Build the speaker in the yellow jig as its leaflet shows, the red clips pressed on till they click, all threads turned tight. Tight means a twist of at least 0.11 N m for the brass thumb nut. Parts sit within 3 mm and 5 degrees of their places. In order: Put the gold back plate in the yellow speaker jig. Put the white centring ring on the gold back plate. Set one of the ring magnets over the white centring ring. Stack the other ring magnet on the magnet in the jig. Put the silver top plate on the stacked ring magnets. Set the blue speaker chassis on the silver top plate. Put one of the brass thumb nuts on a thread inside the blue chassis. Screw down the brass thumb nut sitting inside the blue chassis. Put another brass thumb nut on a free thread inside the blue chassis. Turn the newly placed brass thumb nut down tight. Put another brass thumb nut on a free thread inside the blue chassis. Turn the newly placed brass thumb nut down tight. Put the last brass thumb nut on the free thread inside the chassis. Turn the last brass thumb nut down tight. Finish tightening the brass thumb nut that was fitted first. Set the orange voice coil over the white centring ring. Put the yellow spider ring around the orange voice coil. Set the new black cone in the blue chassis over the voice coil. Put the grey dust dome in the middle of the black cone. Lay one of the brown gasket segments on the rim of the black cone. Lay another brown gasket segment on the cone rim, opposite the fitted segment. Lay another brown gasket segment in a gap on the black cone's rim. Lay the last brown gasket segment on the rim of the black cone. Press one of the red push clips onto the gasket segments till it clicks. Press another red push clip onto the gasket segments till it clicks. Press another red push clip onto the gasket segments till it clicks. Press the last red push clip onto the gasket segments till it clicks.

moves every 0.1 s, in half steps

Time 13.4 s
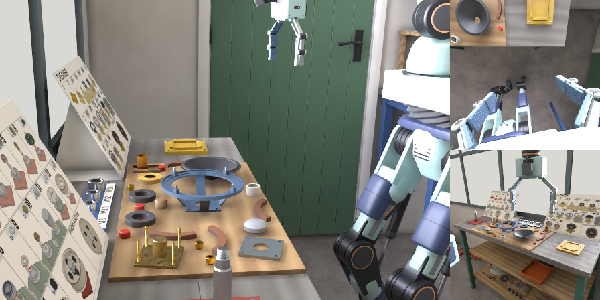C516 R544539621500600500462500593138e613419599

hold
B503502497
B512507491
B523514482
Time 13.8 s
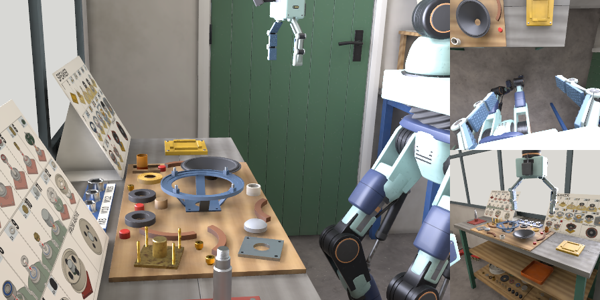C516 R543539620500600500463500593138e612419598

B534520474
B543525467
B550527462
B554529459
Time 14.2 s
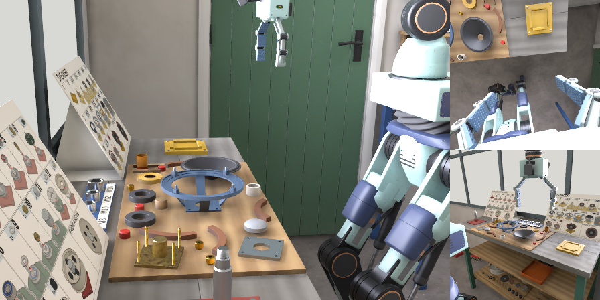C516 R531539613500600500474500597138e599419585

B554530459
B552529460
B547527463
B540523468
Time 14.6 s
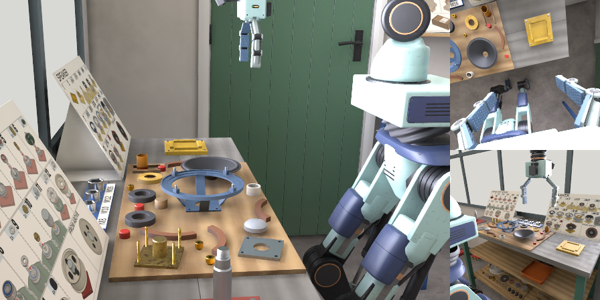C516 R517539607500600500485500599138e581419571

B531518476
B520511484
B508505493
hold
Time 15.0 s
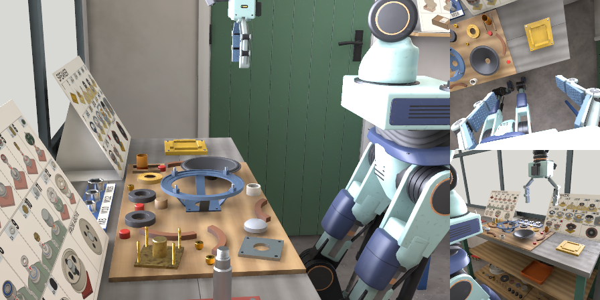C516 R512539605500600500489500599138e572419566

hold
hold
hold
hold
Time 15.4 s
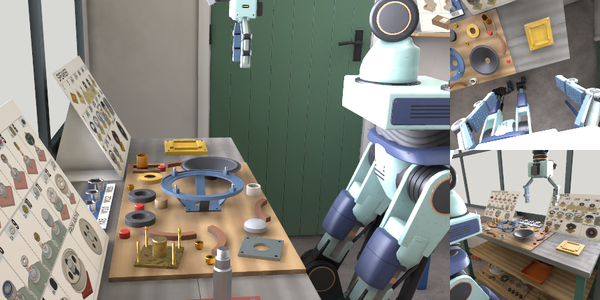C516 R513539605500600500489500599138e573419566

R497504480
R489510457500502500460
R483518431500504500460
R479522411500504500460
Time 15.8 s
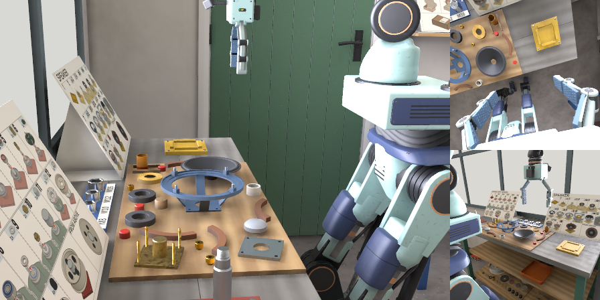C516 R510541597500600500491500600131e572419564

R477524401500502500460
R477524399500504500460
R477526401498504500460
R477524401498504500460
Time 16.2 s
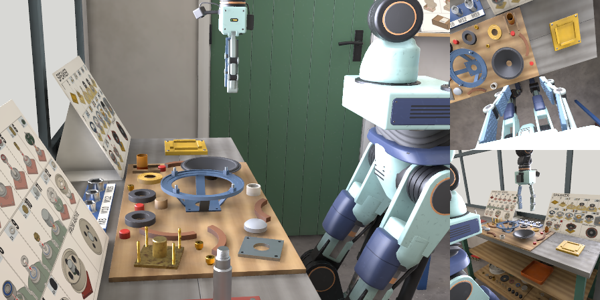C516 R504548573501600501494499600069e569419559

R475524402498504500462
R475524400
R477526401498504500500
R477524399
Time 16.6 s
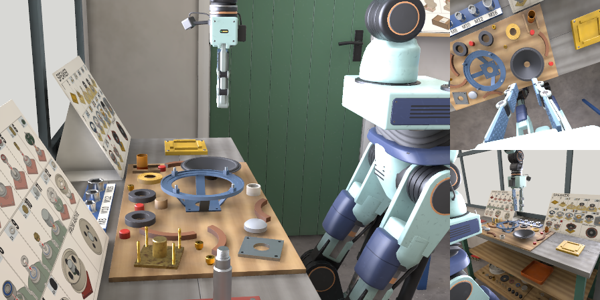C516 R499553551501600500497500600038e562422553

R477524401500504502500
R477524401
R477524403498504500500
R475524402498504500500
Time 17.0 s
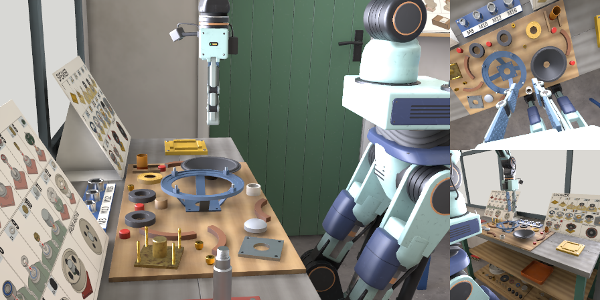C516 R493558529501600501500499600038e555426545

R475524402498504500500
R477526399
R477524403498504502500
R477524401498504502500
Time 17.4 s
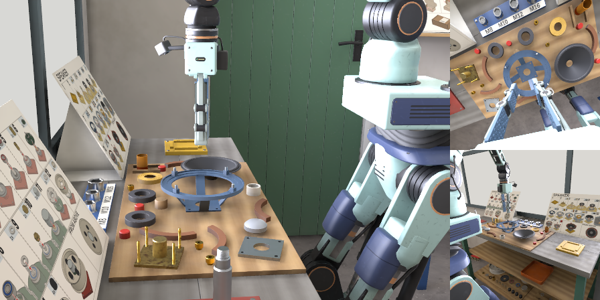C516 R487564507501600501503499600038e547433534

R477524401498504502500
R477526401
R477524401498504500500
R477524401
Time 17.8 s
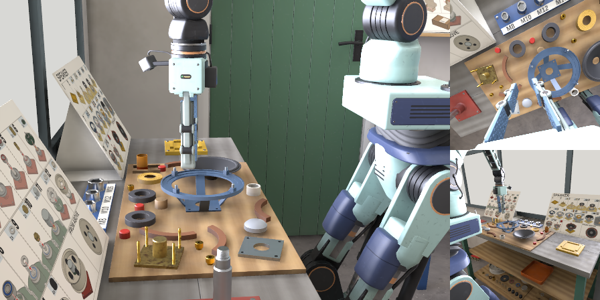C516 R482569486501600500506500600038e541443522

R477524401498504502500
R477526399
R475524402500504502500
R475526406
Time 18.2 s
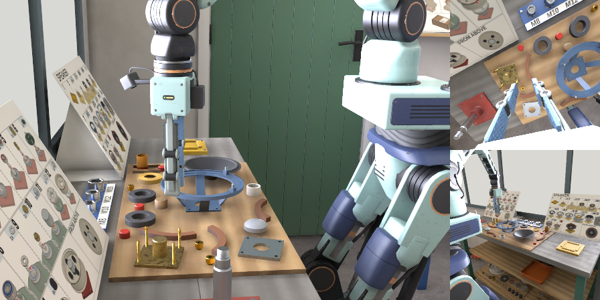C516 R477575464500600501508499600038e537456509

R480528415498502500500
R485532431498502500500
R489538457498502502500
R495540480
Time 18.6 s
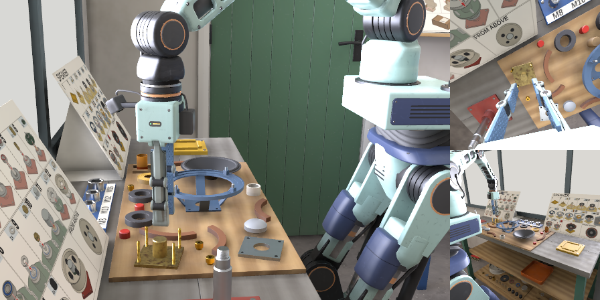C516 R474581451501600501510499600038e534471501

R496528496
R498514500
hold
hold
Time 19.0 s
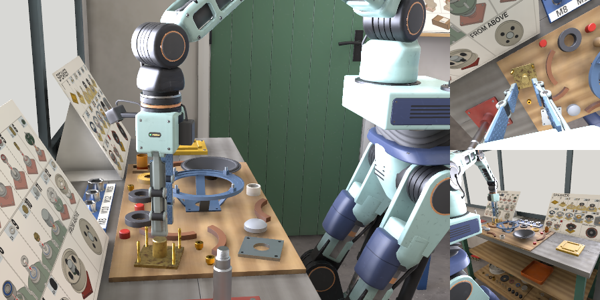C516 R473585451500600500510500600038e533473500

R500502500
hold
hold
hold
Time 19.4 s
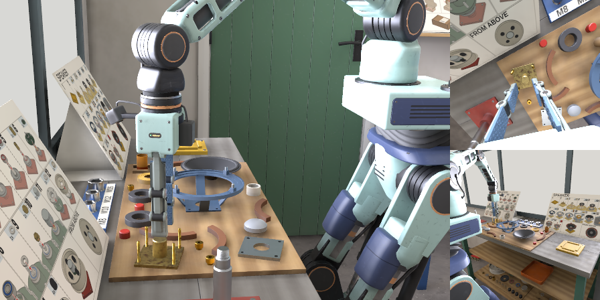C516 R473586451500600500510500600038e533473500

R494510504
R490520505
R492530505
R496534502
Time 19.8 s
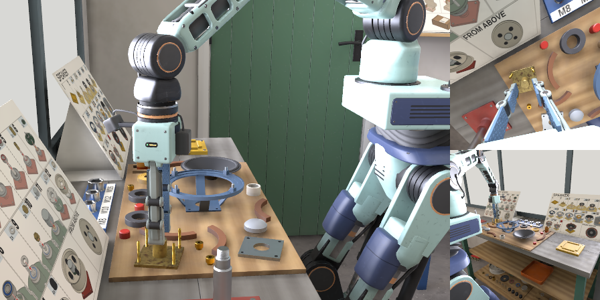C516 R472589452500600500510500600038e532476500

R498532502
R498526500
R500516500
hold
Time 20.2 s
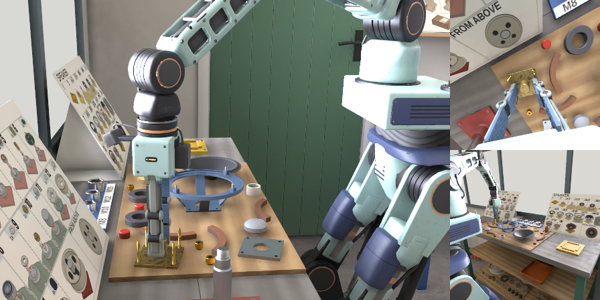C516 R472595452500600500510500600038e531480499

hold
R500498500500500500462
hold
hold
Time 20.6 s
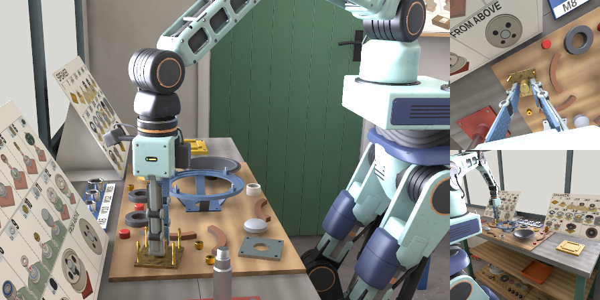C516 R472595452500600500510500600029e531480499

hold
hold
hold
hold
hold
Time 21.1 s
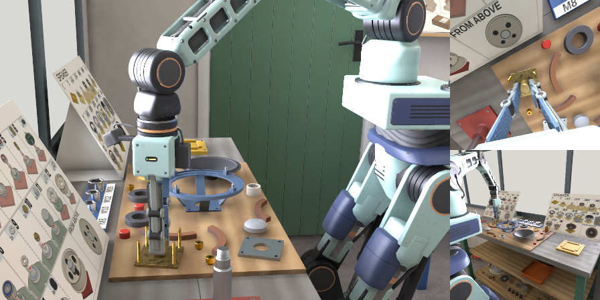C516 R472595452500600500510500600024e531480499

R500480500
R500456500
R498434504
R501428514
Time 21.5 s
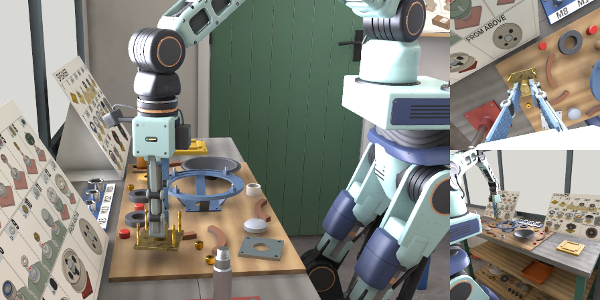C516 R472587452500600500510500600024e532475500

R500432530
R499440546500498498500
R499458570500496498500
R499472592
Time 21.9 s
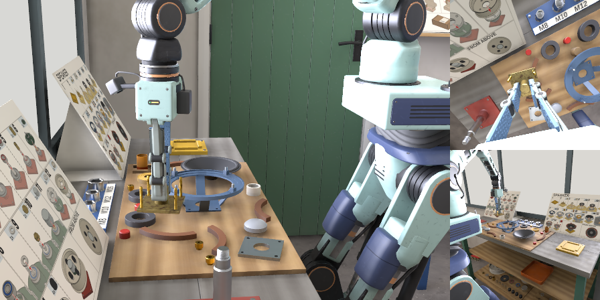C516 R472575465500600500508500600024e534462507

R500486606500498500500
R500494610500496500500
R500498608
R500498608502496500500
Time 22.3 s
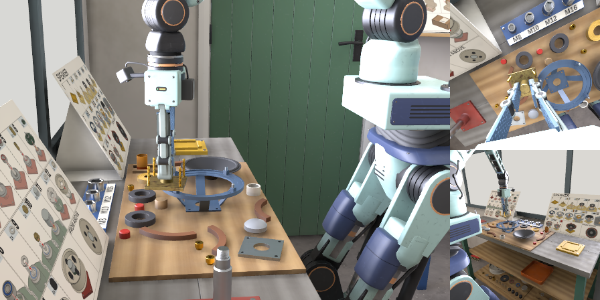C516 R472574489500600499506501600024e534451520

R500498608
R500500606502496498500
R500500608
R500500608500496500500
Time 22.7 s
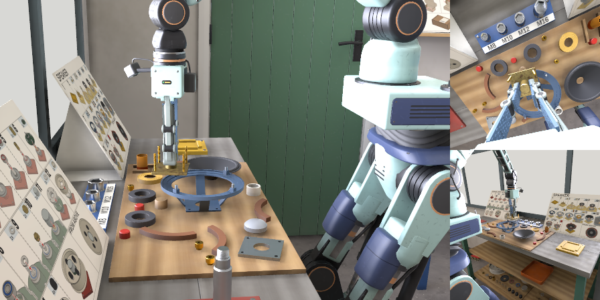C516 R472575512500600500503500600024e533445532

R500498608500496500500
R502498608
R500500606502498500500
R500500608502496500500
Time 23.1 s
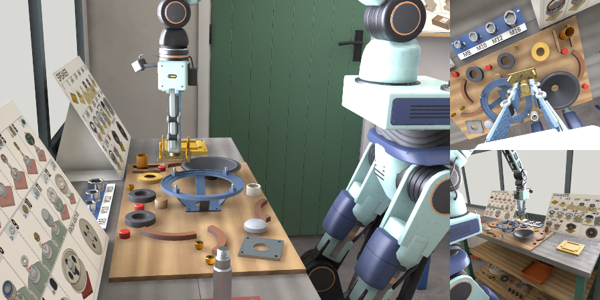C516 R473575536500600500500500600024e533442544

R500498608502496500500
R500498608500496500500
R500500606500496500500
R500500608
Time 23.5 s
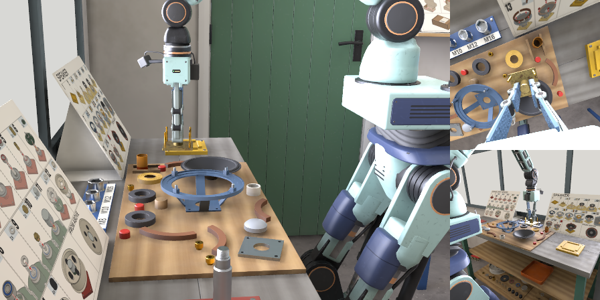C516 R473575560500600499497501600024e533441557

R500500610502498500500
R500498610502496500500
R500500608500496500500
R500500608500496500500
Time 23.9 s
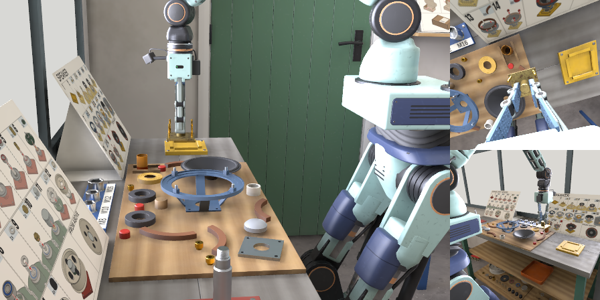C516 R473575581500600500495500600024e533443569

R500500606
R500498604502496502500
R500498606
R500500608500496500500
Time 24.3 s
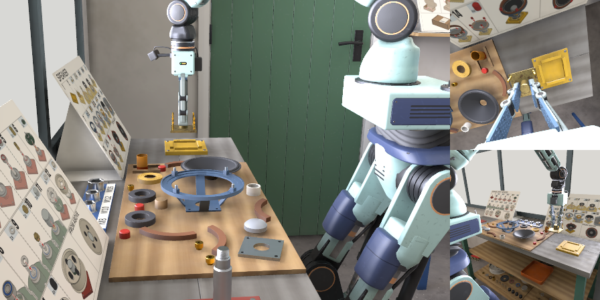C516 R473576608500600500492500600024e533446581

R500500606500496500500
R499504600
R500514582502498502500
R500530558
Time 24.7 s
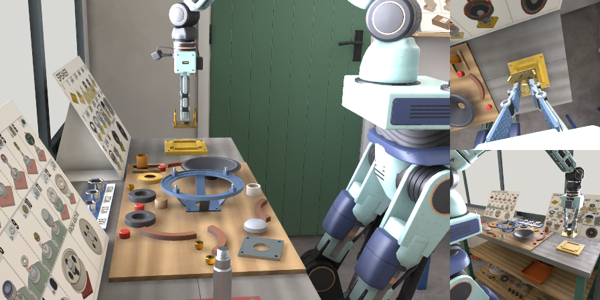C516 R473578626500600500490501599024e533453593

R500540530
R499542512
R500530502
R500514498
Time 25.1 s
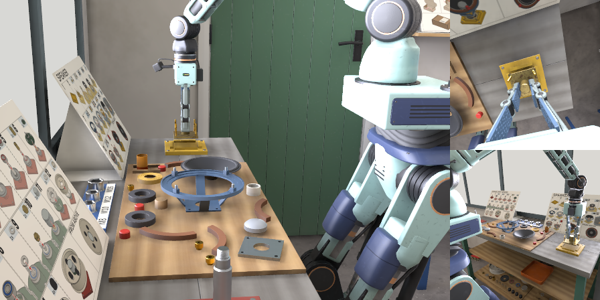C516 R473587630500600500489500599024e531459596

R500502498
R500500500
hold
hold
hold
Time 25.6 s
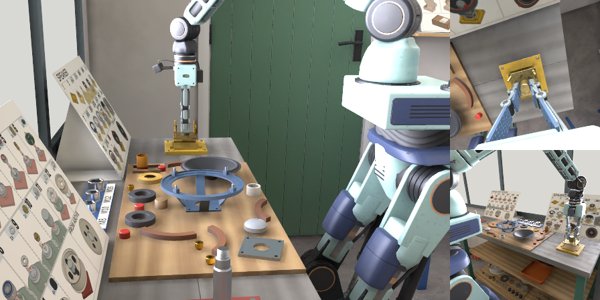C516 R473587630500600500489500599024e530460597

R500510498500498498500
R500522498
R500526500
R502522500
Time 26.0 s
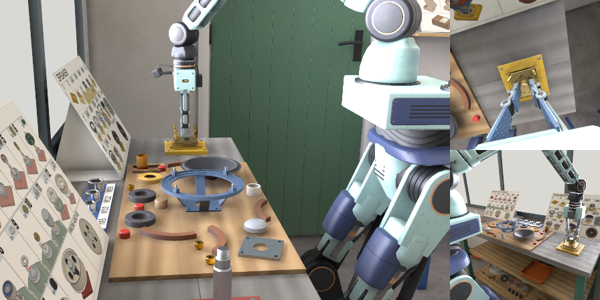C516 R473592630501600500489500599024e529463597

R502518500
R500514500
R500506500
hold
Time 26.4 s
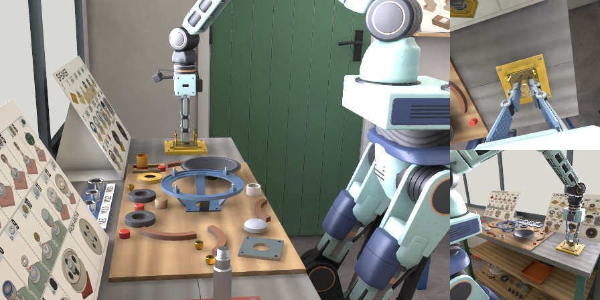C516 R473594630501600500489500599024e528464598

hold
R500506500500500500511
hold
hold
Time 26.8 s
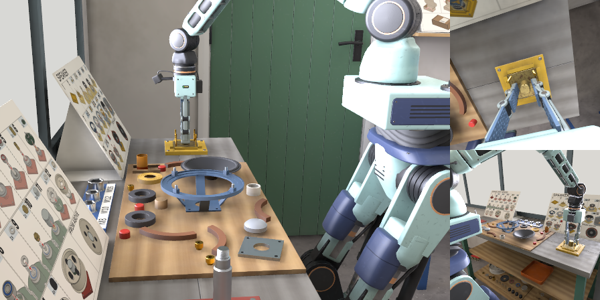C516 R473595630501600500489500599034e528465598

hold
hold
hold
R502478498
R502454496
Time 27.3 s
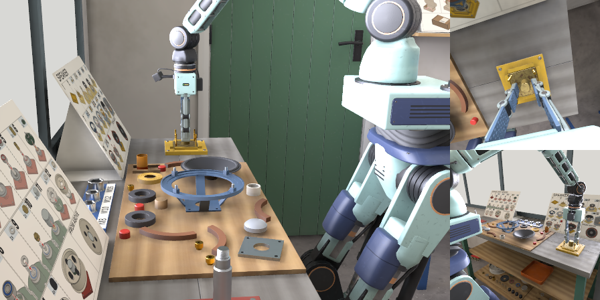C516 R473592630501600500489500599035e528463597

R507442485
R514446469498500498509
R526464442
R536480419500500500500
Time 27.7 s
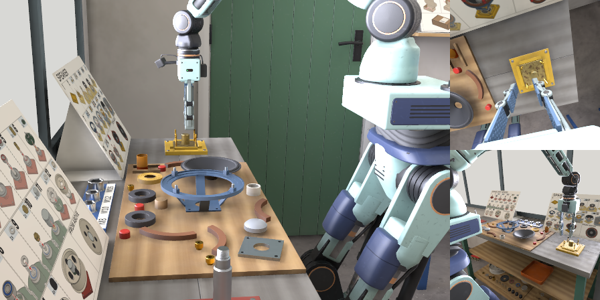C516 R478582621501600500489501599044e533453593

R545492406
R547496402
R547498400
R547496400
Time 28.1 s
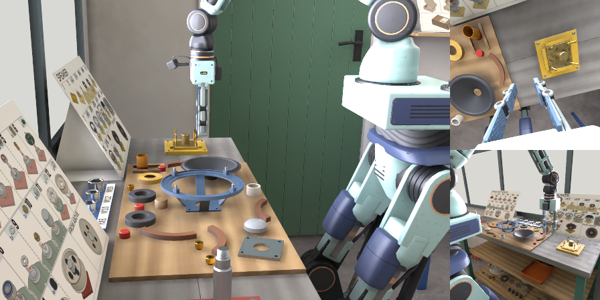C516 R487581599500600500489500599044e537443581

R547496400
R547498400
R545498400
R547496398
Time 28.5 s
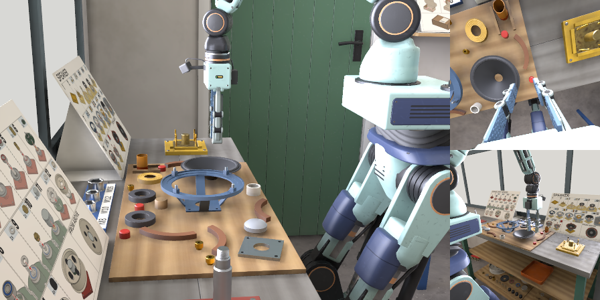C516 R496581580500600500489500599044e541436569

R549496398
R547498400
R547498398
R545498400
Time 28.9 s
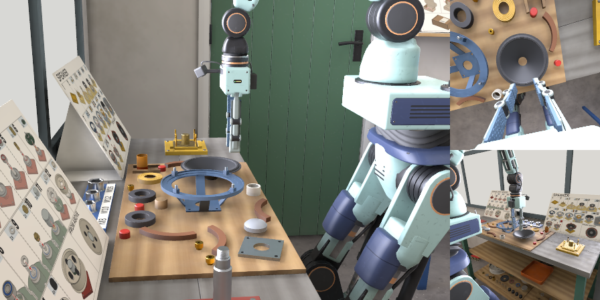C516 R506580557500600500489500599044e545431556

R547498400
R545498402
R540502413
R531510432
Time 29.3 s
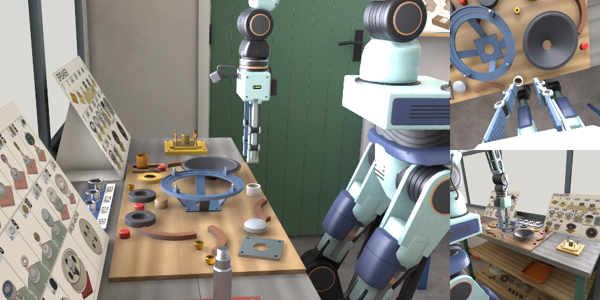C516 R517580534500600500489500599044e549429543

R521526458498500500500
R511536479
R503530492
R500514498
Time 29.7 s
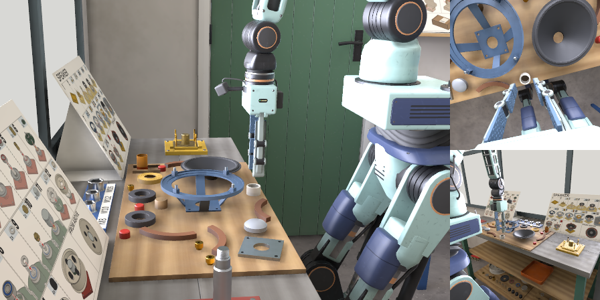C516 R519586530500600500489500599044e546433538

R498506500
hold
hold
hold
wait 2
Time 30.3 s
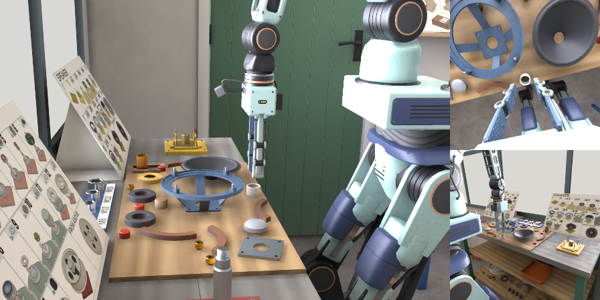C516 R518587530500600499489501599044e545433538

R498512502
R496524502
R496532500
R498534500
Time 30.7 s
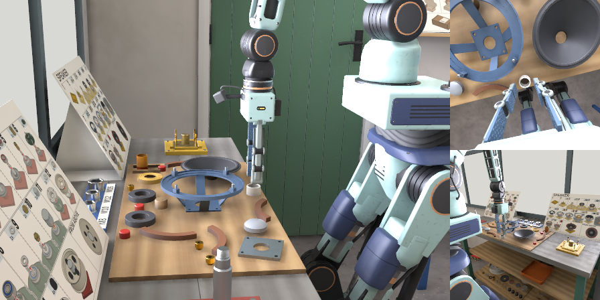C516 R518591530500600499488501599044e541437537

R500532500
R500528500
R500516500
hold
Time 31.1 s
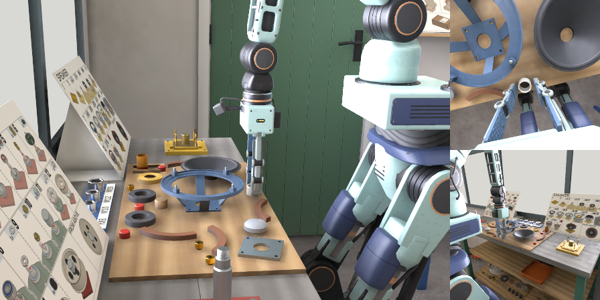C516 R518597530500600499488501599044e536441536

hold
R500500500502500500460
R500500500502500500460
R500500500500500500460
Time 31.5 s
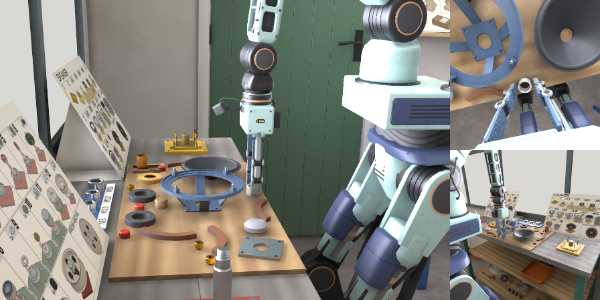C516 R518597530500600500488500599038e536441535

R500500502500500500462
hold
hold
hold
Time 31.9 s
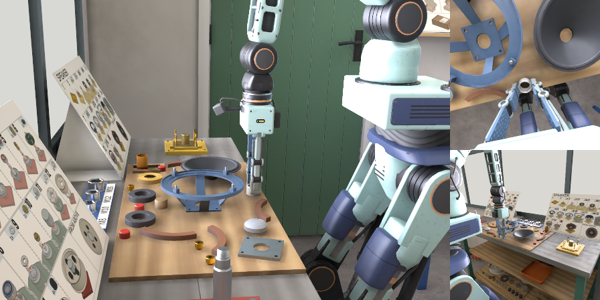C516 R518597530500600500488500599031e536441535

hold
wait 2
R500480500
R500460500
R495448510
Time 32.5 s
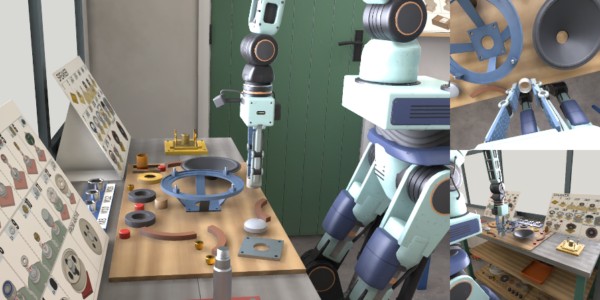C516 R518591531500600500488500599031e540438536

R488448525
R478460550500502500500
R467474573
R460484587500502498500
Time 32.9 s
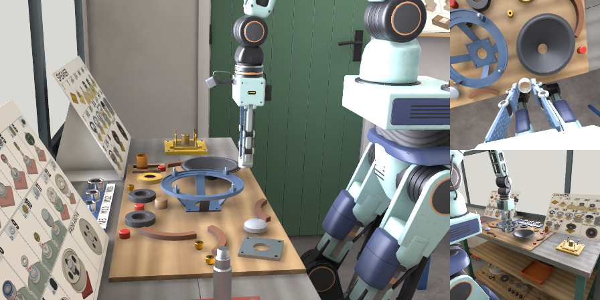C516 R512583543500600500489500599031e545432546

R459488593500504500500
R459488593
R459488593500502500500
R457488595502504500500
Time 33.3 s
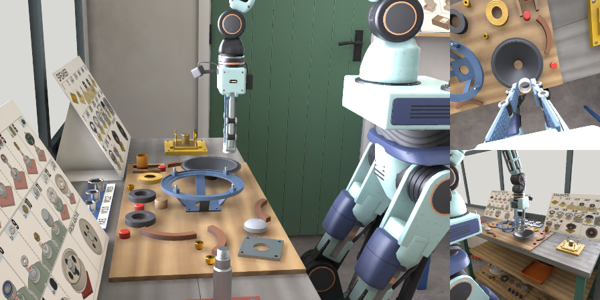C516 R503581564501600499492501600031e543432560

R457488595
R459488593
R459488593500502500500
R457488593500504500500
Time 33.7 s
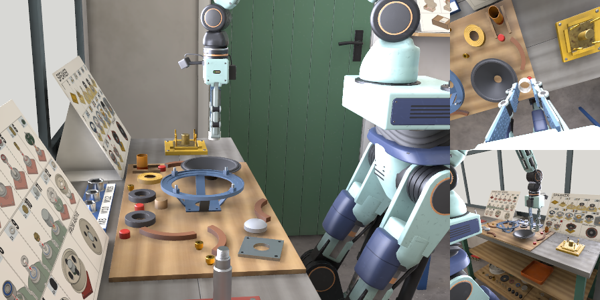C516 R495578582501600499493501600031e542435571

R457488593
R457488593502502502500
R459488593502504502500
R459488591
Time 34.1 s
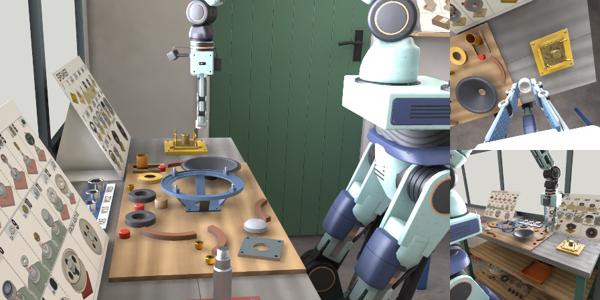C516 R485575605501600500496500600031e540440581

R457488593500502500500
R457488593500502500500
R460492587500504502500
R469504570
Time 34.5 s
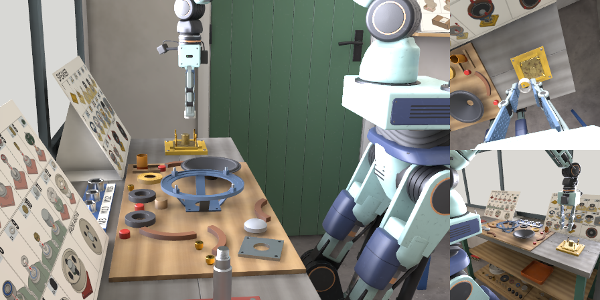C516 R477573623501600499498501600031e536448590

R478520552
R486536529
R493540513
R498530504
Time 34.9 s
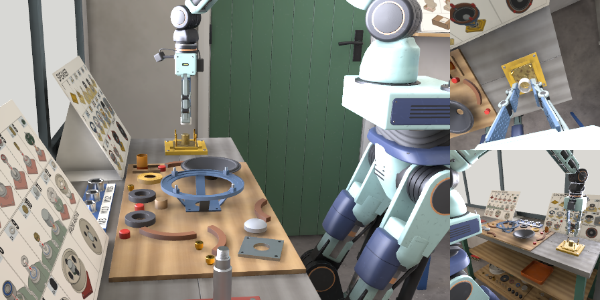C516 R474580631500600499498501600031e533455595

R500516500
hold
R500502498
R500502500
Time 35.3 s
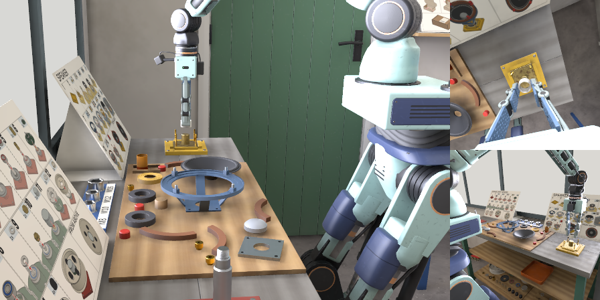C516 R474582630500600500498500600031e532456595

hold
R500500500
hold
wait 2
R498512500
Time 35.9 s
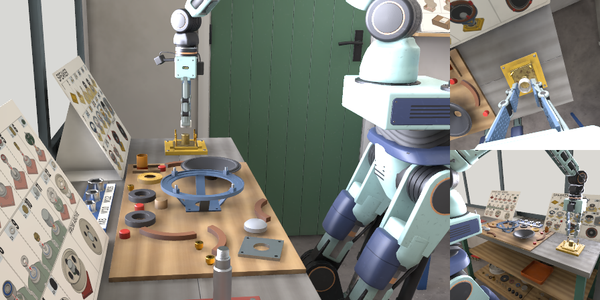C516 R474582630500600500498500600031e532456595

R498524498
R498526498
R500522500
R500520500
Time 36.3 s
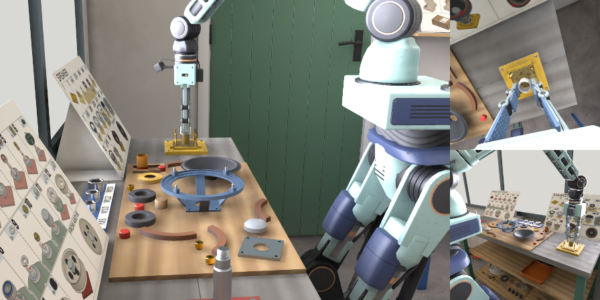C516 R474587630500600499498501600031e530459596

R500518500
hold
R500502500
hold
hold
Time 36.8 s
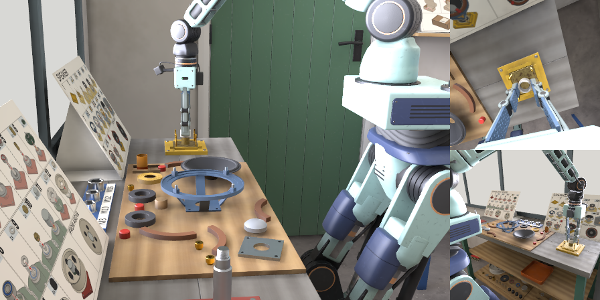C516 R474589630500600500498500600031e530461597

R500514500
R500526500
R500530500502502500500
R500522500
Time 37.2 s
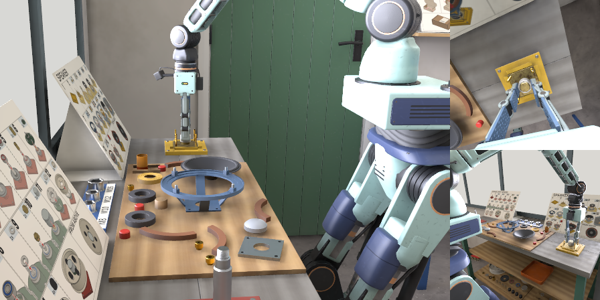C516 R474594630500600500499500600031e528463597

R500514500500500500500
R500504500
R500504500
hold
R500504500500500500510
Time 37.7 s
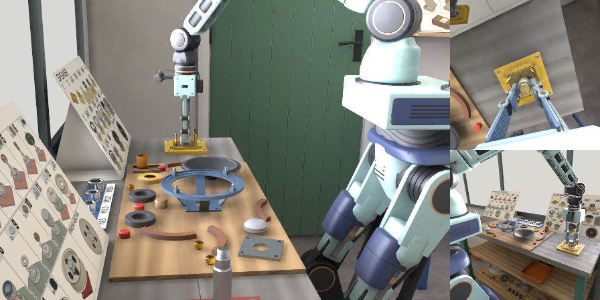C516 R474595630500600500499500600031e528464597

R500504500500500500509
hold
hold
hold
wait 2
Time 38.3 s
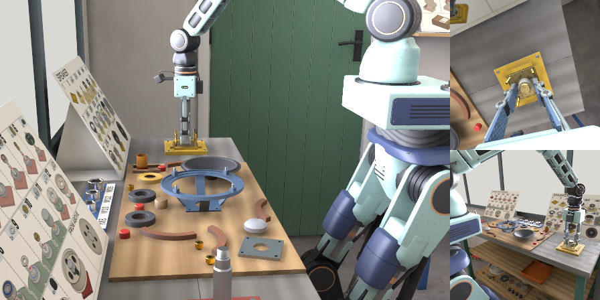C516 R474596630500600500499500600040e528465597

hold
hold
hold
R500480500
R500458498
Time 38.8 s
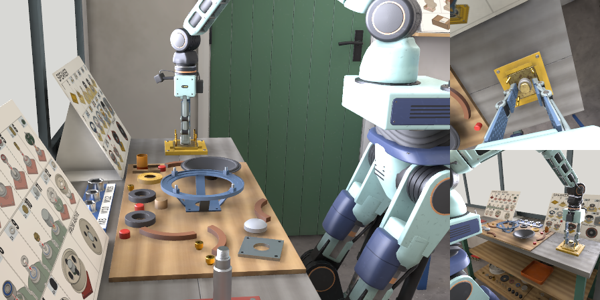C516 R474594630500600500499500600040e528463597

R499444492
R497442480
R493456456
R489474433500500498532
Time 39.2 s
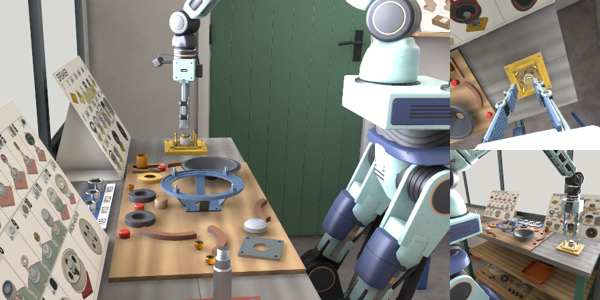C516 R473582625500600500499500600040e531455592

R488490413
R485496401
R484500397
R482500395498498500500
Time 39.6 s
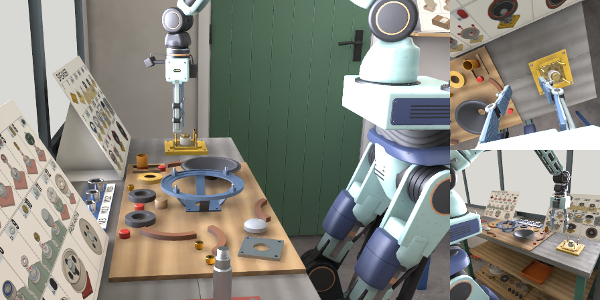C516 R469581604501600501499499600072e529451581

R484500397
R484500395
R484500397
R484500397
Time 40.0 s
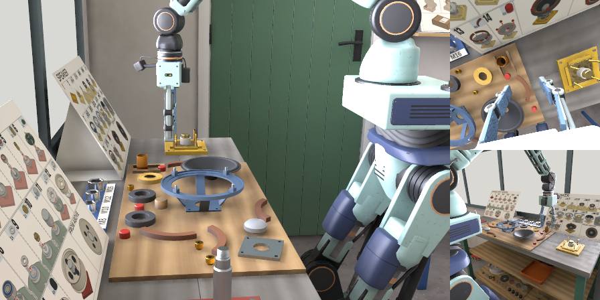C516 R466581582500600500498500600072e527449569

R484500397
R484500395
R484500397
R485500399
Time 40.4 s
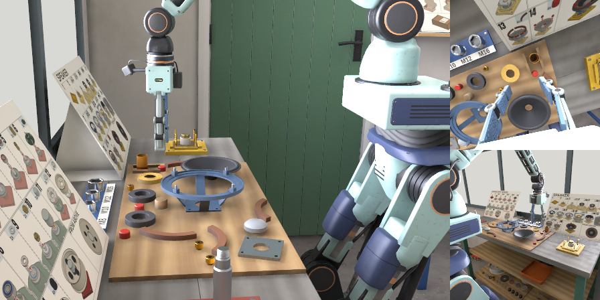C516 R462581559501600500498500600072e525450557

R484500395
R484500393500498500500
R484500395
R485502399
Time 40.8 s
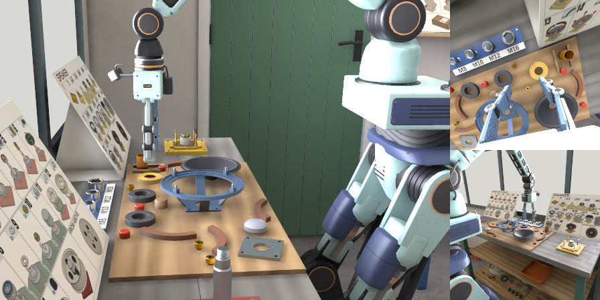C516 R458581536501600500497500600072e524453544

R488508413
R491516430
R493526460
R497534480
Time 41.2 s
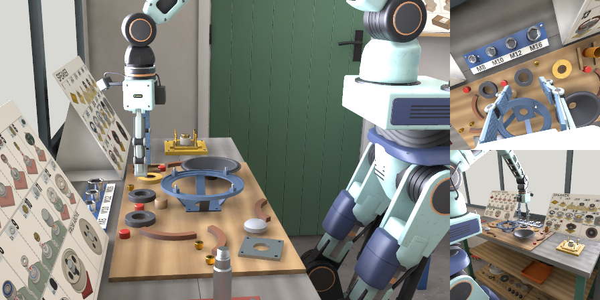C516 R456584521501600501498499600072e522459536

R498528496
R500514498
R500506500
hold
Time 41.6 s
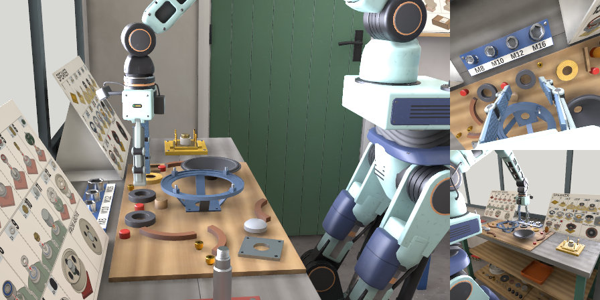C516 R456588520501600500497500600072e520461536

hold
hold
hold
hold
R500512502
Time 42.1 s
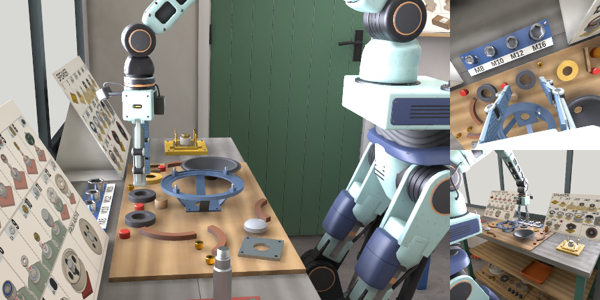C516 R456589520500600500497500600072e520461536

R498524504
R496534504
R498534502
R500534502
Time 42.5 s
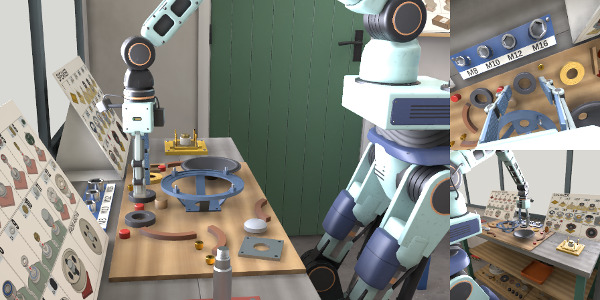C516 R455596521501600500497500600072e518465535

R500526500
R500516500
hold
hold
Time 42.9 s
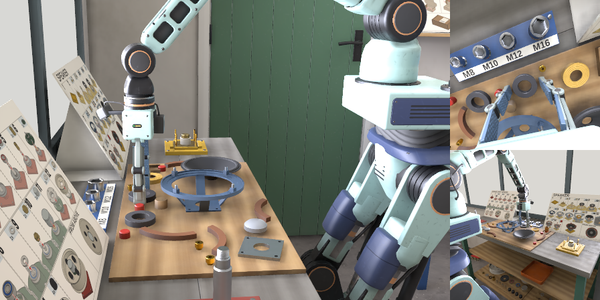C516 R455599521500600500497500600072e517468535

R500500500500500502460
R500500500500500500460
R500500500500500500460
R500500500500500500460
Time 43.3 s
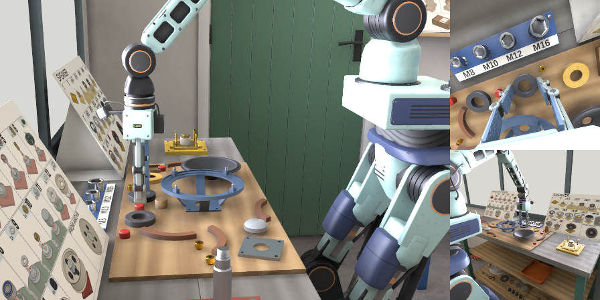C516 R455599521500600500497500600059e517468535

R500500500500500500490
R500500500500500500490
R500500500500500500490
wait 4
R500480504
R501458512
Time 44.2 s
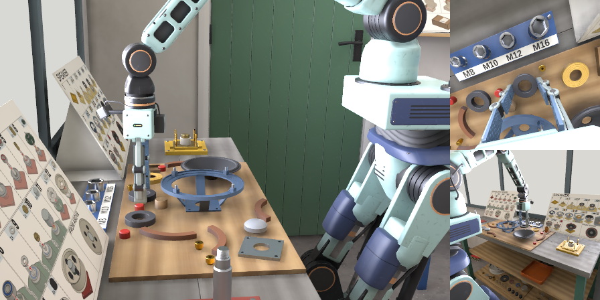C516 R455597521500600500497500600059e517467535

R504450532
R510458555
R512468583
R515478601
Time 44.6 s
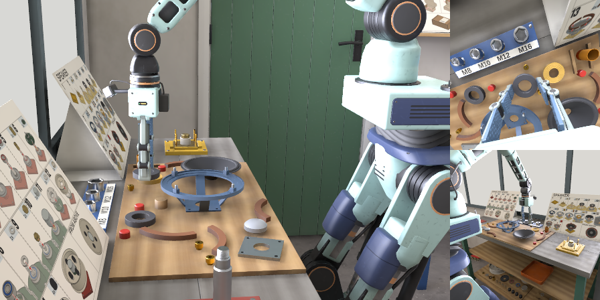C516 R457588533500600500497500600059e521458542

R518484607
R516484607
R516482607
R518482609
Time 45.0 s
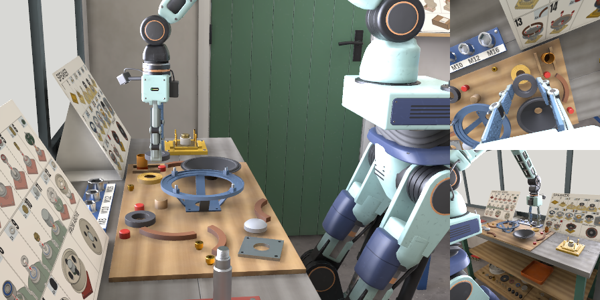C516 R461585553500600500497500600059e523452556

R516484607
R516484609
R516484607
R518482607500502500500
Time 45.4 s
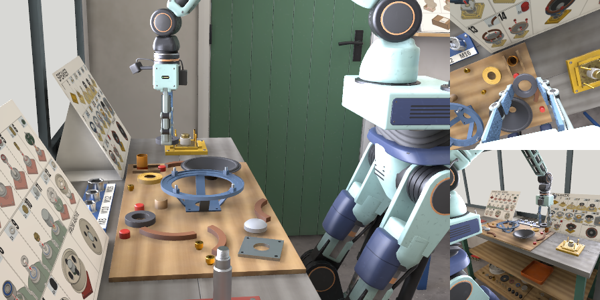C516 R465581580500600500497500600059e527450569

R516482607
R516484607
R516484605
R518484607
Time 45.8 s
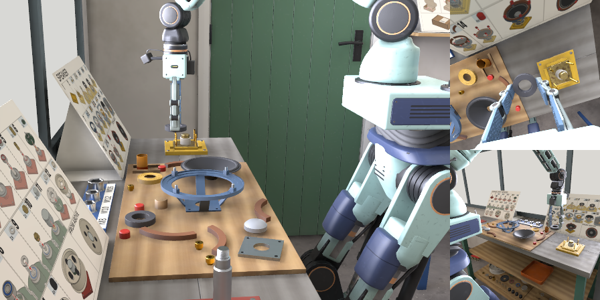C516 R469577603500600499498501600050e531449581

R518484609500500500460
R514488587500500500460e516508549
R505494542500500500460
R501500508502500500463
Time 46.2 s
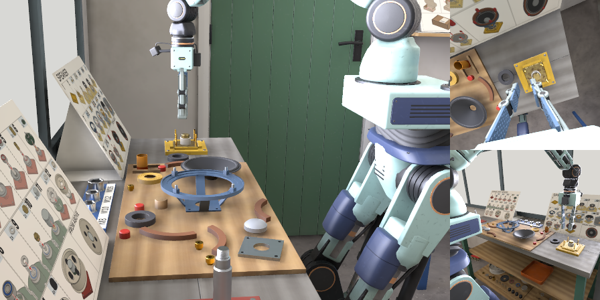C516 R472575621500600499498501600024e534451591

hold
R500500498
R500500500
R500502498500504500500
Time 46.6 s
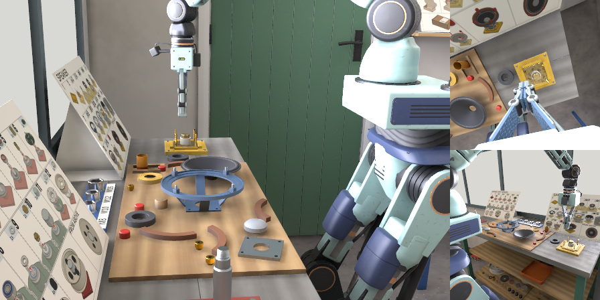C516 R472575621500600500498500600000e533451590

R500502494500508500500
R499508486500518500500
R496514478500526500500
R496518476500532500500
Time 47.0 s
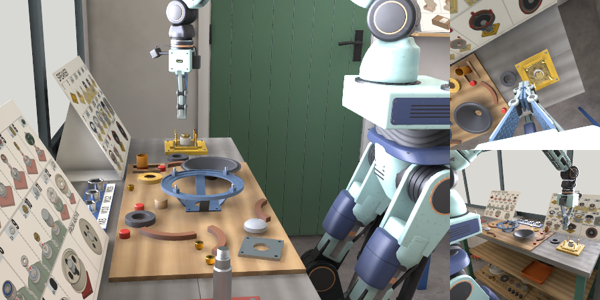C516 R472577618500600499511501599000e532451588

R498520474500536500500
R498520474500536500500
R498520474500534500540
R498520474500536500540
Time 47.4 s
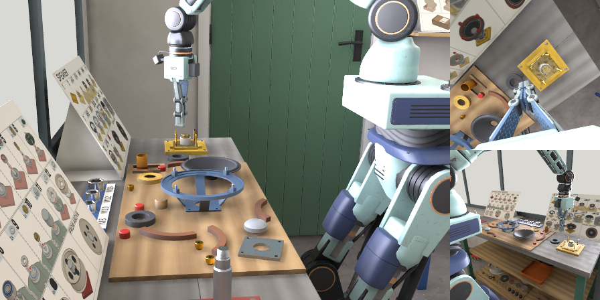C516 R471580613500600499534501594000e529452583

R496520474500536500540
R496520474500534500540
R498520474500534500540
R498520474500534500537
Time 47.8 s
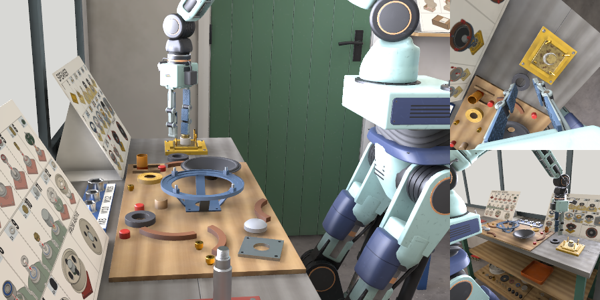C516 R470585607500600499558501582042e526454578

R498518476500532500500
R499516482500524500500
R499514490502514500500
R500512494500506500500
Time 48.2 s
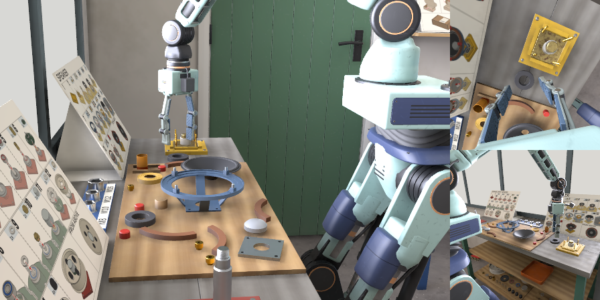C516 R470589603500600500574500567072e524455574

R500510496500502500500
R500508500
hold
hold
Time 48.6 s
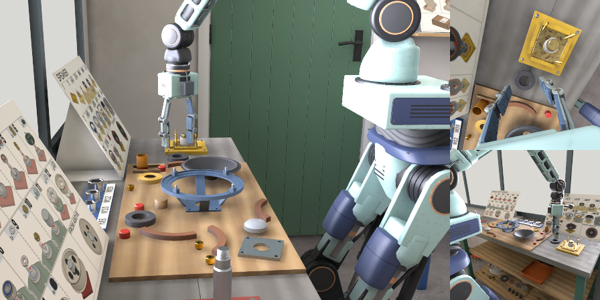C516 R470591602500600500575500566072e523456574

R500512500
R500526500
R500534500
R500534500
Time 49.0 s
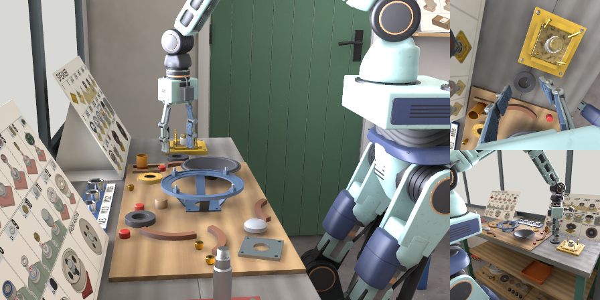C516 R470596602500600500575500566072e521459575

R500532500
R500528500
R500516500
hold
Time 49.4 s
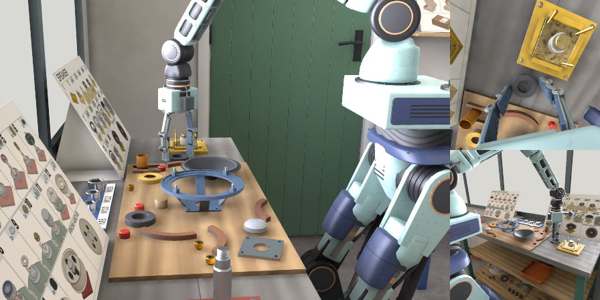C516 R470601602500600500575500566072e519463576

R500500500
R500500500500500500460
R500500500500500500460
R500500500500500500460
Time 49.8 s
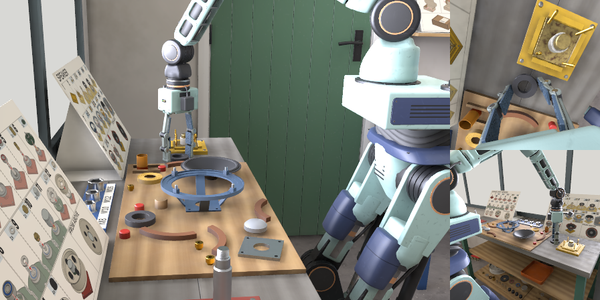C516 R470601602500600500575500566060e519463576

R500500500500500500460
R500500500500500500490
R500500500500500500490
R500500500500500500490
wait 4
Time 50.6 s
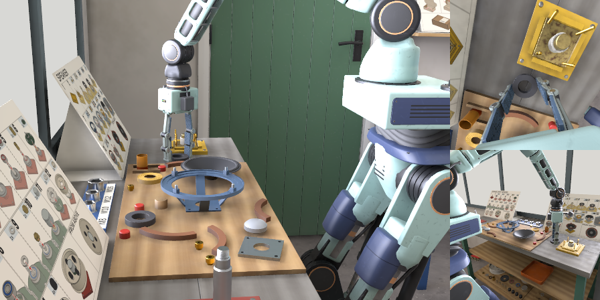C516 R470601602500600500575500566058e519463576

R500482500
R500464500
R500448504500502500500
R501440512500506500500
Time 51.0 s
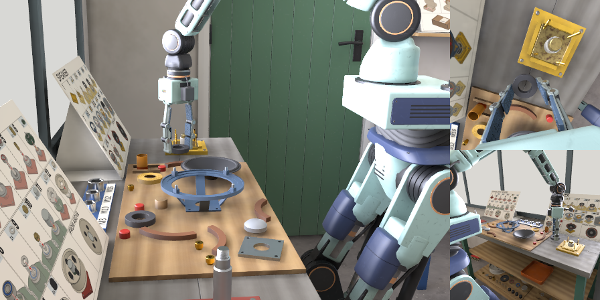C516 R470593603499600500576500565058e522459575

R502440532500512498500
R506448552498520498500
R507454566498528500500
R508456576500532502500
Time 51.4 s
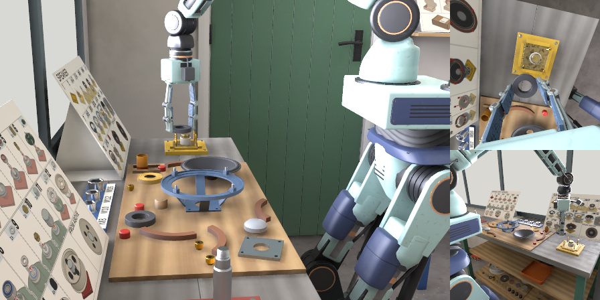C516 R471583613500600499584500554058e526453578

R510460576500532500500
R509466572500530500500
R506488556500522500500
R503510536500514500500
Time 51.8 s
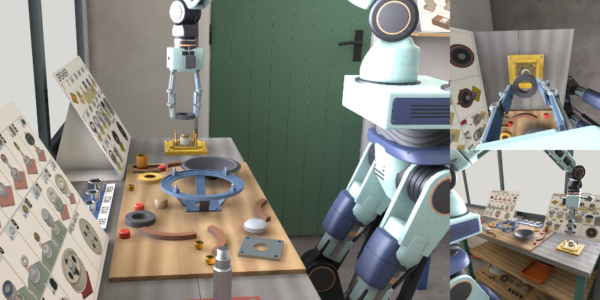C516 R473577628500600499594501534058e528454583

R501528520502510500500
R501532508
R500526502
R500514500
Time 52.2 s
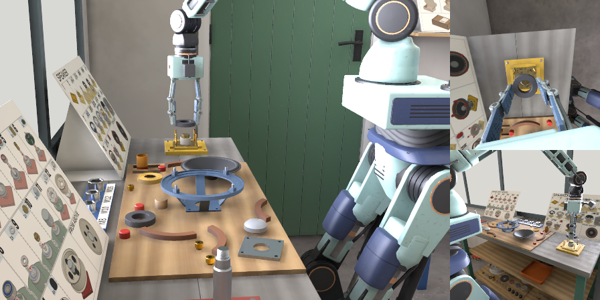C516 R473583630500600500595500531058e526458585

R500506500
hold
hold
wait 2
R502516500498500500500
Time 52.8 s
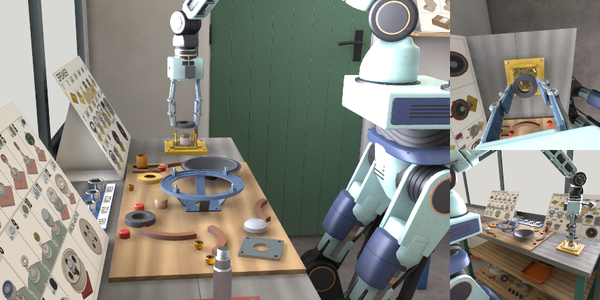C516 R473583630500600500595501531058e525458585

R502532500
R502538500
R502532498
R500526498
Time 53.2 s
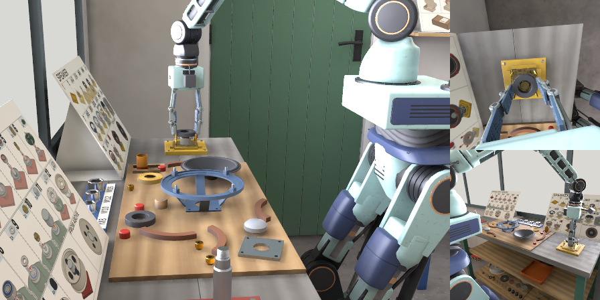C516 R474591630500600499595501531058e524462587

R500520500
R500510500
hold
hold
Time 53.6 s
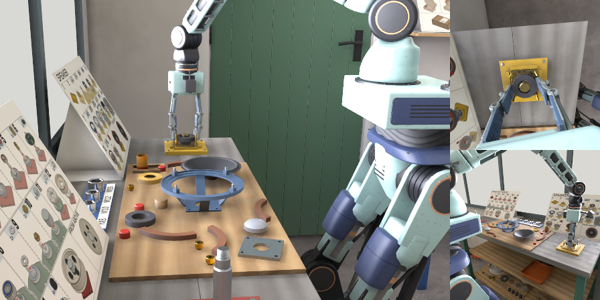C516 R474593630499600499595501531058e523464588

hold
R500508500
R500516500
R500518500
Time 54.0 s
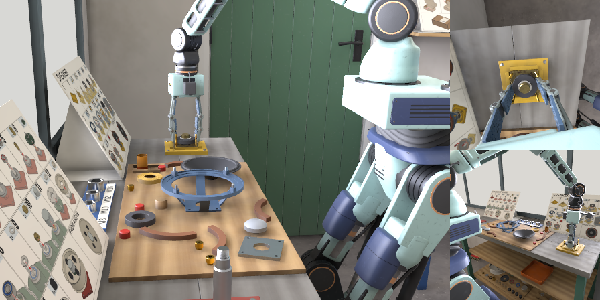C516 R474595630500600499595501531058e522465588

R500512500
R500506500
hold
hold
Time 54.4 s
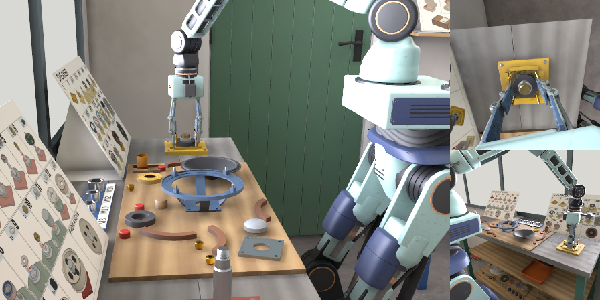C516 R474597630500600499595501531058e522466588

R500502500500500502510
hold
hold
hold
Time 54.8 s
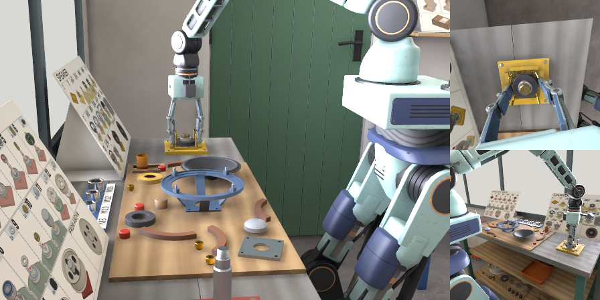C516 R474597630499600499595501531068e522466588

hold
hold
R500482500
R500460500
R500442494500498500500
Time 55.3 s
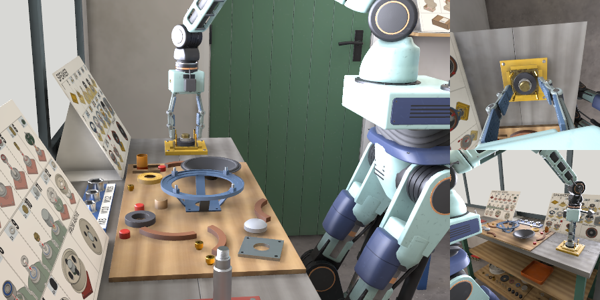C516 R474593630499600499595501531068e523463588

R499438486500496500500
R497452464500494500500
R494466440500490498504
R490482417500484498500
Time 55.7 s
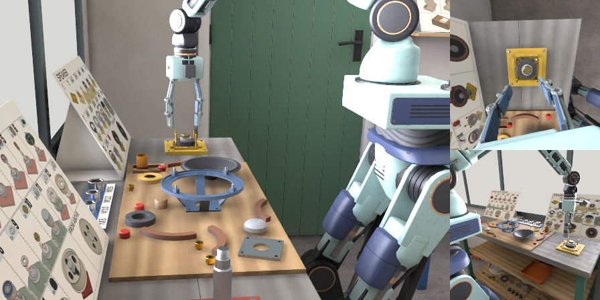C516 R473582622499600499593501536069e526455582

R491494402500480500500
R490498394500480500500
R490498394500480498500
R490498394500480498500
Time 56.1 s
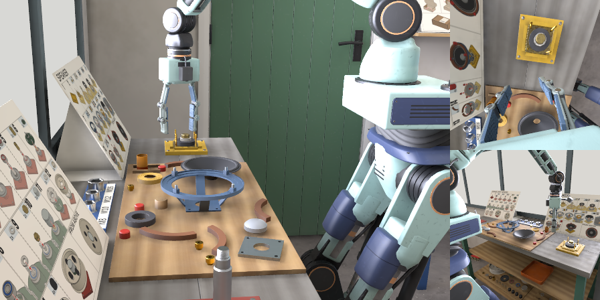C516 R470581597500600499586501551072e527450570

R490498396500480500500
R490498396500480500500
R490498394500480498500
R490498396500482500500
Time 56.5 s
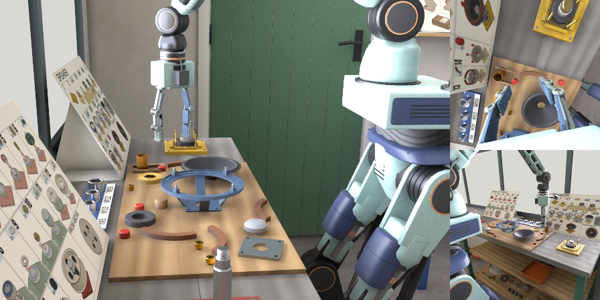C516 R468580578500600500579500562072e527448559

R490498394498482500500
R490498394498480500500
R490498394500480500500
R490498394500480500500
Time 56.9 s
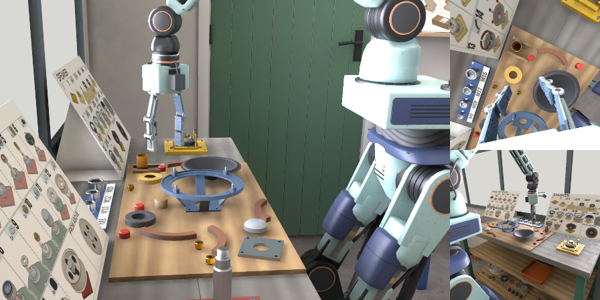C516 R466580552500600500567500574072e528447548

R490498394500480500500
R490498394500480500500
R490498394500480500500
R490498392498480500500
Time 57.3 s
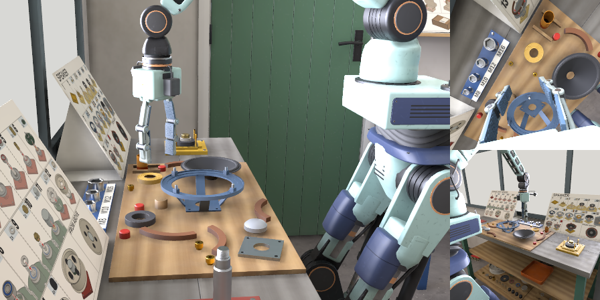C516 R463579528500600500555500583072e528450537

R490498394498480500500
R491498398500480500500
R490498396500480500500
R490498394500480500500
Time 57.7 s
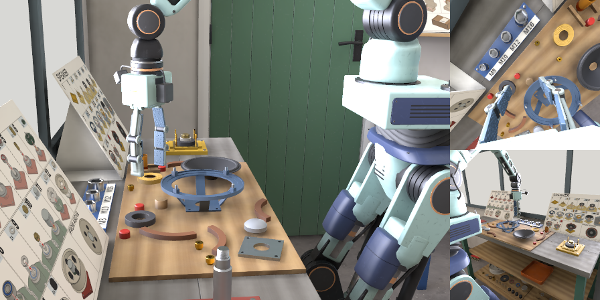C516 R461579506500600500542500591072e528454526

R491502400500482500500
R492514420498484500500
R495526438498488502500
R498538466
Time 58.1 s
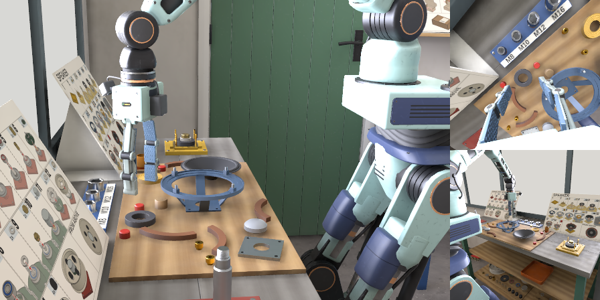C516 R459583489500600500532500595072e526462518

R499540486500498500500
R498532498
R500516500
R500506500498500502500
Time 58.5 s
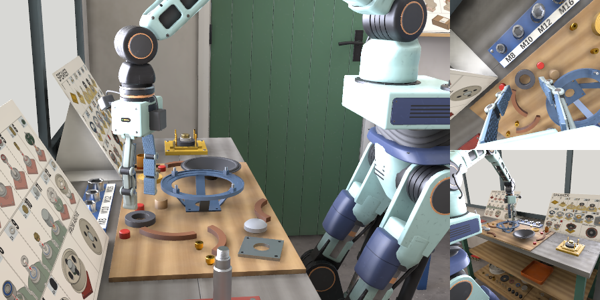C516 R459588489501600500532499595072e525467516

hold
hold
hold
R498512502
R496524504
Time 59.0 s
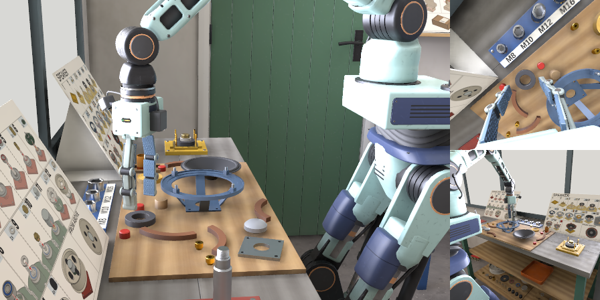C516 R459589489500600500532500595072e524467516

R496534502
R498536500
R498532500
R500526502
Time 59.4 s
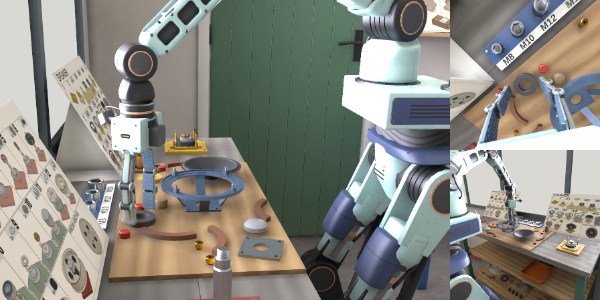C516 R458597489500600500532500595072e522472516

R500516500
R500506500
hold
R500500500500500500460
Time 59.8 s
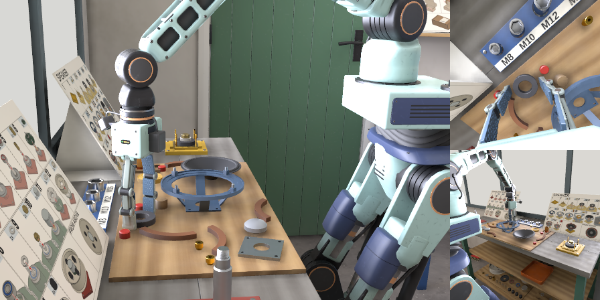C516 R458599489500600500532500595072e522474516

R500500500500500500460
R500500500500500500460
R500500500500500500460
R500500500500500500490
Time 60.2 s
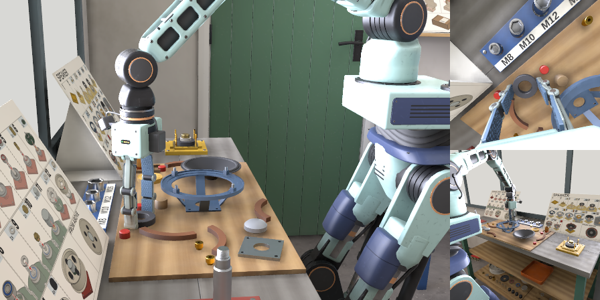C516 R458599489500600500532500595059e522474516

R500500500500500500490
R500500500500500500490
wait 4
R500478500
R500456500
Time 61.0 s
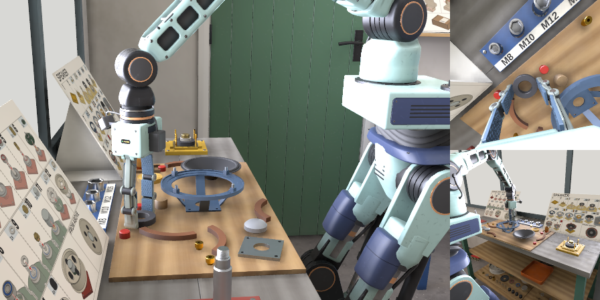C516 R459599489500600500532500595059e522473516

R500438502
R501434508
R502436526500498500500
R505448548
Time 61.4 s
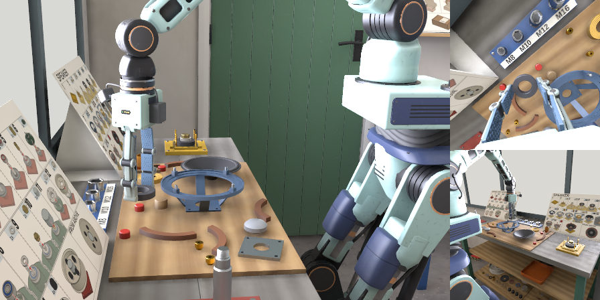C516 R459584492499600500531500595059e526463519

R505466574500496498500
R509482594
R510492606500496500500
R510492608500494500500
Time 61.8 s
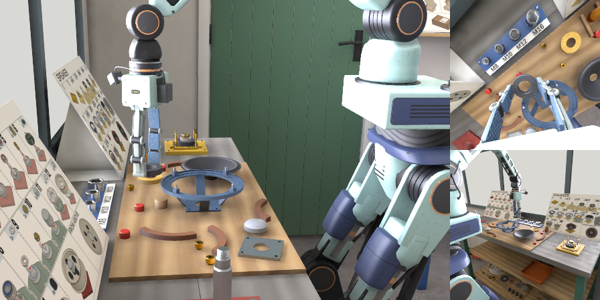C516 R461579511500600499529501596059e527454529

R510492608502494500500
R510494608502496500500
R512494607500496500500
R510494608500494500500
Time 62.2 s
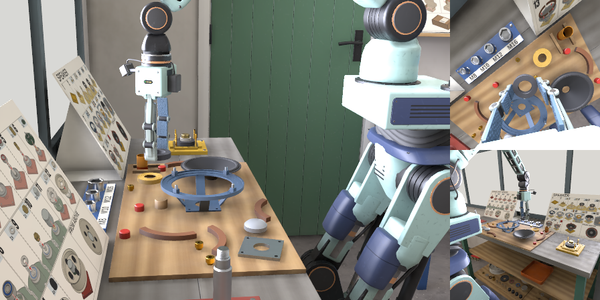C516 R463578534499600499525501597059e528448542

R510494608502494498500
R510494608502496498500
R512494605500496500500
R512494607500494500500
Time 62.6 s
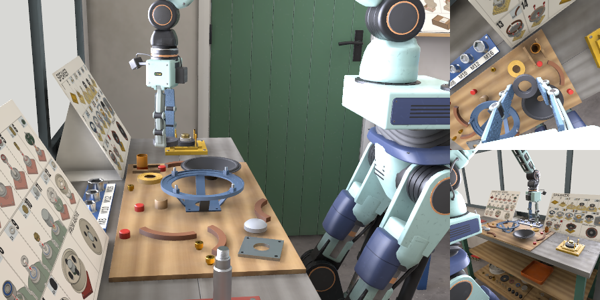C516 R466577558500600499521501598059e529445555

R510494608502494500500
R510494608502496500500
R510494606500496500500
R510494608500494500500
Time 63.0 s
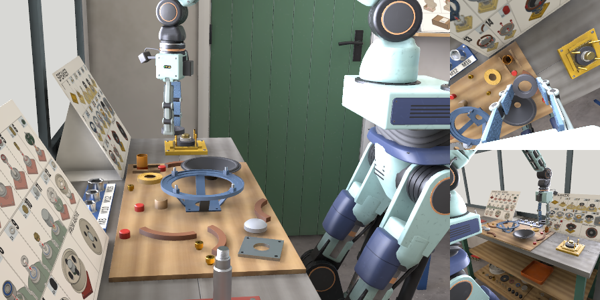C516 R468575578500600500517500599059e531445567

R510494608
R512494607502496500500
R512494609502494502500
R510494608500494502500
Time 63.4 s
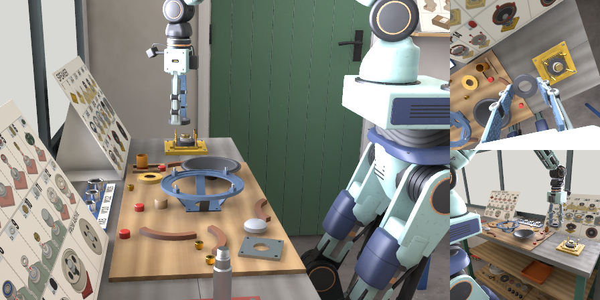C516 R471574605500600500513500599059e532446579

R510494608500496500500
R509498600500496500500
R508512582502496500500
R506528556
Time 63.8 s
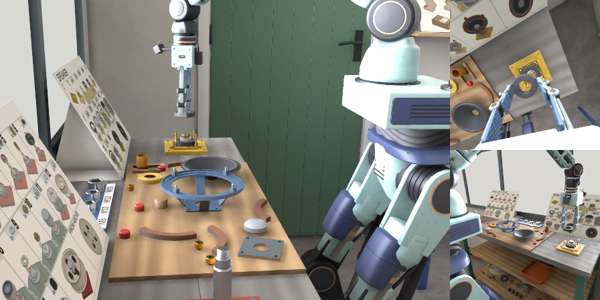C516 R473574626500600499509501600059e533451591

R502540530502498500500
R501544512
R500532502
R500516500
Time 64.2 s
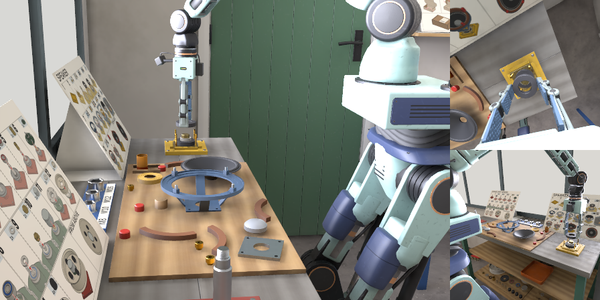C516 R474582630500600499508500600059e531457594

R500504500
hold
R500500500
hold
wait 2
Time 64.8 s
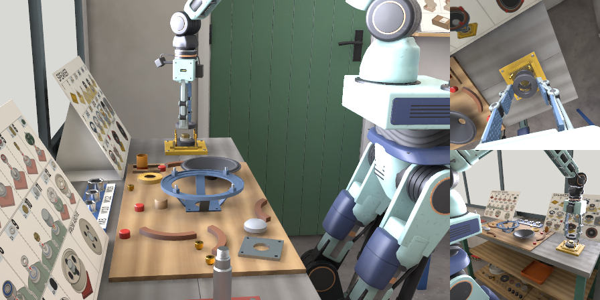C516 R474584630500600500508500600059e531457594

R500518500
R500534500500500502500
R500538500
R500530498
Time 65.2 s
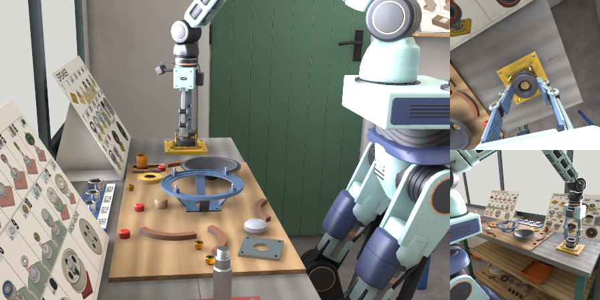C516 R474590630499600500508500600059e529460596

R500524498
R500520500
R500510502
hold
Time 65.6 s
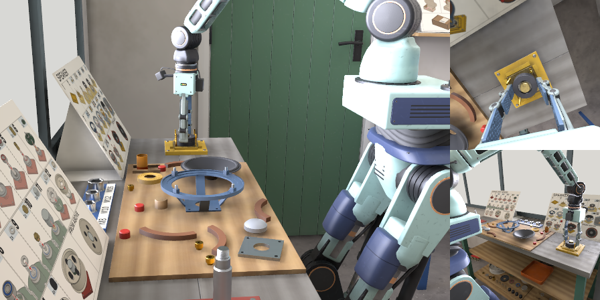C516 R473594630499600500508500600059e528463596

R500502500
hold
R500502500498500500510
R500502500498500500509
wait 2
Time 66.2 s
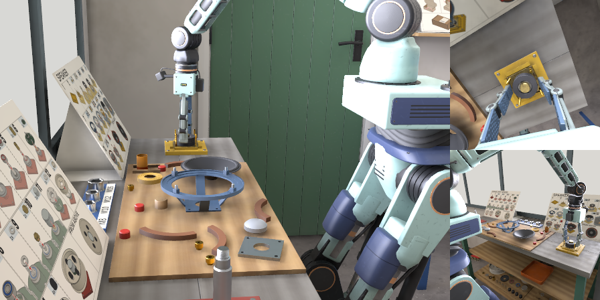C516 R474594630499600499508501600068e528463597

hold
hold
R500478500
R502458496
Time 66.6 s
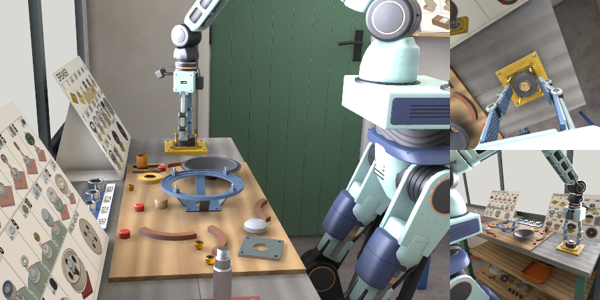C516 R473591630499600499508501600068e529462596

R505446484500496500500
R510448467500492500500
R514462441500486500500
R522482416500480498516
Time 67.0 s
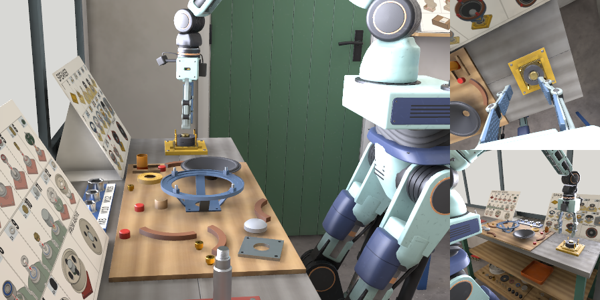C516 R475582623498600499502501600068e533452592

R525494400500476498500
R526496396500474500500
R529496398500474500500
R528498396500474498500
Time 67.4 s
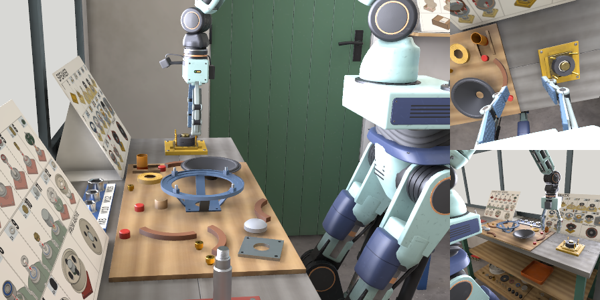C516 R482581598499600500481500598084e536444581

R528498394500474498500
R526496394500474498500
R528496394498474498500
R528498394498474498500
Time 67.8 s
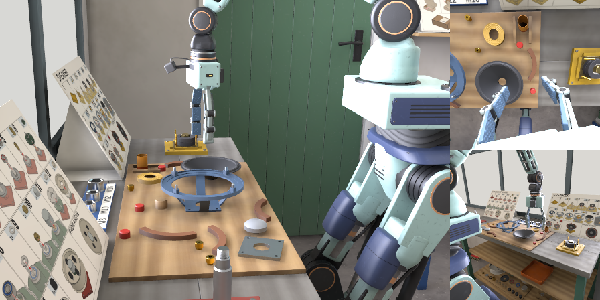C516 R488580574499600499462500592084e538438570

R527498398500476500500
R528496394500474500500
R528496394500474500500
R526498396498476498500
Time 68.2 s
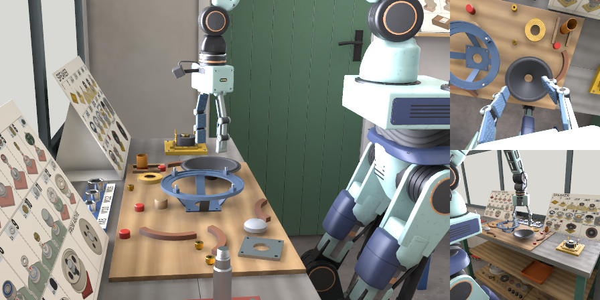C516 R493579551499600500445500583084e540435559

R528498394498474498500
R528498394500474500500
R528496394500474500500
R526496396500474500500
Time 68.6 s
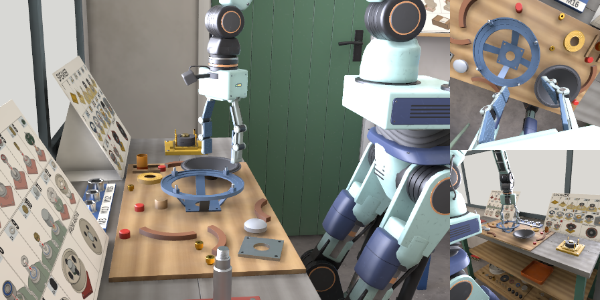C516 R499579528500600500429500571084e542434547

R526498396498474500500
R528498396498476498500
R528496396500476498500
R528496396500474500500
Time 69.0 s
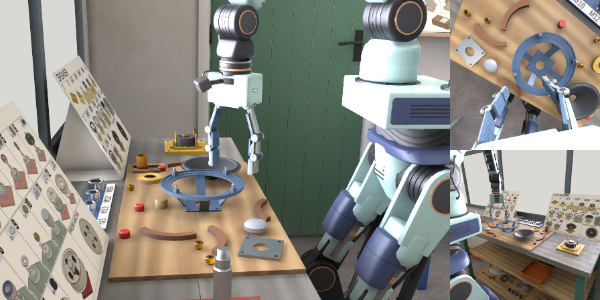C516 R504578508500600500419500558084e543435536

R528498394498474500500
R528498396500474500500
R526498396500474500500
R528498396498474500500
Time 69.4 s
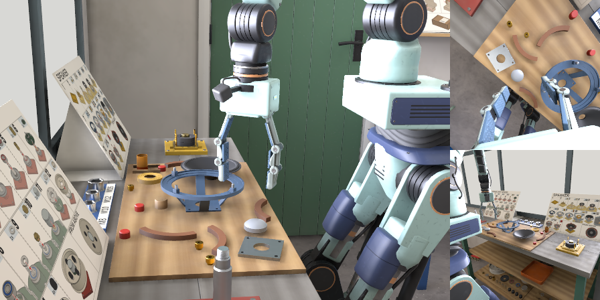C516 R511577482500600500408500538084e545438525

R526498396498474500500
R525502402500476500500
R520518422500482500500
R514536451498488500500
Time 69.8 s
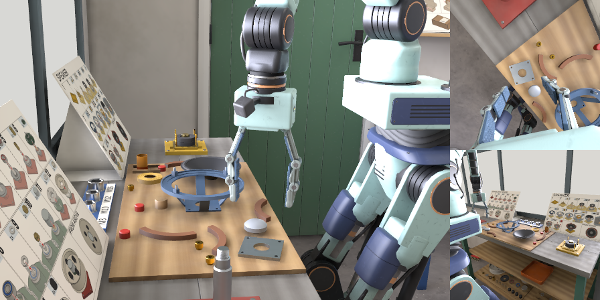C516 R516580463500600501403500523084e545444514

R506548475498494500500
R501548490
R500534498
R500516500
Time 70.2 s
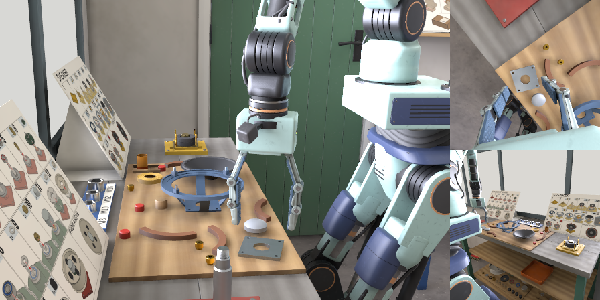C516 R516589460500600500402500522084e542450509

R500506500
hold
hold
hold
R498512500
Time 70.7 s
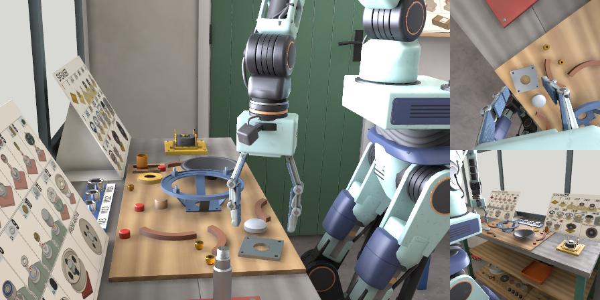C516 R516589460500600500402500522084e542450509

R496526498
R498534498
R498536500
R500534500
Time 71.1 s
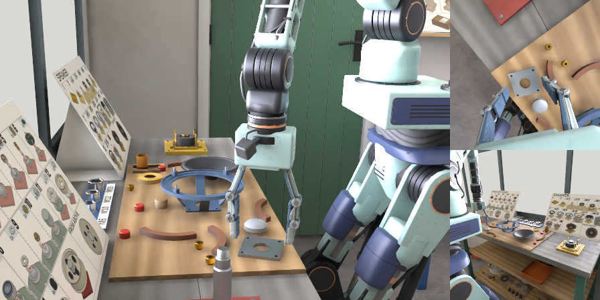C516 R516596460500600500402500522084e540455506

R500528500
R500516500
hold
hold
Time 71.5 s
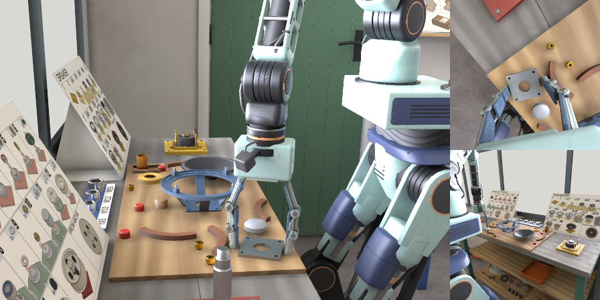C516 R516600460500600500402500522084e539458504

R502500500500500500460
R502500500500500500460
R500500500500500500460
R500500500500500500460
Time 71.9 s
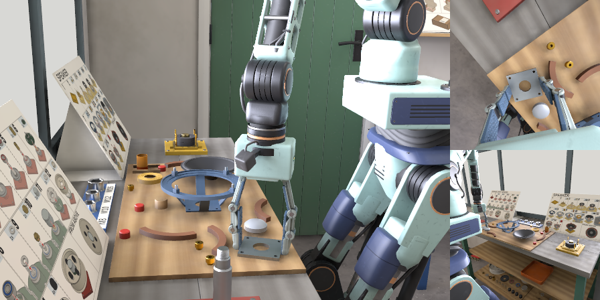C516 R516599460500600500402500522072e540457504

R500502500500500500490
R500502500500500500490
R500502500500500500490
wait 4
R500480500
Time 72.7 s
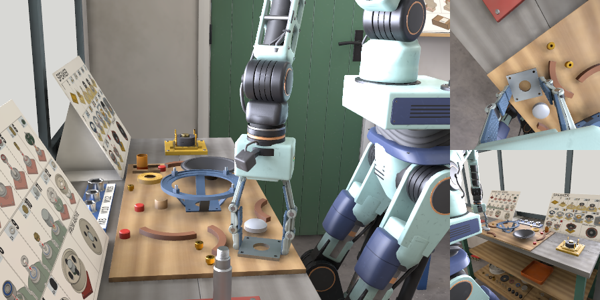C516 R516599460500600500402500522071e540457504

R500456502
R497436508500502500500
R495432520500504500500
R489436541500508500500
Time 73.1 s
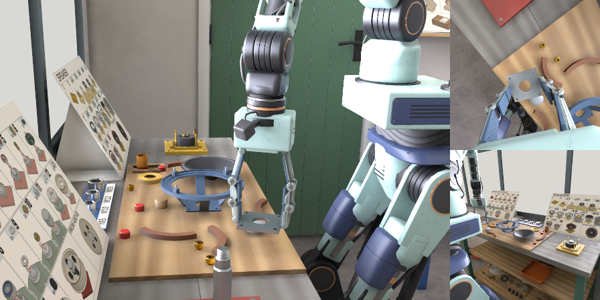C516 R515586463499600500403499524071e542449510

R484444561500512498500
R478464582500516498500
R473480598500522500500
R474490606502522500500
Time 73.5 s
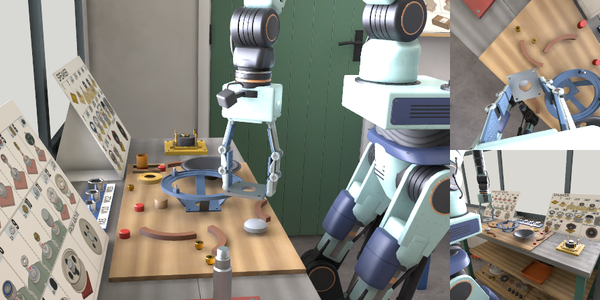C516 R510579482499600499407500537071e544440522

R472494608502522498500
R472496606502522498500
R472496606502522500500
R472494608500524502500
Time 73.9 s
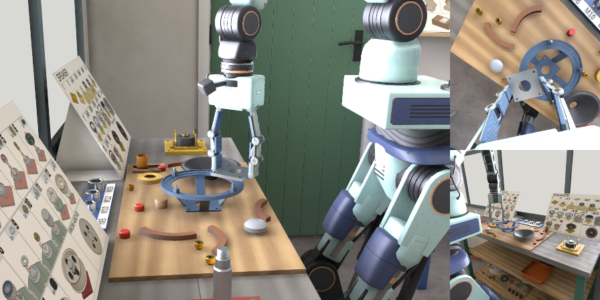C516 R504578506500600499415500552071e543436535

R472494608500524500500
R472496608502522500500
R472496608502522500500
R472494608500522500500
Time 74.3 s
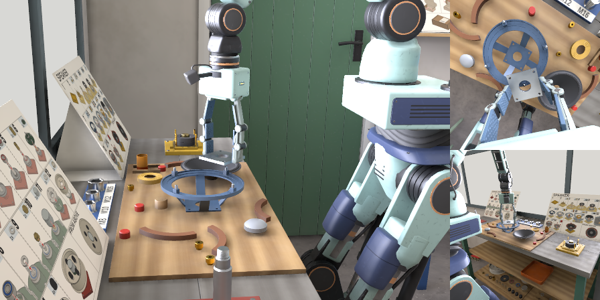C516 R499577530500600499425500566071e542433547

R472494606500522500500
R470496608502524500500
R472496606502524500500
R472496608500522500500
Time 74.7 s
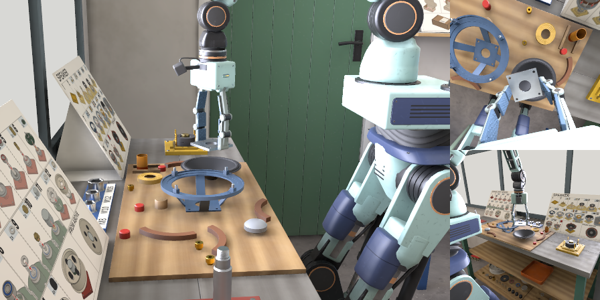C516 R493577553500600499438501578071e541434559

R472494608500522502500
R472494608502522502500
R472496606502522500500
R472496604500522500500
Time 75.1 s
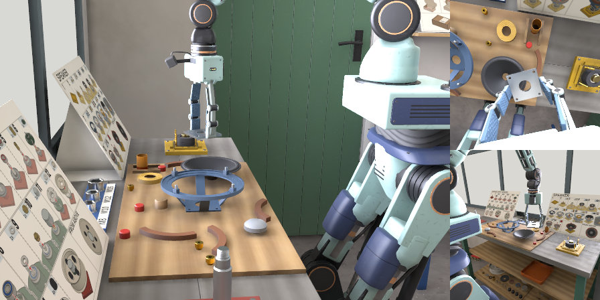C516 R487576577500600499452500588071e540436570

R472496608500522502500
R474496608502522502500
R472494606502522500500
R472494604500522500500
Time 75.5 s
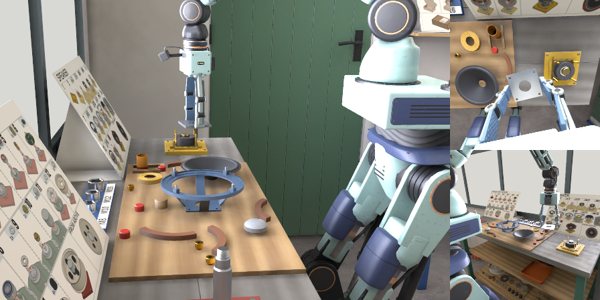C516 R481575601500600499467501594071e538441580

R472496608500522502500
R472496608500522502500
R471498602502522502500
R478510582502518502500
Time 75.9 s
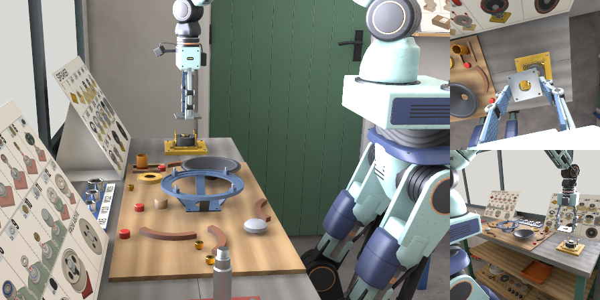C516 R475575624500600499483501599071e536448591

R484524559502514502500
R491538535
R495544514
R498530502
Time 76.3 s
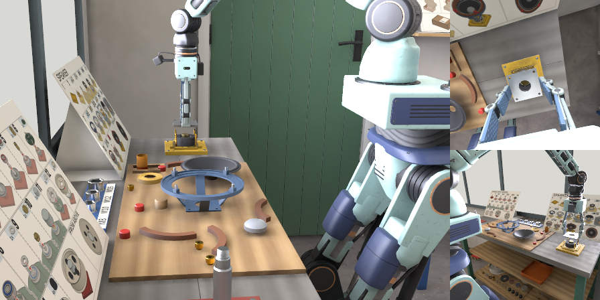C516 R473583630499600500488500599071e532456596

R500516500500500500500
hold
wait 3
R500500500
hold
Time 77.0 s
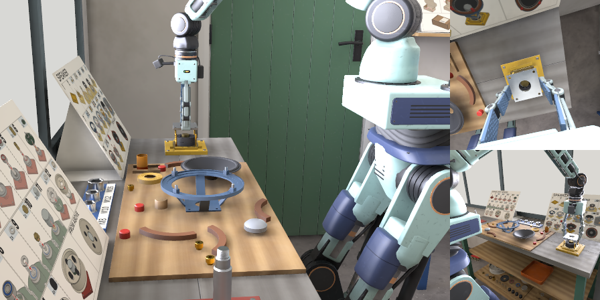C516 R473584630499600500488500599071e531457596

hold
hold
R502510498500502498500
R504520498
R502524500500500498500
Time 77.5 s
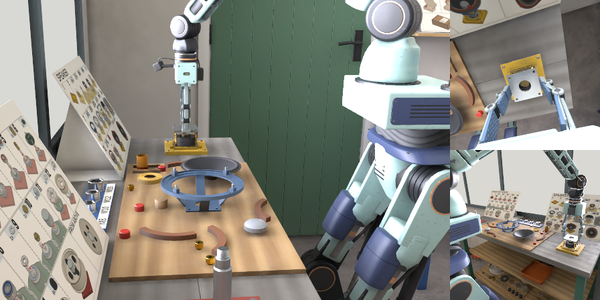C516 R474587630500600500489500599071e530459596

R502518500
R500510500
hold
R500498500
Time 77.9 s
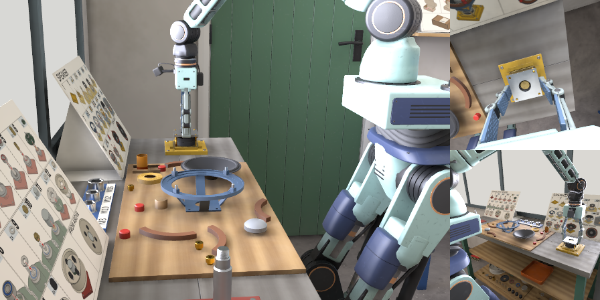C516 R474590630501600500488500599071e529461597

hold
hold
R500506500
R500512500
R500510500
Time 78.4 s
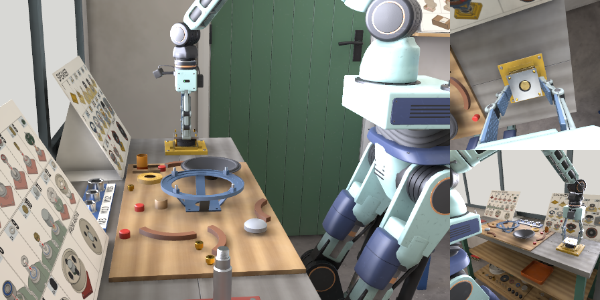C516 R474591630501600500488500599071e529462597

hold
hold
R500502500500500500510
R500502500500500500509
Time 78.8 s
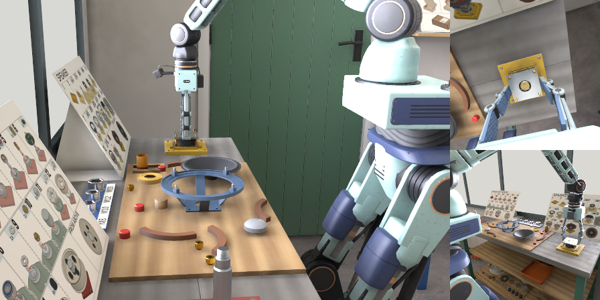C516 R474591630500600500488500599077e529462597

R500502500
hold
hold
hold
R500478496
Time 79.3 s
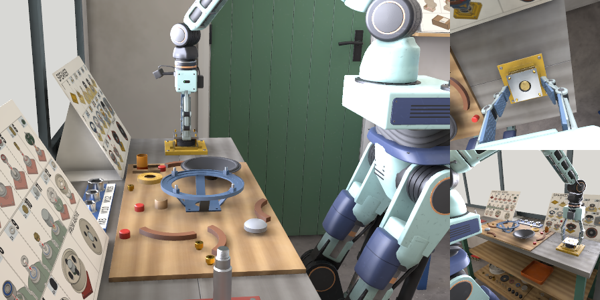C516 R474591630501600500488500599081e529462597

R501458490
R502454468500496500500
R504462442500492500460
R506474417500490498500
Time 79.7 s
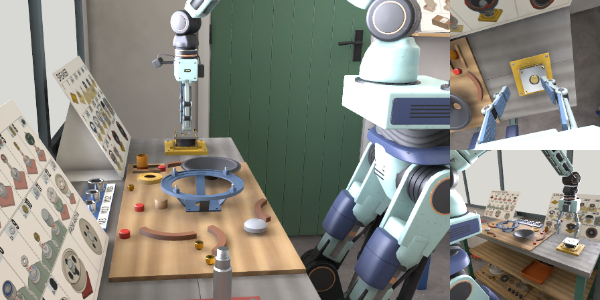C516 R474583623500600500486500599080e532454592

R507484397500488498500
R506490389500488500500
R506490391500488500500
R506488389498486498500
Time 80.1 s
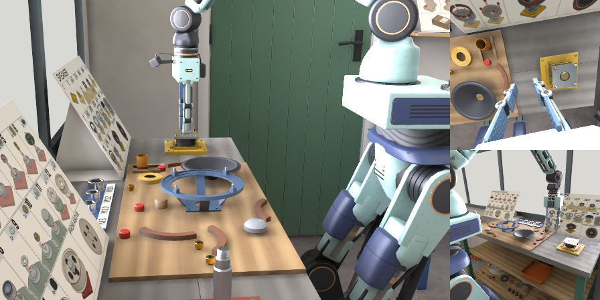C516 R475579597500600501475499597041e533446580

R506488387498486498500
R508488393500488500500
R508490391500488500500
R506490389498488500500
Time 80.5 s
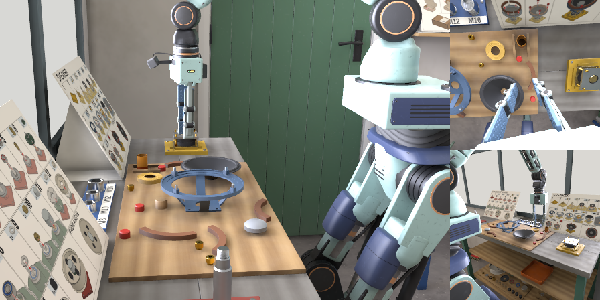C516 R477577573500600500466499594041e534441568

R506490389498486498500
R506488393500486498500
R508488389500488500500
R506488389498488500500
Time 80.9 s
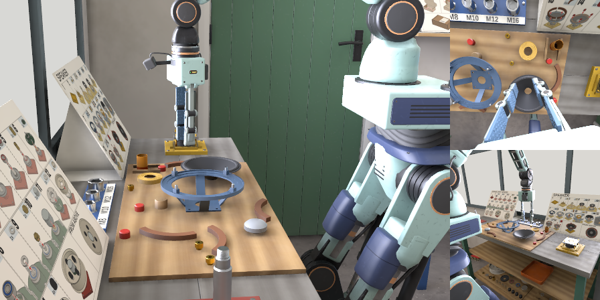C516 R478574549500600501457499590041e535439556

R506490393498488500500
R505498405498488500500
R505506425500490500500
R503522454
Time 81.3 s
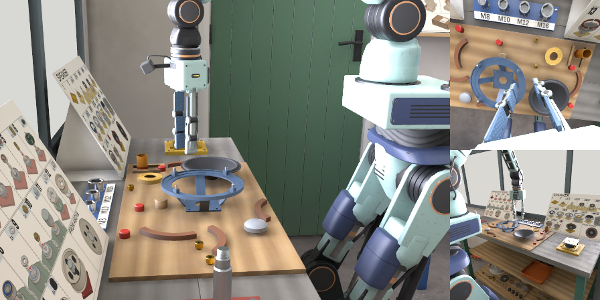C516 R479575530500600500450500587041e536439547

R501532480
R500526494498500500500
R500516500
R500506500
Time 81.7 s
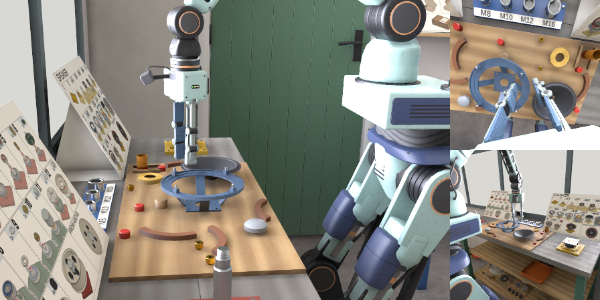C516 R479580529500600500450500587041e533442545

R500504500
hold
hold
hold
R500510502
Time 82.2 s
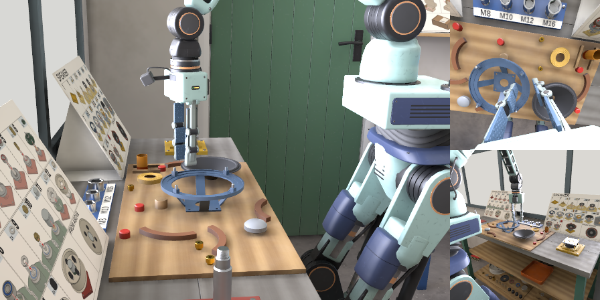C516 R479580529500600500450500587041e532442545

R502524502
R502534502
R502534500
R500532500
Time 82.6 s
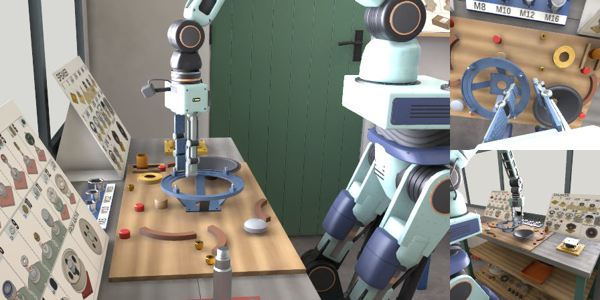C516 R479586529500600500450500587041e529446544

R500526500
R500516500
hold
hold
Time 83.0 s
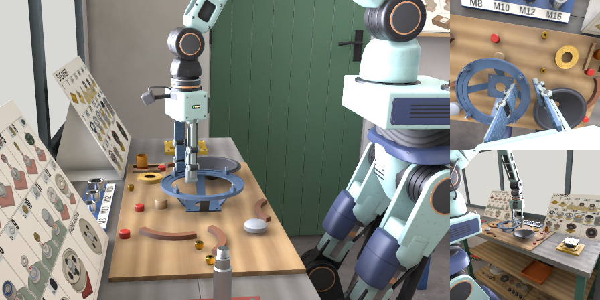C516 R479590529500600500450500587041e527448544

R500500500500500500460
hold
hold
hold
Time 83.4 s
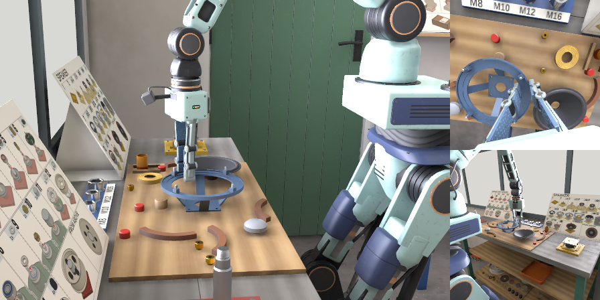C516 R479590529500600500450500586022e527448544

hold
hold
hold
hold
R500478502
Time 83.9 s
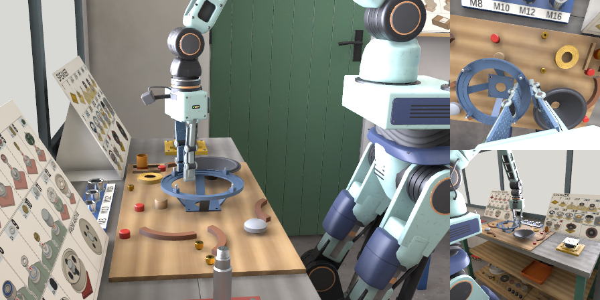C516 R479590529500600500450500587022e527448544

R500458506
R498446522
R493450547
R489462575
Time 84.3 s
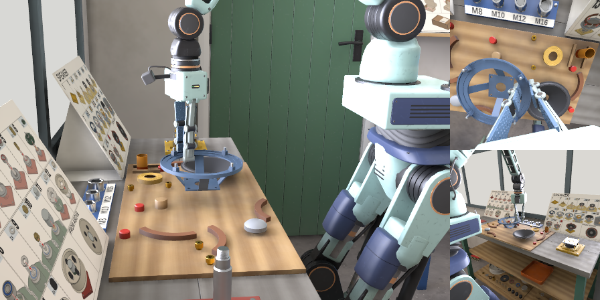C516 R478579536499600500450500586021e532442548

R487474593
R484480603
R484480605
R486480609500498500500
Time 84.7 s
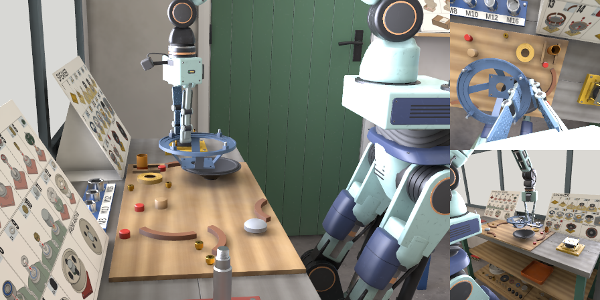C516 R475575559500600500450500586021e534440560

R484480607
R484480607
R485480603
R485480603
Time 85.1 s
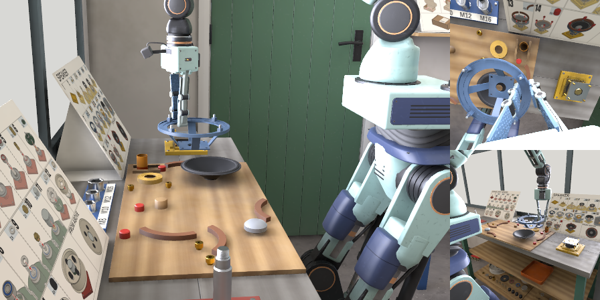C516 R472570582500600500449500586021e536441572

R486480605
R484480607
R484480607
R486480605
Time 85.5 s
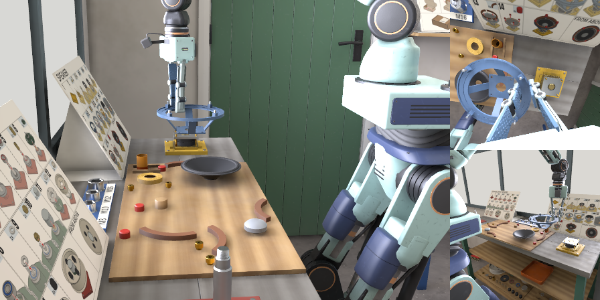C516 R469567603500600500449501586021e536444583

R486480605
R484480607
R484480607
R485480603500500502500
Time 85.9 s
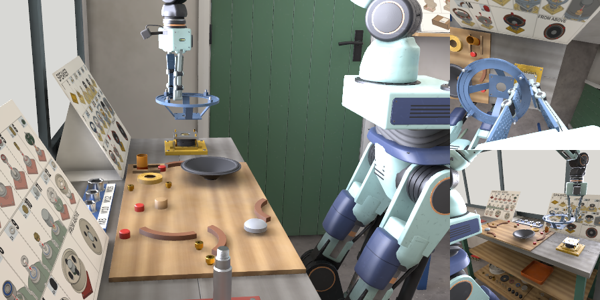C516 R466562627500600500449501586021e535451593

R485482599
R488498583
R490516561
R495532534
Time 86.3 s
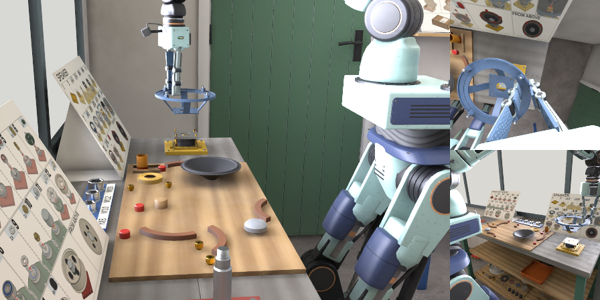C516 R464563646500600500449500586021e533460602

R497538514
R500530504
R500514500
R500504498
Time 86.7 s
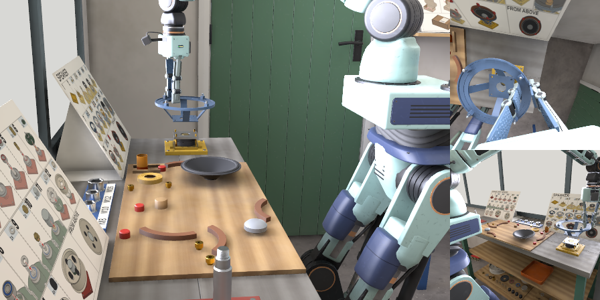C516 R463569647499600500449499586021e532464603

hold
hold
hold
hold
R502512500496500498500
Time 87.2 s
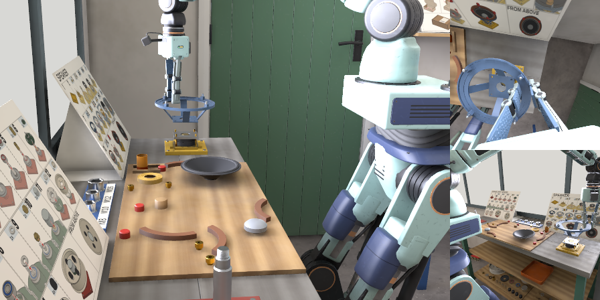C516 R463569647499600500449500586021e532464603

R504528500
R504536502496502498500
R504536500496502498500
R502528500
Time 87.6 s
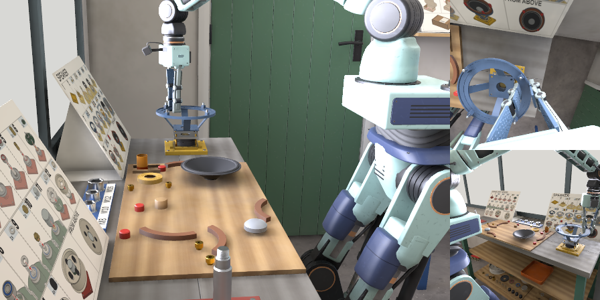C516 R464576647501600497450503586021e531469606

R502522500
R502516500
R500516500
hold
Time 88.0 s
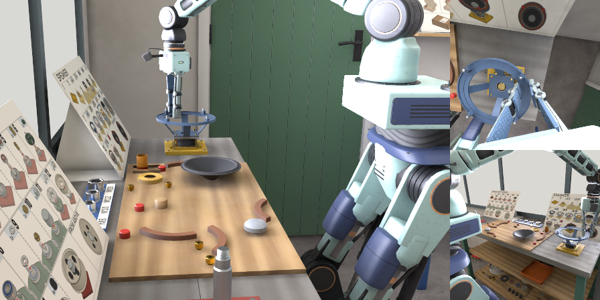C516 R464580647501600497450503587022e530471606

hold
hold
R502502500500500500513
hold
hold
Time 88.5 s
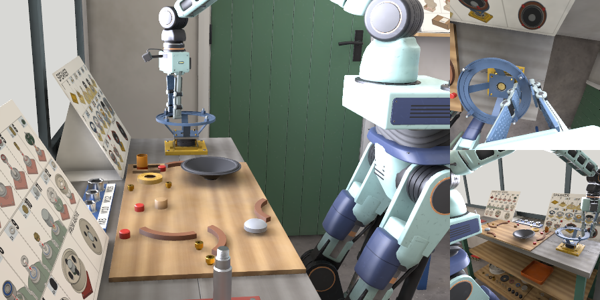C516 R464581647501600497450503587030e530472606

hold
hold
hold
R500480500
R500458498
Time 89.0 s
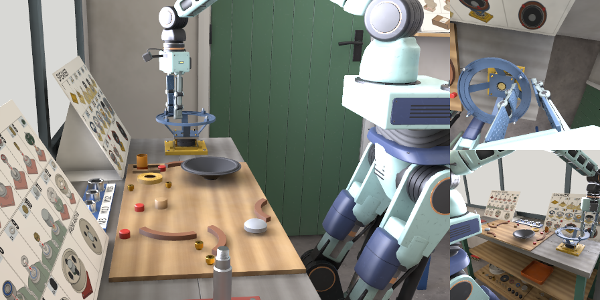C516 R464579647501600497450503587035e530471606

R500442494
R501438484
R501444464500502500500
R502460444500506500490
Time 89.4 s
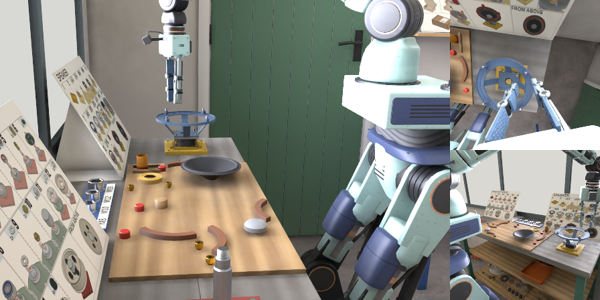C516 R464567643500600497451503587035e533462602

R502484422500508500500
R505502405500508498500e505458460
R504512395500508498500e503464456
R505516397500508500500e499470454
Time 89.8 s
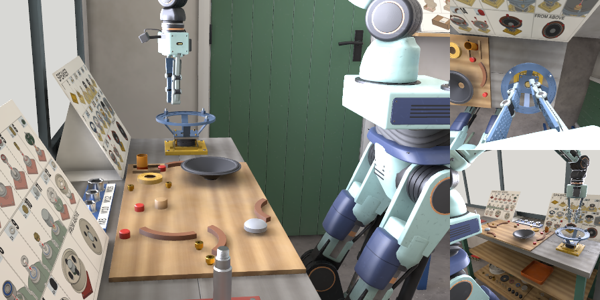C516 R465566623500600498456502590025e534452593

R504518395500508500500e497472452
R505516397500510500500e495478452
R504516395500510498500
R507518397500508498500
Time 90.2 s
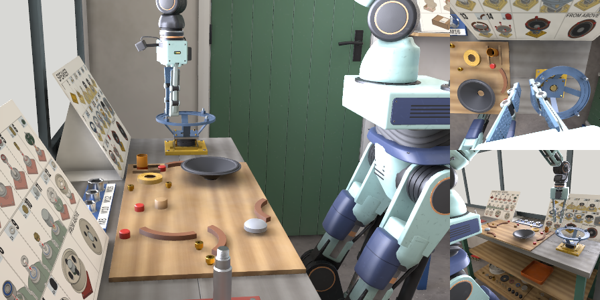C516 R466570600500600499462501593025e533447582

R507518397500508500500
R507518397500510500500
R504516393500510500500
R504516395500508500500
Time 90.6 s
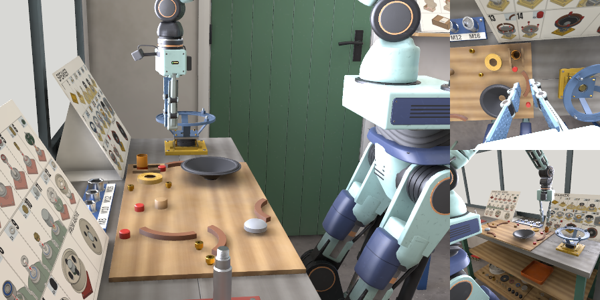C516 R467573578500600499469501595025e531444570

R505518397500508500500
R504518395500508500500
R506518395500508500500
R505518399500508500500
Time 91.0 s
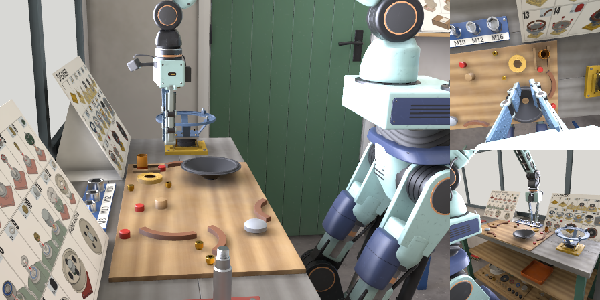C516 R468577555500600500475500597025e529445557

R504522413500508500500
R503528430500506500500
R501536458498504500500
R501540480
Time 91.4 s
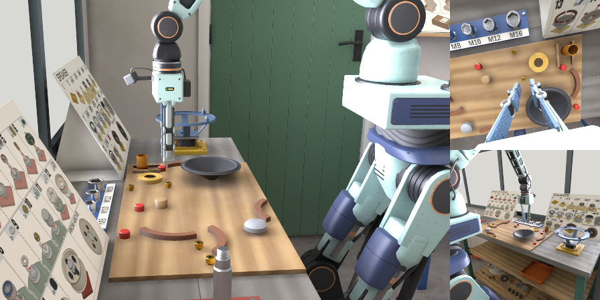C516 R468584539500600500480500598025e526449548

R500528496
R502514498500500500500
R502506500
R500504500
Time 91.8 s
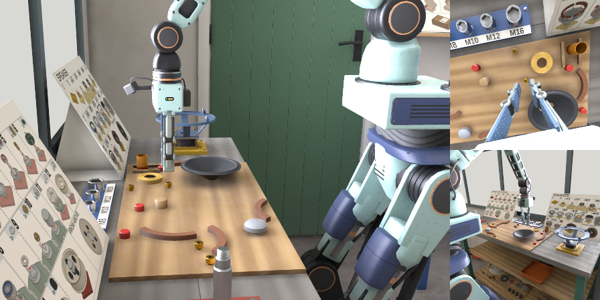C516 R468588539500600500480500598025e525451547

hold
hold
hold
R500512502
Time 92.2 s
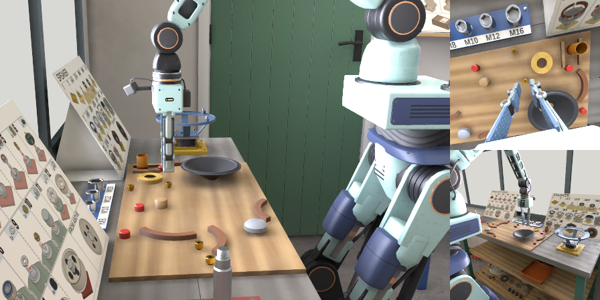C516 R468588539500600500480500598025e524451548

R500524502
R500534502
R500536502
R502534500
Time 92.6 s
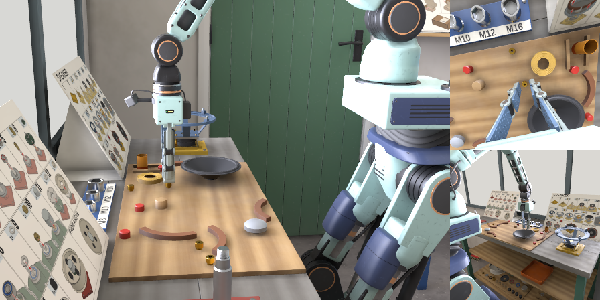C516 R468596539500600500480500598025e522455547

R500528500
R500516500
hold
hold
R500500500500500500475
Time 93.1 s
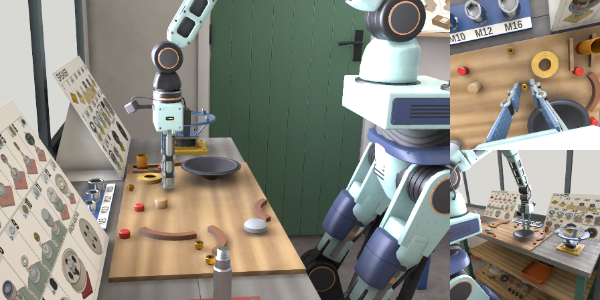C516 R468598539500600500480500598025e520458547

R500500500
hold
hold
hold
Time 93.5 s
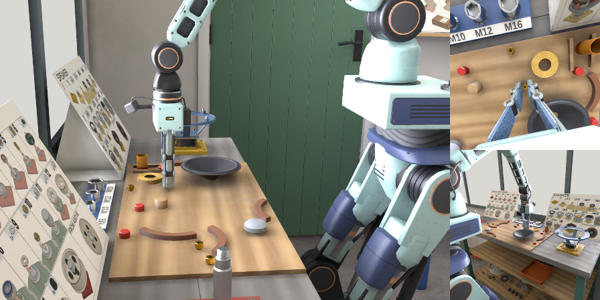C516 R468598539500600500480500598013e520458547

hold
hold
hold
R500480502
R501460508500502500500
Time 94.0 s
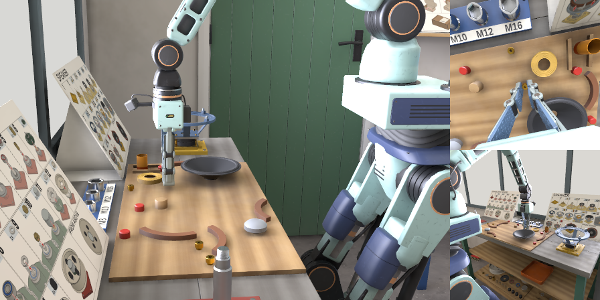C516 R468596539500600500480500598013e521457547

R504450524500508500500
R507454546500514500500
R511460571500520500500
R513468591500526498500
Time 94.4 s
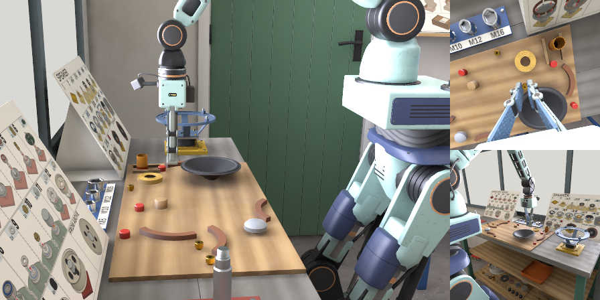C516 R470586551499600500492500600013e526449552

R513474601500530498500
R515476599500528498500
R515474597500528500500
R513472599500530500500
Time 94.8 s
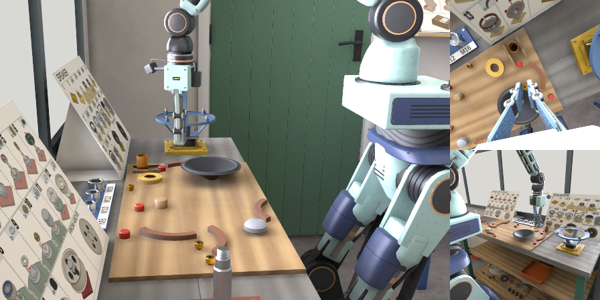C516 R474580573500600499515501599013e530444563

R513474599500530500500
R513474597500528500500
R515472599500528500500
R515472599502530500500
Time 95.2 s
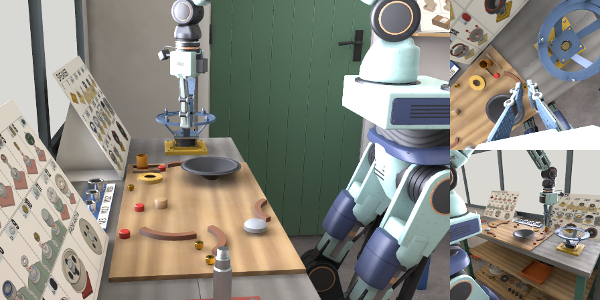C516 R477574595500600499536501593013e534442572

R513474599502530500500
R513476597500528498500
R513478595500526500500
R512486587500526500500
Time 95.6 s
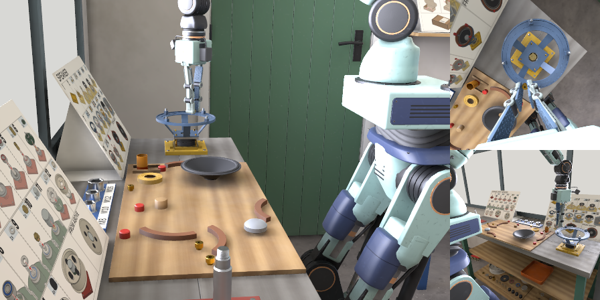C516 R480569616500600499555501583013e537442580

R511508565500520500500
R507532542502512500500
R501544520502506500500
R500544506
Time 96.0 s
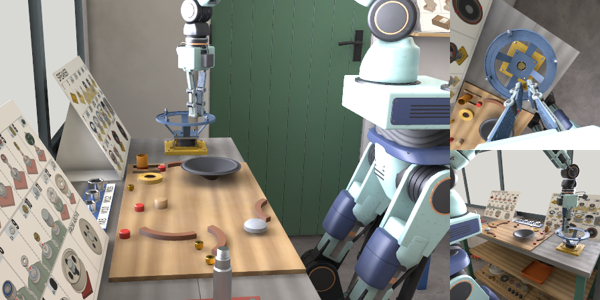C516 R482576624500600499562500578013e534447585

R500532500
R500516500
R500506500
hold
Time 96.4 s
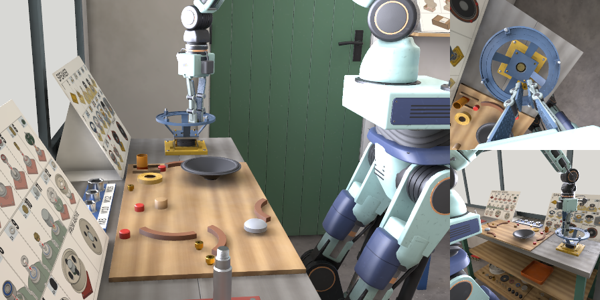C516 R482579624500600499562500578013e533449586

hold
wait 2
R500514498
R500526496
R500530498
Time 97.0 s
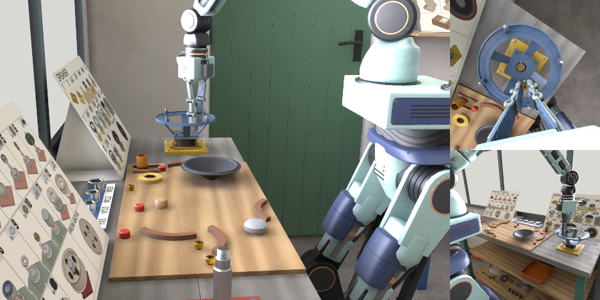C516 R482582624500600499562500579013e532451587

R500526498
R500520500
R500514500
hold
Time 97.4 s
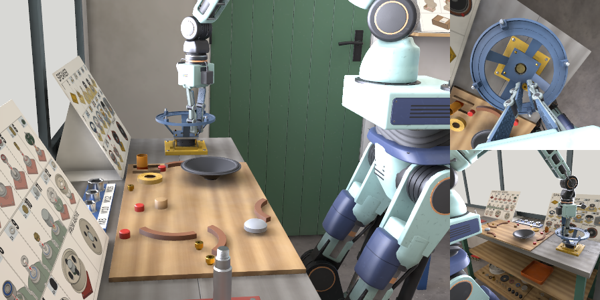C516 R482587623500600499562501579013e530453588

hold
R500502500500548500500
R500502500500594500500
R500502500502610500500
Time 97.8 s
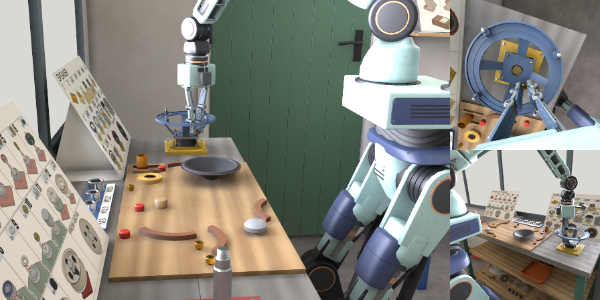C516 R482587623500600499585501553013e528454585

R500500500500604500510
R500498500500566500504
R500496502502516500500
R502496498500456498500
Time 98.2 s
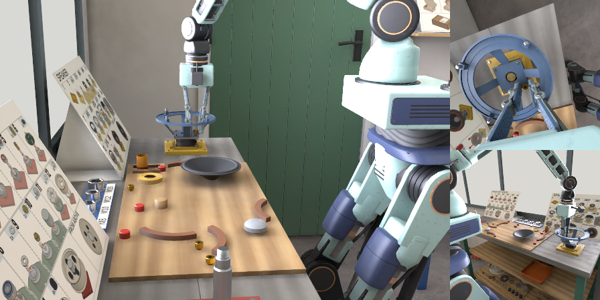C516 R482587624500600500600500508017e526454580

R500498500500412500500
R500500502500392500500
R500500500500390500500
R498500500500390500500
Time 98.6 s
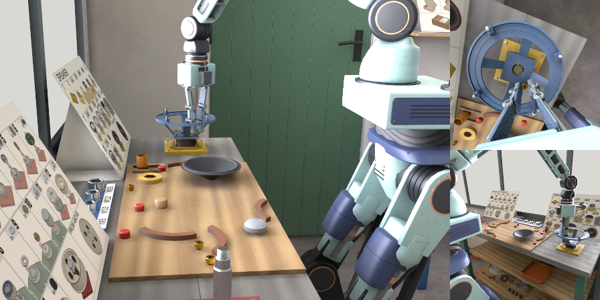C516 R482587623500600500568500574017e530453586

R500500500500390502500
R500500500500392502500
R500498500500404500483
R500500500500482500500
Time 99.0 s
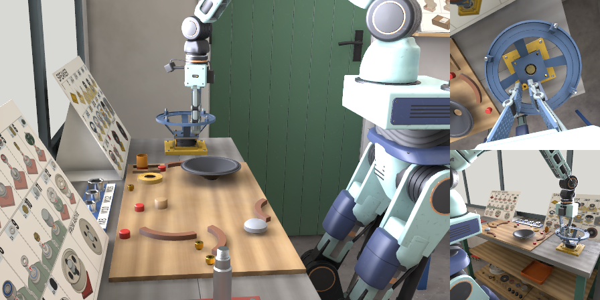C516 R482587624500600500503500600017e534453594

R500500500500566500500
R500500500500604500500
R500500500500610498500
R500500500500610498500
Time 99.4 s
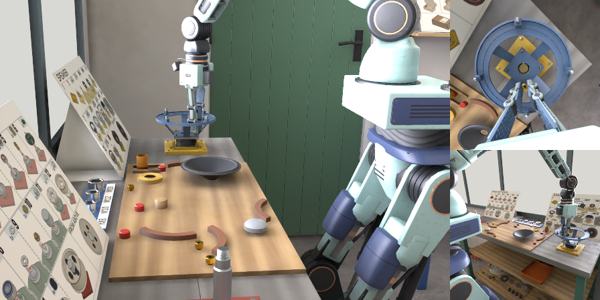C516 R482586624500600500556500583014e530453588

R500500500500610500500
R500500500500610500500
R500500500500596500510
R500500500502518500504
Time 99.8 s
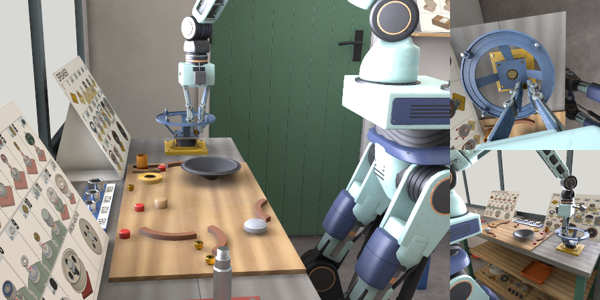C516 R482587624500600500598500518015e526454581

R500500500502434500500
R500500500500394500500
R500500500500388500500
R500500500500390500500
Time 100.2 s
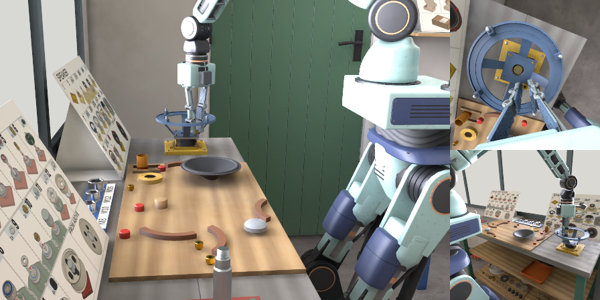C516 R482587624500600500575500566018e530453586

R500500500500390500500
R500500500500390500500
R500500500500406500482
R500500500500484500500
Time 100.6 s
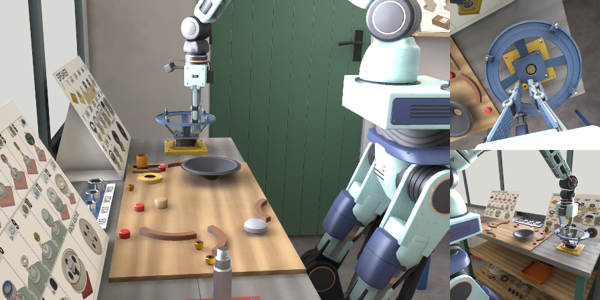C516 R482587624500600500495500600018e534453593

R500500500500566500500
R500500500500604500500
R500500500500610500500
R500500500500610500500
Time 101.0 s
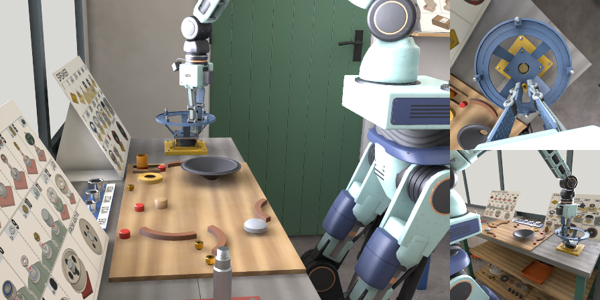C516 R482587624500600500556500583014e530453588

R500500500500612500500
R500500500500610500500
R500500500500594500510
R500500500500516500503
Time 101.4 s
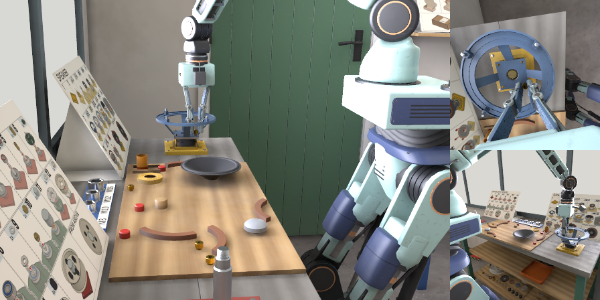C516 R482587624500600500598500518016e526454580

R500500500500434500500
R500500500500396500500
R500500500500388500500
R500500500500390500500
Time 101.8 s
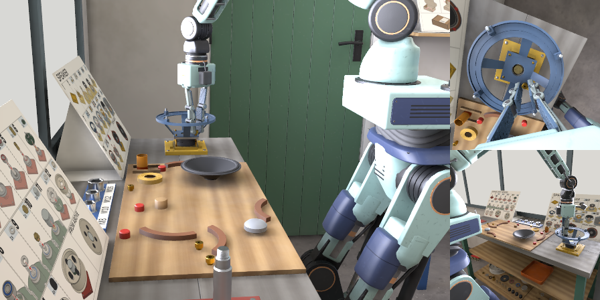C516 R482587623500600500568500573017e529453586

R500500500500390500500
R500500500500388502500
R500498500500406502483
R500498500500484500500
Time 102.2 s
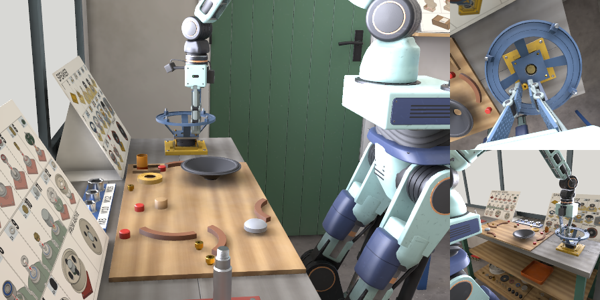C516 R482587624499600500495500600017e534452593

R500500500500566498500
R500500500500604500500
R500500500500612500500
R500500500500612500500
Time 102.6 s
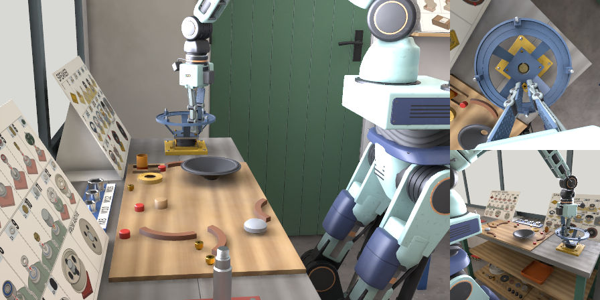C516 R482587624500600500556500583013e530453587

R500500500500610500500
R500500500500610500500
R500500500500594500510
R500500500500518500504
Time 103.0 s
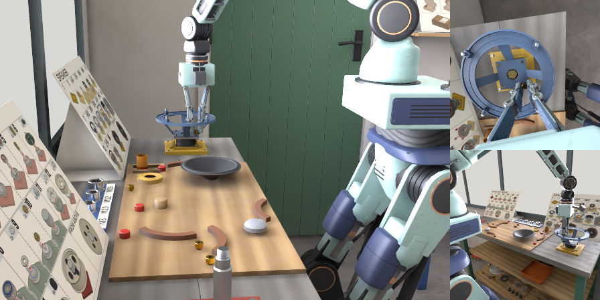C516 R482587623500600500598500518013e526454580

R500500500500434500500
R500500502500396500500
R500500500500388500500
R500500500500390500500
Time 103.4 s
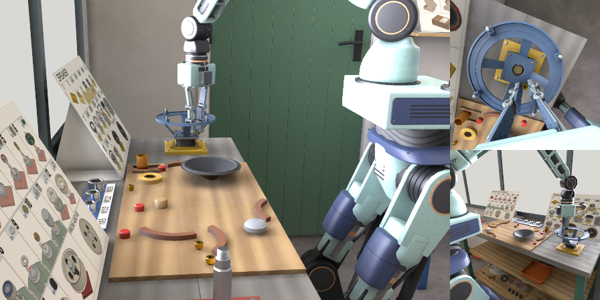C516 R482587623500600500568500574017e530453586

R500500500500392500500
R500500500500392500500
R500500500500404502483
R500500500500484502500
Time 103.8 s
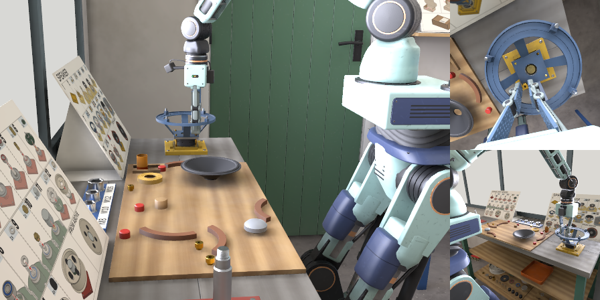C516 R482587623500600500503500600017e534453593

R500500500500566500500
R500500500500604498500
R500498500500612498500
R500498500500612500500
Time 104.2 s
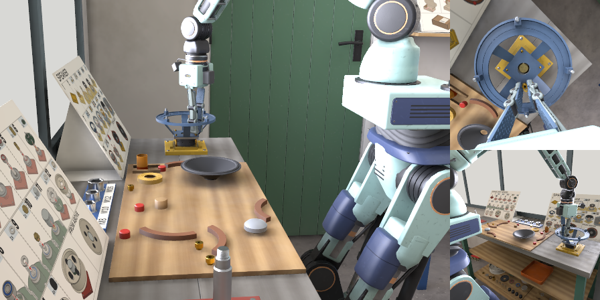C516 R482587624500600500547500588013e530453587

R500498500500610500500
R500498500500612500500
R500498500500604500500
R500498500500564500500
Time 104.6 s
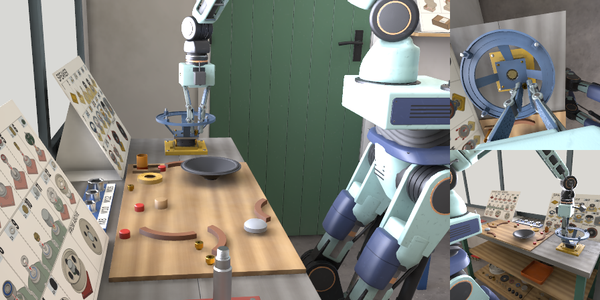C516 R482587624500600500597500525013e526454580

hold
hold
hold
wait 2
R498496500
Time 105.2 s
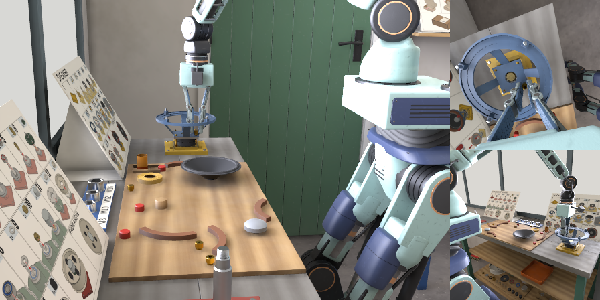C516 R482587623500600500600500507013e526454579

hold
hold
R500496500500454500510
R500496500500408500504
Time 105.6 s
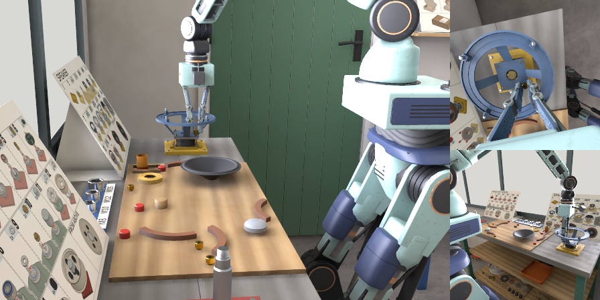C516 R481586624500600500595500530017e526454580

R500498500500392500500
R502502500500390500500
R502502500500388500500
R502500500500390500500
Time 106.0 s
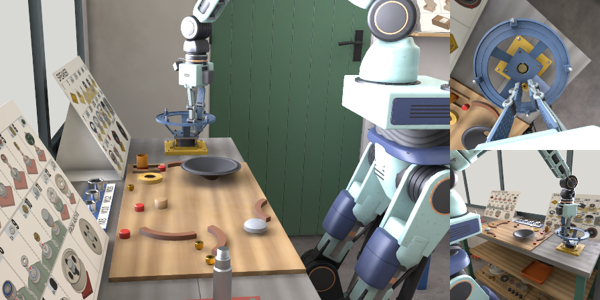C516 R482586624500600500542500591017e530453588

R500500500500390500500
R500500500500404500483
R500500500500482500500
R500500498498564500500
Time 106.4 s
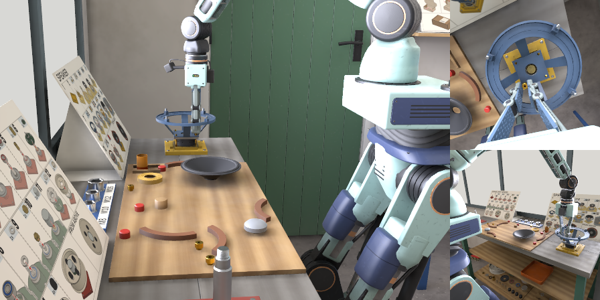C516 R482586624500600500507500600014e533452592

R500500500500604500500
R500500500500612500500
R500500500500612500500
R500500500500608500500
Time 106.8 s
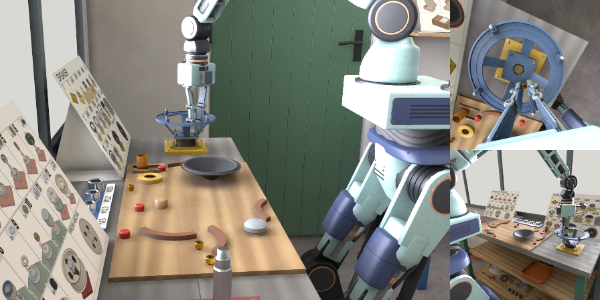C516 R482586623500600499579501561013e529453586

R498500500500610500500
R498500500500594500510
R500500500502518500504
R500500500502434500500
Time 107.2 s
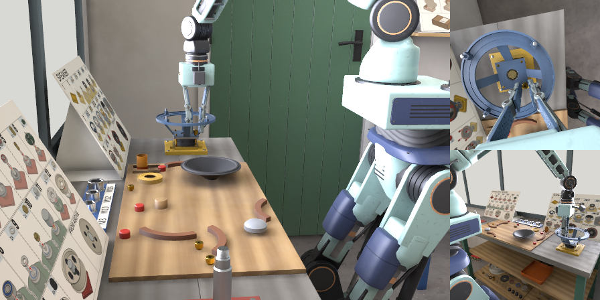C516 R482586623500600500596500529017e526454580

R502498500500396500500
R500500502500388500500
R500500500500388500500
R500500500500390500500
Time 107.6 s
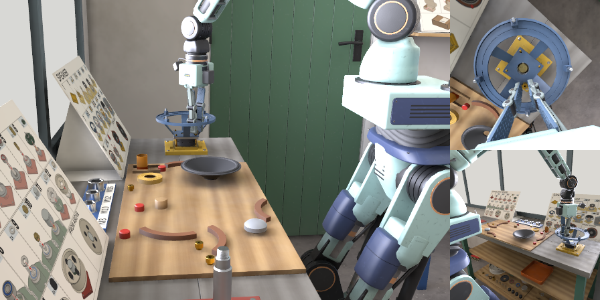C516 R482586623500600500551500586017e531453588

R500500500500390500500
R500500500500404500483
R500500500500484500500
R500500500500566500500
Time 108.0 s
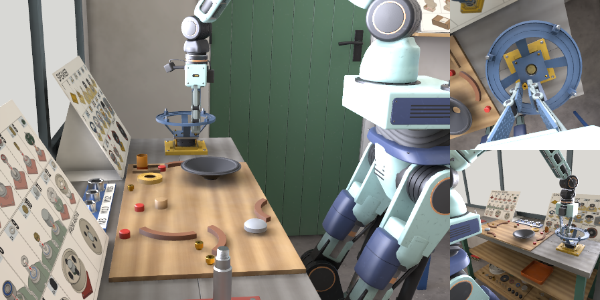C516 R482586624500600500508500600014e533452593

R500500500500604500500
R500500500500610500500
R500500500500610500500
R500500500500612500500
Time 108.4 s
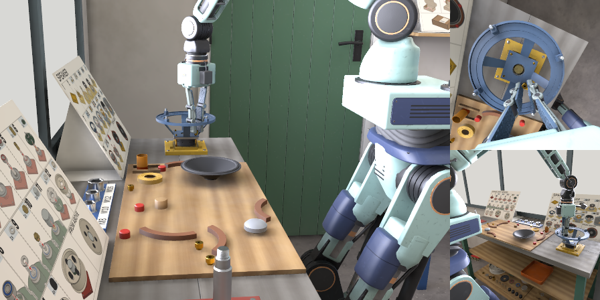C516 R482586624500600500572500569014e529453585

R500500500500610500500
R500498500500594500510
R500498500500518500504
R500500500500434500500
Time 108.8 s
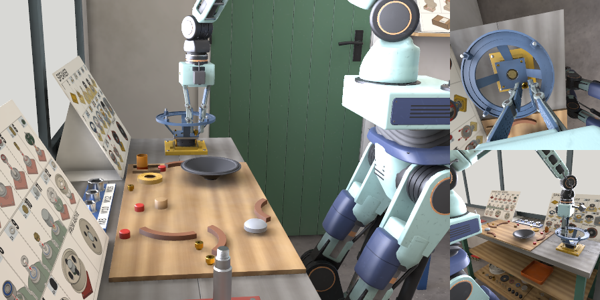C516 R482586623500600500598501522018e527454580

R500500502502396500500
R500500500502390500500
R500500498500390500500
R500500500500390500500
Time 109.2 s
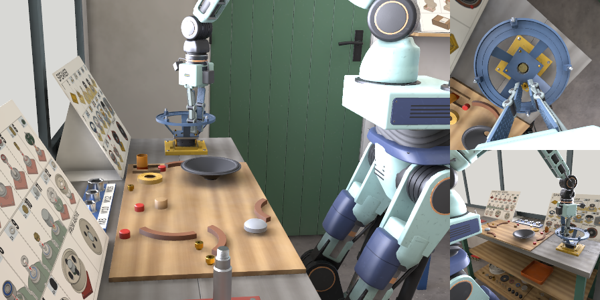C516 R482586623500600500543500590018e531452587

R500500502500390500500
R500500500500404500482
R500500500500482500500
R500500498500566500500
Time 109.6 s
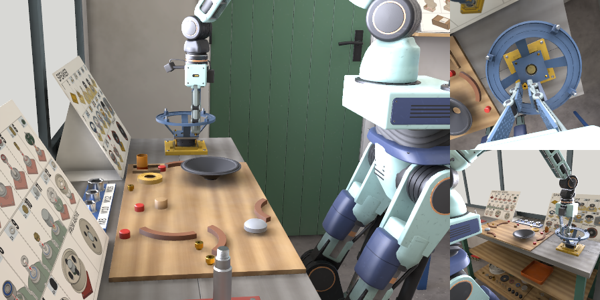C516 R482586624500600500508500600014e533452592

R500500500500604500500
R500500500498610500500
R500500500500612500500
R500500500500608498500
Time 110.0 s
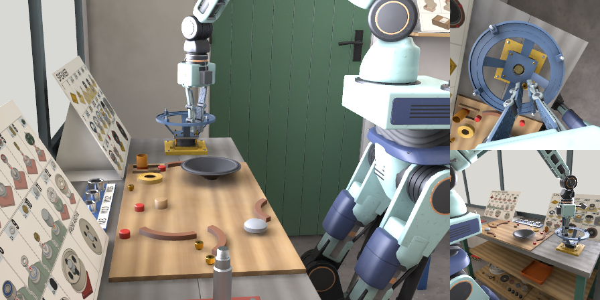C516 R482586624499600500572501569014e529453585

R500500500500610498500
R500500500500596500510
R500500500502516500504
R500500500502434500500
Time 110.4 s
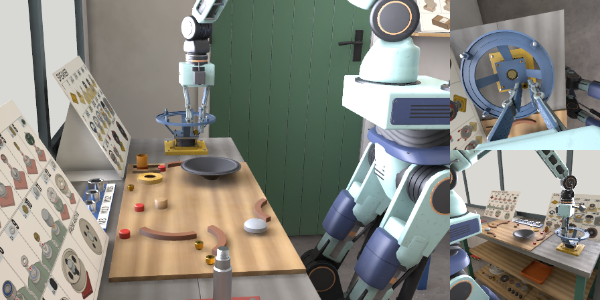C516 R482586623500600500597500522018e526454580

R500500500500396500500
R500500500500390500500
R500500500500388500500
R500500500500388500500
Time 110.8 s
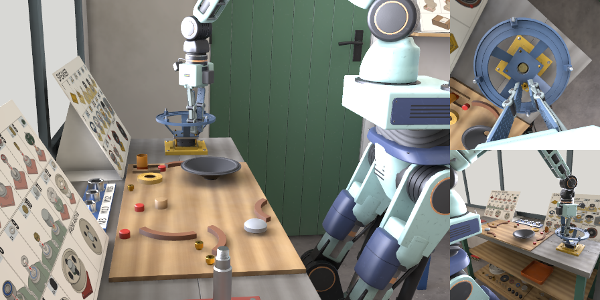C516 R482586623500600500551500586018e530453588

R500500502500390500500
R500498500500406500482
R500498500500482500500
R500500500500564500500
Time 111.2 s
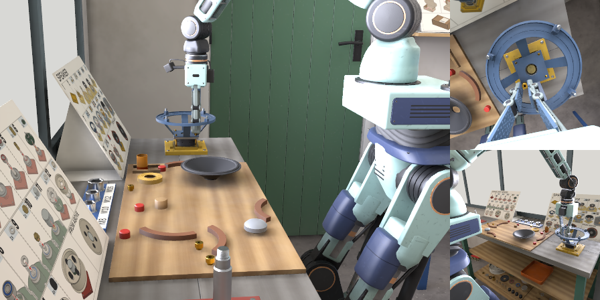C516 R482586624500600500507500600014e533452593

R500500500500606500500
R500500500500612500500
R500500500500612500500
R498500500500612500500
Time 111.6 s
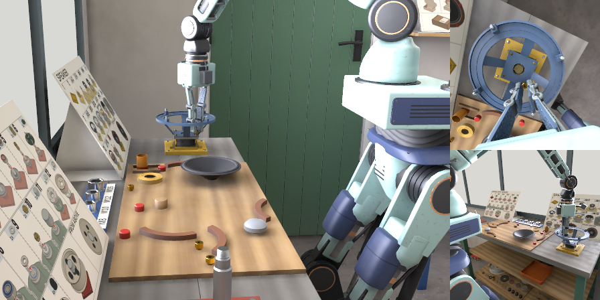C516 R482586623500600500579500561013e529453585

R498500500500610500500
R498500500500592500510
R500500500502518500504
R500500500502434500500
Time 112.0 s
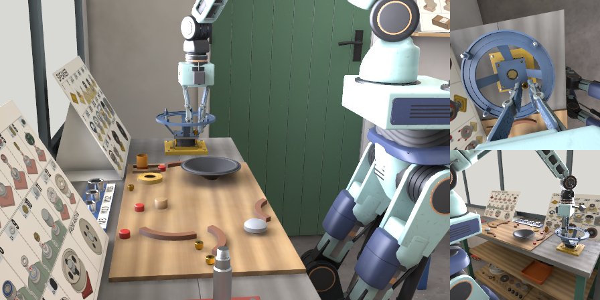C516 R481586623500600500598500522017e526454580

R502500502500396500500
R500500502500390500500
R500500500500390500500
R500500498500390500500
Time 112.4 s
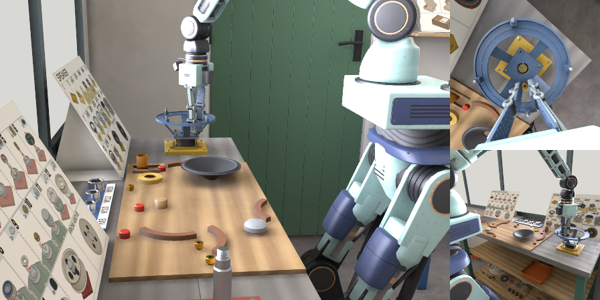C516 R482586623500600500552500586017e530453588

R500500500500388500500
R500500500500396500500
R500500500500436500500
hold
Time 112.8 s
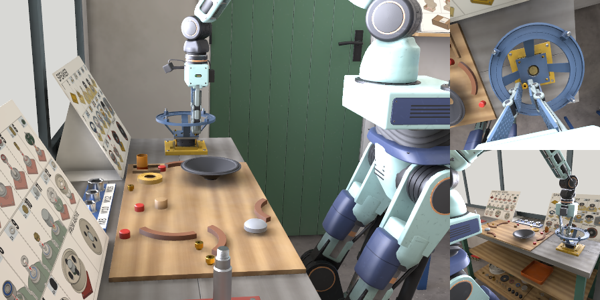C516 R482586624500600500484500599017e534452594

hold
hold
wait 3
R500502500
hold
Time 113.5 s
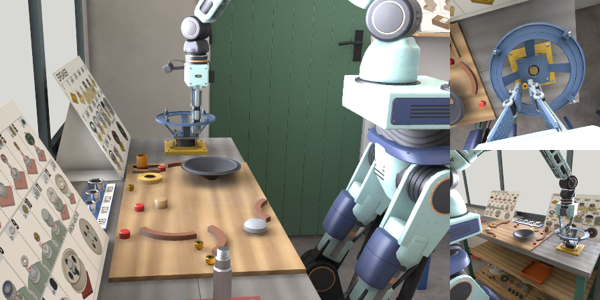C516 R482587623500600500484500599017e534453594

hold
hold
R500500500500546500483
R500500500500592500500
R500500500500608500500
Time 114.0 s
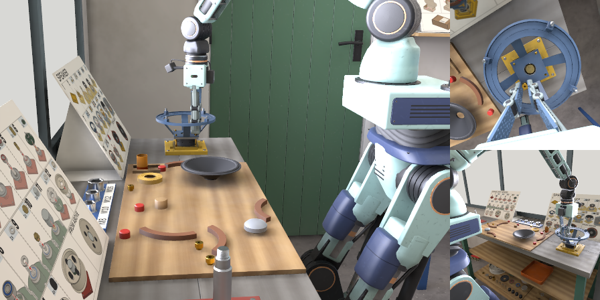C516 R482587624500600500508500600015e532453591

R500498500500608500500
R500498500500610500500
R500498500500610500500
R500498500500610500500
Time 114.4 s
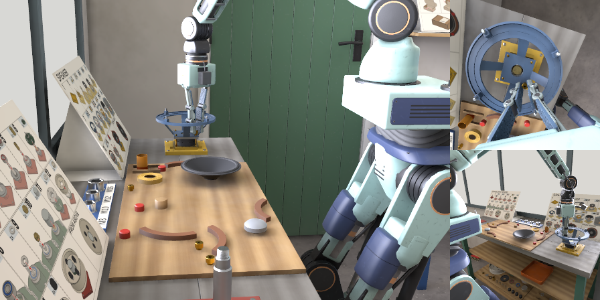C516 R482587623500600500585500552014e528453583

R500498500500594500510
R500498500500516500504
R500498500500434500500
R500500502502396500500
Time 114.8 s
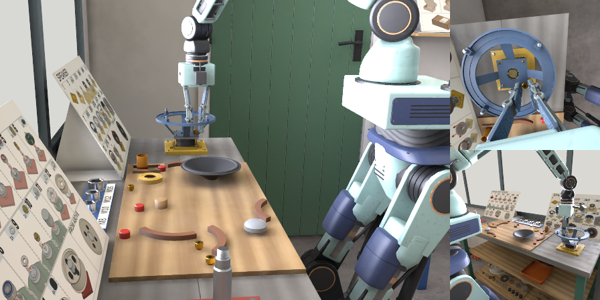C516 R482586623500600500592501539018e527454582

R500502500502388500500
R502502498500390500500
R502500500500390500500
R500498502500390500500
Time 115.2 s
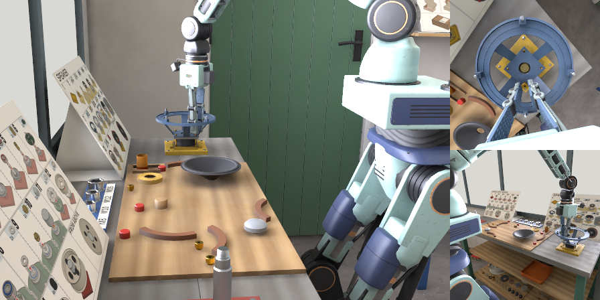C516 R482587623500600500532500595018e532452589

R500500500500406500482
R500500500500484500500
R500500498500568500500
R500500500500604500500
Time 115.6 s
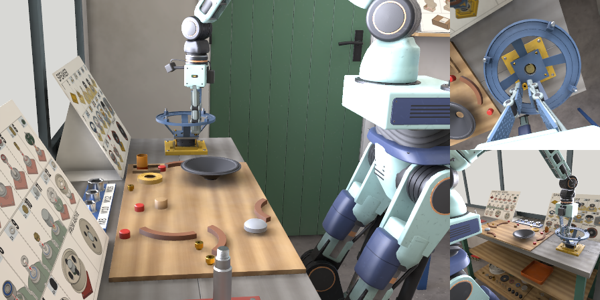C516 R482587623500600500517500599014e532452591

R500500500500612500500
R500500500500610500500
R500500500500608500500
R500500500500612500500
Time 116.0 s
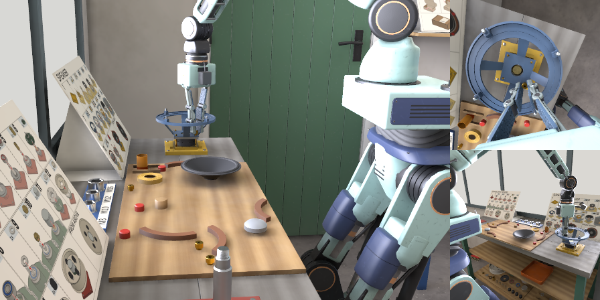C516 R482587623500600500579500561014e528453583

R500498500500594500510
R500498500500516500504
R500500500500434500500
R500500502500398500500
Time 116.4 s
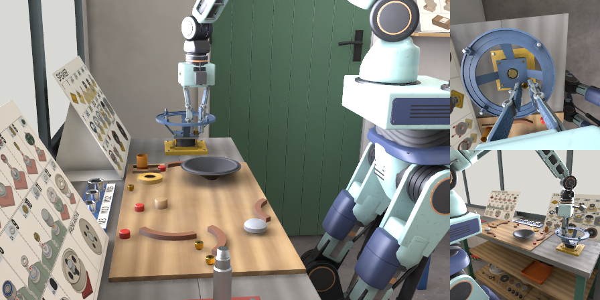C516 R482587623500600500592500539018e527454582

R500500500500388500500
R500500500500390500500
R500500500500390500500
R500500500500392500500
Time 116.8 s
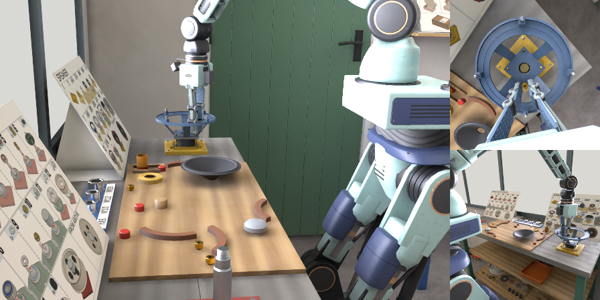C516 R482587623500600500533500594018e531453589

R500500500500396500500
R500502502500436500500
R500504500500486500482
R500504498500544500500
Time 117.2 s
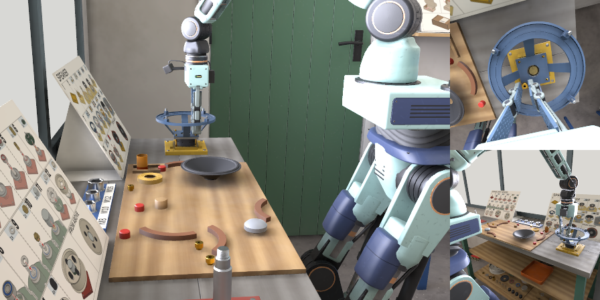C516 R482587624500600500485500599016e534453594

R500502498500588500500
R500502500500606500500
R500502500500610500500
R500502500500612500500
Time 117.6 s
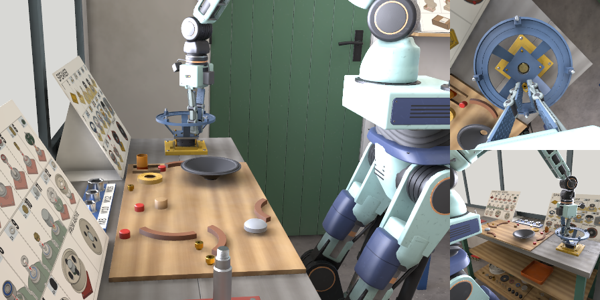C516 R482587623500600500556500583014e530453587

R500500500500610500500
R500500500500612500500
R498500500500596500510
R500500500500516500503
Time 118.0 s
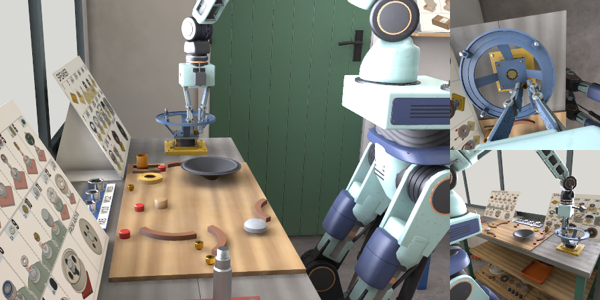C516 R482587623499600500598501518014e526454580

R500500500500434500500
R500500502500394500500
R500500502502390500500
R500500500502392500500
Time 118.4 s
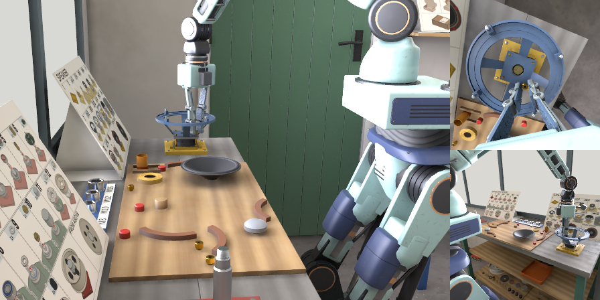C516 R482587624500600500568500573017e529453586

R500500500500390500500
R500500500500390500500
R500500500500404500483
R500500500500482500500
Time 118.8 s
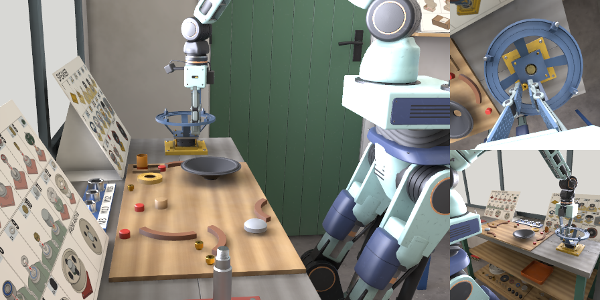C516 R482587623500600500503500600017e533453593

R500500500500566500500
R500500500500604500500
R500500500500612500500
R500500500500612500500
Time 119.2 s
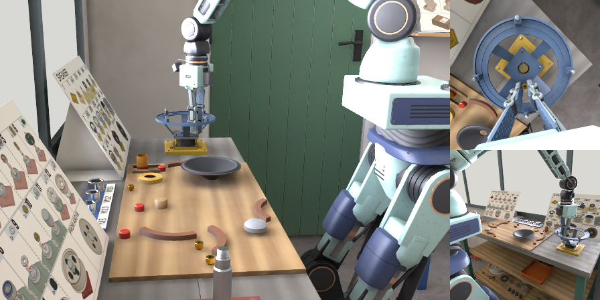C516 R482587623500600500556500583013e530453587

R500500500500612500500
R500500500500610500500
R500500500500596500510
R500500500500518500504
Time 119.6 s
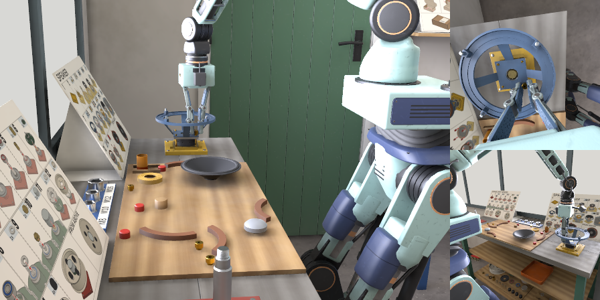C516 R482587623500600500597500526013e526454580

R500500500500434500500
R500500502500396500500
R500500500500388500500
R500500500500390500500
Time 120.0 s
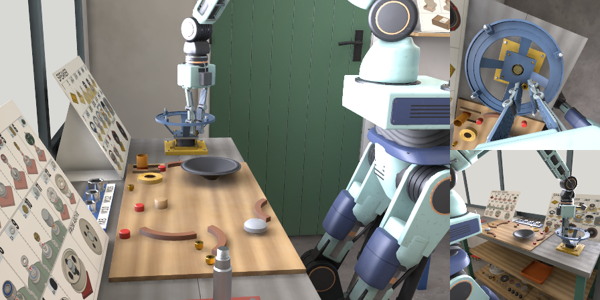C516 R482587623500600500575500566017e529453586

R500500500500390500500
R500500500500388500500
R500500500500396500500
R500500500500438502500
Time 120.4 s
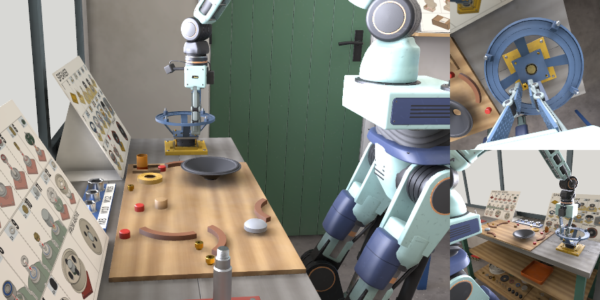C516 R482587623500600500494500600017e533453593

R500500500
R500500500500498500500
hold
R500500500500508500483
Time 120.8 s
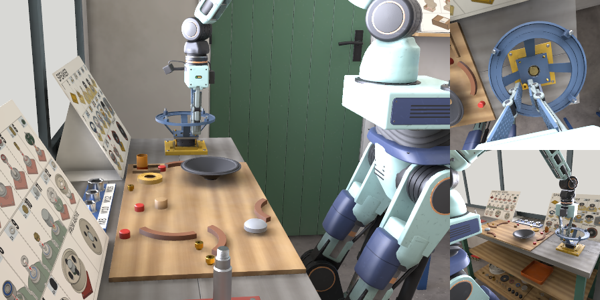C516 R481587624500600500483500599017e534453594

R500500500500546500500
R500500500500588500500
R500500500500608500500
R500500500500610500500
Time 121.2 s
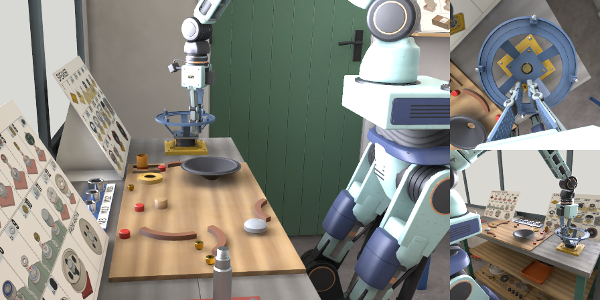C516 R482587624499600500538500593013e531453589

R500500500500610498500
R500498500500610498500
R500498500500610500500
R500498500500594500510
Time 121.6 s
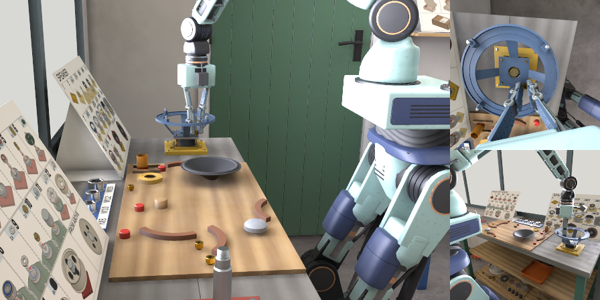C516 R482587623500600500590500543013e527454581

R500498500500516500504
R500498500502434500500
R500500500502396500500
R500502498500388500500
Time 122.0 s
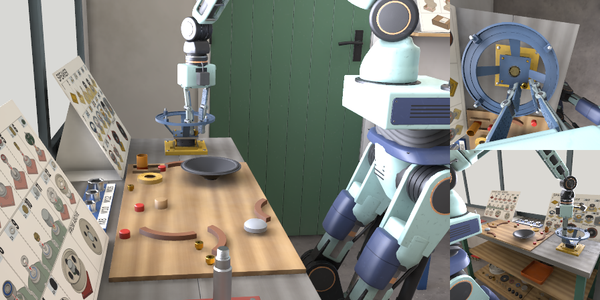C516 R482587623500600500582500557023e528454583

R498500502500390500500
R500500502500390500500
R500500500500390500500
R502500500498404500483
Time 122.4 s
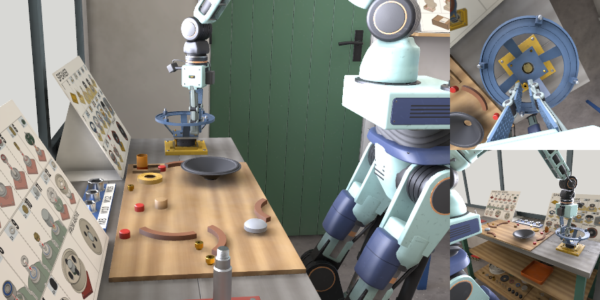C516 R482587623500600500512500599017e532453591

R500500500498484500500
R500502498500566500500
R500500498500604500500
R498500500500610500500
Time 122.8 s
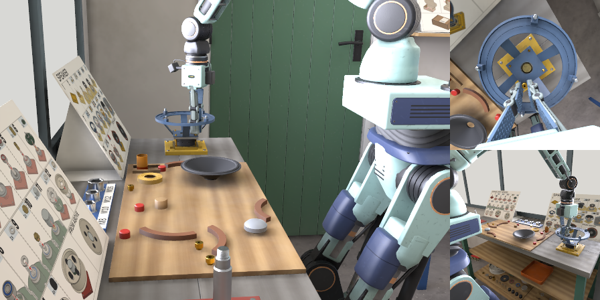C516 R482587624500600500537500593014e531453589

R498500500500610500500
R498500500500610500500
R500500500500610500500
R500500500500596500510
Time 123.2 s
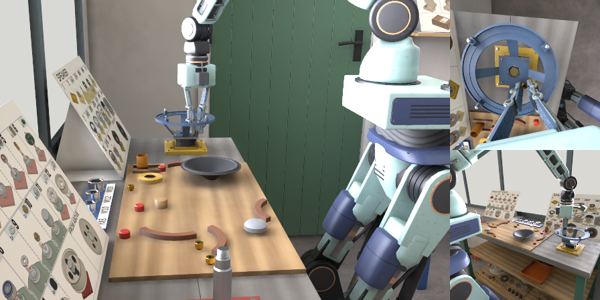C516 R482587623499600499594501535014e527454582

R500500500502518500504
R500500500502434500500
R500500502500396500500
R500500502500390500500
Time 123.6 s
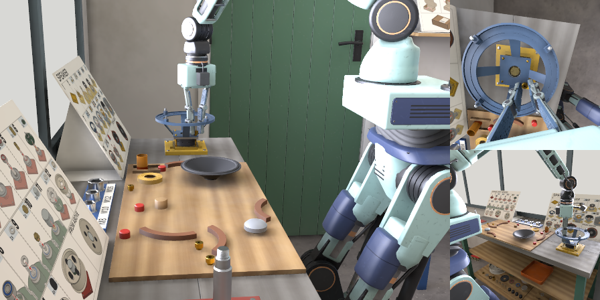C516 R482587623500600500582500557018e528454584

R500500500500390500500
R502500500500390500500
R500500500500388500500
R500500500500406500482
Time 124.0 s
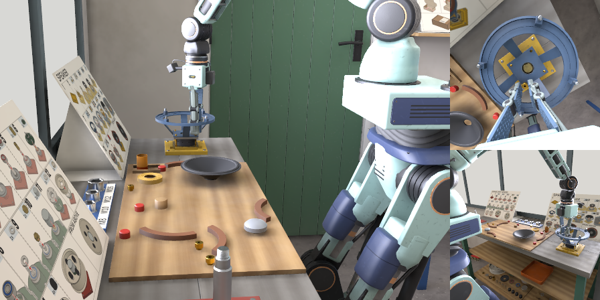C516 R482587623500600500512500599018e532453592

R500500500500484500500
R500500500500564500500
R500500498500604500500
R500500500500610500500
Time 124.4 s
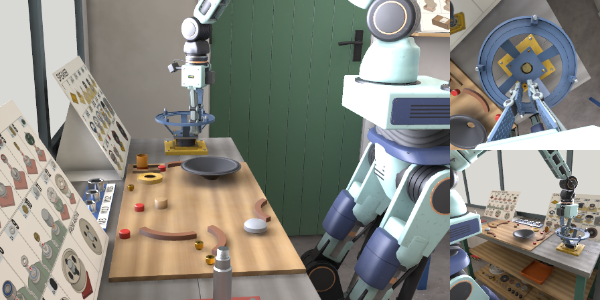C516 R482587624500600500537500593014e531453589

R500500500500610500500
R500500500500610500500
R500500500500610498500
R500500500500596498510
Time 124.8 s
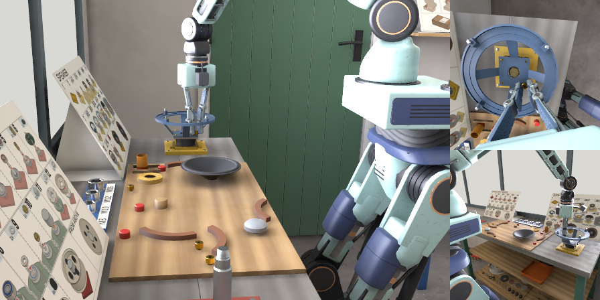C516 R482587623500600500594500534014e527454581

R500500500500516500503
R500500500500432500500
R502500502500396500500
R500500500502390502500
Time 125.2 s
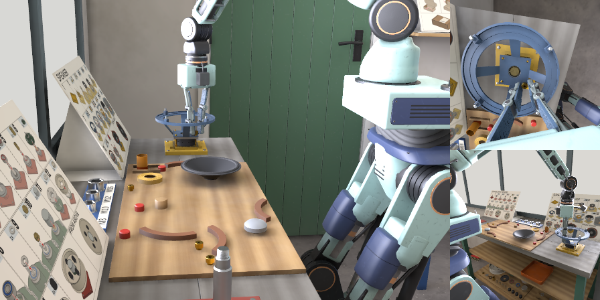C516 R482587623500600499587500549017e528454584

R500500500500390502500
R500500500500392500500
R500500502500392500500
R500500500500404500483
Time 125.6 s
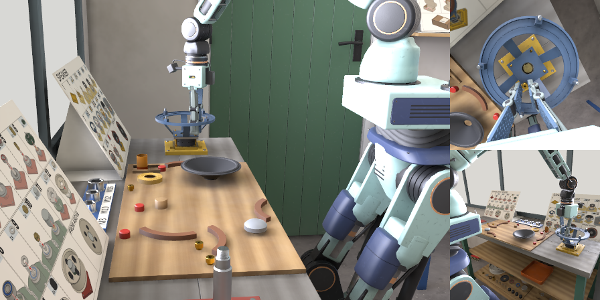C516 R482587623500600500512500599017e532453592

R500500500500482500500
R500500498500564500500
R500500498500604500500
R500500500500612500500
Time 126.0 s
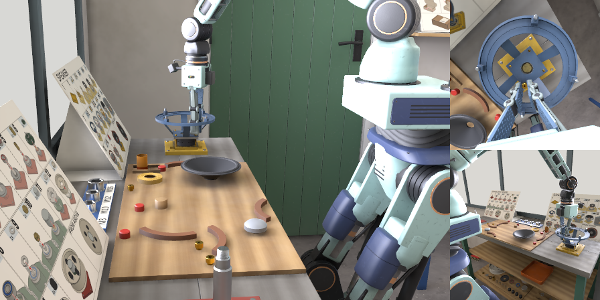C516 R482587623500600500537500593013e531453589

R500500500500612500500
R500498500500610500500
R500498500500610498500
R500498500500594498510
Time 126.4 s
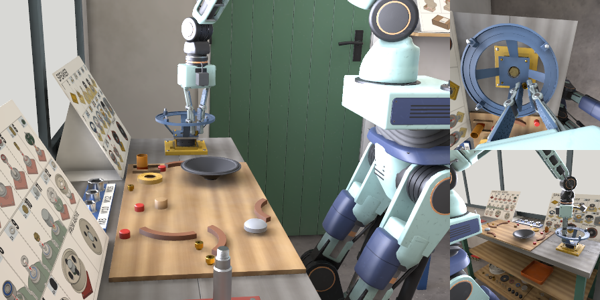C516 R482587623500600500594500534013e527454581

R500498502500516500504
R500500502500434500500
R500500502500396500500
R500500500500388500500
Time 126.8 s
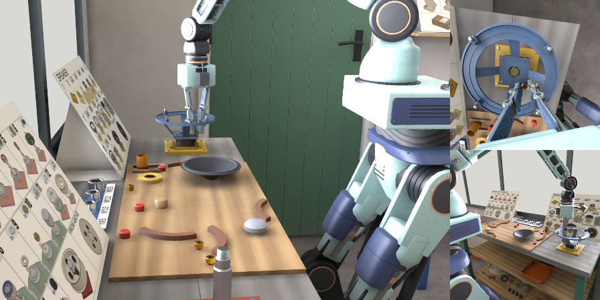C516 R482587624500600499588500548017e528454584

R500500500502388502500
R500500500500392502500
R500500498500390500500
R500500500500406500483
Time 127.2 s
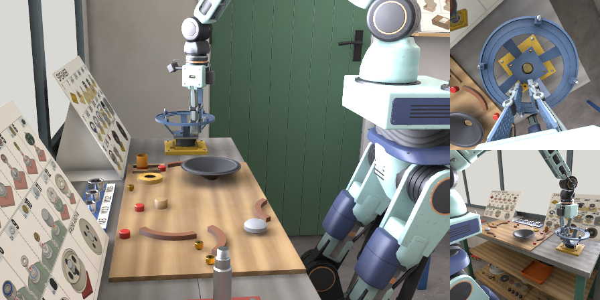C516 R482587624500600500523500597017e532453591

R500500500500482500500
R500500500500566500500
R500500498500604500500
R500500500500612500500
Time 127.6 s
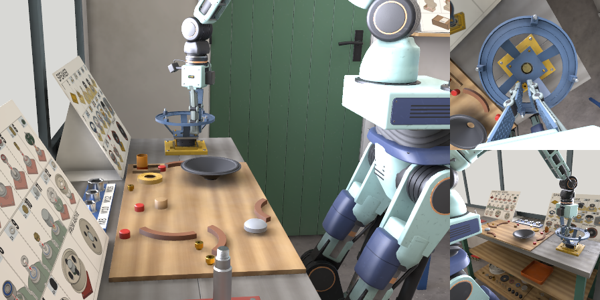C516 R482587624500600500527500596014e531453589

R500500500500612498500
R500500500500610498500
R500500500500610500500
R500500500500602500500
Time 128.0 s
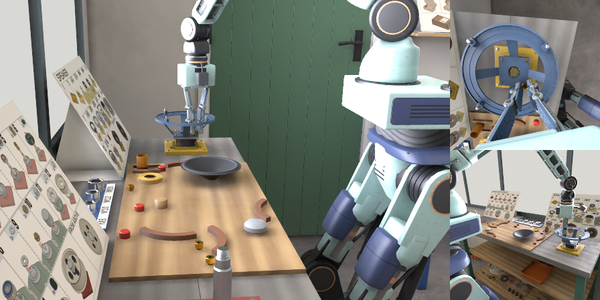C516 R482587623500600500594500535014e527454581

R500500500500564500500
R500500500502522500500
hold
R500500500500500500500
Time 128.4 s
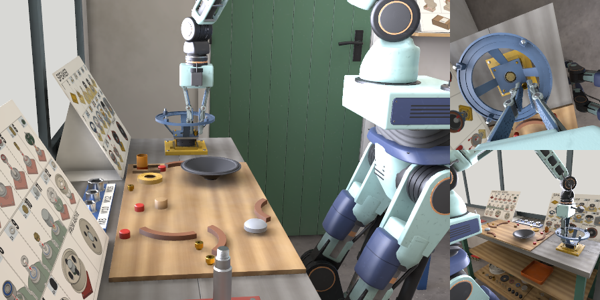C516 R482587623500600500600500506014e525455578

R500500500500492500510
R500500500500454500504
R500500500500412500500
R500500500500394500500
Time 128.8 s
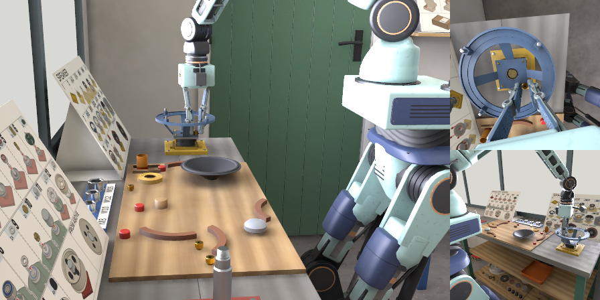C516 R482587623500600500592500540018e527454582

R500498500500392500500
R500500500500392500500
R500500502500390500500
R502500500500388500500
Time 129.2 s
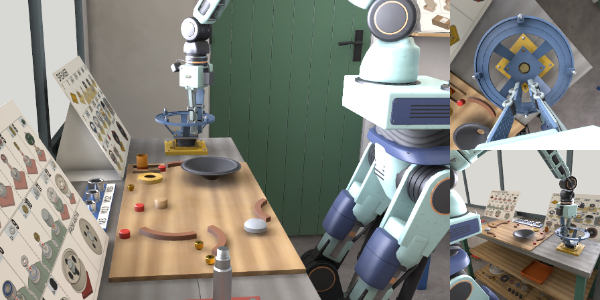C516 R482587623500600500543500590018e531453589

R500500500500404500482
R500500500500482500500
R500500500498566500500
R500500500500604500500
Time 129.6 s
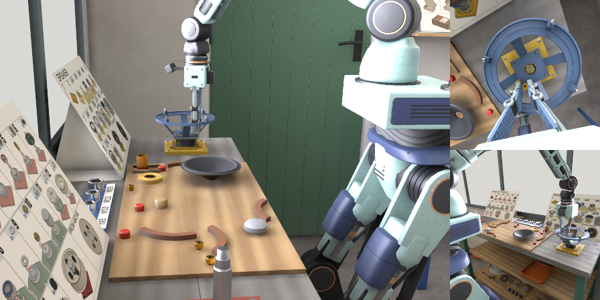C516 R482587624500600500507500600014e532453591

R500500500500612500500
R500500500500612500500
R500500500500610498500
R500500500500608498500
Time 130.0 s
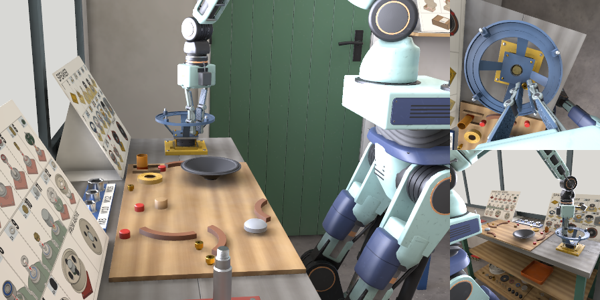C516 R482587623500600500585500553013e528454583

R500500500500594500510
R500500500502516500504
R500500500502434500500
R500500500500398500500
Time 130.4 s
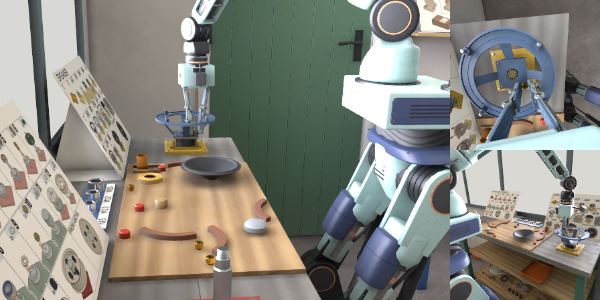C516 R482587623500600500592500539017e527454582

R500500502500388500500
R500500502500388500500
R500500500500390500500
R500500500500390500500
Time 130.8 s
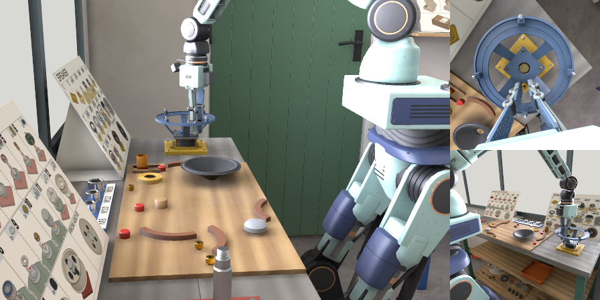C516 R482587624500600500542500591017e531453589

R500500500500404500483
R500500500500482500500
R500500500500568500500
R500500500500606500500
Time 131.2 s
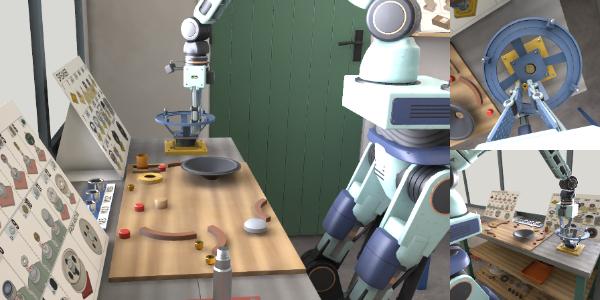C516 R482587624500600500507500600014e532453591

R500500500500610500500
R500498500500612500500
R500498500500610500500
R500498500500610500500
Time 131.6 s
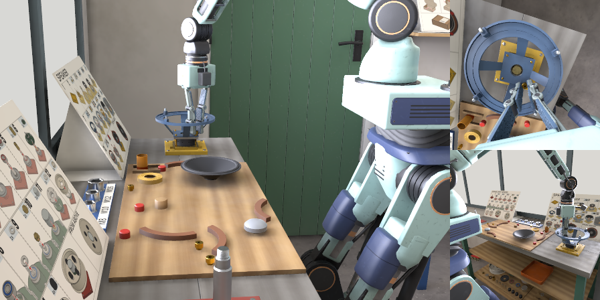C516 R482587623500600500585500552014e528454583

R500498500500594500510
R500498500500518500504
R500500500502434500500
R500500502502394500500
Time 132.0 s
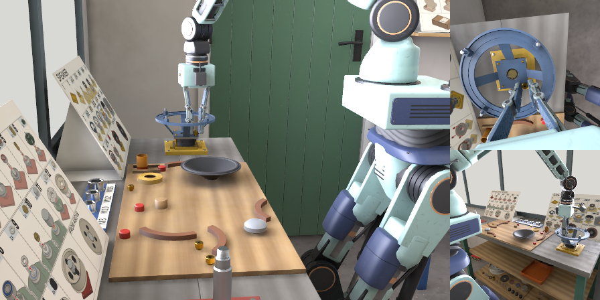C516 R482587624500600500596501529018e527454582

R500500500500388500500
R500500500500390500500
R502502500500390500500
R502500500500390500500
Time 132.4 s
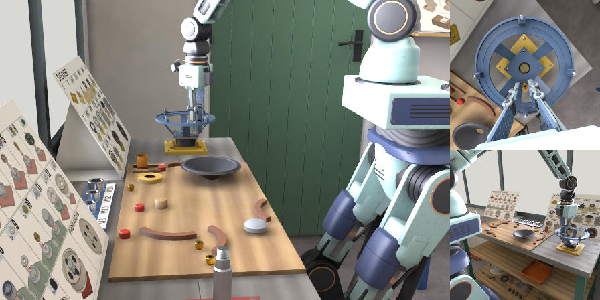C516 R482587623500600500542500591018e531453590

R500500500500406500482
R500500500500482500500
R500500500500566500500
R500500500500604500500
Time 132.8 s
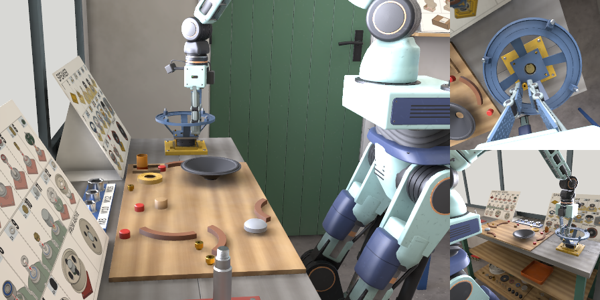C516 R482587623500600500517500599014e532453591

R500500500500612500500
R500500500500612500500
R500500500500610500500
R500500500500610498500
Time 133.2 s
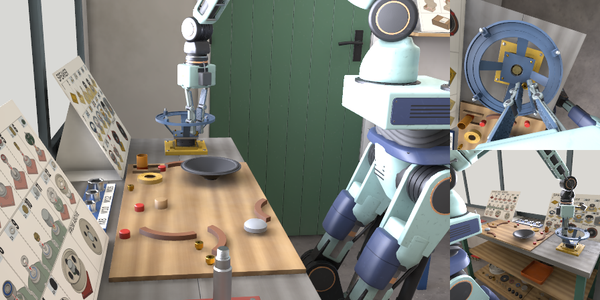C516 R482587623499600500585501552014e528454583

R500500500500602498500
R500500502500566500500
hold
hold
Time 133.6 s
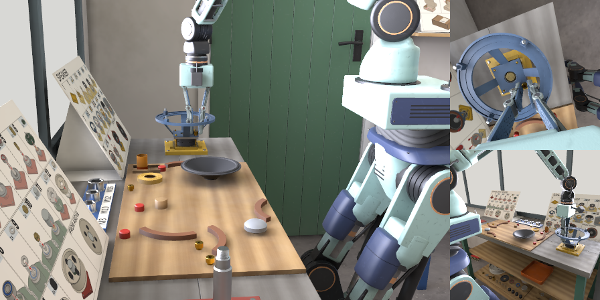C516 R482587623500600500600500506014e525455579

hold
R500500502500500500510
R500500502500500500504
hold
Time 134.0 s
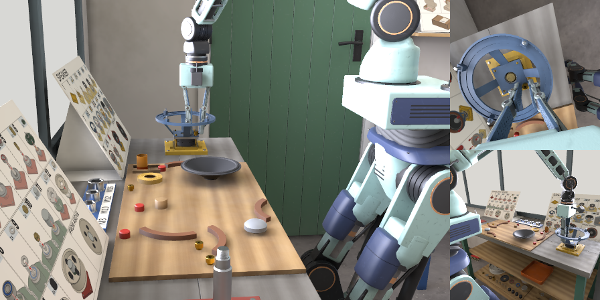C516 R482587624500600500600500506020e525455579

R500500498
hold
hold
hold
R500480500
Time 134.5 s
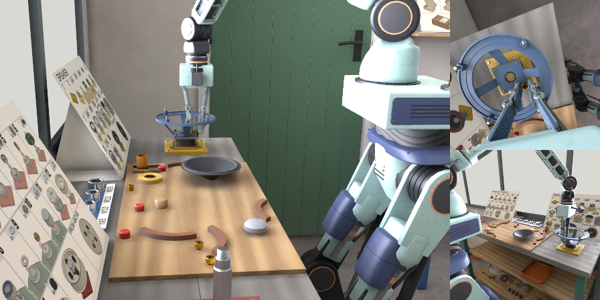C516 R482587623500600500600500506018e525455579

R500458500
R500442500
R500440496
R495440488500496500500
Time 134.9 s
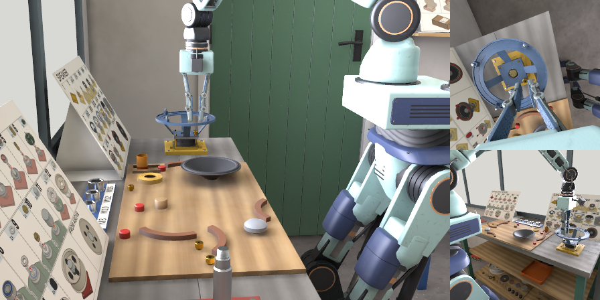C516 R481576623500600500600500506018e529449576

R492446478500492500500
R485466457500484498500
R475488436500476498506
R468504416500468500500
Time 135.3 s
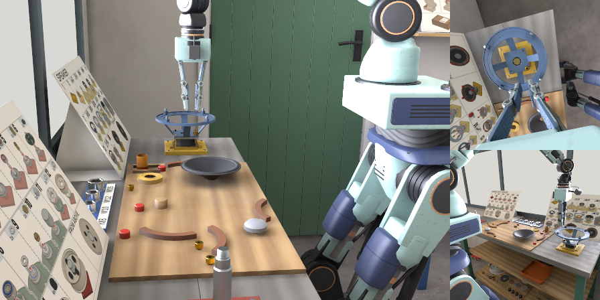C516 R479568616500600500599500515018e532444571

R467512408500466500500
R465514404500464500500
R465516404500464500500
R465516404500464500500
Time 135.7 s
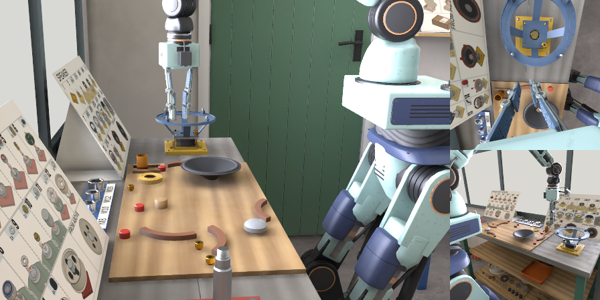C516 R470571594500600500590500544024e530444562

R465516406500466500500
R465514404500464500500
R465514404500464500500
R465516404498464500500
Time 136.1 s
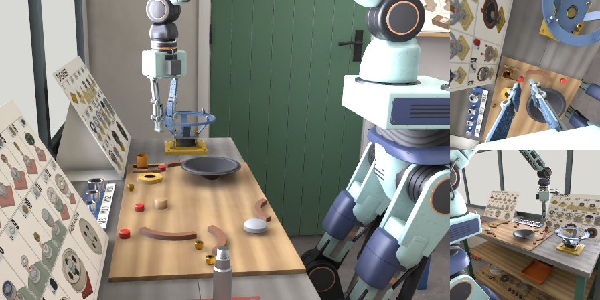C516 R462574573500600501575499566024e527448554

R465516404498466500500
R465514406500464500500
R465514404500464502500
R465516404498464502500
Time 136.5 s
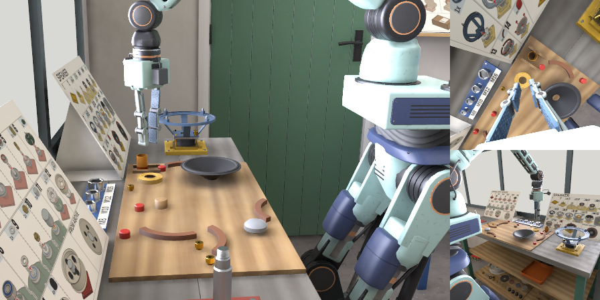C516 R455577555501600500557499582024e523453546

R465516408498466500500
R470518422500470500500
R477524435500476502500
R487532461498486502500
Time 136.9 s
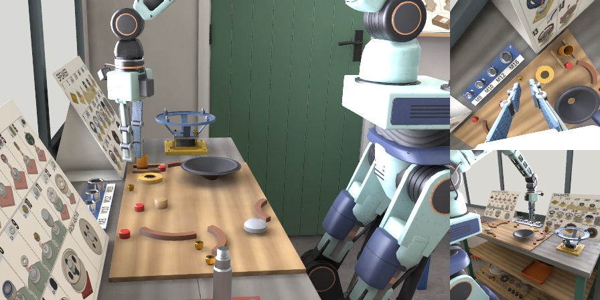C516 R448582535500600501534499594024e519461539

R493538482
R496528496
R500516498500500500500
hold
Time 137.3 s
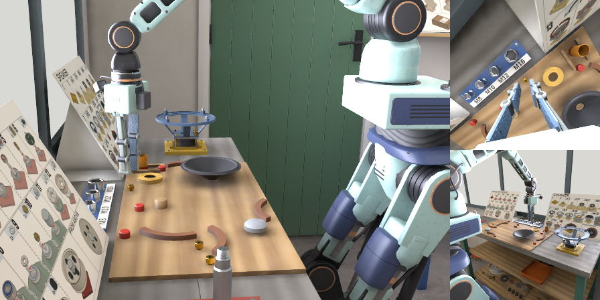C516 R447588533500600500532500595024e517466538

hold
R500502502
hold
hold
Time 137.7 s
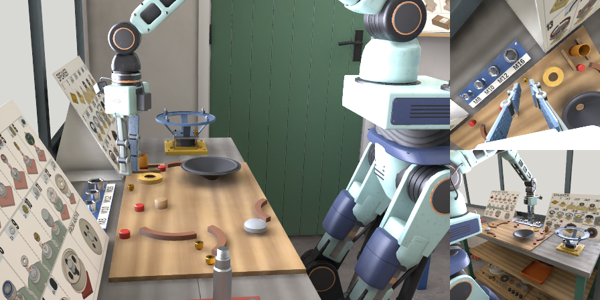C516 R447588533500600500532500595024e517466538

hold
R500510502
R502522504
R502532504
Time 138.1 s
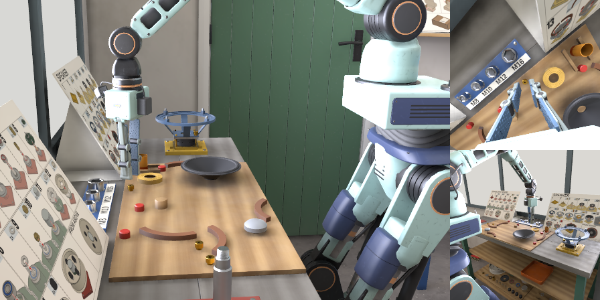C516 R447592533500600500532500595024e516467539

R500534502
R500532500
R500526500500500502500
R500516500
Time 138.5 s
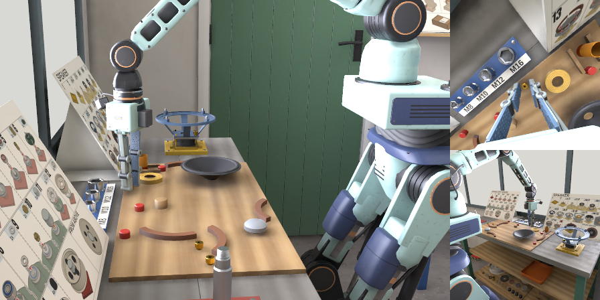C516 R447598533500600500532500595024e515471538

hold
hold
R500498500500500500476
hold
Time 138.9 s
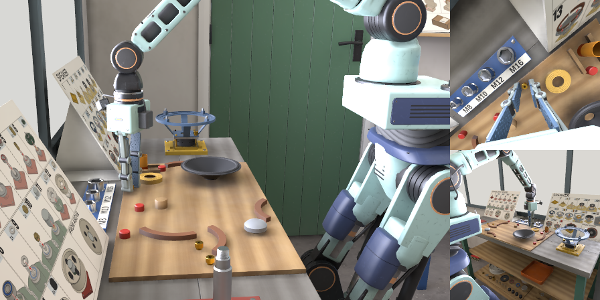C516 R447598533500600500532500595019e514471538

hold
hold
hold
hold
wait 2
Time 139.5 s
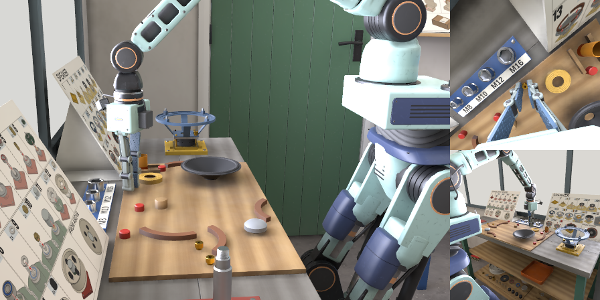C516 R447598533500600500532500595014e515471538

R500478504
R501458510
R504448532500502500500
R510452557500506500500
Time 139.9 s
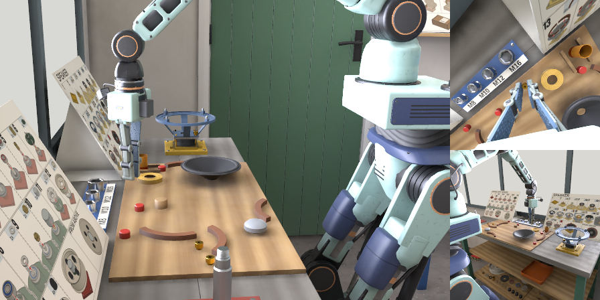C516 R448592535499600500532500595014e517466540

R514458581500508498500
R517466597500510498500
R516470605500510498500
R518470605500510500500
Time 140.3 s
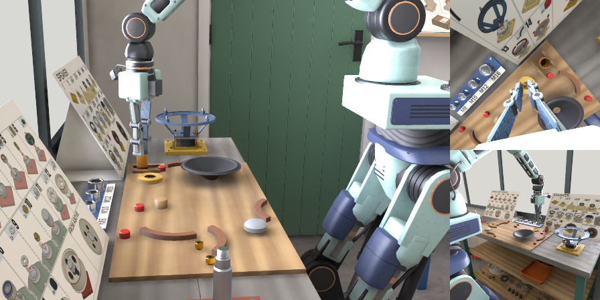C516 R451583557500600500539500592014e520458551

R518470607500510500500
R518470605500510500500
R518470605500510498500
R518470607500510500500
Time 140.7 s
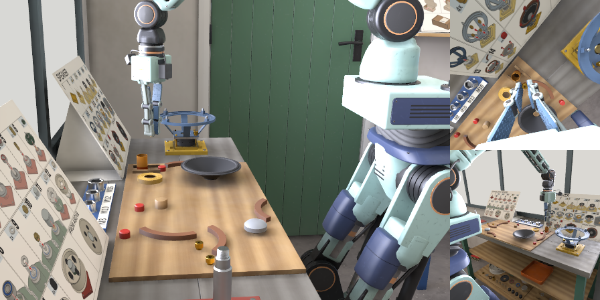C516 R455577577499600499545501589014e523453562

R518470607500510500500
R518470607502512500500
R518470607502512498500
R516470605500510500500
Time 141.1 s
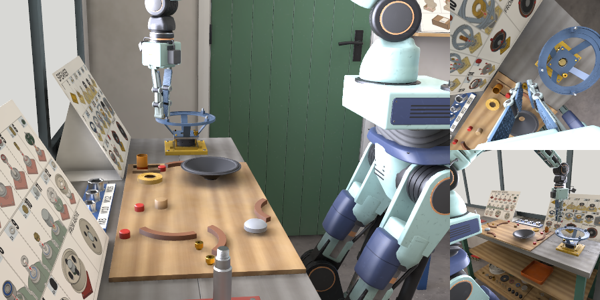C516 R460570603500600500553500585014e527451573

R518470607500510500500
R518472603500510500500
R515484599502510500500
R515504591502508500500
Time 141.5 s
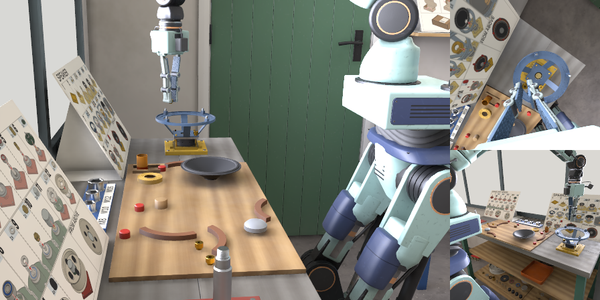C516 R464564626500600500559500580014e529453583

R511534567500506500500
R507558546500504500500
R504562522
R500554506
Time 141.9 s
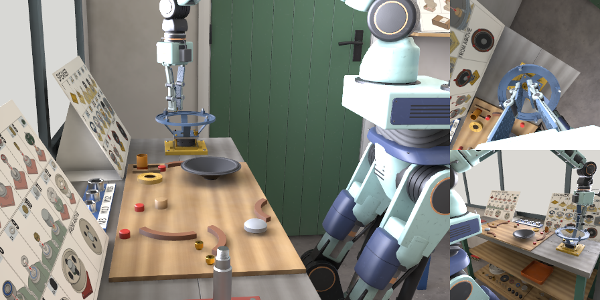C516 R466574636500600499562501579014e526460591

R500534500
R500518498
R500506498
hold
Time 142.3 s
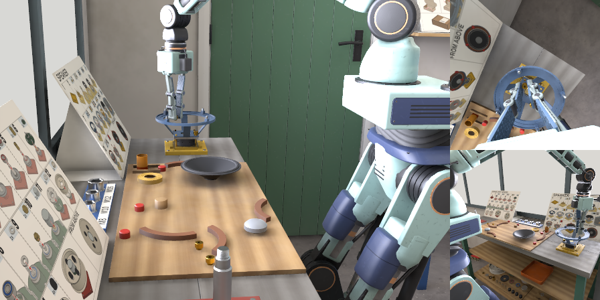C516 R466579636500600500562500579014e525463591

hold
hold
hold
R500514500
R500526500502502500500
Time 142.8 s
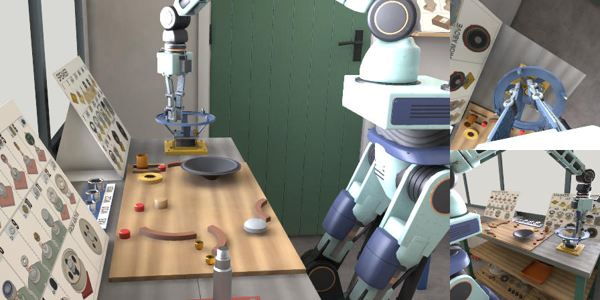C516 R466581636500600500562500578014e525463591

R500532500
R500526500
R500520500
R500514500
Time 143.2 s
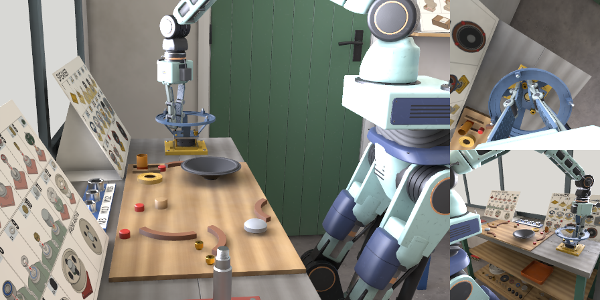C516 R466587636500600500563500578014e523467592

R500506500
hold
hold
R500502500500546500500
R500502500500592500500
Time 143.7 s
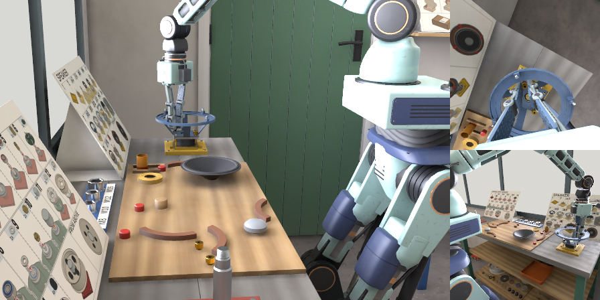C516 R466587636500600500573500569014e523467591

R500502500500608500500
R500502500500604500510
R500500500500564500503
R498498500500516500500
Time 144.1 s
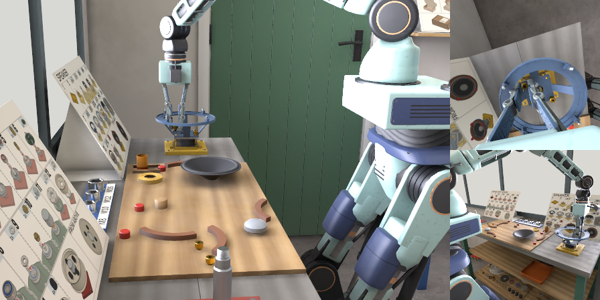C516 R466587636500600500600500507020e520469586

R498496502500456500500
R500498502500412500500
R500500502500392500500
R500500500500390500500
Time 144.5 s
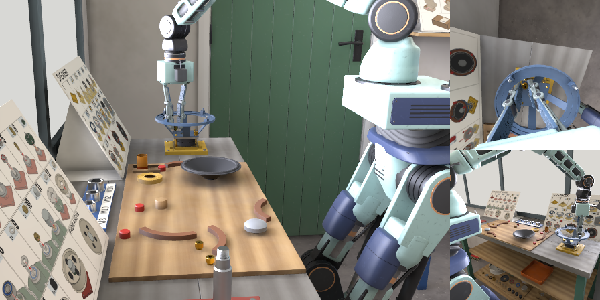C516 R466587637500600500582500558017e522468590

R500500498500392500500
R502500500500392500500
R500500500500390500500
R500498500500404500483
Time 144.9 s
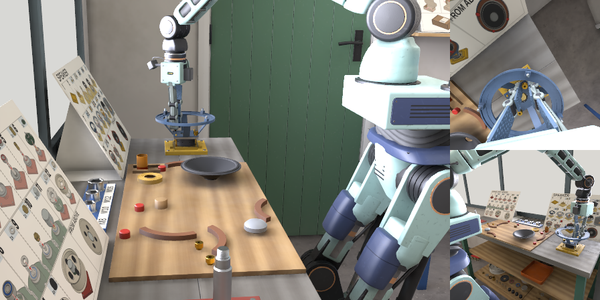C516 R466587636500600500523500597017e526467596

R500498500500482500500
R500500500500566500500
R500500500500604500500
R500500500500612500500
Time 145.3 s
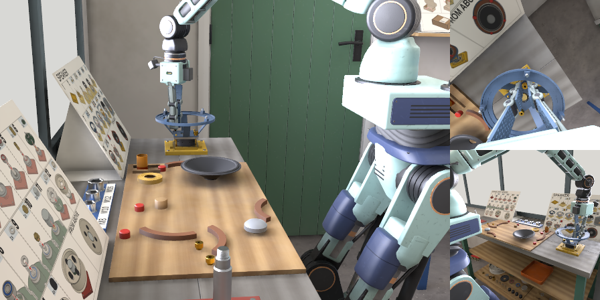C516 R466587636500600500528500596014e524467594

R500500500500610500500
R500500500500610500500
R500500500500608500500
R500500500500594500510
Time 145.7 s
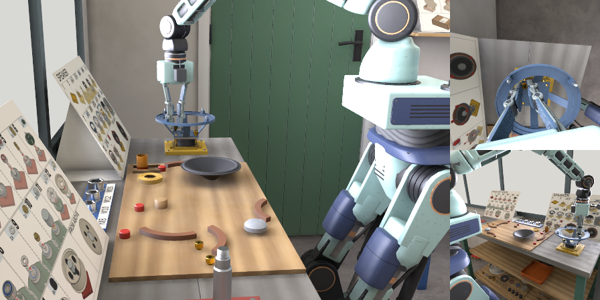C516 R466587636500600500594500534014e521468588

R500500500500518500504
R500500500500434500500
R500498502500396500500
R500500500502390500500
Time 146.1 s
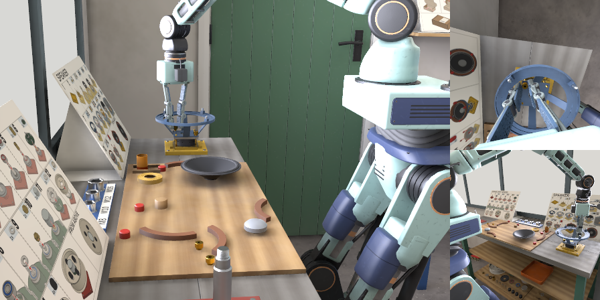C516 R466587636500600500588500548018e522467590

R500500500502390500500
R500500500500390500500
R500500500500390500500
R500500500500406500482
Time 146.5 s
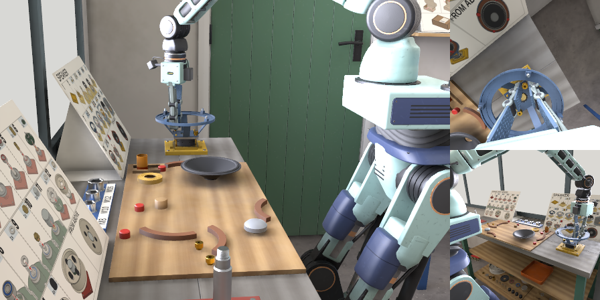C516 R466587636500600501513499599018e526466596

R500500500500482500500
R500500500498566500500
R500500500500602500500
R500500500500612500500
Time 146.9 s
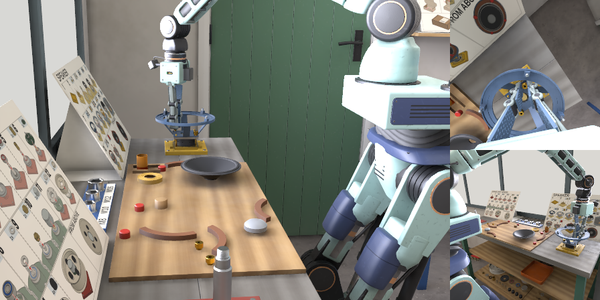C516 R466587636500600500527500596013e525467594

R500500500500612500500
R500500500500612500500
R500500500500608500500
R498500500500594500510
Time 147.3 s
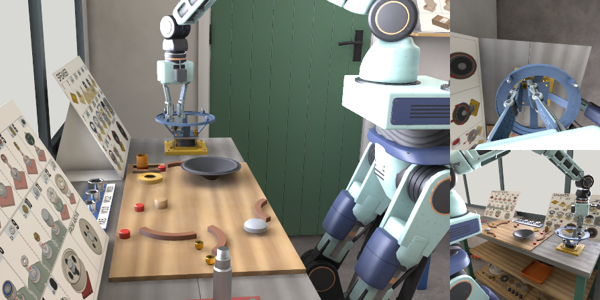C516 R466587636500600500594500535013e521468588

R500500500500520500504
R500500500500434500500
R502500502500396500500
R500500500500390500500
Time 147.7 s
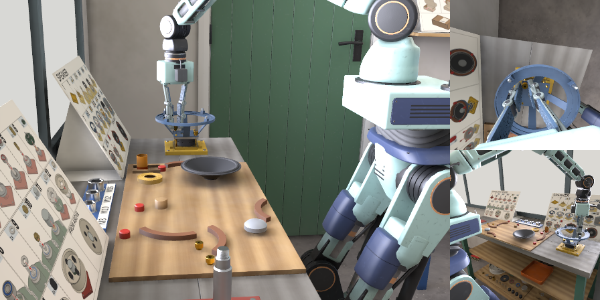C516 R466587637500600500582500557017e522467590

R500500500500390500500
R500498500500390500500
R500498500500388500500
R500500500500406500483
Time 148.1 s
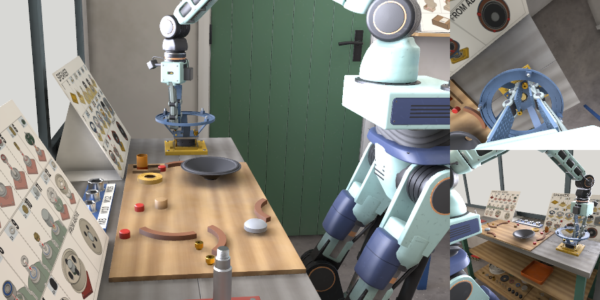C516 R466586636500600500512500599017e526467596

R500500500500484500500
R500500500500564500500
R500500500500604500500
R500500500500610500500
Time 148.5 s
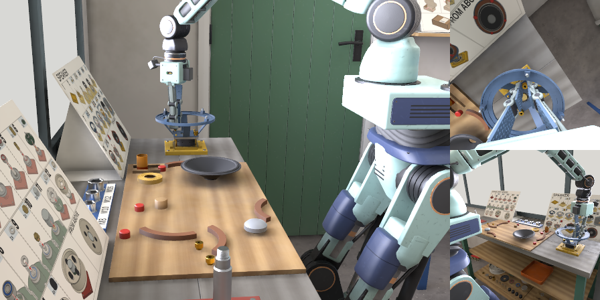C516 R466587636500600500538500593014e525467595

R500500500500612500500
R500500500500612500500
R500500500500608498500
R500500500500596498510
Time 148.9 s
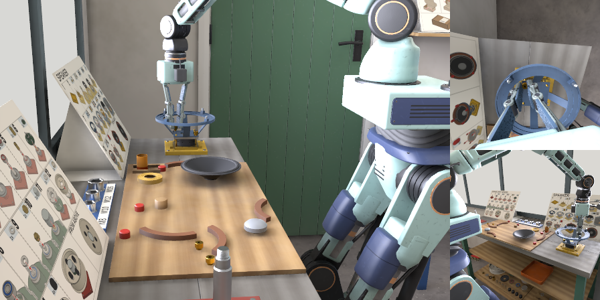C516 R466587637500600500594500534014e521468589

R500500500502518500504
R500500498502434500500
R498500500500396500500
R498502502500390500500
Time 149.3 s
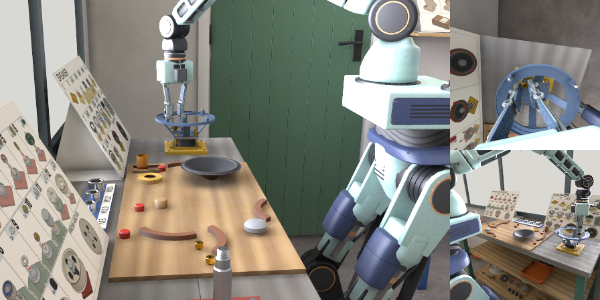C516 R466586636500600500588499548018e522468590

R500500500500388500500
R502498500500388500500
R502500500500390500500
R500500500500406500482
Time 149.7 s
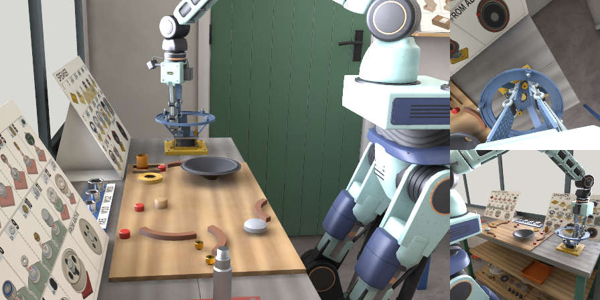C516 R466587636500600501512499599018e526466596

R498500500500482500500
R500500500500566500500
R500500500500606500500
R500500500500612500500
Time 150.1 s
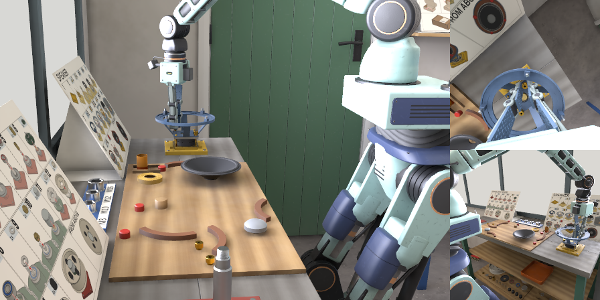C516 R466587636500600500538500593014e525467594

R500500500500610500500
R500500500500610500500
R500500500500612500500
R500498500500602500500
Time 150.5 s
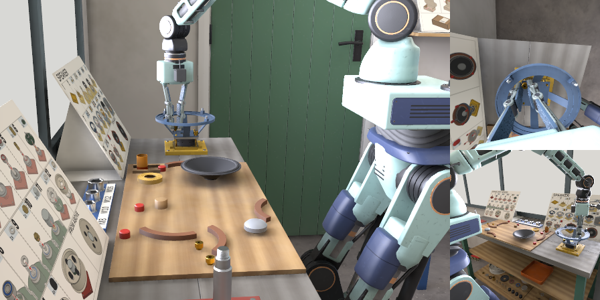C516 R466587636500600500594500534014e521468588

R500498500500564500500
hold
hold
hold
hold
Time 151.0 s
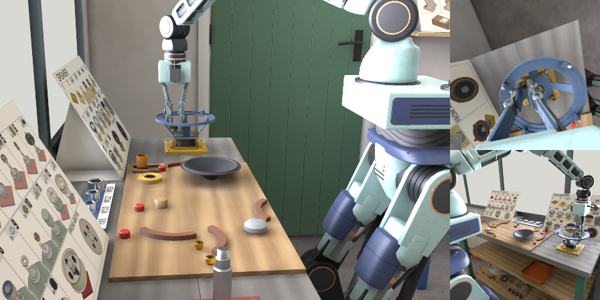C516 R466587636500600500600500506014e520469587

hold
hold
R500496500
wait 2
R500496500500454500510
R500496500500408500503
R500496500500392500500
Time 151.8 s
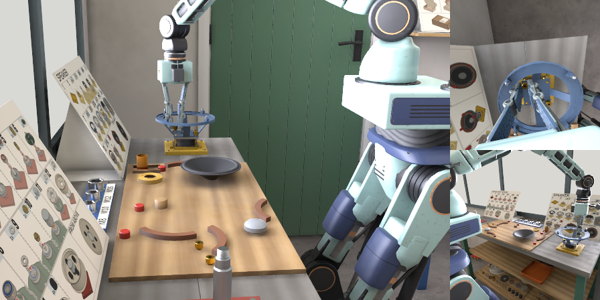C516 R465586636500600500592500539018e521468589

R502502500500390500500
R500502500500388500500
R500500500500392500500
R500500500500390502500
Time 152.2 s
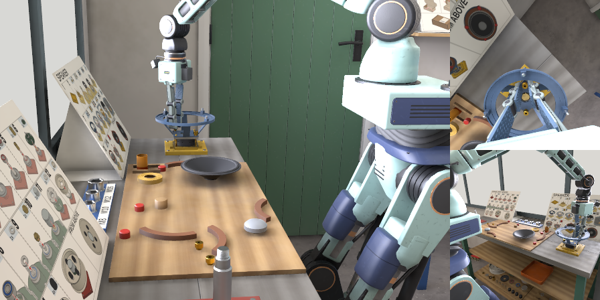C516 R465586636500600500532500595017e525467595

R502500500500406500483
R500500500500484500500
R498500500500566500500
R500502500500604500500
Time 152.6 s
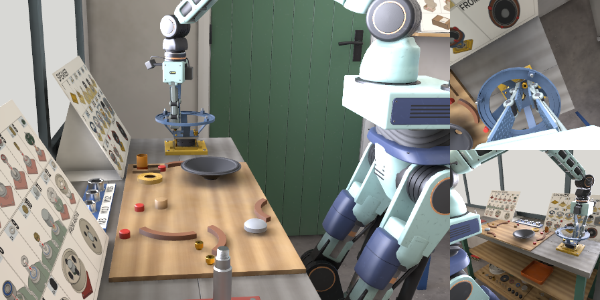C516 R466586636500600500518500598014e526466596

R500502500500610500500
R500500500500608500500
R500500500500610500500
R500500500500608500500
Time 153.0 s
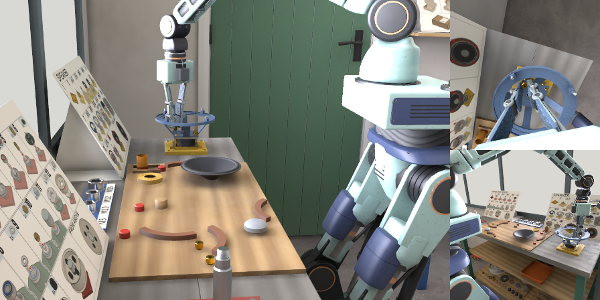C516 R466586636500600500585500553014e522467590

R500500500500594500510
R500500502500518500504
R500500500500436500500
R500500502500398500500
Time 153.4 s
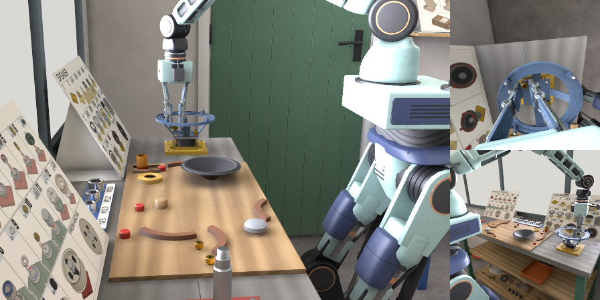C516 R466586636500600500592500539018e522467589

R500500500500388500500
R500500500500388500500
R500500500500388500500
R500500500500388500500
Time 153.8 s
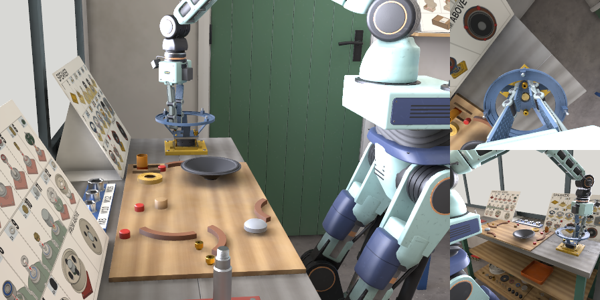C516 R466586636500600500532500595018e525467595

R500500500500406500482
R500500500500482500500
R500500500500566500500
R500500500500606500500
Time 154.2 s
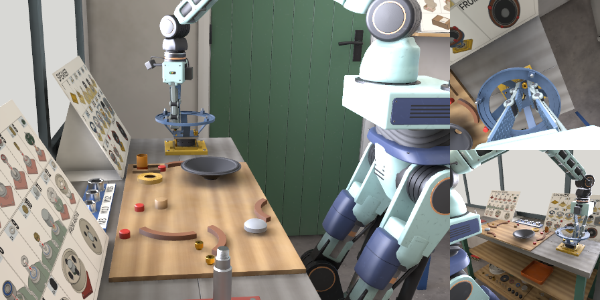C516 R466586636500600500518500598014e526466596

R500500500500610500500
R500500500500608500500
R500500500500610500500
R500500500500610500500
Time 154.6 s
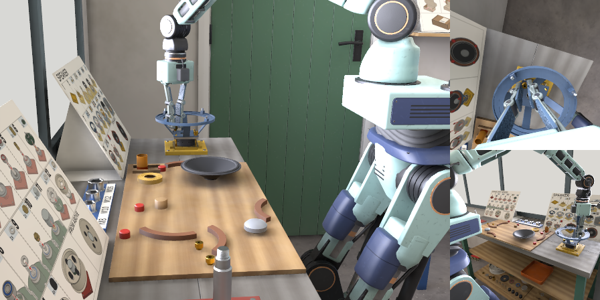C516 R466586636500600500585500553013e522467590

R500500500500596500510
R500500500500518500504
R500500500500434500500
R500500502502396500500
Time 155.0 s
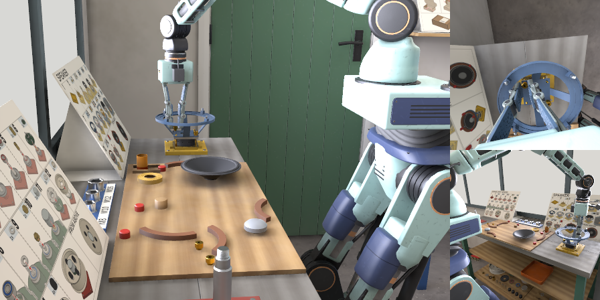C516 R466586636500600500592500539017e522467589

R500500502502388500500
R500498498500388500500
R500498500500388500500
R500500500500390500500
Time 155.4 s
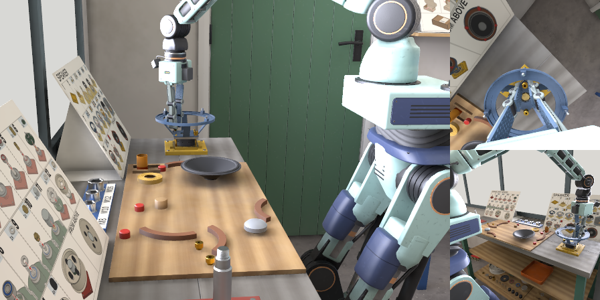C516 R466586636500600500533500594017e525466595

R500500500500404500483
R500500500500482500500
R500500500500566500500
R500500500500604500500
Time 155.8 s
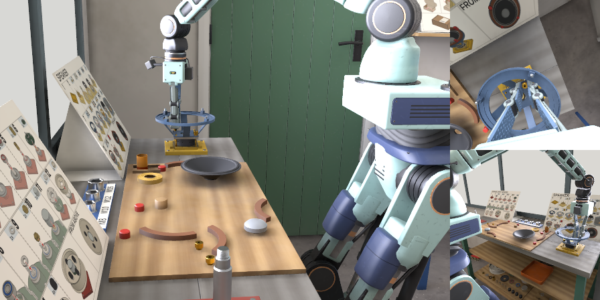C516 R466586636500600500518500598014e526466596

R500500500500610500500
R500500500500612500500
R500500500500610500500
R500500500500610500500
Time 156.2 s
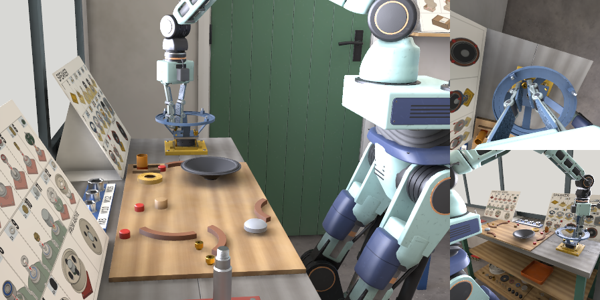C516 R466586636500600500585500553013e522467590

R500500500500596500510
R500500500500518500504
R500500500500434500500
R500500502500396500500
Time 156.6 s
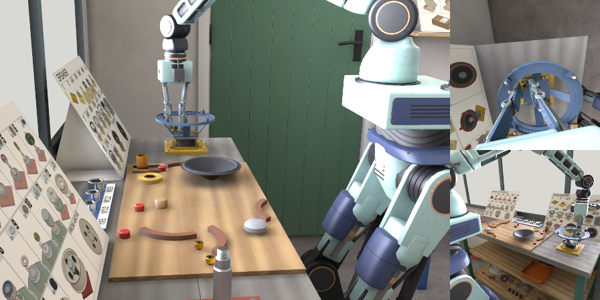C516 R466586636500600500592500539018e522467589

R500500500500390500500
R500500500500390500500
R500500500500390500500
R500500500500390500500
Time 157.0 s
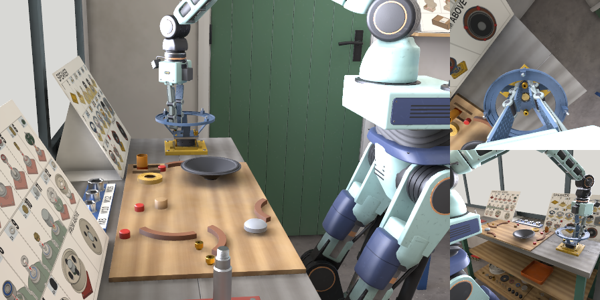C516 R466586636500600500543500590017e525467595

R500498500500404500483
R500498500500484500500
R500500500500566500500
R500500500500604500500
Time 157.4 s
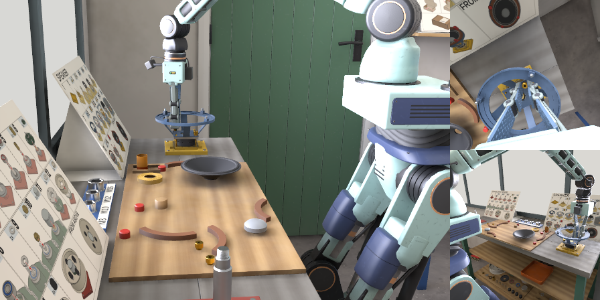C516 R466586636500600500508500600014e526466596

R500500500500612500500
R500500500500612500500
R500500500500610500500
R500500500500610500500
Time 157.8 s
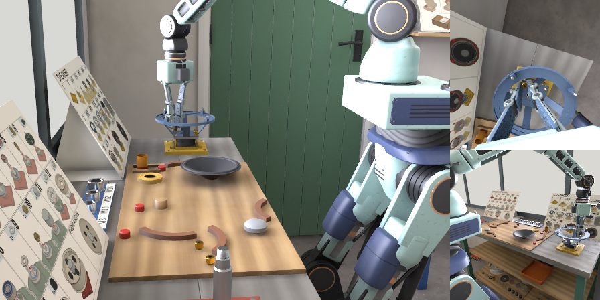C516 R466586636500600500585500553014e522467590

R500500500500596500510
R500500500500516498504
R500500500500436500500
R500500502502398500500
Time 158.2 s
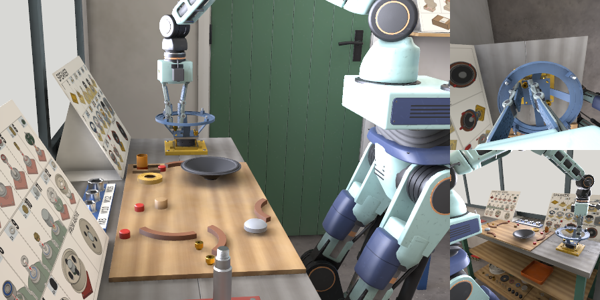C516 R465586636500600500595500530018e522468589

R500500502502390500500
R500500498500388500500
R500500500500388500500
R500500500500390500500
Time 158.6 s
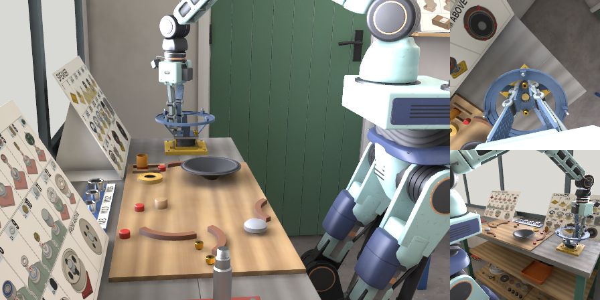C516 R466586636500600501532500595018e525466595

R500500500500398500500
R500500500500436500500
hold
R500500500
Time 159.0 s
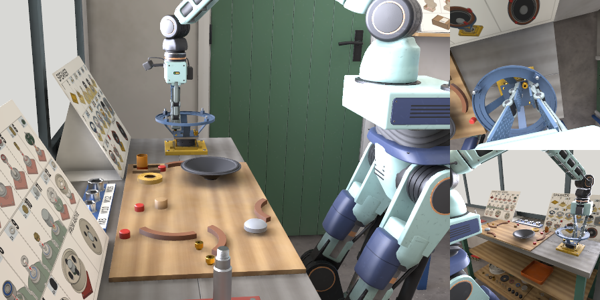C516 R466586636500600501484499599018e527466598

R500500500500500500500
hold
R500500500500508500482
R500500500500548500500
R500500500500588500500
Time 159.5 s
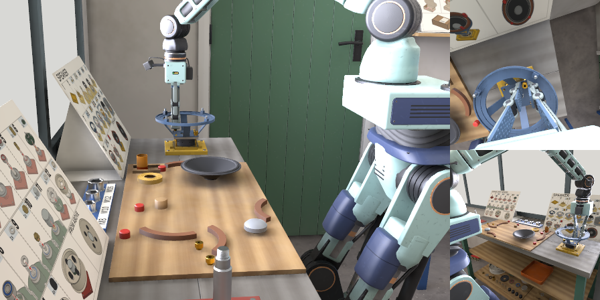C516 R466586636500600500491500600015e527466597

R500500500500606500500
R500500500500610500500
R500500500500610500500
R500500500500608500500
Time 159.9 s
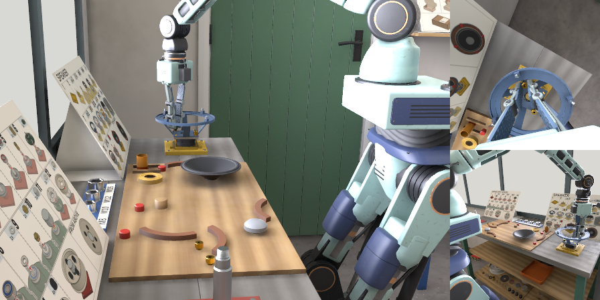C516 R466586636500600500565500576014e523467591

R500498500500610500500
R500498500500596500510
R500498500500518500504e493504488
R500500500500434500500
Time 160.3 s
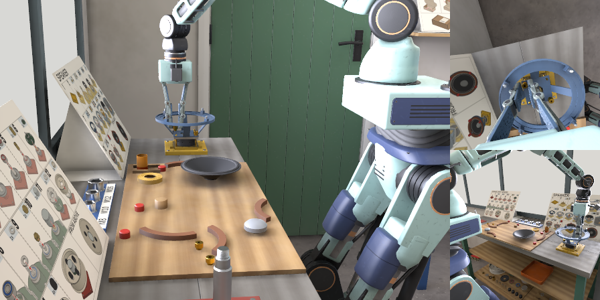C516 R466586636500600500598500522020e521468587

R500502502500396500500
R500500502500390500500
R500500500502390500500
R500500500502390500500
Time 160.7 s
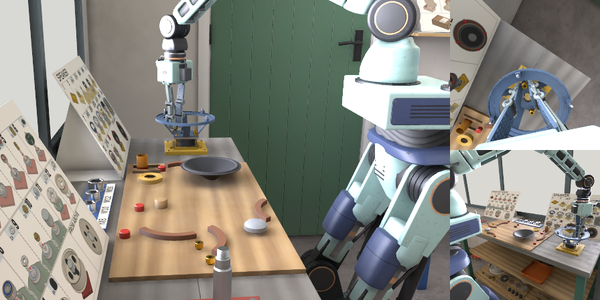C516 R466586637500600501551500586018e524467592

R500500500500390500500
R500498500498406500482
R500498500500482500500
R500500500500566500500
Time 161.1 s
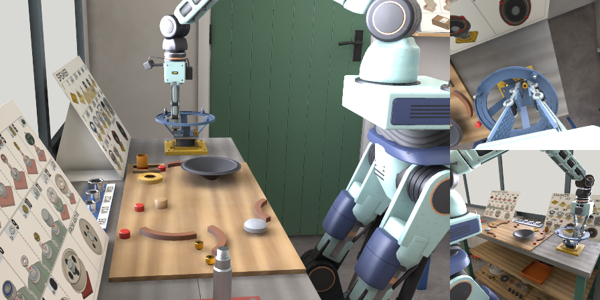C516 R466586637500600500494500600015e526466596

R500500500500604500500
R500500500500610500500
R500500500500610500500
R500500500500610500500
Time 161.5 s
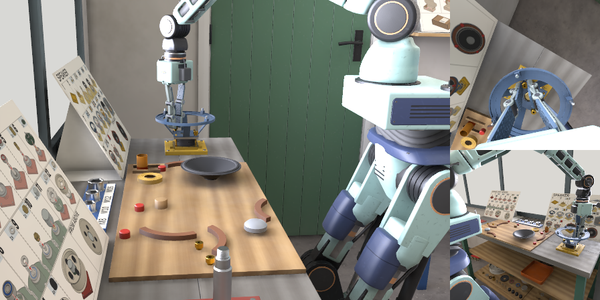C516 R466586637500600500572500569014e523467591

R500500500500612500500
R500500500500594500510
R500500500500518500504
R500500500500434500500
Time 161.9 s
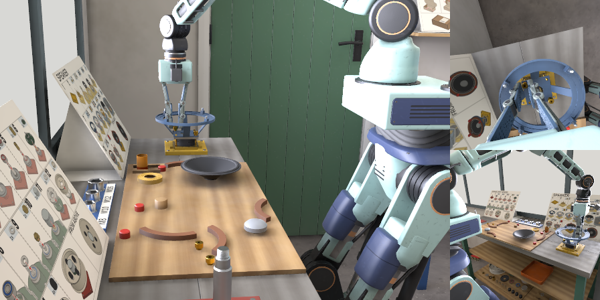C516 R466586636500600500598500522020e520468587

R500500500500396500500
R500500500500388500500
R500500500502388500500
R500500500500388500500
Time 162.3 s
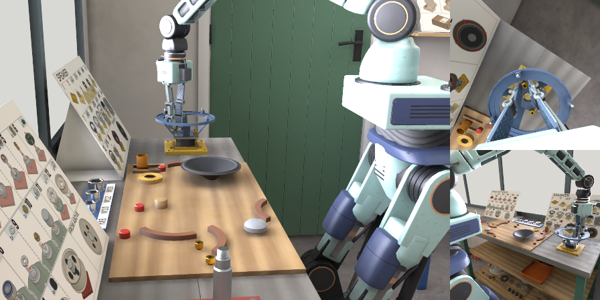C516 R466586637500600500561500580018e524467593

R500500500500390500500
R500500502500400500500
R500502500500438500500
R500504498500486500482
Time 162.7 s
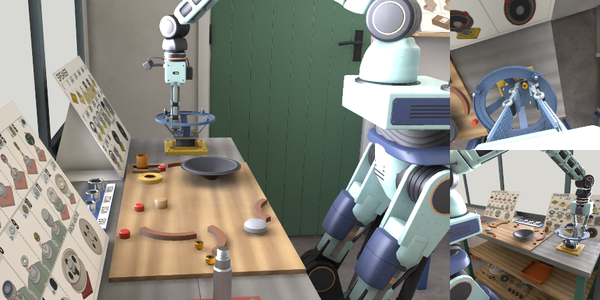C516 R465586637500600500486500599018e527467598

R500504500500542500500
R500500500500588500500
R500500500500608500500
R500500500500610500500
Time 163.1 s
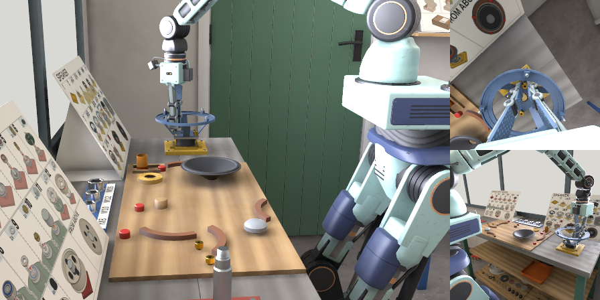C516 R466587637500600500528500596014e524467594

R500500500500610500500
R500500500500610500500
R500500500500610500500
R500500500500596500510
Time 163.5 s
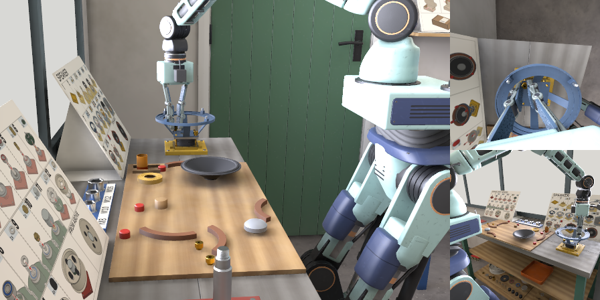C516 R466587636500600500590500543013e521468588

R500500500500516500504
R500500500500436500500
R500498502502396500500
R500500500502388500500
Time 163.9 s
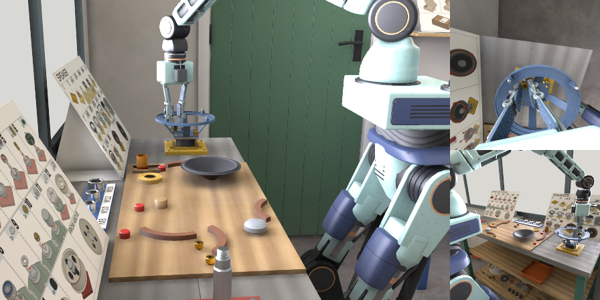C516 R466587637500600500582500557017e522468590

R500500498500390500500
R500500500500388500500
R500500502500390500500
R500500500500408500483
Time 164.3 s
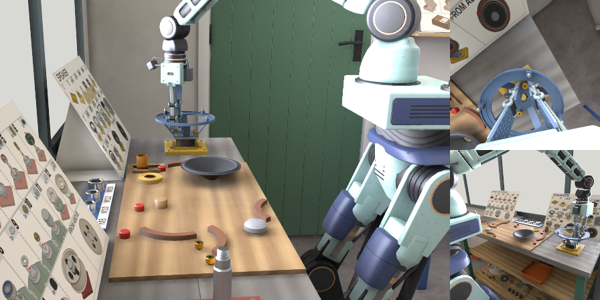C516 R466587636500600501522499598017e526467596

R500500500500484500500
R500500500500564500500
R500500500500604500500
R500500500500612500500
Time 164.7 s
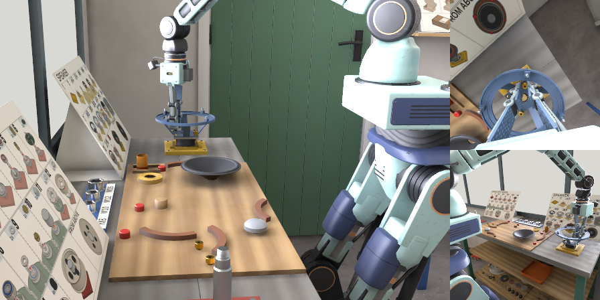C516 R466587637500600500537500593014e524467594

R500498500500612500500
R500498500500610500500
R500498500500610500500
R500498500500594500510
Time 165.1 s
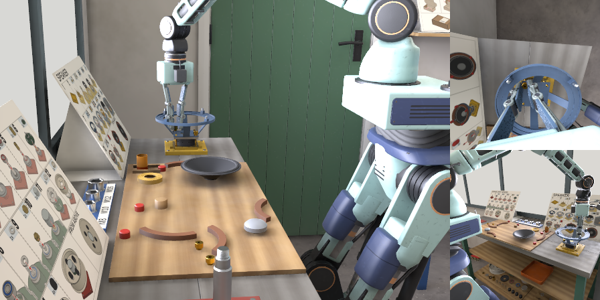C516 R466587636500600500594500534014e521468588

R500498500500518500504
R500498500500436500500
R500500502502396500500
R500502500502388500500
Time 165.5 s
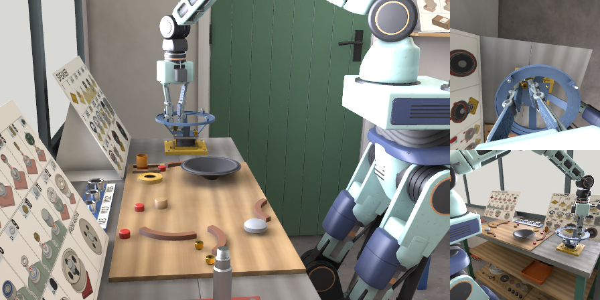C516 R466587637500600500588500548018e522468590

R500502498500388500500
R500500500500390500500
R500498502500388500500
R500500500500398500500
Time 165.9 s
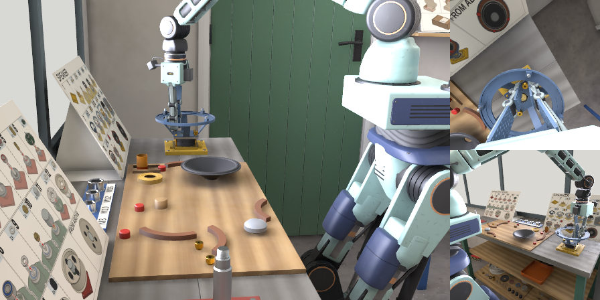C516 R466587636500600500522500597018e526467596

R500500500500436500500
hold
hold
hold
hold
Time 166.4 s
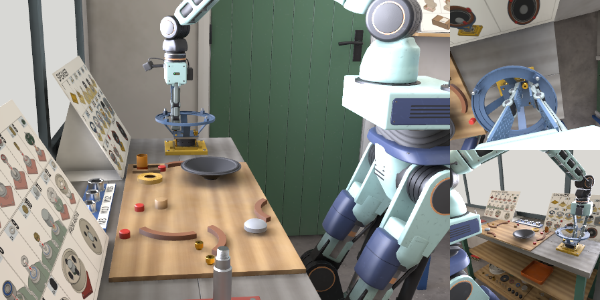C516 R466587636500600500484500599018e527467598

hold
R500502500
hold
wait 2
R500500500500546500482
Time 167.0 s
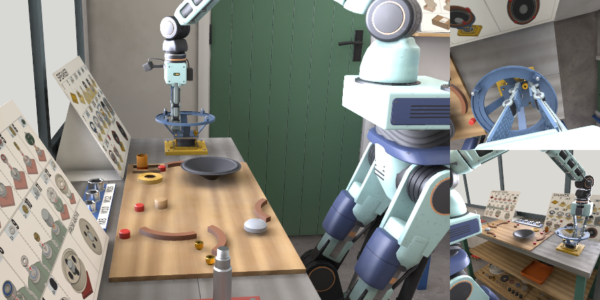C516 R466587636500600500484500599018e527467598

R500500500500592500500
R500500500500608500500
R500500500500610500500
R500500500500610500500
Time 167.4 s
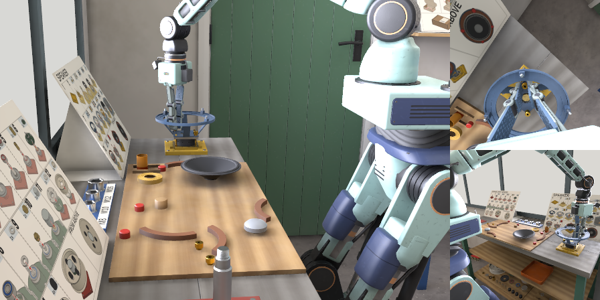C516 R466587637500600500556500583014e524467593

R500500500500610500500
R500500500500610500500
R500500500500594500510
R500500500500518500503
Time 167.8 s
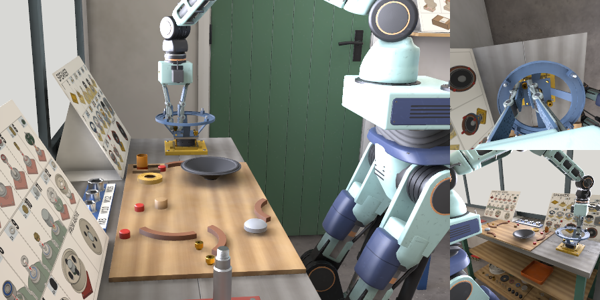C516 R466587636500600500598500518015e520469587

R500500500500434500500
R500500502500396500500
R500500500500390500500
R500500498500388500500
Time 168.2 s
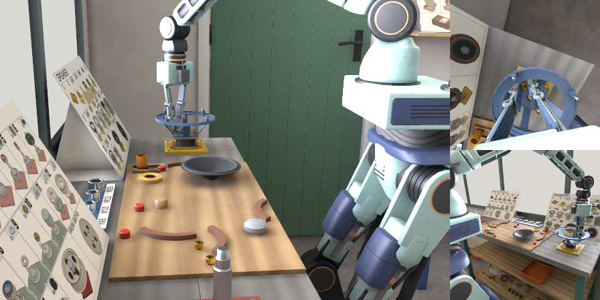C516 R465587636500600500568500573017e523468592

R500500500500390500500
R500500502500388500500
R500498500500404500483
R500498500500484500500
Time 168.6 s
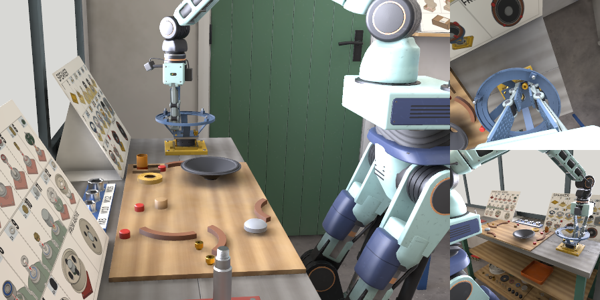C516 R465587637500600500496500600017e526467598

R500500500500566500500
R500500500500602500500
R500500500500612500500
R500500500500612500500
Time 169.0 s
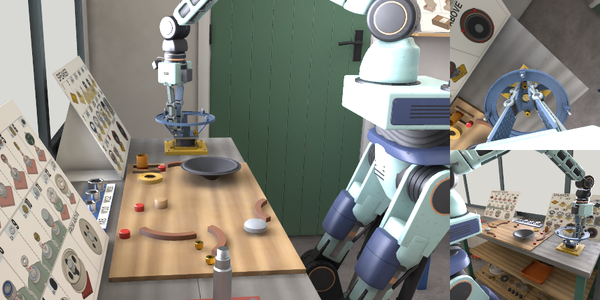C516 R466587637500600500556500583013e524467593

R500500500500612500500
R500500500500612498500
R500500500500594498510
R500500500500516500504
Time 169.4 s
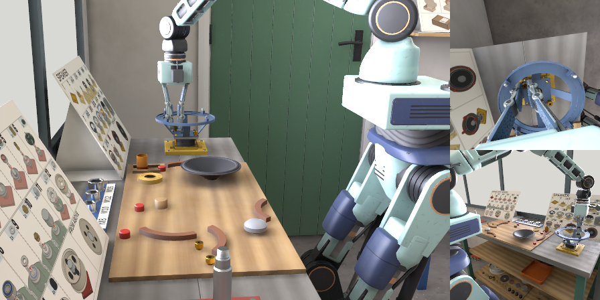C516 R466587637500600500598500518015e520469588

R500500500502434500500
R500500500502396500500
R500502500500390500500
R500500500500388500500
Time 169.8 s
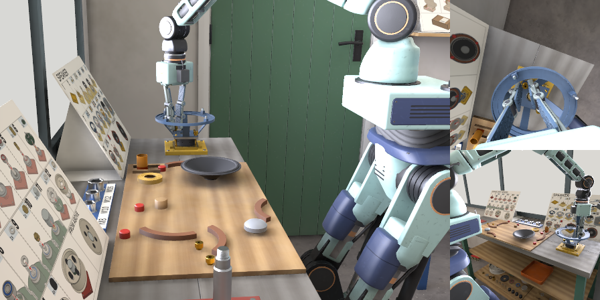C516 R465587636500600500568500573017e523468592

R500500500500390500500
R500500500500388500500
R500500502500406500483
R500498500500484500500
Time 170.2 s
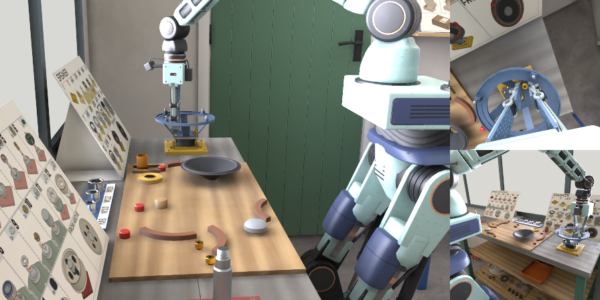C516 R466587637500600500496500600016e526467597

R500500498500566500500
R500500500500602500500
R500500500500610500500
R500498500500612500500
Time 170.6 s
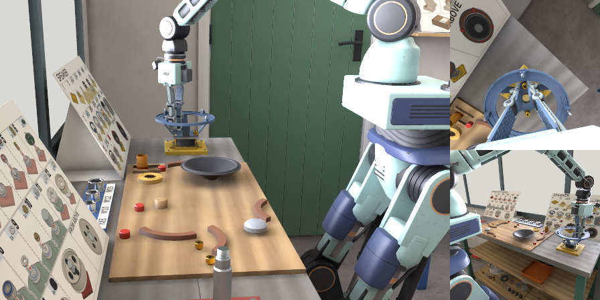C516 R466587636500600500556500583014e524467593

R500498500500610500500
R500498500500610500500
R500498500500596500510
R500498500500520500504
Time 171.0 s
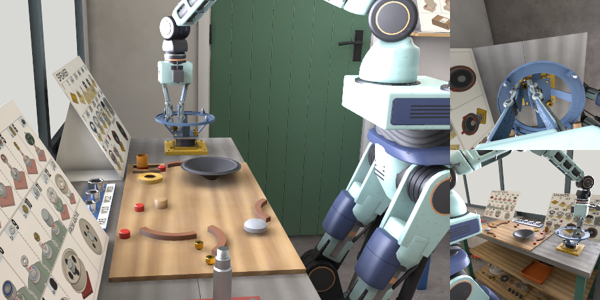C516 R466587637500600500598500518016e520469588

R500500500500434500500
R500502502502396500500
R500502500502388500500
R500500498500390500500
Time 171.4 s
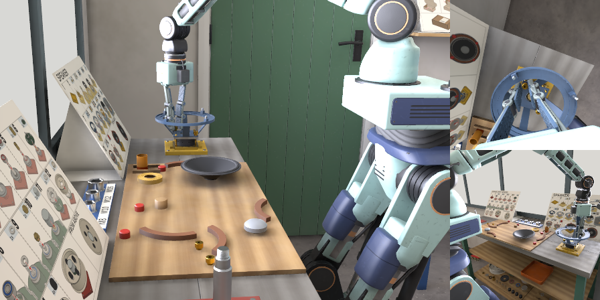C516 R465587636500600501568500574018e523467592

R500498500500392500500e512496521
R500500502500390500500
R500500500500406500482
R500500500500484500500
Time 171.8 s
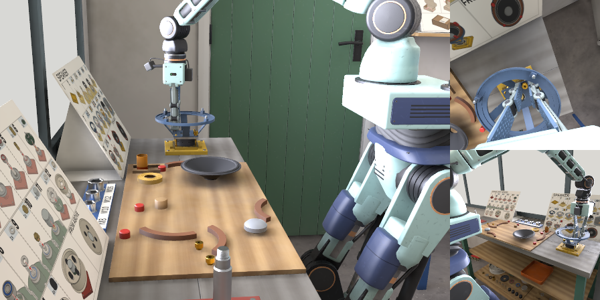C516 R465587637500600500496500600015e526467597

R500500500500566500500
R500500500500604500500
R500498500500612500500
R500498500500610500500
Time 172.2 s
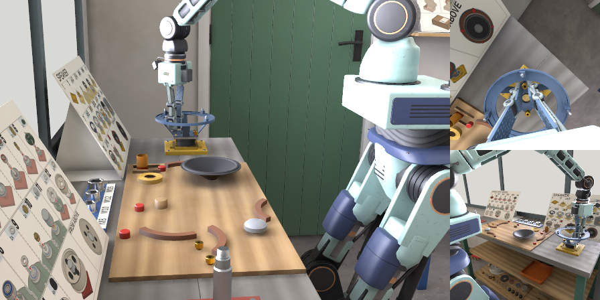C516 R466587637500600500556500583014e523467592

R500498500500610500500
R500498500500610500500
R500498500500594500510
R500498500500520500503
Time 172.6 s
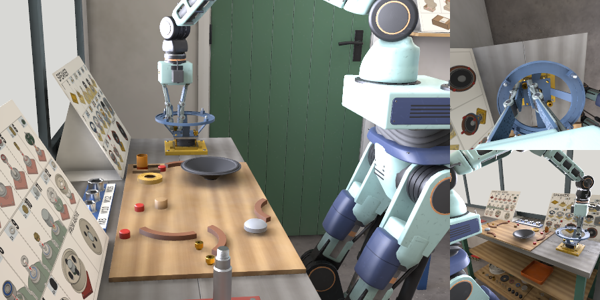C516 R466587637500600500598500518014e520469587

R500498500500434500500
R500500500500396500500
R500502500500390500500
R500502500500390500500
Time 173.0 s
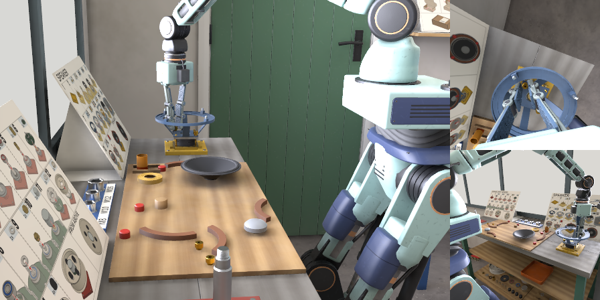C516 R465587636500600500575500566017e523468591

R502500500500390500500
R502500500500388500500
R500500500500406500483
R498500500500482500500
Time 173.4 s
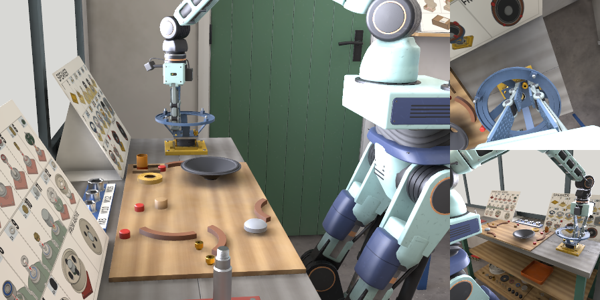C516 R466587637500600500496500600017e526467597

R500500500500566500500
R500500498500604500500
R500500500500610500500
R500500500500610500500
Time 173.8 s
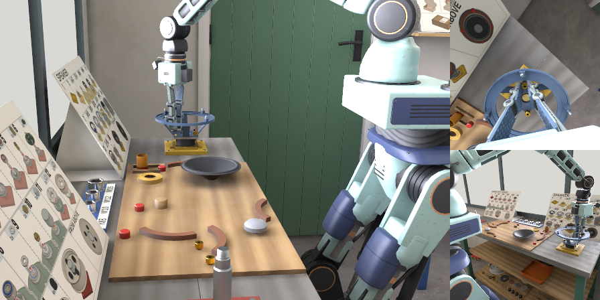C516 R466587637500600500556500583014e523467592

R500500500500610500500
R500500500500610500500
R500498500500602498500
R500498500500564498500
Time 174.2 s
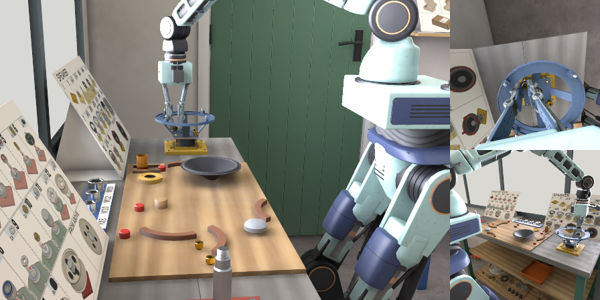C516 R466587637500600500597500525014e520469587

hold
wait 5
R500496500
hold
hold
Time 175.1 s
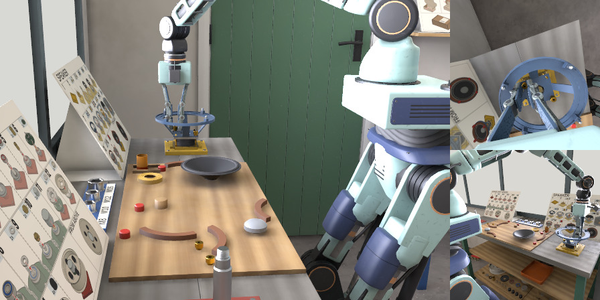C516 R466587636500600500600500506014e519469586

R500496500500454500510
R500496500500408500504
R500498500500390500500
R502502500500390500500
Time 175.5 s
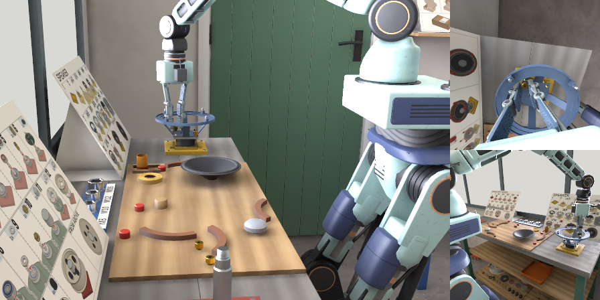C516 R466587637500600500582500557018e522468590

R502502500500390500500
R502500500500390500500
R500500500500390500500
R498500500500406500482
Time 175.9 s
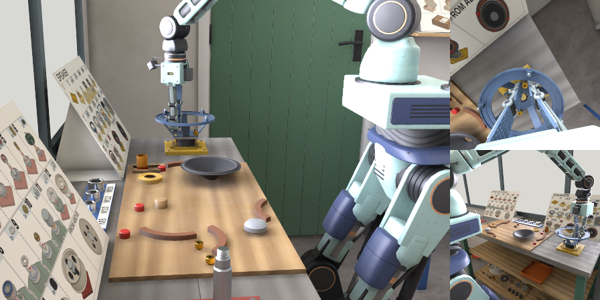C516 R466587636500600500512500599018e525467596

R498500500500484502500
R500500498500566500500
R500500500500602500500
R500500500500612500500
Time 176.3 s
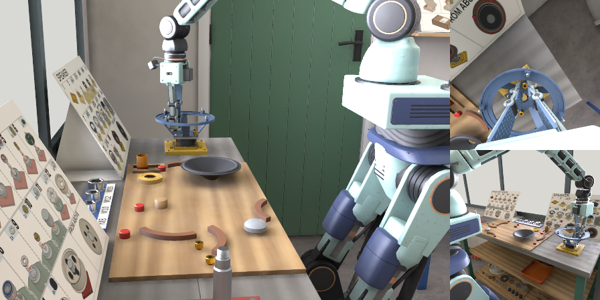C516 R466587637500600501528499596013e524467594

R500500500500610500500
R500500500500612500500
R500500500500610500500
R500500500500594500510
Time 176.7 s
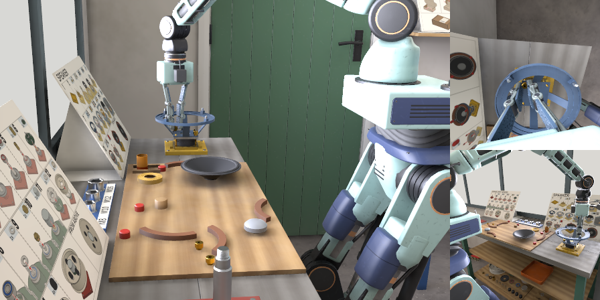C516 R466587636500600500590500544013e521468588

R500500500500518500504
R500500500500434500500
R500498502500396500500
R500500500500390500500
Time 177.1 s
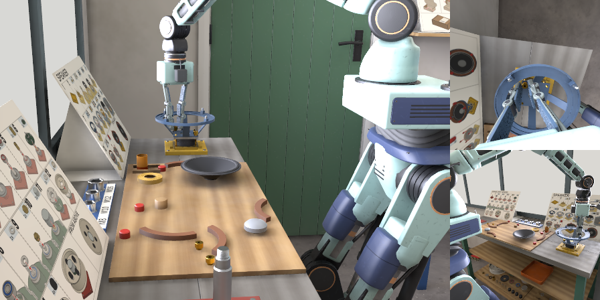C516 R466587636500600500588500548017e522468590

R500500500500388500500
R502500500500390500500
R500500500500392500500
R500500500500404500483
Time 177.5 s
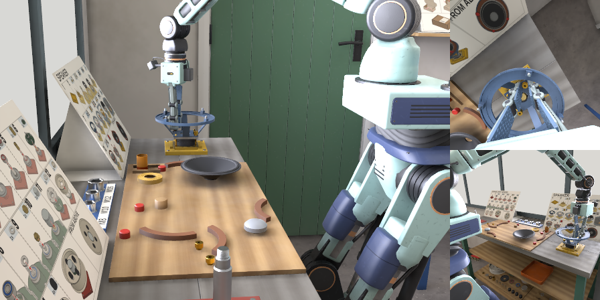C516 R466587636500600500513500599017e525467596

R500500500500482500500
R500500500500566500500
R500500498500602500500
R500500500500610500500
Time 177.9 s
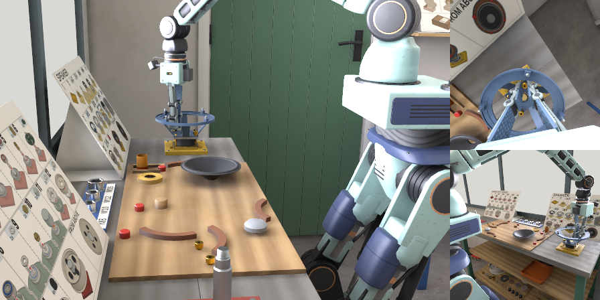C516 R466587637500600500537500593014e524467594

R500500500500612500500
R500500500500608500500
R500498500500610500500
R500498500500594500510
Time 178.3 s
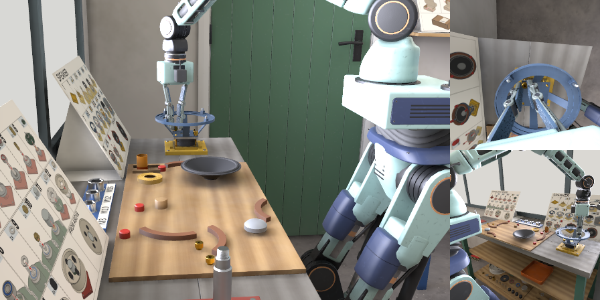C516 R466587636500600500594500535014e521468588

R500498500500520500504
R500500500502436500500
R500500502502396500500
R500500500500388500500
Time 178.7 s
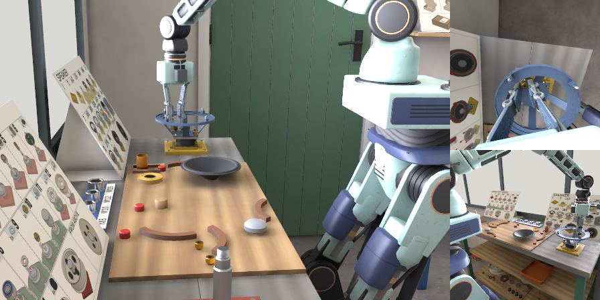C516 R466587636500600500588500548018e522467590

R500500500500388500500
R500500500500388500500
R500500500500390500500
R500500502500406500482
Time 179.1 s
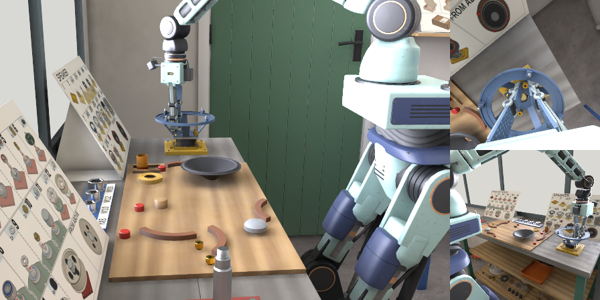C516 R466587636500600500522500597018e526467596

R500500500500484500500
R500500498500564500500
R500500498500604500500
R500500500500610500500
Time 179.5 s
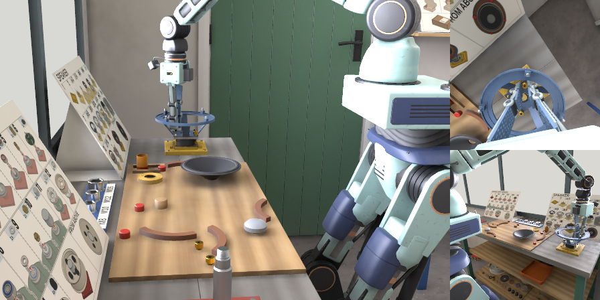C516 R466587637500600500538500593014e525467594

R500500500500610500500
R500500500500612500500
R500500500500610500500
R500500500500596500510
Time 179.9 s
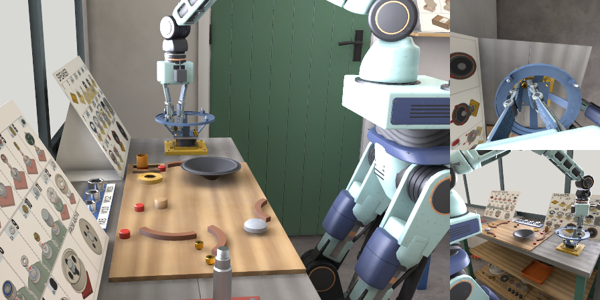C516 R466587636500600500594500534014e521468588

R500500500500518500504
R500500500500434500500
R500498502500396500500
R500500504502388500500
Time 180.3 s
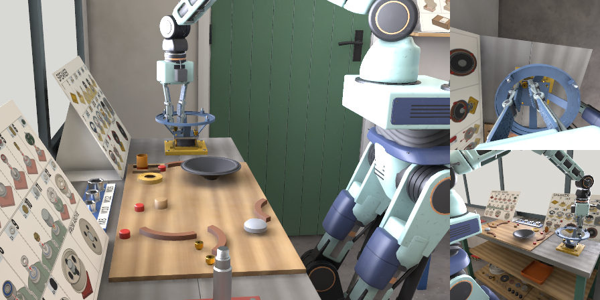C516 R466587636500600500582500557018e522467590

R500502500500390500500
R500500500500388500500
R500500502500388500500e516496521
R500500500500406500482
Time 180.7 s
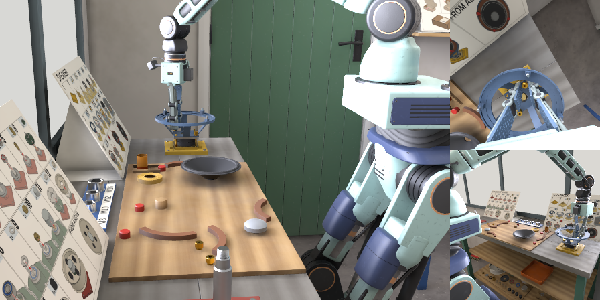C516 R466587636500600500522500598018e525467596

R500500500500484500500
R500500500500566500500
R498500498500602500500
R500500500500610500500
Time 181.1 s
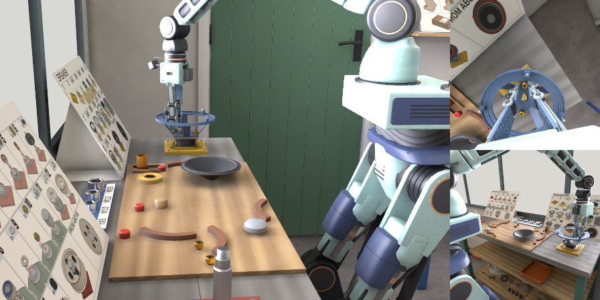C516 R466587636500600500537500593015e524467593

R500500500500612500500
R500500500500610500500
R500500500500610500500
R500498500500594500510
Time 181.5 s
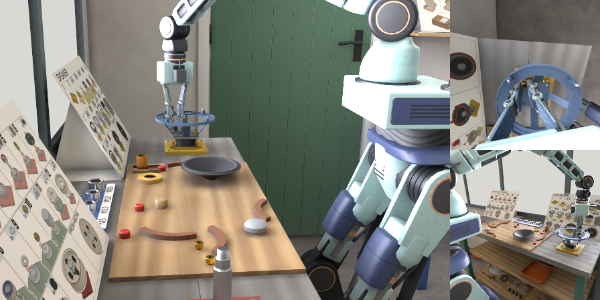C516 R466587636500600500594500534014e521468588

R500498500500516500504
R500498500500434500500
R500498500500398500500
R500500500500390500500
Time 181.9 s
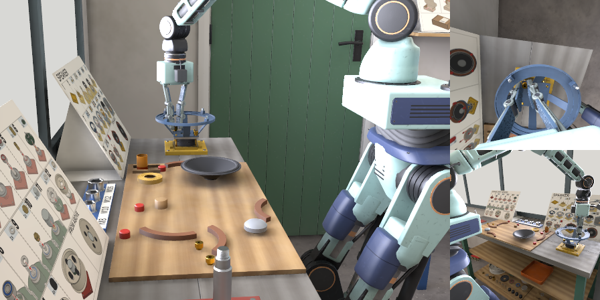C516 R466587636500600500588500548014e522468589

R500500500500388500500
R500500500500390500500
R502500500500390500500
R502500500500396500500
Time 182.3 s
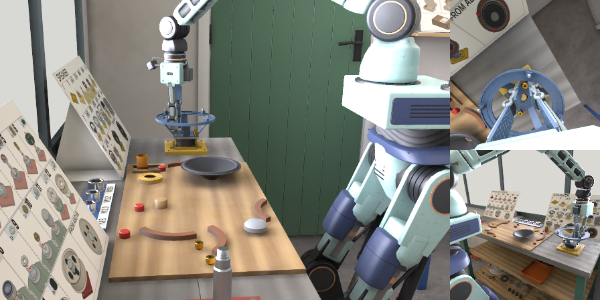C516 R465587636500600500523500597018e525467595

R500498500500436502500
hold
R500500500500498500500
hold
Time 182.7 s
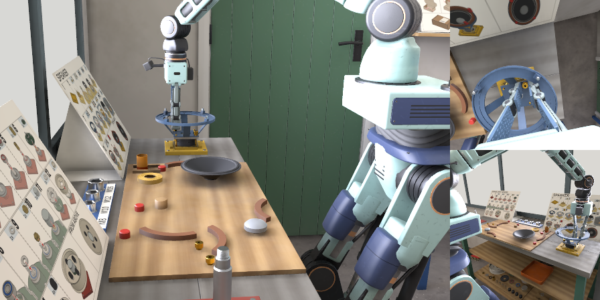C516 R466587636499600500484500599018e527466598

R500502500500508500482
R500500500500546500500
R500500500500588500500
R500500500500608500500
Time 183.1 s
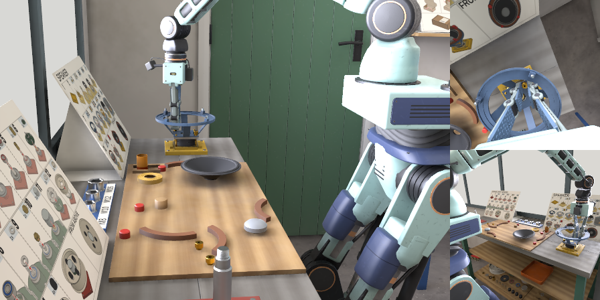C516 R466587636500600500518500598013e525466595

R500500500500610500500
R498500500500610498500
R498498502500610498500
R500498502500610500500
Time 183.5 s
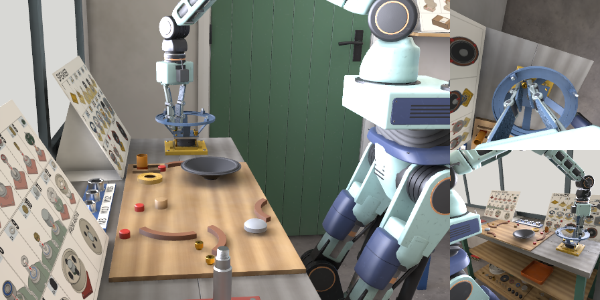C516 R466587636501600500585500553013e521468589

R500498502500596502510
R500498500502518500504
R500498500502436500500
R500500500500396500500
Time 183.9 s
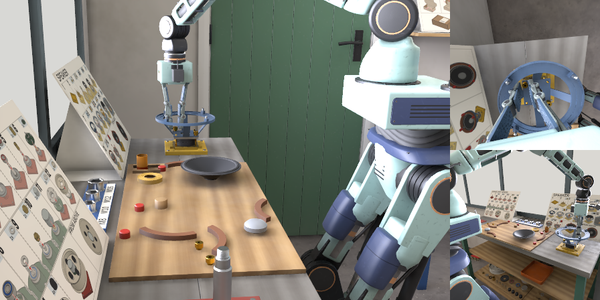C516 R465587636500600500592500539017e521468588

R502502500500388500500
R500502500500388500500
R500500500500390500500
R500498500500392500500
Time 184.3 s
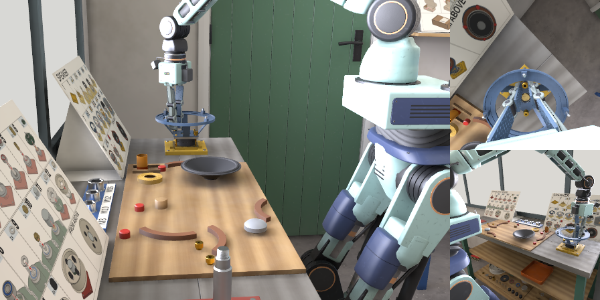C516 R466587637500600500533500594017e524467594

R500500500500404500483
R500500500500482500500
R500500500500566500500
R500500498500604500500
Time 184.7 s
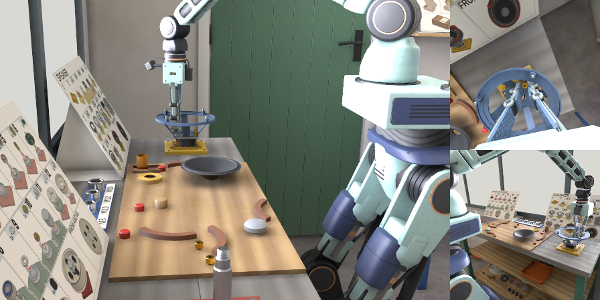C516 R466587637500600500517500599014e525467595

R500500498500612500500
R500500500500612500500
R500500500500612500500
R500500500500610500500
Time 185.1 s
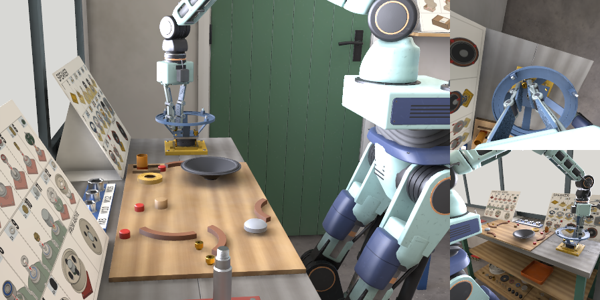C516 R466587636500600500579500561013e522468589

R500500500500594500510
R500500500500518500504
R500500500500434500500
R500498502500396500500
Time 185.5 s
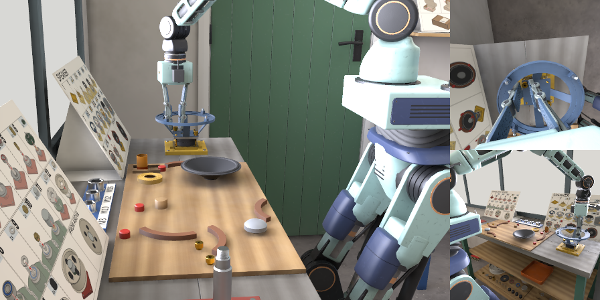C516 R466587636500600500595500530021e521468589

R500500500502392500500
R500500500502388500500
R500500500500390500500
R500498502500390500500
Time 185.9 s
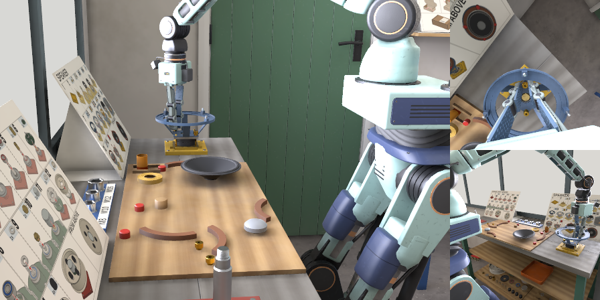C516 R466587636500600501533499594018e524467594

R500500500500404500483
R500500500500482500500
R500500500498566500500
R500500498500604500500
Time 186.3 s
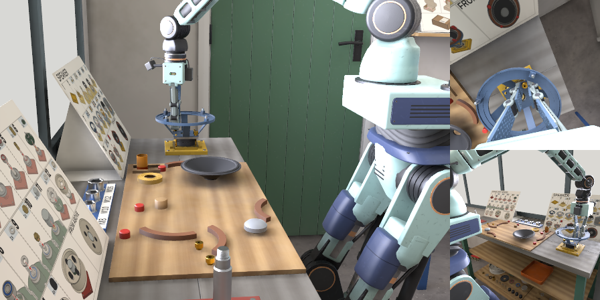C516 R466587637500600500508500600015e525467596

R500500498500610500500
R500500500500610500500
R498500500500608500500
R498500500500586500500
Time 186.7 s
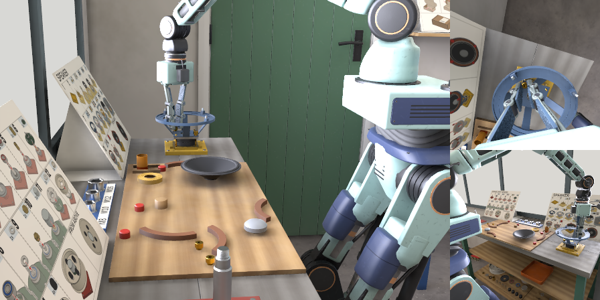C516 R466587637500600500585500553013e522468590

R500500500500558500500
R500500500500532500500
hold
R500500500500502500500
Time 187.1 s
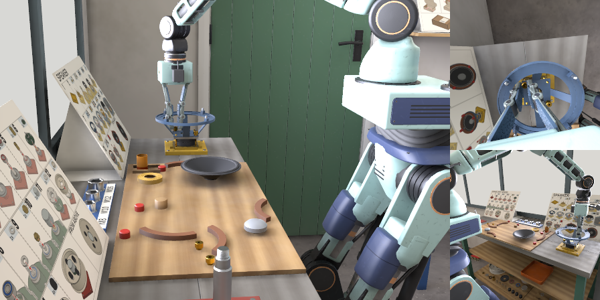C516 R466587637500600500596500528013e521468588

hold
hold
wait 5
R500502500500524500500
R500502500500546500500
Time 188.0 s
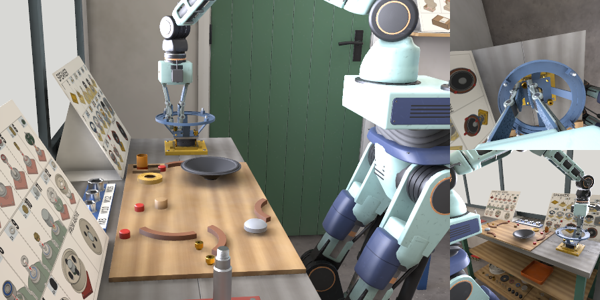C516 R466587637500600500599500517013e520469587

R500502500500536500500
hold
hold
hold
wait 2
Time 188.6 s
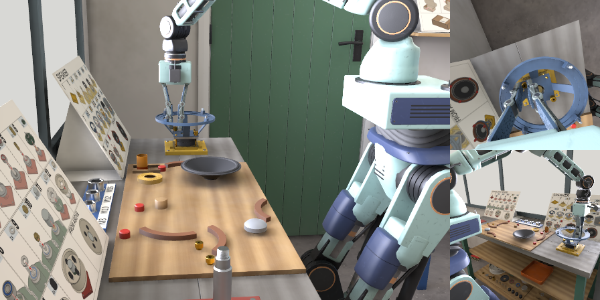C516 R466587637500600500600500506013e520469586

R500502500500454500510
R500502500500408500504
R500500500500392500500
R500498500500390500500
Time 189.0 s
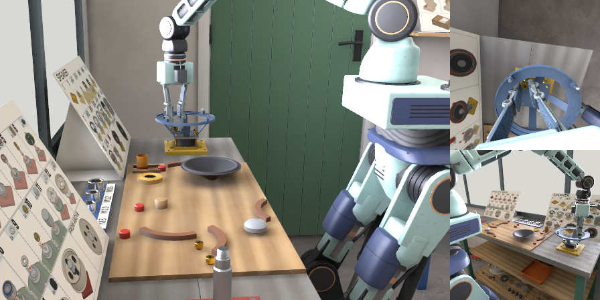C516 R466587637500600500582500557017e522468590

R500500500500390500500
R500500502500390500500
R500500500500388500500
R500500500500406502483
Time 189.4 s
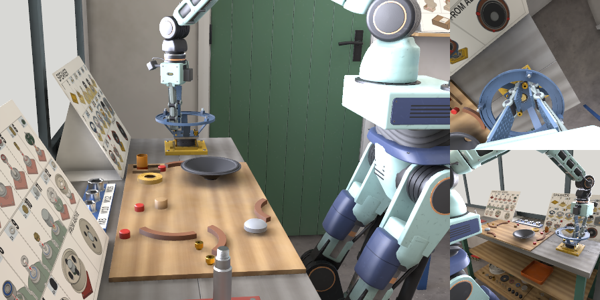C516 R466587637500600500522500598017e525467596

R500500500500484502500
R500500500500566500500
R498498500500604500500
R498498500500612500500
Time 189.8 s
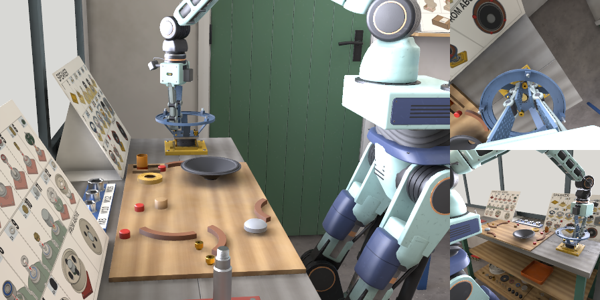C516 R466587637500600500538500593014e524467594

R500500500500612500500e479506463
R500500500500612500500
R500500498500612498500
R500500498500594498510
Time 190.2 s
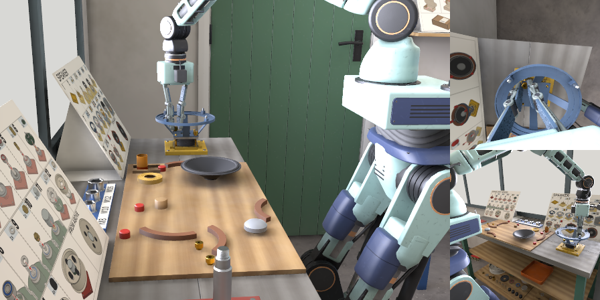C516 R466587637500600500594500535014e520469587

R498500498500520500503
R500500500500436500500
R500500502500398500500
R500500502500390502500
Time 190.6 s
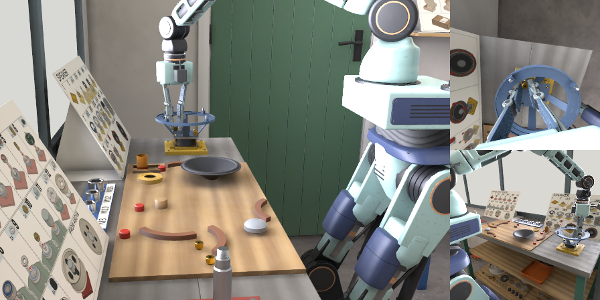C516 R466587637501600500588499548017e521468589

R502500500500390502500
R502500500500388500500
R500500500500390500500
R498500500500406500483
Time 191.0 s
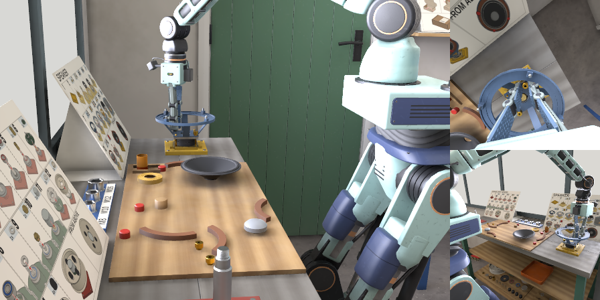C516 R466587636500600500512500599017e525467595

R500500500500484500500
R500500500500564500500
R500500498500604500500
R500500500500612500500
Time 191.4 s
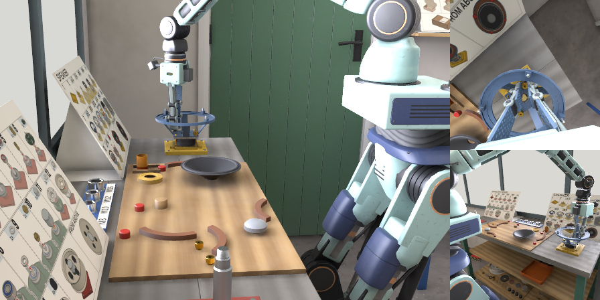C516 R466587637500600500537500593014e524467594

R500500500500612500500
R498500500500608500500
R500500498500586500500
R500500498500560500500
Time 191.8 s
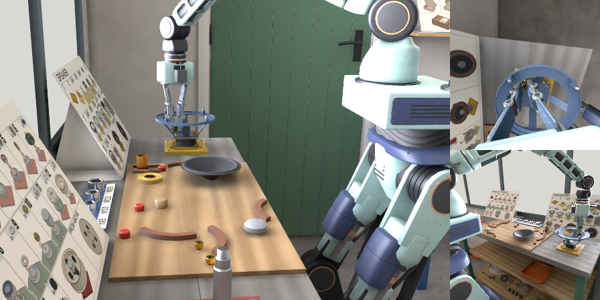C516 R466587637500600500591500542014e521468588

R500500498500532500500
R498500500500512500500
hold
hold
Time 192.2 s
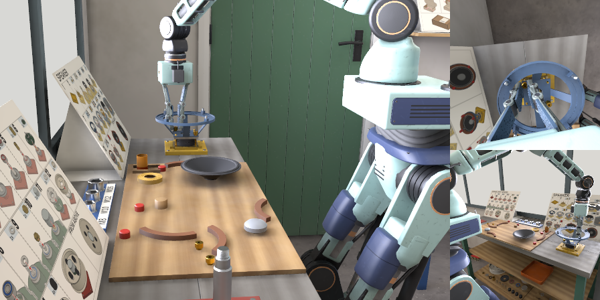C516 R466587636500600500596500528014e520469587

hold
hold
hold
R498500500500524500500
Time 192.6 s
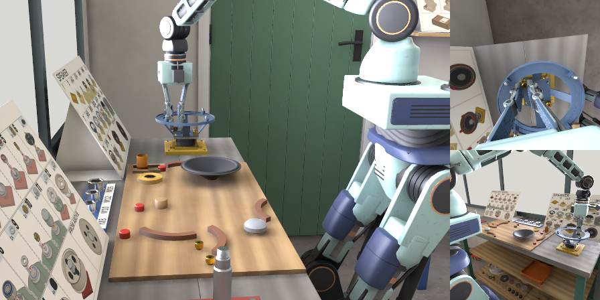C516 R466587636500600500596500528014e520469587

R498500500500546500500
R500500500500534500500
R500500498500512500500
hold
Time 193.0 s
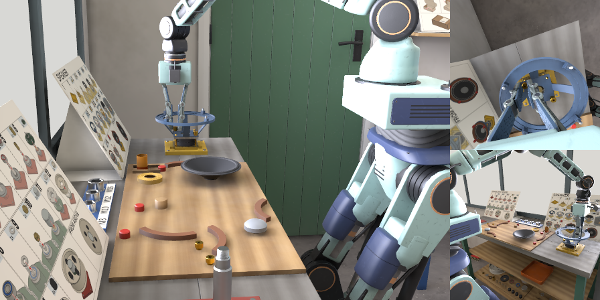C516 R466587637500600500600500506014e519469586

hold
hold
R500500498500500500510
R500500498500500500505
hold
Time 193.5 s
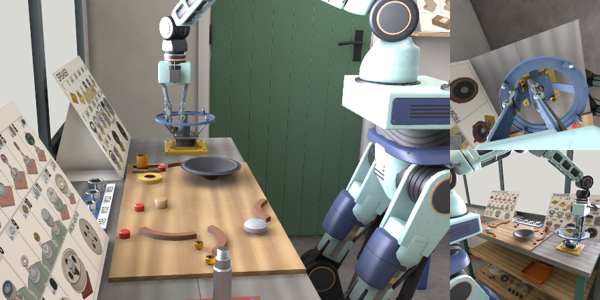C516 R466587636500600500600500506018e519469585

hold
R496500502
hold
hold
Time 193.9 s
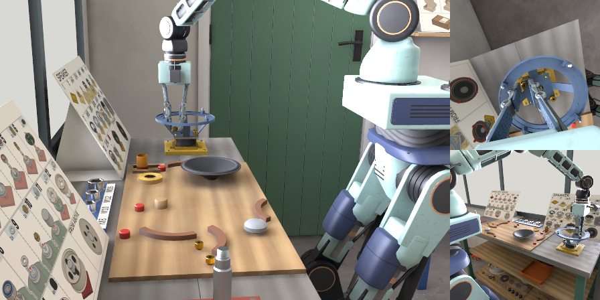C516 R466587636500600500600500506022e519469585

hold
hold
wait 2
R500478502
R500456502
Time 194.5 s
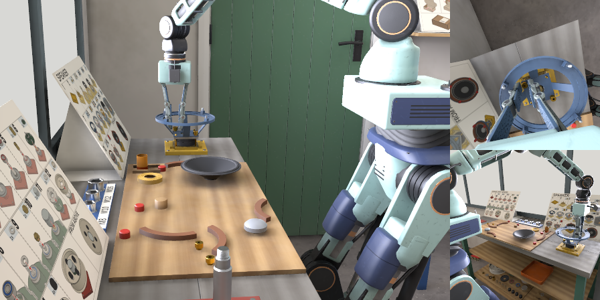C516 R465586637500600500600500506019e520468585

R500438498
R502434496
R503436488500498500500
R506446473498494500500
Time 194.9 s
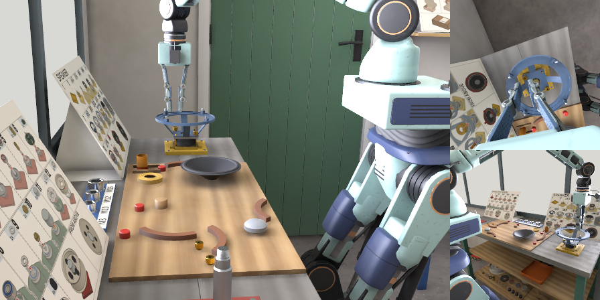C516 R466572635500600501600500506019e523460582

R508468443498492498500
R510488419500488498506
R513502403500486500500
R516508395500484500500
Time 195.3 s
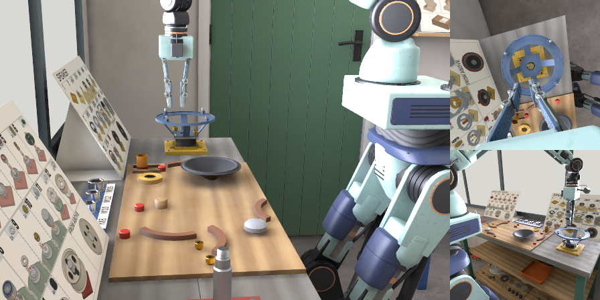C516 R468568619500600500599500515025e527451573

R516510393500484498500
R514508393500484498500
R516508391500484500500
R516508393500484500500
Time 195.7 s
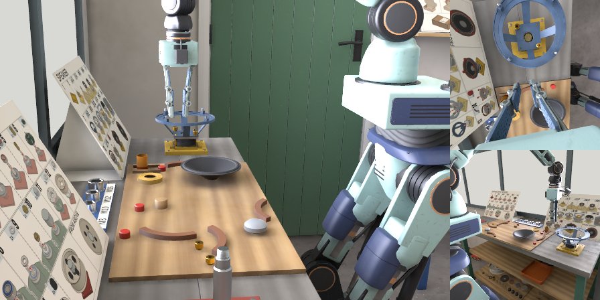C516 R471570596500600501596500527025e530444561

R516510393500484498500
R514510395498484498500
R516508393498484500500
R516508395500484500500
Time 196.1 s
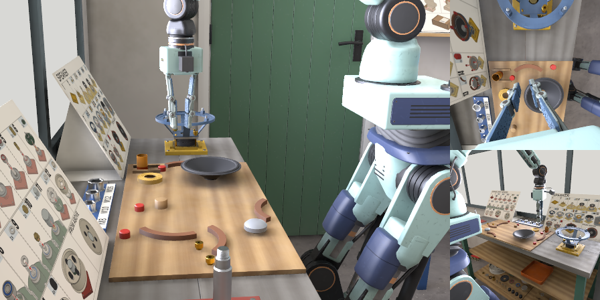C516 R474572572500600500592500539025e534440551

R516508393500484498500
R516510393498482498500
R514508391498482500500
R514508393500484500500
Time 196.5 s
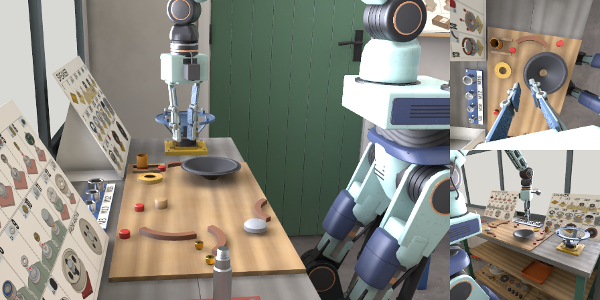C516 R477574549500600500586500550025e537439540

R516510393500484500500
R516510395500484500500
R516508391498484500500
R514508393498484500500
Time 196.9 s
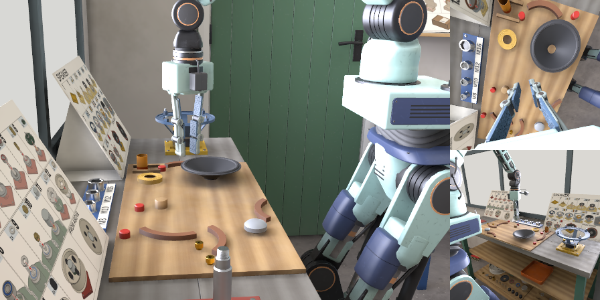C516 R480575525500600500580500560025e540440529

R516510393500484500500
R516510393500484500500
R516508393498484500500
R514508393498484500500
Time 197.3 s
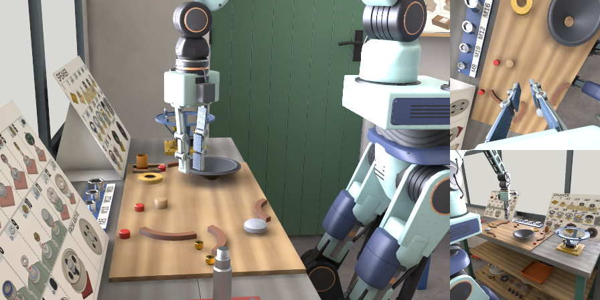C516 R484578501500600500572500570025e542444518

R514508391500484500500
R516510393500484500500
R516510395498484500500
R515510397498484500500
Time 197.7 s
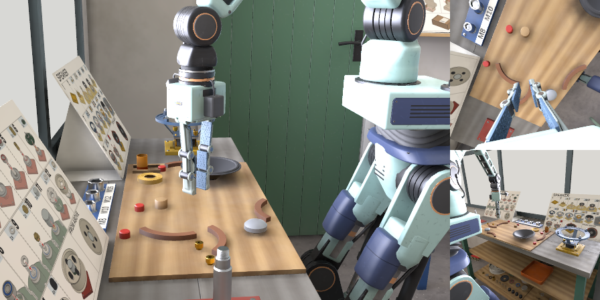C516 R487580477500600500562500578025e544450507

R514514411500486500500
R513520425500488500500
R507530453498492500500
R502536478
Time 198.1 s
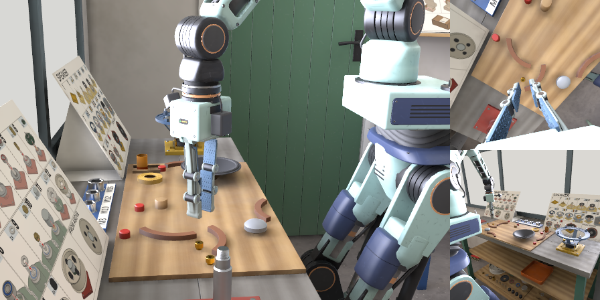C516 R489584461500600501555499583025e544458499

R500528494
R500516500
hold
hold
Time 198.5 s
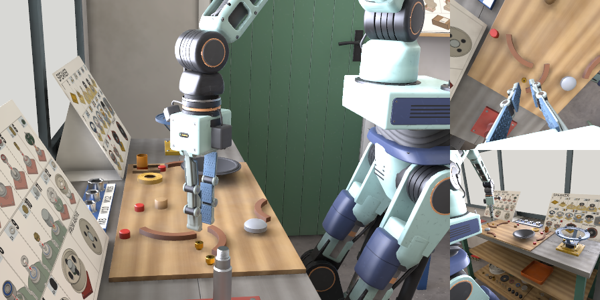C516 R489588461500600500555500583025e543460498

R500502500
hold
hold
hold
R498510500
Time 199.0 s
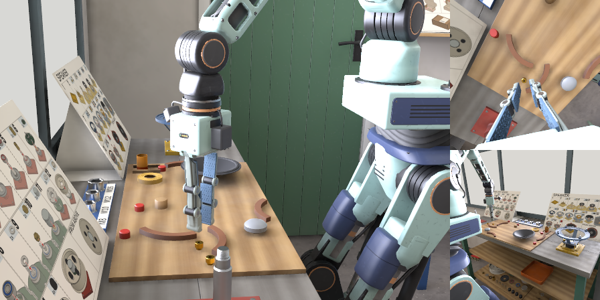C516 R489589461500600500555500583025e543460498

R496522498
R496532498
R498534498
R500532500
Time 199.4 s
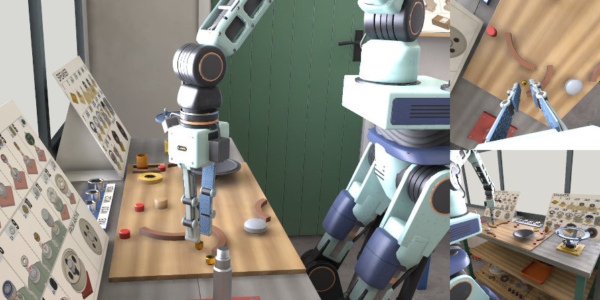C516 R488595460500600500555500583025e541465497

R500526500
R500514500
R500504500
hold
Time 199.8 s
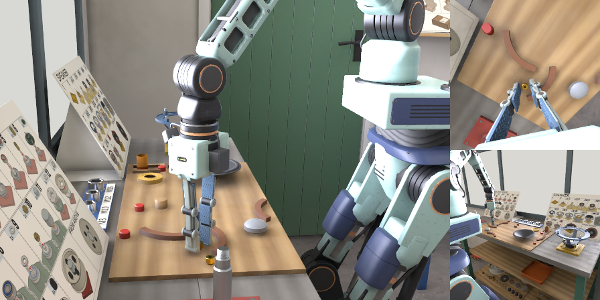C516 R488598460500600500555500583025e540467496

R500500500500500500475
hold
hold
hold
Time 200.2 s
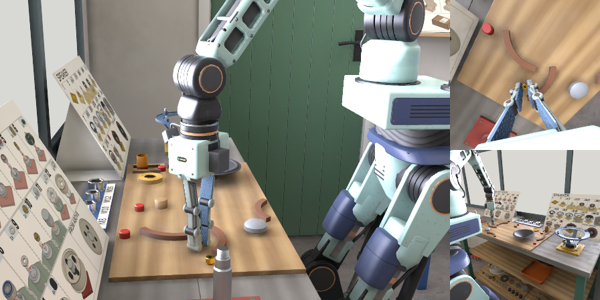C516 R488598460500600500555500583013e540467496

hold
hold
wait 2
R500480502
R499460510500502500500
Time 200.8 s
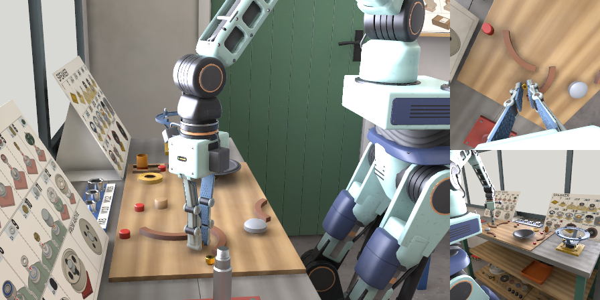C516 R488597461500600500555500583013e541466497

R496452530500508500500
R492460553500516500500
R488470579500524500500
R485480597500528500500
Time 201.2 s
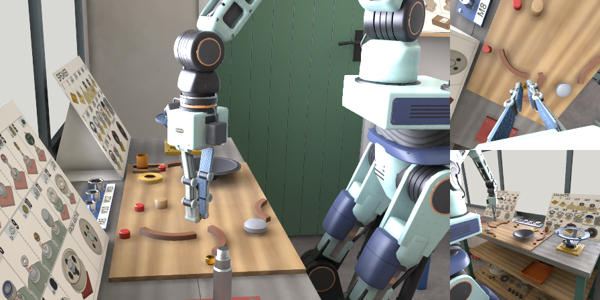C516 R487589469500600500562501578013e542456503

R485486603500530498500
R486486605502530498500
R486486605502532500500
R484486605502532500500
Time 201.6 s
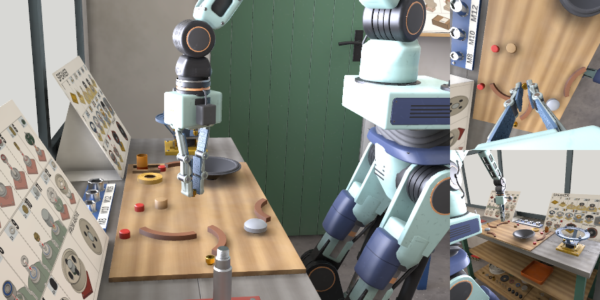C516 R484585491500600500578500562013e540449513

R484486607502532500500
R486486607500530498500
R486486605500530500500
R485486603502530500500
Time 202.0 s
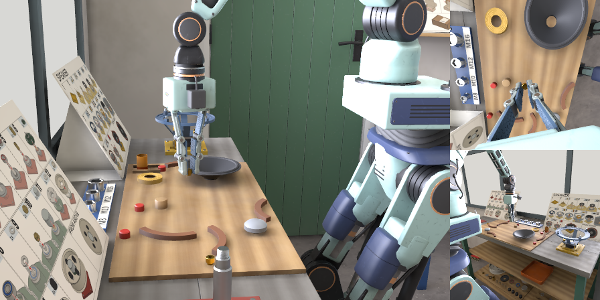C516 R481582518500600499592500539013e538445523

R486486605502530500500
R484486607500530500500
R484486607500532500500
R486484605502532500500
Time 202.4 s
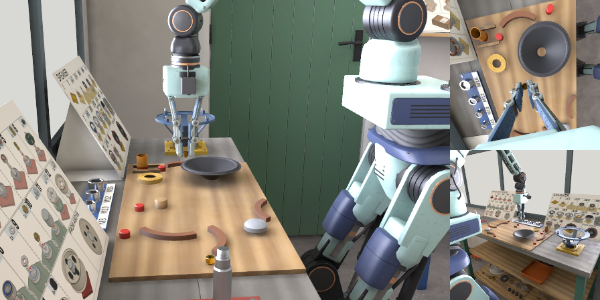C516 R478579541500600499599500517013e536442533

R485486601502530500500
R485486603500530500500
R486486605500530500500
R486486607500530500500
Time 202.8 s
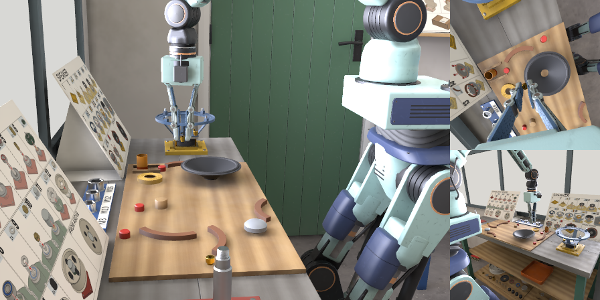C516 R475575564500600500600500493013e533442543

R486486605502530500500
R484486603502530500500
R484486605500532500500
R486486605500530500500
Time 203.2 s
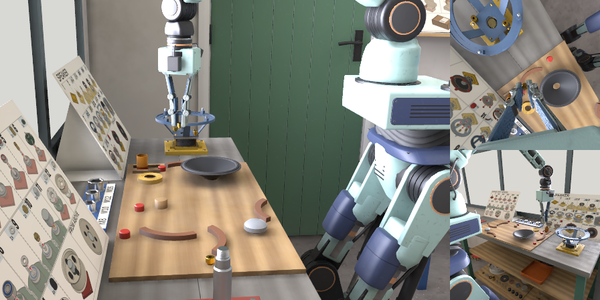C516 R472572587500600500595500470013e529445552

R485486603500530502500
R486486605502530502500
R485488601502530500500
R487492597500528500500
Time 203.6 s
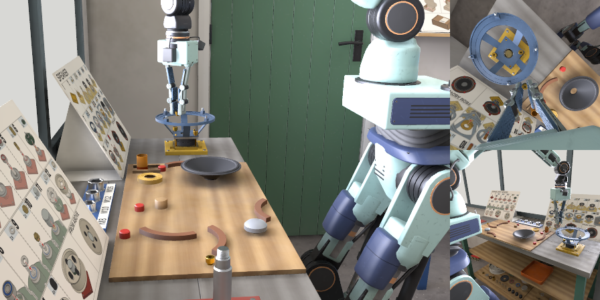C516 R469569610500600500586500449013e525450562

R489508575500522502500
R492526551502514502500
R494540527502508502500
R499546510
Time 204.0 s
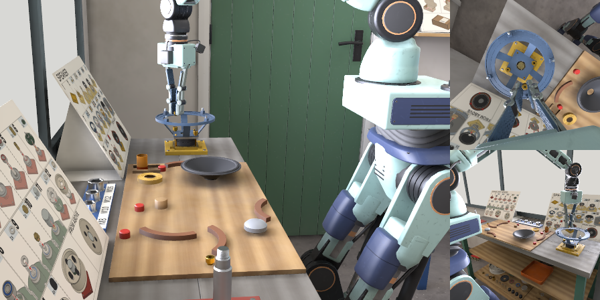C516 R468574622500600500579500439013e521458570

R500532502
R500516500
R500506498
hold
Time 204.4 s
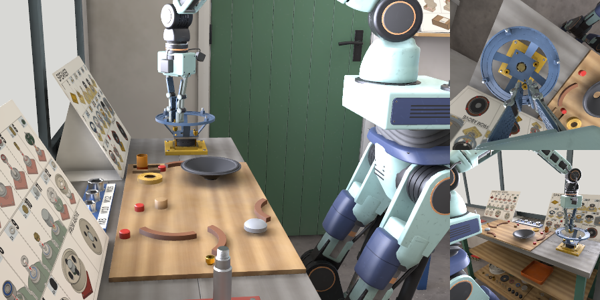C516 R468579622499600500579501439013e520460570

hold
R500500500
R500500500500500498500
hold
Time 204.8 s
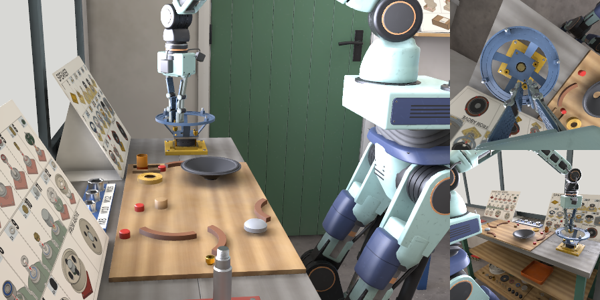C516 R468579622500600500579500439013e520460570

hold
hold
R498514500498500500500
R498528500
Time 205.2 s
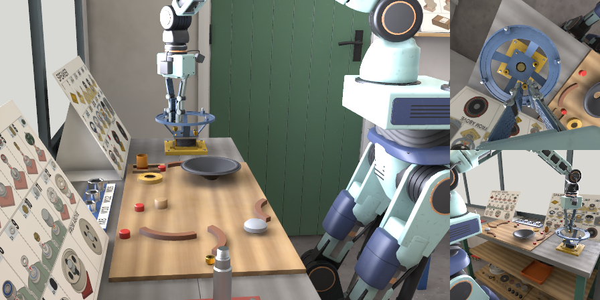C516 R467580622500600500579500439013e519461571

R498534500
R498528500500500500500
R500520500
R500514500
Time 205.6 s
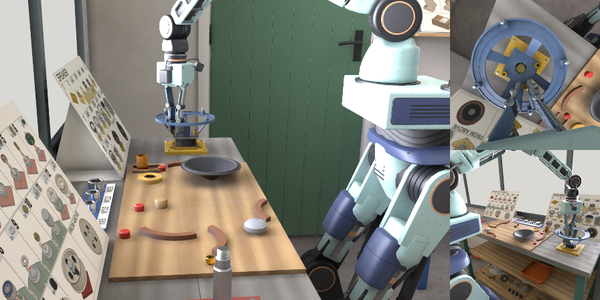C516 R467586622501600499579499439013e517465572

hold
hold
R500502500500546500500
R500502500498592500500
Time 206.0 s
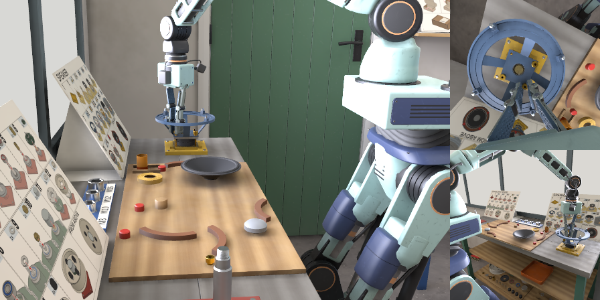C516 R467587622500600499571499429013e517465571

R498502500498610498500
R498502500500604498510
R498500500500566500504
R498498500500516500500
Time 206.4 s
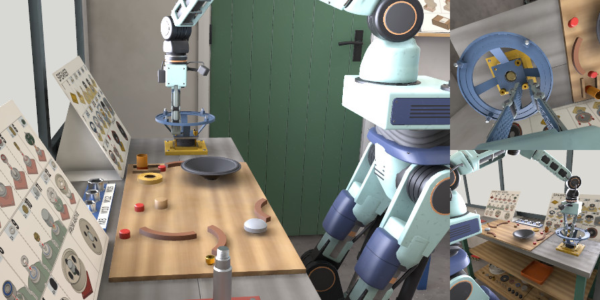C516 R467587622500600498510499400019e515468567

R500496500500458500500
R500498500502412500500
R500500502502392500500
R500500500500392500500e509490519
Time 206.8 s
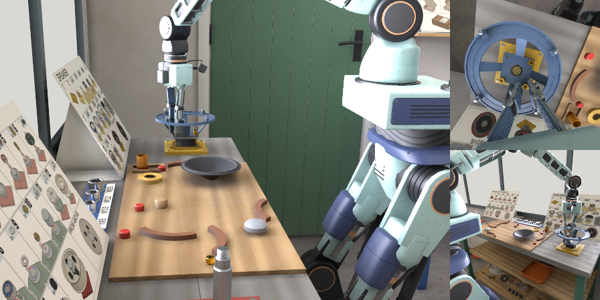C516 R467587622501600499558499419017e516466570

R500500500500390500500
R502500500500390500500
R500500500500388500500
R500500502500404500483
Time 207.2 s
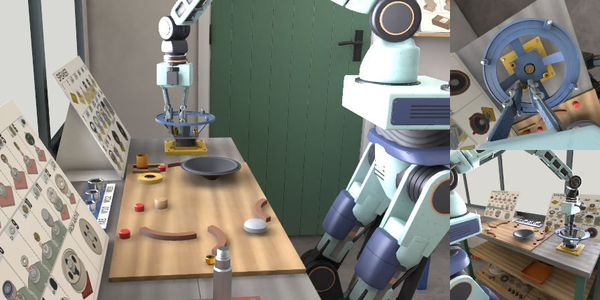C516 R467587622501600500600499498017e519464575

R500498500500482500500
R500498500500566500500
R500500500500604500500
R500500500500610500500
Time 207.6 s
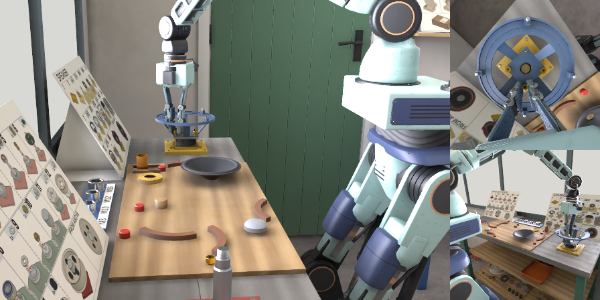C516 R467587622501600499589499454013e518465574

R500500500500612500500
R498500500500612500500
R498500500500608500500
R498498500500594500510
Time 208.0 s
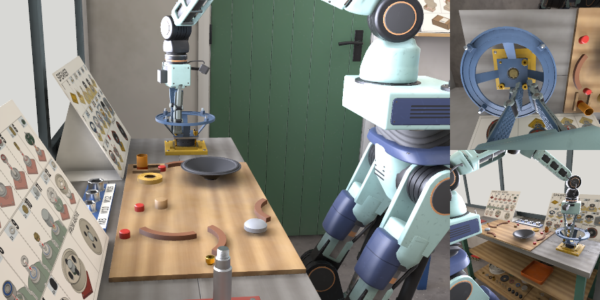C516 R467587622500600499527499404013e515468568

R498498500500518500504
R498500500500434500500
R500502502502398500500
R500500500502388500500
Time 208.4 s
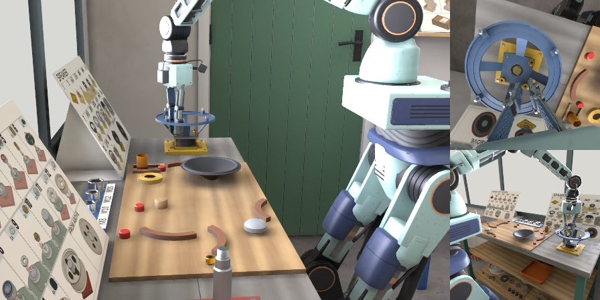C516 R467587622501600499567499425017e516467570

R502500500500390500500
R500500500500390500500
R500500500500390500500
R500500500500404500483
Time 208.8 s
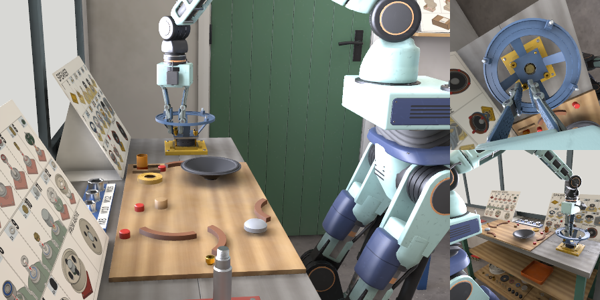C516 R467587622501600500600499499017e519464576

R500500502500484500500
R500500500500566500500
R500500498500604500500
R500500498500610500500
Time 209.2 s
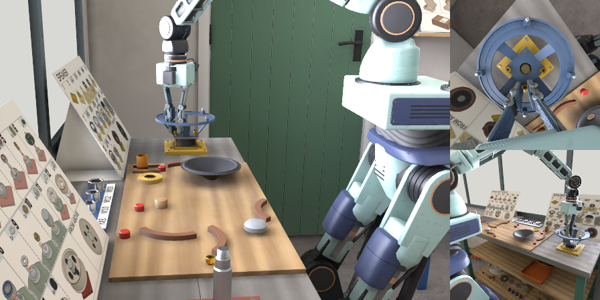C516 R467587623501600500589499454014e518464574

R498500498498610500500
R498500498500610500500
R498500500500608500500
R498500500500594500510
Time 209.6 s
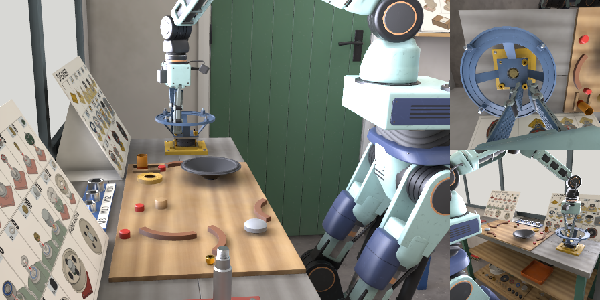C516 R467587622500600498527499404013e516467568

R498500500500518500504
R498500500502434500500
R500498502502396500500
R502500500500390500500
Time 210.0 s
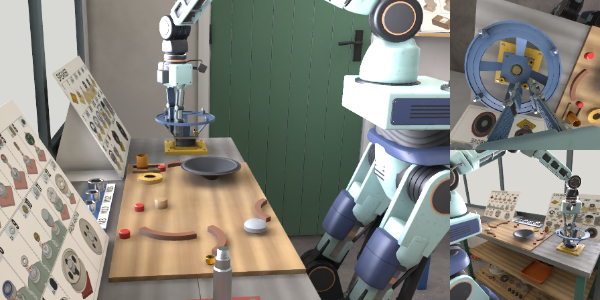C516 R467587622501600499558499419017e516466570

R502500502500388500500
R500500502500392500500e510490521
R500500500500390500500
R500500498500406500483
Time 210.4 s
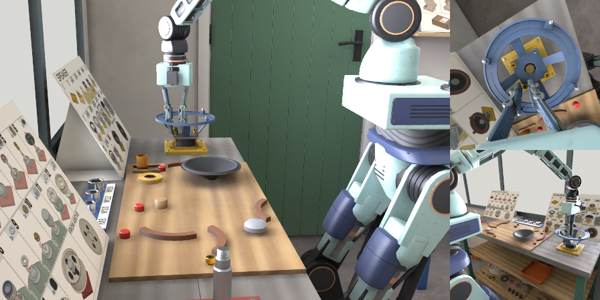C516 R467587622501600500600499499017e519464575

R502500500500482500500
R500500500500566500500
R500500500500604500500
R500500500500612500500
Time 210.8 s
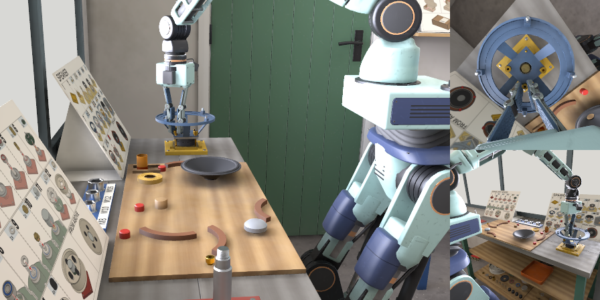C516 R467587622501600499589499454014e518464573

R500500500500610500500
R498500500500610500500
R498500500500610500500
R498500500500594500510
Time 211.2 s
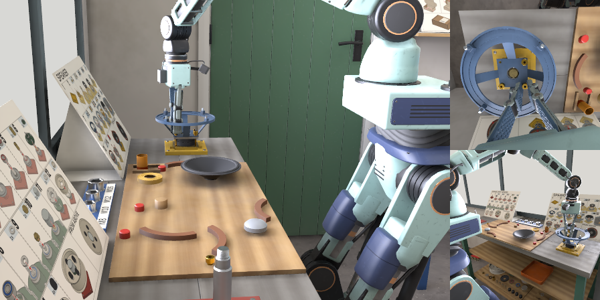C516 R467587622500600499535499406014e515468568

R498500500500516500504
R498500500500434500500
R500500502500398500500
R500500500502390500500
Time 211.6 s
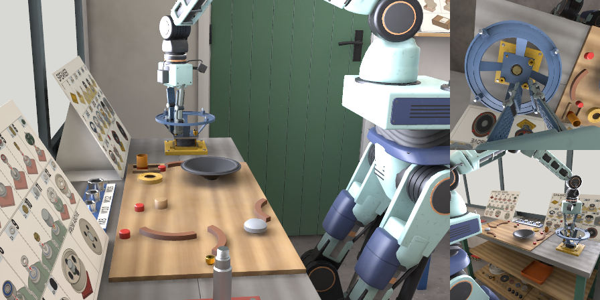C516 R467587622501600499566499425018e516467570

R502500500502388500500
R502500500500388500500
R500500500500390500500
R500500500500406500482
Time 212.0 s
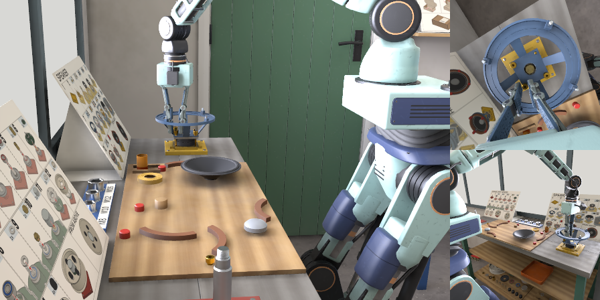C516 R467587622501600500600499498018e519464575

R500498500500484500500
R500500502500564500500
R500500500500604500500
R500500500500610500500
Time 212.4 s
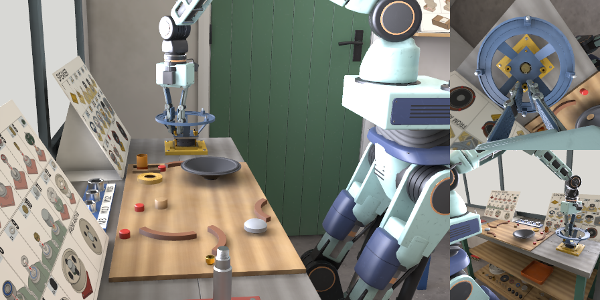C516 R467587622501600499589499454014e518464574

R500500500500612500500
R500500500500610500500
R498500500500610500500
R498498500500602498500
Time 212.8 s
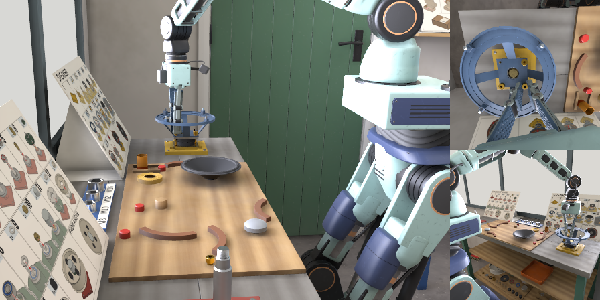C516 R467587622500600499526499403014e515467568

R498498500500562500500
R498498500500522500500
hold
hold
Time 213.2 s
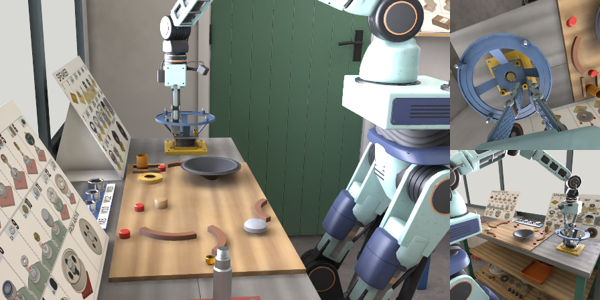C516 R467587622500600499507499400014e514469566

R498498500500452502510
R498498500500406502504
R500500502500392500500
R500502502500390500500e510490521
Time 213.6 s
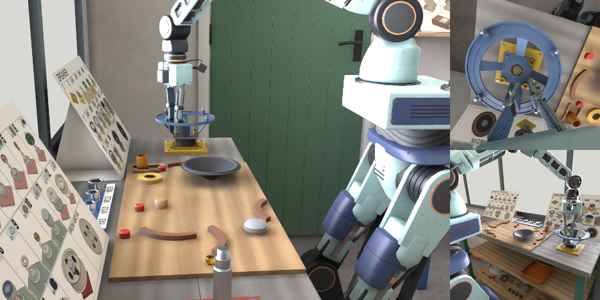C516 R467587622501600499567499426018e516466570

R502502500500390500500
R502500500500390500500
R500498500500390500500
R500500500500406500482
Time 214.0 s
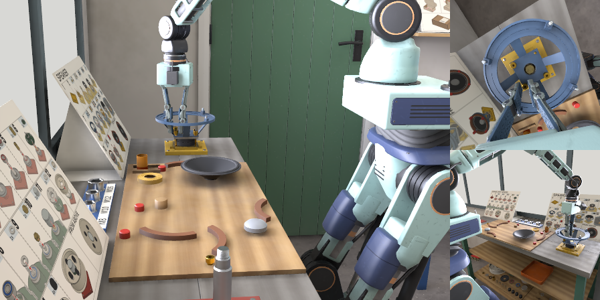C516 R467587622501600500600499499016e519464575

R500500500500482500500
R500500500500566500500
R500500500500604500500
R500500498500612500500
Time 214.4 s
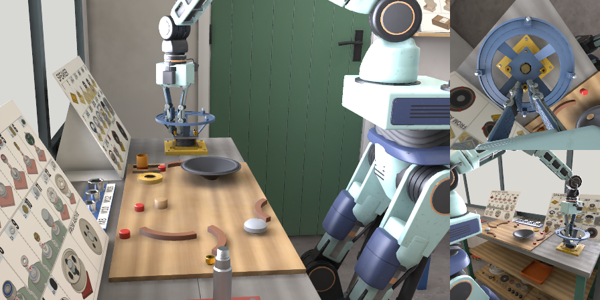C516 R467587622501600499589499454014e518465573

R500500498500610500500
R498500500500610500500
R498500500500612500500
R498500500500594500510
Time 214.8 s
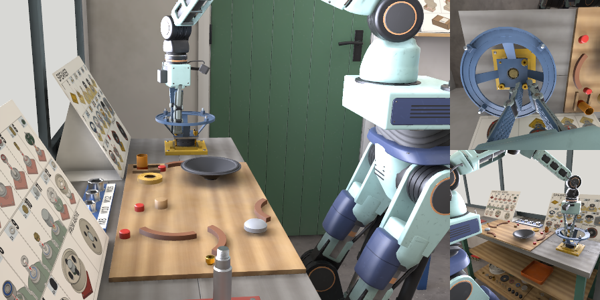C516 R467587622500600499527499404015e515468568

R498500500500516500503
R500500500500434500500
R500500500502396500500
R500500500502388500500
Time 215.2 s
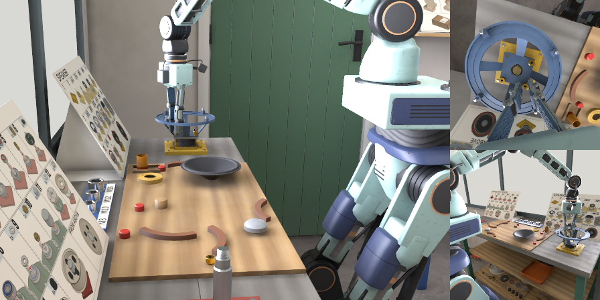C516 R467587622501600499567499426017e516467569

R500500500500390500500
R500500502500390500500
R500500500500390500500
R500500500500406500483
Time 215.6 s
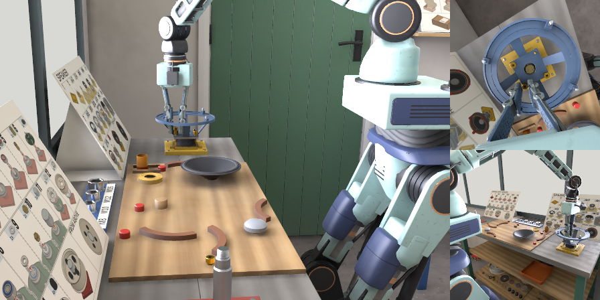C516 R467587622501600500600499498017e519464575

R500498500500484500500
R500500500500564500500
R500500500500604500500
R500500500500612500500
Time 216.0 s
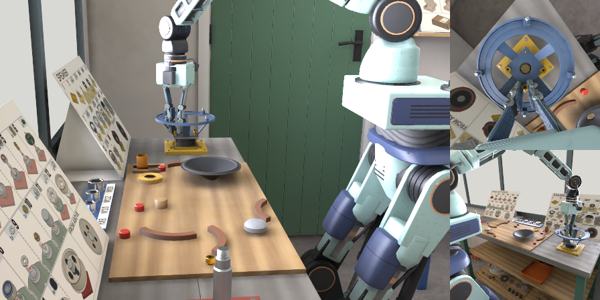C516 R467587622501600499589499454013e518465574

R498500500500610500500
R498500500500610500500
R498500500500610500500
R498498500500596500510
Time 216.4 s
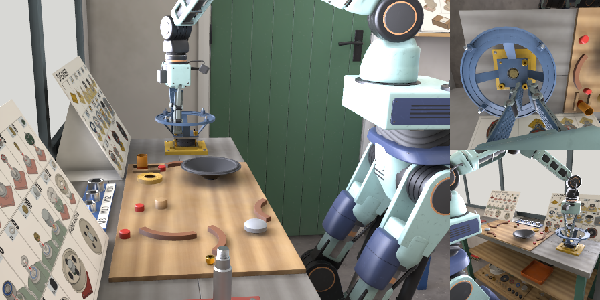C516 R467587622500600499527499404013e515468568

R498498500500518500504e495506490
R500500500500436500500
R500502500500396500500
R500500502502390500500
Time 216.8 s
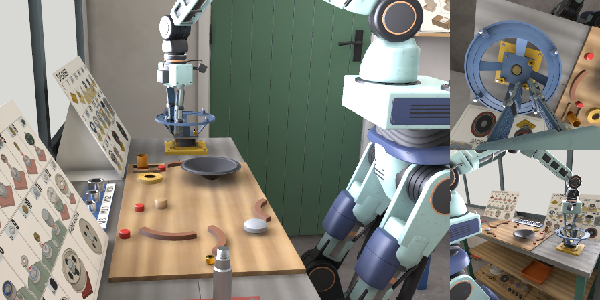C516 R467587622501600499567499426017e516467569

R502500500502390500500
R502500500500390500500
R500500500500388500500
R500500500500404500483
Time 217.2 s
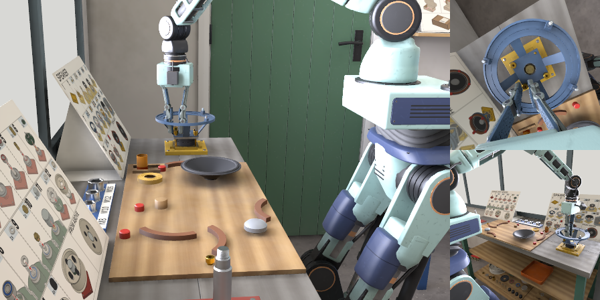C516 R467587622501600500600499499017e519464575

R500500500500484500500
R500500500498566500500
R500500500500604500500
R500500500500610500500
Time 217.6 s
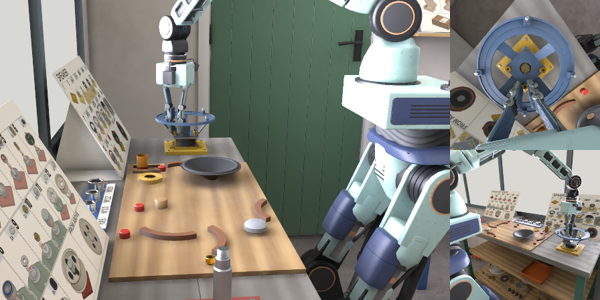C516 R467587622501600499589499454014e518465573

R500500500500610500500
R498500500500610500500
R498500500500610498500
R498500500500596498510
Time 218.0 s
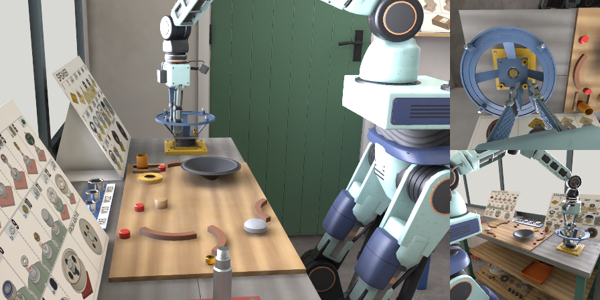C516 R467587622501600498527498404014e515468568

R498500500500518500504
R500500500502434502500
R502500502502398500500
R500498500500390500500
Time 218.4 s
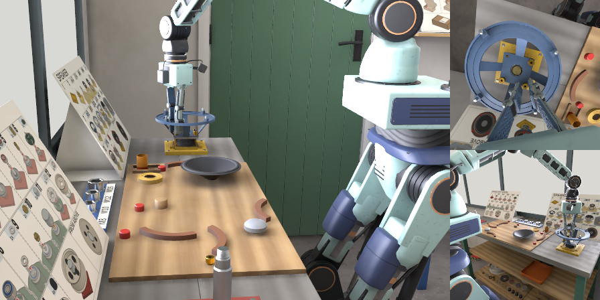C516 R467587622501600499567499426018e516467569

R500500500500390500500
R500500500500390500500
R500500500500390500500
R500500502500406500482
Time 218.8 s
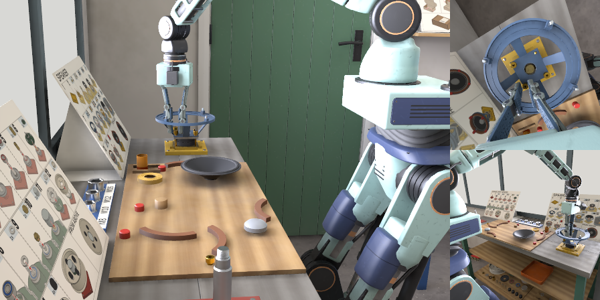C516 R467587622501600500600499498018e519464575

R502500500500484500500
R500500498500566500500
R500500500500604500500
R500500500500610500500e484516467
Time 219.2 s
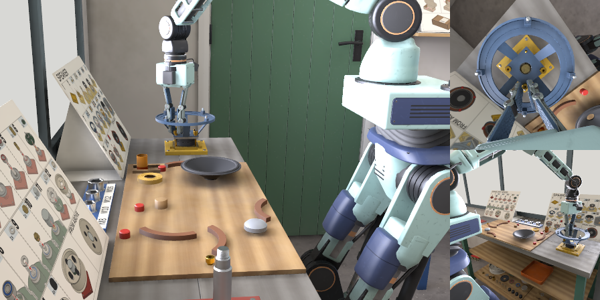C516 R467587622501600500593499464014e518464574

R498500498500610500500
R498500498500610500500
R498500500500610500500
R498500500500594500510
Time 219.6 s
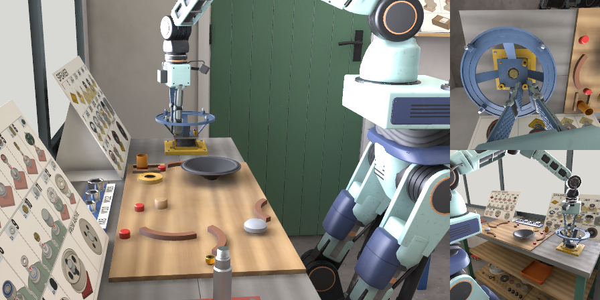C516 R467587622500600499527499404014e515468567

R496500500500518500504
R498500500500436500500
R500500500500396500500
R500500500502390500500
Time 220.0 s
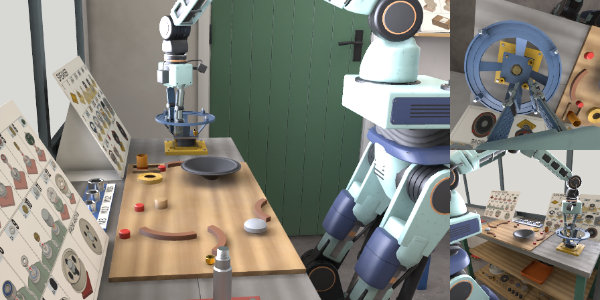C516 R467587622501600499567499426018e516467569

R502500500502388500500
R502500500500390500500
R500500502500390500500
R500500502500398500500
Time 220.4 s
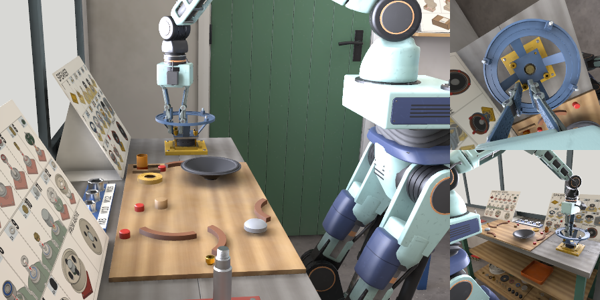C516 R467587622501600500600499499018e519464575

R500498500500438500500
R500498500500478500500
hold
hold
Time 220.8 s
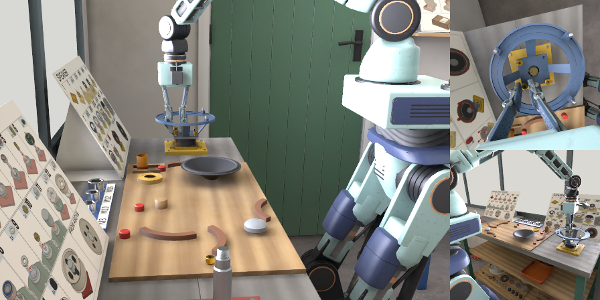C516 R467586622501600501598499518018e520463577

hold
R500500500500546500482
R500500498498592500500
R498500498498610500500
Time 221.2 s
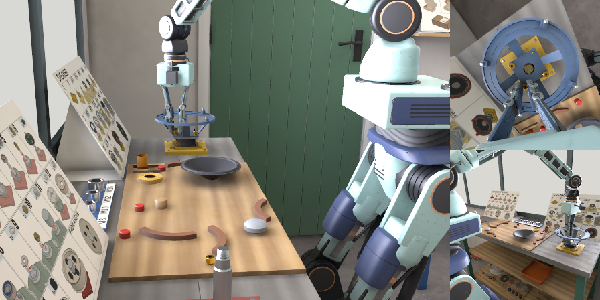C516 R467587622501600500599499484014e519464575

R500500500500610500500
R500500500502610500500
R498500500500610500500e485520465
R498500500500610500500
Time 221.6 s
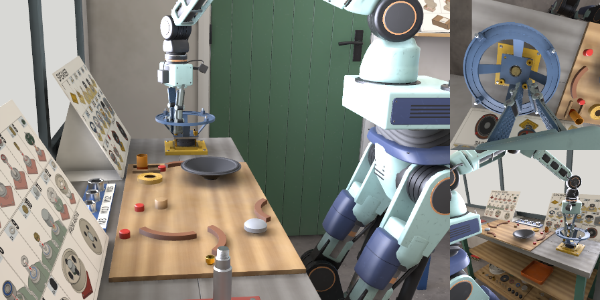C516 R467587622500600498545499411013e516467568

R498500500500594498510
R498500500500518500504
R498500500502434500500
R502500502502396500500
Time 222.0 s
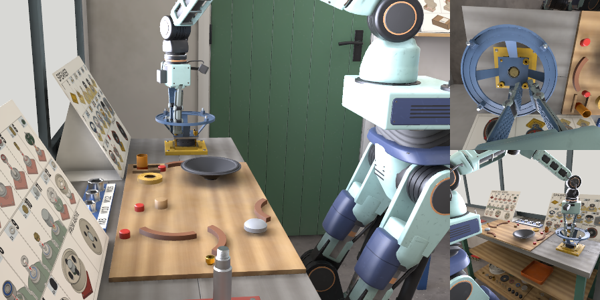C516 R467587622500600499550499413017e515468567

R500500502500390500500
R500500500500390500500
R500500500500390500500
R502500500500390500500
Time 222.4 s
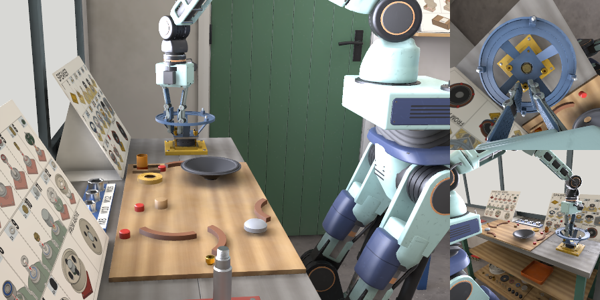C516 R467587622501600500598499479017e518465573

R502500500500406500483
R500500500500484500500
R500500500500564500500
R500500500500604500500
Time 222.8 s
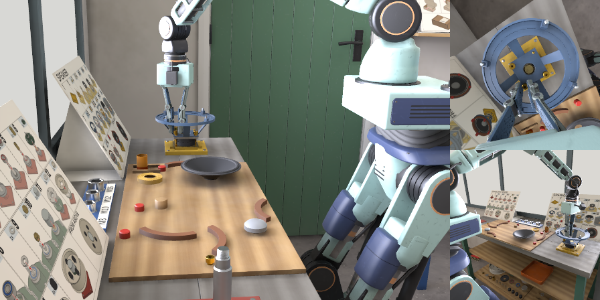C516 R467587622501600499597499474013e518464574

R498500500500612500500
R498500500500612500500
R498498500500610500500
R498498500500610500500
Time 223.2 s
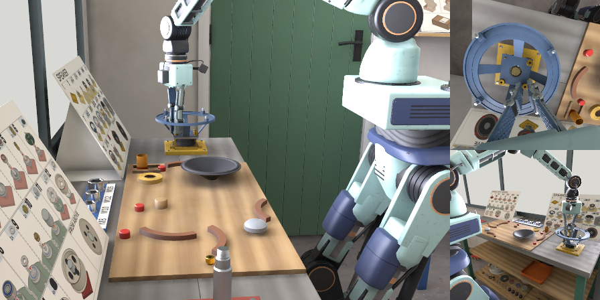C516 R467587622500600499554499416013e516467569

R498498500500594500510
R496498500502518500504
R498498500502436500500
R502500502500396500500
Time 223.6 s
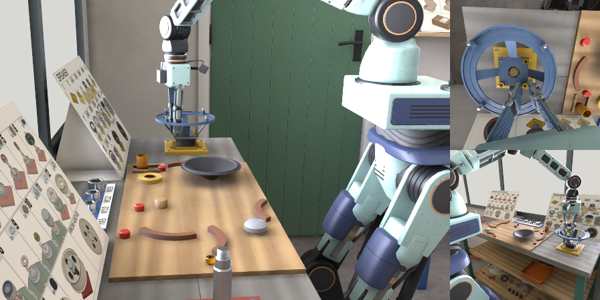C516 R467587622500600499540499408017e515468567

R500500502500388500500
R500502500500388500500
R500500498500390500500
R502500500500390500500
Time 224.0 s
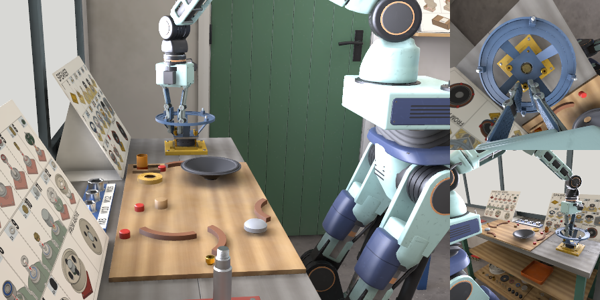C516 R467587622501600500598499479017e518465574

R500500500500398500500e509490519
R500502500500436500500
R500504498500486500483
R500504500500544500500
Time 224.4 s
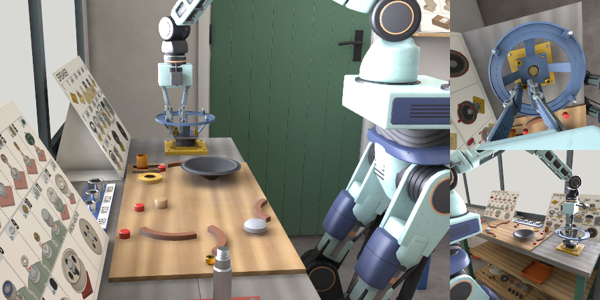C516 R467587622501600500599499511014e519463576

R500502500500588500500
R500502500500606500500
R500500500500612500500
R498500500500612500500
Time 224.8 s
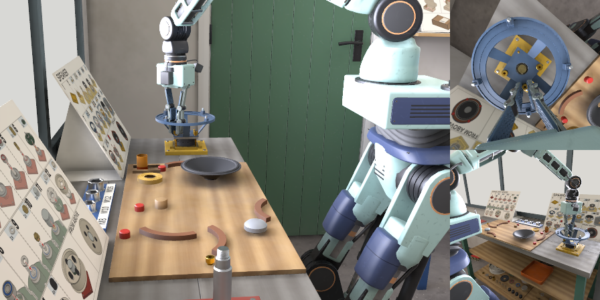C516 R467587622501600499583499445013e517466571

R498500500500610500500
R498500500500610500500
R498500500500594500510
R498500500500518500504
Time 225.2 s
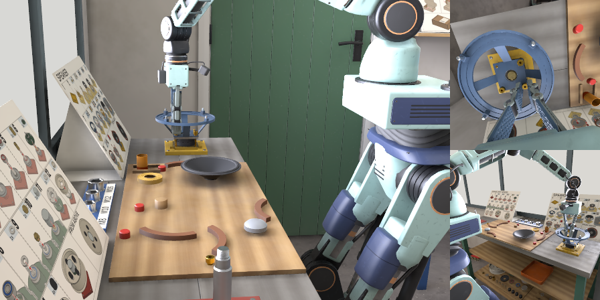C516 R467587622500600499520499402014e514469566

R498500500500434500500
R500500502502396500500
R500500502502390500500
R500500500500390500500
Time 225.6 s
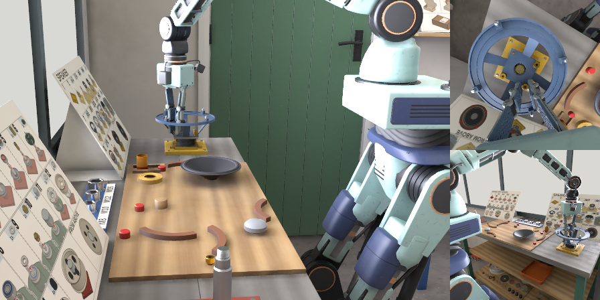C516 R467587622501600500581499441017e516466570

R500500500500390500500
R500500500500390500500
R500500500500406500483
R500500500500482500500
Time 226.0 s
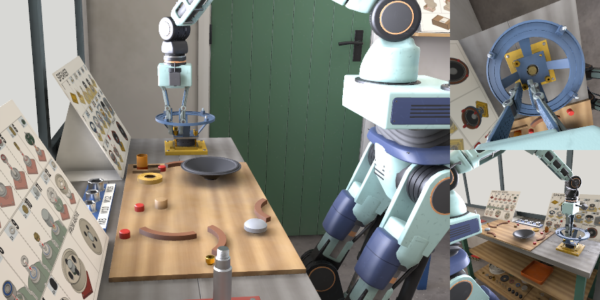C516 R467587622501600500600499507014e519464576

R500500500500566500500
R500500500500602500500
R500500500500610500500
R498500500500610500500e484520467
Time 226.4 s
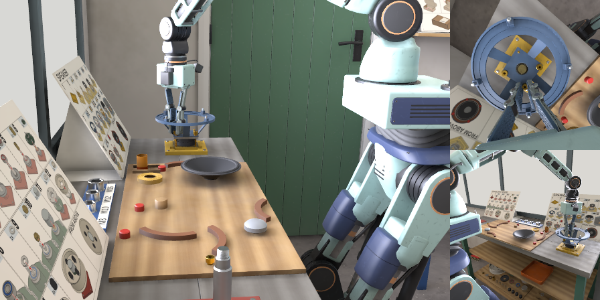C516 R467587622501600499577499437013e517466572

R498500500500610500500
R498498500500610500500
R498498500500594500510
R498498500500518500504
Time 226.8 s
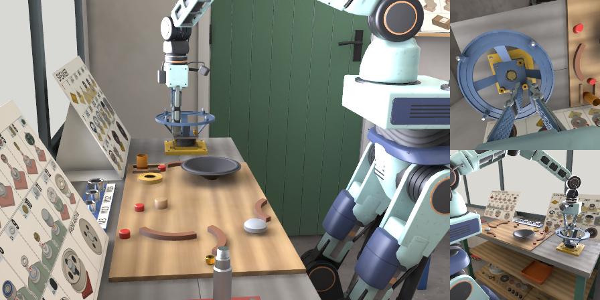C516 R467587622500600499518499402018e514469566

R498500500500434500500
R500502500500396500500
R500500502502388500500
R500498500502390500500
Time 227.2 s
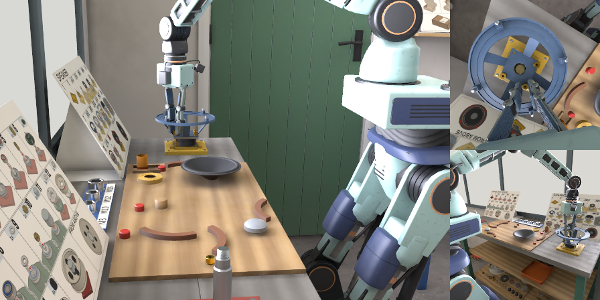C516 R467587622501600500581499441017e516467570

R500500500500392500500
R502500500500390500500
R500500502500398500500
R500500500500438500500
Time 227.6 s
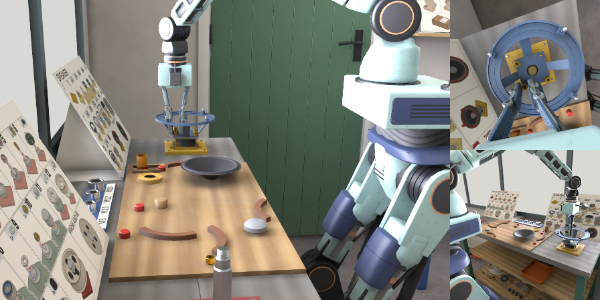C516 R467587622501600500600499507017e519464576

R500500500500476500500
hold
hold
hold
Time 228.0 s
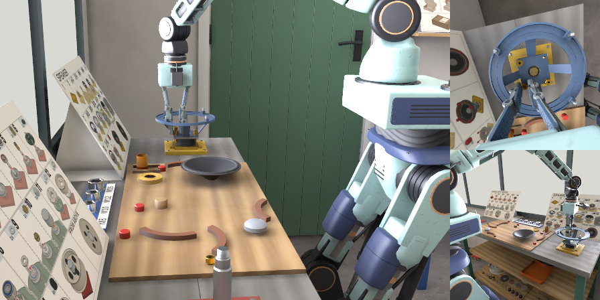C516 R467587622501600500598499518017e519463577

R500500500500548500483
R500500500500594500500
R498500500500608500500
R500500500498610500500
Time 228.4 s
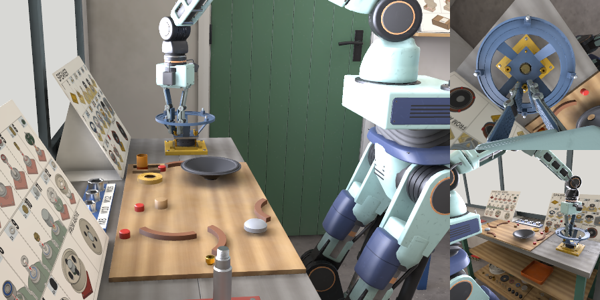C516 R467587622501600500593499464014e517465573

R498500500500610500500
R498500500500610500500
R498500500500612500500
R498500500500594500510e488518471
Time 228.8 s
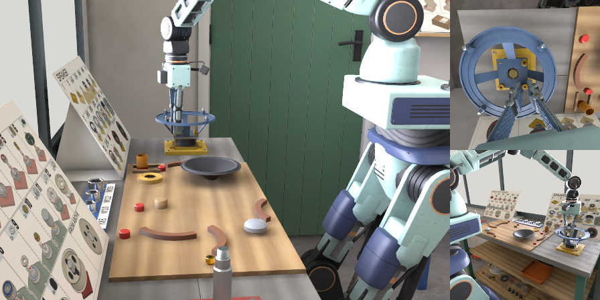C516 R467587622500600498526498403014e515468567

R498500500500516500504
R500500500502434500500
R500500500502398500500
R500500500502390500500
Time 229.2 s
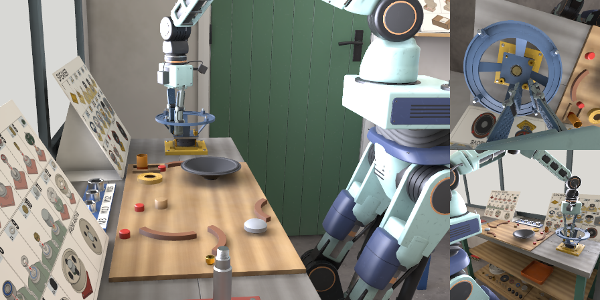C516 R467587622501600499567499425018e515468568

R500500500500388500500
R500500502500390500500
R500500502500390500500
R500500500500406500482
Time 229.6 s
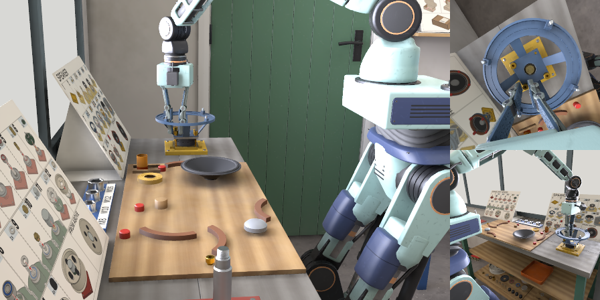C516 R467587622501600500599499489018e518464574

R500500498500482500500
R500500500500566500500
R500500500500604500500
R500498500500610500500
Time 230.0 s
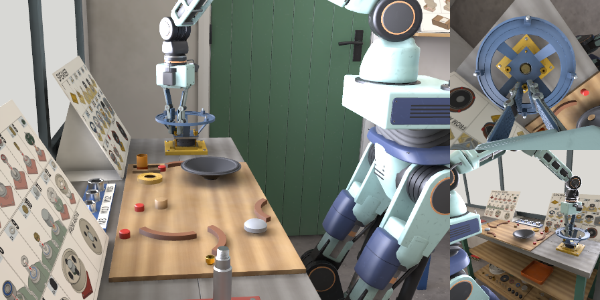C516 R467587622501600500589499454014e517465572

R498498500500610500500
R498498500500612500500
R498498500500610500500
R496498500500594500510
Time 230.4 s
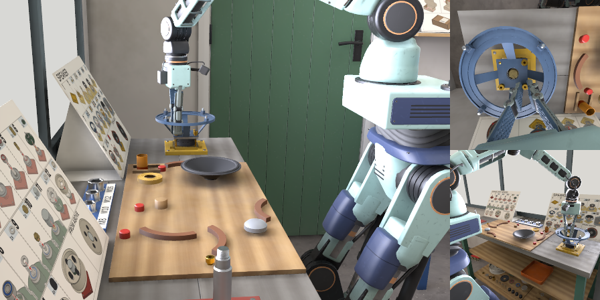C516 R467587622500600499527499404014e515469567

R496498500500516500503
R498498500500434500500
R502502502500396500500
R500502502502388500500
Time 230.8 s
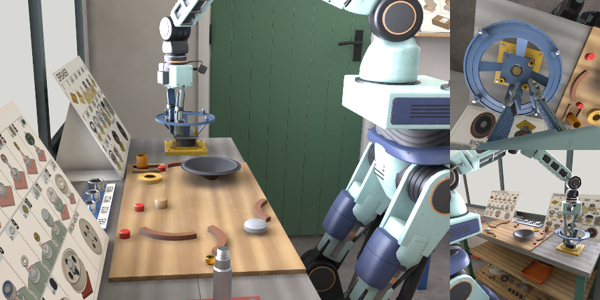C516 R467587622501600499559499419017e515467569

R500500500502390500500e509488519
R500500500500390500500
R502500500500390500500
R500498500500404500483
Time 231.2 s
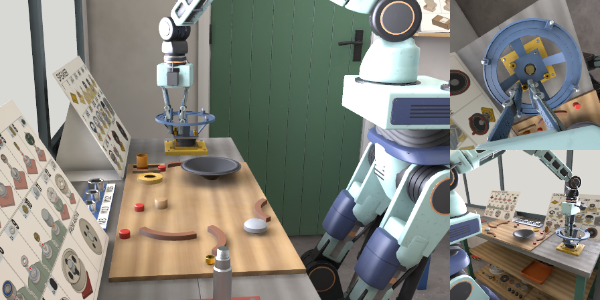C516 R467587622501600500600499498017e518464574

R500500498500484500500
R498500500498566500500
R500500500498604500500
R500500500500610500500
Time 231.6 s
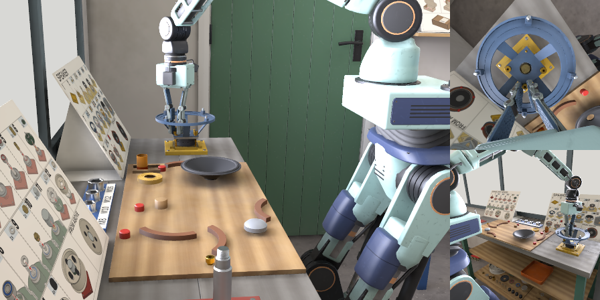C516 R467587622501600499589499455013e517465573

R500500500500612500500
R498500500500612500500
R498500500500610498500
R498500500500594498510
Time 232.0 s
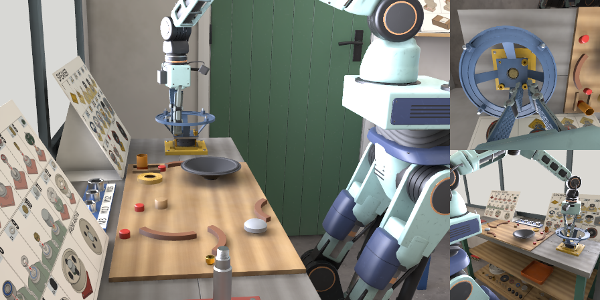C516 R467587622500600498527498404013e515469567

R498500500502518500504
R500500502502434500500
R500500502500396500500e507490518
R500500502500388500500
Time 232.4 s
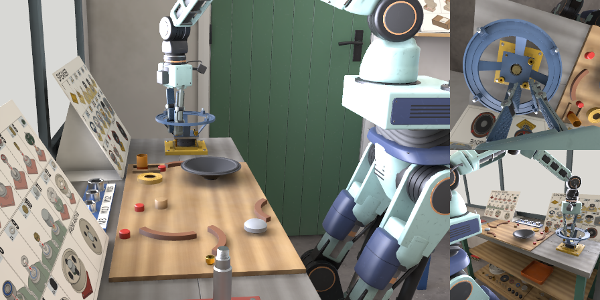C516 R467587622500600499558499419023e515468568

R502500502502388500500
R500500500500390500500
R500502500500392500500
R500500500500404500483
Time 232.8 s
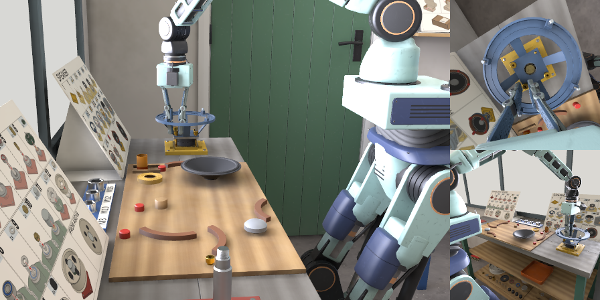C516 R467587622501600500600499498016e518465574

R500500500500482500500
R498500500500564500500
R498500500500604500500
R498500500500612500500
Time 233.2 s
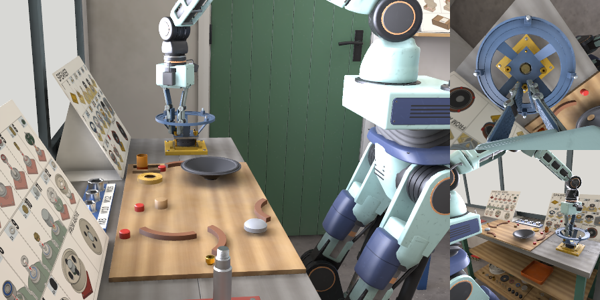C516 R467587622501600500593499464014e517466572

R498498500500610500500
R498498500500610500500
R498498500500610500500
R498498500500596500510
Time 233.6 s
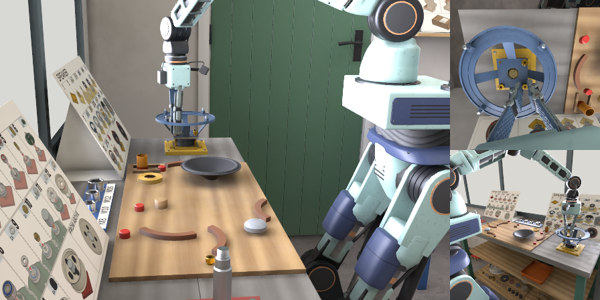C516 R467587622500600498527498404014e514469567

R498498500500518500504
R498500500502434500500
R500502500502396500500
R502502500500390500500
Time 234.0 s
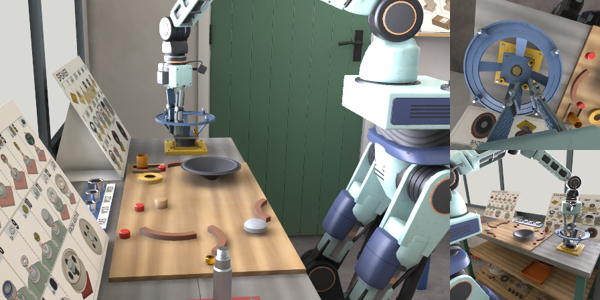C516 R467587622501600499567499426018e515468568

R500498500500388500500
R500498502500392500500
R502500500500390500500
R500500500500406500482
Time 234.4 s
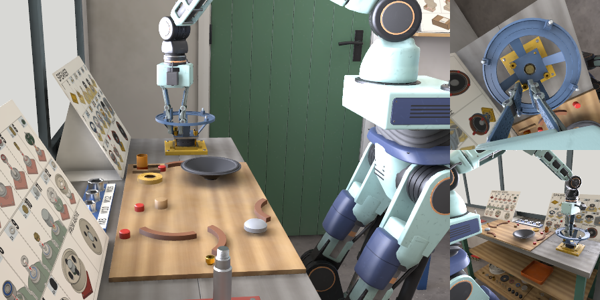C516 R467587622501600500599499489018e518464574

R500500500500482500500
R500500500500566500500
R500500498500604500500
R500500498500612500500
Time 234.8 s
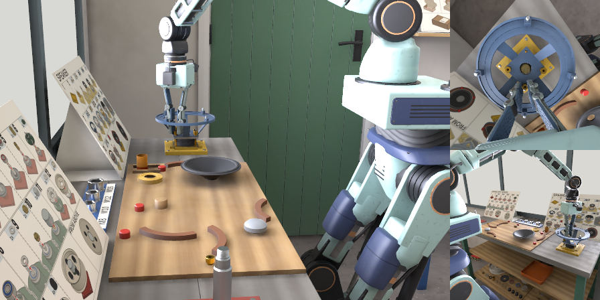C516 R467587622501600500593499464014e517465572

R498500498500610500500e484520467
R498500500500610500500
R498500500500610500500
R496500500500604500500
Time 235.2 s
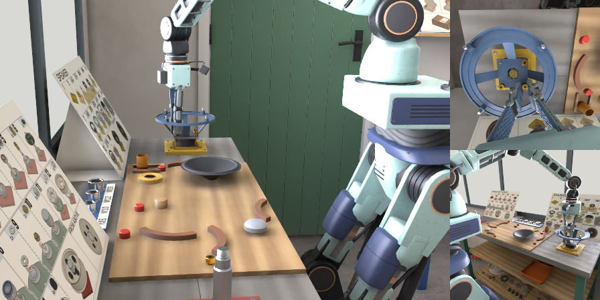C516 R468587622500600499526499403014e514469566

R496500500500564500500
R496500500500520500500
hold
R496500500500500502500
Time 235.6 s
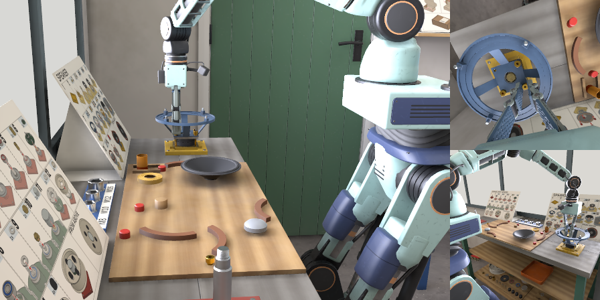C516 R468587622501600499507499400014e514470564

hold
hold
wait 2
R496500500500492500510
R496500500500452500503
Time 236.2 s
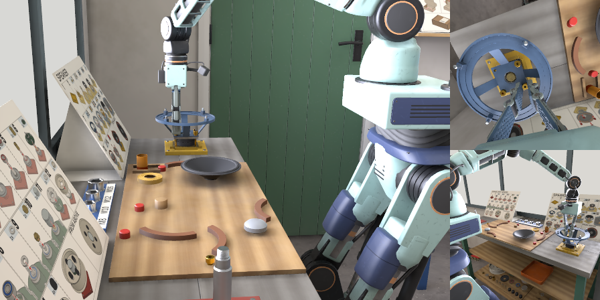C516 R467587622500600499508499400014e514470564

R500500502500410500500
R500500500500392502500
R500500500500388502500
R502500500500388500500
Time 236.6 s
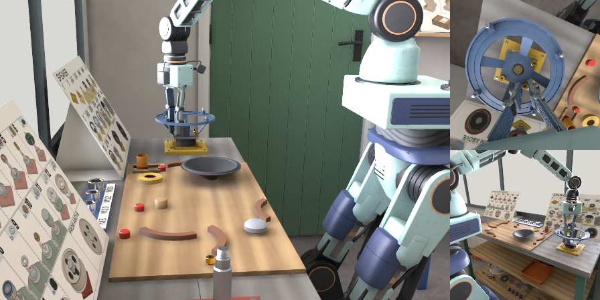C516 R467587622501600499574499433017e516467570

R502500500502390500500
R500500502500390502500
R500500500500406500483
R500500502500482500500
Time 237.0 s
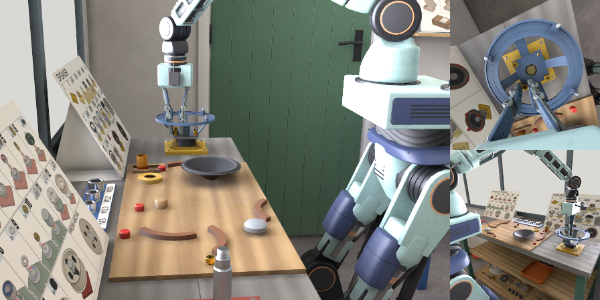C516 R467587622501600500600499506016e519464575

R500500498500566500500
R500500500500604500500
R500500500500612500500
R498500500500610500500e484520467
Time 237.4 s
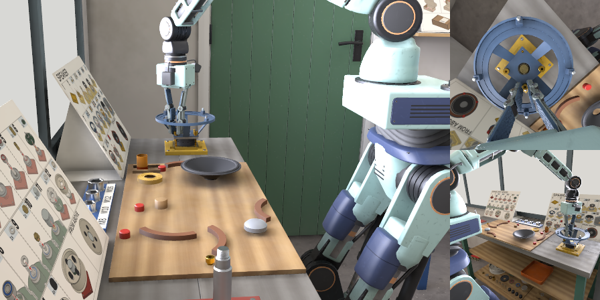C516 R467587622501600499584499446014e517466571

R498500500500612500500
R498500500500610500500
R496498500500594500510
R496498500500516500503
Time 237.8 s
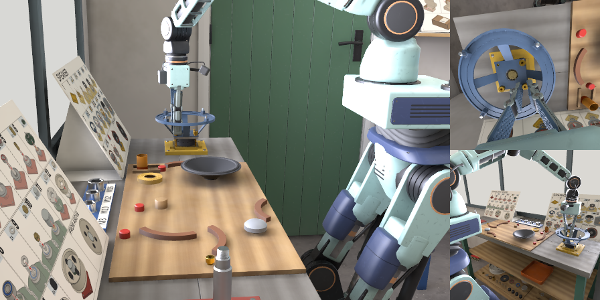C516 R467587622500600499519499402016e514470565

R498500500500434500500
R502500502500396500500
R502500502502388500500
R500500500502390500500
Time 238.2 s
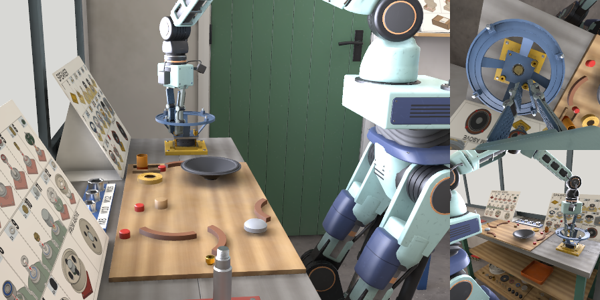C516 R467587622501600499574499433017e516467569

R500500500500390500500
R500500500500390500500
R500500500500406500483
R500500498500484500500
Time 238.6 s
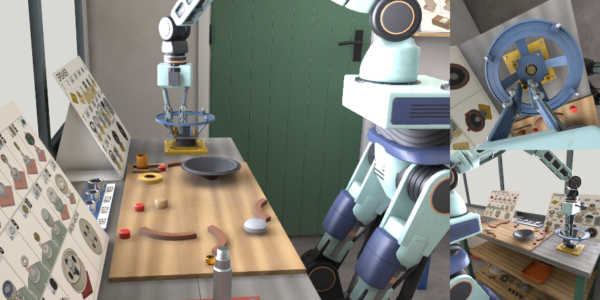C516 R467587622501600500600499505017e518464575

R500500500500564500500
R500500500500602500500
R500500500498612500500
R498500500500612500500e486520469
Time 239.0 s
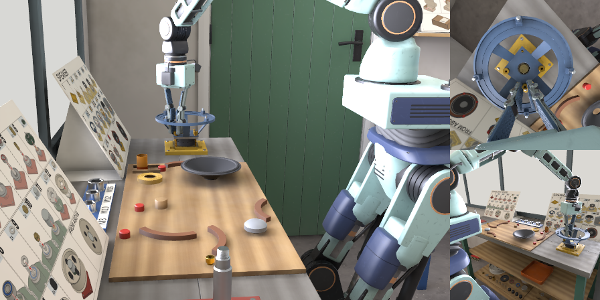C516 R467587622501600499583499445013e516466571

R498500500500610500500
R498500500500612500500
R498500500500594500510
R498500500500516500504
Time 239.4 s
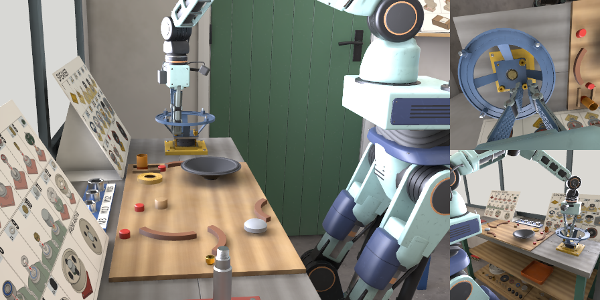C516 R467587622500600498520499402014e514470565

R498500500502434500500
R500500502502398500500
R500500502500392500500
R500500500500390500500
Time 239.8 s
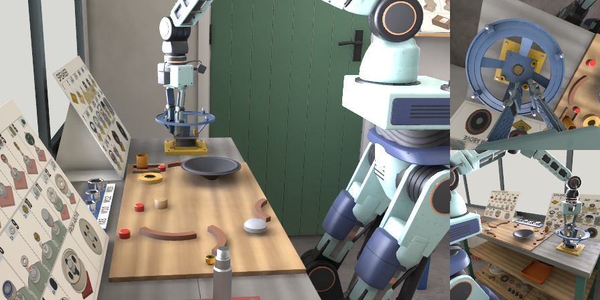C516 R467587622501600499574499432017e516467570

R502500500500388500500
R502500500500388500500e509488519
R500498500500404500483
R500500500500482500500
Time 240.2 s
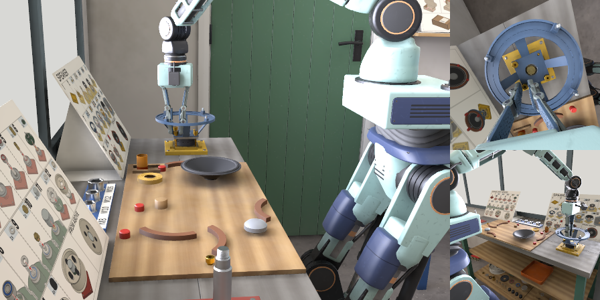C516 R467587622501600500600499506017e518464574

R500500500500566500500
R500500500500604500500
R500500500500612500500
R500500500500612500500
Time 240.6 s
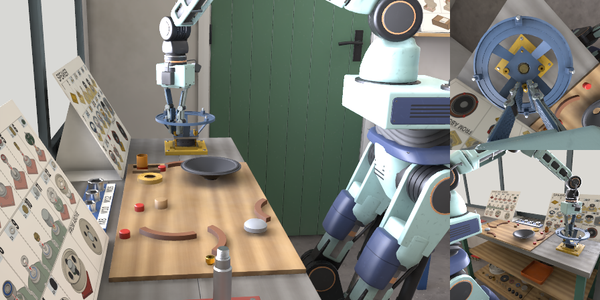C516 R467587622501600499583499445013e516467570

R498500500500608498500
R498500500500608498500
R498500500500596500510
R498500500500520502504
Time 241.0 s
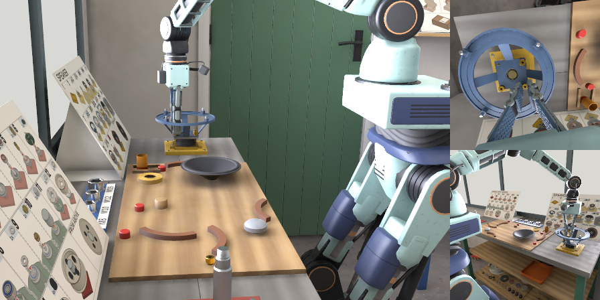C516 R467587622500600498520498402014e514470565

R498500502502436500500
R500500502502396500500
R502500500500390500500
R502500500500388500500
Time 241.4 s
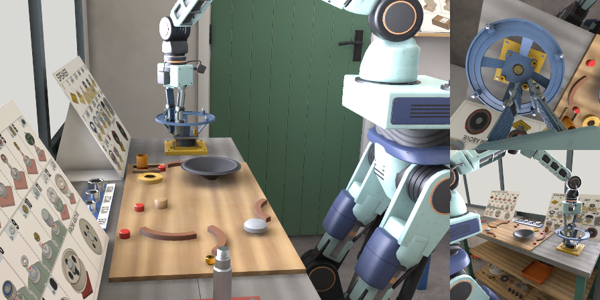C516 R467587622501600499574499433017e516467569

R500500500500390500500
R500500500500390500500
R500500500500406500483
R500500500500484500500
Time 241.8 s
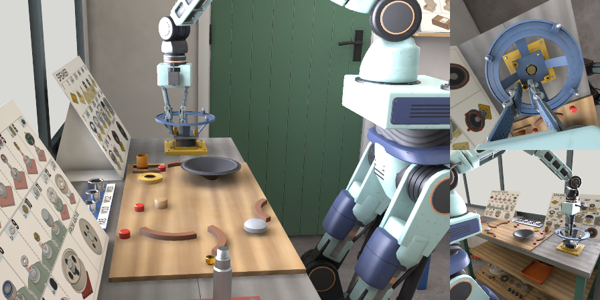C516 R467587622501600500600499505015e518464575

R500500500500564500500
R500500500500604500500
R500500500500612500500
R498500498500612500500
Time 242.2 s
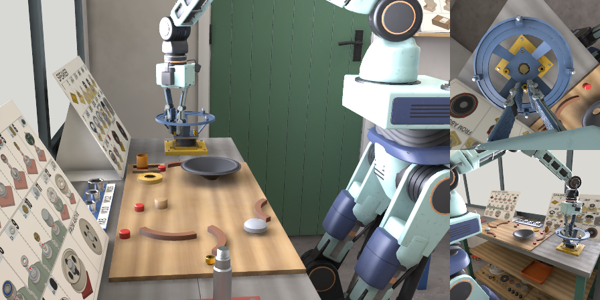C516 R467587622501600499584499445014e516466571

R498500500500610500500e486520467
R498500500500610500500
R496500500500594500510
R496500500500518500504
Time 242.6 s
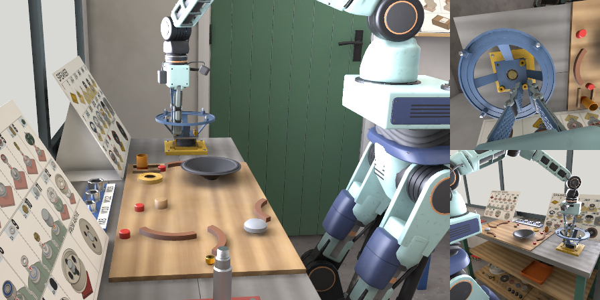C516 R468587622500600498519498402014e514470565

R496500500502434500500
R500500502502396500500
R502500500500390500500
R502500500500392500500
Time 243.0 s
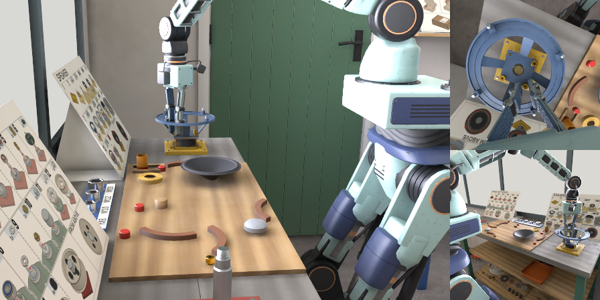C516 R467587622501600499567499426018e515467569

R500498500500390500500
R500500500500390500500
R500500500500398500500
R500500500500436500500
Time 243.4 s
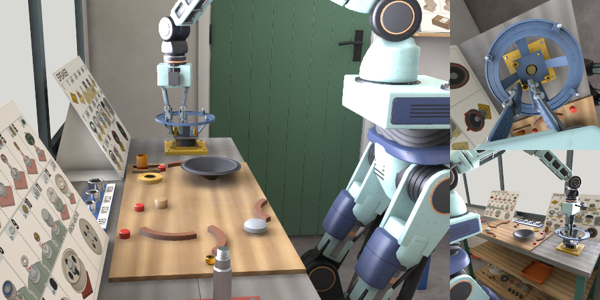C516 R467587622501600500600499508018e518464575

R500500500500478500500
hold
hold
R500500498500548500482
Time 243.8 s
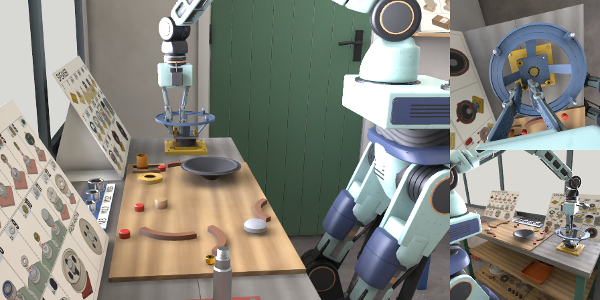C516 R467587623501600500598499518018e519464576

R500500498500594500500
R500500500500610500500
R500500500498610500500
R500500502500610500500
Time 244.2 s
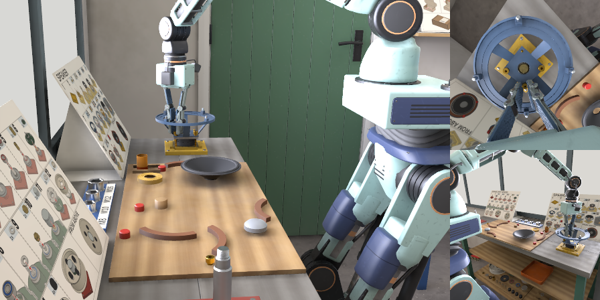C516 R467587622501600499584499445013e516466570

R498500500500610500500e486520469
R498500500500610500500
R498500500500596500510
R498500500502520500504
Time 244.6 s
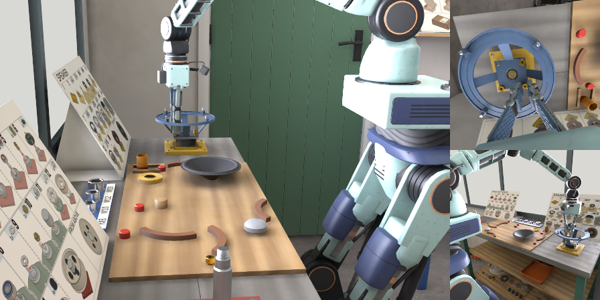C516 R467587622500600498527498404013e514470565

R498500502502436500500
R500500502500396500500
R502500500500390500500
R502500500502390500500
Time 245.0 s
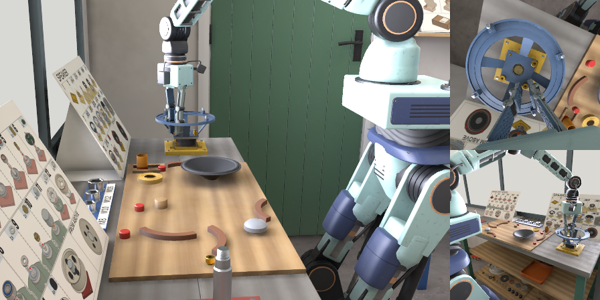C516 R467587622501600499574499433017e516467569

R502500500500390500500
R500500500500388500500
R500500502500406500483
R500500500500482500500
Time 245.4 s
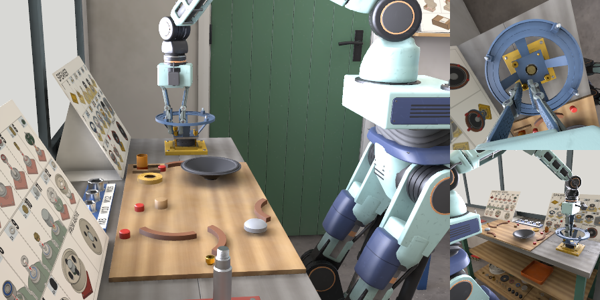C516 R467587622501600500600499506017e518464575

R500500500500566500500
R500500498500604500500
R500500498498612500500
R498500500498610500500e486520469
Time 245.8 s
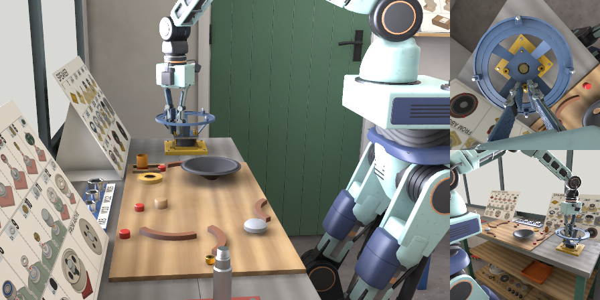C516 R467587622501600499583499445013e516466570

R498500502500610500500
R498500500502610500500
R498500500502594500510
R498500500500520500504
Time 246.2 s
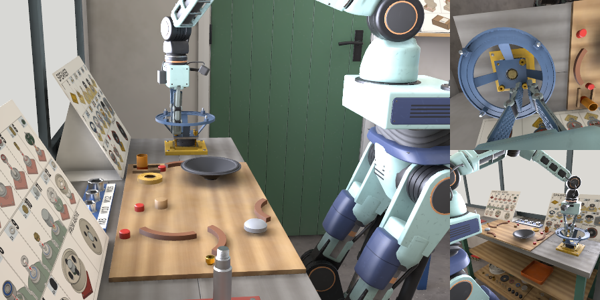C516 R467587622500600499528499404013e514470564

R500500502500436500500
R500500500502396500500
R500500500502390500500
R500500500500390500500
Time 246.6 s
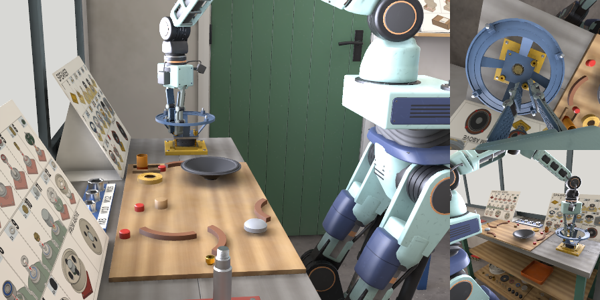C516 R467587622501600500574499433017e515468568

R500500500500388500500
R502500500500390500500
R500500500500404500483
R500500502500484500500
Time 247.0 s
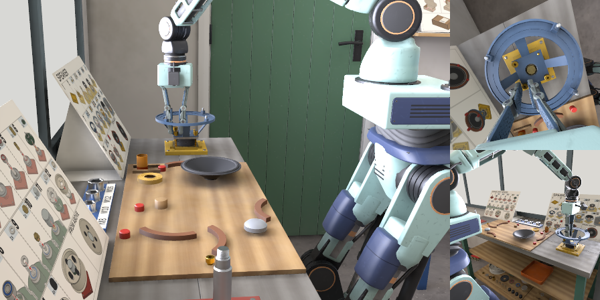C516 R467587622501600500600499506016e518464574

R500500500500566500500
R500500498500606500500
R500500498500612500500
R498500500500612500500
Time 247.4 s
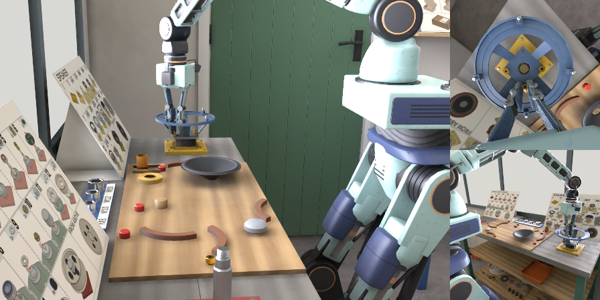C516 R467587622501600499584499446013e516467570

R498500500500612500500
R498500500500612500500e486522471
R500500500500596500510
R500500502500518500503
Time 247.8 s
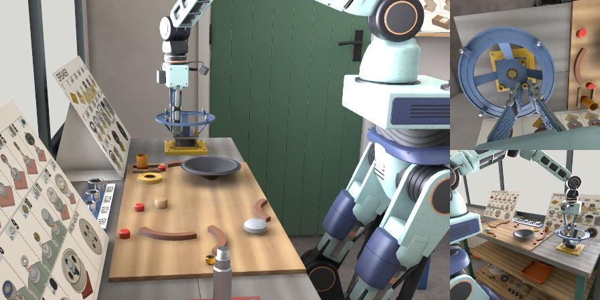C516 R467587622500600499520499402014e514470564

R500500500500436500500
R500500502500396502500
R500500500500388500500
R502500500502388500500
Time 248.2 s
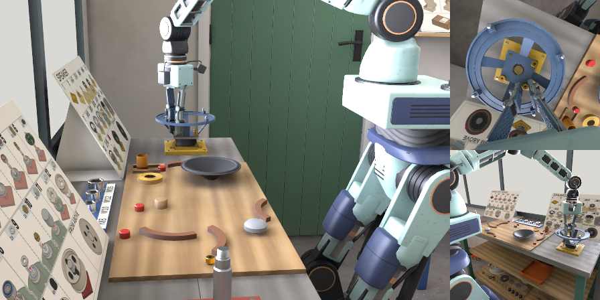C516 R467587622501600499574499433017e515468569

R500500500500390500500
R502500500500390500500
R500500500500406500483
R500500500500484500500
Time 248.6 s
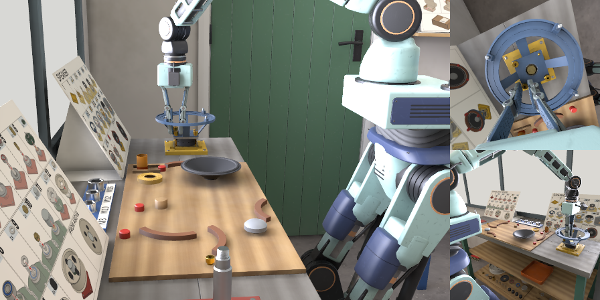C516 R467587622501600500600499506014e518464574

R500500500500566500500
R500500500500604500500
R500500498498610500500e486518469
R498500500498610500500
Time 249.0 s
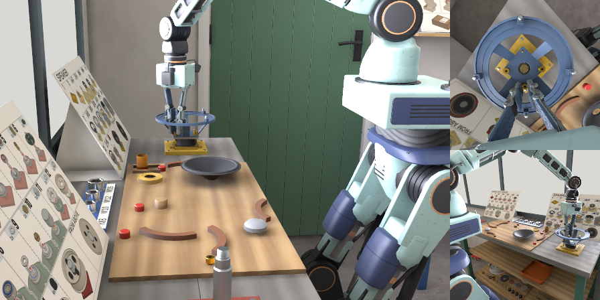C516 R467587622501600499584499445014e516467570

R498500500500606500500
R498500500500586500500
R500500500500562500500
R500500502500532500500
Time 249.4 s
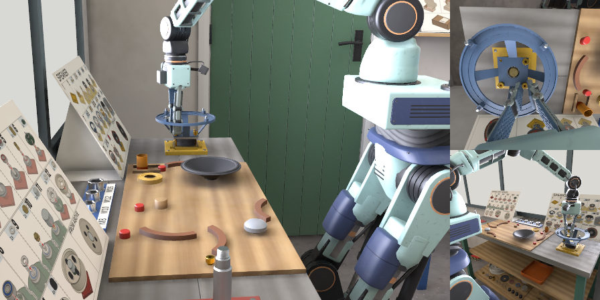C516 R467587622500600498534498406014e514470565

R500500500502510500500
hold
R500500500500500500500
hold
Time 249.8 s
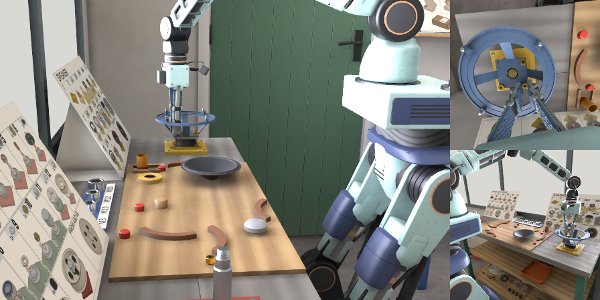C516 R467587622500600499530499404014e514470565

hold
R500500500500524500500
R500500500500546500500
R500500500500534500500
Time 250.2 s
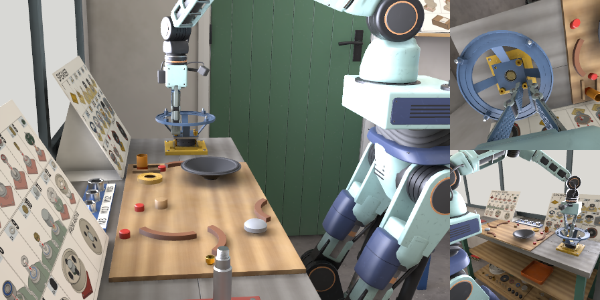C516 R467587622500600499513499401013e513471564

hold
hold
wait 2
R500500500500500500510
R500500500500500500505
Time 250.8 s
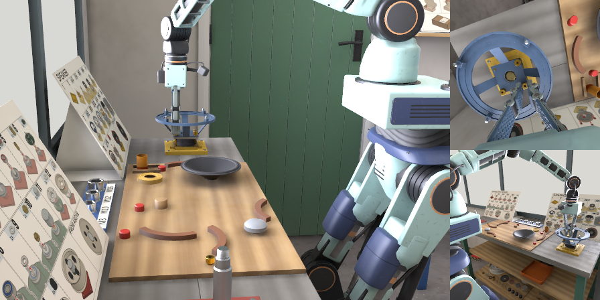C516 R467587622500600499507499400014e513471563

hold
hold
hold
hold
R500480500
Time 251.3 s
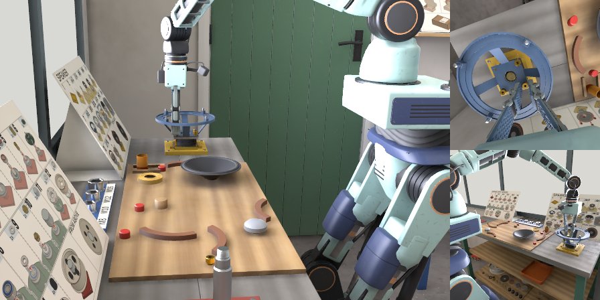C516 R467587622500600499508499400018e513471564

R500456500
R500438498
R502436494500498498500
R503442480500494500500
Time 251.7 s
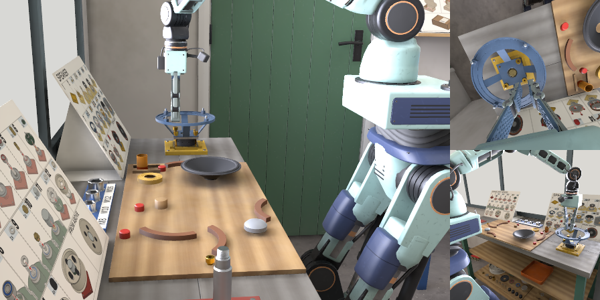C516 R467577622500600499508499400018e516464561

R507454461500488500506
R511476433500480500500
R514496413500472498500
R517506399500470498500e522472438
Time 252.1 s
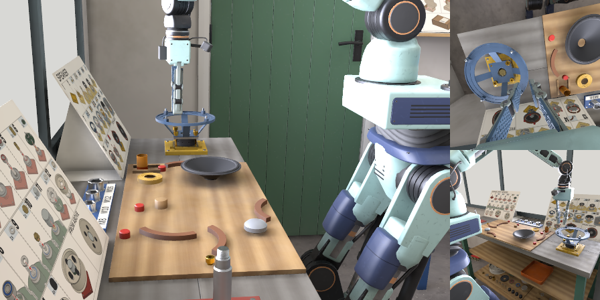C516 R469570608500600499523499403024e521455553

R516506395500468498500
R518506394500468500500
R518508394500468500500
R518508394500468498500
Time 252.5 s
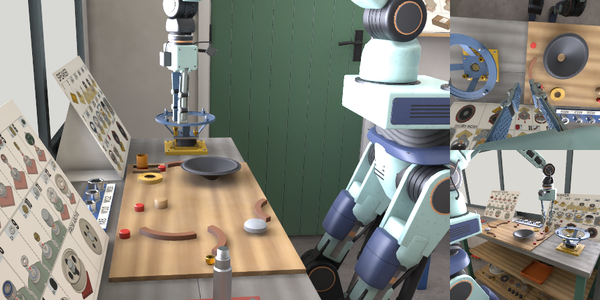C516 R473571585500600500545500411024e528449540

R516508395500468498500
R516508395500468500500
R518508394498468500500
R518506392498468498500
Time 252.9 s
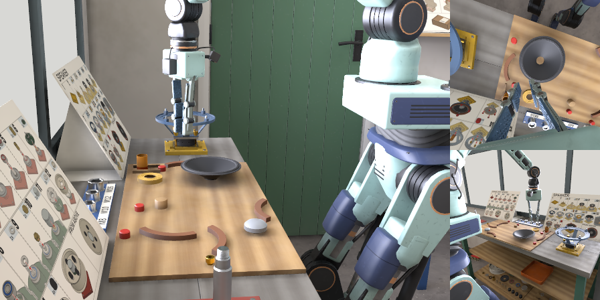C516 R476573562500600500566500425024e534445530

R516506395500468498500
R516508395500468500500
R518508394500468500500
R517506397500468500500
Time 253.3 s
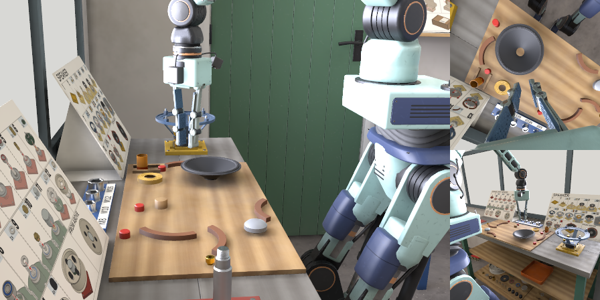C516 R480574539500600500582500443024e541443521

R518508392498468500500
R516508395500468500500
R517508397500468500500
R516508395498468500500
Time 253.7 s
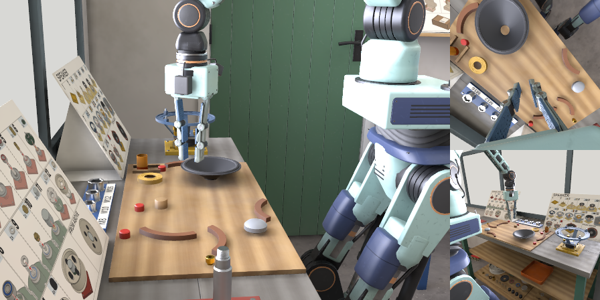C516 R483576518500600500593500462024e546444512

R518508394498466500500
R516506395500468500500
R518506392500468500500
R518508392500468500500
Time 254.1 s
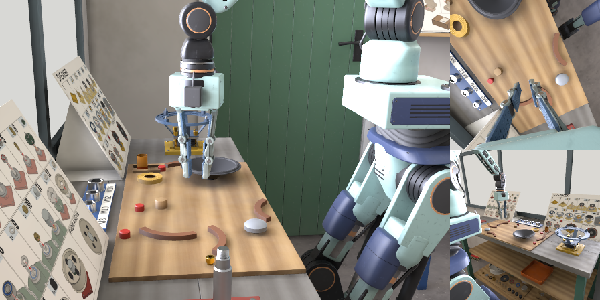C516 R487578492500600501599500489024e550447504

R516508397498468500500
R518508394498468500500
R516506395498468500500
R518508394498468500500
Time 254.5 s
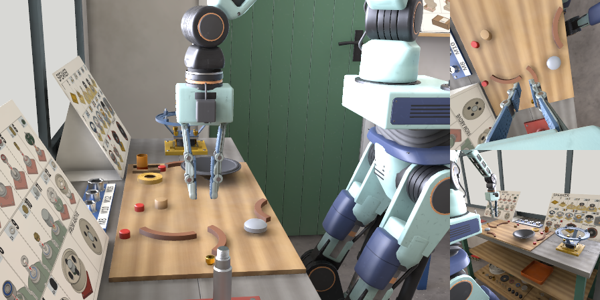C516 R490579469500600500599500514024e553453496

R517510399498468500500
R514512413500472502500
R513518427500478500500
R507530455498488500500
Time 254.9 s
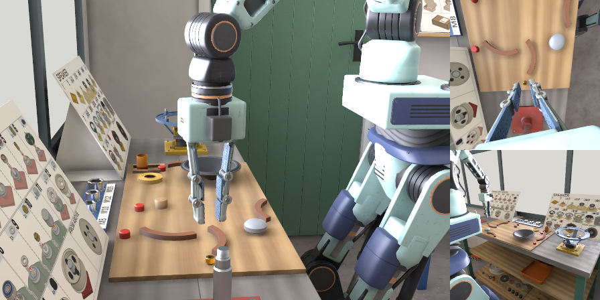C516 R493582450500600501594500534024e554462489

R503536480498494500500e499528484
R502528494
R500516498
hold
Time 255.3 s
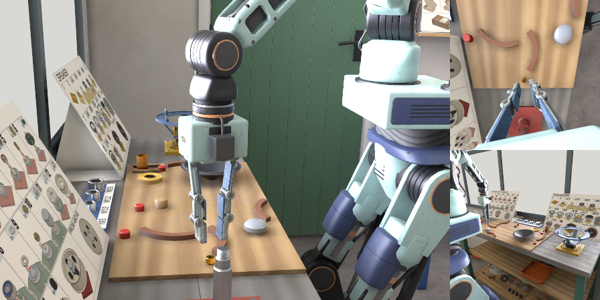C516 R494588447500600501593500537024e553467486

hold
R500500500
hold
hold
R500512502
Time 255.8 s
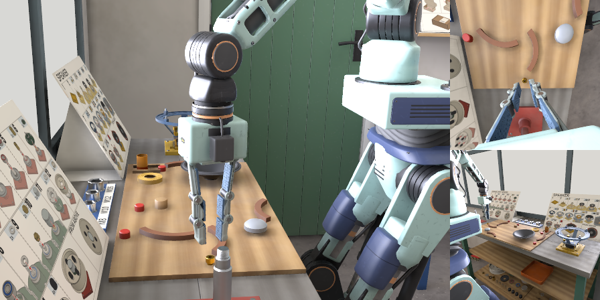C516 R494588447500600500593500536024e553467486

R498526502
R498534500
R500536500
R500532500
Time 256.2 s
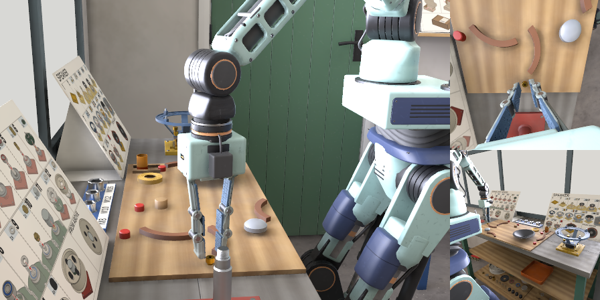C516 R493595447500600500593500536024e552471485

R500528500
R500514500
hold
R500500500
R498500500500500500476
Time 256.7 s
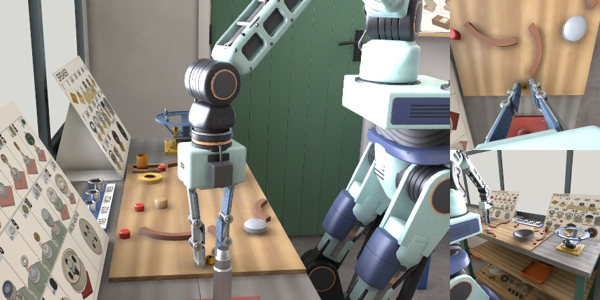C516 R493598447500600500593500536024e551473484

hold
R500500500
hold
hold
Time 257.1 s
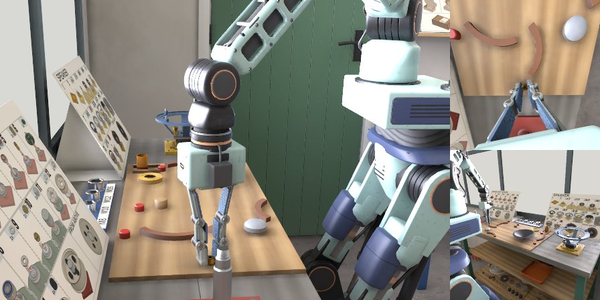C516 R493598447500600500593500536013e551473484

hold
hold
hold
R500480504
R499458512
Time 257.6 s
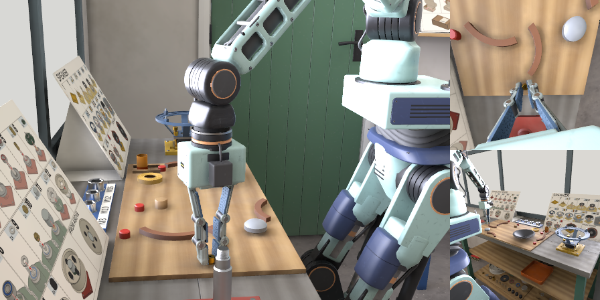C516 R493598447500600500593500536013e551472485

R496452532500504500500
R496460556500510500500
R494474581500514500500
R491482601500516500500
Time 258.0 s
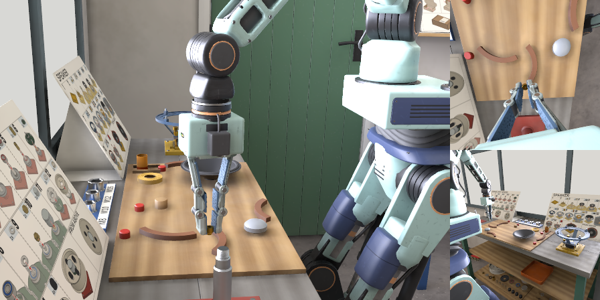C516 R493588459499600500595501530013e552461490

R490486609500516498500
R490486609502518498500
R490488609502518500500
R492488609502516500500
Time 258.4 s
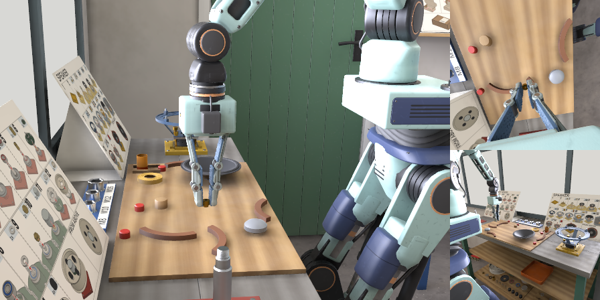C516 R491586480500600499598500519013e549451500

R492486611502516500500
R490486609502518498500
R490488609502518498500
R490488609500516500500
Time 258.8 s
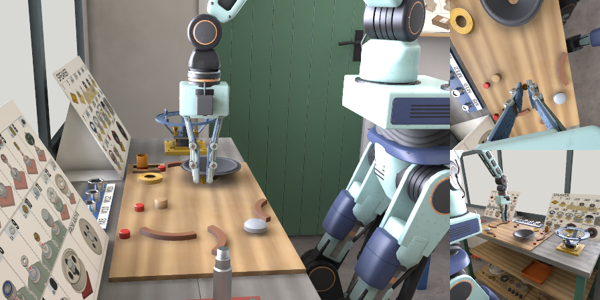C516 R489583507500600500600500505013e546445511

R492488609500516500500
R492486611502518500500
R492486607502518498500
R492488609502516498500
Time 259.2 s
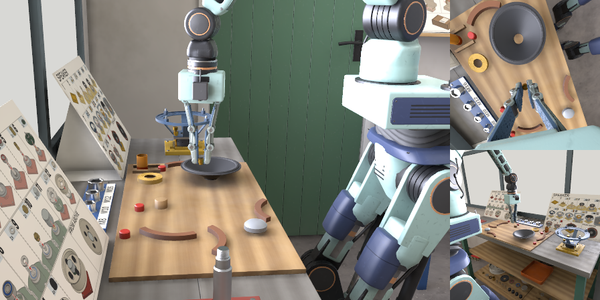C516 R488580531500600500600500492013e542441523

R490488609502516500500
R490486609500518500500
R492486609500518500500
R492488609502516500500
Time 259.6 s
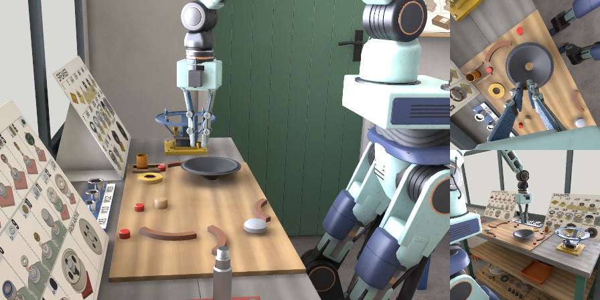C516 R486577555500600499598499479013e538439534

R492488609502516500500
R492488607502516500500
R490488607502516500500
R490486609500518500500
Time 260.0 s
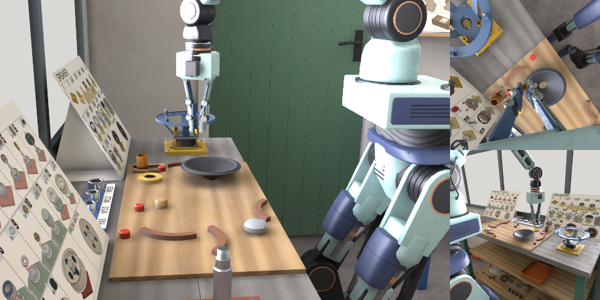C516 R484574579501600500594499467013e534440545

R490486607500518500500
R492486609500516500500
R492488609502516500500
R490488611502518502500
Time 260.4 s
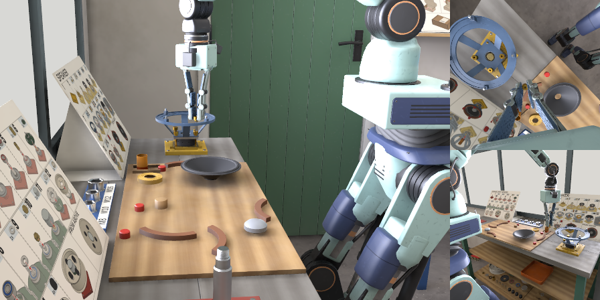C516 R483571602501600500589499455013e530444556

R492488609500518502500
R492488607500516500500
R492490605502516500500
R491494601502516500500
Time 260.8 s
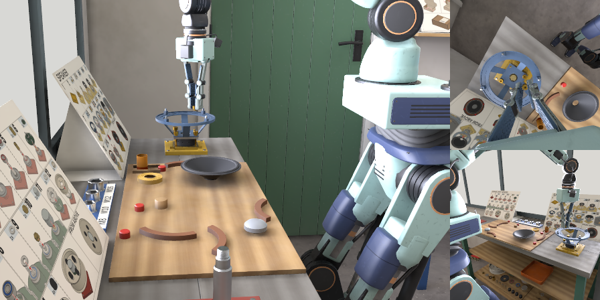C516 R481569623501600500584499445013e526450569

R494514577500512502500
R496536550500508502500
R496548524e481536517
R499548508
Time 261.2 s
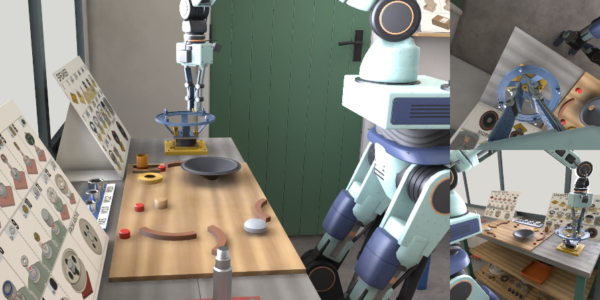C516 R480575638501600499579499438013e522458577

R500534502
R500518500
R500506500
hold
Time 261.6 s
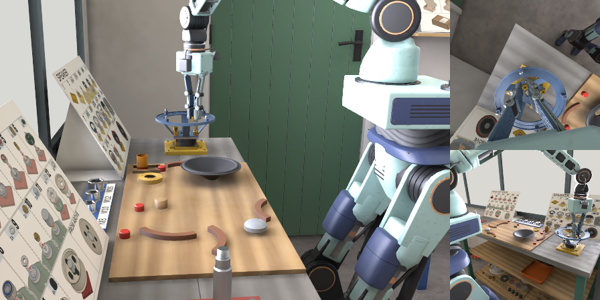C516 R480580639501600500579499438013e521461578

hold
hold
hold
R502514498
R502526496
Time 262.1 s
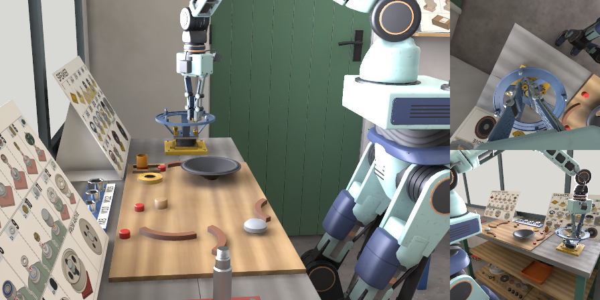C516 R480582638501600500579499438013e521462578

R502530498
R500524498
R500518498
R500514500
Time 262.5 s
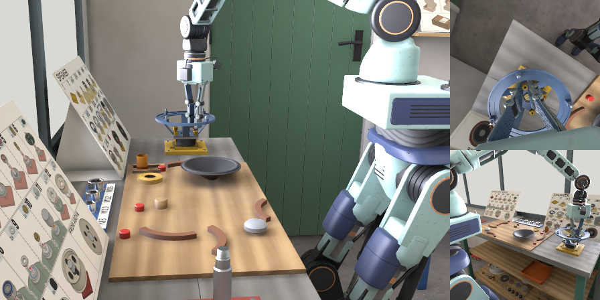C516 R480586638501600500579499438013e519464579

hold
hold
R500502500500516500500
R500502500500532500500
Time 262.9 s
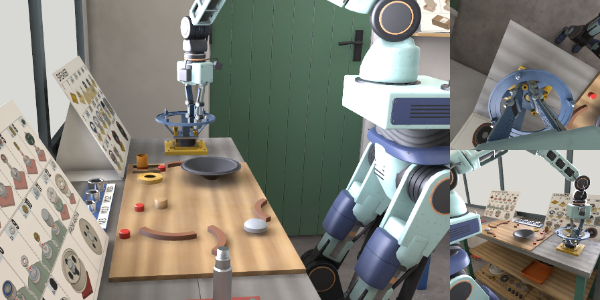C516 R480587638501600500574499432013e519465579

R500502500500536500500
R500502500500536500500
R500502500500536498500
R500502498500536498510
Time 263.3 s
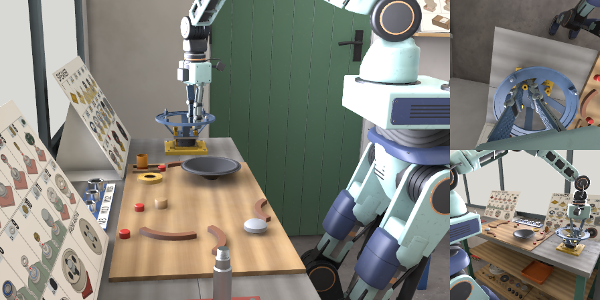C516 R480587638501600499556499417013e518466577

R500502500500522500505
R500502500500508500500
hold
hold
R500498498
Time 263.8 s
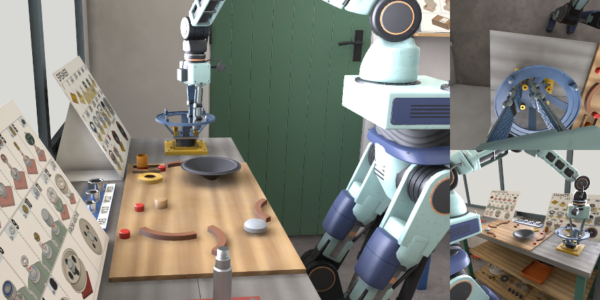C516 R480587638501600499547499412018e517467577

R498494498500492500500
R498494500500454500500
R500498500500412500500
R502500502500394502500
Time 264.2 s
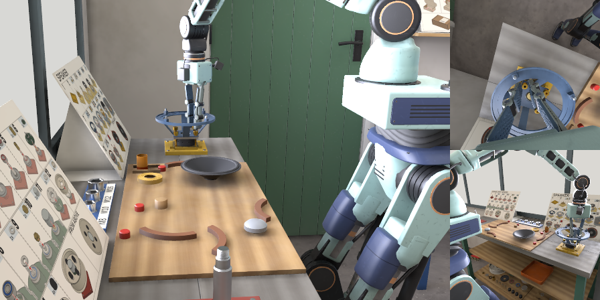C516 R480587638501600500567499426018e519465578

R500500500500390502500
R500500500500392500500
R500498500500404500482
R500500500500482500500
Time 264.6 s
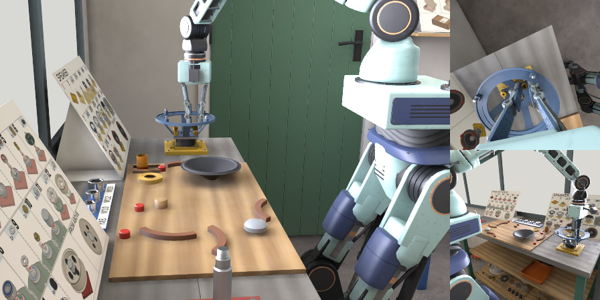C516 R480587638501600500600499497018e523461584

R500500500500564500500
R500500500500604500500
R500500500500612500500
R500500500500612500500
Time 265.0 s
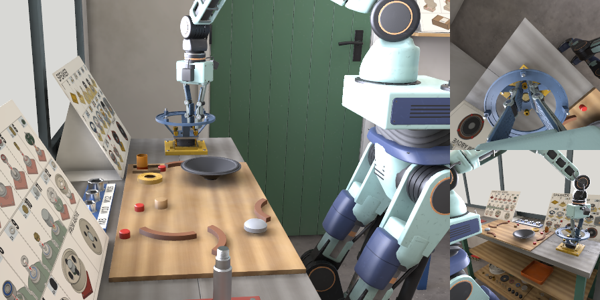C516 R480587638500600500583500445014e520464580

R500500500500610498500
R500500500500610498500e480524469
R500500500500594500510
R500500500500520500504
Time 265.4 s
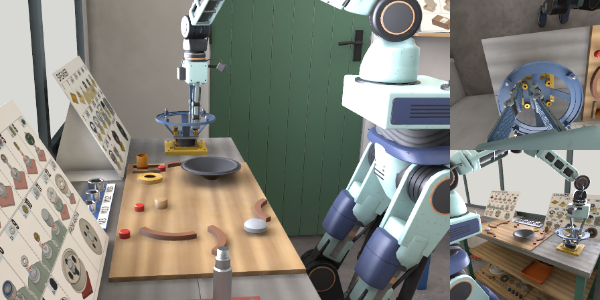C516 R480587638500600499527499404014e516468574

R500500500500436500500
R500500500502396500500
R500500500502388500500
R500500500500390500500
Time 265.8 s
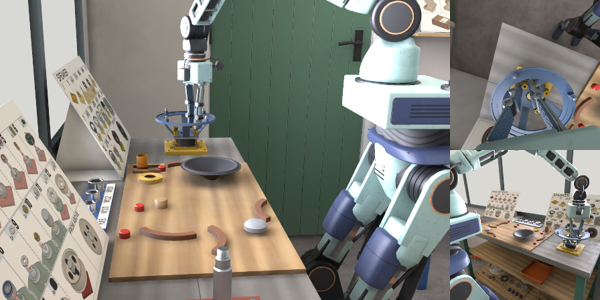C516 R480587638501600500566499425018e519465578

R500498500500390500500
R500500500500390500500
R500500500500406500482
R500500500500482500500
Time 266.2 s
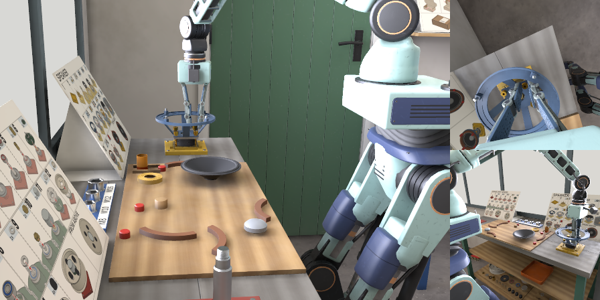C516 R480587638501600500600499498018e523461584

R500498500500566500500
R500500500500604500500
R500500500500610500500
R500500500500612500500e478522468
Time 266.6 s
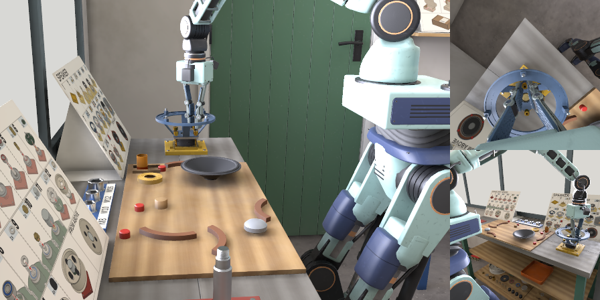C516 R480587638501600500583499445013e520464580

R500500500500612500500
R500498500500608500500
R500498500500596500510
R500498500500516500504
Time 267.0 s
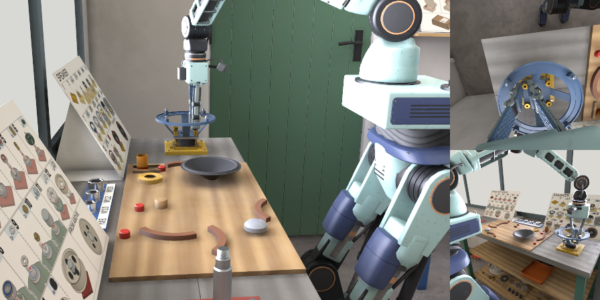C516 R480587638500600499519499402014e516468574

R500500500500434500500
R500500500500396500500
R500500500500392500500
R500500500502390500500
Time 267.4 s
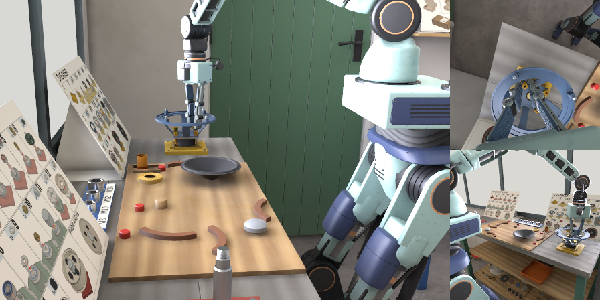C516 R480587638500600499566499425017e519465579

R500500500502390500500
R500500500500390500500
R500500500500404500483
R500500500500482500500
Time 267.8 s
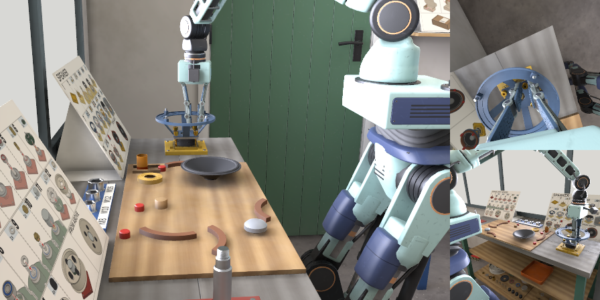C516 R480587638500600501600500506016e523461584

R500500500500566500500
R500500500500604500500
R500500500498612500500
R500498500500612500500
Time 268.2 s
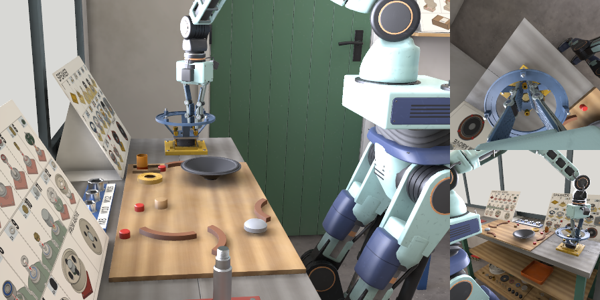C516 R480587638500600500583499444013e520464580

R500498500500608500500e480522467
R500498500500608498500
R500498498500594498510
R500498498500520500504
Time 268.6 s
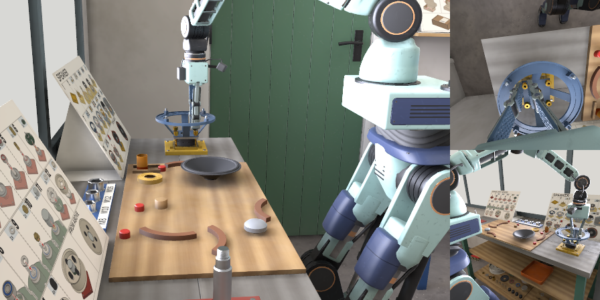C516 R480586638500600499519499402017e516468574

R500500500502434500500
R500502502502396500500
R500500500500388500500
R502500500500388500500
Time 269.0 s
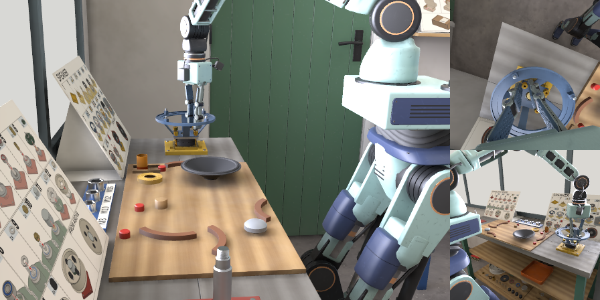C516 R480587638501600500574499433017e519465578

R500500500500390500500
R500500500500390500500
R500498500500404500483
R502500502500484500500
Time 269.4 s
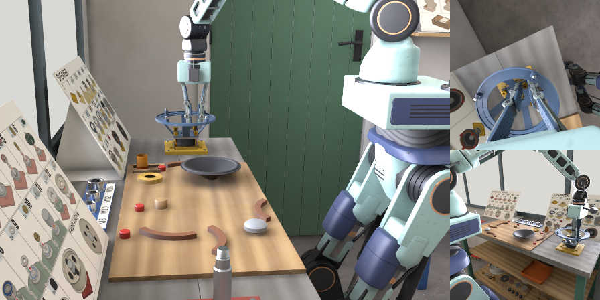C516 R480586638501600500600499506017e523461584

R500500500500568500500
R500500500500604500500
R500500500500610500500
R500500500500610500500
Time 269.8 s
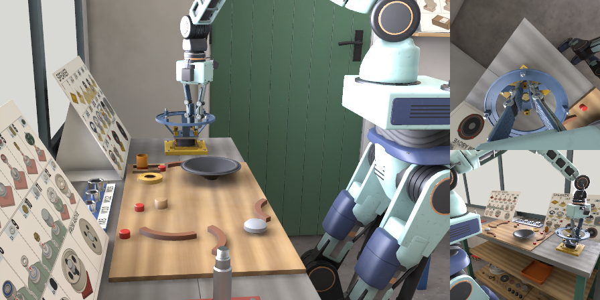C516 R480587638500600500583499445014e520464579

R500500500500610500500
R500500500500612498500
R500500500500604498500
R500500500500564500500
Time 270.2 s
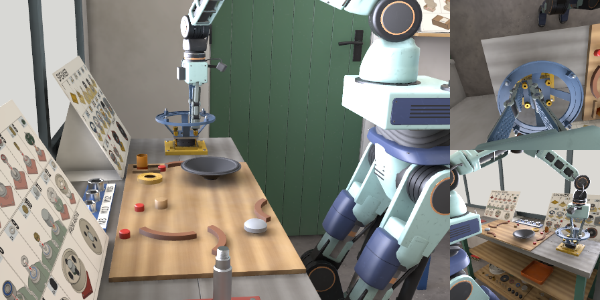C516 R480587638501600499517499401014e516468574

hold
hold
hold
hold
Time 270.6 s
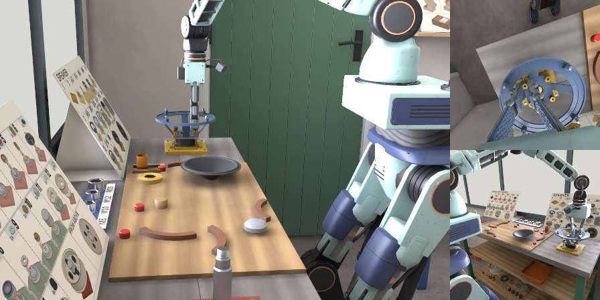C516 R480587638500600499507499400014e516468574

R500500500500454500510e502496504
R500500500500408500504
R500500500500390500500
R500500500502390500500
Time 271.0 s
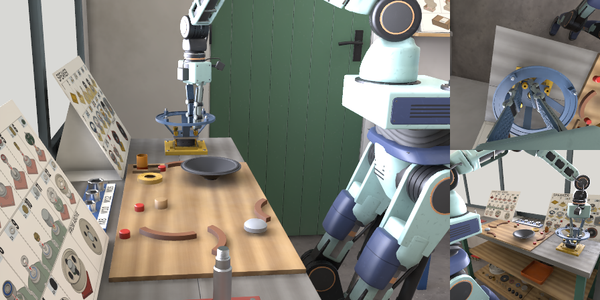C516 R480587638501600499558499418018e518466577

R500500500500388500500
R500500500500388500500
R502500502500390502500
R502500498500406500482
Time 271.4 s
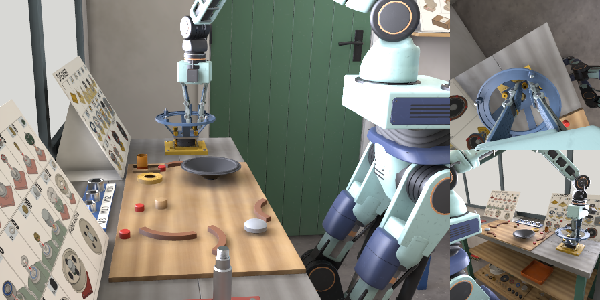C516 R480587638500600500600500498018e522462582

R500498500500482500500
R498500500500566500500
R500500500500604500500
R500500500500612500500
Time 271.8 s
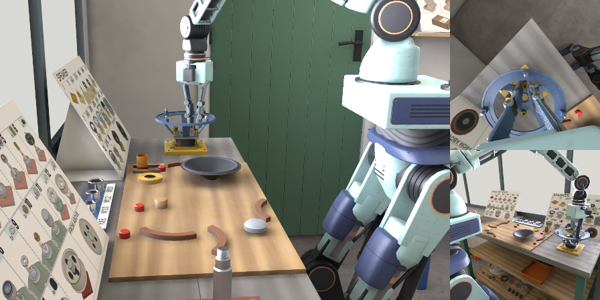C516 R480587638501600500589500454014e520463580

R500500500500612500500
R500500500500612500500
R500498500500610500500
R500498500500594498510
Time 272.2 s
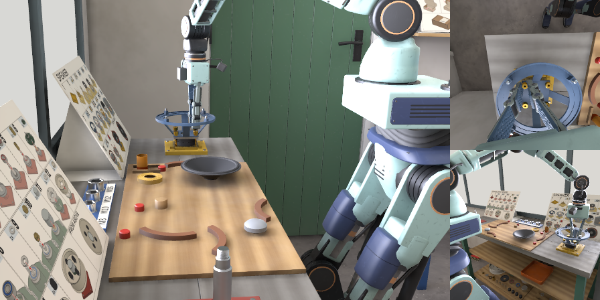C516 R480587638500600500527500404014e517467575

R500498500500518498503
R500498500500436500500e507492510
R500500500500396500500
R500502500500388500500
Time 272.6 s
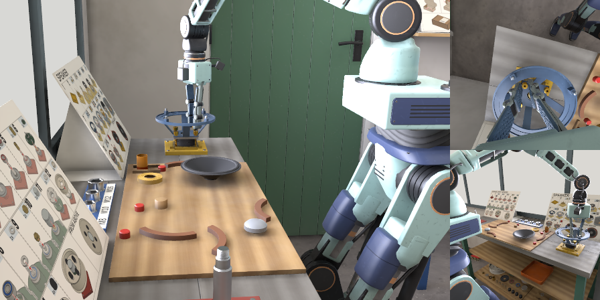C516 R480587638501600500566499425017e518466576

R500500500500390500500
R502500500500388500500
R502500500500390500500
R500500500500406500483
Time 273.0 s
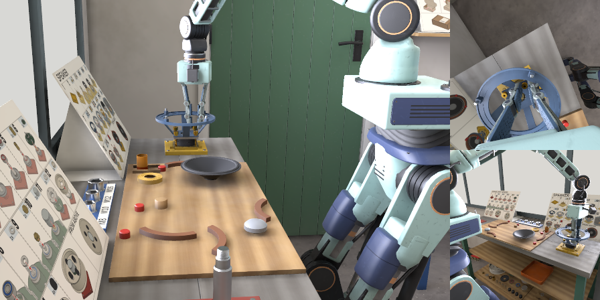C516 R480587638501600500600499499017e522462582

R500500500500484500500
R500500500498568500500
R500500500500604500500
R500500500500608500500
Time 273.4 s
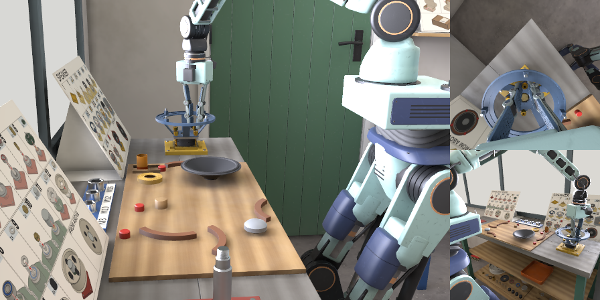C516 R480587638501600500593499464017e520463581

R498500498500612500500
R500500500500612500500
R500500500500610500500
R500500500500594500503
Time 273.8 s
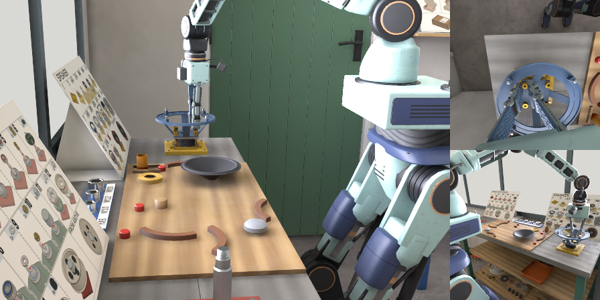C516 R480587638500600499526499403014e517467575

R500500500500516498500
R500500500500434500500e505494508
R500498502500398500500
R502500500502390500500
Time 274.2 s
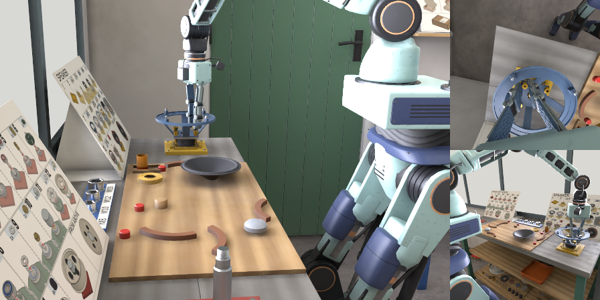C516 R480586638501600499566499425017e517467576

R500500500500388500500
R500500500500392500500
R500500500500392500500
R500500498500406500483
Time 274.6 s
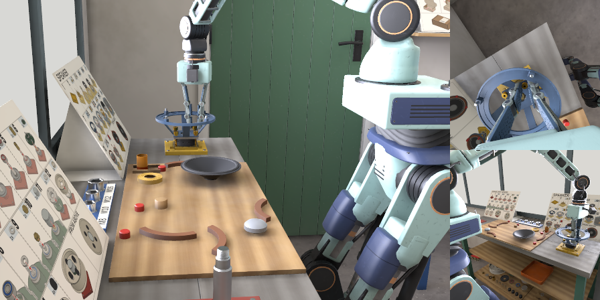C516 R480587638501600500600499497017e521463582

R500498500500480500500
R500500500500564500500
R500500498500604500500
R500500500500610500500
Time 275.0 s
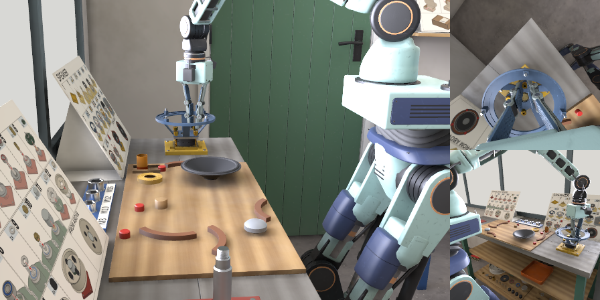C516 R480587638501600500588499453014e520463580

R500500500500610500500
R500500500500610500500
R500500500500612500500
R500500500500594500510
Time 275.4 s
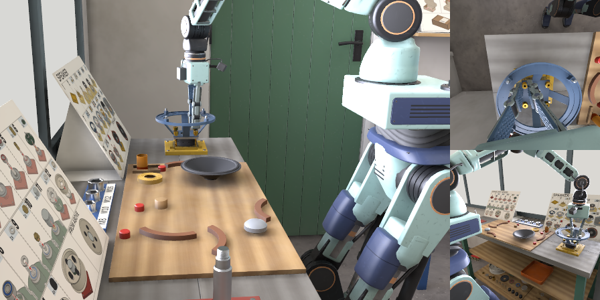C516 R480587638500600499526499403013e517467575

R500500500500518500504
R500500500500434500500
R500500502502396500500
R502500500502390500500
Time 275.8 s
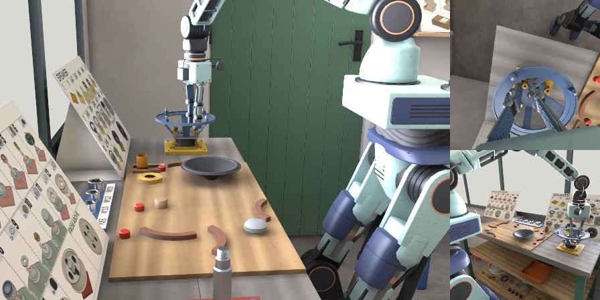C516 R480587638500600500566500425017e518466577

R500500500500390500500
R500498500500390500500e514486523
R500500502500390500500
R500500500500404500483
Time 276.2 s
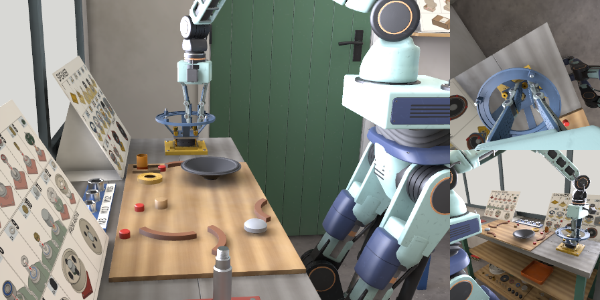C516 R480587638501600500599499488017e521462582

R500500500500482500500
R500500498500566500500
R500500498500606500500
R500500498500610500500
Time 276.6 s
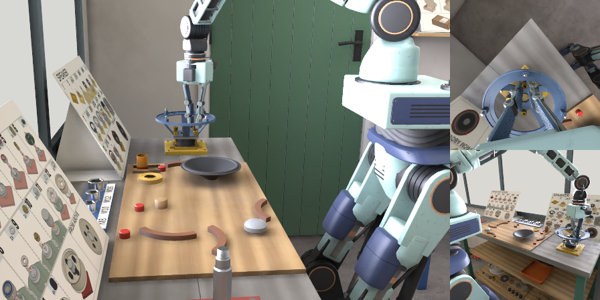C516 R480587638500600500593500463014e520463580

R500500498498610500500
R500500500498610500500
R500500500500610498500
R500500500500596498510
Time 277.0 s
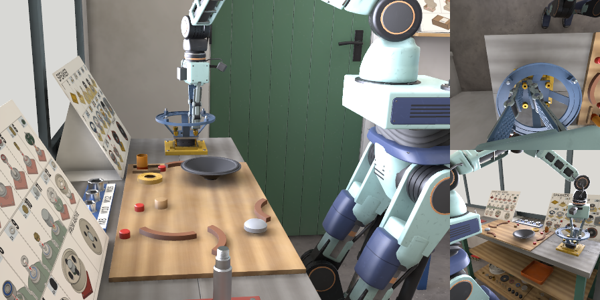C516 R480587638500600499526499404013e517467575

R500500500500518500504
R500500500500436500500
R500498500502396500500
R500498500502388500500e513484517
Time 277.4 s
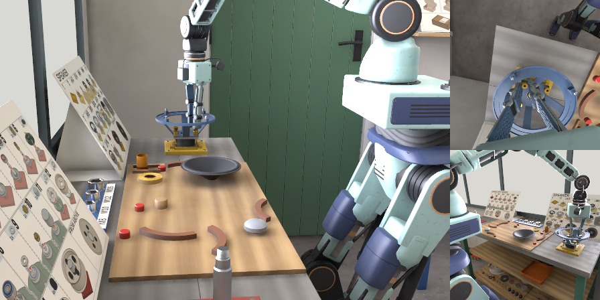C516 R480586638501600500566499425017e518466577

R502500500500388500500
R500500500500390500500
R500500502500390500500
R500500500500398500500
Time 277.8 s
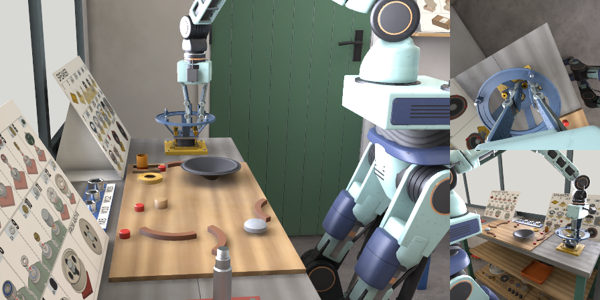C516 R480587638501600500599499489017e521463582

R500500500500436500500
R500500500
hold
hold
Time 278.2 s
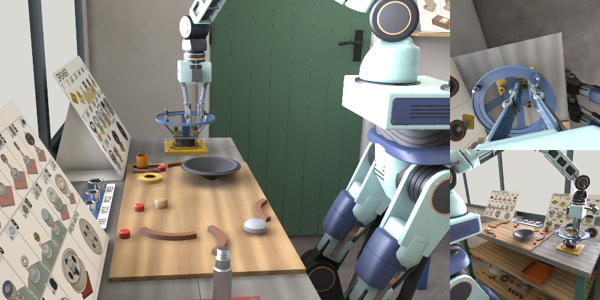C516 R480587638501600500599499517017e523462584

R500500500500546500483
R500500500500592500500
R500500500500610500500
R500500500500610500500
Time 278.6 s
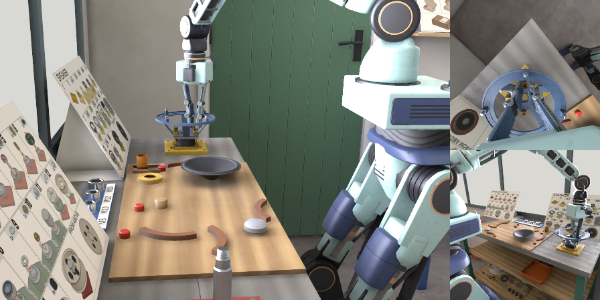C516 R480587638501600500593499464014e520464580

R500500498500612500500
R500500498500612500500
R500500498500612500500
R500500500500596498510
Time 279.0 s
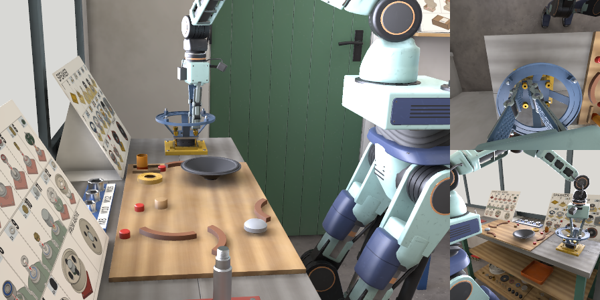C516 R480587638500600499526499403014e517467575

R500500500500516498504e493508490
R500500500500434500500
R500500500500396500500
R500500502502390500500
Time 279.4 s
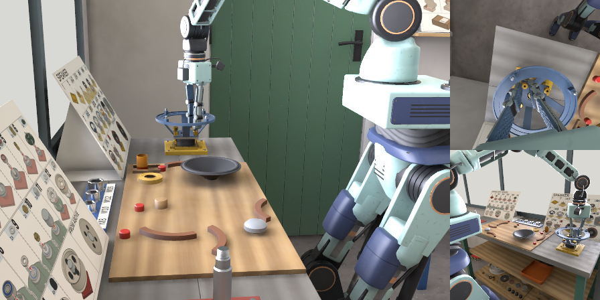C516 R480587638501600499566499425018e517467576

R500500500500388500500
R502500500500388500500
R500498502500390502500
R500500500500406500482
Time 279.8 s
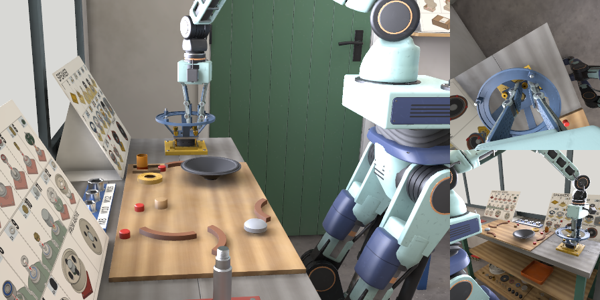C516 R480587638501600500599499488018e521462582

R500500500500482500500
R500500498500566500500
R500500498500604500500
R500500498498612500500
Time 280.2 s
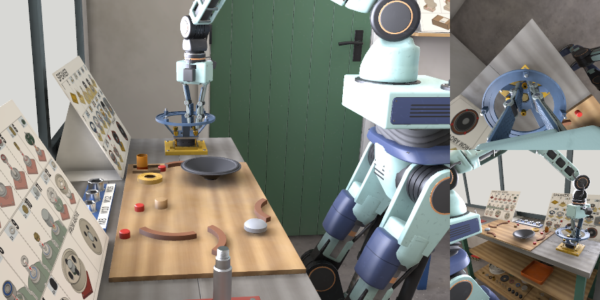C516 R480587638501600500589499454014e520463580

R500500498498612500500
R500500498500610500500e480524467
R498500498500610498500
R498500498500598498510
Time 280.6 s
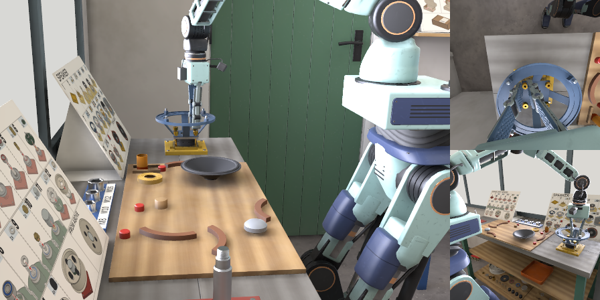C516 R480587638500600499535499406014e516468574

R498500498500516500504
R500500500500434500500
R502500502502396500500
R500500502502390500500
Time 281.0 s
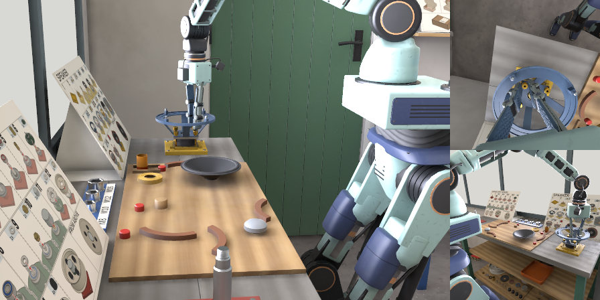C516 R480587638501600500566499425018e517467576

R500498500500388500500
R500498502500390500500
R500500500500392500500
R500500498500400500500
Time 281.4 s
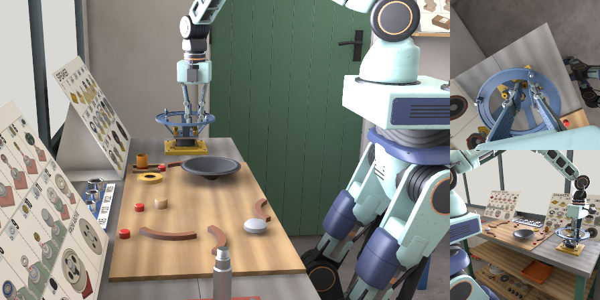C516 R480587638501600500600499498018e521463582

R500502500500436500500
R502504500500484500482
R500504500500542500500
R500502500498588500500
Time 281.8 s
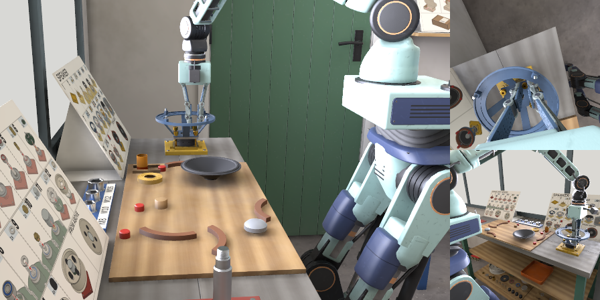C516 R480587638501600501600499503015e522462583

R500500500498610500500
R500500500500610500500
R500500500500610498500
R500500500500610498500e480524467
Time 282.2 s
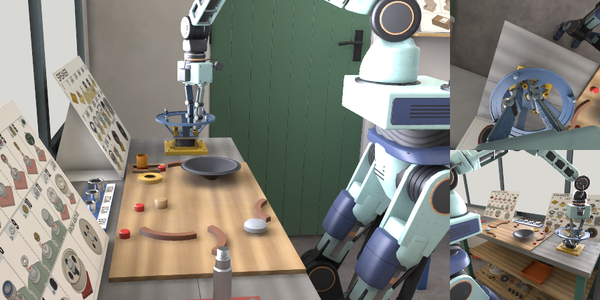C516 R480587638500600499562499421014e518466578

R500500500500610498500
R500500500500594498510
R500500500502518500503
R502500500502434500500
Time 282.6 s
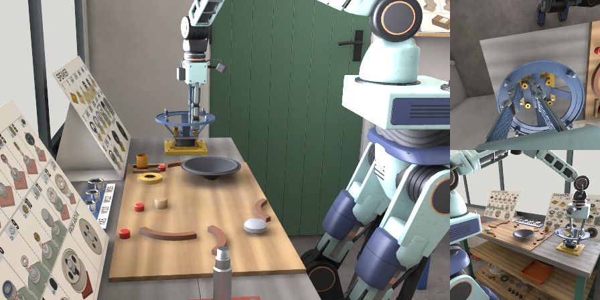C516 R480587638500600499530499405018e516469573

R502500500500396500500
R500500502500388500500
R500500500500390500500
R500500498500390500500
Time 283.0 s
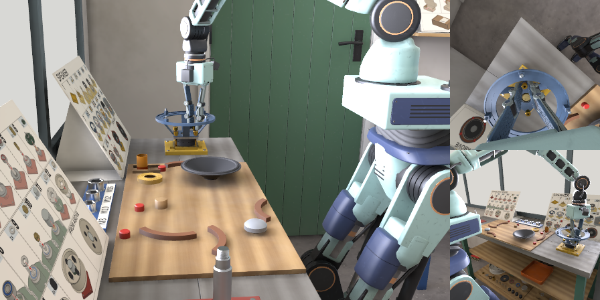C516 R480587638501600500591499459017e519465579

R500500500500390500500
R500500500500406500483
R500500502500482500500
R500500500500566500500
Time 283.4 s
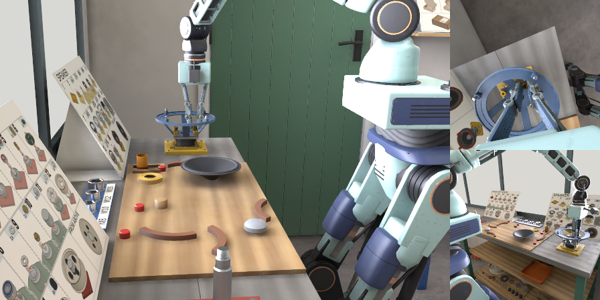C516 R480587638501600500600499493014e522462583

R500500500500604500500e480518467
R500500500500610500500
R500500500500612500500
R500500500500610500500
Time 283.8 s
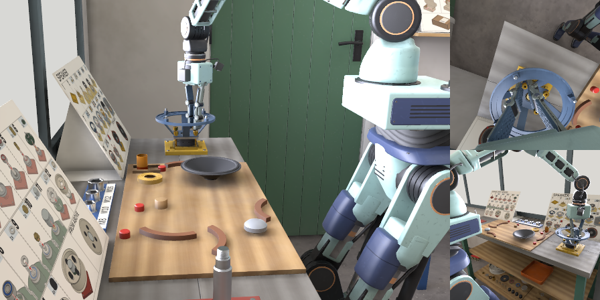C516 R480587638500600499569499428013e518466577

R500500500500608500500
R500500500500594498510
R500500500500520498504
R500500498500436500500
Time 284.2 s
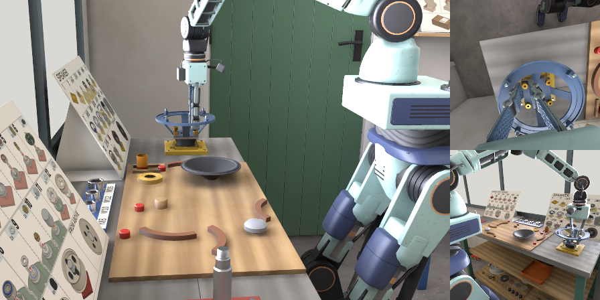C516 R480587638501600499522499403018e516469574

R500500500500396500500
R500500502502390500500
R500500500500390502500
R502500500500390500500
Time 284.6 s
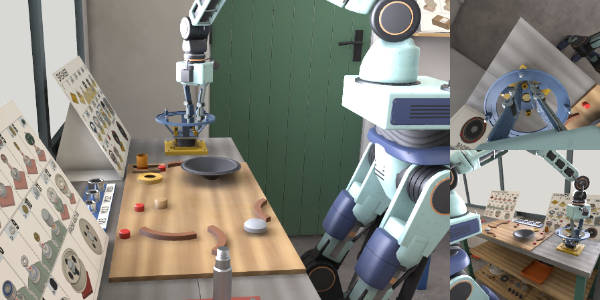C516 R480587638501600500591499458017e519465579

R500498502500388500500e516484521
R500500498500396500500
R500500500500436500500
R500500500500476500500
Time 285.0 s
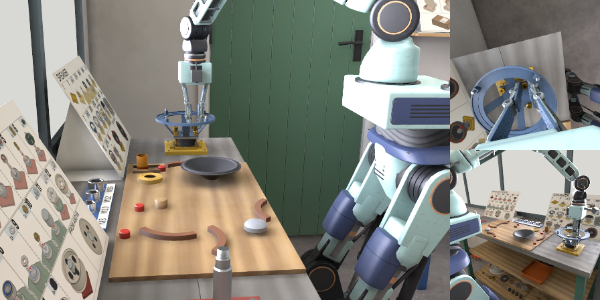C516 R480587638501600500599499517017e522462583

hold
R500500500
R500500500500510500483
R500500500500548500500
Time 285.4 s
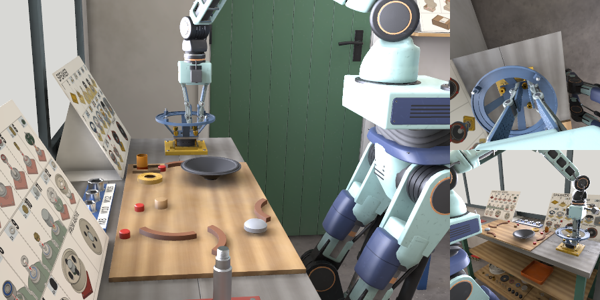C516 R480587638501600500599499510014e522462583

R500500500500588500500
R500500500500606500500
R500500500500610500500
R500500500500610500500
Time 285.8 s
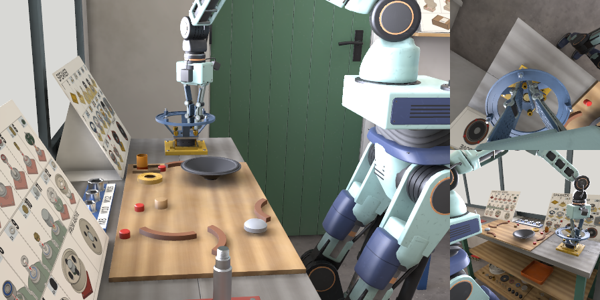C516 R480587638501600500577499436013e519465578

R500500500500612500500
R500500500500610500500
R500500500500594498510
R500500500500516498504
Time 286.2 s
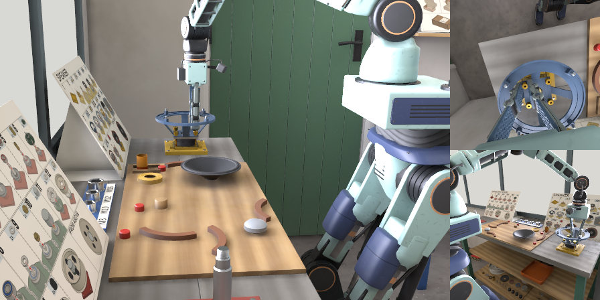C516 R480587638501600499518499402019e516469573

R500500500500434500500
R502500500500396500500e511484517
R502500500500390500500
R500500498500390500500
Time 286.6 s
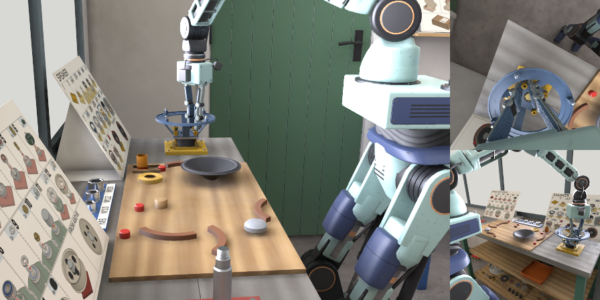C516 R480587638501600500580499440017e518466577

R500500502500390502500
R500500500500388502500
R500500500500406500483
R498498500500484500500
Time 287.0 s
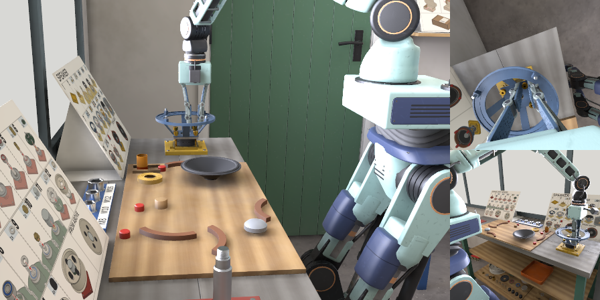C516 R480587638501600500600499507015e522462583

R500500500500566500500
R500500500500604500500
R500500500500612500500
R500500500500610498500
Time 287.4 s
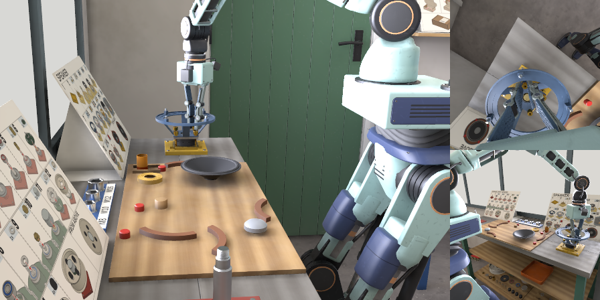C516 R480587638500600500583500445014e519465578

R500500500500610498500
R500500500500610500500
R500500500500596500510e486520475
R500500500500518500504
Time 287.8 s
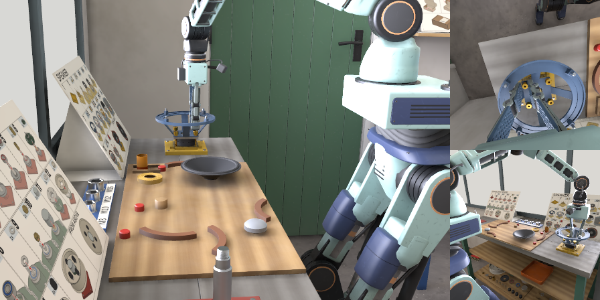C516 R480587638500600499517499401021e516469573

R500500498502434500500
R502500500502396500500
R502500500500388500500
R500500502500388500500
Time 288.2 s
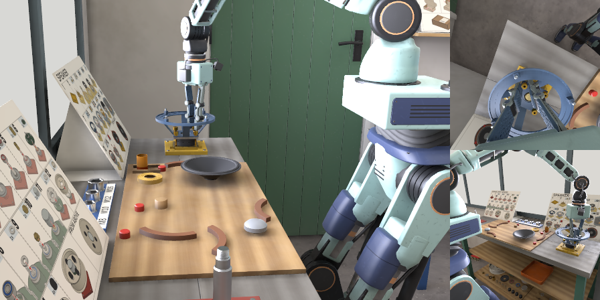C516 R480587638501600500580499440018e518466577

R500500502500388500500
R498498500500388500500
R500500500500404500482
R500500500500484500500
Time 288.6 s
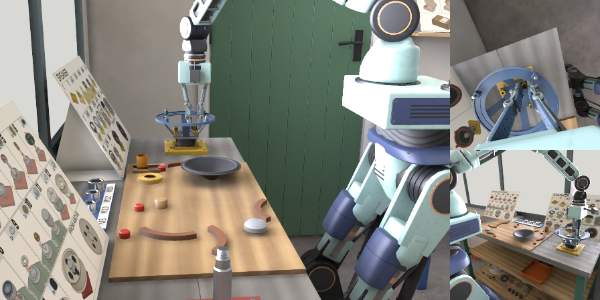C516 R480587638501600500600499505015e522462583

R500500500500566500500
R500500500500604500500
R500500500500610500500e478522468
R500500500500612500500
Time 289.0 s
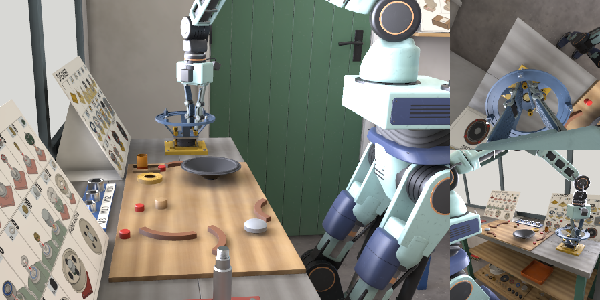C516 R480587638500600499583499444014e519465578

R500500500500610498500
R500500500500612498500
R500500500500596498510
R500500500500516500503
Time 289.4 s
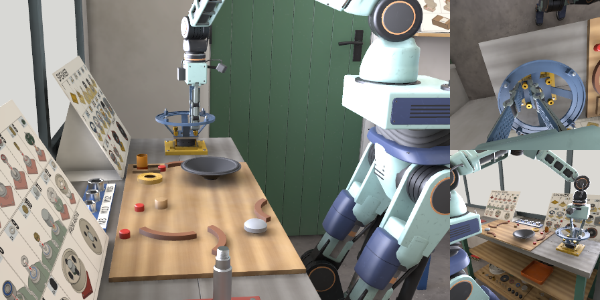C516 R480587638501600499518499402021e515470573

R500500498500434500500
R502500500502398500500
R502500500502388500500
R500500500500388500500
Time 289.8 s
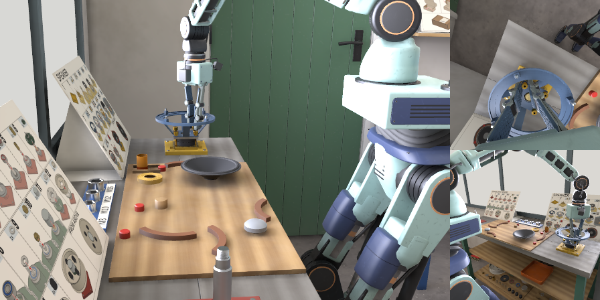C516 R480587638501600500574500433017e518466577

R500500500500390500500
R500500500500392500500
R500500500500406500483e513488519
R500500502500482500500
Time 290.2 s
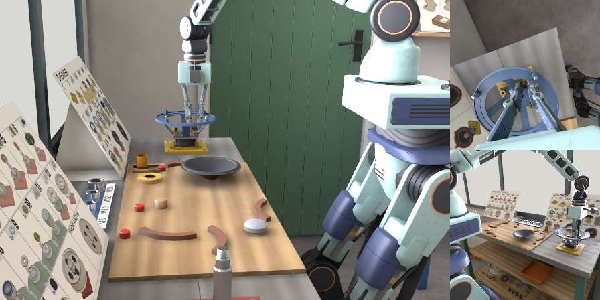C516 R480587638501600501600499505015e521463582

R500500500498566500500
R500500500498604500500
R500500500500610500500
R500500500500612498500
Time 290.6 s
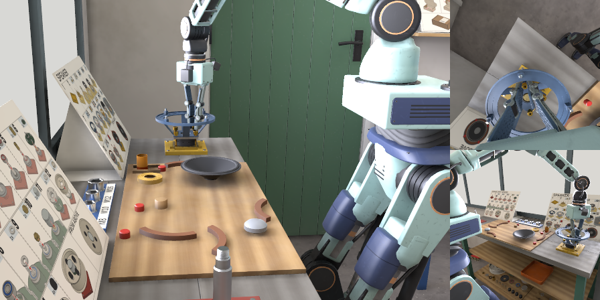C516 R480587638500600499577499436013e519465578

R500498500500612498500
R500498500500608500500
R500498500500594500510
R500498500500518500504
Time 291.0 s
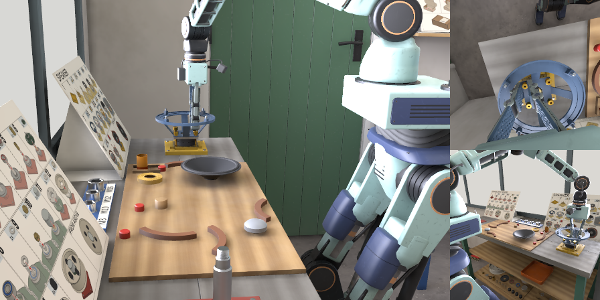C516 R480587638500600499517499402017e516469573

R500500498502436500500e504492506
R500502500502396500500
R500500500502388500500
R500498502500390500500
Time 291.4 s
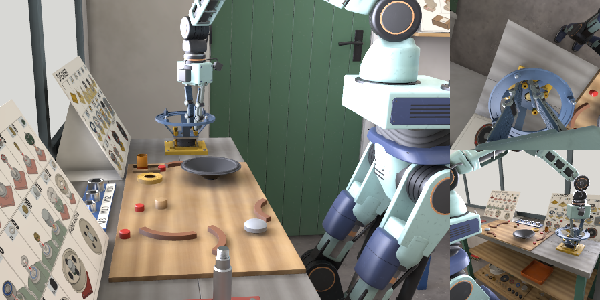C516 R480587638500600500581500441017e518466576

R502500500500388500500
R500500500500390500500
R500500500500404500483
R500500500500482500500
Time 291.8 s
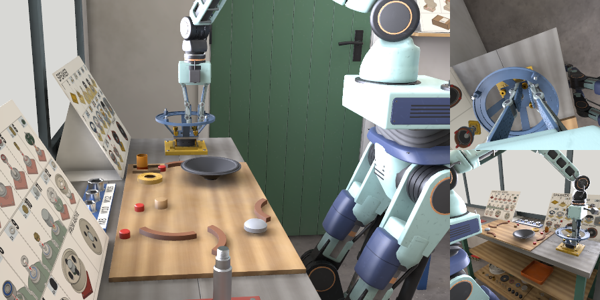C516 R480587638500600500600500506016e521463582

R500500500500566500500
R500500498500604500500
R500500498500610500500
R500500498498610500500e480524469
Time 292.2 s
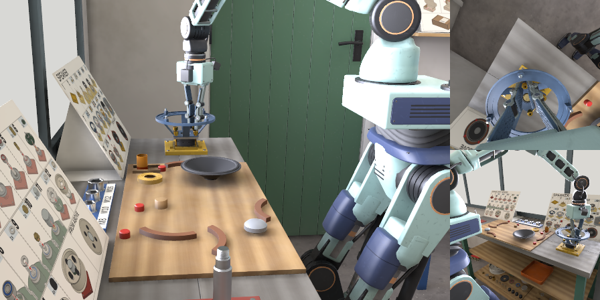C516 R480587638500600500583500445014e519465578

R500500500498612500500
R500500498500610498500
R500500498500602498500
R500500500500564500500
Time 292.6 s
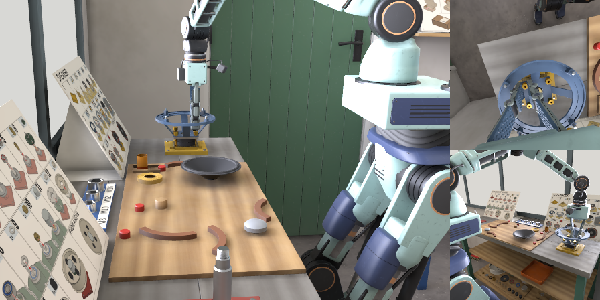C516 R480587638500600499511499401013e515470572

R500500500500522500500
hold
hold
R500500500500454500510
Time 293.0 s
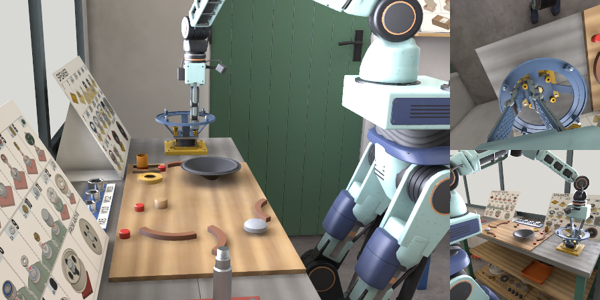C516 R480587638500600499507499400013e515471572

R500500500500408500504
R500500500500392500500
R500500500500388500500
R500498500500390502500
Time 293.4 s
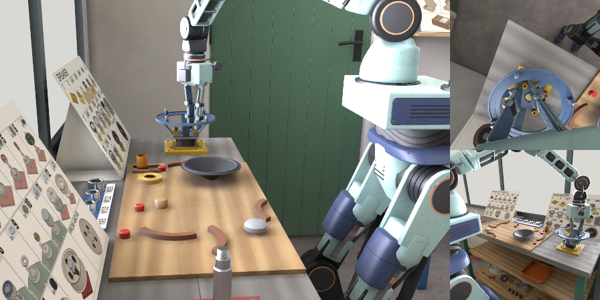C516 R480587638501600499580499440018e518467577

R500498500500392502500
R500500500500390500500
R500500500502404500482
R500500500500482500500
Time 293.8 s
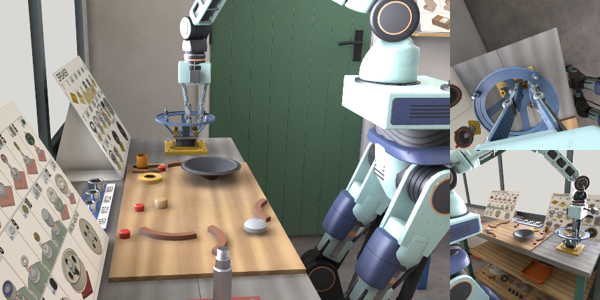C516 R480587638501600501600499505017e522463582

R502500500500566500500
R500500500500604500500e480518469
R500500500500610500500
R500500500500610500500
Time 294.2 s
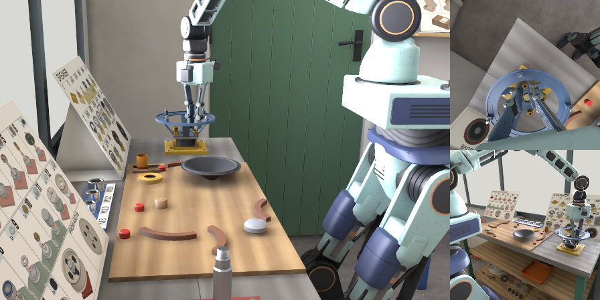C516 R480587638500600500583500444014e518465577

R500500500500610498500
R500500500500610498500
R500500500500596500510
R500500500500520500504
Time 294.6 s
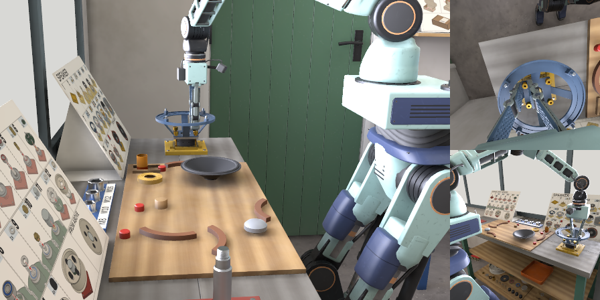C516 R480587638500600499519499402015e515470573

R500500500500436500500
R502500500500394500500e511484517
R502500500500386500500
R500500500502388500500
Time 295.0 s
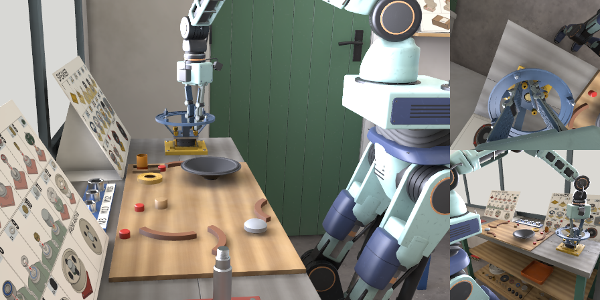C516 R480587638501600500581499441018e517467576

R500500500500390502500
R502500500500390500500
R500500502500404500482
R500500500500482500500
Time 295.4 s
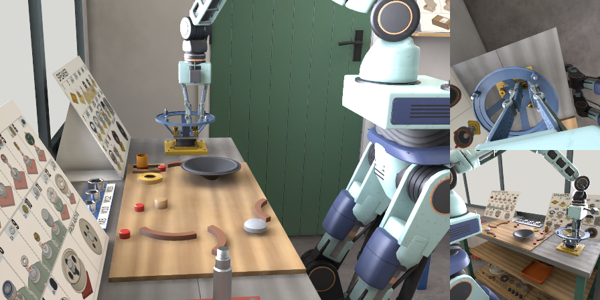C516 R480587638501600500600499505018e521463582

R498498500500566500500
R500498500500604500500
R500498500500610500500
R500498500500612500500
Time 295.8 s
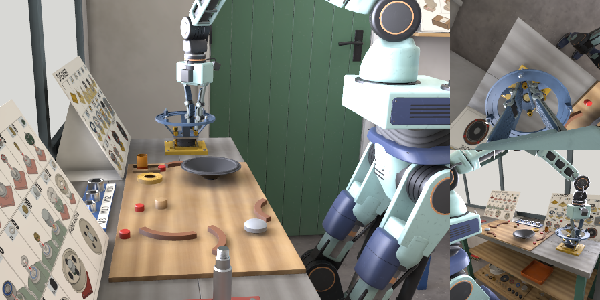C516 R480587638500600500583499445014e518466578

R500498500500612500500
R500498500500608498500
R500498500500592498510e484522475
R500498500500516500503
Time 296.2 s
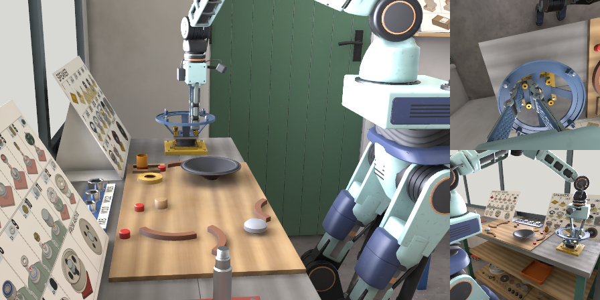C516 R480587638501600499519499402015e515470572

R500498500500436500500
R502502500500396500500
R500502500500388500500
R500500500502390500500
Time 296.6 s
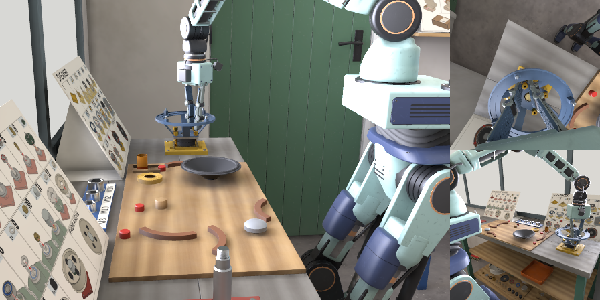C516 R480587638501600500580499440017e517467576

R500498500500390500500
R502500498500388500500
R500500502500406502483
R500500500500482500500
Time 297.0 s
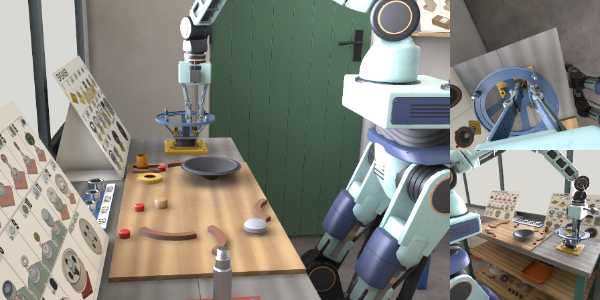C516 R480587638500600500600500506015e521462582

R500500500500564500500
R500500500500604500500e480520469
R500500500498610500500
R500500500498610500500
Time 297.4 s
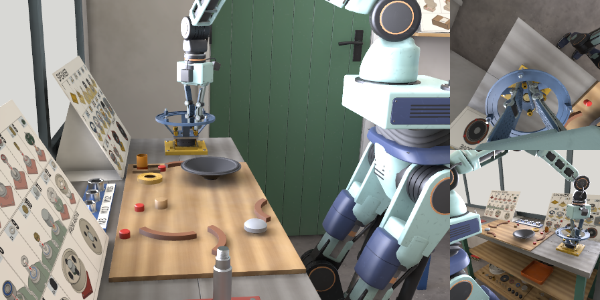C516 R480587638500600499577499437013e518466577

R500500500500612498500
R500498500500612498500
R500498500500594498510
R500498500500516500504
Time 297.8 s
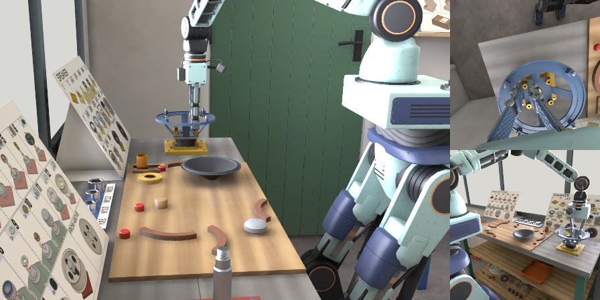C516 R480587638500600499517499402015e515470573

R500498500502434500500
R502500500502396500500e511484515
R500502498500388500500
R500500500500390500500
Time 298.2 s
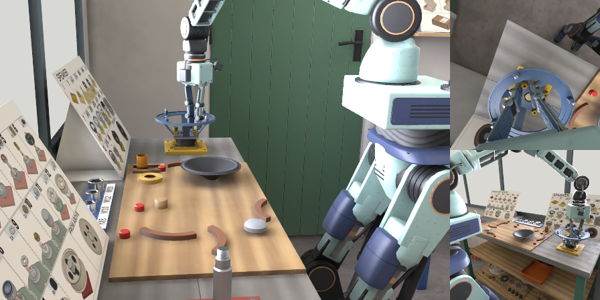C516 R480587638501600500580499440017e517467576

R500500502500388500500
R500500500500390500500
R500500500500406500483
R502500500500482500500
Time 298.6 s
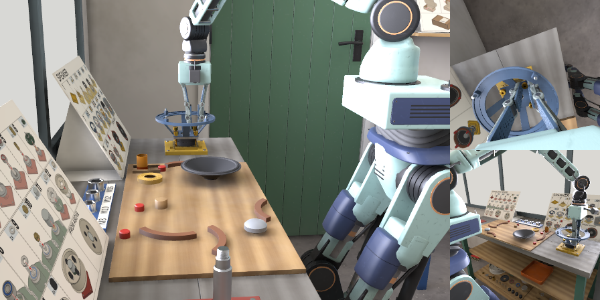C516 R480587638501600500600499507014e521463582

R500498500500566500500
R500498500500604500500
R500498500500610500500
R500498500500612500500e480522469
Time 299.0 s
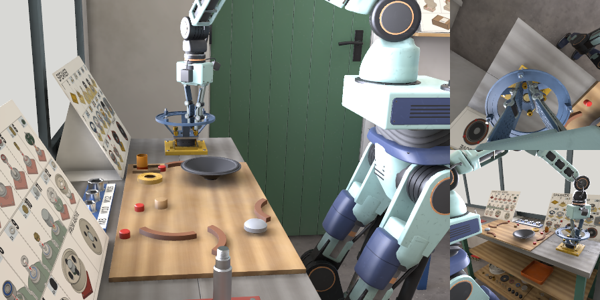C516 R480587638501600500584499445013e518466578

R500498500500612500500
R500498500500612500500
R500498500500594498510
R500498500500516498504
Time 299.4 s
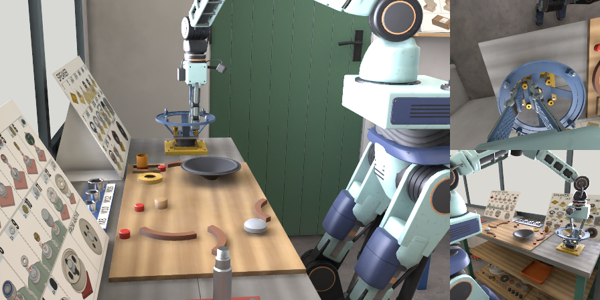C516 R480587638501600499518499402015e515470572

R500498500500434500500
R500500500500398500500
R500502498500388500500
R500500500502390500500
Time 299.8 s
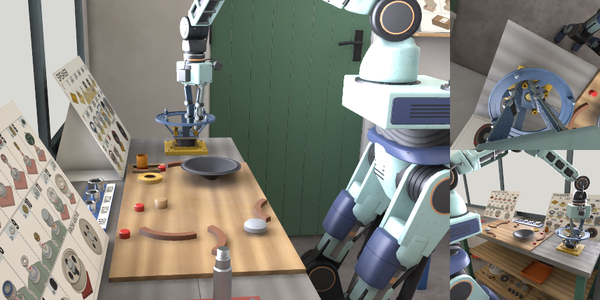C516 R480587638501600499574499432017e517467576

R502500500500390502500e515482519
R502500500500390500500
R500500500500398500500
R500500500500438500500
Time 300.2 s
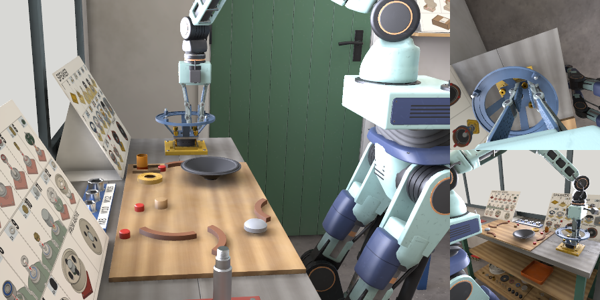C516 R480587638501600500600499507017e521463581

R500500502500478500500
R500500498
R500500500500500500500
hold
R500500500500508500483
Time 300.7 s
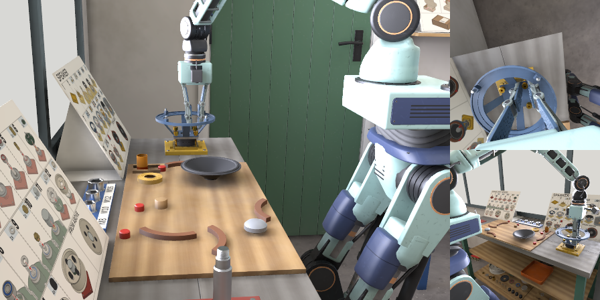C516 R480587638501600501598499517017e521463582

R500500500500548500500
R500500500500588500500
R500500500500606500500
R500500500500610500500
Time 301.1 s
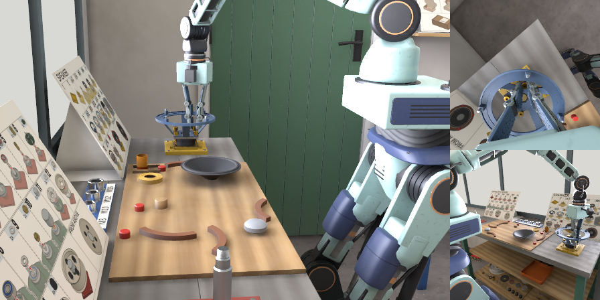C516 R480587638501600500596499473013e519465578

R500500500500608500500
R500500500500610500500
R500500500500612500500
R500500500500594500510
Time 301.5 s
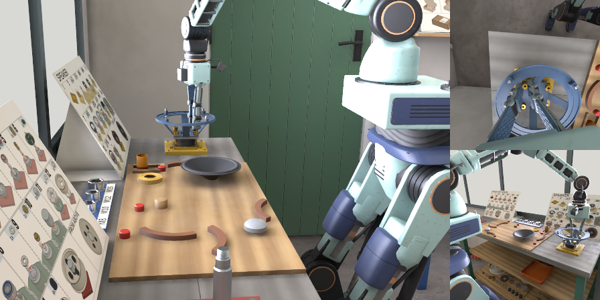C516 R480587638500600499534499406013e516469573

R500500500500516500504
R500500500500434500500e505494510
R500500500500398500500
R500500498500388500500
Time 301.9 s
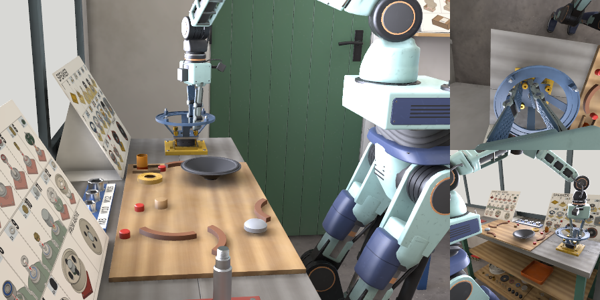C516 R480587638500600499549499413017e516468574

R500498500502390500500
R500500500502390500500
R500500500500390500500
R500500502500406500483
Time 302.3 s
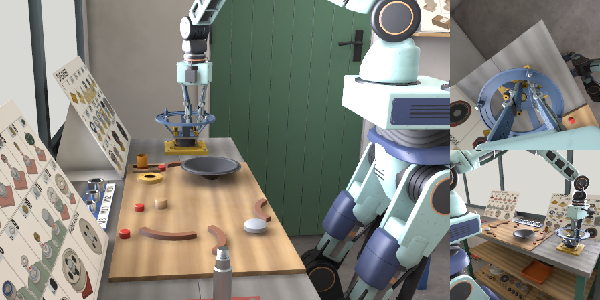C516 R480587638501600500599500489017e520464580

R500500500500484500500
R500500498500566500500
R500500498498604500500
R500500498498610500500
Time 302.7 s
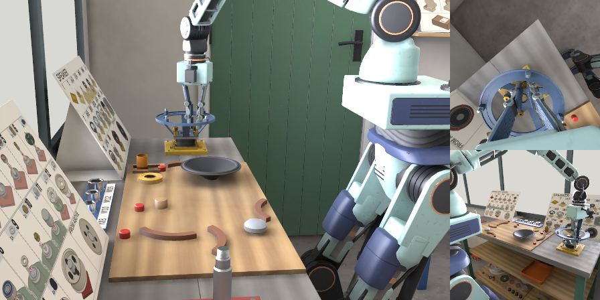C516 R480587638500600500593500463014e519465578

R500500498500610500500
R500500498500612498500
R498498498500610498500
R498498498500594500510e484522475
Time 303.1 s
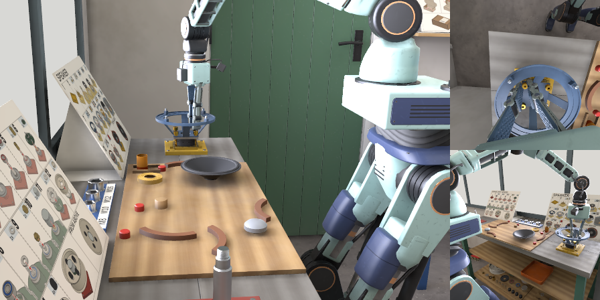C516 R480587638501600499535499406014e516469573

R500498500500518500504
R502500500500436500500
R502500502500398500500
R502500502500390500500
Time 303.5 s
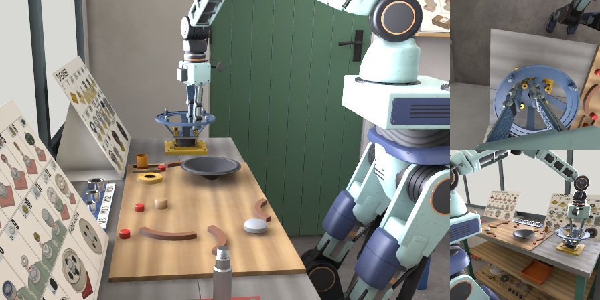C516 R480587638501600499558499419018e516468574

R498500500500390502500
R500500500500390500500
R502500500502390500500
R500500500500404500482
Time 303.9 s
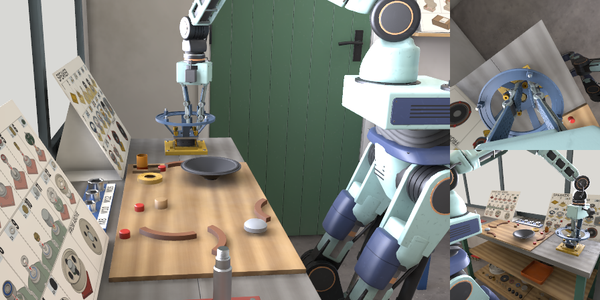C516 R480587638501600500598499479018e520464580

R500500500500484500500
R498498502500566500500
R500498500500604500500
R500500500500612500500e480522469
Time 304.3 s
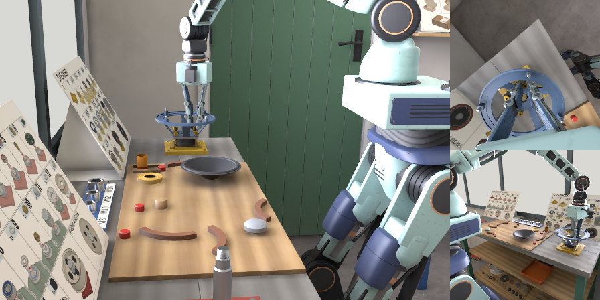C516 R480587638501600500593499464014e519465579

R500500500500614500500
R500500500500612500500
R500500500500612500500
R500500500500596500510
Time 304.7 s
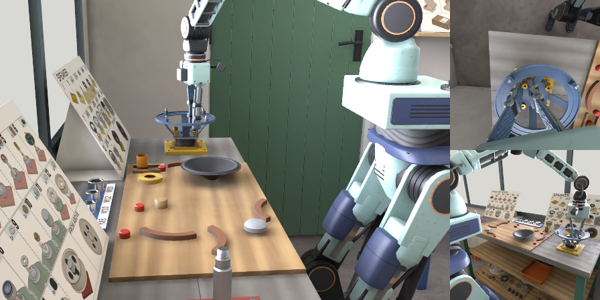C516 R480587638500600499535499406014e515469573

R500500500500518500504
R500500500500434500500
R502500500500396500500e511484517
R504502500500390500500
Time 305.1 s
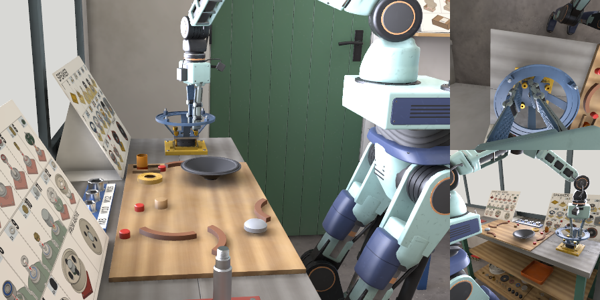C516 R480587638501600499557499418018e516468574

R500500500500386500500
R500500500500390500500
R500500500500390500500
R500500500500406500482
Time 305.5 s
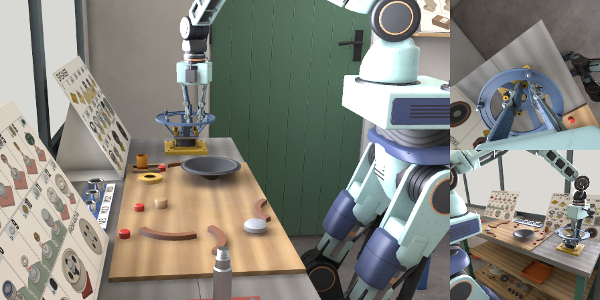C516 R480587638501600500598499479017e520464580

R500500500500484500500
R500498500500566500500
R500500500500604500500
R500500500500612500500
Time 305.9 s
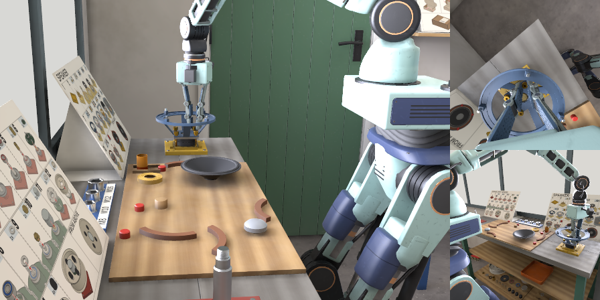C516 R480587638501600500593499463014e519465578

R500500500500610500500
R500500500500606500500
R500500500500588500500e486518477
R500500500500562500500
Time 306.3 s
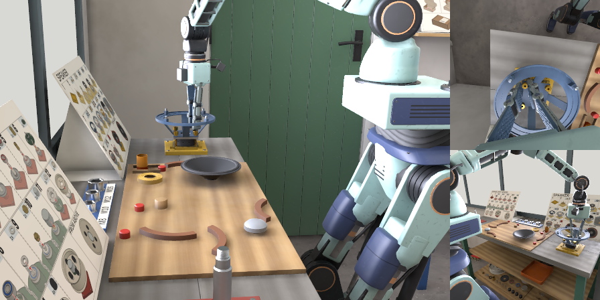C516 R480587638501600499542499409014e516469573

R500500500500530500500
hold
hold
hold
hold
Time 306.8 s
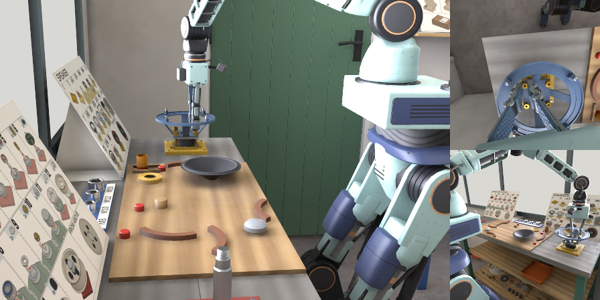C516 R480587638500600499529499404013e515470572

R500500500500524500500
R500500500500546500500
R500500500500536500500
hold
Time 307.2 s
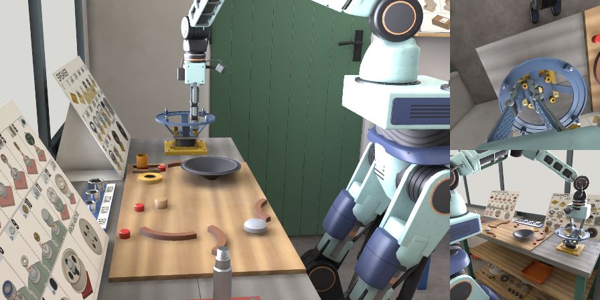C516 R480587638500600499507499400013e514471571

hold
hold
hold
R500500500500500500510
R500500500500500500505
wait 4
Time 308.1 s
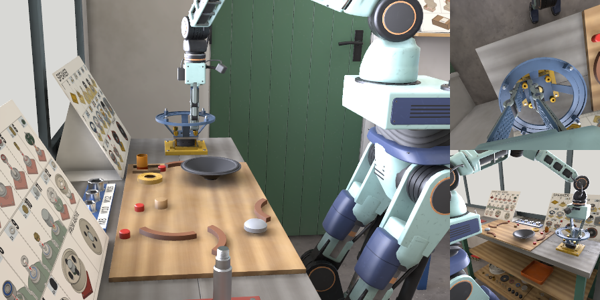C516 R480587638500600499507499400015e514471571

hold
hold
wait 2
R500478500
R500456500
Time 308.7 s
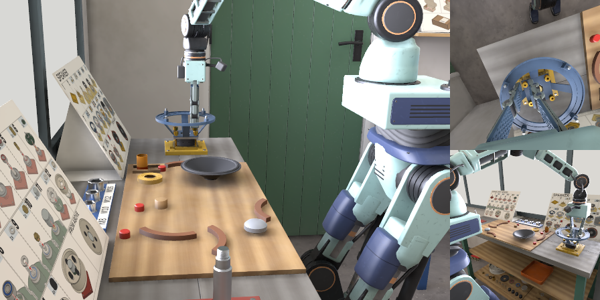C516 R480584638500600499507499400019e515470571

R500440498
R500436500
R500440500500494500500
R502454498500486500500e509480491
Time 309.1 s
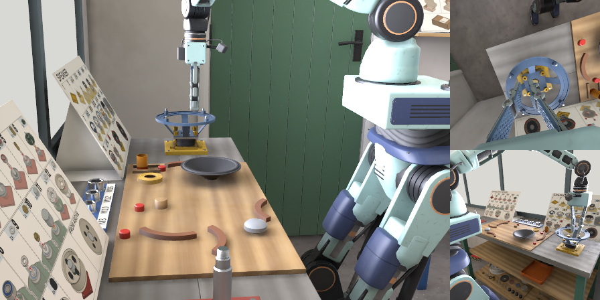C516 R480571638500600500511500401019e518463569

R502472494500476498500
R499490492500470498500
R499500492500466500500
R502502494500464500500
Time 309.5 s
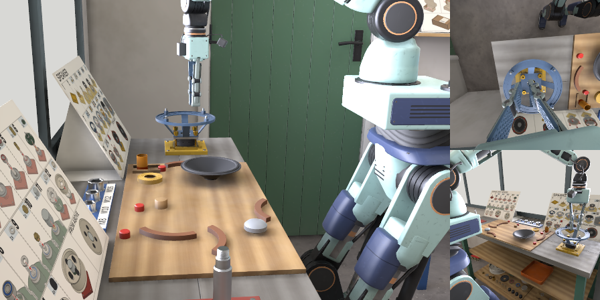C516 R480569636500600500533500406019e519460567

R502502494500462500500
R501502492500462500500
R501502492500464500500
R501502492500464500500
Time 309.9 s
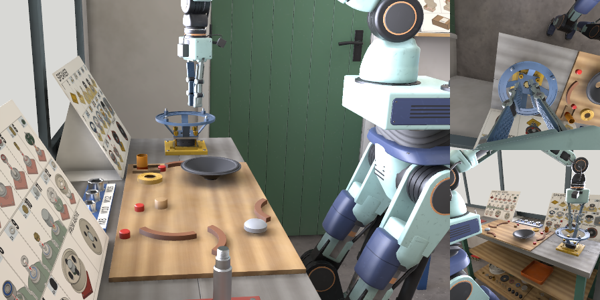C516 R481569635500600500558500419019e521458568

R502500494500464500500
R501500492500462500500
R501502492500462500500
R501502492500464500500
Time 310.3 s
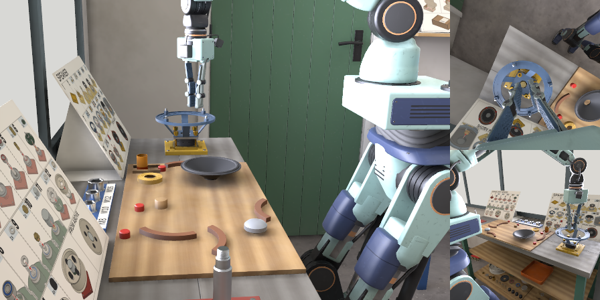C516 R481570633501600500579500439019e523455569

R499500492498464500500
R501502492500464500500
R502502494500464500500
R501502492500462500500
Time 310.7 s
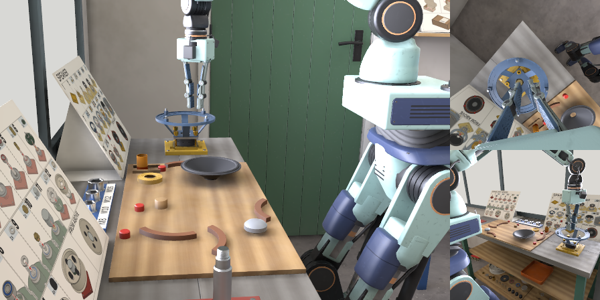C516 R481570631500600500592500460019e524453570

R500500494500462500500
R499502492500464500503
R501502492500464500500
R501502492500464500500
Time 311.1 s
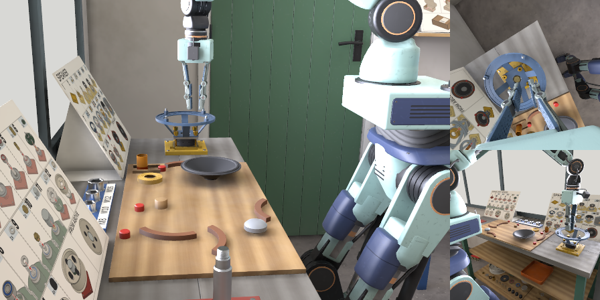C516 R481570630500600500599500487022e526452571

R501500492500464500500
R501502492500464500500
R502502494500462500500
R501502492498462500500
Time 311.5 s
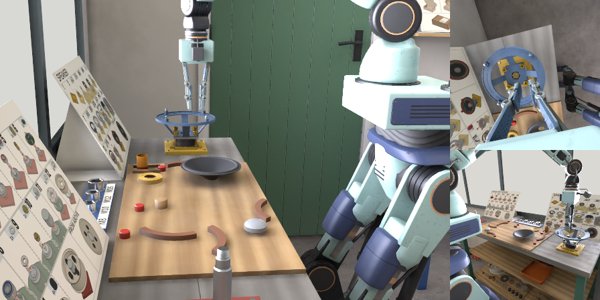C516 R481571628500600500598500520022e527450572

R501500492500464500500
R499500492500464500500
R502502494500462500500e502496502
R502502494500464500500
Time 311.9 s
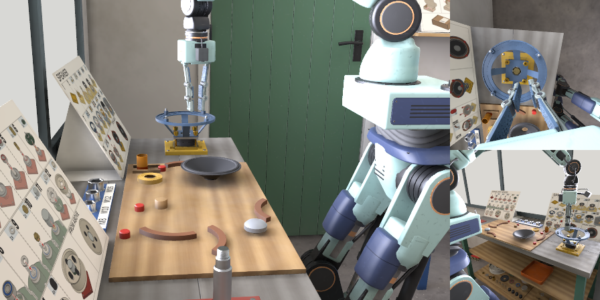C516 R482571626500600500589500546022e529448574

R501502490500464500500
R501502492500464500500
R502502494500464500500
R500504494500466500500
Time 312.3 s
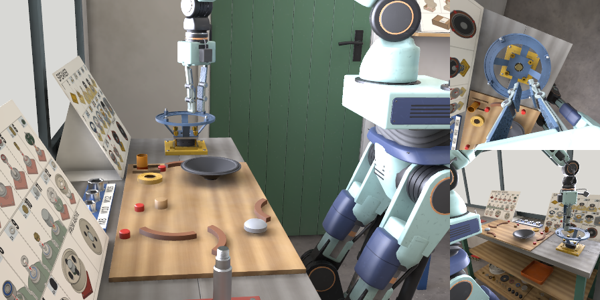C516 R482571625500600500575500566022e530447575

R500514494498472500500
R502528496498480500500
R500540498500490500500
R500544498502496500500
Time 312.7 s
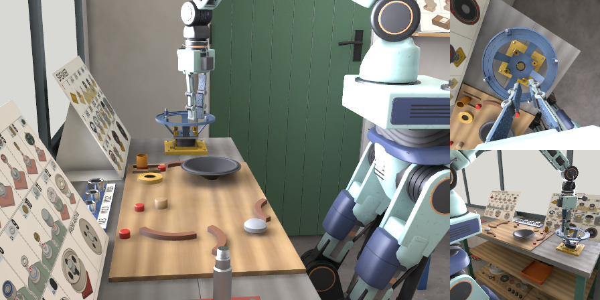C516 R482578624501600500563500577022e529449577

R500532498500498500500
R502516500
R500504500
R500502500
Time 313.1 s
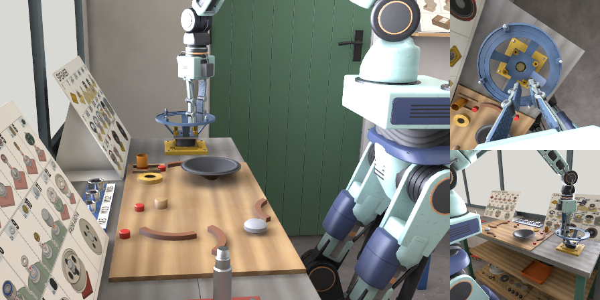C516 R482581624500600499563500578022e527452578

hold
hold
hold
R498510500
R498518498
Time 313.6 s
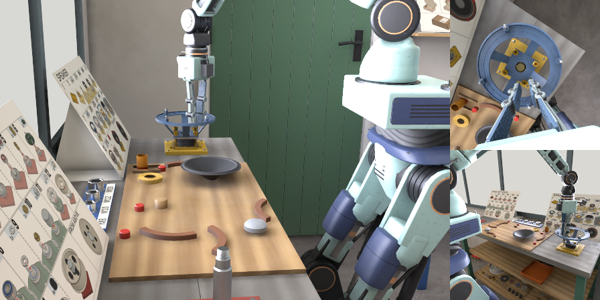C516 R482582624500600499563500578022e527452578

R498520500
R498516500
R500516500
R500514500500492502496
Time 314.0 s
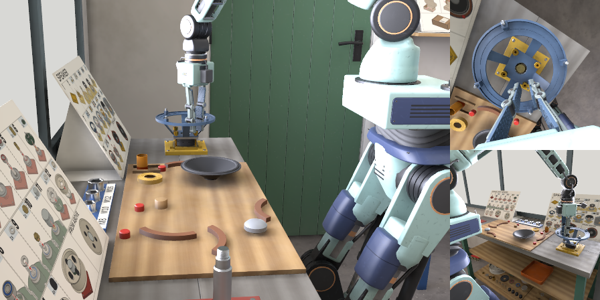C516 R481586624501600499563500578022e525455579

R500508500500454502500
R500502500502412500500
R500500500502394500500
R500500500500406500483
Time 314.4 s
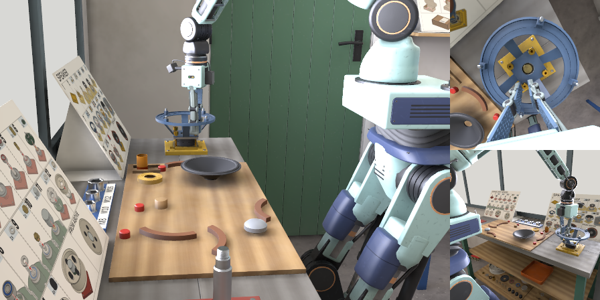C516 R481587623500600500513500599018e528454584

R500500500500482500500
R500498500500566500500
R500498500500604500500
R500498500500610500500
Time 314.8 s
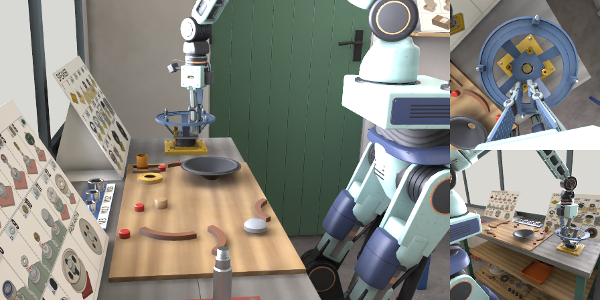C516 R481587623500600500538500592014e527454582

R500498500500610500500
R500498500500610500500e479514459
R500498500500610500500
R500498500500594500510
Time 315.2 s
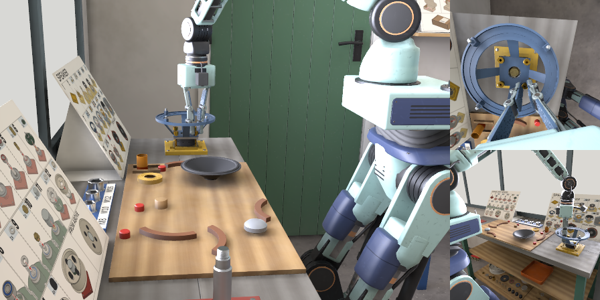C516 R482587623500600500594500533014e523457574

R500498500500516500504
R500500500502436500500
R500502500500398498500
R500500500500388498500
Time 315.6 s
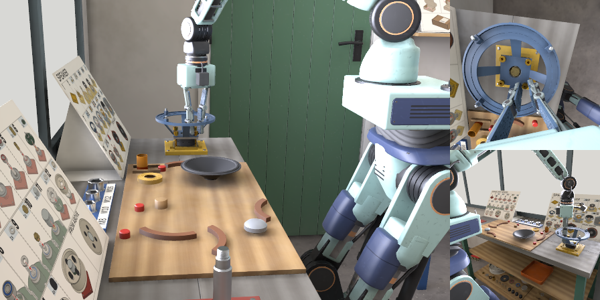C516 R481587623500600500583500556018e524456577

R500500500500388500500
R502500500500390502500
R500500500500390500500
R500500500500406500482
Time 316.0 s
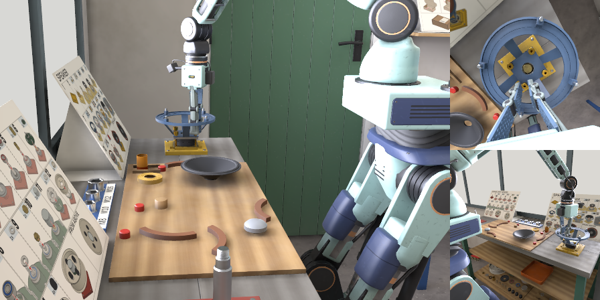C516 R482587624500600500523500597018e528454584

R500500500500482500500
R500500500500566500500
R500500500500606500500
R500500500500614500500e477510460
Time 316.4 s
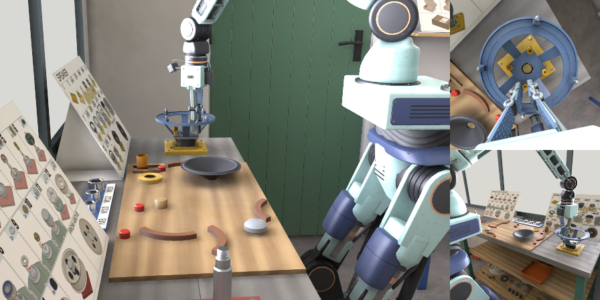C516 R481587624500600500528500596014e527454582

R500500500500612500500
R500500500500610500500
R500500500500608500500
R500498500500596500510
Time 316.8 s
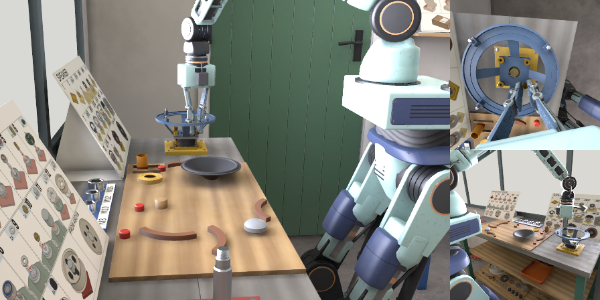C516 R482587624500600500590500543014e523457574

R500498500500518500503
R500500500500434500500
R500502500500396500500
R500500500502390500500
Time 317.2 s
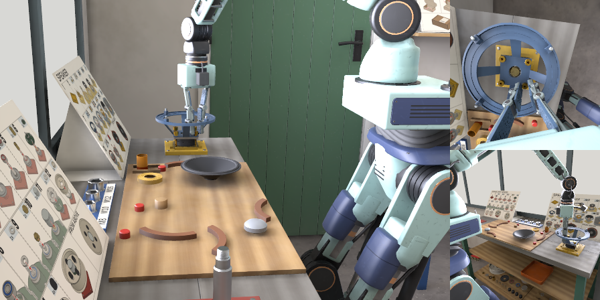C516 R482587624500600500588500548017e524456577

R500500500500388500500
R500500500500390500500
R500500502500390500500
R500500500500406500483e514494523
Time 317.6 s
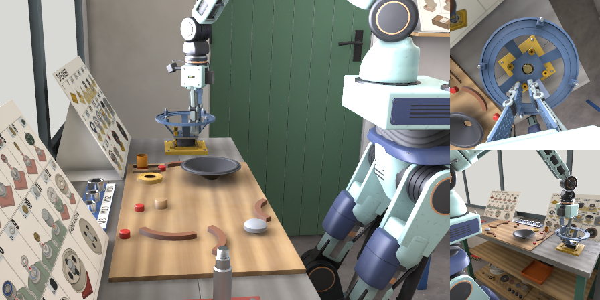C516 R482587624500600500512500599017e528454585

R500500500500484500500
R500500498500566500500
R500500500500604500500
R500500500500610500500
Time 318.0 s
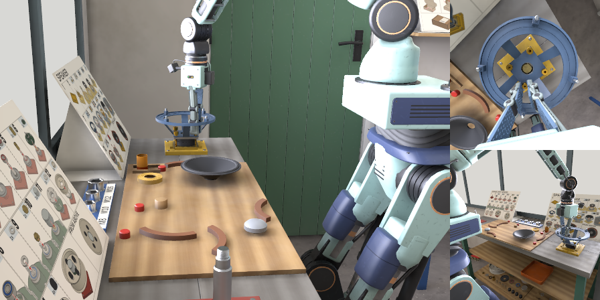C516 R482587624500600500538500592013e527454582

R500500500500610500500
R500500500500610500500
R498500500500612500500
R498498500500594500510
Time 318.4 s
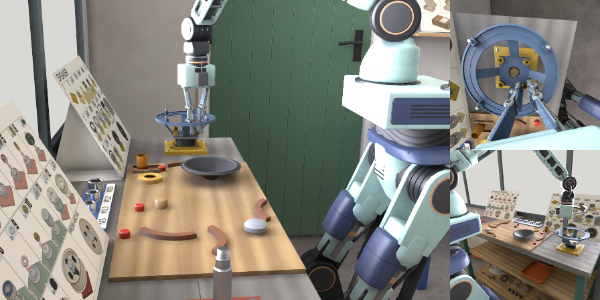C516 R482587623500600500594500533013e523457574

R500498500500518500504
R500500500500436500500
R500502500500398500500
R500500500500390500500
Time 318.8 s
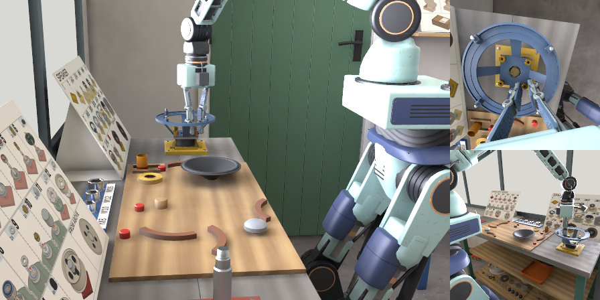C516 R481587624500600500583500556017e524456577

R500498500500388500500e516490527
R500500502500390500500
R500500500500390500500
R500500500500406502483
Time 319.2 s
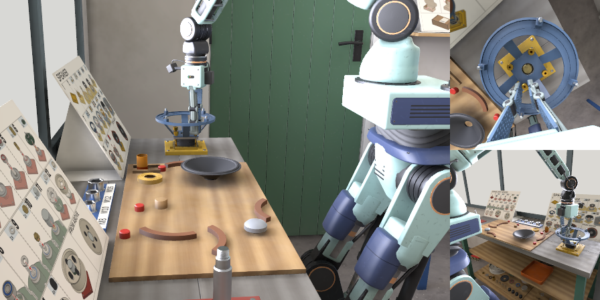C516 R481587624501600500513500599017e528454584

R500500500500482502500
R500500500500566500500
R500500500500602498500
R500500500500612500500
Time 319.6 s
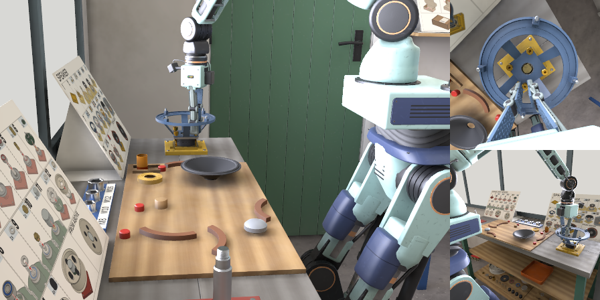C516 R481587624500600500528500596015e527454582

R500500498500612500500
R500500500500606500500
R500500500500586500500
R500500500500562500500
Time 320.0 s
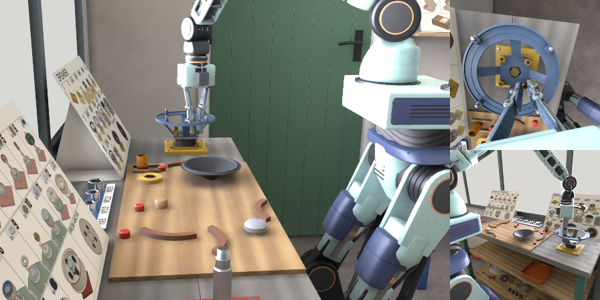C516 R482587624500600500591500541014e523456575

R500500500500532500500
hold
hold
R500500500500500500500
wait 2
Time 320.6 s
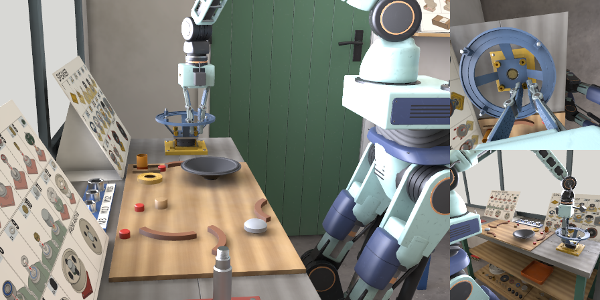C516 R482587624500600500596500527013e522457574

R500500500500524500500
R500500500500544500500
R500500500500534500500
hold
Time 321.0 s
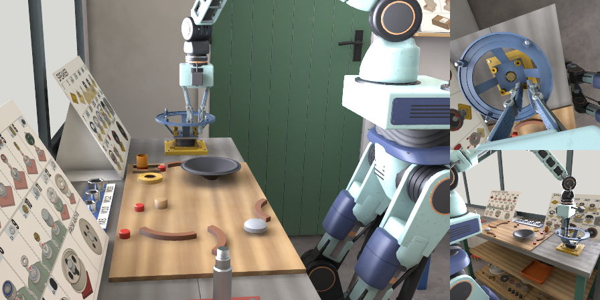C516 R482587624500600500600500507013e522458572

hold
hold
hold
R498500500500500500510
R498500500500500500505
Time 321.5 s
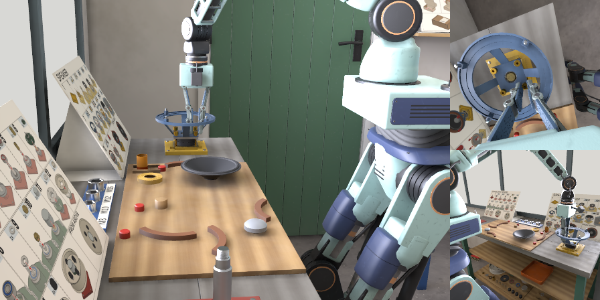C516 R481587624500600500600500506017e521458572

hold
hold
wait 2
R502480500
R502460500
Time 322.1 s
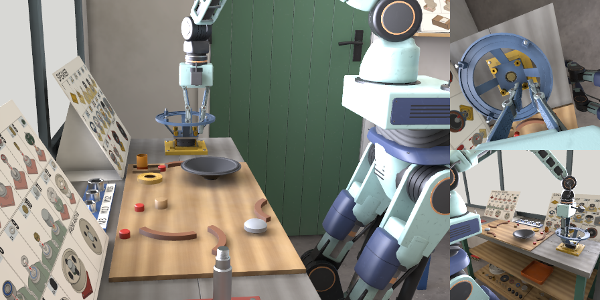C516 R481587624500600500600500506018e522457572

R500446500
R498440498
R495440490
R489446481500498498500e512478473
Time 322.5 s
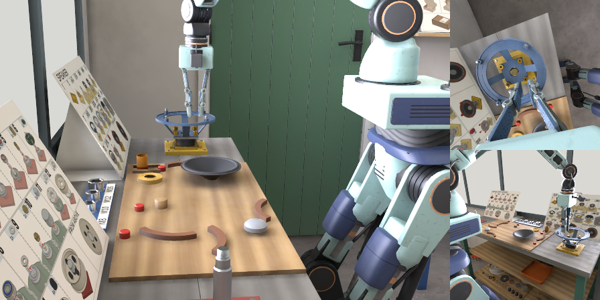C516 R481575623499600500600501506018e526450569

R477464464500496498500e504490468
R464484446500494500521e498498466
R455500431500490500500
R448510422500490500500
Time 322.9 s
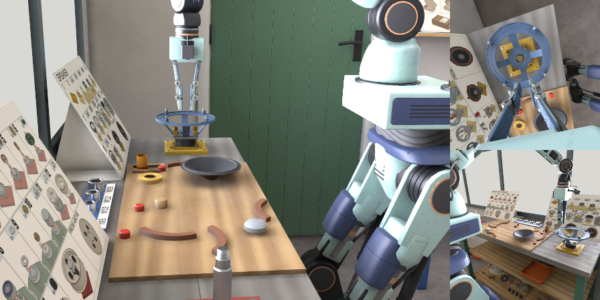C516 R474568612500600500599500511025e526449561

R446516414500490500500
R446516414500488500500
R446514418500488500500
R446514418500490500500
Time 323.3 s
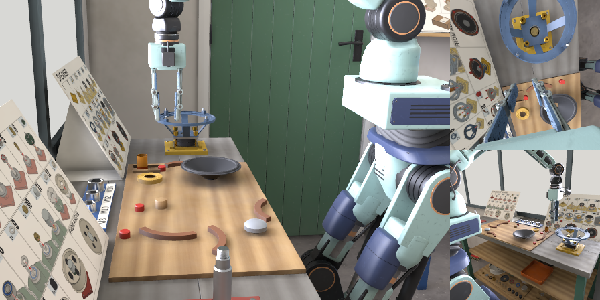C516 R462571594500600500598500519039e523453552

R446516414498490500500
R448516416498488502500
R455518429500490502500
R466524446500494500500
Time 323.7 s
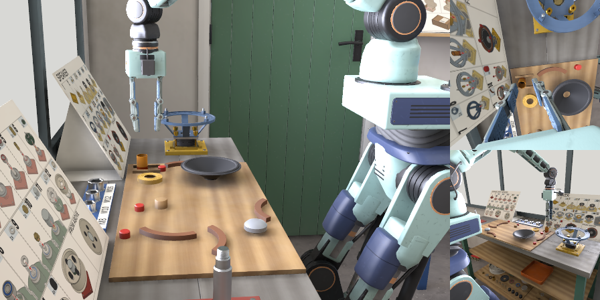C516 R451575576500600500596500527039e519460545

R480532469
R489536485498498502500
R496528496
R500514500
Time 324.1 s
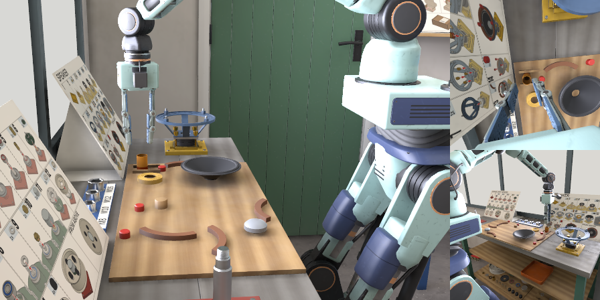C516 R447581572500600500596500528039e517465544

R502506500
R500502500
hold
hold
hold
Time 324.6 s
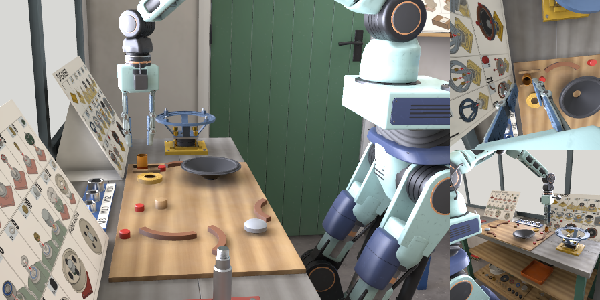C516 R447583572500600500596500528039e516465544

R504512502
R508524501
R506534502
R502536500
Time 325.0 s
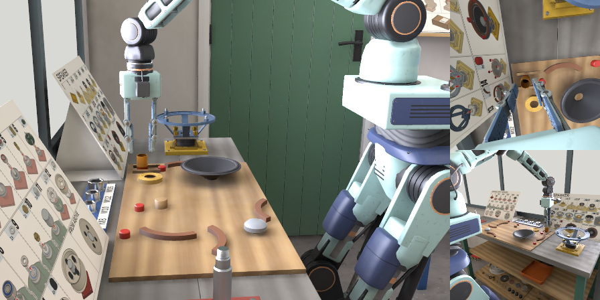C516 R449587572500600500596500528039e516467544

R500534500
R500528502
R500514502
hold
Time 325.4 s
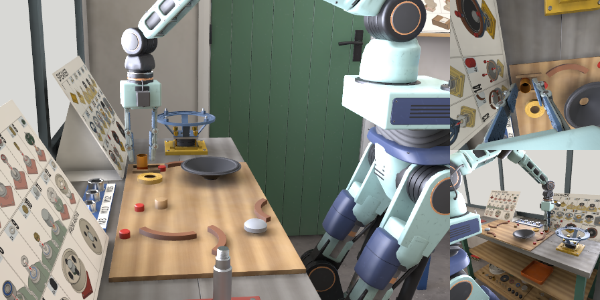C516 R449593573500600500596500528039e514470545

hold
R500500498500498500461
hold
R500500500
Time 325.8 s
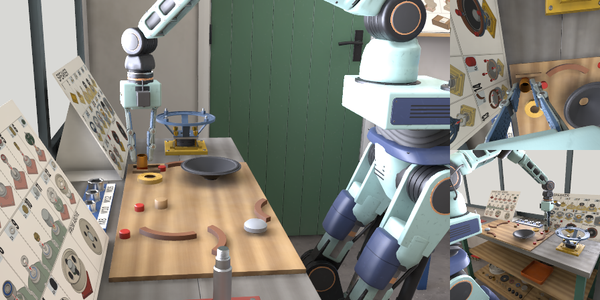C516 R449593572500600500596500529027e514470545

hold
hold
hold
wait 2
R500480500
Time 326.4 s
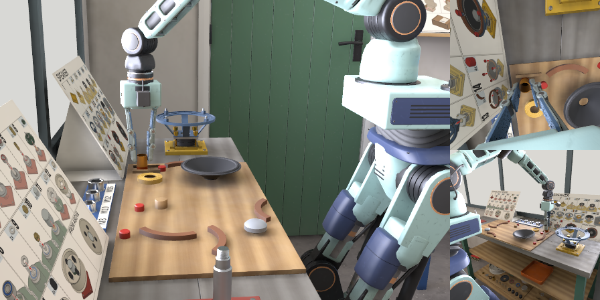C516 R449593572500600500596500529026e514470545

R500458502
R502442506
R507436514e518466495
R512436525e518464501
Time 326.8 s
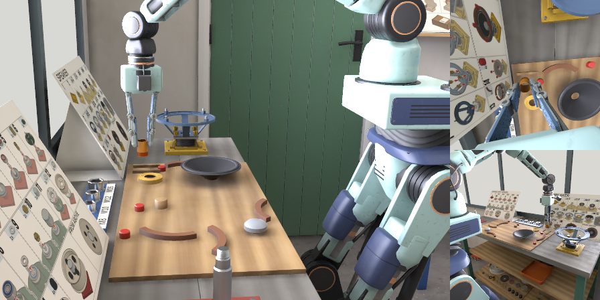C516 R449581574499600500596501529026e517463544

R515440537
R524446560
R534452580
R539462589
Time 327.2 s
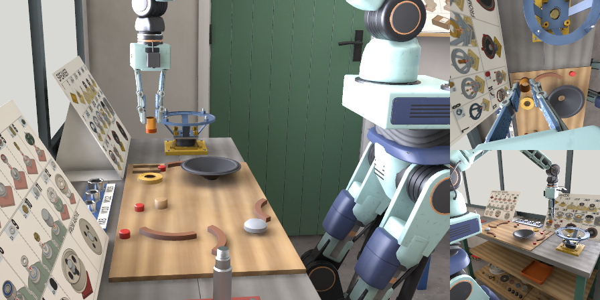C516 R455569586500600500596501529026e522455549

R539470593
R539474593
R539474595
R539474595
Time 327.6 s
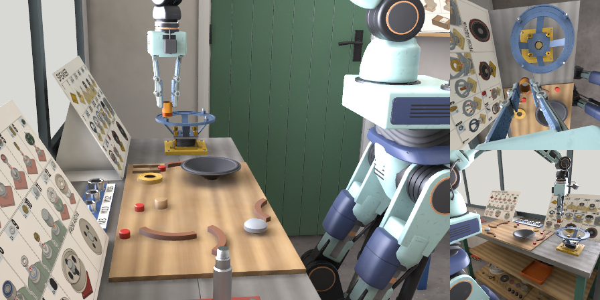C516 R464563606500600499596501529026e525450560

R539476593
R536490588
R532508576
R524536558
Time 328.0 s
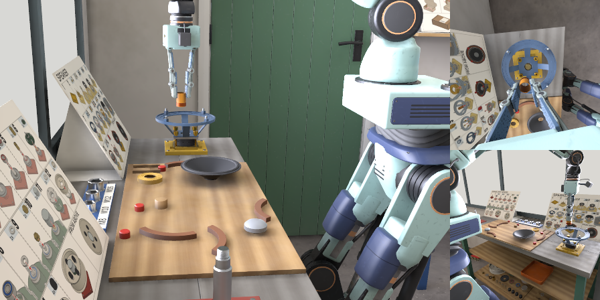C516 R472561625500600499596500529026e527450570

R515558537
R505560516
R502552506
R502532502
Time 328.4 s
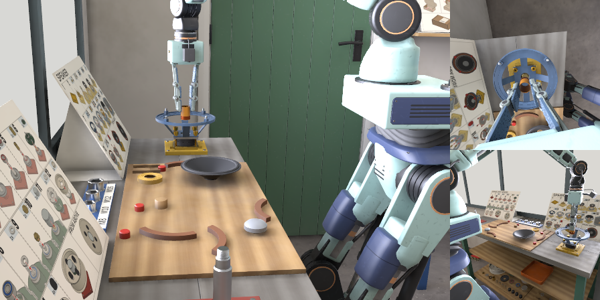C516 R474572630500600499596500529026e523456575

R500516500
R500506498
hold
hold
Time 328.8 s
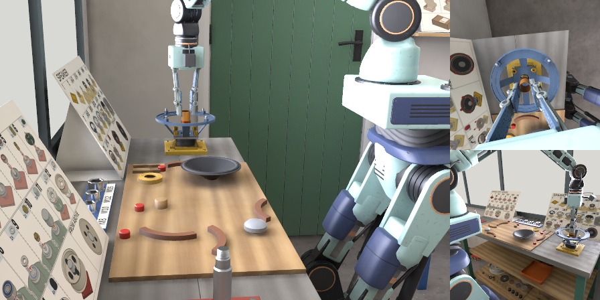C516 R474575630500600500596500529026e523457575

hold
hold
R498514500
R498526500498498500500
R498532500
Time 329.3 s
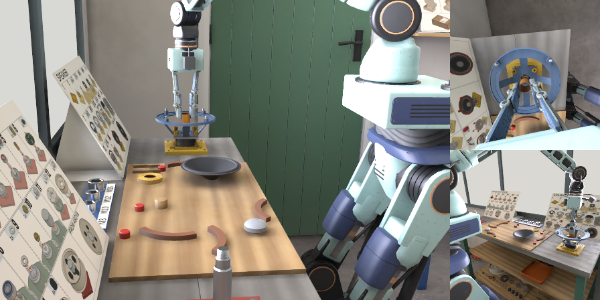C516 R474578630500600499596500530026e522458576

R500530500
R500526500
R500520500
R500516500
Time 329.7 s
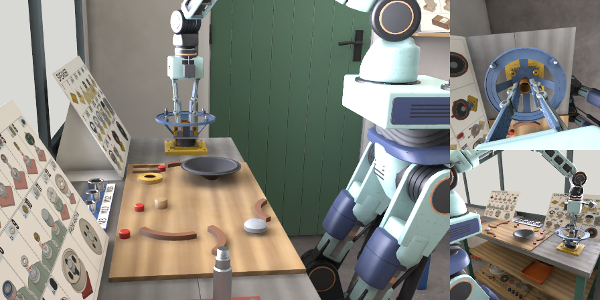C516 R474583630500600499595500530026e521461578

R500522498
hold
hold
R500508498
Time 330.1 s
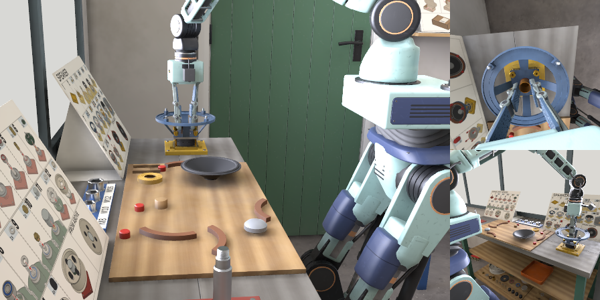C516 R474586630500600499595500530026e520463578

hold
R500500500500500500510
R500500500500500500509
R500500500
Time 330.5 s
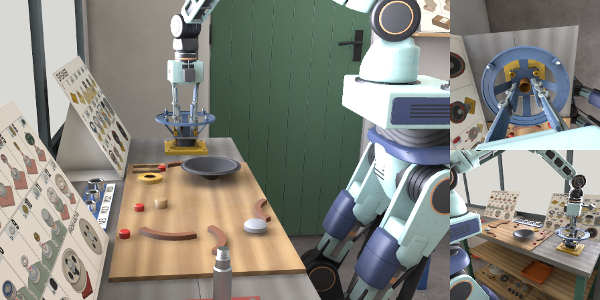C516 R474586630500600499595500530035e520463578

hold
hold
hold
R500480500
R500458500e509480485
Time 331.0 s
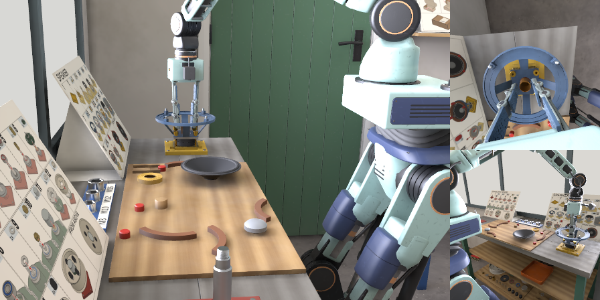C516 R474583630500600499595501530035e520462578

R500440498
R497436492
R495440480
R493452462500500500537
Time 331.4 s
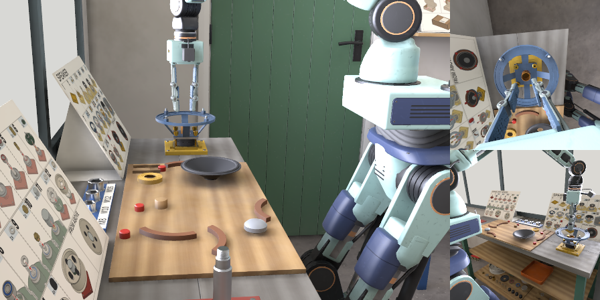C516 R473570627499600499595501530035e524455573

R488472439
R482494417
R479512405
R479518401
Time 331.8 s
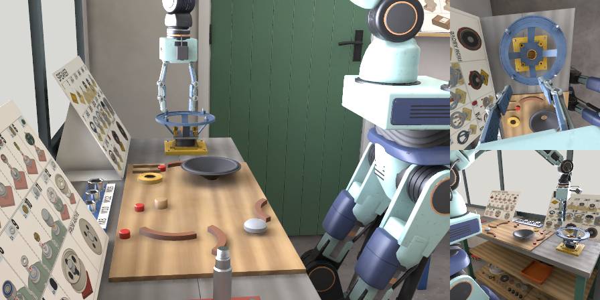C516 R469569609499600499595501530072e525450563

R478520397500502498500
R477518399
R478520397
R481520399
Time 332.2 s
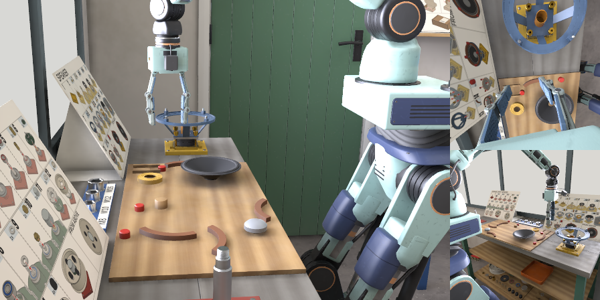C516 R464573589500600500596500529072e525451551

R479520399
R478520397
R478518397500500500500e498518440
R479520403
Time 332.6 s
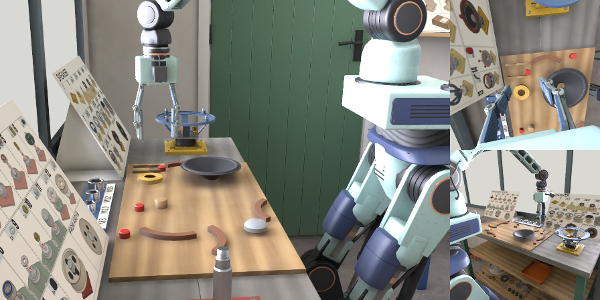C516 R459578565500600500596500529072e524454539

R482524413
R485528431
R491534459
R496538478
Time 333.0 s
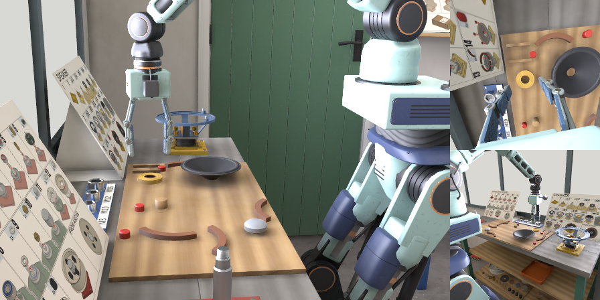C516 R456584552500600500596500529072e523459531

R498528494
R498516500
hold
R500502500
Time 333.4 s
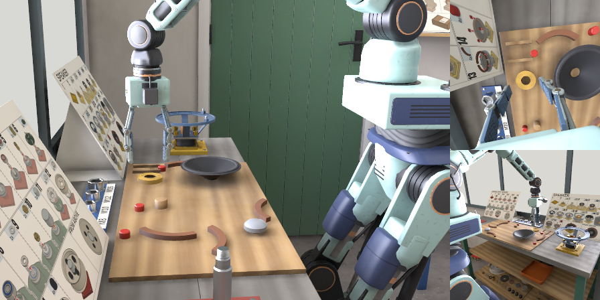C516 R456588551500600500596500529072e521462531

hold
hold
R502512500
R504526500
R504534500
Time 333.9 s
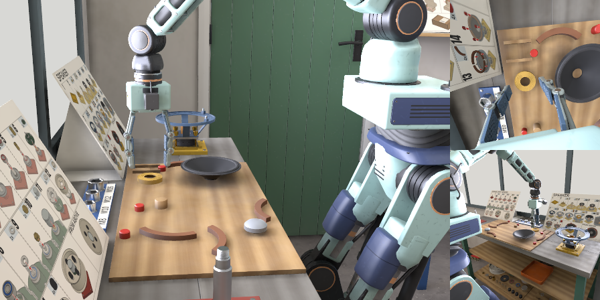C516 R456591551500600500596500529072e520463531

R500534500
R500532500
R500528500
R500516500
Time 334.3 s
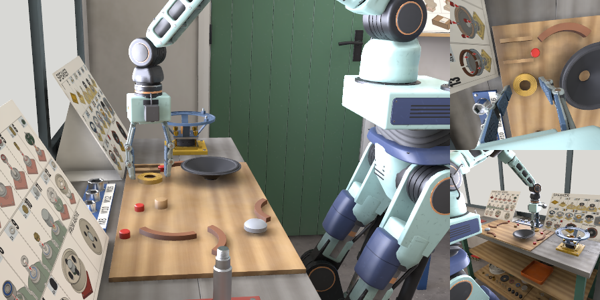C516 R456598551500600500596500529072e518467532

hold
hold
R500500500502500500460
R500500500502500500460
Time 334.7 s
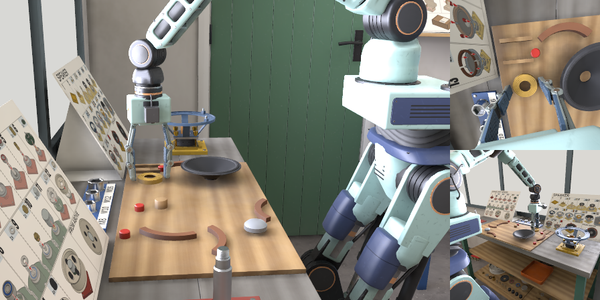C516 R456598551500600500596500529065e518468531

R500500500500500500460
R500500500500500500460
R500500500500500500490
R500500500500500500490
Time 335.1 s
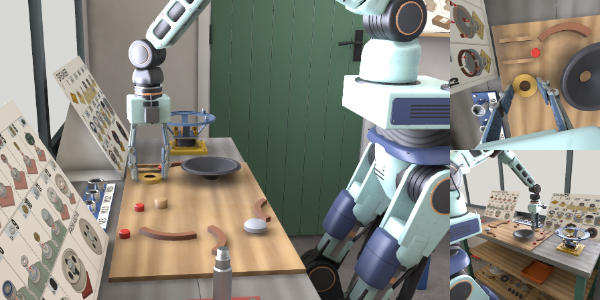C516 R456598551500600500596500529059e518468531

R500500500500500500490
hold
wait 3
R500480502
R503460508
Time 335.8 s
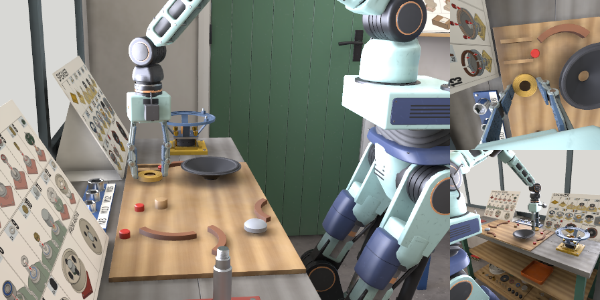C516 R456595552500600500596500529059e518467531

R506448524500502500500
R509448543500504500500
R513454567500506500500
R518462585500506498500
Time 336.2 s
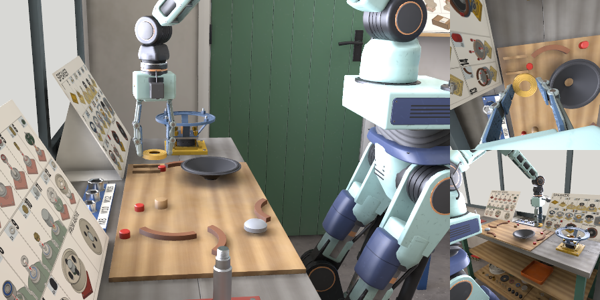C516 R459585563499600500597500526059e522459535

R521466593500506498500
R519464597500506500500
R519464593500506500500
R519464593500506498500
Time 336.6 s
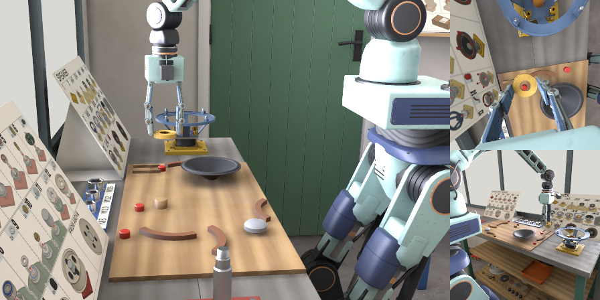C516 R463577583500600500598500521059e523453546

R519464593500508498500e505488540
R519464595500506500500e507488538
R519464593502506500500
R519464595502506500500
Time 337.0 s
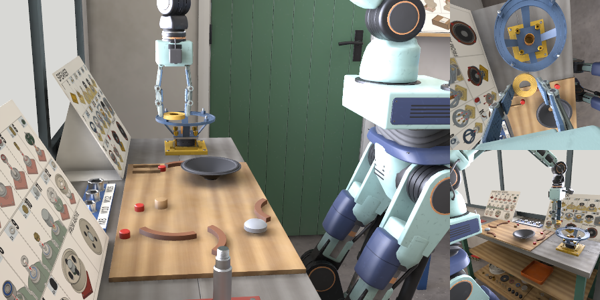C516 R468569604500600500599500516059e525451556

R519466593500506500500
R521468591500506500500
R518478585502506500500
R516494575502506500500
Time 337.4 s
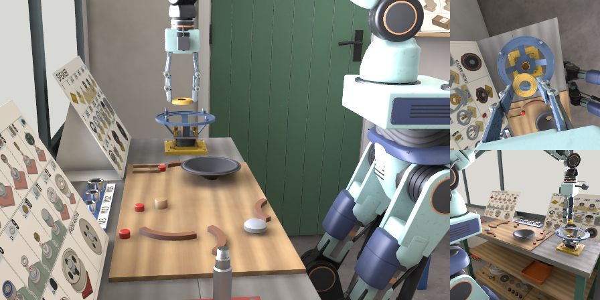C516 R472563621500600500599500512059e526450566

R512522555
R507544536500502500500
R503552518
R500546506
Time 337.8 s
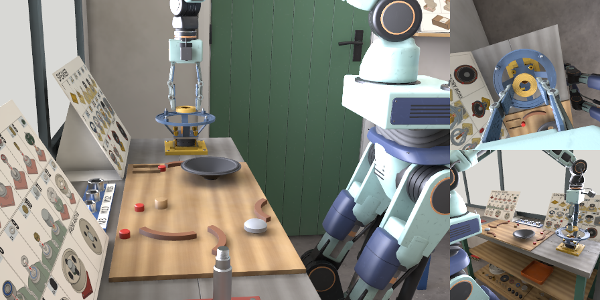C516 R474571630501600500599499510059e523456572

R500530500
R500516500
R500508500
hold
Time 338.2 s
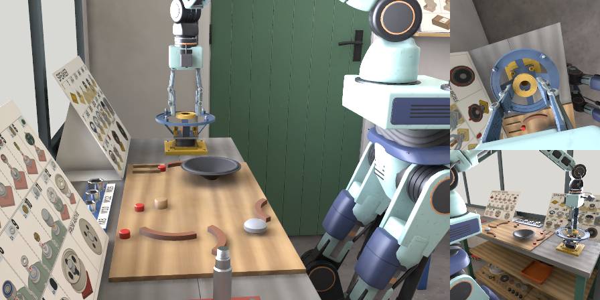C516 R474575630500600500599500510059e522458573

hold
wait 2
R500512498500502500500
R500524498
R498528498
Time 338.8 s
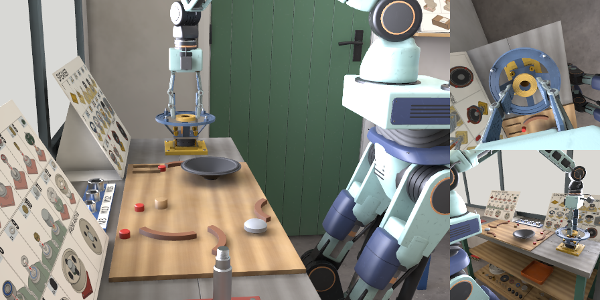C516 R474578630500600500600500509059e521459573

R498524500
R500520500
R500516500
hold
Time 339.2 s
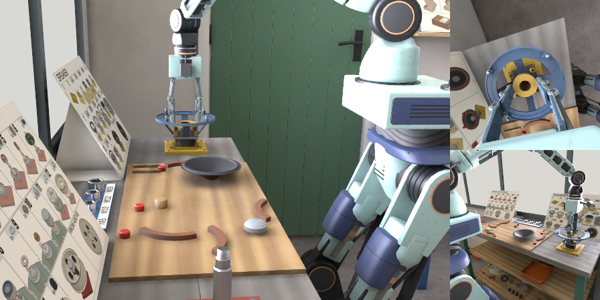C516 R474582630500600500600500510059e520462574

R500504500
hold
hold
R500508500
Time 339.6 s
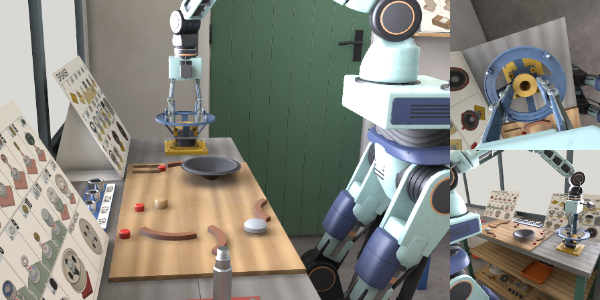C516 R474583630500600500600500510059e520462574

R500516500
R500520500
R500518500
R500510500
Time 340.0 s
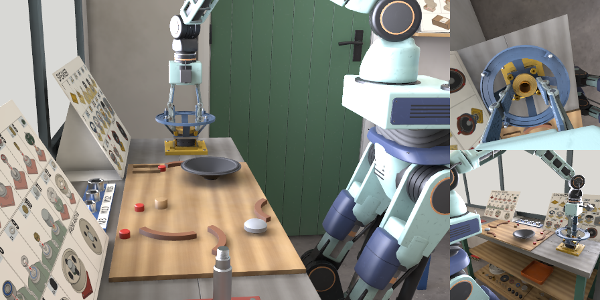C516 R474586630501600500600499510059e519464575

hold
hold
R500500500498500500510
R500500500498500500505
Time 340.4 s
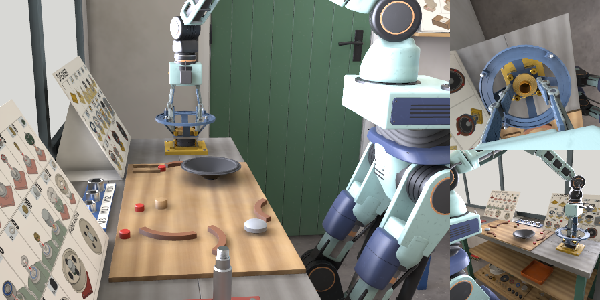C516 R474587630500600500600500509064e519464576

R502500500500500500500
hold
hold
hold
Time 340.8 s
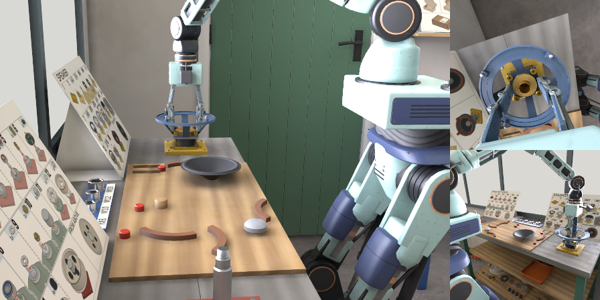C516 R474587630500600500600500510064e519464576

R500480500
R500458500
R500442498
R500436496500498498500
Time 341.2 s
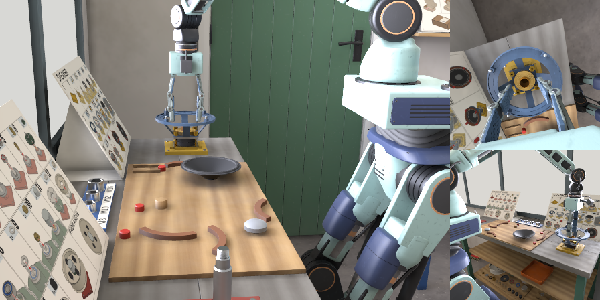C516 R474578630500600500600500510064e521459574

R501440484500494494500
R504450468501490490500
R506474449503486484500
R507492433504480478460e486510441
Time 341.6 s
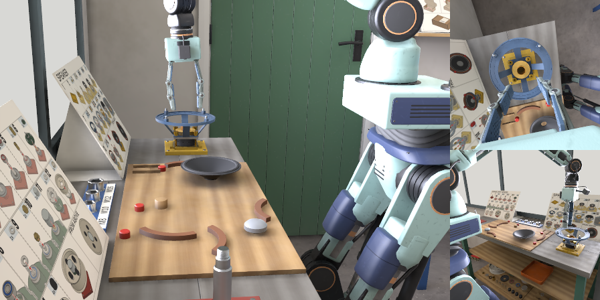C516 R475569621509600502598491518064e523454568

R507508425506476473460
R508512421508476473460
R510512421508476473500
R508512419510474473500
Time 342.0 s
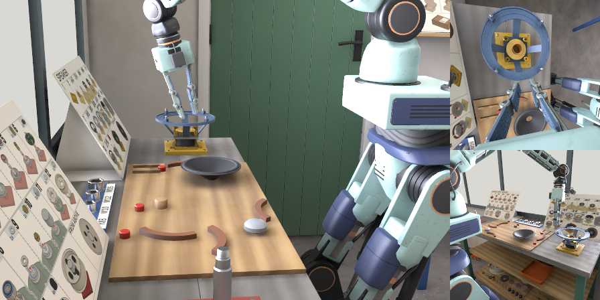C516 R476571606525596509590473533026e519459553

R508512419510474475500
R508512421510476477500
R510510423512476477500
R508510421514476477500
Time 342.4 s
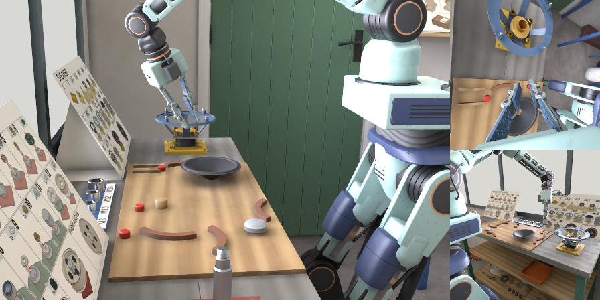C516 R478573587540588526574452547022e518464538

R508512419516474477500
R508512421516474479500
R508512421516476479500
R508512421517476481500
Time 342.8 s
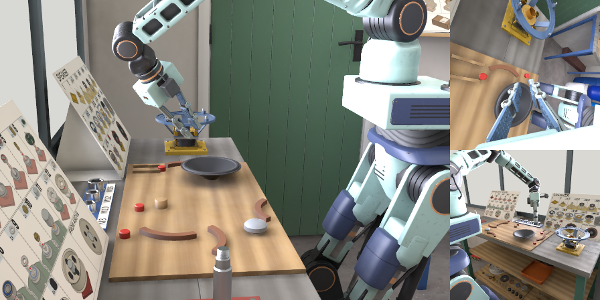C516 R480576569547576545555435552022e519473522

R508512423519476481500
R508510421521476482500
R508510421521476482500
R508512421521474484500
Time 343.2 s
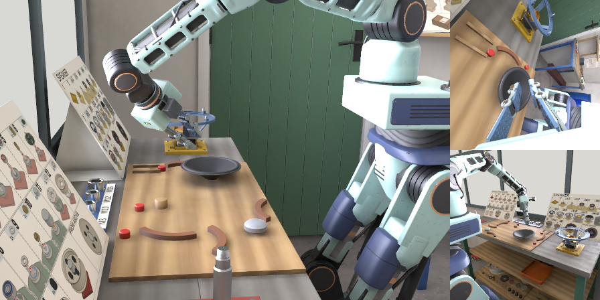C516 R481578552546561564536421550022e522485508

R506512423521476486500
R508512421523476486500
R507512433521478488500
R506516447517482491500
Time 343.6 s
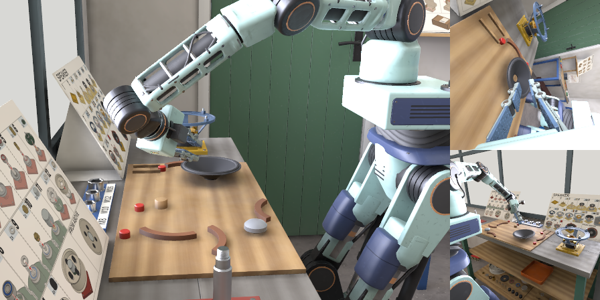C516 R482580536538546581520411541022e528499497

R502526470510490495500
R501536484504496498500
R500528494
R500516500
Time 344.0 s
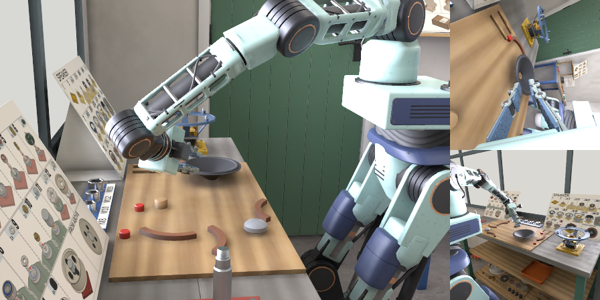C516 R482586533536542583517409539022e528509496

hold
R500502500
hold
hold
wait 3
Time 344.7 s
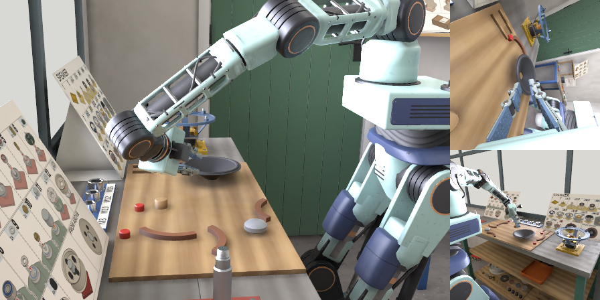C516 R482587533536543583517410539022e528509497

R503512508
R505522514
R507528518500500498500
R507526518
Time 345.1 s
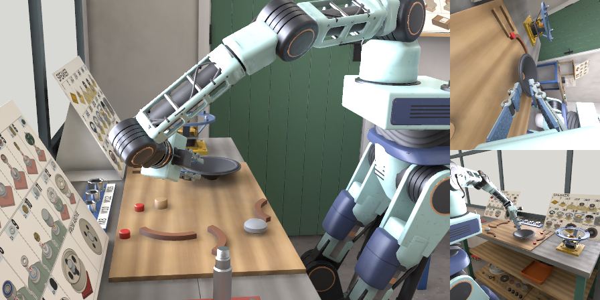C516 R483591536536542583517409539022e528511497

R507522520
R507516520500498500500
R507512518
R507510516
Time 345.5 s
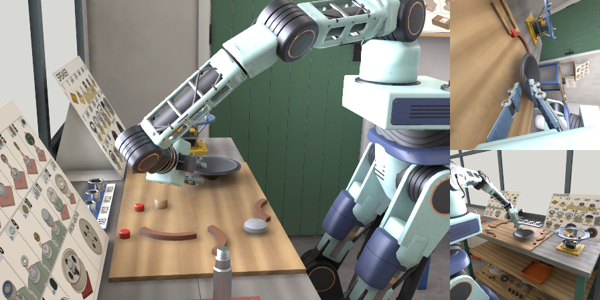C516 R485594539536542583516409539022e528511497

R507510518e505504492
R507508516e505504492
R505504510
hold
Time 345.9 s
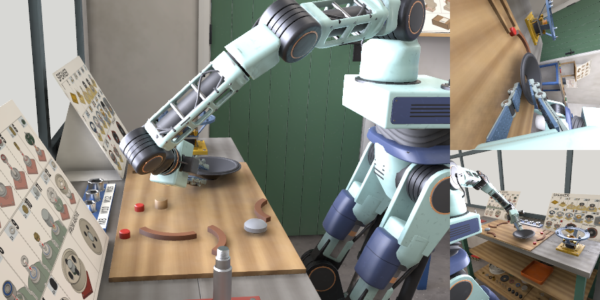C516 R486596543536542583516409539022e529511496

hold
R500500500500500500478
hold
hold
hold
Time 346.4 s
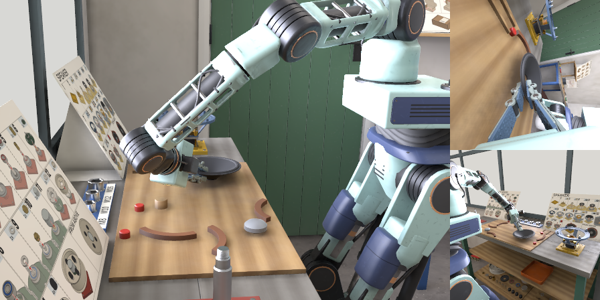C516 R486596543536542583516409539009e529511496

hold
hold
hold
hold
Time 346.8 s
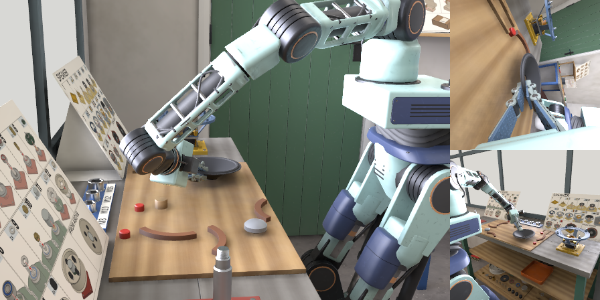C516 R486596543536541584516409538007e529511496

R498498498504500500500
R498492498510500497500
R498486498514500493500
R500482500519500491500
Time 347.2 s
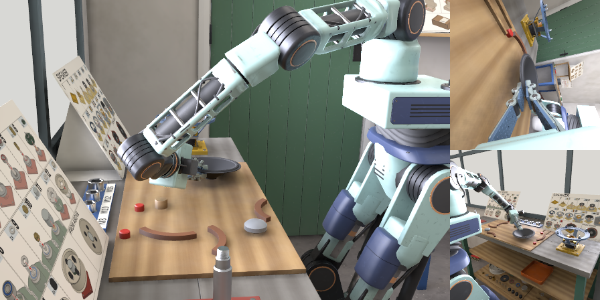C516 R486595542537536586514407534006e529516497

R500476500525500490500
R500474500525500490500
R500466500516500493500
R500458504
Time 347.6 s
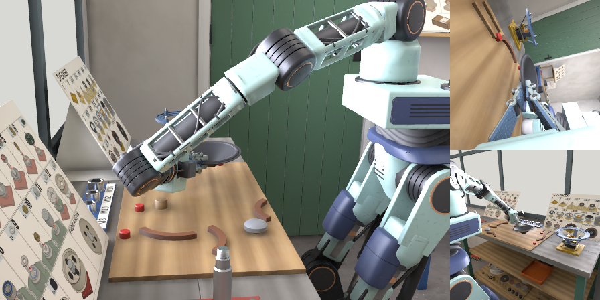C516 R486588542539519590507402517006e528524499

R497448512500498500500
R496442524500494500500
R493446545498490502500
R489452567498486502500
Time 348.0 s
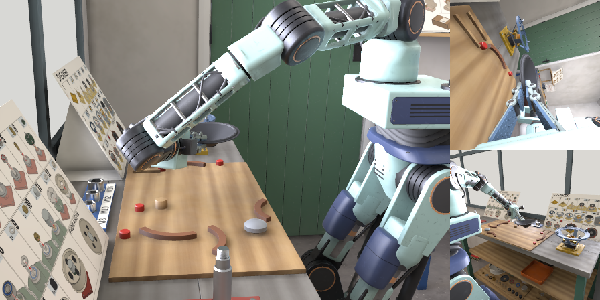C516 R485577548535519592507402518006e531510494

R484464585496482502500
R483474594496480500500
R483478599496480500500
R483478599496478502500
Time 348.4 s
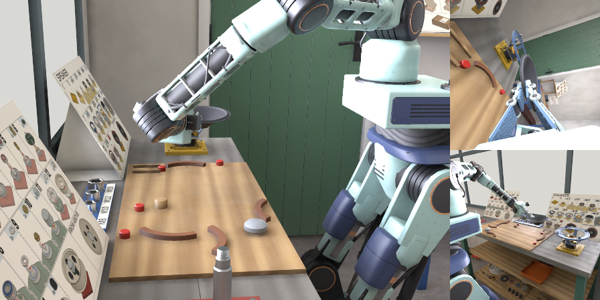C516 R482570568522522595504402521006e533497492

R483478597496478502500
R483478597496478502500
R483478599496478500500
R483478597496478500500
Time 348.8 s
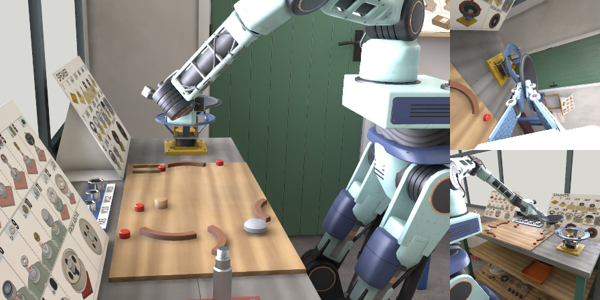C516 R479565590507525597501403525006e534489493

R483480595496480500500
R484484589496480500500
R487500571496484500500
R492516549498488500500
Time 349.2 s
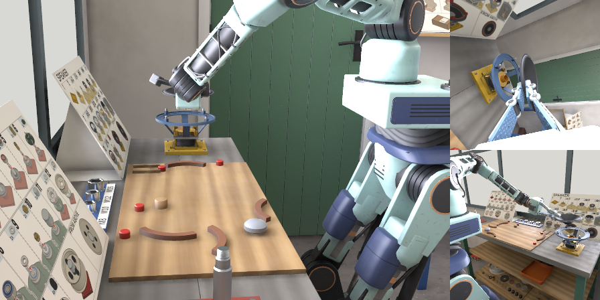C516 R476563609494528596498404528006e532487495

R494532529
R497538512
R498530502
R500518500498498500500
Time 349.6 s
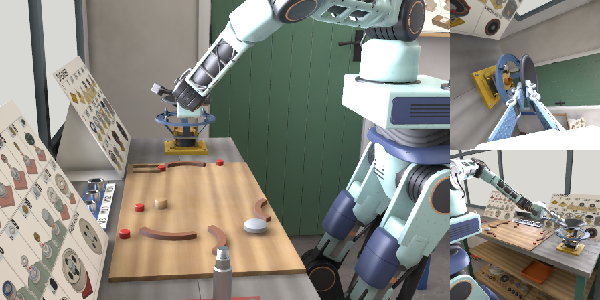C516 R475569612491528596497404528006e529494496

hold
R500502500
hold
hold
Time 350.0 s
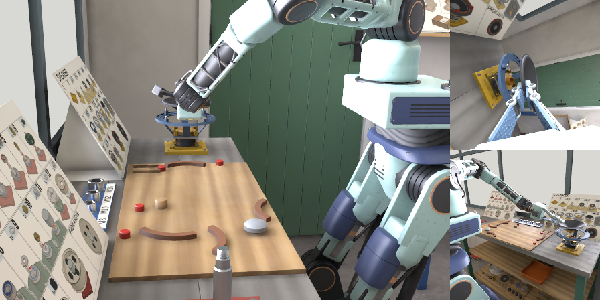C516 R475570612490529595497404529006e530494496

hold
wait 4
R498508504494500498500
R497516508486500497500
R497518510482500497500
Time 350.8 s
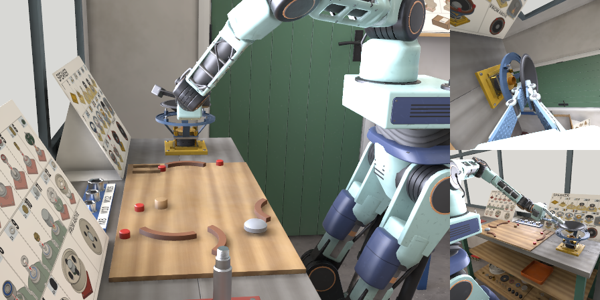C516 R475572613491534594496406533006e528492498

R499518510484502497500
R498518504
R500516500
R500510500
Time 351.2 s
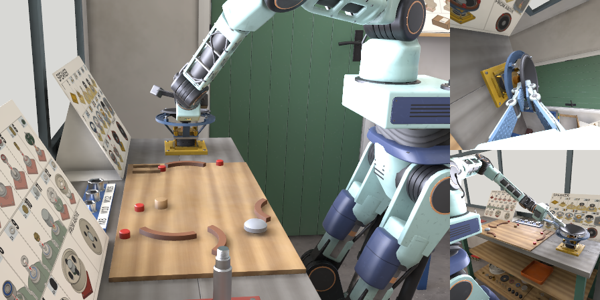C516 R475576614492540591495409540006e526489502

R500506500
R500504504
R500502504
R498500506
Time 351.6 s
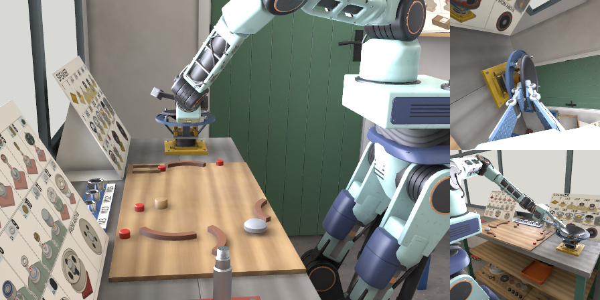C516 R475577615492540591495409540006e525490502

R498500506
R500502504502500502500
R500504504504500502500
hold
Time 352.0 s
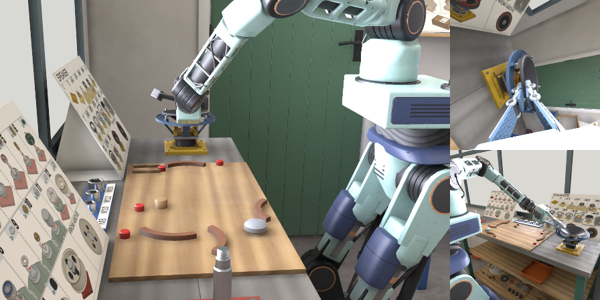C516 R475577615492539592496408539006e525492501

R498500504500500500510
R498500504500500500507
hold
hold
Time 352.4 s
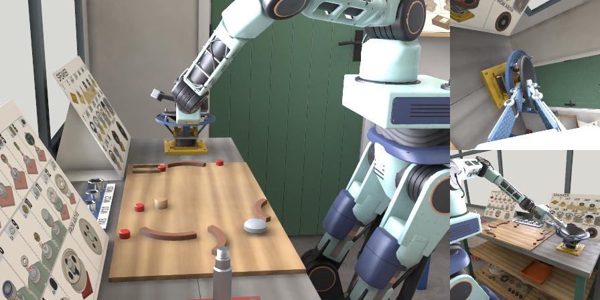C516 R475577615492539592496408538013e525492502

hold
R500498498
R502496496
R501496492
R501496490
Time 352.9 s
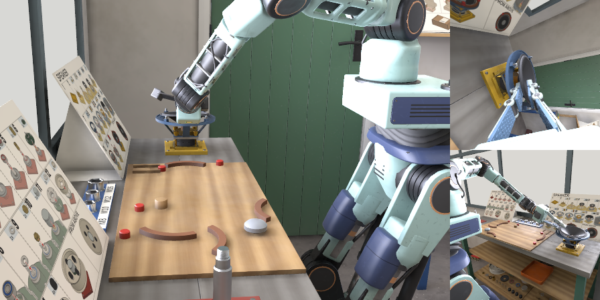C516 R475577615492539592496408539013e526491501

R501498490
R501498492
R501498492
R501498490
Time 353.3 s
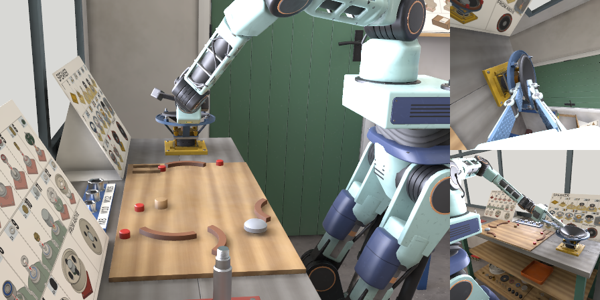C516 R475576613492539592496408538013e527491500

R501498490
R501498492
R499498492
R500498494
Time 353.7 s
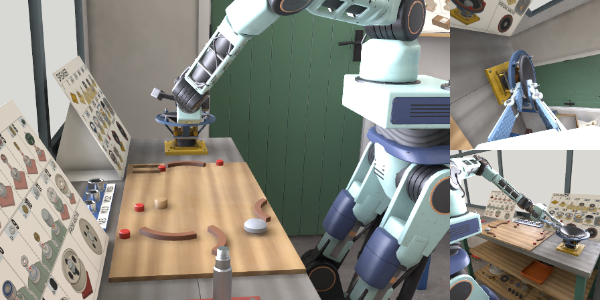C516 R475576611492539592496408538013e527490499

R500500496
hold
hold
hold
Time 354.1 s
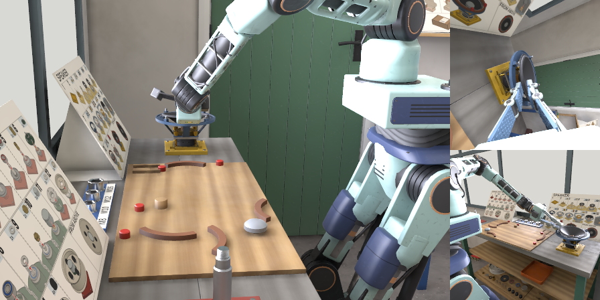C516 R475576610492539592496408538013e528490499

R502498494
R501496488
R503496484
R503498486
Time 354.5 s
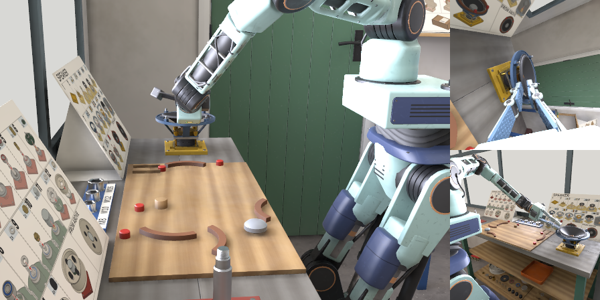C516 R476575607492539592496408538013e529489498

R501496484
R501492482
R503490480
R503490482
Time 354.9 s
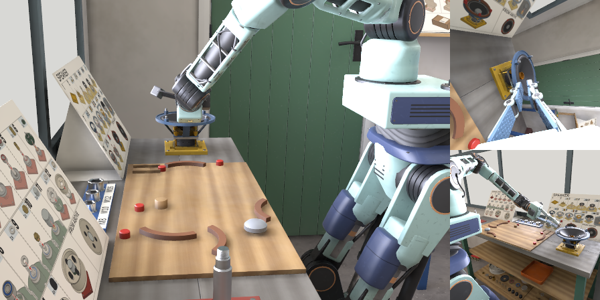C516 R476573604492539592496408538013e531487496

R501492488
R500496494
hold
hold
hold
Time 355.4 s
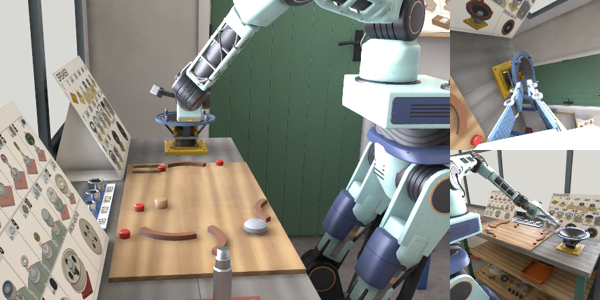C516 R476573602492539592496408538013e532486496

R502478498
R503460490496500498500
R512462469490500499500
R518476449486500499540
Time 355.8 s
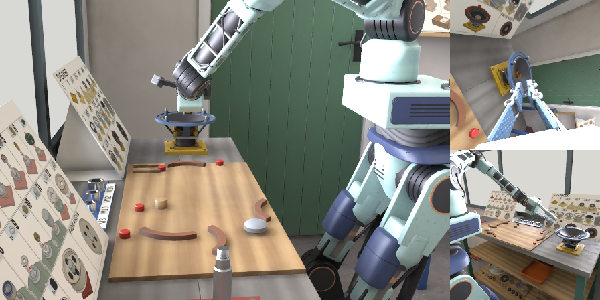C516 R477566599492542590495409542013e534477496

R526494422480500497540
R531508403474500496540
R534514395472500496535
R536514395472500496500
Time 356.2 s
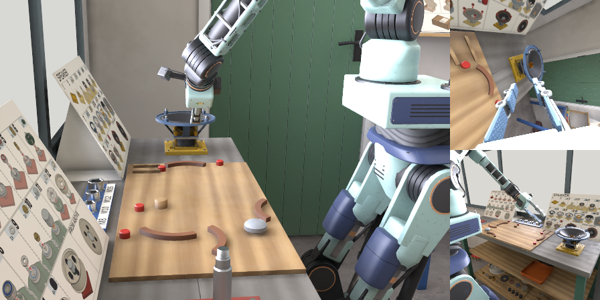C516 R483567579492558581493418557047e543461497

R536514393470502496500
R536516393470502496500
R534516395470502496500
R536516393470500496500
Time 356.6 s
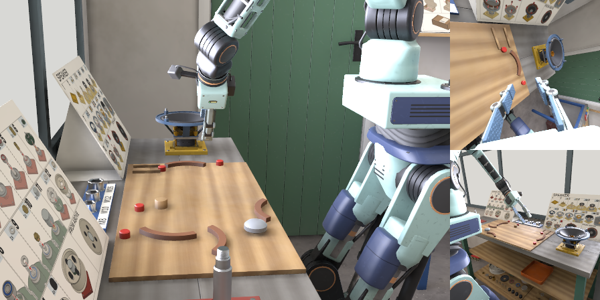C516 R491570556493574567492433574056e551449501

R536514393470500496500
R534514395470502496500
R534514393470502496500
R534514391468500496500
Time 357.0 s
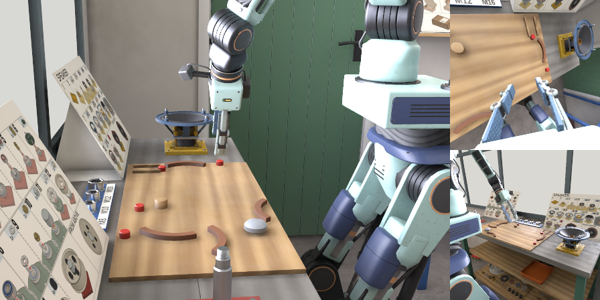C516 R499573533495587549491451587056e556442505

R534514393468500494500
R536514393469500494500
R534516391470500496500
R534514391470500496500
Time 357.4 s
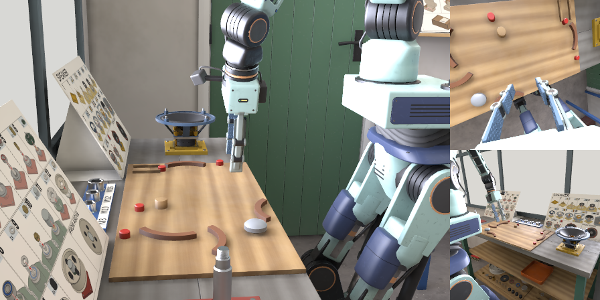C516 R506576509497596529489471595056e558438509

R534514393468500496500
R534514395468500496500
R529518408472500496500
R523522424478500498500
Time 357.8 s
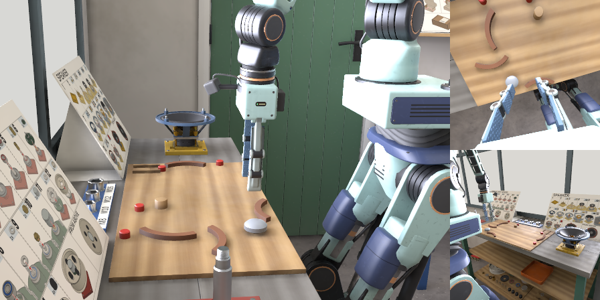C516 R513578489499600509488491599056e557438510

R515532453486500497500
R508540477492500499500
R501532492
R500518498
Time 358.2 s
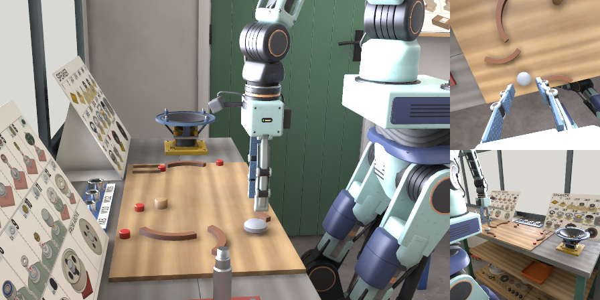C516 R515586480500600501488499599056e553441508

R500506500
hold
hold
hold
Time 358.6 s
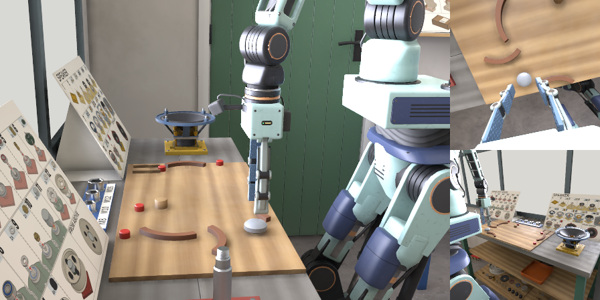C516 R515587480500600500488500599056e553442508

R498512500
R496526498
R496534498
R498534498
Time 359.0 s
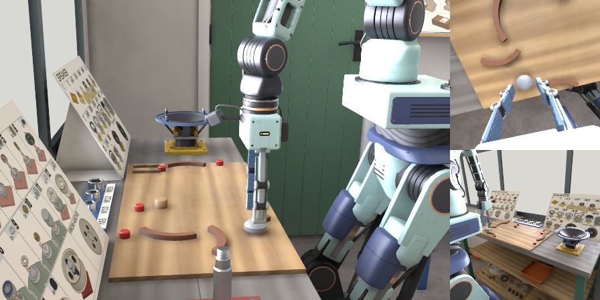C516 R515592480500600500488499599056e550445506

R500532500
R500528500
R500516500
hold
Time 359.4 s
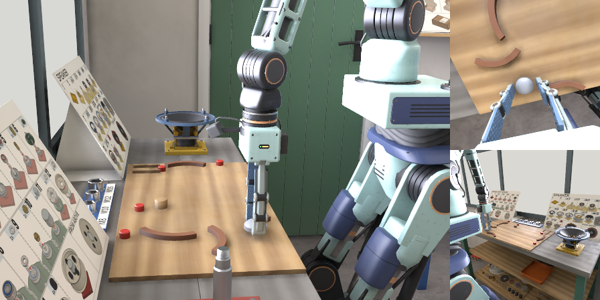C516 R515597480500600500488500599056e548449504

hold
R500500500500500500460
R500500500500500500460
R500500500500500500460
R500500500500500500460
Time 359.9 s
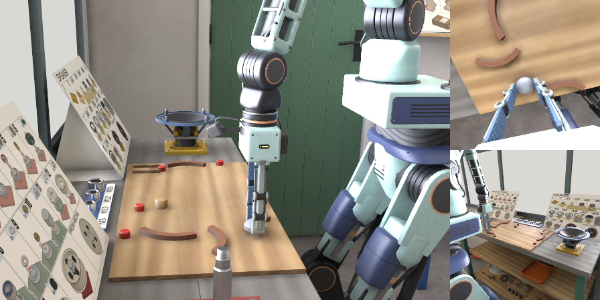C516 R515597480500600500488500599043e548449504

R500500500500500500490
R500500500500500500490
R500500500500500500490
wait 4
R500478504
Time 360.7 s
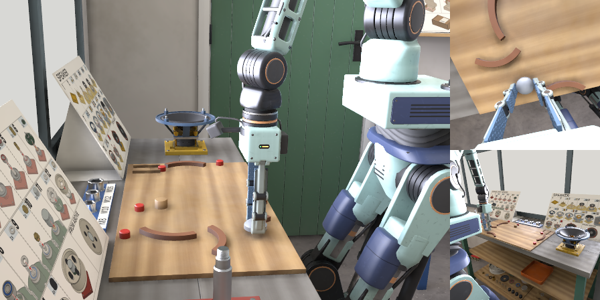C516 R515597480500600500488500599042e548449504

R499458510
R492452531
R484456553
R478466578500502498500
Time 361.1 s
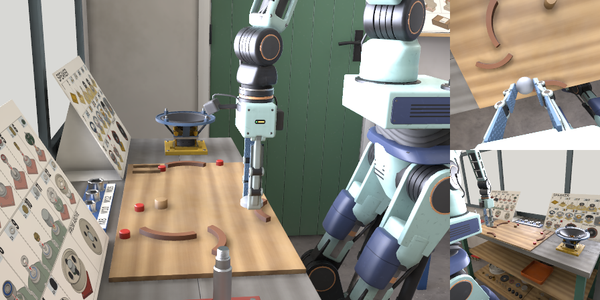C516 R513587489500600500488500599042e550441511

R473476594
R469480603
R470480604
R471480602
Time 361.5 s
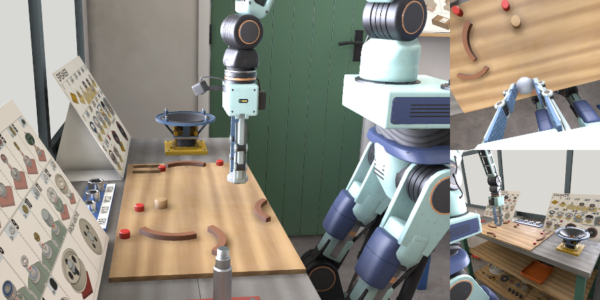C516 R506582511500600500489500599042e546436526

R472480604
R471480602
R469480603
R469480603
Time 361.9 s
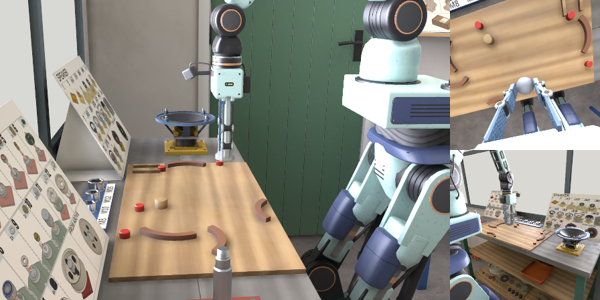C516 R500578534500600500489500599042e545432540

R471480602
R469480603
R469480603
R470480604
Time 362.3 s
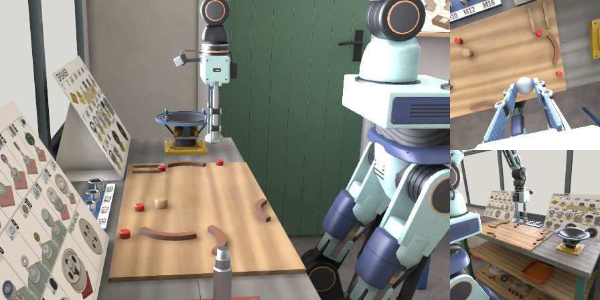C516 R494573556500600500489500599042e544431552

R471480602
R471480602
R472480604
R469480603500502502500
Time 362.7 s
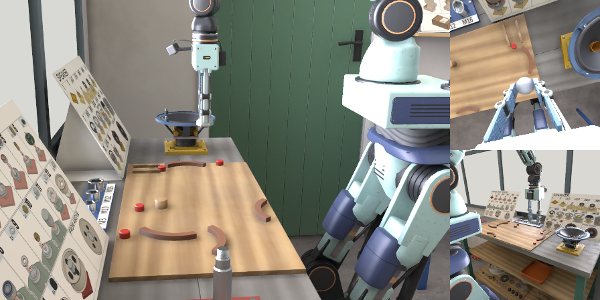C516 R488569579500600500489500599042e544432563

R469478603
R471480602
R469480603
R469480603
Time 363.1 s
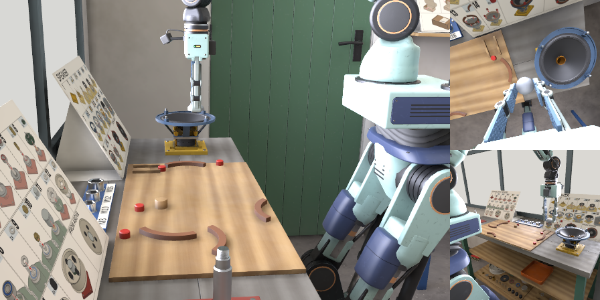C516 R482564599500600499490501599042e542435574

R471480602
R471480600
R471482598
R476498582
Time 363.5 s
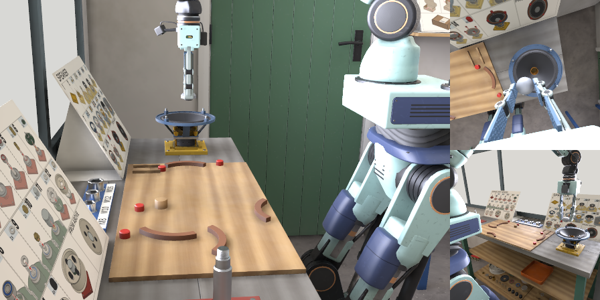C516 R475560624500600499490501599042e539442584

R482516559
R490532533
R497538514
R498532504
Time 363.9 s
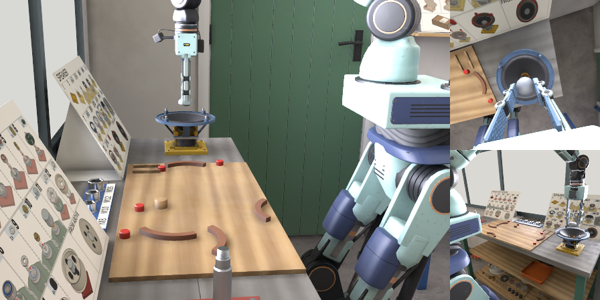C516 R474567630500600500490500600042e535448590

R500516500
R500506500
R500502500
hold
hold
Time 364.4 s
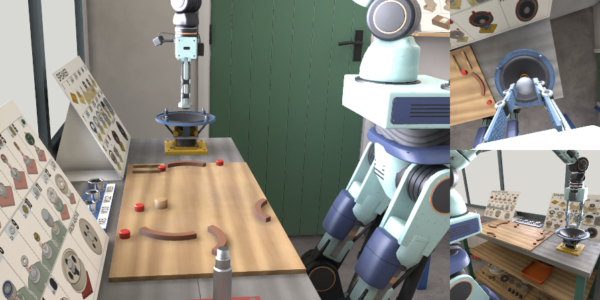C516 R474568631500600500490500600042e534449590

hold
R500514498
R500528498
R500538498502500498500
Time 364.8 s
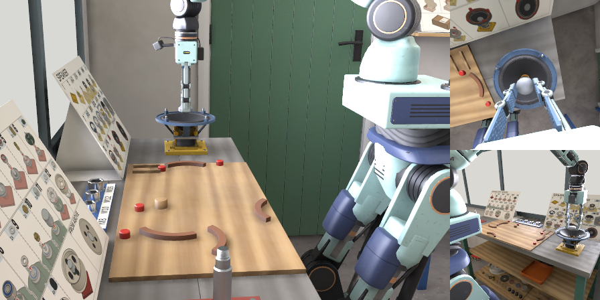C516 R474571630500600500490500600042e533451590

R498538498
R498536498
R500530500
R502524500
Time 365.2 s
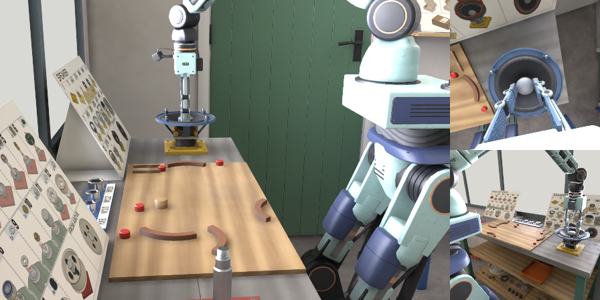C516 R473580630501600501490499599042e530455591

R502516500e490512497
R500510500
hold
hold
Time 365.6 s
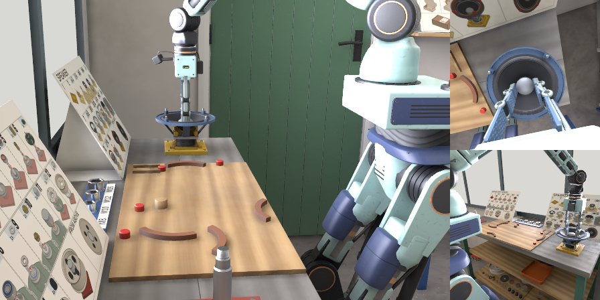C516 R474581630501600500490500599042e529456591

hold
R500502500500500500510
R500500500500500500506
R500502500
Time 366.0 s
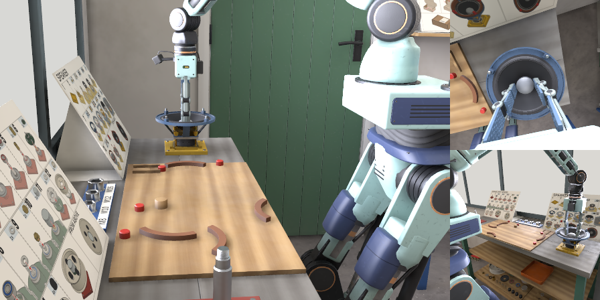C516 R474581630501600500490500599047e529456591

hold
hold
hold
R500482500
R500464496
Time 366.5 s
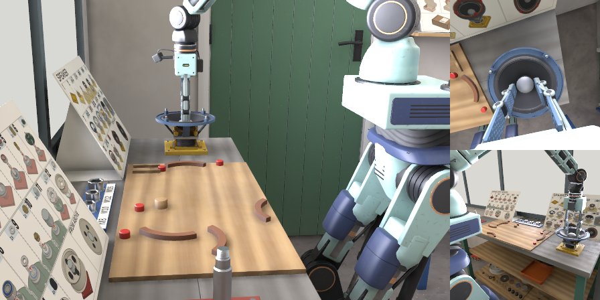C516 R474580630501600500490500600048e530455590

R501454484
R502456466
R502472442
R504490421500500498478
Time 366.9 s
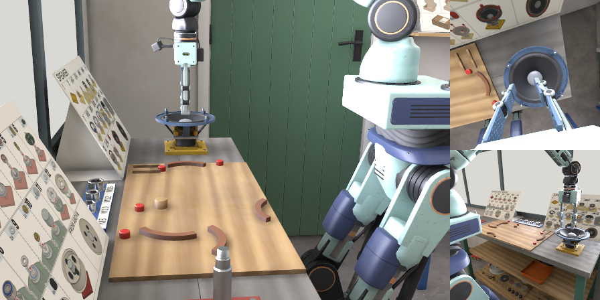C516 R474571623500600501490499600048e533448585

R503502408500498500500
R505508401
R505510399498498500500
R505512401
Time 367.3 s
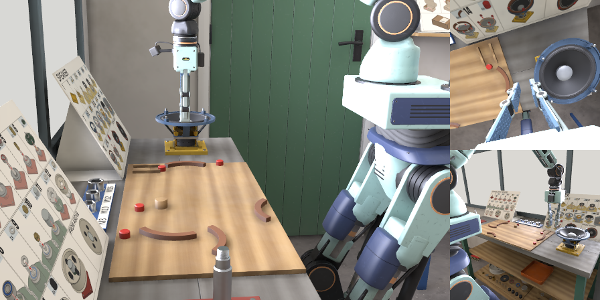C516 R475573599500600500489500599026e534443575

R504514412
R504522421500498500500
R502540448
R502556472
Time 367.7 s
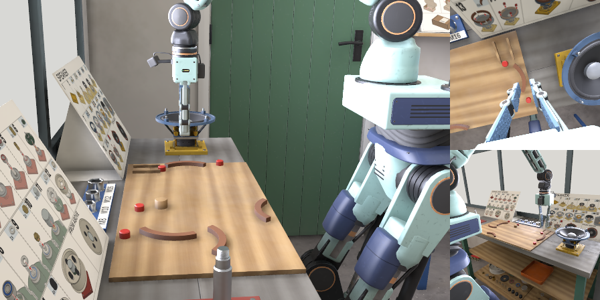C516 R475580584500600501488499599026e532443567

R501558488
R500546496
R500530500
R498514502
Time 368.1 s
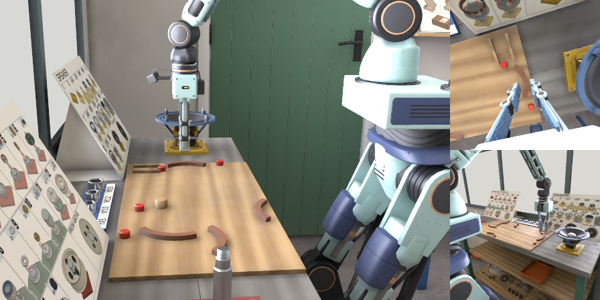C516 R475588583500600500488500599026e527449567

R500506502
hold
hold
hold
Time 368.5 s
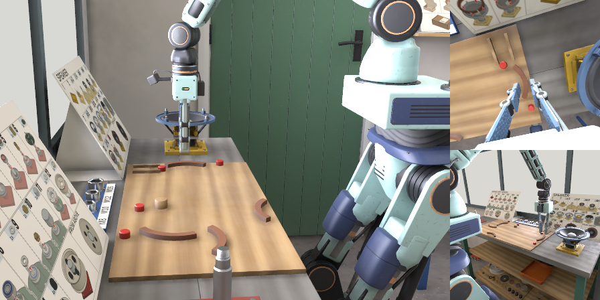C516 R475589584500600500488500599026e527449568

R502510500
R504524500
R502532500
R500534500
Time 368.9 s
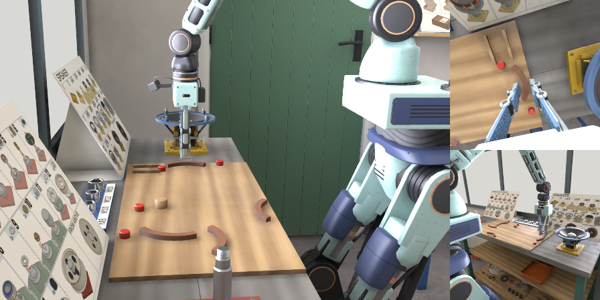C516 R476593584500600500488500599026e525452568

R500532500
R502528500
R502516500
hold
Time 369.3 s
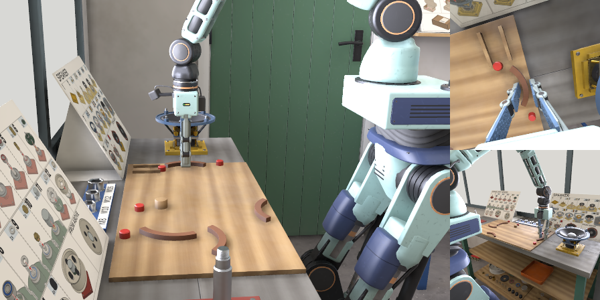C516 R476599584500600500488500599026e522456569

hold
R500500500500498500474
hold
hold
hold
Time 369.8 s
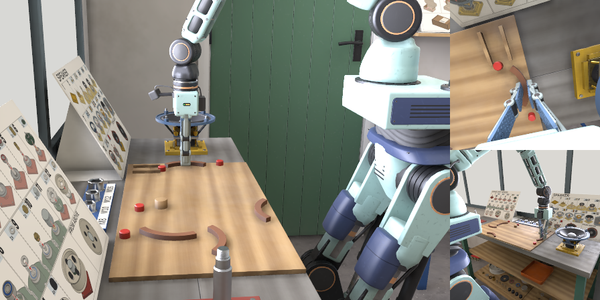C516 R476599584500600500487500599013e522456569

hold
hold
hold
hold
R500478500
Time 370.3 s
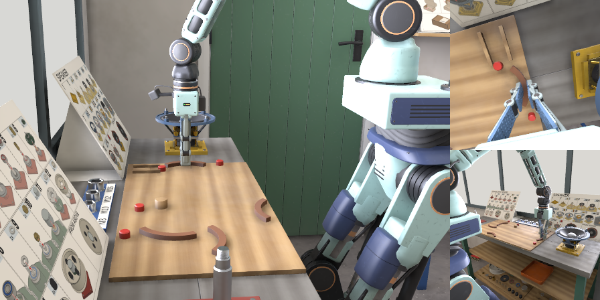C516 R476599584500600500487500599012e522456569

R500456500
R500438500
R500434502
R499432512
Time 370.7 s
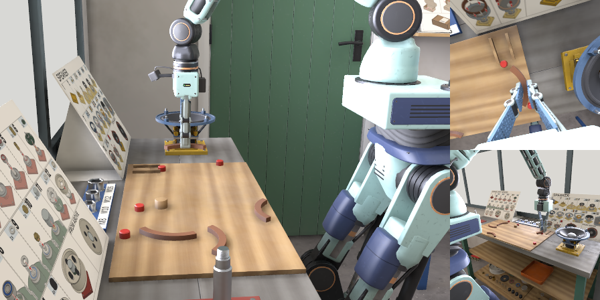C516 R476585584499600500487500599012e528448568

R498436528
R496444556498502498500
R494452581
R491462599
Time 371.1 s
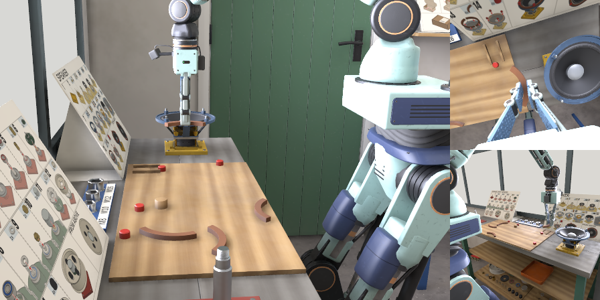C516 R475574595500600500488500599012e534443573

R491470603
R492472605502502500500
R492472605
R492472607
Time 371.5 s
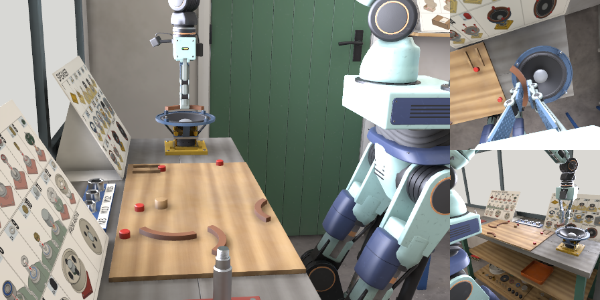C516 R473567621501600500489500599012e535445583

R492474607
R491474603500502500500
R491476599
R494492581
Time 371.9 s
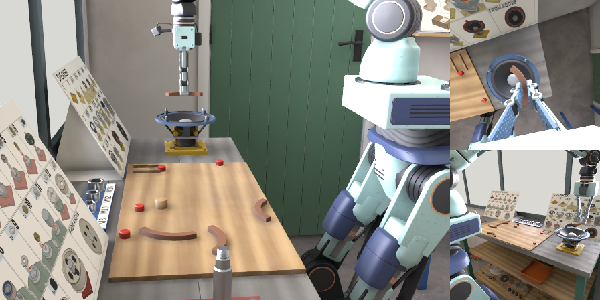C516 R472561643501600499490501599012e534452594

R496510558
R496530532
R497540514
R498530504
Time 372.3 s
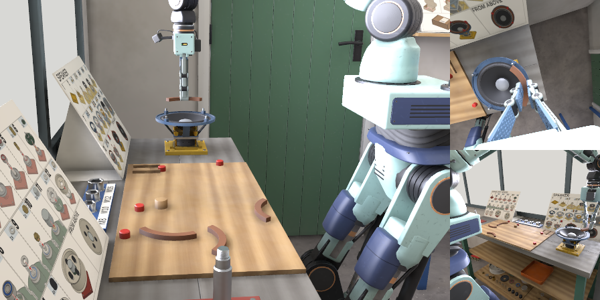C516 R471568650501600499490501599012e532459600

R500514502
R502506500
R500504500
hold
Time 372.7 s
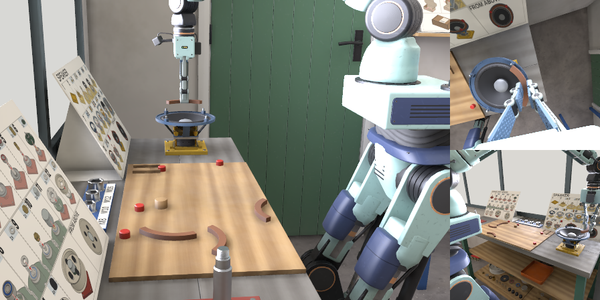C516 R472569650501600500490500599012e532460600

hold
hold
R502506500500502502500
R504514500500502504500
R502518500
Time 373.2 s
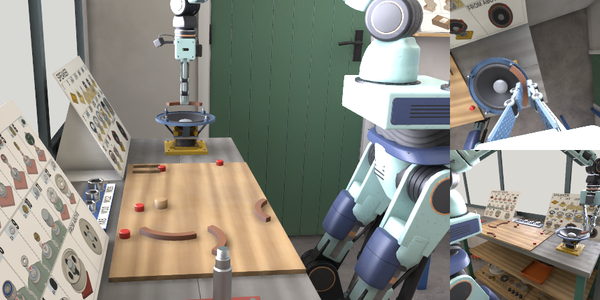C516 R472571650499600500491500600012e532460600

R500520500
R500518500
R500516500
R502512500
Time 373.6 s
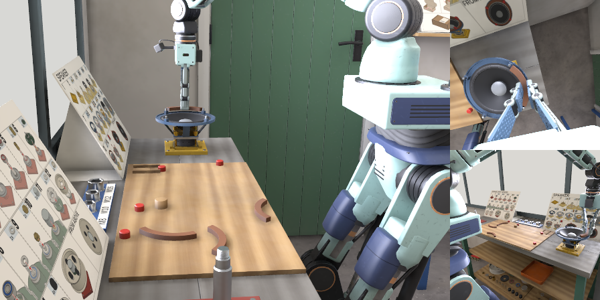C516 R472575650499600500491500600012e532462601

R500508500
R500508500
R500508500
R500506500
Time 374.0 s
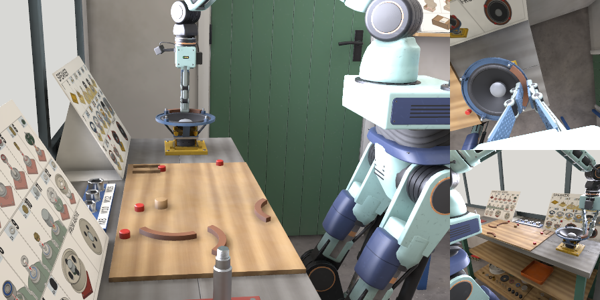C516 R472576650499600500491500600012e531462601

R500506498
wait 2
R500506500500500500510
R500506500500500500508
hold
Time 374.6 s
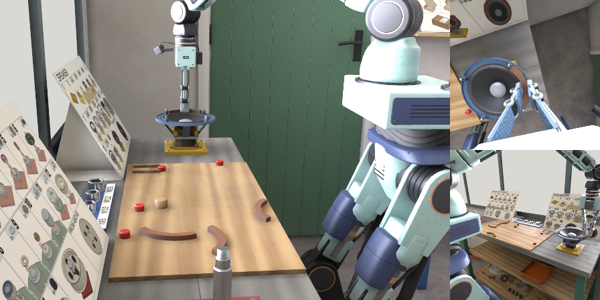C516 R472576650499600500491500600017e531463601

hold
hold
hold
R502486494
R501468488
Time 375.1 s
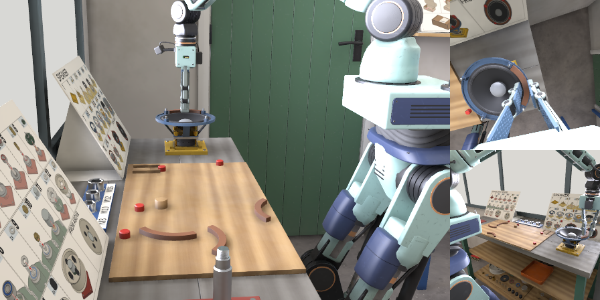C516 R472576650499600500491500600020e531462601

R500460472500502502500
R502470450500502500506
R500486422500504500500
R501500402
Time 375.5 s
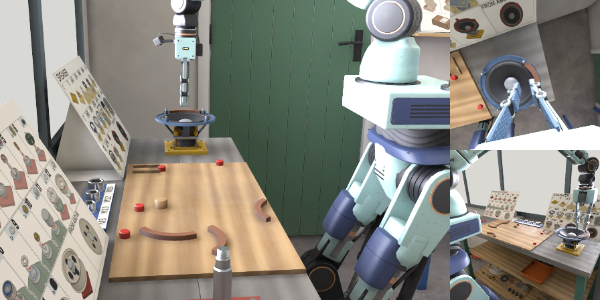C516 R472569639498600500492500600027e533453594

R502506394500504498500
R502508396500506498500
R502508394
R502508394498504500500
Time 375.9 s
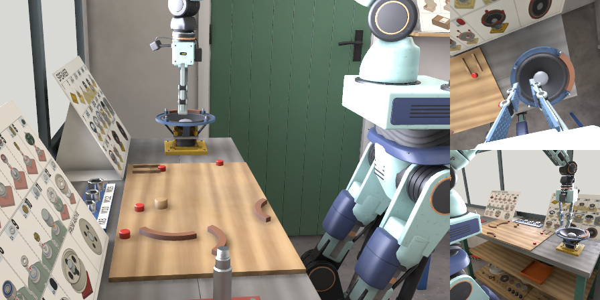C516 R472571615499600501496499600026e533446582

R502508392498506500500
R500508394
R500508396500504498500
R502506394500506498500
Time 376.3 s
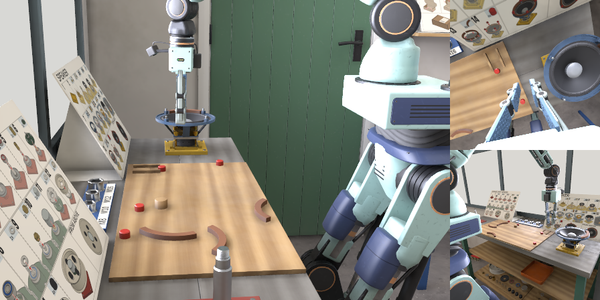C516 R472573595499600500499499600026e533442569

R502508394
R502508396498504500500
R502508396498504500500
R502506396498504500500
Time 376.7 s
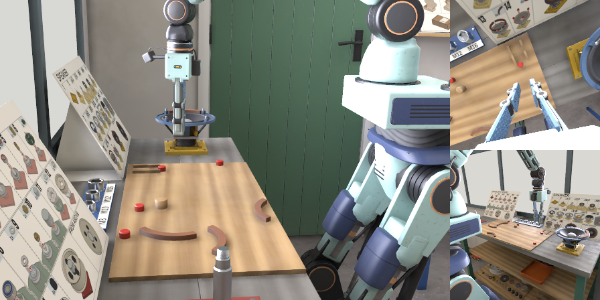C516 R473574571499600500502500600026e533441557

R502508394500504498500
R500508394500506498500
R502508392
R502508396498504500500
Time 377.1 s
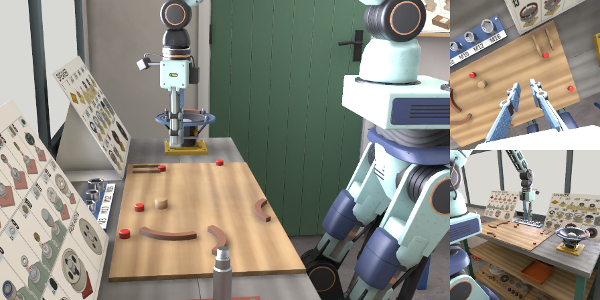C516 R473576545500600501506499600026e533442545

R502508392498504500500e503510438
R502508394500506500500
R502508394
R502508394500504500500
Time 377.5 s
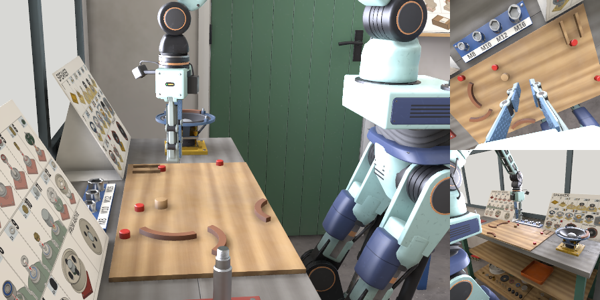C516 R473578525500600501510499600026e534445531

R502508392498504500500
R502508392498504500500
R502508394498506500500
R502508394
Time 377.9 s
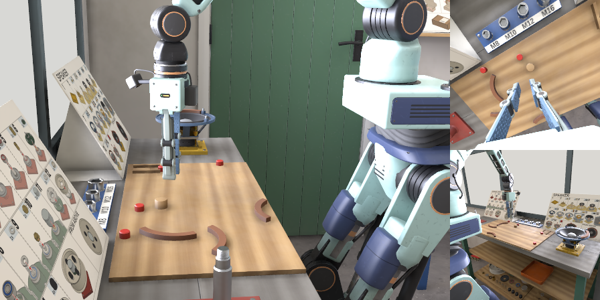C516 R473579501500600500513500599026e535450519

R502508394500504500500
R502508396500504500500
R501514410498504500500
R501520428
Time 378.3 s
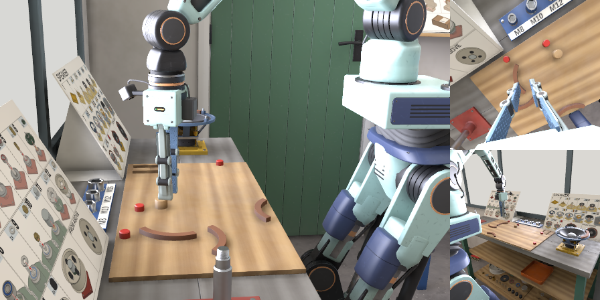C516 R474582476500600501517499599026e536458508

R501530456498502502500
R501536480
R500528494
R498516500
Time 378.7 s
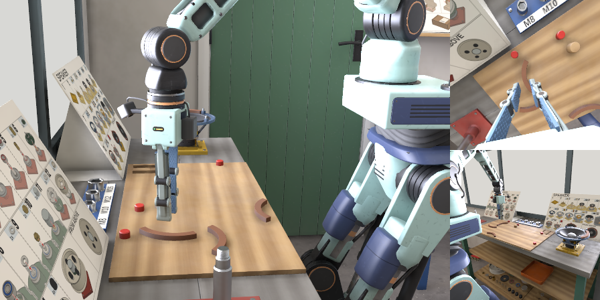C516 R474588470500600500518500598026e535465504

R498506502500500500500
hold
hold
R502500500
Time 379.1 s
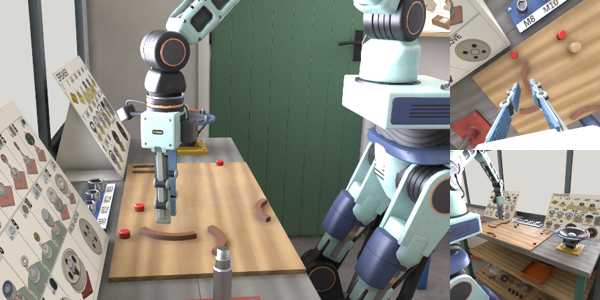C516 R473589470500600500518500598026e534465504

hold
hold
R498512500
R496524502
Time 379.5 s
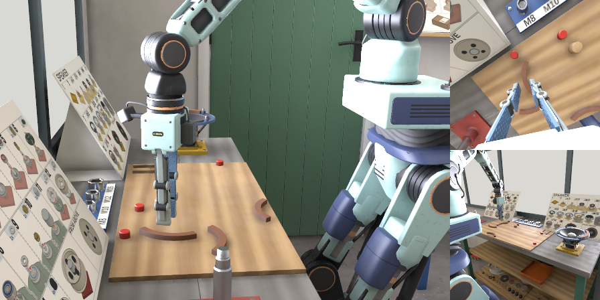C516 R473591470500600500518500598026e534466503

R496532502
R496532500
R500532500
R500526500
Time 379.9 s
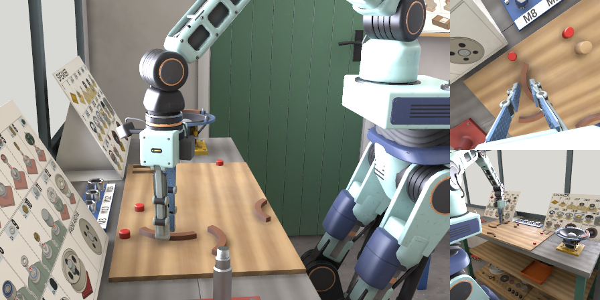C516 R473598471500600500518500598026e532470503

R500514500
hold
hold
R500500500500500500474
hold
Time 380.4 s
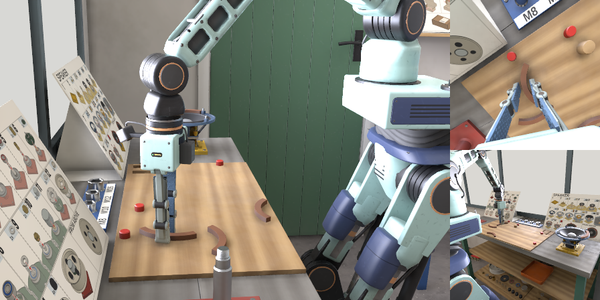C516 R473599471500600500518500598023e532472502

hold
hold
hold
hold
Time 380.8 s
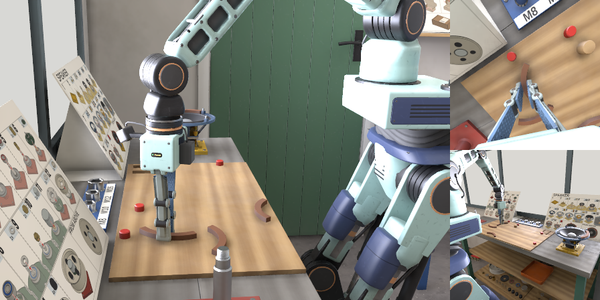C516 R473599471500600500518500598012e532472502

hold
hold
R500480502
R501458508
R500450530
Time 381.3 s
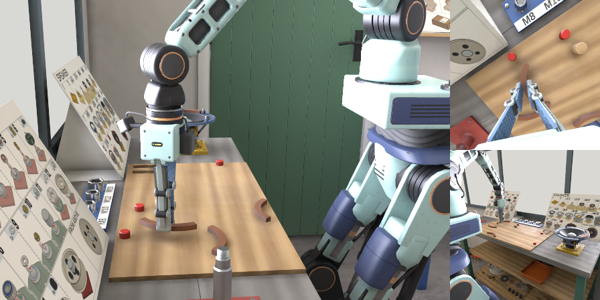C516 R473595471500600500518500598012e533468503

R500454554500498500500
R500464580500494498500
R501472598500494498500
R502476606500494498500
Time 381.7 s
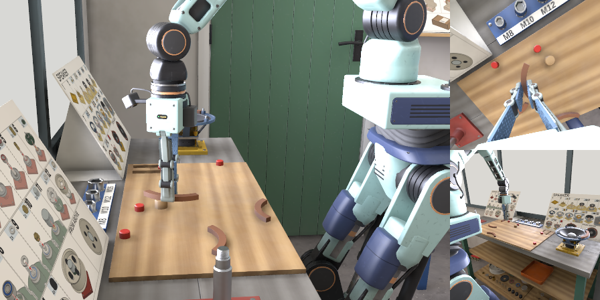C516 R473586490500600499514501599012e533457513

R500476606502494500500
R500478606502494500500
R502478604502494498500
R502476604500494498500
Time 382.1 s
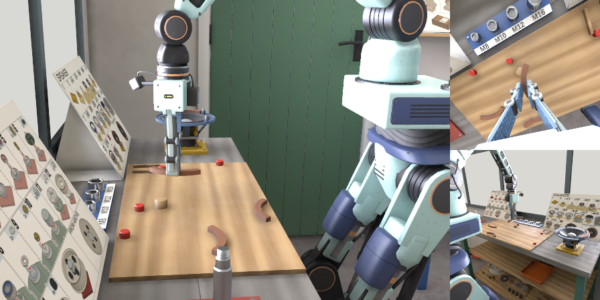C516 R474581513500600500509500600012e533448526

R500476606500494500500
R500476606502494500500
R502476606502494500500
R502478604500494498500
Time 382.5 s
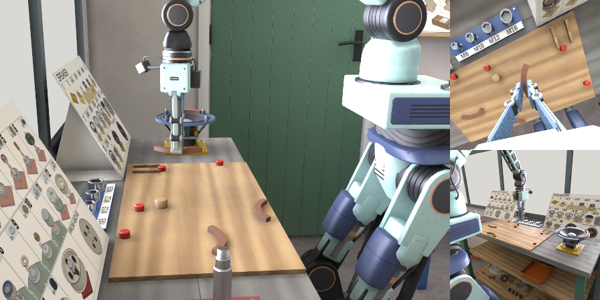C516 R474575536500600499505501600012e534442539

R502478606500494498500
R500476606502494500500
R500476604502496500500
R500476606502496500500
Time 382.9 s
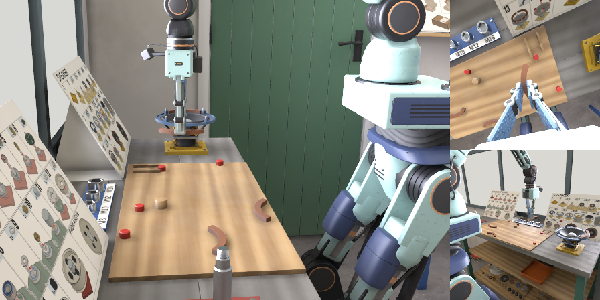C516 R474570560500600500501500600012e536438552

R502478606500494500500
R501478602500494500500
R500476604502494500500
R500478604502494500500
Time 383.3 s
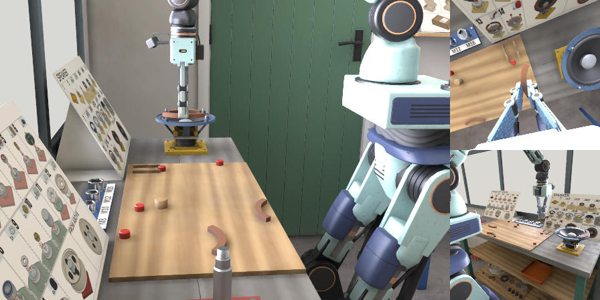C516 R475565583500600500496500600012e538437563

R502478604500494500500
R502478604500494500500
R501480598500494500500
R500496580502496500500
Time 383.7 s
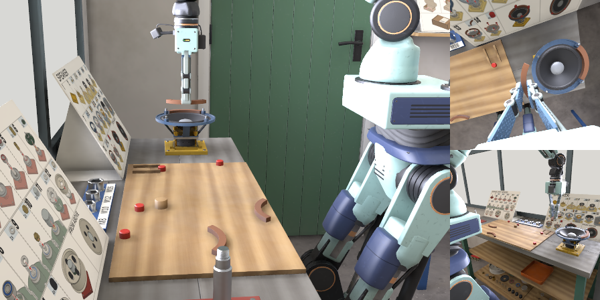C516 R475561605500600499491501600012e539438574

R500514560502496500500
R500532534
R499538514
R500532504
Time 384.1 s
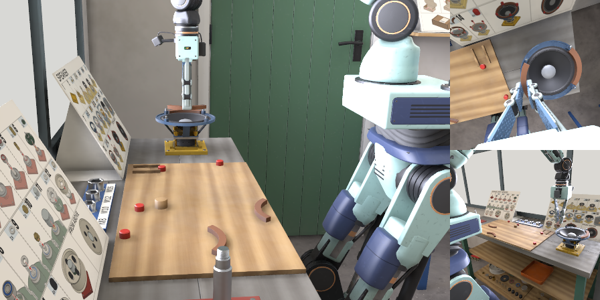C516 R476567611501600500490500599012e536442579

R500516500
R500506498
R500502498
hold
hold
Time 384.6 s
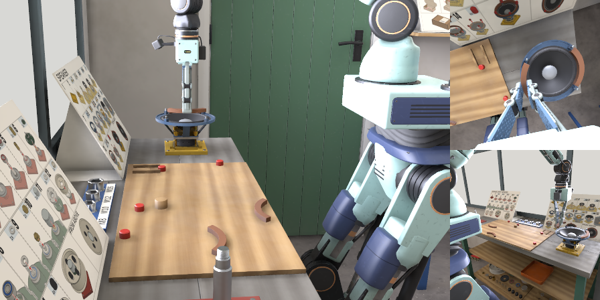C516 R476569611500600500490500600012e535443579

R500500500
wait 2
R498508500
R498514500
R498518500
R500520500
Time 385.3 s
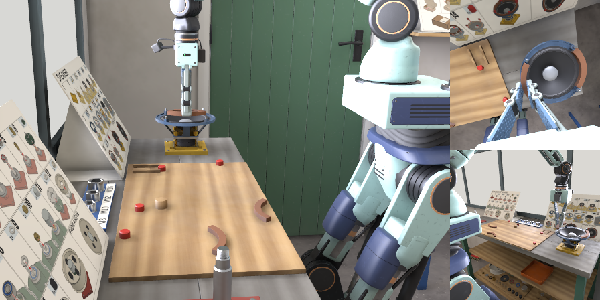C516 R475571611501600500490500600012e534444580

R500518500
R500514500
R500510500
R500510502
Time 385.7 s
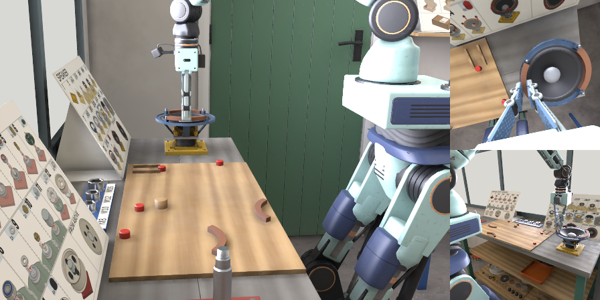C516 R475575611500600500490500600012e533446580

R500510502
R500508500
R500506500
R500506500
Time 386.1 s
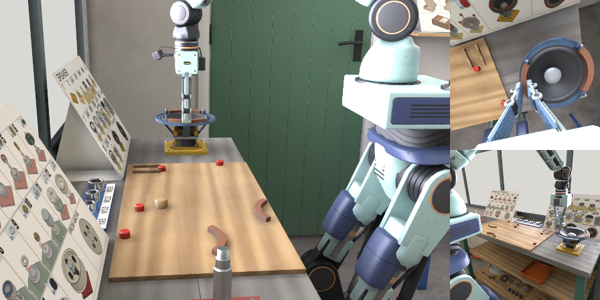C516 R475577611500600500490500600012e532447581

hold
hold
R500504500500500500510
R500504500500500500508
hold
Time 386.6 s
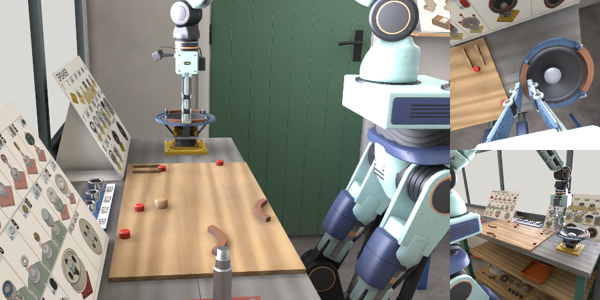C516 R475576611500600500490500600016e532447581

hold
hold
hold
R502486498
R503466492500504500500
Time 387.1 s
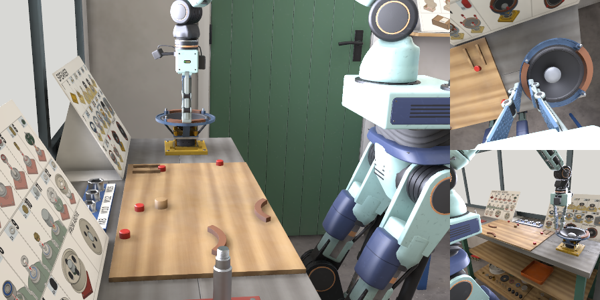C516 R475576611500600500490500600020e533446581

R509460479500510500500
R515470463500516500500
R522488444500526500500
R529502428500532498506
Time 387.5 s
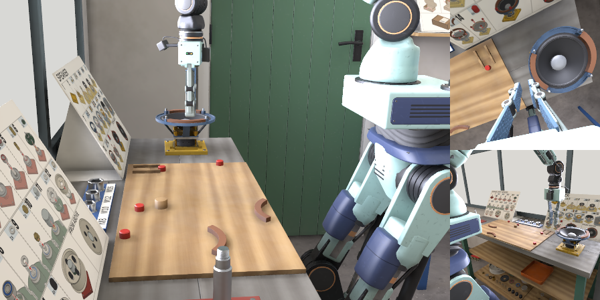C516 R479569601500600500506500600020e537440574

R533508423500534498500
R532510421500536500500
R532510421500536500500
R532510419500536500500
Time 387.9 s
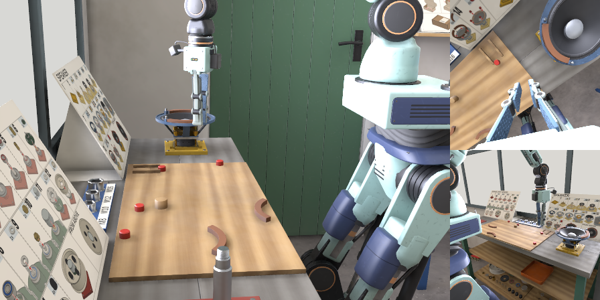C516 R486572584500600500533500595025e539436564

R532510421498536498500
R532508421498536498500
R532510421500536500500
R532510419500536500500
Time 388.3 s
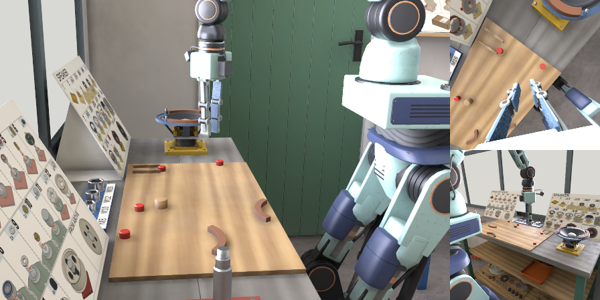C516 R492574568500600500554500584026e543433553

R532510421500536498500e514496445
R532510421500536498500e516496443
R530508422500534500500e518496449
R532508421498536500500e518496451
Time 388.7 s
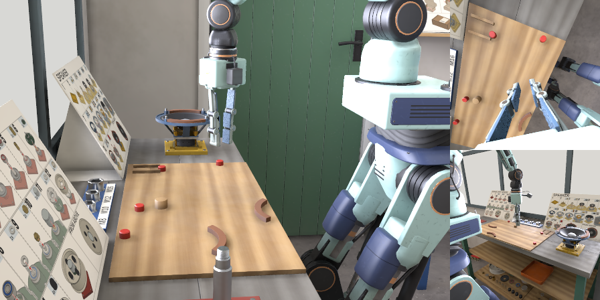C516 R500576549500600500577500564026e546432541

R534510419498536500500e518498449
R532512419500536500500e520502448
R532510421500536500500
R532510421500536500500
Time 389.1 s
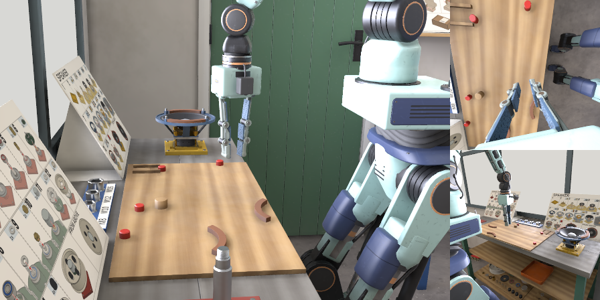C516 R507578532500600500592500540026e551432530

R534510419498536500500
R532510421498536498500
R532508419500536498500
R531510424500534500500
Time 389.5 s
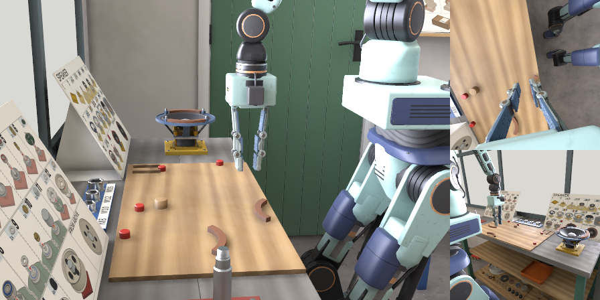C516 R513580516500600500599500517026e557434518

R529514434500530500500
R522520448498524500500
R512530467498514500500
R505536486498506500500
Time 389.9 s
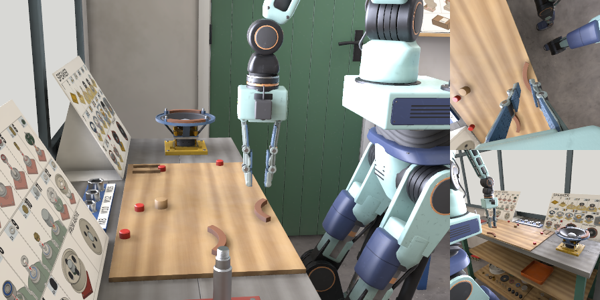C516 R518585505500600500600500499026e560437509

R502528496
R500514500500500500500
R500506500
hold
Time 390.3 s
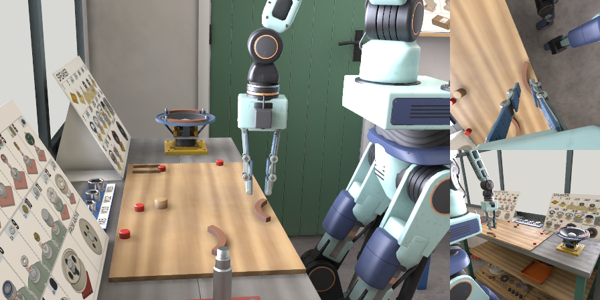C516 R518589504500600500600500498026e557440508

hold
hold
hold
R500512500
R500524500
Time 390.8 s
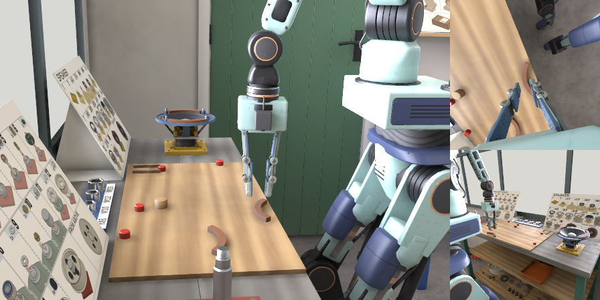C516 R518591504500600500600500498026e556440508

R500532498
R500534500
R500534500
R498526500
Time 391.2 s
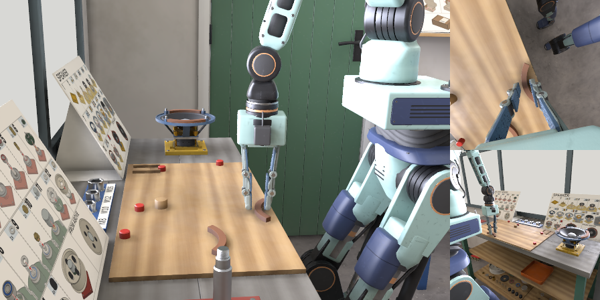C516 R518597504500600500600500498026e551445506

R500514500
R500504500
hold
R500500500500500500474
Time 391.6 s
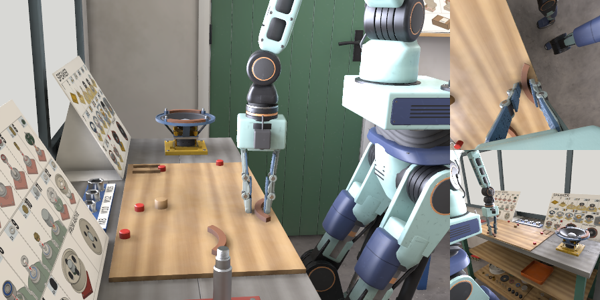C516 R518599504500600500600500498026e549447506

hold
hold
hold
hold
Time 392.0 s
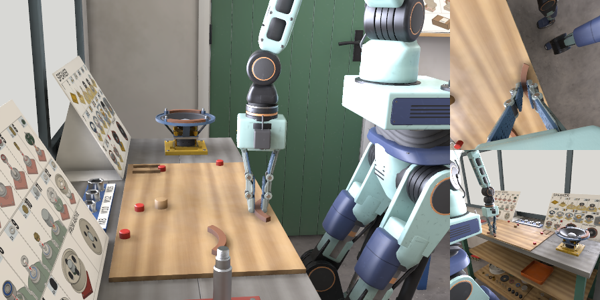C516 R518599504500600500600500498013e549446506

hold
hold
hold
R498480502
R497460508
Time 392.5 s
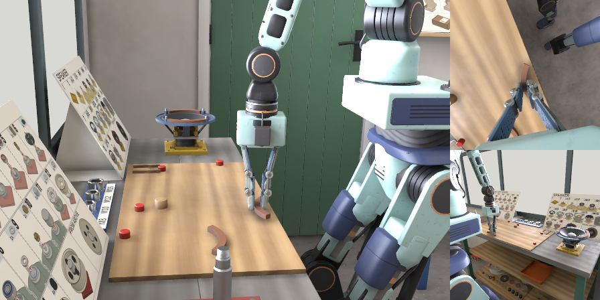C516 R518597504500600500600500498012e550445506

R488452527
R475456546
R461464569500498498500
R454472586
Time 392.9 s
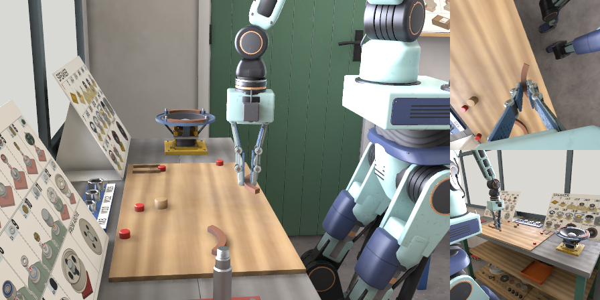C516 R513588514500600500600500499012e552439514

R453476592500498500500
R451478594
R451478594500498500500
R451478594500496500500
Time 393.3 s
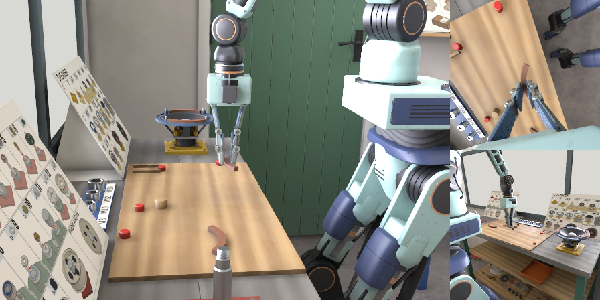C516 R501582537500600499600500501012e546437526

R451476594
R453478592502498500500
R451478592502498500500
R451478594502496502500
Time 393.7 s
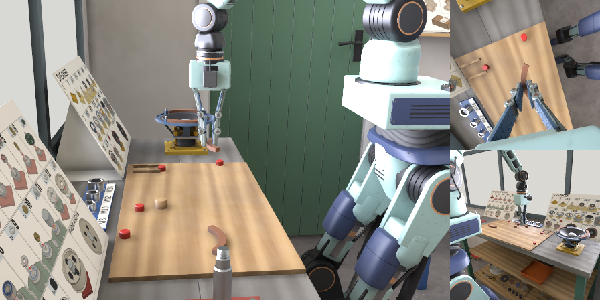C516 R492578555501600500600499503012e541437536

R451476594
R451476594500498500500
R451478592500498500500
R451478594
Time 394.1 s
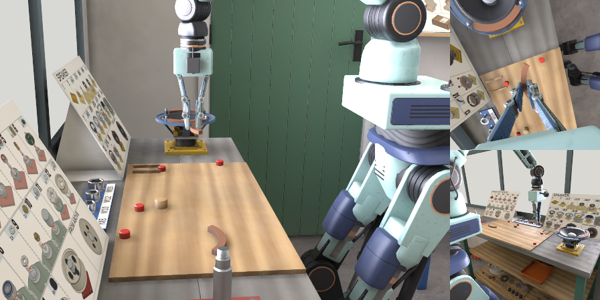C516 R481573575501600499600499505012e535440546

R453476592500498502500
R451476592500496500500
R451478592
R451478592502498502500
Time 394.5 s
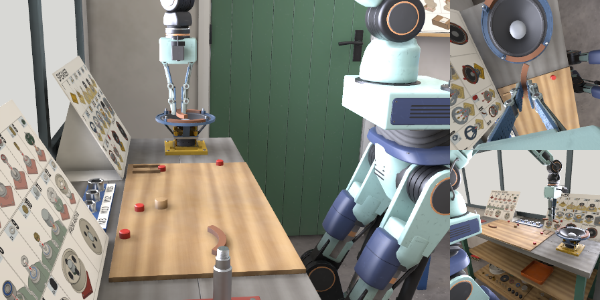C516 R470567598501600499600499507012e529445556

R453478592502496502500
R451478594
R451478592500498502500
R454482586500498502500
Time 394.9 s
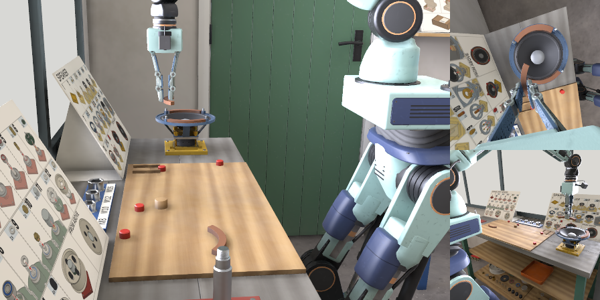C516 R459562619501600500600499509012e523454568

R463496571500498502500
R472516552
R484532529
R493538513
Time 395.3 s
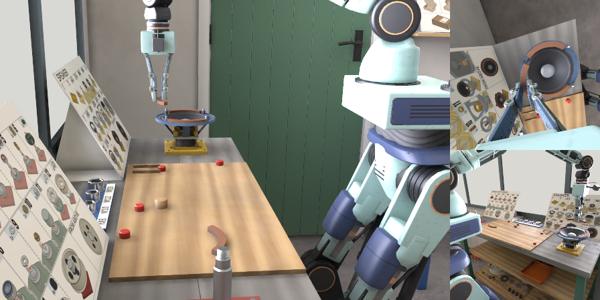C516 R454566628501600499600499510012e519464578

R496528504
R500516500
R500506500
R500502498
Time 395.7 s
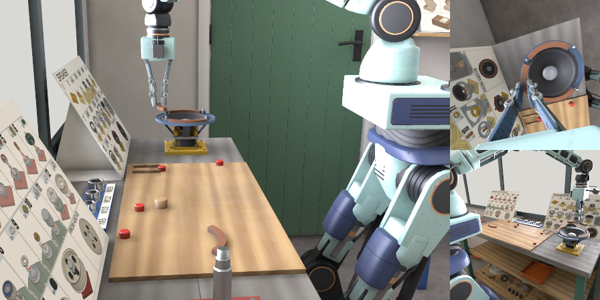C516 R454569629500600500600500510012e518466578

hold
R500500500
hold
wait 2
R500506502
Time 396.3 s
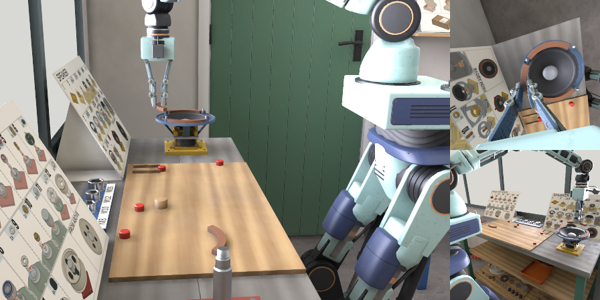C516 R454569629500600500600500510012e518466578

R502514502
R502518502500502498500
R500518500
R500518500
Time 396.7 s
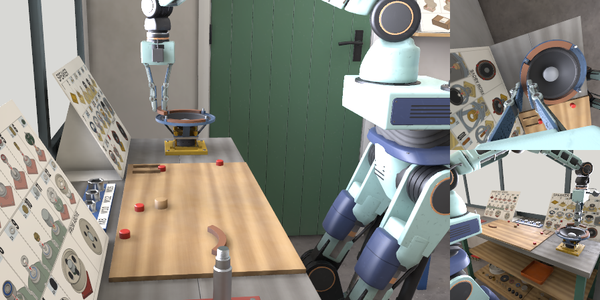C516 R454573629501600500600499509012e517469579

R500516500
R500512500
R502510500
R502508500
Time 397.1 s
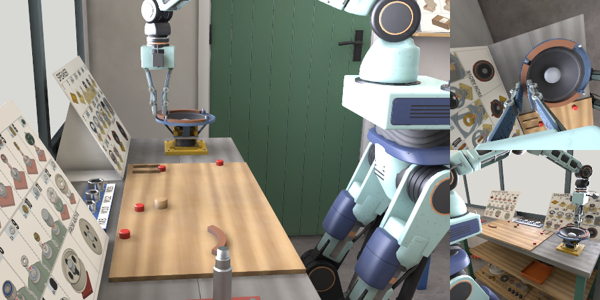C516 R455576629501600500600499509012e517470579

R500508500
R500508500
hold
R500504500
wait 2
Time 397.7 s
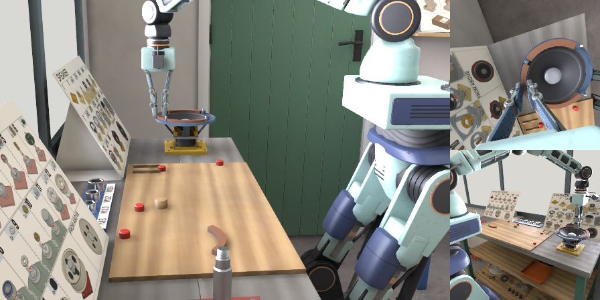C516 R455577629501600500600499509012e517470579

R500504500500500500510
R500504500500500500508
hold
hold
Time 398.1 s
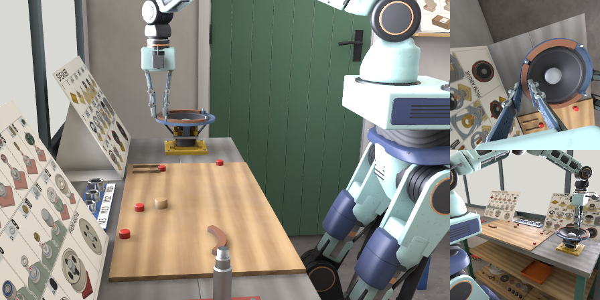C516 R455576629501600500600499509020e517470579

hold
hold
R502484498
R503466492
R508456475
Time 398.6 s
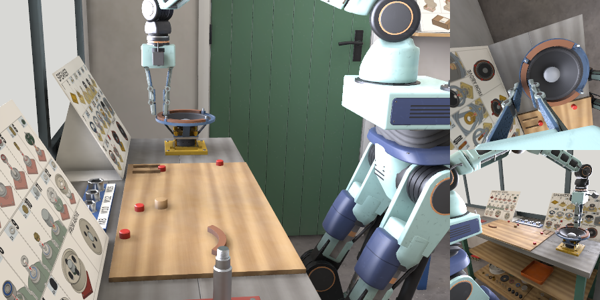C516 R455573628501600500600499509021e518468578

R515464453500500500506
R521482428e514452443
R525498408
R529506400
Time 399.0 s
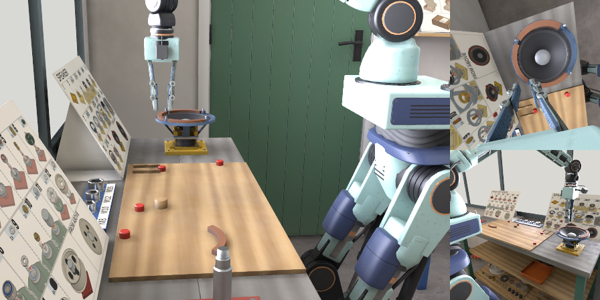C516 R458569616500600500600500509027e521457567

R529508398
R529508400
R528510396
R530510396
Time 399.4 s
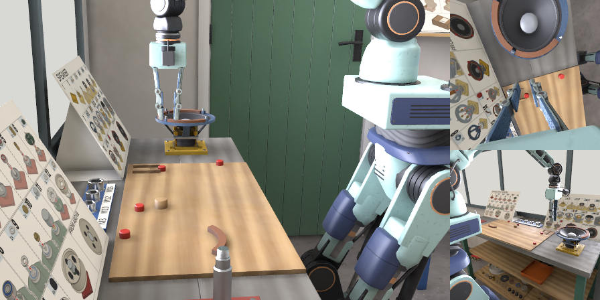C516 R464570594500600500600500509027e526449554

R529508400
R529508400
R529508398
R530508396
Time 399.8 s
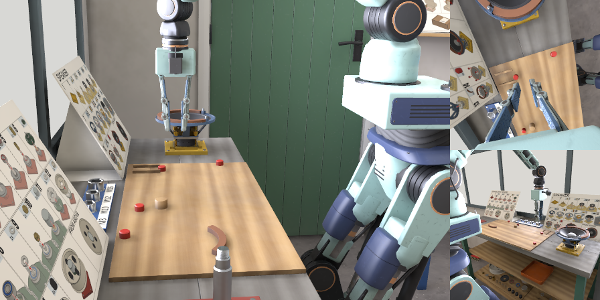C516 R471573568500600500600500509027e532444542

R529508398
R531510397
R531510397
R529508398500498500500
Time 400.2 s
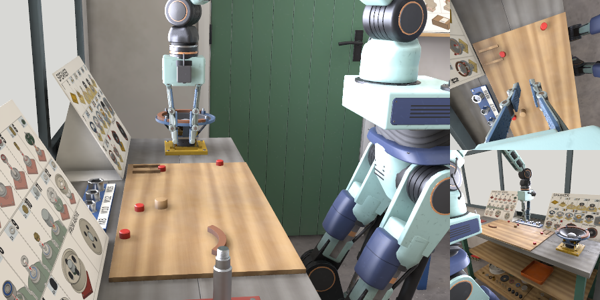C516 R477574549500600500600500509027e537442531

R528508396
R529508398
R531510399
R531510399
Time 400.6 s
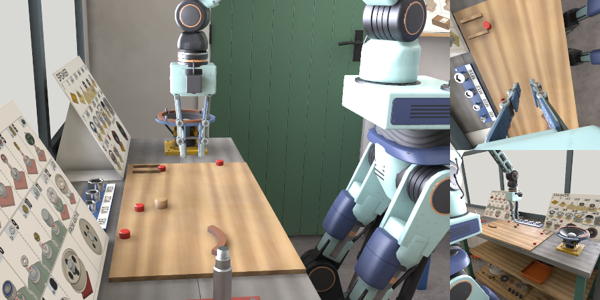C516 R483576526500600500600500510027e543442520

R531510397
R529508398
R529508398
R529508398
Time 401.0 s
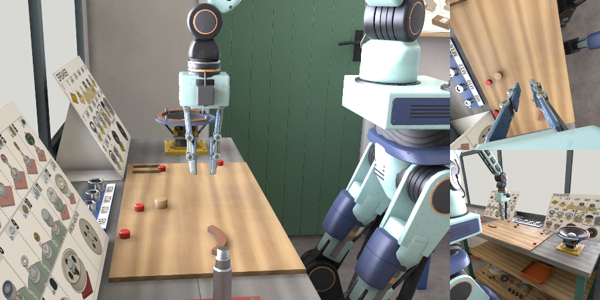C516 R490578501500600501600500510027e549444509

R530510396
R530510396
R529510400
R524512414
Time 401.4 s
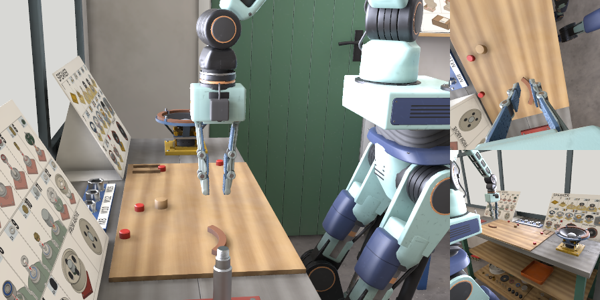C516 R496580481500600501600500510027e556449498

R521520430
R513530459
R507536479e497526480
R502528494e495518488
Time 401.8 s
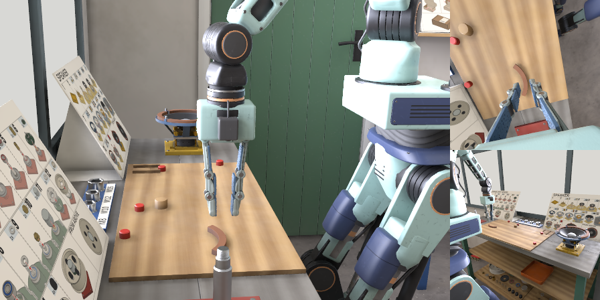C516 R499585468500600501600500510027e557455492

R500516498e496508496
Re496502500
R498502500
hold
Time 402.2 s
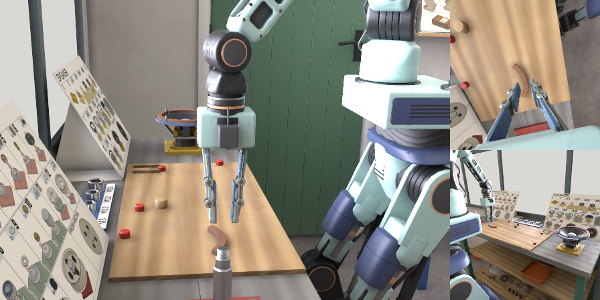C516 R499589467500600500600500510027e556456491

hold
hold
R498512502
R496524502
R498534502
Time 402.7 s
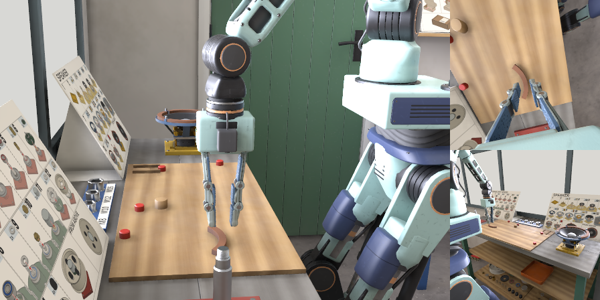C516 R499591468500600500600500510027e555458491

R498536500
R498534500
R500528500
R502516500
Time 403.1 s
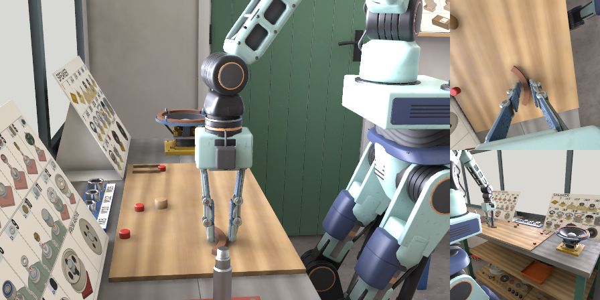C516 R499598468500600500600500510027e552462489

R500504500
hold
R500500500498500500474
R500500500
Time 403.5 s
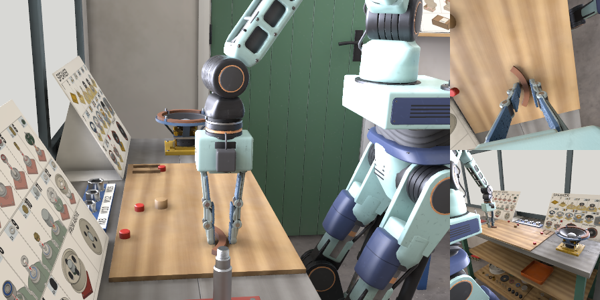C516 R499599468500600500600500510024e552462490

hold
hold
hold
hold
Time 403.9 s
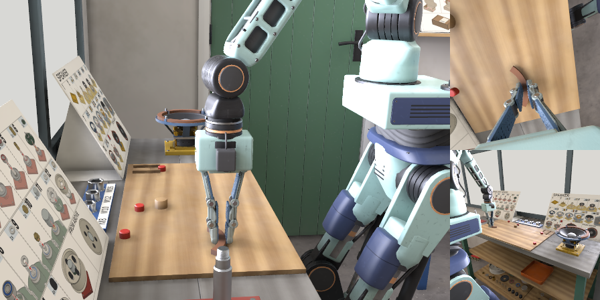C516 R499599468500600499600500510012e552462490

hold
hold
R500480504
R499460510
R498450530
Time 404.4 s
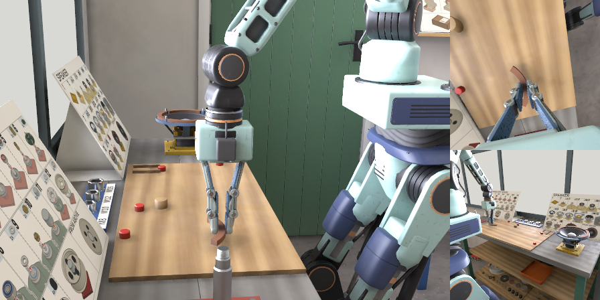C516 R498595469500600499600500510012e553459491

R498456552
R496466579
R495476597
R496480607
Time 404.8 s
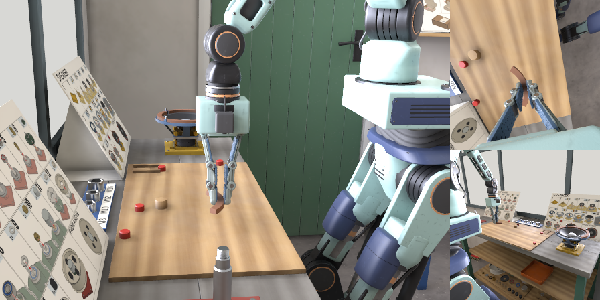C516 R498586488500600499600500510012e552449500

R496480607
R494482607
R494482605
R496480605502500500500
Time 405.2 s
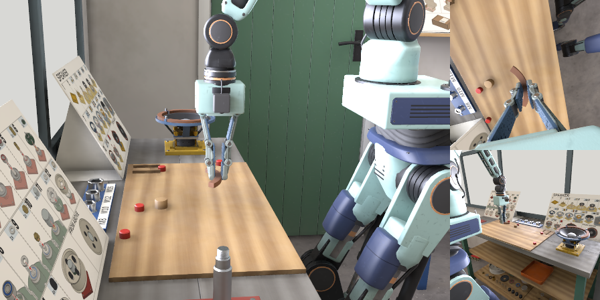C516 R497582511500600499600500510012e549441513

R496480605
R496480609
R494482605
R496482605
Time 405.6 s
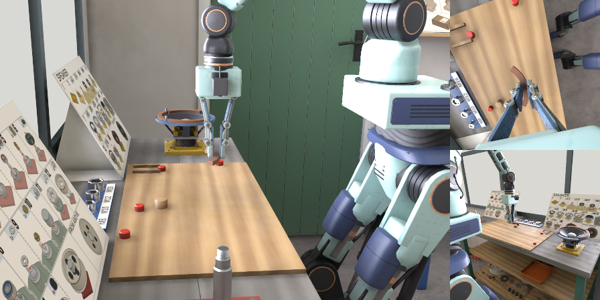C516 R496578534500600499599500510012e546436526

R494480607
R494480609
R496480607
R496480605
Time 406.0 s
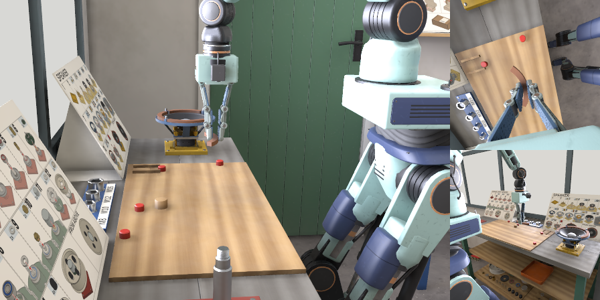C516 R495573557500600499599500510012e545433538

R494480607
R494482607502500500500
R496482607
R496480607
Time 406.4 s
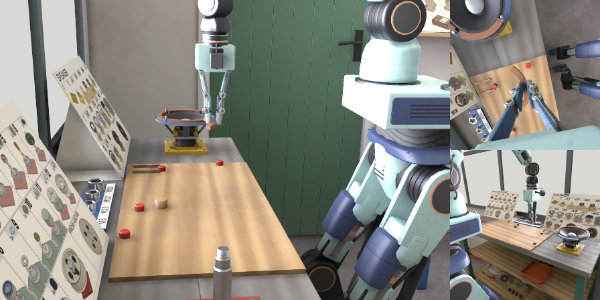C516 R495569581500600499599500510012e543432549

R494480607
R494480605
R496480605
R496480607
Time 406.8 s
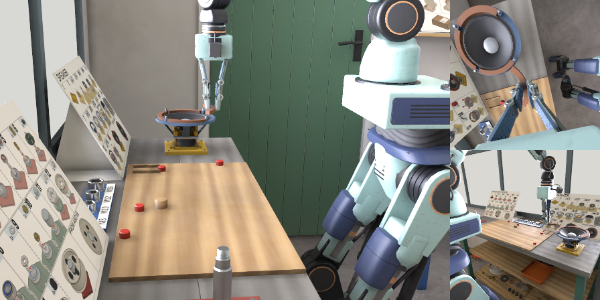C516 R494565604500600499599500510012e541434560

R494482605
R493482603
R495484599
R496498583
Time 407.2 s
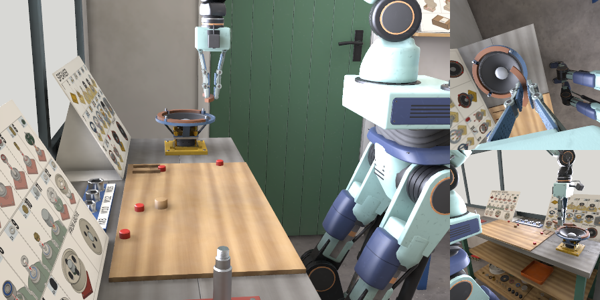C516 R493561626500600499600500510012e538438571

R496516560
R498532534
R499540514e481522509
R500530504
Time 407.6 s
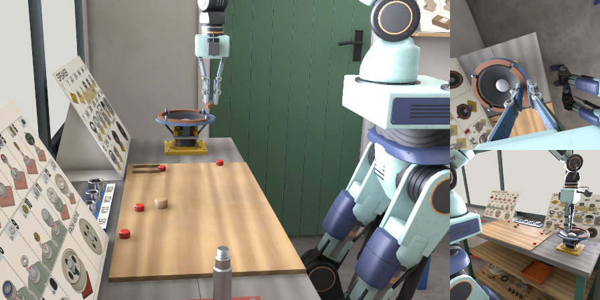C516 R493568633500600499600500510012e534443577

R498516500
R500506498
hold
R500500500
hold
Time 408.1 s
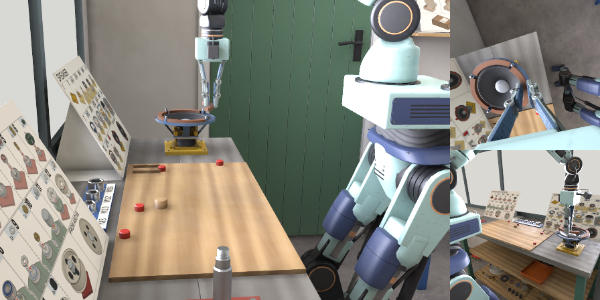C516 R493569633500600500600500510012e533444577

hold
hold
R502506498502498500500
R504512496
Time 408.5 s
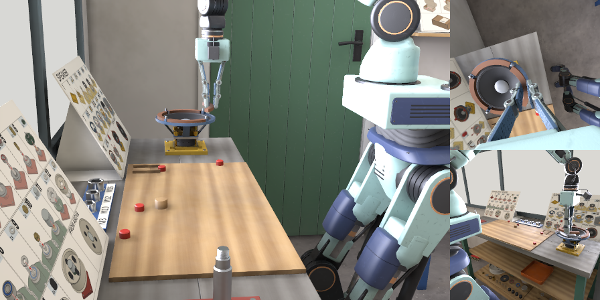C516 R493570633500600500599500510012e533444577

R504518496
R502520500502500502500
R500518500
R500514500500500500500
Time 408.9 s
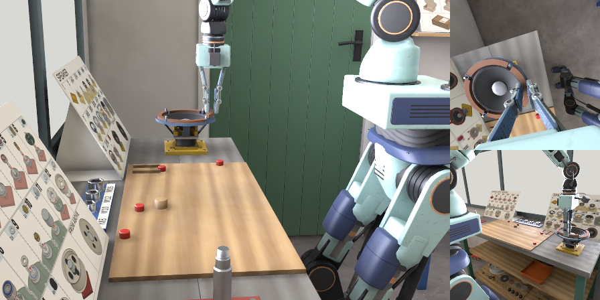C516 R493574632500600501599500511012e532446578

R500512500
R498510500
R498508500
R498506500
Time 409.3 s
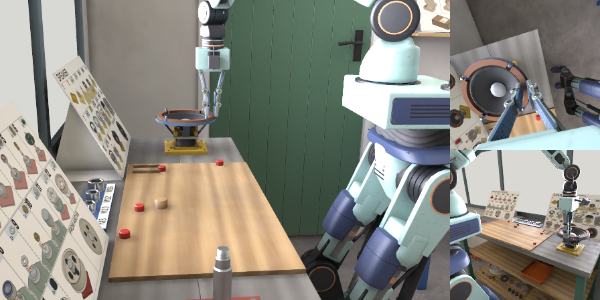C516 R493576632500600501599500511012e531447578

R500506500
R500504500
hold
hold
R500506500500500500510
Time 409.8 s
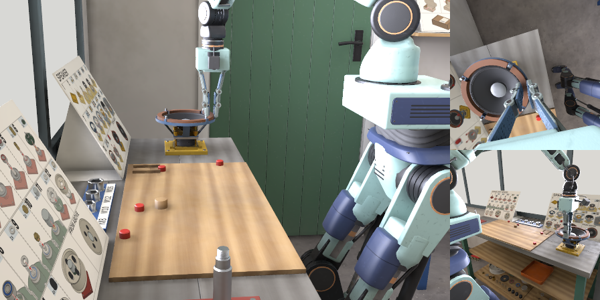C516 R493577632500600501599500511012e531447578

R500506500500500500508
hold
hold
hold
hold
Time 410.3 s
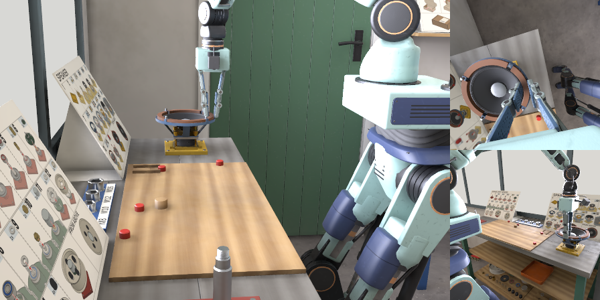C516 R493577632499600501599500511019e531447579

R502484498
R501462492500498500500
R504452474500494500500
R506460451500490498511
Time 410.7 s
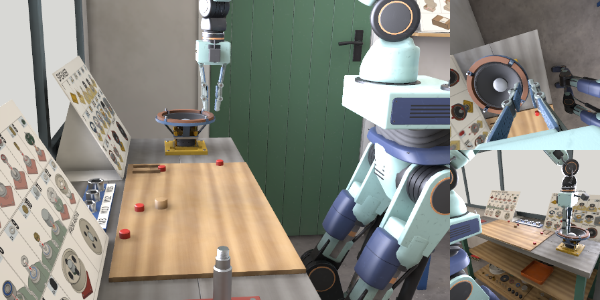C516 R493570629499600501599501513020e534443576

R509484427500484498500
R511506407500480500500
R514518395500478500500
R514520393498476498500
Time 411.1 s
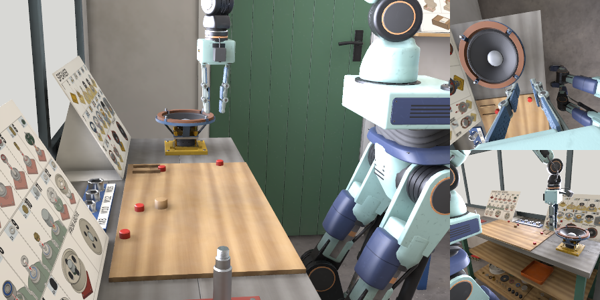C516 R495569613499600501597501525031e539436566

R512522395498476498500
R511528399498478498500
R510546417498482500500
R508562443498488500500
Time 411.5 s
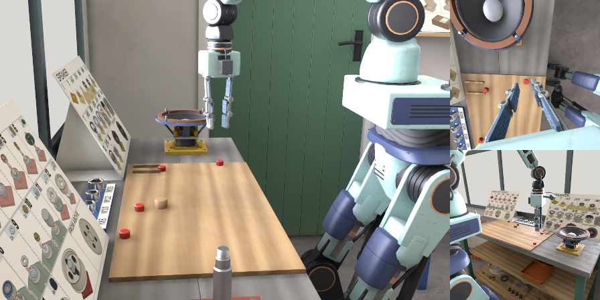C516 R498577589500600500591500542031e539435559

R504562474
R501552492500498500500
R500536500
R500518500
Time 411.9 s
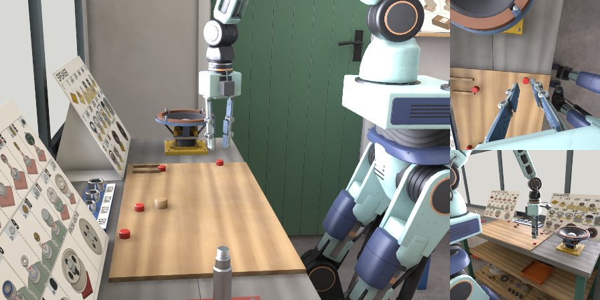C516 R498588585500600500589500545031e533441560

hold
R500502500
hold
hold
hold
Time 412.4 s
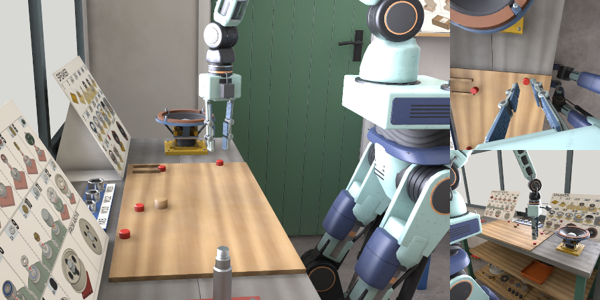C516 R498589585500600500589500545031e532442561

R504510500
R506522498
R504532498
R502536498
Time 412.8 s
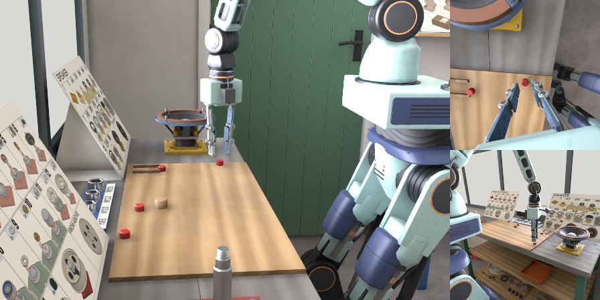C516 R499593585500600500589500545031e530444562

R502534500
R500526500
R500514500
hold
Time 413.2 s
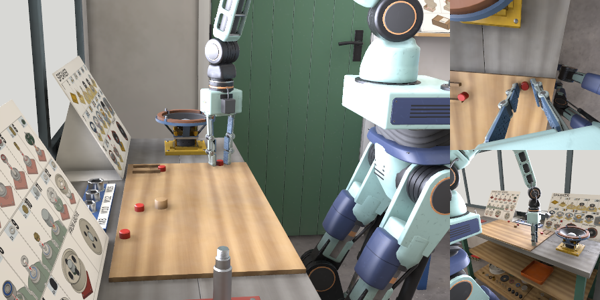C516 R499599585500600500589500545031e527448564

hold
R500500500500500500469
hold
hold
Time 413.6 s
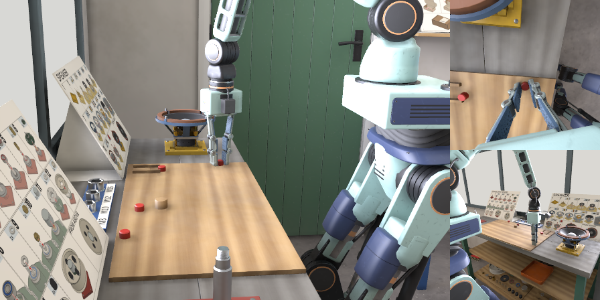C516 R499599585500600500589500545019e527448564

hold
hold
hold
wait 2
R500480502
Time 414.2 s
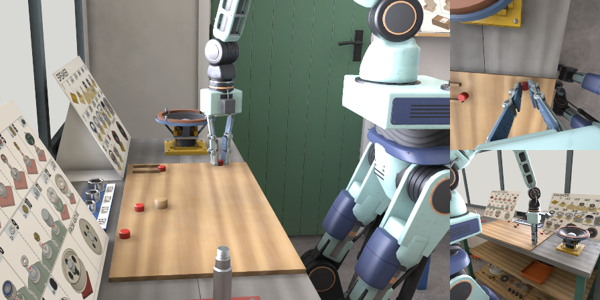C516 R499599585500600500589500545018e527448564

R498456506
R493436519
R488430533
R484426551
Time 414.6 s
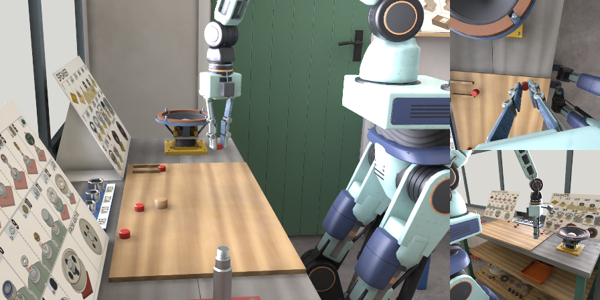C516 R498588588499600500589501545018e534441562

R481424566
R479424572
R477422574500502500500
R477426570
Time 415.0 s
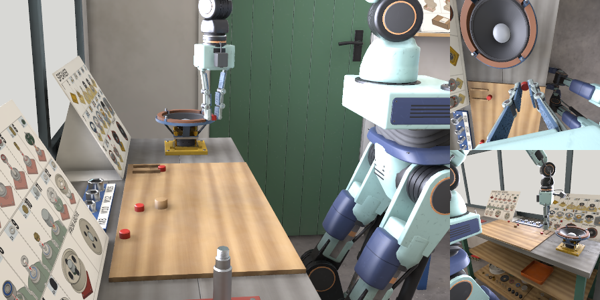C516 R494572602500600500589500545018e540435565

R479430568
R482454553
R487484541
R492516523
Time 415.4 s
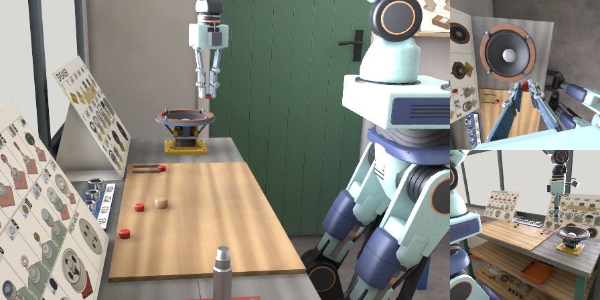C516 R490559616500600500590500544018e541435569

R497534508
R498530502
R500516502
hold
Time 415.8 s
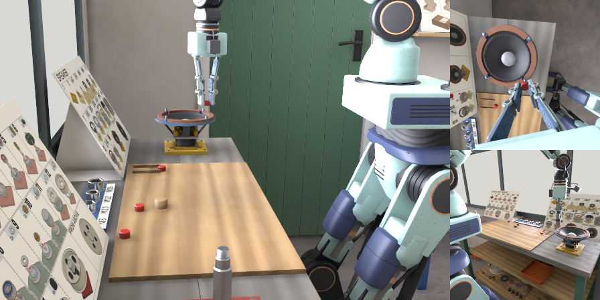C516 R489565617500600500590500544018e538438571

R500502500
hold
hold
hold
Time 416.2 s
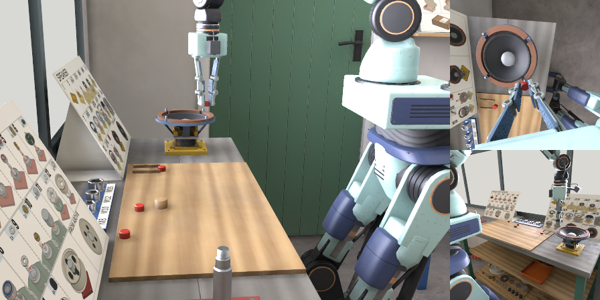C516 R489565617500600500590500544018e538438571

R500514498
R500528498
R498532500
R498526500498502500500
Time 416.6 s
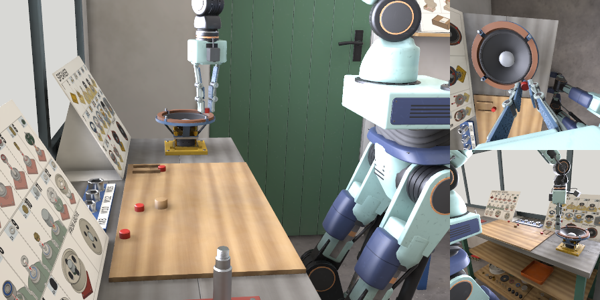C516 R489570617500600500590500544018e536440572

R500522500
R500516500
R500514500
R500514500
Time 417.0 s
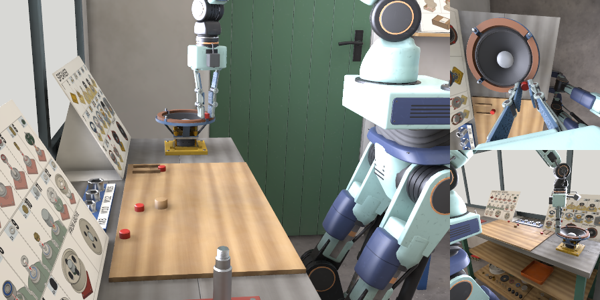C516 R489574617500600499590500543018e534442573

R500508500
hold
hold
R500510500
R500514500
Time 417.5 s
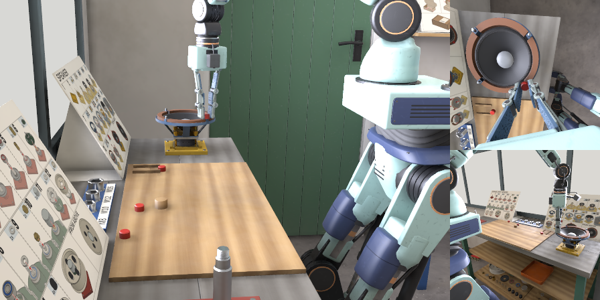C516 R489574617500600499590501543018e534442574

R500516500
R500520498
hold
hold
hold
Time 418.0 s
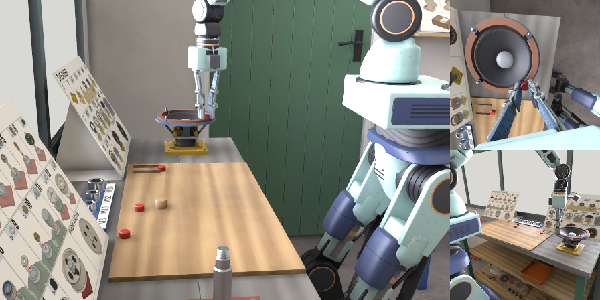C516 R489574617499600499590501543018e534443574

R498518500
hold
hold
R500518498
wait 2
R498512498
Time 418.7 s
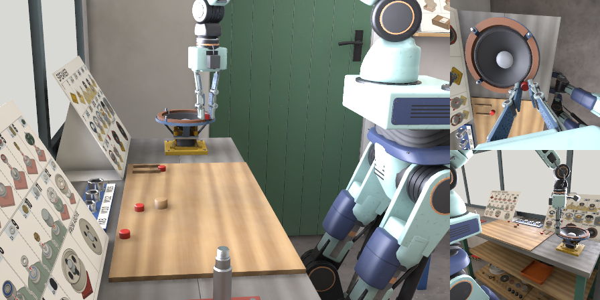C516 R489575617499600499590501543018e534443574

R498506500
R500504498
R500500498
R500498498
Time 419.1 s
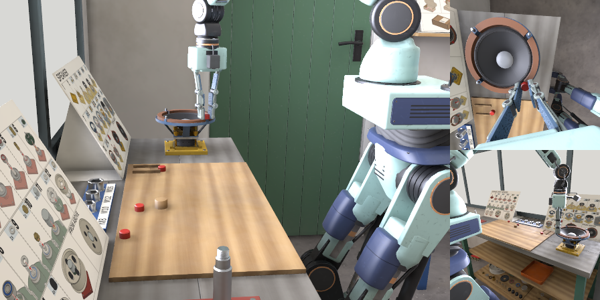C516 R489575617500600499590501543018e534443573

R500496498
hold
hold
R500498500
R500500498500500500510
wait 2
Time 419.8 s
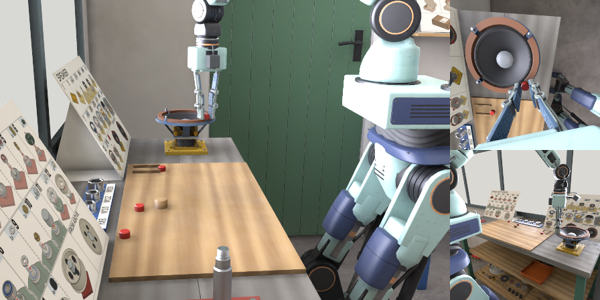C516 R489574617500600500590500543025e534443573

R500500502
hold
hold
hold
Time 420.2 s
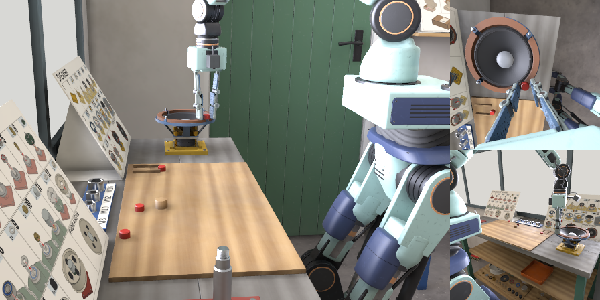C516 R489574617500600499590500543029e534443573

R498482498
R496464494500502500500
R491460481500508500500
R482472467500514500500
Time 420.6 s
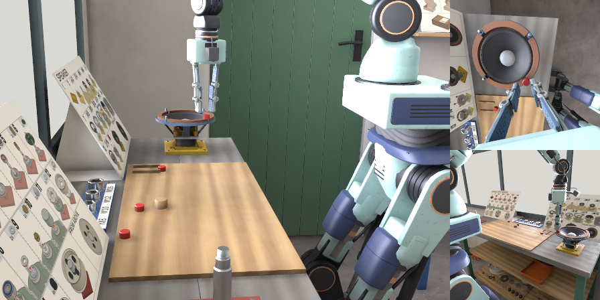C516 R488568615499600500591501541028e536440571

R468494446500520500500
R457514429500528500503
R454526421500532498500
R452530417500534498500
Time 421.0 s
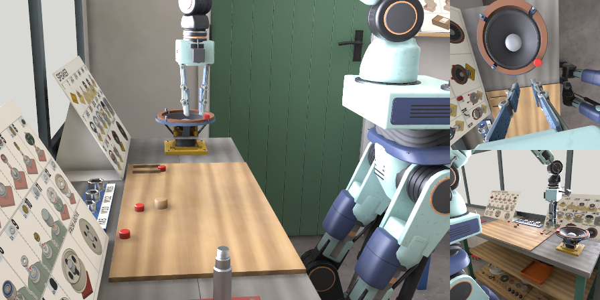C516 R480570602500600500598500522032e532442562

R450530415500536500500
R452530417500536502500
R452530415500534500500
R452530417500532500500e476540440
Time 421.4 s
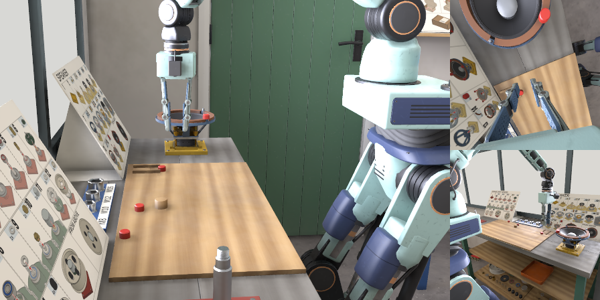C516 R469576583500600500600500495031e526449549

R459534427500530500500
R468536442500524502500
R480538467500514502500
R491540485498506502500
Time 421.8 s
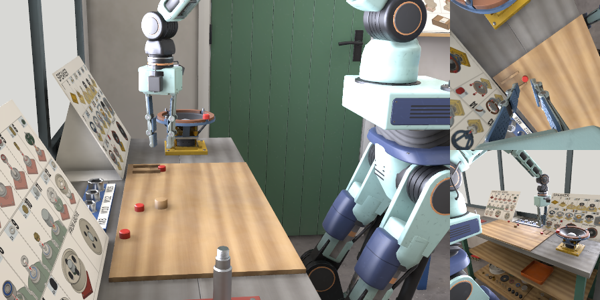C516 R461584571501600500597499477031e521458540

R498528496
R500514500
R500506500500500500500
hold
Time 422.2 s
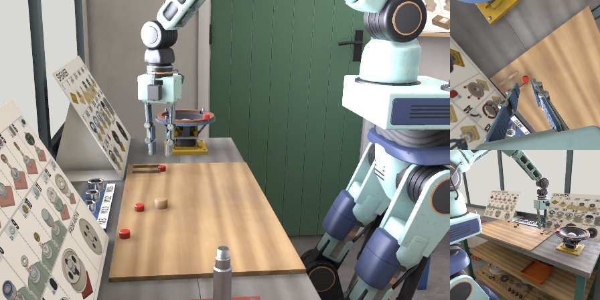C516 R461589570500600500597500477031e520460541

hold
hold
R502512502
R504526504
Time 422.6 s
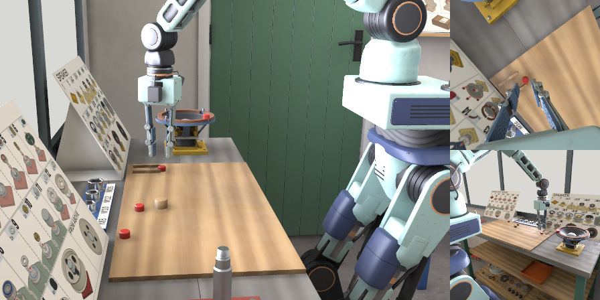C516 R461590570500600500597500477032e520460541

R504534504
R502534502
R500532500
R500528500
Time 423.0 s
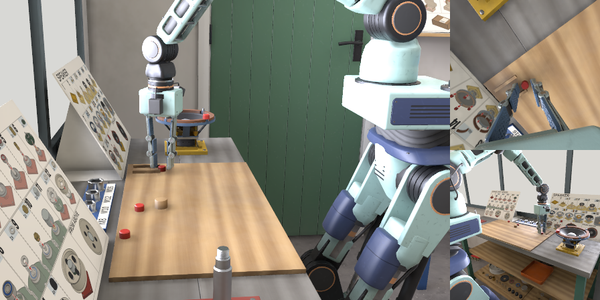C516 R462598571500600500597500477032e517465542

R500516500
hold
hold
R500500500500500500469
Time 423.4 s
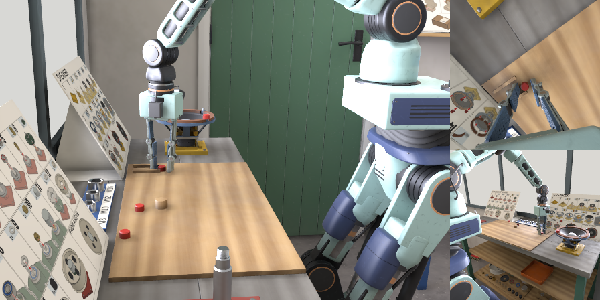C516 R462599571500600500597500477031e516466542

hold
hold
hold
hold
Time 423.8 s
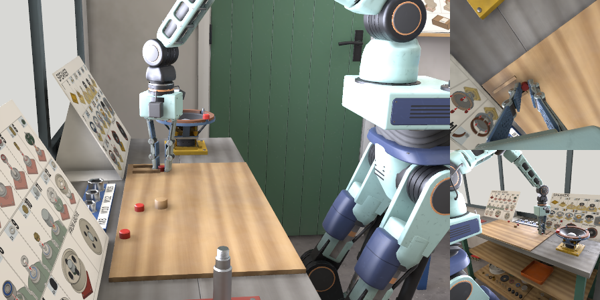C516 R462599571500600500597500477019e516466542

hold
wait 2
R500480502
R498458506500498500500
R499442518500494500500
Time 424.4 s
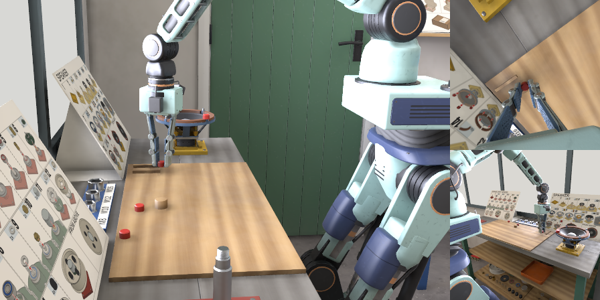C516 R462594571500600500597500477019e518463542

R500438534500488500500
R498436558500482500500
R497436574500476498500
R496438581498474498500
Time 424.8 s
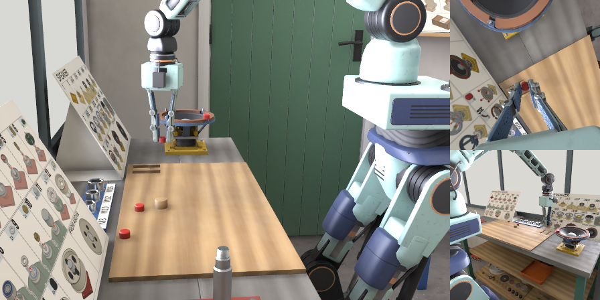C516 R462581583500600500600500491020e521455549

R496436581500474500500
R498436582500472500500
R498438580500472500500
R498442578500474500500
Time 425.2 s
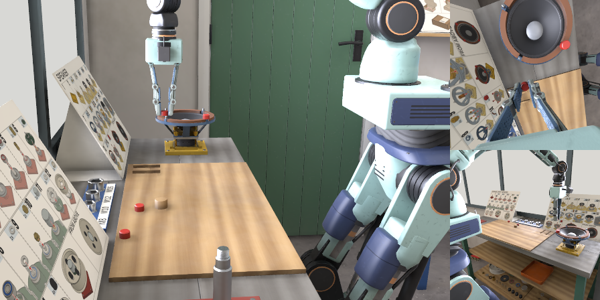C516 R461567601500600499599500511019e524451560

R497446572500476500500
R498470556500482500500
R497496540500486500500
R498522524
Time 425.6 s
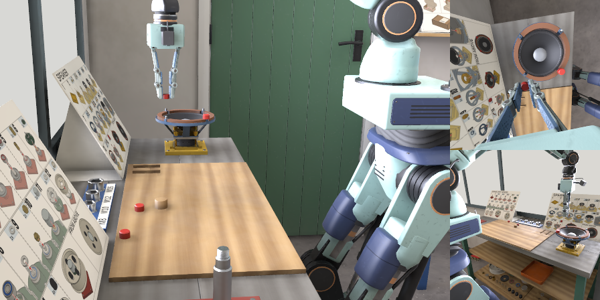C516 R461560613500600499597500526019e525451568

R499534510502496500500
R500528504
R500516500
hold
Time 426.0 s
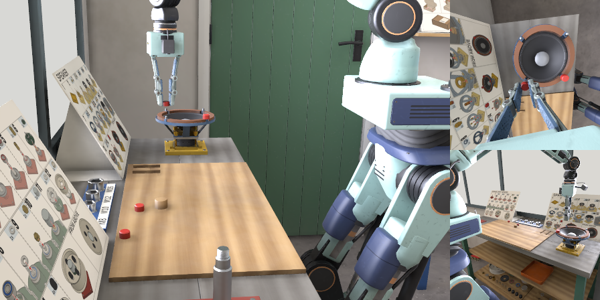C516 R461565615500600500596500528019e523454569

R500502500
hold
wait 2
R500514498
R502526498
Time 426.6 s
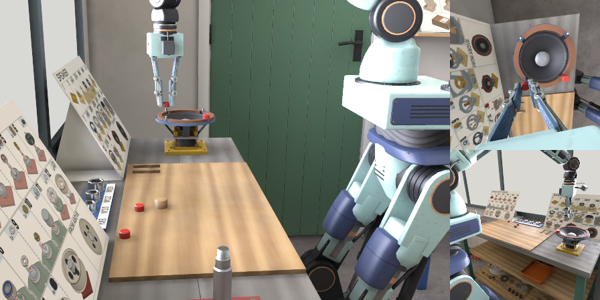C516 R461566615500600500596500527019e523455569

R502530500
R500526500
R500522500
R500516500
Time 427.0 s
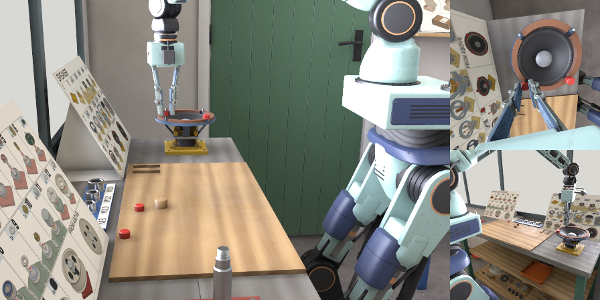C516 R461572615500600500596500527019e522457570

R500514500
R500514500
hold
R500506500
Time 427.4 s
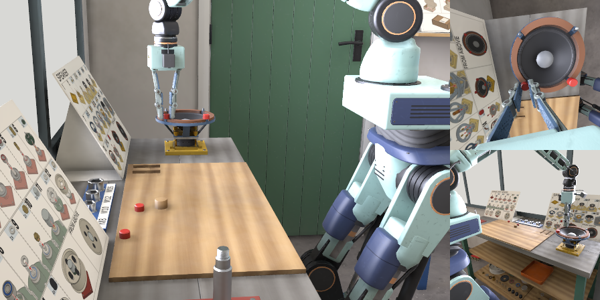C516 R461574615500600500596500527019e521458570

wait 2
R500510500
R500514500
R500518500
R500520500
R500520500
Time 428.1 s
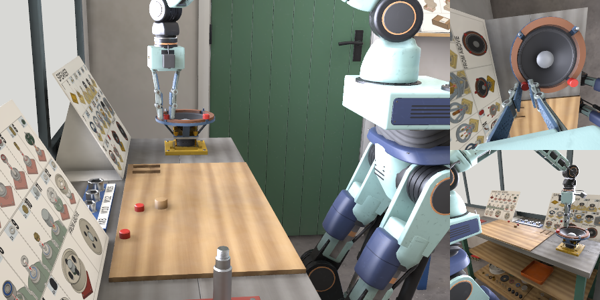C516 R461574615500600500596500528019e521458570

hold
hold
R502514500
R502508500
R502504500
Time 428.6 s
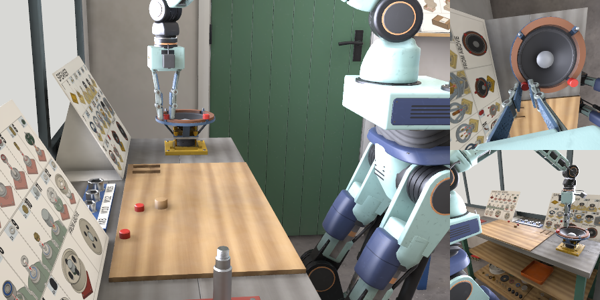C516 R461574615500600500596500528019e521458570

R500500500
R500498500
hold
R500496500
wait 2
R500498500
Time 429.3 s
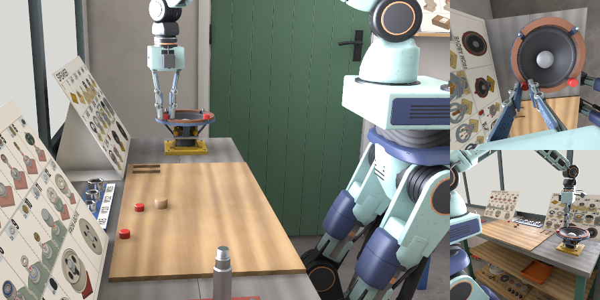C516 R461574615500600500596500528019e521458570

R500500500500502500510
R500500500500502500509
hold
hold
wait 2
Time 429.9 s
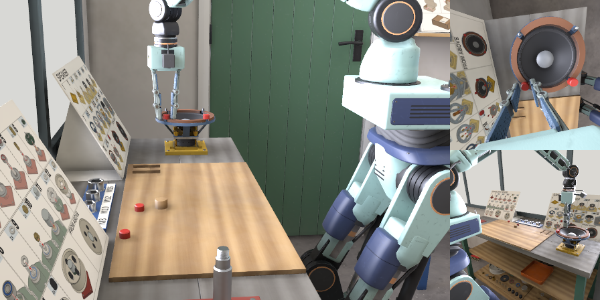C516 R461574615500600500596500527028e521458570

R500480496500498500500
R499462490
R500460470500492500500
R500472448500486498503
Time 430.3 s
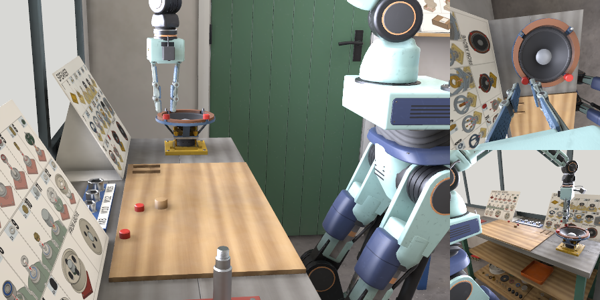C516 R461568612500600500596500530028e523454568

R498492422500480498500
R497508404500476500500
R496514392500474500500
R498516390500474500500e504492444
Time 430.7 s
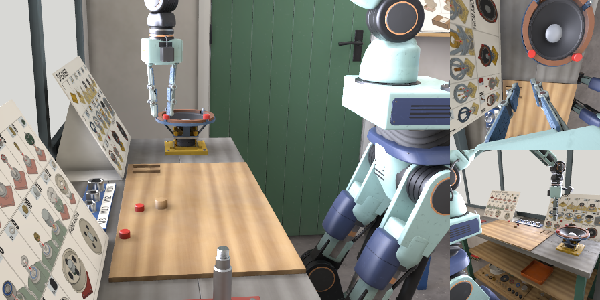C516 R460568595500600500590500543031e525450559

R498516392500472500500
R496514394500474500500
R496514392500472500500
R498516392500472500500
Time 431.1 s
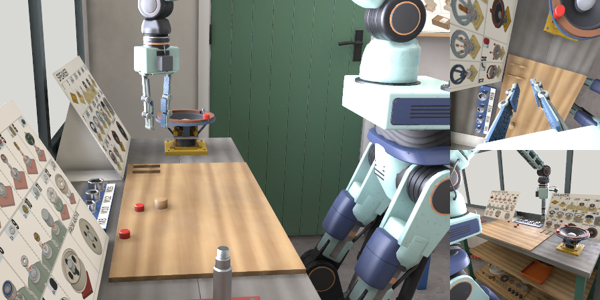C516 R459572569500600500578500563031e526449547

R498516390498474500500
R498516394498474500500
R496516392500472500500
R496516390500472500500
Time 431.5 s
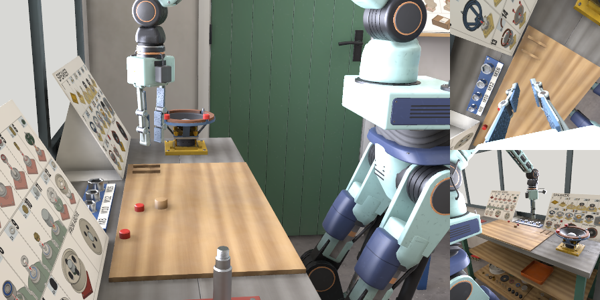C516 R458575545500600500563500578031e527451537

R498516390500474500500
R498516394500474500500
R498516392498472500500
R496518396498474500500
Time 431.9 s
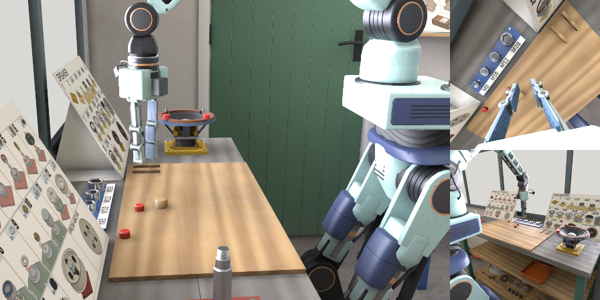C516 R457579521500600500546500589031e527455527

R497520404498476500500
R498524424500480500500
R498532452500488500500
R498538476
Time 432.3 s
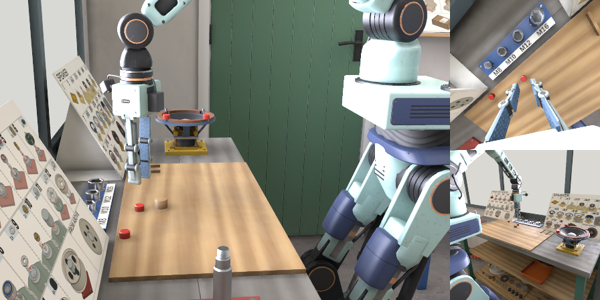C516 R457584504501600501532499595031e525462520

R500530494498498502500
R500516500
hold
R500502500
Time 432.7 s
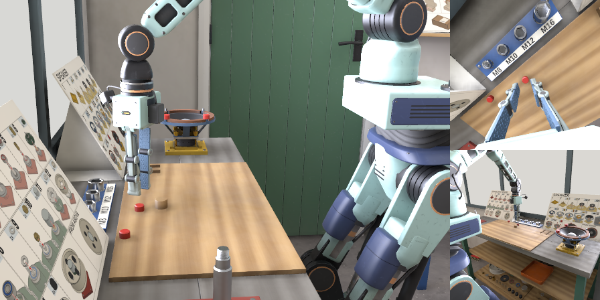C516 R456589504500600500531500595031e524465520

R500502500
hold
hold
R500512502
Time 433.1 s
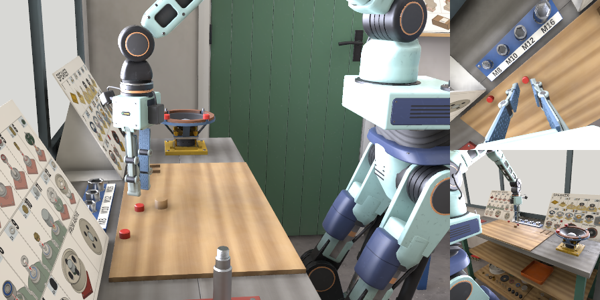C516 R456589504500600500531500595031e524465520

R498524504
R498532502
R500536502
R500534500
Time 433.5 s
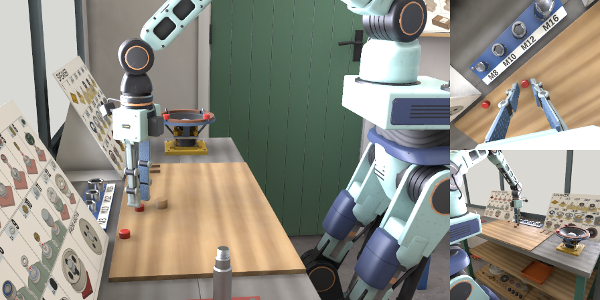C516 R456595504500600500531500595031e522469519

R500528500
R500514500
hold
hold
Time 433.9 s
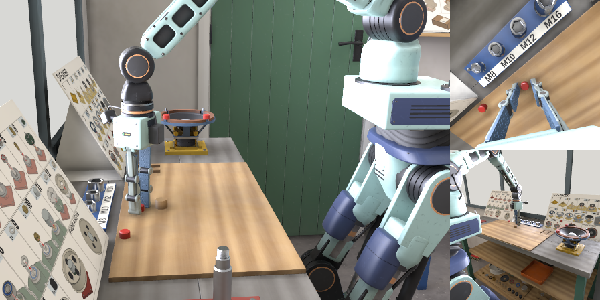C516 R456599504500600500531500595031e521471519

R500500500500500500469
hold
hold
hold
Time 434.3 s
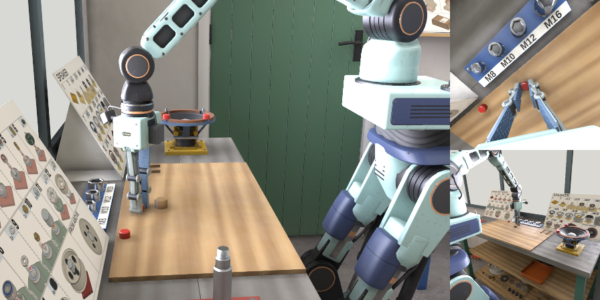C516 R456599504500600500531500595019e521471519

hold
hold
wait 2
R498480502
R499458510
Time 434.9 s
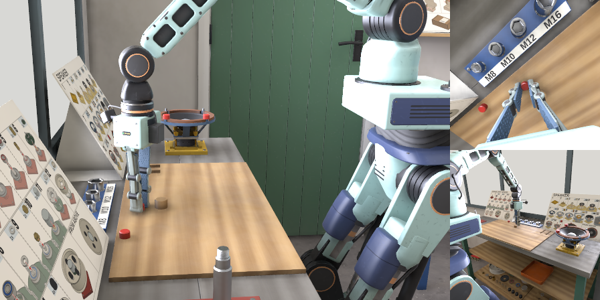C516 R456597504500600500531500595018e522470519

R500450530
R502454552500502498500
R500462578
R499470596500502500500
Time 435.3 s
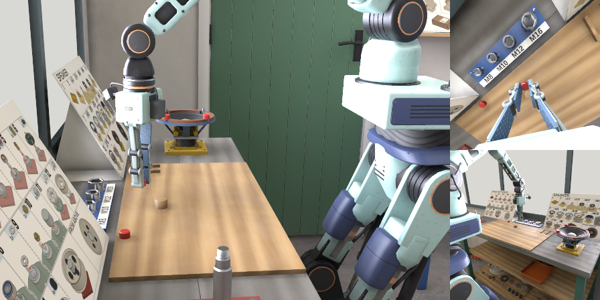C516 R456588512500600499532501595018e523461526

R500474604500502500500
R502474604
R501474602502504500500
R500474604
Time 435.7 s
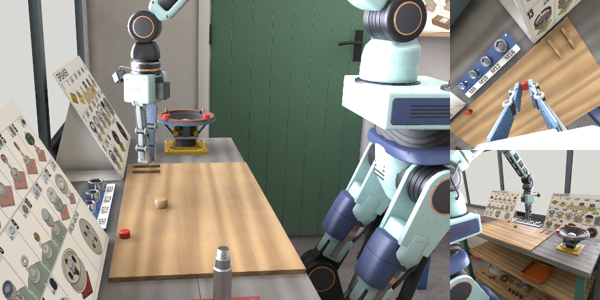C516 R457582538499600500534501594018e524454538

R500474604500502498500
R500474606500502498500
R500474604
R500474604502502500500
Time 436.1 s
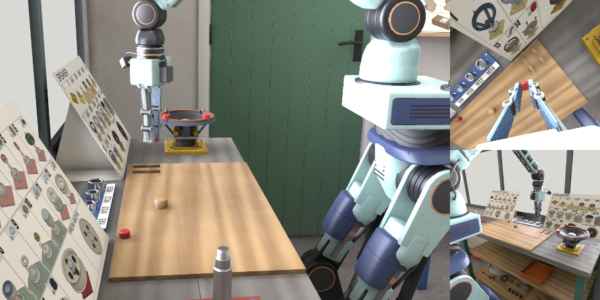C516 R457577558500600499535501594018e525451550

R500474604
R499474602500502500500
R500474604500504500500e503498544
R502474606
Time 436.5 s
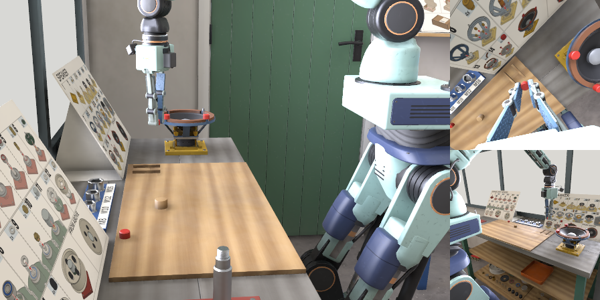C516 R457570584500600500537500593018e526450561

R500474604500502500500
R500474604
R500474606502502500500
R500476604
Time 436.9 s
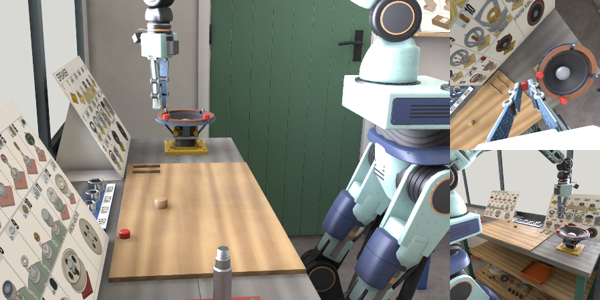C516 R458565604500600499538501592018e526451572

R499476602500502500500
R502474604500504502500
R501476602
R499478598
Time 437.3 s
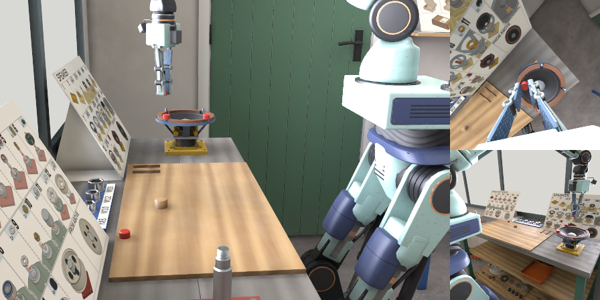C516 R458559627500600499540501592018e526456584

R500494582500502500500
R500514558
R498530532
R499538514
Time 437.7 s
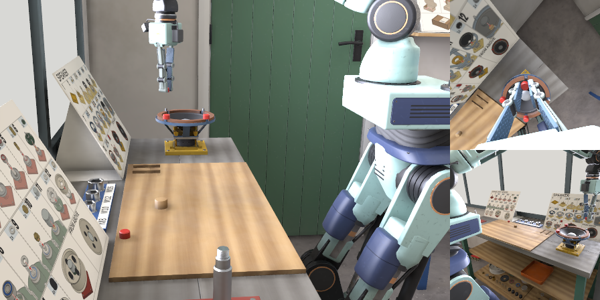C516 R458560642500600499541501591018e525464592

R500530504
R500518500
hold
R500502500
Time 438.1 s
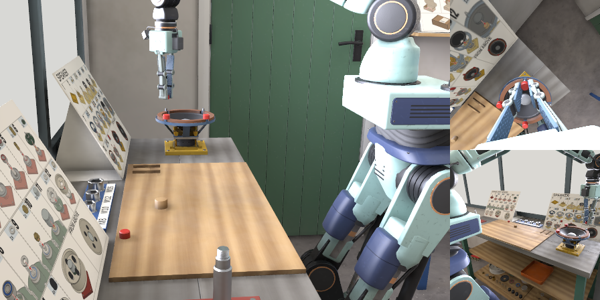C516 R458565643500600499541501591018e524466593

hold
R500500500
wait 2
R500518500
R500534500502500498500
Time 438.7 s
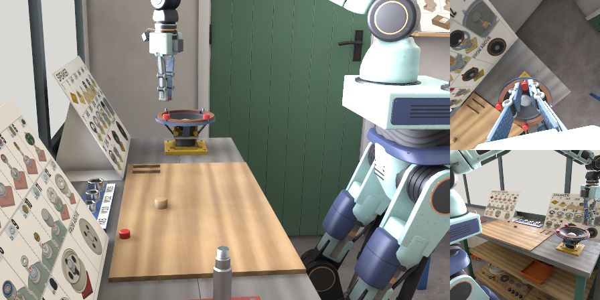C516 R458568643500600500541500591018e524467593

R500536500
R500528500
R500522500
R500518500
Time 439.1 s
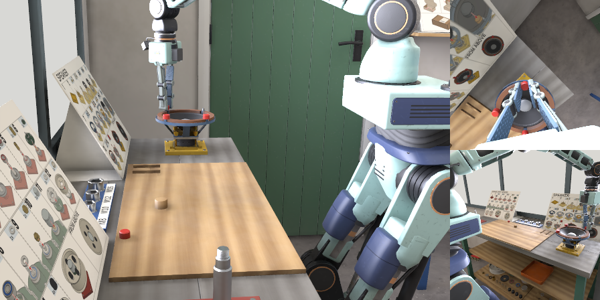C516 R458574643501600500541499591018e522470593

R500512500
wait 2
R502508500
R500512500
R500516500
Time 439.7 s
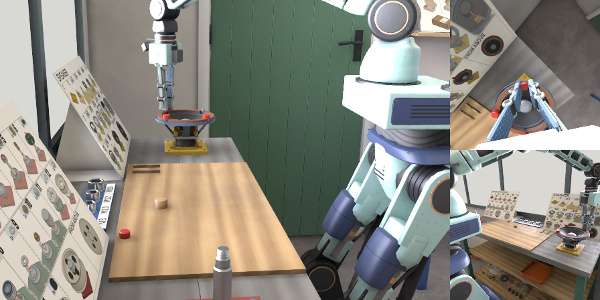C516 R458574643500600500541499591018e522471593

R500520500
hold
R502520500
hold
hold
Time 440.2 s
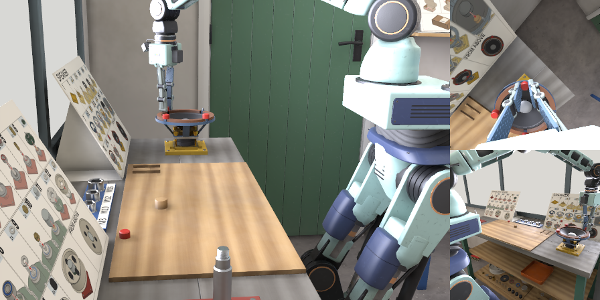C516 R458574643500600500541500591018e522471594

R502512500
R502506500
R500502500500500500500
R500500500
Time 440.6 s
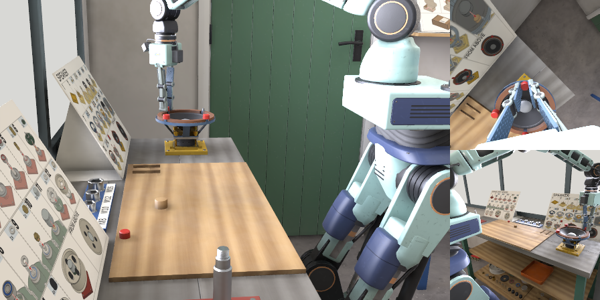C516 R458574643500600500541500591018e522470593

R500498500
R500496500
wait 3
R500498500500500500510
hold
R500500500
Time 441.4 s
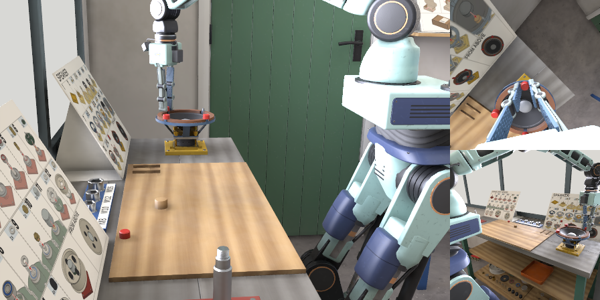C516 R458574643500600500541500591026e522470593

hold
hold
hold
R500478498
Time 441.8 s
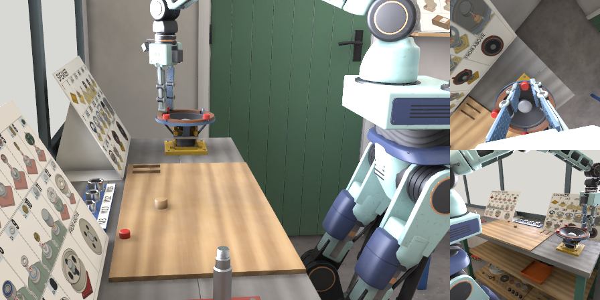C516 R458574643500600500541500591028e522470593

R501458490
R500454472
R500466450500500500503
R498484422
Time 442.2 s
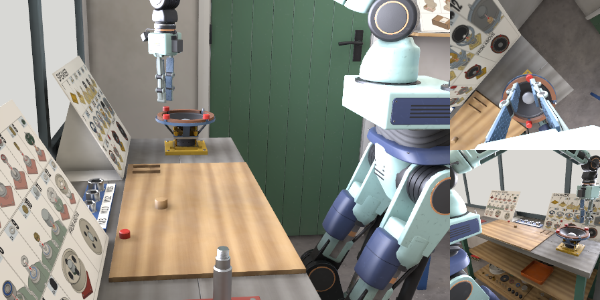C516 R458566637500600500541500591029e524463589

R499500402500498498500
R498510392
R498512390498498500500
R500510392498498500500
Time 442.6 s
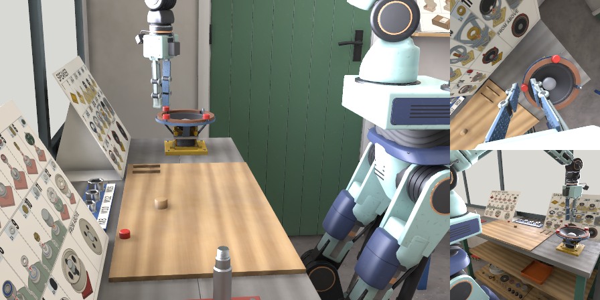C516 R457567618500600501540499592032e525455577

R500510390
R498510392500498498500
R498512392
R498512388500498500500e499490438
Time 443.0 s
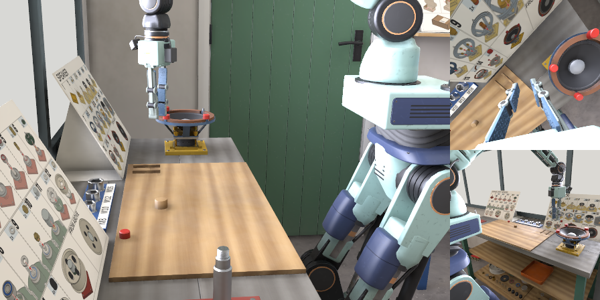C516 R457569594500600500539500592032e525451564

R498510390500498500500e501492438
R500510392500498500500
R498512392498498500500
R498510392498498500500
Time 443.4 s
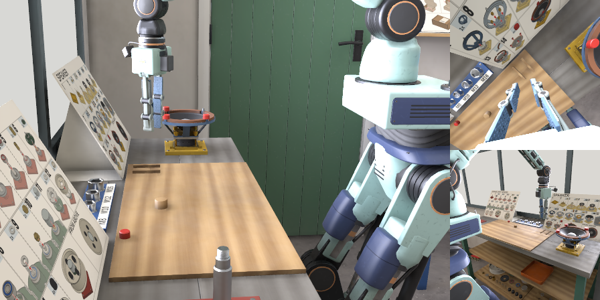C516 R456572567500600500537500593032e526449551

R500510392
R500510392500498500500
R498512392500496500500
R498512390
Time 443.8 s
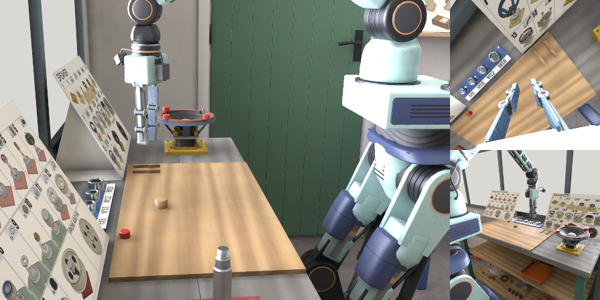C516 R456574543500600501536499593032e526451540

R498512390
R498510392498498500500
R500510390
R500512392500498500500
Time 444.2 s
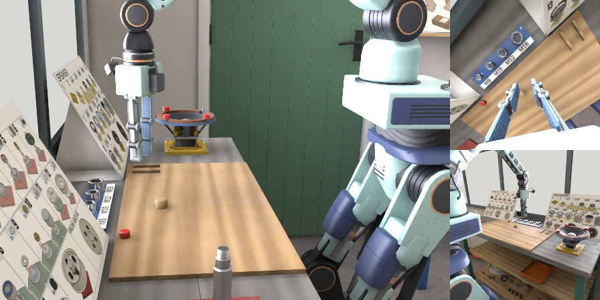C516 R455576522500600500535500594032e526455528

R498512392
R498512390498498500500
R498510392498496500500
R500510392
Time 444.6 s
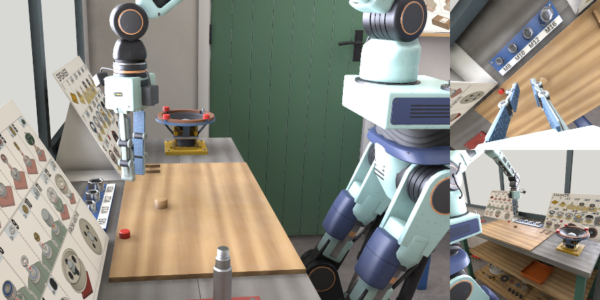C516 R455579495501600500533500594032e526463517

R498512394
R499516406
R498522424498498502500
R498532452
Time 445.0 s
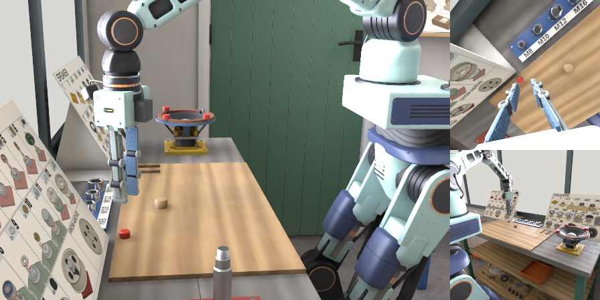C516 R454582474500600500532500595032e526475507

R500538478
R500530494
R500516498
R500506500500500500500
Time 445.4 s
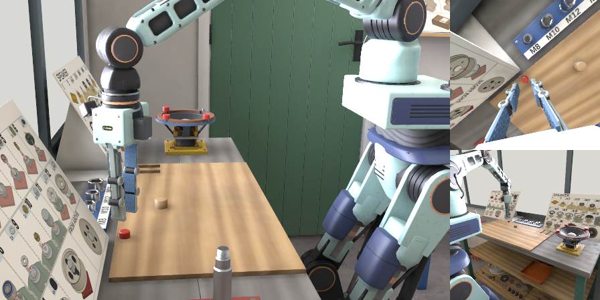C516 R454588471500600500532500595032e526480506

hold
R498500500
hold
hold
R498512502
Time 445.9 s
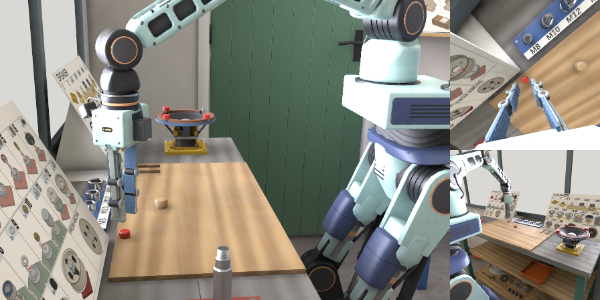C516 R454589471500600500532500595032e525480506

R498524504
R498534504
R498536502
R498532500
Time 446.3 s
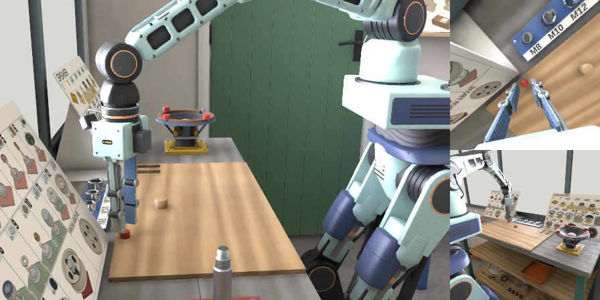C516 R454595472500600500532500595032e524484506

R500528500
R500516500
hold
hold
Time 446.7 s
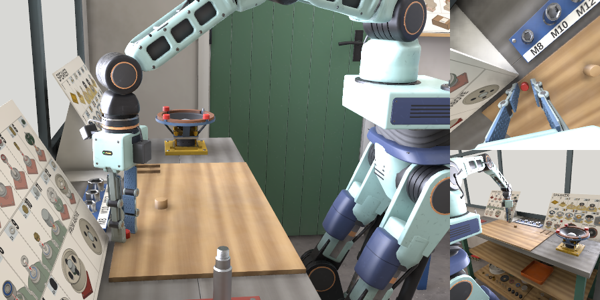C516 R454599472500600500532500595032e523487505

R500500500500500500469
hold
hold
hold
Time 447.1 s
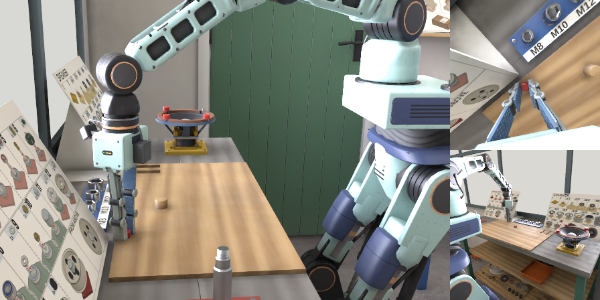C516 R454599472500600500532500595019e523487505

hold
hold
hold
hold
R500480502
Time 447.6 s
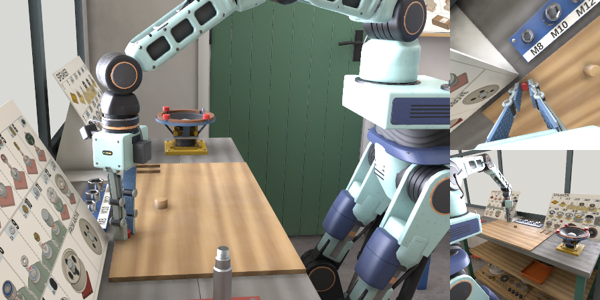C516 R454599472500600500532500595018e523487505

R501458510
R506450530
R510456553
R514466579
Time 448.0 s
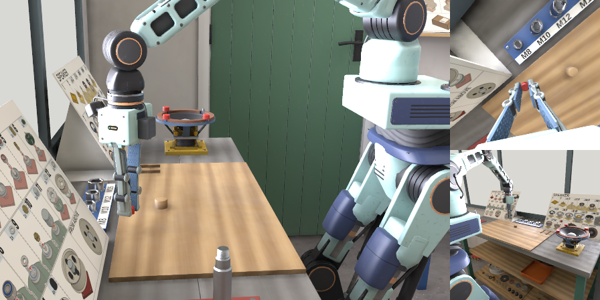C516 R455589480499600500532500595018e525476509

R515474597500502498500
R518478605
R520478605502502500500
R520478605502502500500e511450541
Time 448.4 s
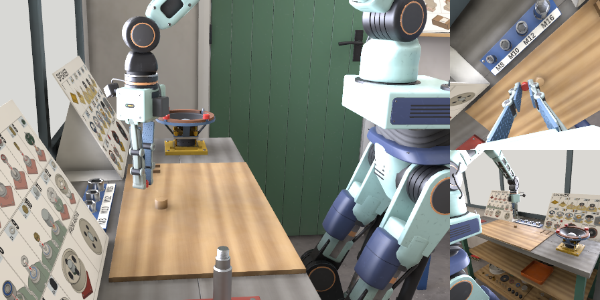C516 R460584503499600499533501594018e527461519

R518480605
R518480605500502498500
R518478605
R518478605502502500500
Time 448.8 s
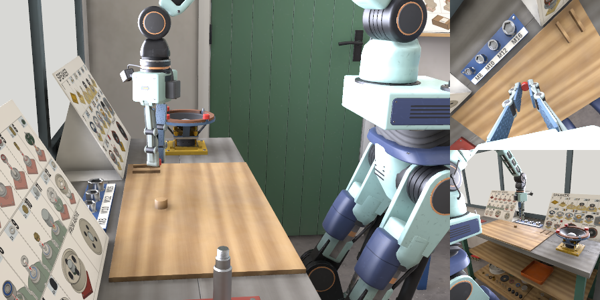C516 R464579526500600499534501594018e529451530

R518480605502504500500
R518480603
R518478607
R518478605500502498500
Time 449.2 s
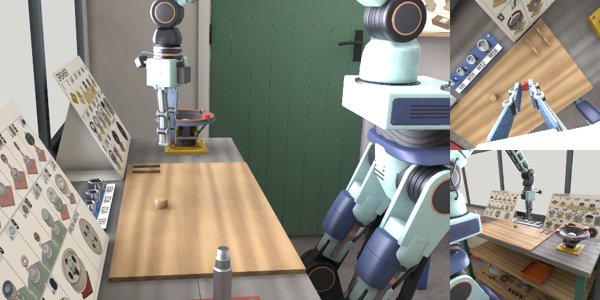C516 R468575547499600500536501593018e531444542

R518480603
R520480603502502498500
R520480603502502500500
R518480603
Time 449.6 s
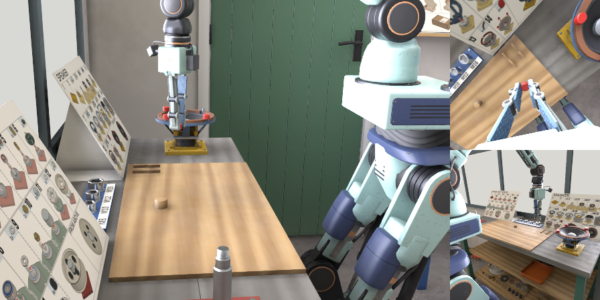C516 R472570572500600500537500593018e534440554

R518480603500502500500
R518478605
R518478607502502500500
R520480603
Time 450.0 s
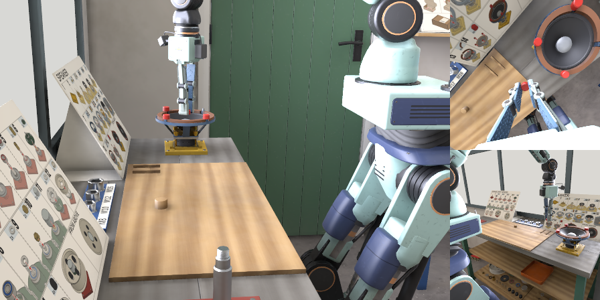C516 R477565595500600500538500592018e537438565

R520480603502502498500
R518480607
R518480605500502500500
R518480603
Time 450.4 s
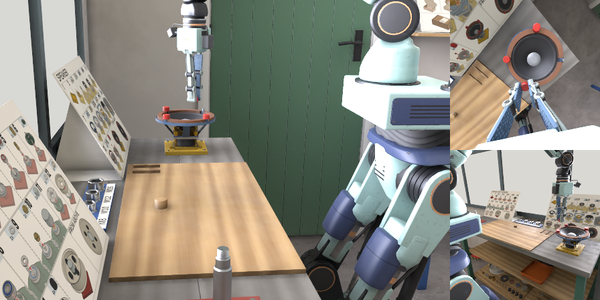C516 R481561618500600500540500592018e538439575

R518480603500502500500
R518480605502502500500
R517484599502502500500
R514498581
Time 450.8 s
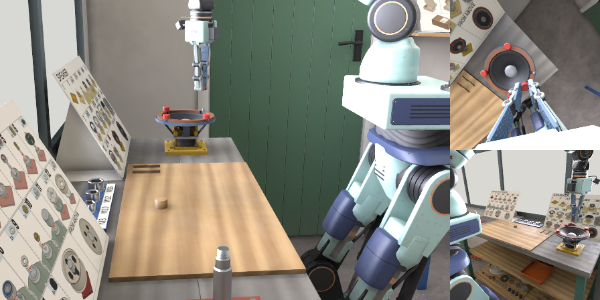C516 R485557640501600500541500591018e539442586

R510514559
R507532536502502502500
R503540514
R500530504
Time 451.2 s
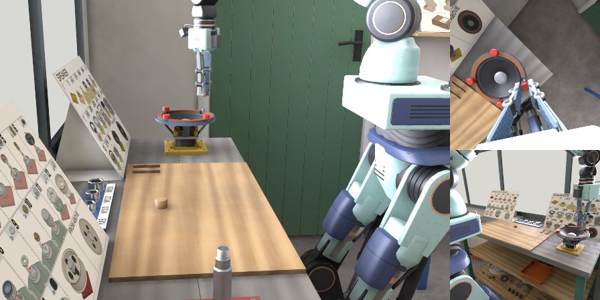C516 R487564646500600500542500591018e538447591

R498516500500500500500
R500506500
hold
hold
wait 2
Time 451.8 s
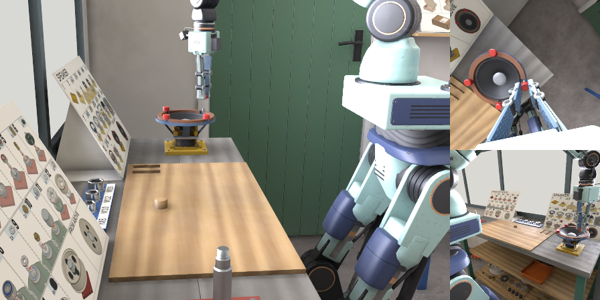C516 R487565647500600500542500591018e537448592

R498514496
R498526496
R500532496
R500528498
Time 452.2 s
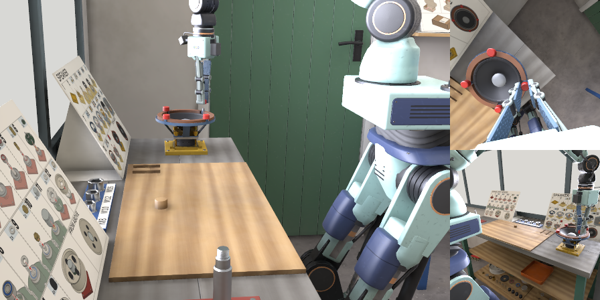C516 R486569646500600500542500591018e536450593

R500522500
R500516500
R500514500
R500514498
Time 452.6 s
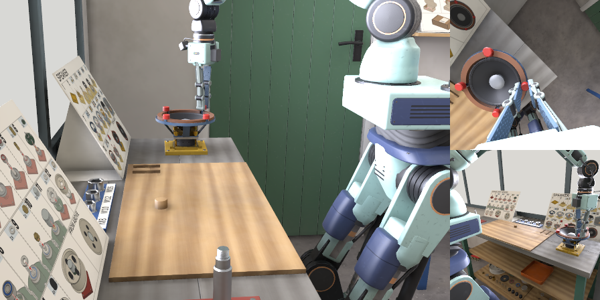C516 R486574646500600500542500591018e535452594

hold
R500506500
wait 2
R500510498
R500514498
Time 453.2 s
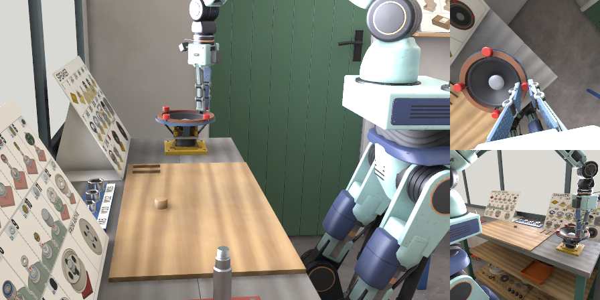C516 R486574646500600501542500591018e534452594

R500518498
R500520498
R500520498
R500520498
hold
R500520498498500498500
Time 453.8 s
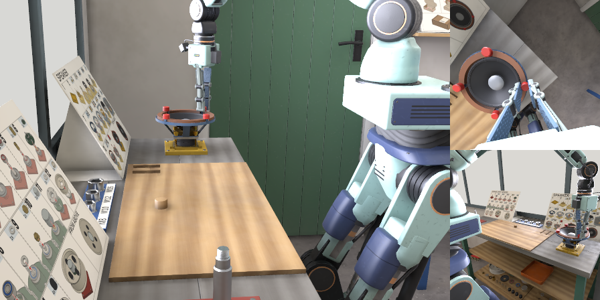C516 R486575646500600501542499591018e534452594

hold
hold
R500512498
R500506498
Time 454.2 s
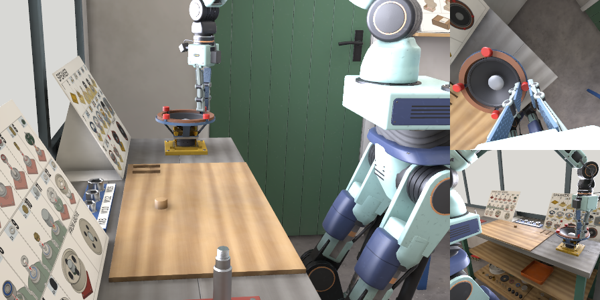C516 R486575646500600500542500591018e534453594

R500504498
R500500498
R500498498
R500496498
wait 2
R500498500
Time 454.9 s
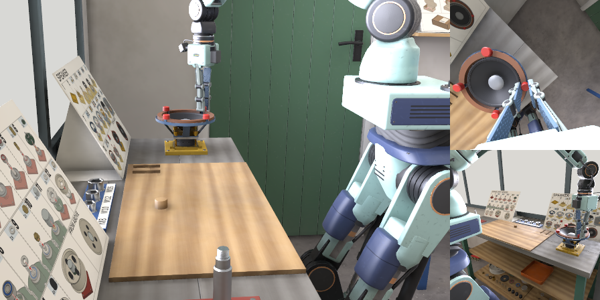C516 R486574646501600500542500591018e534452594

R500500500498500500510
hold
hold
hold
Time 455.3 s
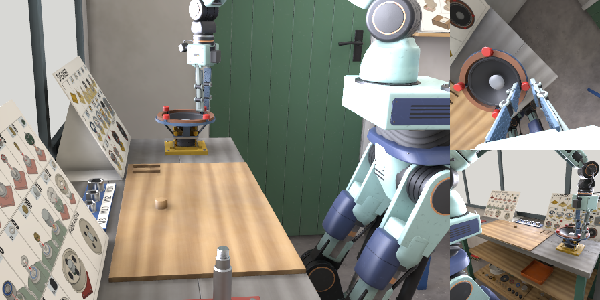C516 R486574646501600499542500591029e534452594

hold
hold
R500480500
R500458498
R501442492
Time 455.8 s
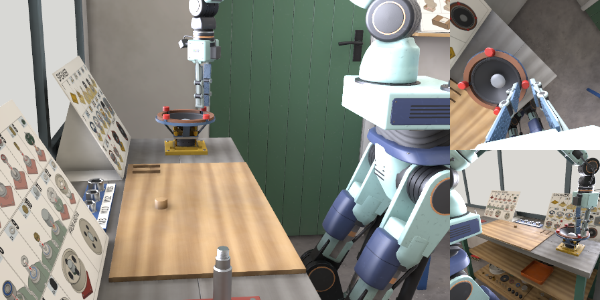C516 R486570646500600499542500591028e536450593

R503438482500500500522
R505434458
R509432435
R508432421
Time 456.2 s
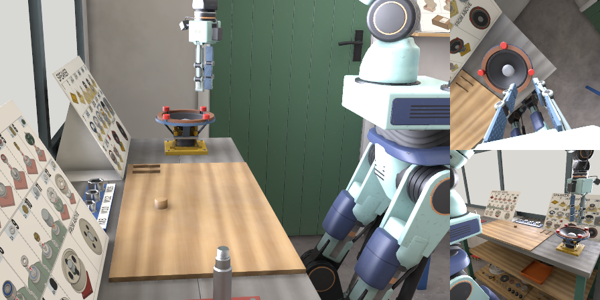C516 R487557639500600500542500591043e542440585

R508438419
R507452435
R507468455
R504484478
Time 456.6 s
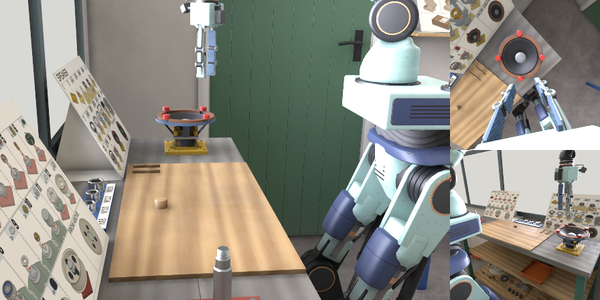C516 R489544623500600500542500591050e549431575

R501494490
R500498496
hold
hold
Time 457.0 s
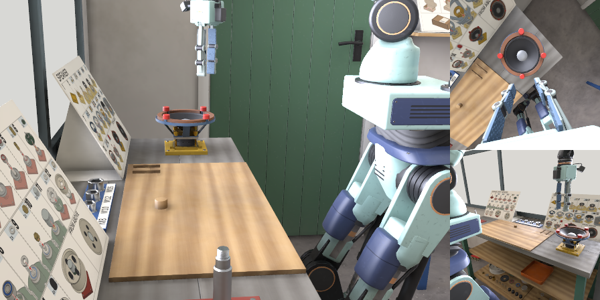C516 R489544621500600500542500591050e550431575

hold
hold
hold
hold
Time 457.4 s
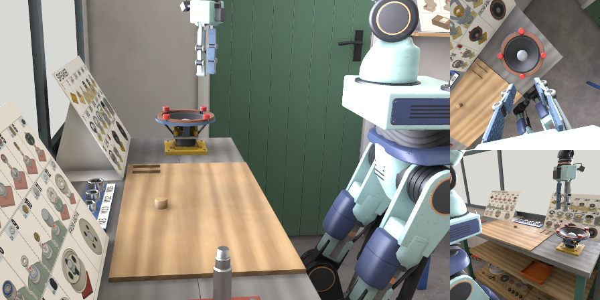C516 R489544621500600500542500591050e550431575

hold
hold
hold
hold
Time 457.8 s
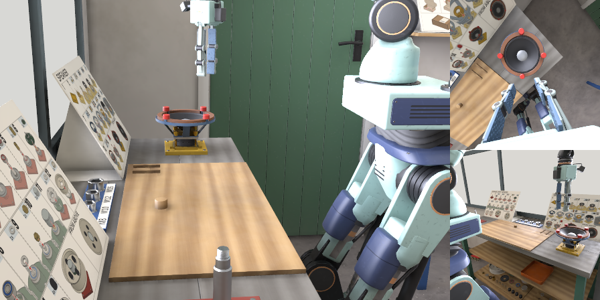C516 R489544621500600500542500591050e550431575

done
